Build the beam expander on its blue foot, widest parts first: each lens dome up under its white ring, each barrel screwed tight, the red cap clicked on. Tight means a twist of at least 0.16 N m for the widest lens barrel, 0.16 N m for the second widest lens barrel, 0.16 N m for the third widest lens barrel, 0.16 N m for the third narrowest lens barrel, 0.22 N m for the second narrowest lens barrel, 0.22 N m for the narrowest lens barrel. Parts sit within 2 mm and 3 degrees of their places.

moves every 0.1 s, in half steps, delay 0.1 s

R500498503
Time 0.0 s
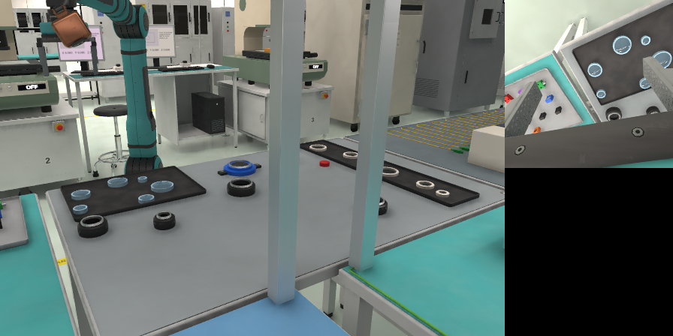C519 R379529530500600500594500533110

B501504500
B502513500
B504526500
B506538499
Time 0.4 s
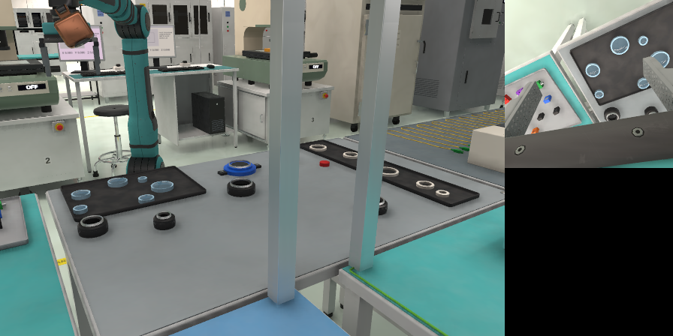C519 R382530530500600500594500533110

B509549499
B510557499
B511562499
B511564499
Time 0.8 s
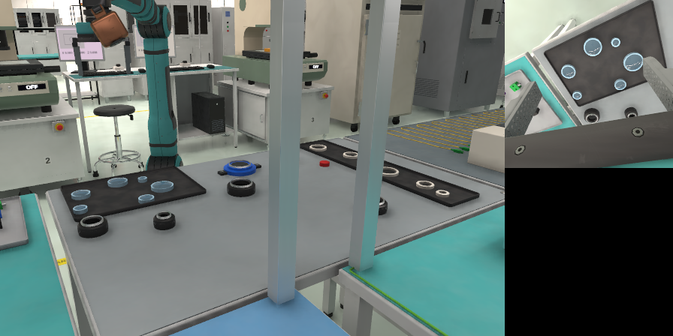C519 R403530534500600500594500533110

B511563500
B510560500
B509554499
B507545499
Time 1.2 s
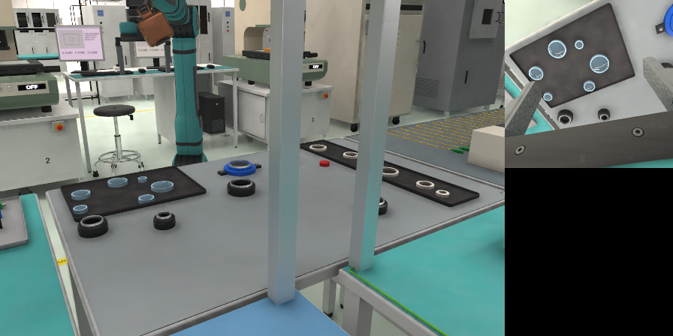C519 R429529538500600500594500533110

B506534500
B504521500
B502509500
hold
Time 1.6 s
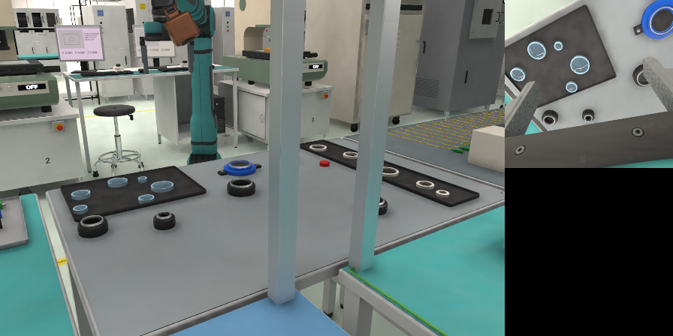C519 R442529541500600500594500533110

hold
hold
hold
R497516487500496500500
R496538471500492500500
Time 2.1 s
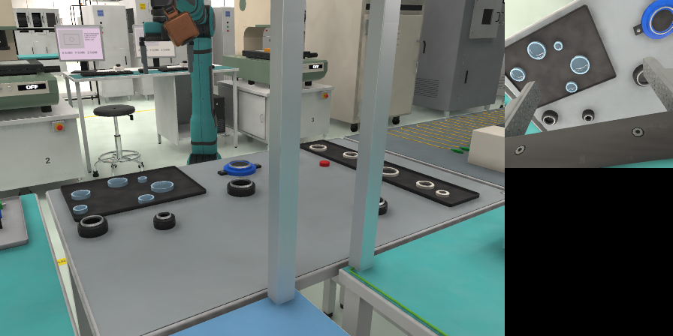C519 R441529540500600500594500533110

R492568447500484500500
R491590433500480500464
R491606427500476500500
R491612430500476500500
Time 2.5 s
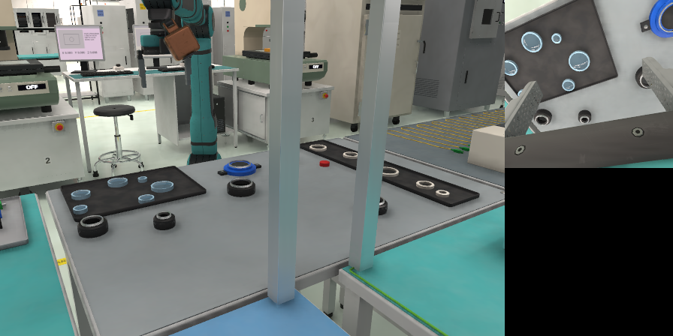C519 R440540532500600500591500541098

R492616438497476500500
R492618444497476500500
R493622450497476500500
R493626455500476500500
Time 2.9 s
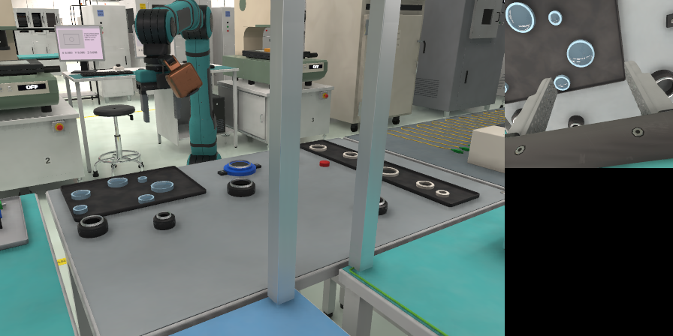C519 R439561520500600500584500554074

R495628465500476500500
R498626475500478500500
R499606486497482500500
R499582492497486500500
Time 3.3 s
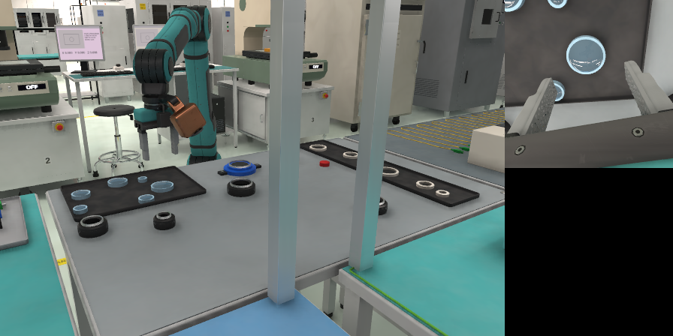C519 R438584513500600501575500566074

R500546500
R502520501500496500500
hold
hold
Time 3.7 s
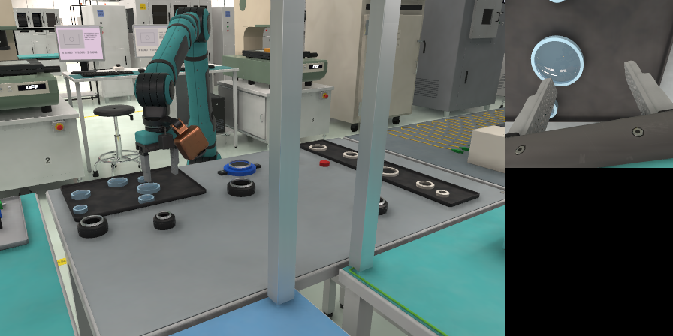C519 R438595512500600500571500570074

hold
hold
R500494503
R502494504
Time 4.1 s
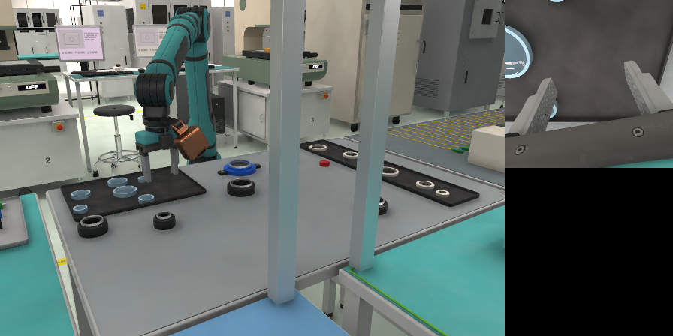C519 R438595512500600500571500570074

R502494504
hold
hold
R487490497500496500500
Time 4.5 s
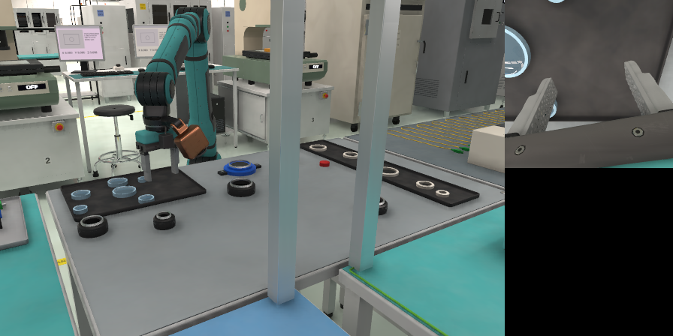C519 R438595512500600500571500570074

R471482491500492500500
R444480479500488500500
R425486474500486500500
R412496468500484500500
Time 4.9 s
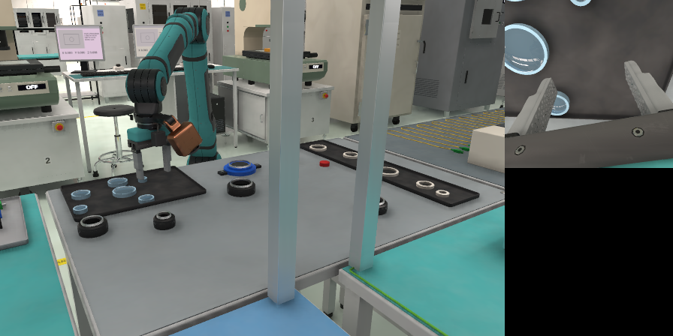C519 R431593509500600500567500574074

R412502468500482500500
R428510474499484502500
R447514482499488502500
R471512491
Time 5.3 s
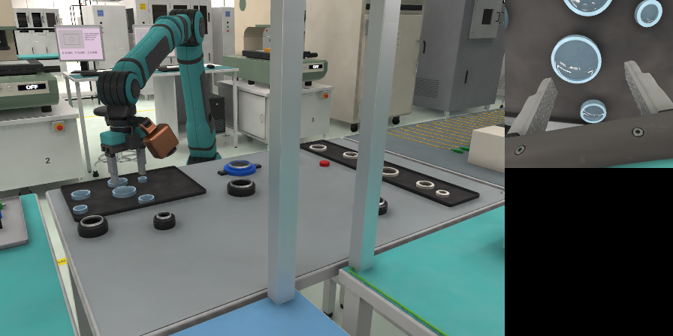C519 R417594504501600500559500580074

hold
hold
hold
R503510503
R503524503500500500492
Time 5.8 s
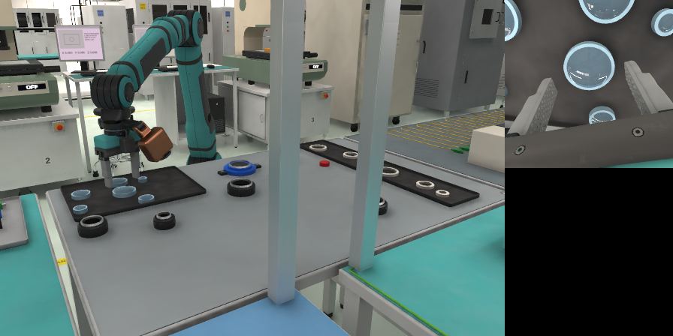C519 R414595503500600500558500581074

R502534501
R500532503
R500520503
hold
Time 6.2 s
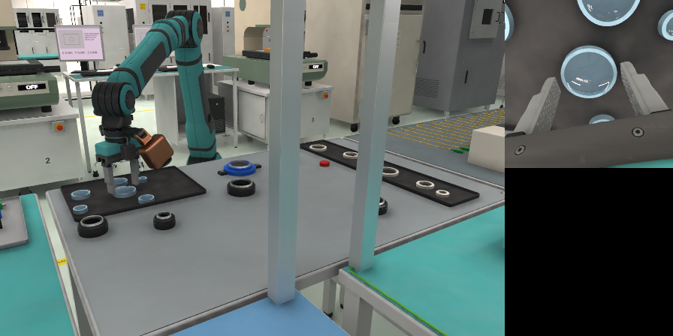C519 R414600503500600500558500581066

hold
R502496501500500500485
hold
hold
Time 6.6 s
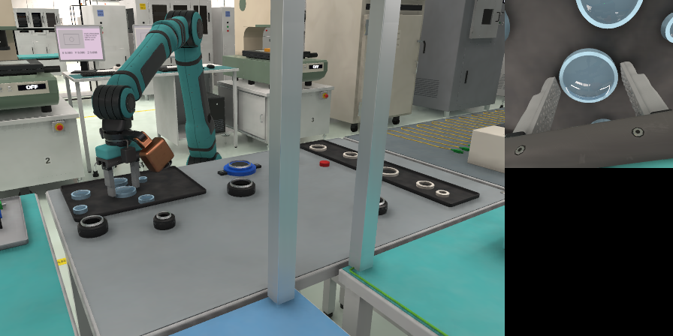C519 R414602503500600500558500581059

R500498503
hold
hold
R502498501500500500490
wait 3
R518490513500496500500
R539482525500492500500
R568474544499486502500
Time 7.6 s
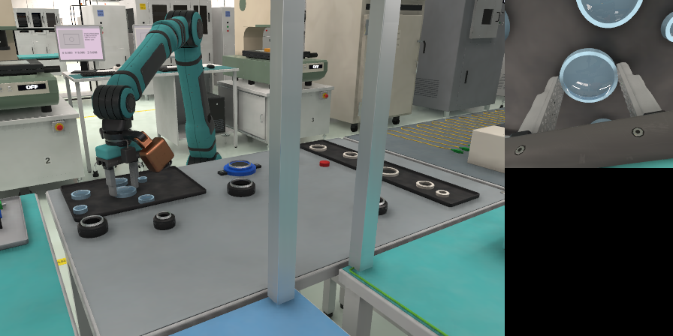C519 R415601503500600500558500582058

R589472556500482500500
R602472565500480500500
R607474569501480498500
R607476569498480499500
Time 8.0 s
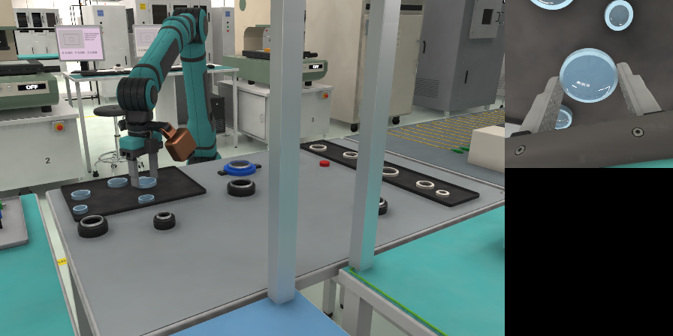C519 R429597512499600500549500587058

R607478569500480497500
R607480569501480498500
R607482569501480498500
R608484567500478500500
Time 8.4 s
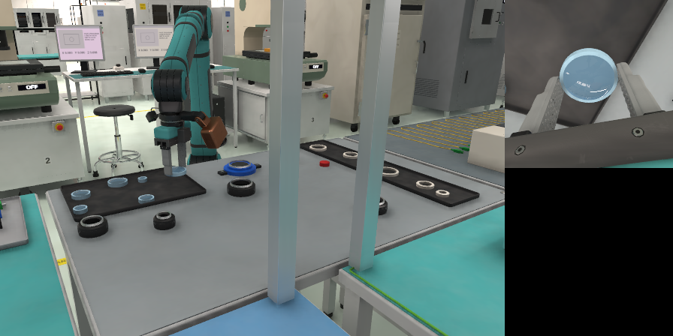C519 R448594524500600500538500593058

R610484568498478499500
R610486568501478498500
R607490569501480498500
R607494569501480498500
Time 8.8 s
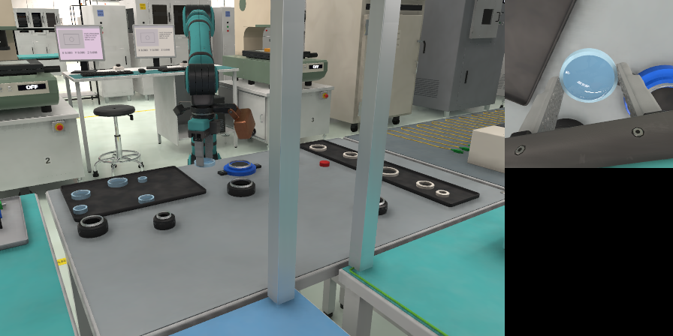C519 R467592536499600499525501597058

R604498566500480497500
R589506556500482497500
R565512541501486498500
R536512522
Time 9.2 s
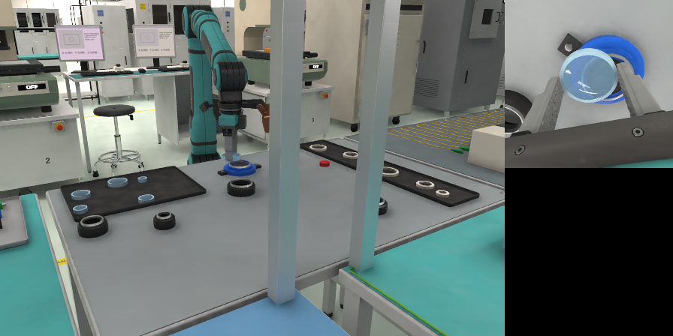C519 R485592547500600499513501599058

R515504510
hold
hold
hold
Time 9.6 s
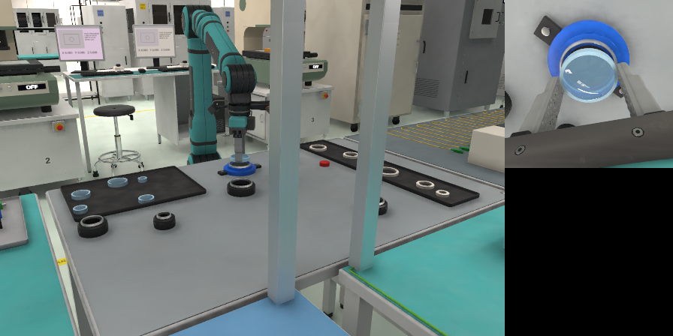C519 R489593550500600500510500600058

hold
hold
R499498502
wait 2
R499506502
R499512502
R499518502
R499516502
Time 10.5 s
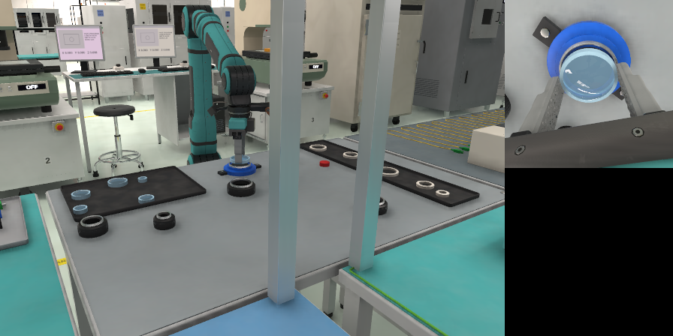C519 R489595550500600500510500600058

R497512503
R499508502
hold
hold
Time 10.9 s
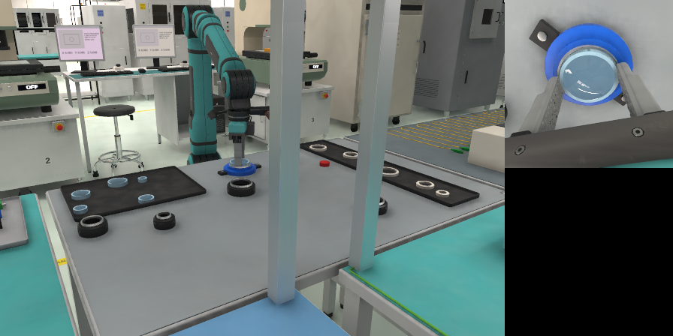C519 R489598550500600500510500600058

hold
R500498503500500500510
hold
hold
R499498502
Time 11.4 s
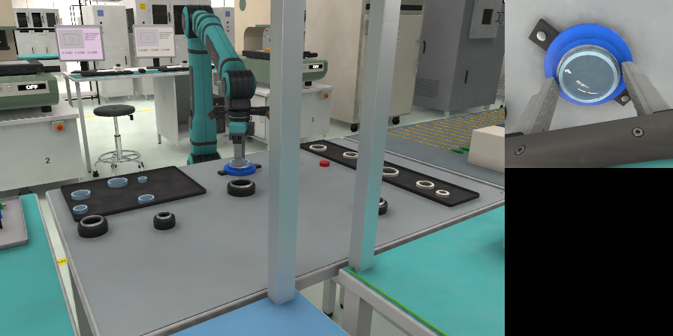C519 R489598550500600500510500600068

R507492501498498499500
R524480499498494499500
R552472497500490500500
R586472494500486500500
R610480490500484500512
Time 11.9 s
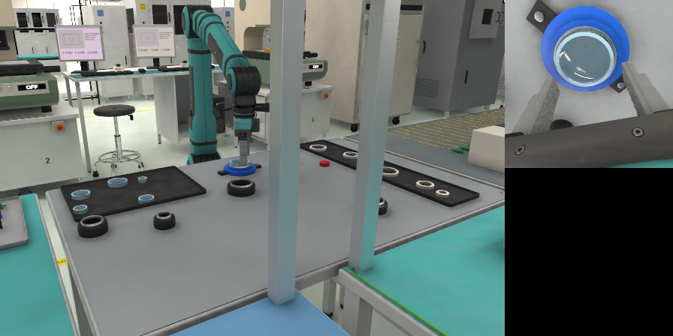C519 R495594550500600500506500600068

R623486490500482500500
R624492492500482500500
R624496492500480500500
R624498492500480497500
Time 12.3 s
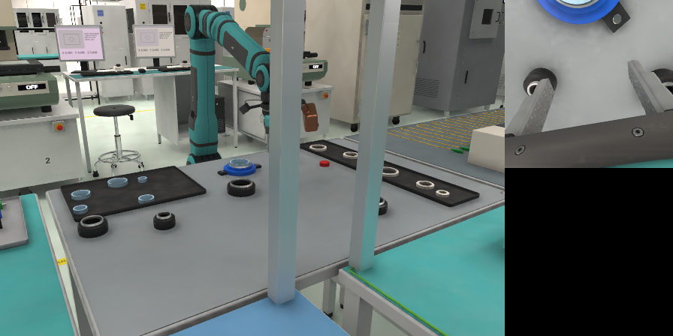C519 R516592548499600500495500600080

R625498490500480497500
R625500490500482497500
R625502490500482500500
R624504492500482500500
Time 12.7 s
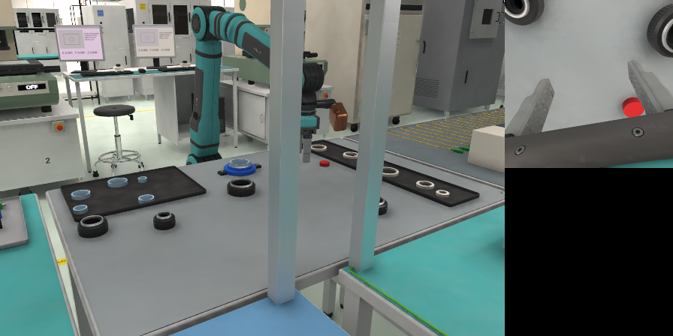C519 R539593546500600500483500599080

R624506492501480498500
R623504490500480497500
R624504489500480497500
R624504489500482497500
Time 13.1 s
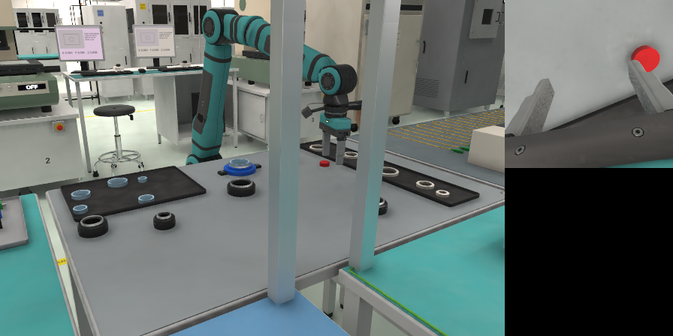C519 R561594544500600500472500596080

R623506490501482498500
R623508490500482500500
R623508490500480500500
R611508491498482499500
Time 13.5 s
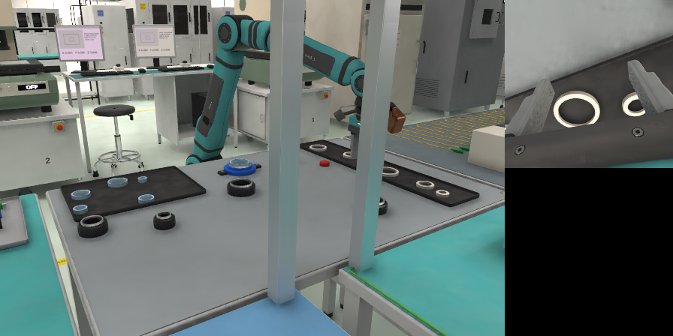C519 R583595543499600500461500592080

R589506493500486497500
R558502496500492497500
R528498497
hold
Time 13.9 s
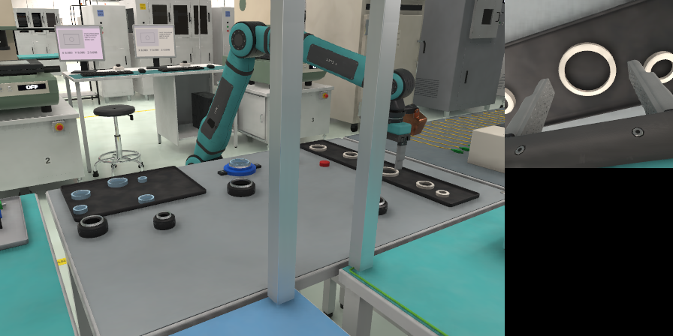C519 R599597541500600500454500589080

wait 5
R496496502
hold
hold
hold
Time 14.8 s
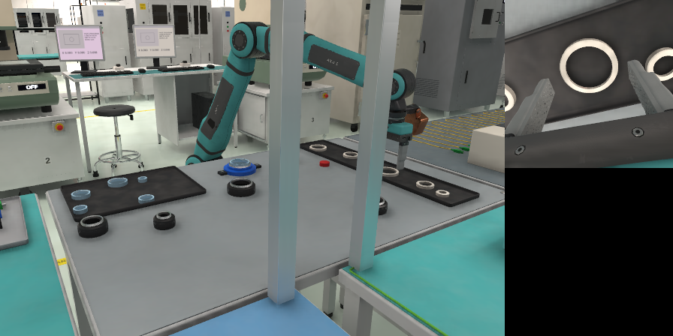C519 R599597541500600500453500589080

R497508500
R496522502500498500492
R496530502
R497528500
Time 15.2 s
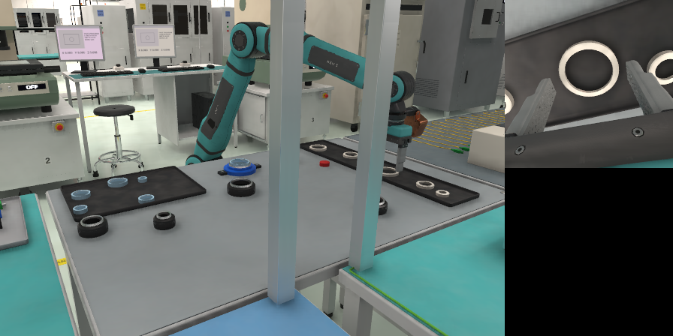C519 R599599541500600500453500588072

R497516500
hold
hold
R499496502500500500485
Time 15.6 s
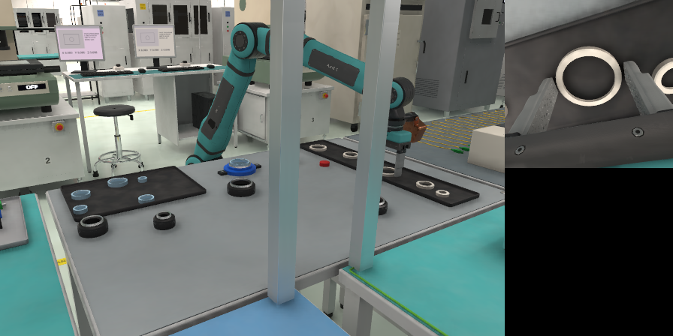C519 R599603541500600500453500588072

hold
hold
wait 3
R487478503500498500500
R472458503500494500500
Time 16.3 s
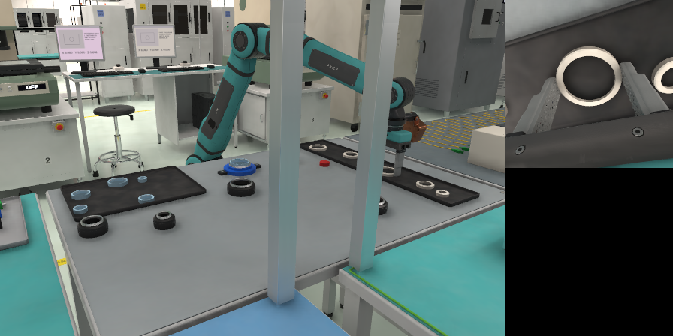C519 R599603541500600500453500588066

R438442506500488500500
R407440508500484500500
R384450510500482500500
R378460512500480500500
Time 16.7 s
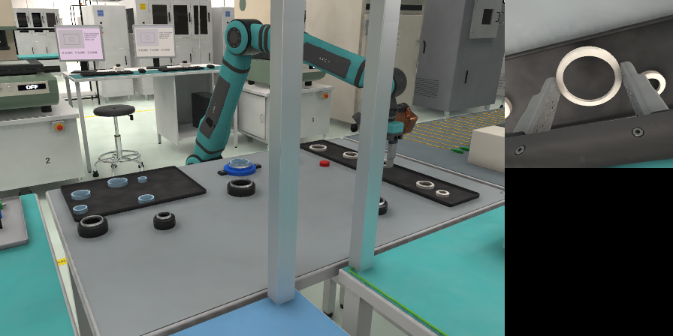C519 R590595542500600500447500585066

R373470511500480500500
R370478512500480500500
R369482513499482502500
R369484513500482503500
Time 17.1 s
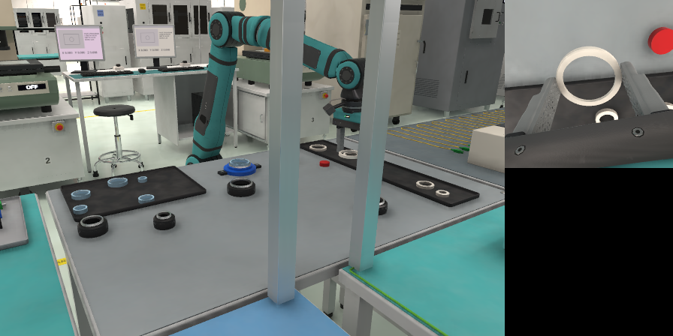C519 R568589544501600500437501578066

R369486513500480503500
R368490512502480501500
R368494512500480500500
R368496512500482500500
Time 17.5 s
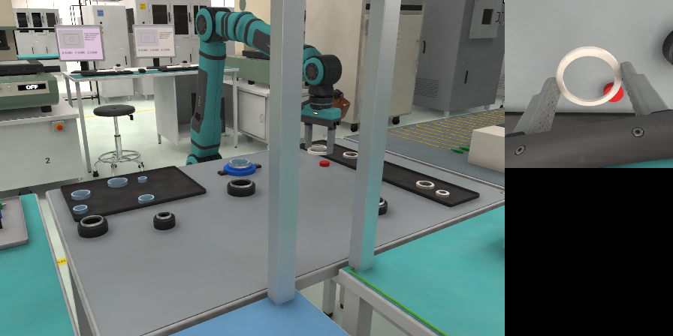C519 R545587546501600500428500570066

R368498512499482502500
R368500512500482503500
R368502512500480503500
R370506512500480503500
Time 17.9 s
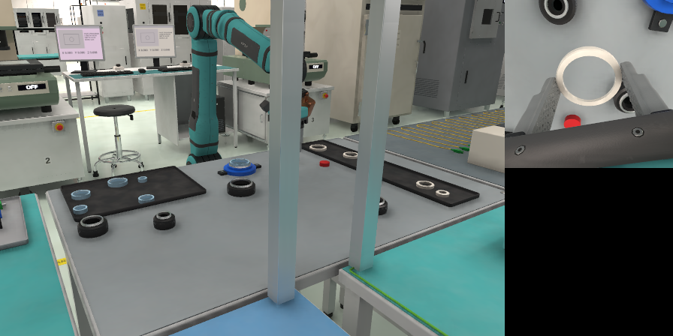C519 R522587547501600500421501561066

R370510512499480502500
R375514513499482502500
R394520511499486502500
R421522507500488503500
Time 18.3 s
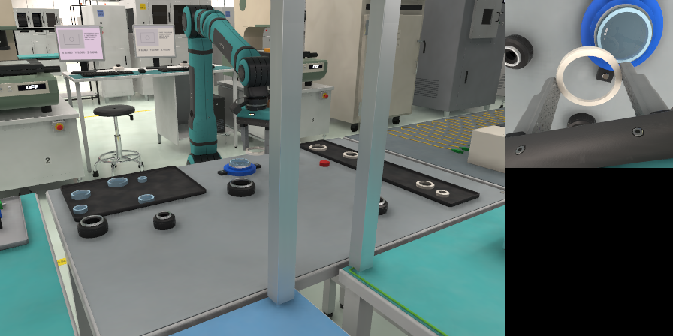C519 R499589549501600500413501550066

R456518502
R480508502
hold
hold
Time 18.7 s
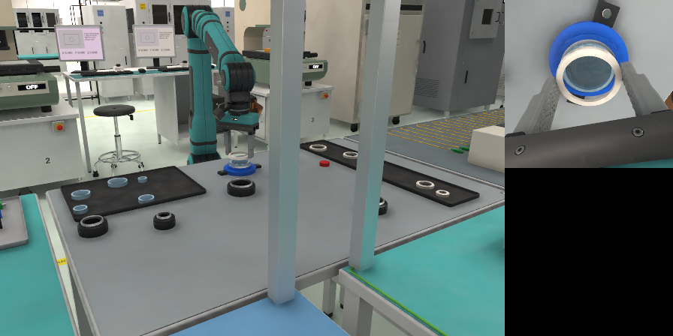C519 R489592550500600500411500545066

hold
hold
hold
R502498501
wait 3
R499508502
R500516500
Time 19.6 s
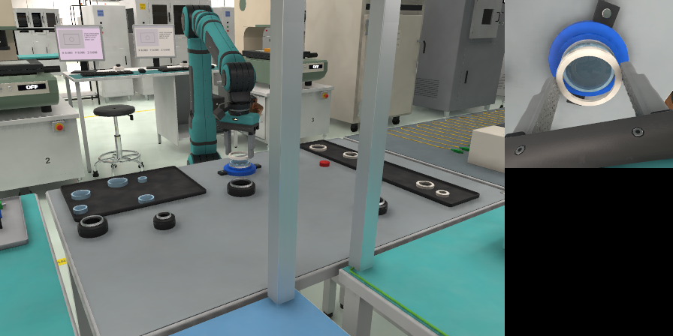C519 R489592550500600500411500546066

R500522500
R500518500
R499514502
R500508503
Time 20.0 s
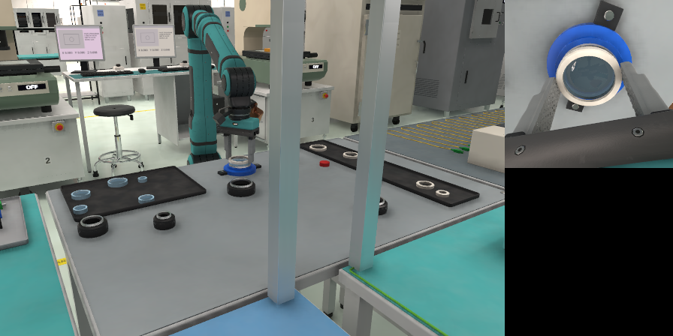C519 R489596550500600500411500546066

R500504503
hold
hold
R499498502500500500510
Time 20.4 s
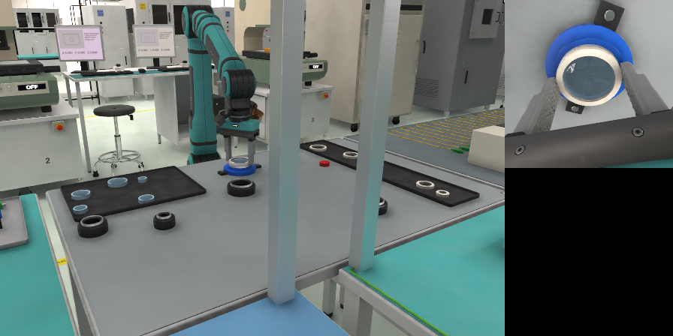C519 R489597550500600500411500546066

hold
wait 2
R500496500
R499478492500496500500
R501460477500492500500
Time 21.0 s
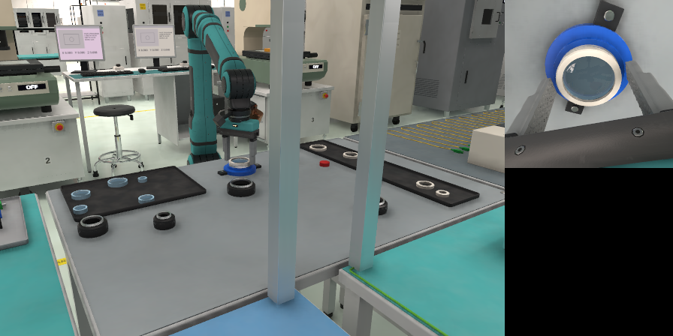C519 R489597550500600500411500546076

R501450443498484499500
R503456409500480500514
R505474382500478500500
R506490372500476500500
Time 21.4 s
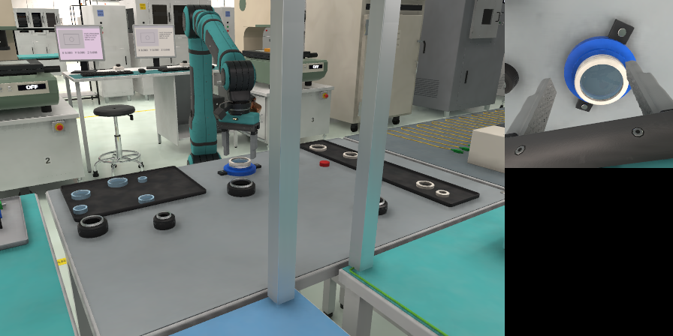C519 R489590541500600500408500538084

R506506372498476499500
R505516376498478499500
R504524399499482502500
R503526424499486502500
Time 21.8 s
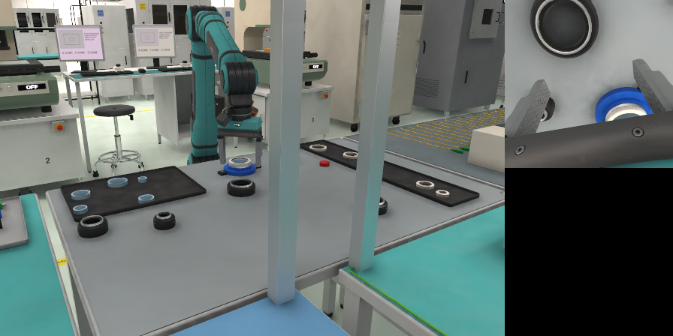C519 R491590518501600501403501524090

R502516460499490502500
hold
hold
hold
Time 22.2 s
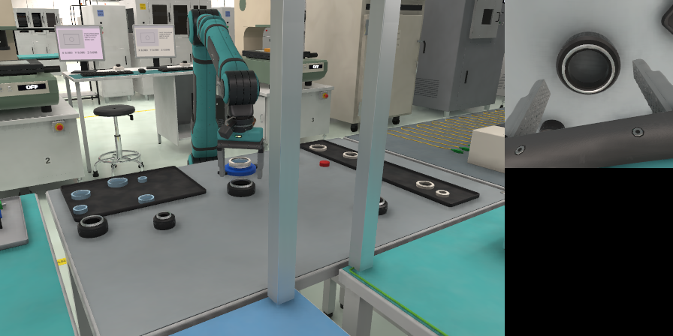C519 R491594508500600501402500517090

R500520500
R500538500498500499492
R502552501
R500546503
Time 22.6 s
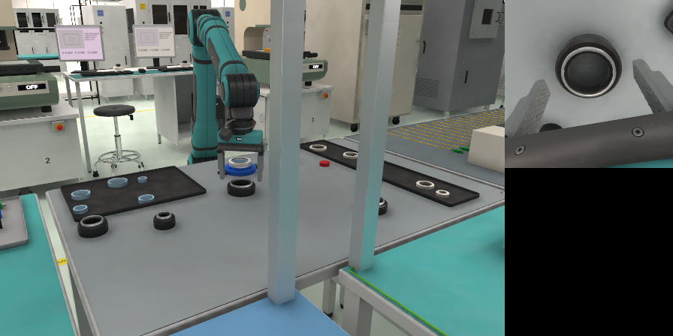C519 R491597508500600500402500517090

R500528503
R499512502
hold
R500498503500500500486
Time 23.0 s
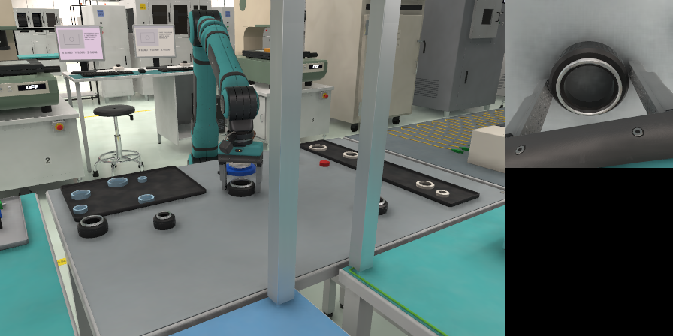C519 R491603508500600500402500517082

hold
hold
hold
R499496502500500500492
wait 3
R500478516500496500500
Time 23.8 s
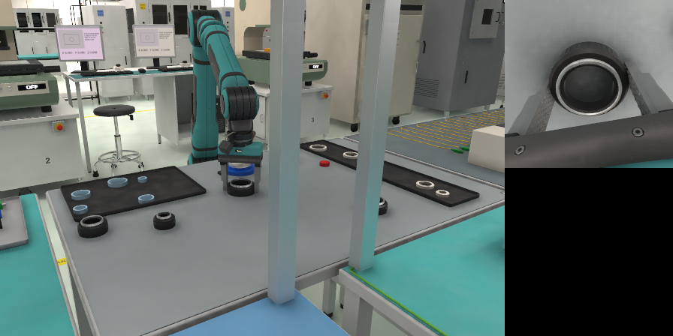C519 R491603508500600500402500517074

R499460536500492500500
R498440568500486500500
R494432597500480500500
R495436618500478500500
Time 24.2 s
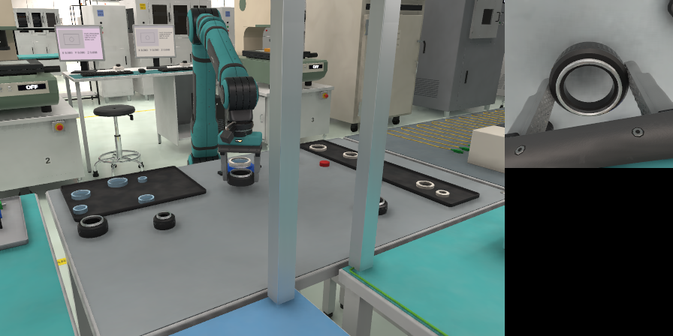C519 R491597515500600500401500512074

R494444628500476500500
R493460633502478501500
R493476630502478501500
R495502605500480500500
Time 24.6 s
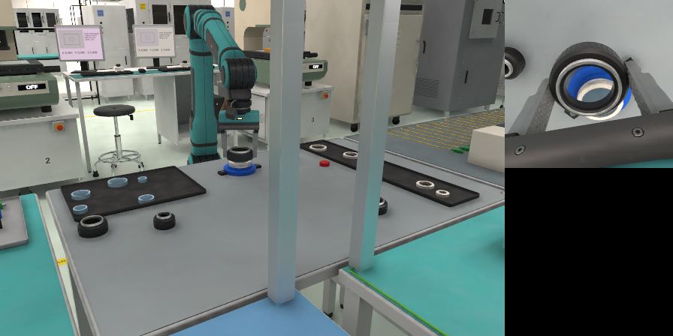C519 R489588538500600500400500497074

R497522573500484500500
R499524536
R498514514
hold
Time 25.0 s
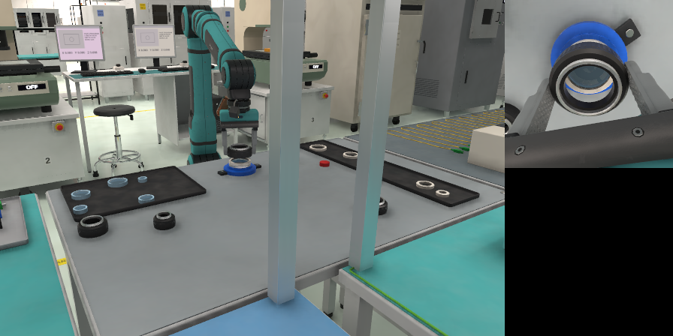C519 R489591550500600499401500489074

hold
hold
R502508501
R500520500
R500528500
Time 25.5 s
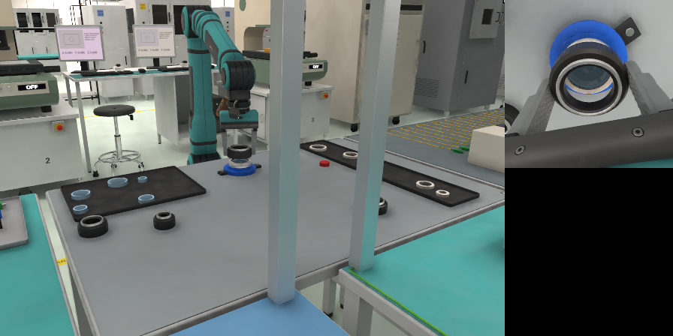C519 R489591550500600500401500489074

R500526500
R500518503
R500512503
hold
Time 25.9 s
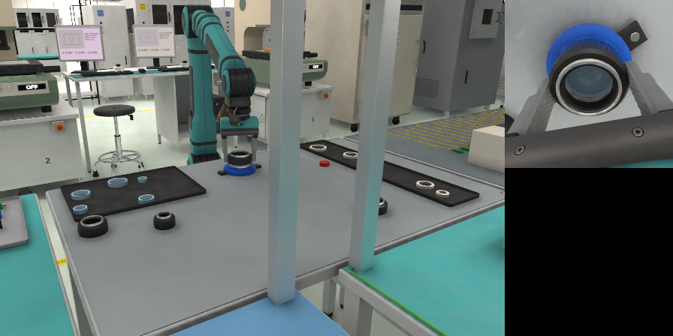C519 R489596550500600500401500489074

hold
hold
R499498502500546500500
R499498502500592500500
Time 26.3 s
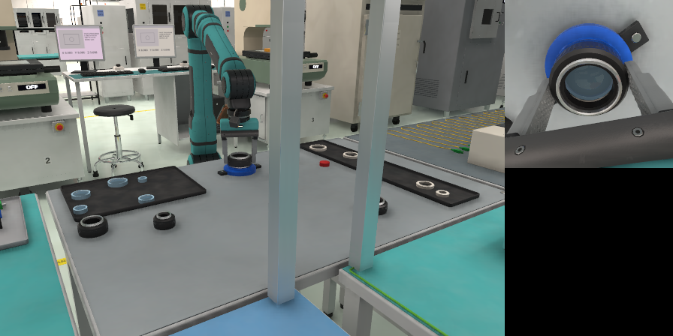C519 R489597550500600500401500489074

R499498502500626500500
R499498502500632500500
R499498502500634500500
R499498502500634500500
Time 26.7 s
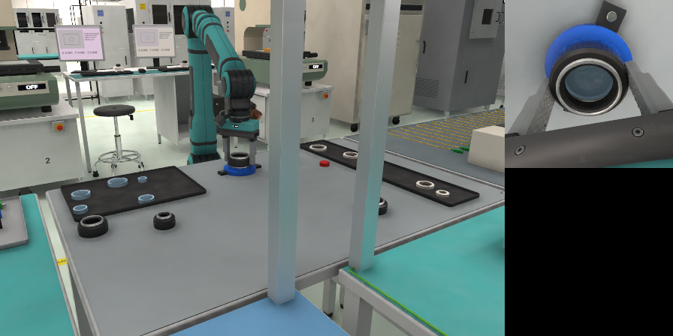C519 R489597550500600500414500551074

R499498502500634500500
R499498502500634500500
R499498502500634500500
R499498502498634499500
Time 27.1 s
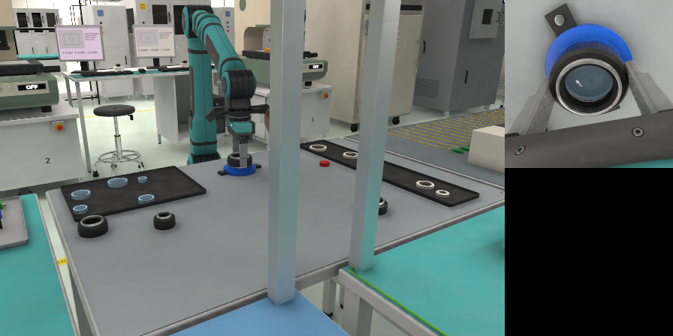C519 R489597550500600500481500598074

R499498502498634499500
R500498503498634499500
R500498503500634500500
R500498503500634500500
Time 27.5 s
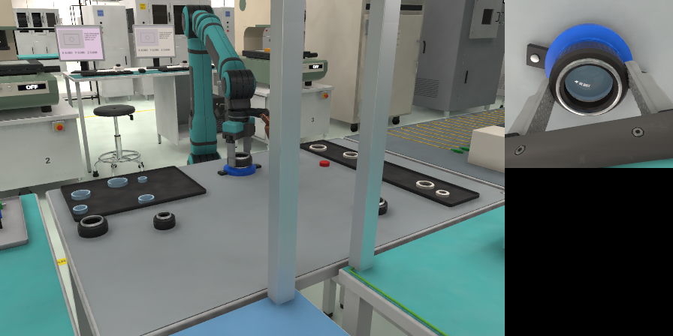C519 R489597550500600500560500580074

R499498502500634500500
R499498502500634500500
R500498503500634500500
R500498503500634500500
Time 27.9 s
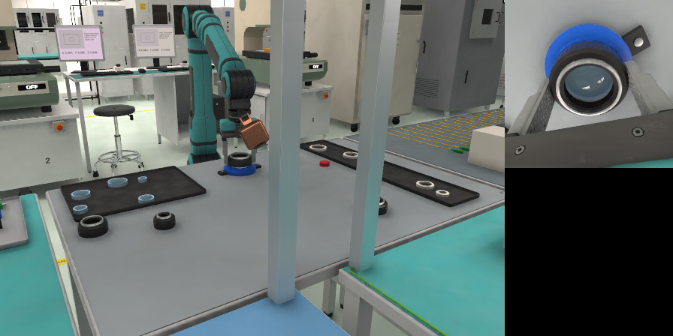C519 R489597550500600500600500509074

R500498503500634500500
R500498503500634500500
R499498502500634500500
R499498502500634500500
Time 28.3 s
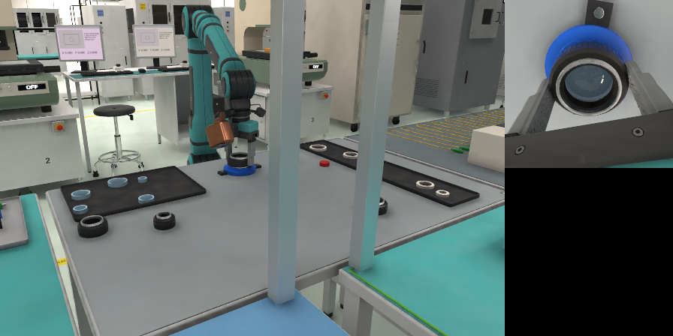C519 R489597550500600500574500432074

R499498502500634500500
R499498502502634501500
R500498500502634501500
R500498500502634501500
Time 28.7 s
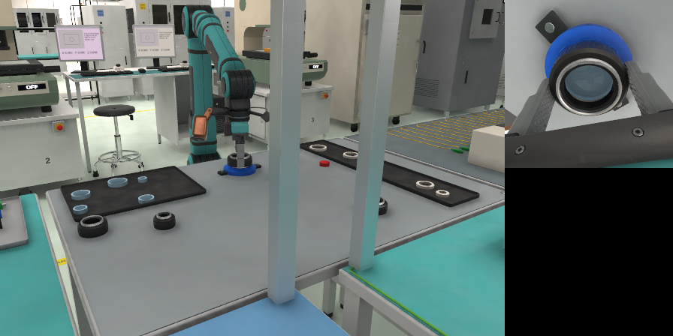C519 R489598550501600500499500400074

R500498500502634501500
R499498502500626500500
R499498502500588500500
hold
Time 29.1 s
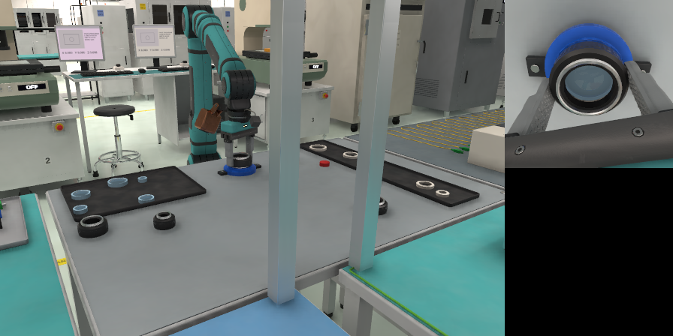C519 R489598550500600500426500433074

hold
hold
hold
R499498502500500500510
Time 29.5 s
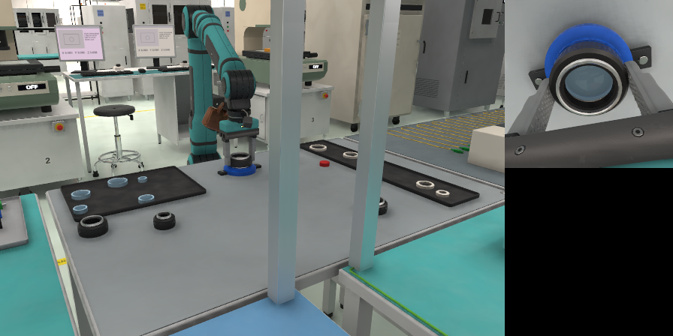C519 R489598550500600500415500448074

R499498502500500500507
hold
R502498501
R502498501500476500500
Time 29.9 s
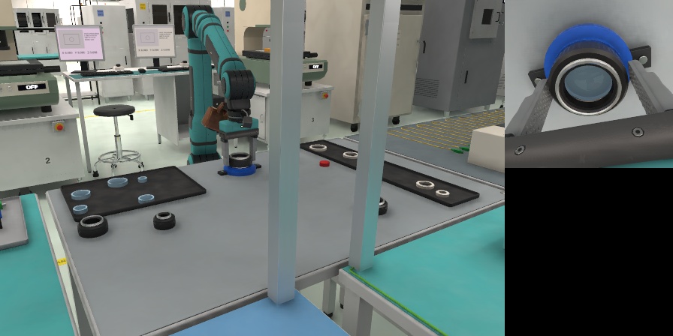C519 R489598550500600500415500448081

R500498503500432500500
R499498502500392500500
R499496502500372500500
R499496502500366500500
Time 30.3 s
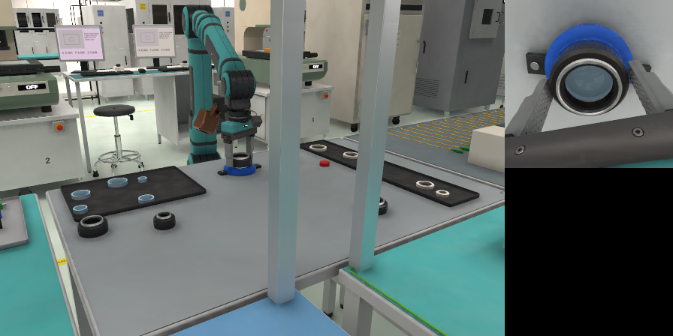C519 R489598550500600500445500417081

R500496503500366500500
R500498503500366500500
R499498502498366499500
R499498502498366499500
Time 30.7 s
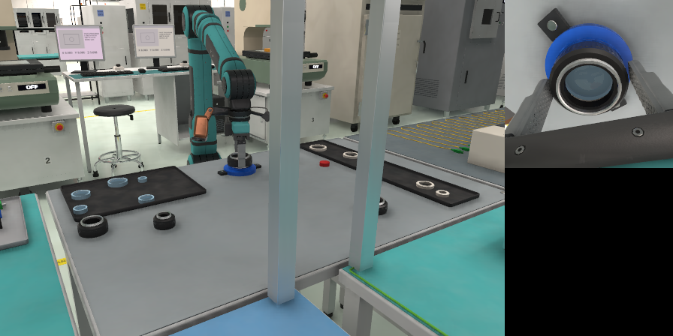C519 R489597550500600501525501403081

R499498502498368499500
R499498502500368500500
R499498502500368500500
R499498502498366499500
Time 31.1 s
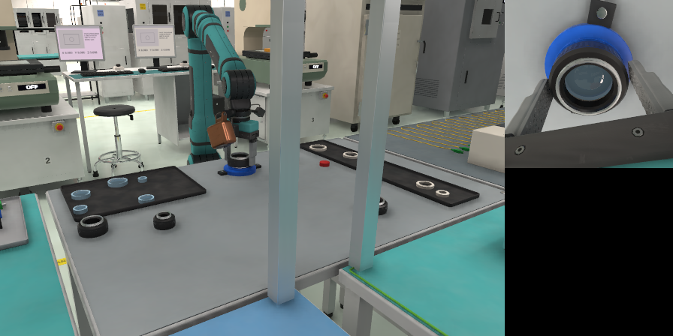C519 R489597550499600501588501453081

R500498503498366499500
R500498503498366499500
R499498502500366500500
R499496502500368500500
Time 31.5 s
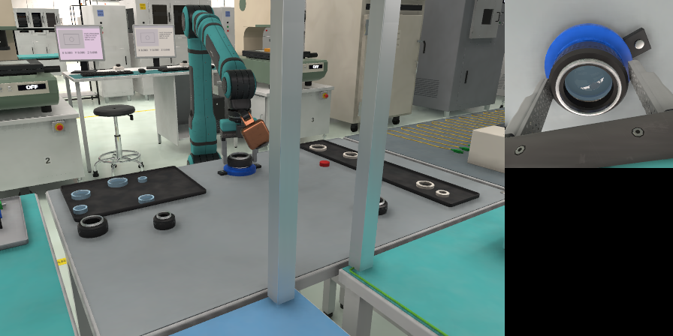C519 R489598550499600500594501534081

R499496502500368500500
R500498500501368498500
R500498500501366498500
R500498500500366500500
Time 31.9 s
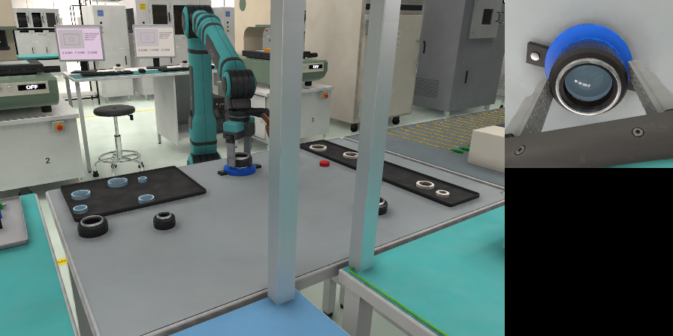C519 R489597550500600500539500592081

R499498502500366500500
R500498503500392500500
R499498502500436500500
hold
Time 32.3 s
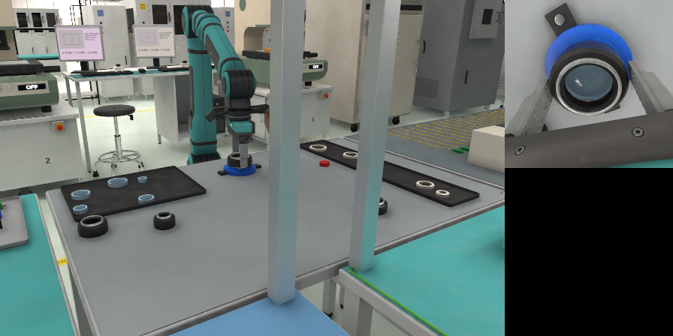C519 R489597550500600499465501594081

hold
R500498503502500501487
hold
hold
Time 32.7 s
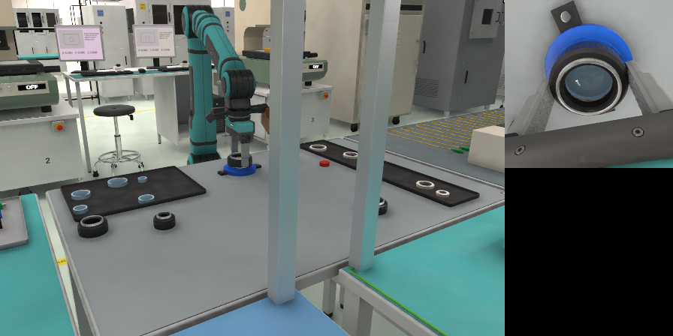C519 R489597550500600500460500592075

hold
R499498502500526500500
R499498502500570500490
R499498502500610500500
R499498502500628500500
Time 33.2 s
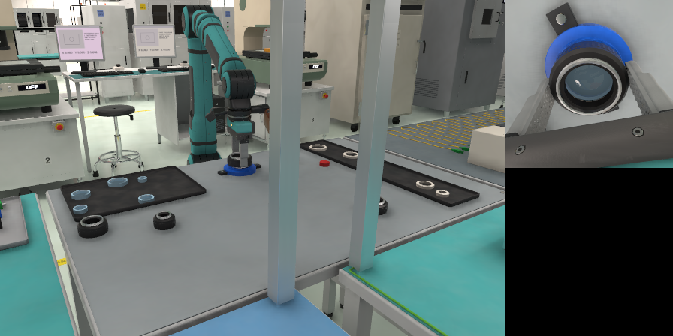C519 R489597550500600500475500597075

R499498502500632500500
R499498502500632500500
R499498502500632500500
R499498502500634500500
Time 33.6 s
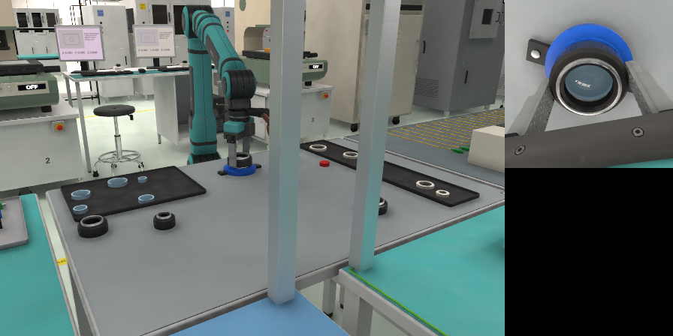C519 R489597550499600500553500585075

R499498502498634499500
R499498502498634499500
R499498502500632500500
R499498502500632500500
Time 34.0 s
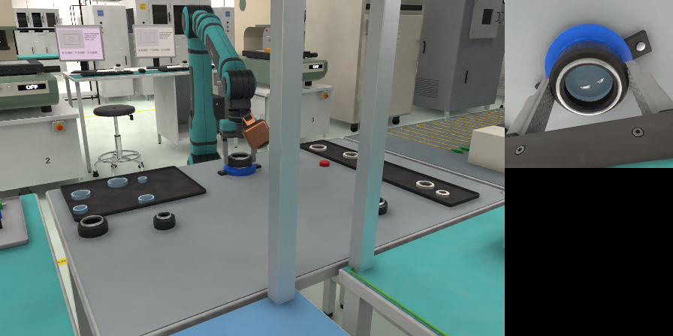C519 R489597550500600500598500518075

R499498502500634500500
R499498502500634500500
R499498502500634500500
R499498502500632500500
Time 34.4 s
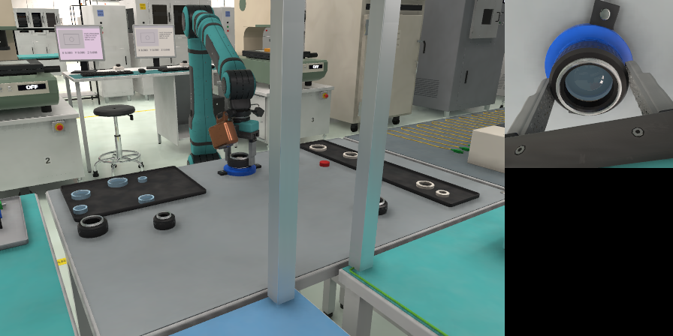C519 R489598550500600501580500439075

R499498502500632500500
R499498502500634500500
R499498502500634500500
R499498502500634500500
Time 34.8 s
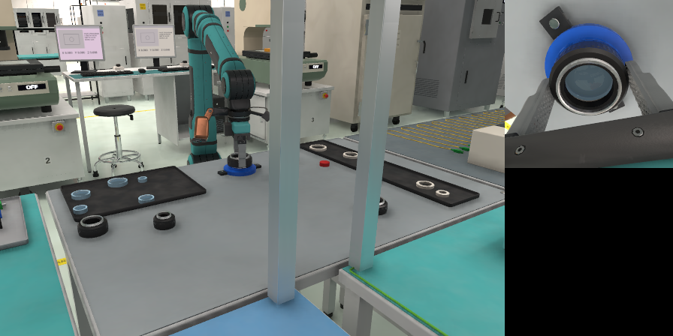C519 R489598550500600500509500400075

R499498502500632500500
R499498502500632500500
R499498502500608500500
R499498502500564500500
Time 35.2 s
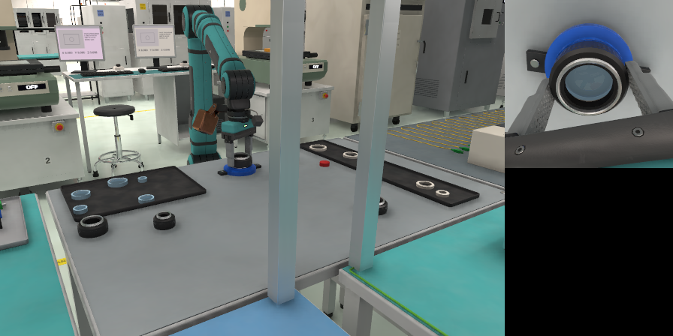C519 R489598550501600500433500426075

hold
R499498502500506500500
hold
hold
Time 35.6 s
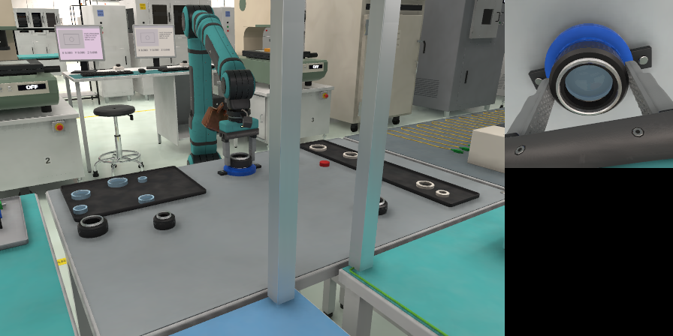C519 R489598550501600500415500448075

hold
R499498502500500500510
R499498502500500500506
hold
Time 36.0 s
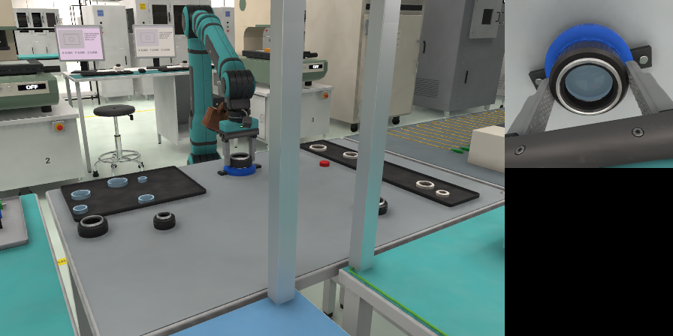C519 R489598550501600500414500448084

hold
R500498503500474500500
R500498503500430500500
R500498503500390500500
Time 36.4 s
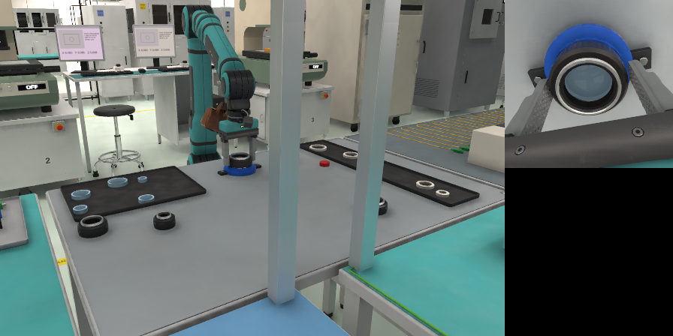C519 R489598550501600500419500441081

R500498500500372500500
R500498500499368502500
R499498502499366502500
R500498503500366500500
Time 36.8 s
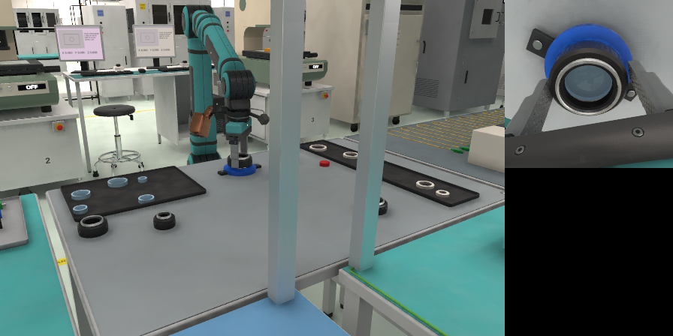C519 R489598550500600501483501401081

R500496503500366500500
R499498502498368499500
R499498502498368499500
R499498502498366499500
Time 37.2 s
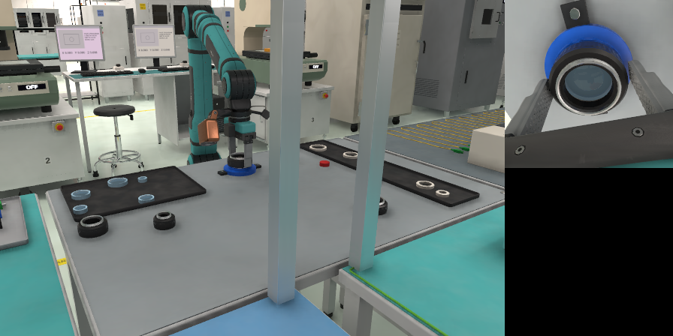C519 R489598550500600501562501421081

R500498500500366500500
R499498502500366500500
R499498502500368500500
R499498502498368499500
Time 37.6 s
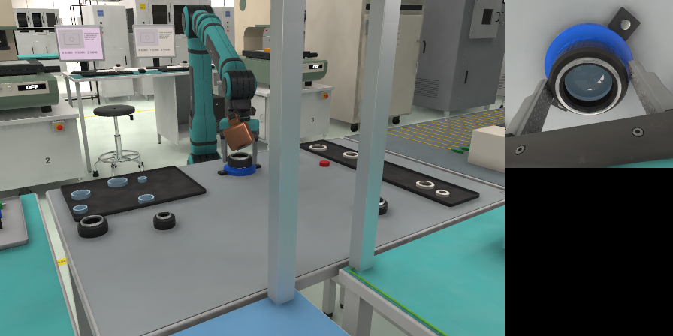C519 R489598550499600501600501493081

R499496502498368499500
R499498502500366500500
R500498503500366500500
R500498503501366498500
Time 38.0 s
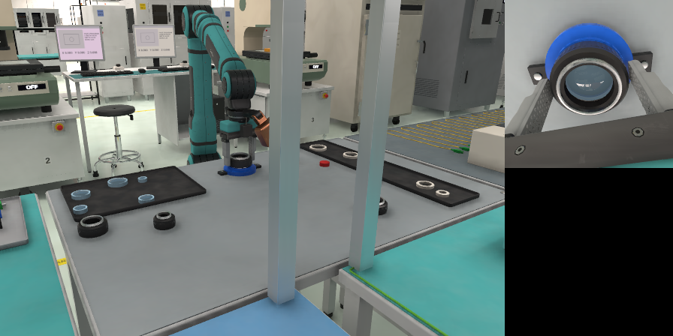C519 R489598550499600499573501569081

R499496502501368498500
R499496502501368498500
R500498500500366500500
R500498500500390500500
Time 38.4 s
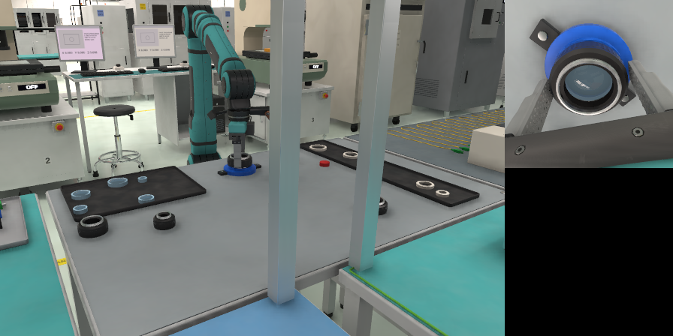C519 R489597550500600500499500600081

R500498500500436500500
hold
hold
R500498503500500500487
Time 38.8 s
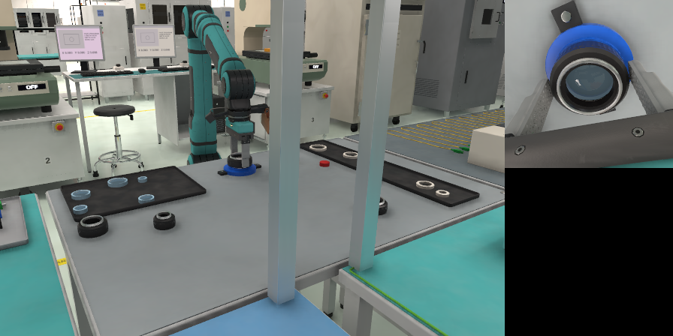C519 R489598550500600500461501592081

hold
hold
hold
R499498502500526500500
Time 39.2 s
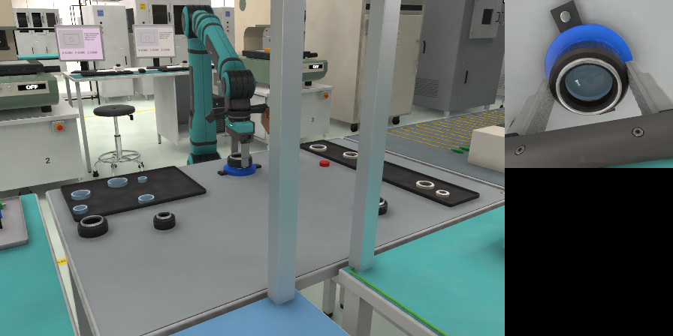C519 R489598550500600500460500592075

R499498502500570500500
R499498502500608500490
R499498502500628500500
R499498502500632500500
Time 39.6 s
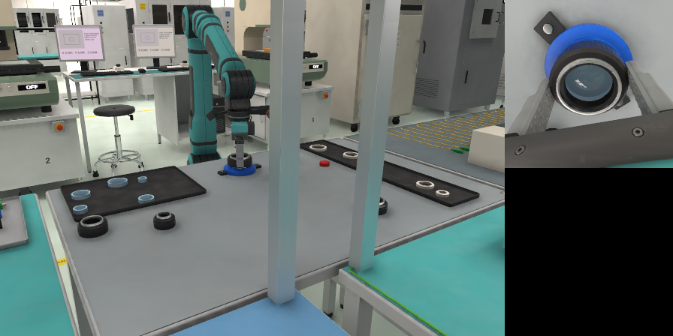C519 R489598550500600500504500600075

R499498502500634500500
R499498502500632500500
R499498502500632500500
R499498502500632500500
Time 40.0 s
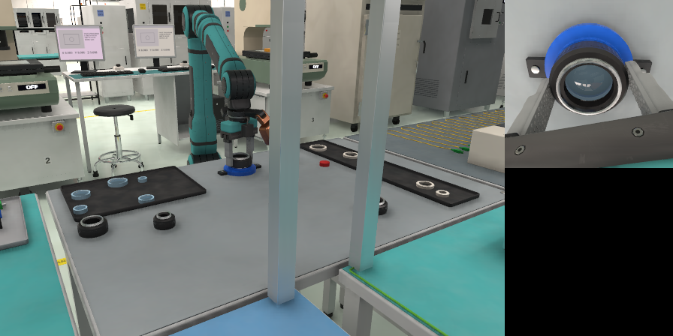C519 R489598550500600500576500565075

R499498502500634500500
R499498502500634500500
R499498502500634500500
R499498502500634500500
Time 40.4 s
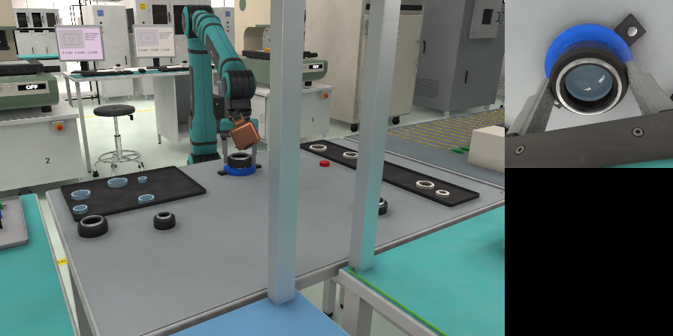C519 R489598550500600500599500487075

R499498502500634500500
R499498502500632500500
R499498502500632500500
R499498502500632500500
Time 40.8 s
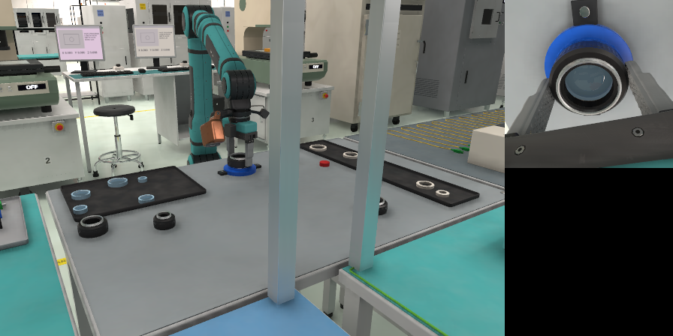C519 R489598550500600500557500418075

R499498502500634500500
R499498502500634500500
R499498502500634500500
R499498502500634500500
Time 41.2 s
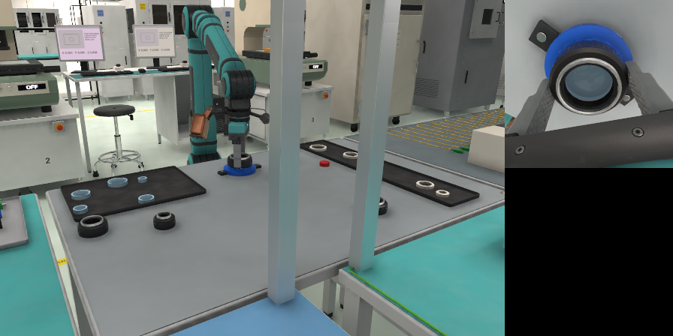C519 R489598550500600500478500402075

R499498502500632500500
R499498502500608500500
R499498502500564500500
hold
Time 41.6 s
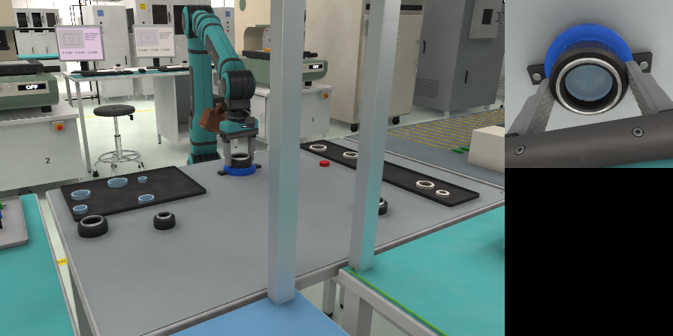C519 R489598550500600500417500444075

hold
hold
R499498502500500500510
R499498502500500500506
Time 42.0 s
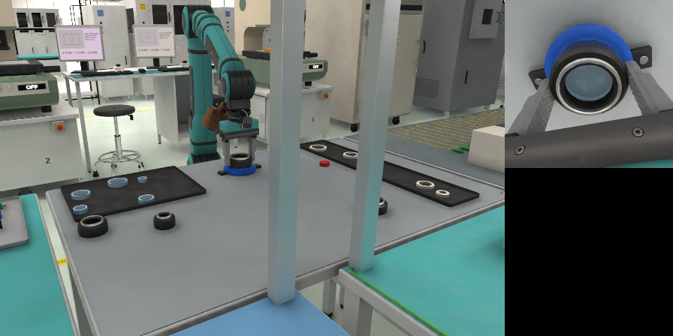C519 R489598550500600500415500448075

hold
hold
R502498501500492500500
R502498501500454500500
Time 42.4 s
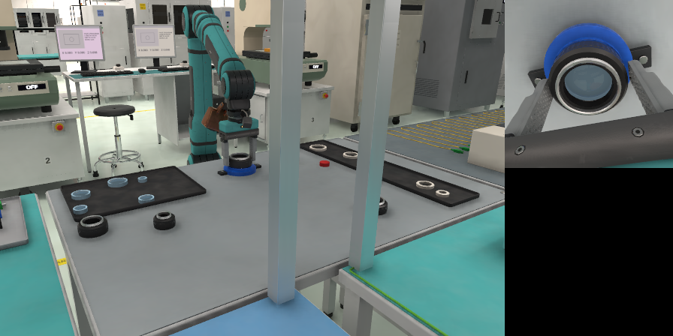C519 R489598550500600500415500448081

R500498503500412500500
R499498502500382500500
R499498502498372499500
R499498502498368499500
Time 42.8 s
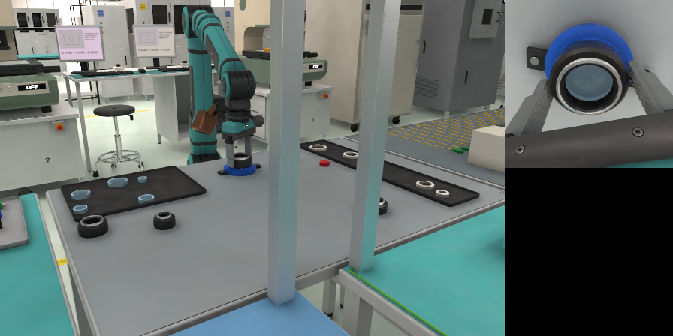C519 R489598550500600501453501412081

R499498502498368499500
R499498502499368502500
R499498502499370502500
R500498503500370500500
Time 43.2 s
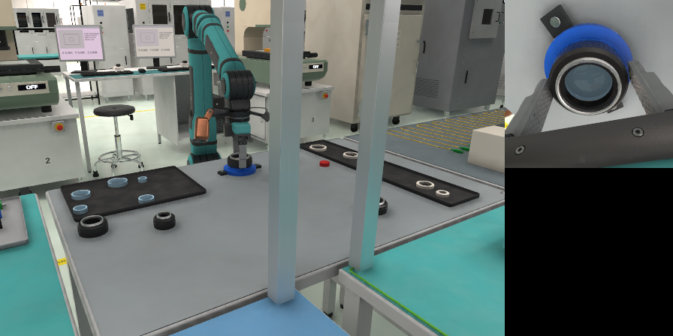C519 R489598550500600501532501405081

R500496503498370499500
R499498502498368499500
R499498502498368499500
R499498502500368500500
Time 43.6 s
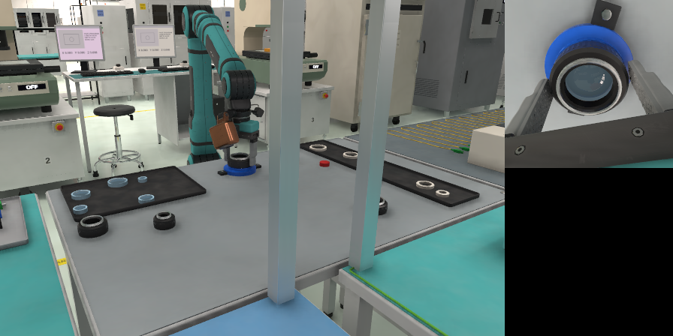C519 R489598550500600500591500459081

R500498500500370500500
R500498500500370500500
R499498502500370500500
R500498503501370498500
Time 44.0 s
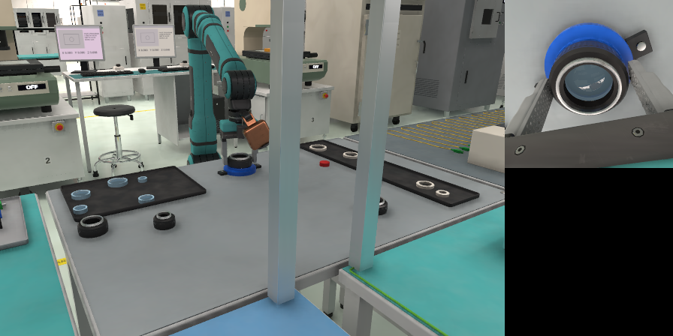C519 R489598550499600500592501538081

R500496503501370498500
R499498502501368498500
R499498502500368500500
R499498502500368500500
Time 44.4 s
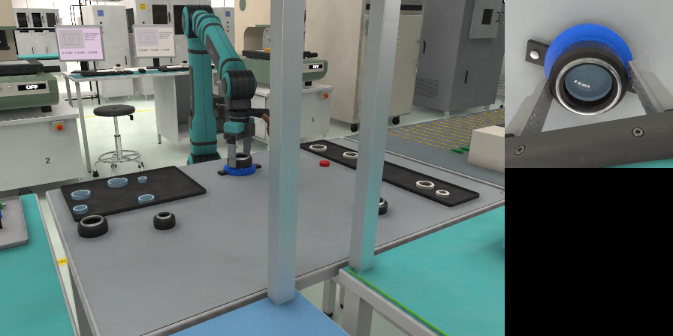C519 R489598550500600500535500594081

R500496500500378500500
R500498500501416498500
R499498502501458498500
hold
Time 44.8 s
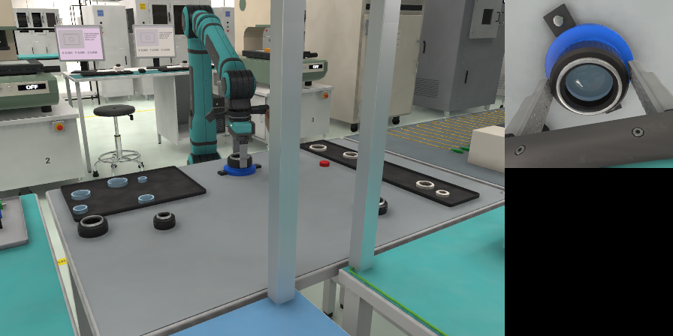C519 R489598550500600500470500595081

R500498503500498500487
hold
hold
hold
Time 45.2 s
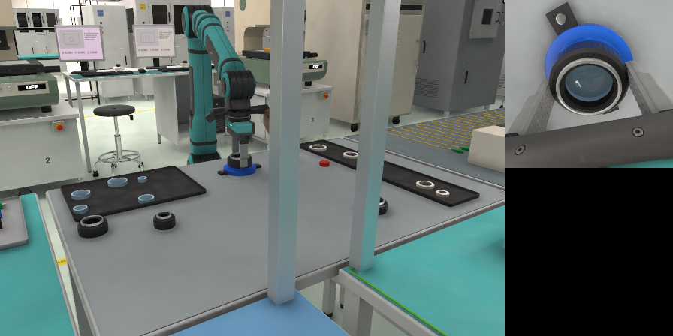C519 R489598550500600500468500595075

R499498502500508500500
R499498502500548500500
R499498502500592500490
R499498502500622500500
R499498502500630500500
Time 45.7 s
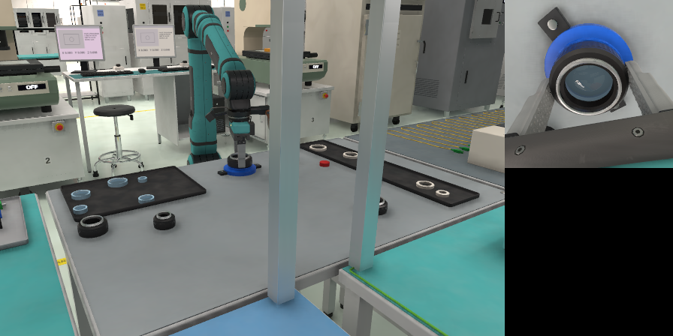C519 R489598550500600500492500600075

R499498502500632500500
R499498502500634500500
R499498502500634500500
R499498502500634500500
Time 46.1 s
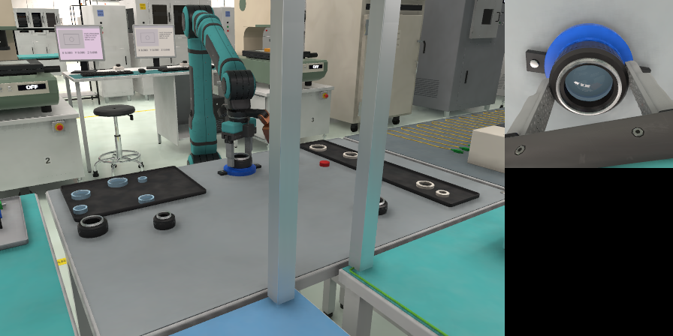C519 R489598550500600500568500574075

R499498502500632500500
R499498502500632500500
R499498502500632500500
R499498502500634500500
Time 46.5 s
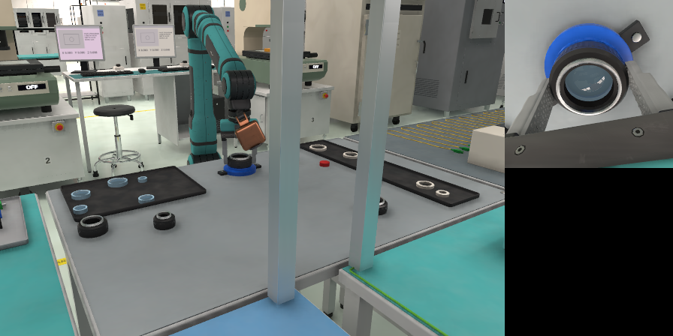C519 R489598550500600500600500500075

R499498502500634500500
R499498502500634500500
R499498502500632500500
R499498502500632500500
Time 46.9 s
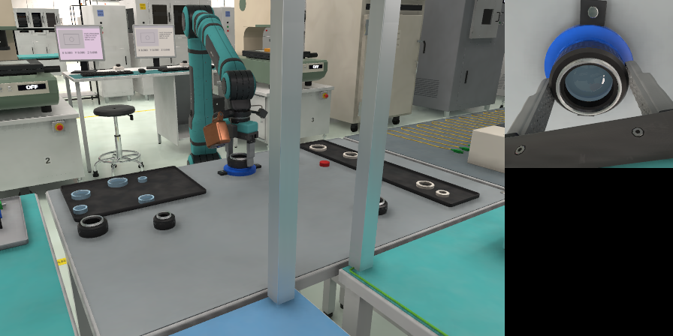C519 R489598550500600500567500426075

R499498502500634500500
R499498502500634500500
R499498502500634500500
R499498502500626500500
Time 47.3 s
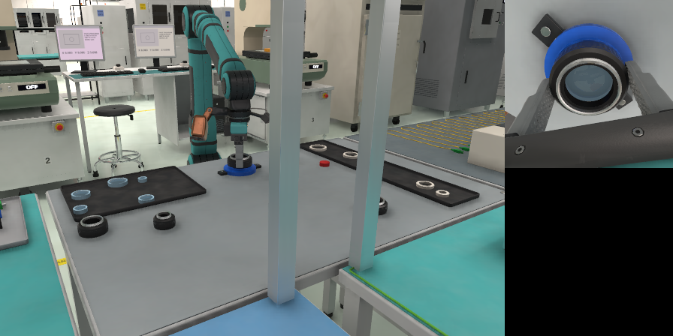C519 R489598550500600500491500400075

R499498502500588500500
R499498502500546500500
hold
hold
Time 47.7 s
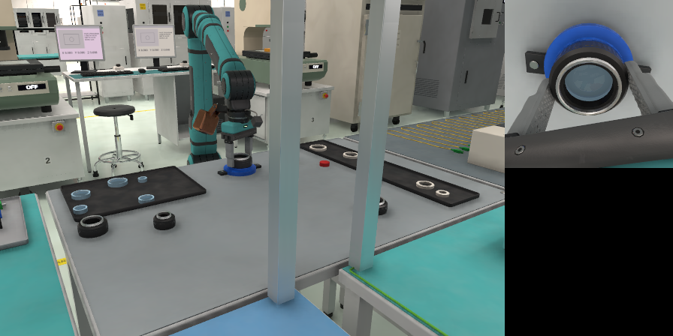C519 R489598550500600500438500422074

R499498502500504500500
hold
hold
R499498502500504500511
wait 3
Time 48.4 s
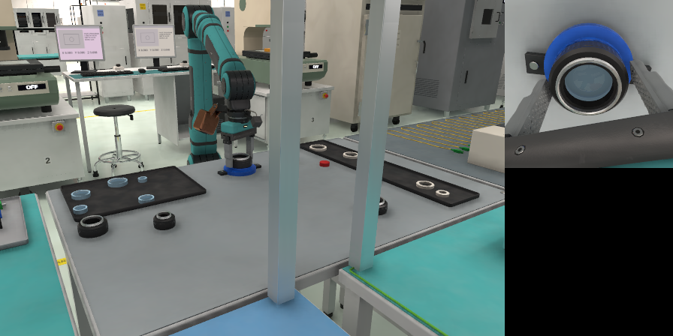C519 R489598550500600500437500422085

R502494501
R499474502
R494448501500498500500
R478416495
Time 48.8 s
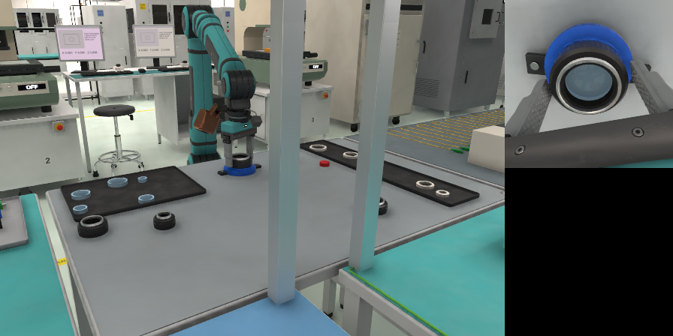C519 R489597550500600500436500423085

R458396488500496500482
R431398476500496500500
R406414469500494500500
R389444462
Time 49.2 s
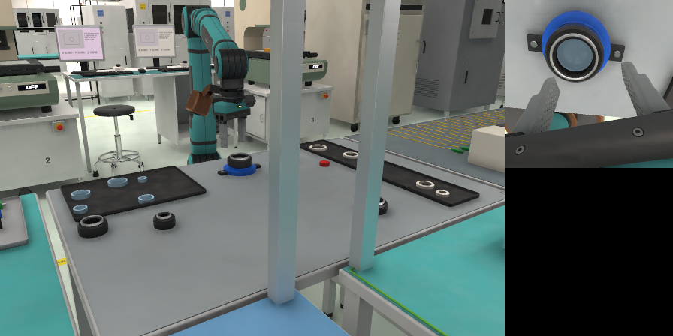C519 R483581548500600500438500421067

R377466460500496500500
R373488459500496500500
R370502456500496503500
R370514456500496503500
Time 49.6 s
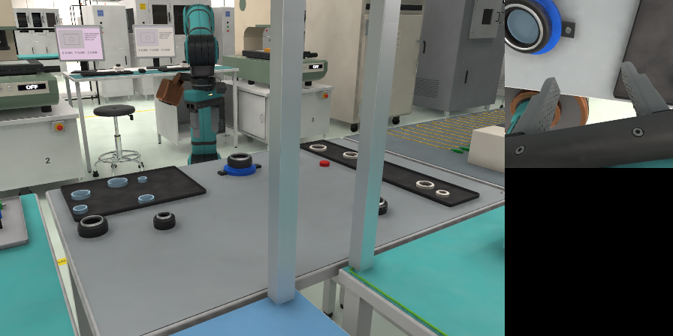C519 R462573540501600500440501420067

R371524458500496503500
R373532459499494502500
R374538460
R377544460499496502500
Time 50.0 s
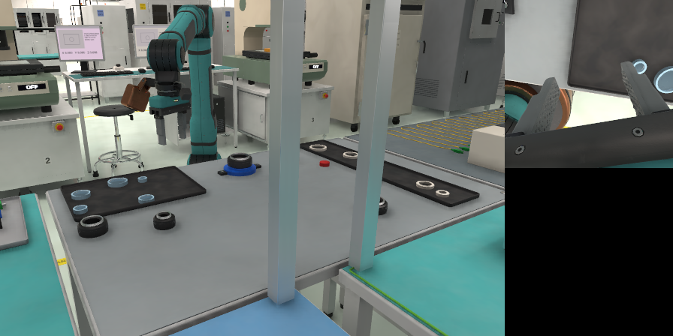C519 R440577532501600501443501418067

R379550461500496503500
R381556461500496503500
R387560463499496502500
R408558470499496502500
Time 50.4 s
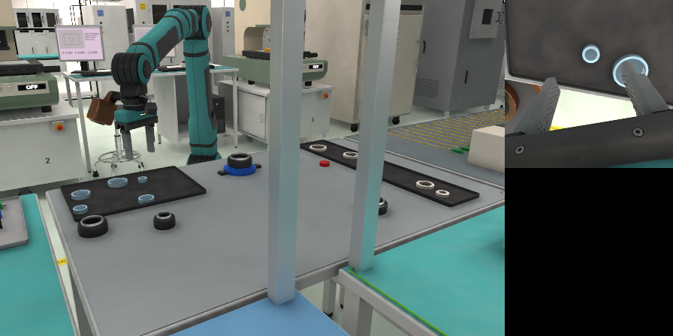C519 R418585525501600501445501416067

R434552479
R466532490
R487516497
hold
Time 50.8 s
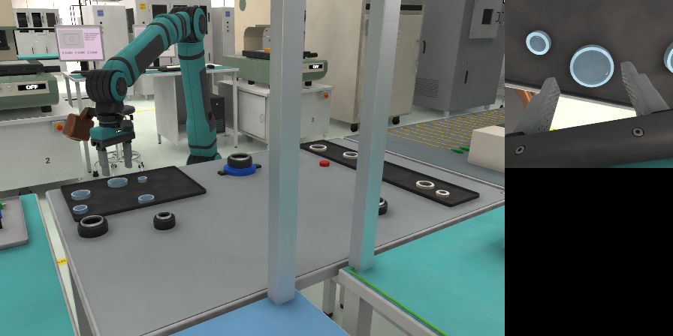C519 R405595520501600501447501415067

hold
hold
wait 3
R503496503
hold
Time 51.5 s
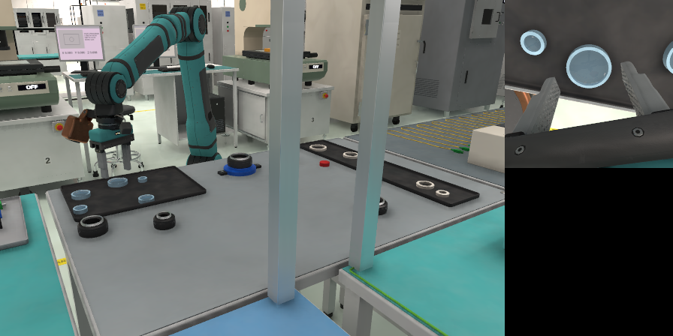C519 R405595520500600500447500415067

hold
hold
R500512503
R500524503500500500492
R500534503
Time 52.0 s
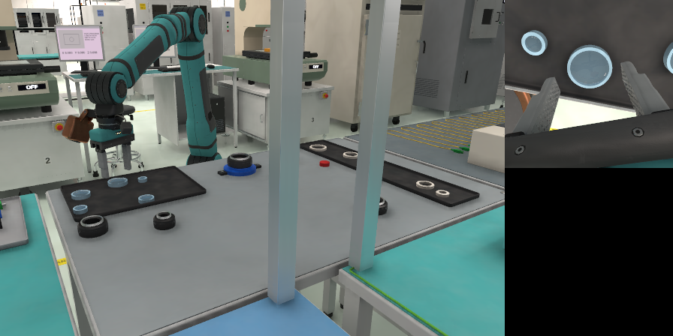C519 R405596520500600500447500415067

R502530501
R500520503
hold
hold
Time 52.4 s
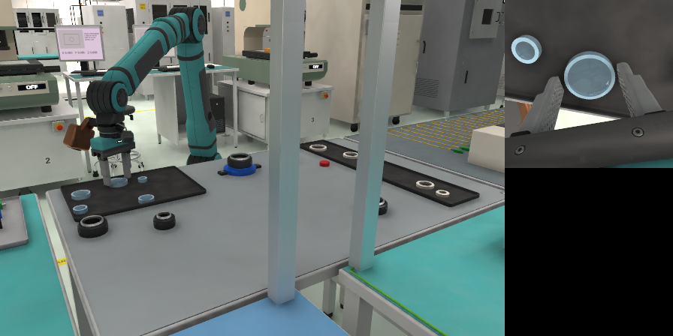C519 R405601520500600501447501415059

R502496501500500500485
hold
hold
hold
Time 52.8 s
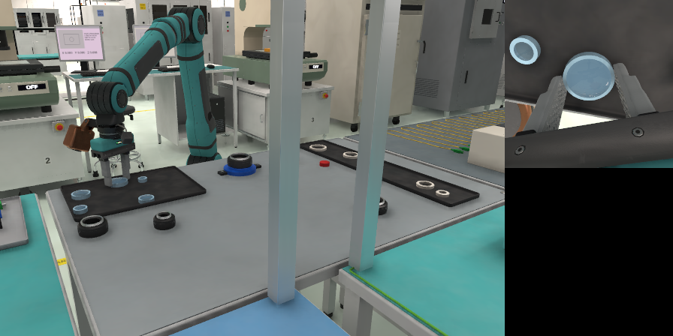C519 R405602520500600501447501415052

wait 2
R509476505499494502490
R524454509499488502500
R555436522499480502500
R585434532500476500500
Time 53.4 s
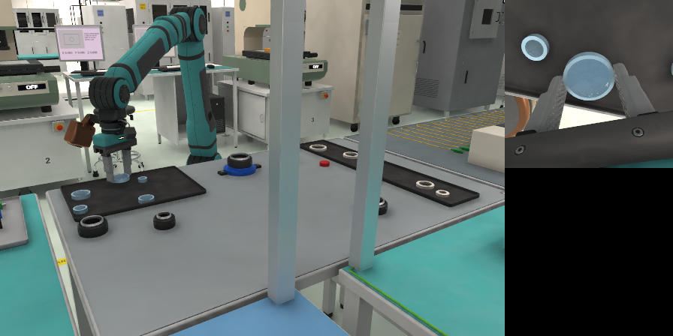C519 R407597520500600500451500413051

R609442541500472500500
R620452543501472498500
R625464544500472497500
R625470544500472497500
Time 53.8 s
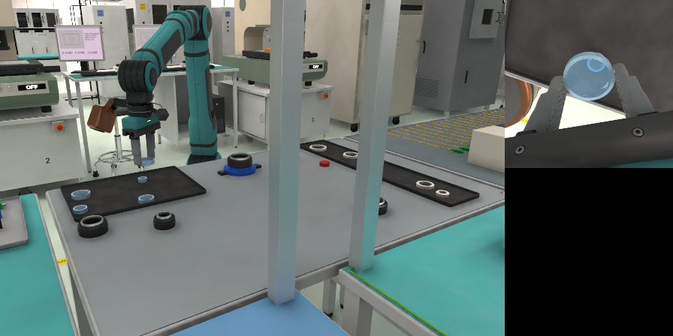C519 R426588527499600500466500406051

R626476546500470497500
R628480547501470498500
R629486545501470498500
R629490548500472500500
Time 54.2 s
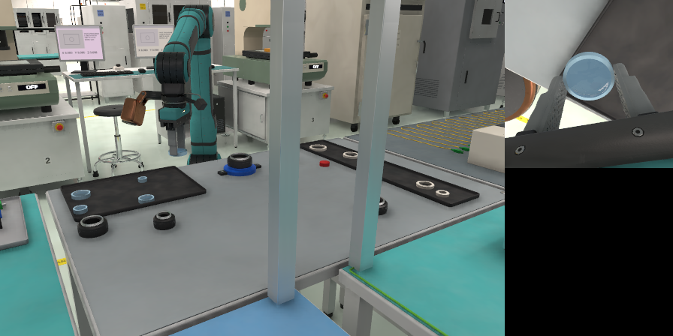C519 R448584535499600500483500401051

R628494547500472497500
R628496547500472497500
R629504545500470497500
R625510544501472498500
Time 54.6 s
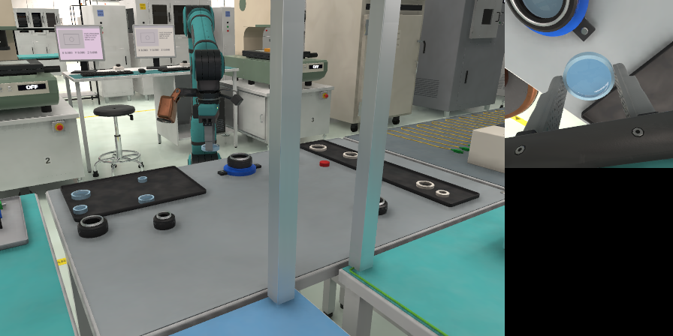C519 R471583543499600500501500400051

R604516538501476498500
R576522527501482498500
R541518516
hold
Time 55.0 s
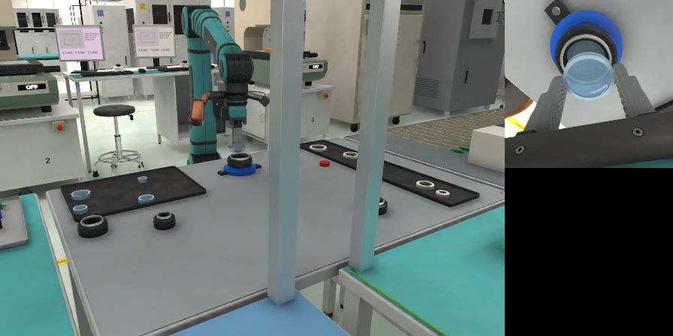C519 R488587550499600501515501401051

R503500503498498499500
hold
hold
R500506503
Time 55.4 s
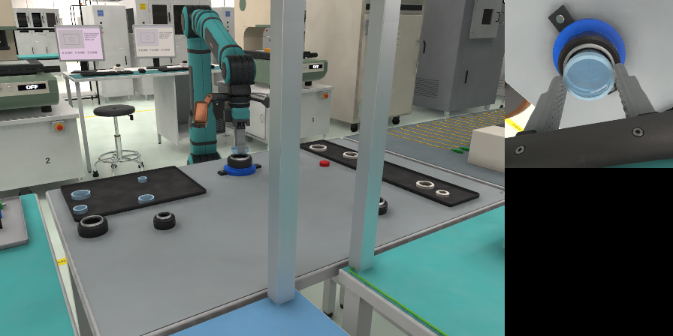C519 R489587550500600500516500401051

R499514502
R499518502
R500516500
R500512503
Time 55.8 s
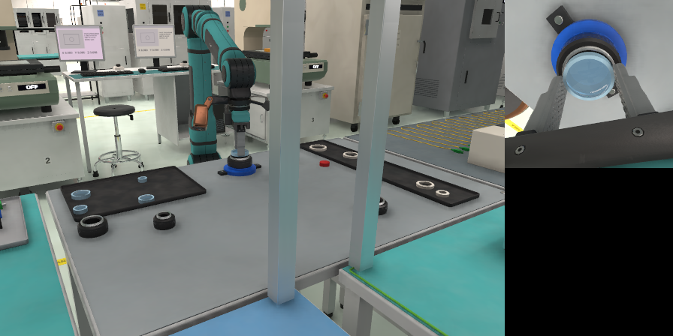C519 R489590550500600500516500401051

R500508503
hold
hold
R499500502
R499496502
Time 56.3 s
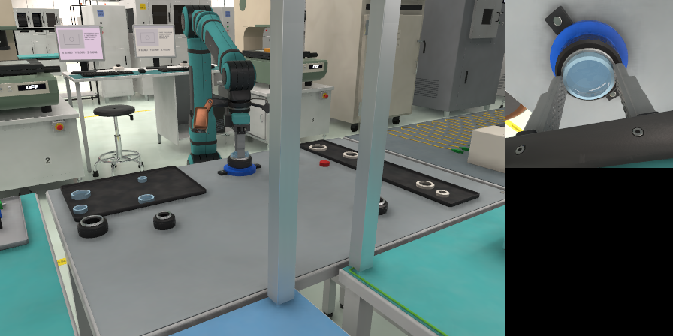C519 R489591550500600500516500401051

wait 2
R500500503
R500504503
hold
R499502502500500500510
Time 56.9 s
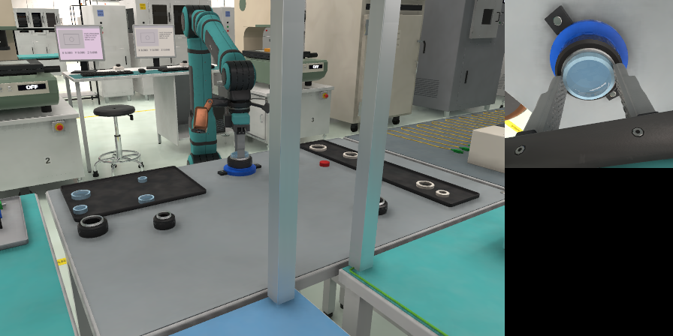C519 R489591550500600500516500401051

hold
hold
hold
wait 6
R506478508500496500500
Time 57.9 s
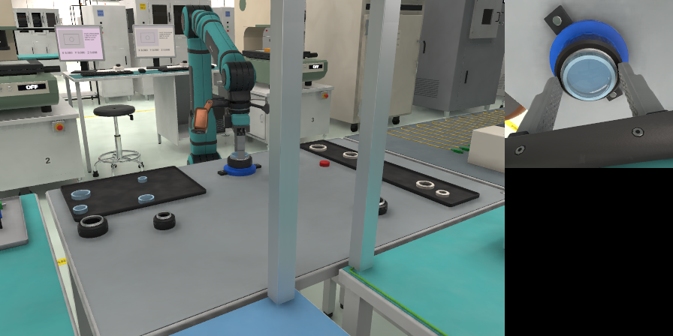C519 R489592550500600500516500401061

R519460518500490500500
R548452540500482500500
R572462560500476500512
R592478574500474500500
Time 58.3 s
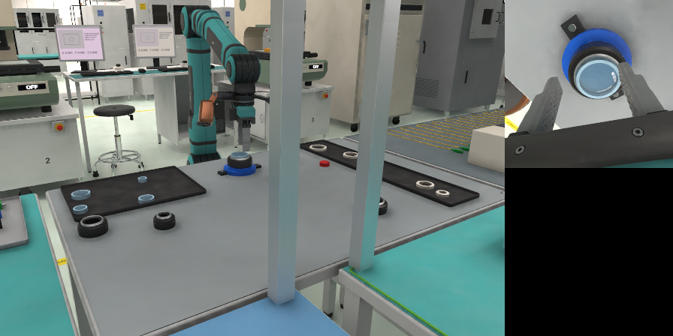C519 R494586554500600500523500403063

R598490579501474498500
R601502582501472498500
R601510582501472498500
R601516582501472498500
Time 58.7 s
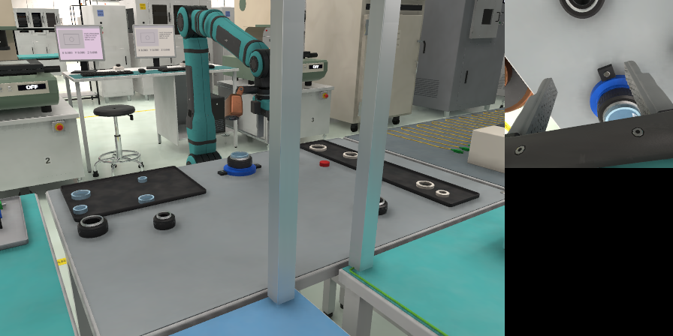C519 R511585568499600500539500408073

R599518581501474498500
R599520581501472498500
R598522582501472498500
R598526582501472498500
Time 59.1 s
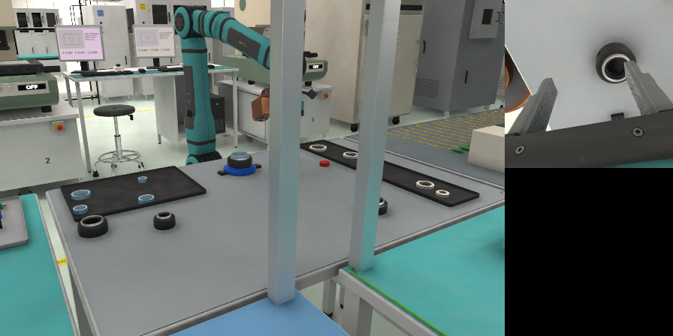C519 R529588582499600500554500416073

R598528579501472498500
R598530579501472498500
R595530577501474498500
R580526567501478498500
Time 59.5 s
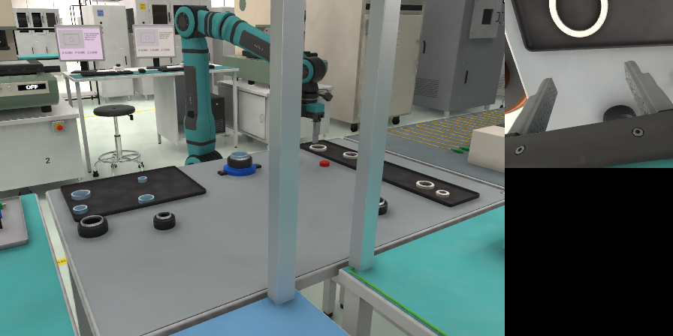C519 R546593596499600500568501427073

R561520551500482497500
R535510529
hold
R503498503
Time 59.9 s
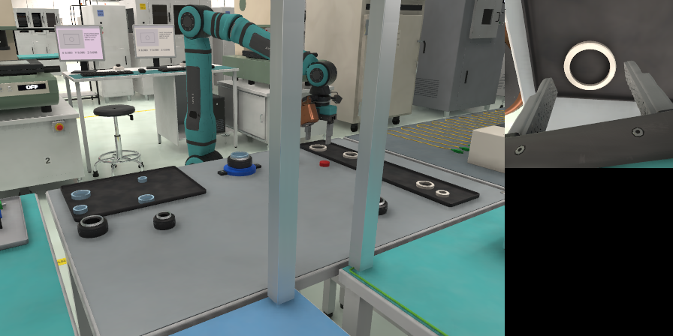C519 R557597605499600499575500434073

R499498502501500498500
hold
R499500502
R500510500
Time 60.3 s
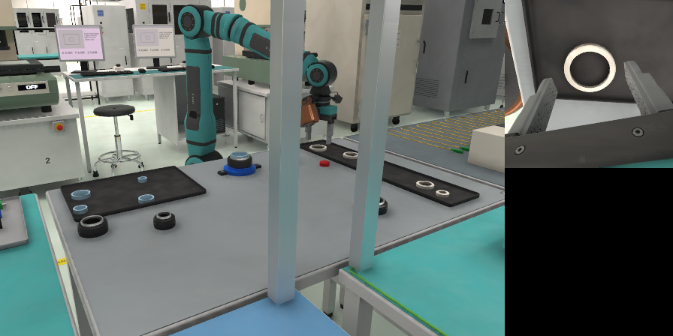C519 R557597605500600500575500434073

R498524499500500500492
R498530499
R497528500
R499518502
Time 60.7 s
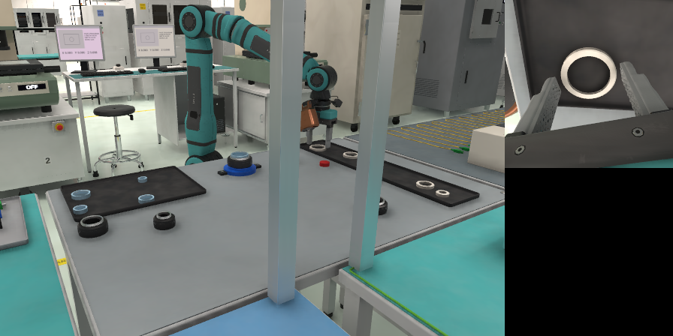C519 R557601604500600500575500434065

hold
hold
R497496500500500500485
hold
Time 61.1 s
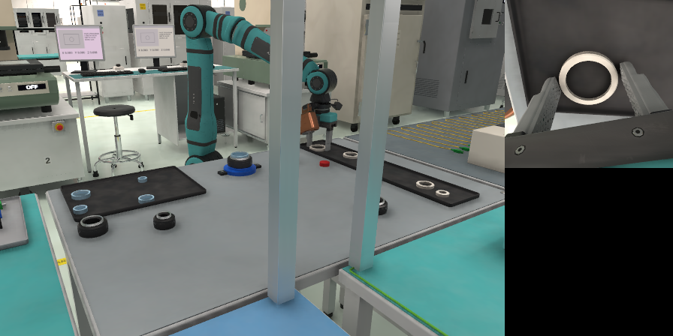C519 R557603605500600500575500434065

hold
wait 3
R493476496500492500490
R484452492500482500500
R461430472500470500500
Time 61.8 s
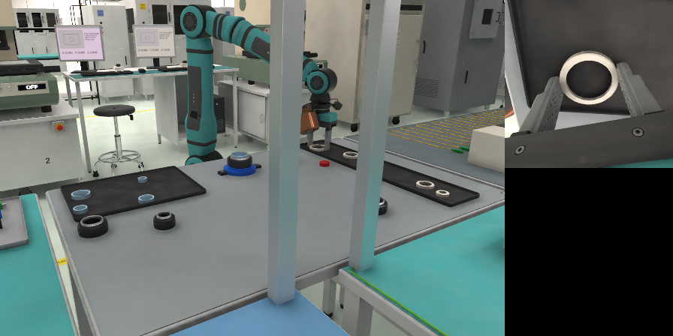C519 R557602604499600500576501435058

R436424452500462500500
R416430435500456500500
R404442428500454500500
R398458423500452500500
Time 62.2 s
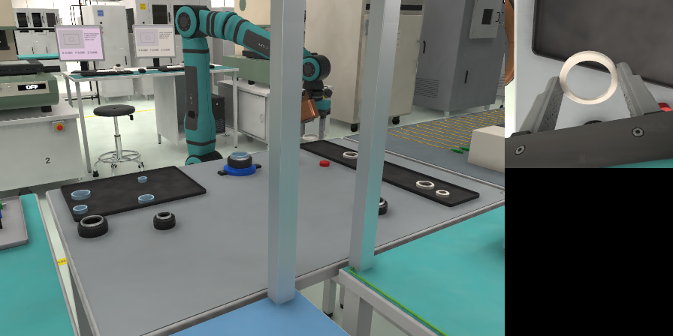C519 R548590597500600501588500453058

R395466420497452500500
R393476419497454500500
R392480417497454500500
R392486417499454502500
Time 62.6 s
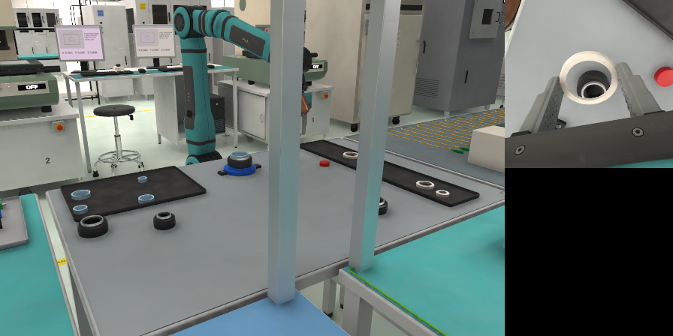C519 R530583583500600501598500480058

R392490417499452502500
R392496417499452502500
R392502417499454502500
R392508417499454502500
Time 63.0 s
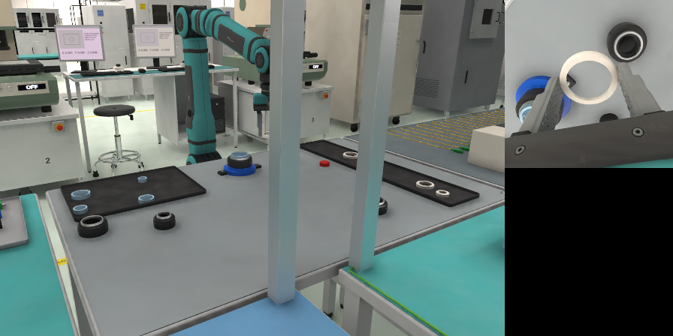C519 R511582568501600501600499510058

R395514420499454502500
R415520434499460502500
R436524452499470502500
R464518475499482502500
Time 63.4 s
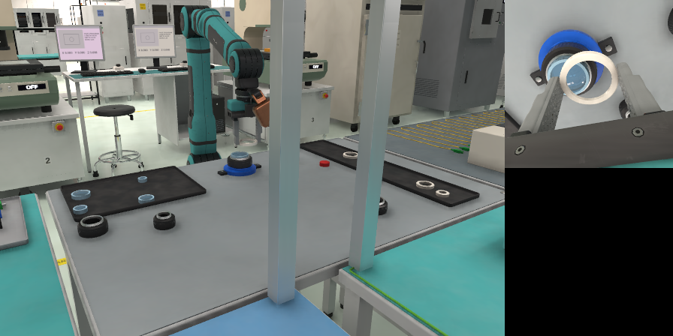C519 R493584553501600501593499536058

hold
hold
hold
R500508503
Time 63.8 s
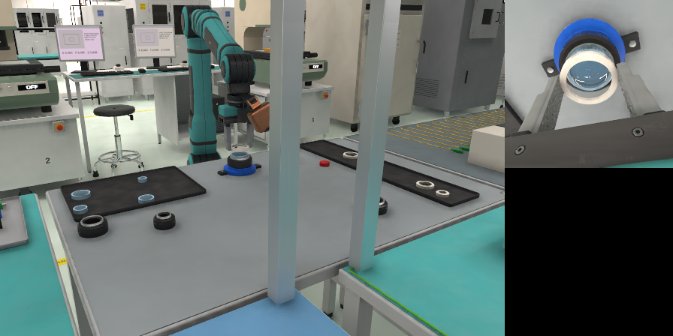C519 R489586550500600500590500544058

R500518503
R500522503
R499520502
R499514502
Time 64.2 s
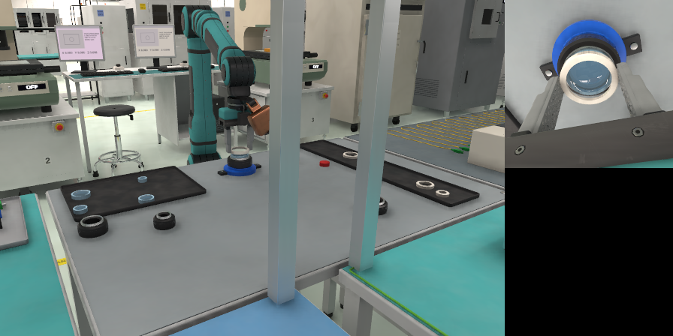C519 R489589550500600500590500544058

R499510502
hold
hold
hold
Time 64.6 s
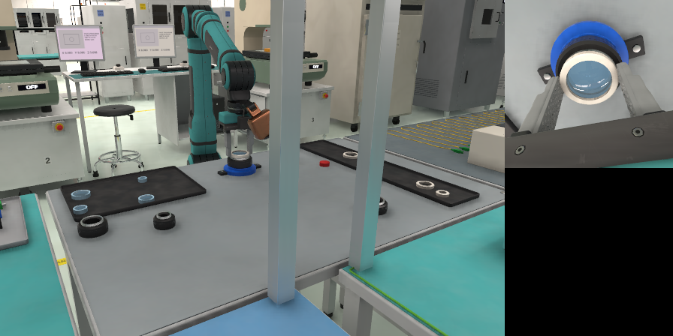C519 R489591550500600500590500544058

R500498503500500500510
hold
hold
hold
R503488497500496500500
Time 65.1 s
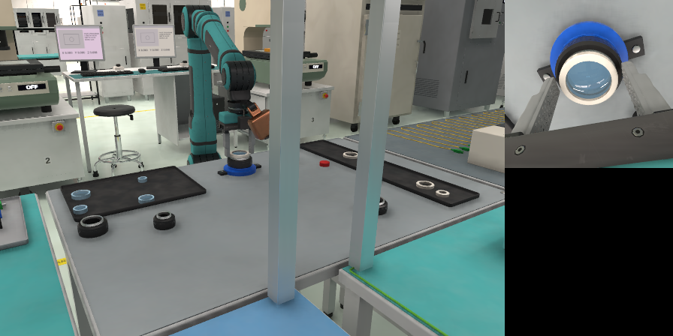C519 R489591550500600500590500544068

R511470491500490500500
R530456473500478500500
R557452451498468499500
R581460432500460500515
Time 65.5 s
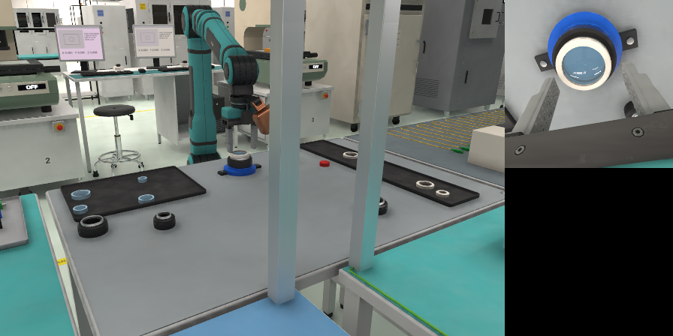C519 R492586547500600500586500551068

R592472421500456500500
R595482418500456500500
R595490418498456499500
R596496416498456499500
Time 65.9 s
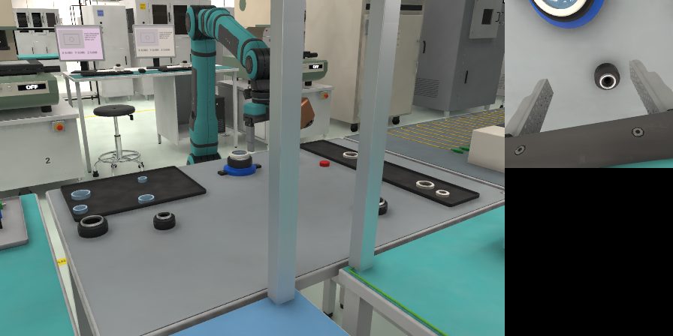C519 R508582533499600500569500572083

R596500416498456499500
R596502416501456498500
R595504418501456498500
R595508418500456500500
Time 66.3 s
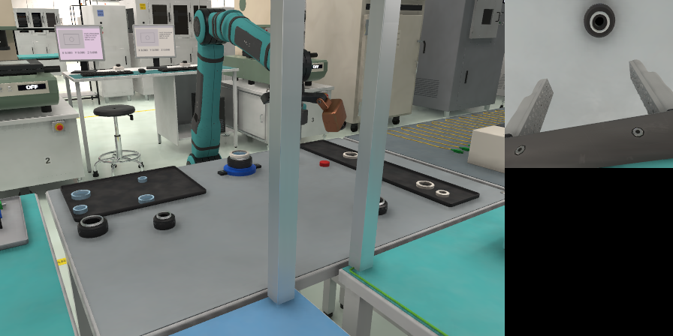C519 R526582518499600500547500588083

R595510418498456499500
R595512418498456499500
R595514418500456497500
R595518418500456500500
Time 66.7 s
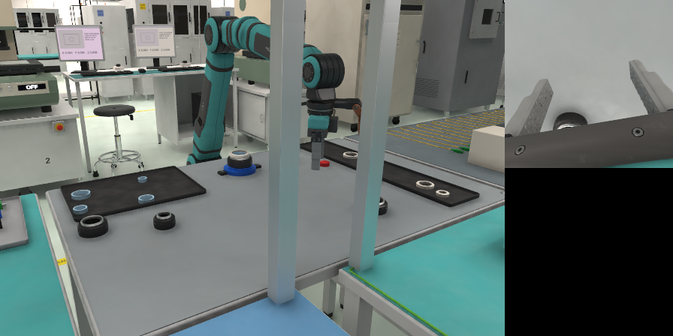C519 R543584503499600500521500598083

R594520419500456500500
R594524419500456500500
R591526419498456499500
R580530429498460499500
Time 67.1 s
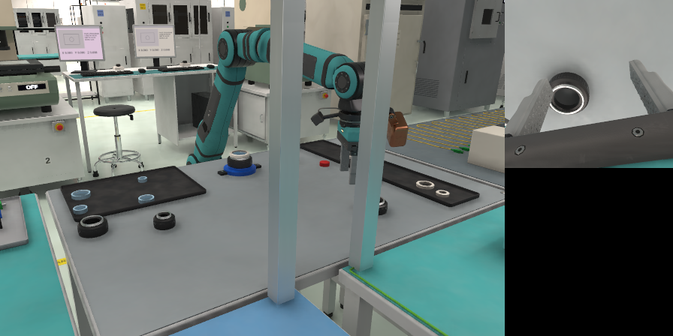C519 R560588489499600500494500600083

R563532443498468499500
R538524464498478499500
R517512483
hold
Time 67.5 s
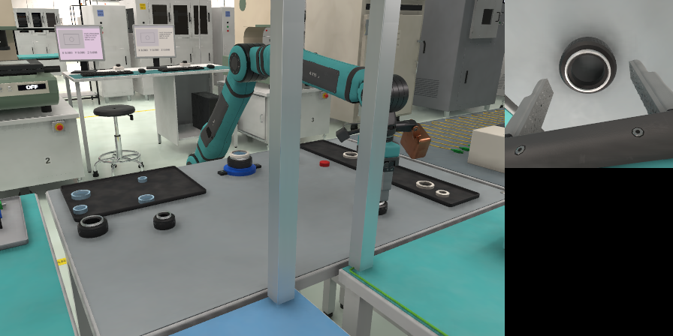C519 R571594479499600500475500597083

hold
R499498502
hold
R499508502
R497526503
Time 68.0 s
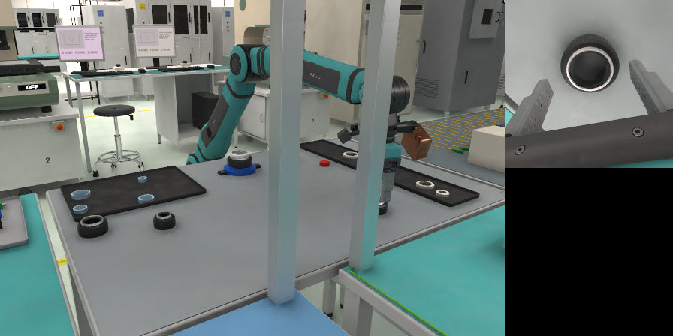C519 R572594479500600499474501597083

R497542503501500498492
R497548503
R496538502
R497520500500500500500
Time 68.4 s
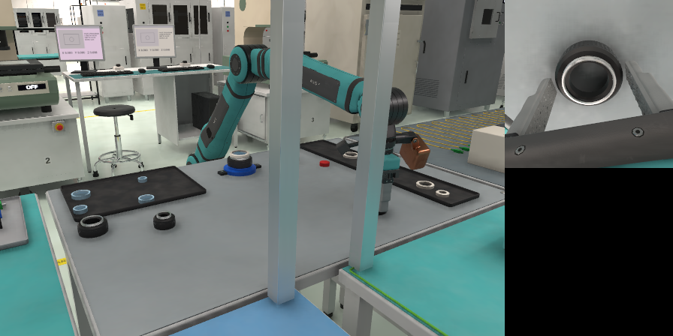C519 R572602479500600500474500597075

hold
hold
R497496503500500500482
hold
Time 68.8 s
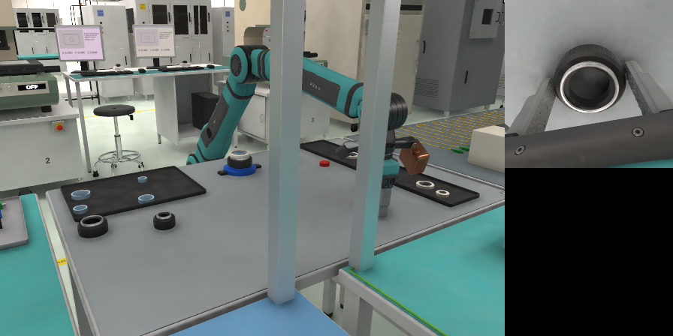C519 R571603479500600500474500597075

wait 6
R497494500
hold
hold
hold
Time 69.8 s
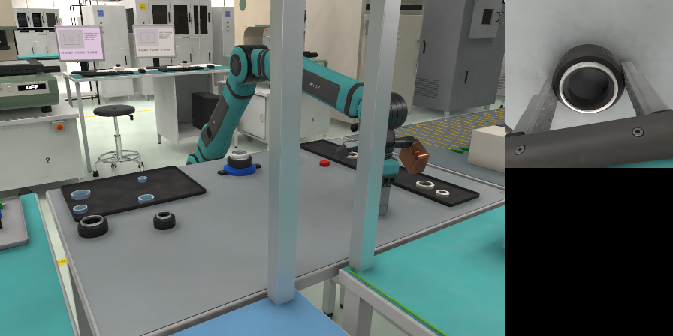C519 R571603479500600500474500597067

R484484513500492500500
R468472526500482500500
R443460549498470499500
R425458565500462500500
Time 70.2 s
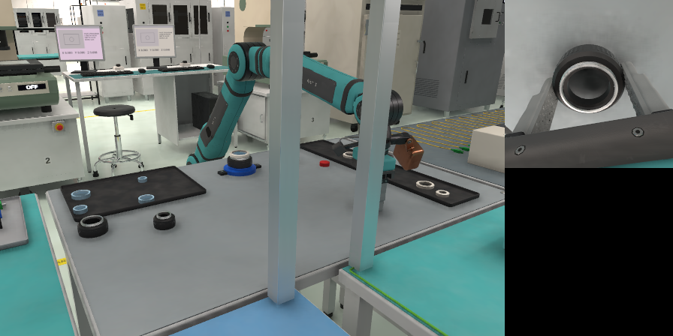C519 R568601482500600500468500595067

R412460577500458500500
R406462581500456500500
R406466581500456500500
R406468581502454501500
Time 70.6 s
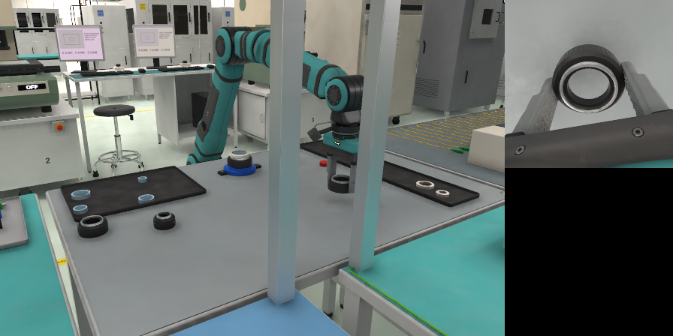C519 R553594495501600499444501583067

R405472582502454501500
R405474582502454501500
R405474582502456501500
R405474582502456501500
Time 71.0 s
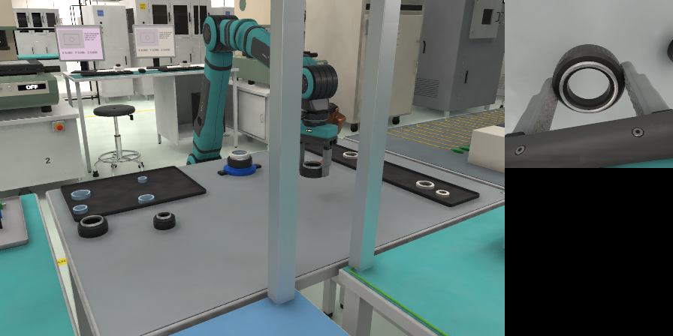C519 R536590509501600499423501564067

R405476582502456501500
R407478584502454501500
R405478582502454501500
R405480582500454500500
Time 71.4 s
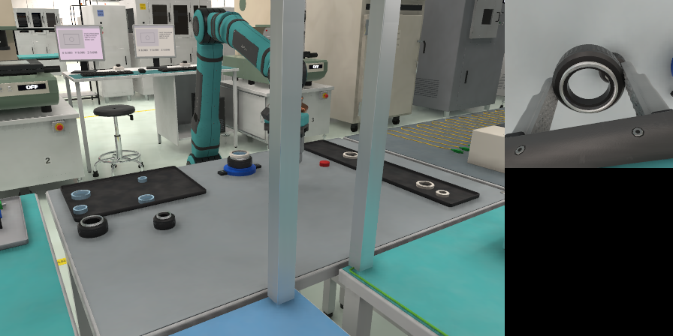C519 R520586524500600500408501540067

R405482582500456500500
R404484584499456502500
R404486584500456503500
R408492582500456503500
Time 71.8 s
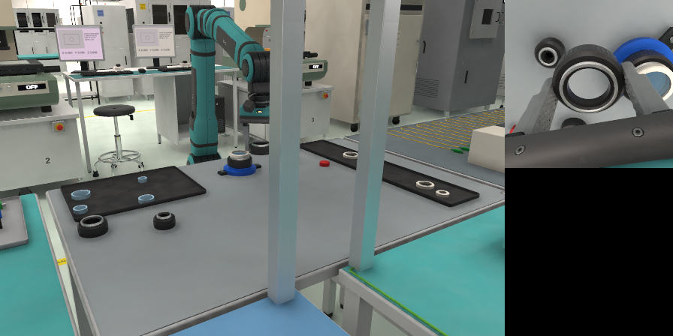C519 R503584538501600499401501513067

R424500566502462501500
R443508549502472501500
R467508527502484501500
hold
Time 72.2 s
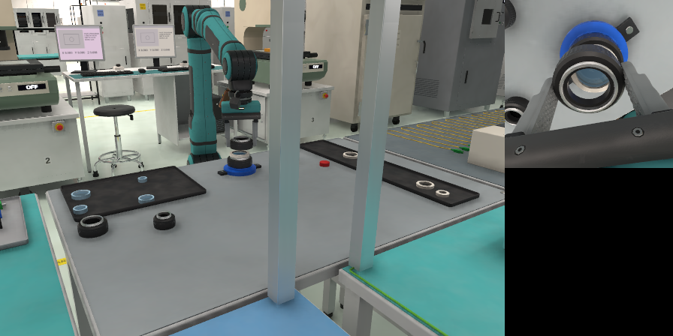C519 R490584549501600500400501490067

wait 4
R500498503
hold
hold
R500510503
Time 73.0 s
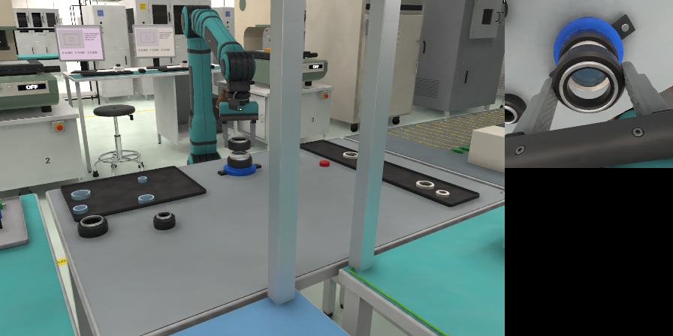C519 R489585550500600500401500489067

R500524503
R500530503
R500526503
R500518503
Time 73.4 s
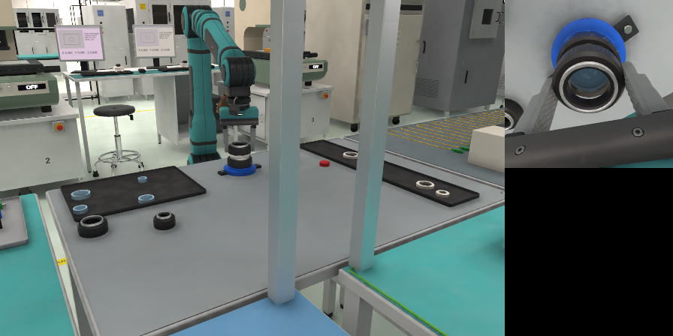C519 R489589550500600500401500489067

R499512502
R499506502
hold
hold
R499500502500546500500
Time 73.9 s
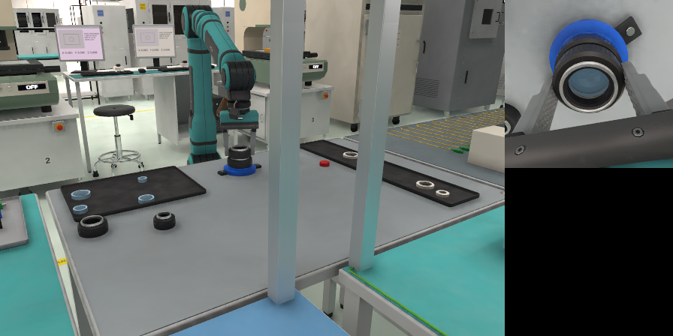C519 R489591550500600500401500489067

R500500503500592500500
R502500501500626500500
R502500501500634500500
R500500500500636500500
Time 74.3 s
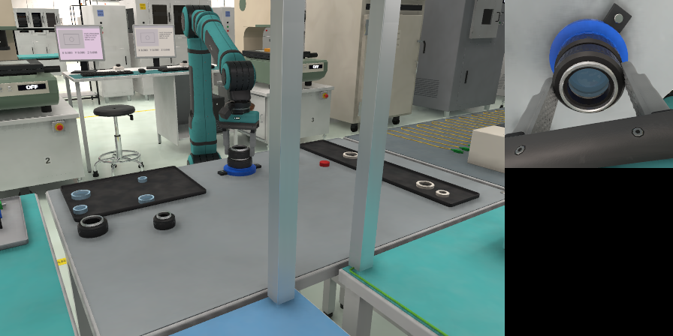C519 R489591550500600500405500532067

R500500500500636500500
R500500500500634500500
R500500500500634500500
R499500502500636500500
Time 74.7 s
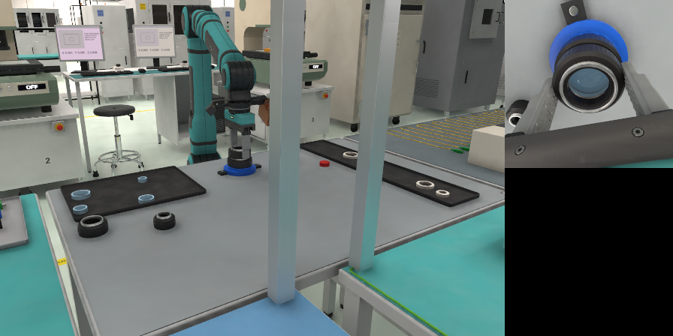C519 R489591550500600500460500592067

R499500502500636500500
R499500502500636500500
R499500502500634500500
R499500502500634500500
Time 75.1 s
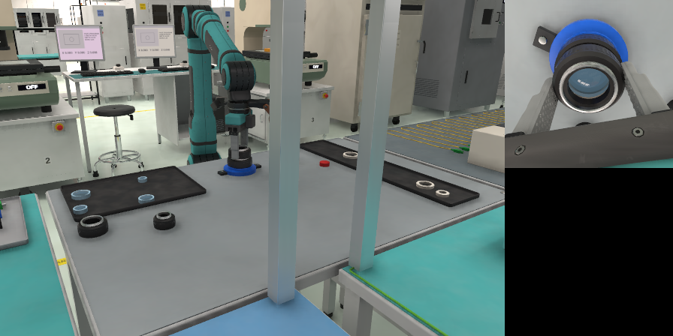C519 R489592550500600500542500591067

R499500502500636500500
R499500502500636500500
R499500502500636500500
R499500502500634500500
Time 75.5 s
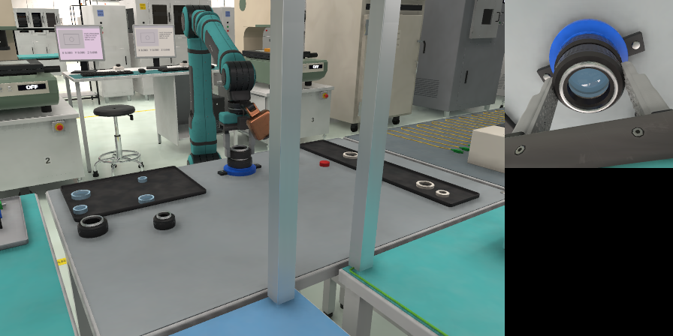C519 R489592550500600500595500530067

R499500502500636500500
R499500502500636500500
R499500502500636500500
R499500502500634500500
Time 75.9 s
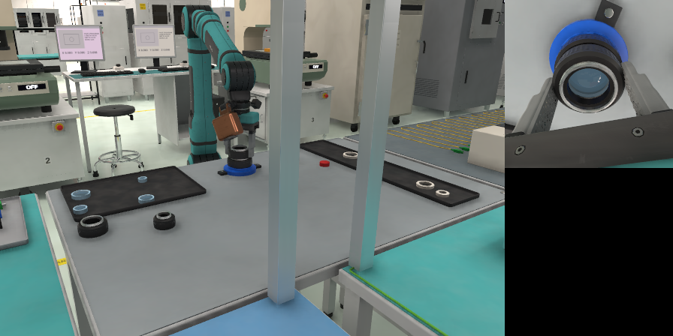C519 R489592550500600500586500449067

R499500502500634500500
R500500503500634500500
R500500503500636500500
R500500503500636500500
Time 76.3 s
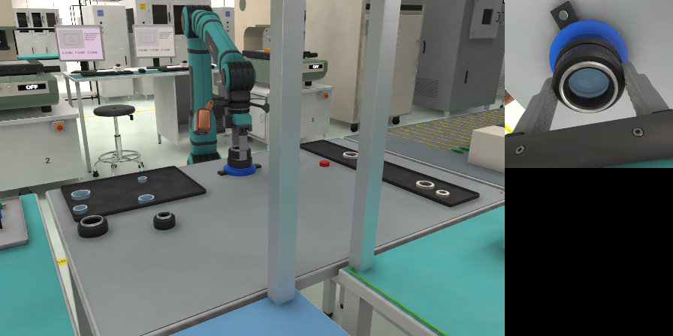C519 R489592550500600500521500402067

R500500503500636500500
R500500503500636500500
R500500503500628500500
R500500503500588500500
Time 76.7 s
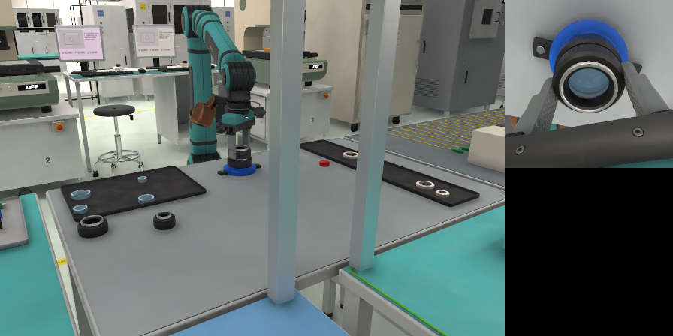C519 R489592550500600500441500419067

R499500502500544500500
hold
hold
hold
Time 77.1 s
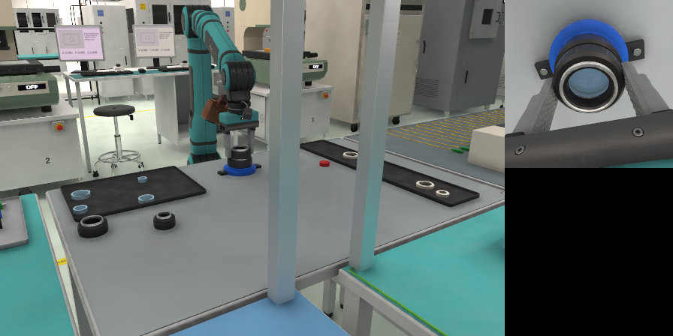C519 R489592550500600500415500448067

R499500502500500500510
R499500502500500500507
hold
hold
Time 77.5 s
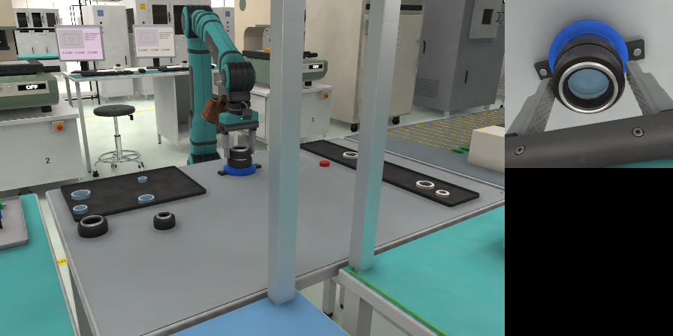C519 R489592550500600500415500448074

R500498503500492500500
R502496501500454500500
R502496501500410500500
R500494500500380500500
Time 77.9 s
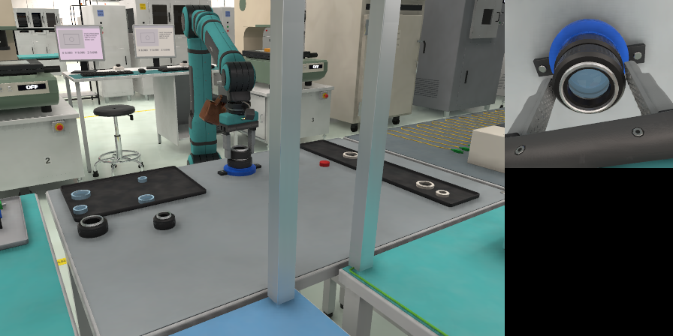C519 R489592550500600500424500435074

R499496502500370500500
R499496502498368499500
R499498502498366499500
R500498503498366499500
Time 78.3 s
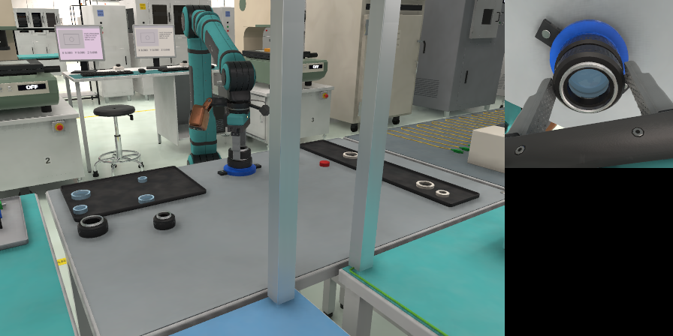C519 R489592550500600501493501400074

R500498503500366500500
R500498503500368500500
R499498502500368500500
R499498502498368499500
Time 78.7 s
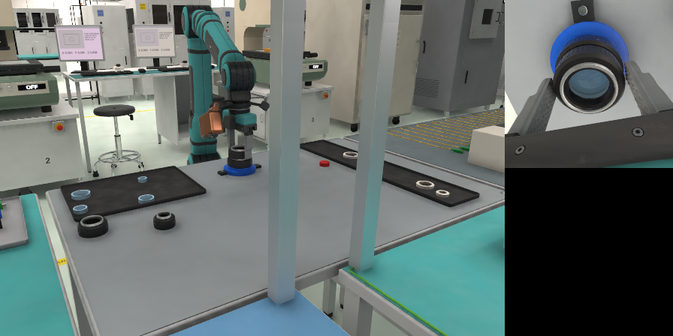C519 R489592550500600501569501428074

R499498502498368499500
R499496502498368499500
R500496500498368499500
R500498500500366500500
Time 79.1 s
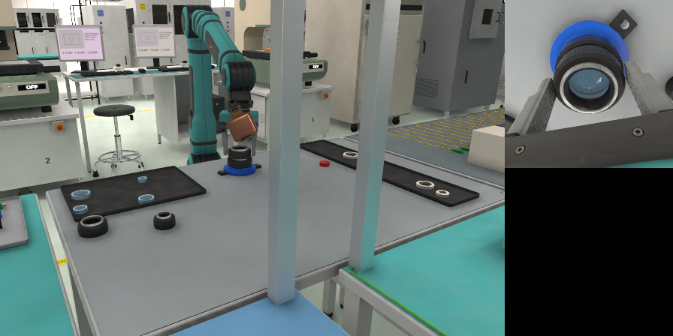C519 R489592550500600500600500502074

R499498502500366500500
R499498502500366500500
R499498502501368498500
R499498502501368498500
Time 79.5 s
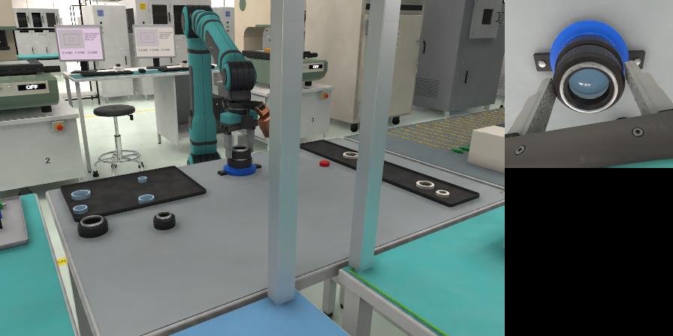C519 R489591550499600500566501575074

R499498502501368498500
R500498503500368500500
R502498501500374500500
R502498501500414500500
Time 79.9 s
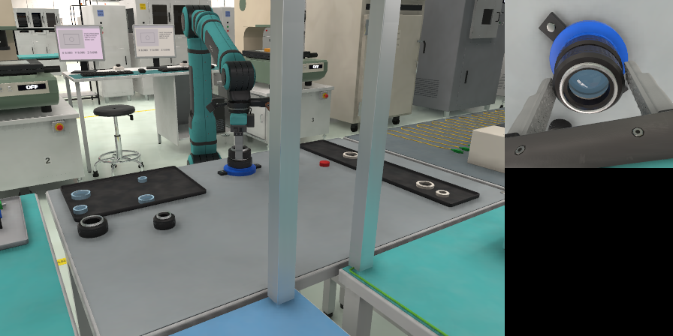C519 R489592550500600500490500599074

R500498500500458500500
hold
R499498502500498500484
hold
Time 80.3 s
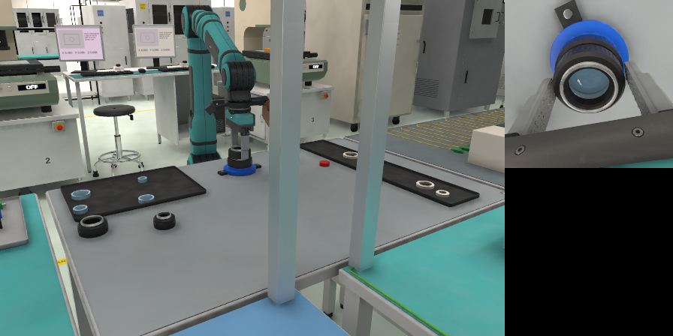C519 R489592550500600500462500593072

hold
hold
R499498502500508500500
R499498502500546500500
R499498502500590500500
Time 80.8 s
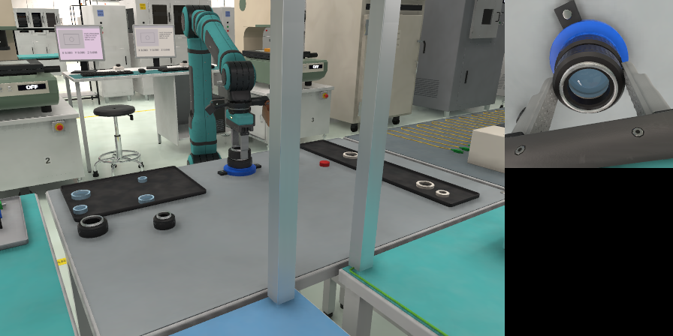C519 R489592550500600500465500594068

R499498502500622500500
R499498502500632500500
R499498502500632500500
R499498502500632500500
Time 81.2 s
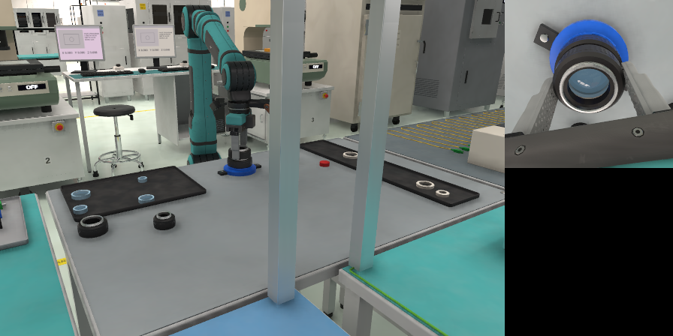C519 R489592550500600500536500593068

R499498502500632500500
R499498502500634500500
R499498502500634500500
R500498503500632500500
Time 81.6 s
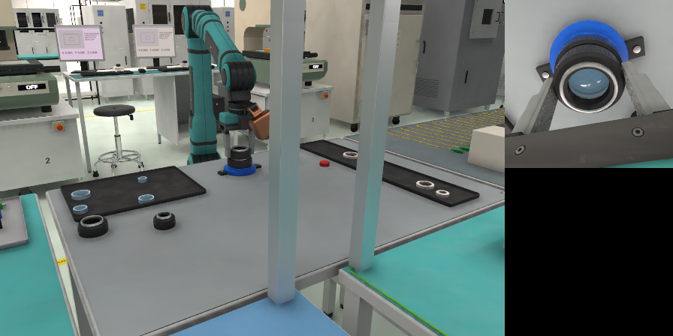C519 R489592550500600500593500537068

R500498503500632500500
R500498503500632500500
R500498503500634500500
R499498502500632500500
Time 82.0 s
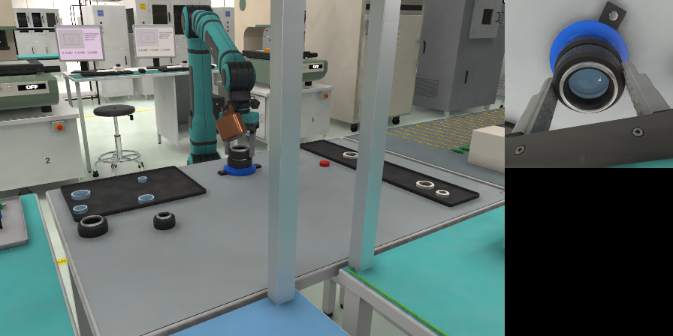C519 R489592550500600500590500457068

R499498502500632500500
R500498503500632500500
R500498503500634500500
R500498503500634500500
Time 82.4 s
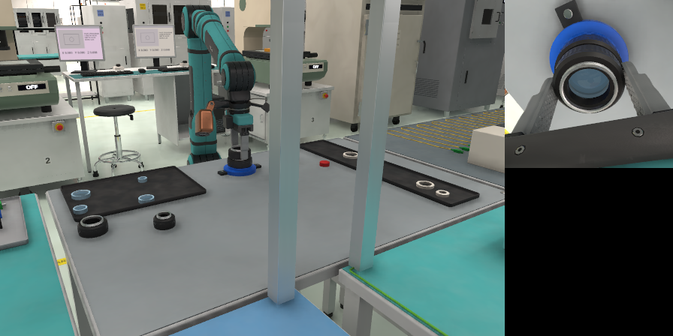C519 R489592550500600500529500404068

R500498503500632500500
R500498503500632500500
R499498502500632500500
R499498502500626500500
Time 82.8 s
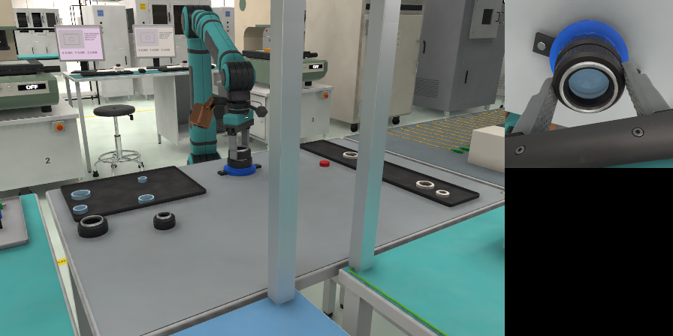C519 R489592550500600500449500414068

R499498502500588500500
hold
hold
hold
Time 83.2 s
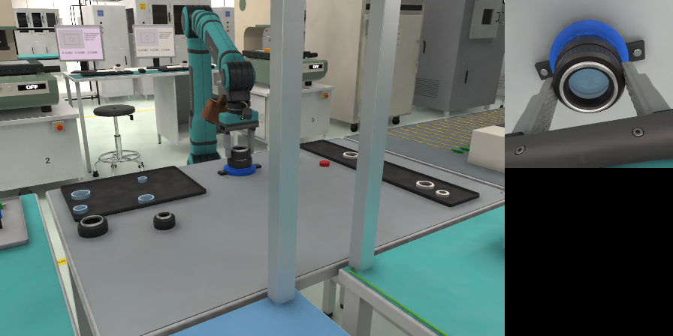C519 R489592550500600500415500448068

hold
R499498502500500500510
R499498502500500500506
hold
hold
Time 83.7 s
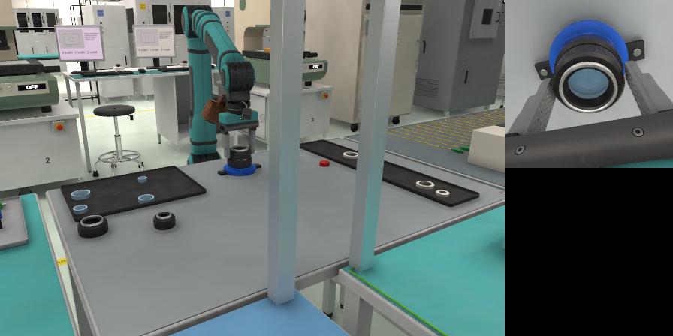C519 R489592550500600500415500448074

R502498501500476500500
R502496501500432500500
R502498501500392500500
R499498502500372500500
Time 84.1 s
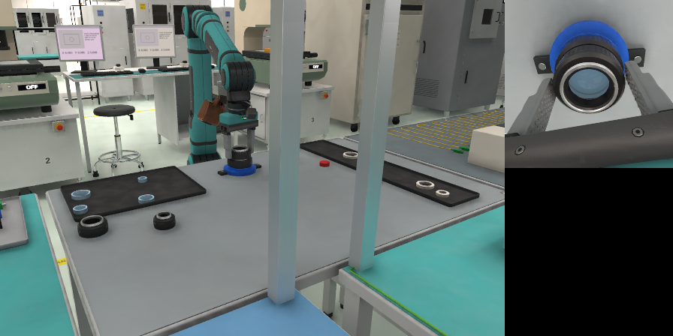C519 R489592550500600500429501429074

R499498502499368502500
R499498502499366502500
R500498503500366500500
R500498503500366500500
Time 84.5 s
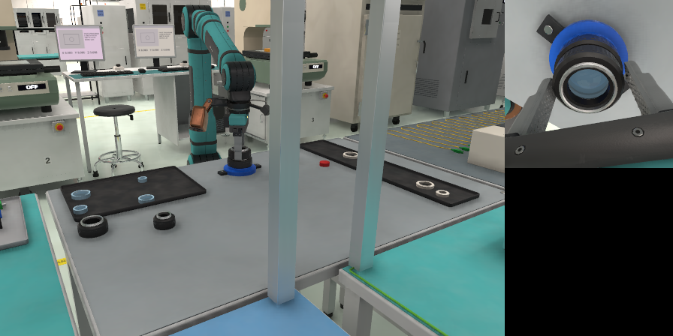C519 R489592550500600500504500400074

R499498502498368499500
R499496502498368499500
R499498502498368499500
R500498503500368500500
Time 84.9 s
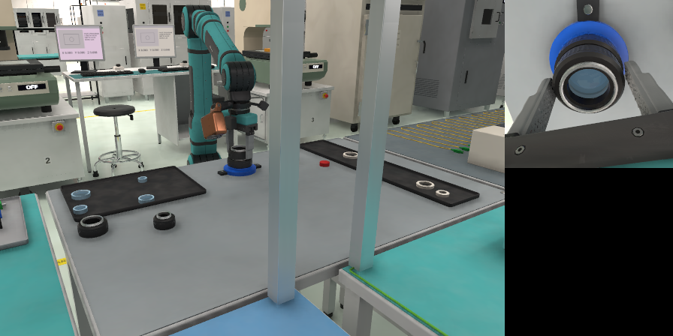C519 R489592550500600500576500435074

R500498503500368500500
R499496502500366500500
R499498502498366499500
R499498502500368497500
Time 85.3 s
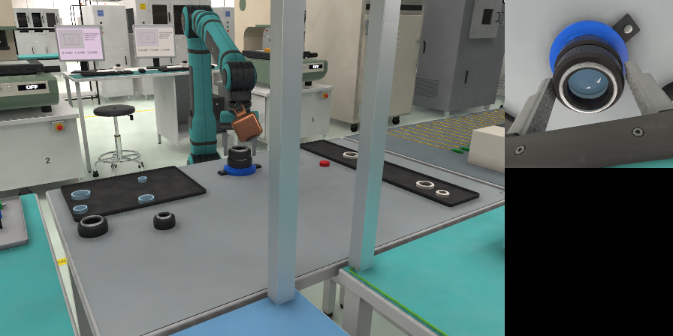C519 R489592550499600500599501513074

R499498502501368498500
R499498502500368500500
R499498502500366500500
R500498503500368500500
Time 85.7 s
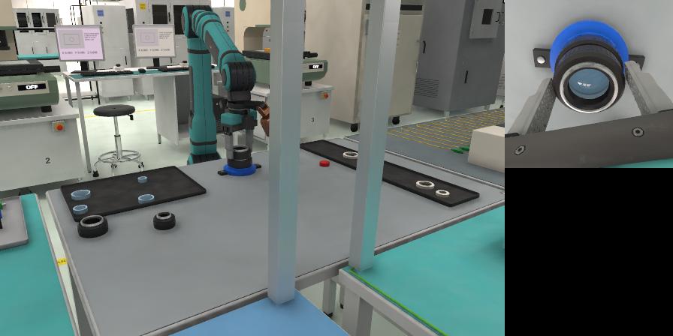C519 R489592550500600500558500581074

R500498500501368498500
R500498500501368498500
R500498500500392500500
R499496502500436500500
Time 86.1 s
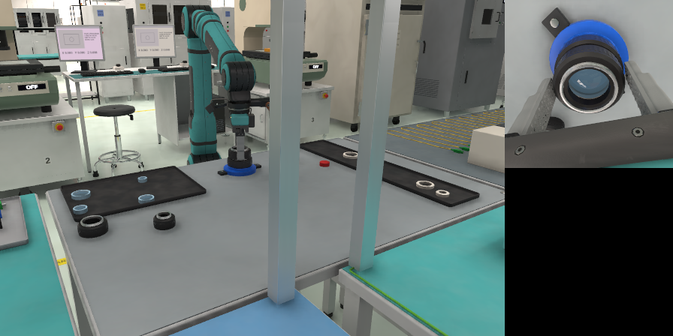C519 R489592550500600500480500598074

hold
R499498502
R500498503500500500484
R500498503
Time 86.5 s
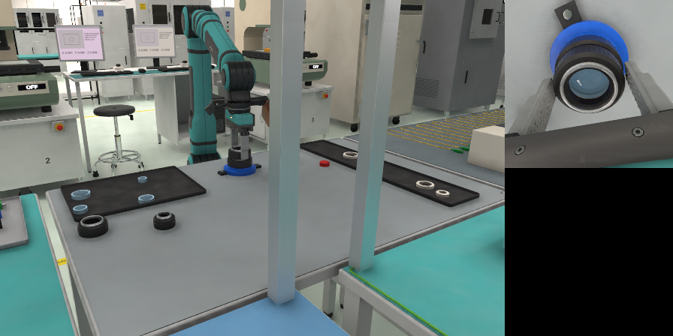C519 R489592550500600500462500593074

hold
hold
R499498502500524500500
R499498502500568500500
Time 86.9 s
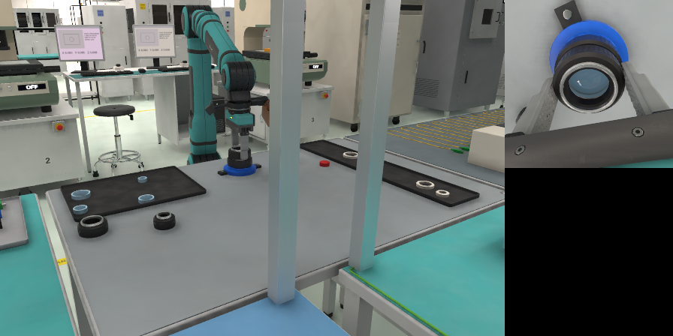C519 R489592550500600500463500593067

R499498502500608500500
R499498502500628500500
R499498502500632500500
R499498502500634500500
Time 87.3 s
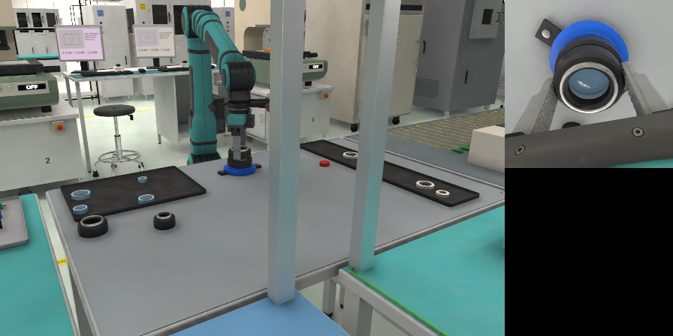C519 R489592550500600500526500597067

R500498503500634500500
R500498503500632500500
R499498502500632500500
R499498502500632500500
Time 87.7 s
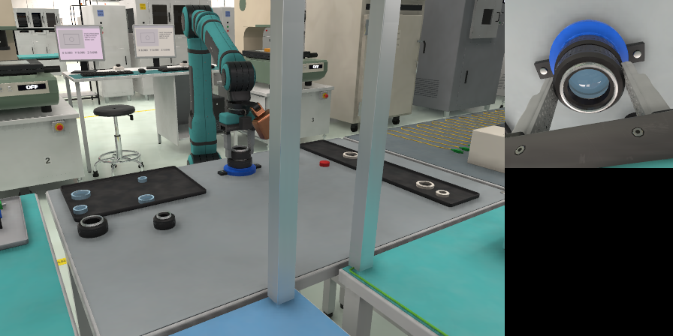C519 R489592550500600500589500546067

R499498502500634500500
R499498502500634500500
R499498502500632500500
R499498502500632500500
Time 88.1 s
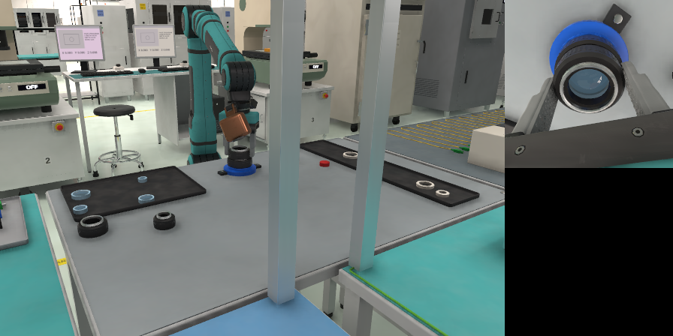C519 R489592550500600500594500466067

R499498502500632500500
R499498502500634500500
R499498502500632500500
R499498502500632500500
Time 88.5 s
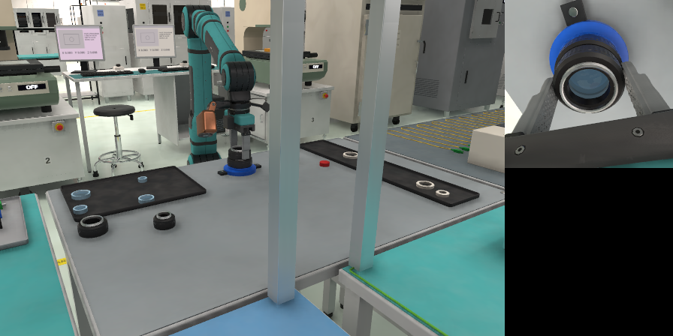C519 R489592550500600500539500408067

R499498502500632500500
R499498502500634500500
R499498502500634500500
R499498502500632500500
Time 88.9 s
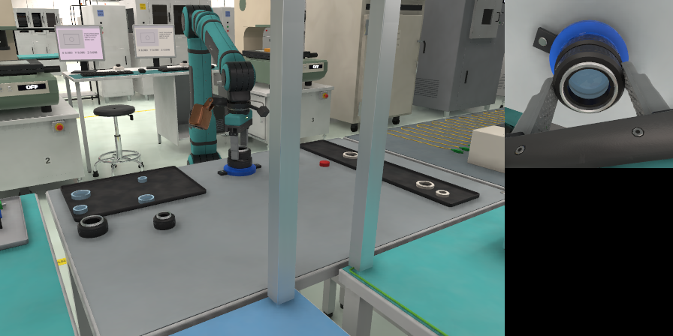C519 R489592550500600500458500409067

R499498502500608500500
R499498502500564500500
hold
hold
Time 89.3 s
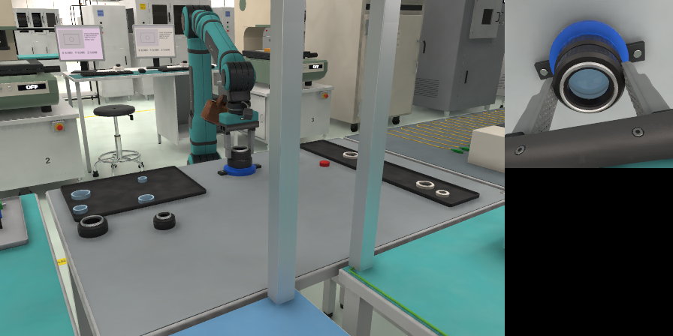C519 R489592550500600500415500447067

hold
R499498502500500500510
R499498502500500500506
hold
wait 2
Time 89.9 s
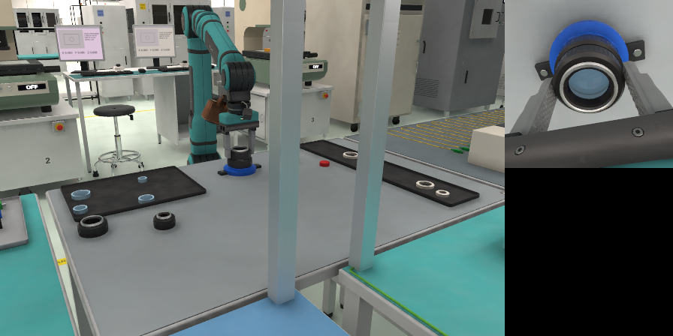C519 R489592550500600500415500448074

hold
R500498503500492500500
R500498503500456500500
R500498503500412500500
R500498500500382500500
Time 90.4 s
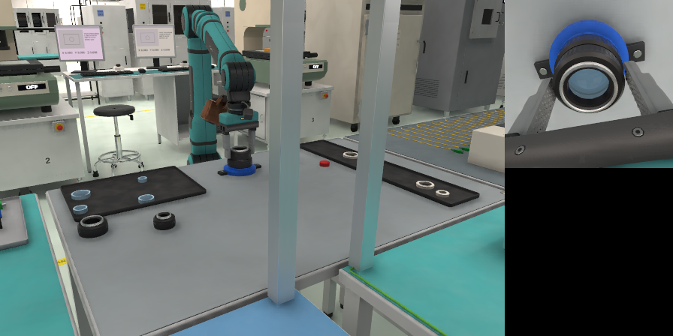C519 R489592550500600500419500441073

R500498500500370500500
R499498502500370500500
R500496503498368499500
R500496503498370499500
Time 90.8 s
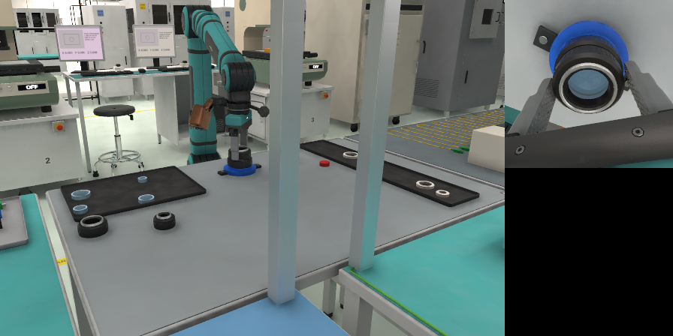C519 R489592550500600501482501402073

R499498502498370499500
R499498502499370502500
R499498502499370502500
R500498503498370499500
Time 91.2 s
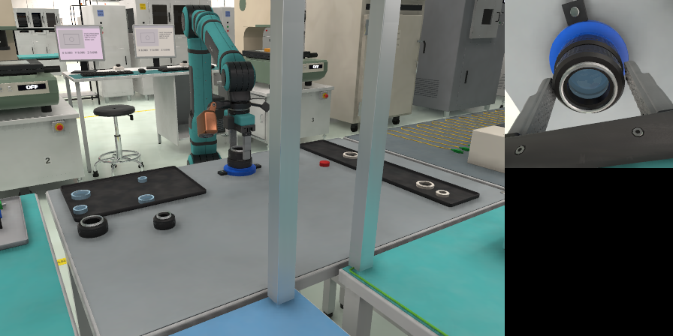C519 R489592550500600501559501419073

R499498502498370499500
R499498502498368499500
R499498502500368500500
R499498502500370500500
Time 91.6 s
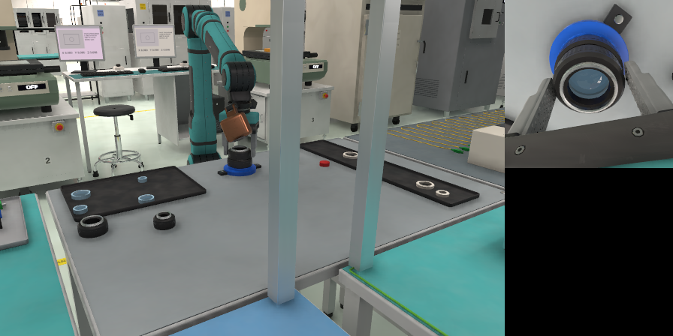C519 R489592550500600500599500487073

R499498502500370500500
R499496502501370498500
R500496503501370498500
R500498500501370498500
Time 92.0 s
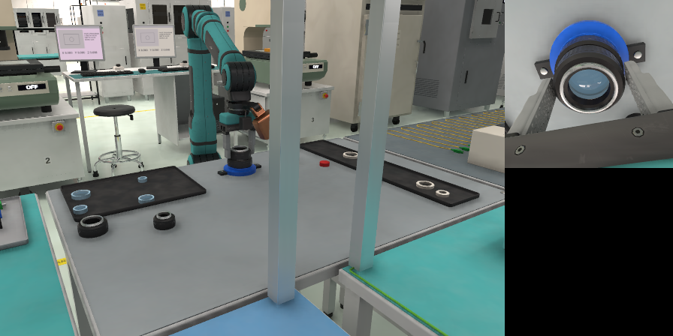C519 R489592550499600500577501564073

R500498500500370500500
R499498502500370500500
R500498503500376500500
R500498503500414500500
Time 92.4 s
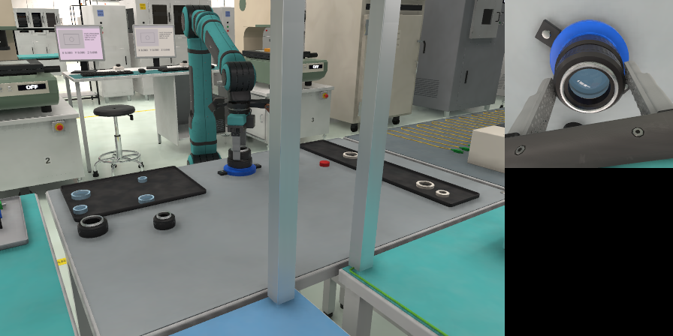C519 R489592550500600500507500600073

hold
hold
R499498502501500498484
hold
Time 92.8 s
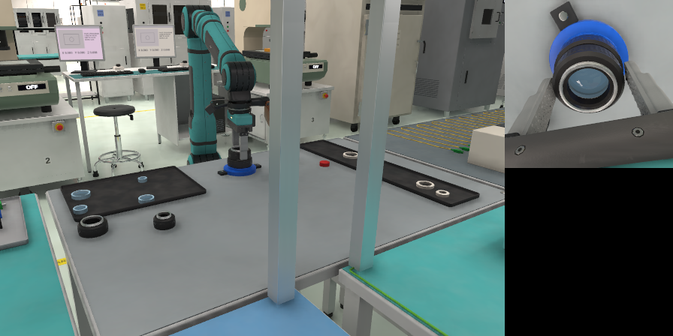C519 R489592550500600500469500595073

R499498502500500500500
hold
R499498502500508500500
R499498502500546500500
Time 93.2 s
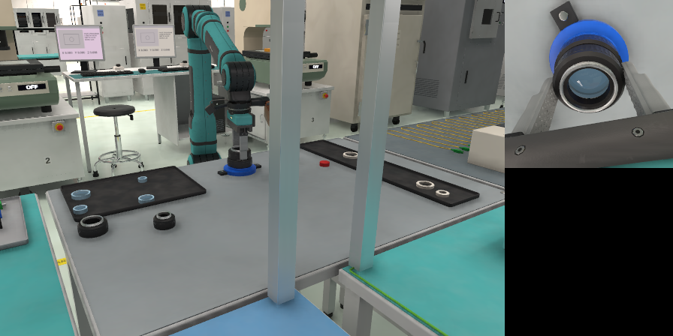C519 R489592550500600500470500595068

R499498502500590500500
R499498502500622500500
R499498502500630500500
R499498502500632500500
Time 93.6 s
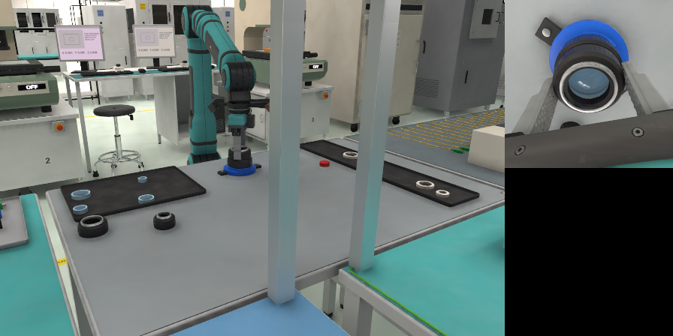C519 R489592550500600500524500597068

R499498502500632500500
R499498502500634500500
R499498502500632500500
R499498502500632500500
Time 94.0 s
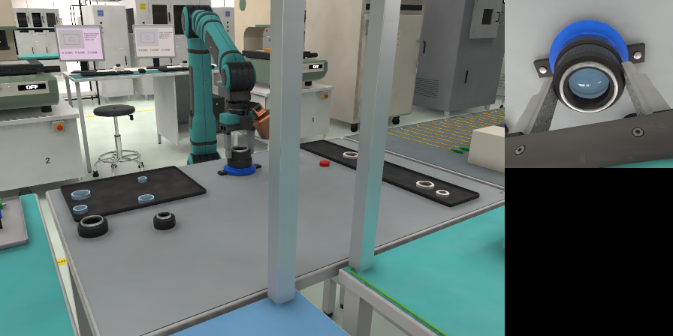C519 R489592550500600500588500548068

R500498503500632500500
R500498503500634500500
R500498503500634500500
R500498503500632500500
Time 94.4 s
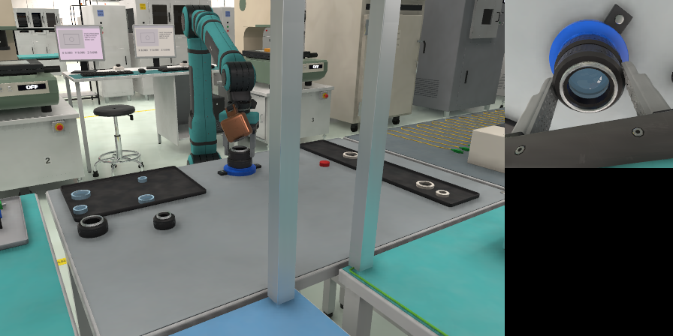C519 R489592550500600500595500468068

R500498503500632500500
R500498503500632500500
R500498503500634500500
R500498503500634500500
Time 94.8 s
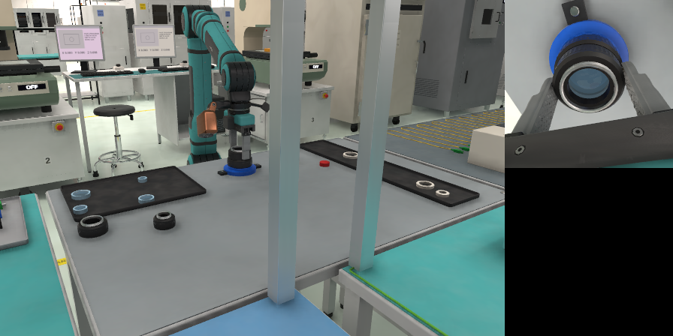C519 R489592550500600500541500409068

R500498503500632500500
R500498503500632500500
R502498501500624500500
R502498501500588500500
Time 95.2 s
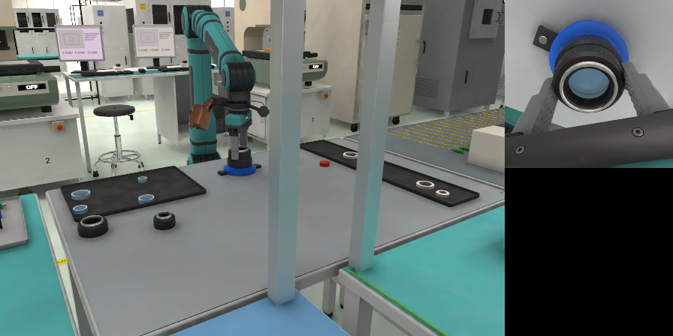C519 R489592550500600500461500408068

R500498500500546500500
hold
hold
hold
R500498503500502500511
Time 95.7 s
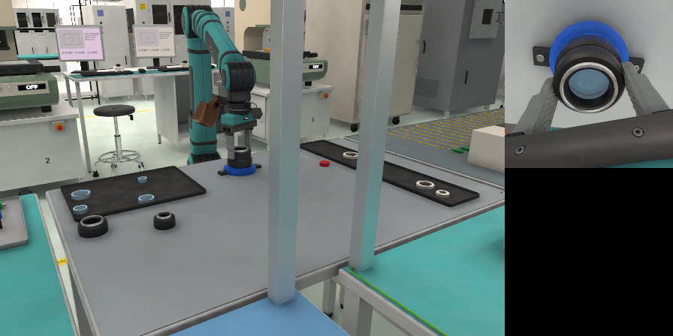C519 R489592550500600500437500422067

hold
hold
R499498502500502500500
R499494502
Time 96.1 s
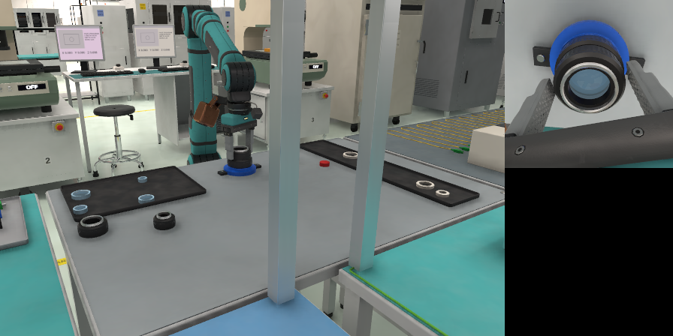C519 R489592550500600500437500422078

R497476500500496500500
R496450499500490500500
R485418496500484500500
R473396488500478500482
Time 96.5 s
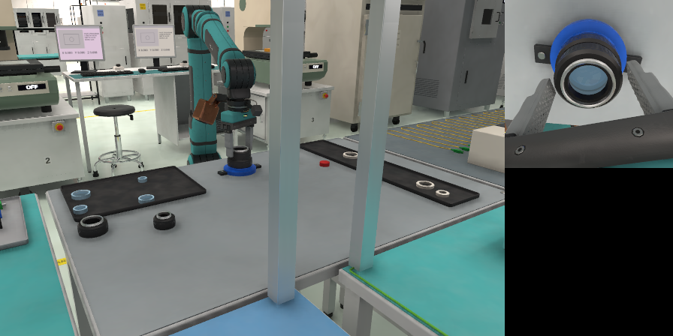C519 R489589550500600500439500421078

R451392477500476500500
R433404468500474500500
R412426458500474500500
R399448449500474500500
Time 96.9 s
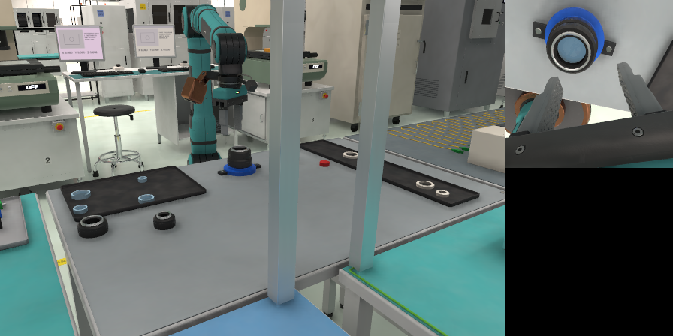C519 R482571546500600500450500413060

R389472446500474500500
R386490443499474502500
R384504445499474502500
R386514443499474502500
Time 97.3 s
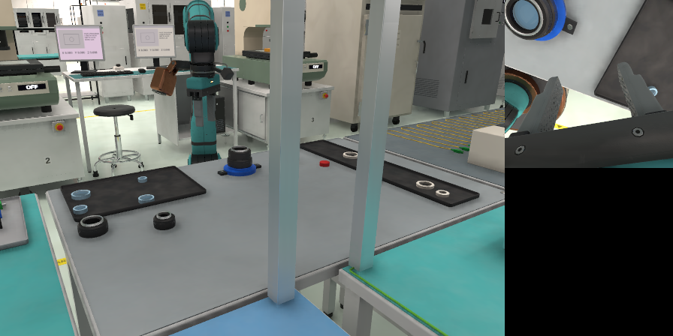C519 R463564537501600501465501406060

R387524445499474502500
R387530445499474502500
R387536448499476502500
R389540446499476502500
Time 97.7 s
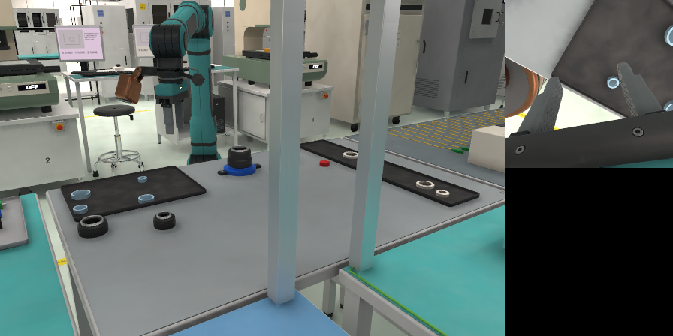C519 R443568526501600500481501402060

R390542447499474502500
R393546447499474502500
R393550450499474502500
R395552448499474502500
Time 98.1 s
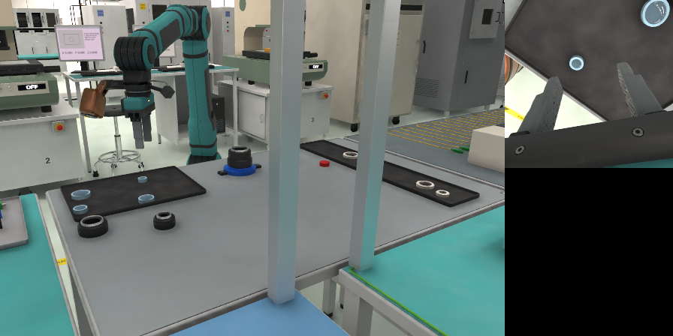C519 R424575516501600501497501400060

R396554450499474502500
R396556450499474502500
R398558451499474502500
R402558452499476502500
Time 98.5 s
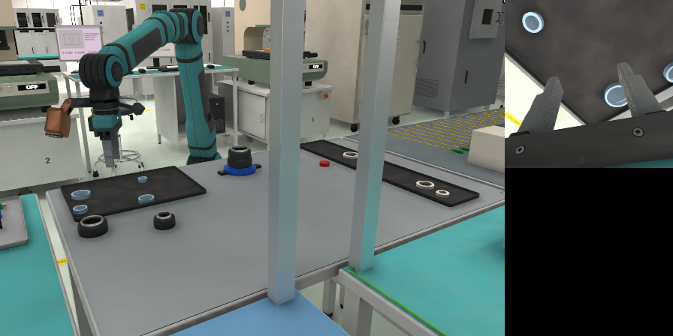C519 R405585507501600501513500401060

R417550459499478502500
R436538470499484502500
R463522485499490502500
R484508494
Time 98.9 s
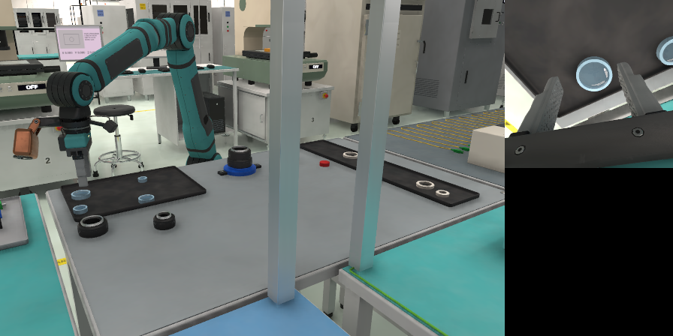C519 R390594499501600501527500404060

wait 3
R502498501
hold
R504498501
hold
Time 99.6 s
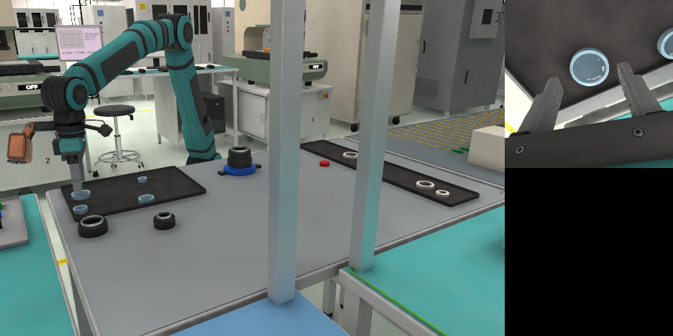C519 R388595498500600500528500404060

hold
hold
R499510502
R499522502500500500492
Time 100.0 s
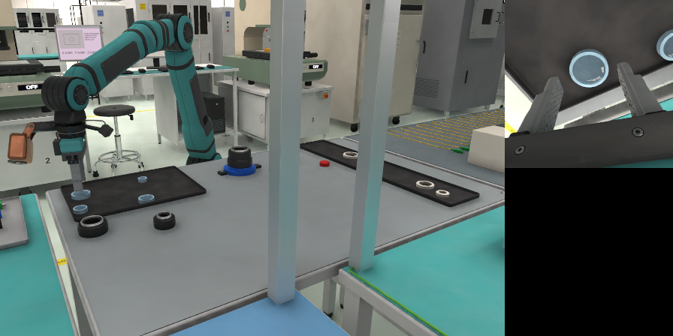C519 R388596498500600500528500404060

R499532502
R502530501
R502518501
hold
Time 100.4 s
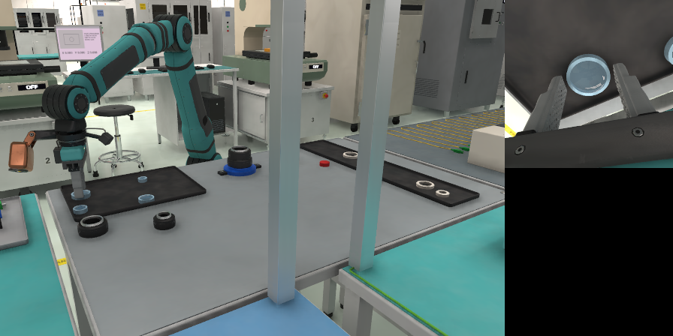C519 R388601498500600500528500404052

R500498503
R500496503499500502485
hold
hold
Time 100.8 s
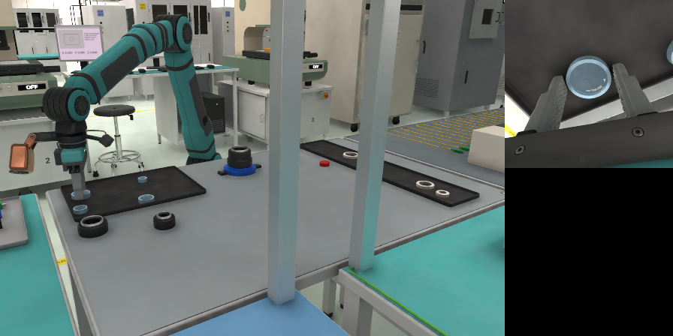C519 R388602498500600500528500404045

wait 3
R502496501500500500490
R505496504
R519488511500498500500
R540476523
R570464538500494500500
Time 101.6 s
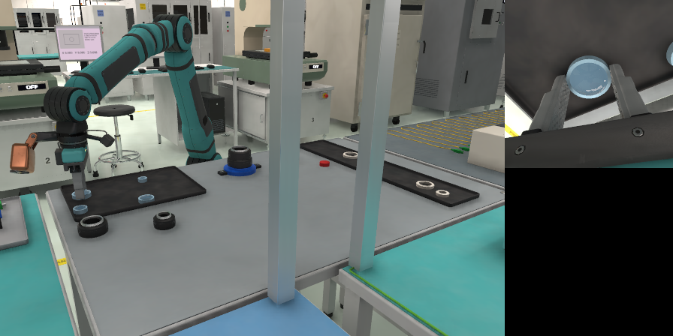C519 R389602498500600500529500404044

R594460550500492500500
R609458557500490500500
R615460559500490500500
R615462559501490498500
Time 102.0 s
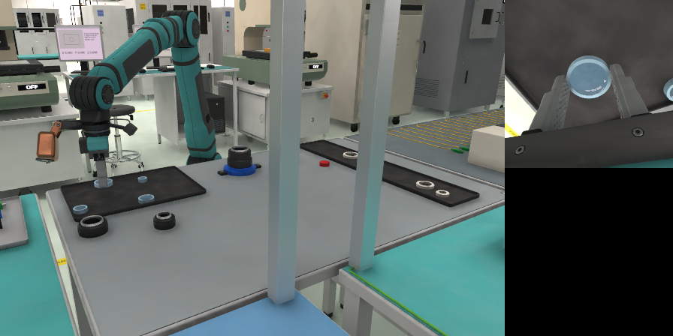C519 R403595505499600500533500405044

R616464561501490498500
R616466561501490498500
R616466561498490499500
R616468561501492498500
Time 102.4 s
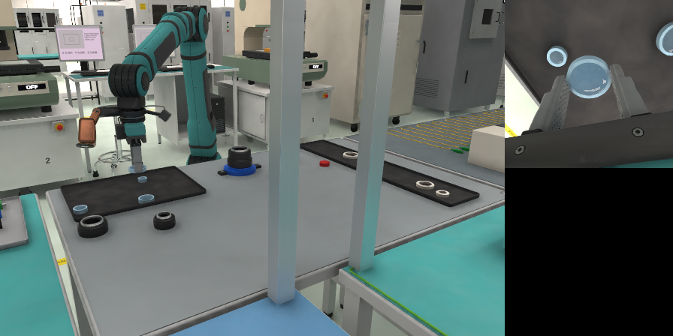C519 R423589516499600500538500408044

R616468561501492498500
R617470559501490498500
R617472559498490499500
R616474561498490499500
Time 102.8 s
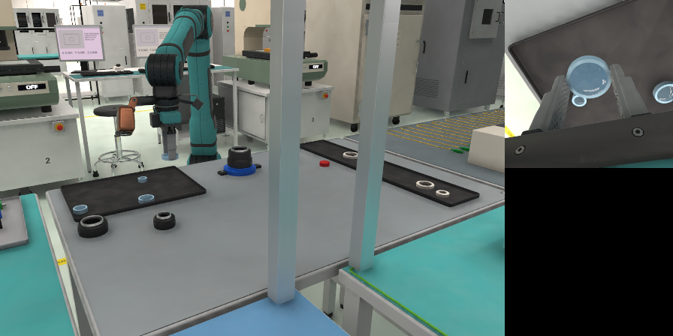C519 R444584527499600500543500410044

R618474562501490498500
R618476562501490498500
R619480560501490498500
R619486560501490498500
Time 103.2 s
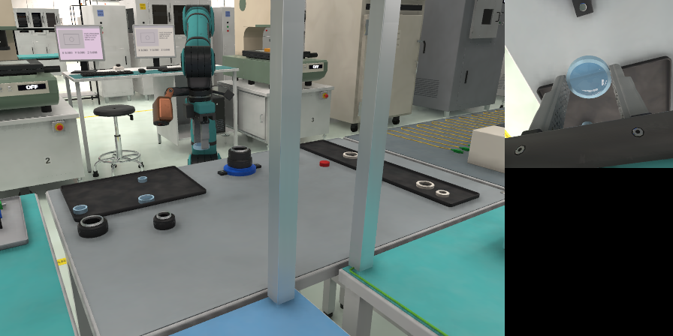C519 R465580537499600500549500413044

R615494559501492498500
R594508550501492498500
R567518535
R537516518
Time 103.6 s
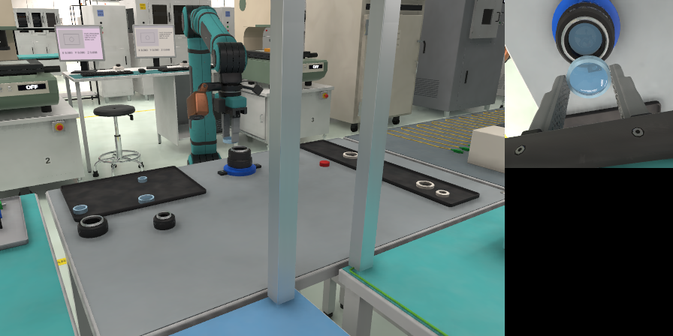C519 R484579548499600500554500416044

R516508508
hold
hold
hold
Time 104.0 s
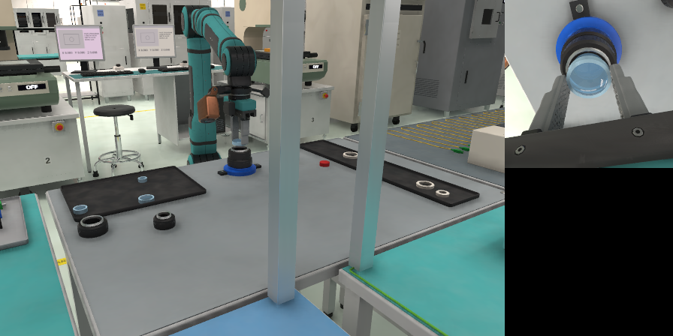C519 R489581550500600500555501416044

hold
hold
R497498500
hold
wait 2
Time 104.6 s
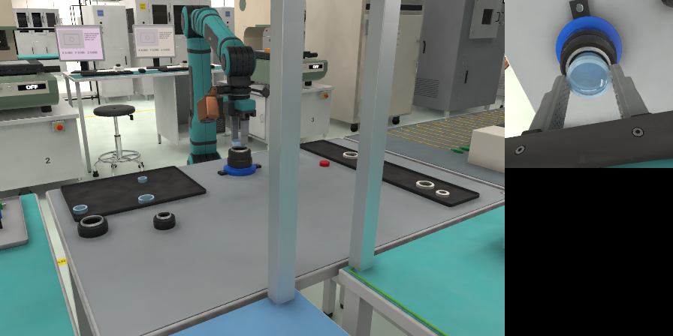C519 R489581550500600500555500416044

R499506502
R500514503
R500520503
R500518503
R499512502
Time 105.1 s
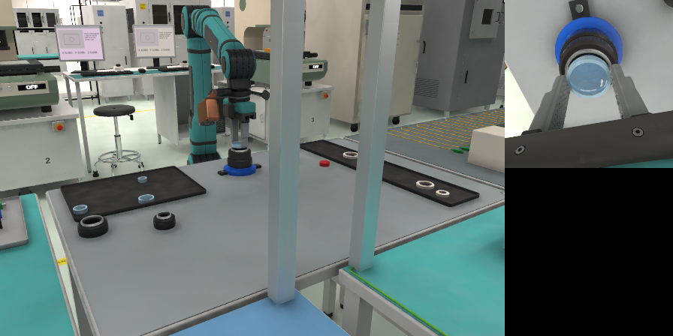C519 R489584550500600500555501416044

R499508502
hold
hold
hold
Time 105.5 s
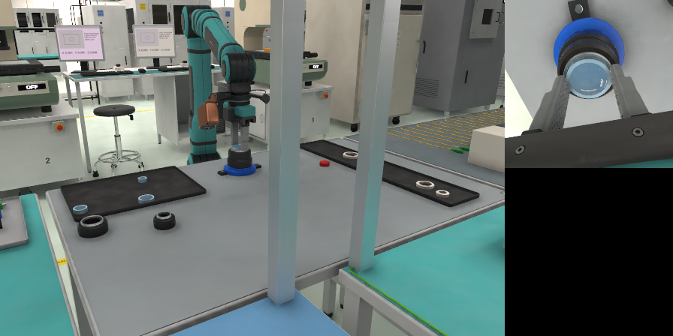C519 R489586550500600500555500416044

R499500502500498500511
hold
hold
hold
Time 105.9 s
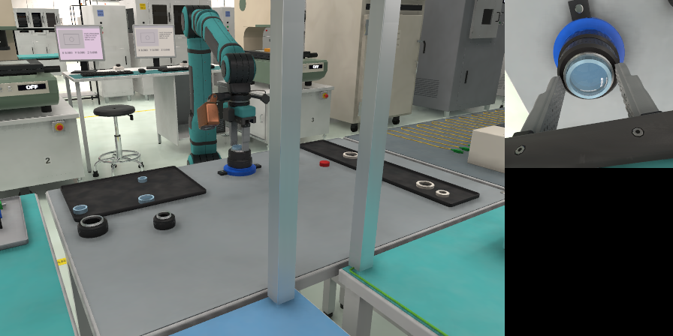C519 R489586550500600500555500417055

R506488505
R516470508500498500500
R541460516498496499500
R575462526498492499500
R603474536500490500512
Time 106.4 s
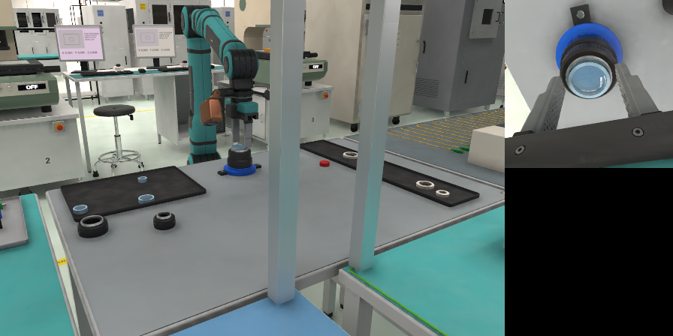C519 R492582551500600500556500417055

R617490541500490500500
R620502543500490500500
R620510543501490498500
R620516543501490498500
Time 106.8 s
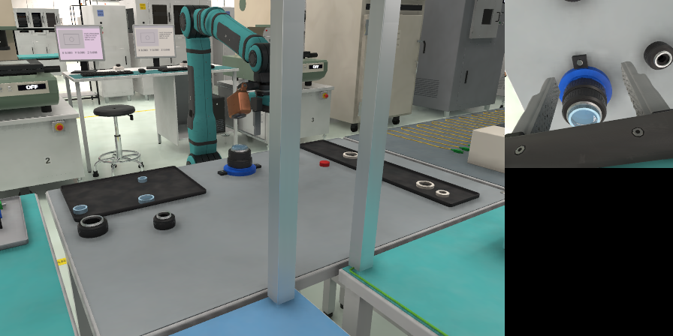C519 R511580558499600500561500421067

R619520542501490498500
R619522542500490497500
R619524542500490497500
R617526543501490498500
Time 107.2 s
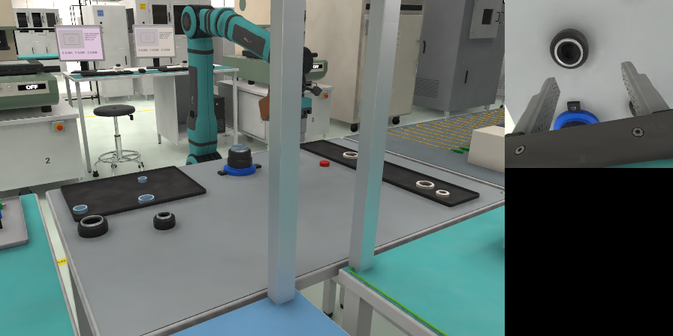C519 R532583565499600500566501425067

R617528543501490498500
R619530542501490498500
R617530541500490497500
R616532542500488497500
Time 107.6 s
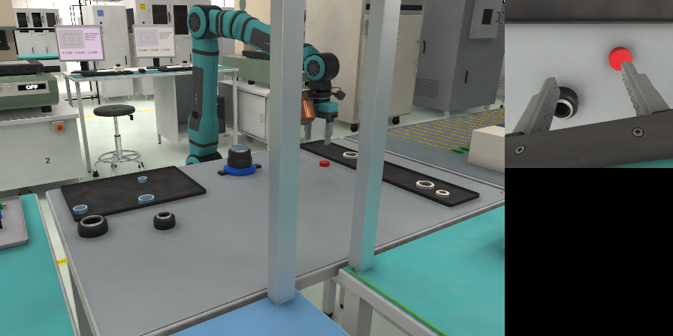C519 R553588573499600500570501429067

R616534542501488498500
R606530539501490498500
R587526531501494498500
R556516521500496497500
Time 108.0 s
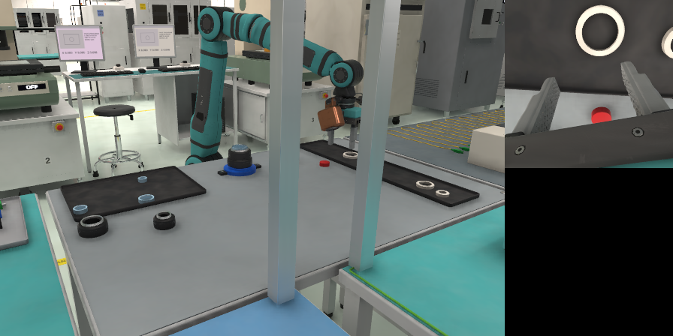C519 R574594580499600500575501434067

R528508510
hold
hold
hold
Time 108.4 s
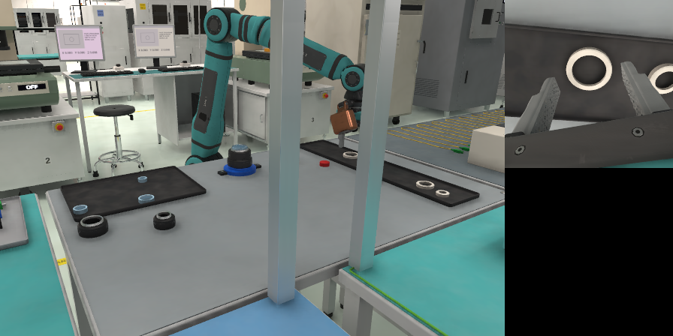C519 R581597582500600500576500436067

R497496500500500500500
hold
R497504500
R497516500
R497526500500500500491
R497528500
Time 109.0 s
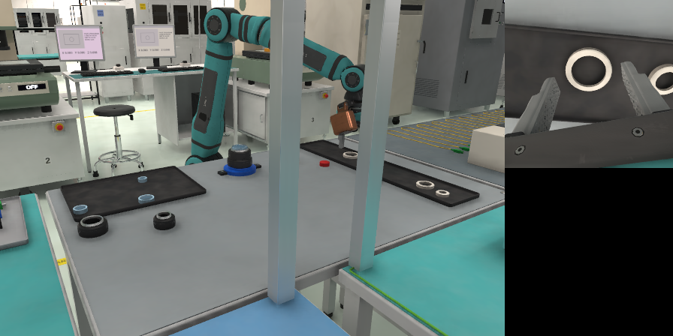C519 R581598582500600500576500436067

R499522502
hold
hold
hold
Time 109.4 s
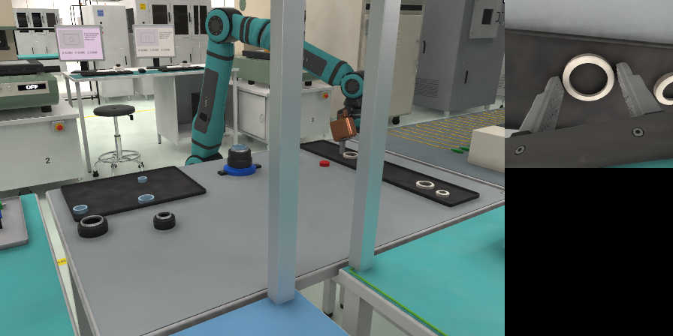C519 R581603582500600500576500436058

R497498500500500500486
hold
hold
hold
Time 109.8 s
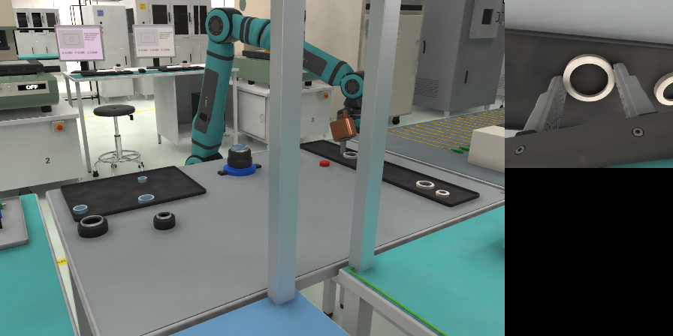C519 R581603582500600500576500436052

hold
R499498502500500500490
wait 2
R483484496500492500500
R462468489500484500500
R430452478500474500500
R405448470498466499500
R389450465500462500500
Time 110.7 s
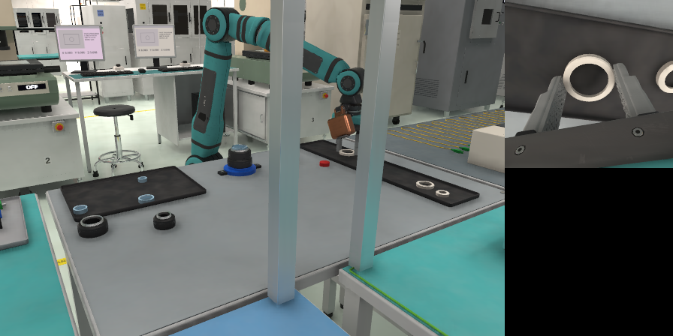C519 R576599580500600500581500442052

R383452462500460500500
R383456462500460500500
R381458461499458502500
R380462462499458502500
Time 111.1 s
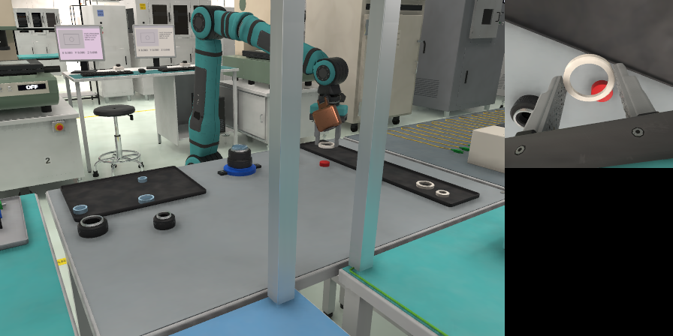C519 R556590573500600501593500464052

R381462461499460502500
R379464461499460502500
R379466461499460502500
R379470461499458502500
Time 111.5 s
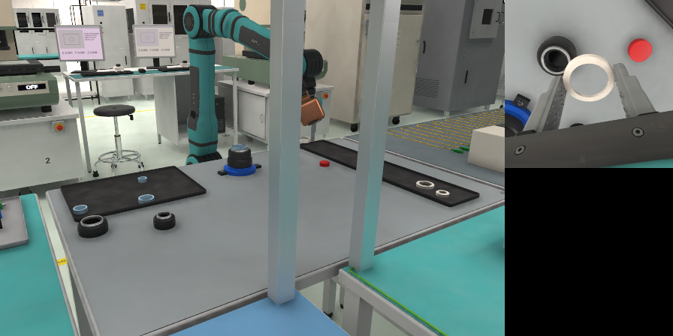C519 R535584566500600500599500488052

R380472460500460500500
R378474458500460500500
R378478458499460502500
R377484460499458502500
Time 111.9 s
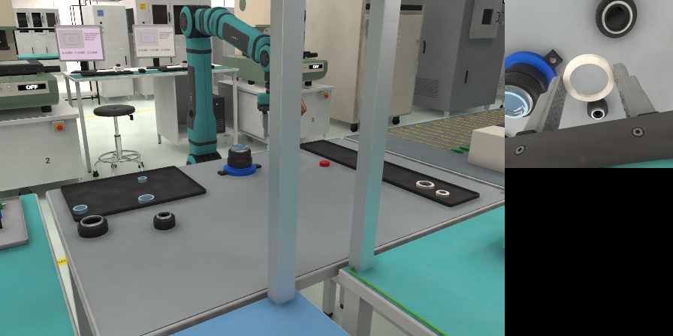C519 R514579559501600501599499514052

R380492462499460502500
R402506468499466502500
R428518477499474502500
R463518488
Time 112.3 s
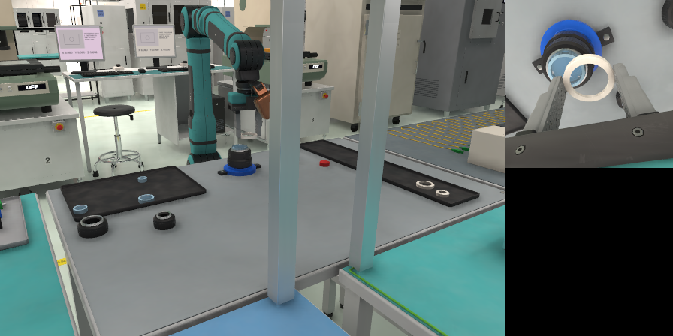C519 R494578552501600500593499537052

R484510494
hold
R499498502
hold
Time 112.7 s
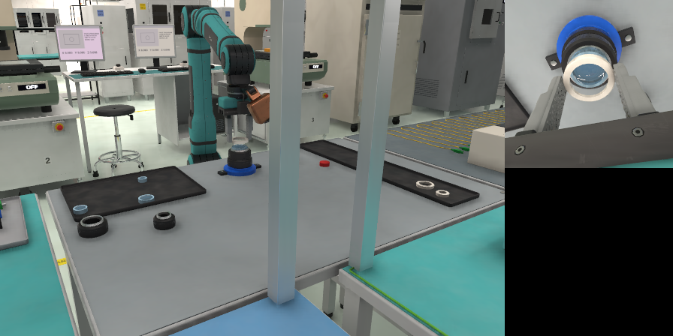C519 R489580550500600500590500543052

R500500503
R500508503
R500516503
R500520503
R500518503
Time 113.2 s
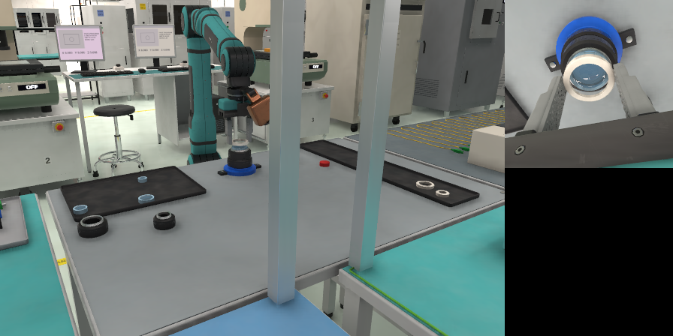C519 R489582550500600500590500543052

R499512502500498500500
R499508502
R499504502
hold
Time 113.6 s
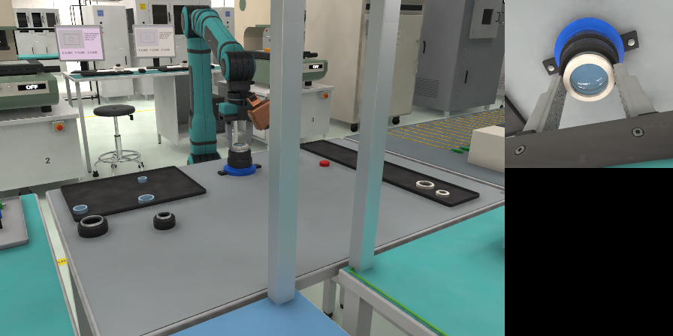C519 R489585550500600500590500544052

hold
hold
R499498502500500500510
hold
hold
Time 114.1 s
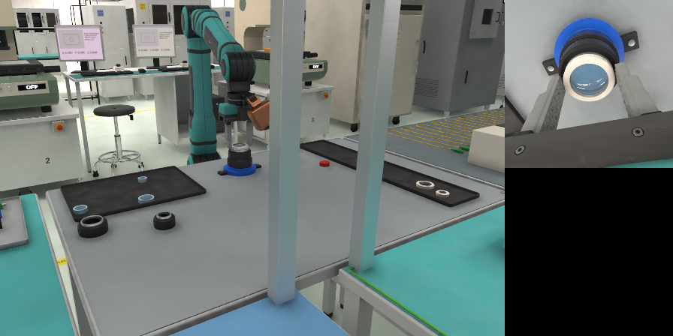C519 R489585550500600500590500544062

hold
R498486499500498500500
R494464495500490500500
R479446475500480500500
R457436448500470500500
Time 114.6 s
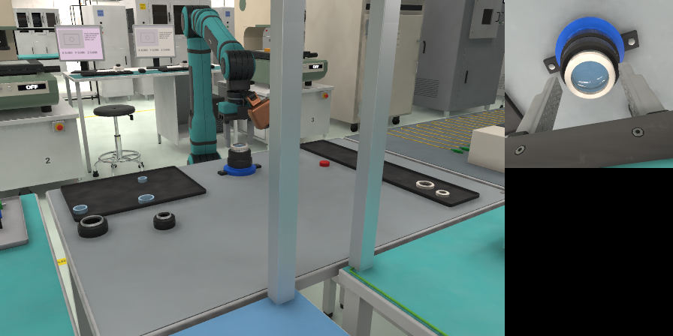C519 R488583550500600500589500545062

R436444421500464500514
R423462405500460500500
R416480398500460500500
R414494397500460500500
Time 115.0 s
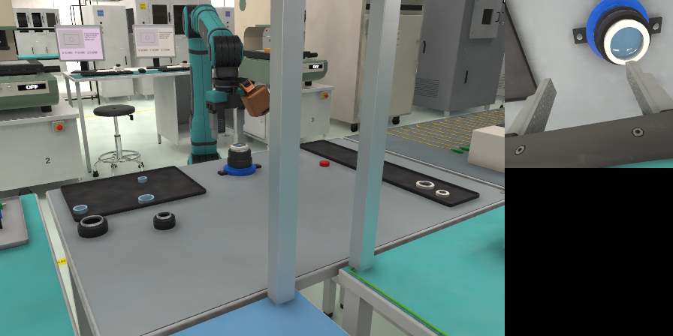C519 R479573537500600500578500563076

R414504397499460502500
R415510395499460502500
R417514397499460502500
R417518397499460502500
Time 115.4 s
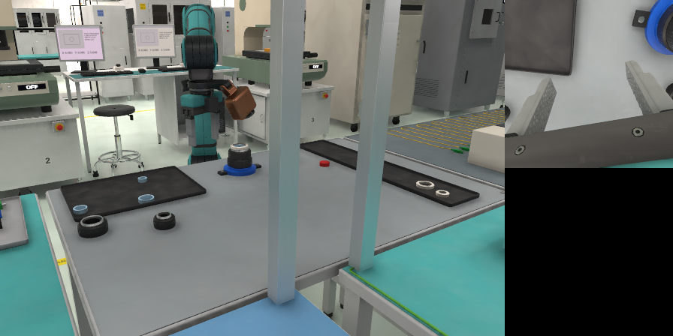C519 R464574519500600500560499580076

R416522398499460502500
R416524398499460502500
R418526398499460502500
R420526399499460502500
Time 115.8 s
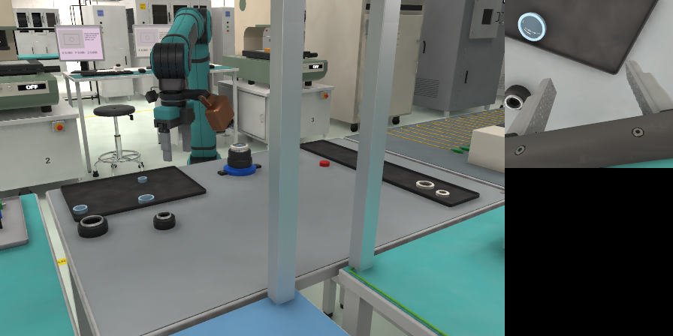C519 R449578500500600500538500593076

R420528399500462500500
R419530401500462500500
R420532399499460502500
R419532401499460502500
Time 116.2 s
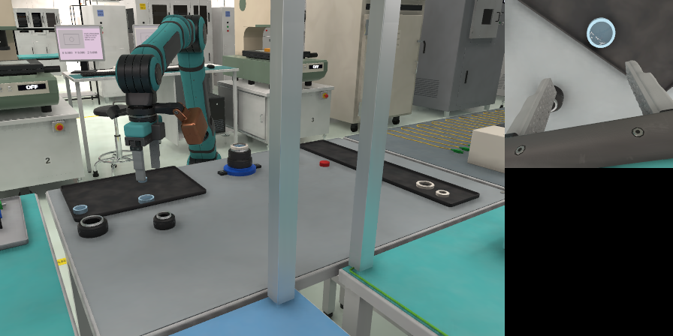C519 R435583481501600501514499599076

R422534401499460502500
R419536401499460502500
R429532410499464502500
R441526427499472502500
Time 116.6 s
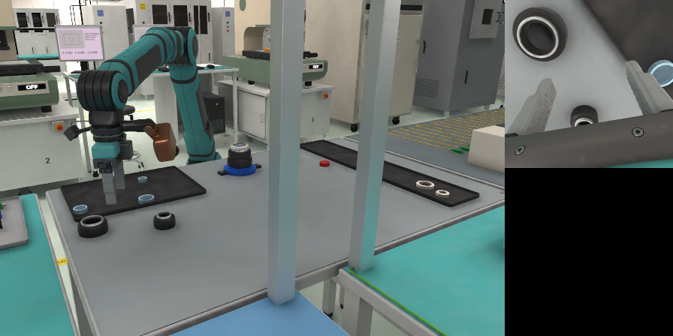C519 R421590463500600501489500599076

R462516452499482502500
R480506478499490502500
hold
hold
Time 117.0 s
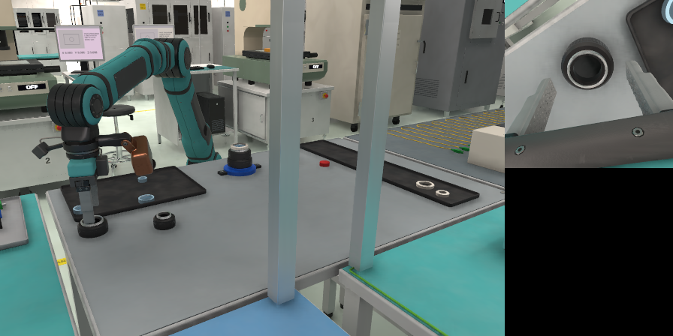C519 R412594452500600500475500597076

hold
R502498501
hold
hold
R503496503
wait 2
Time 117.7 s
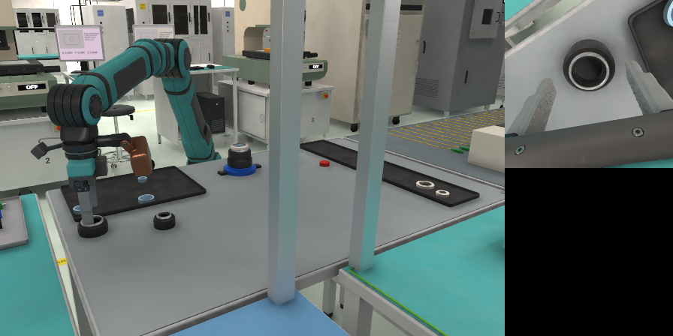C519 R412594452500600500475500597076

hold
R502516501
R502536501500500500492
R502550501
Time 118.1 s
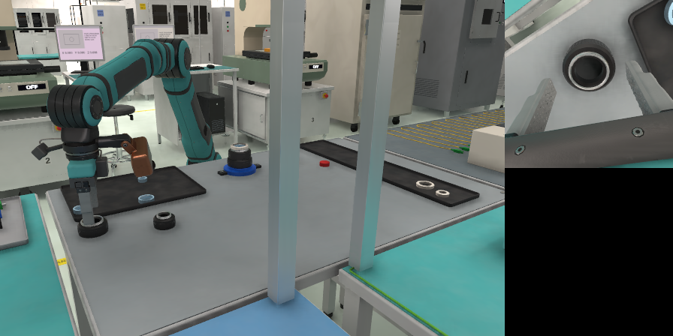C519 R412595452500600500475500597076

R500544503
R500528503
hold
hold
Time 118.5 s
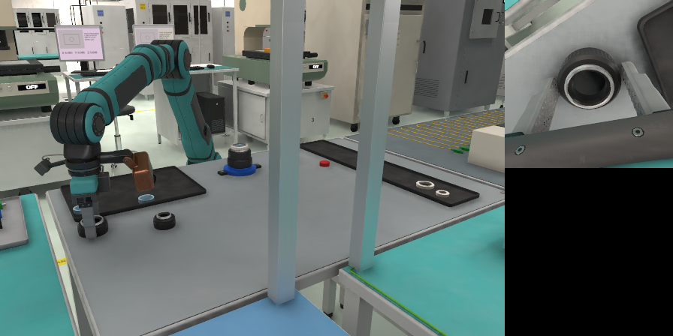C519 R412603452500600500475500597068

R500496503498500499483
hold
hold
hold
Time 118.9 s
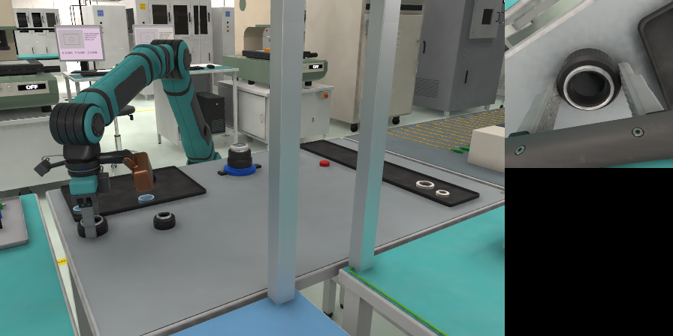C519 R412603452500600500475500597061

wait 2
R511482515500492500500
R524466531500484500500
R546450557500474500500
R564446579500466500500
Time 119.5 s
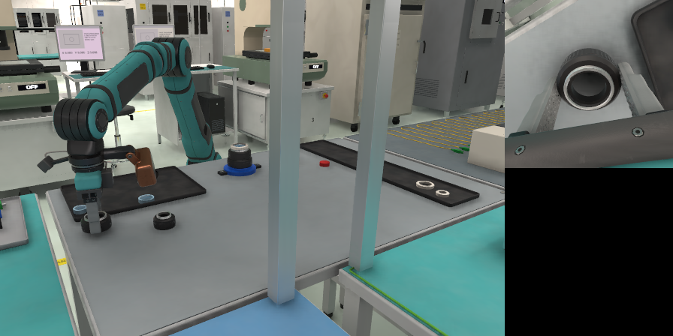C519 R415600455500600500469500595061

R575452594500460500500
R580456601500458500500
R579462602502458501500
R582464602503458500500
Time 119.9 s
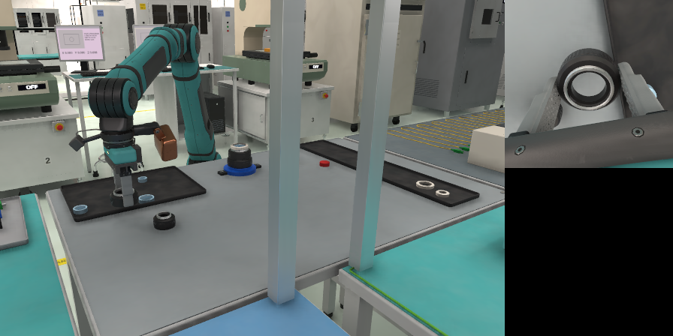C519 R427592471500600499447501585061

R582466602503458500500
R582468602501458498500
R580468604500460500500
R580470604500460500500
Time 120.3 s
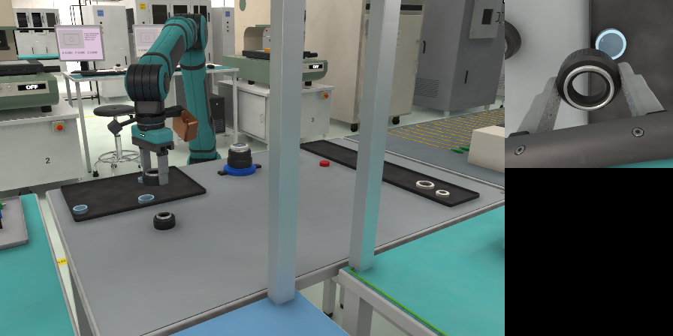C519 R441587489500600500427500568061

R582472602500460500500
R582474602501458498500
R582474602501458498500
R580474604501458498500
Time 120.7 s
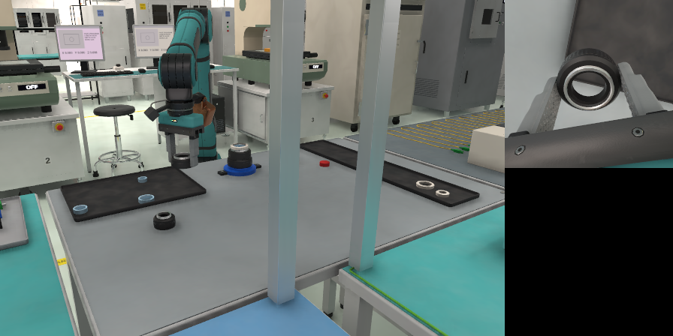C519 R456583507500600500412500547061

R583476603500458500500
R583478603500458500500
R583482603501458498500
R582484605501458498500
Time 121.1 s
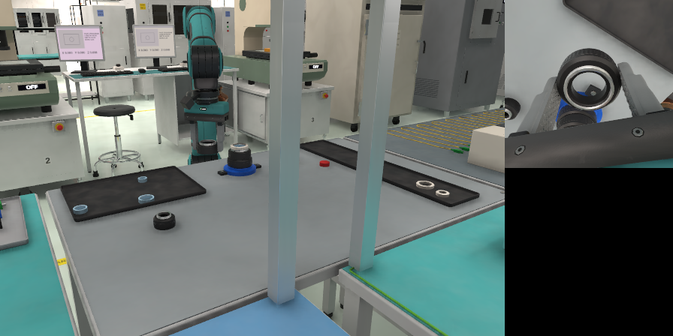C519 R470579525500600499403500523061

R582486605501458498500
R579490602500460500500
R567498585501466498500
R551506564503474500500
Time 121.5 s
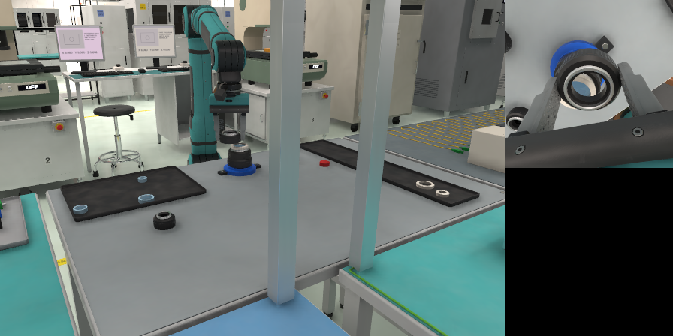C519 R484577544500600499400500497061

R527508536
hold
R502498504500498500500
hold
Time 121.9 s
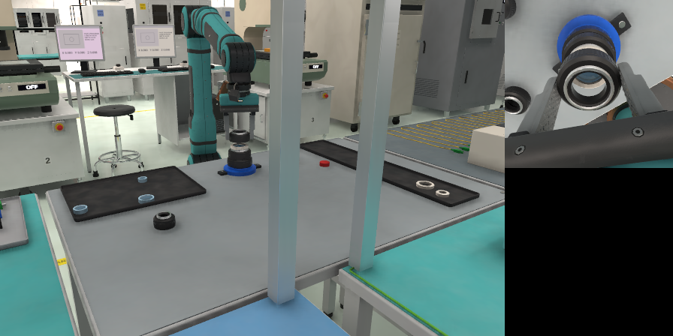C519 R489579550500600500401500489061

hold
R500510503
R499522502
R499530502
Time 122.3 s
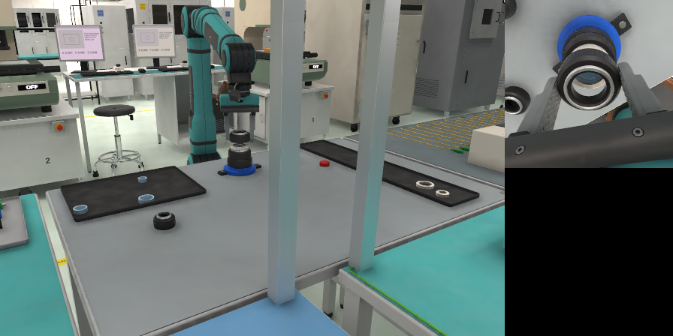C519 R489580550500600500401500488061

R499526502
R500518503
R500512503
hold
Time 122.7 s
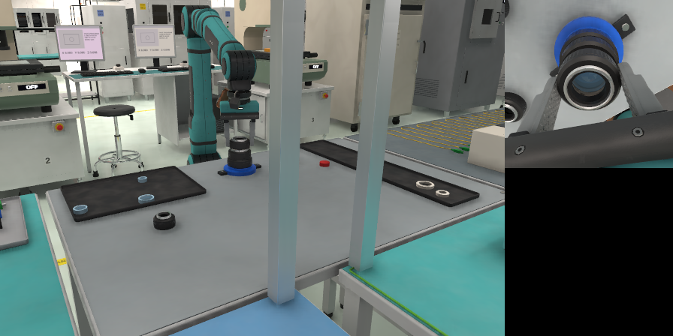C519 R489585550500600500401500488061

hold
hold
R500498500498546499500
R500498500498594499500
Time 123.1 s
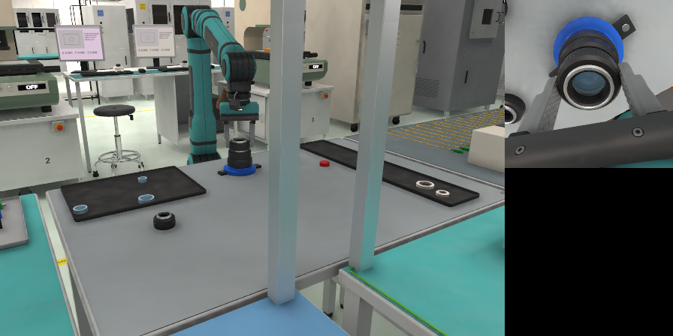C519 R489585550500600500401500489061

R502498501498628499500
R502498501500634500500
R502498501498634499500
R502498501498634499500
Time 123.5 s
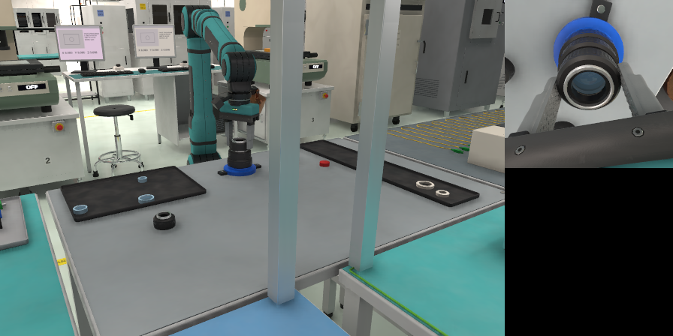C519 R489585550500600500420499560061

R500498500498634499500
R500498500498634499500
R500498500498634499500
R500498503498634499500
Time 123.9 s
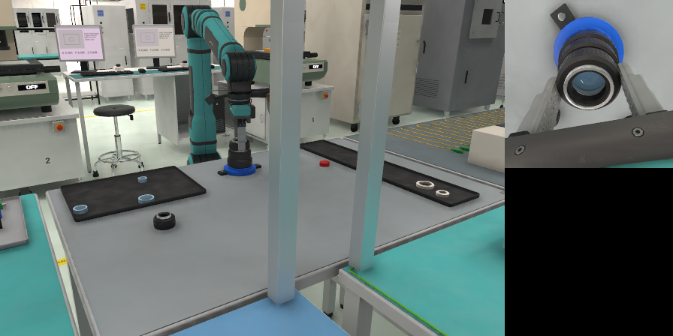C519 R489585550500600500491500600061

R500498503498634499500
R500498503500634500500
R500498503500634500500
R500498503500634500500
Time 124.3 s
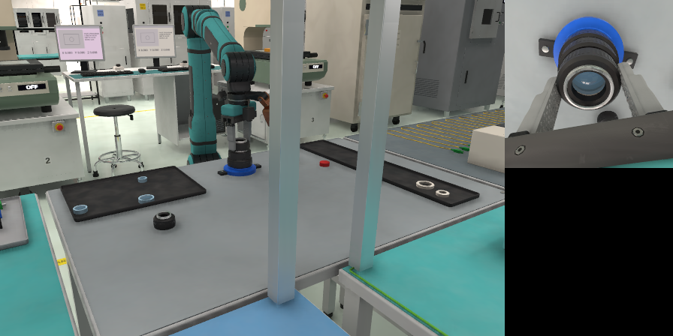C519 R489585550500600500568500573061

R500498503499634502500
R500498503499634502500
R500498503500634500500
R500498503500634500500
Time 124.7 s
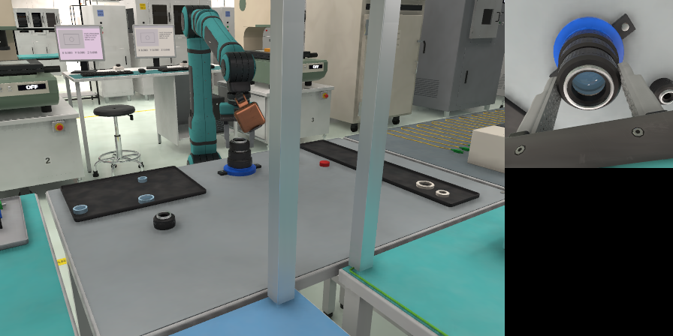C519 R489585550500600500600500499061

R500498503500634500500
R500498503500634500500
R500498503500634500500
R502498501502634501500
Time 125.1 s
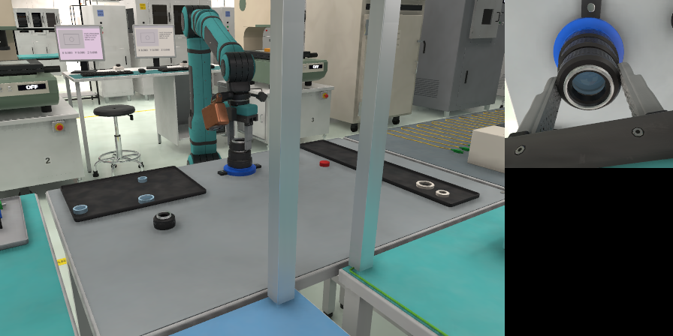C519 R489585550500600500566500425061

R502498501502634501500
R502498501500634500500
R502498501500634500500
R502498501500634500500
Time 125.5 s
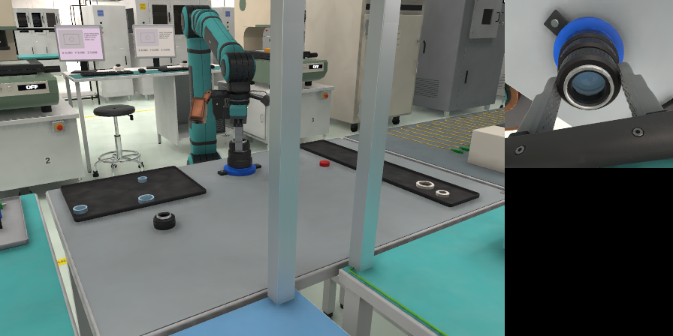C519 R489585550500600500489500401061

R502498501500634500500
R502498501500626500500
R502498501501588498500
hold
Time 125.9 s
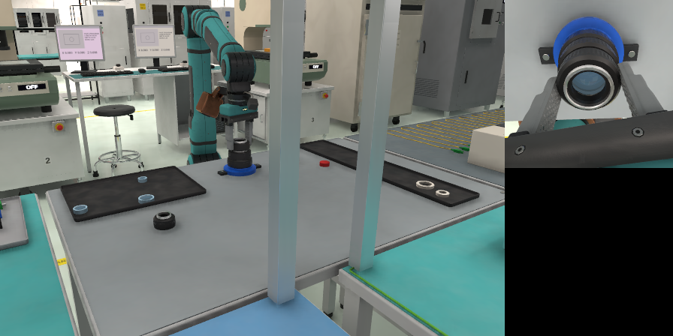C519 R489585550500600500421500439061

R502498501500512500500
hold
hold
hold
R502498501500498500510
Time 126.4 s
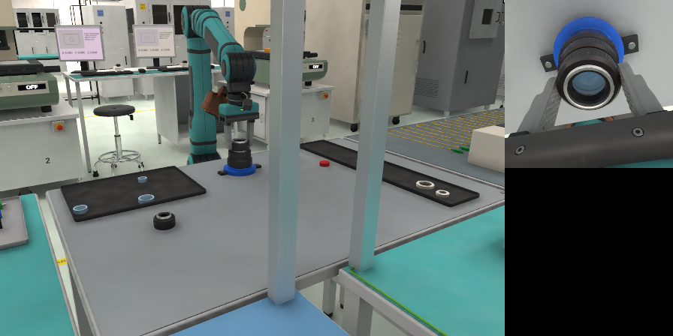C519 R489585550500600500414500448061

R502498501500498500506
hold
hold
R499498502500492500500
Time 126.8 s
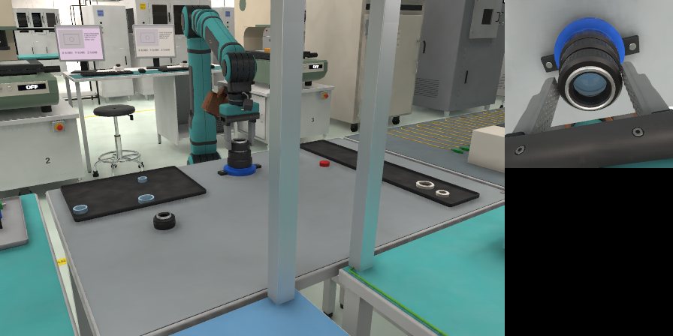C519 R489585550500600500415500448067

R499498502500454500500
R499498502500410500500
R499498502500380500500
R500496503500370500500
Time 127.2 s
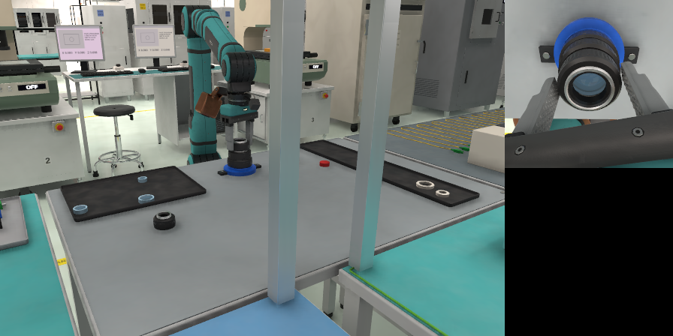C519 R489585550500600500437500422067

R500496503500368500500
R500498503500366500500
R499498502500366500500
R499498502498366499500
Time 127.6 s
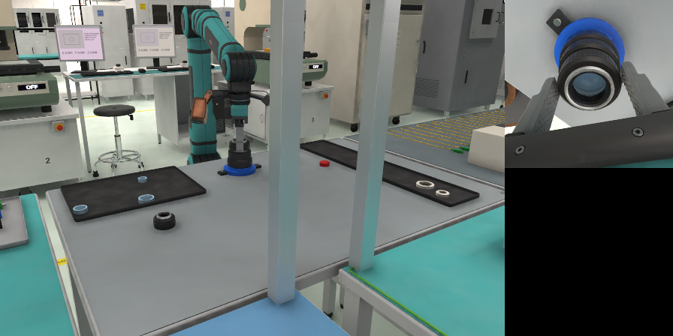C519 R489585550500600501514501401067

R499498502498368499500
R499498502498368499500
R499498502500368500500
R500498500500368500500
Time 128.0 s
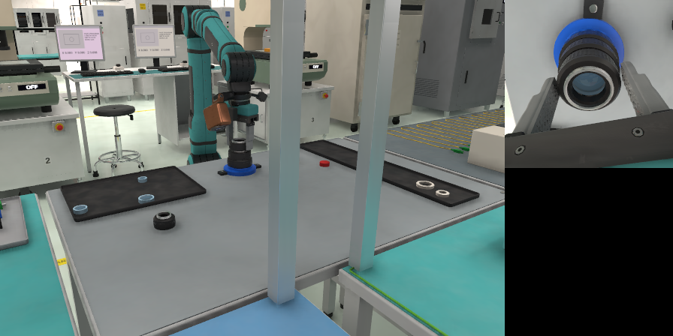C519 R489585550500600500582500443067

R500498503500368500500
R500498503498366499500
R499498502498366499500
R499498502501366498500
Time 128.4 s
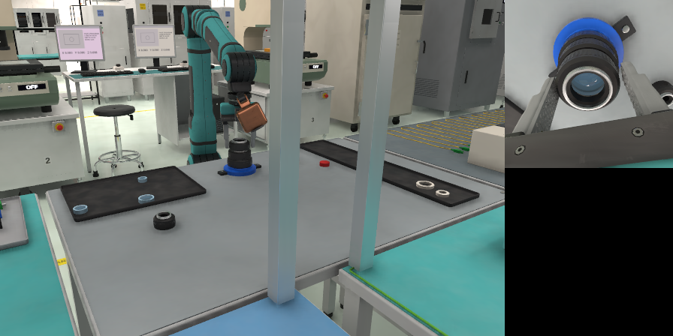C519 R489585550500600500597500523067

R499498502500368500500
R499498502500368500500
R499496502500368500500
R499498502501368498500
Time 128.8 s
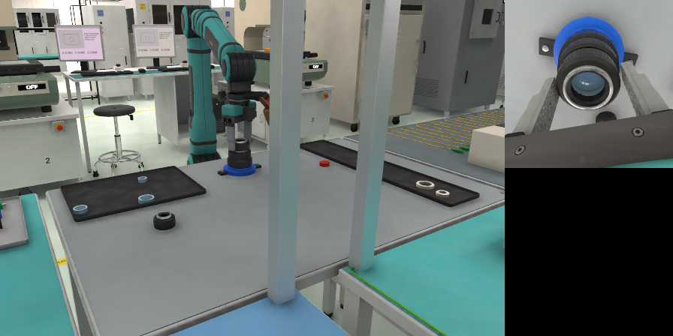C519 R489585550500600499549501587067

R500498500501368498500
R500498500500374500500
R500498503500412500500
R500498503
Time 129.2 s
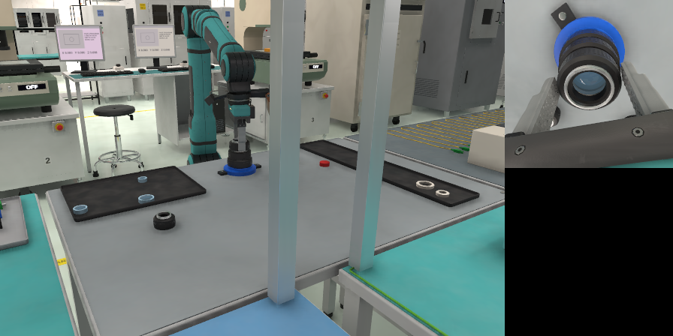C519 R489585550500600499472501596067

hold
R499498502502500501484
hold
hold
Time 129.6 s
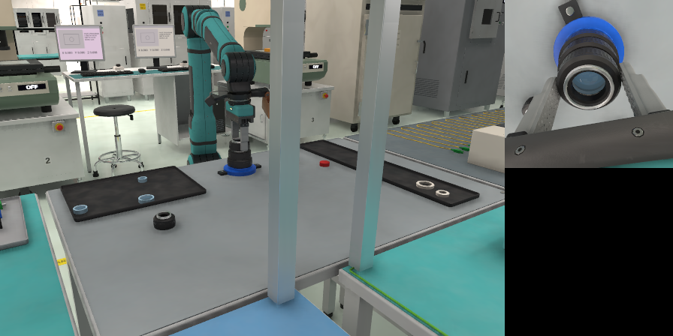C519 R489585550500600500462500593061

hold
R499498502500508500500
R499498502500546500500
R499498502500590500500
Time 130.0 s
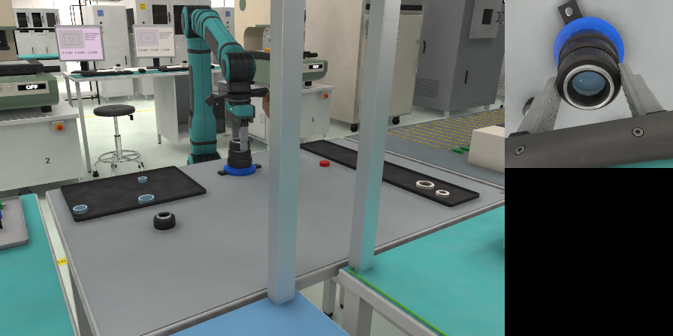C519 R489585550500600500465500594061

R499498502500620500500
R499498502500630500500
R499498502500632500500
R500498503500634500500
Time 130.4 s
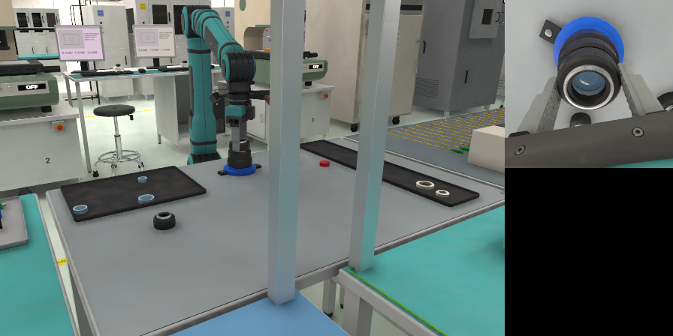C519 R489585550500600500535500594061

R500498503500634500500
R500498503500632500500
R500498503500632500500
R500498503500632500500
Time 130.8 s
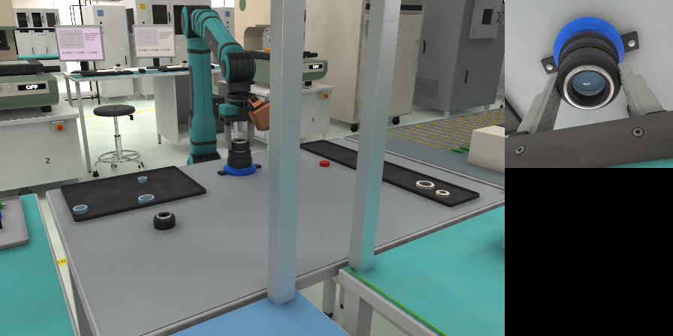C519 R489585550500600500593500537061

R500498503500634500500
R500498503500634500500
R500498503500632500500
R500498503500632500500
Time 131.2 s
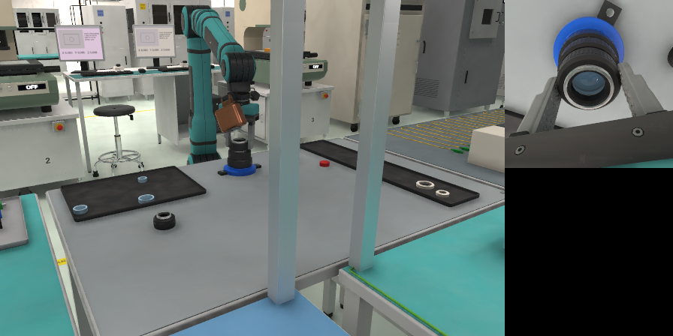C519 R489586550500600500590500456061

R500498503500632500500
R502498504500634500500
R503498503500632500500
R503498503500632500500
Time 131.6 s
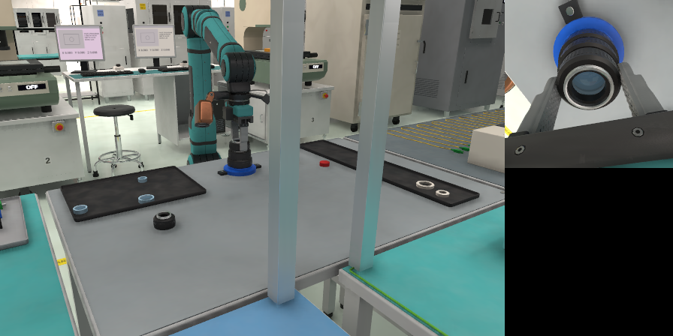C519 R489586550500600500529500404061

R502498501500632500500
R502498501500634500500
R502498501500634500500
R502498501500626500500
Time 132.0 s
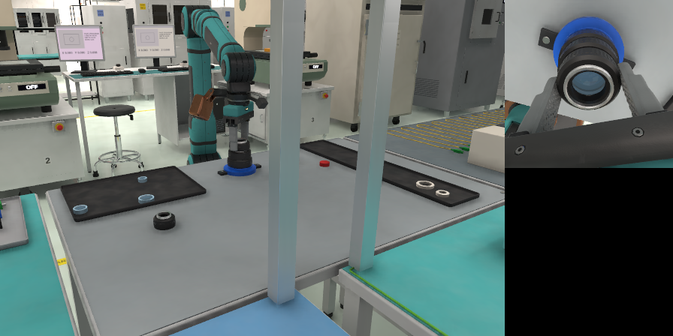C519 R489586550500600500449500414061

R502498501500586500500
R502498501500542500500
hold
hold
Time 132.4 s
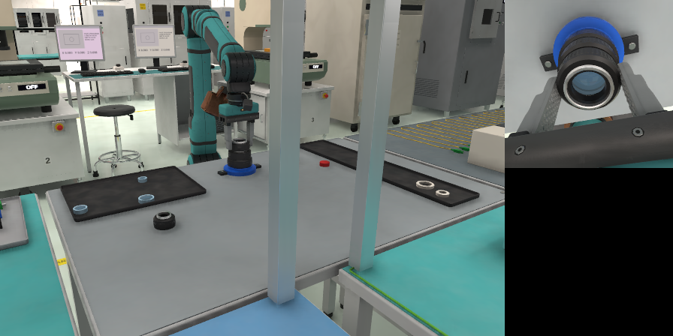C519 R489586550500600500415500448061

hold
R502498501498500499510
R502498501498500499506
hold
R500498500500498500500
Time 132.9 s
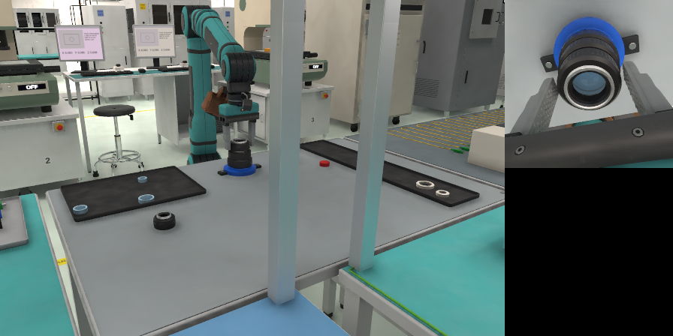C519 R489586550500600500414500448067

R499496502500492500500
R499498502500454500500
R500498503500410500500
R500498503500378500500
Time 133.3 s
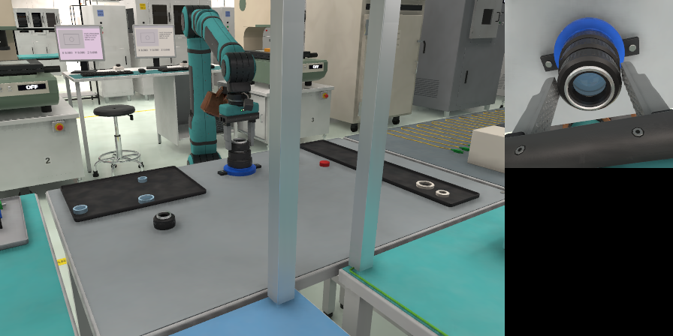C519 R489586550500600500419500442067

R499498502500368500500
R499498502500366500500
R499498502500366500500
R502498501497368500500
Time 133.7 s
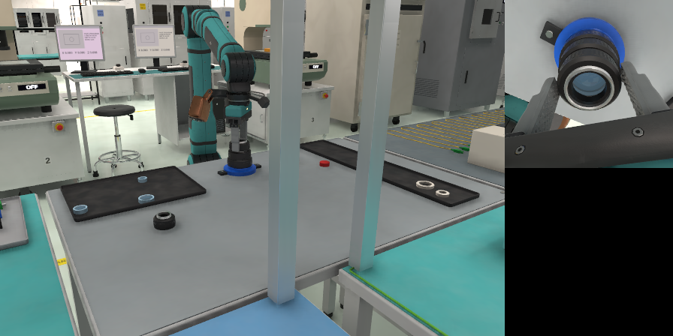C519 R489586550500600501483501401067

R500496503498368499500
R500496503498368499500
R499498502500368500500
R499498502500368500500
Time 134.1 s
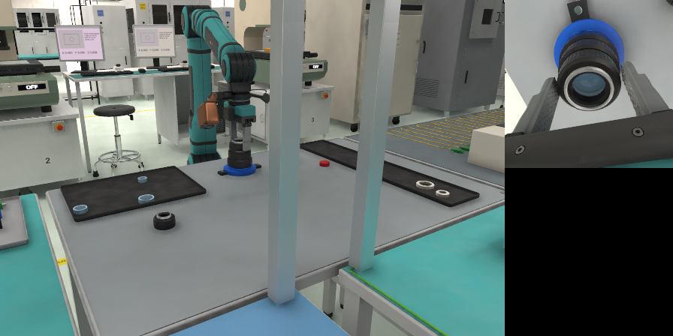C519 R489585550500600501561500421067

R499498502498366499500
R499498502498366499500
R499498502498368499500
R499498502500368500500
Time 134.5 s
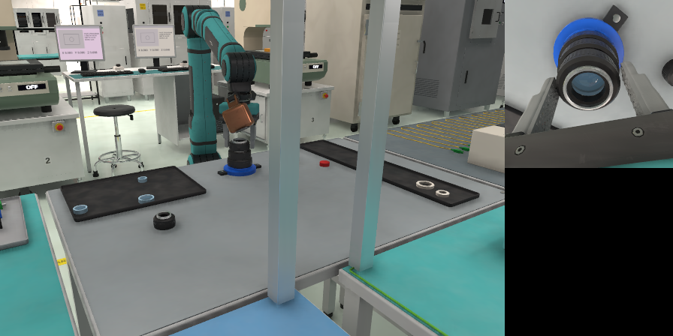C519 R489586550500600500600500492067

R499498502500368500500
R499498502500366500500
R499498502501368498500
R500498503501368498500
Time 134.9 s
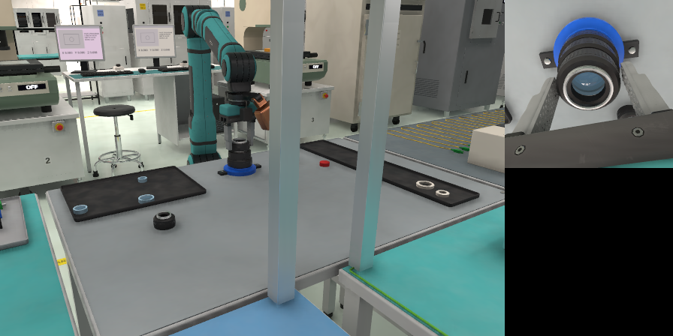C519 R489586550499600500574501568067

R500498500501368498500
R502498501500366500500
R500498500500374500500
R499498502500414500500
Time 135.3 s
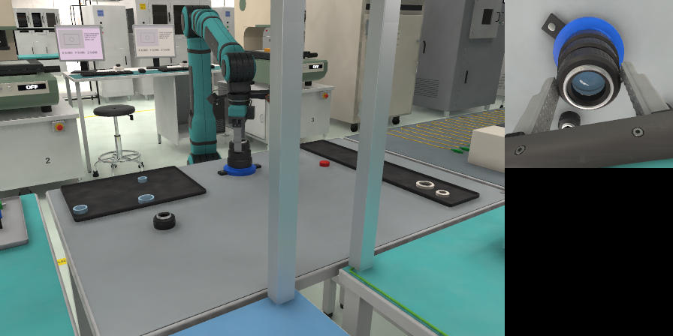C519 R489586550500600500500500600067

R499498502500458500500
hold
R500498503500498500484
hold
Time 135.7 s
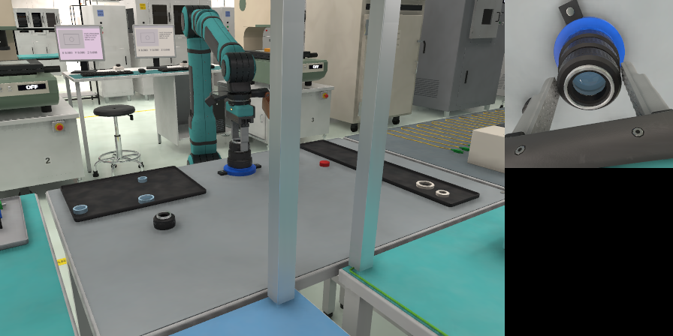C519 R489586550500600500462500593067

hold
hold
R499498502500508500500
R499498502500546500500
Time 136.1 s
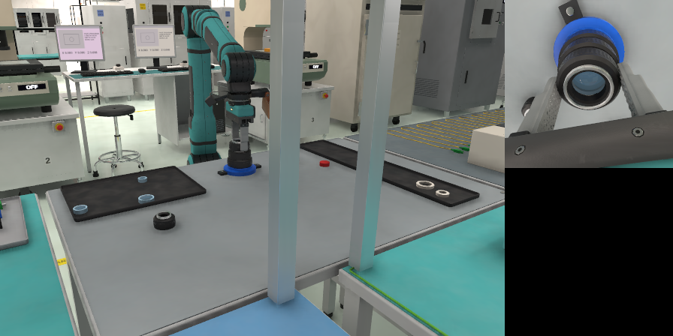C519 R489586550500600500462500592060

R499498502500590500500
R499498502500622500500
R499498502500632500500
R499498502500632500500
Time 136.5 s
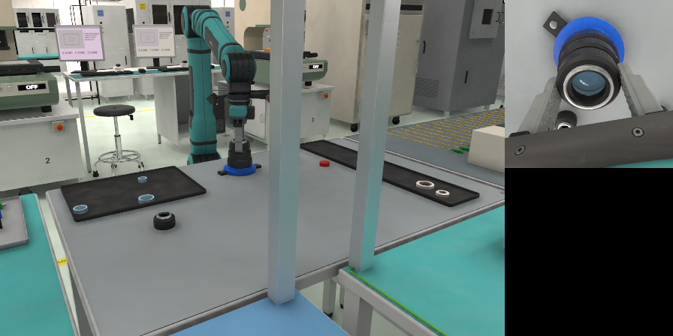C519 R489586550500600500516500599060

R500498503500632500500
R500498503500632500500
R500498503500634500500
R500498503500634500500
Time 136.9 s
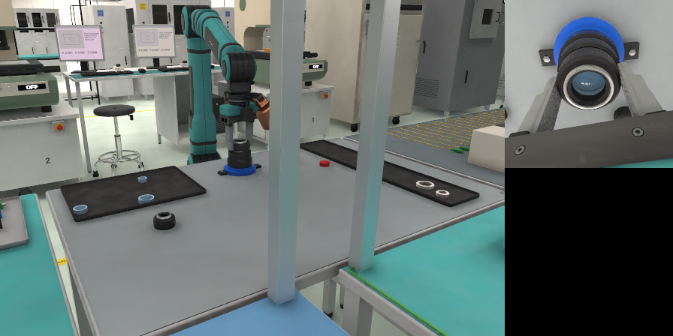C519 R489586550500600500583500555060

R500498503498632499500
R500498503498632499500
R500498503500632500500
R500498503500634500500
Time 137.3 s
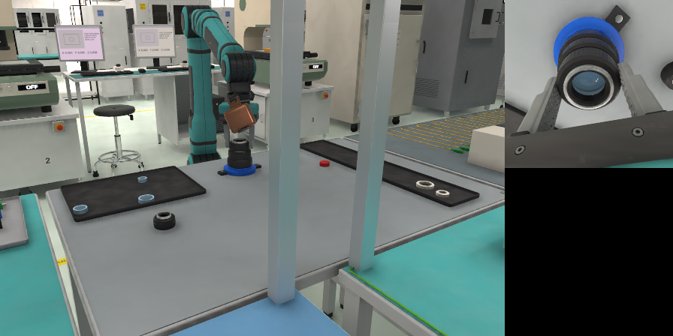C519 R489586550500600500597500476060

R500498503500634500500
R502498504500632500500
R503498503500632500500
R503498503500632500500
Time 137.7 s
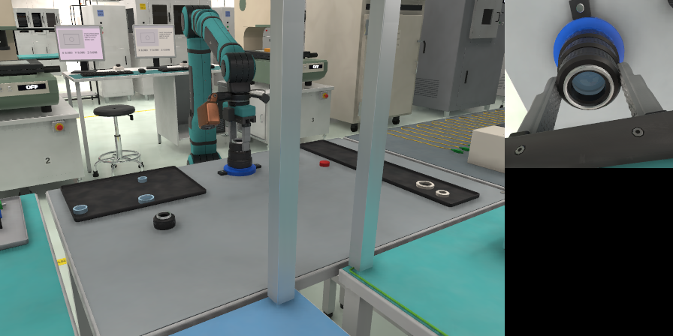C519 R489586550500600500548500412060

R502498501500634500500
R502498501500632500500
R502498501500632500500
R502498501500632500500
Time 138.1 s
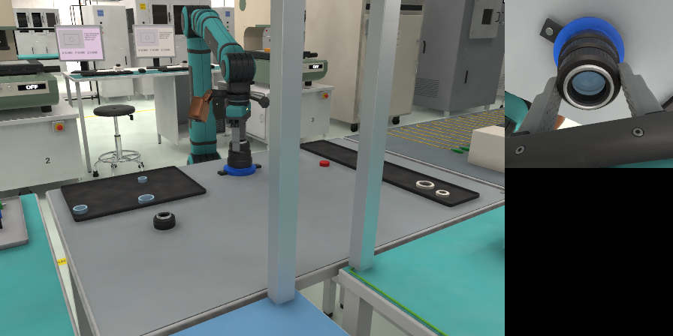C519 R489586550500600500468500405060

R502498501500626500500
R502498501500588500500
hold
hold
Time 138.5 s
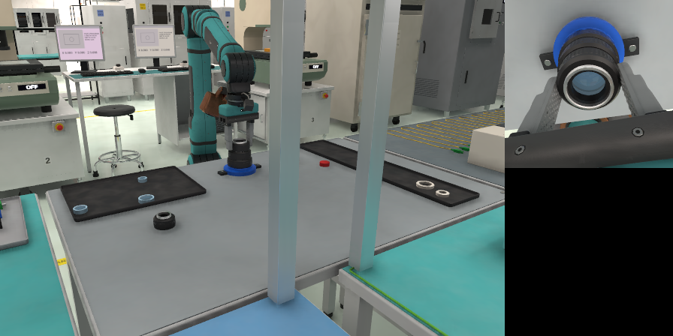C519 R489586550500600500416500446060

hold
hold
R502498501500500500510
R502498501500500500507
hold
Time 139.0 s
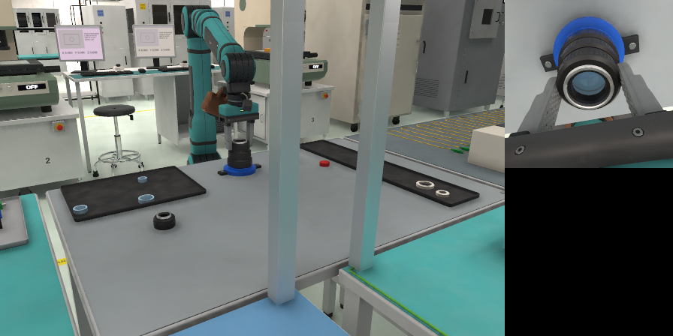C519 R489586550500600501415500448061

hold
R499496502498474499500
R499496502498432499500
R499498502500394500500
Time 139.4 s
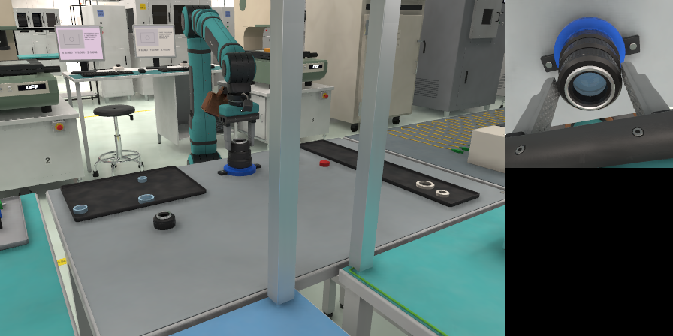C519 R489586550500600501416500445067

R499498502500374500500
R502498501499370502500
R500498503498370499500
R500498503498370499500
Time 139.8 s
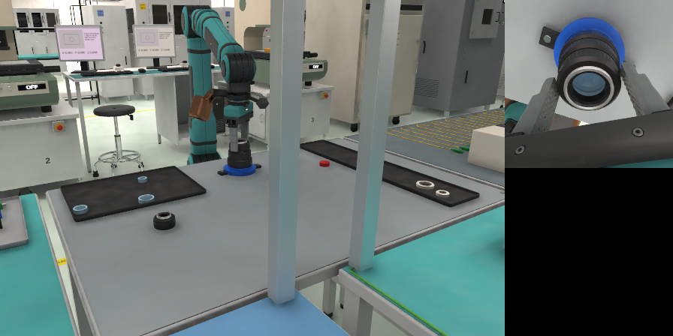C519 R489586550500600501472501404067

R499498502500370500500
R499498502499368502500
R499498502497370500500
R499498502498370499500
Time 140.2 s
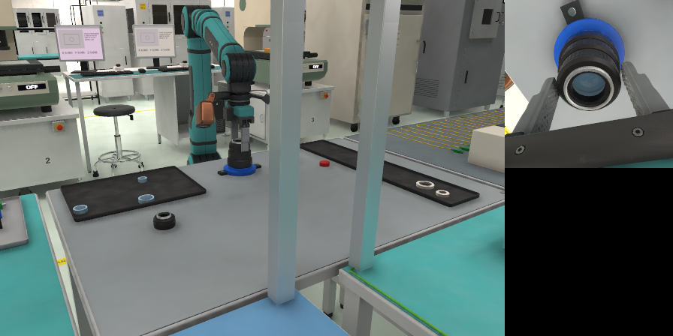C519 R489586550500600501550501414067

R499496502500370500500
R500498500500370500500
R502498501500370500500
R500498503500370497500
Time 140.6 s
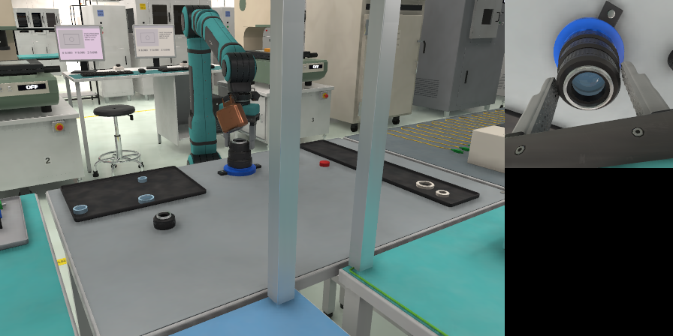C519 R489586550499600500597501477067

R499498502501368498500
R499498502500370500500
R499498502500370500500
R500498503500370500500
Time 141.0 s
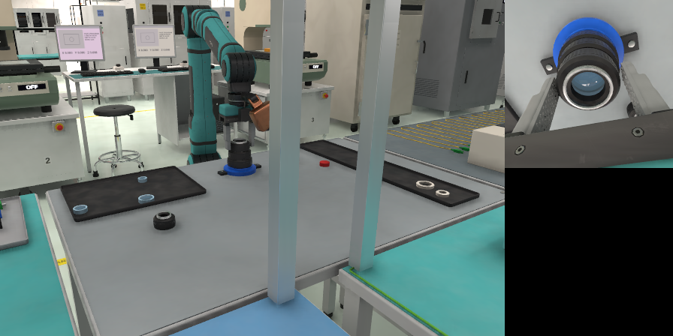C519 R489586550500600500583500555067

R499498502501370498500
R499498502501370498500
R499498502501370498500
R499498502500394500500
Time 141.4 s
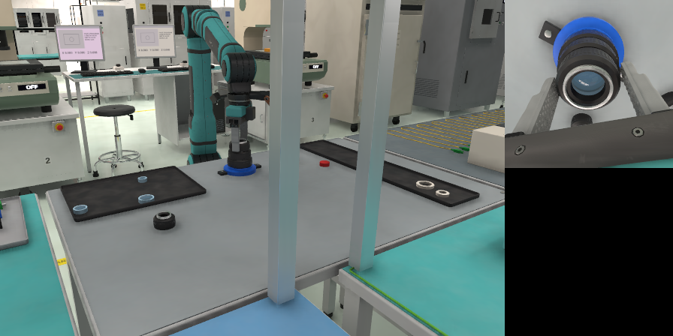C519 R489586550500600500517500598067

R499498502500436500500
hold
hold
R502498501500500500484
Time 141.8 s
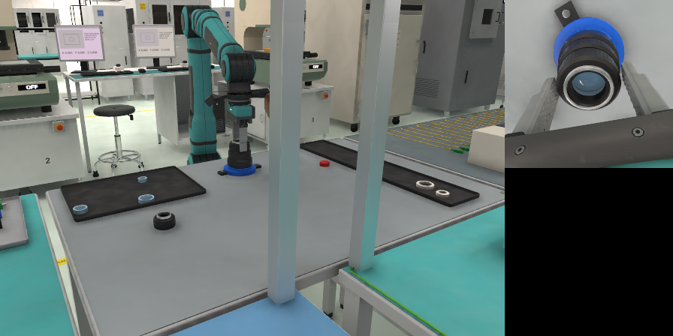C519 R489586550500600500469500595067

hold
hold
hold
R499498502500526500500
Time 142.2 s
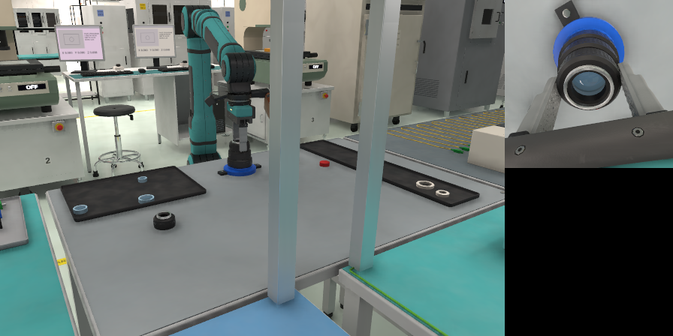C519 R489586550500600500469500595061

R499498502500570500500
R499498502500610500500
R500498503500628500500
R500498503500632500500
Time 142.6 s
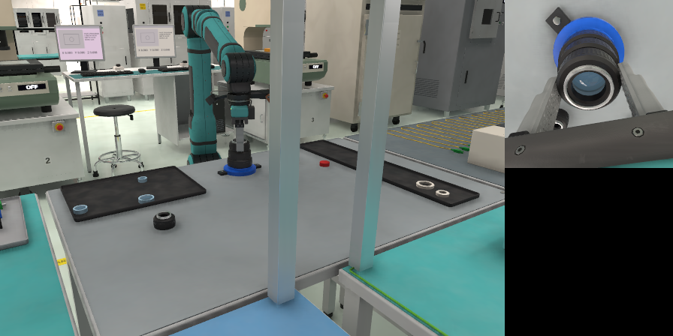C519 R489586550500600500504500600061

R500498503500632500500
R500498503500632500500
R500498503500632500500
R500498503500632500500
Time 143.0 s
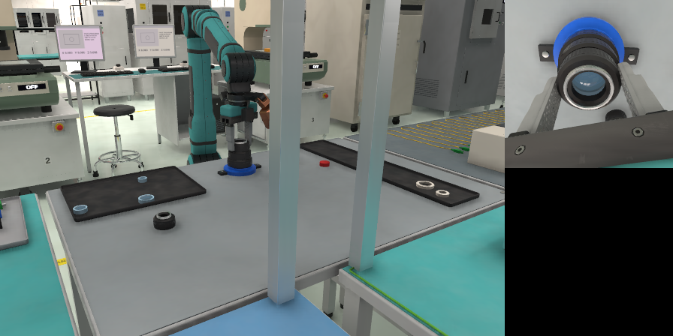C519 R489586550500600500576500565061

R500498503500634500500
R500498503500634500500
R500498503500632500500
R500498503500632500500
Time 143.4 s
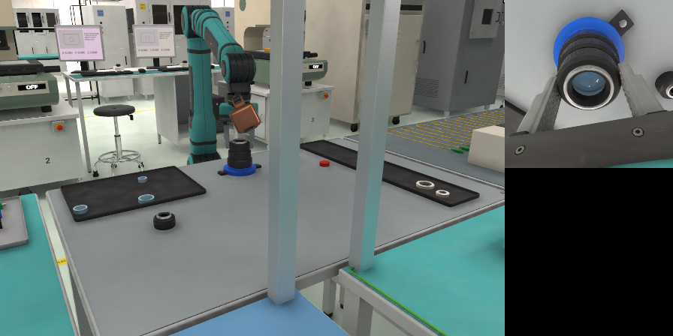C519 R489586550500600500599500488061

R500498503500632500500
R500498503500634500500
R502498501500632500500
R502498501500632500500
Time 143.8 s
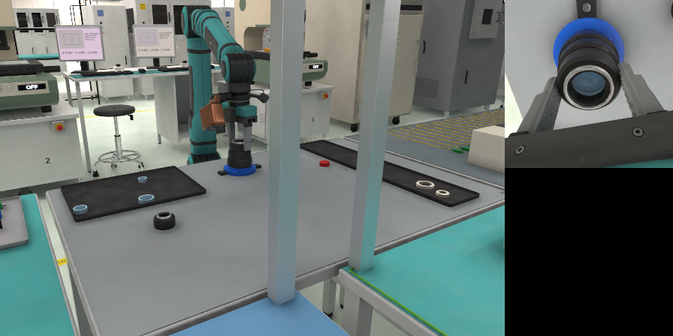C519 R489586550500600500559500419061

R502498501500632500500
R502498501500634500500
R502498501500634500500
R502498501500610500500
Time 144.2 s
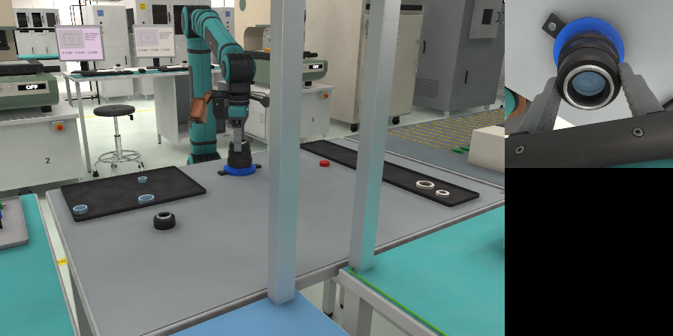C519 R489586550500600500481500402061

R502498501500566500500
hold
R500498503
hold
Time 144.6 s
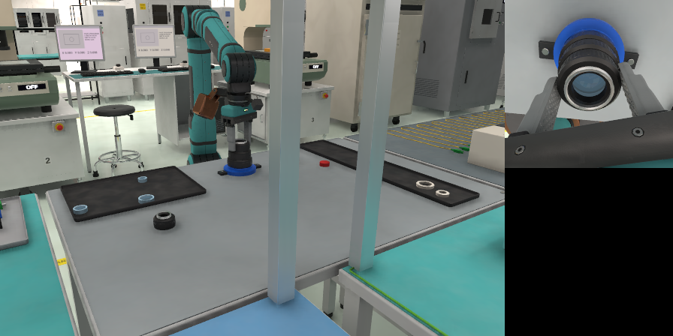C519 R489586550500600500438500422061

hold
R500498503500504500510
hold
hold
hold
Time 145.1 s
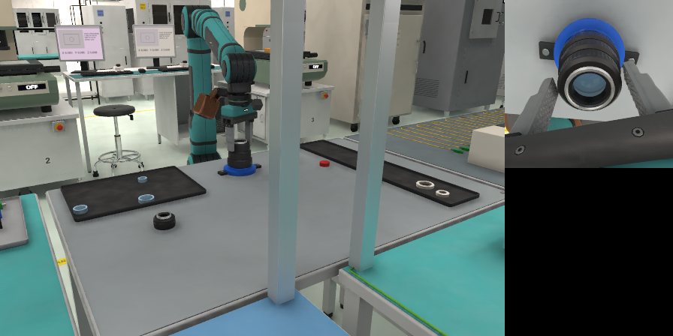C519 R489586550500600500437500422071

R499484502
R497462500500502500500
R489430491500504500500
R478402479500508500500
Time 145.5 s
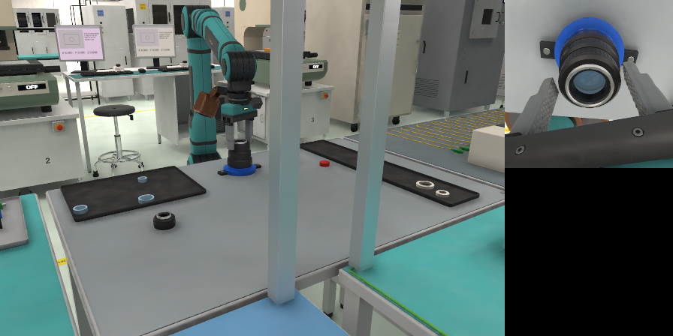C519 R489584550500600500436500423071

R460394461500510500482
R439406442500510500500
R424432423500510500500
R411460410500510500500
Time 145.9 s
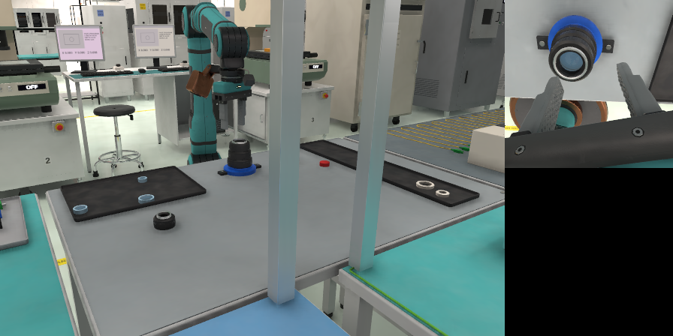C519 R483567544500600500432500427053

R405484405500510500500
R403504404500510500500
R405522405499510502500
R406534406499510502500
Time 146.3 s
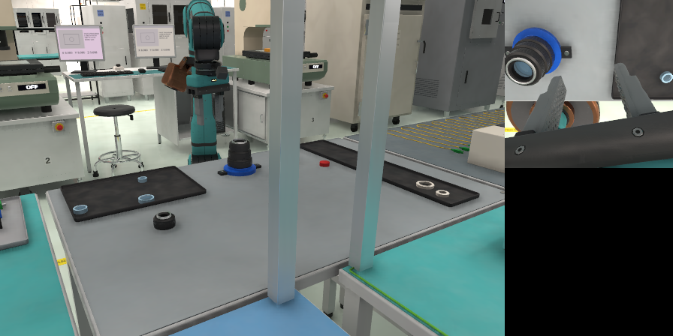C519 R468562527501600501428501431053

R408544410499510502500
R410552412499510502500
R413562414499510502500
R416570417499510502500
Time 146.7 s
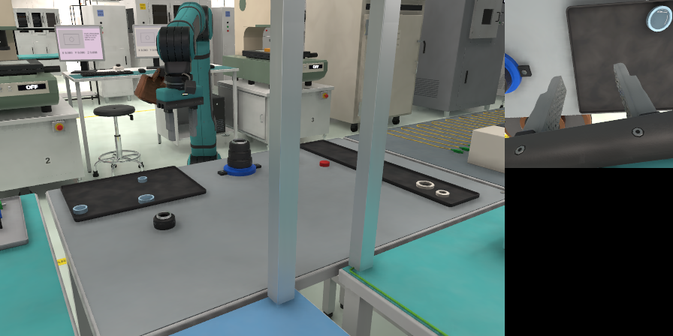C519 R451569510500600501424501435053

R422580422499510502500
R428590427499510502500
R442590441497510500500
R461582462497508500500
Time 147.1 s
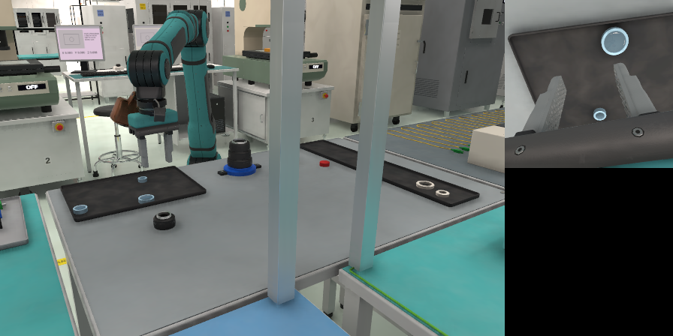C519 R437583496500600501420501440053

R479558482499506502500
hold
R498508499
hold
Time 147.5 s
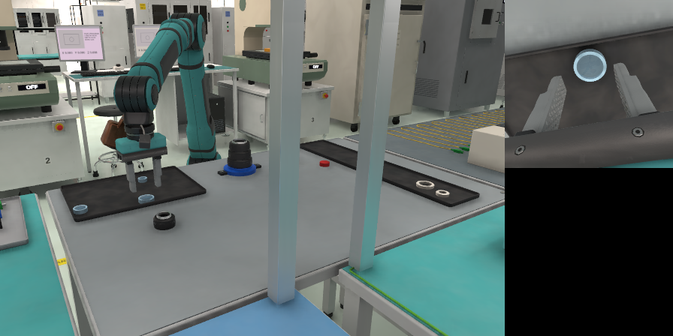C519 R432595490500600501418500443053

hold
R502512501
R502524501500500500492
R502534501
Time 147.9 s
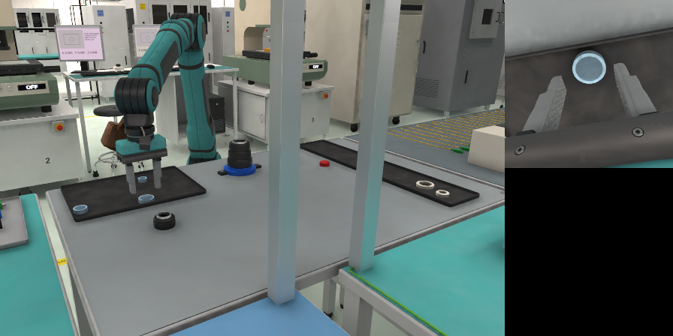C519 R432596490500600500418500443053

R500530503
R500520503
hold
hold
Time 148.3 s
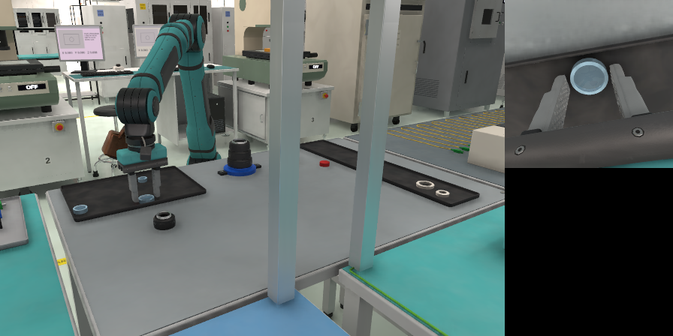C519 R432602490500600501418500443045

R502496501500500500485
hold
hold
hold
hold
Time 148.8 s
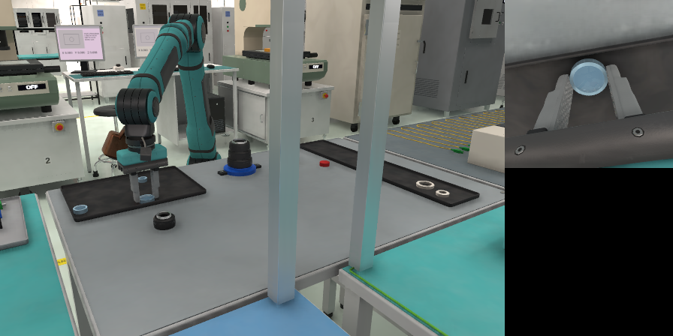C519 R432602490500600501418500443037

R500498503500500500490
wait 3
R513484513497492500500
R528470529497482500500
R550454552500470500500
R567446569500462500500
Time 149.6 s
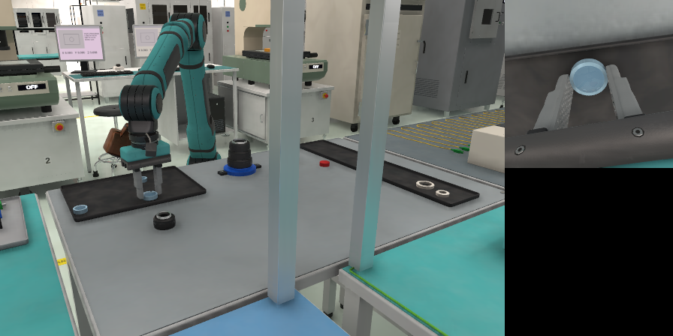C519 R435599493500600500421500438037

R577444580500458500500
R580444585500456500500
R580446585500454500500
R580450585501454498500
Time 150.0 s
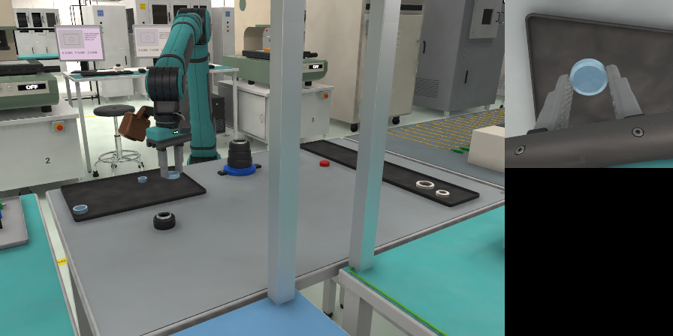C519 R448590507500600500440499420037

R582452586501454498500
R583454585501456498500
R584454586500456500500
R584456586500454500500
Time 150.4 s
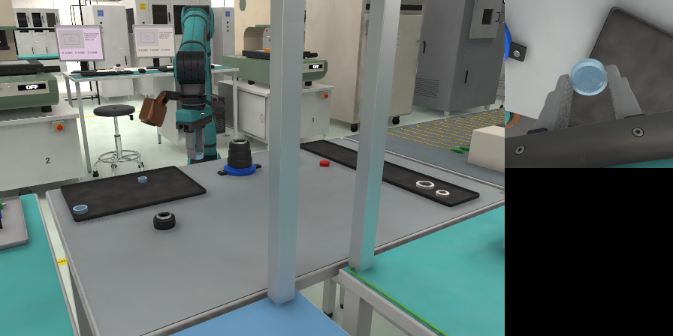C519 R462582522500600500465500406037

R583458588501454498500
R585464589501454498500
R585470589501456498500
R583478588501456498500
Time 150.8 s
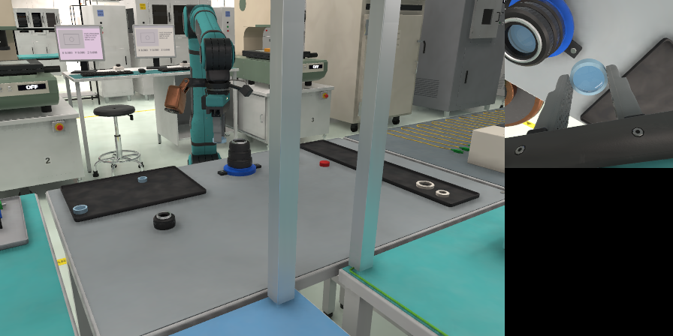C519 R477575537500600500493500400037

R567494572501462498500
R549510551501472498500
R527514527501484498500
R511508512
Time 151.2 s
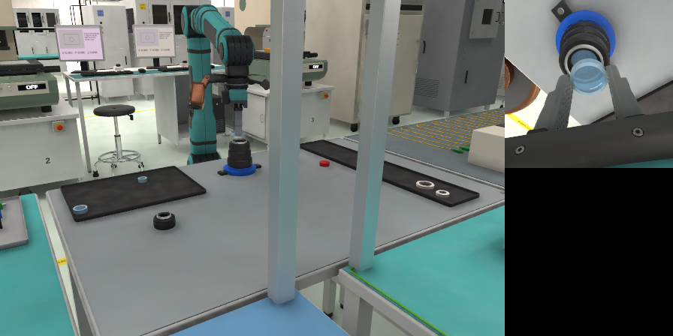C519 R488575549500600500515500401037

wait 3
R499498502
hold
R497498503
R497498503
hold
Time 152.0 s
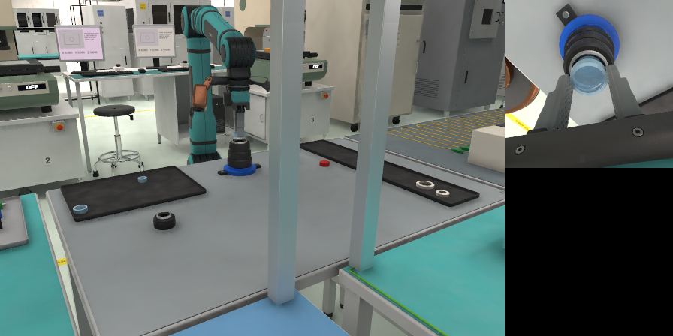C519 R489575550500600501516501401037

R499498502
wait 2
R499506502
R499516502
R499520502
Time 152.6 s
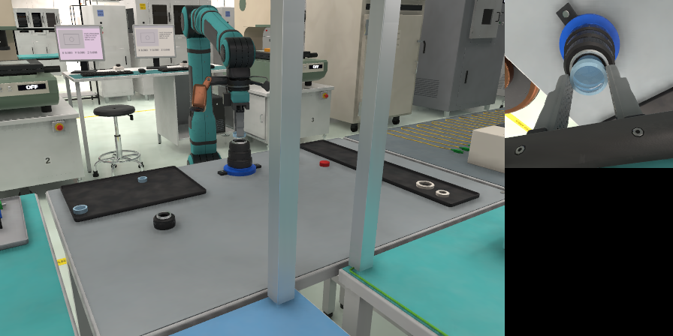C519 R489576550500600501516501401037

R500518500
R499512502
R499508502
hold
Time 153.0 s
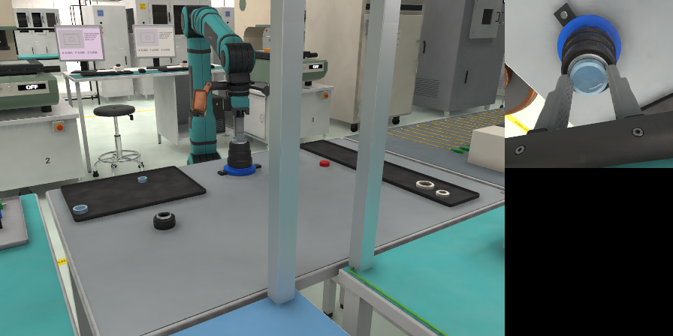C519 R489579550500600501516501401037

hold
R500500503499500502510
hold
hold
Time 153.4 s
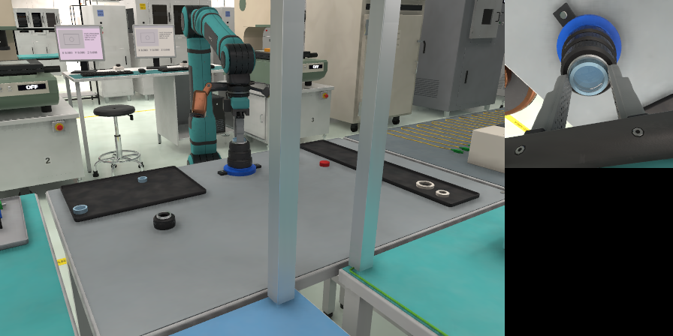C519 R489580550500600500516500401047

hold
R500494500498498499500
R510478498500492500500
R524462494500484500500
R557456485500474500500
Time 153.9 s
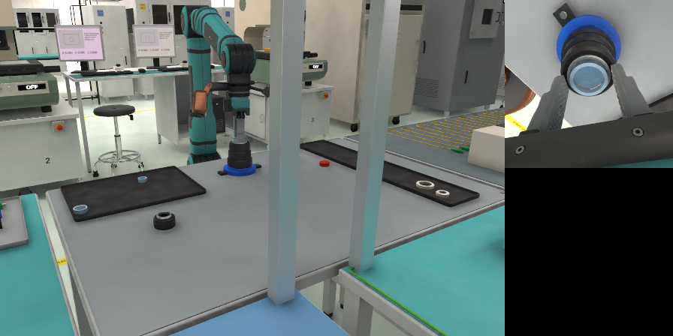C519 R489579550500600500517500402047

R590460476501466498512
R615476468501460498500
R622490466500458500500
R625502466498458499500
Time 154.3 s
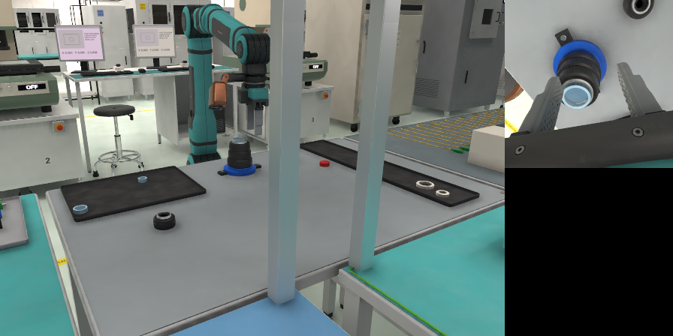C519 R503572546500600500536501407059

R625508466498458499500
R625512466500458497500
R625516466500458497500
R622520466500458497500
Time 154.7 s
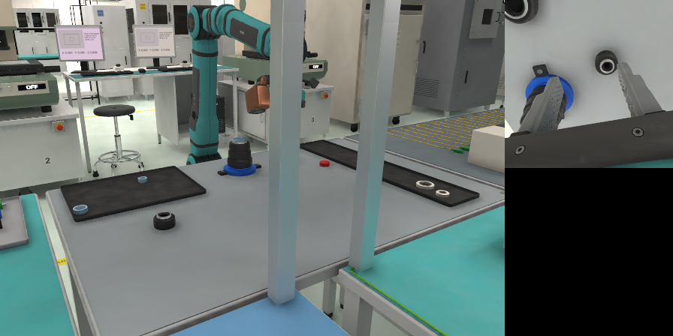C519 R525574540499600500559501419059

R622522466500458497500
R622524466501458498500
R622526466500458500500
R622528466498458499500
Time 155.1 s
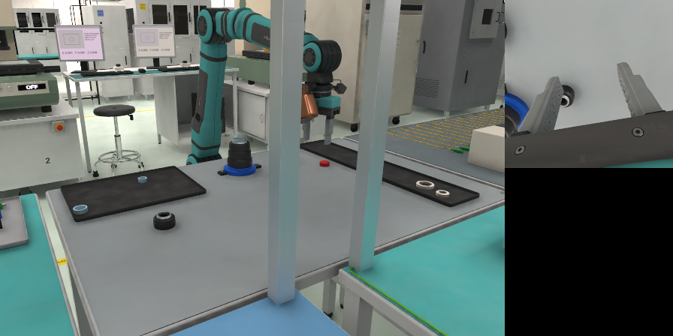C519 R547578534500600500578501437059

R619528467500458497500
R619528467500458497500
R619530467500458497500
R620532465498460499500
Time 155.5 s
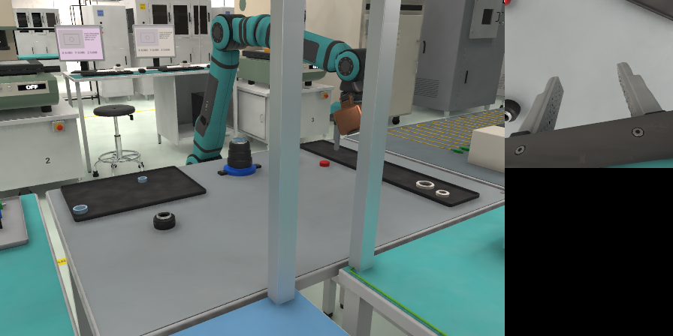C519 R569583528499600500592501460059

R619532467498460499500
R618532465501460498500
R618532465501458498500
R618532465500458497500
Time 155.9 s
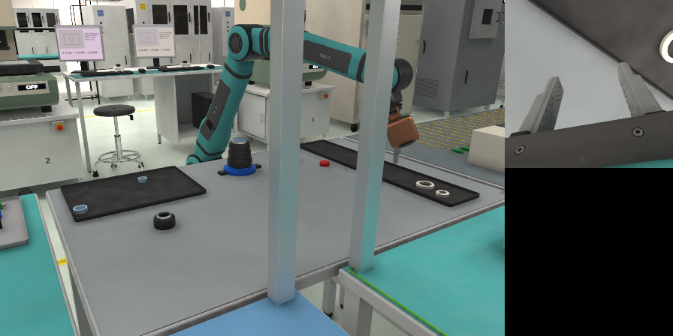C519 R591589522499600500599501484059

R615532468500458497500
R597528474498466499500
R575522479498474499500
R542510488498486499500
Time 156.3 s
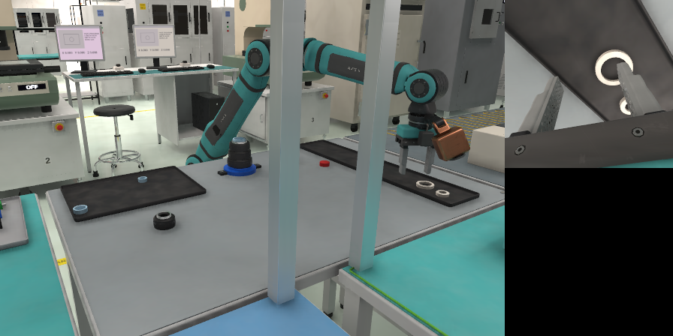C519 R611595516499600500600501510059

R515502494
hold
R499498502501500498500
R499498502
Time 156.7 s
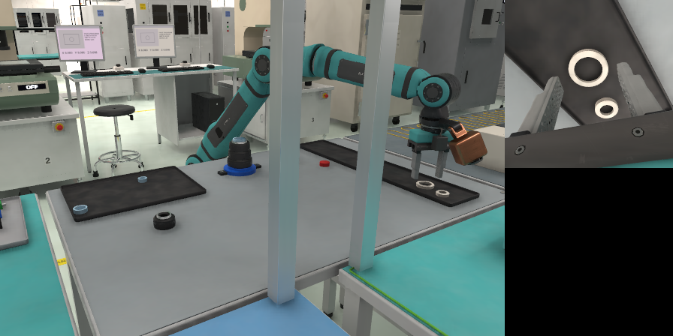C519 R617597515500600500599500516059

hold
R497498500
R497508500
R496520502500500500493
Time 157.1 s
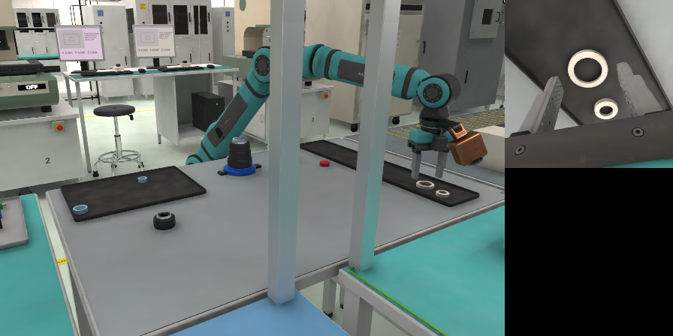C519 R617597515500600500599500516059

R497528503
R497526503
R499516502
R497506500
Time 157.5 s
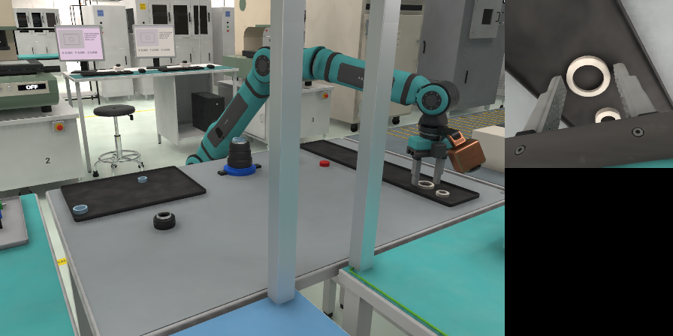C519 R617602515500600500599500516052

hold
R497496500500500500484
hold
hold
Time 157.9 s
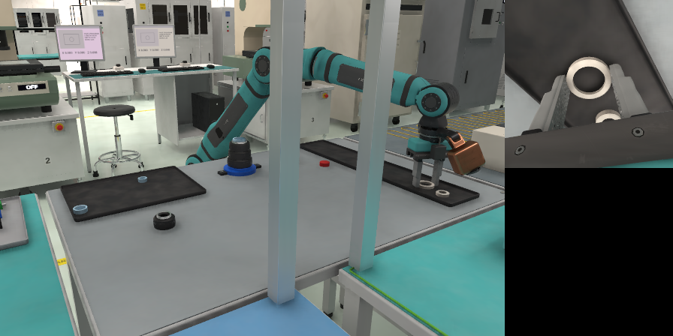C519 R617603515500600500599500516044

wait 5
R496496502
hold
hold
hold
R483480504498492499500
R465464510498484499500
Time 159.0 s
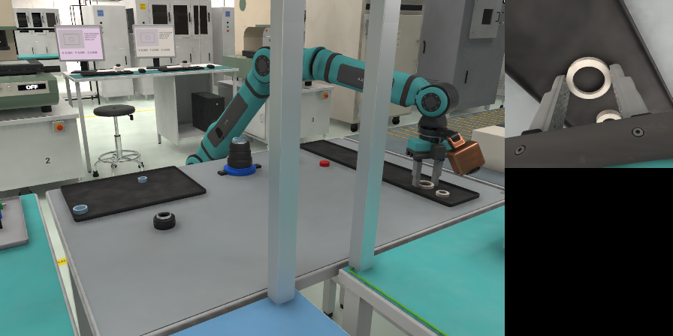C519 R617603515500600500599500516045

R431448520498474499500
R406444528500466500500
R387448533500462500500
R382450535500460500500
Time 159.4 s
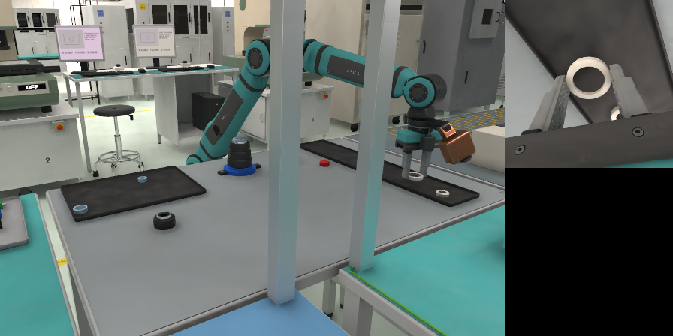C519 R607596517500600500595500530045

R380454535500460500500
R380458535502458501500
R378460536502458501500
R377462535502458501500
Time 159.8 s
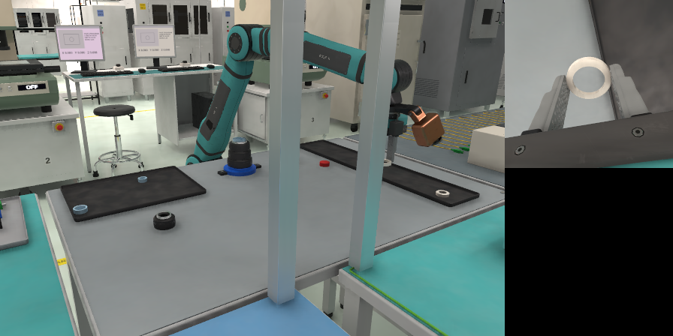C519 R586588523501600500585500553045

R377464535500460500500
R377466535500460500500
R375468537500460500500
R375468537499458502500
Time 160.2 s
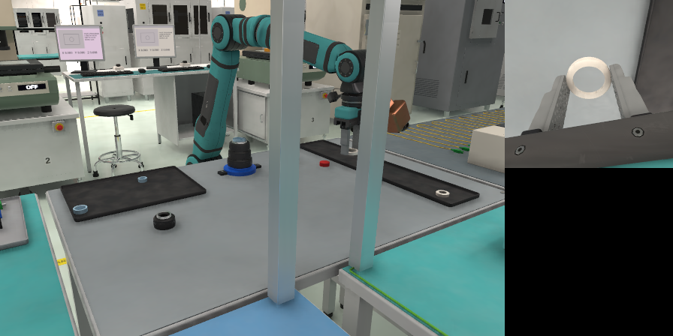C519 R564582529501600500569499573045

R375470537499458502500
R377470535502460501500
R377472535502460501500
R377474535502460501500
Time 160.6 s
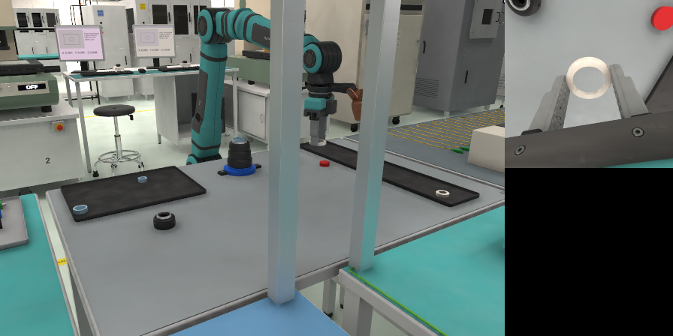C519 R542577535500600500547500588045

R375476537499460502500
R373478537500460500500
R373480537500458500500
R374482535502458501500
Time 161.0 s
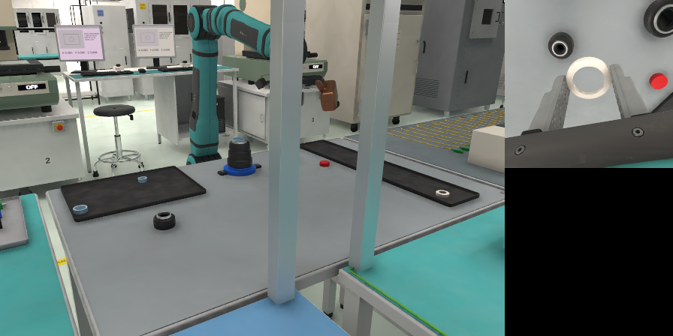C519 R520573541501600500524500597045

R375488537500460503500
R380494535500462503500
R399508530499466502500
R427518522500474500500
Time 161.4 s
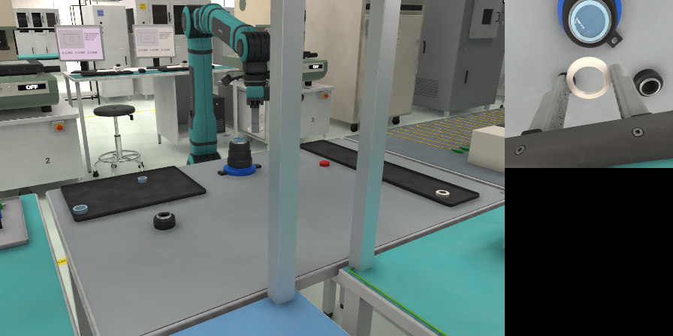C519 R498571547501600500498500600045

R461516512
R483508504500494503500
hold
hold
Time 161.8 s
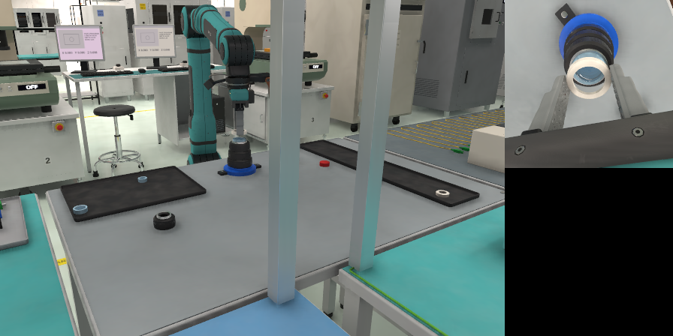C519 R489574550500600500487500599045

hold
hold
hold
R502498501
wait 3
R499508502
R499518502
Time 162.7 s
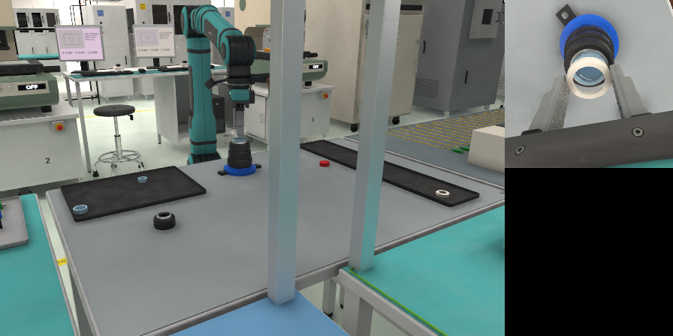C519 R489574550500600500486500599045

R499522502
R499520502
R500514503
R500510503
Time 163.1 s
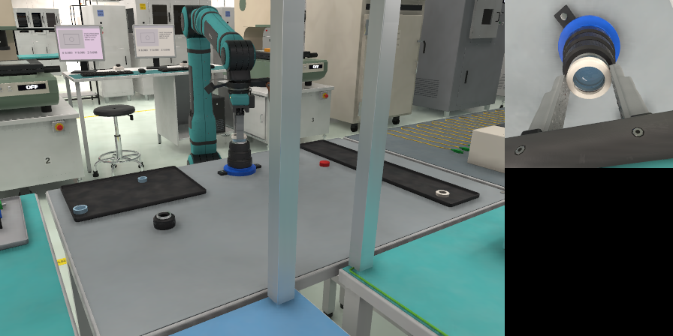C519 R489578550500600500486500599045

hold
hold
hold
R499498502500500500510
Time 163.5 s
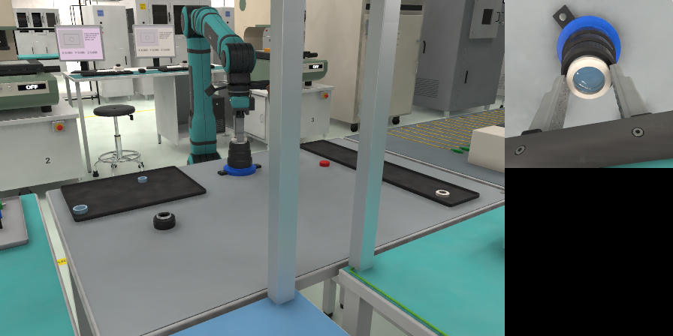C519 R489579550500600500486500599045

hold
hold
hold
R500496503
R506480505500492500500
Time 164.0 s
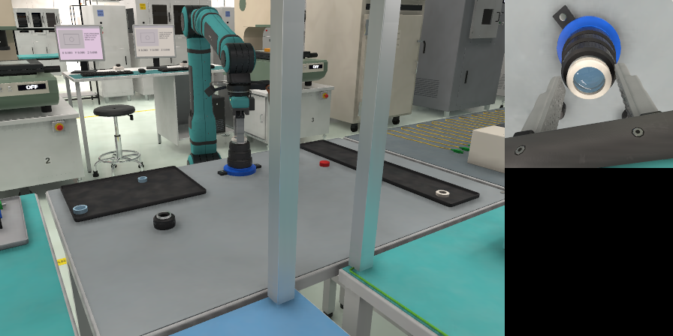C519 R489579550500600500486500599055

R515464510500484500500
R543464526500474500500
R573482540500466500514
R593510551501460498500
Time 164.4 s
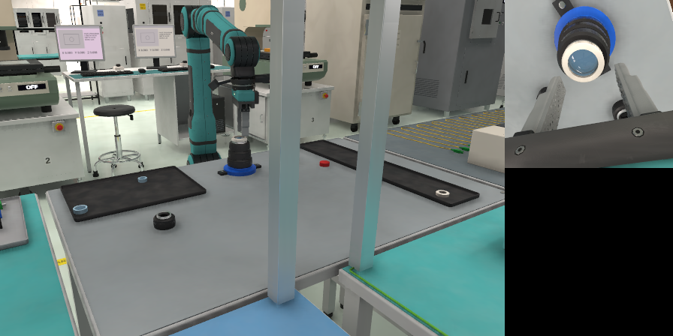C519 R493575552499600500476500597055

R597532552501458498500
R594548553501458498500
R593556551498460499500
R590562552501460498500
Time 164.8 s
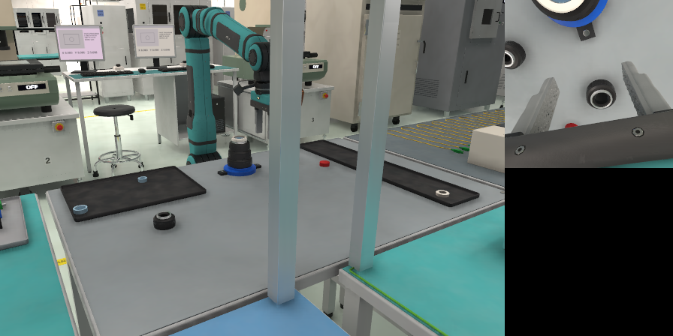C519 R510581562499600500452499588069

R585562548501460498500
R572556539501466498500
R554544532500474497500
R530526520500484497500
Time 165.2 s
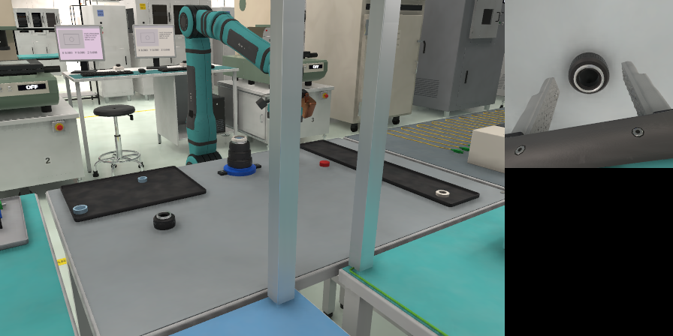C519 R525591569499600500433499574069

R512510510
hold
hold
R500518500
R500538500500500500492
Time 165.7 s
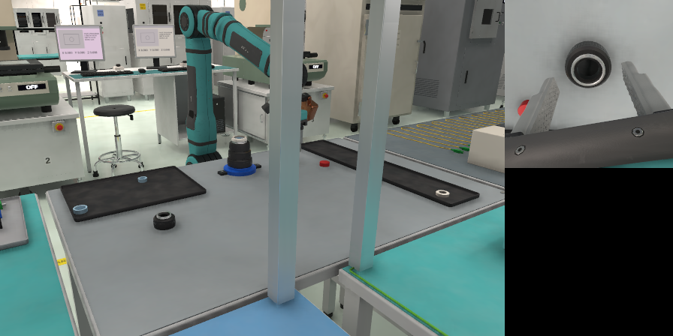C519 R527594571500600500429500571069

R500552500
R499548502
R499530502
hold
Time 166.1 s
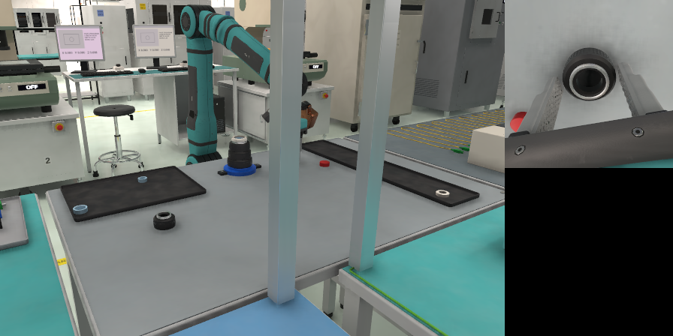C519 R528601571500600500429500571061

hold
R499498502500500500483
hold
hold
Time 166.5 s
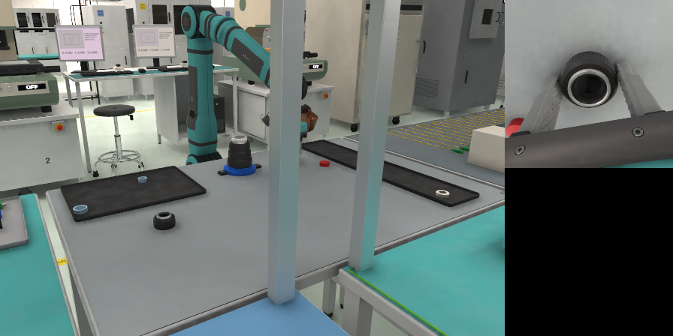C519 R528603571500600500429500571053

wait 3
R493474499500490500500
R485448496500478500500
R466414485500464500500
R447398474500452500500
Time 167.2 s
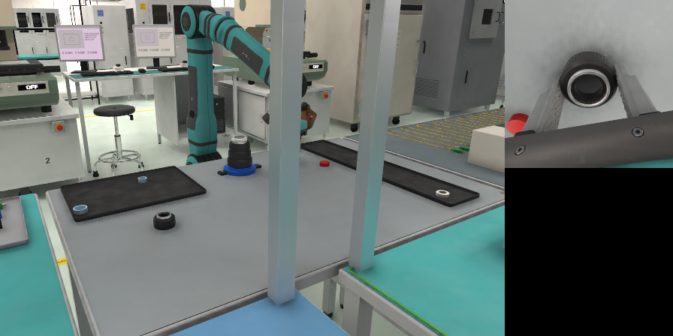C519 R527600571500600500426500567053

R427394463500446500500
R415402455500442500500
R403414450499442502500
R396424447499442502500
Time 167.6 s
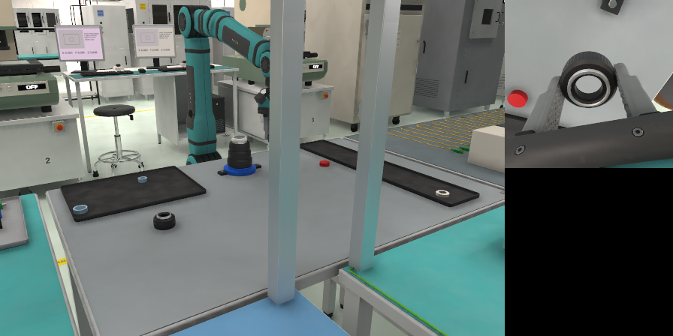C519 R516582565501600501408501540053

R388436443499444502500
R390454442499444502500
R408486451499452504500
R434512466497464503500
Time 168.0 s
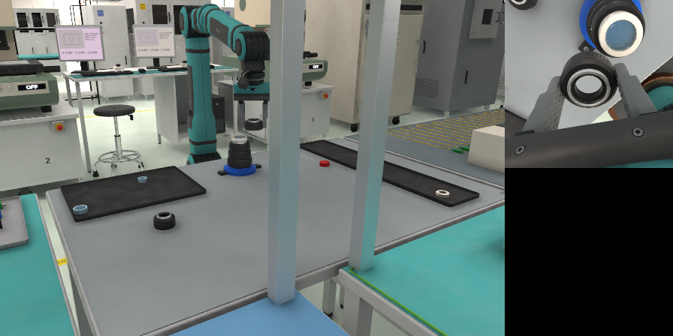C519 R497571555501600501400501506053

R464518483497480503500
R484510494499492502500
hold
hold
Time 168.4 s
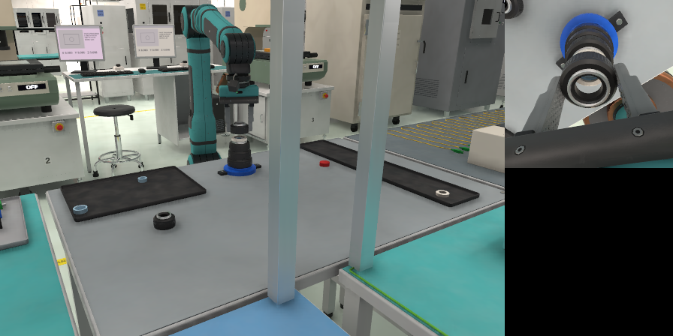C519 R489573550500600500401500489053

R500512503
R500524503
R500530503
R500526503
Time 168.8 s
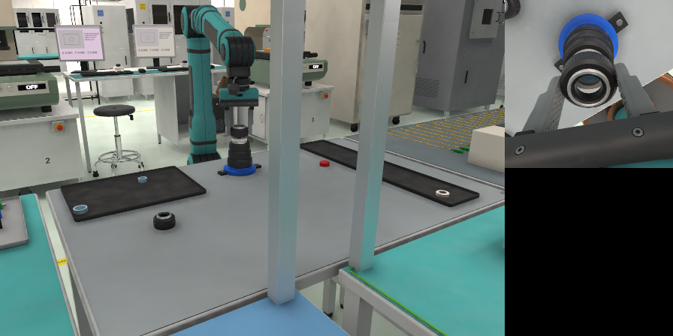C519 R489576550500600500401500489053

R500518503
R499512502
R499506502
hold
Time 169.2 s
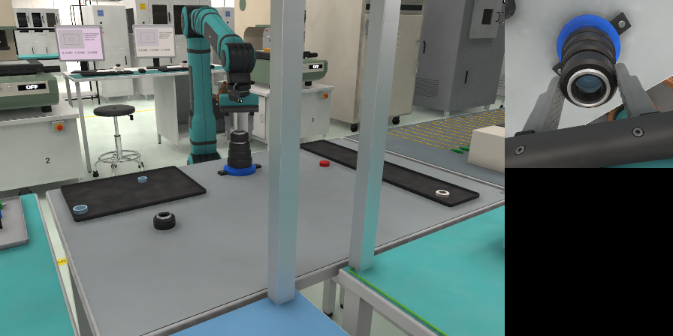C519 R489579550500600500401500489053

hold
R499500502500546500500
R499500502500592500500
R499500502500626500500
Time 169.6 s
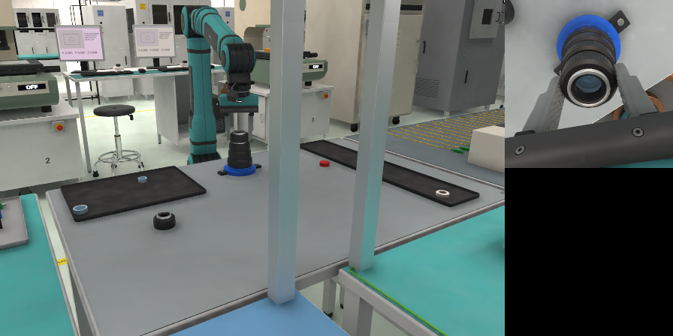C519 R489579550500600500400500503053

R500500500500634500500
R500500500500636500500
R500500500500636500500
R499500502498634499500
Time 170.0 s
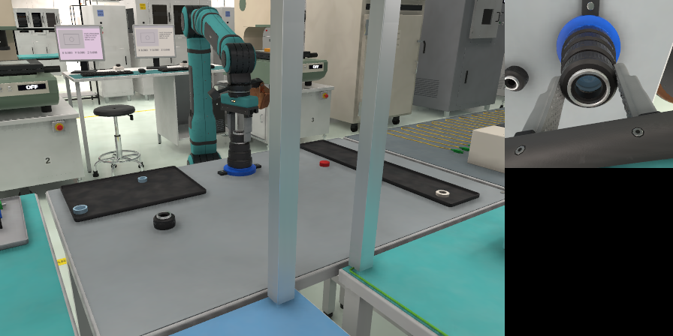C519 R489579550500600500434500575053

R499500502500634500500
R499500502500634500500
R500500500500634500500
R499500502500634500500
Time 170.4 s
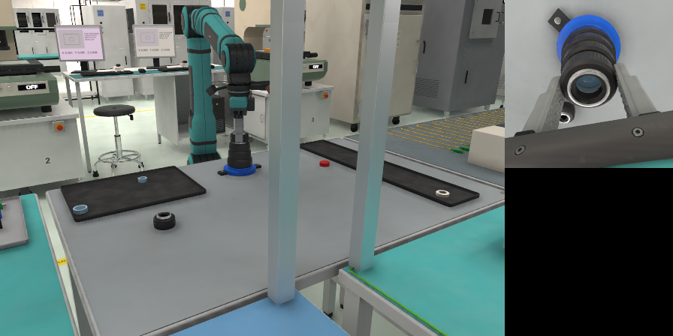C519 R489579550500600500512500599053

R499500502500634500500
R499500502500634500500
R499500502499634502500
R499500502499634502500
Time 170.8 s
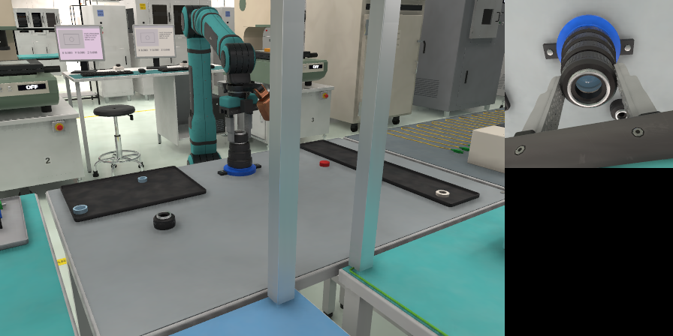C519 R489579550500600500582500558053

R499500502499634502500
R499500502500634500500
R499500502500634500500
R499500502499634502500
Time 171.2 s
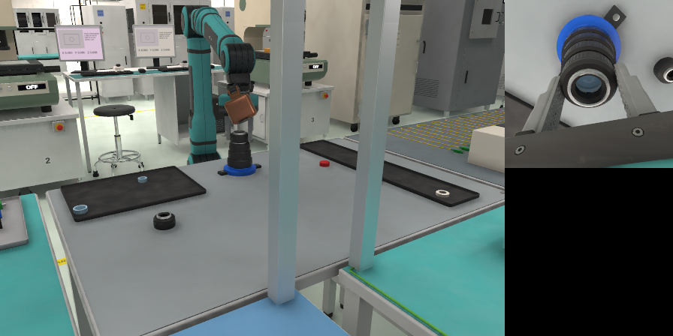C519 R489579550500600500598500478053

R499500502499634502500
R499500502500634500500
R499500502500634500500
R499500502500634500500
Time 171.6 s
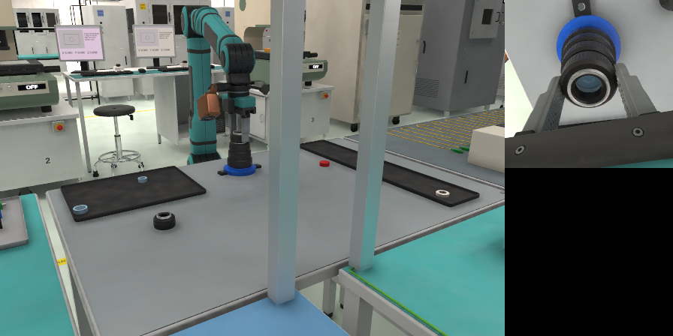C519 R489579550500600500550500413053

R499500502500634500500
R499500502500634500500
R499500502500634500500
R500500503500634500500
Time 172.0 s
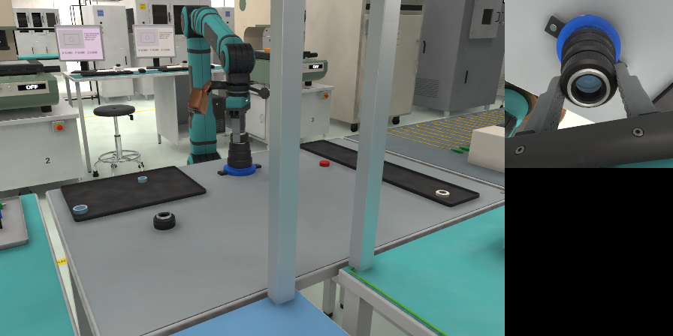C519 R489580550500600500469500405053

R500500503500628500500
R499500502500588500500
R499500502500544500500
hold
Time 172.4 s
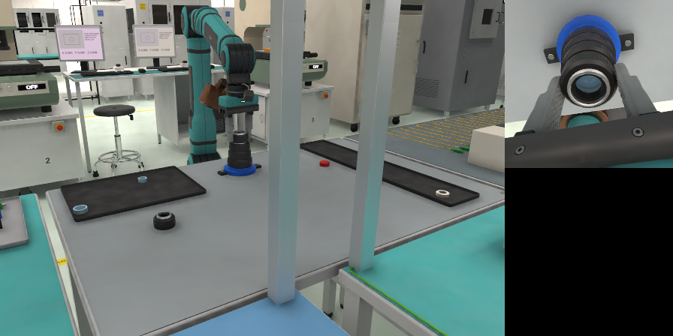C519 R489580550500600500416500446053

hold
hold
R499500502500498500510
R499500502500498500506
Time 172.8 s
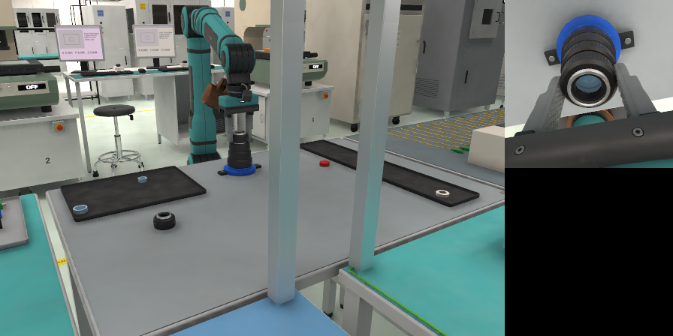C519 R489580550500600500414500448055

R499500502500492500500
R499498502500454500500
R500496500500410500500
R502496501500378500500
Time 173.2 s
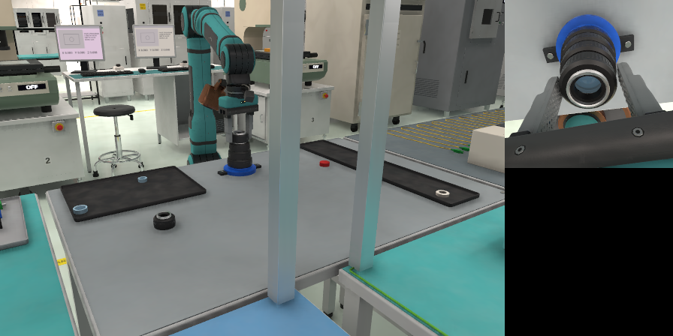C519 R489580550500600500423500436059

R502496501500368500500
R500496503500368500500
R499496502500368500500
R499498502498368499500
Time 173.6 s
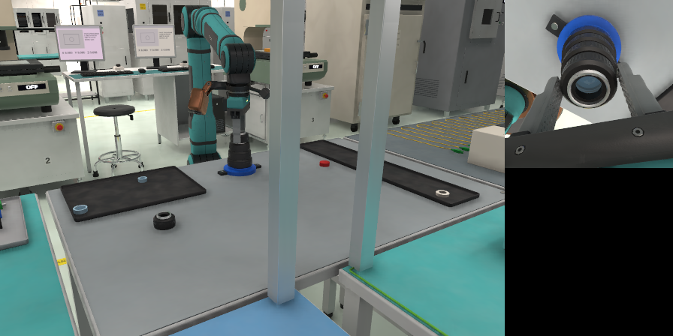C519 R489580550500600501493501400059

R499498502498366499500
R499498502498366499500
R499498502497366500500
R500498503497368500500
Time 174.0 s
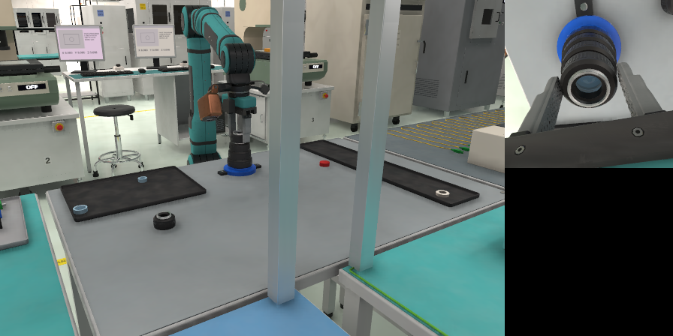C519 R489580550500600500569500428059

R500498503500368500500
R500498503500368500500
R500498500500368500500
R499498502498368499500
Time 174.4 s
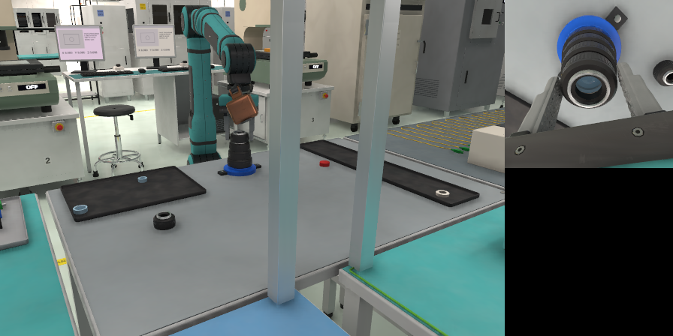C519 R489580550500600500600500502059

R499498502500368500500
R499498502501366498500
R499498502501366498500
R499498502501368498500
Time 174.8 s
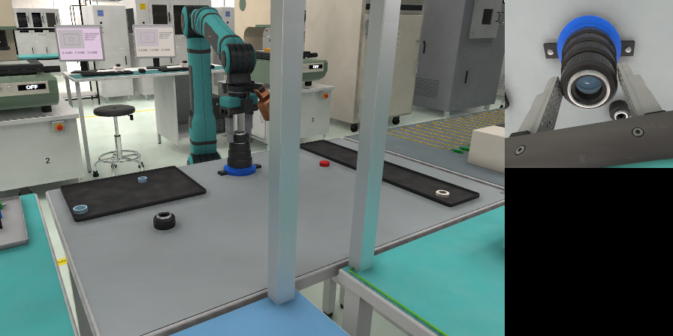C519 R489580550500600500566500575059

R499498502500368500500
R500498503500368500500
R502498501500374500500
R499496502500412500500
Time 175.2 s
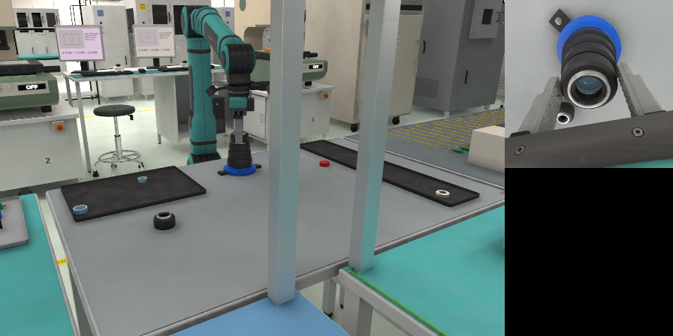C519 R489580550500600500490500599059

hold
R499498502
R500498503500500500485
hold
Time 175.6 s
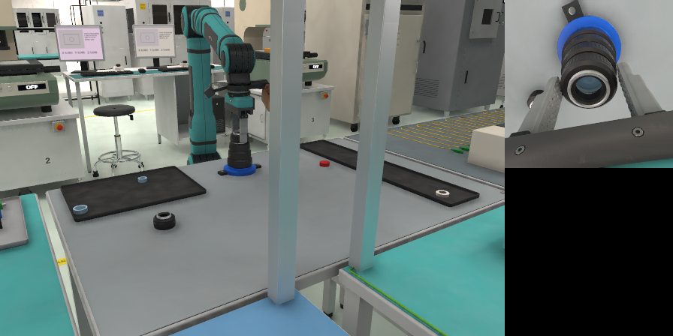C519 R489580550500600500462500593059

hold
hold
R499498502500508500500
R499498502500546500500
R499498502500590500500
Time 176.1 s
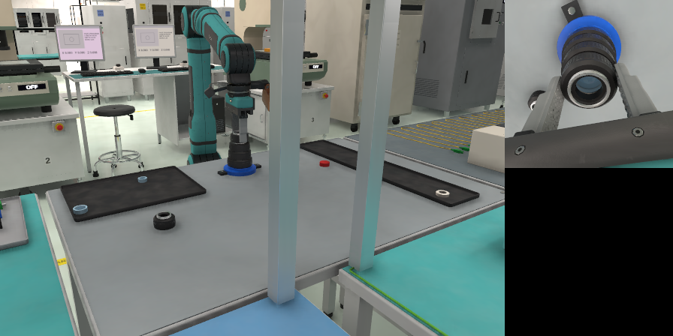C519 R489580550500600500465500594054

R499498502500620500500
R499498502500630500500
R499498502500632500500
R499498502500634500500
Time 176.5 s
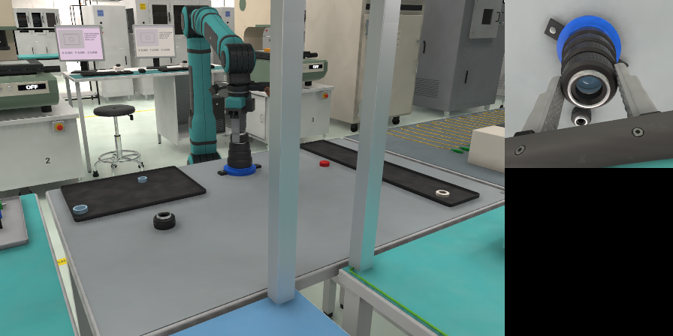C519 R489580550500600500535500594054

R499498502500634500500
R499498502500634500500
R500498500500632500500
R500498500500632500500
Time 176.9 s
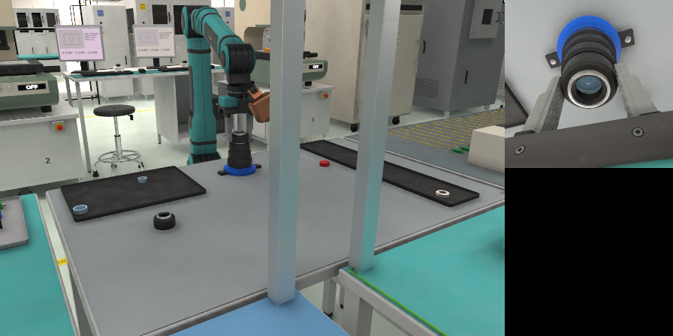C519 R489580550500600500593500537054

R499498502500632500500
R499498502499634502500
R499498502499634502500
R499498502499632502500
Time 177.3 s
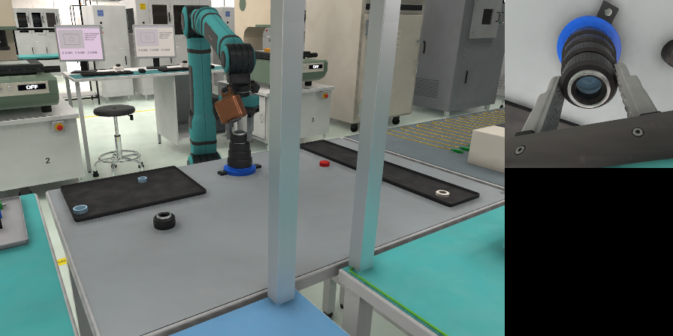C519 R489580550500600500590500456054

R499498502500632500500
R499498502500632500500
R499498502500634500500
R499498502499634502500
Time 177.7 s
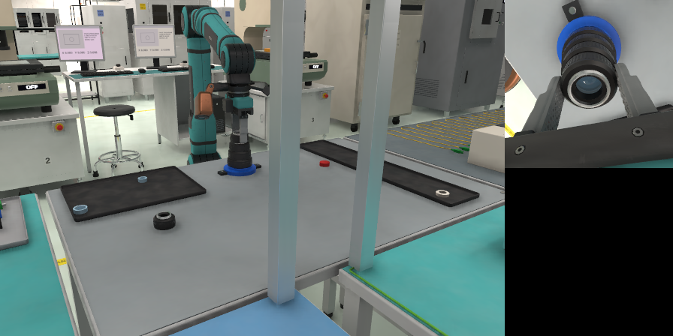C519 R489580550500600500529500404054

R499498502500632500500
R499498502500632500500
R499498502500632500500
R499498502500626500500
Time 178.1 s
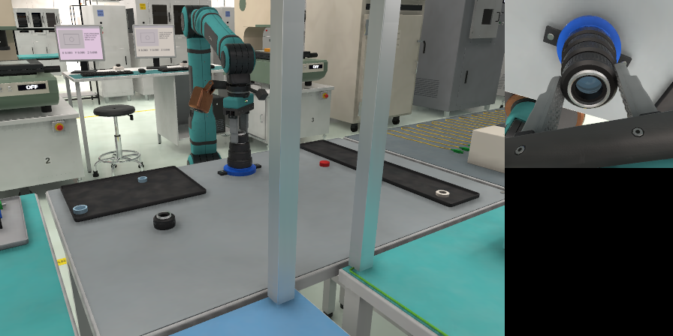C519 R489580550500600500449500414054

R499498502500588500500
hold
hold
hold
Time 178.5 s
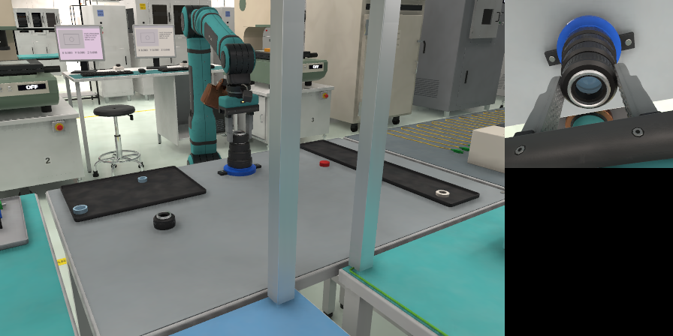C519 R489580550500600500415500448054

hold
R499498502500500500510
R499498502500500500506
hold
hold
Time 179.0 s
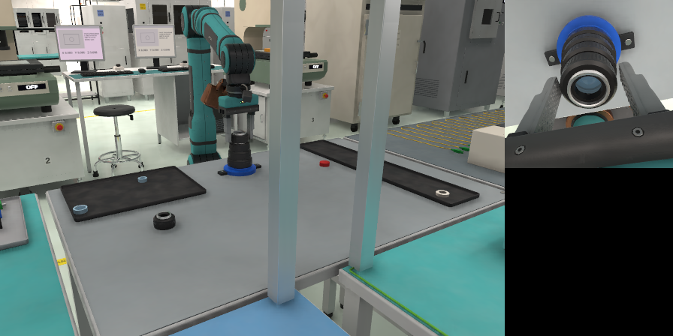C519 R489580550500600500415500448060

R499498502500476500500
R499498502500432500500
R499498502500392500500
R500498503500372500500
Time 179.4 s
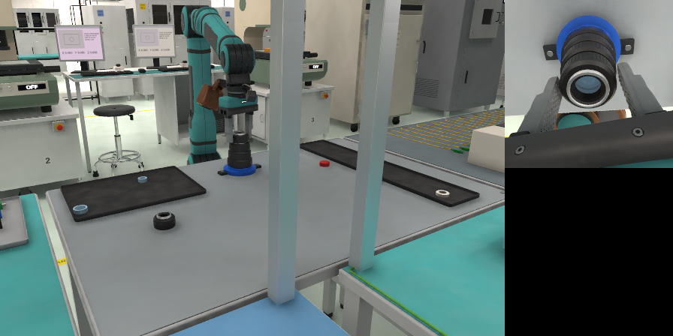C519 R489580550500600500429500429060

R500498503499368502500
R500498503499366502500
R499498502500366500500
R499498502500366500500
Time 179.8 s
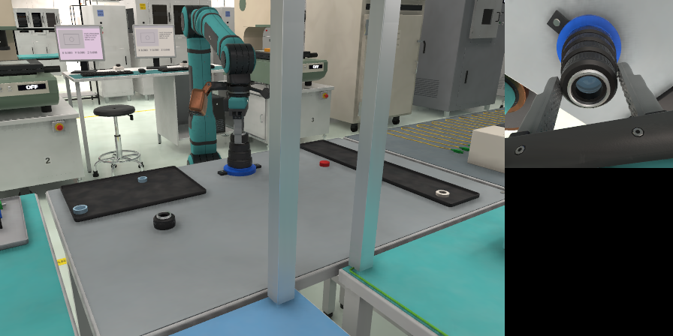C519 R489580550500600500504500400060

R499498502498368499500
R500496503498368499500
R500496503498368499500
R500498500500368500500
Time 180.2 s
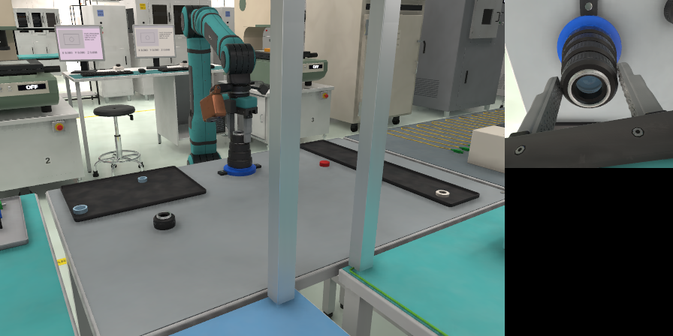C519 R489580550500600500576500435060

R499498502500368500500
R499498502500368500500
R500498503498366499500
R499498502500366497500
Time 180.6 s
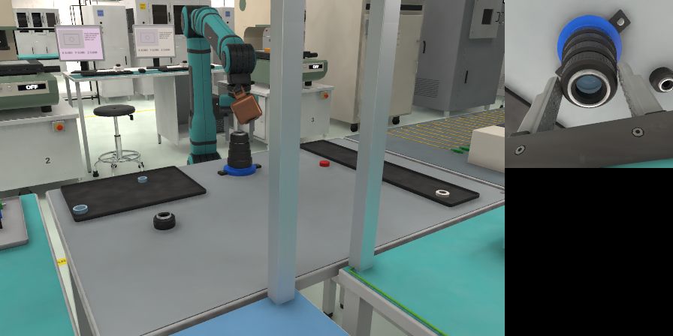C519 R489580550499600500599501512060

R499498502501366498500
R499498502500368500500
R500498500500368500500
R500498503500368500500
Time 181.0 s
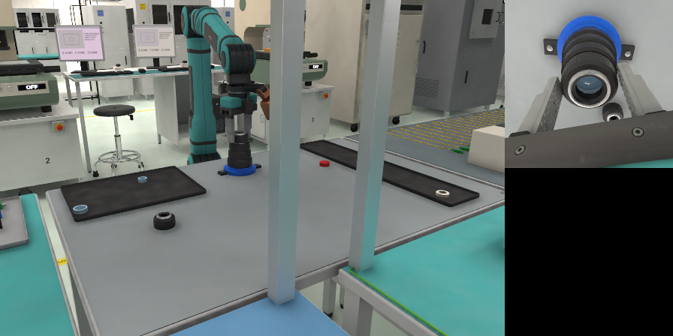C519 R489580550500600500558500581060

R499498502501368498500
R499498502501368498500
R499498502500392500500
R500498500500436500500
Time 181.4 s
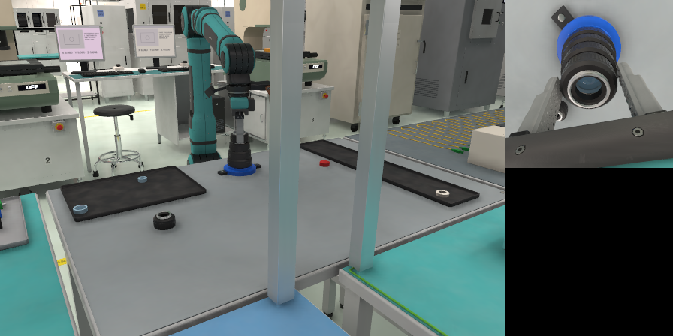C519 R489580550500600500480500598060

hold
hold
R500498503500500500484
hold
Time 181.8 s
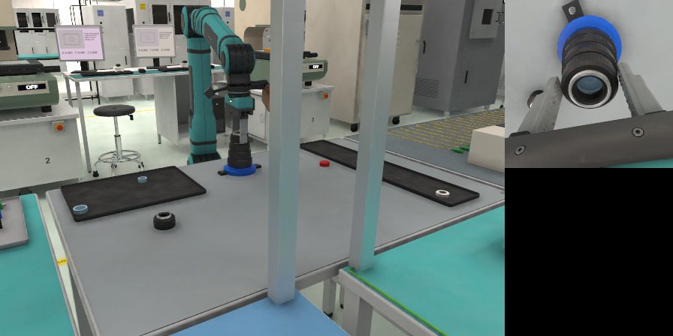C519 R489580550500600500462500593060

hold
hold
R499498502500524500500
R499498502500568500500
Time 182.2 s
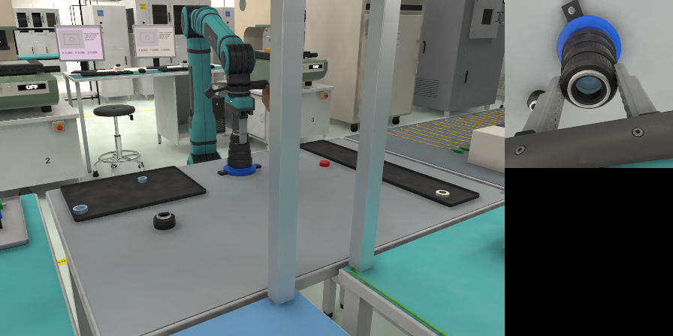C519 R489580550500600500463500593053

R499498502500608500500
R499498502500628500500
R499498502500632500500
R499498502500634500500
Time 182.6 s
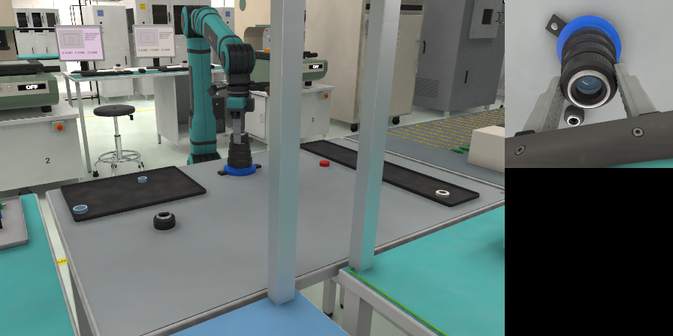C519 R489580550500600500526500597053

R499498502500634500500
R500498500500632500500
R500498500500632500500
R500498500500632500500
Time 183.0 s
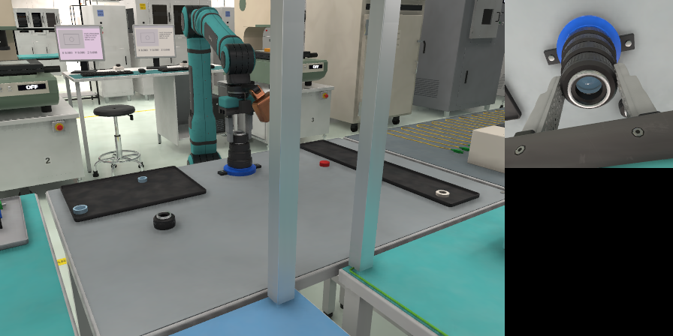C519 R489580550500600500589500546053

R499498502500634500500
R499498502499634502500
R499498502499632502500
R499498502500632500500
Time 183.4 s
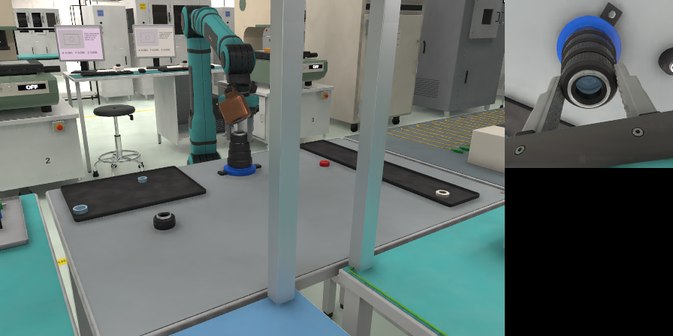C519 R489580550500600500594500466053

R499498502500632500500
R499498502500634500500
R499498502500634500500
R499498502500634500500
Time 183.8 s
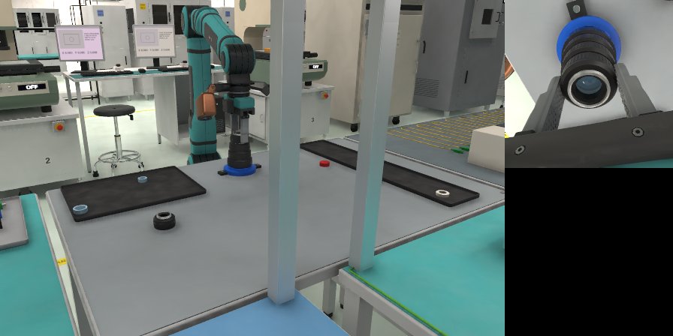C519 R489580550500600500539500408053

R499498502500632500500
R499498502500632500500
R499498502502632501500
R499498502502632501500
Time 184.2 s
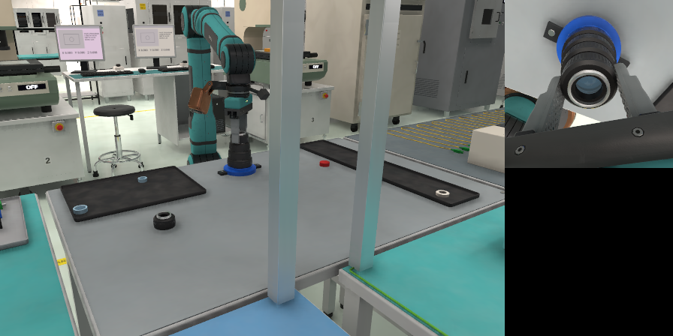C519 R489580550500600500458500409053

R499498502500608500500
R499498502500564500500
R499498502500526500500
hold
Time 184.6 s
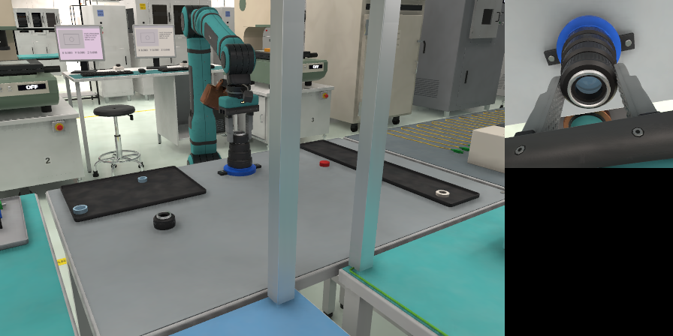C519 R489580550500600500415500447053

hold
hold
R499498502500500500510
R499498502500500500507
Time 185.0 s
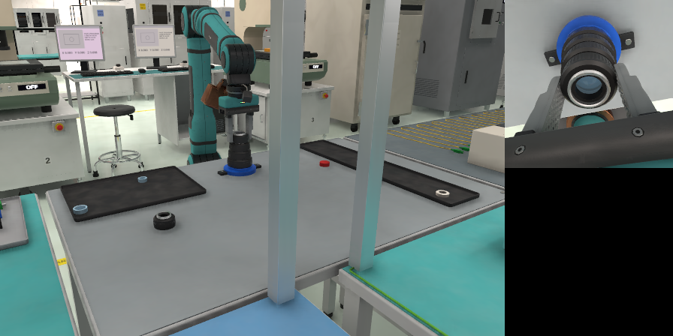C519 R489580550500600500414500448055

hold
hold
R500498503500474500500
R500498503500432500500
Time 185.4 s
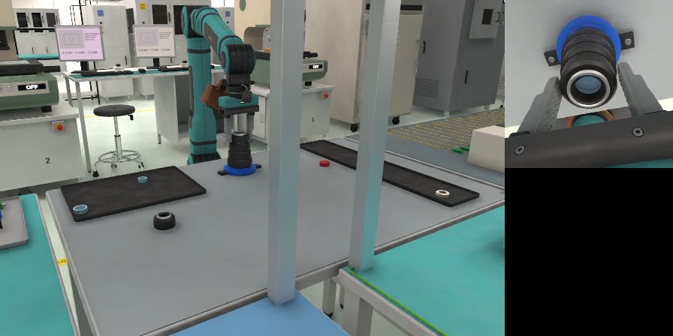C519 R489580550500600500415500448060

R499498502500394500500
R499498502500374500500
R499498502500370500500
R500498503500368500500
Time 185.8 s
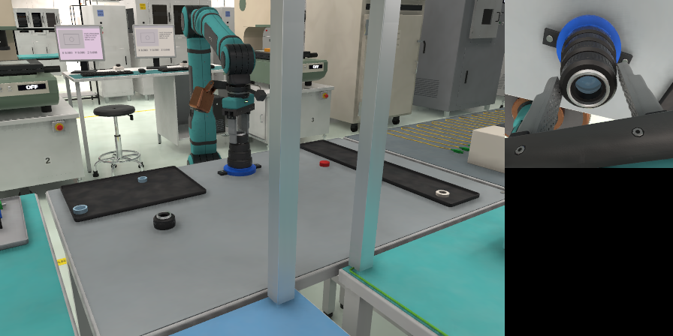C519 R489580550500600500462500407060

R500496503498370499500
R499496502498370499500
R499498502498370499500
R499498502499370502500
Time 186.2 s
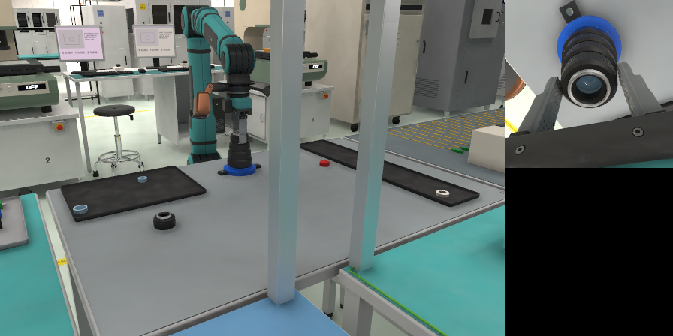C519 R489580550500600501541500409060

R500498500499370502500
R500498503498370499500
R499498502498368499500
R499498502498368499500
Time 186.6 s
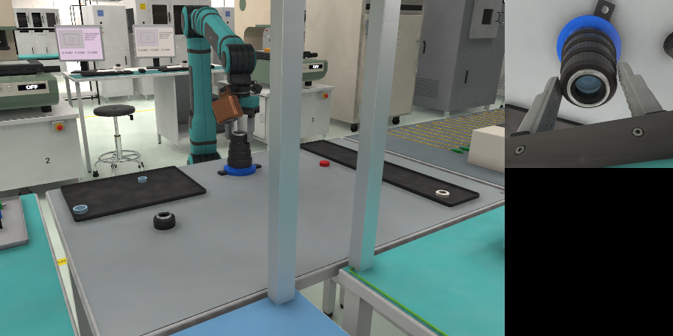C519 R489580550500600500595500467060

R499498502500370500500
R500498503500370500500
R500498503501370498500
R499498502501370498500
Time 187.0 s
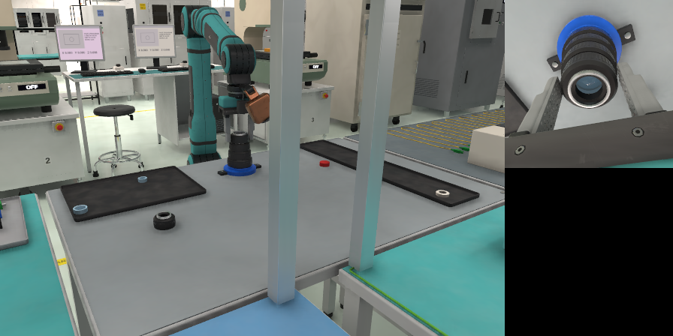C519 R489580550500600500589501547060

R500498500500370500500
R500498500500370500500
R500496503500370500500
R499498502501370498500
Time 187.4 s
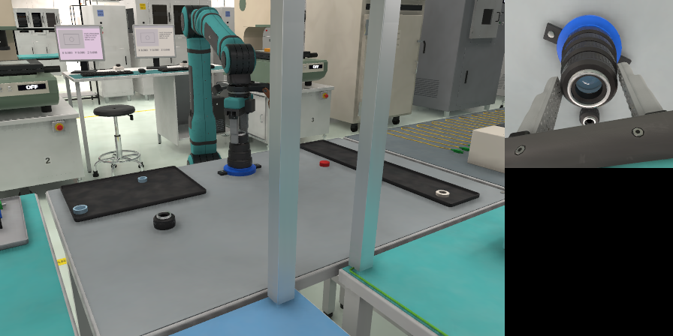C519 R489580550500600500527500596060

R499498502501394498500
R499498502500436500500
hold
hold
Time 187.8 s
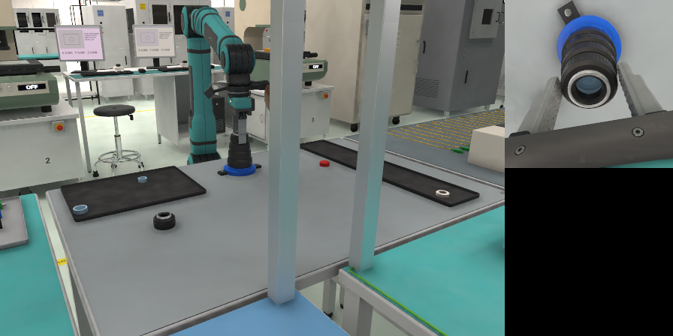C519 R489580550500600500470500595060

R499498502500500500484
hold
hold
hold
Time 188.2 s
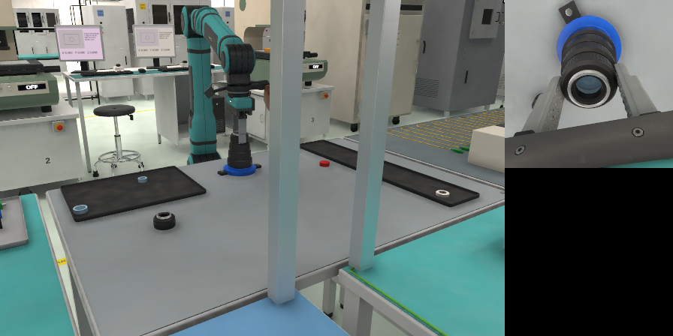C519 R489580550500600500469500595054

R499498502500526500500
R499498502500570500500
R499498502500608500500
R500498503500628500500
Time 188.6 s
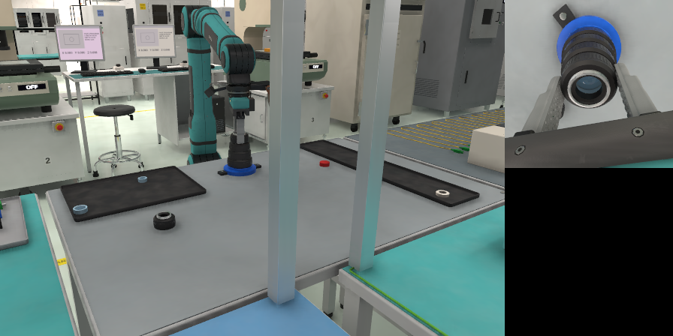C519 R489580550500600500494500600054

R499498502500632500500
R499498502500634500500
R499498502500632500500
R500498500500632500500
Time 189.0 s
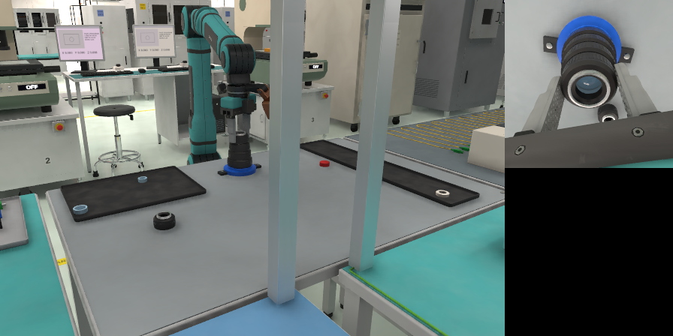C519 R489580550500600500569500573054

R500498500500632500500
R500498500500634500500
R499498502500634500500
R499498502500634500500
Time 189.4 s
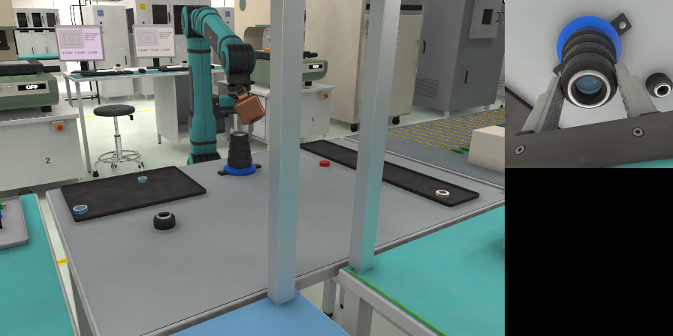C519 R489580550500600500600500499054

R499498502499632502500
R499498502499632502500
R499498502499632502500
R499498502500634500500
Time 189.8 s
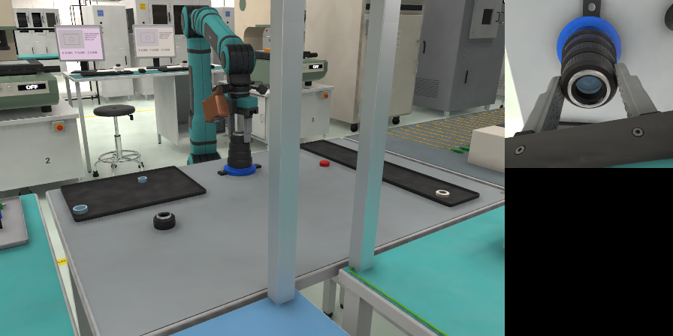C519 R489580550500600500567500426054

R499498502500632500500
R499498502500632500500
R499498502500632500500
R499498502500634500500
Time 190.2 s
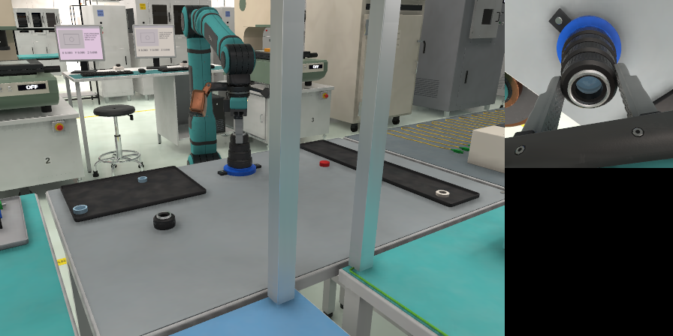C519 R489580550500600500491500400054

R499498502500610500500
R499498502500566500500
hold
hold
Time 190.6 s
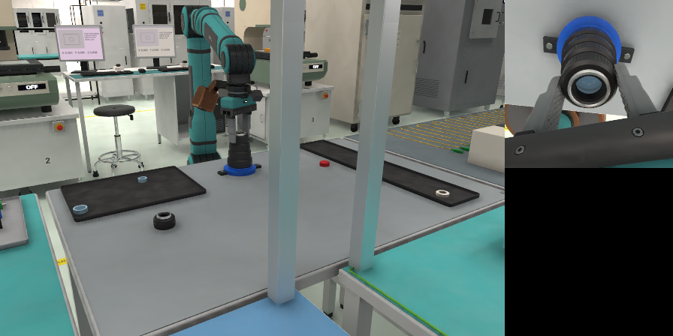C519 R489580550500600500438500421054

hold
R499498502500504500510
hold
hold
hold
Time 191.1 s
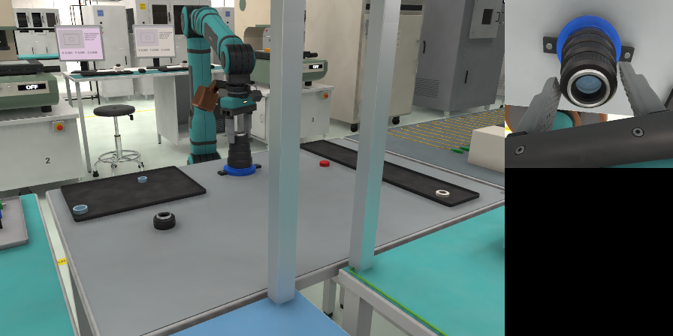C519 R489580550500600500437500422063

R499494502
R499474502500502500500
R496448499500504500500
R485416490500506500500
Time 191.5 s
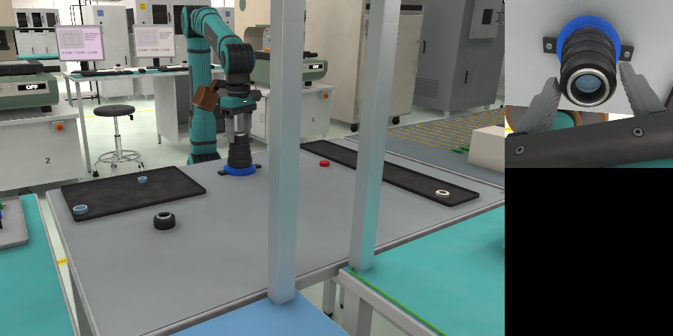C519 R489579550500600500436500423063

R471394478500508500482
R448394462500508500500
R428410445500510500500
R411440431500510500500
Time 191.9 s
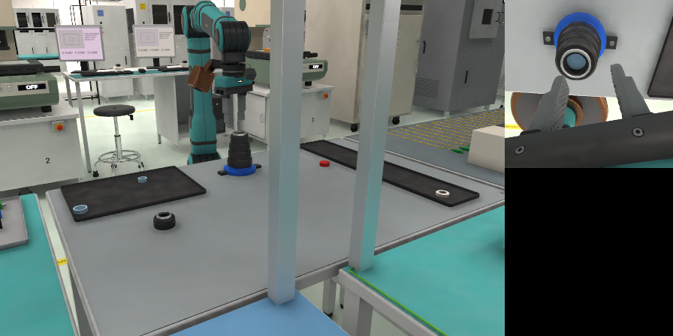C519 R484563546500600500433500426045

R401468422500510500500
R395492420499508502500
R393508419499508502500
R393520419499508502500
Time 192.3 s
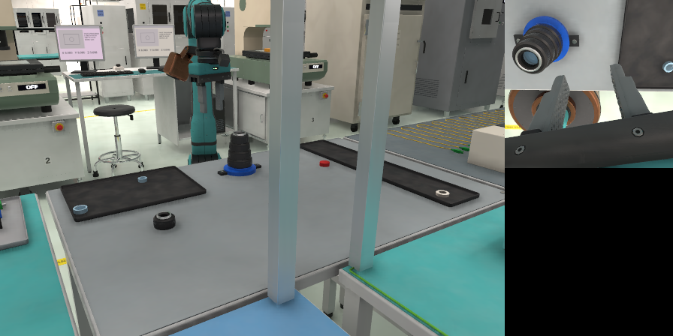C519 R468555533501600500429501430045

R395532420500510503500
R396538421500510503500
R398544423499510502500
R401548422499508502500
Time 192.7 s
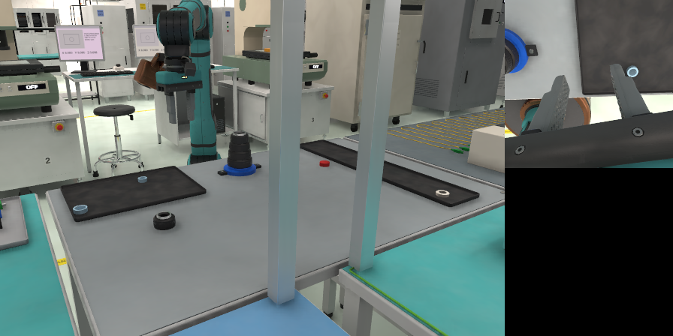C519 R450560518500600501425501434045

R401554422499508502500
R402556424499508502500
R403558426499510502500
R404560428499510502500
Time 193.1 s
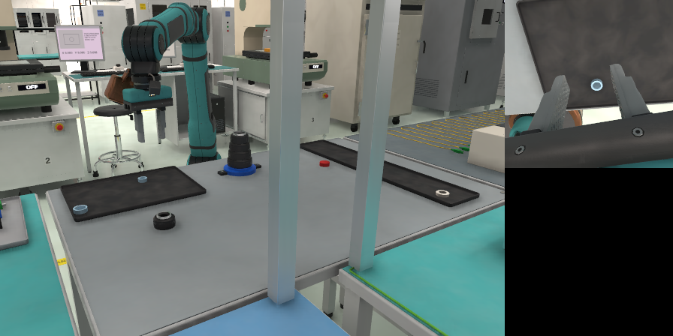C519 R432569504500600500422500437045

R406562429499510502500
R407564427499508502500
R408566429500508500500
R408568429500508500500
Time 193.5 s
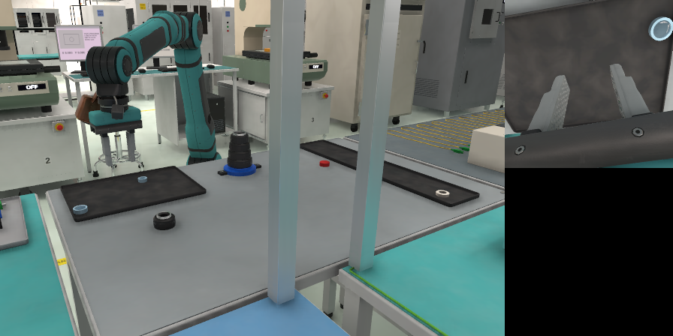C519 R416580491500600500419500442045

R413566433499510502500
R427556444499508502500
R444542458499506502500
R468524476
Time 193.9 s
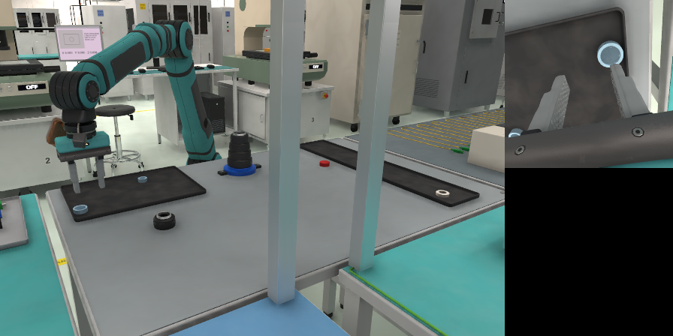C519 R400592478500600501416501446045

hold
hold
hold
hold
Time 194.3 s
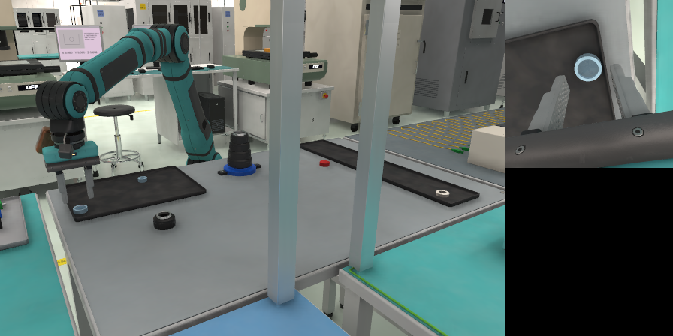C519 R396595475500600500415500447045

hold
hold
hold
R503496503
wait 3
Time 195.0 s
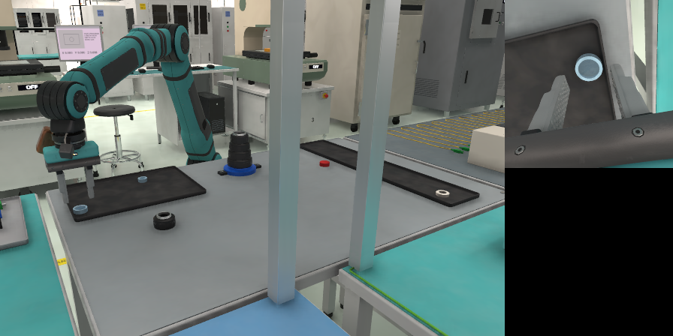C519 R396595475500600500415500447045

R500510503
R500524503500500500492
R500532503
R502530501
R502518501
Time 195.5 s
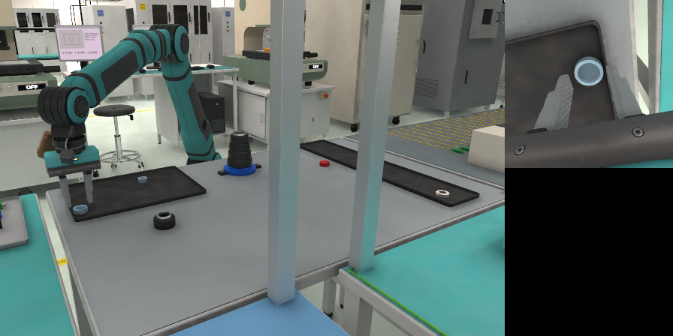C519 R396599475500600500415500447037

hold
R500502503500500500485
hold
hold
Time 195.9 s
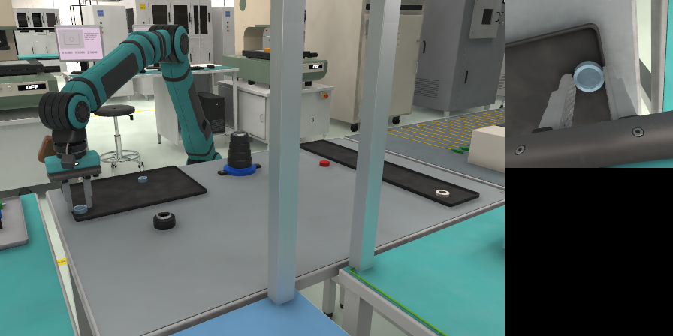C519 R396601475500600500415500447031

hold
hold
R503502503500500500490
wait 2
R500502503500500500516
hold
R500502503
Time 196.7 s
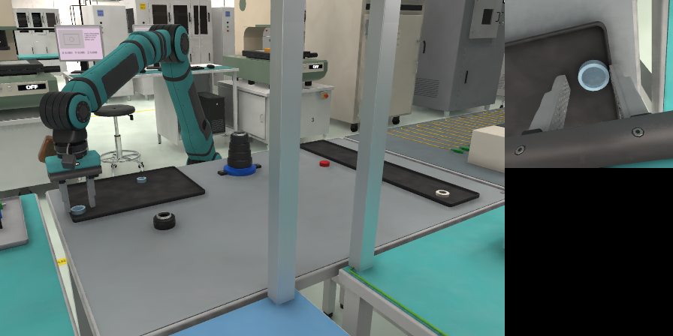C519 R396601475500600500415500447046

hold
R502500501
R502488501
R500476503
R500464503
R500460503
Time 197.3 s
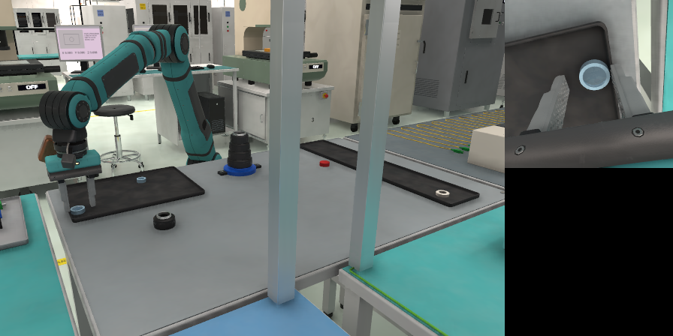C519 R396600475500600500415500447046

R502472501
R502486501
hold
hold
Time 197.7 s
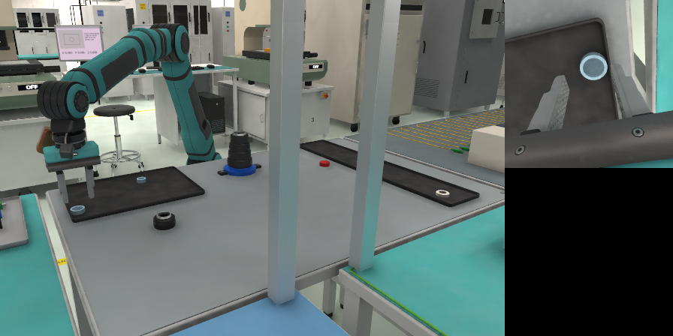C519 R396595475500600500415500447046

R497500500
R493506496
R493514496
R496520499500500500492
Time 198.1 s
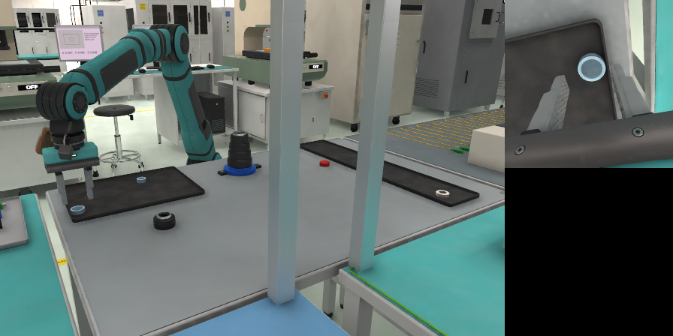C519 R395596474500600500415500447046

R499524502
R500524503
R500516503
hold
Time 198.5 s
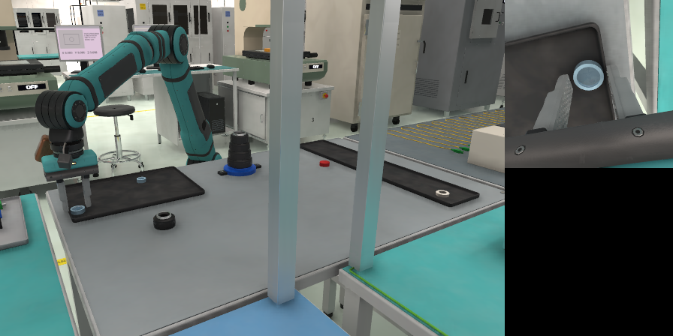C519 R395601474500600500415500447038

hold
R503500503500500500484
hold
hold
hold
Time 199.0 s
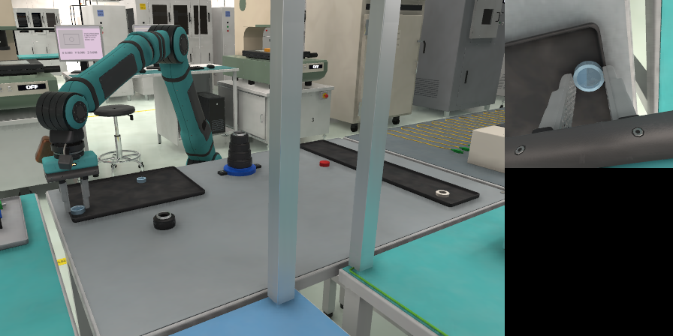C519 R395601474500600500415500447030

hold
hold
R500500503500500500515
hold
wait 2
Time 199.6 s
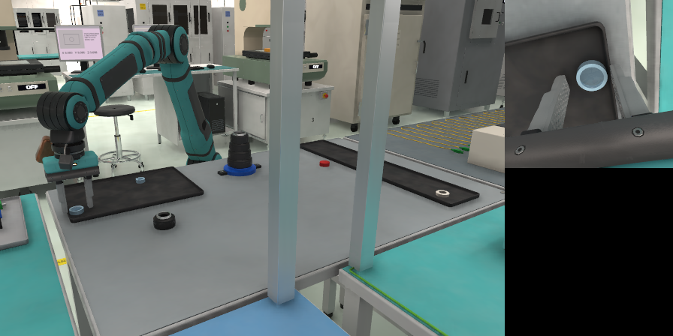C519 R395601474499600500415499447045

R502494501
R502482501
R502470501
R500460503
R500466503
R500478503
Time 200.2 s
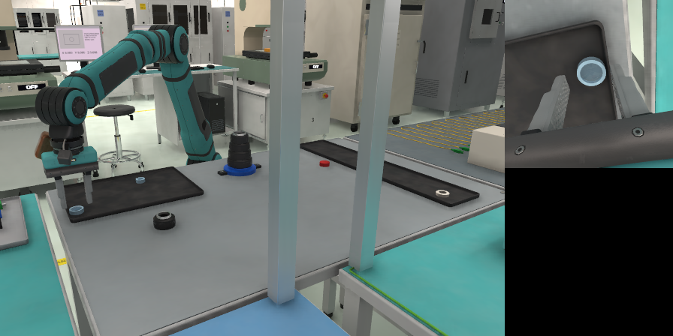C519 R395598474500600500415500447045

hold
hold
hold
R500510500
R497524500
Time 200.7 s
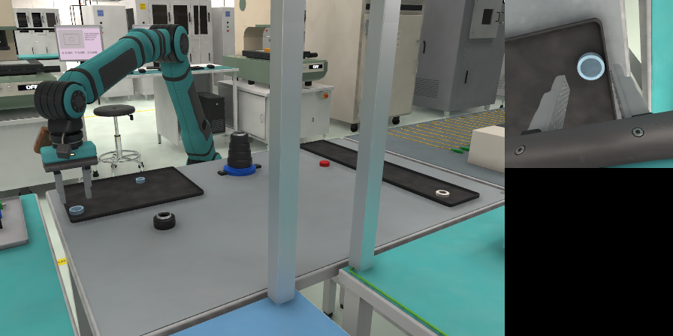C519 R395595474500600500415500447045

R497534500
R497530500
R502516501
R502506501
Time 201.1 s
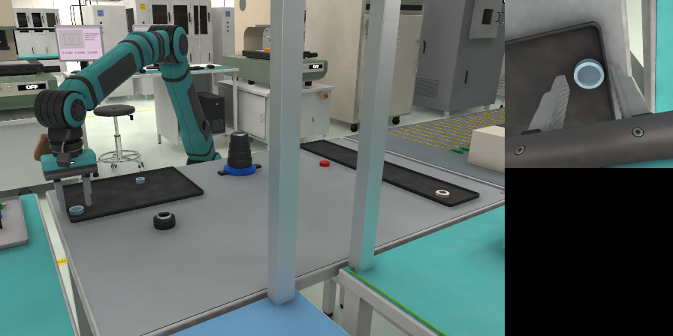C519 R394601474500600500415500447045

hold
R500498503500500500477
hold
hold
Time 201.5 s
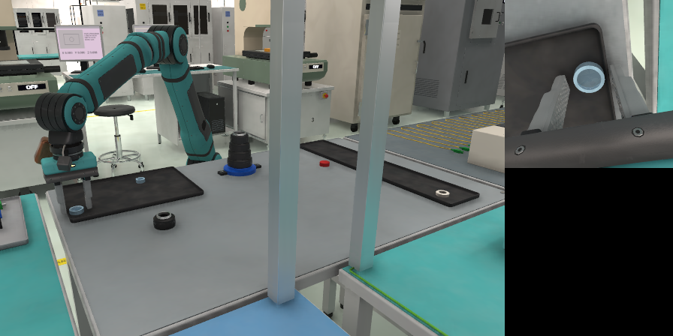C519 R394602474500600500415500447040

hold
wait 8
R502498501500500500500
hold
hold
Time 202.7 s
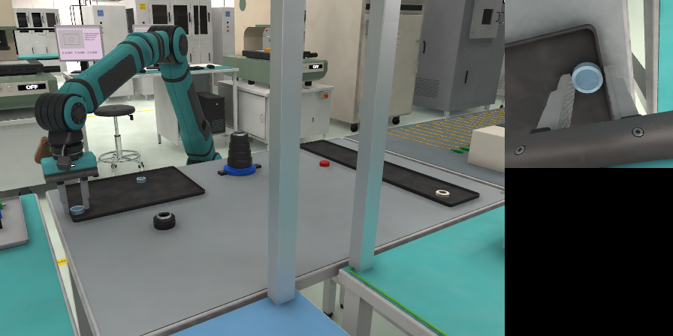C519 R394602474500600500415500448033

hold
hold
hold
hold
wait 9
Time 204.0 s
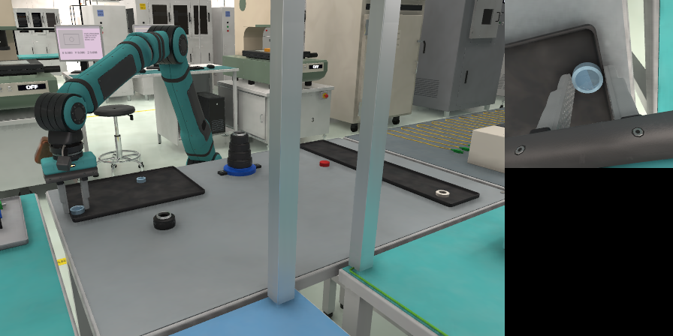C519 R394602474500600500415500448034

hold
hold
hold
hold
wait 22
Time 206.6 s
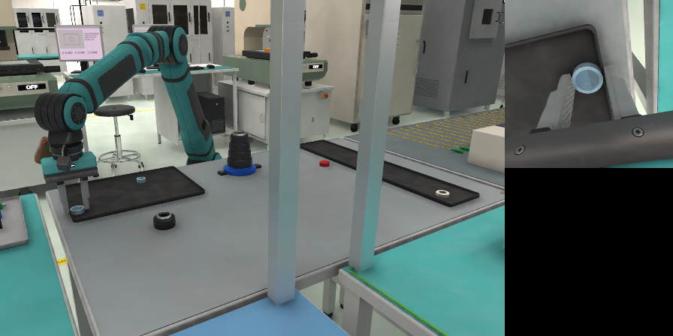C519 R395602474500600500415500448034

hold
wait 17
R500498503500500500512
hold
hold
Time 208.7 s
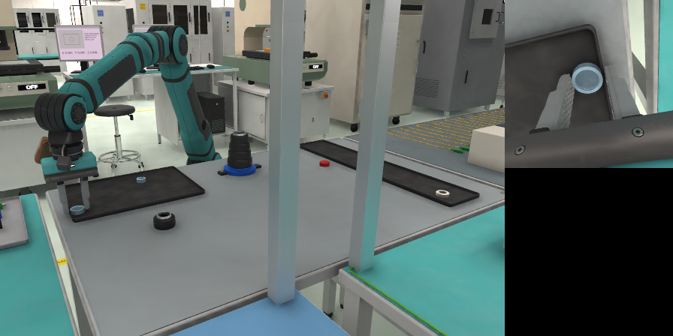C519 R394602474500600500415500448045

R502496501
R502488501
R502474501
R503464503500492500500
R502460504500476500500
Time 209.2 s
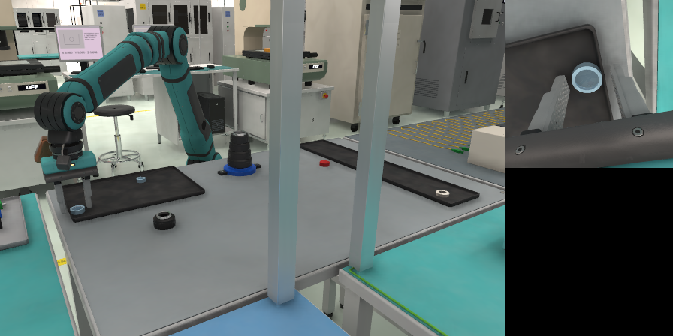C519 R394601474500600500415500448046

R503468503498448499500
R500480503498414499500
R500492503500388500500
R500496503499374502500
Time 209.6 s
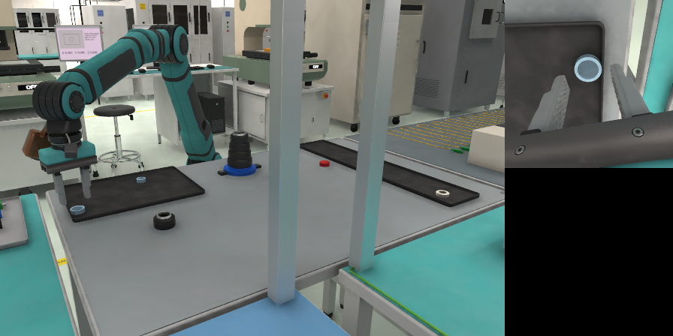C519 R395595474500600500432500426046

R502498501499370502500
R503496503500370500500
R503496503500382500500
R500496503498400499500
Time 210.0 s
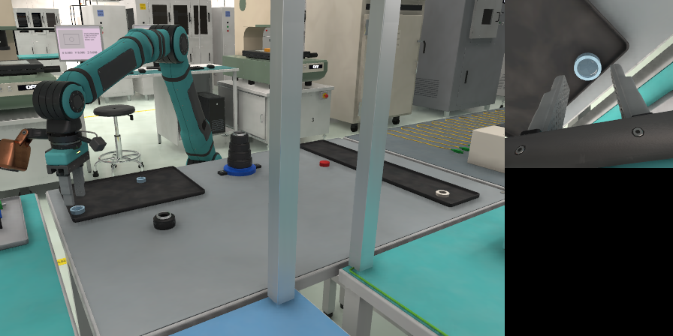C519 R395595474500600500505500400046

R500496503498430499500
R500496503498462499500
hold
hold
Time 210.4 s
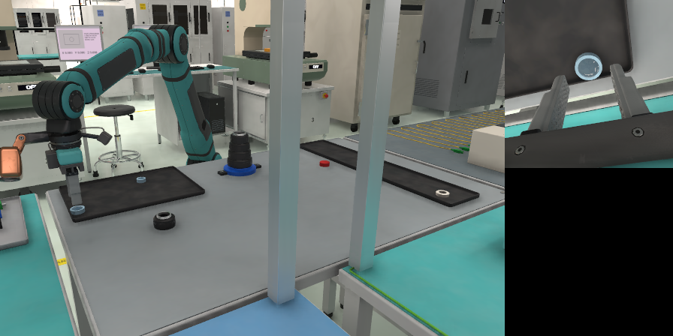C519 R395595474500600500552500414046

hold
R502510504
R503524505499500502492
R503534505
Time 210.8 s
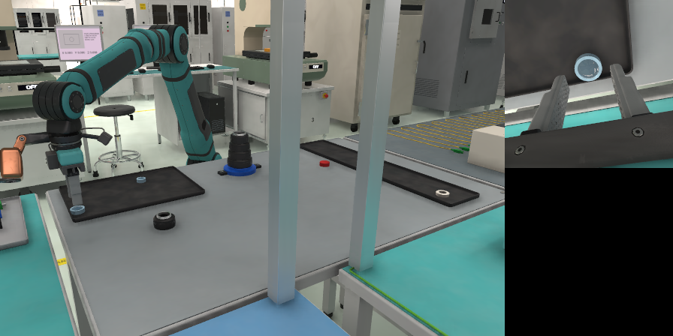C519 R395596474501600500553500415044

R503530503
R502518501
hold
hold
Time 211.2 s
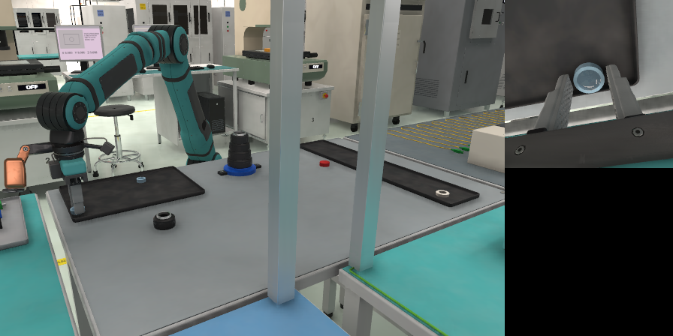C519 R395602474500600500553500415038

R500496503500500500485
hold
hold
hold
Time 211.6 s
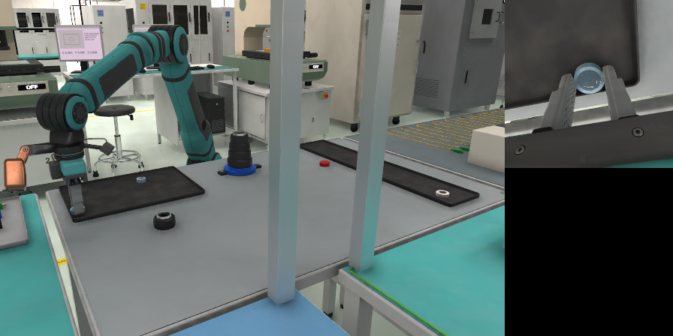C519 R395602474500600500553500415031

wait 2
R517486514500494500490
R534474528500486500500
R561458548500474500500
R580452564500466500500
R592450574500460500500
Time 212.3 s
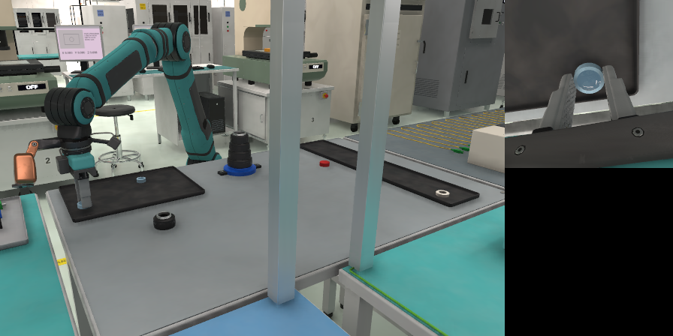C519 R400598478500600500559500419030

R596452578500458500500
R596452578500460500500
R596454578501460498500
R596456578501460498500
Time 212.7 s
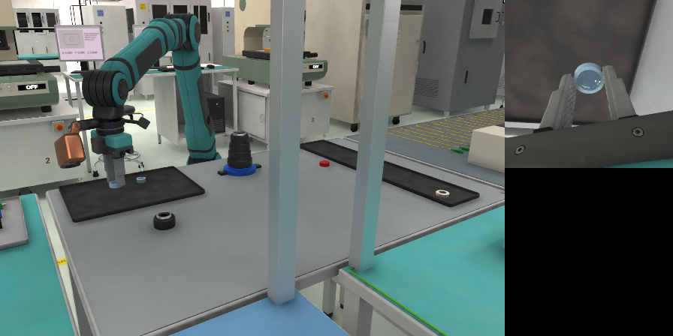C519 R416590491499600500577500436030

R596456578501458498500
R598458579500458500500
R599458578500458500500
R598458579501460498500
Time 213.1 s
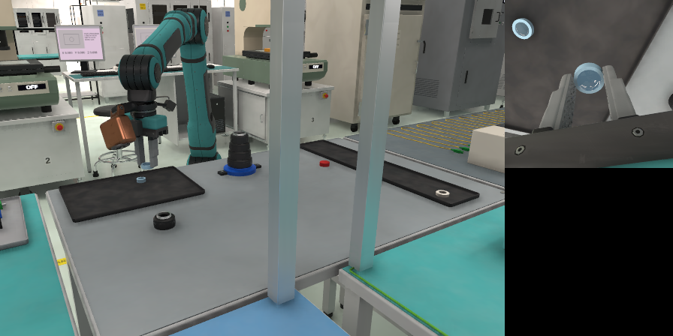C519 R433583505499600500591501458030

R598460579501460498500
R598460579501460498500
R599462578500460497500
R599464578500460497500
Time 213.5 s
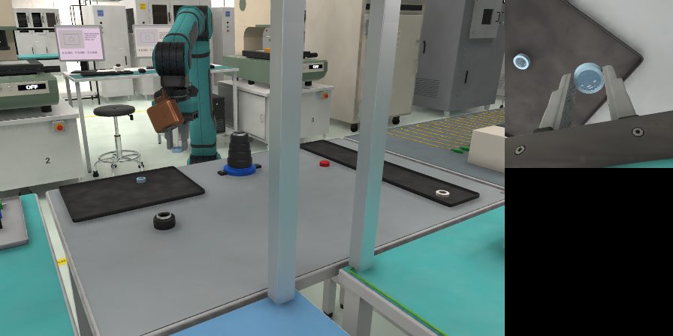C519 R451576519499600500598501482030

R599466581501458498500
R599468581501458498500
R601470579501458498500
R602474580501460498500
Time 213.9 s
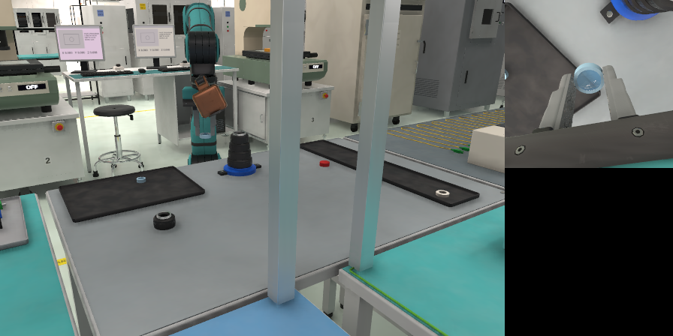C519 R468571533499600500600501508030

R598482579501462498500
R581498565501468498500
R560510547500474497500
R534512525
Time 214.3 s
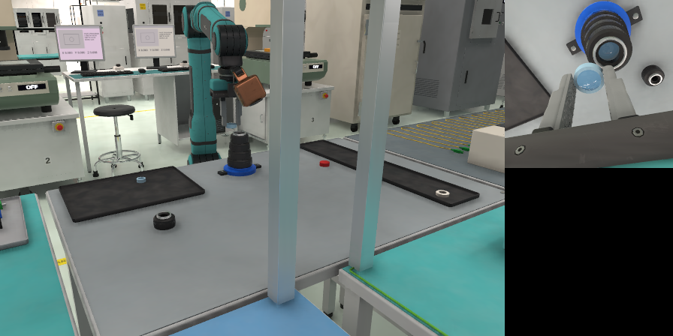C519 R485567547499600500595501532030

R514506512
R502500504500498500500
hold
hold
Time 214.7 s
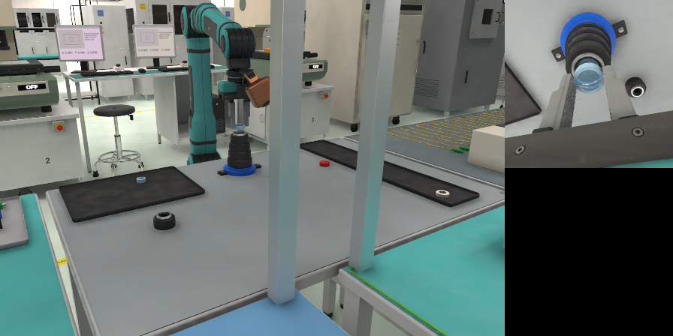C519 R489569550500600500593500538030

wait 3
R499498502
hold
hold
R497506503
R497514503
R497518503
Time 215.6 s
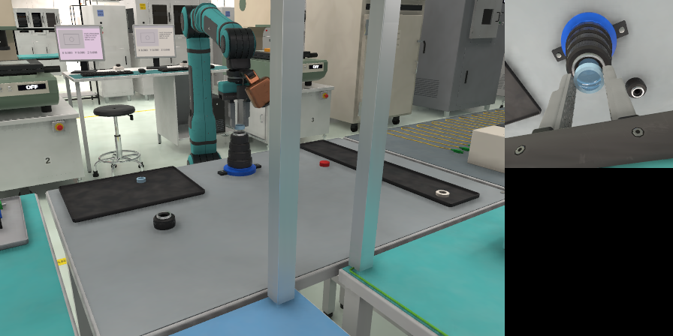C519 R489570550500600500592500538030

R500516503
R500512503
R500508503
R499504502
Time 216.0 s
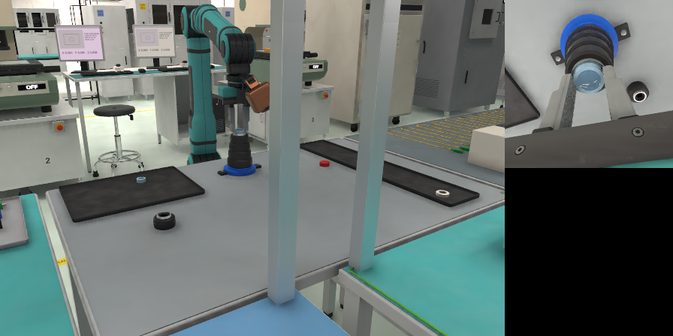C519 R489573550500600500592500538030

hold
hold
R499498502500500500510
hold
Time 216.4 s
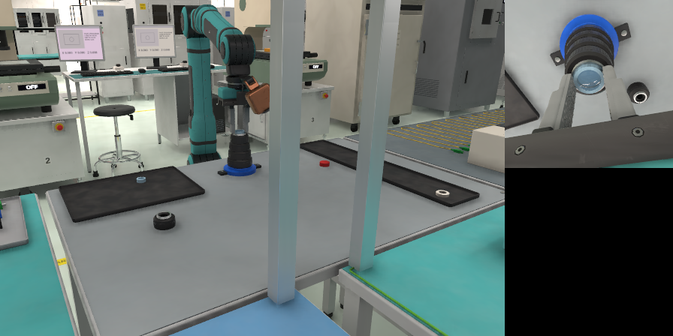C519 R489574550500600500592500538030

hold
hold
R506488502500496500500
R513470503500490500500
R539458506500482500500
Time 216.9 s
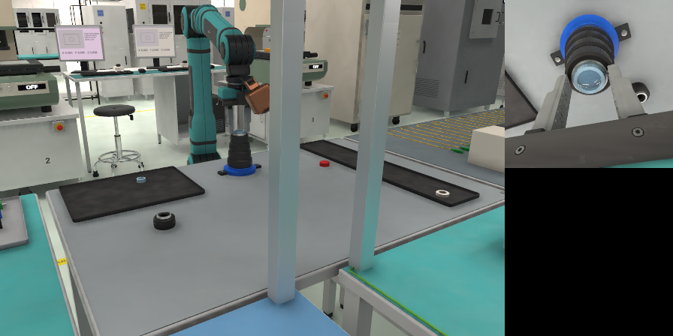C519 R489573550500600500592500539040

R573460509500472500500
R605476512500466500512
R622494513500462500500
R623510515500462500500
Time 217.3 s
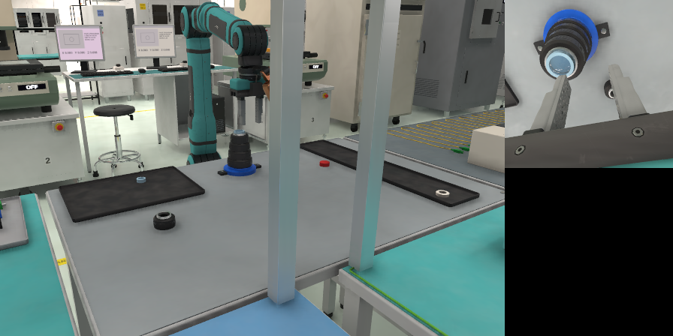C519 R500567551500600500585500552052

R623520515500462497500
R623526515500462497500
R623532515501462498500
R621536515501462498500
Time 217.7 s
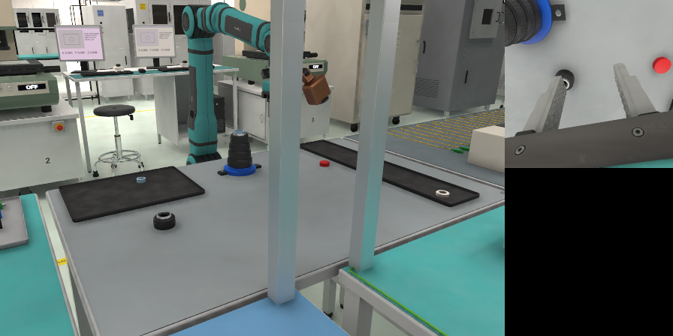C519 R522570554500600500571501571052

R621538515501462498500
R619540513500462497500
R619540513500462497500
R618542512500462497500
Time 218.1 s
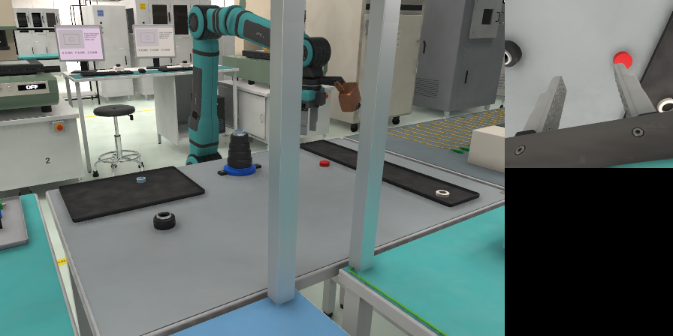C519 R544577556499600500552500585052

R616544514501462498500
R616546514501462498500
R616546514501462498500
R616546514500462497500
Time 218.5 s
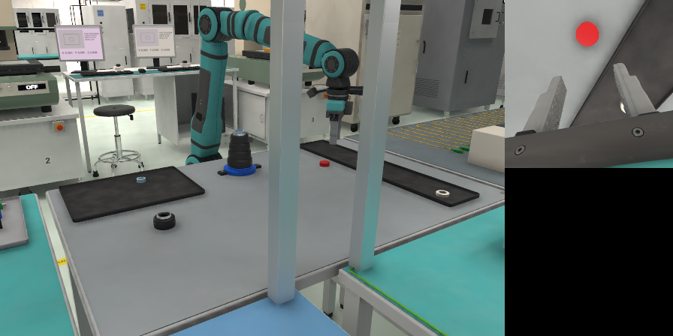C519 R565585559499600500530500595052

R615548512498462499500
R605544512498466499500
R585536511501472498500
R555524506501480498500
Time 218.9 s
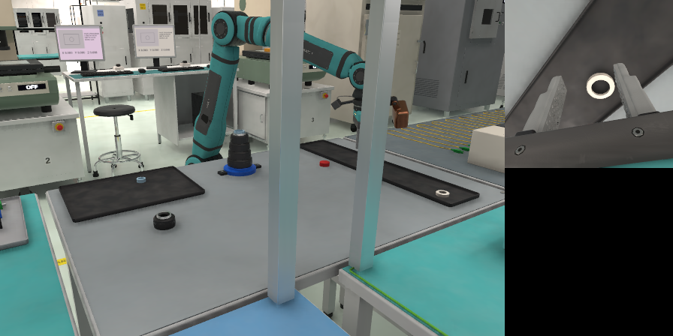C519 R585593561499600499508501600052

R526510503
hold
hold
R499498502
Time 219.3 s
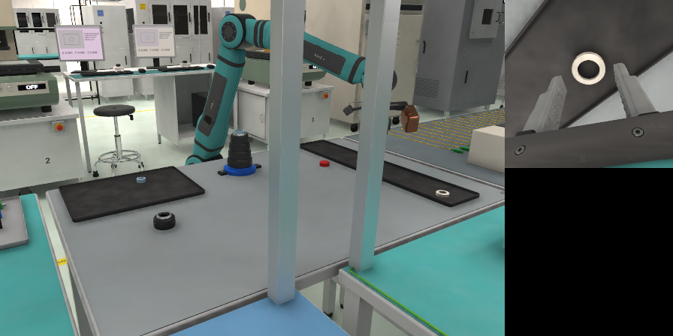C519 R593597562500600500499500600052

hold
R499504502
R497516500
R497526500500500500492
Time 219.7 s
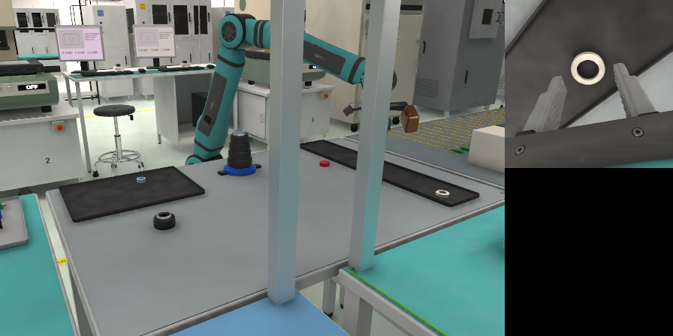C519 R593597562500600500499500600052

R497530500
R497522500
R497512500
hold
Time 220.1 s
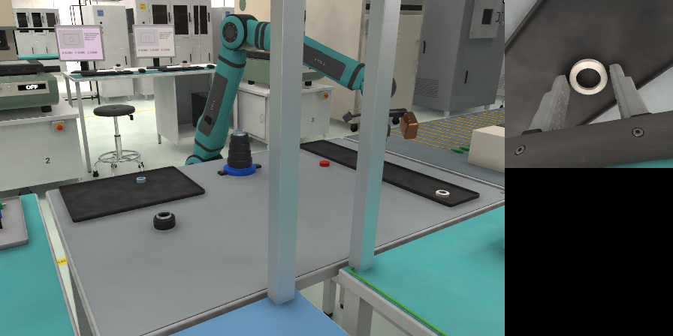C519 R593602562500600500499500600044

R499498502
R499496502500500500485
hold
hold
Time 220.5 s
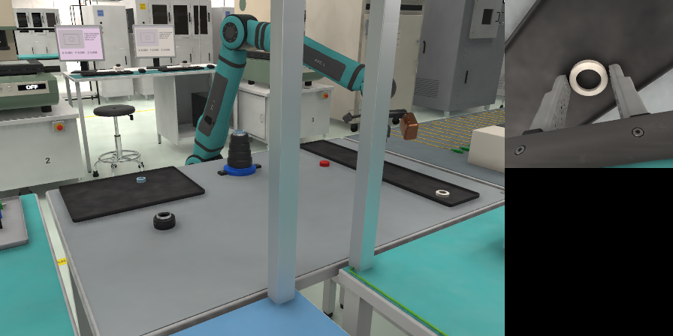C519 R593603562500600500499500600038

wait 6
R496496502
hold
hold
hold
R483482499500498500500
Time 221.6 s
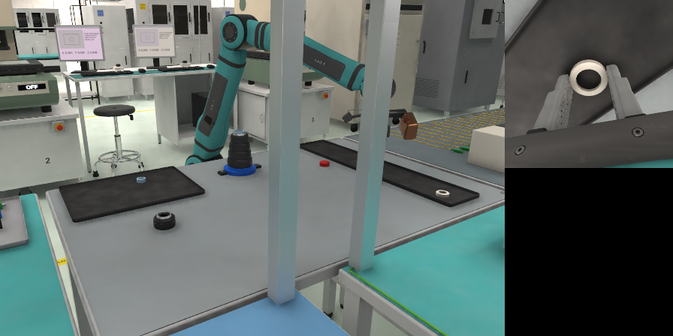C519 R592603562500600500499500600038

R464466496500494500500
R433450493498488499500
R407442490500484500500
R391440490500480500500
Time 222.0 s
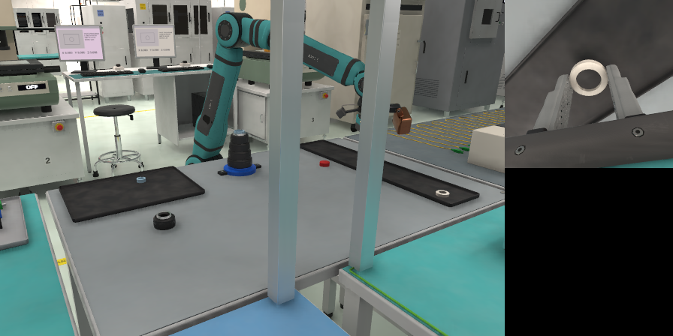C519 R585597561500600500494500600038

R384442489500480500500
R383446491500480500500
R381448489500482500500
R381450489500482503500
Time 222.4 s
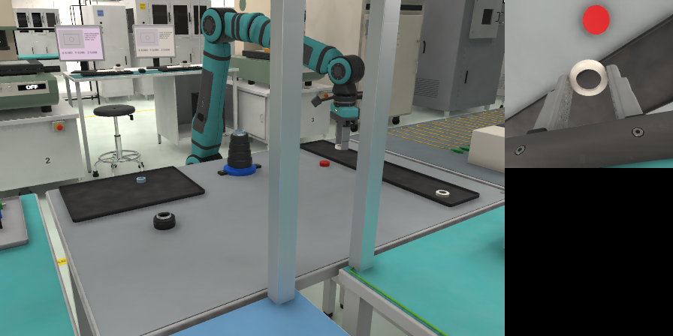C519 R565588559501600500482500598038

R380452488500482503500
R380454488499480502500
R380454488500480500500
R380456488500480500500
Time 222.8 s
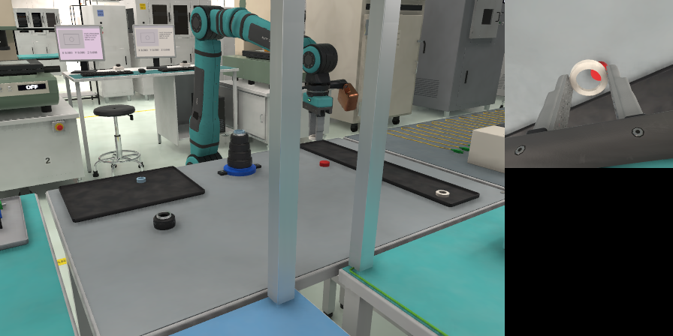C519 R544579556501600500470500595038

R378456487500482503500
R378458487500482503500
R377460488499482502500
R377464488499480502500
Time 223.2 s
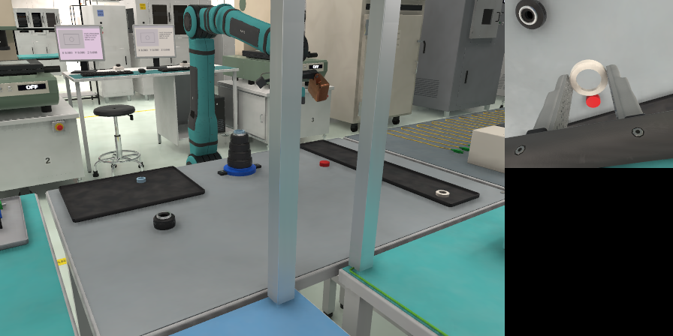C519 R523572554501600500459500591038

R374468489499480502500
R375472487500480503500
R378480487500482503500
R400496489500484503500
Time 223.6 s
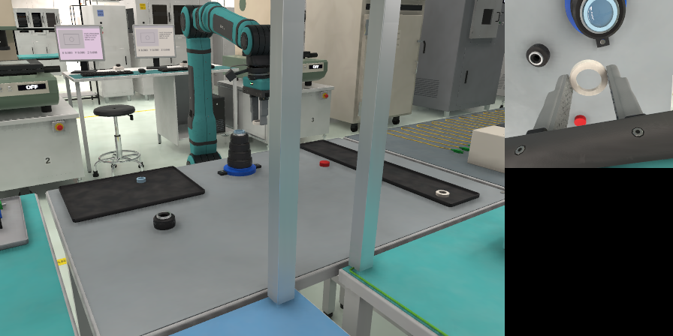C519 R501567551501600500448500585038

R425510492499488502500
R459514497
hold
hold
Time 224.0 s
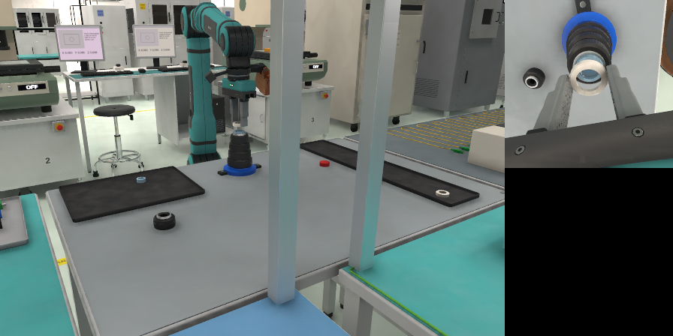C519 R489568550500600500442500582038

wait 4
R502498501
hold
hold
hold
R500508503
R500516503
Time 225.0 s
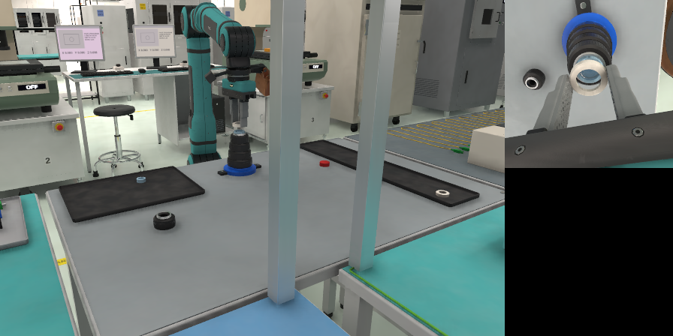C519 R489568550500600500442500582038

R500522503
R500520503
R500514503
R499508502
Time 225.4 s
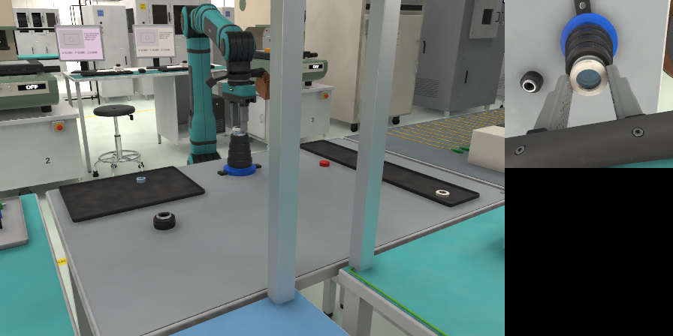C519 R489572550500600500442500582038

hold
R499500502
hold
hold
R500498503500500500510
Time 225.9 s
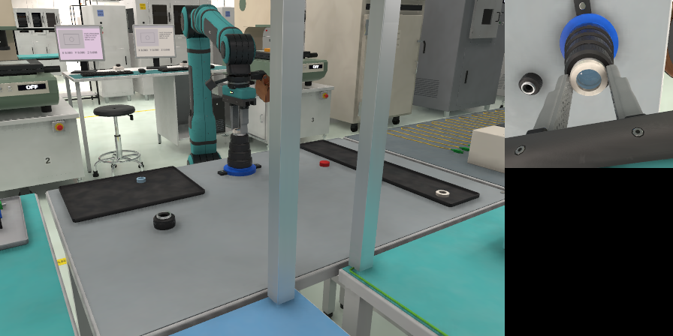C519 R489573550500600500442500582038

hold
hold
R499498502
R497488497500498500500
R493468489500494500500
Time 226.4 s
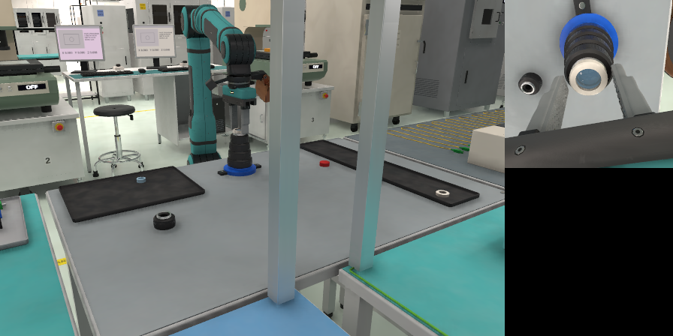C519 R489573550500600500442500582048

R481456463500490500500
R467458428500486500500
R453476398500484500514
R448496384500482500500
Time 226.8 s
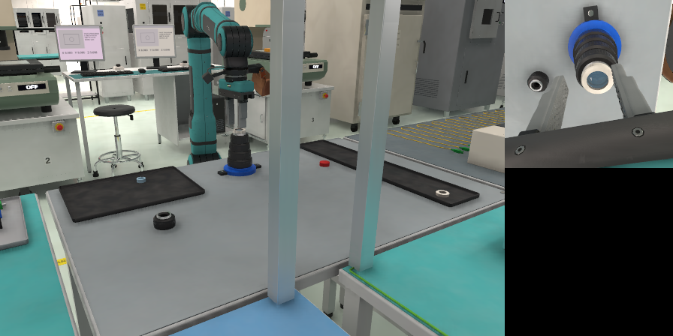C519 R486567544500600500438500579048

R445512381500482500500
R445524381499482502500
R445530381499482502500
R447534383499482502500
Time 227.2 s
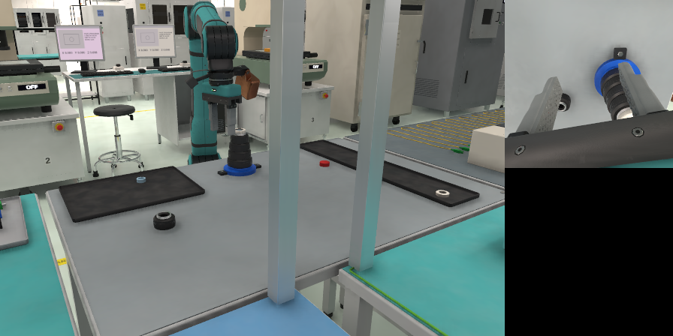C519 R477568523501600501430500571062

R448538384499480502500
R448540384499480502500
R449542387499480502500
R449544387499482502500
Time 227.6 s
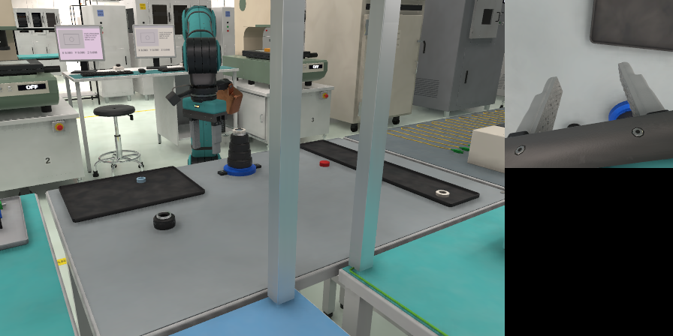C519 R468575502500600501422500562062

R450546388497482500500
R449548387497482500500
R450548388497482500500
R450550388499482502500
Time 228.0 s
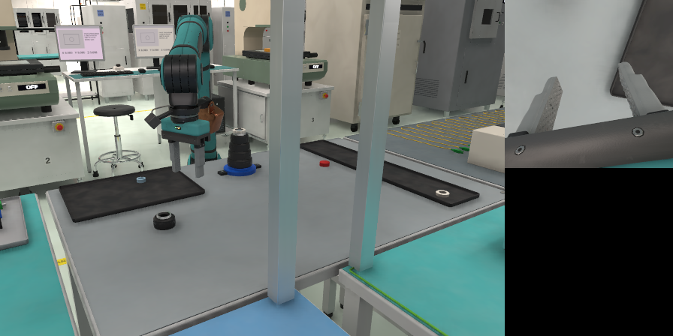C519 R459584481500600500415500553062

R456546400500484500500
R464538418500486500500
R477522447499490502500
R491508474
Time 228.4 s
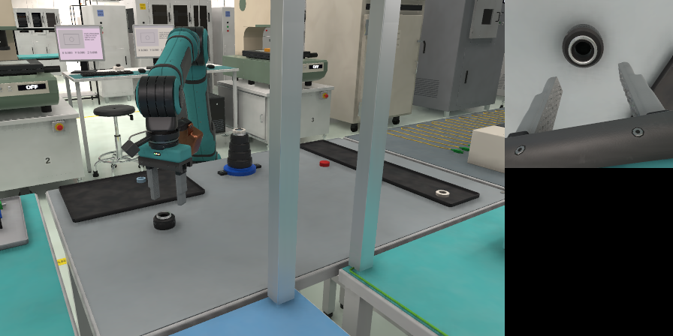C519 R451592462501600501410500544062

R498500493
hold
hold
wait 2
R502496504
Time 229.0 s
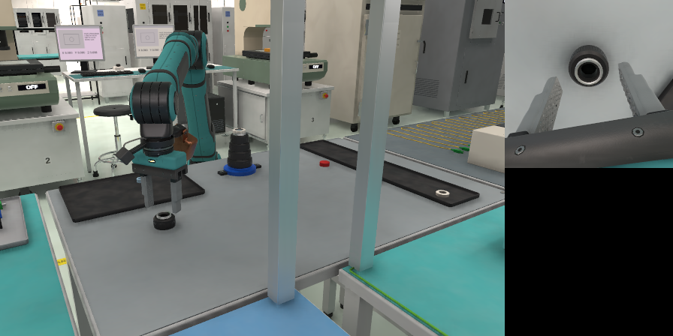C519 R450594459500600500409500541062

hold
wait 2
R502518501
R502536501500500500492
R502550501
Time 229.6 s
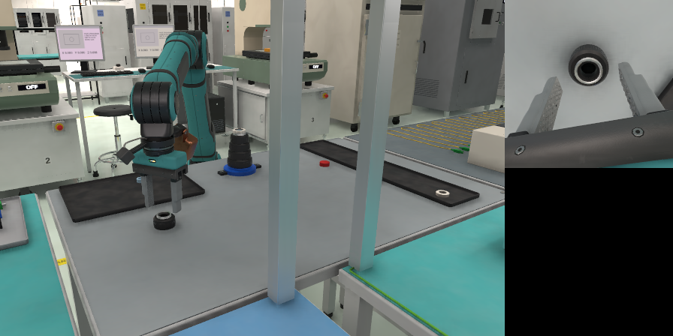C519 R450594459500600500409500541062

R502546504
R502528504
hold
hold
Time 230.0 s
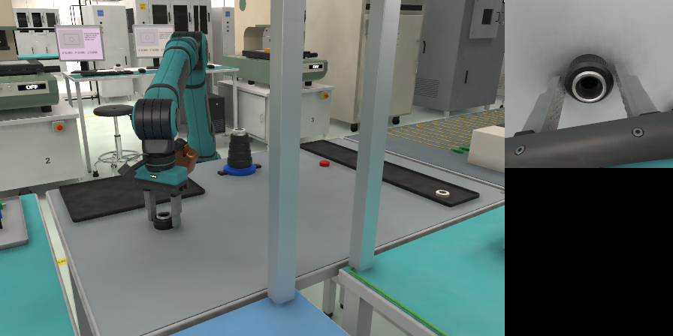C519 R450603459500600501409500541054

R502496501498500499483
hold
hold
hold
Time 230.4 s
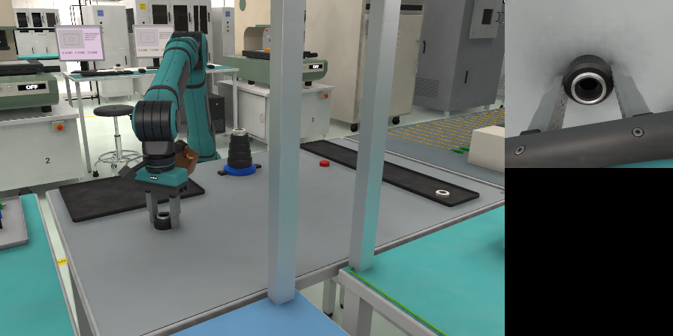C519 R450603459500600500409500541046

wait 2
R506480518500498500500
R515464536500494500500
R529442566500488500500
R539434590500484500500
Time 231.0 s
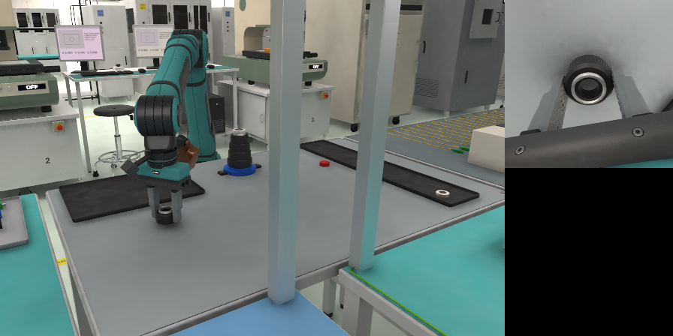C519 R451600462500600500408500539046

R546432607500480500500
R548436614500480500500
R551440613502480501500
R553442615502482501500
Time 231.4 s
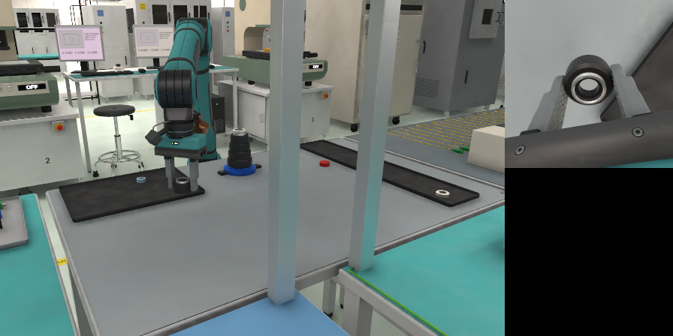C519 R459589481500600499404500528046

R552442616503482500500
R552444616501480498500
R550446618501480498500
R553448617500480500500
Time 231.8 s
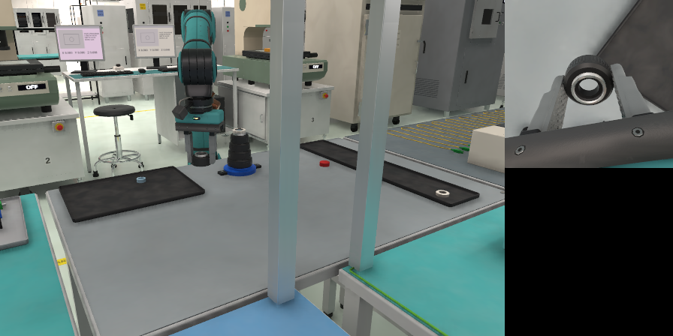C519 R468579501500600500401500517046

R552450619500480500500
R552452619500480500500
R552456619501480498500
R553458620503482500500
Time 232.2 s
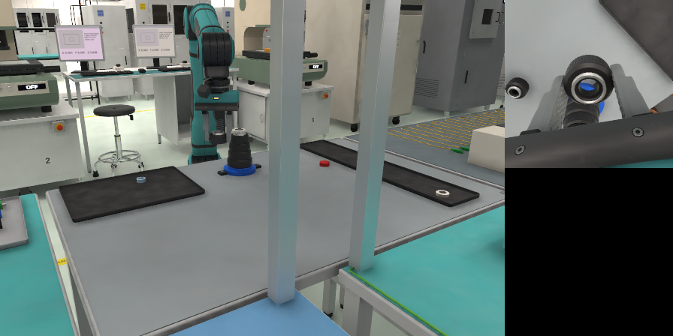C519 R477571522500600499400500504046

R553464620503482500500
R552472619500482500500
R543490598500484500500
R531506573501486498500
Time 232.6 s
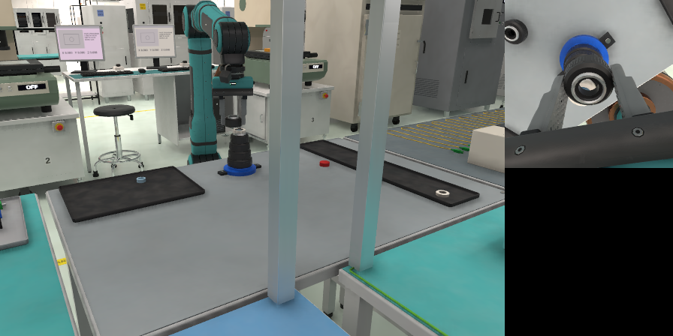C519 R486565543500600499400499493046

R516512540
hold
hold
hold
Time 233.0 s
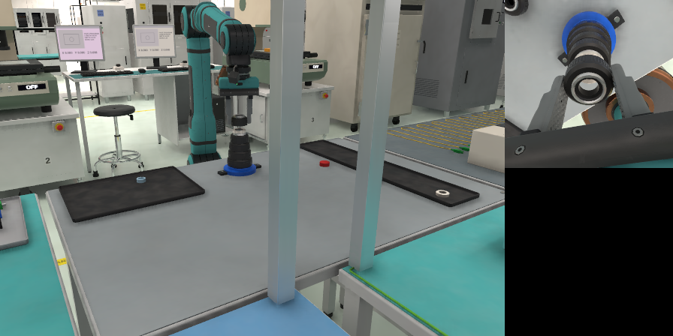C519 R489567550500600500401500488046

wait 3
R499498502
hold
hold
R499510502
R500522503
R500530503
R500526503
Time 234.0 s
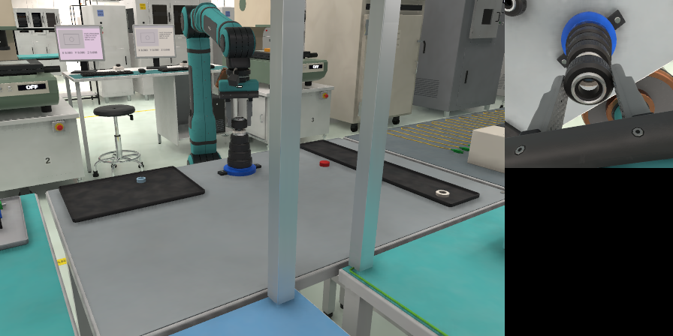C519 R489570550500600500401500489046

R497520503
R499512502
R499506502
hold
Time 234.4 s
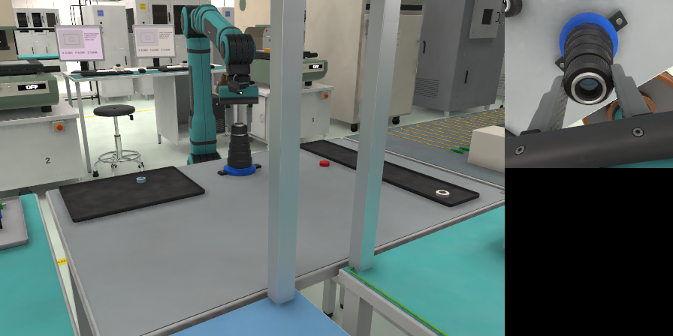C519 R489573550500600500401500489046

hold
R499500502500546500500
R500500503500594500500
R502500501500628500500
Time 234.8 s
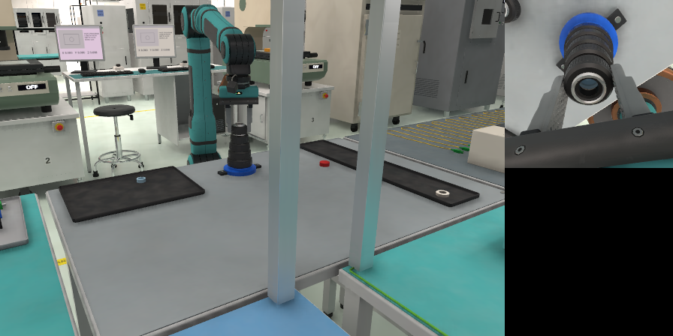C519 R489573550500600500400500503046

R502500501500634500500
R500500500498634499500
R499500502498634499500
R499500502498636499500
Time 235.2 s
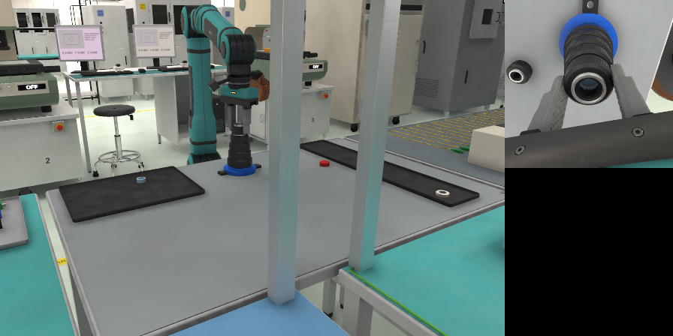C519 R489573550500600500434500575046

R500500500500636500500
R500500500500634500500
R499500502500634500500
R499500502499634502500
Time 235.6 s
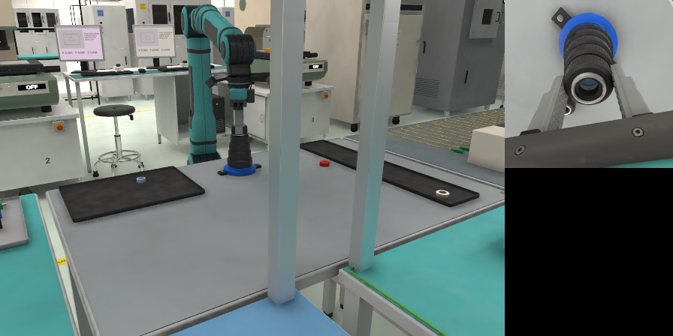C519 R489573550500600501512499599046

R499500502499634502500
R499500502499634502500
R499500502500634500500
R499500502500634500500
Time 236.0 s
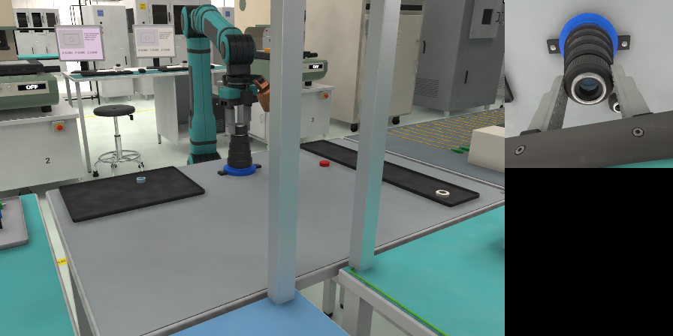C519 R489573550500600500581500558046

R499500502500634500500
R499500502499634502500
R499500502500636500500
R499500502500636500500
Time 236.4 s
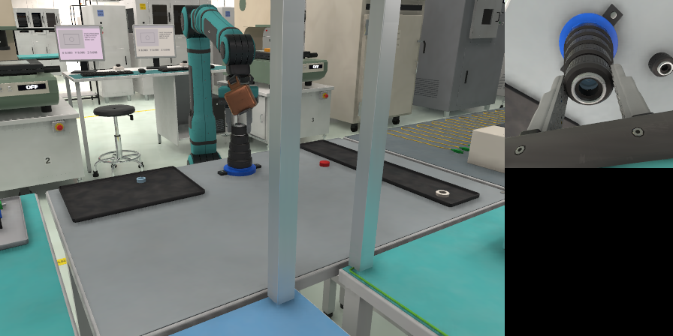C519 R489574550500600500598500479046

R499500502500634500500
R499500502502634501500
R499500502500634500500
R500500503500634500500
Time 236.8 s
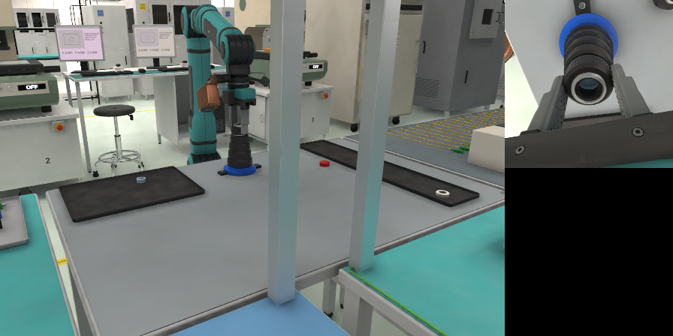C519 R489574550500600500549500413046

R500500503500634500500
R500500503500634500500
R500500503500634500500
R500500503500634500500
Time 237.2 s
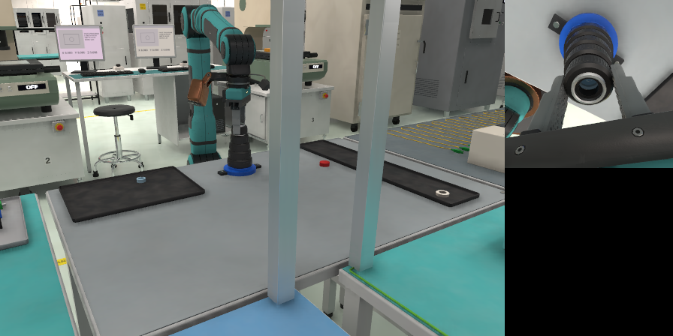C519 R489574550500600500469500405046

R499500502501628498500
R499500502501588498500
R499500502500544500500
hold
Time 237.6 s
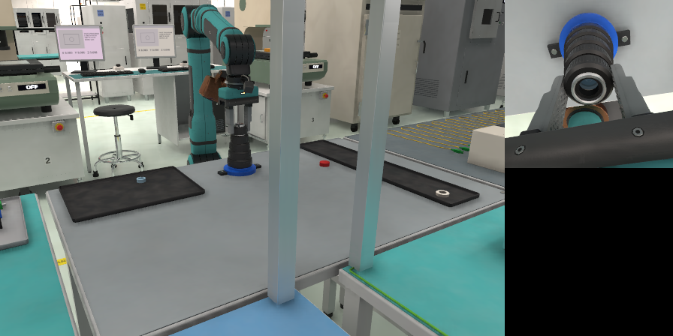C519 R489574550500600500416500446046

hold
hold
R499500502500498500510
R499500502500498500507
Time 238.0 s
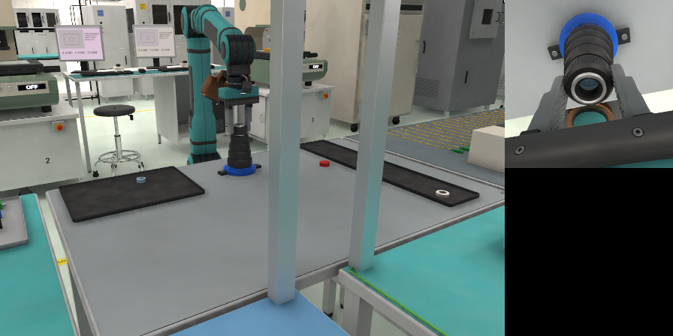C519 R489574550500600500414500448050

R500498503500492500500
R500496503500454500500
R500496503500410500500
R500496500500378500500
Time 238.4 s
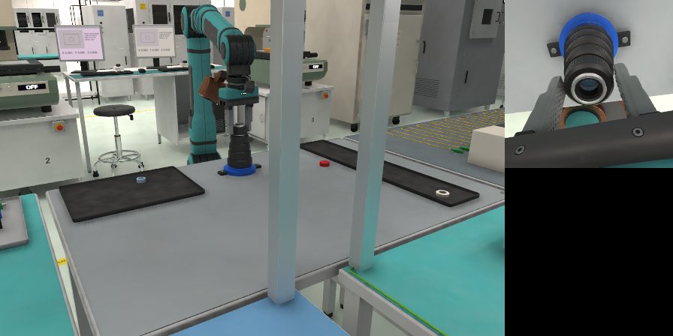C519 R489574550500600500423500436053

R500498500500368500500
R500498500500366500500
R499498502498364499500
R500496503498364499500
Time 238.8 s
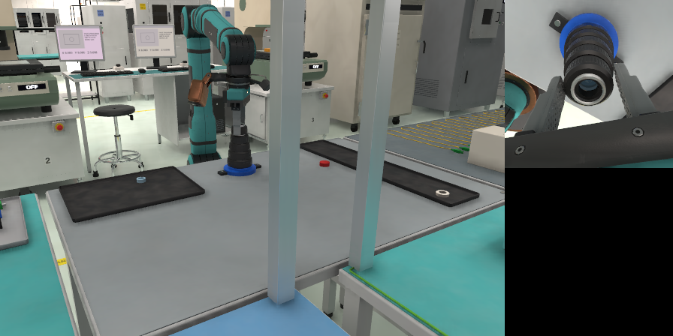C519 R489574550500600501494501400053

R500496503498366499500
R500498503500366500500
R499498502500366500500
R499498502500366500500
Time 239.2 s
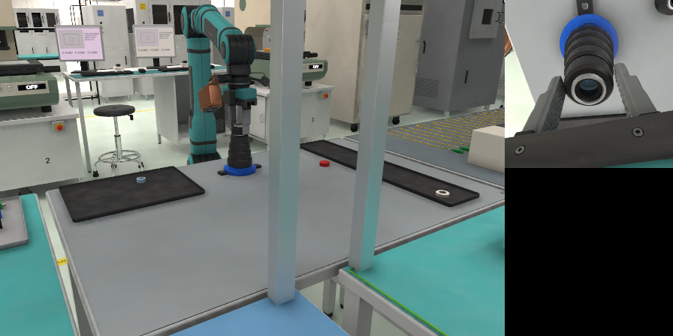C519 R489574550500600501570501429053

R499498502498366499500
R499498502498366499500
R499498502498366499500
R499498502500366500500
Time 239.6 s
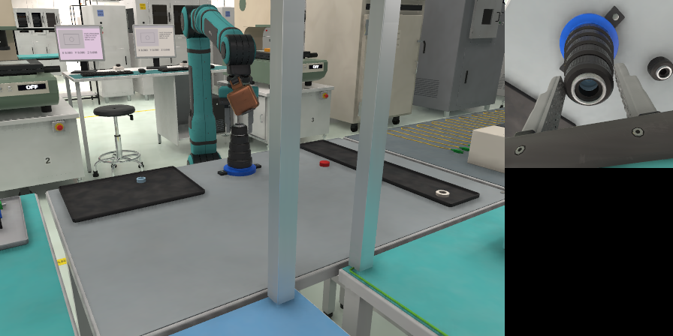C519 R489574550500600500600500504053

R499498502500366500500
R500498503501366498500
R500498503501366498500
R499498502501366498500
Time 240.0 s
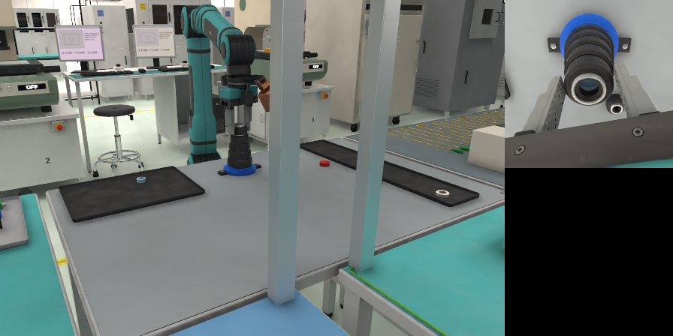C519 R489574550500600500564500577053

R499498502500366500500
R499498502500366500500
R499498502500374500500
R499498502500414500500
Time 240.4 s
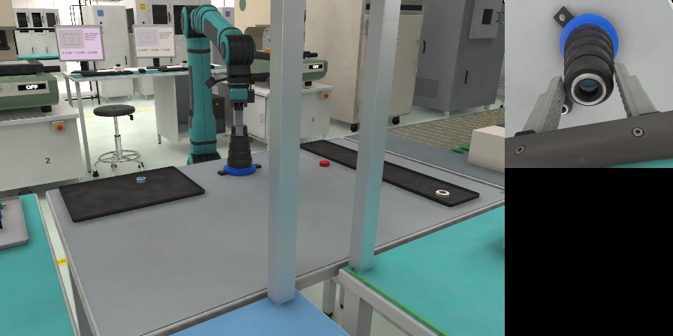C519 R489574550500600500486500599053

R499498502500458500500
hold
R502498501500498500484
hold
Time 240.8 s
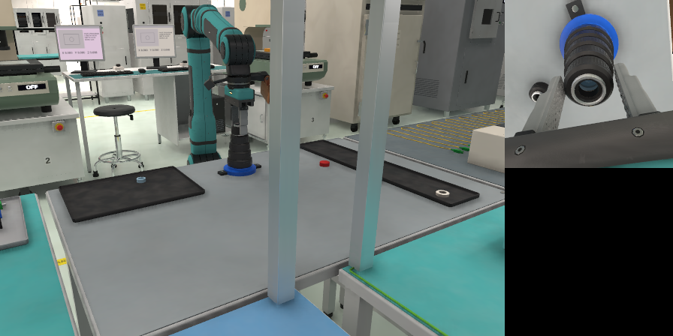C519 R489574550500600500458500591053

hold
hold
R499496502500508500500
R499498502500546500500
R499498502500592500500
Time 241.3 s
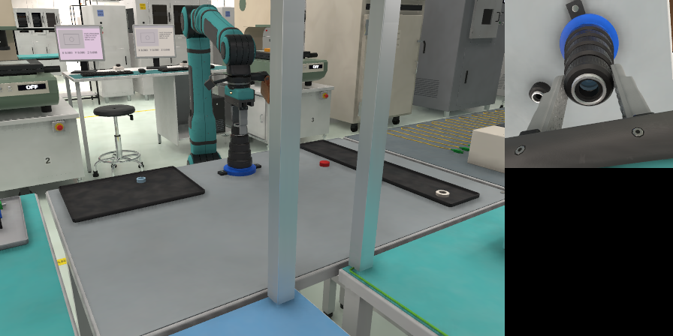C519 R489574550500600500459500591047

R500498503500622500500
R500498503500632500500
R500498503500634500500
R499498502500634500500
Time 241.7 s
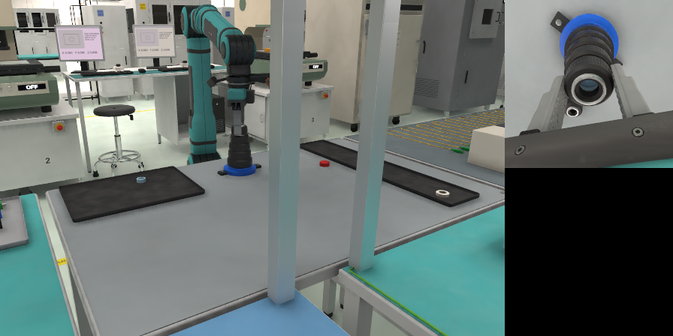C519 R489574550500600500522500597047

R499498502498634499500
R499498502498634499500
R499498502498634499500
R500498500500634500500
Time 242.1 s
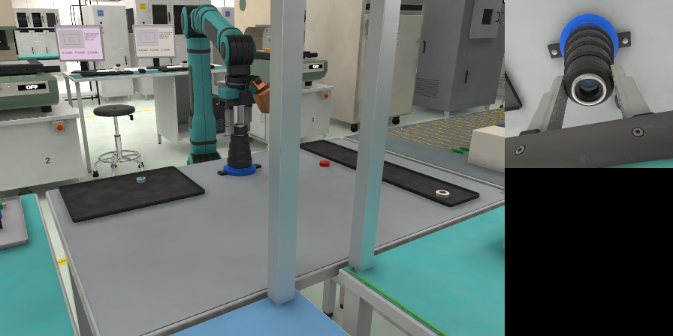C519 R489574550500600500587500549047

R500498500500634500500
R500498500500634500500
R499498502500634500500
R499498502499634502500
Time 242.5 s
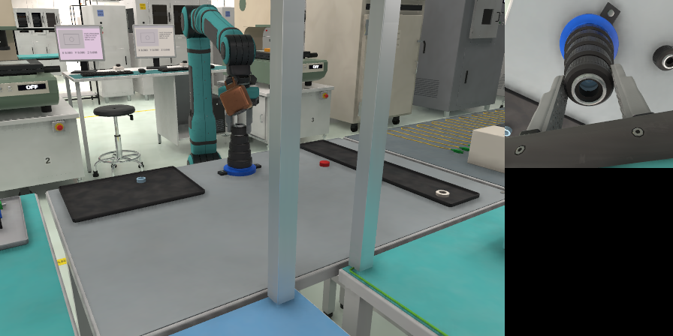C519 R489574550500600500595500468047

R499498502499634502500
R499498502499634502500
R499498502500634500500
R499498502500634500500
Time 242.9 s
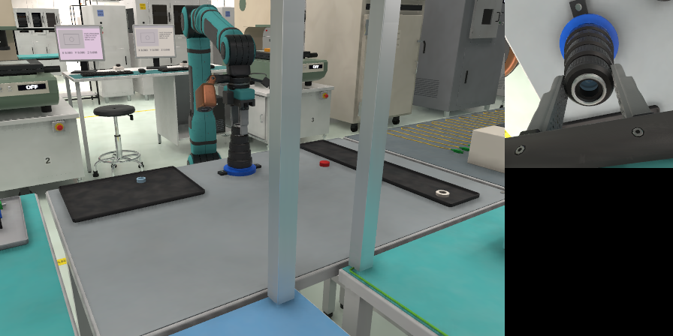C519 R489574550500600500540500408047

R499498502500634500500
R499498502500634500500
R499498502500634500500
R499498502500628500500
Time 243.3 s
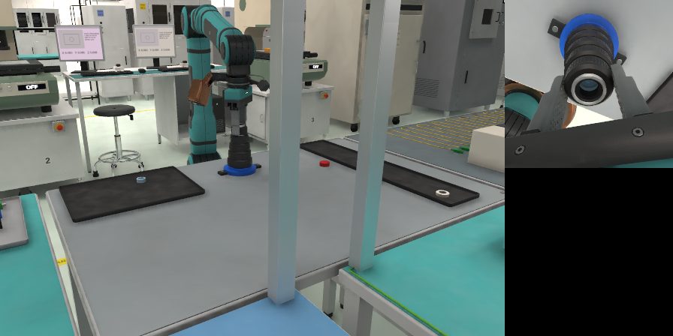C519 R489574550500600500459500409047

R499498502500588500500
R499496502500544500500
hold
hold
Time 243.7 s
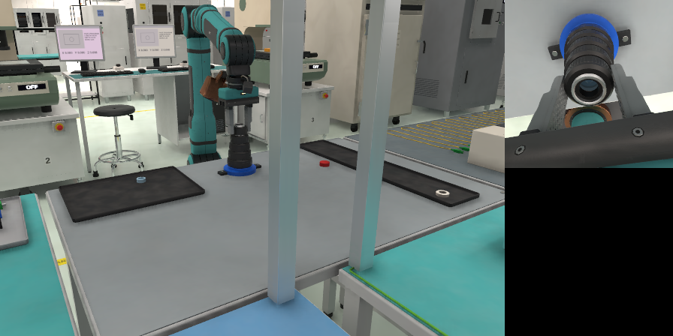C519 R489574550500600500415500447047

hold
R499496502500500500510
R499496502500500500506
R499498502500492500500
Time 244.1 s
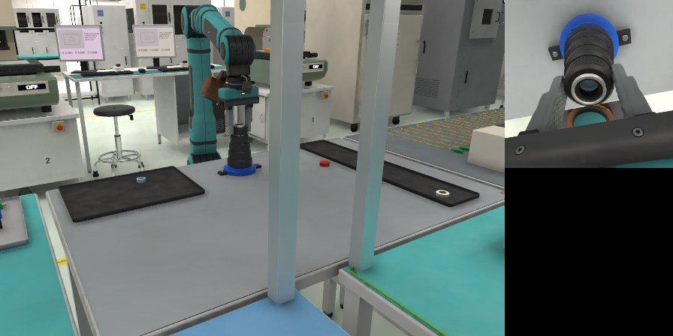C519 R489574550500600500414500448057

R500500503500454500500
R500498503500410500500
R500498503499378502500
R499498502499368502500
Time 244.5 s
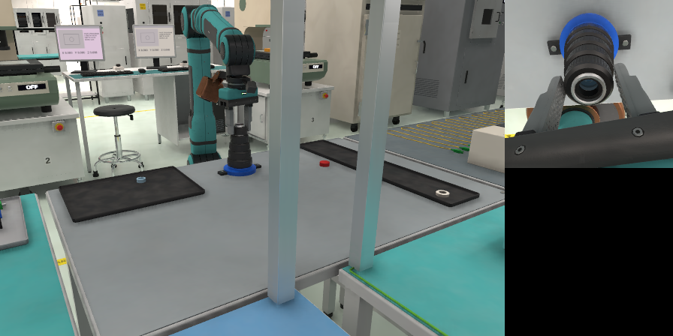C519 R489574550500600500429501429053

R499498502500366500500
R499498502500366500500
R500498500500366500500
R500498503498366499500
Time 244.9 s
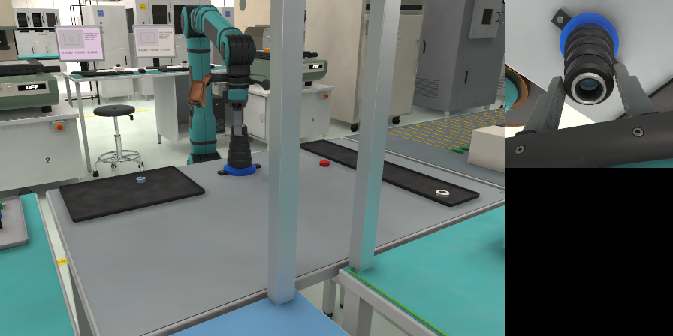C519 R489574550500600501504501400053

R500498503498366499500
R499498502498366499500
R499498502498366499500
R499498502500366500500
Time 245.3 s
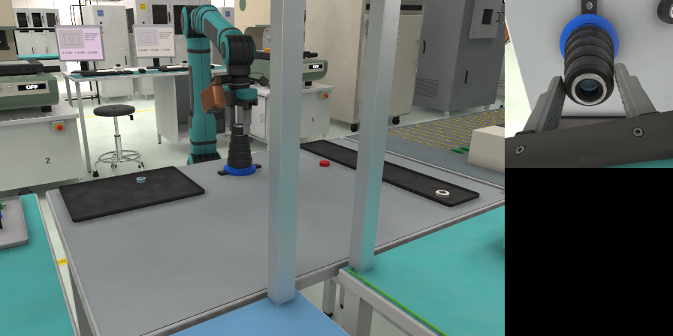C519 R489574550500600500577500436053

R500496503500366500500
R500496503500366500500
R499498502498366499500
R499498502498366499500
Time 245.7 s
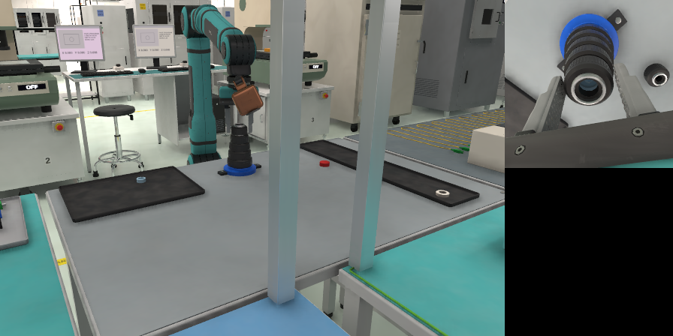C519 R489574550499600500599501514053

R499498502501366498500
R499498502501366498500
R500498500500366500500
R499498502500366500500
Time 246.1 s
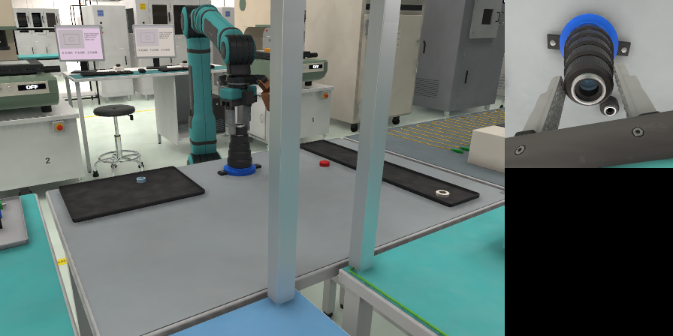C519 R489574550500600500556500583053

R500498503500366500500
R499498502500372500500
R499498502500412500500
R499498502500456500500
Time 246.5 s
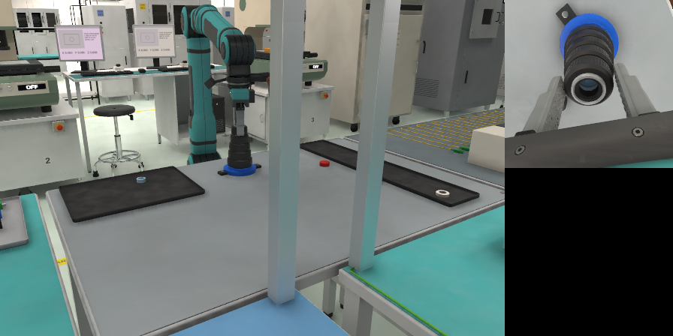C519 R489574550500600500477500597053

hold
R502498501502500501484
hold
hold
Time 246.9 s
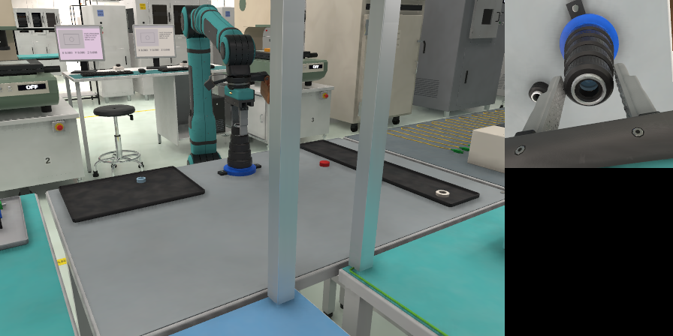C519 R489574550500600500458500591047

hold
R499498502500508500500
R499498502500546500500
R499498502500590500500
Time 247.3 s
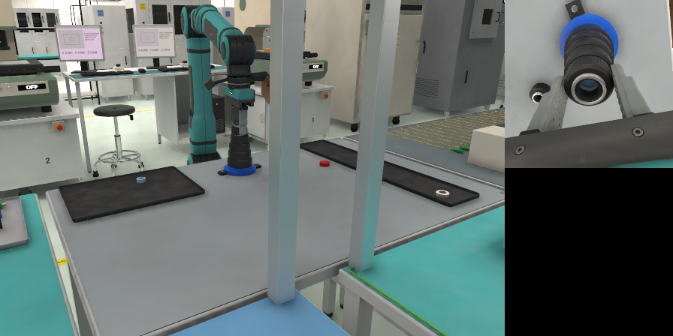C519 R489574550500600500461500592047

R500498503500622500500
R500498503500632500500
R500498503500634500500
R499498502498634499500
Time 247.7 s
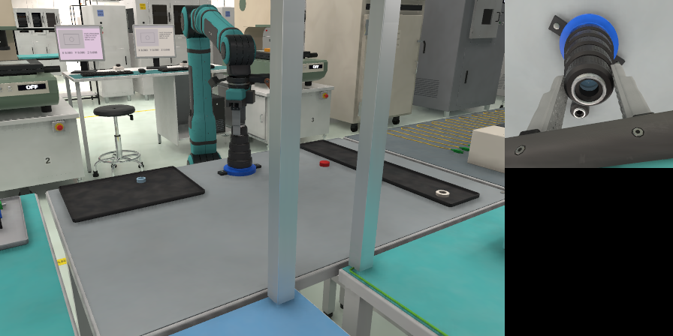C519 R489574550500600500532500595047

R499498502498634499500
R499498502500634500500
R499498502500634500500
R499498502500634500500
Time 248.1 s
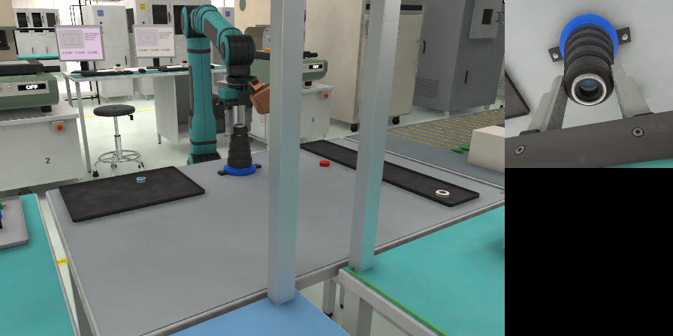C519 R489574550500600500592500539047

R499498502500634500500
R500498500500634500500
R499498502499634502500
R499498502499634502500
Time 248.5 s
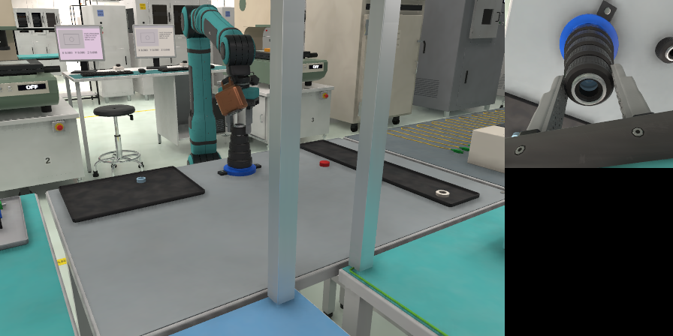C519 R489574550500600500591500458047

R499498502499634502500
R499498502500634500500
R499498502500634500500
R499498502500634500500
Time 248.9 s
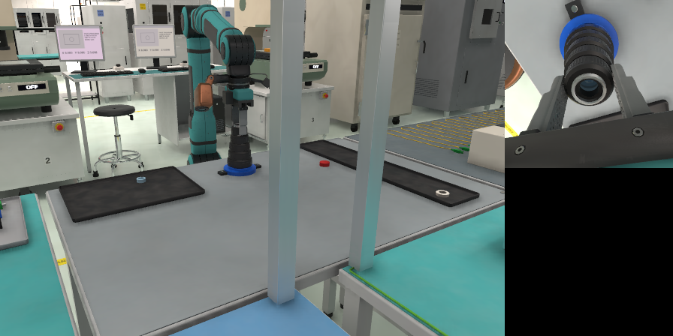C519 R489574550500600500530500405047

R499498502500634500500
R499498502500634500500
R499498502500634500500
R499498502500628500500
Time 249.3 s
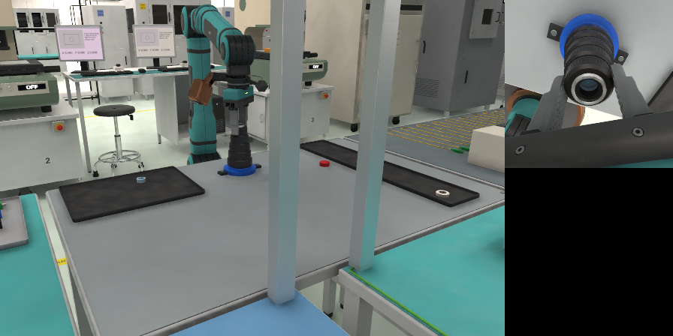C519 R489574550500600500450500414047

R499498502500588500500
R499498502500544500500
hold
hold
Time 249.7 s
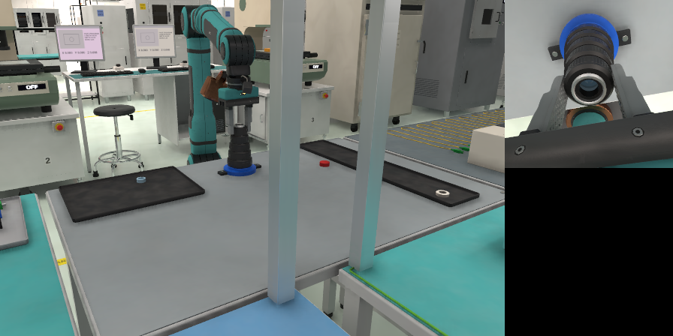C519 R489574550500600500415500448047

hold
R499498502500500500510
R499498502500500500506
hold
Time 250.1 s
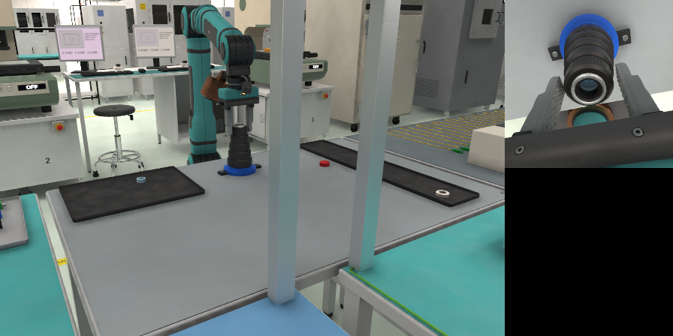C519 R489574550500600500414500448056

hold
R500498503500492500500
R500498503500454500500
R500498503500410500500
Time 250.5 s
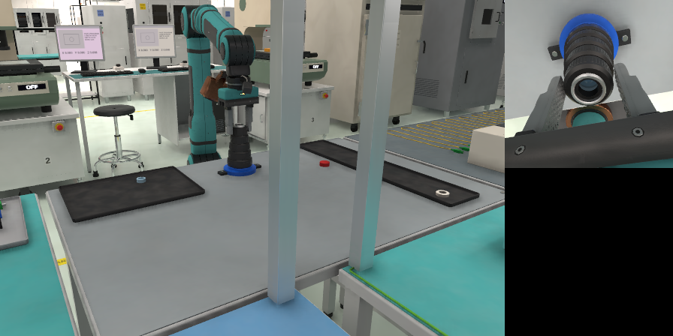C519 R489574550500600500416500446053

R499498502500380500500
R499496502499370502500
R499496502499368502500
R500498503500368500500
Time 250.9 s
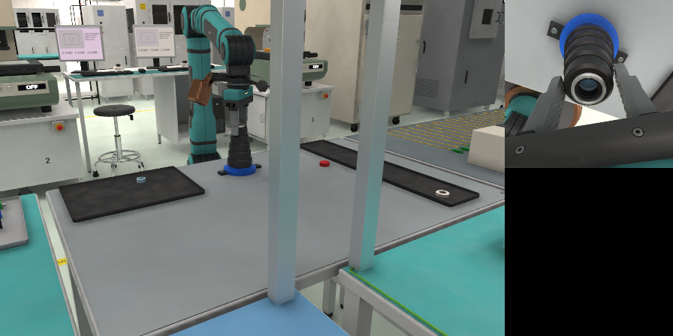C519 R489574550500600500472500404053

R499498502500368500500
R500498500498368499500
R499498502498368499500
R500498503498368499500
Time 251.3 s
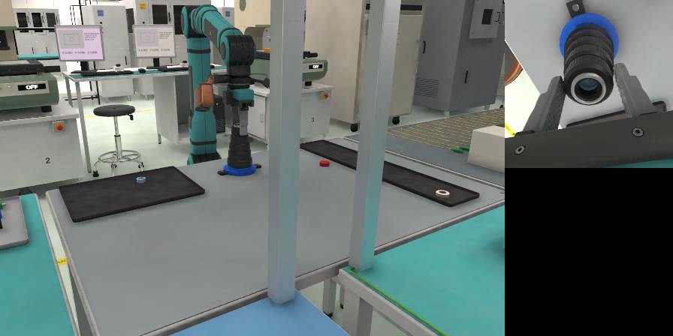C519 R489574550500600500552500414053

R500498503500368500500
R499498502500368500500
R499498502500368500500
R499498502498368499500
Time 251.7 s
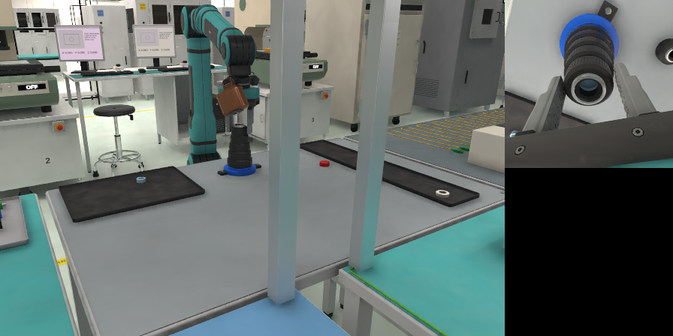C519 R489574550499600500598501480053

R500498503498368499500
R499498502501370498500
R499498502501370498500
R500498500501368498500
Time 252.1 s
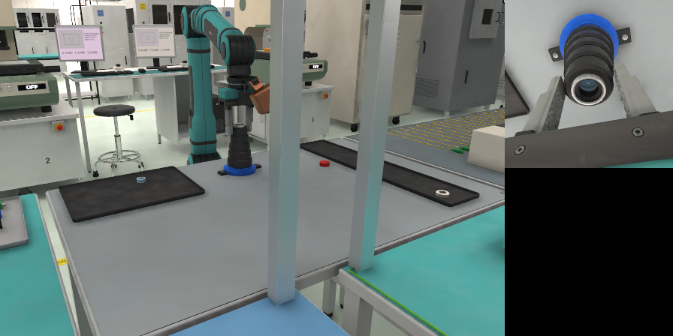C519 R489574550500600500582500558053

R500496503500368500500
R500496503500368500500
R499498502500368500500
R499498502501368498500
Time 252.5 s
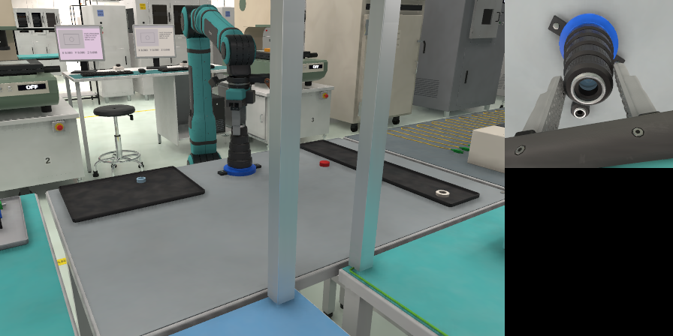C519 R489574550500600500513500599053

R499498502500368500500
R499498502500376500500
R499498502500414500500
hold
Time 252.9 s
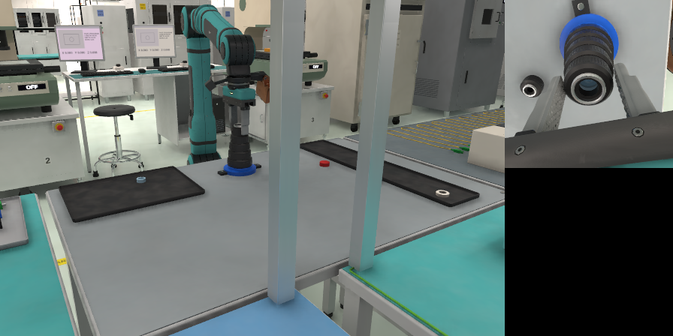C519 R489574550500600500439501579053

hold
R500498503500498500484
R500498503500500500500
hold
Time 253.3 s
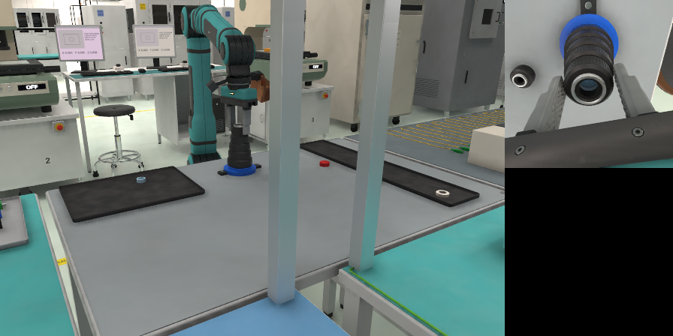C519 R489574550500600500431500572046

hold
R499498502500508500500
R499498502500546500500
R499498502500590500500
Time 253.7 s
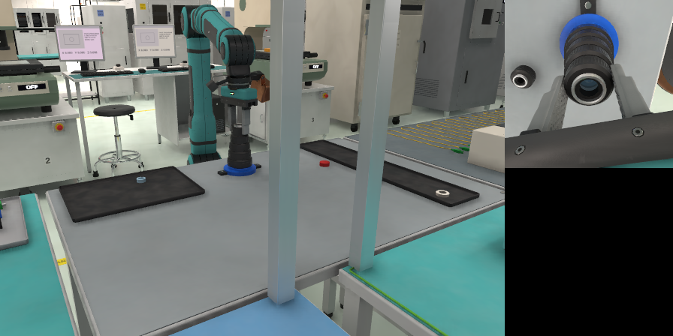C519 R489574550500600500433500574046

R499498502500622500500
R499498502500632500500
R499498502500634500500
R499498502500634500500
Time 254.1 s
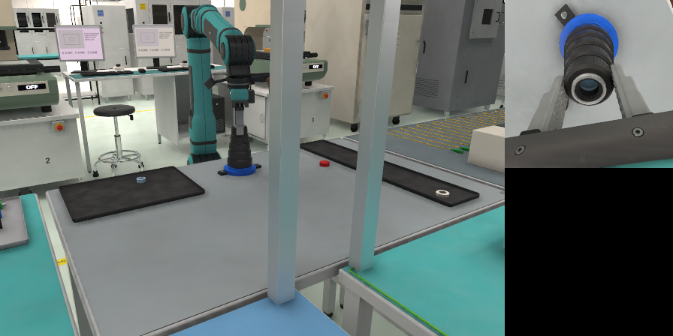C519 R489574550500600500499500600046

R500498503500634500500
R500498503500634500500
R499498502500634500500
R499498502500634500500
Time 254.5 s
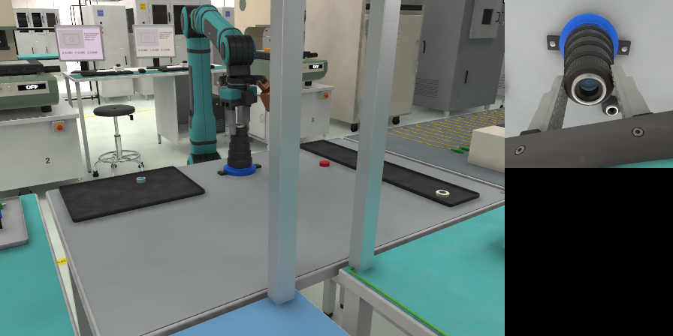C519 R489574550500600500574500568046

R499498502500634500500
R499498502500634500500
R499498502500634500500
R499498502500634500500
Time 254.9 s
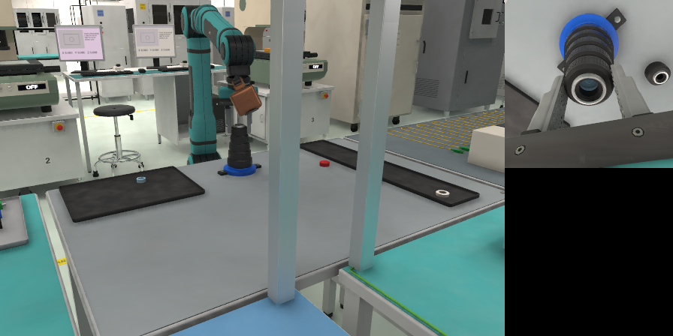C519 R489574550500600500600500491046

R499498502500634500500
R499498502500636500500
R499498502500636500500
R499498502500634500500
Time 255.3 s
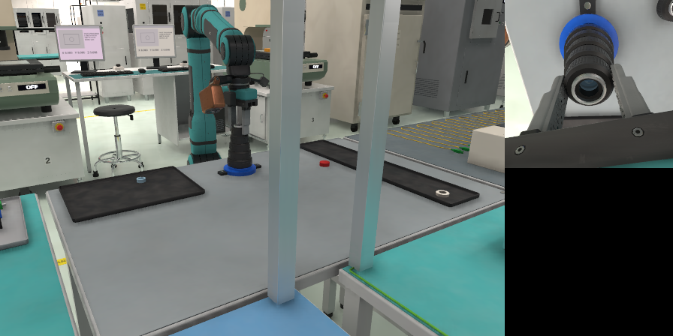C519 R489574550500600500560500420046

R499498502500634500500
R499498502500634500500
R499498502500634500500
R499498502500628500500
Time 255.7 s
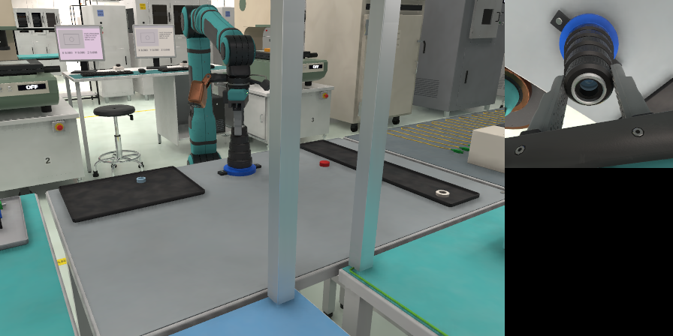C519 R489574550500600500481500402046

R499498502500590500500
hold
R499498502500514500500
hold
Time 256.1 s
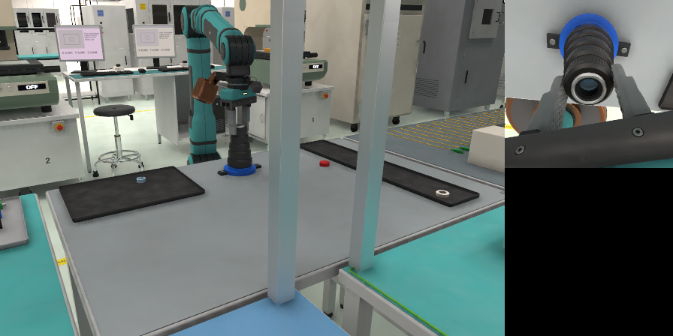C519 R489574550500600500437500422047

hold
R500498500500538500500
R500498500500568500500
R499498502500564500500
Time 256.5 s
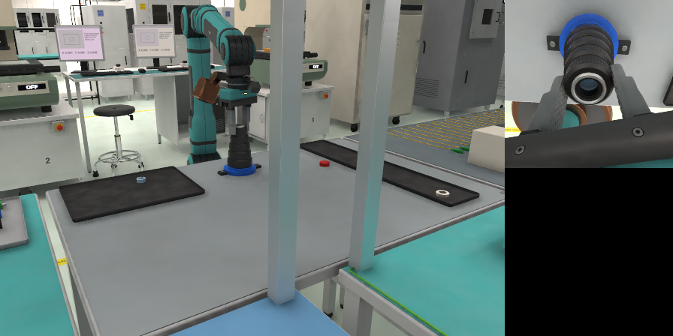C519 R489574550500600500428500430047

hold
hold
R500498500500504500500
hold
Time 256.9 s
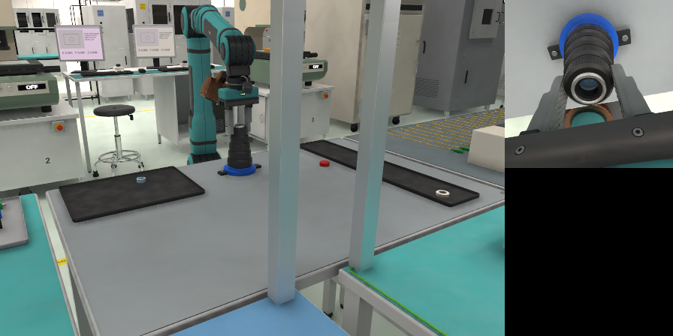C519 R489574550500600500415500447047

hold
R499498502500500500510
R499498502500500500506
R499498502500494500500
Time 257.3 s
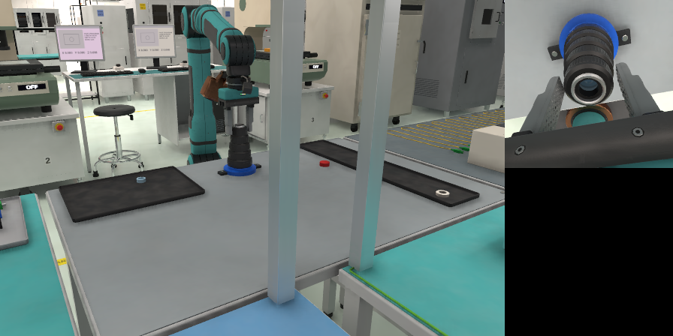C519 R489574550500600500415500447056

R500498503500464500500
R500498503500428500500
R500498503500402500500
R499498502500392500500
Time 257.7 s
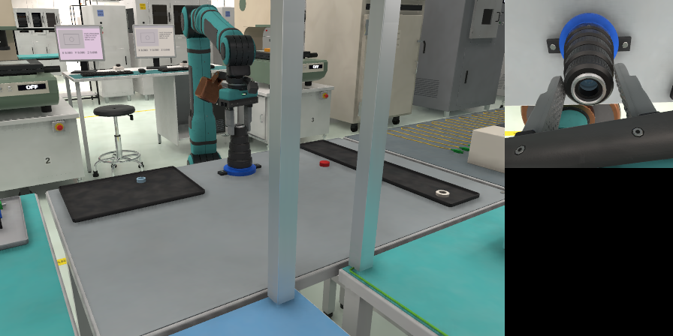C519 R489574550500600501432500426053

R499498502498390499500
R499498502498390499500
R500496503498392499500
R500496503499398502500
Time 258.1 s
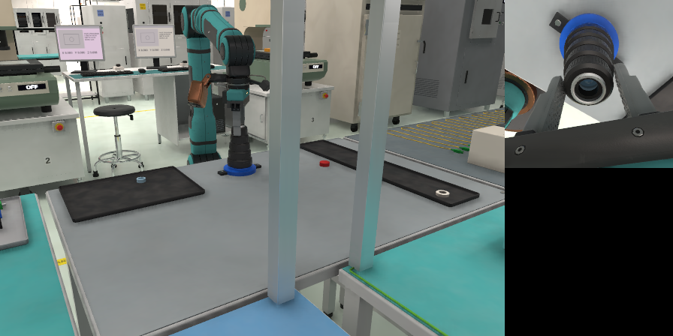C519 R489574550500600500494500400053

R500498500499430502500
R499498502500464500500
hold
R500498503500500500484
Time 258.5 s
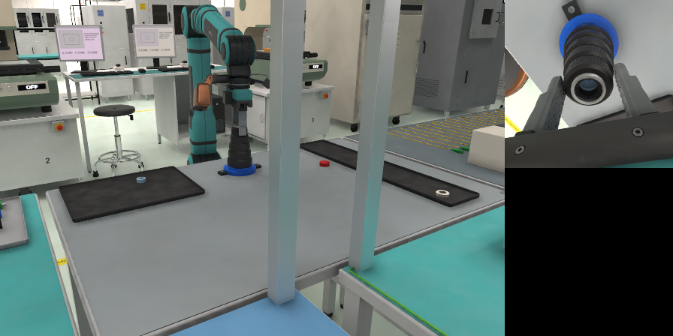C519 R489574550500600500533501406053

hold
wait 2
R499498502498506499500
R499498502498538499500
R499498502498574499500
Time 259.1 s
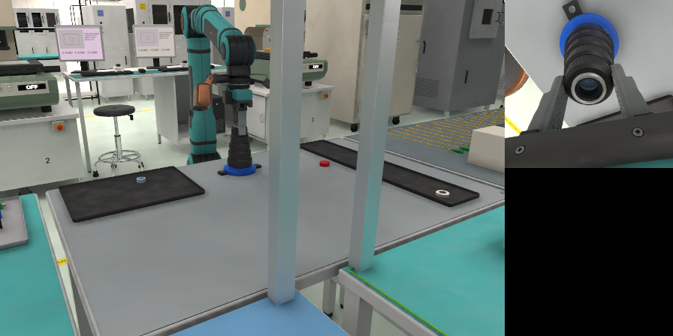C519 R489574550500600500533501406047

R500498503500600500500
R502498501502600501500
R500498503500570500500
R499498502500538500500
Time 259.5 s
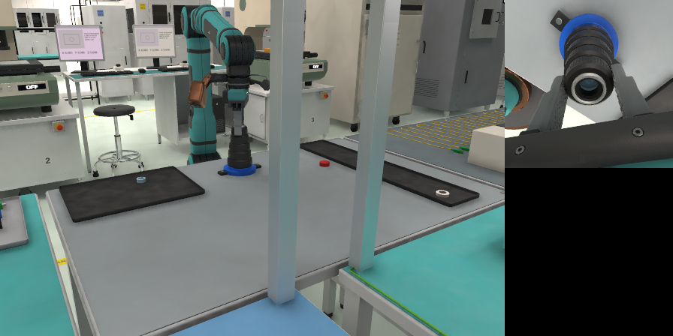C519 R489574550500600500484500401047

R499498502
hold
hold
R499498502500500500510
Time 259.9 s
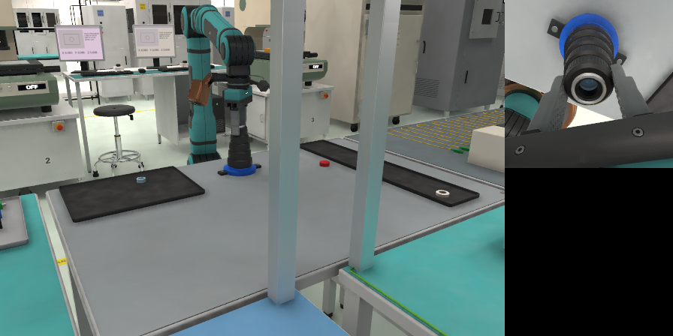C519 R489574550500600500468500405046

R499498502500500500506
hold
hold
R500498503500494500500
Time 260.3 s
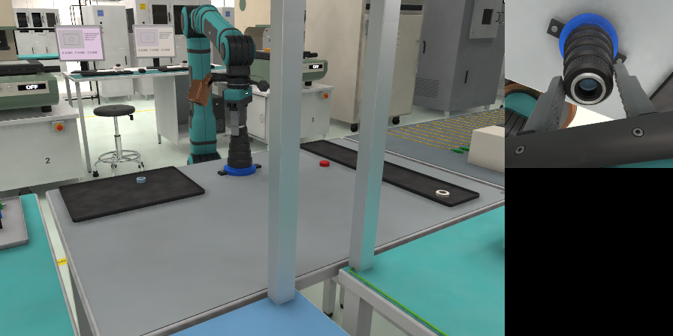C519 R489574550500600500468500405052

R500498503500464500500
R500498503500428500500
R499498502500402500500
R499498502500394500500
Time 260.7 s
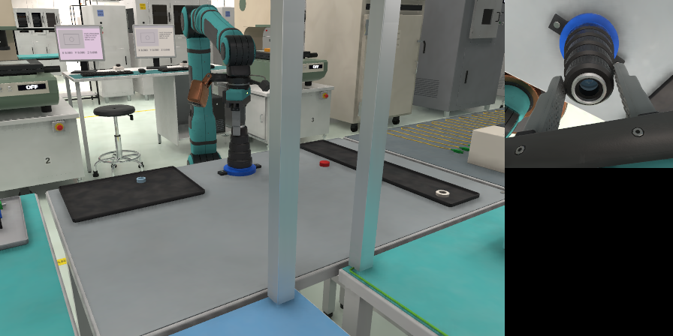C519 R489574550500600500487500401052

R499498502500394500500
R500498503498400499500
R502498501498432499500
R499496502498466499500
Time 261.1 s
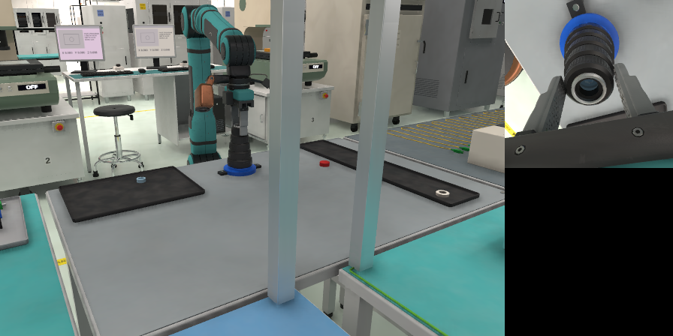C519 R489574550500600501549501413052

hold
R499498502500500500484
hold
hold
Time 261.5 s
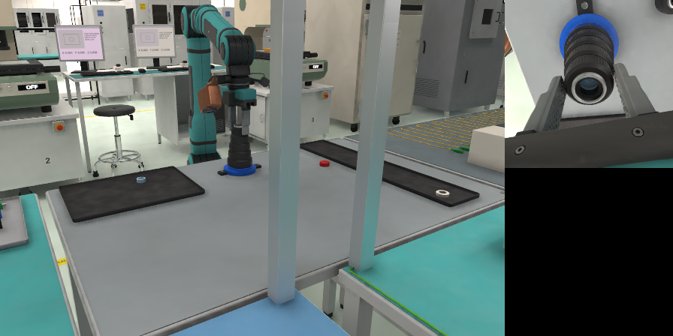C519 R489574550500600500562500422047

hold
R500498503500506500500
R500498503500538500500
R500498503500574500500
R499498502500600500500
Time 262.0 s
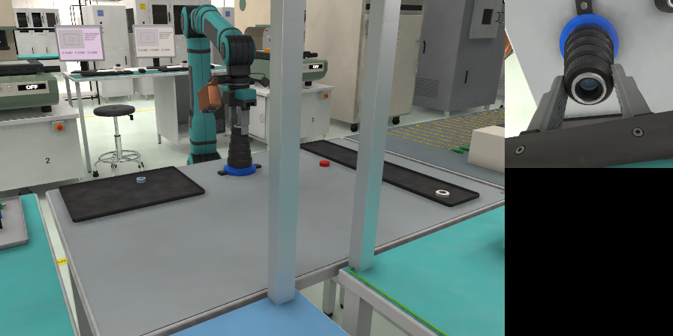C519 R489574550500600500558500418047

R499498502500606500500
R499500502500608500500
R499500502502602501500
R499500502500570500500
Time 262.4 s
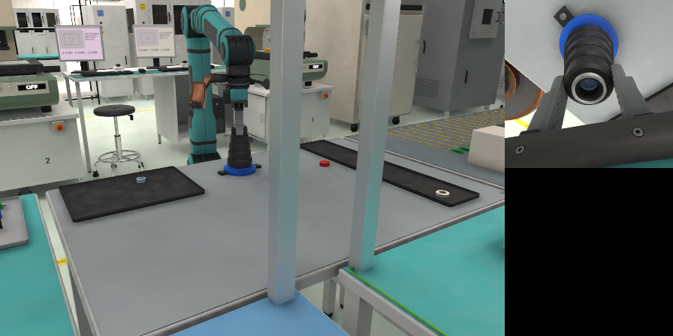C519 R489574550500600500499500400047

R499498502500538500500
hold
hold
hold
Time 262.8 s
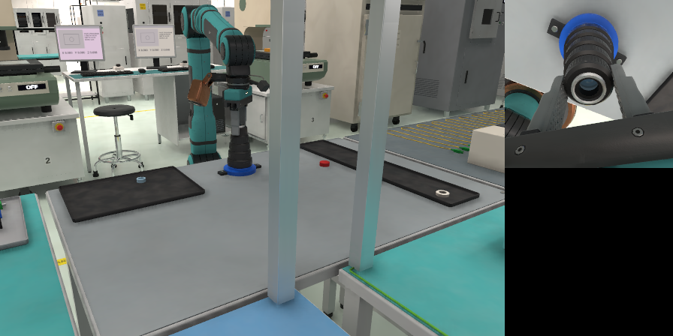C519 R489574550500600500468500405047

R502498501500500500510
R502498501500500500506
hold
R499498502
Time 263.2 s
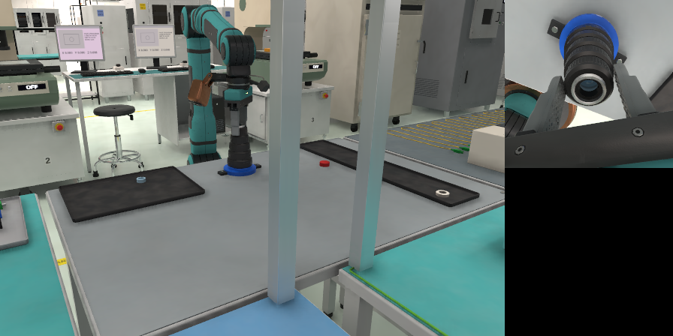C519 R489574550500600500468500405052

R499498502500494500500
R499498502500464500500
R499498502500428500500
R499498502500402500500
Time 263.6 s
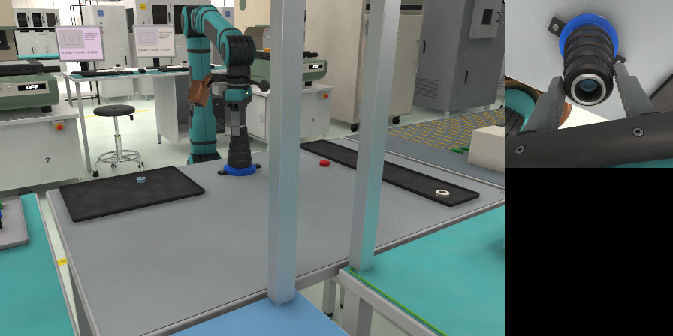C519 R489574550500600500479500402052

R500498503500394500500
R500496503500394500500
R500496503498394499500
R499498502498394499500
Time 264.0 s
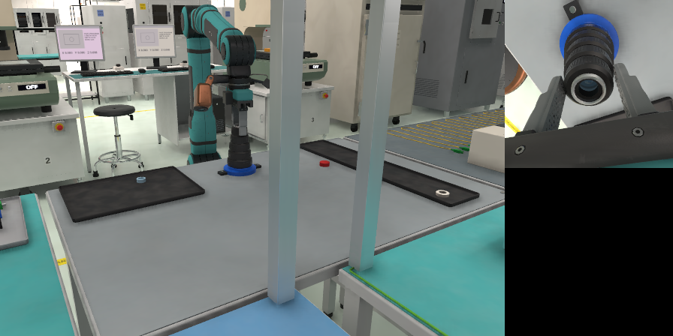C519 R489574550500600501543501410052

R499498502498400499500
R499498502500432500500
R499498502500466500500
hold
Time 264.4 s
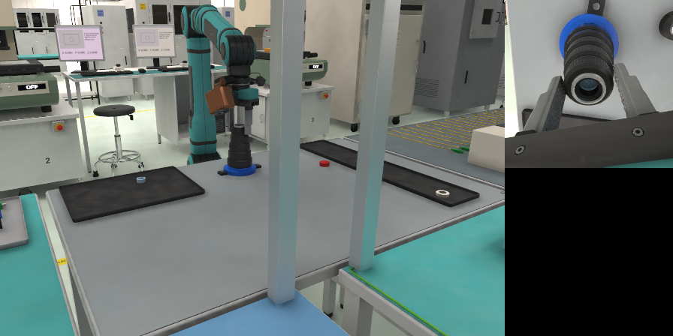C519 R489574550500600500583500444052

R499498502498500499484
hold
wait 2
R500498503500506500500
R500498503500538500500
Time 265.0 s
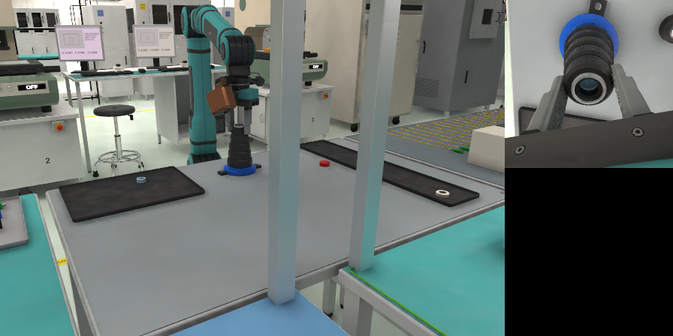C519 R489574550500600500584500446047

R500498503500574500500
R499498502500598500500
R499498502500606500500
R499498502500608500500
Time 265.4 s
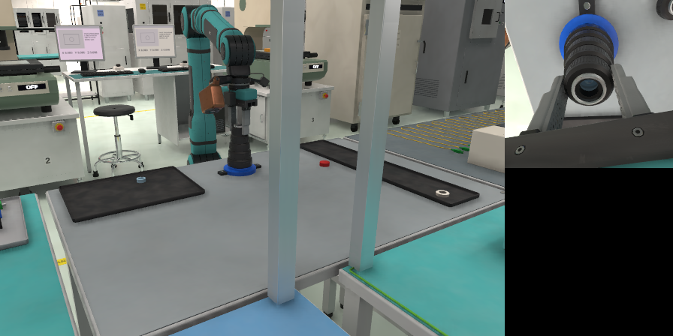C519 R489574550500600500561500421047

R500498503500608500500
R499498502502608501500
R499498502502602501500
R499498502502572501500
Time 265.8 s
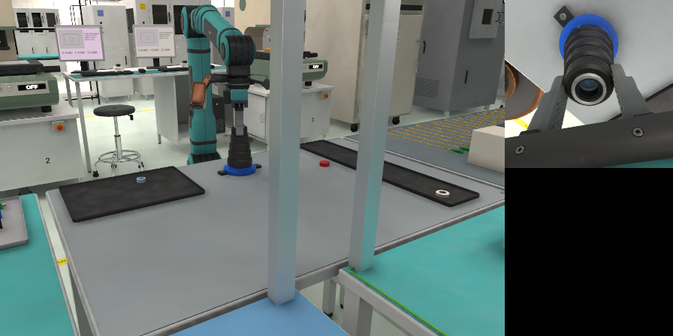C519 R489574550500600500499500400047

hold
hold
hold
hold
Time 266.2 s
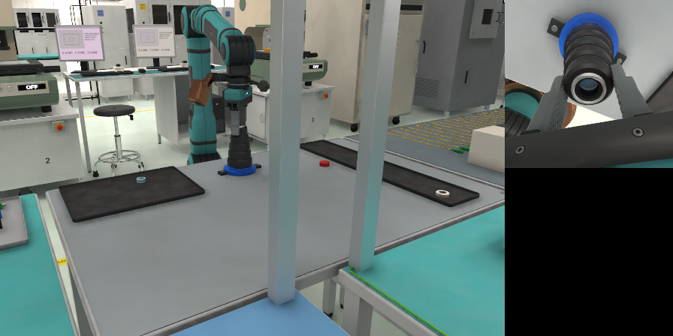C519 R489574550500600500468500405047

R502498501498524499500
R502498501498546499500
R499498502500544500500
R499498502
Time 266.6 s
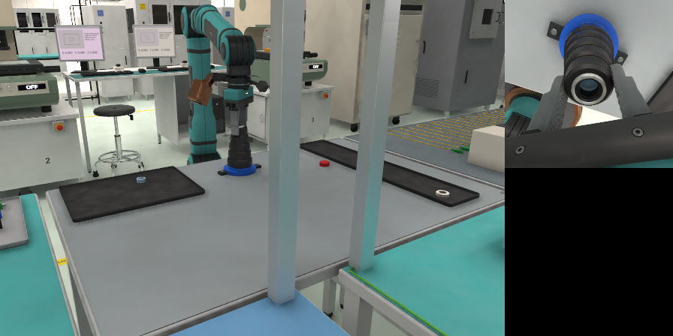C519 R489574550500600500458500409047

hold
hold
hold
R499498502500502500510
hold
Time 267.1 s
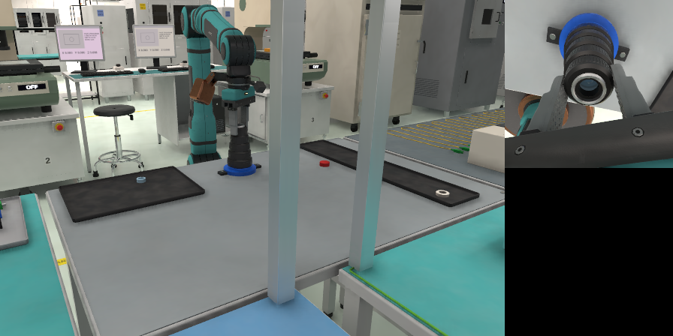C519 R489574550500600500449500414047

hold
hold
R499484502498498499500
R499462502498490499500
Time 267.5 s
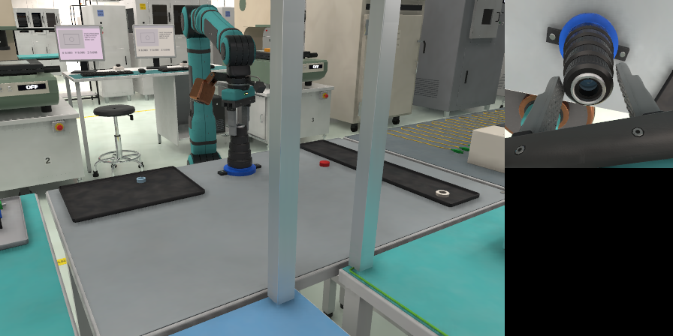C519 R489574550500600500448500414057

R487432497500480500500
R466406490500470500500
R436410480500464500482
R404436469500462500500
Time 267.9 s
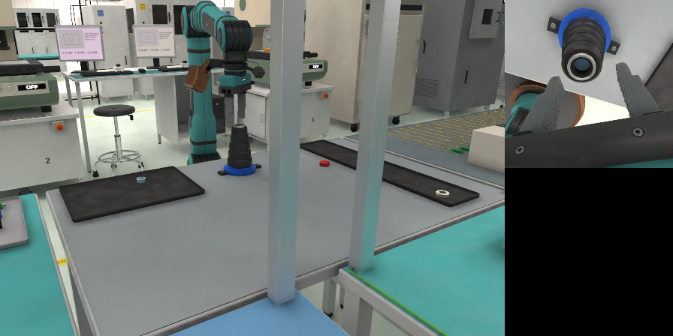C519 R485562549500600500460500408057

R384478461500462500500
R377514457500462500500
R378542458499460502500
R381558461499460502500
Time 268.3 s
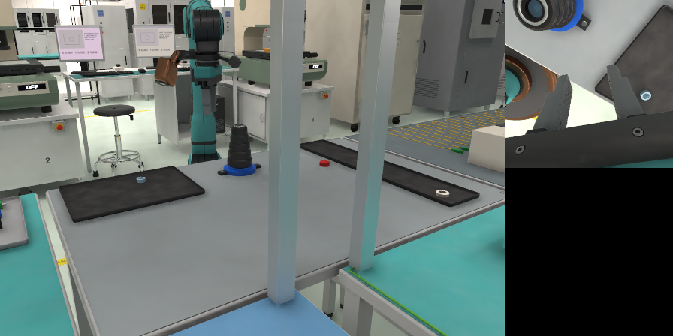C519 R466559541501600500483501401039

R386570462499460502500
R389574465499462502500
R392580464499462502500
R393584466499462502500
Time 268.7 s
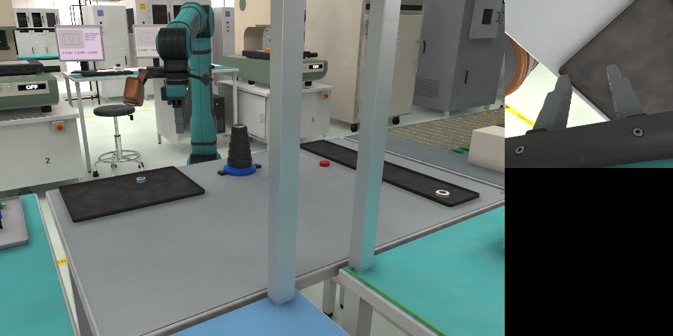C519 R446571534501600500508500400039

R398588467499460502500
R400592466499460502500
R414586472499464502500
R431574479499472502500
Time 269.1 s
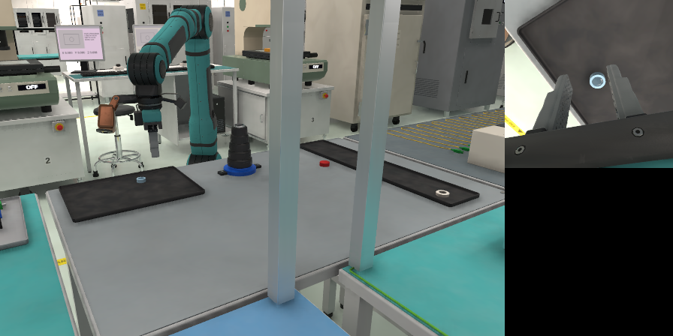C519 R428586528501600501532500405039

R458552488497480503500
R478528495
hold
hold
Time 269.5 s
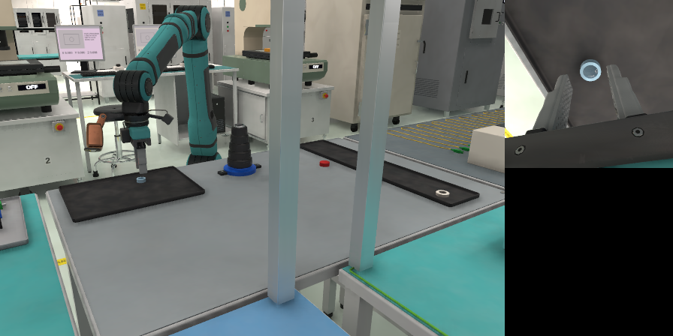C519 R421595525500600500542500409039

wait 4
R503498503
hold
hold
hold
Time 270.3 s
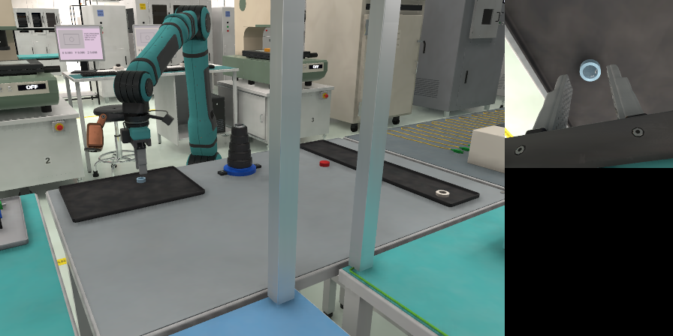C519 R421595525500600500542500409039

R498502499
R495508496
R494514498
R497518500500500500492
R500524503
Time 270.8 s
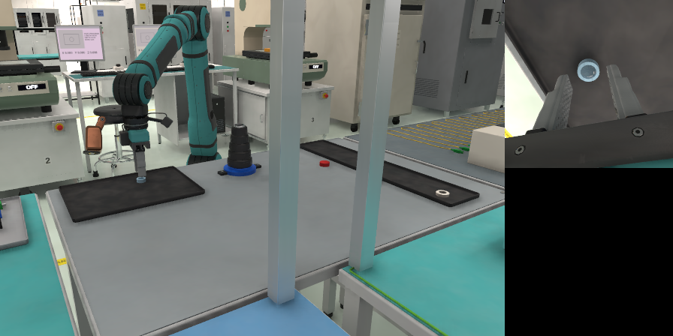C519 R420597524500600500542500409039

R502526501
R502518501
hold
R500498503
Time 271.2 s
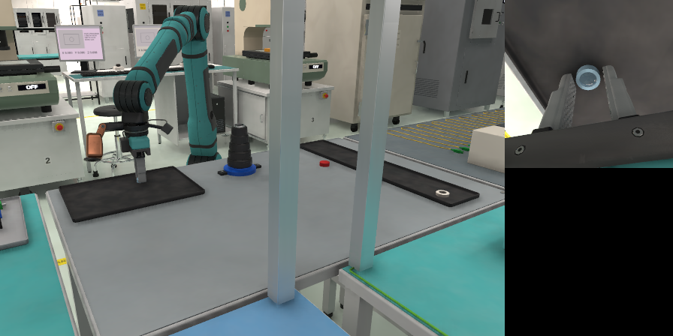C519 R420602524500600500542500409031

R500498503500500500485
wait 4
R502498501500500500490
hold
hold
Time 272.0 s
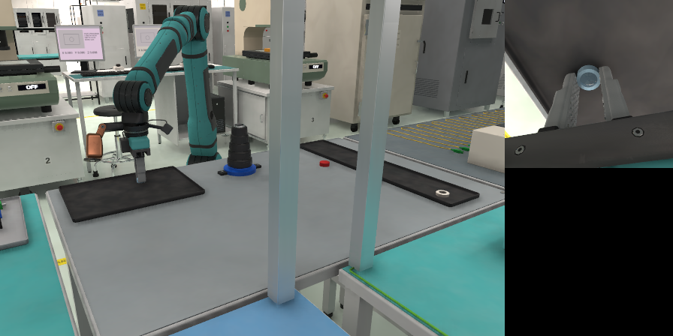C519 R420602524500600500542500409023

R509478505500494500500
R521456510500486500500
R543430517500476500500
R565420525500470500500
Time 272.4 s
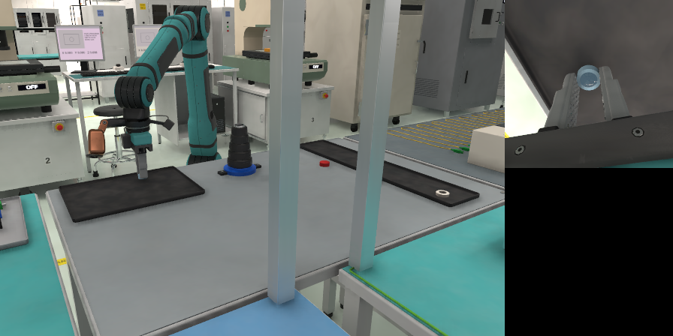C519 R422597525500600500547500412023

R582418532500464500500
R593422536500464500500
R597428537500462500500
R600432537501464498500
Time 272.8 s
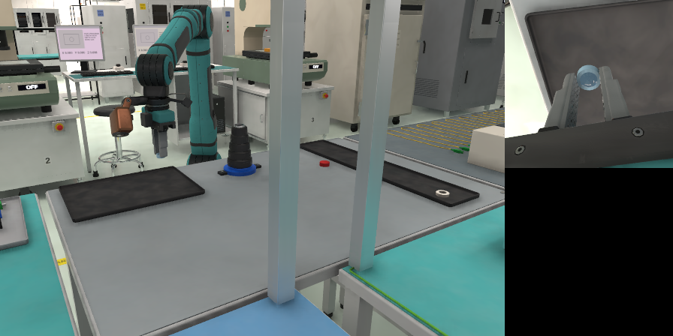C519 R436584530499600500565501424023

R601436538500462497500
R603438539500464497500
R604442540500462497500
R607444540501464498500
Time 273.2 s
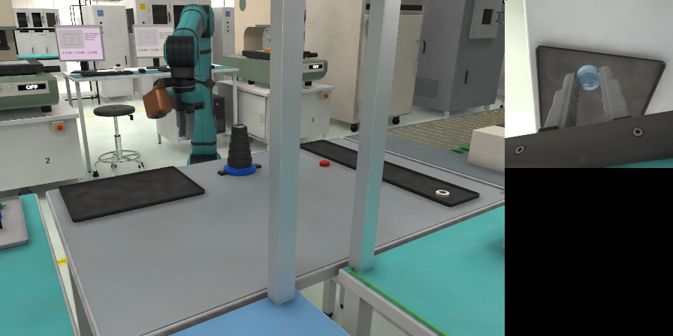C519 R454572537500600500580500440023

R607450540501462498500
R609454541500464500500
R612462541500462500500
R610470540501464498500
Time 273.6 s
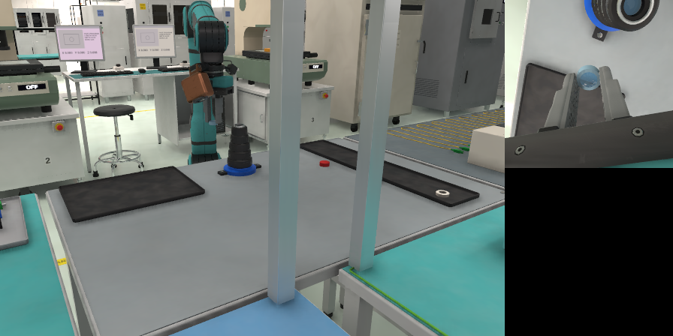C519 R473564544499600500592501461023

R590490533501470498500
R565508525500478497500
R534514515500486497500
R515508507
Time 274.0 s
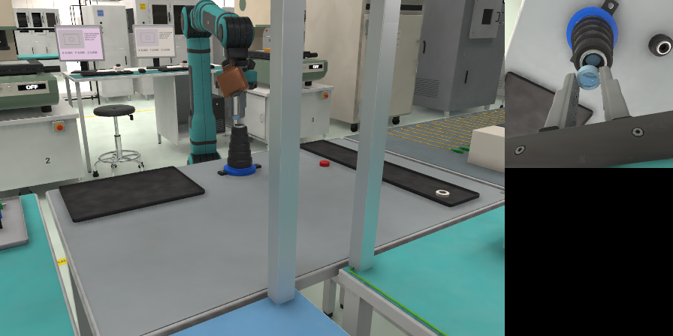C519 R488563550499600500597501478023

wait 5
R499498502
hold
hold
R499506502
R499516502
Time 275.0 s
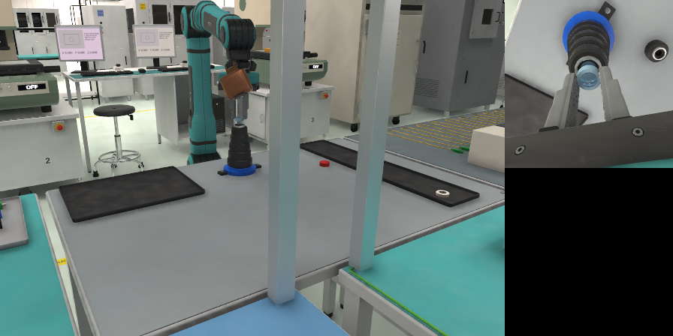C519 R489564550500600500598500479023

R499520502
R499518502
R499512502
R499508502
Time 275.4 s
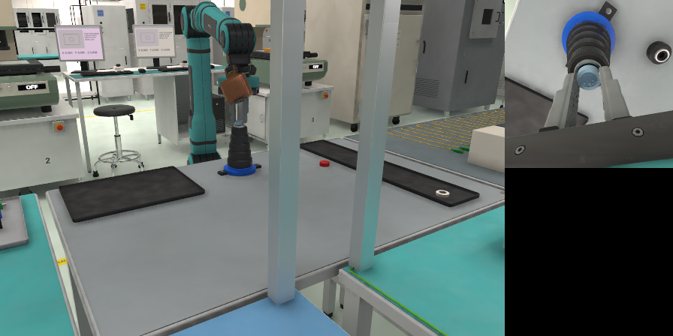C519 R489567550500600500598500479023

hold
hold
R499500502500500500511
hold
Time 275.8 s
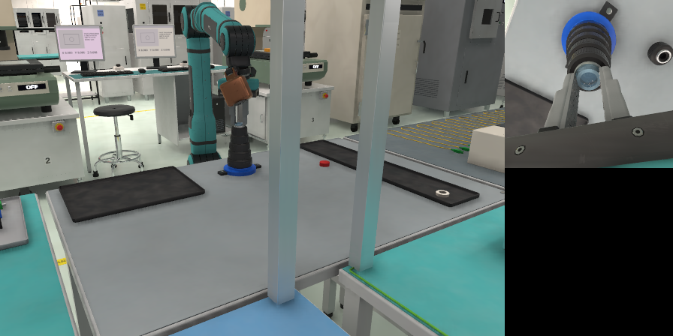C519 R489568550500600500598500479023

hold
hold
R502494501
R510478498500494500500
R525462492500486500500
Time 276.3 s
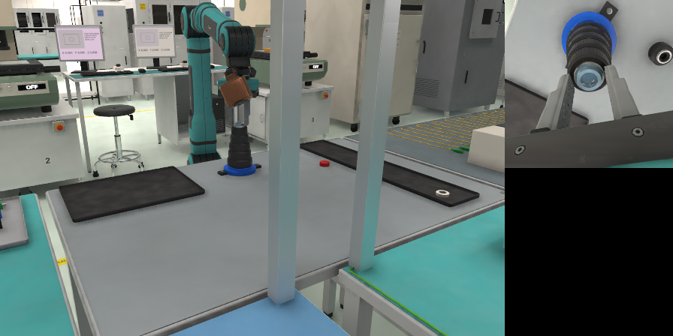C519 R489568550500600500598500479034

R559460479500474500500
R591470466500466500512
R612488456500462500500
R618500455500462500500
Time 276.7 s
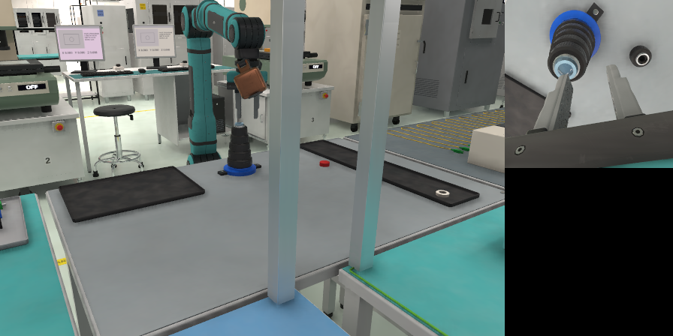C519 R498562546500600500600500492046

R620510457500462500500
R620518457501460498500
R618522455500460497500
R618526455500460497500
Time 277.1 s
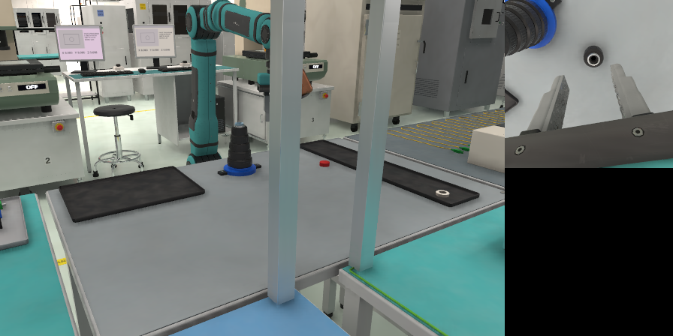C519 R519563538499600500599501517046

R617528454498462499500
R617530454500462500500
R617532454500460500500
R615532456500460497500
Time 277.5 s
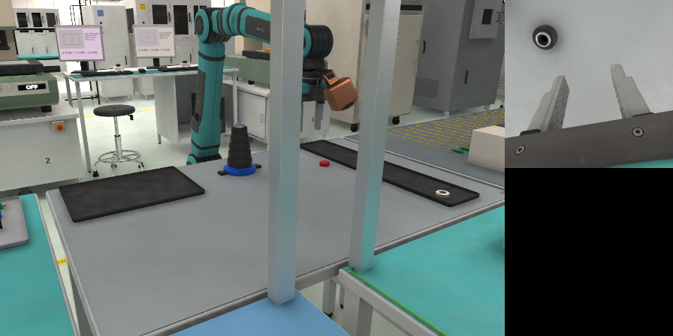C519 R540568530499600500592501540046

R615534456500460497500
R615534456500462497500
R614536454500462500500
R612536456500460500500
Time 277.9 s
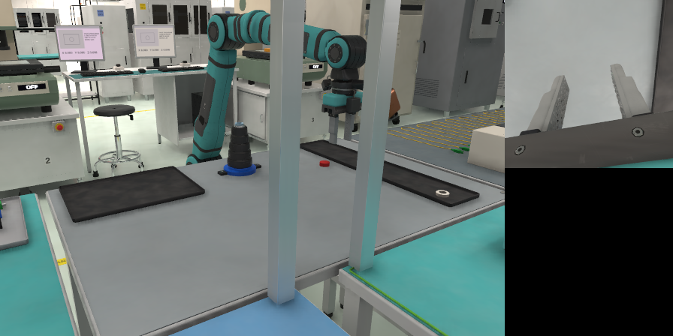C519 R561575522499600500579500561046

R612538456501460498500
R614538457500460497500
R612538456500462497500
R612538456498462499500
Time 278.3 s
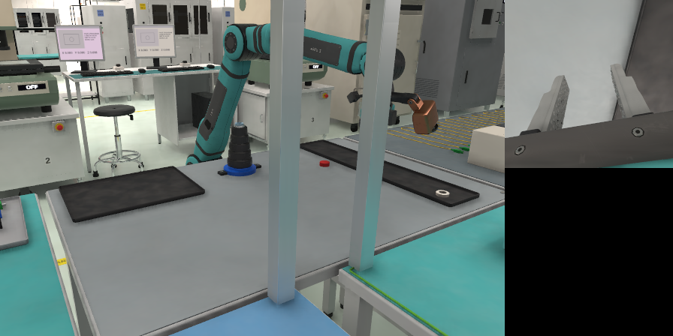C519 R582582514499600500561500579046

R611540457498462499500
R611540457500460500500
R611540457501460498500
R608540458501462498500
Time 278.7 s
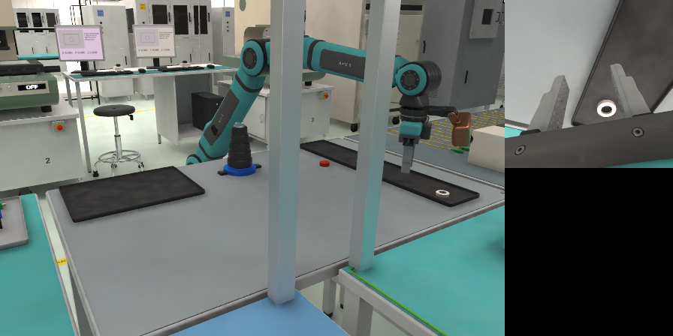C519 R603589507499600500541500591046

R590536464500468497500
R570526472498476499500
R538512485498486499500
hold
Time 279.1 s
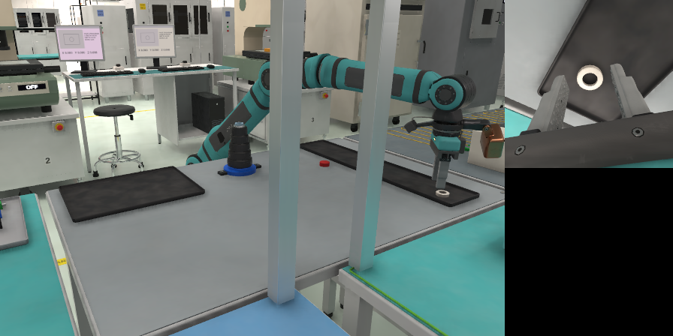C519 R620596500500600500521500598046

hold
hold
hold
hold
R497496500
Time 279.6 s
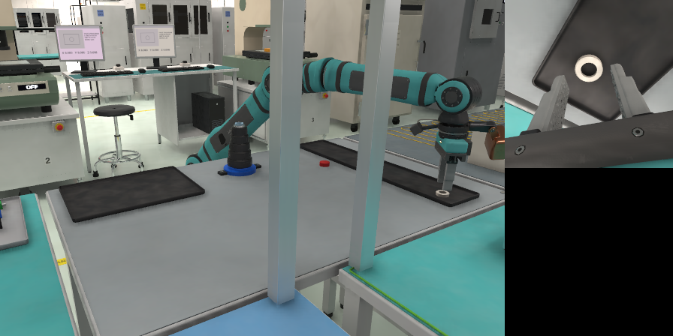C519 R622597499500600500518500598046

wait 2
R497508500
R496520502500500500492
R496530502
R497528503
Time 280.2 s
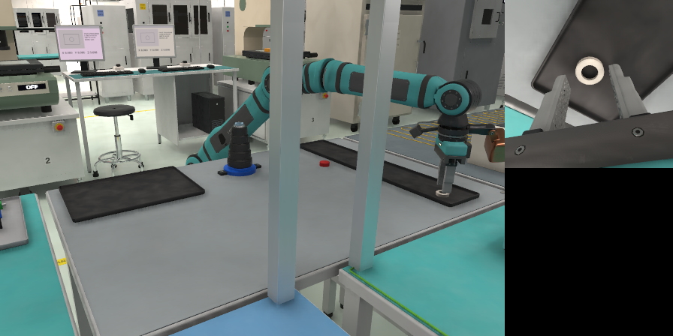C519 R622599499500600500518500598038

R499516502
hold
hold
R496496502500500500485
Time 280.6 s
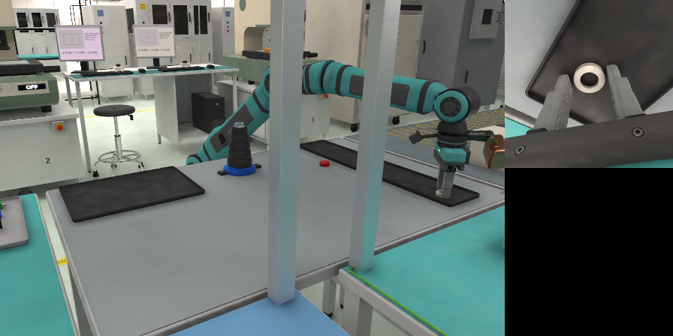C519 R622603499500600500518500598038

hold
hold
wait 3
R485480506500496500490
R467464514500490500500
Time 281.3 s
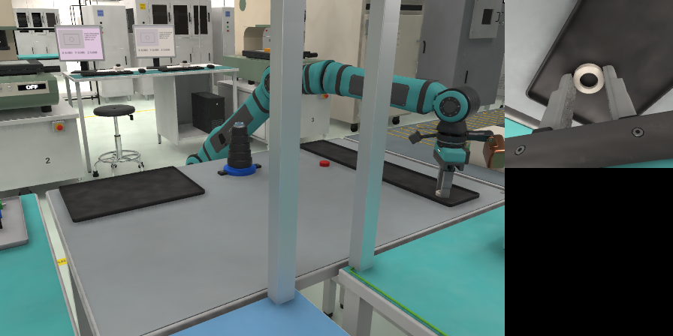C519 R622603499500600500518500598031

R436446527500484500500
R410438536498480499500
R393440541500478500500
R388442544501476498500
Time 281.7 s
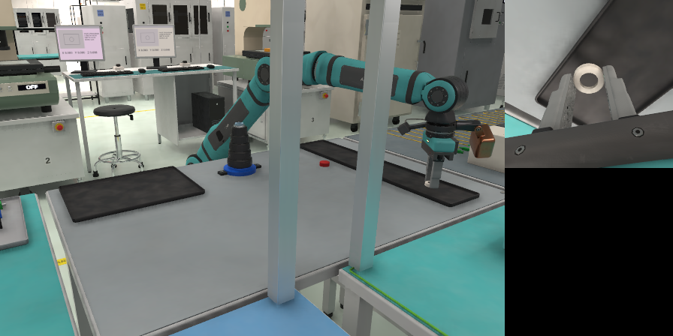C519 R613596502500600500510500600031

R386448546502476501500
R383450546500476500500
R383452546500476500500
R383454546500476500500
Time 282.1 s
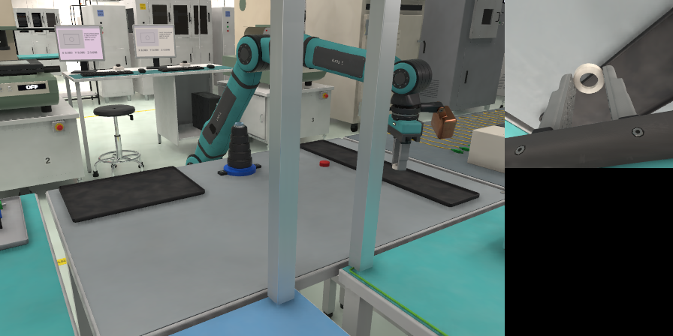C519 R593587510500600500495500600031

R383456546502476501500
R384456549502476501500
R382458547502476501500
R381458546500478500500
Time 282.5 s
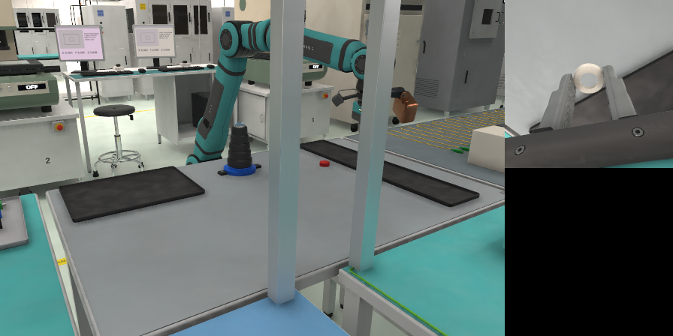C519 R572579518500600500480500598031

R381460546500478500500
R381460546500476500500
R382462547500476503500
R382464547500476503500
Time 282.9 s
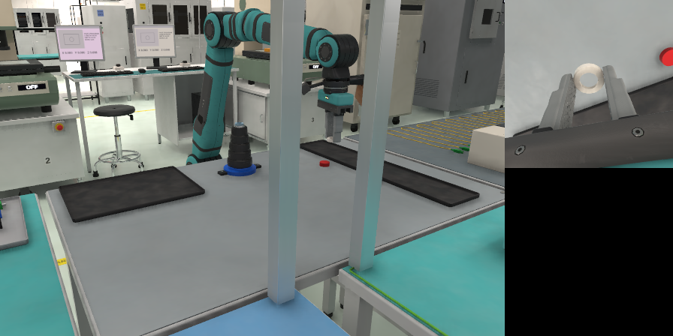C519 R551572526501600500466501594031

R381464546502476501500
R379466548500476500500
R379468548500478500500
R379470548500478503500
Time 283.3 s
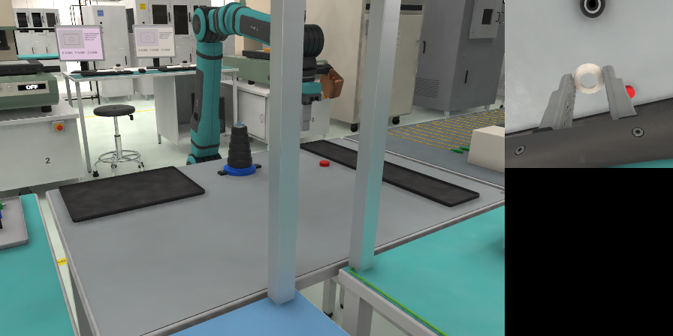C519 R530567534501600500452500588031

R379470548500476503500
R379474548502476501500
R379478548500476500500
R382486547500478500500
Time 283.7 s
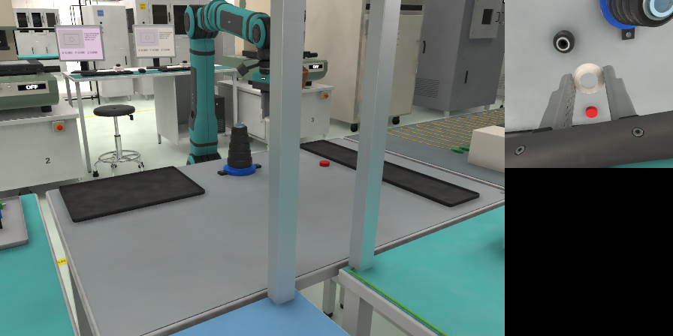C519 R509562542501600500439500579031

R403500539500482503500
R429510529500486503500
R462512515
R482506506
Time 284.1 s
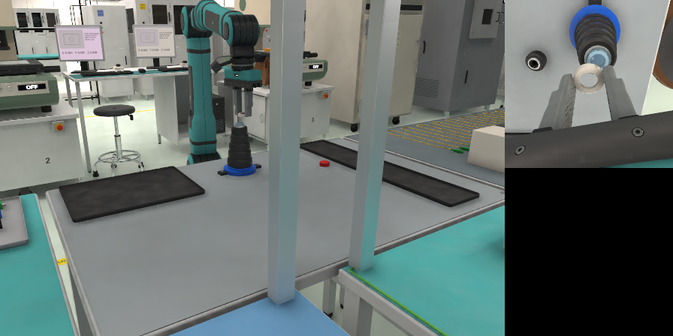C519 R491561549501600500430501571031

hold
hold
R500498503500498500500
hold
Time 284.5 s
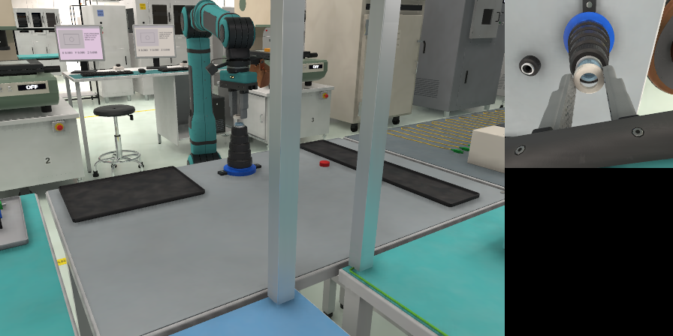C519 R489562550500600500429500570031

hold
R499506502
R499514502
R499520502
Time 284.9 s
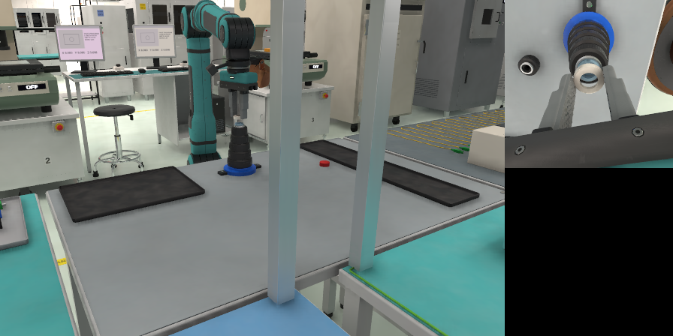C519 R489563550500600500428500570031

R500518500
R500514503
R500510503
hold
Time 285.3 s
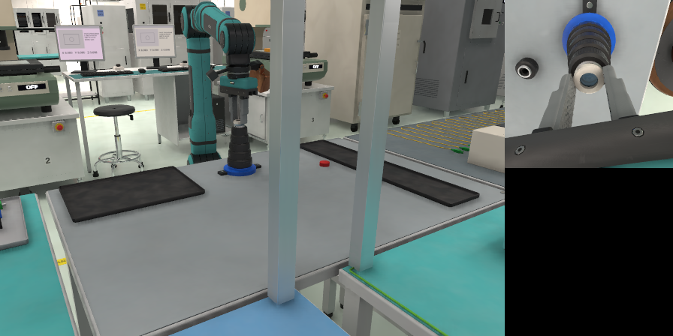C519 R489567550500600500428500570031

hold
hold
hold
R499498502
hold
hold
R500498503
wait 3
R499498502500500500510
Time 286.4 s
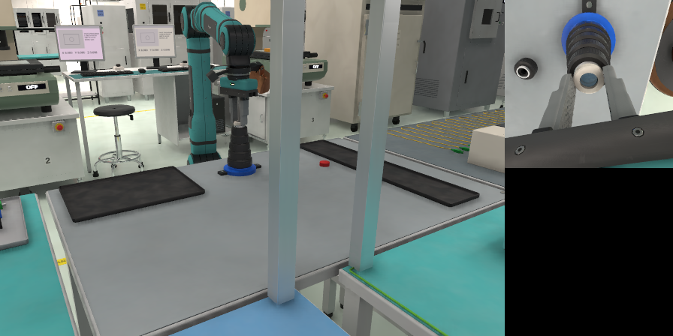C519 R489567550500600500428500570031

hold
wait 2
R502494501
R504478498500496500500
R514462493500492500500
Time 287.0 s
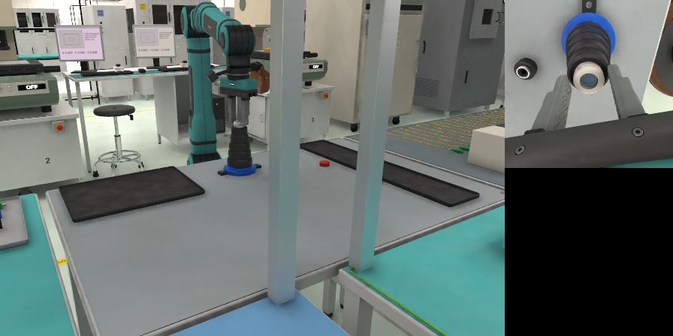C519 R489567550500600500428500570041

R538452477500486500500
R563456459500482500514
R582482443500478500500
R587512440500476500500
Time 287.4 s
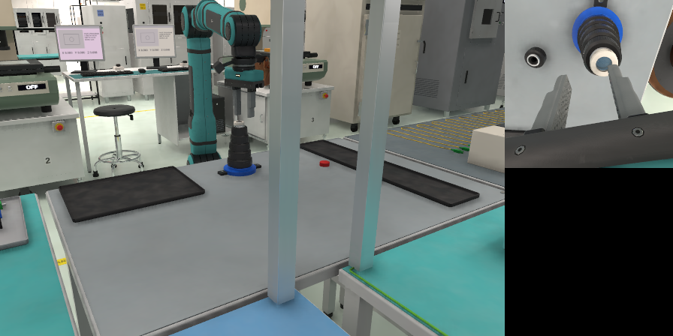C519 R494560546500600500423500564044

R583544444498476499500
R574564452498476499500
R559582461498478499500
R547594469500476500500
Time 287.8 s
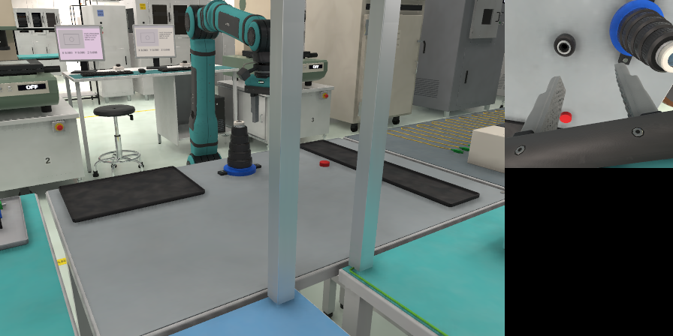C519 R509566536500600500415500553055

R532606477500478500500
R523608485500478500500
R514592493498482499500
R507570498498484499500
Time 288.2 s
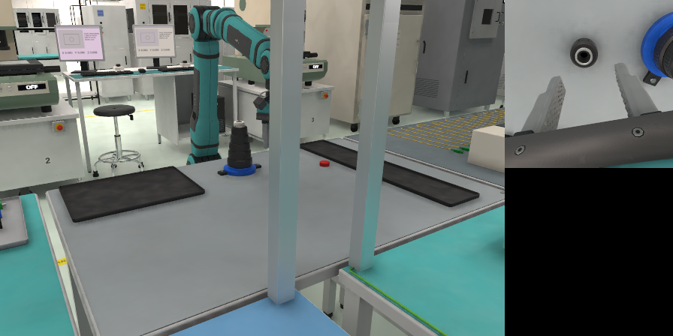C519 R517584531499600500408499540055

R502538501
R499514502
hold
hold
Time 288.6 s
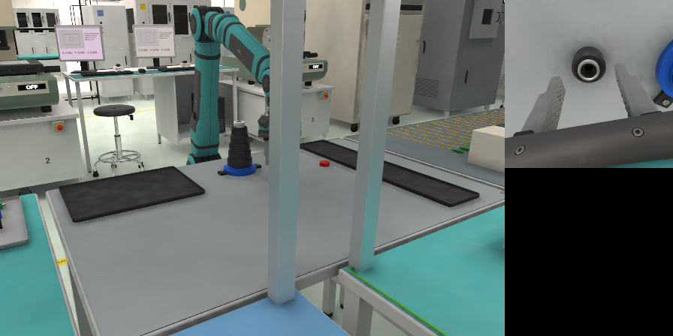C519 R518594530500600500406500534055

hold
R500518500
R500538500500500500492
R500552500
R499546502
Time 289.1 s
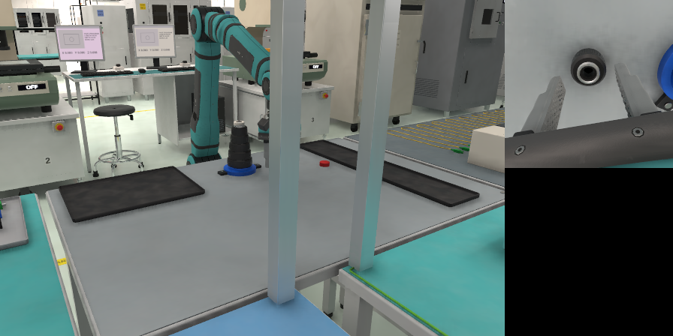C519 R518597530500600500406500534052

R499530502
hold
hold
R499496502500500500483
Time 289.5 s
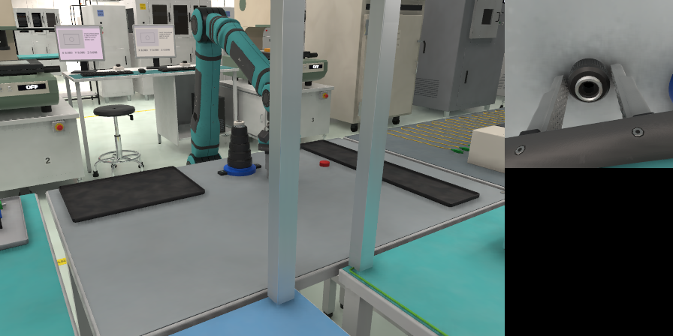C519 R518603530500600500406500534047

hold
hold
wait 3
R499476502500496500500
R497452503501490498500
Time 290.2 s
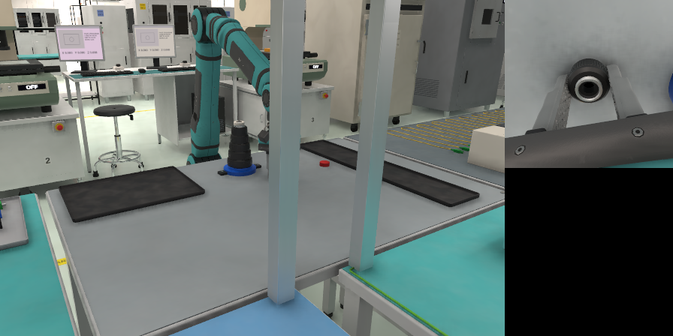C519 R518603530500600500406500534039

R493418505501484498500
R488396508500480500500
R481382513500478500500
R473380519500476500500
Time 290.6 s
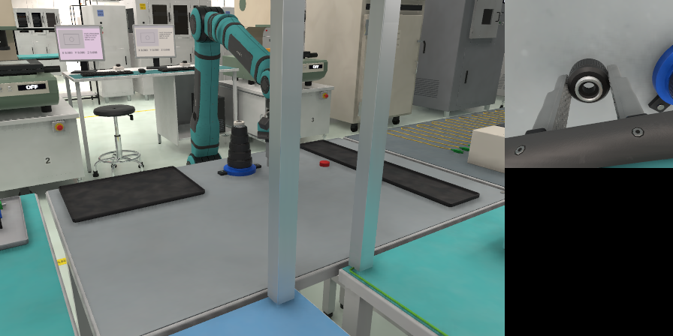C519 R517592531500600500403500526039

R463386526500476500500
R452394533500476500500
R437406544500476500500
R427420553500476500500
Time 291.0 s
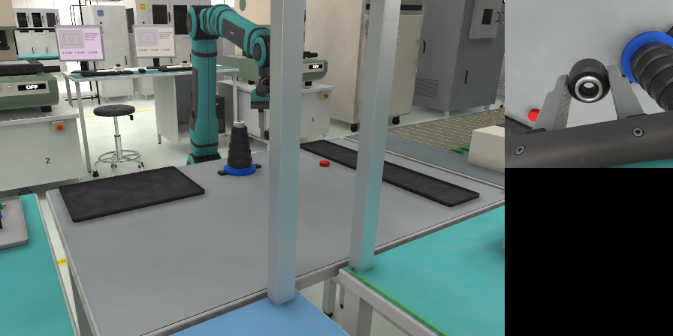C519 R511571535500600500401500511039

R416442560499476502500
R411464563499478502500
R423488555499480502500
R440506544502486501500
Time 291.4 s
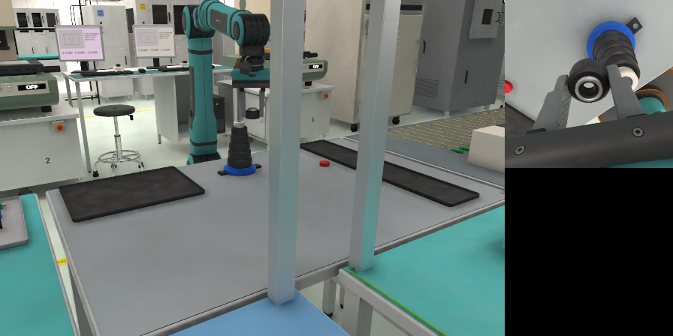C519 R497560544501600500400501496039

R467510524502492501500
R485506511
hold
hold
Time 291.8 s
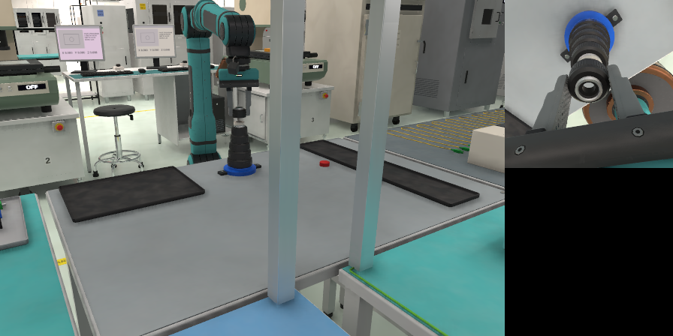C519 R489561550500600500401500489039

hold
R499510502
R499522502
R499530502
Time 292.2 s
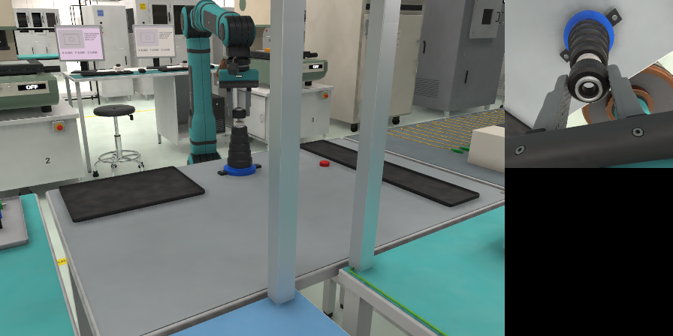C519 R489562550500600500401500489039

R499526502
R500518503
R500512503
hold
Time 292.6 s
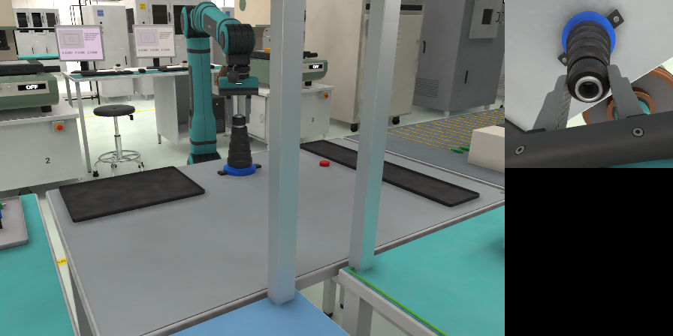C519 R489567550500600500401500489039

hold
R499500502
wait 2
R499500502500546500500
R499500502500592500500
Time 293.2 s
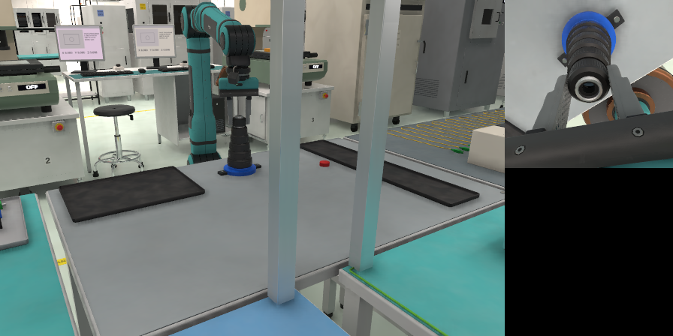C519 R489567550500600500400500490039

R499500502500626500500
R499500502500634500500
R499500502500636500500
R499500502500636500500
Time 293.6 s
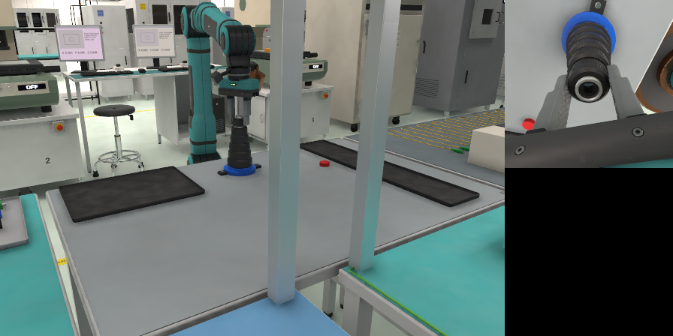C519 R489568550500600500420500560039

R499500502500634500500
R499500502499634502500
R499500502499636502500
R499500502499636502500
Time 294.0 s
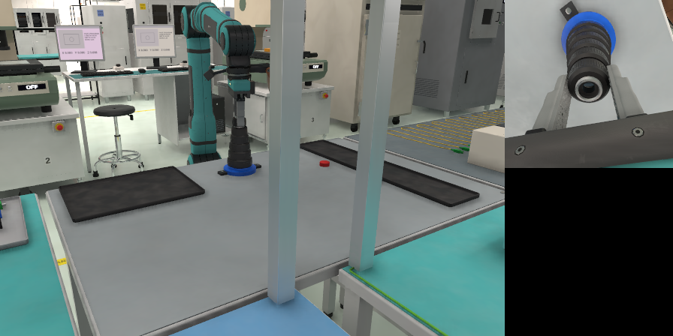C519 R489568550500600500490500600039

R499500502500636500500
R499500502500636500500
R499500502500636500500
R499500502499636502500
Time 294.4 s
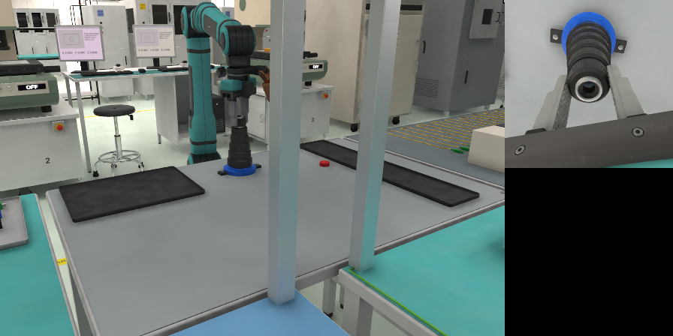C519 R489568550500600500568500574039

R499500502499636502500
R499500502499636502500
R499500502500636500500
R499500502500636500500
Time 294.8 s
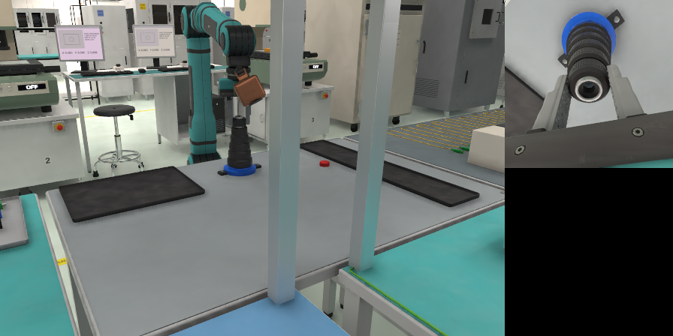C519 R489568550500600500600500499039

R499500502500636500500
R499500502499634502500
R499500502500634500500
R499500502500636500500
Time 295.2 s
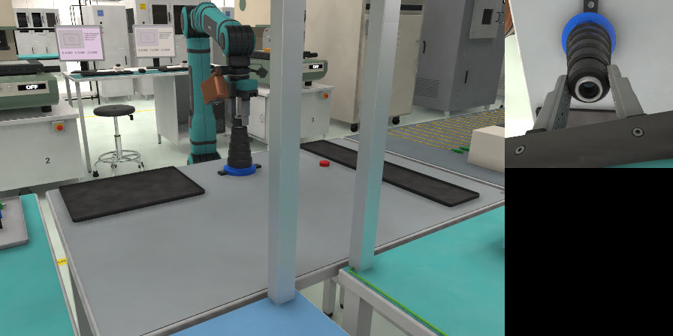C519 R489568550500600500567500426039

R499500502500636500500
R499500502502636501500
R499500502500636500500
R499500502500636500500
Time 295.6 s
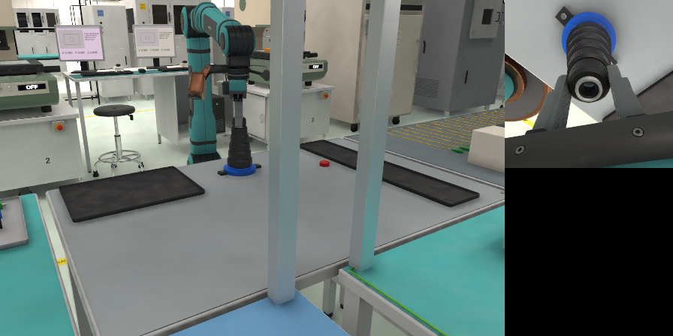C519 R489568550500600500489500401039

R499500502500636500500
R499500502500628500500
R499500502500588500500
R499500502500544500500
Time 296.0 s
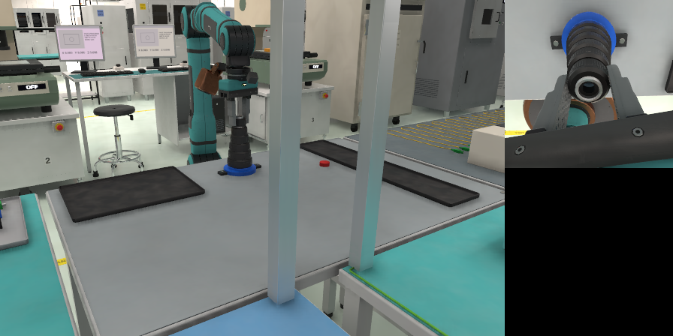C519 R489568550500600500421500439039

hold
hold
hold
R499500502500500500510
R499500502500500500507
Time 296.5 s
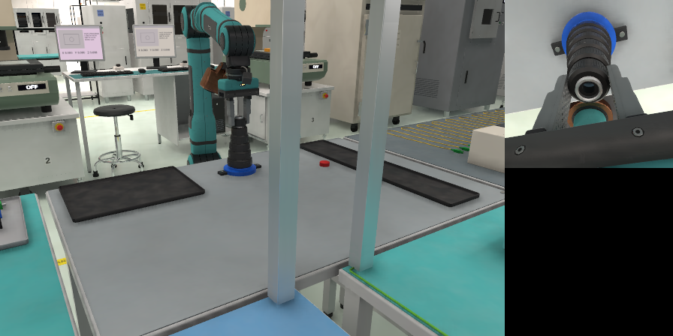C519 R489568550500600500415500448039

hold
hold
R500496503500492500500
R500496503500454500500
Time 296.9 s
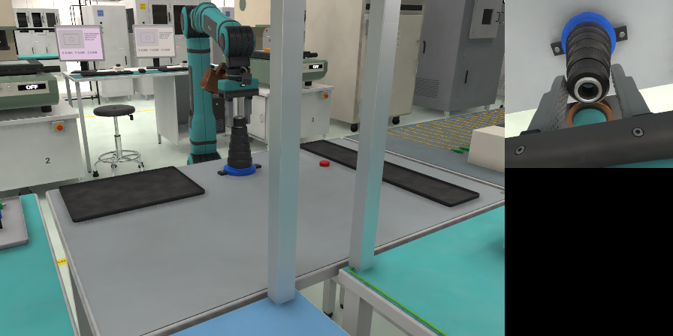C519 R489568550500600500415500448046

R499496502500410500500
R499496502500378500500
R500496500500368500500
R502496501500366500500
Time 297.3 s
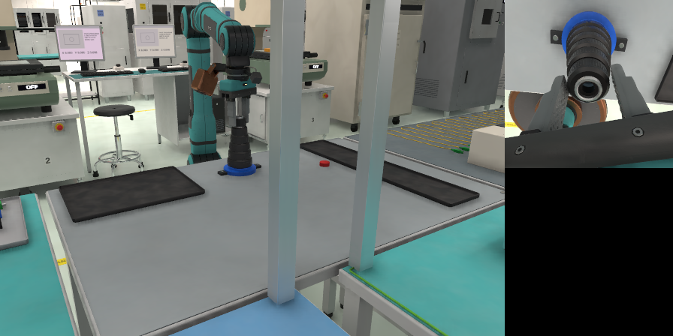C519 R489568550500600500445501416046

R500498503500366500500
R499498502498366499500
R499498502498366499500
R499498502498366499500
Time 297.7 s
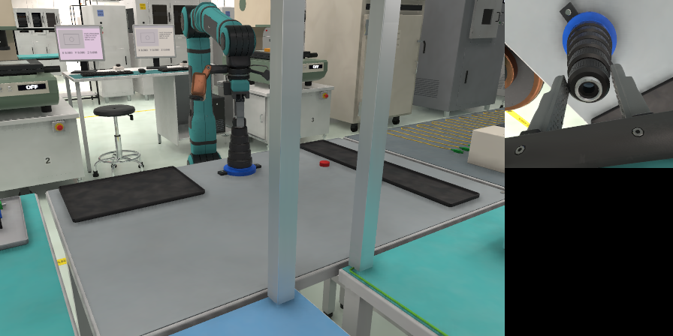C519 R489568550500600501525501403046

R500498503497366500500
R500498503498366499500
R499498502498366499500
R499498502500366500500
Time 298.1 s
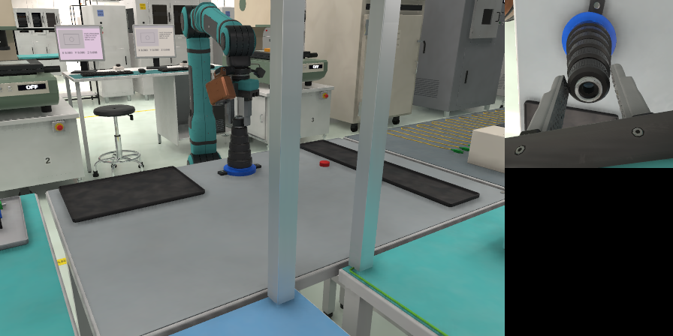C519 R489568550500600500589500454046

R499498502500366500500
R500496503500366500500
R499498502500366500500
R499498502500366500500
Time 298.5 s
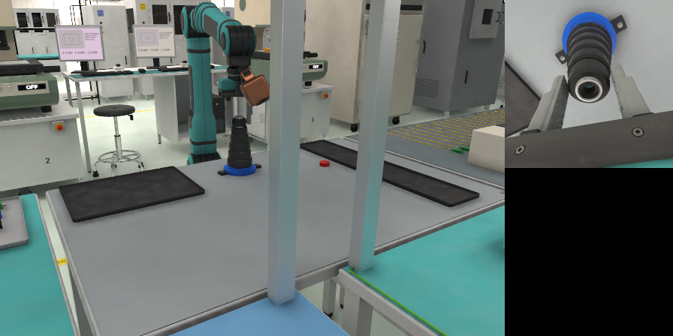C519 R489568550499600500594501535046

R499498502501366498500
R499498502501366498500
R499498502501366498500
R499498502500366500500
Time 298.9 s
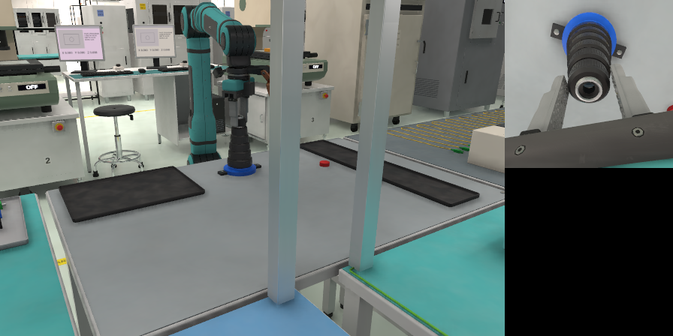C519 R489568550500600500537500593046

R500498503500374500500
R500498503500412500500
hold
R500498500500488500500
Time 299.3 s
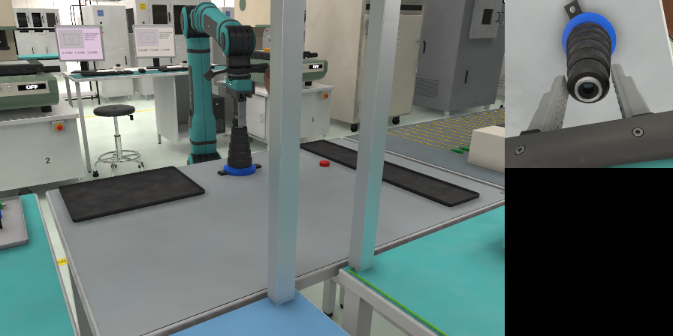C519 R489568550500600499463500593046

R500498500500498500484
hold
hold
hold
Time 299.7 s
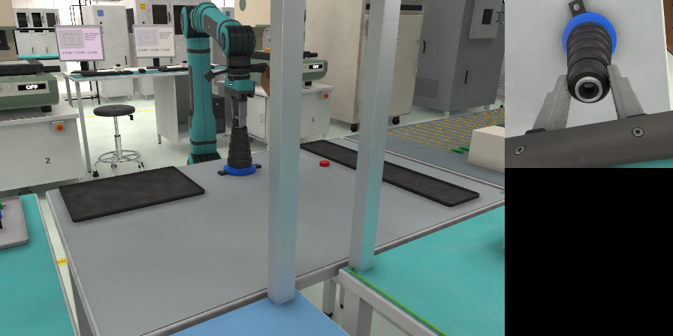C519 R489568550500600500458500591040

R499496502500508500500
R499496502500548500500
R499498502500592500500
R499498502500622500500
R499498502500632500500
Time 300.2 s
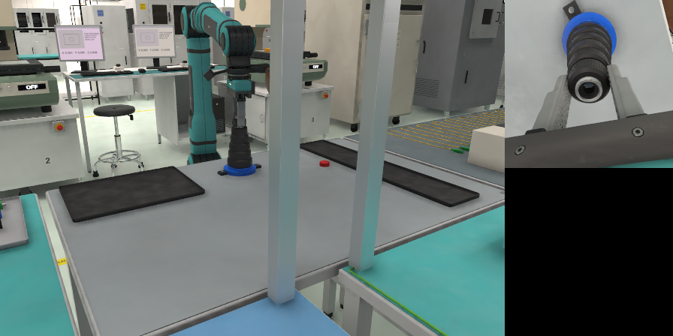C519 R489568550500600500482500598040

R499498502500634500500
R499498502500634500500
R499498502498634499500
R499498502498634499500
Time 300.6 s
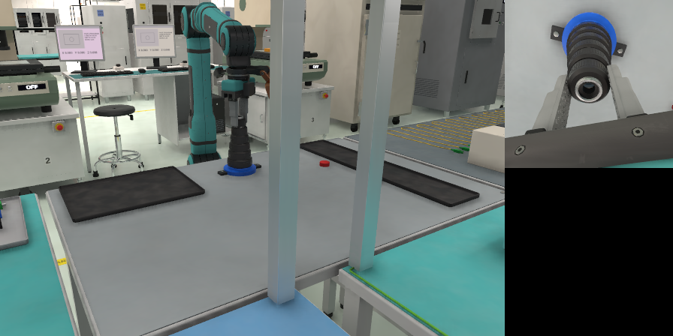C519 R489568550500600500560500580040

R499498502498634499500
R499498502500634500500
R499498502500634500500
R499498502500634500500
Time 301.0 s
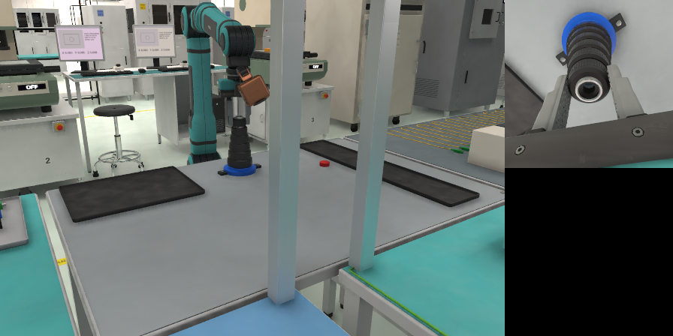C519 R489568550500600500600500509040

R499498502499634502500
R499498502499634502500
R499498502500634500500
R499498502500634500500
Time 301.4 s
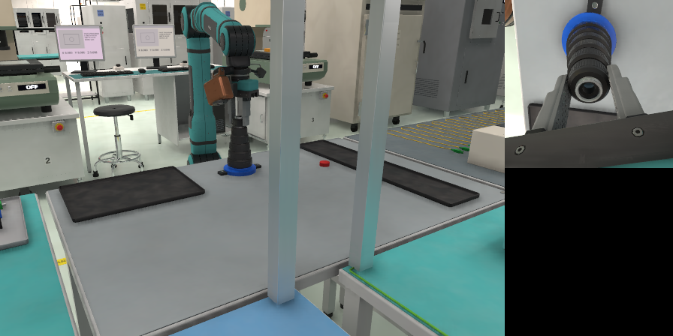C519 R489568550500600500574500433040

R499498502500634500500
R499498502500634500500
R499498502500634500500
R499498502502634501500
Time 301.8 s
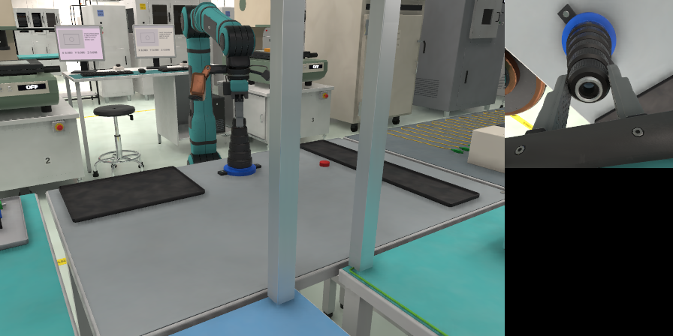C519 R489568550500600500500500400039

R499498502502634501500
R499496502500628500500
R499496502500588500500
R499496502500544500500
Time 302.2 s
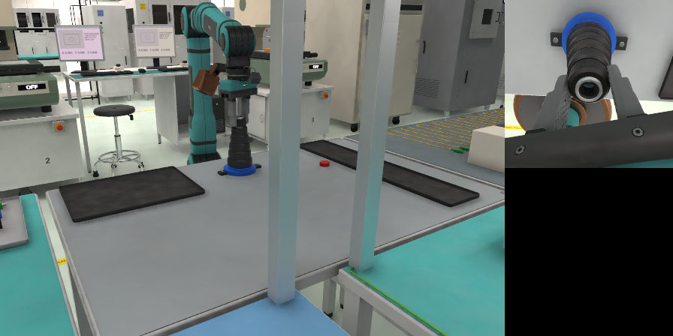C519 R489568550500600500426500433039

hold
hold
hold
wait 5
R499494502500500500510
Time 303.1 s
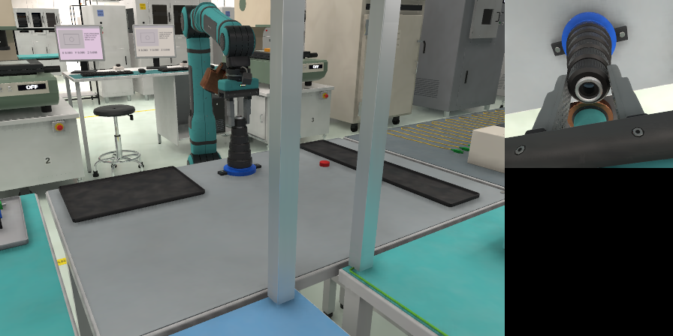C519 R489568550500600500415500448040

R499494502500500500506
hold
hold
R500500503500476500500
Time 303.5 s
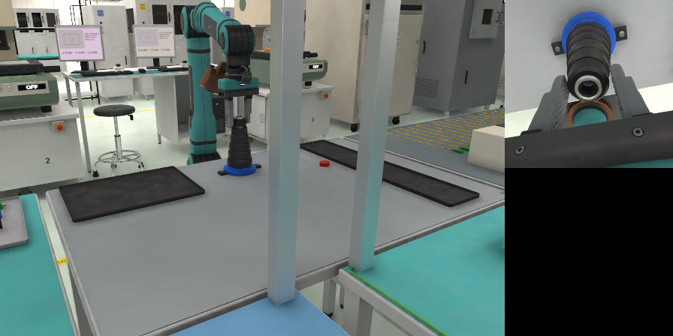C519 R489567550500600500415500448046

R500498503500430500500
R500498503500390500500
R499498502500370500500
R499498502500366500500
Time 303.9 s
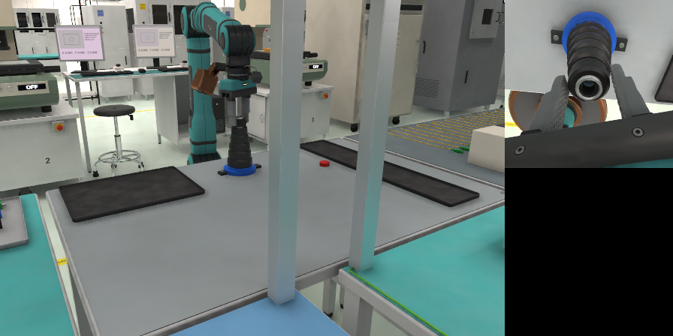C519 R489567550500600501445501416046

R499498502500366500500
R500498503498366499500
R500498503498366499500
R500498503498366499500
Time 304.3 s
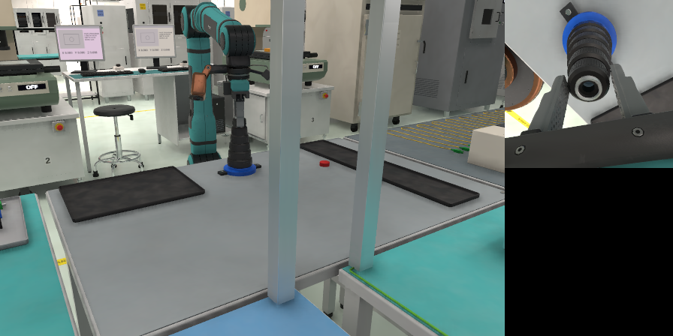C519 R489568550500600501525501403046

R499498502497366500500
R499498502497366500500
R499498502498366499500
R499498502500366500500
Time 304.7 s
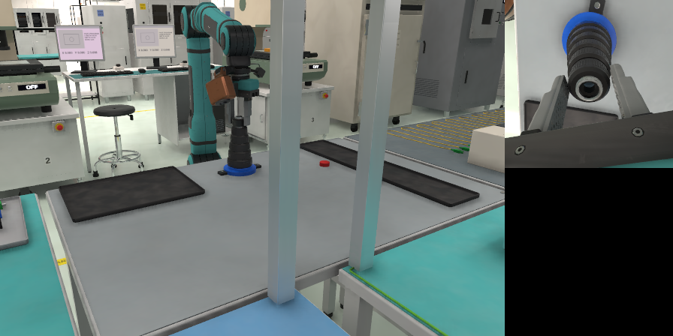C519 R489568550500600500589500454046

R499498502500366500500
R499498502500366500500
R500496503500366500500
R500498500501366498500
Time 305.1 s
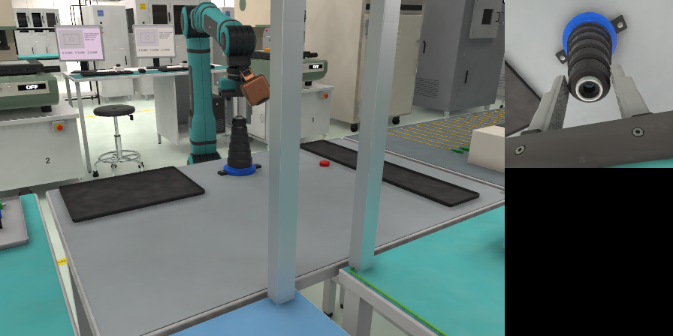C519 R489568550499600500594501535046

R500498500501366498500
R499498502501366498500
R500498503500366500500
R500496503500366500500
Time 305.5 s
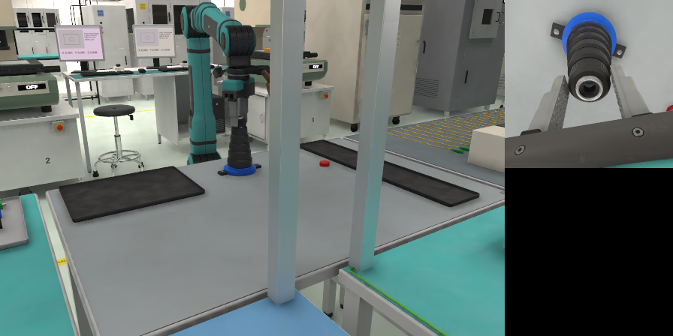C519 R489568550500600500537500593046

R499498502500366500500
R499498502501392498500
R499498502501436498500
hold
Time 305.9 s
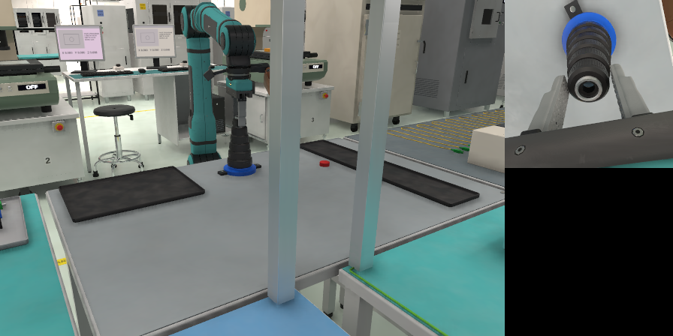C519 R489568550500600500463500593046

hold
R499498502500500500484
hold
hold
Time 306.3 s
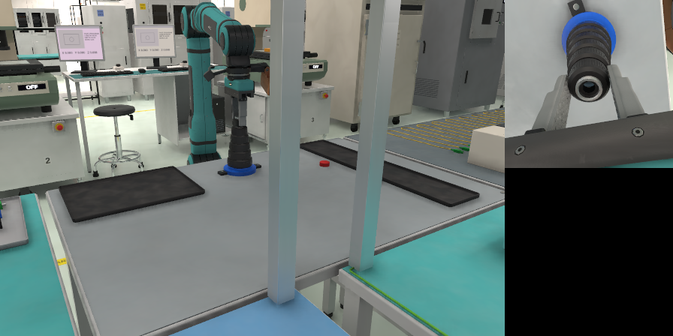C519 R489568550500600500458500591040

hold
R499498502500526500500
R499498502500570500500
R499498502500610500500
R500498503499628502500
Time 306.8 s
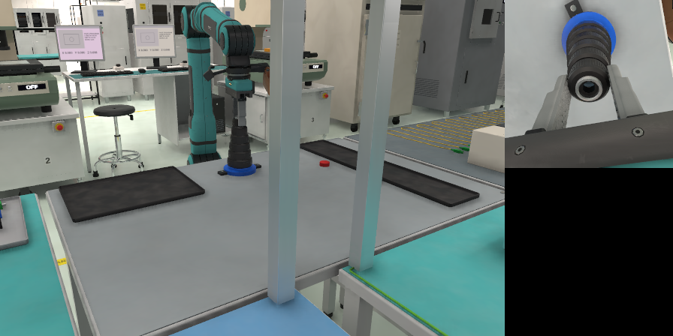C519 R489568550500600500473500596040

R500498503499632502500
R499498502500634500500
R499498502500634500500
R499498502500634500500
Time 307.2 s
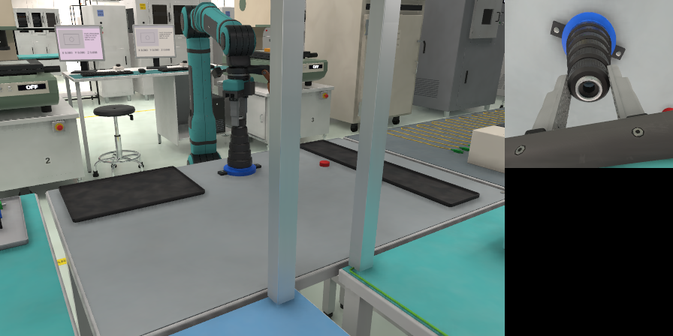C519 R489568550500600500551500586040

R499498502499634502500
R499498502500634500500
R499498502499634502500
R499498502499634502500
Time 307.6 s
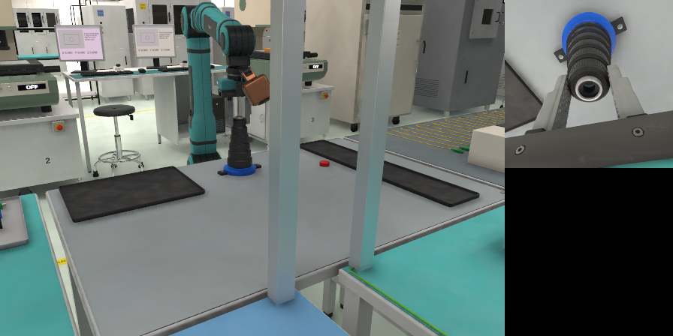C519 R489568550500600500598500520040

R499498502499634502500
R499498502500634500500
R499498502500634500500
R499498502500634500500
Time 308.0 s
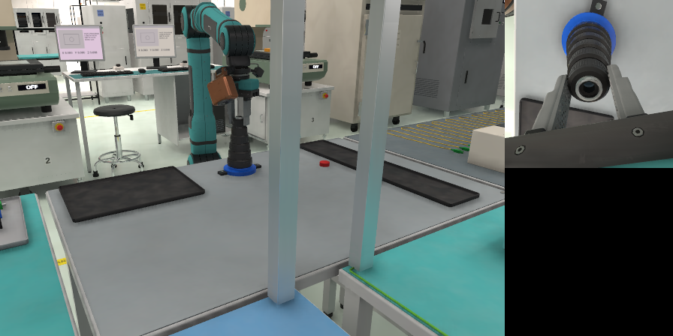C519 R489568550500600500580500441040

R499498502500636500500
R499498502502636501500
R499498502502634501500
R499498502500634500500
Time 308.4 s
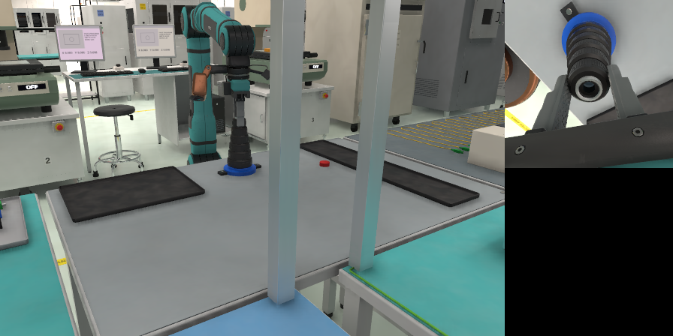C519 R489568550500600500509500400040

R499498502500634500500
R499498502500634500500
R499498502502608501500
R499498502500564500500
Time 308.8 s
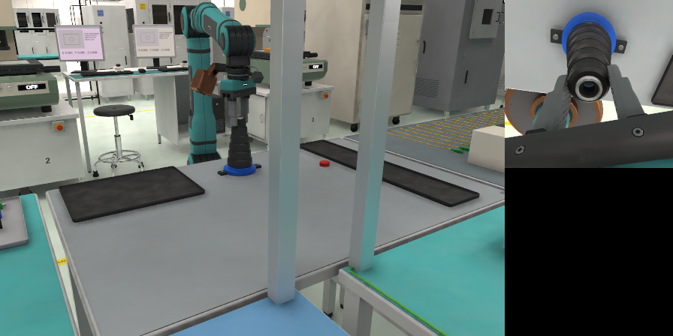C519 R489568550500600500433500426040

R499498502500526500500
R499498502500506500500
hold
hold
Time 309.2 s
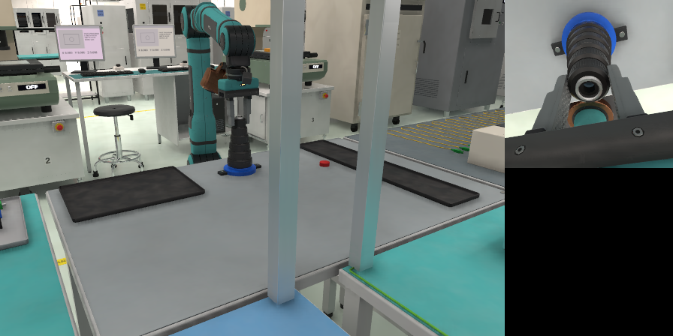C519 R489568550500600500414500448040

hold
hold
R499500502
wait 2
R499500502500500500510
R499500502500500500506
hold
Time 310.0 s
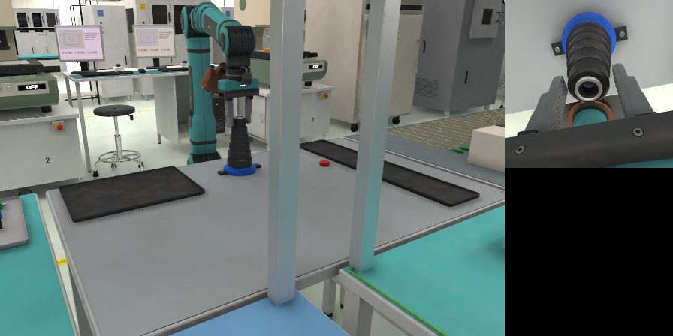C519 R489568550500600500414500448050

hold
R500498503500474500500
R500498503500432500500
R500498503500392500500
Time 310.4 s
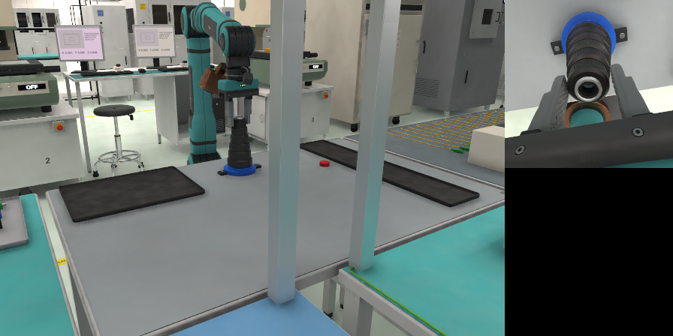C519 R489568550500600500419500441046

R499498502500374500500
R499498502500368500500
R499498502500368500500
R500496503498368499500
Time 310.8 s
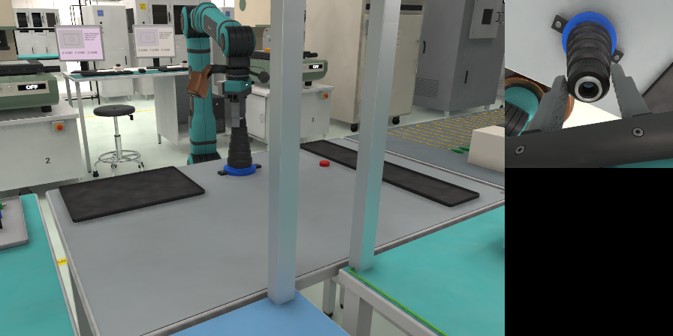C519 R489568550500600501482501402046

R500496503498368499500
R499496502498368499500
R499498502497368500500
R499498502498368499500
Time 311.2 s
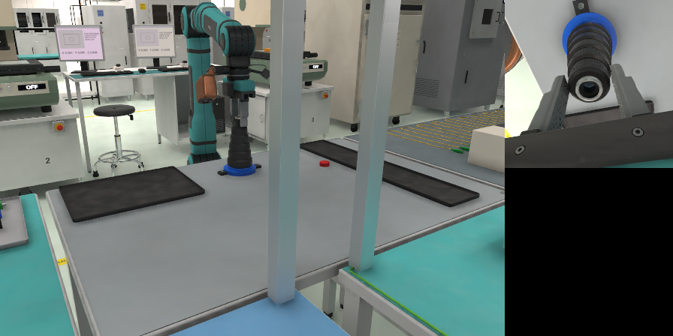C519 R489568550500600501560501420046

R500498503500368500500
R499498502500368500500
R500498500500368500500
R499498502498368499500
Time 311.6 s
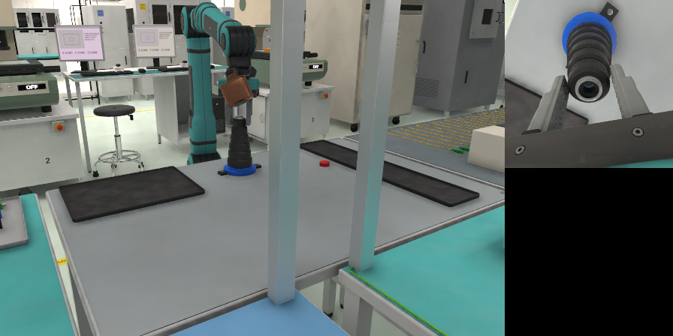C519 R489568550499600500599501490046

R500498503498368499500
R500498503498368499500
R499498502500368500500
R499498502501368498500
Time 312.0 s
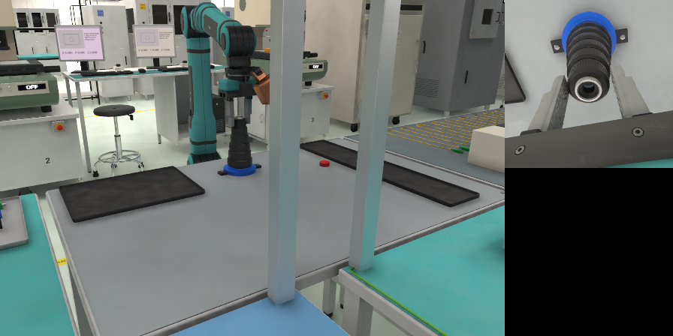C519 R489568550500600499575501566046

R499498502503370500500
R499498502500370500500
R499498502500368500500
R499498502500368500500
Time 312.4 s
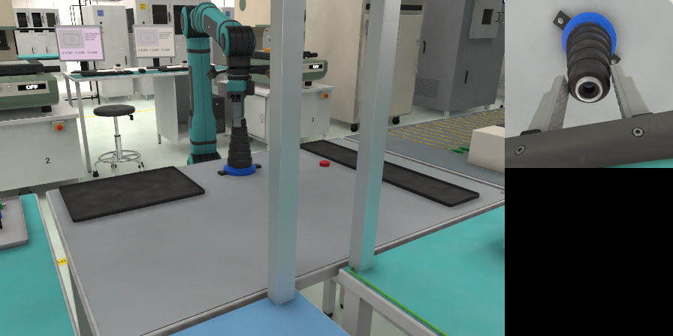C519 R489568550500600500503500600046

R500498503502368501500
R502498501500392500500
R500498503500436500500
R499498502
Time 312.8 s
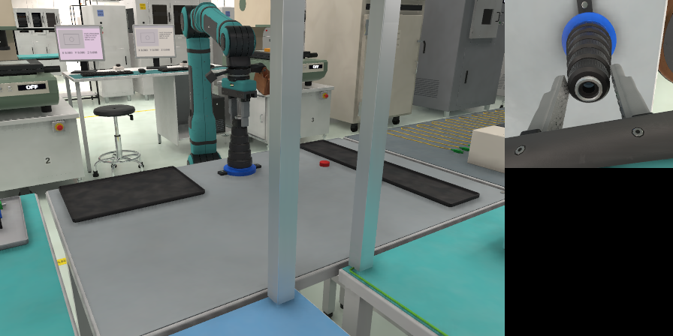C519 R489568550500600500434501575046

hold
R499498502502500501484
hold
hold
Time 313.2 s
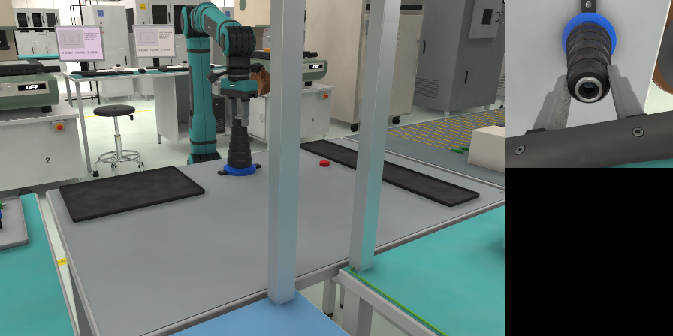C519 R489568550500600500431500572039

hold
R499498502500526500500
R499498502500570500500
R499498502500610500500
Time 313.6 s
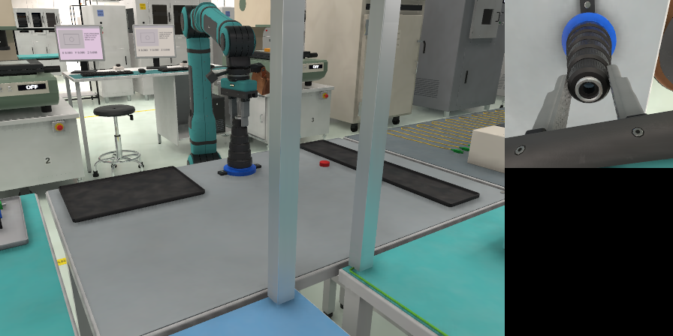C519 R489568550500600500437500578039

R499498502500628500500
R499498502500634500500
R499498502500634500500
R500498503500634500500
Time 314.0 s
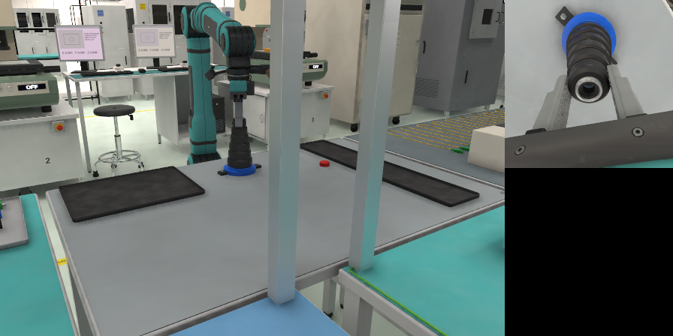C519 R489568550500600500510500600039

R500498503500634500500
R499498502500634500500
R499498502500634500500
R499498502500634500500
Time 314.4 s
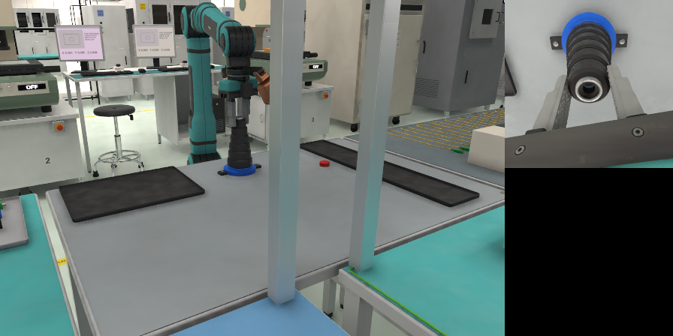C519 R489568550500600500580500559039

R499498502499634502500
R499498502499634502500
R499498502499634502500
R499498502500634500500
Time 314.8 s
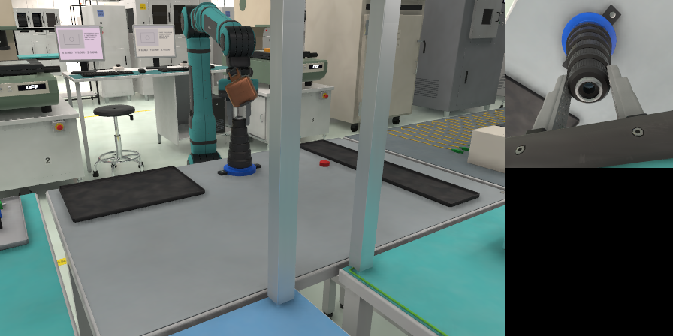C519 R489568550500600500598500480039

R499498502500634500500
R499498502500634500500
R499498502499634502500
R499498502500634500500
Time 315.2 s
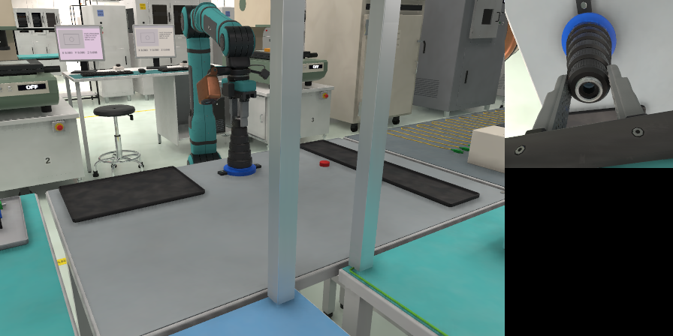C519 R489568550500600500551500414039

R499498502500636500500
R499498502500636500500
R499498502502636501500
R499498502500610500500
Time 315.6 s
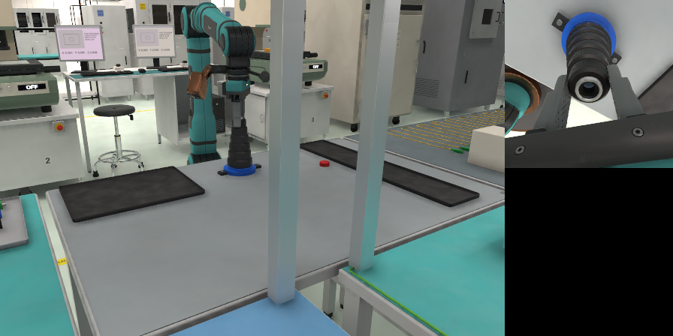C519 R489568550500600500471500404040

R499498502500566500500
R499498502500526500500
hold
hold
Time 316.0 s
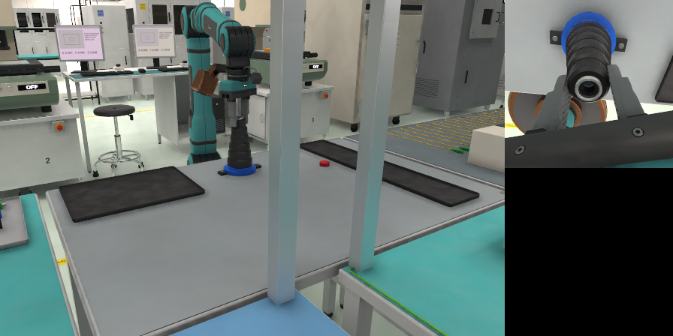C519 R489568550500600500437500423040

R502498501500526500500
R502498501500546500500
R500498500500542500500
R499498502500524500500
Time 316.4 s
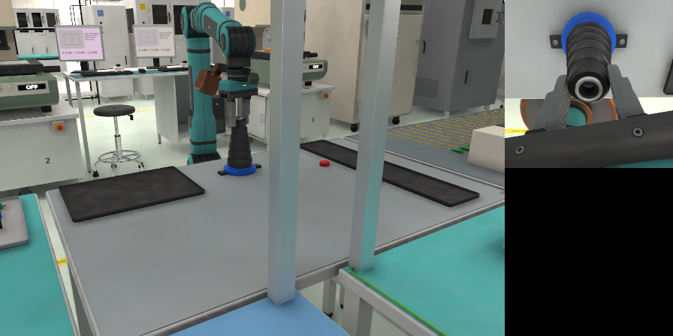C519 R489568550500600500425500434040

hold
hold
hold
R499498502500502500510
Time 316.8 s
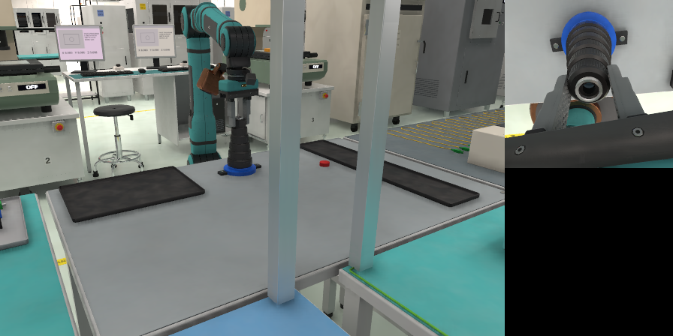C519 R489568550500600500422500438040

R499498502500502500506
hold
hold
R500496503500476500500
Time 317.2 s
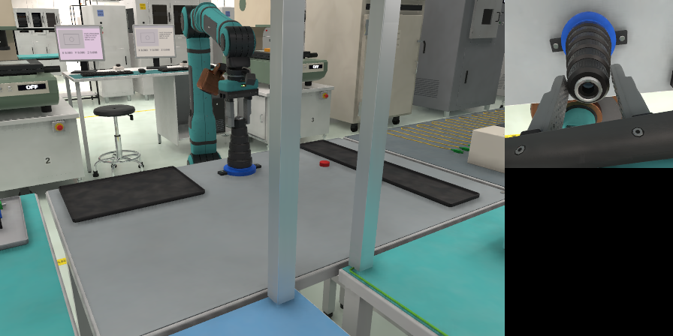C519 R489568550500600500421500439046

R500496503500434500500
R500496503500394500500
R499498502498376499500
R499498502498396499500
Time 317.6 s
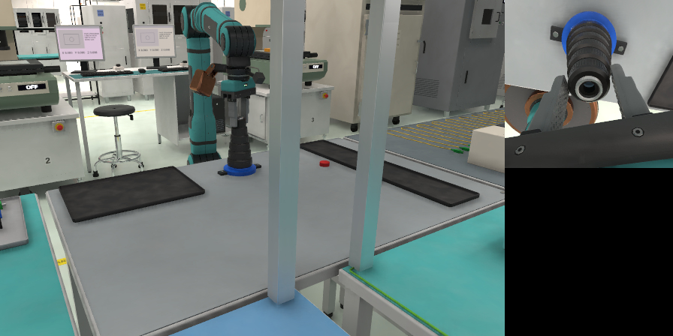C519 R489568550500600501454500411046

R499498502500438500500
hold
hold
R500498503498500499484
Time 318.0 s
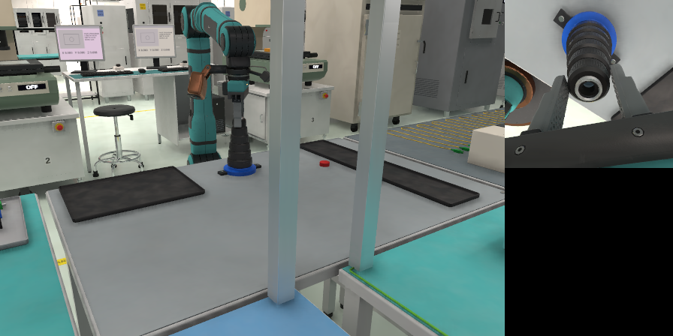C519 R489568550500600501490501401046

hold
hold
hold
R499498502500514500500
R499498502500536500500
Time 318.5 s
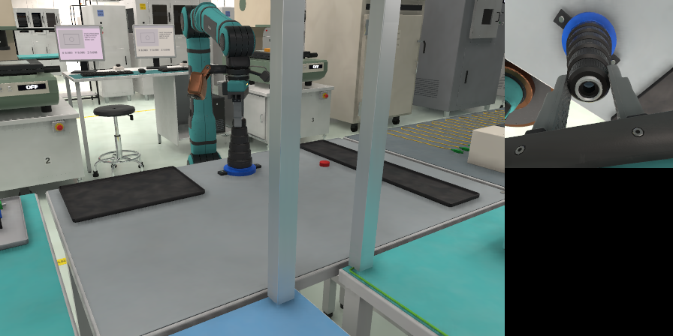C519 R489568550500600500490500401040

R499498502500546500500
hold
R500498503500514500500
hold
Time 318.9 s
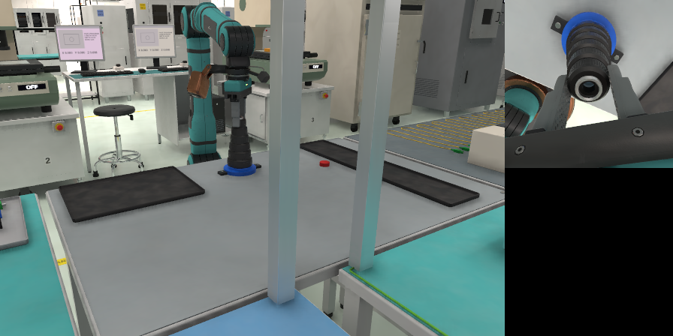C519 R489568550500600500469500405040

hold
hold
R499498502500500500510
R499498502500500500507
hold
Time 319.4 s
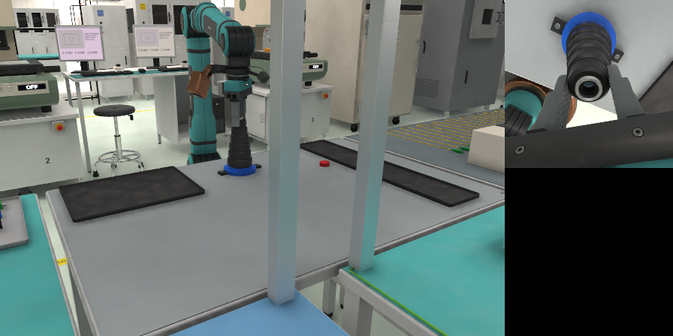C519 R489568550500600500468500405039

hold
R502498501500482500500
R502498501500446500500
R500498503500414500500
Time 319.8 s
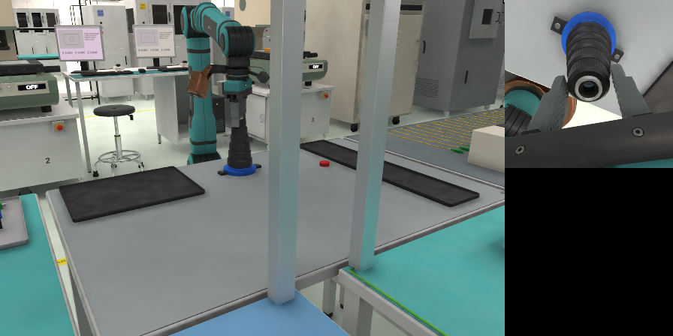C519 R489568550500600500471500404046

R499498502500398500500
R499498502500394500500
R499498502500394500500
R499498502500414500500
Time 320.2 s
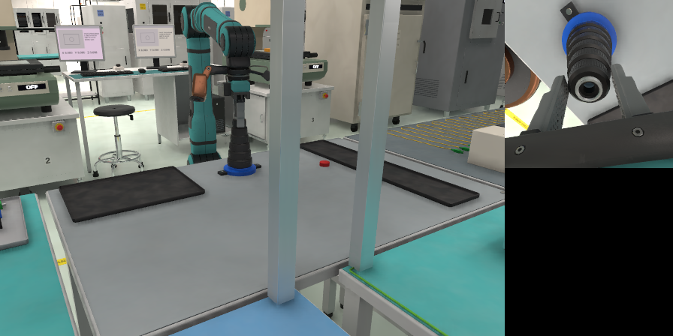C519 R489568550500600501527501404046

R499496502498448499500
hold
hold
R500498503500502500484
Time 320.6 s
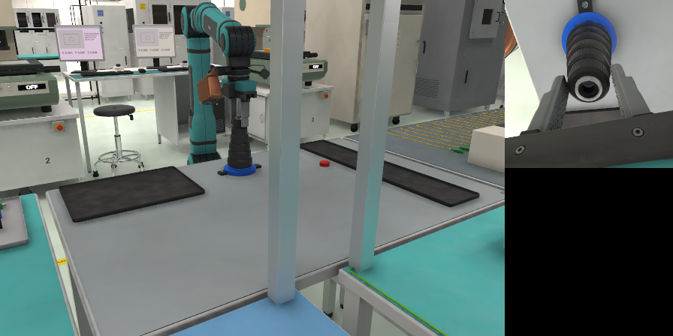C519 R489568550500600500562500422046

hold
hold
hold
R499498502500520500500
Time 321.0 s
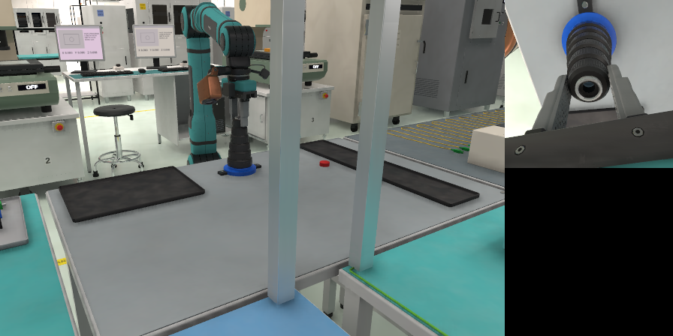C519 R489568550500600500562500421040

R499498502500554500500
R499498502500586500500
R500498503500604500500
R500498503500606500500
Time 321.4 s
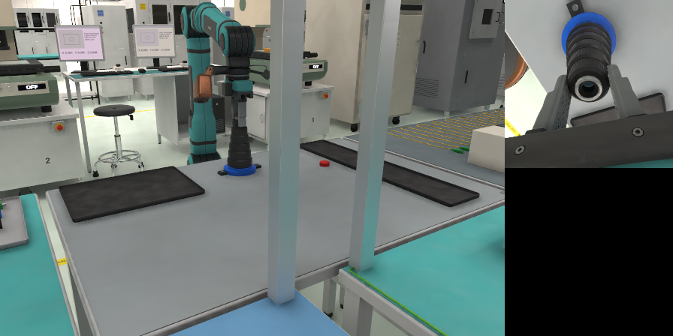C519 R489568550500600500532500405040

R500498503500608500500
R499498502502588501500
R499498502502554501500
hold
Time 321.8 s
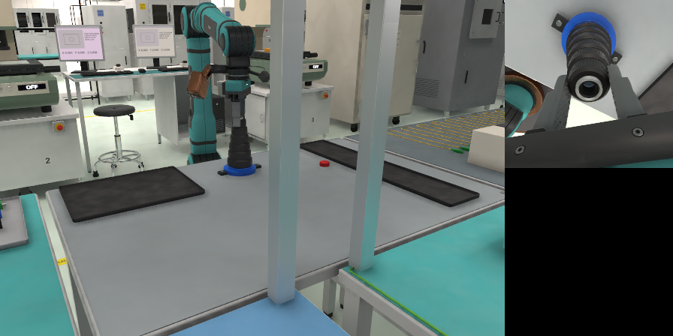C519 R489568550500600500473500404040

hold
hold
R499498502500524500500
R499498502500546500500
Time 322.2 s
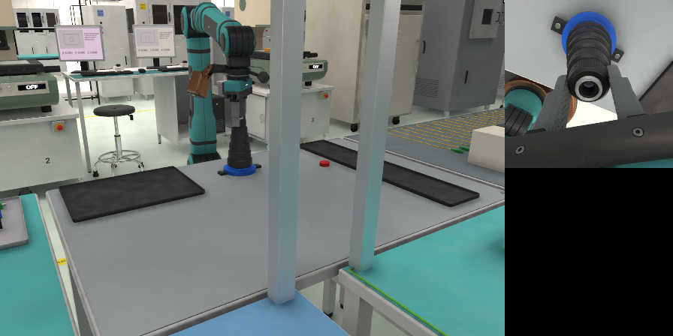C519 R489568550500600501468500405039

R499498502500544500500
hold
hold
hold
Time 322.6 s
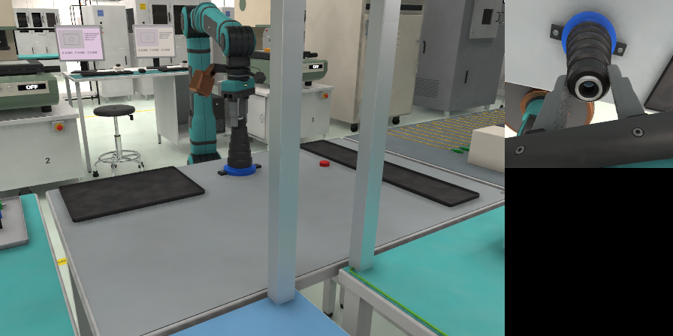C519 R489568550500600501449500414040

R500498503498526499500
R500498503498546499500
R499498502500544500500
hold
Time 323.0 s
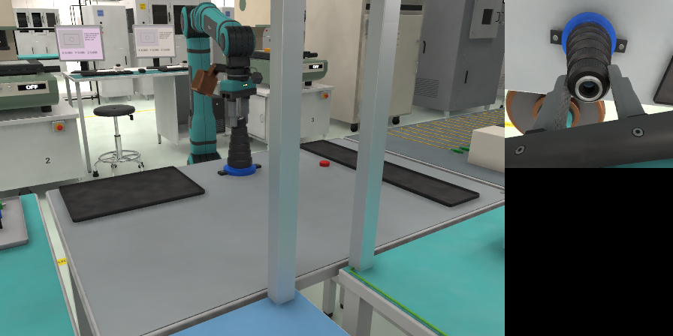C519 R489568550500600500435500424040

hold
hold
R500498500500502500511
hold
hold
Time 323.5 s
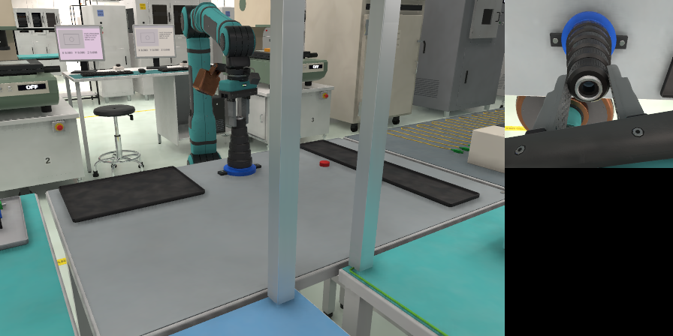C519 R489568550500600500431500427043

R500498503
R500494503
R500476503500498500500
R505450504500496500500
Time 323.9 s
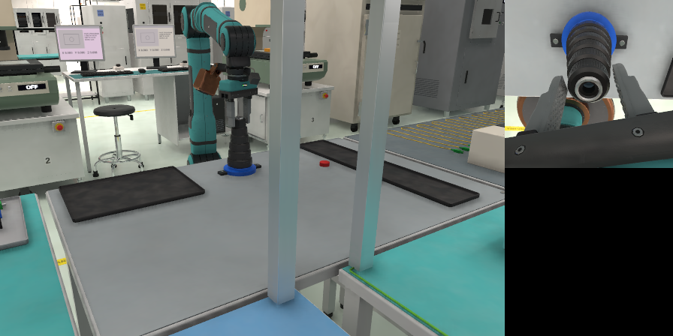C519 R489568550500600501431500428050

R518420507498494499500
R536404510500494500495
R567414514500492500500
R594440516500492500500
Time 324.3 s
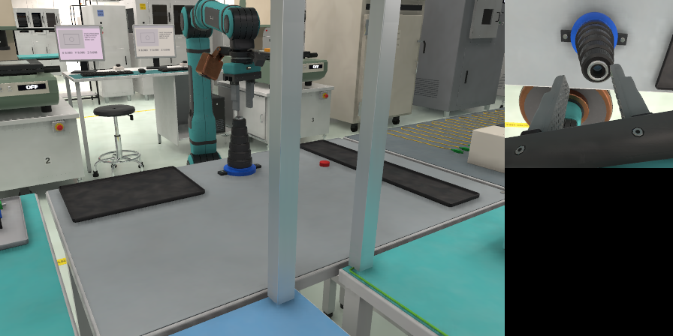C519 R493554551500600500433500426045

R614482520500492500500
R620514522500492500500
R617542522501492498500
R613556521500490497500
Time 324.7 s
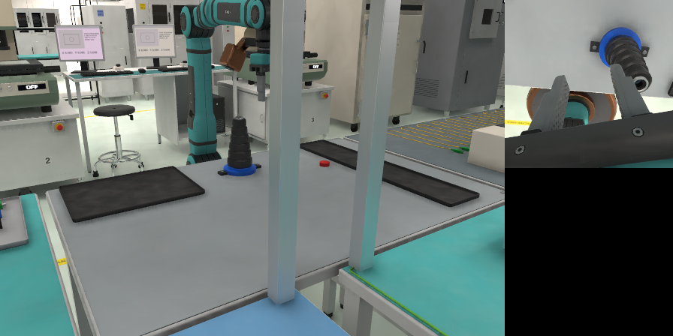C519 R512551554499600500437499422045

R607568522500490497500
R604576519501492498500
R598582520501492498500
R595586517500492500500
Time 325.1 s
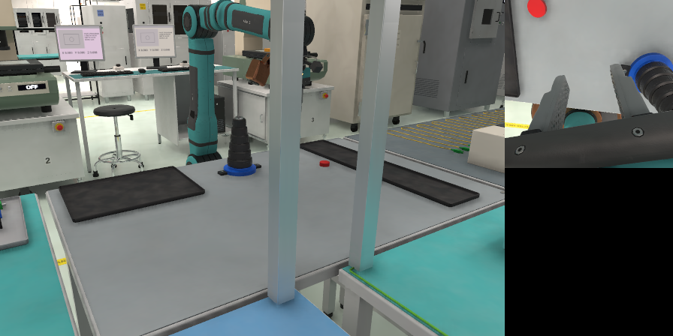C519 R531563558500600500441500419045

R590592518498490499500
R582598517500492497500
R574602515501492498500
R565604513501492498500
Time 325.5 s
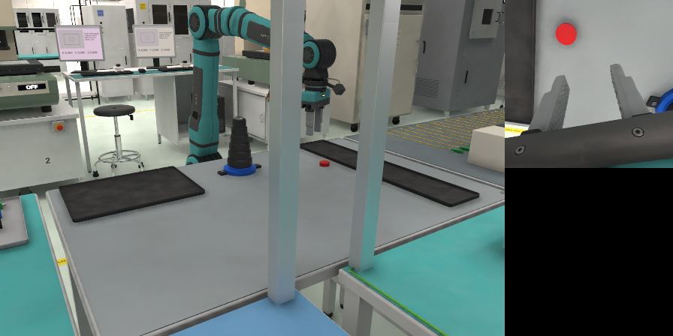C519 R547580560500600500445500416045

R548594509500492500500
R528574507
R512542505
hold
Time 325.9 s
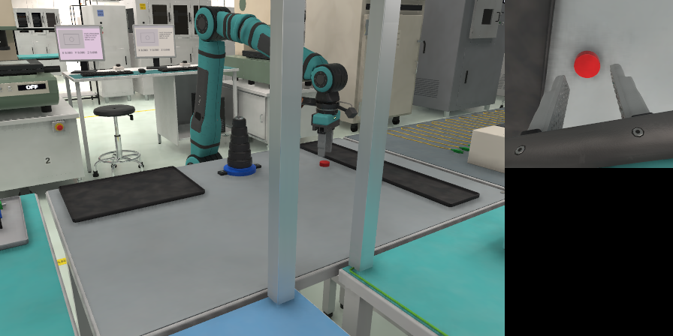C519 R555596562499600500449500414045

hold
hold
R497498500
hold
hold
R497498500
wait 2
R497510500
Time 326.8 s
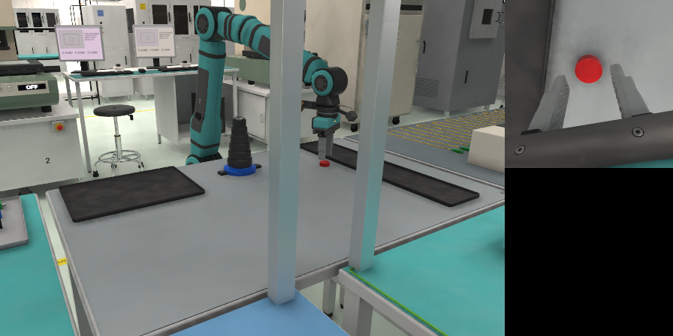C519 R556597562500600500449500414045

R497522500500498500492
R497532500
R497530500
R497518503
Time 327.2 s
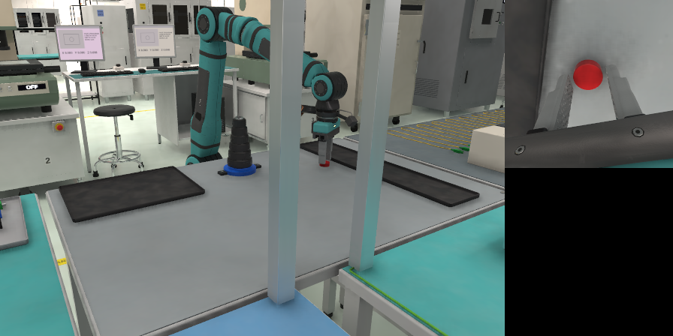C519 R556602562499600500449500414037

hold
hold
R497496500498500499483
hold
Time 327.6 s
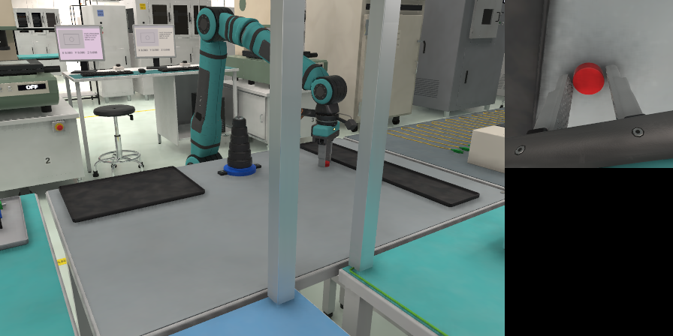C519 R556603562499600500449500414037

hold
R499498502
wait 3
R486480498
R470462496501502498500
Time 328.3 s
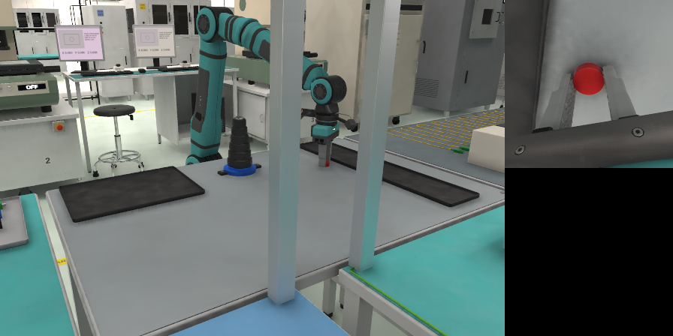C519 R556603562500600500449500414031

R445436491
R427424488
R412416487
R408414488
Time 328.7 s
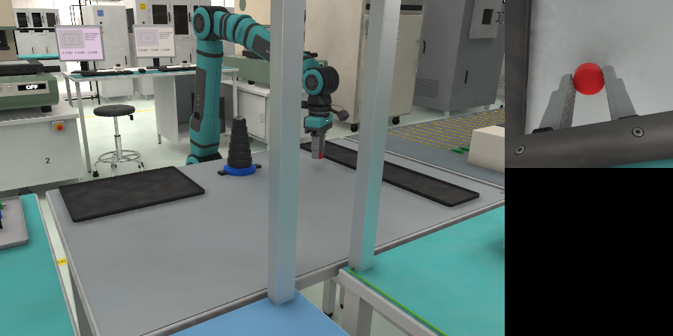C519 R548595560501600500449501414031

R407416487
R406418484500502503500
R405420483
R403422484499502502500
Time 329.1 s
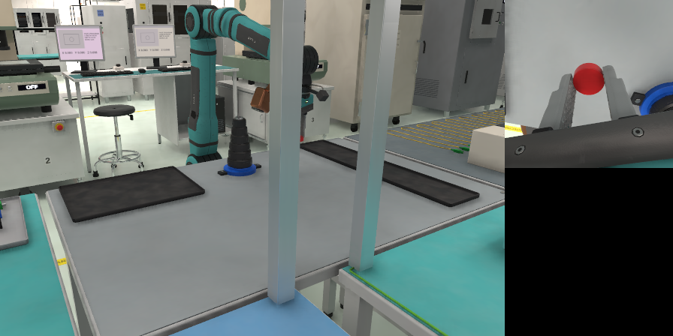C519 R532580558501600500449501414031

R402422486
R401424485
R399426483
R398434482
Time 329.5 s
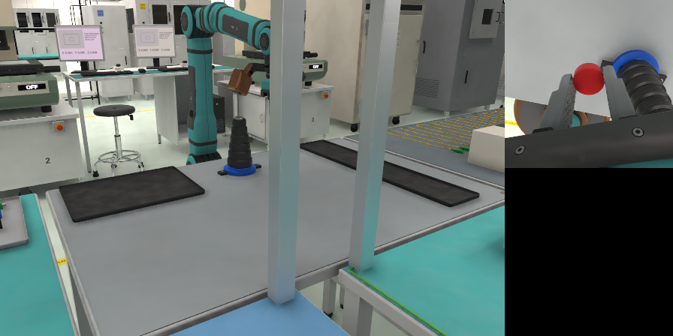C519 R515566555501600500448500415031

R393442484500502503500
R393456484
R414488488
R441514492
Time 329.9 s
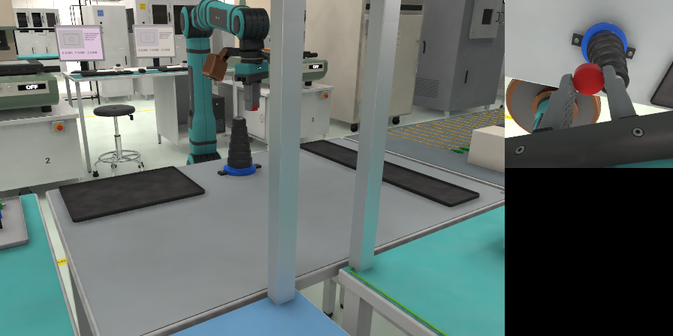C519 R496556551500600500447500415031

R470522496
hold
hold
hold
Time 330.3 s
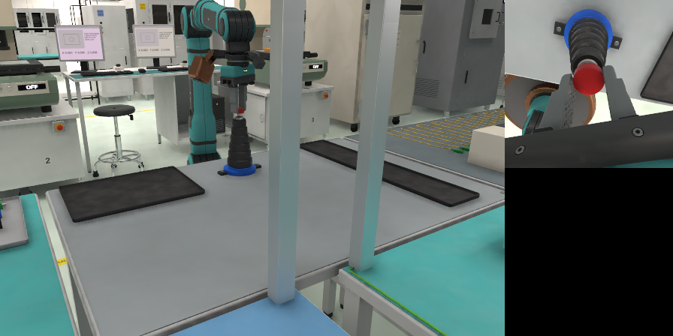C519 R489558550500600500447500415031

hold
hold
R500498503
R503498503
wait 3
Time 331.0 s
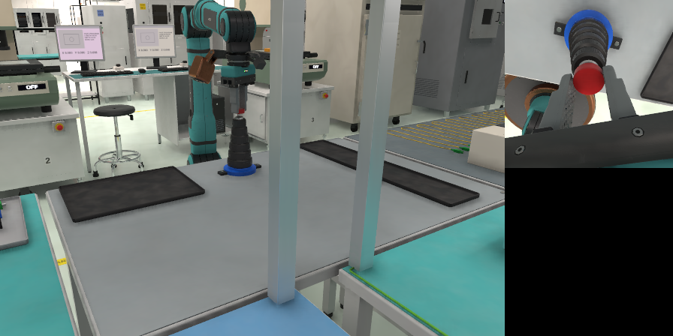C519 R489558550500600500447500415031

R497508503
R497518503
R497522503
R500518503
R500514503
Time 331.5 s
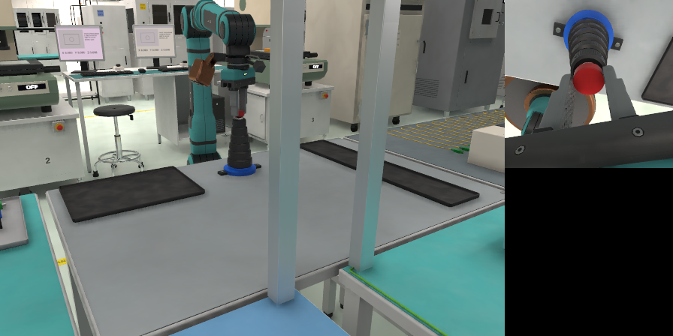C519 R489561550500600500447500415031

R500512503
R499510502
R499512502
hold
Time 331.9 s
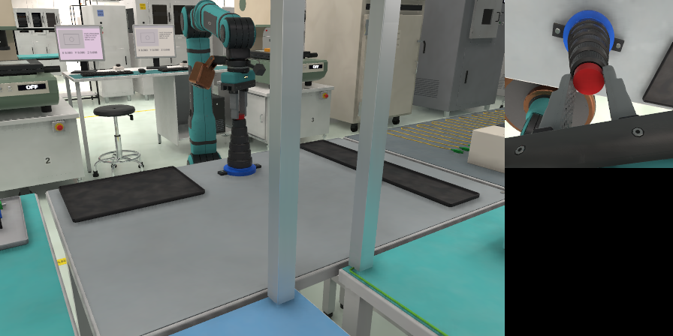C519 R489563550500600500447500415031

hold
R499506502
R499502502
R499498502
R499494502
hold
R499492502
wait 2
R500492503498500499510
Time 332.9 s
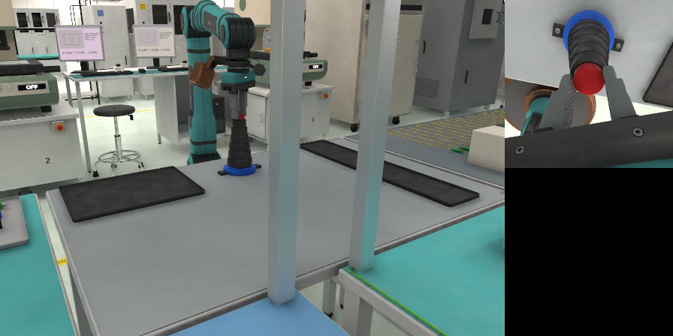C519 R489563550500600500447500415031

hold
R499494502
hold
R499490502500500500511
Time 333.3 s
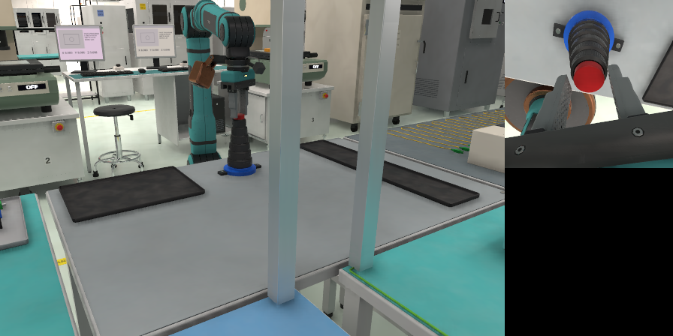C519 R489562550500600500447500415041

R500474503
R500448503
R500426503
R499418502
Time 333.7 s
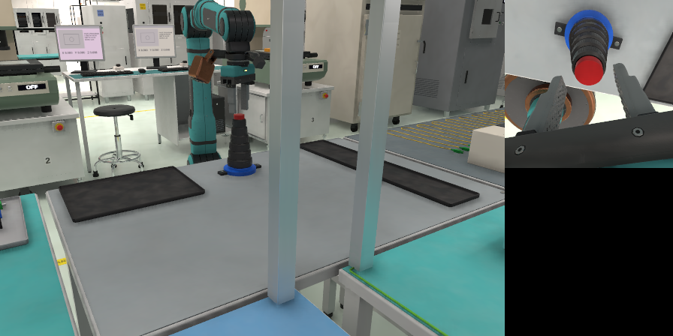C519 R489557550500600500447500415052

R499428502
R499450502
hold
hold
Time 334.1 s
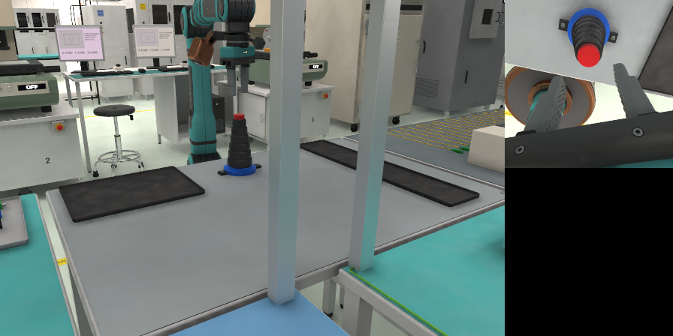C519 R489545550500600500447500415052

hold
hold
hold
hold
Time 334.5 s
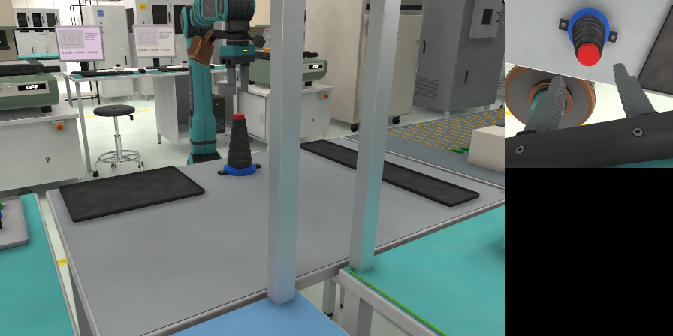C519 R489545550500600500447500415052

hold
hold
hold
hold
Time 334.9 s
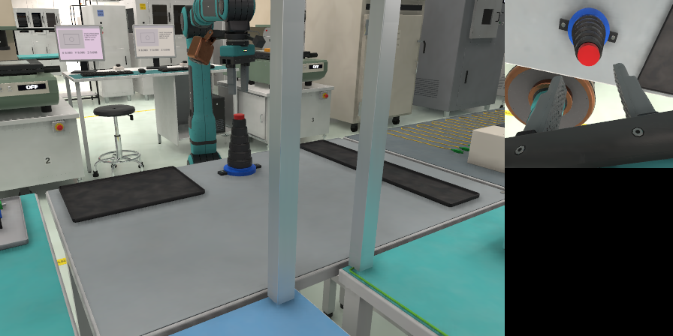C519 R489545550500600500447500415052

done
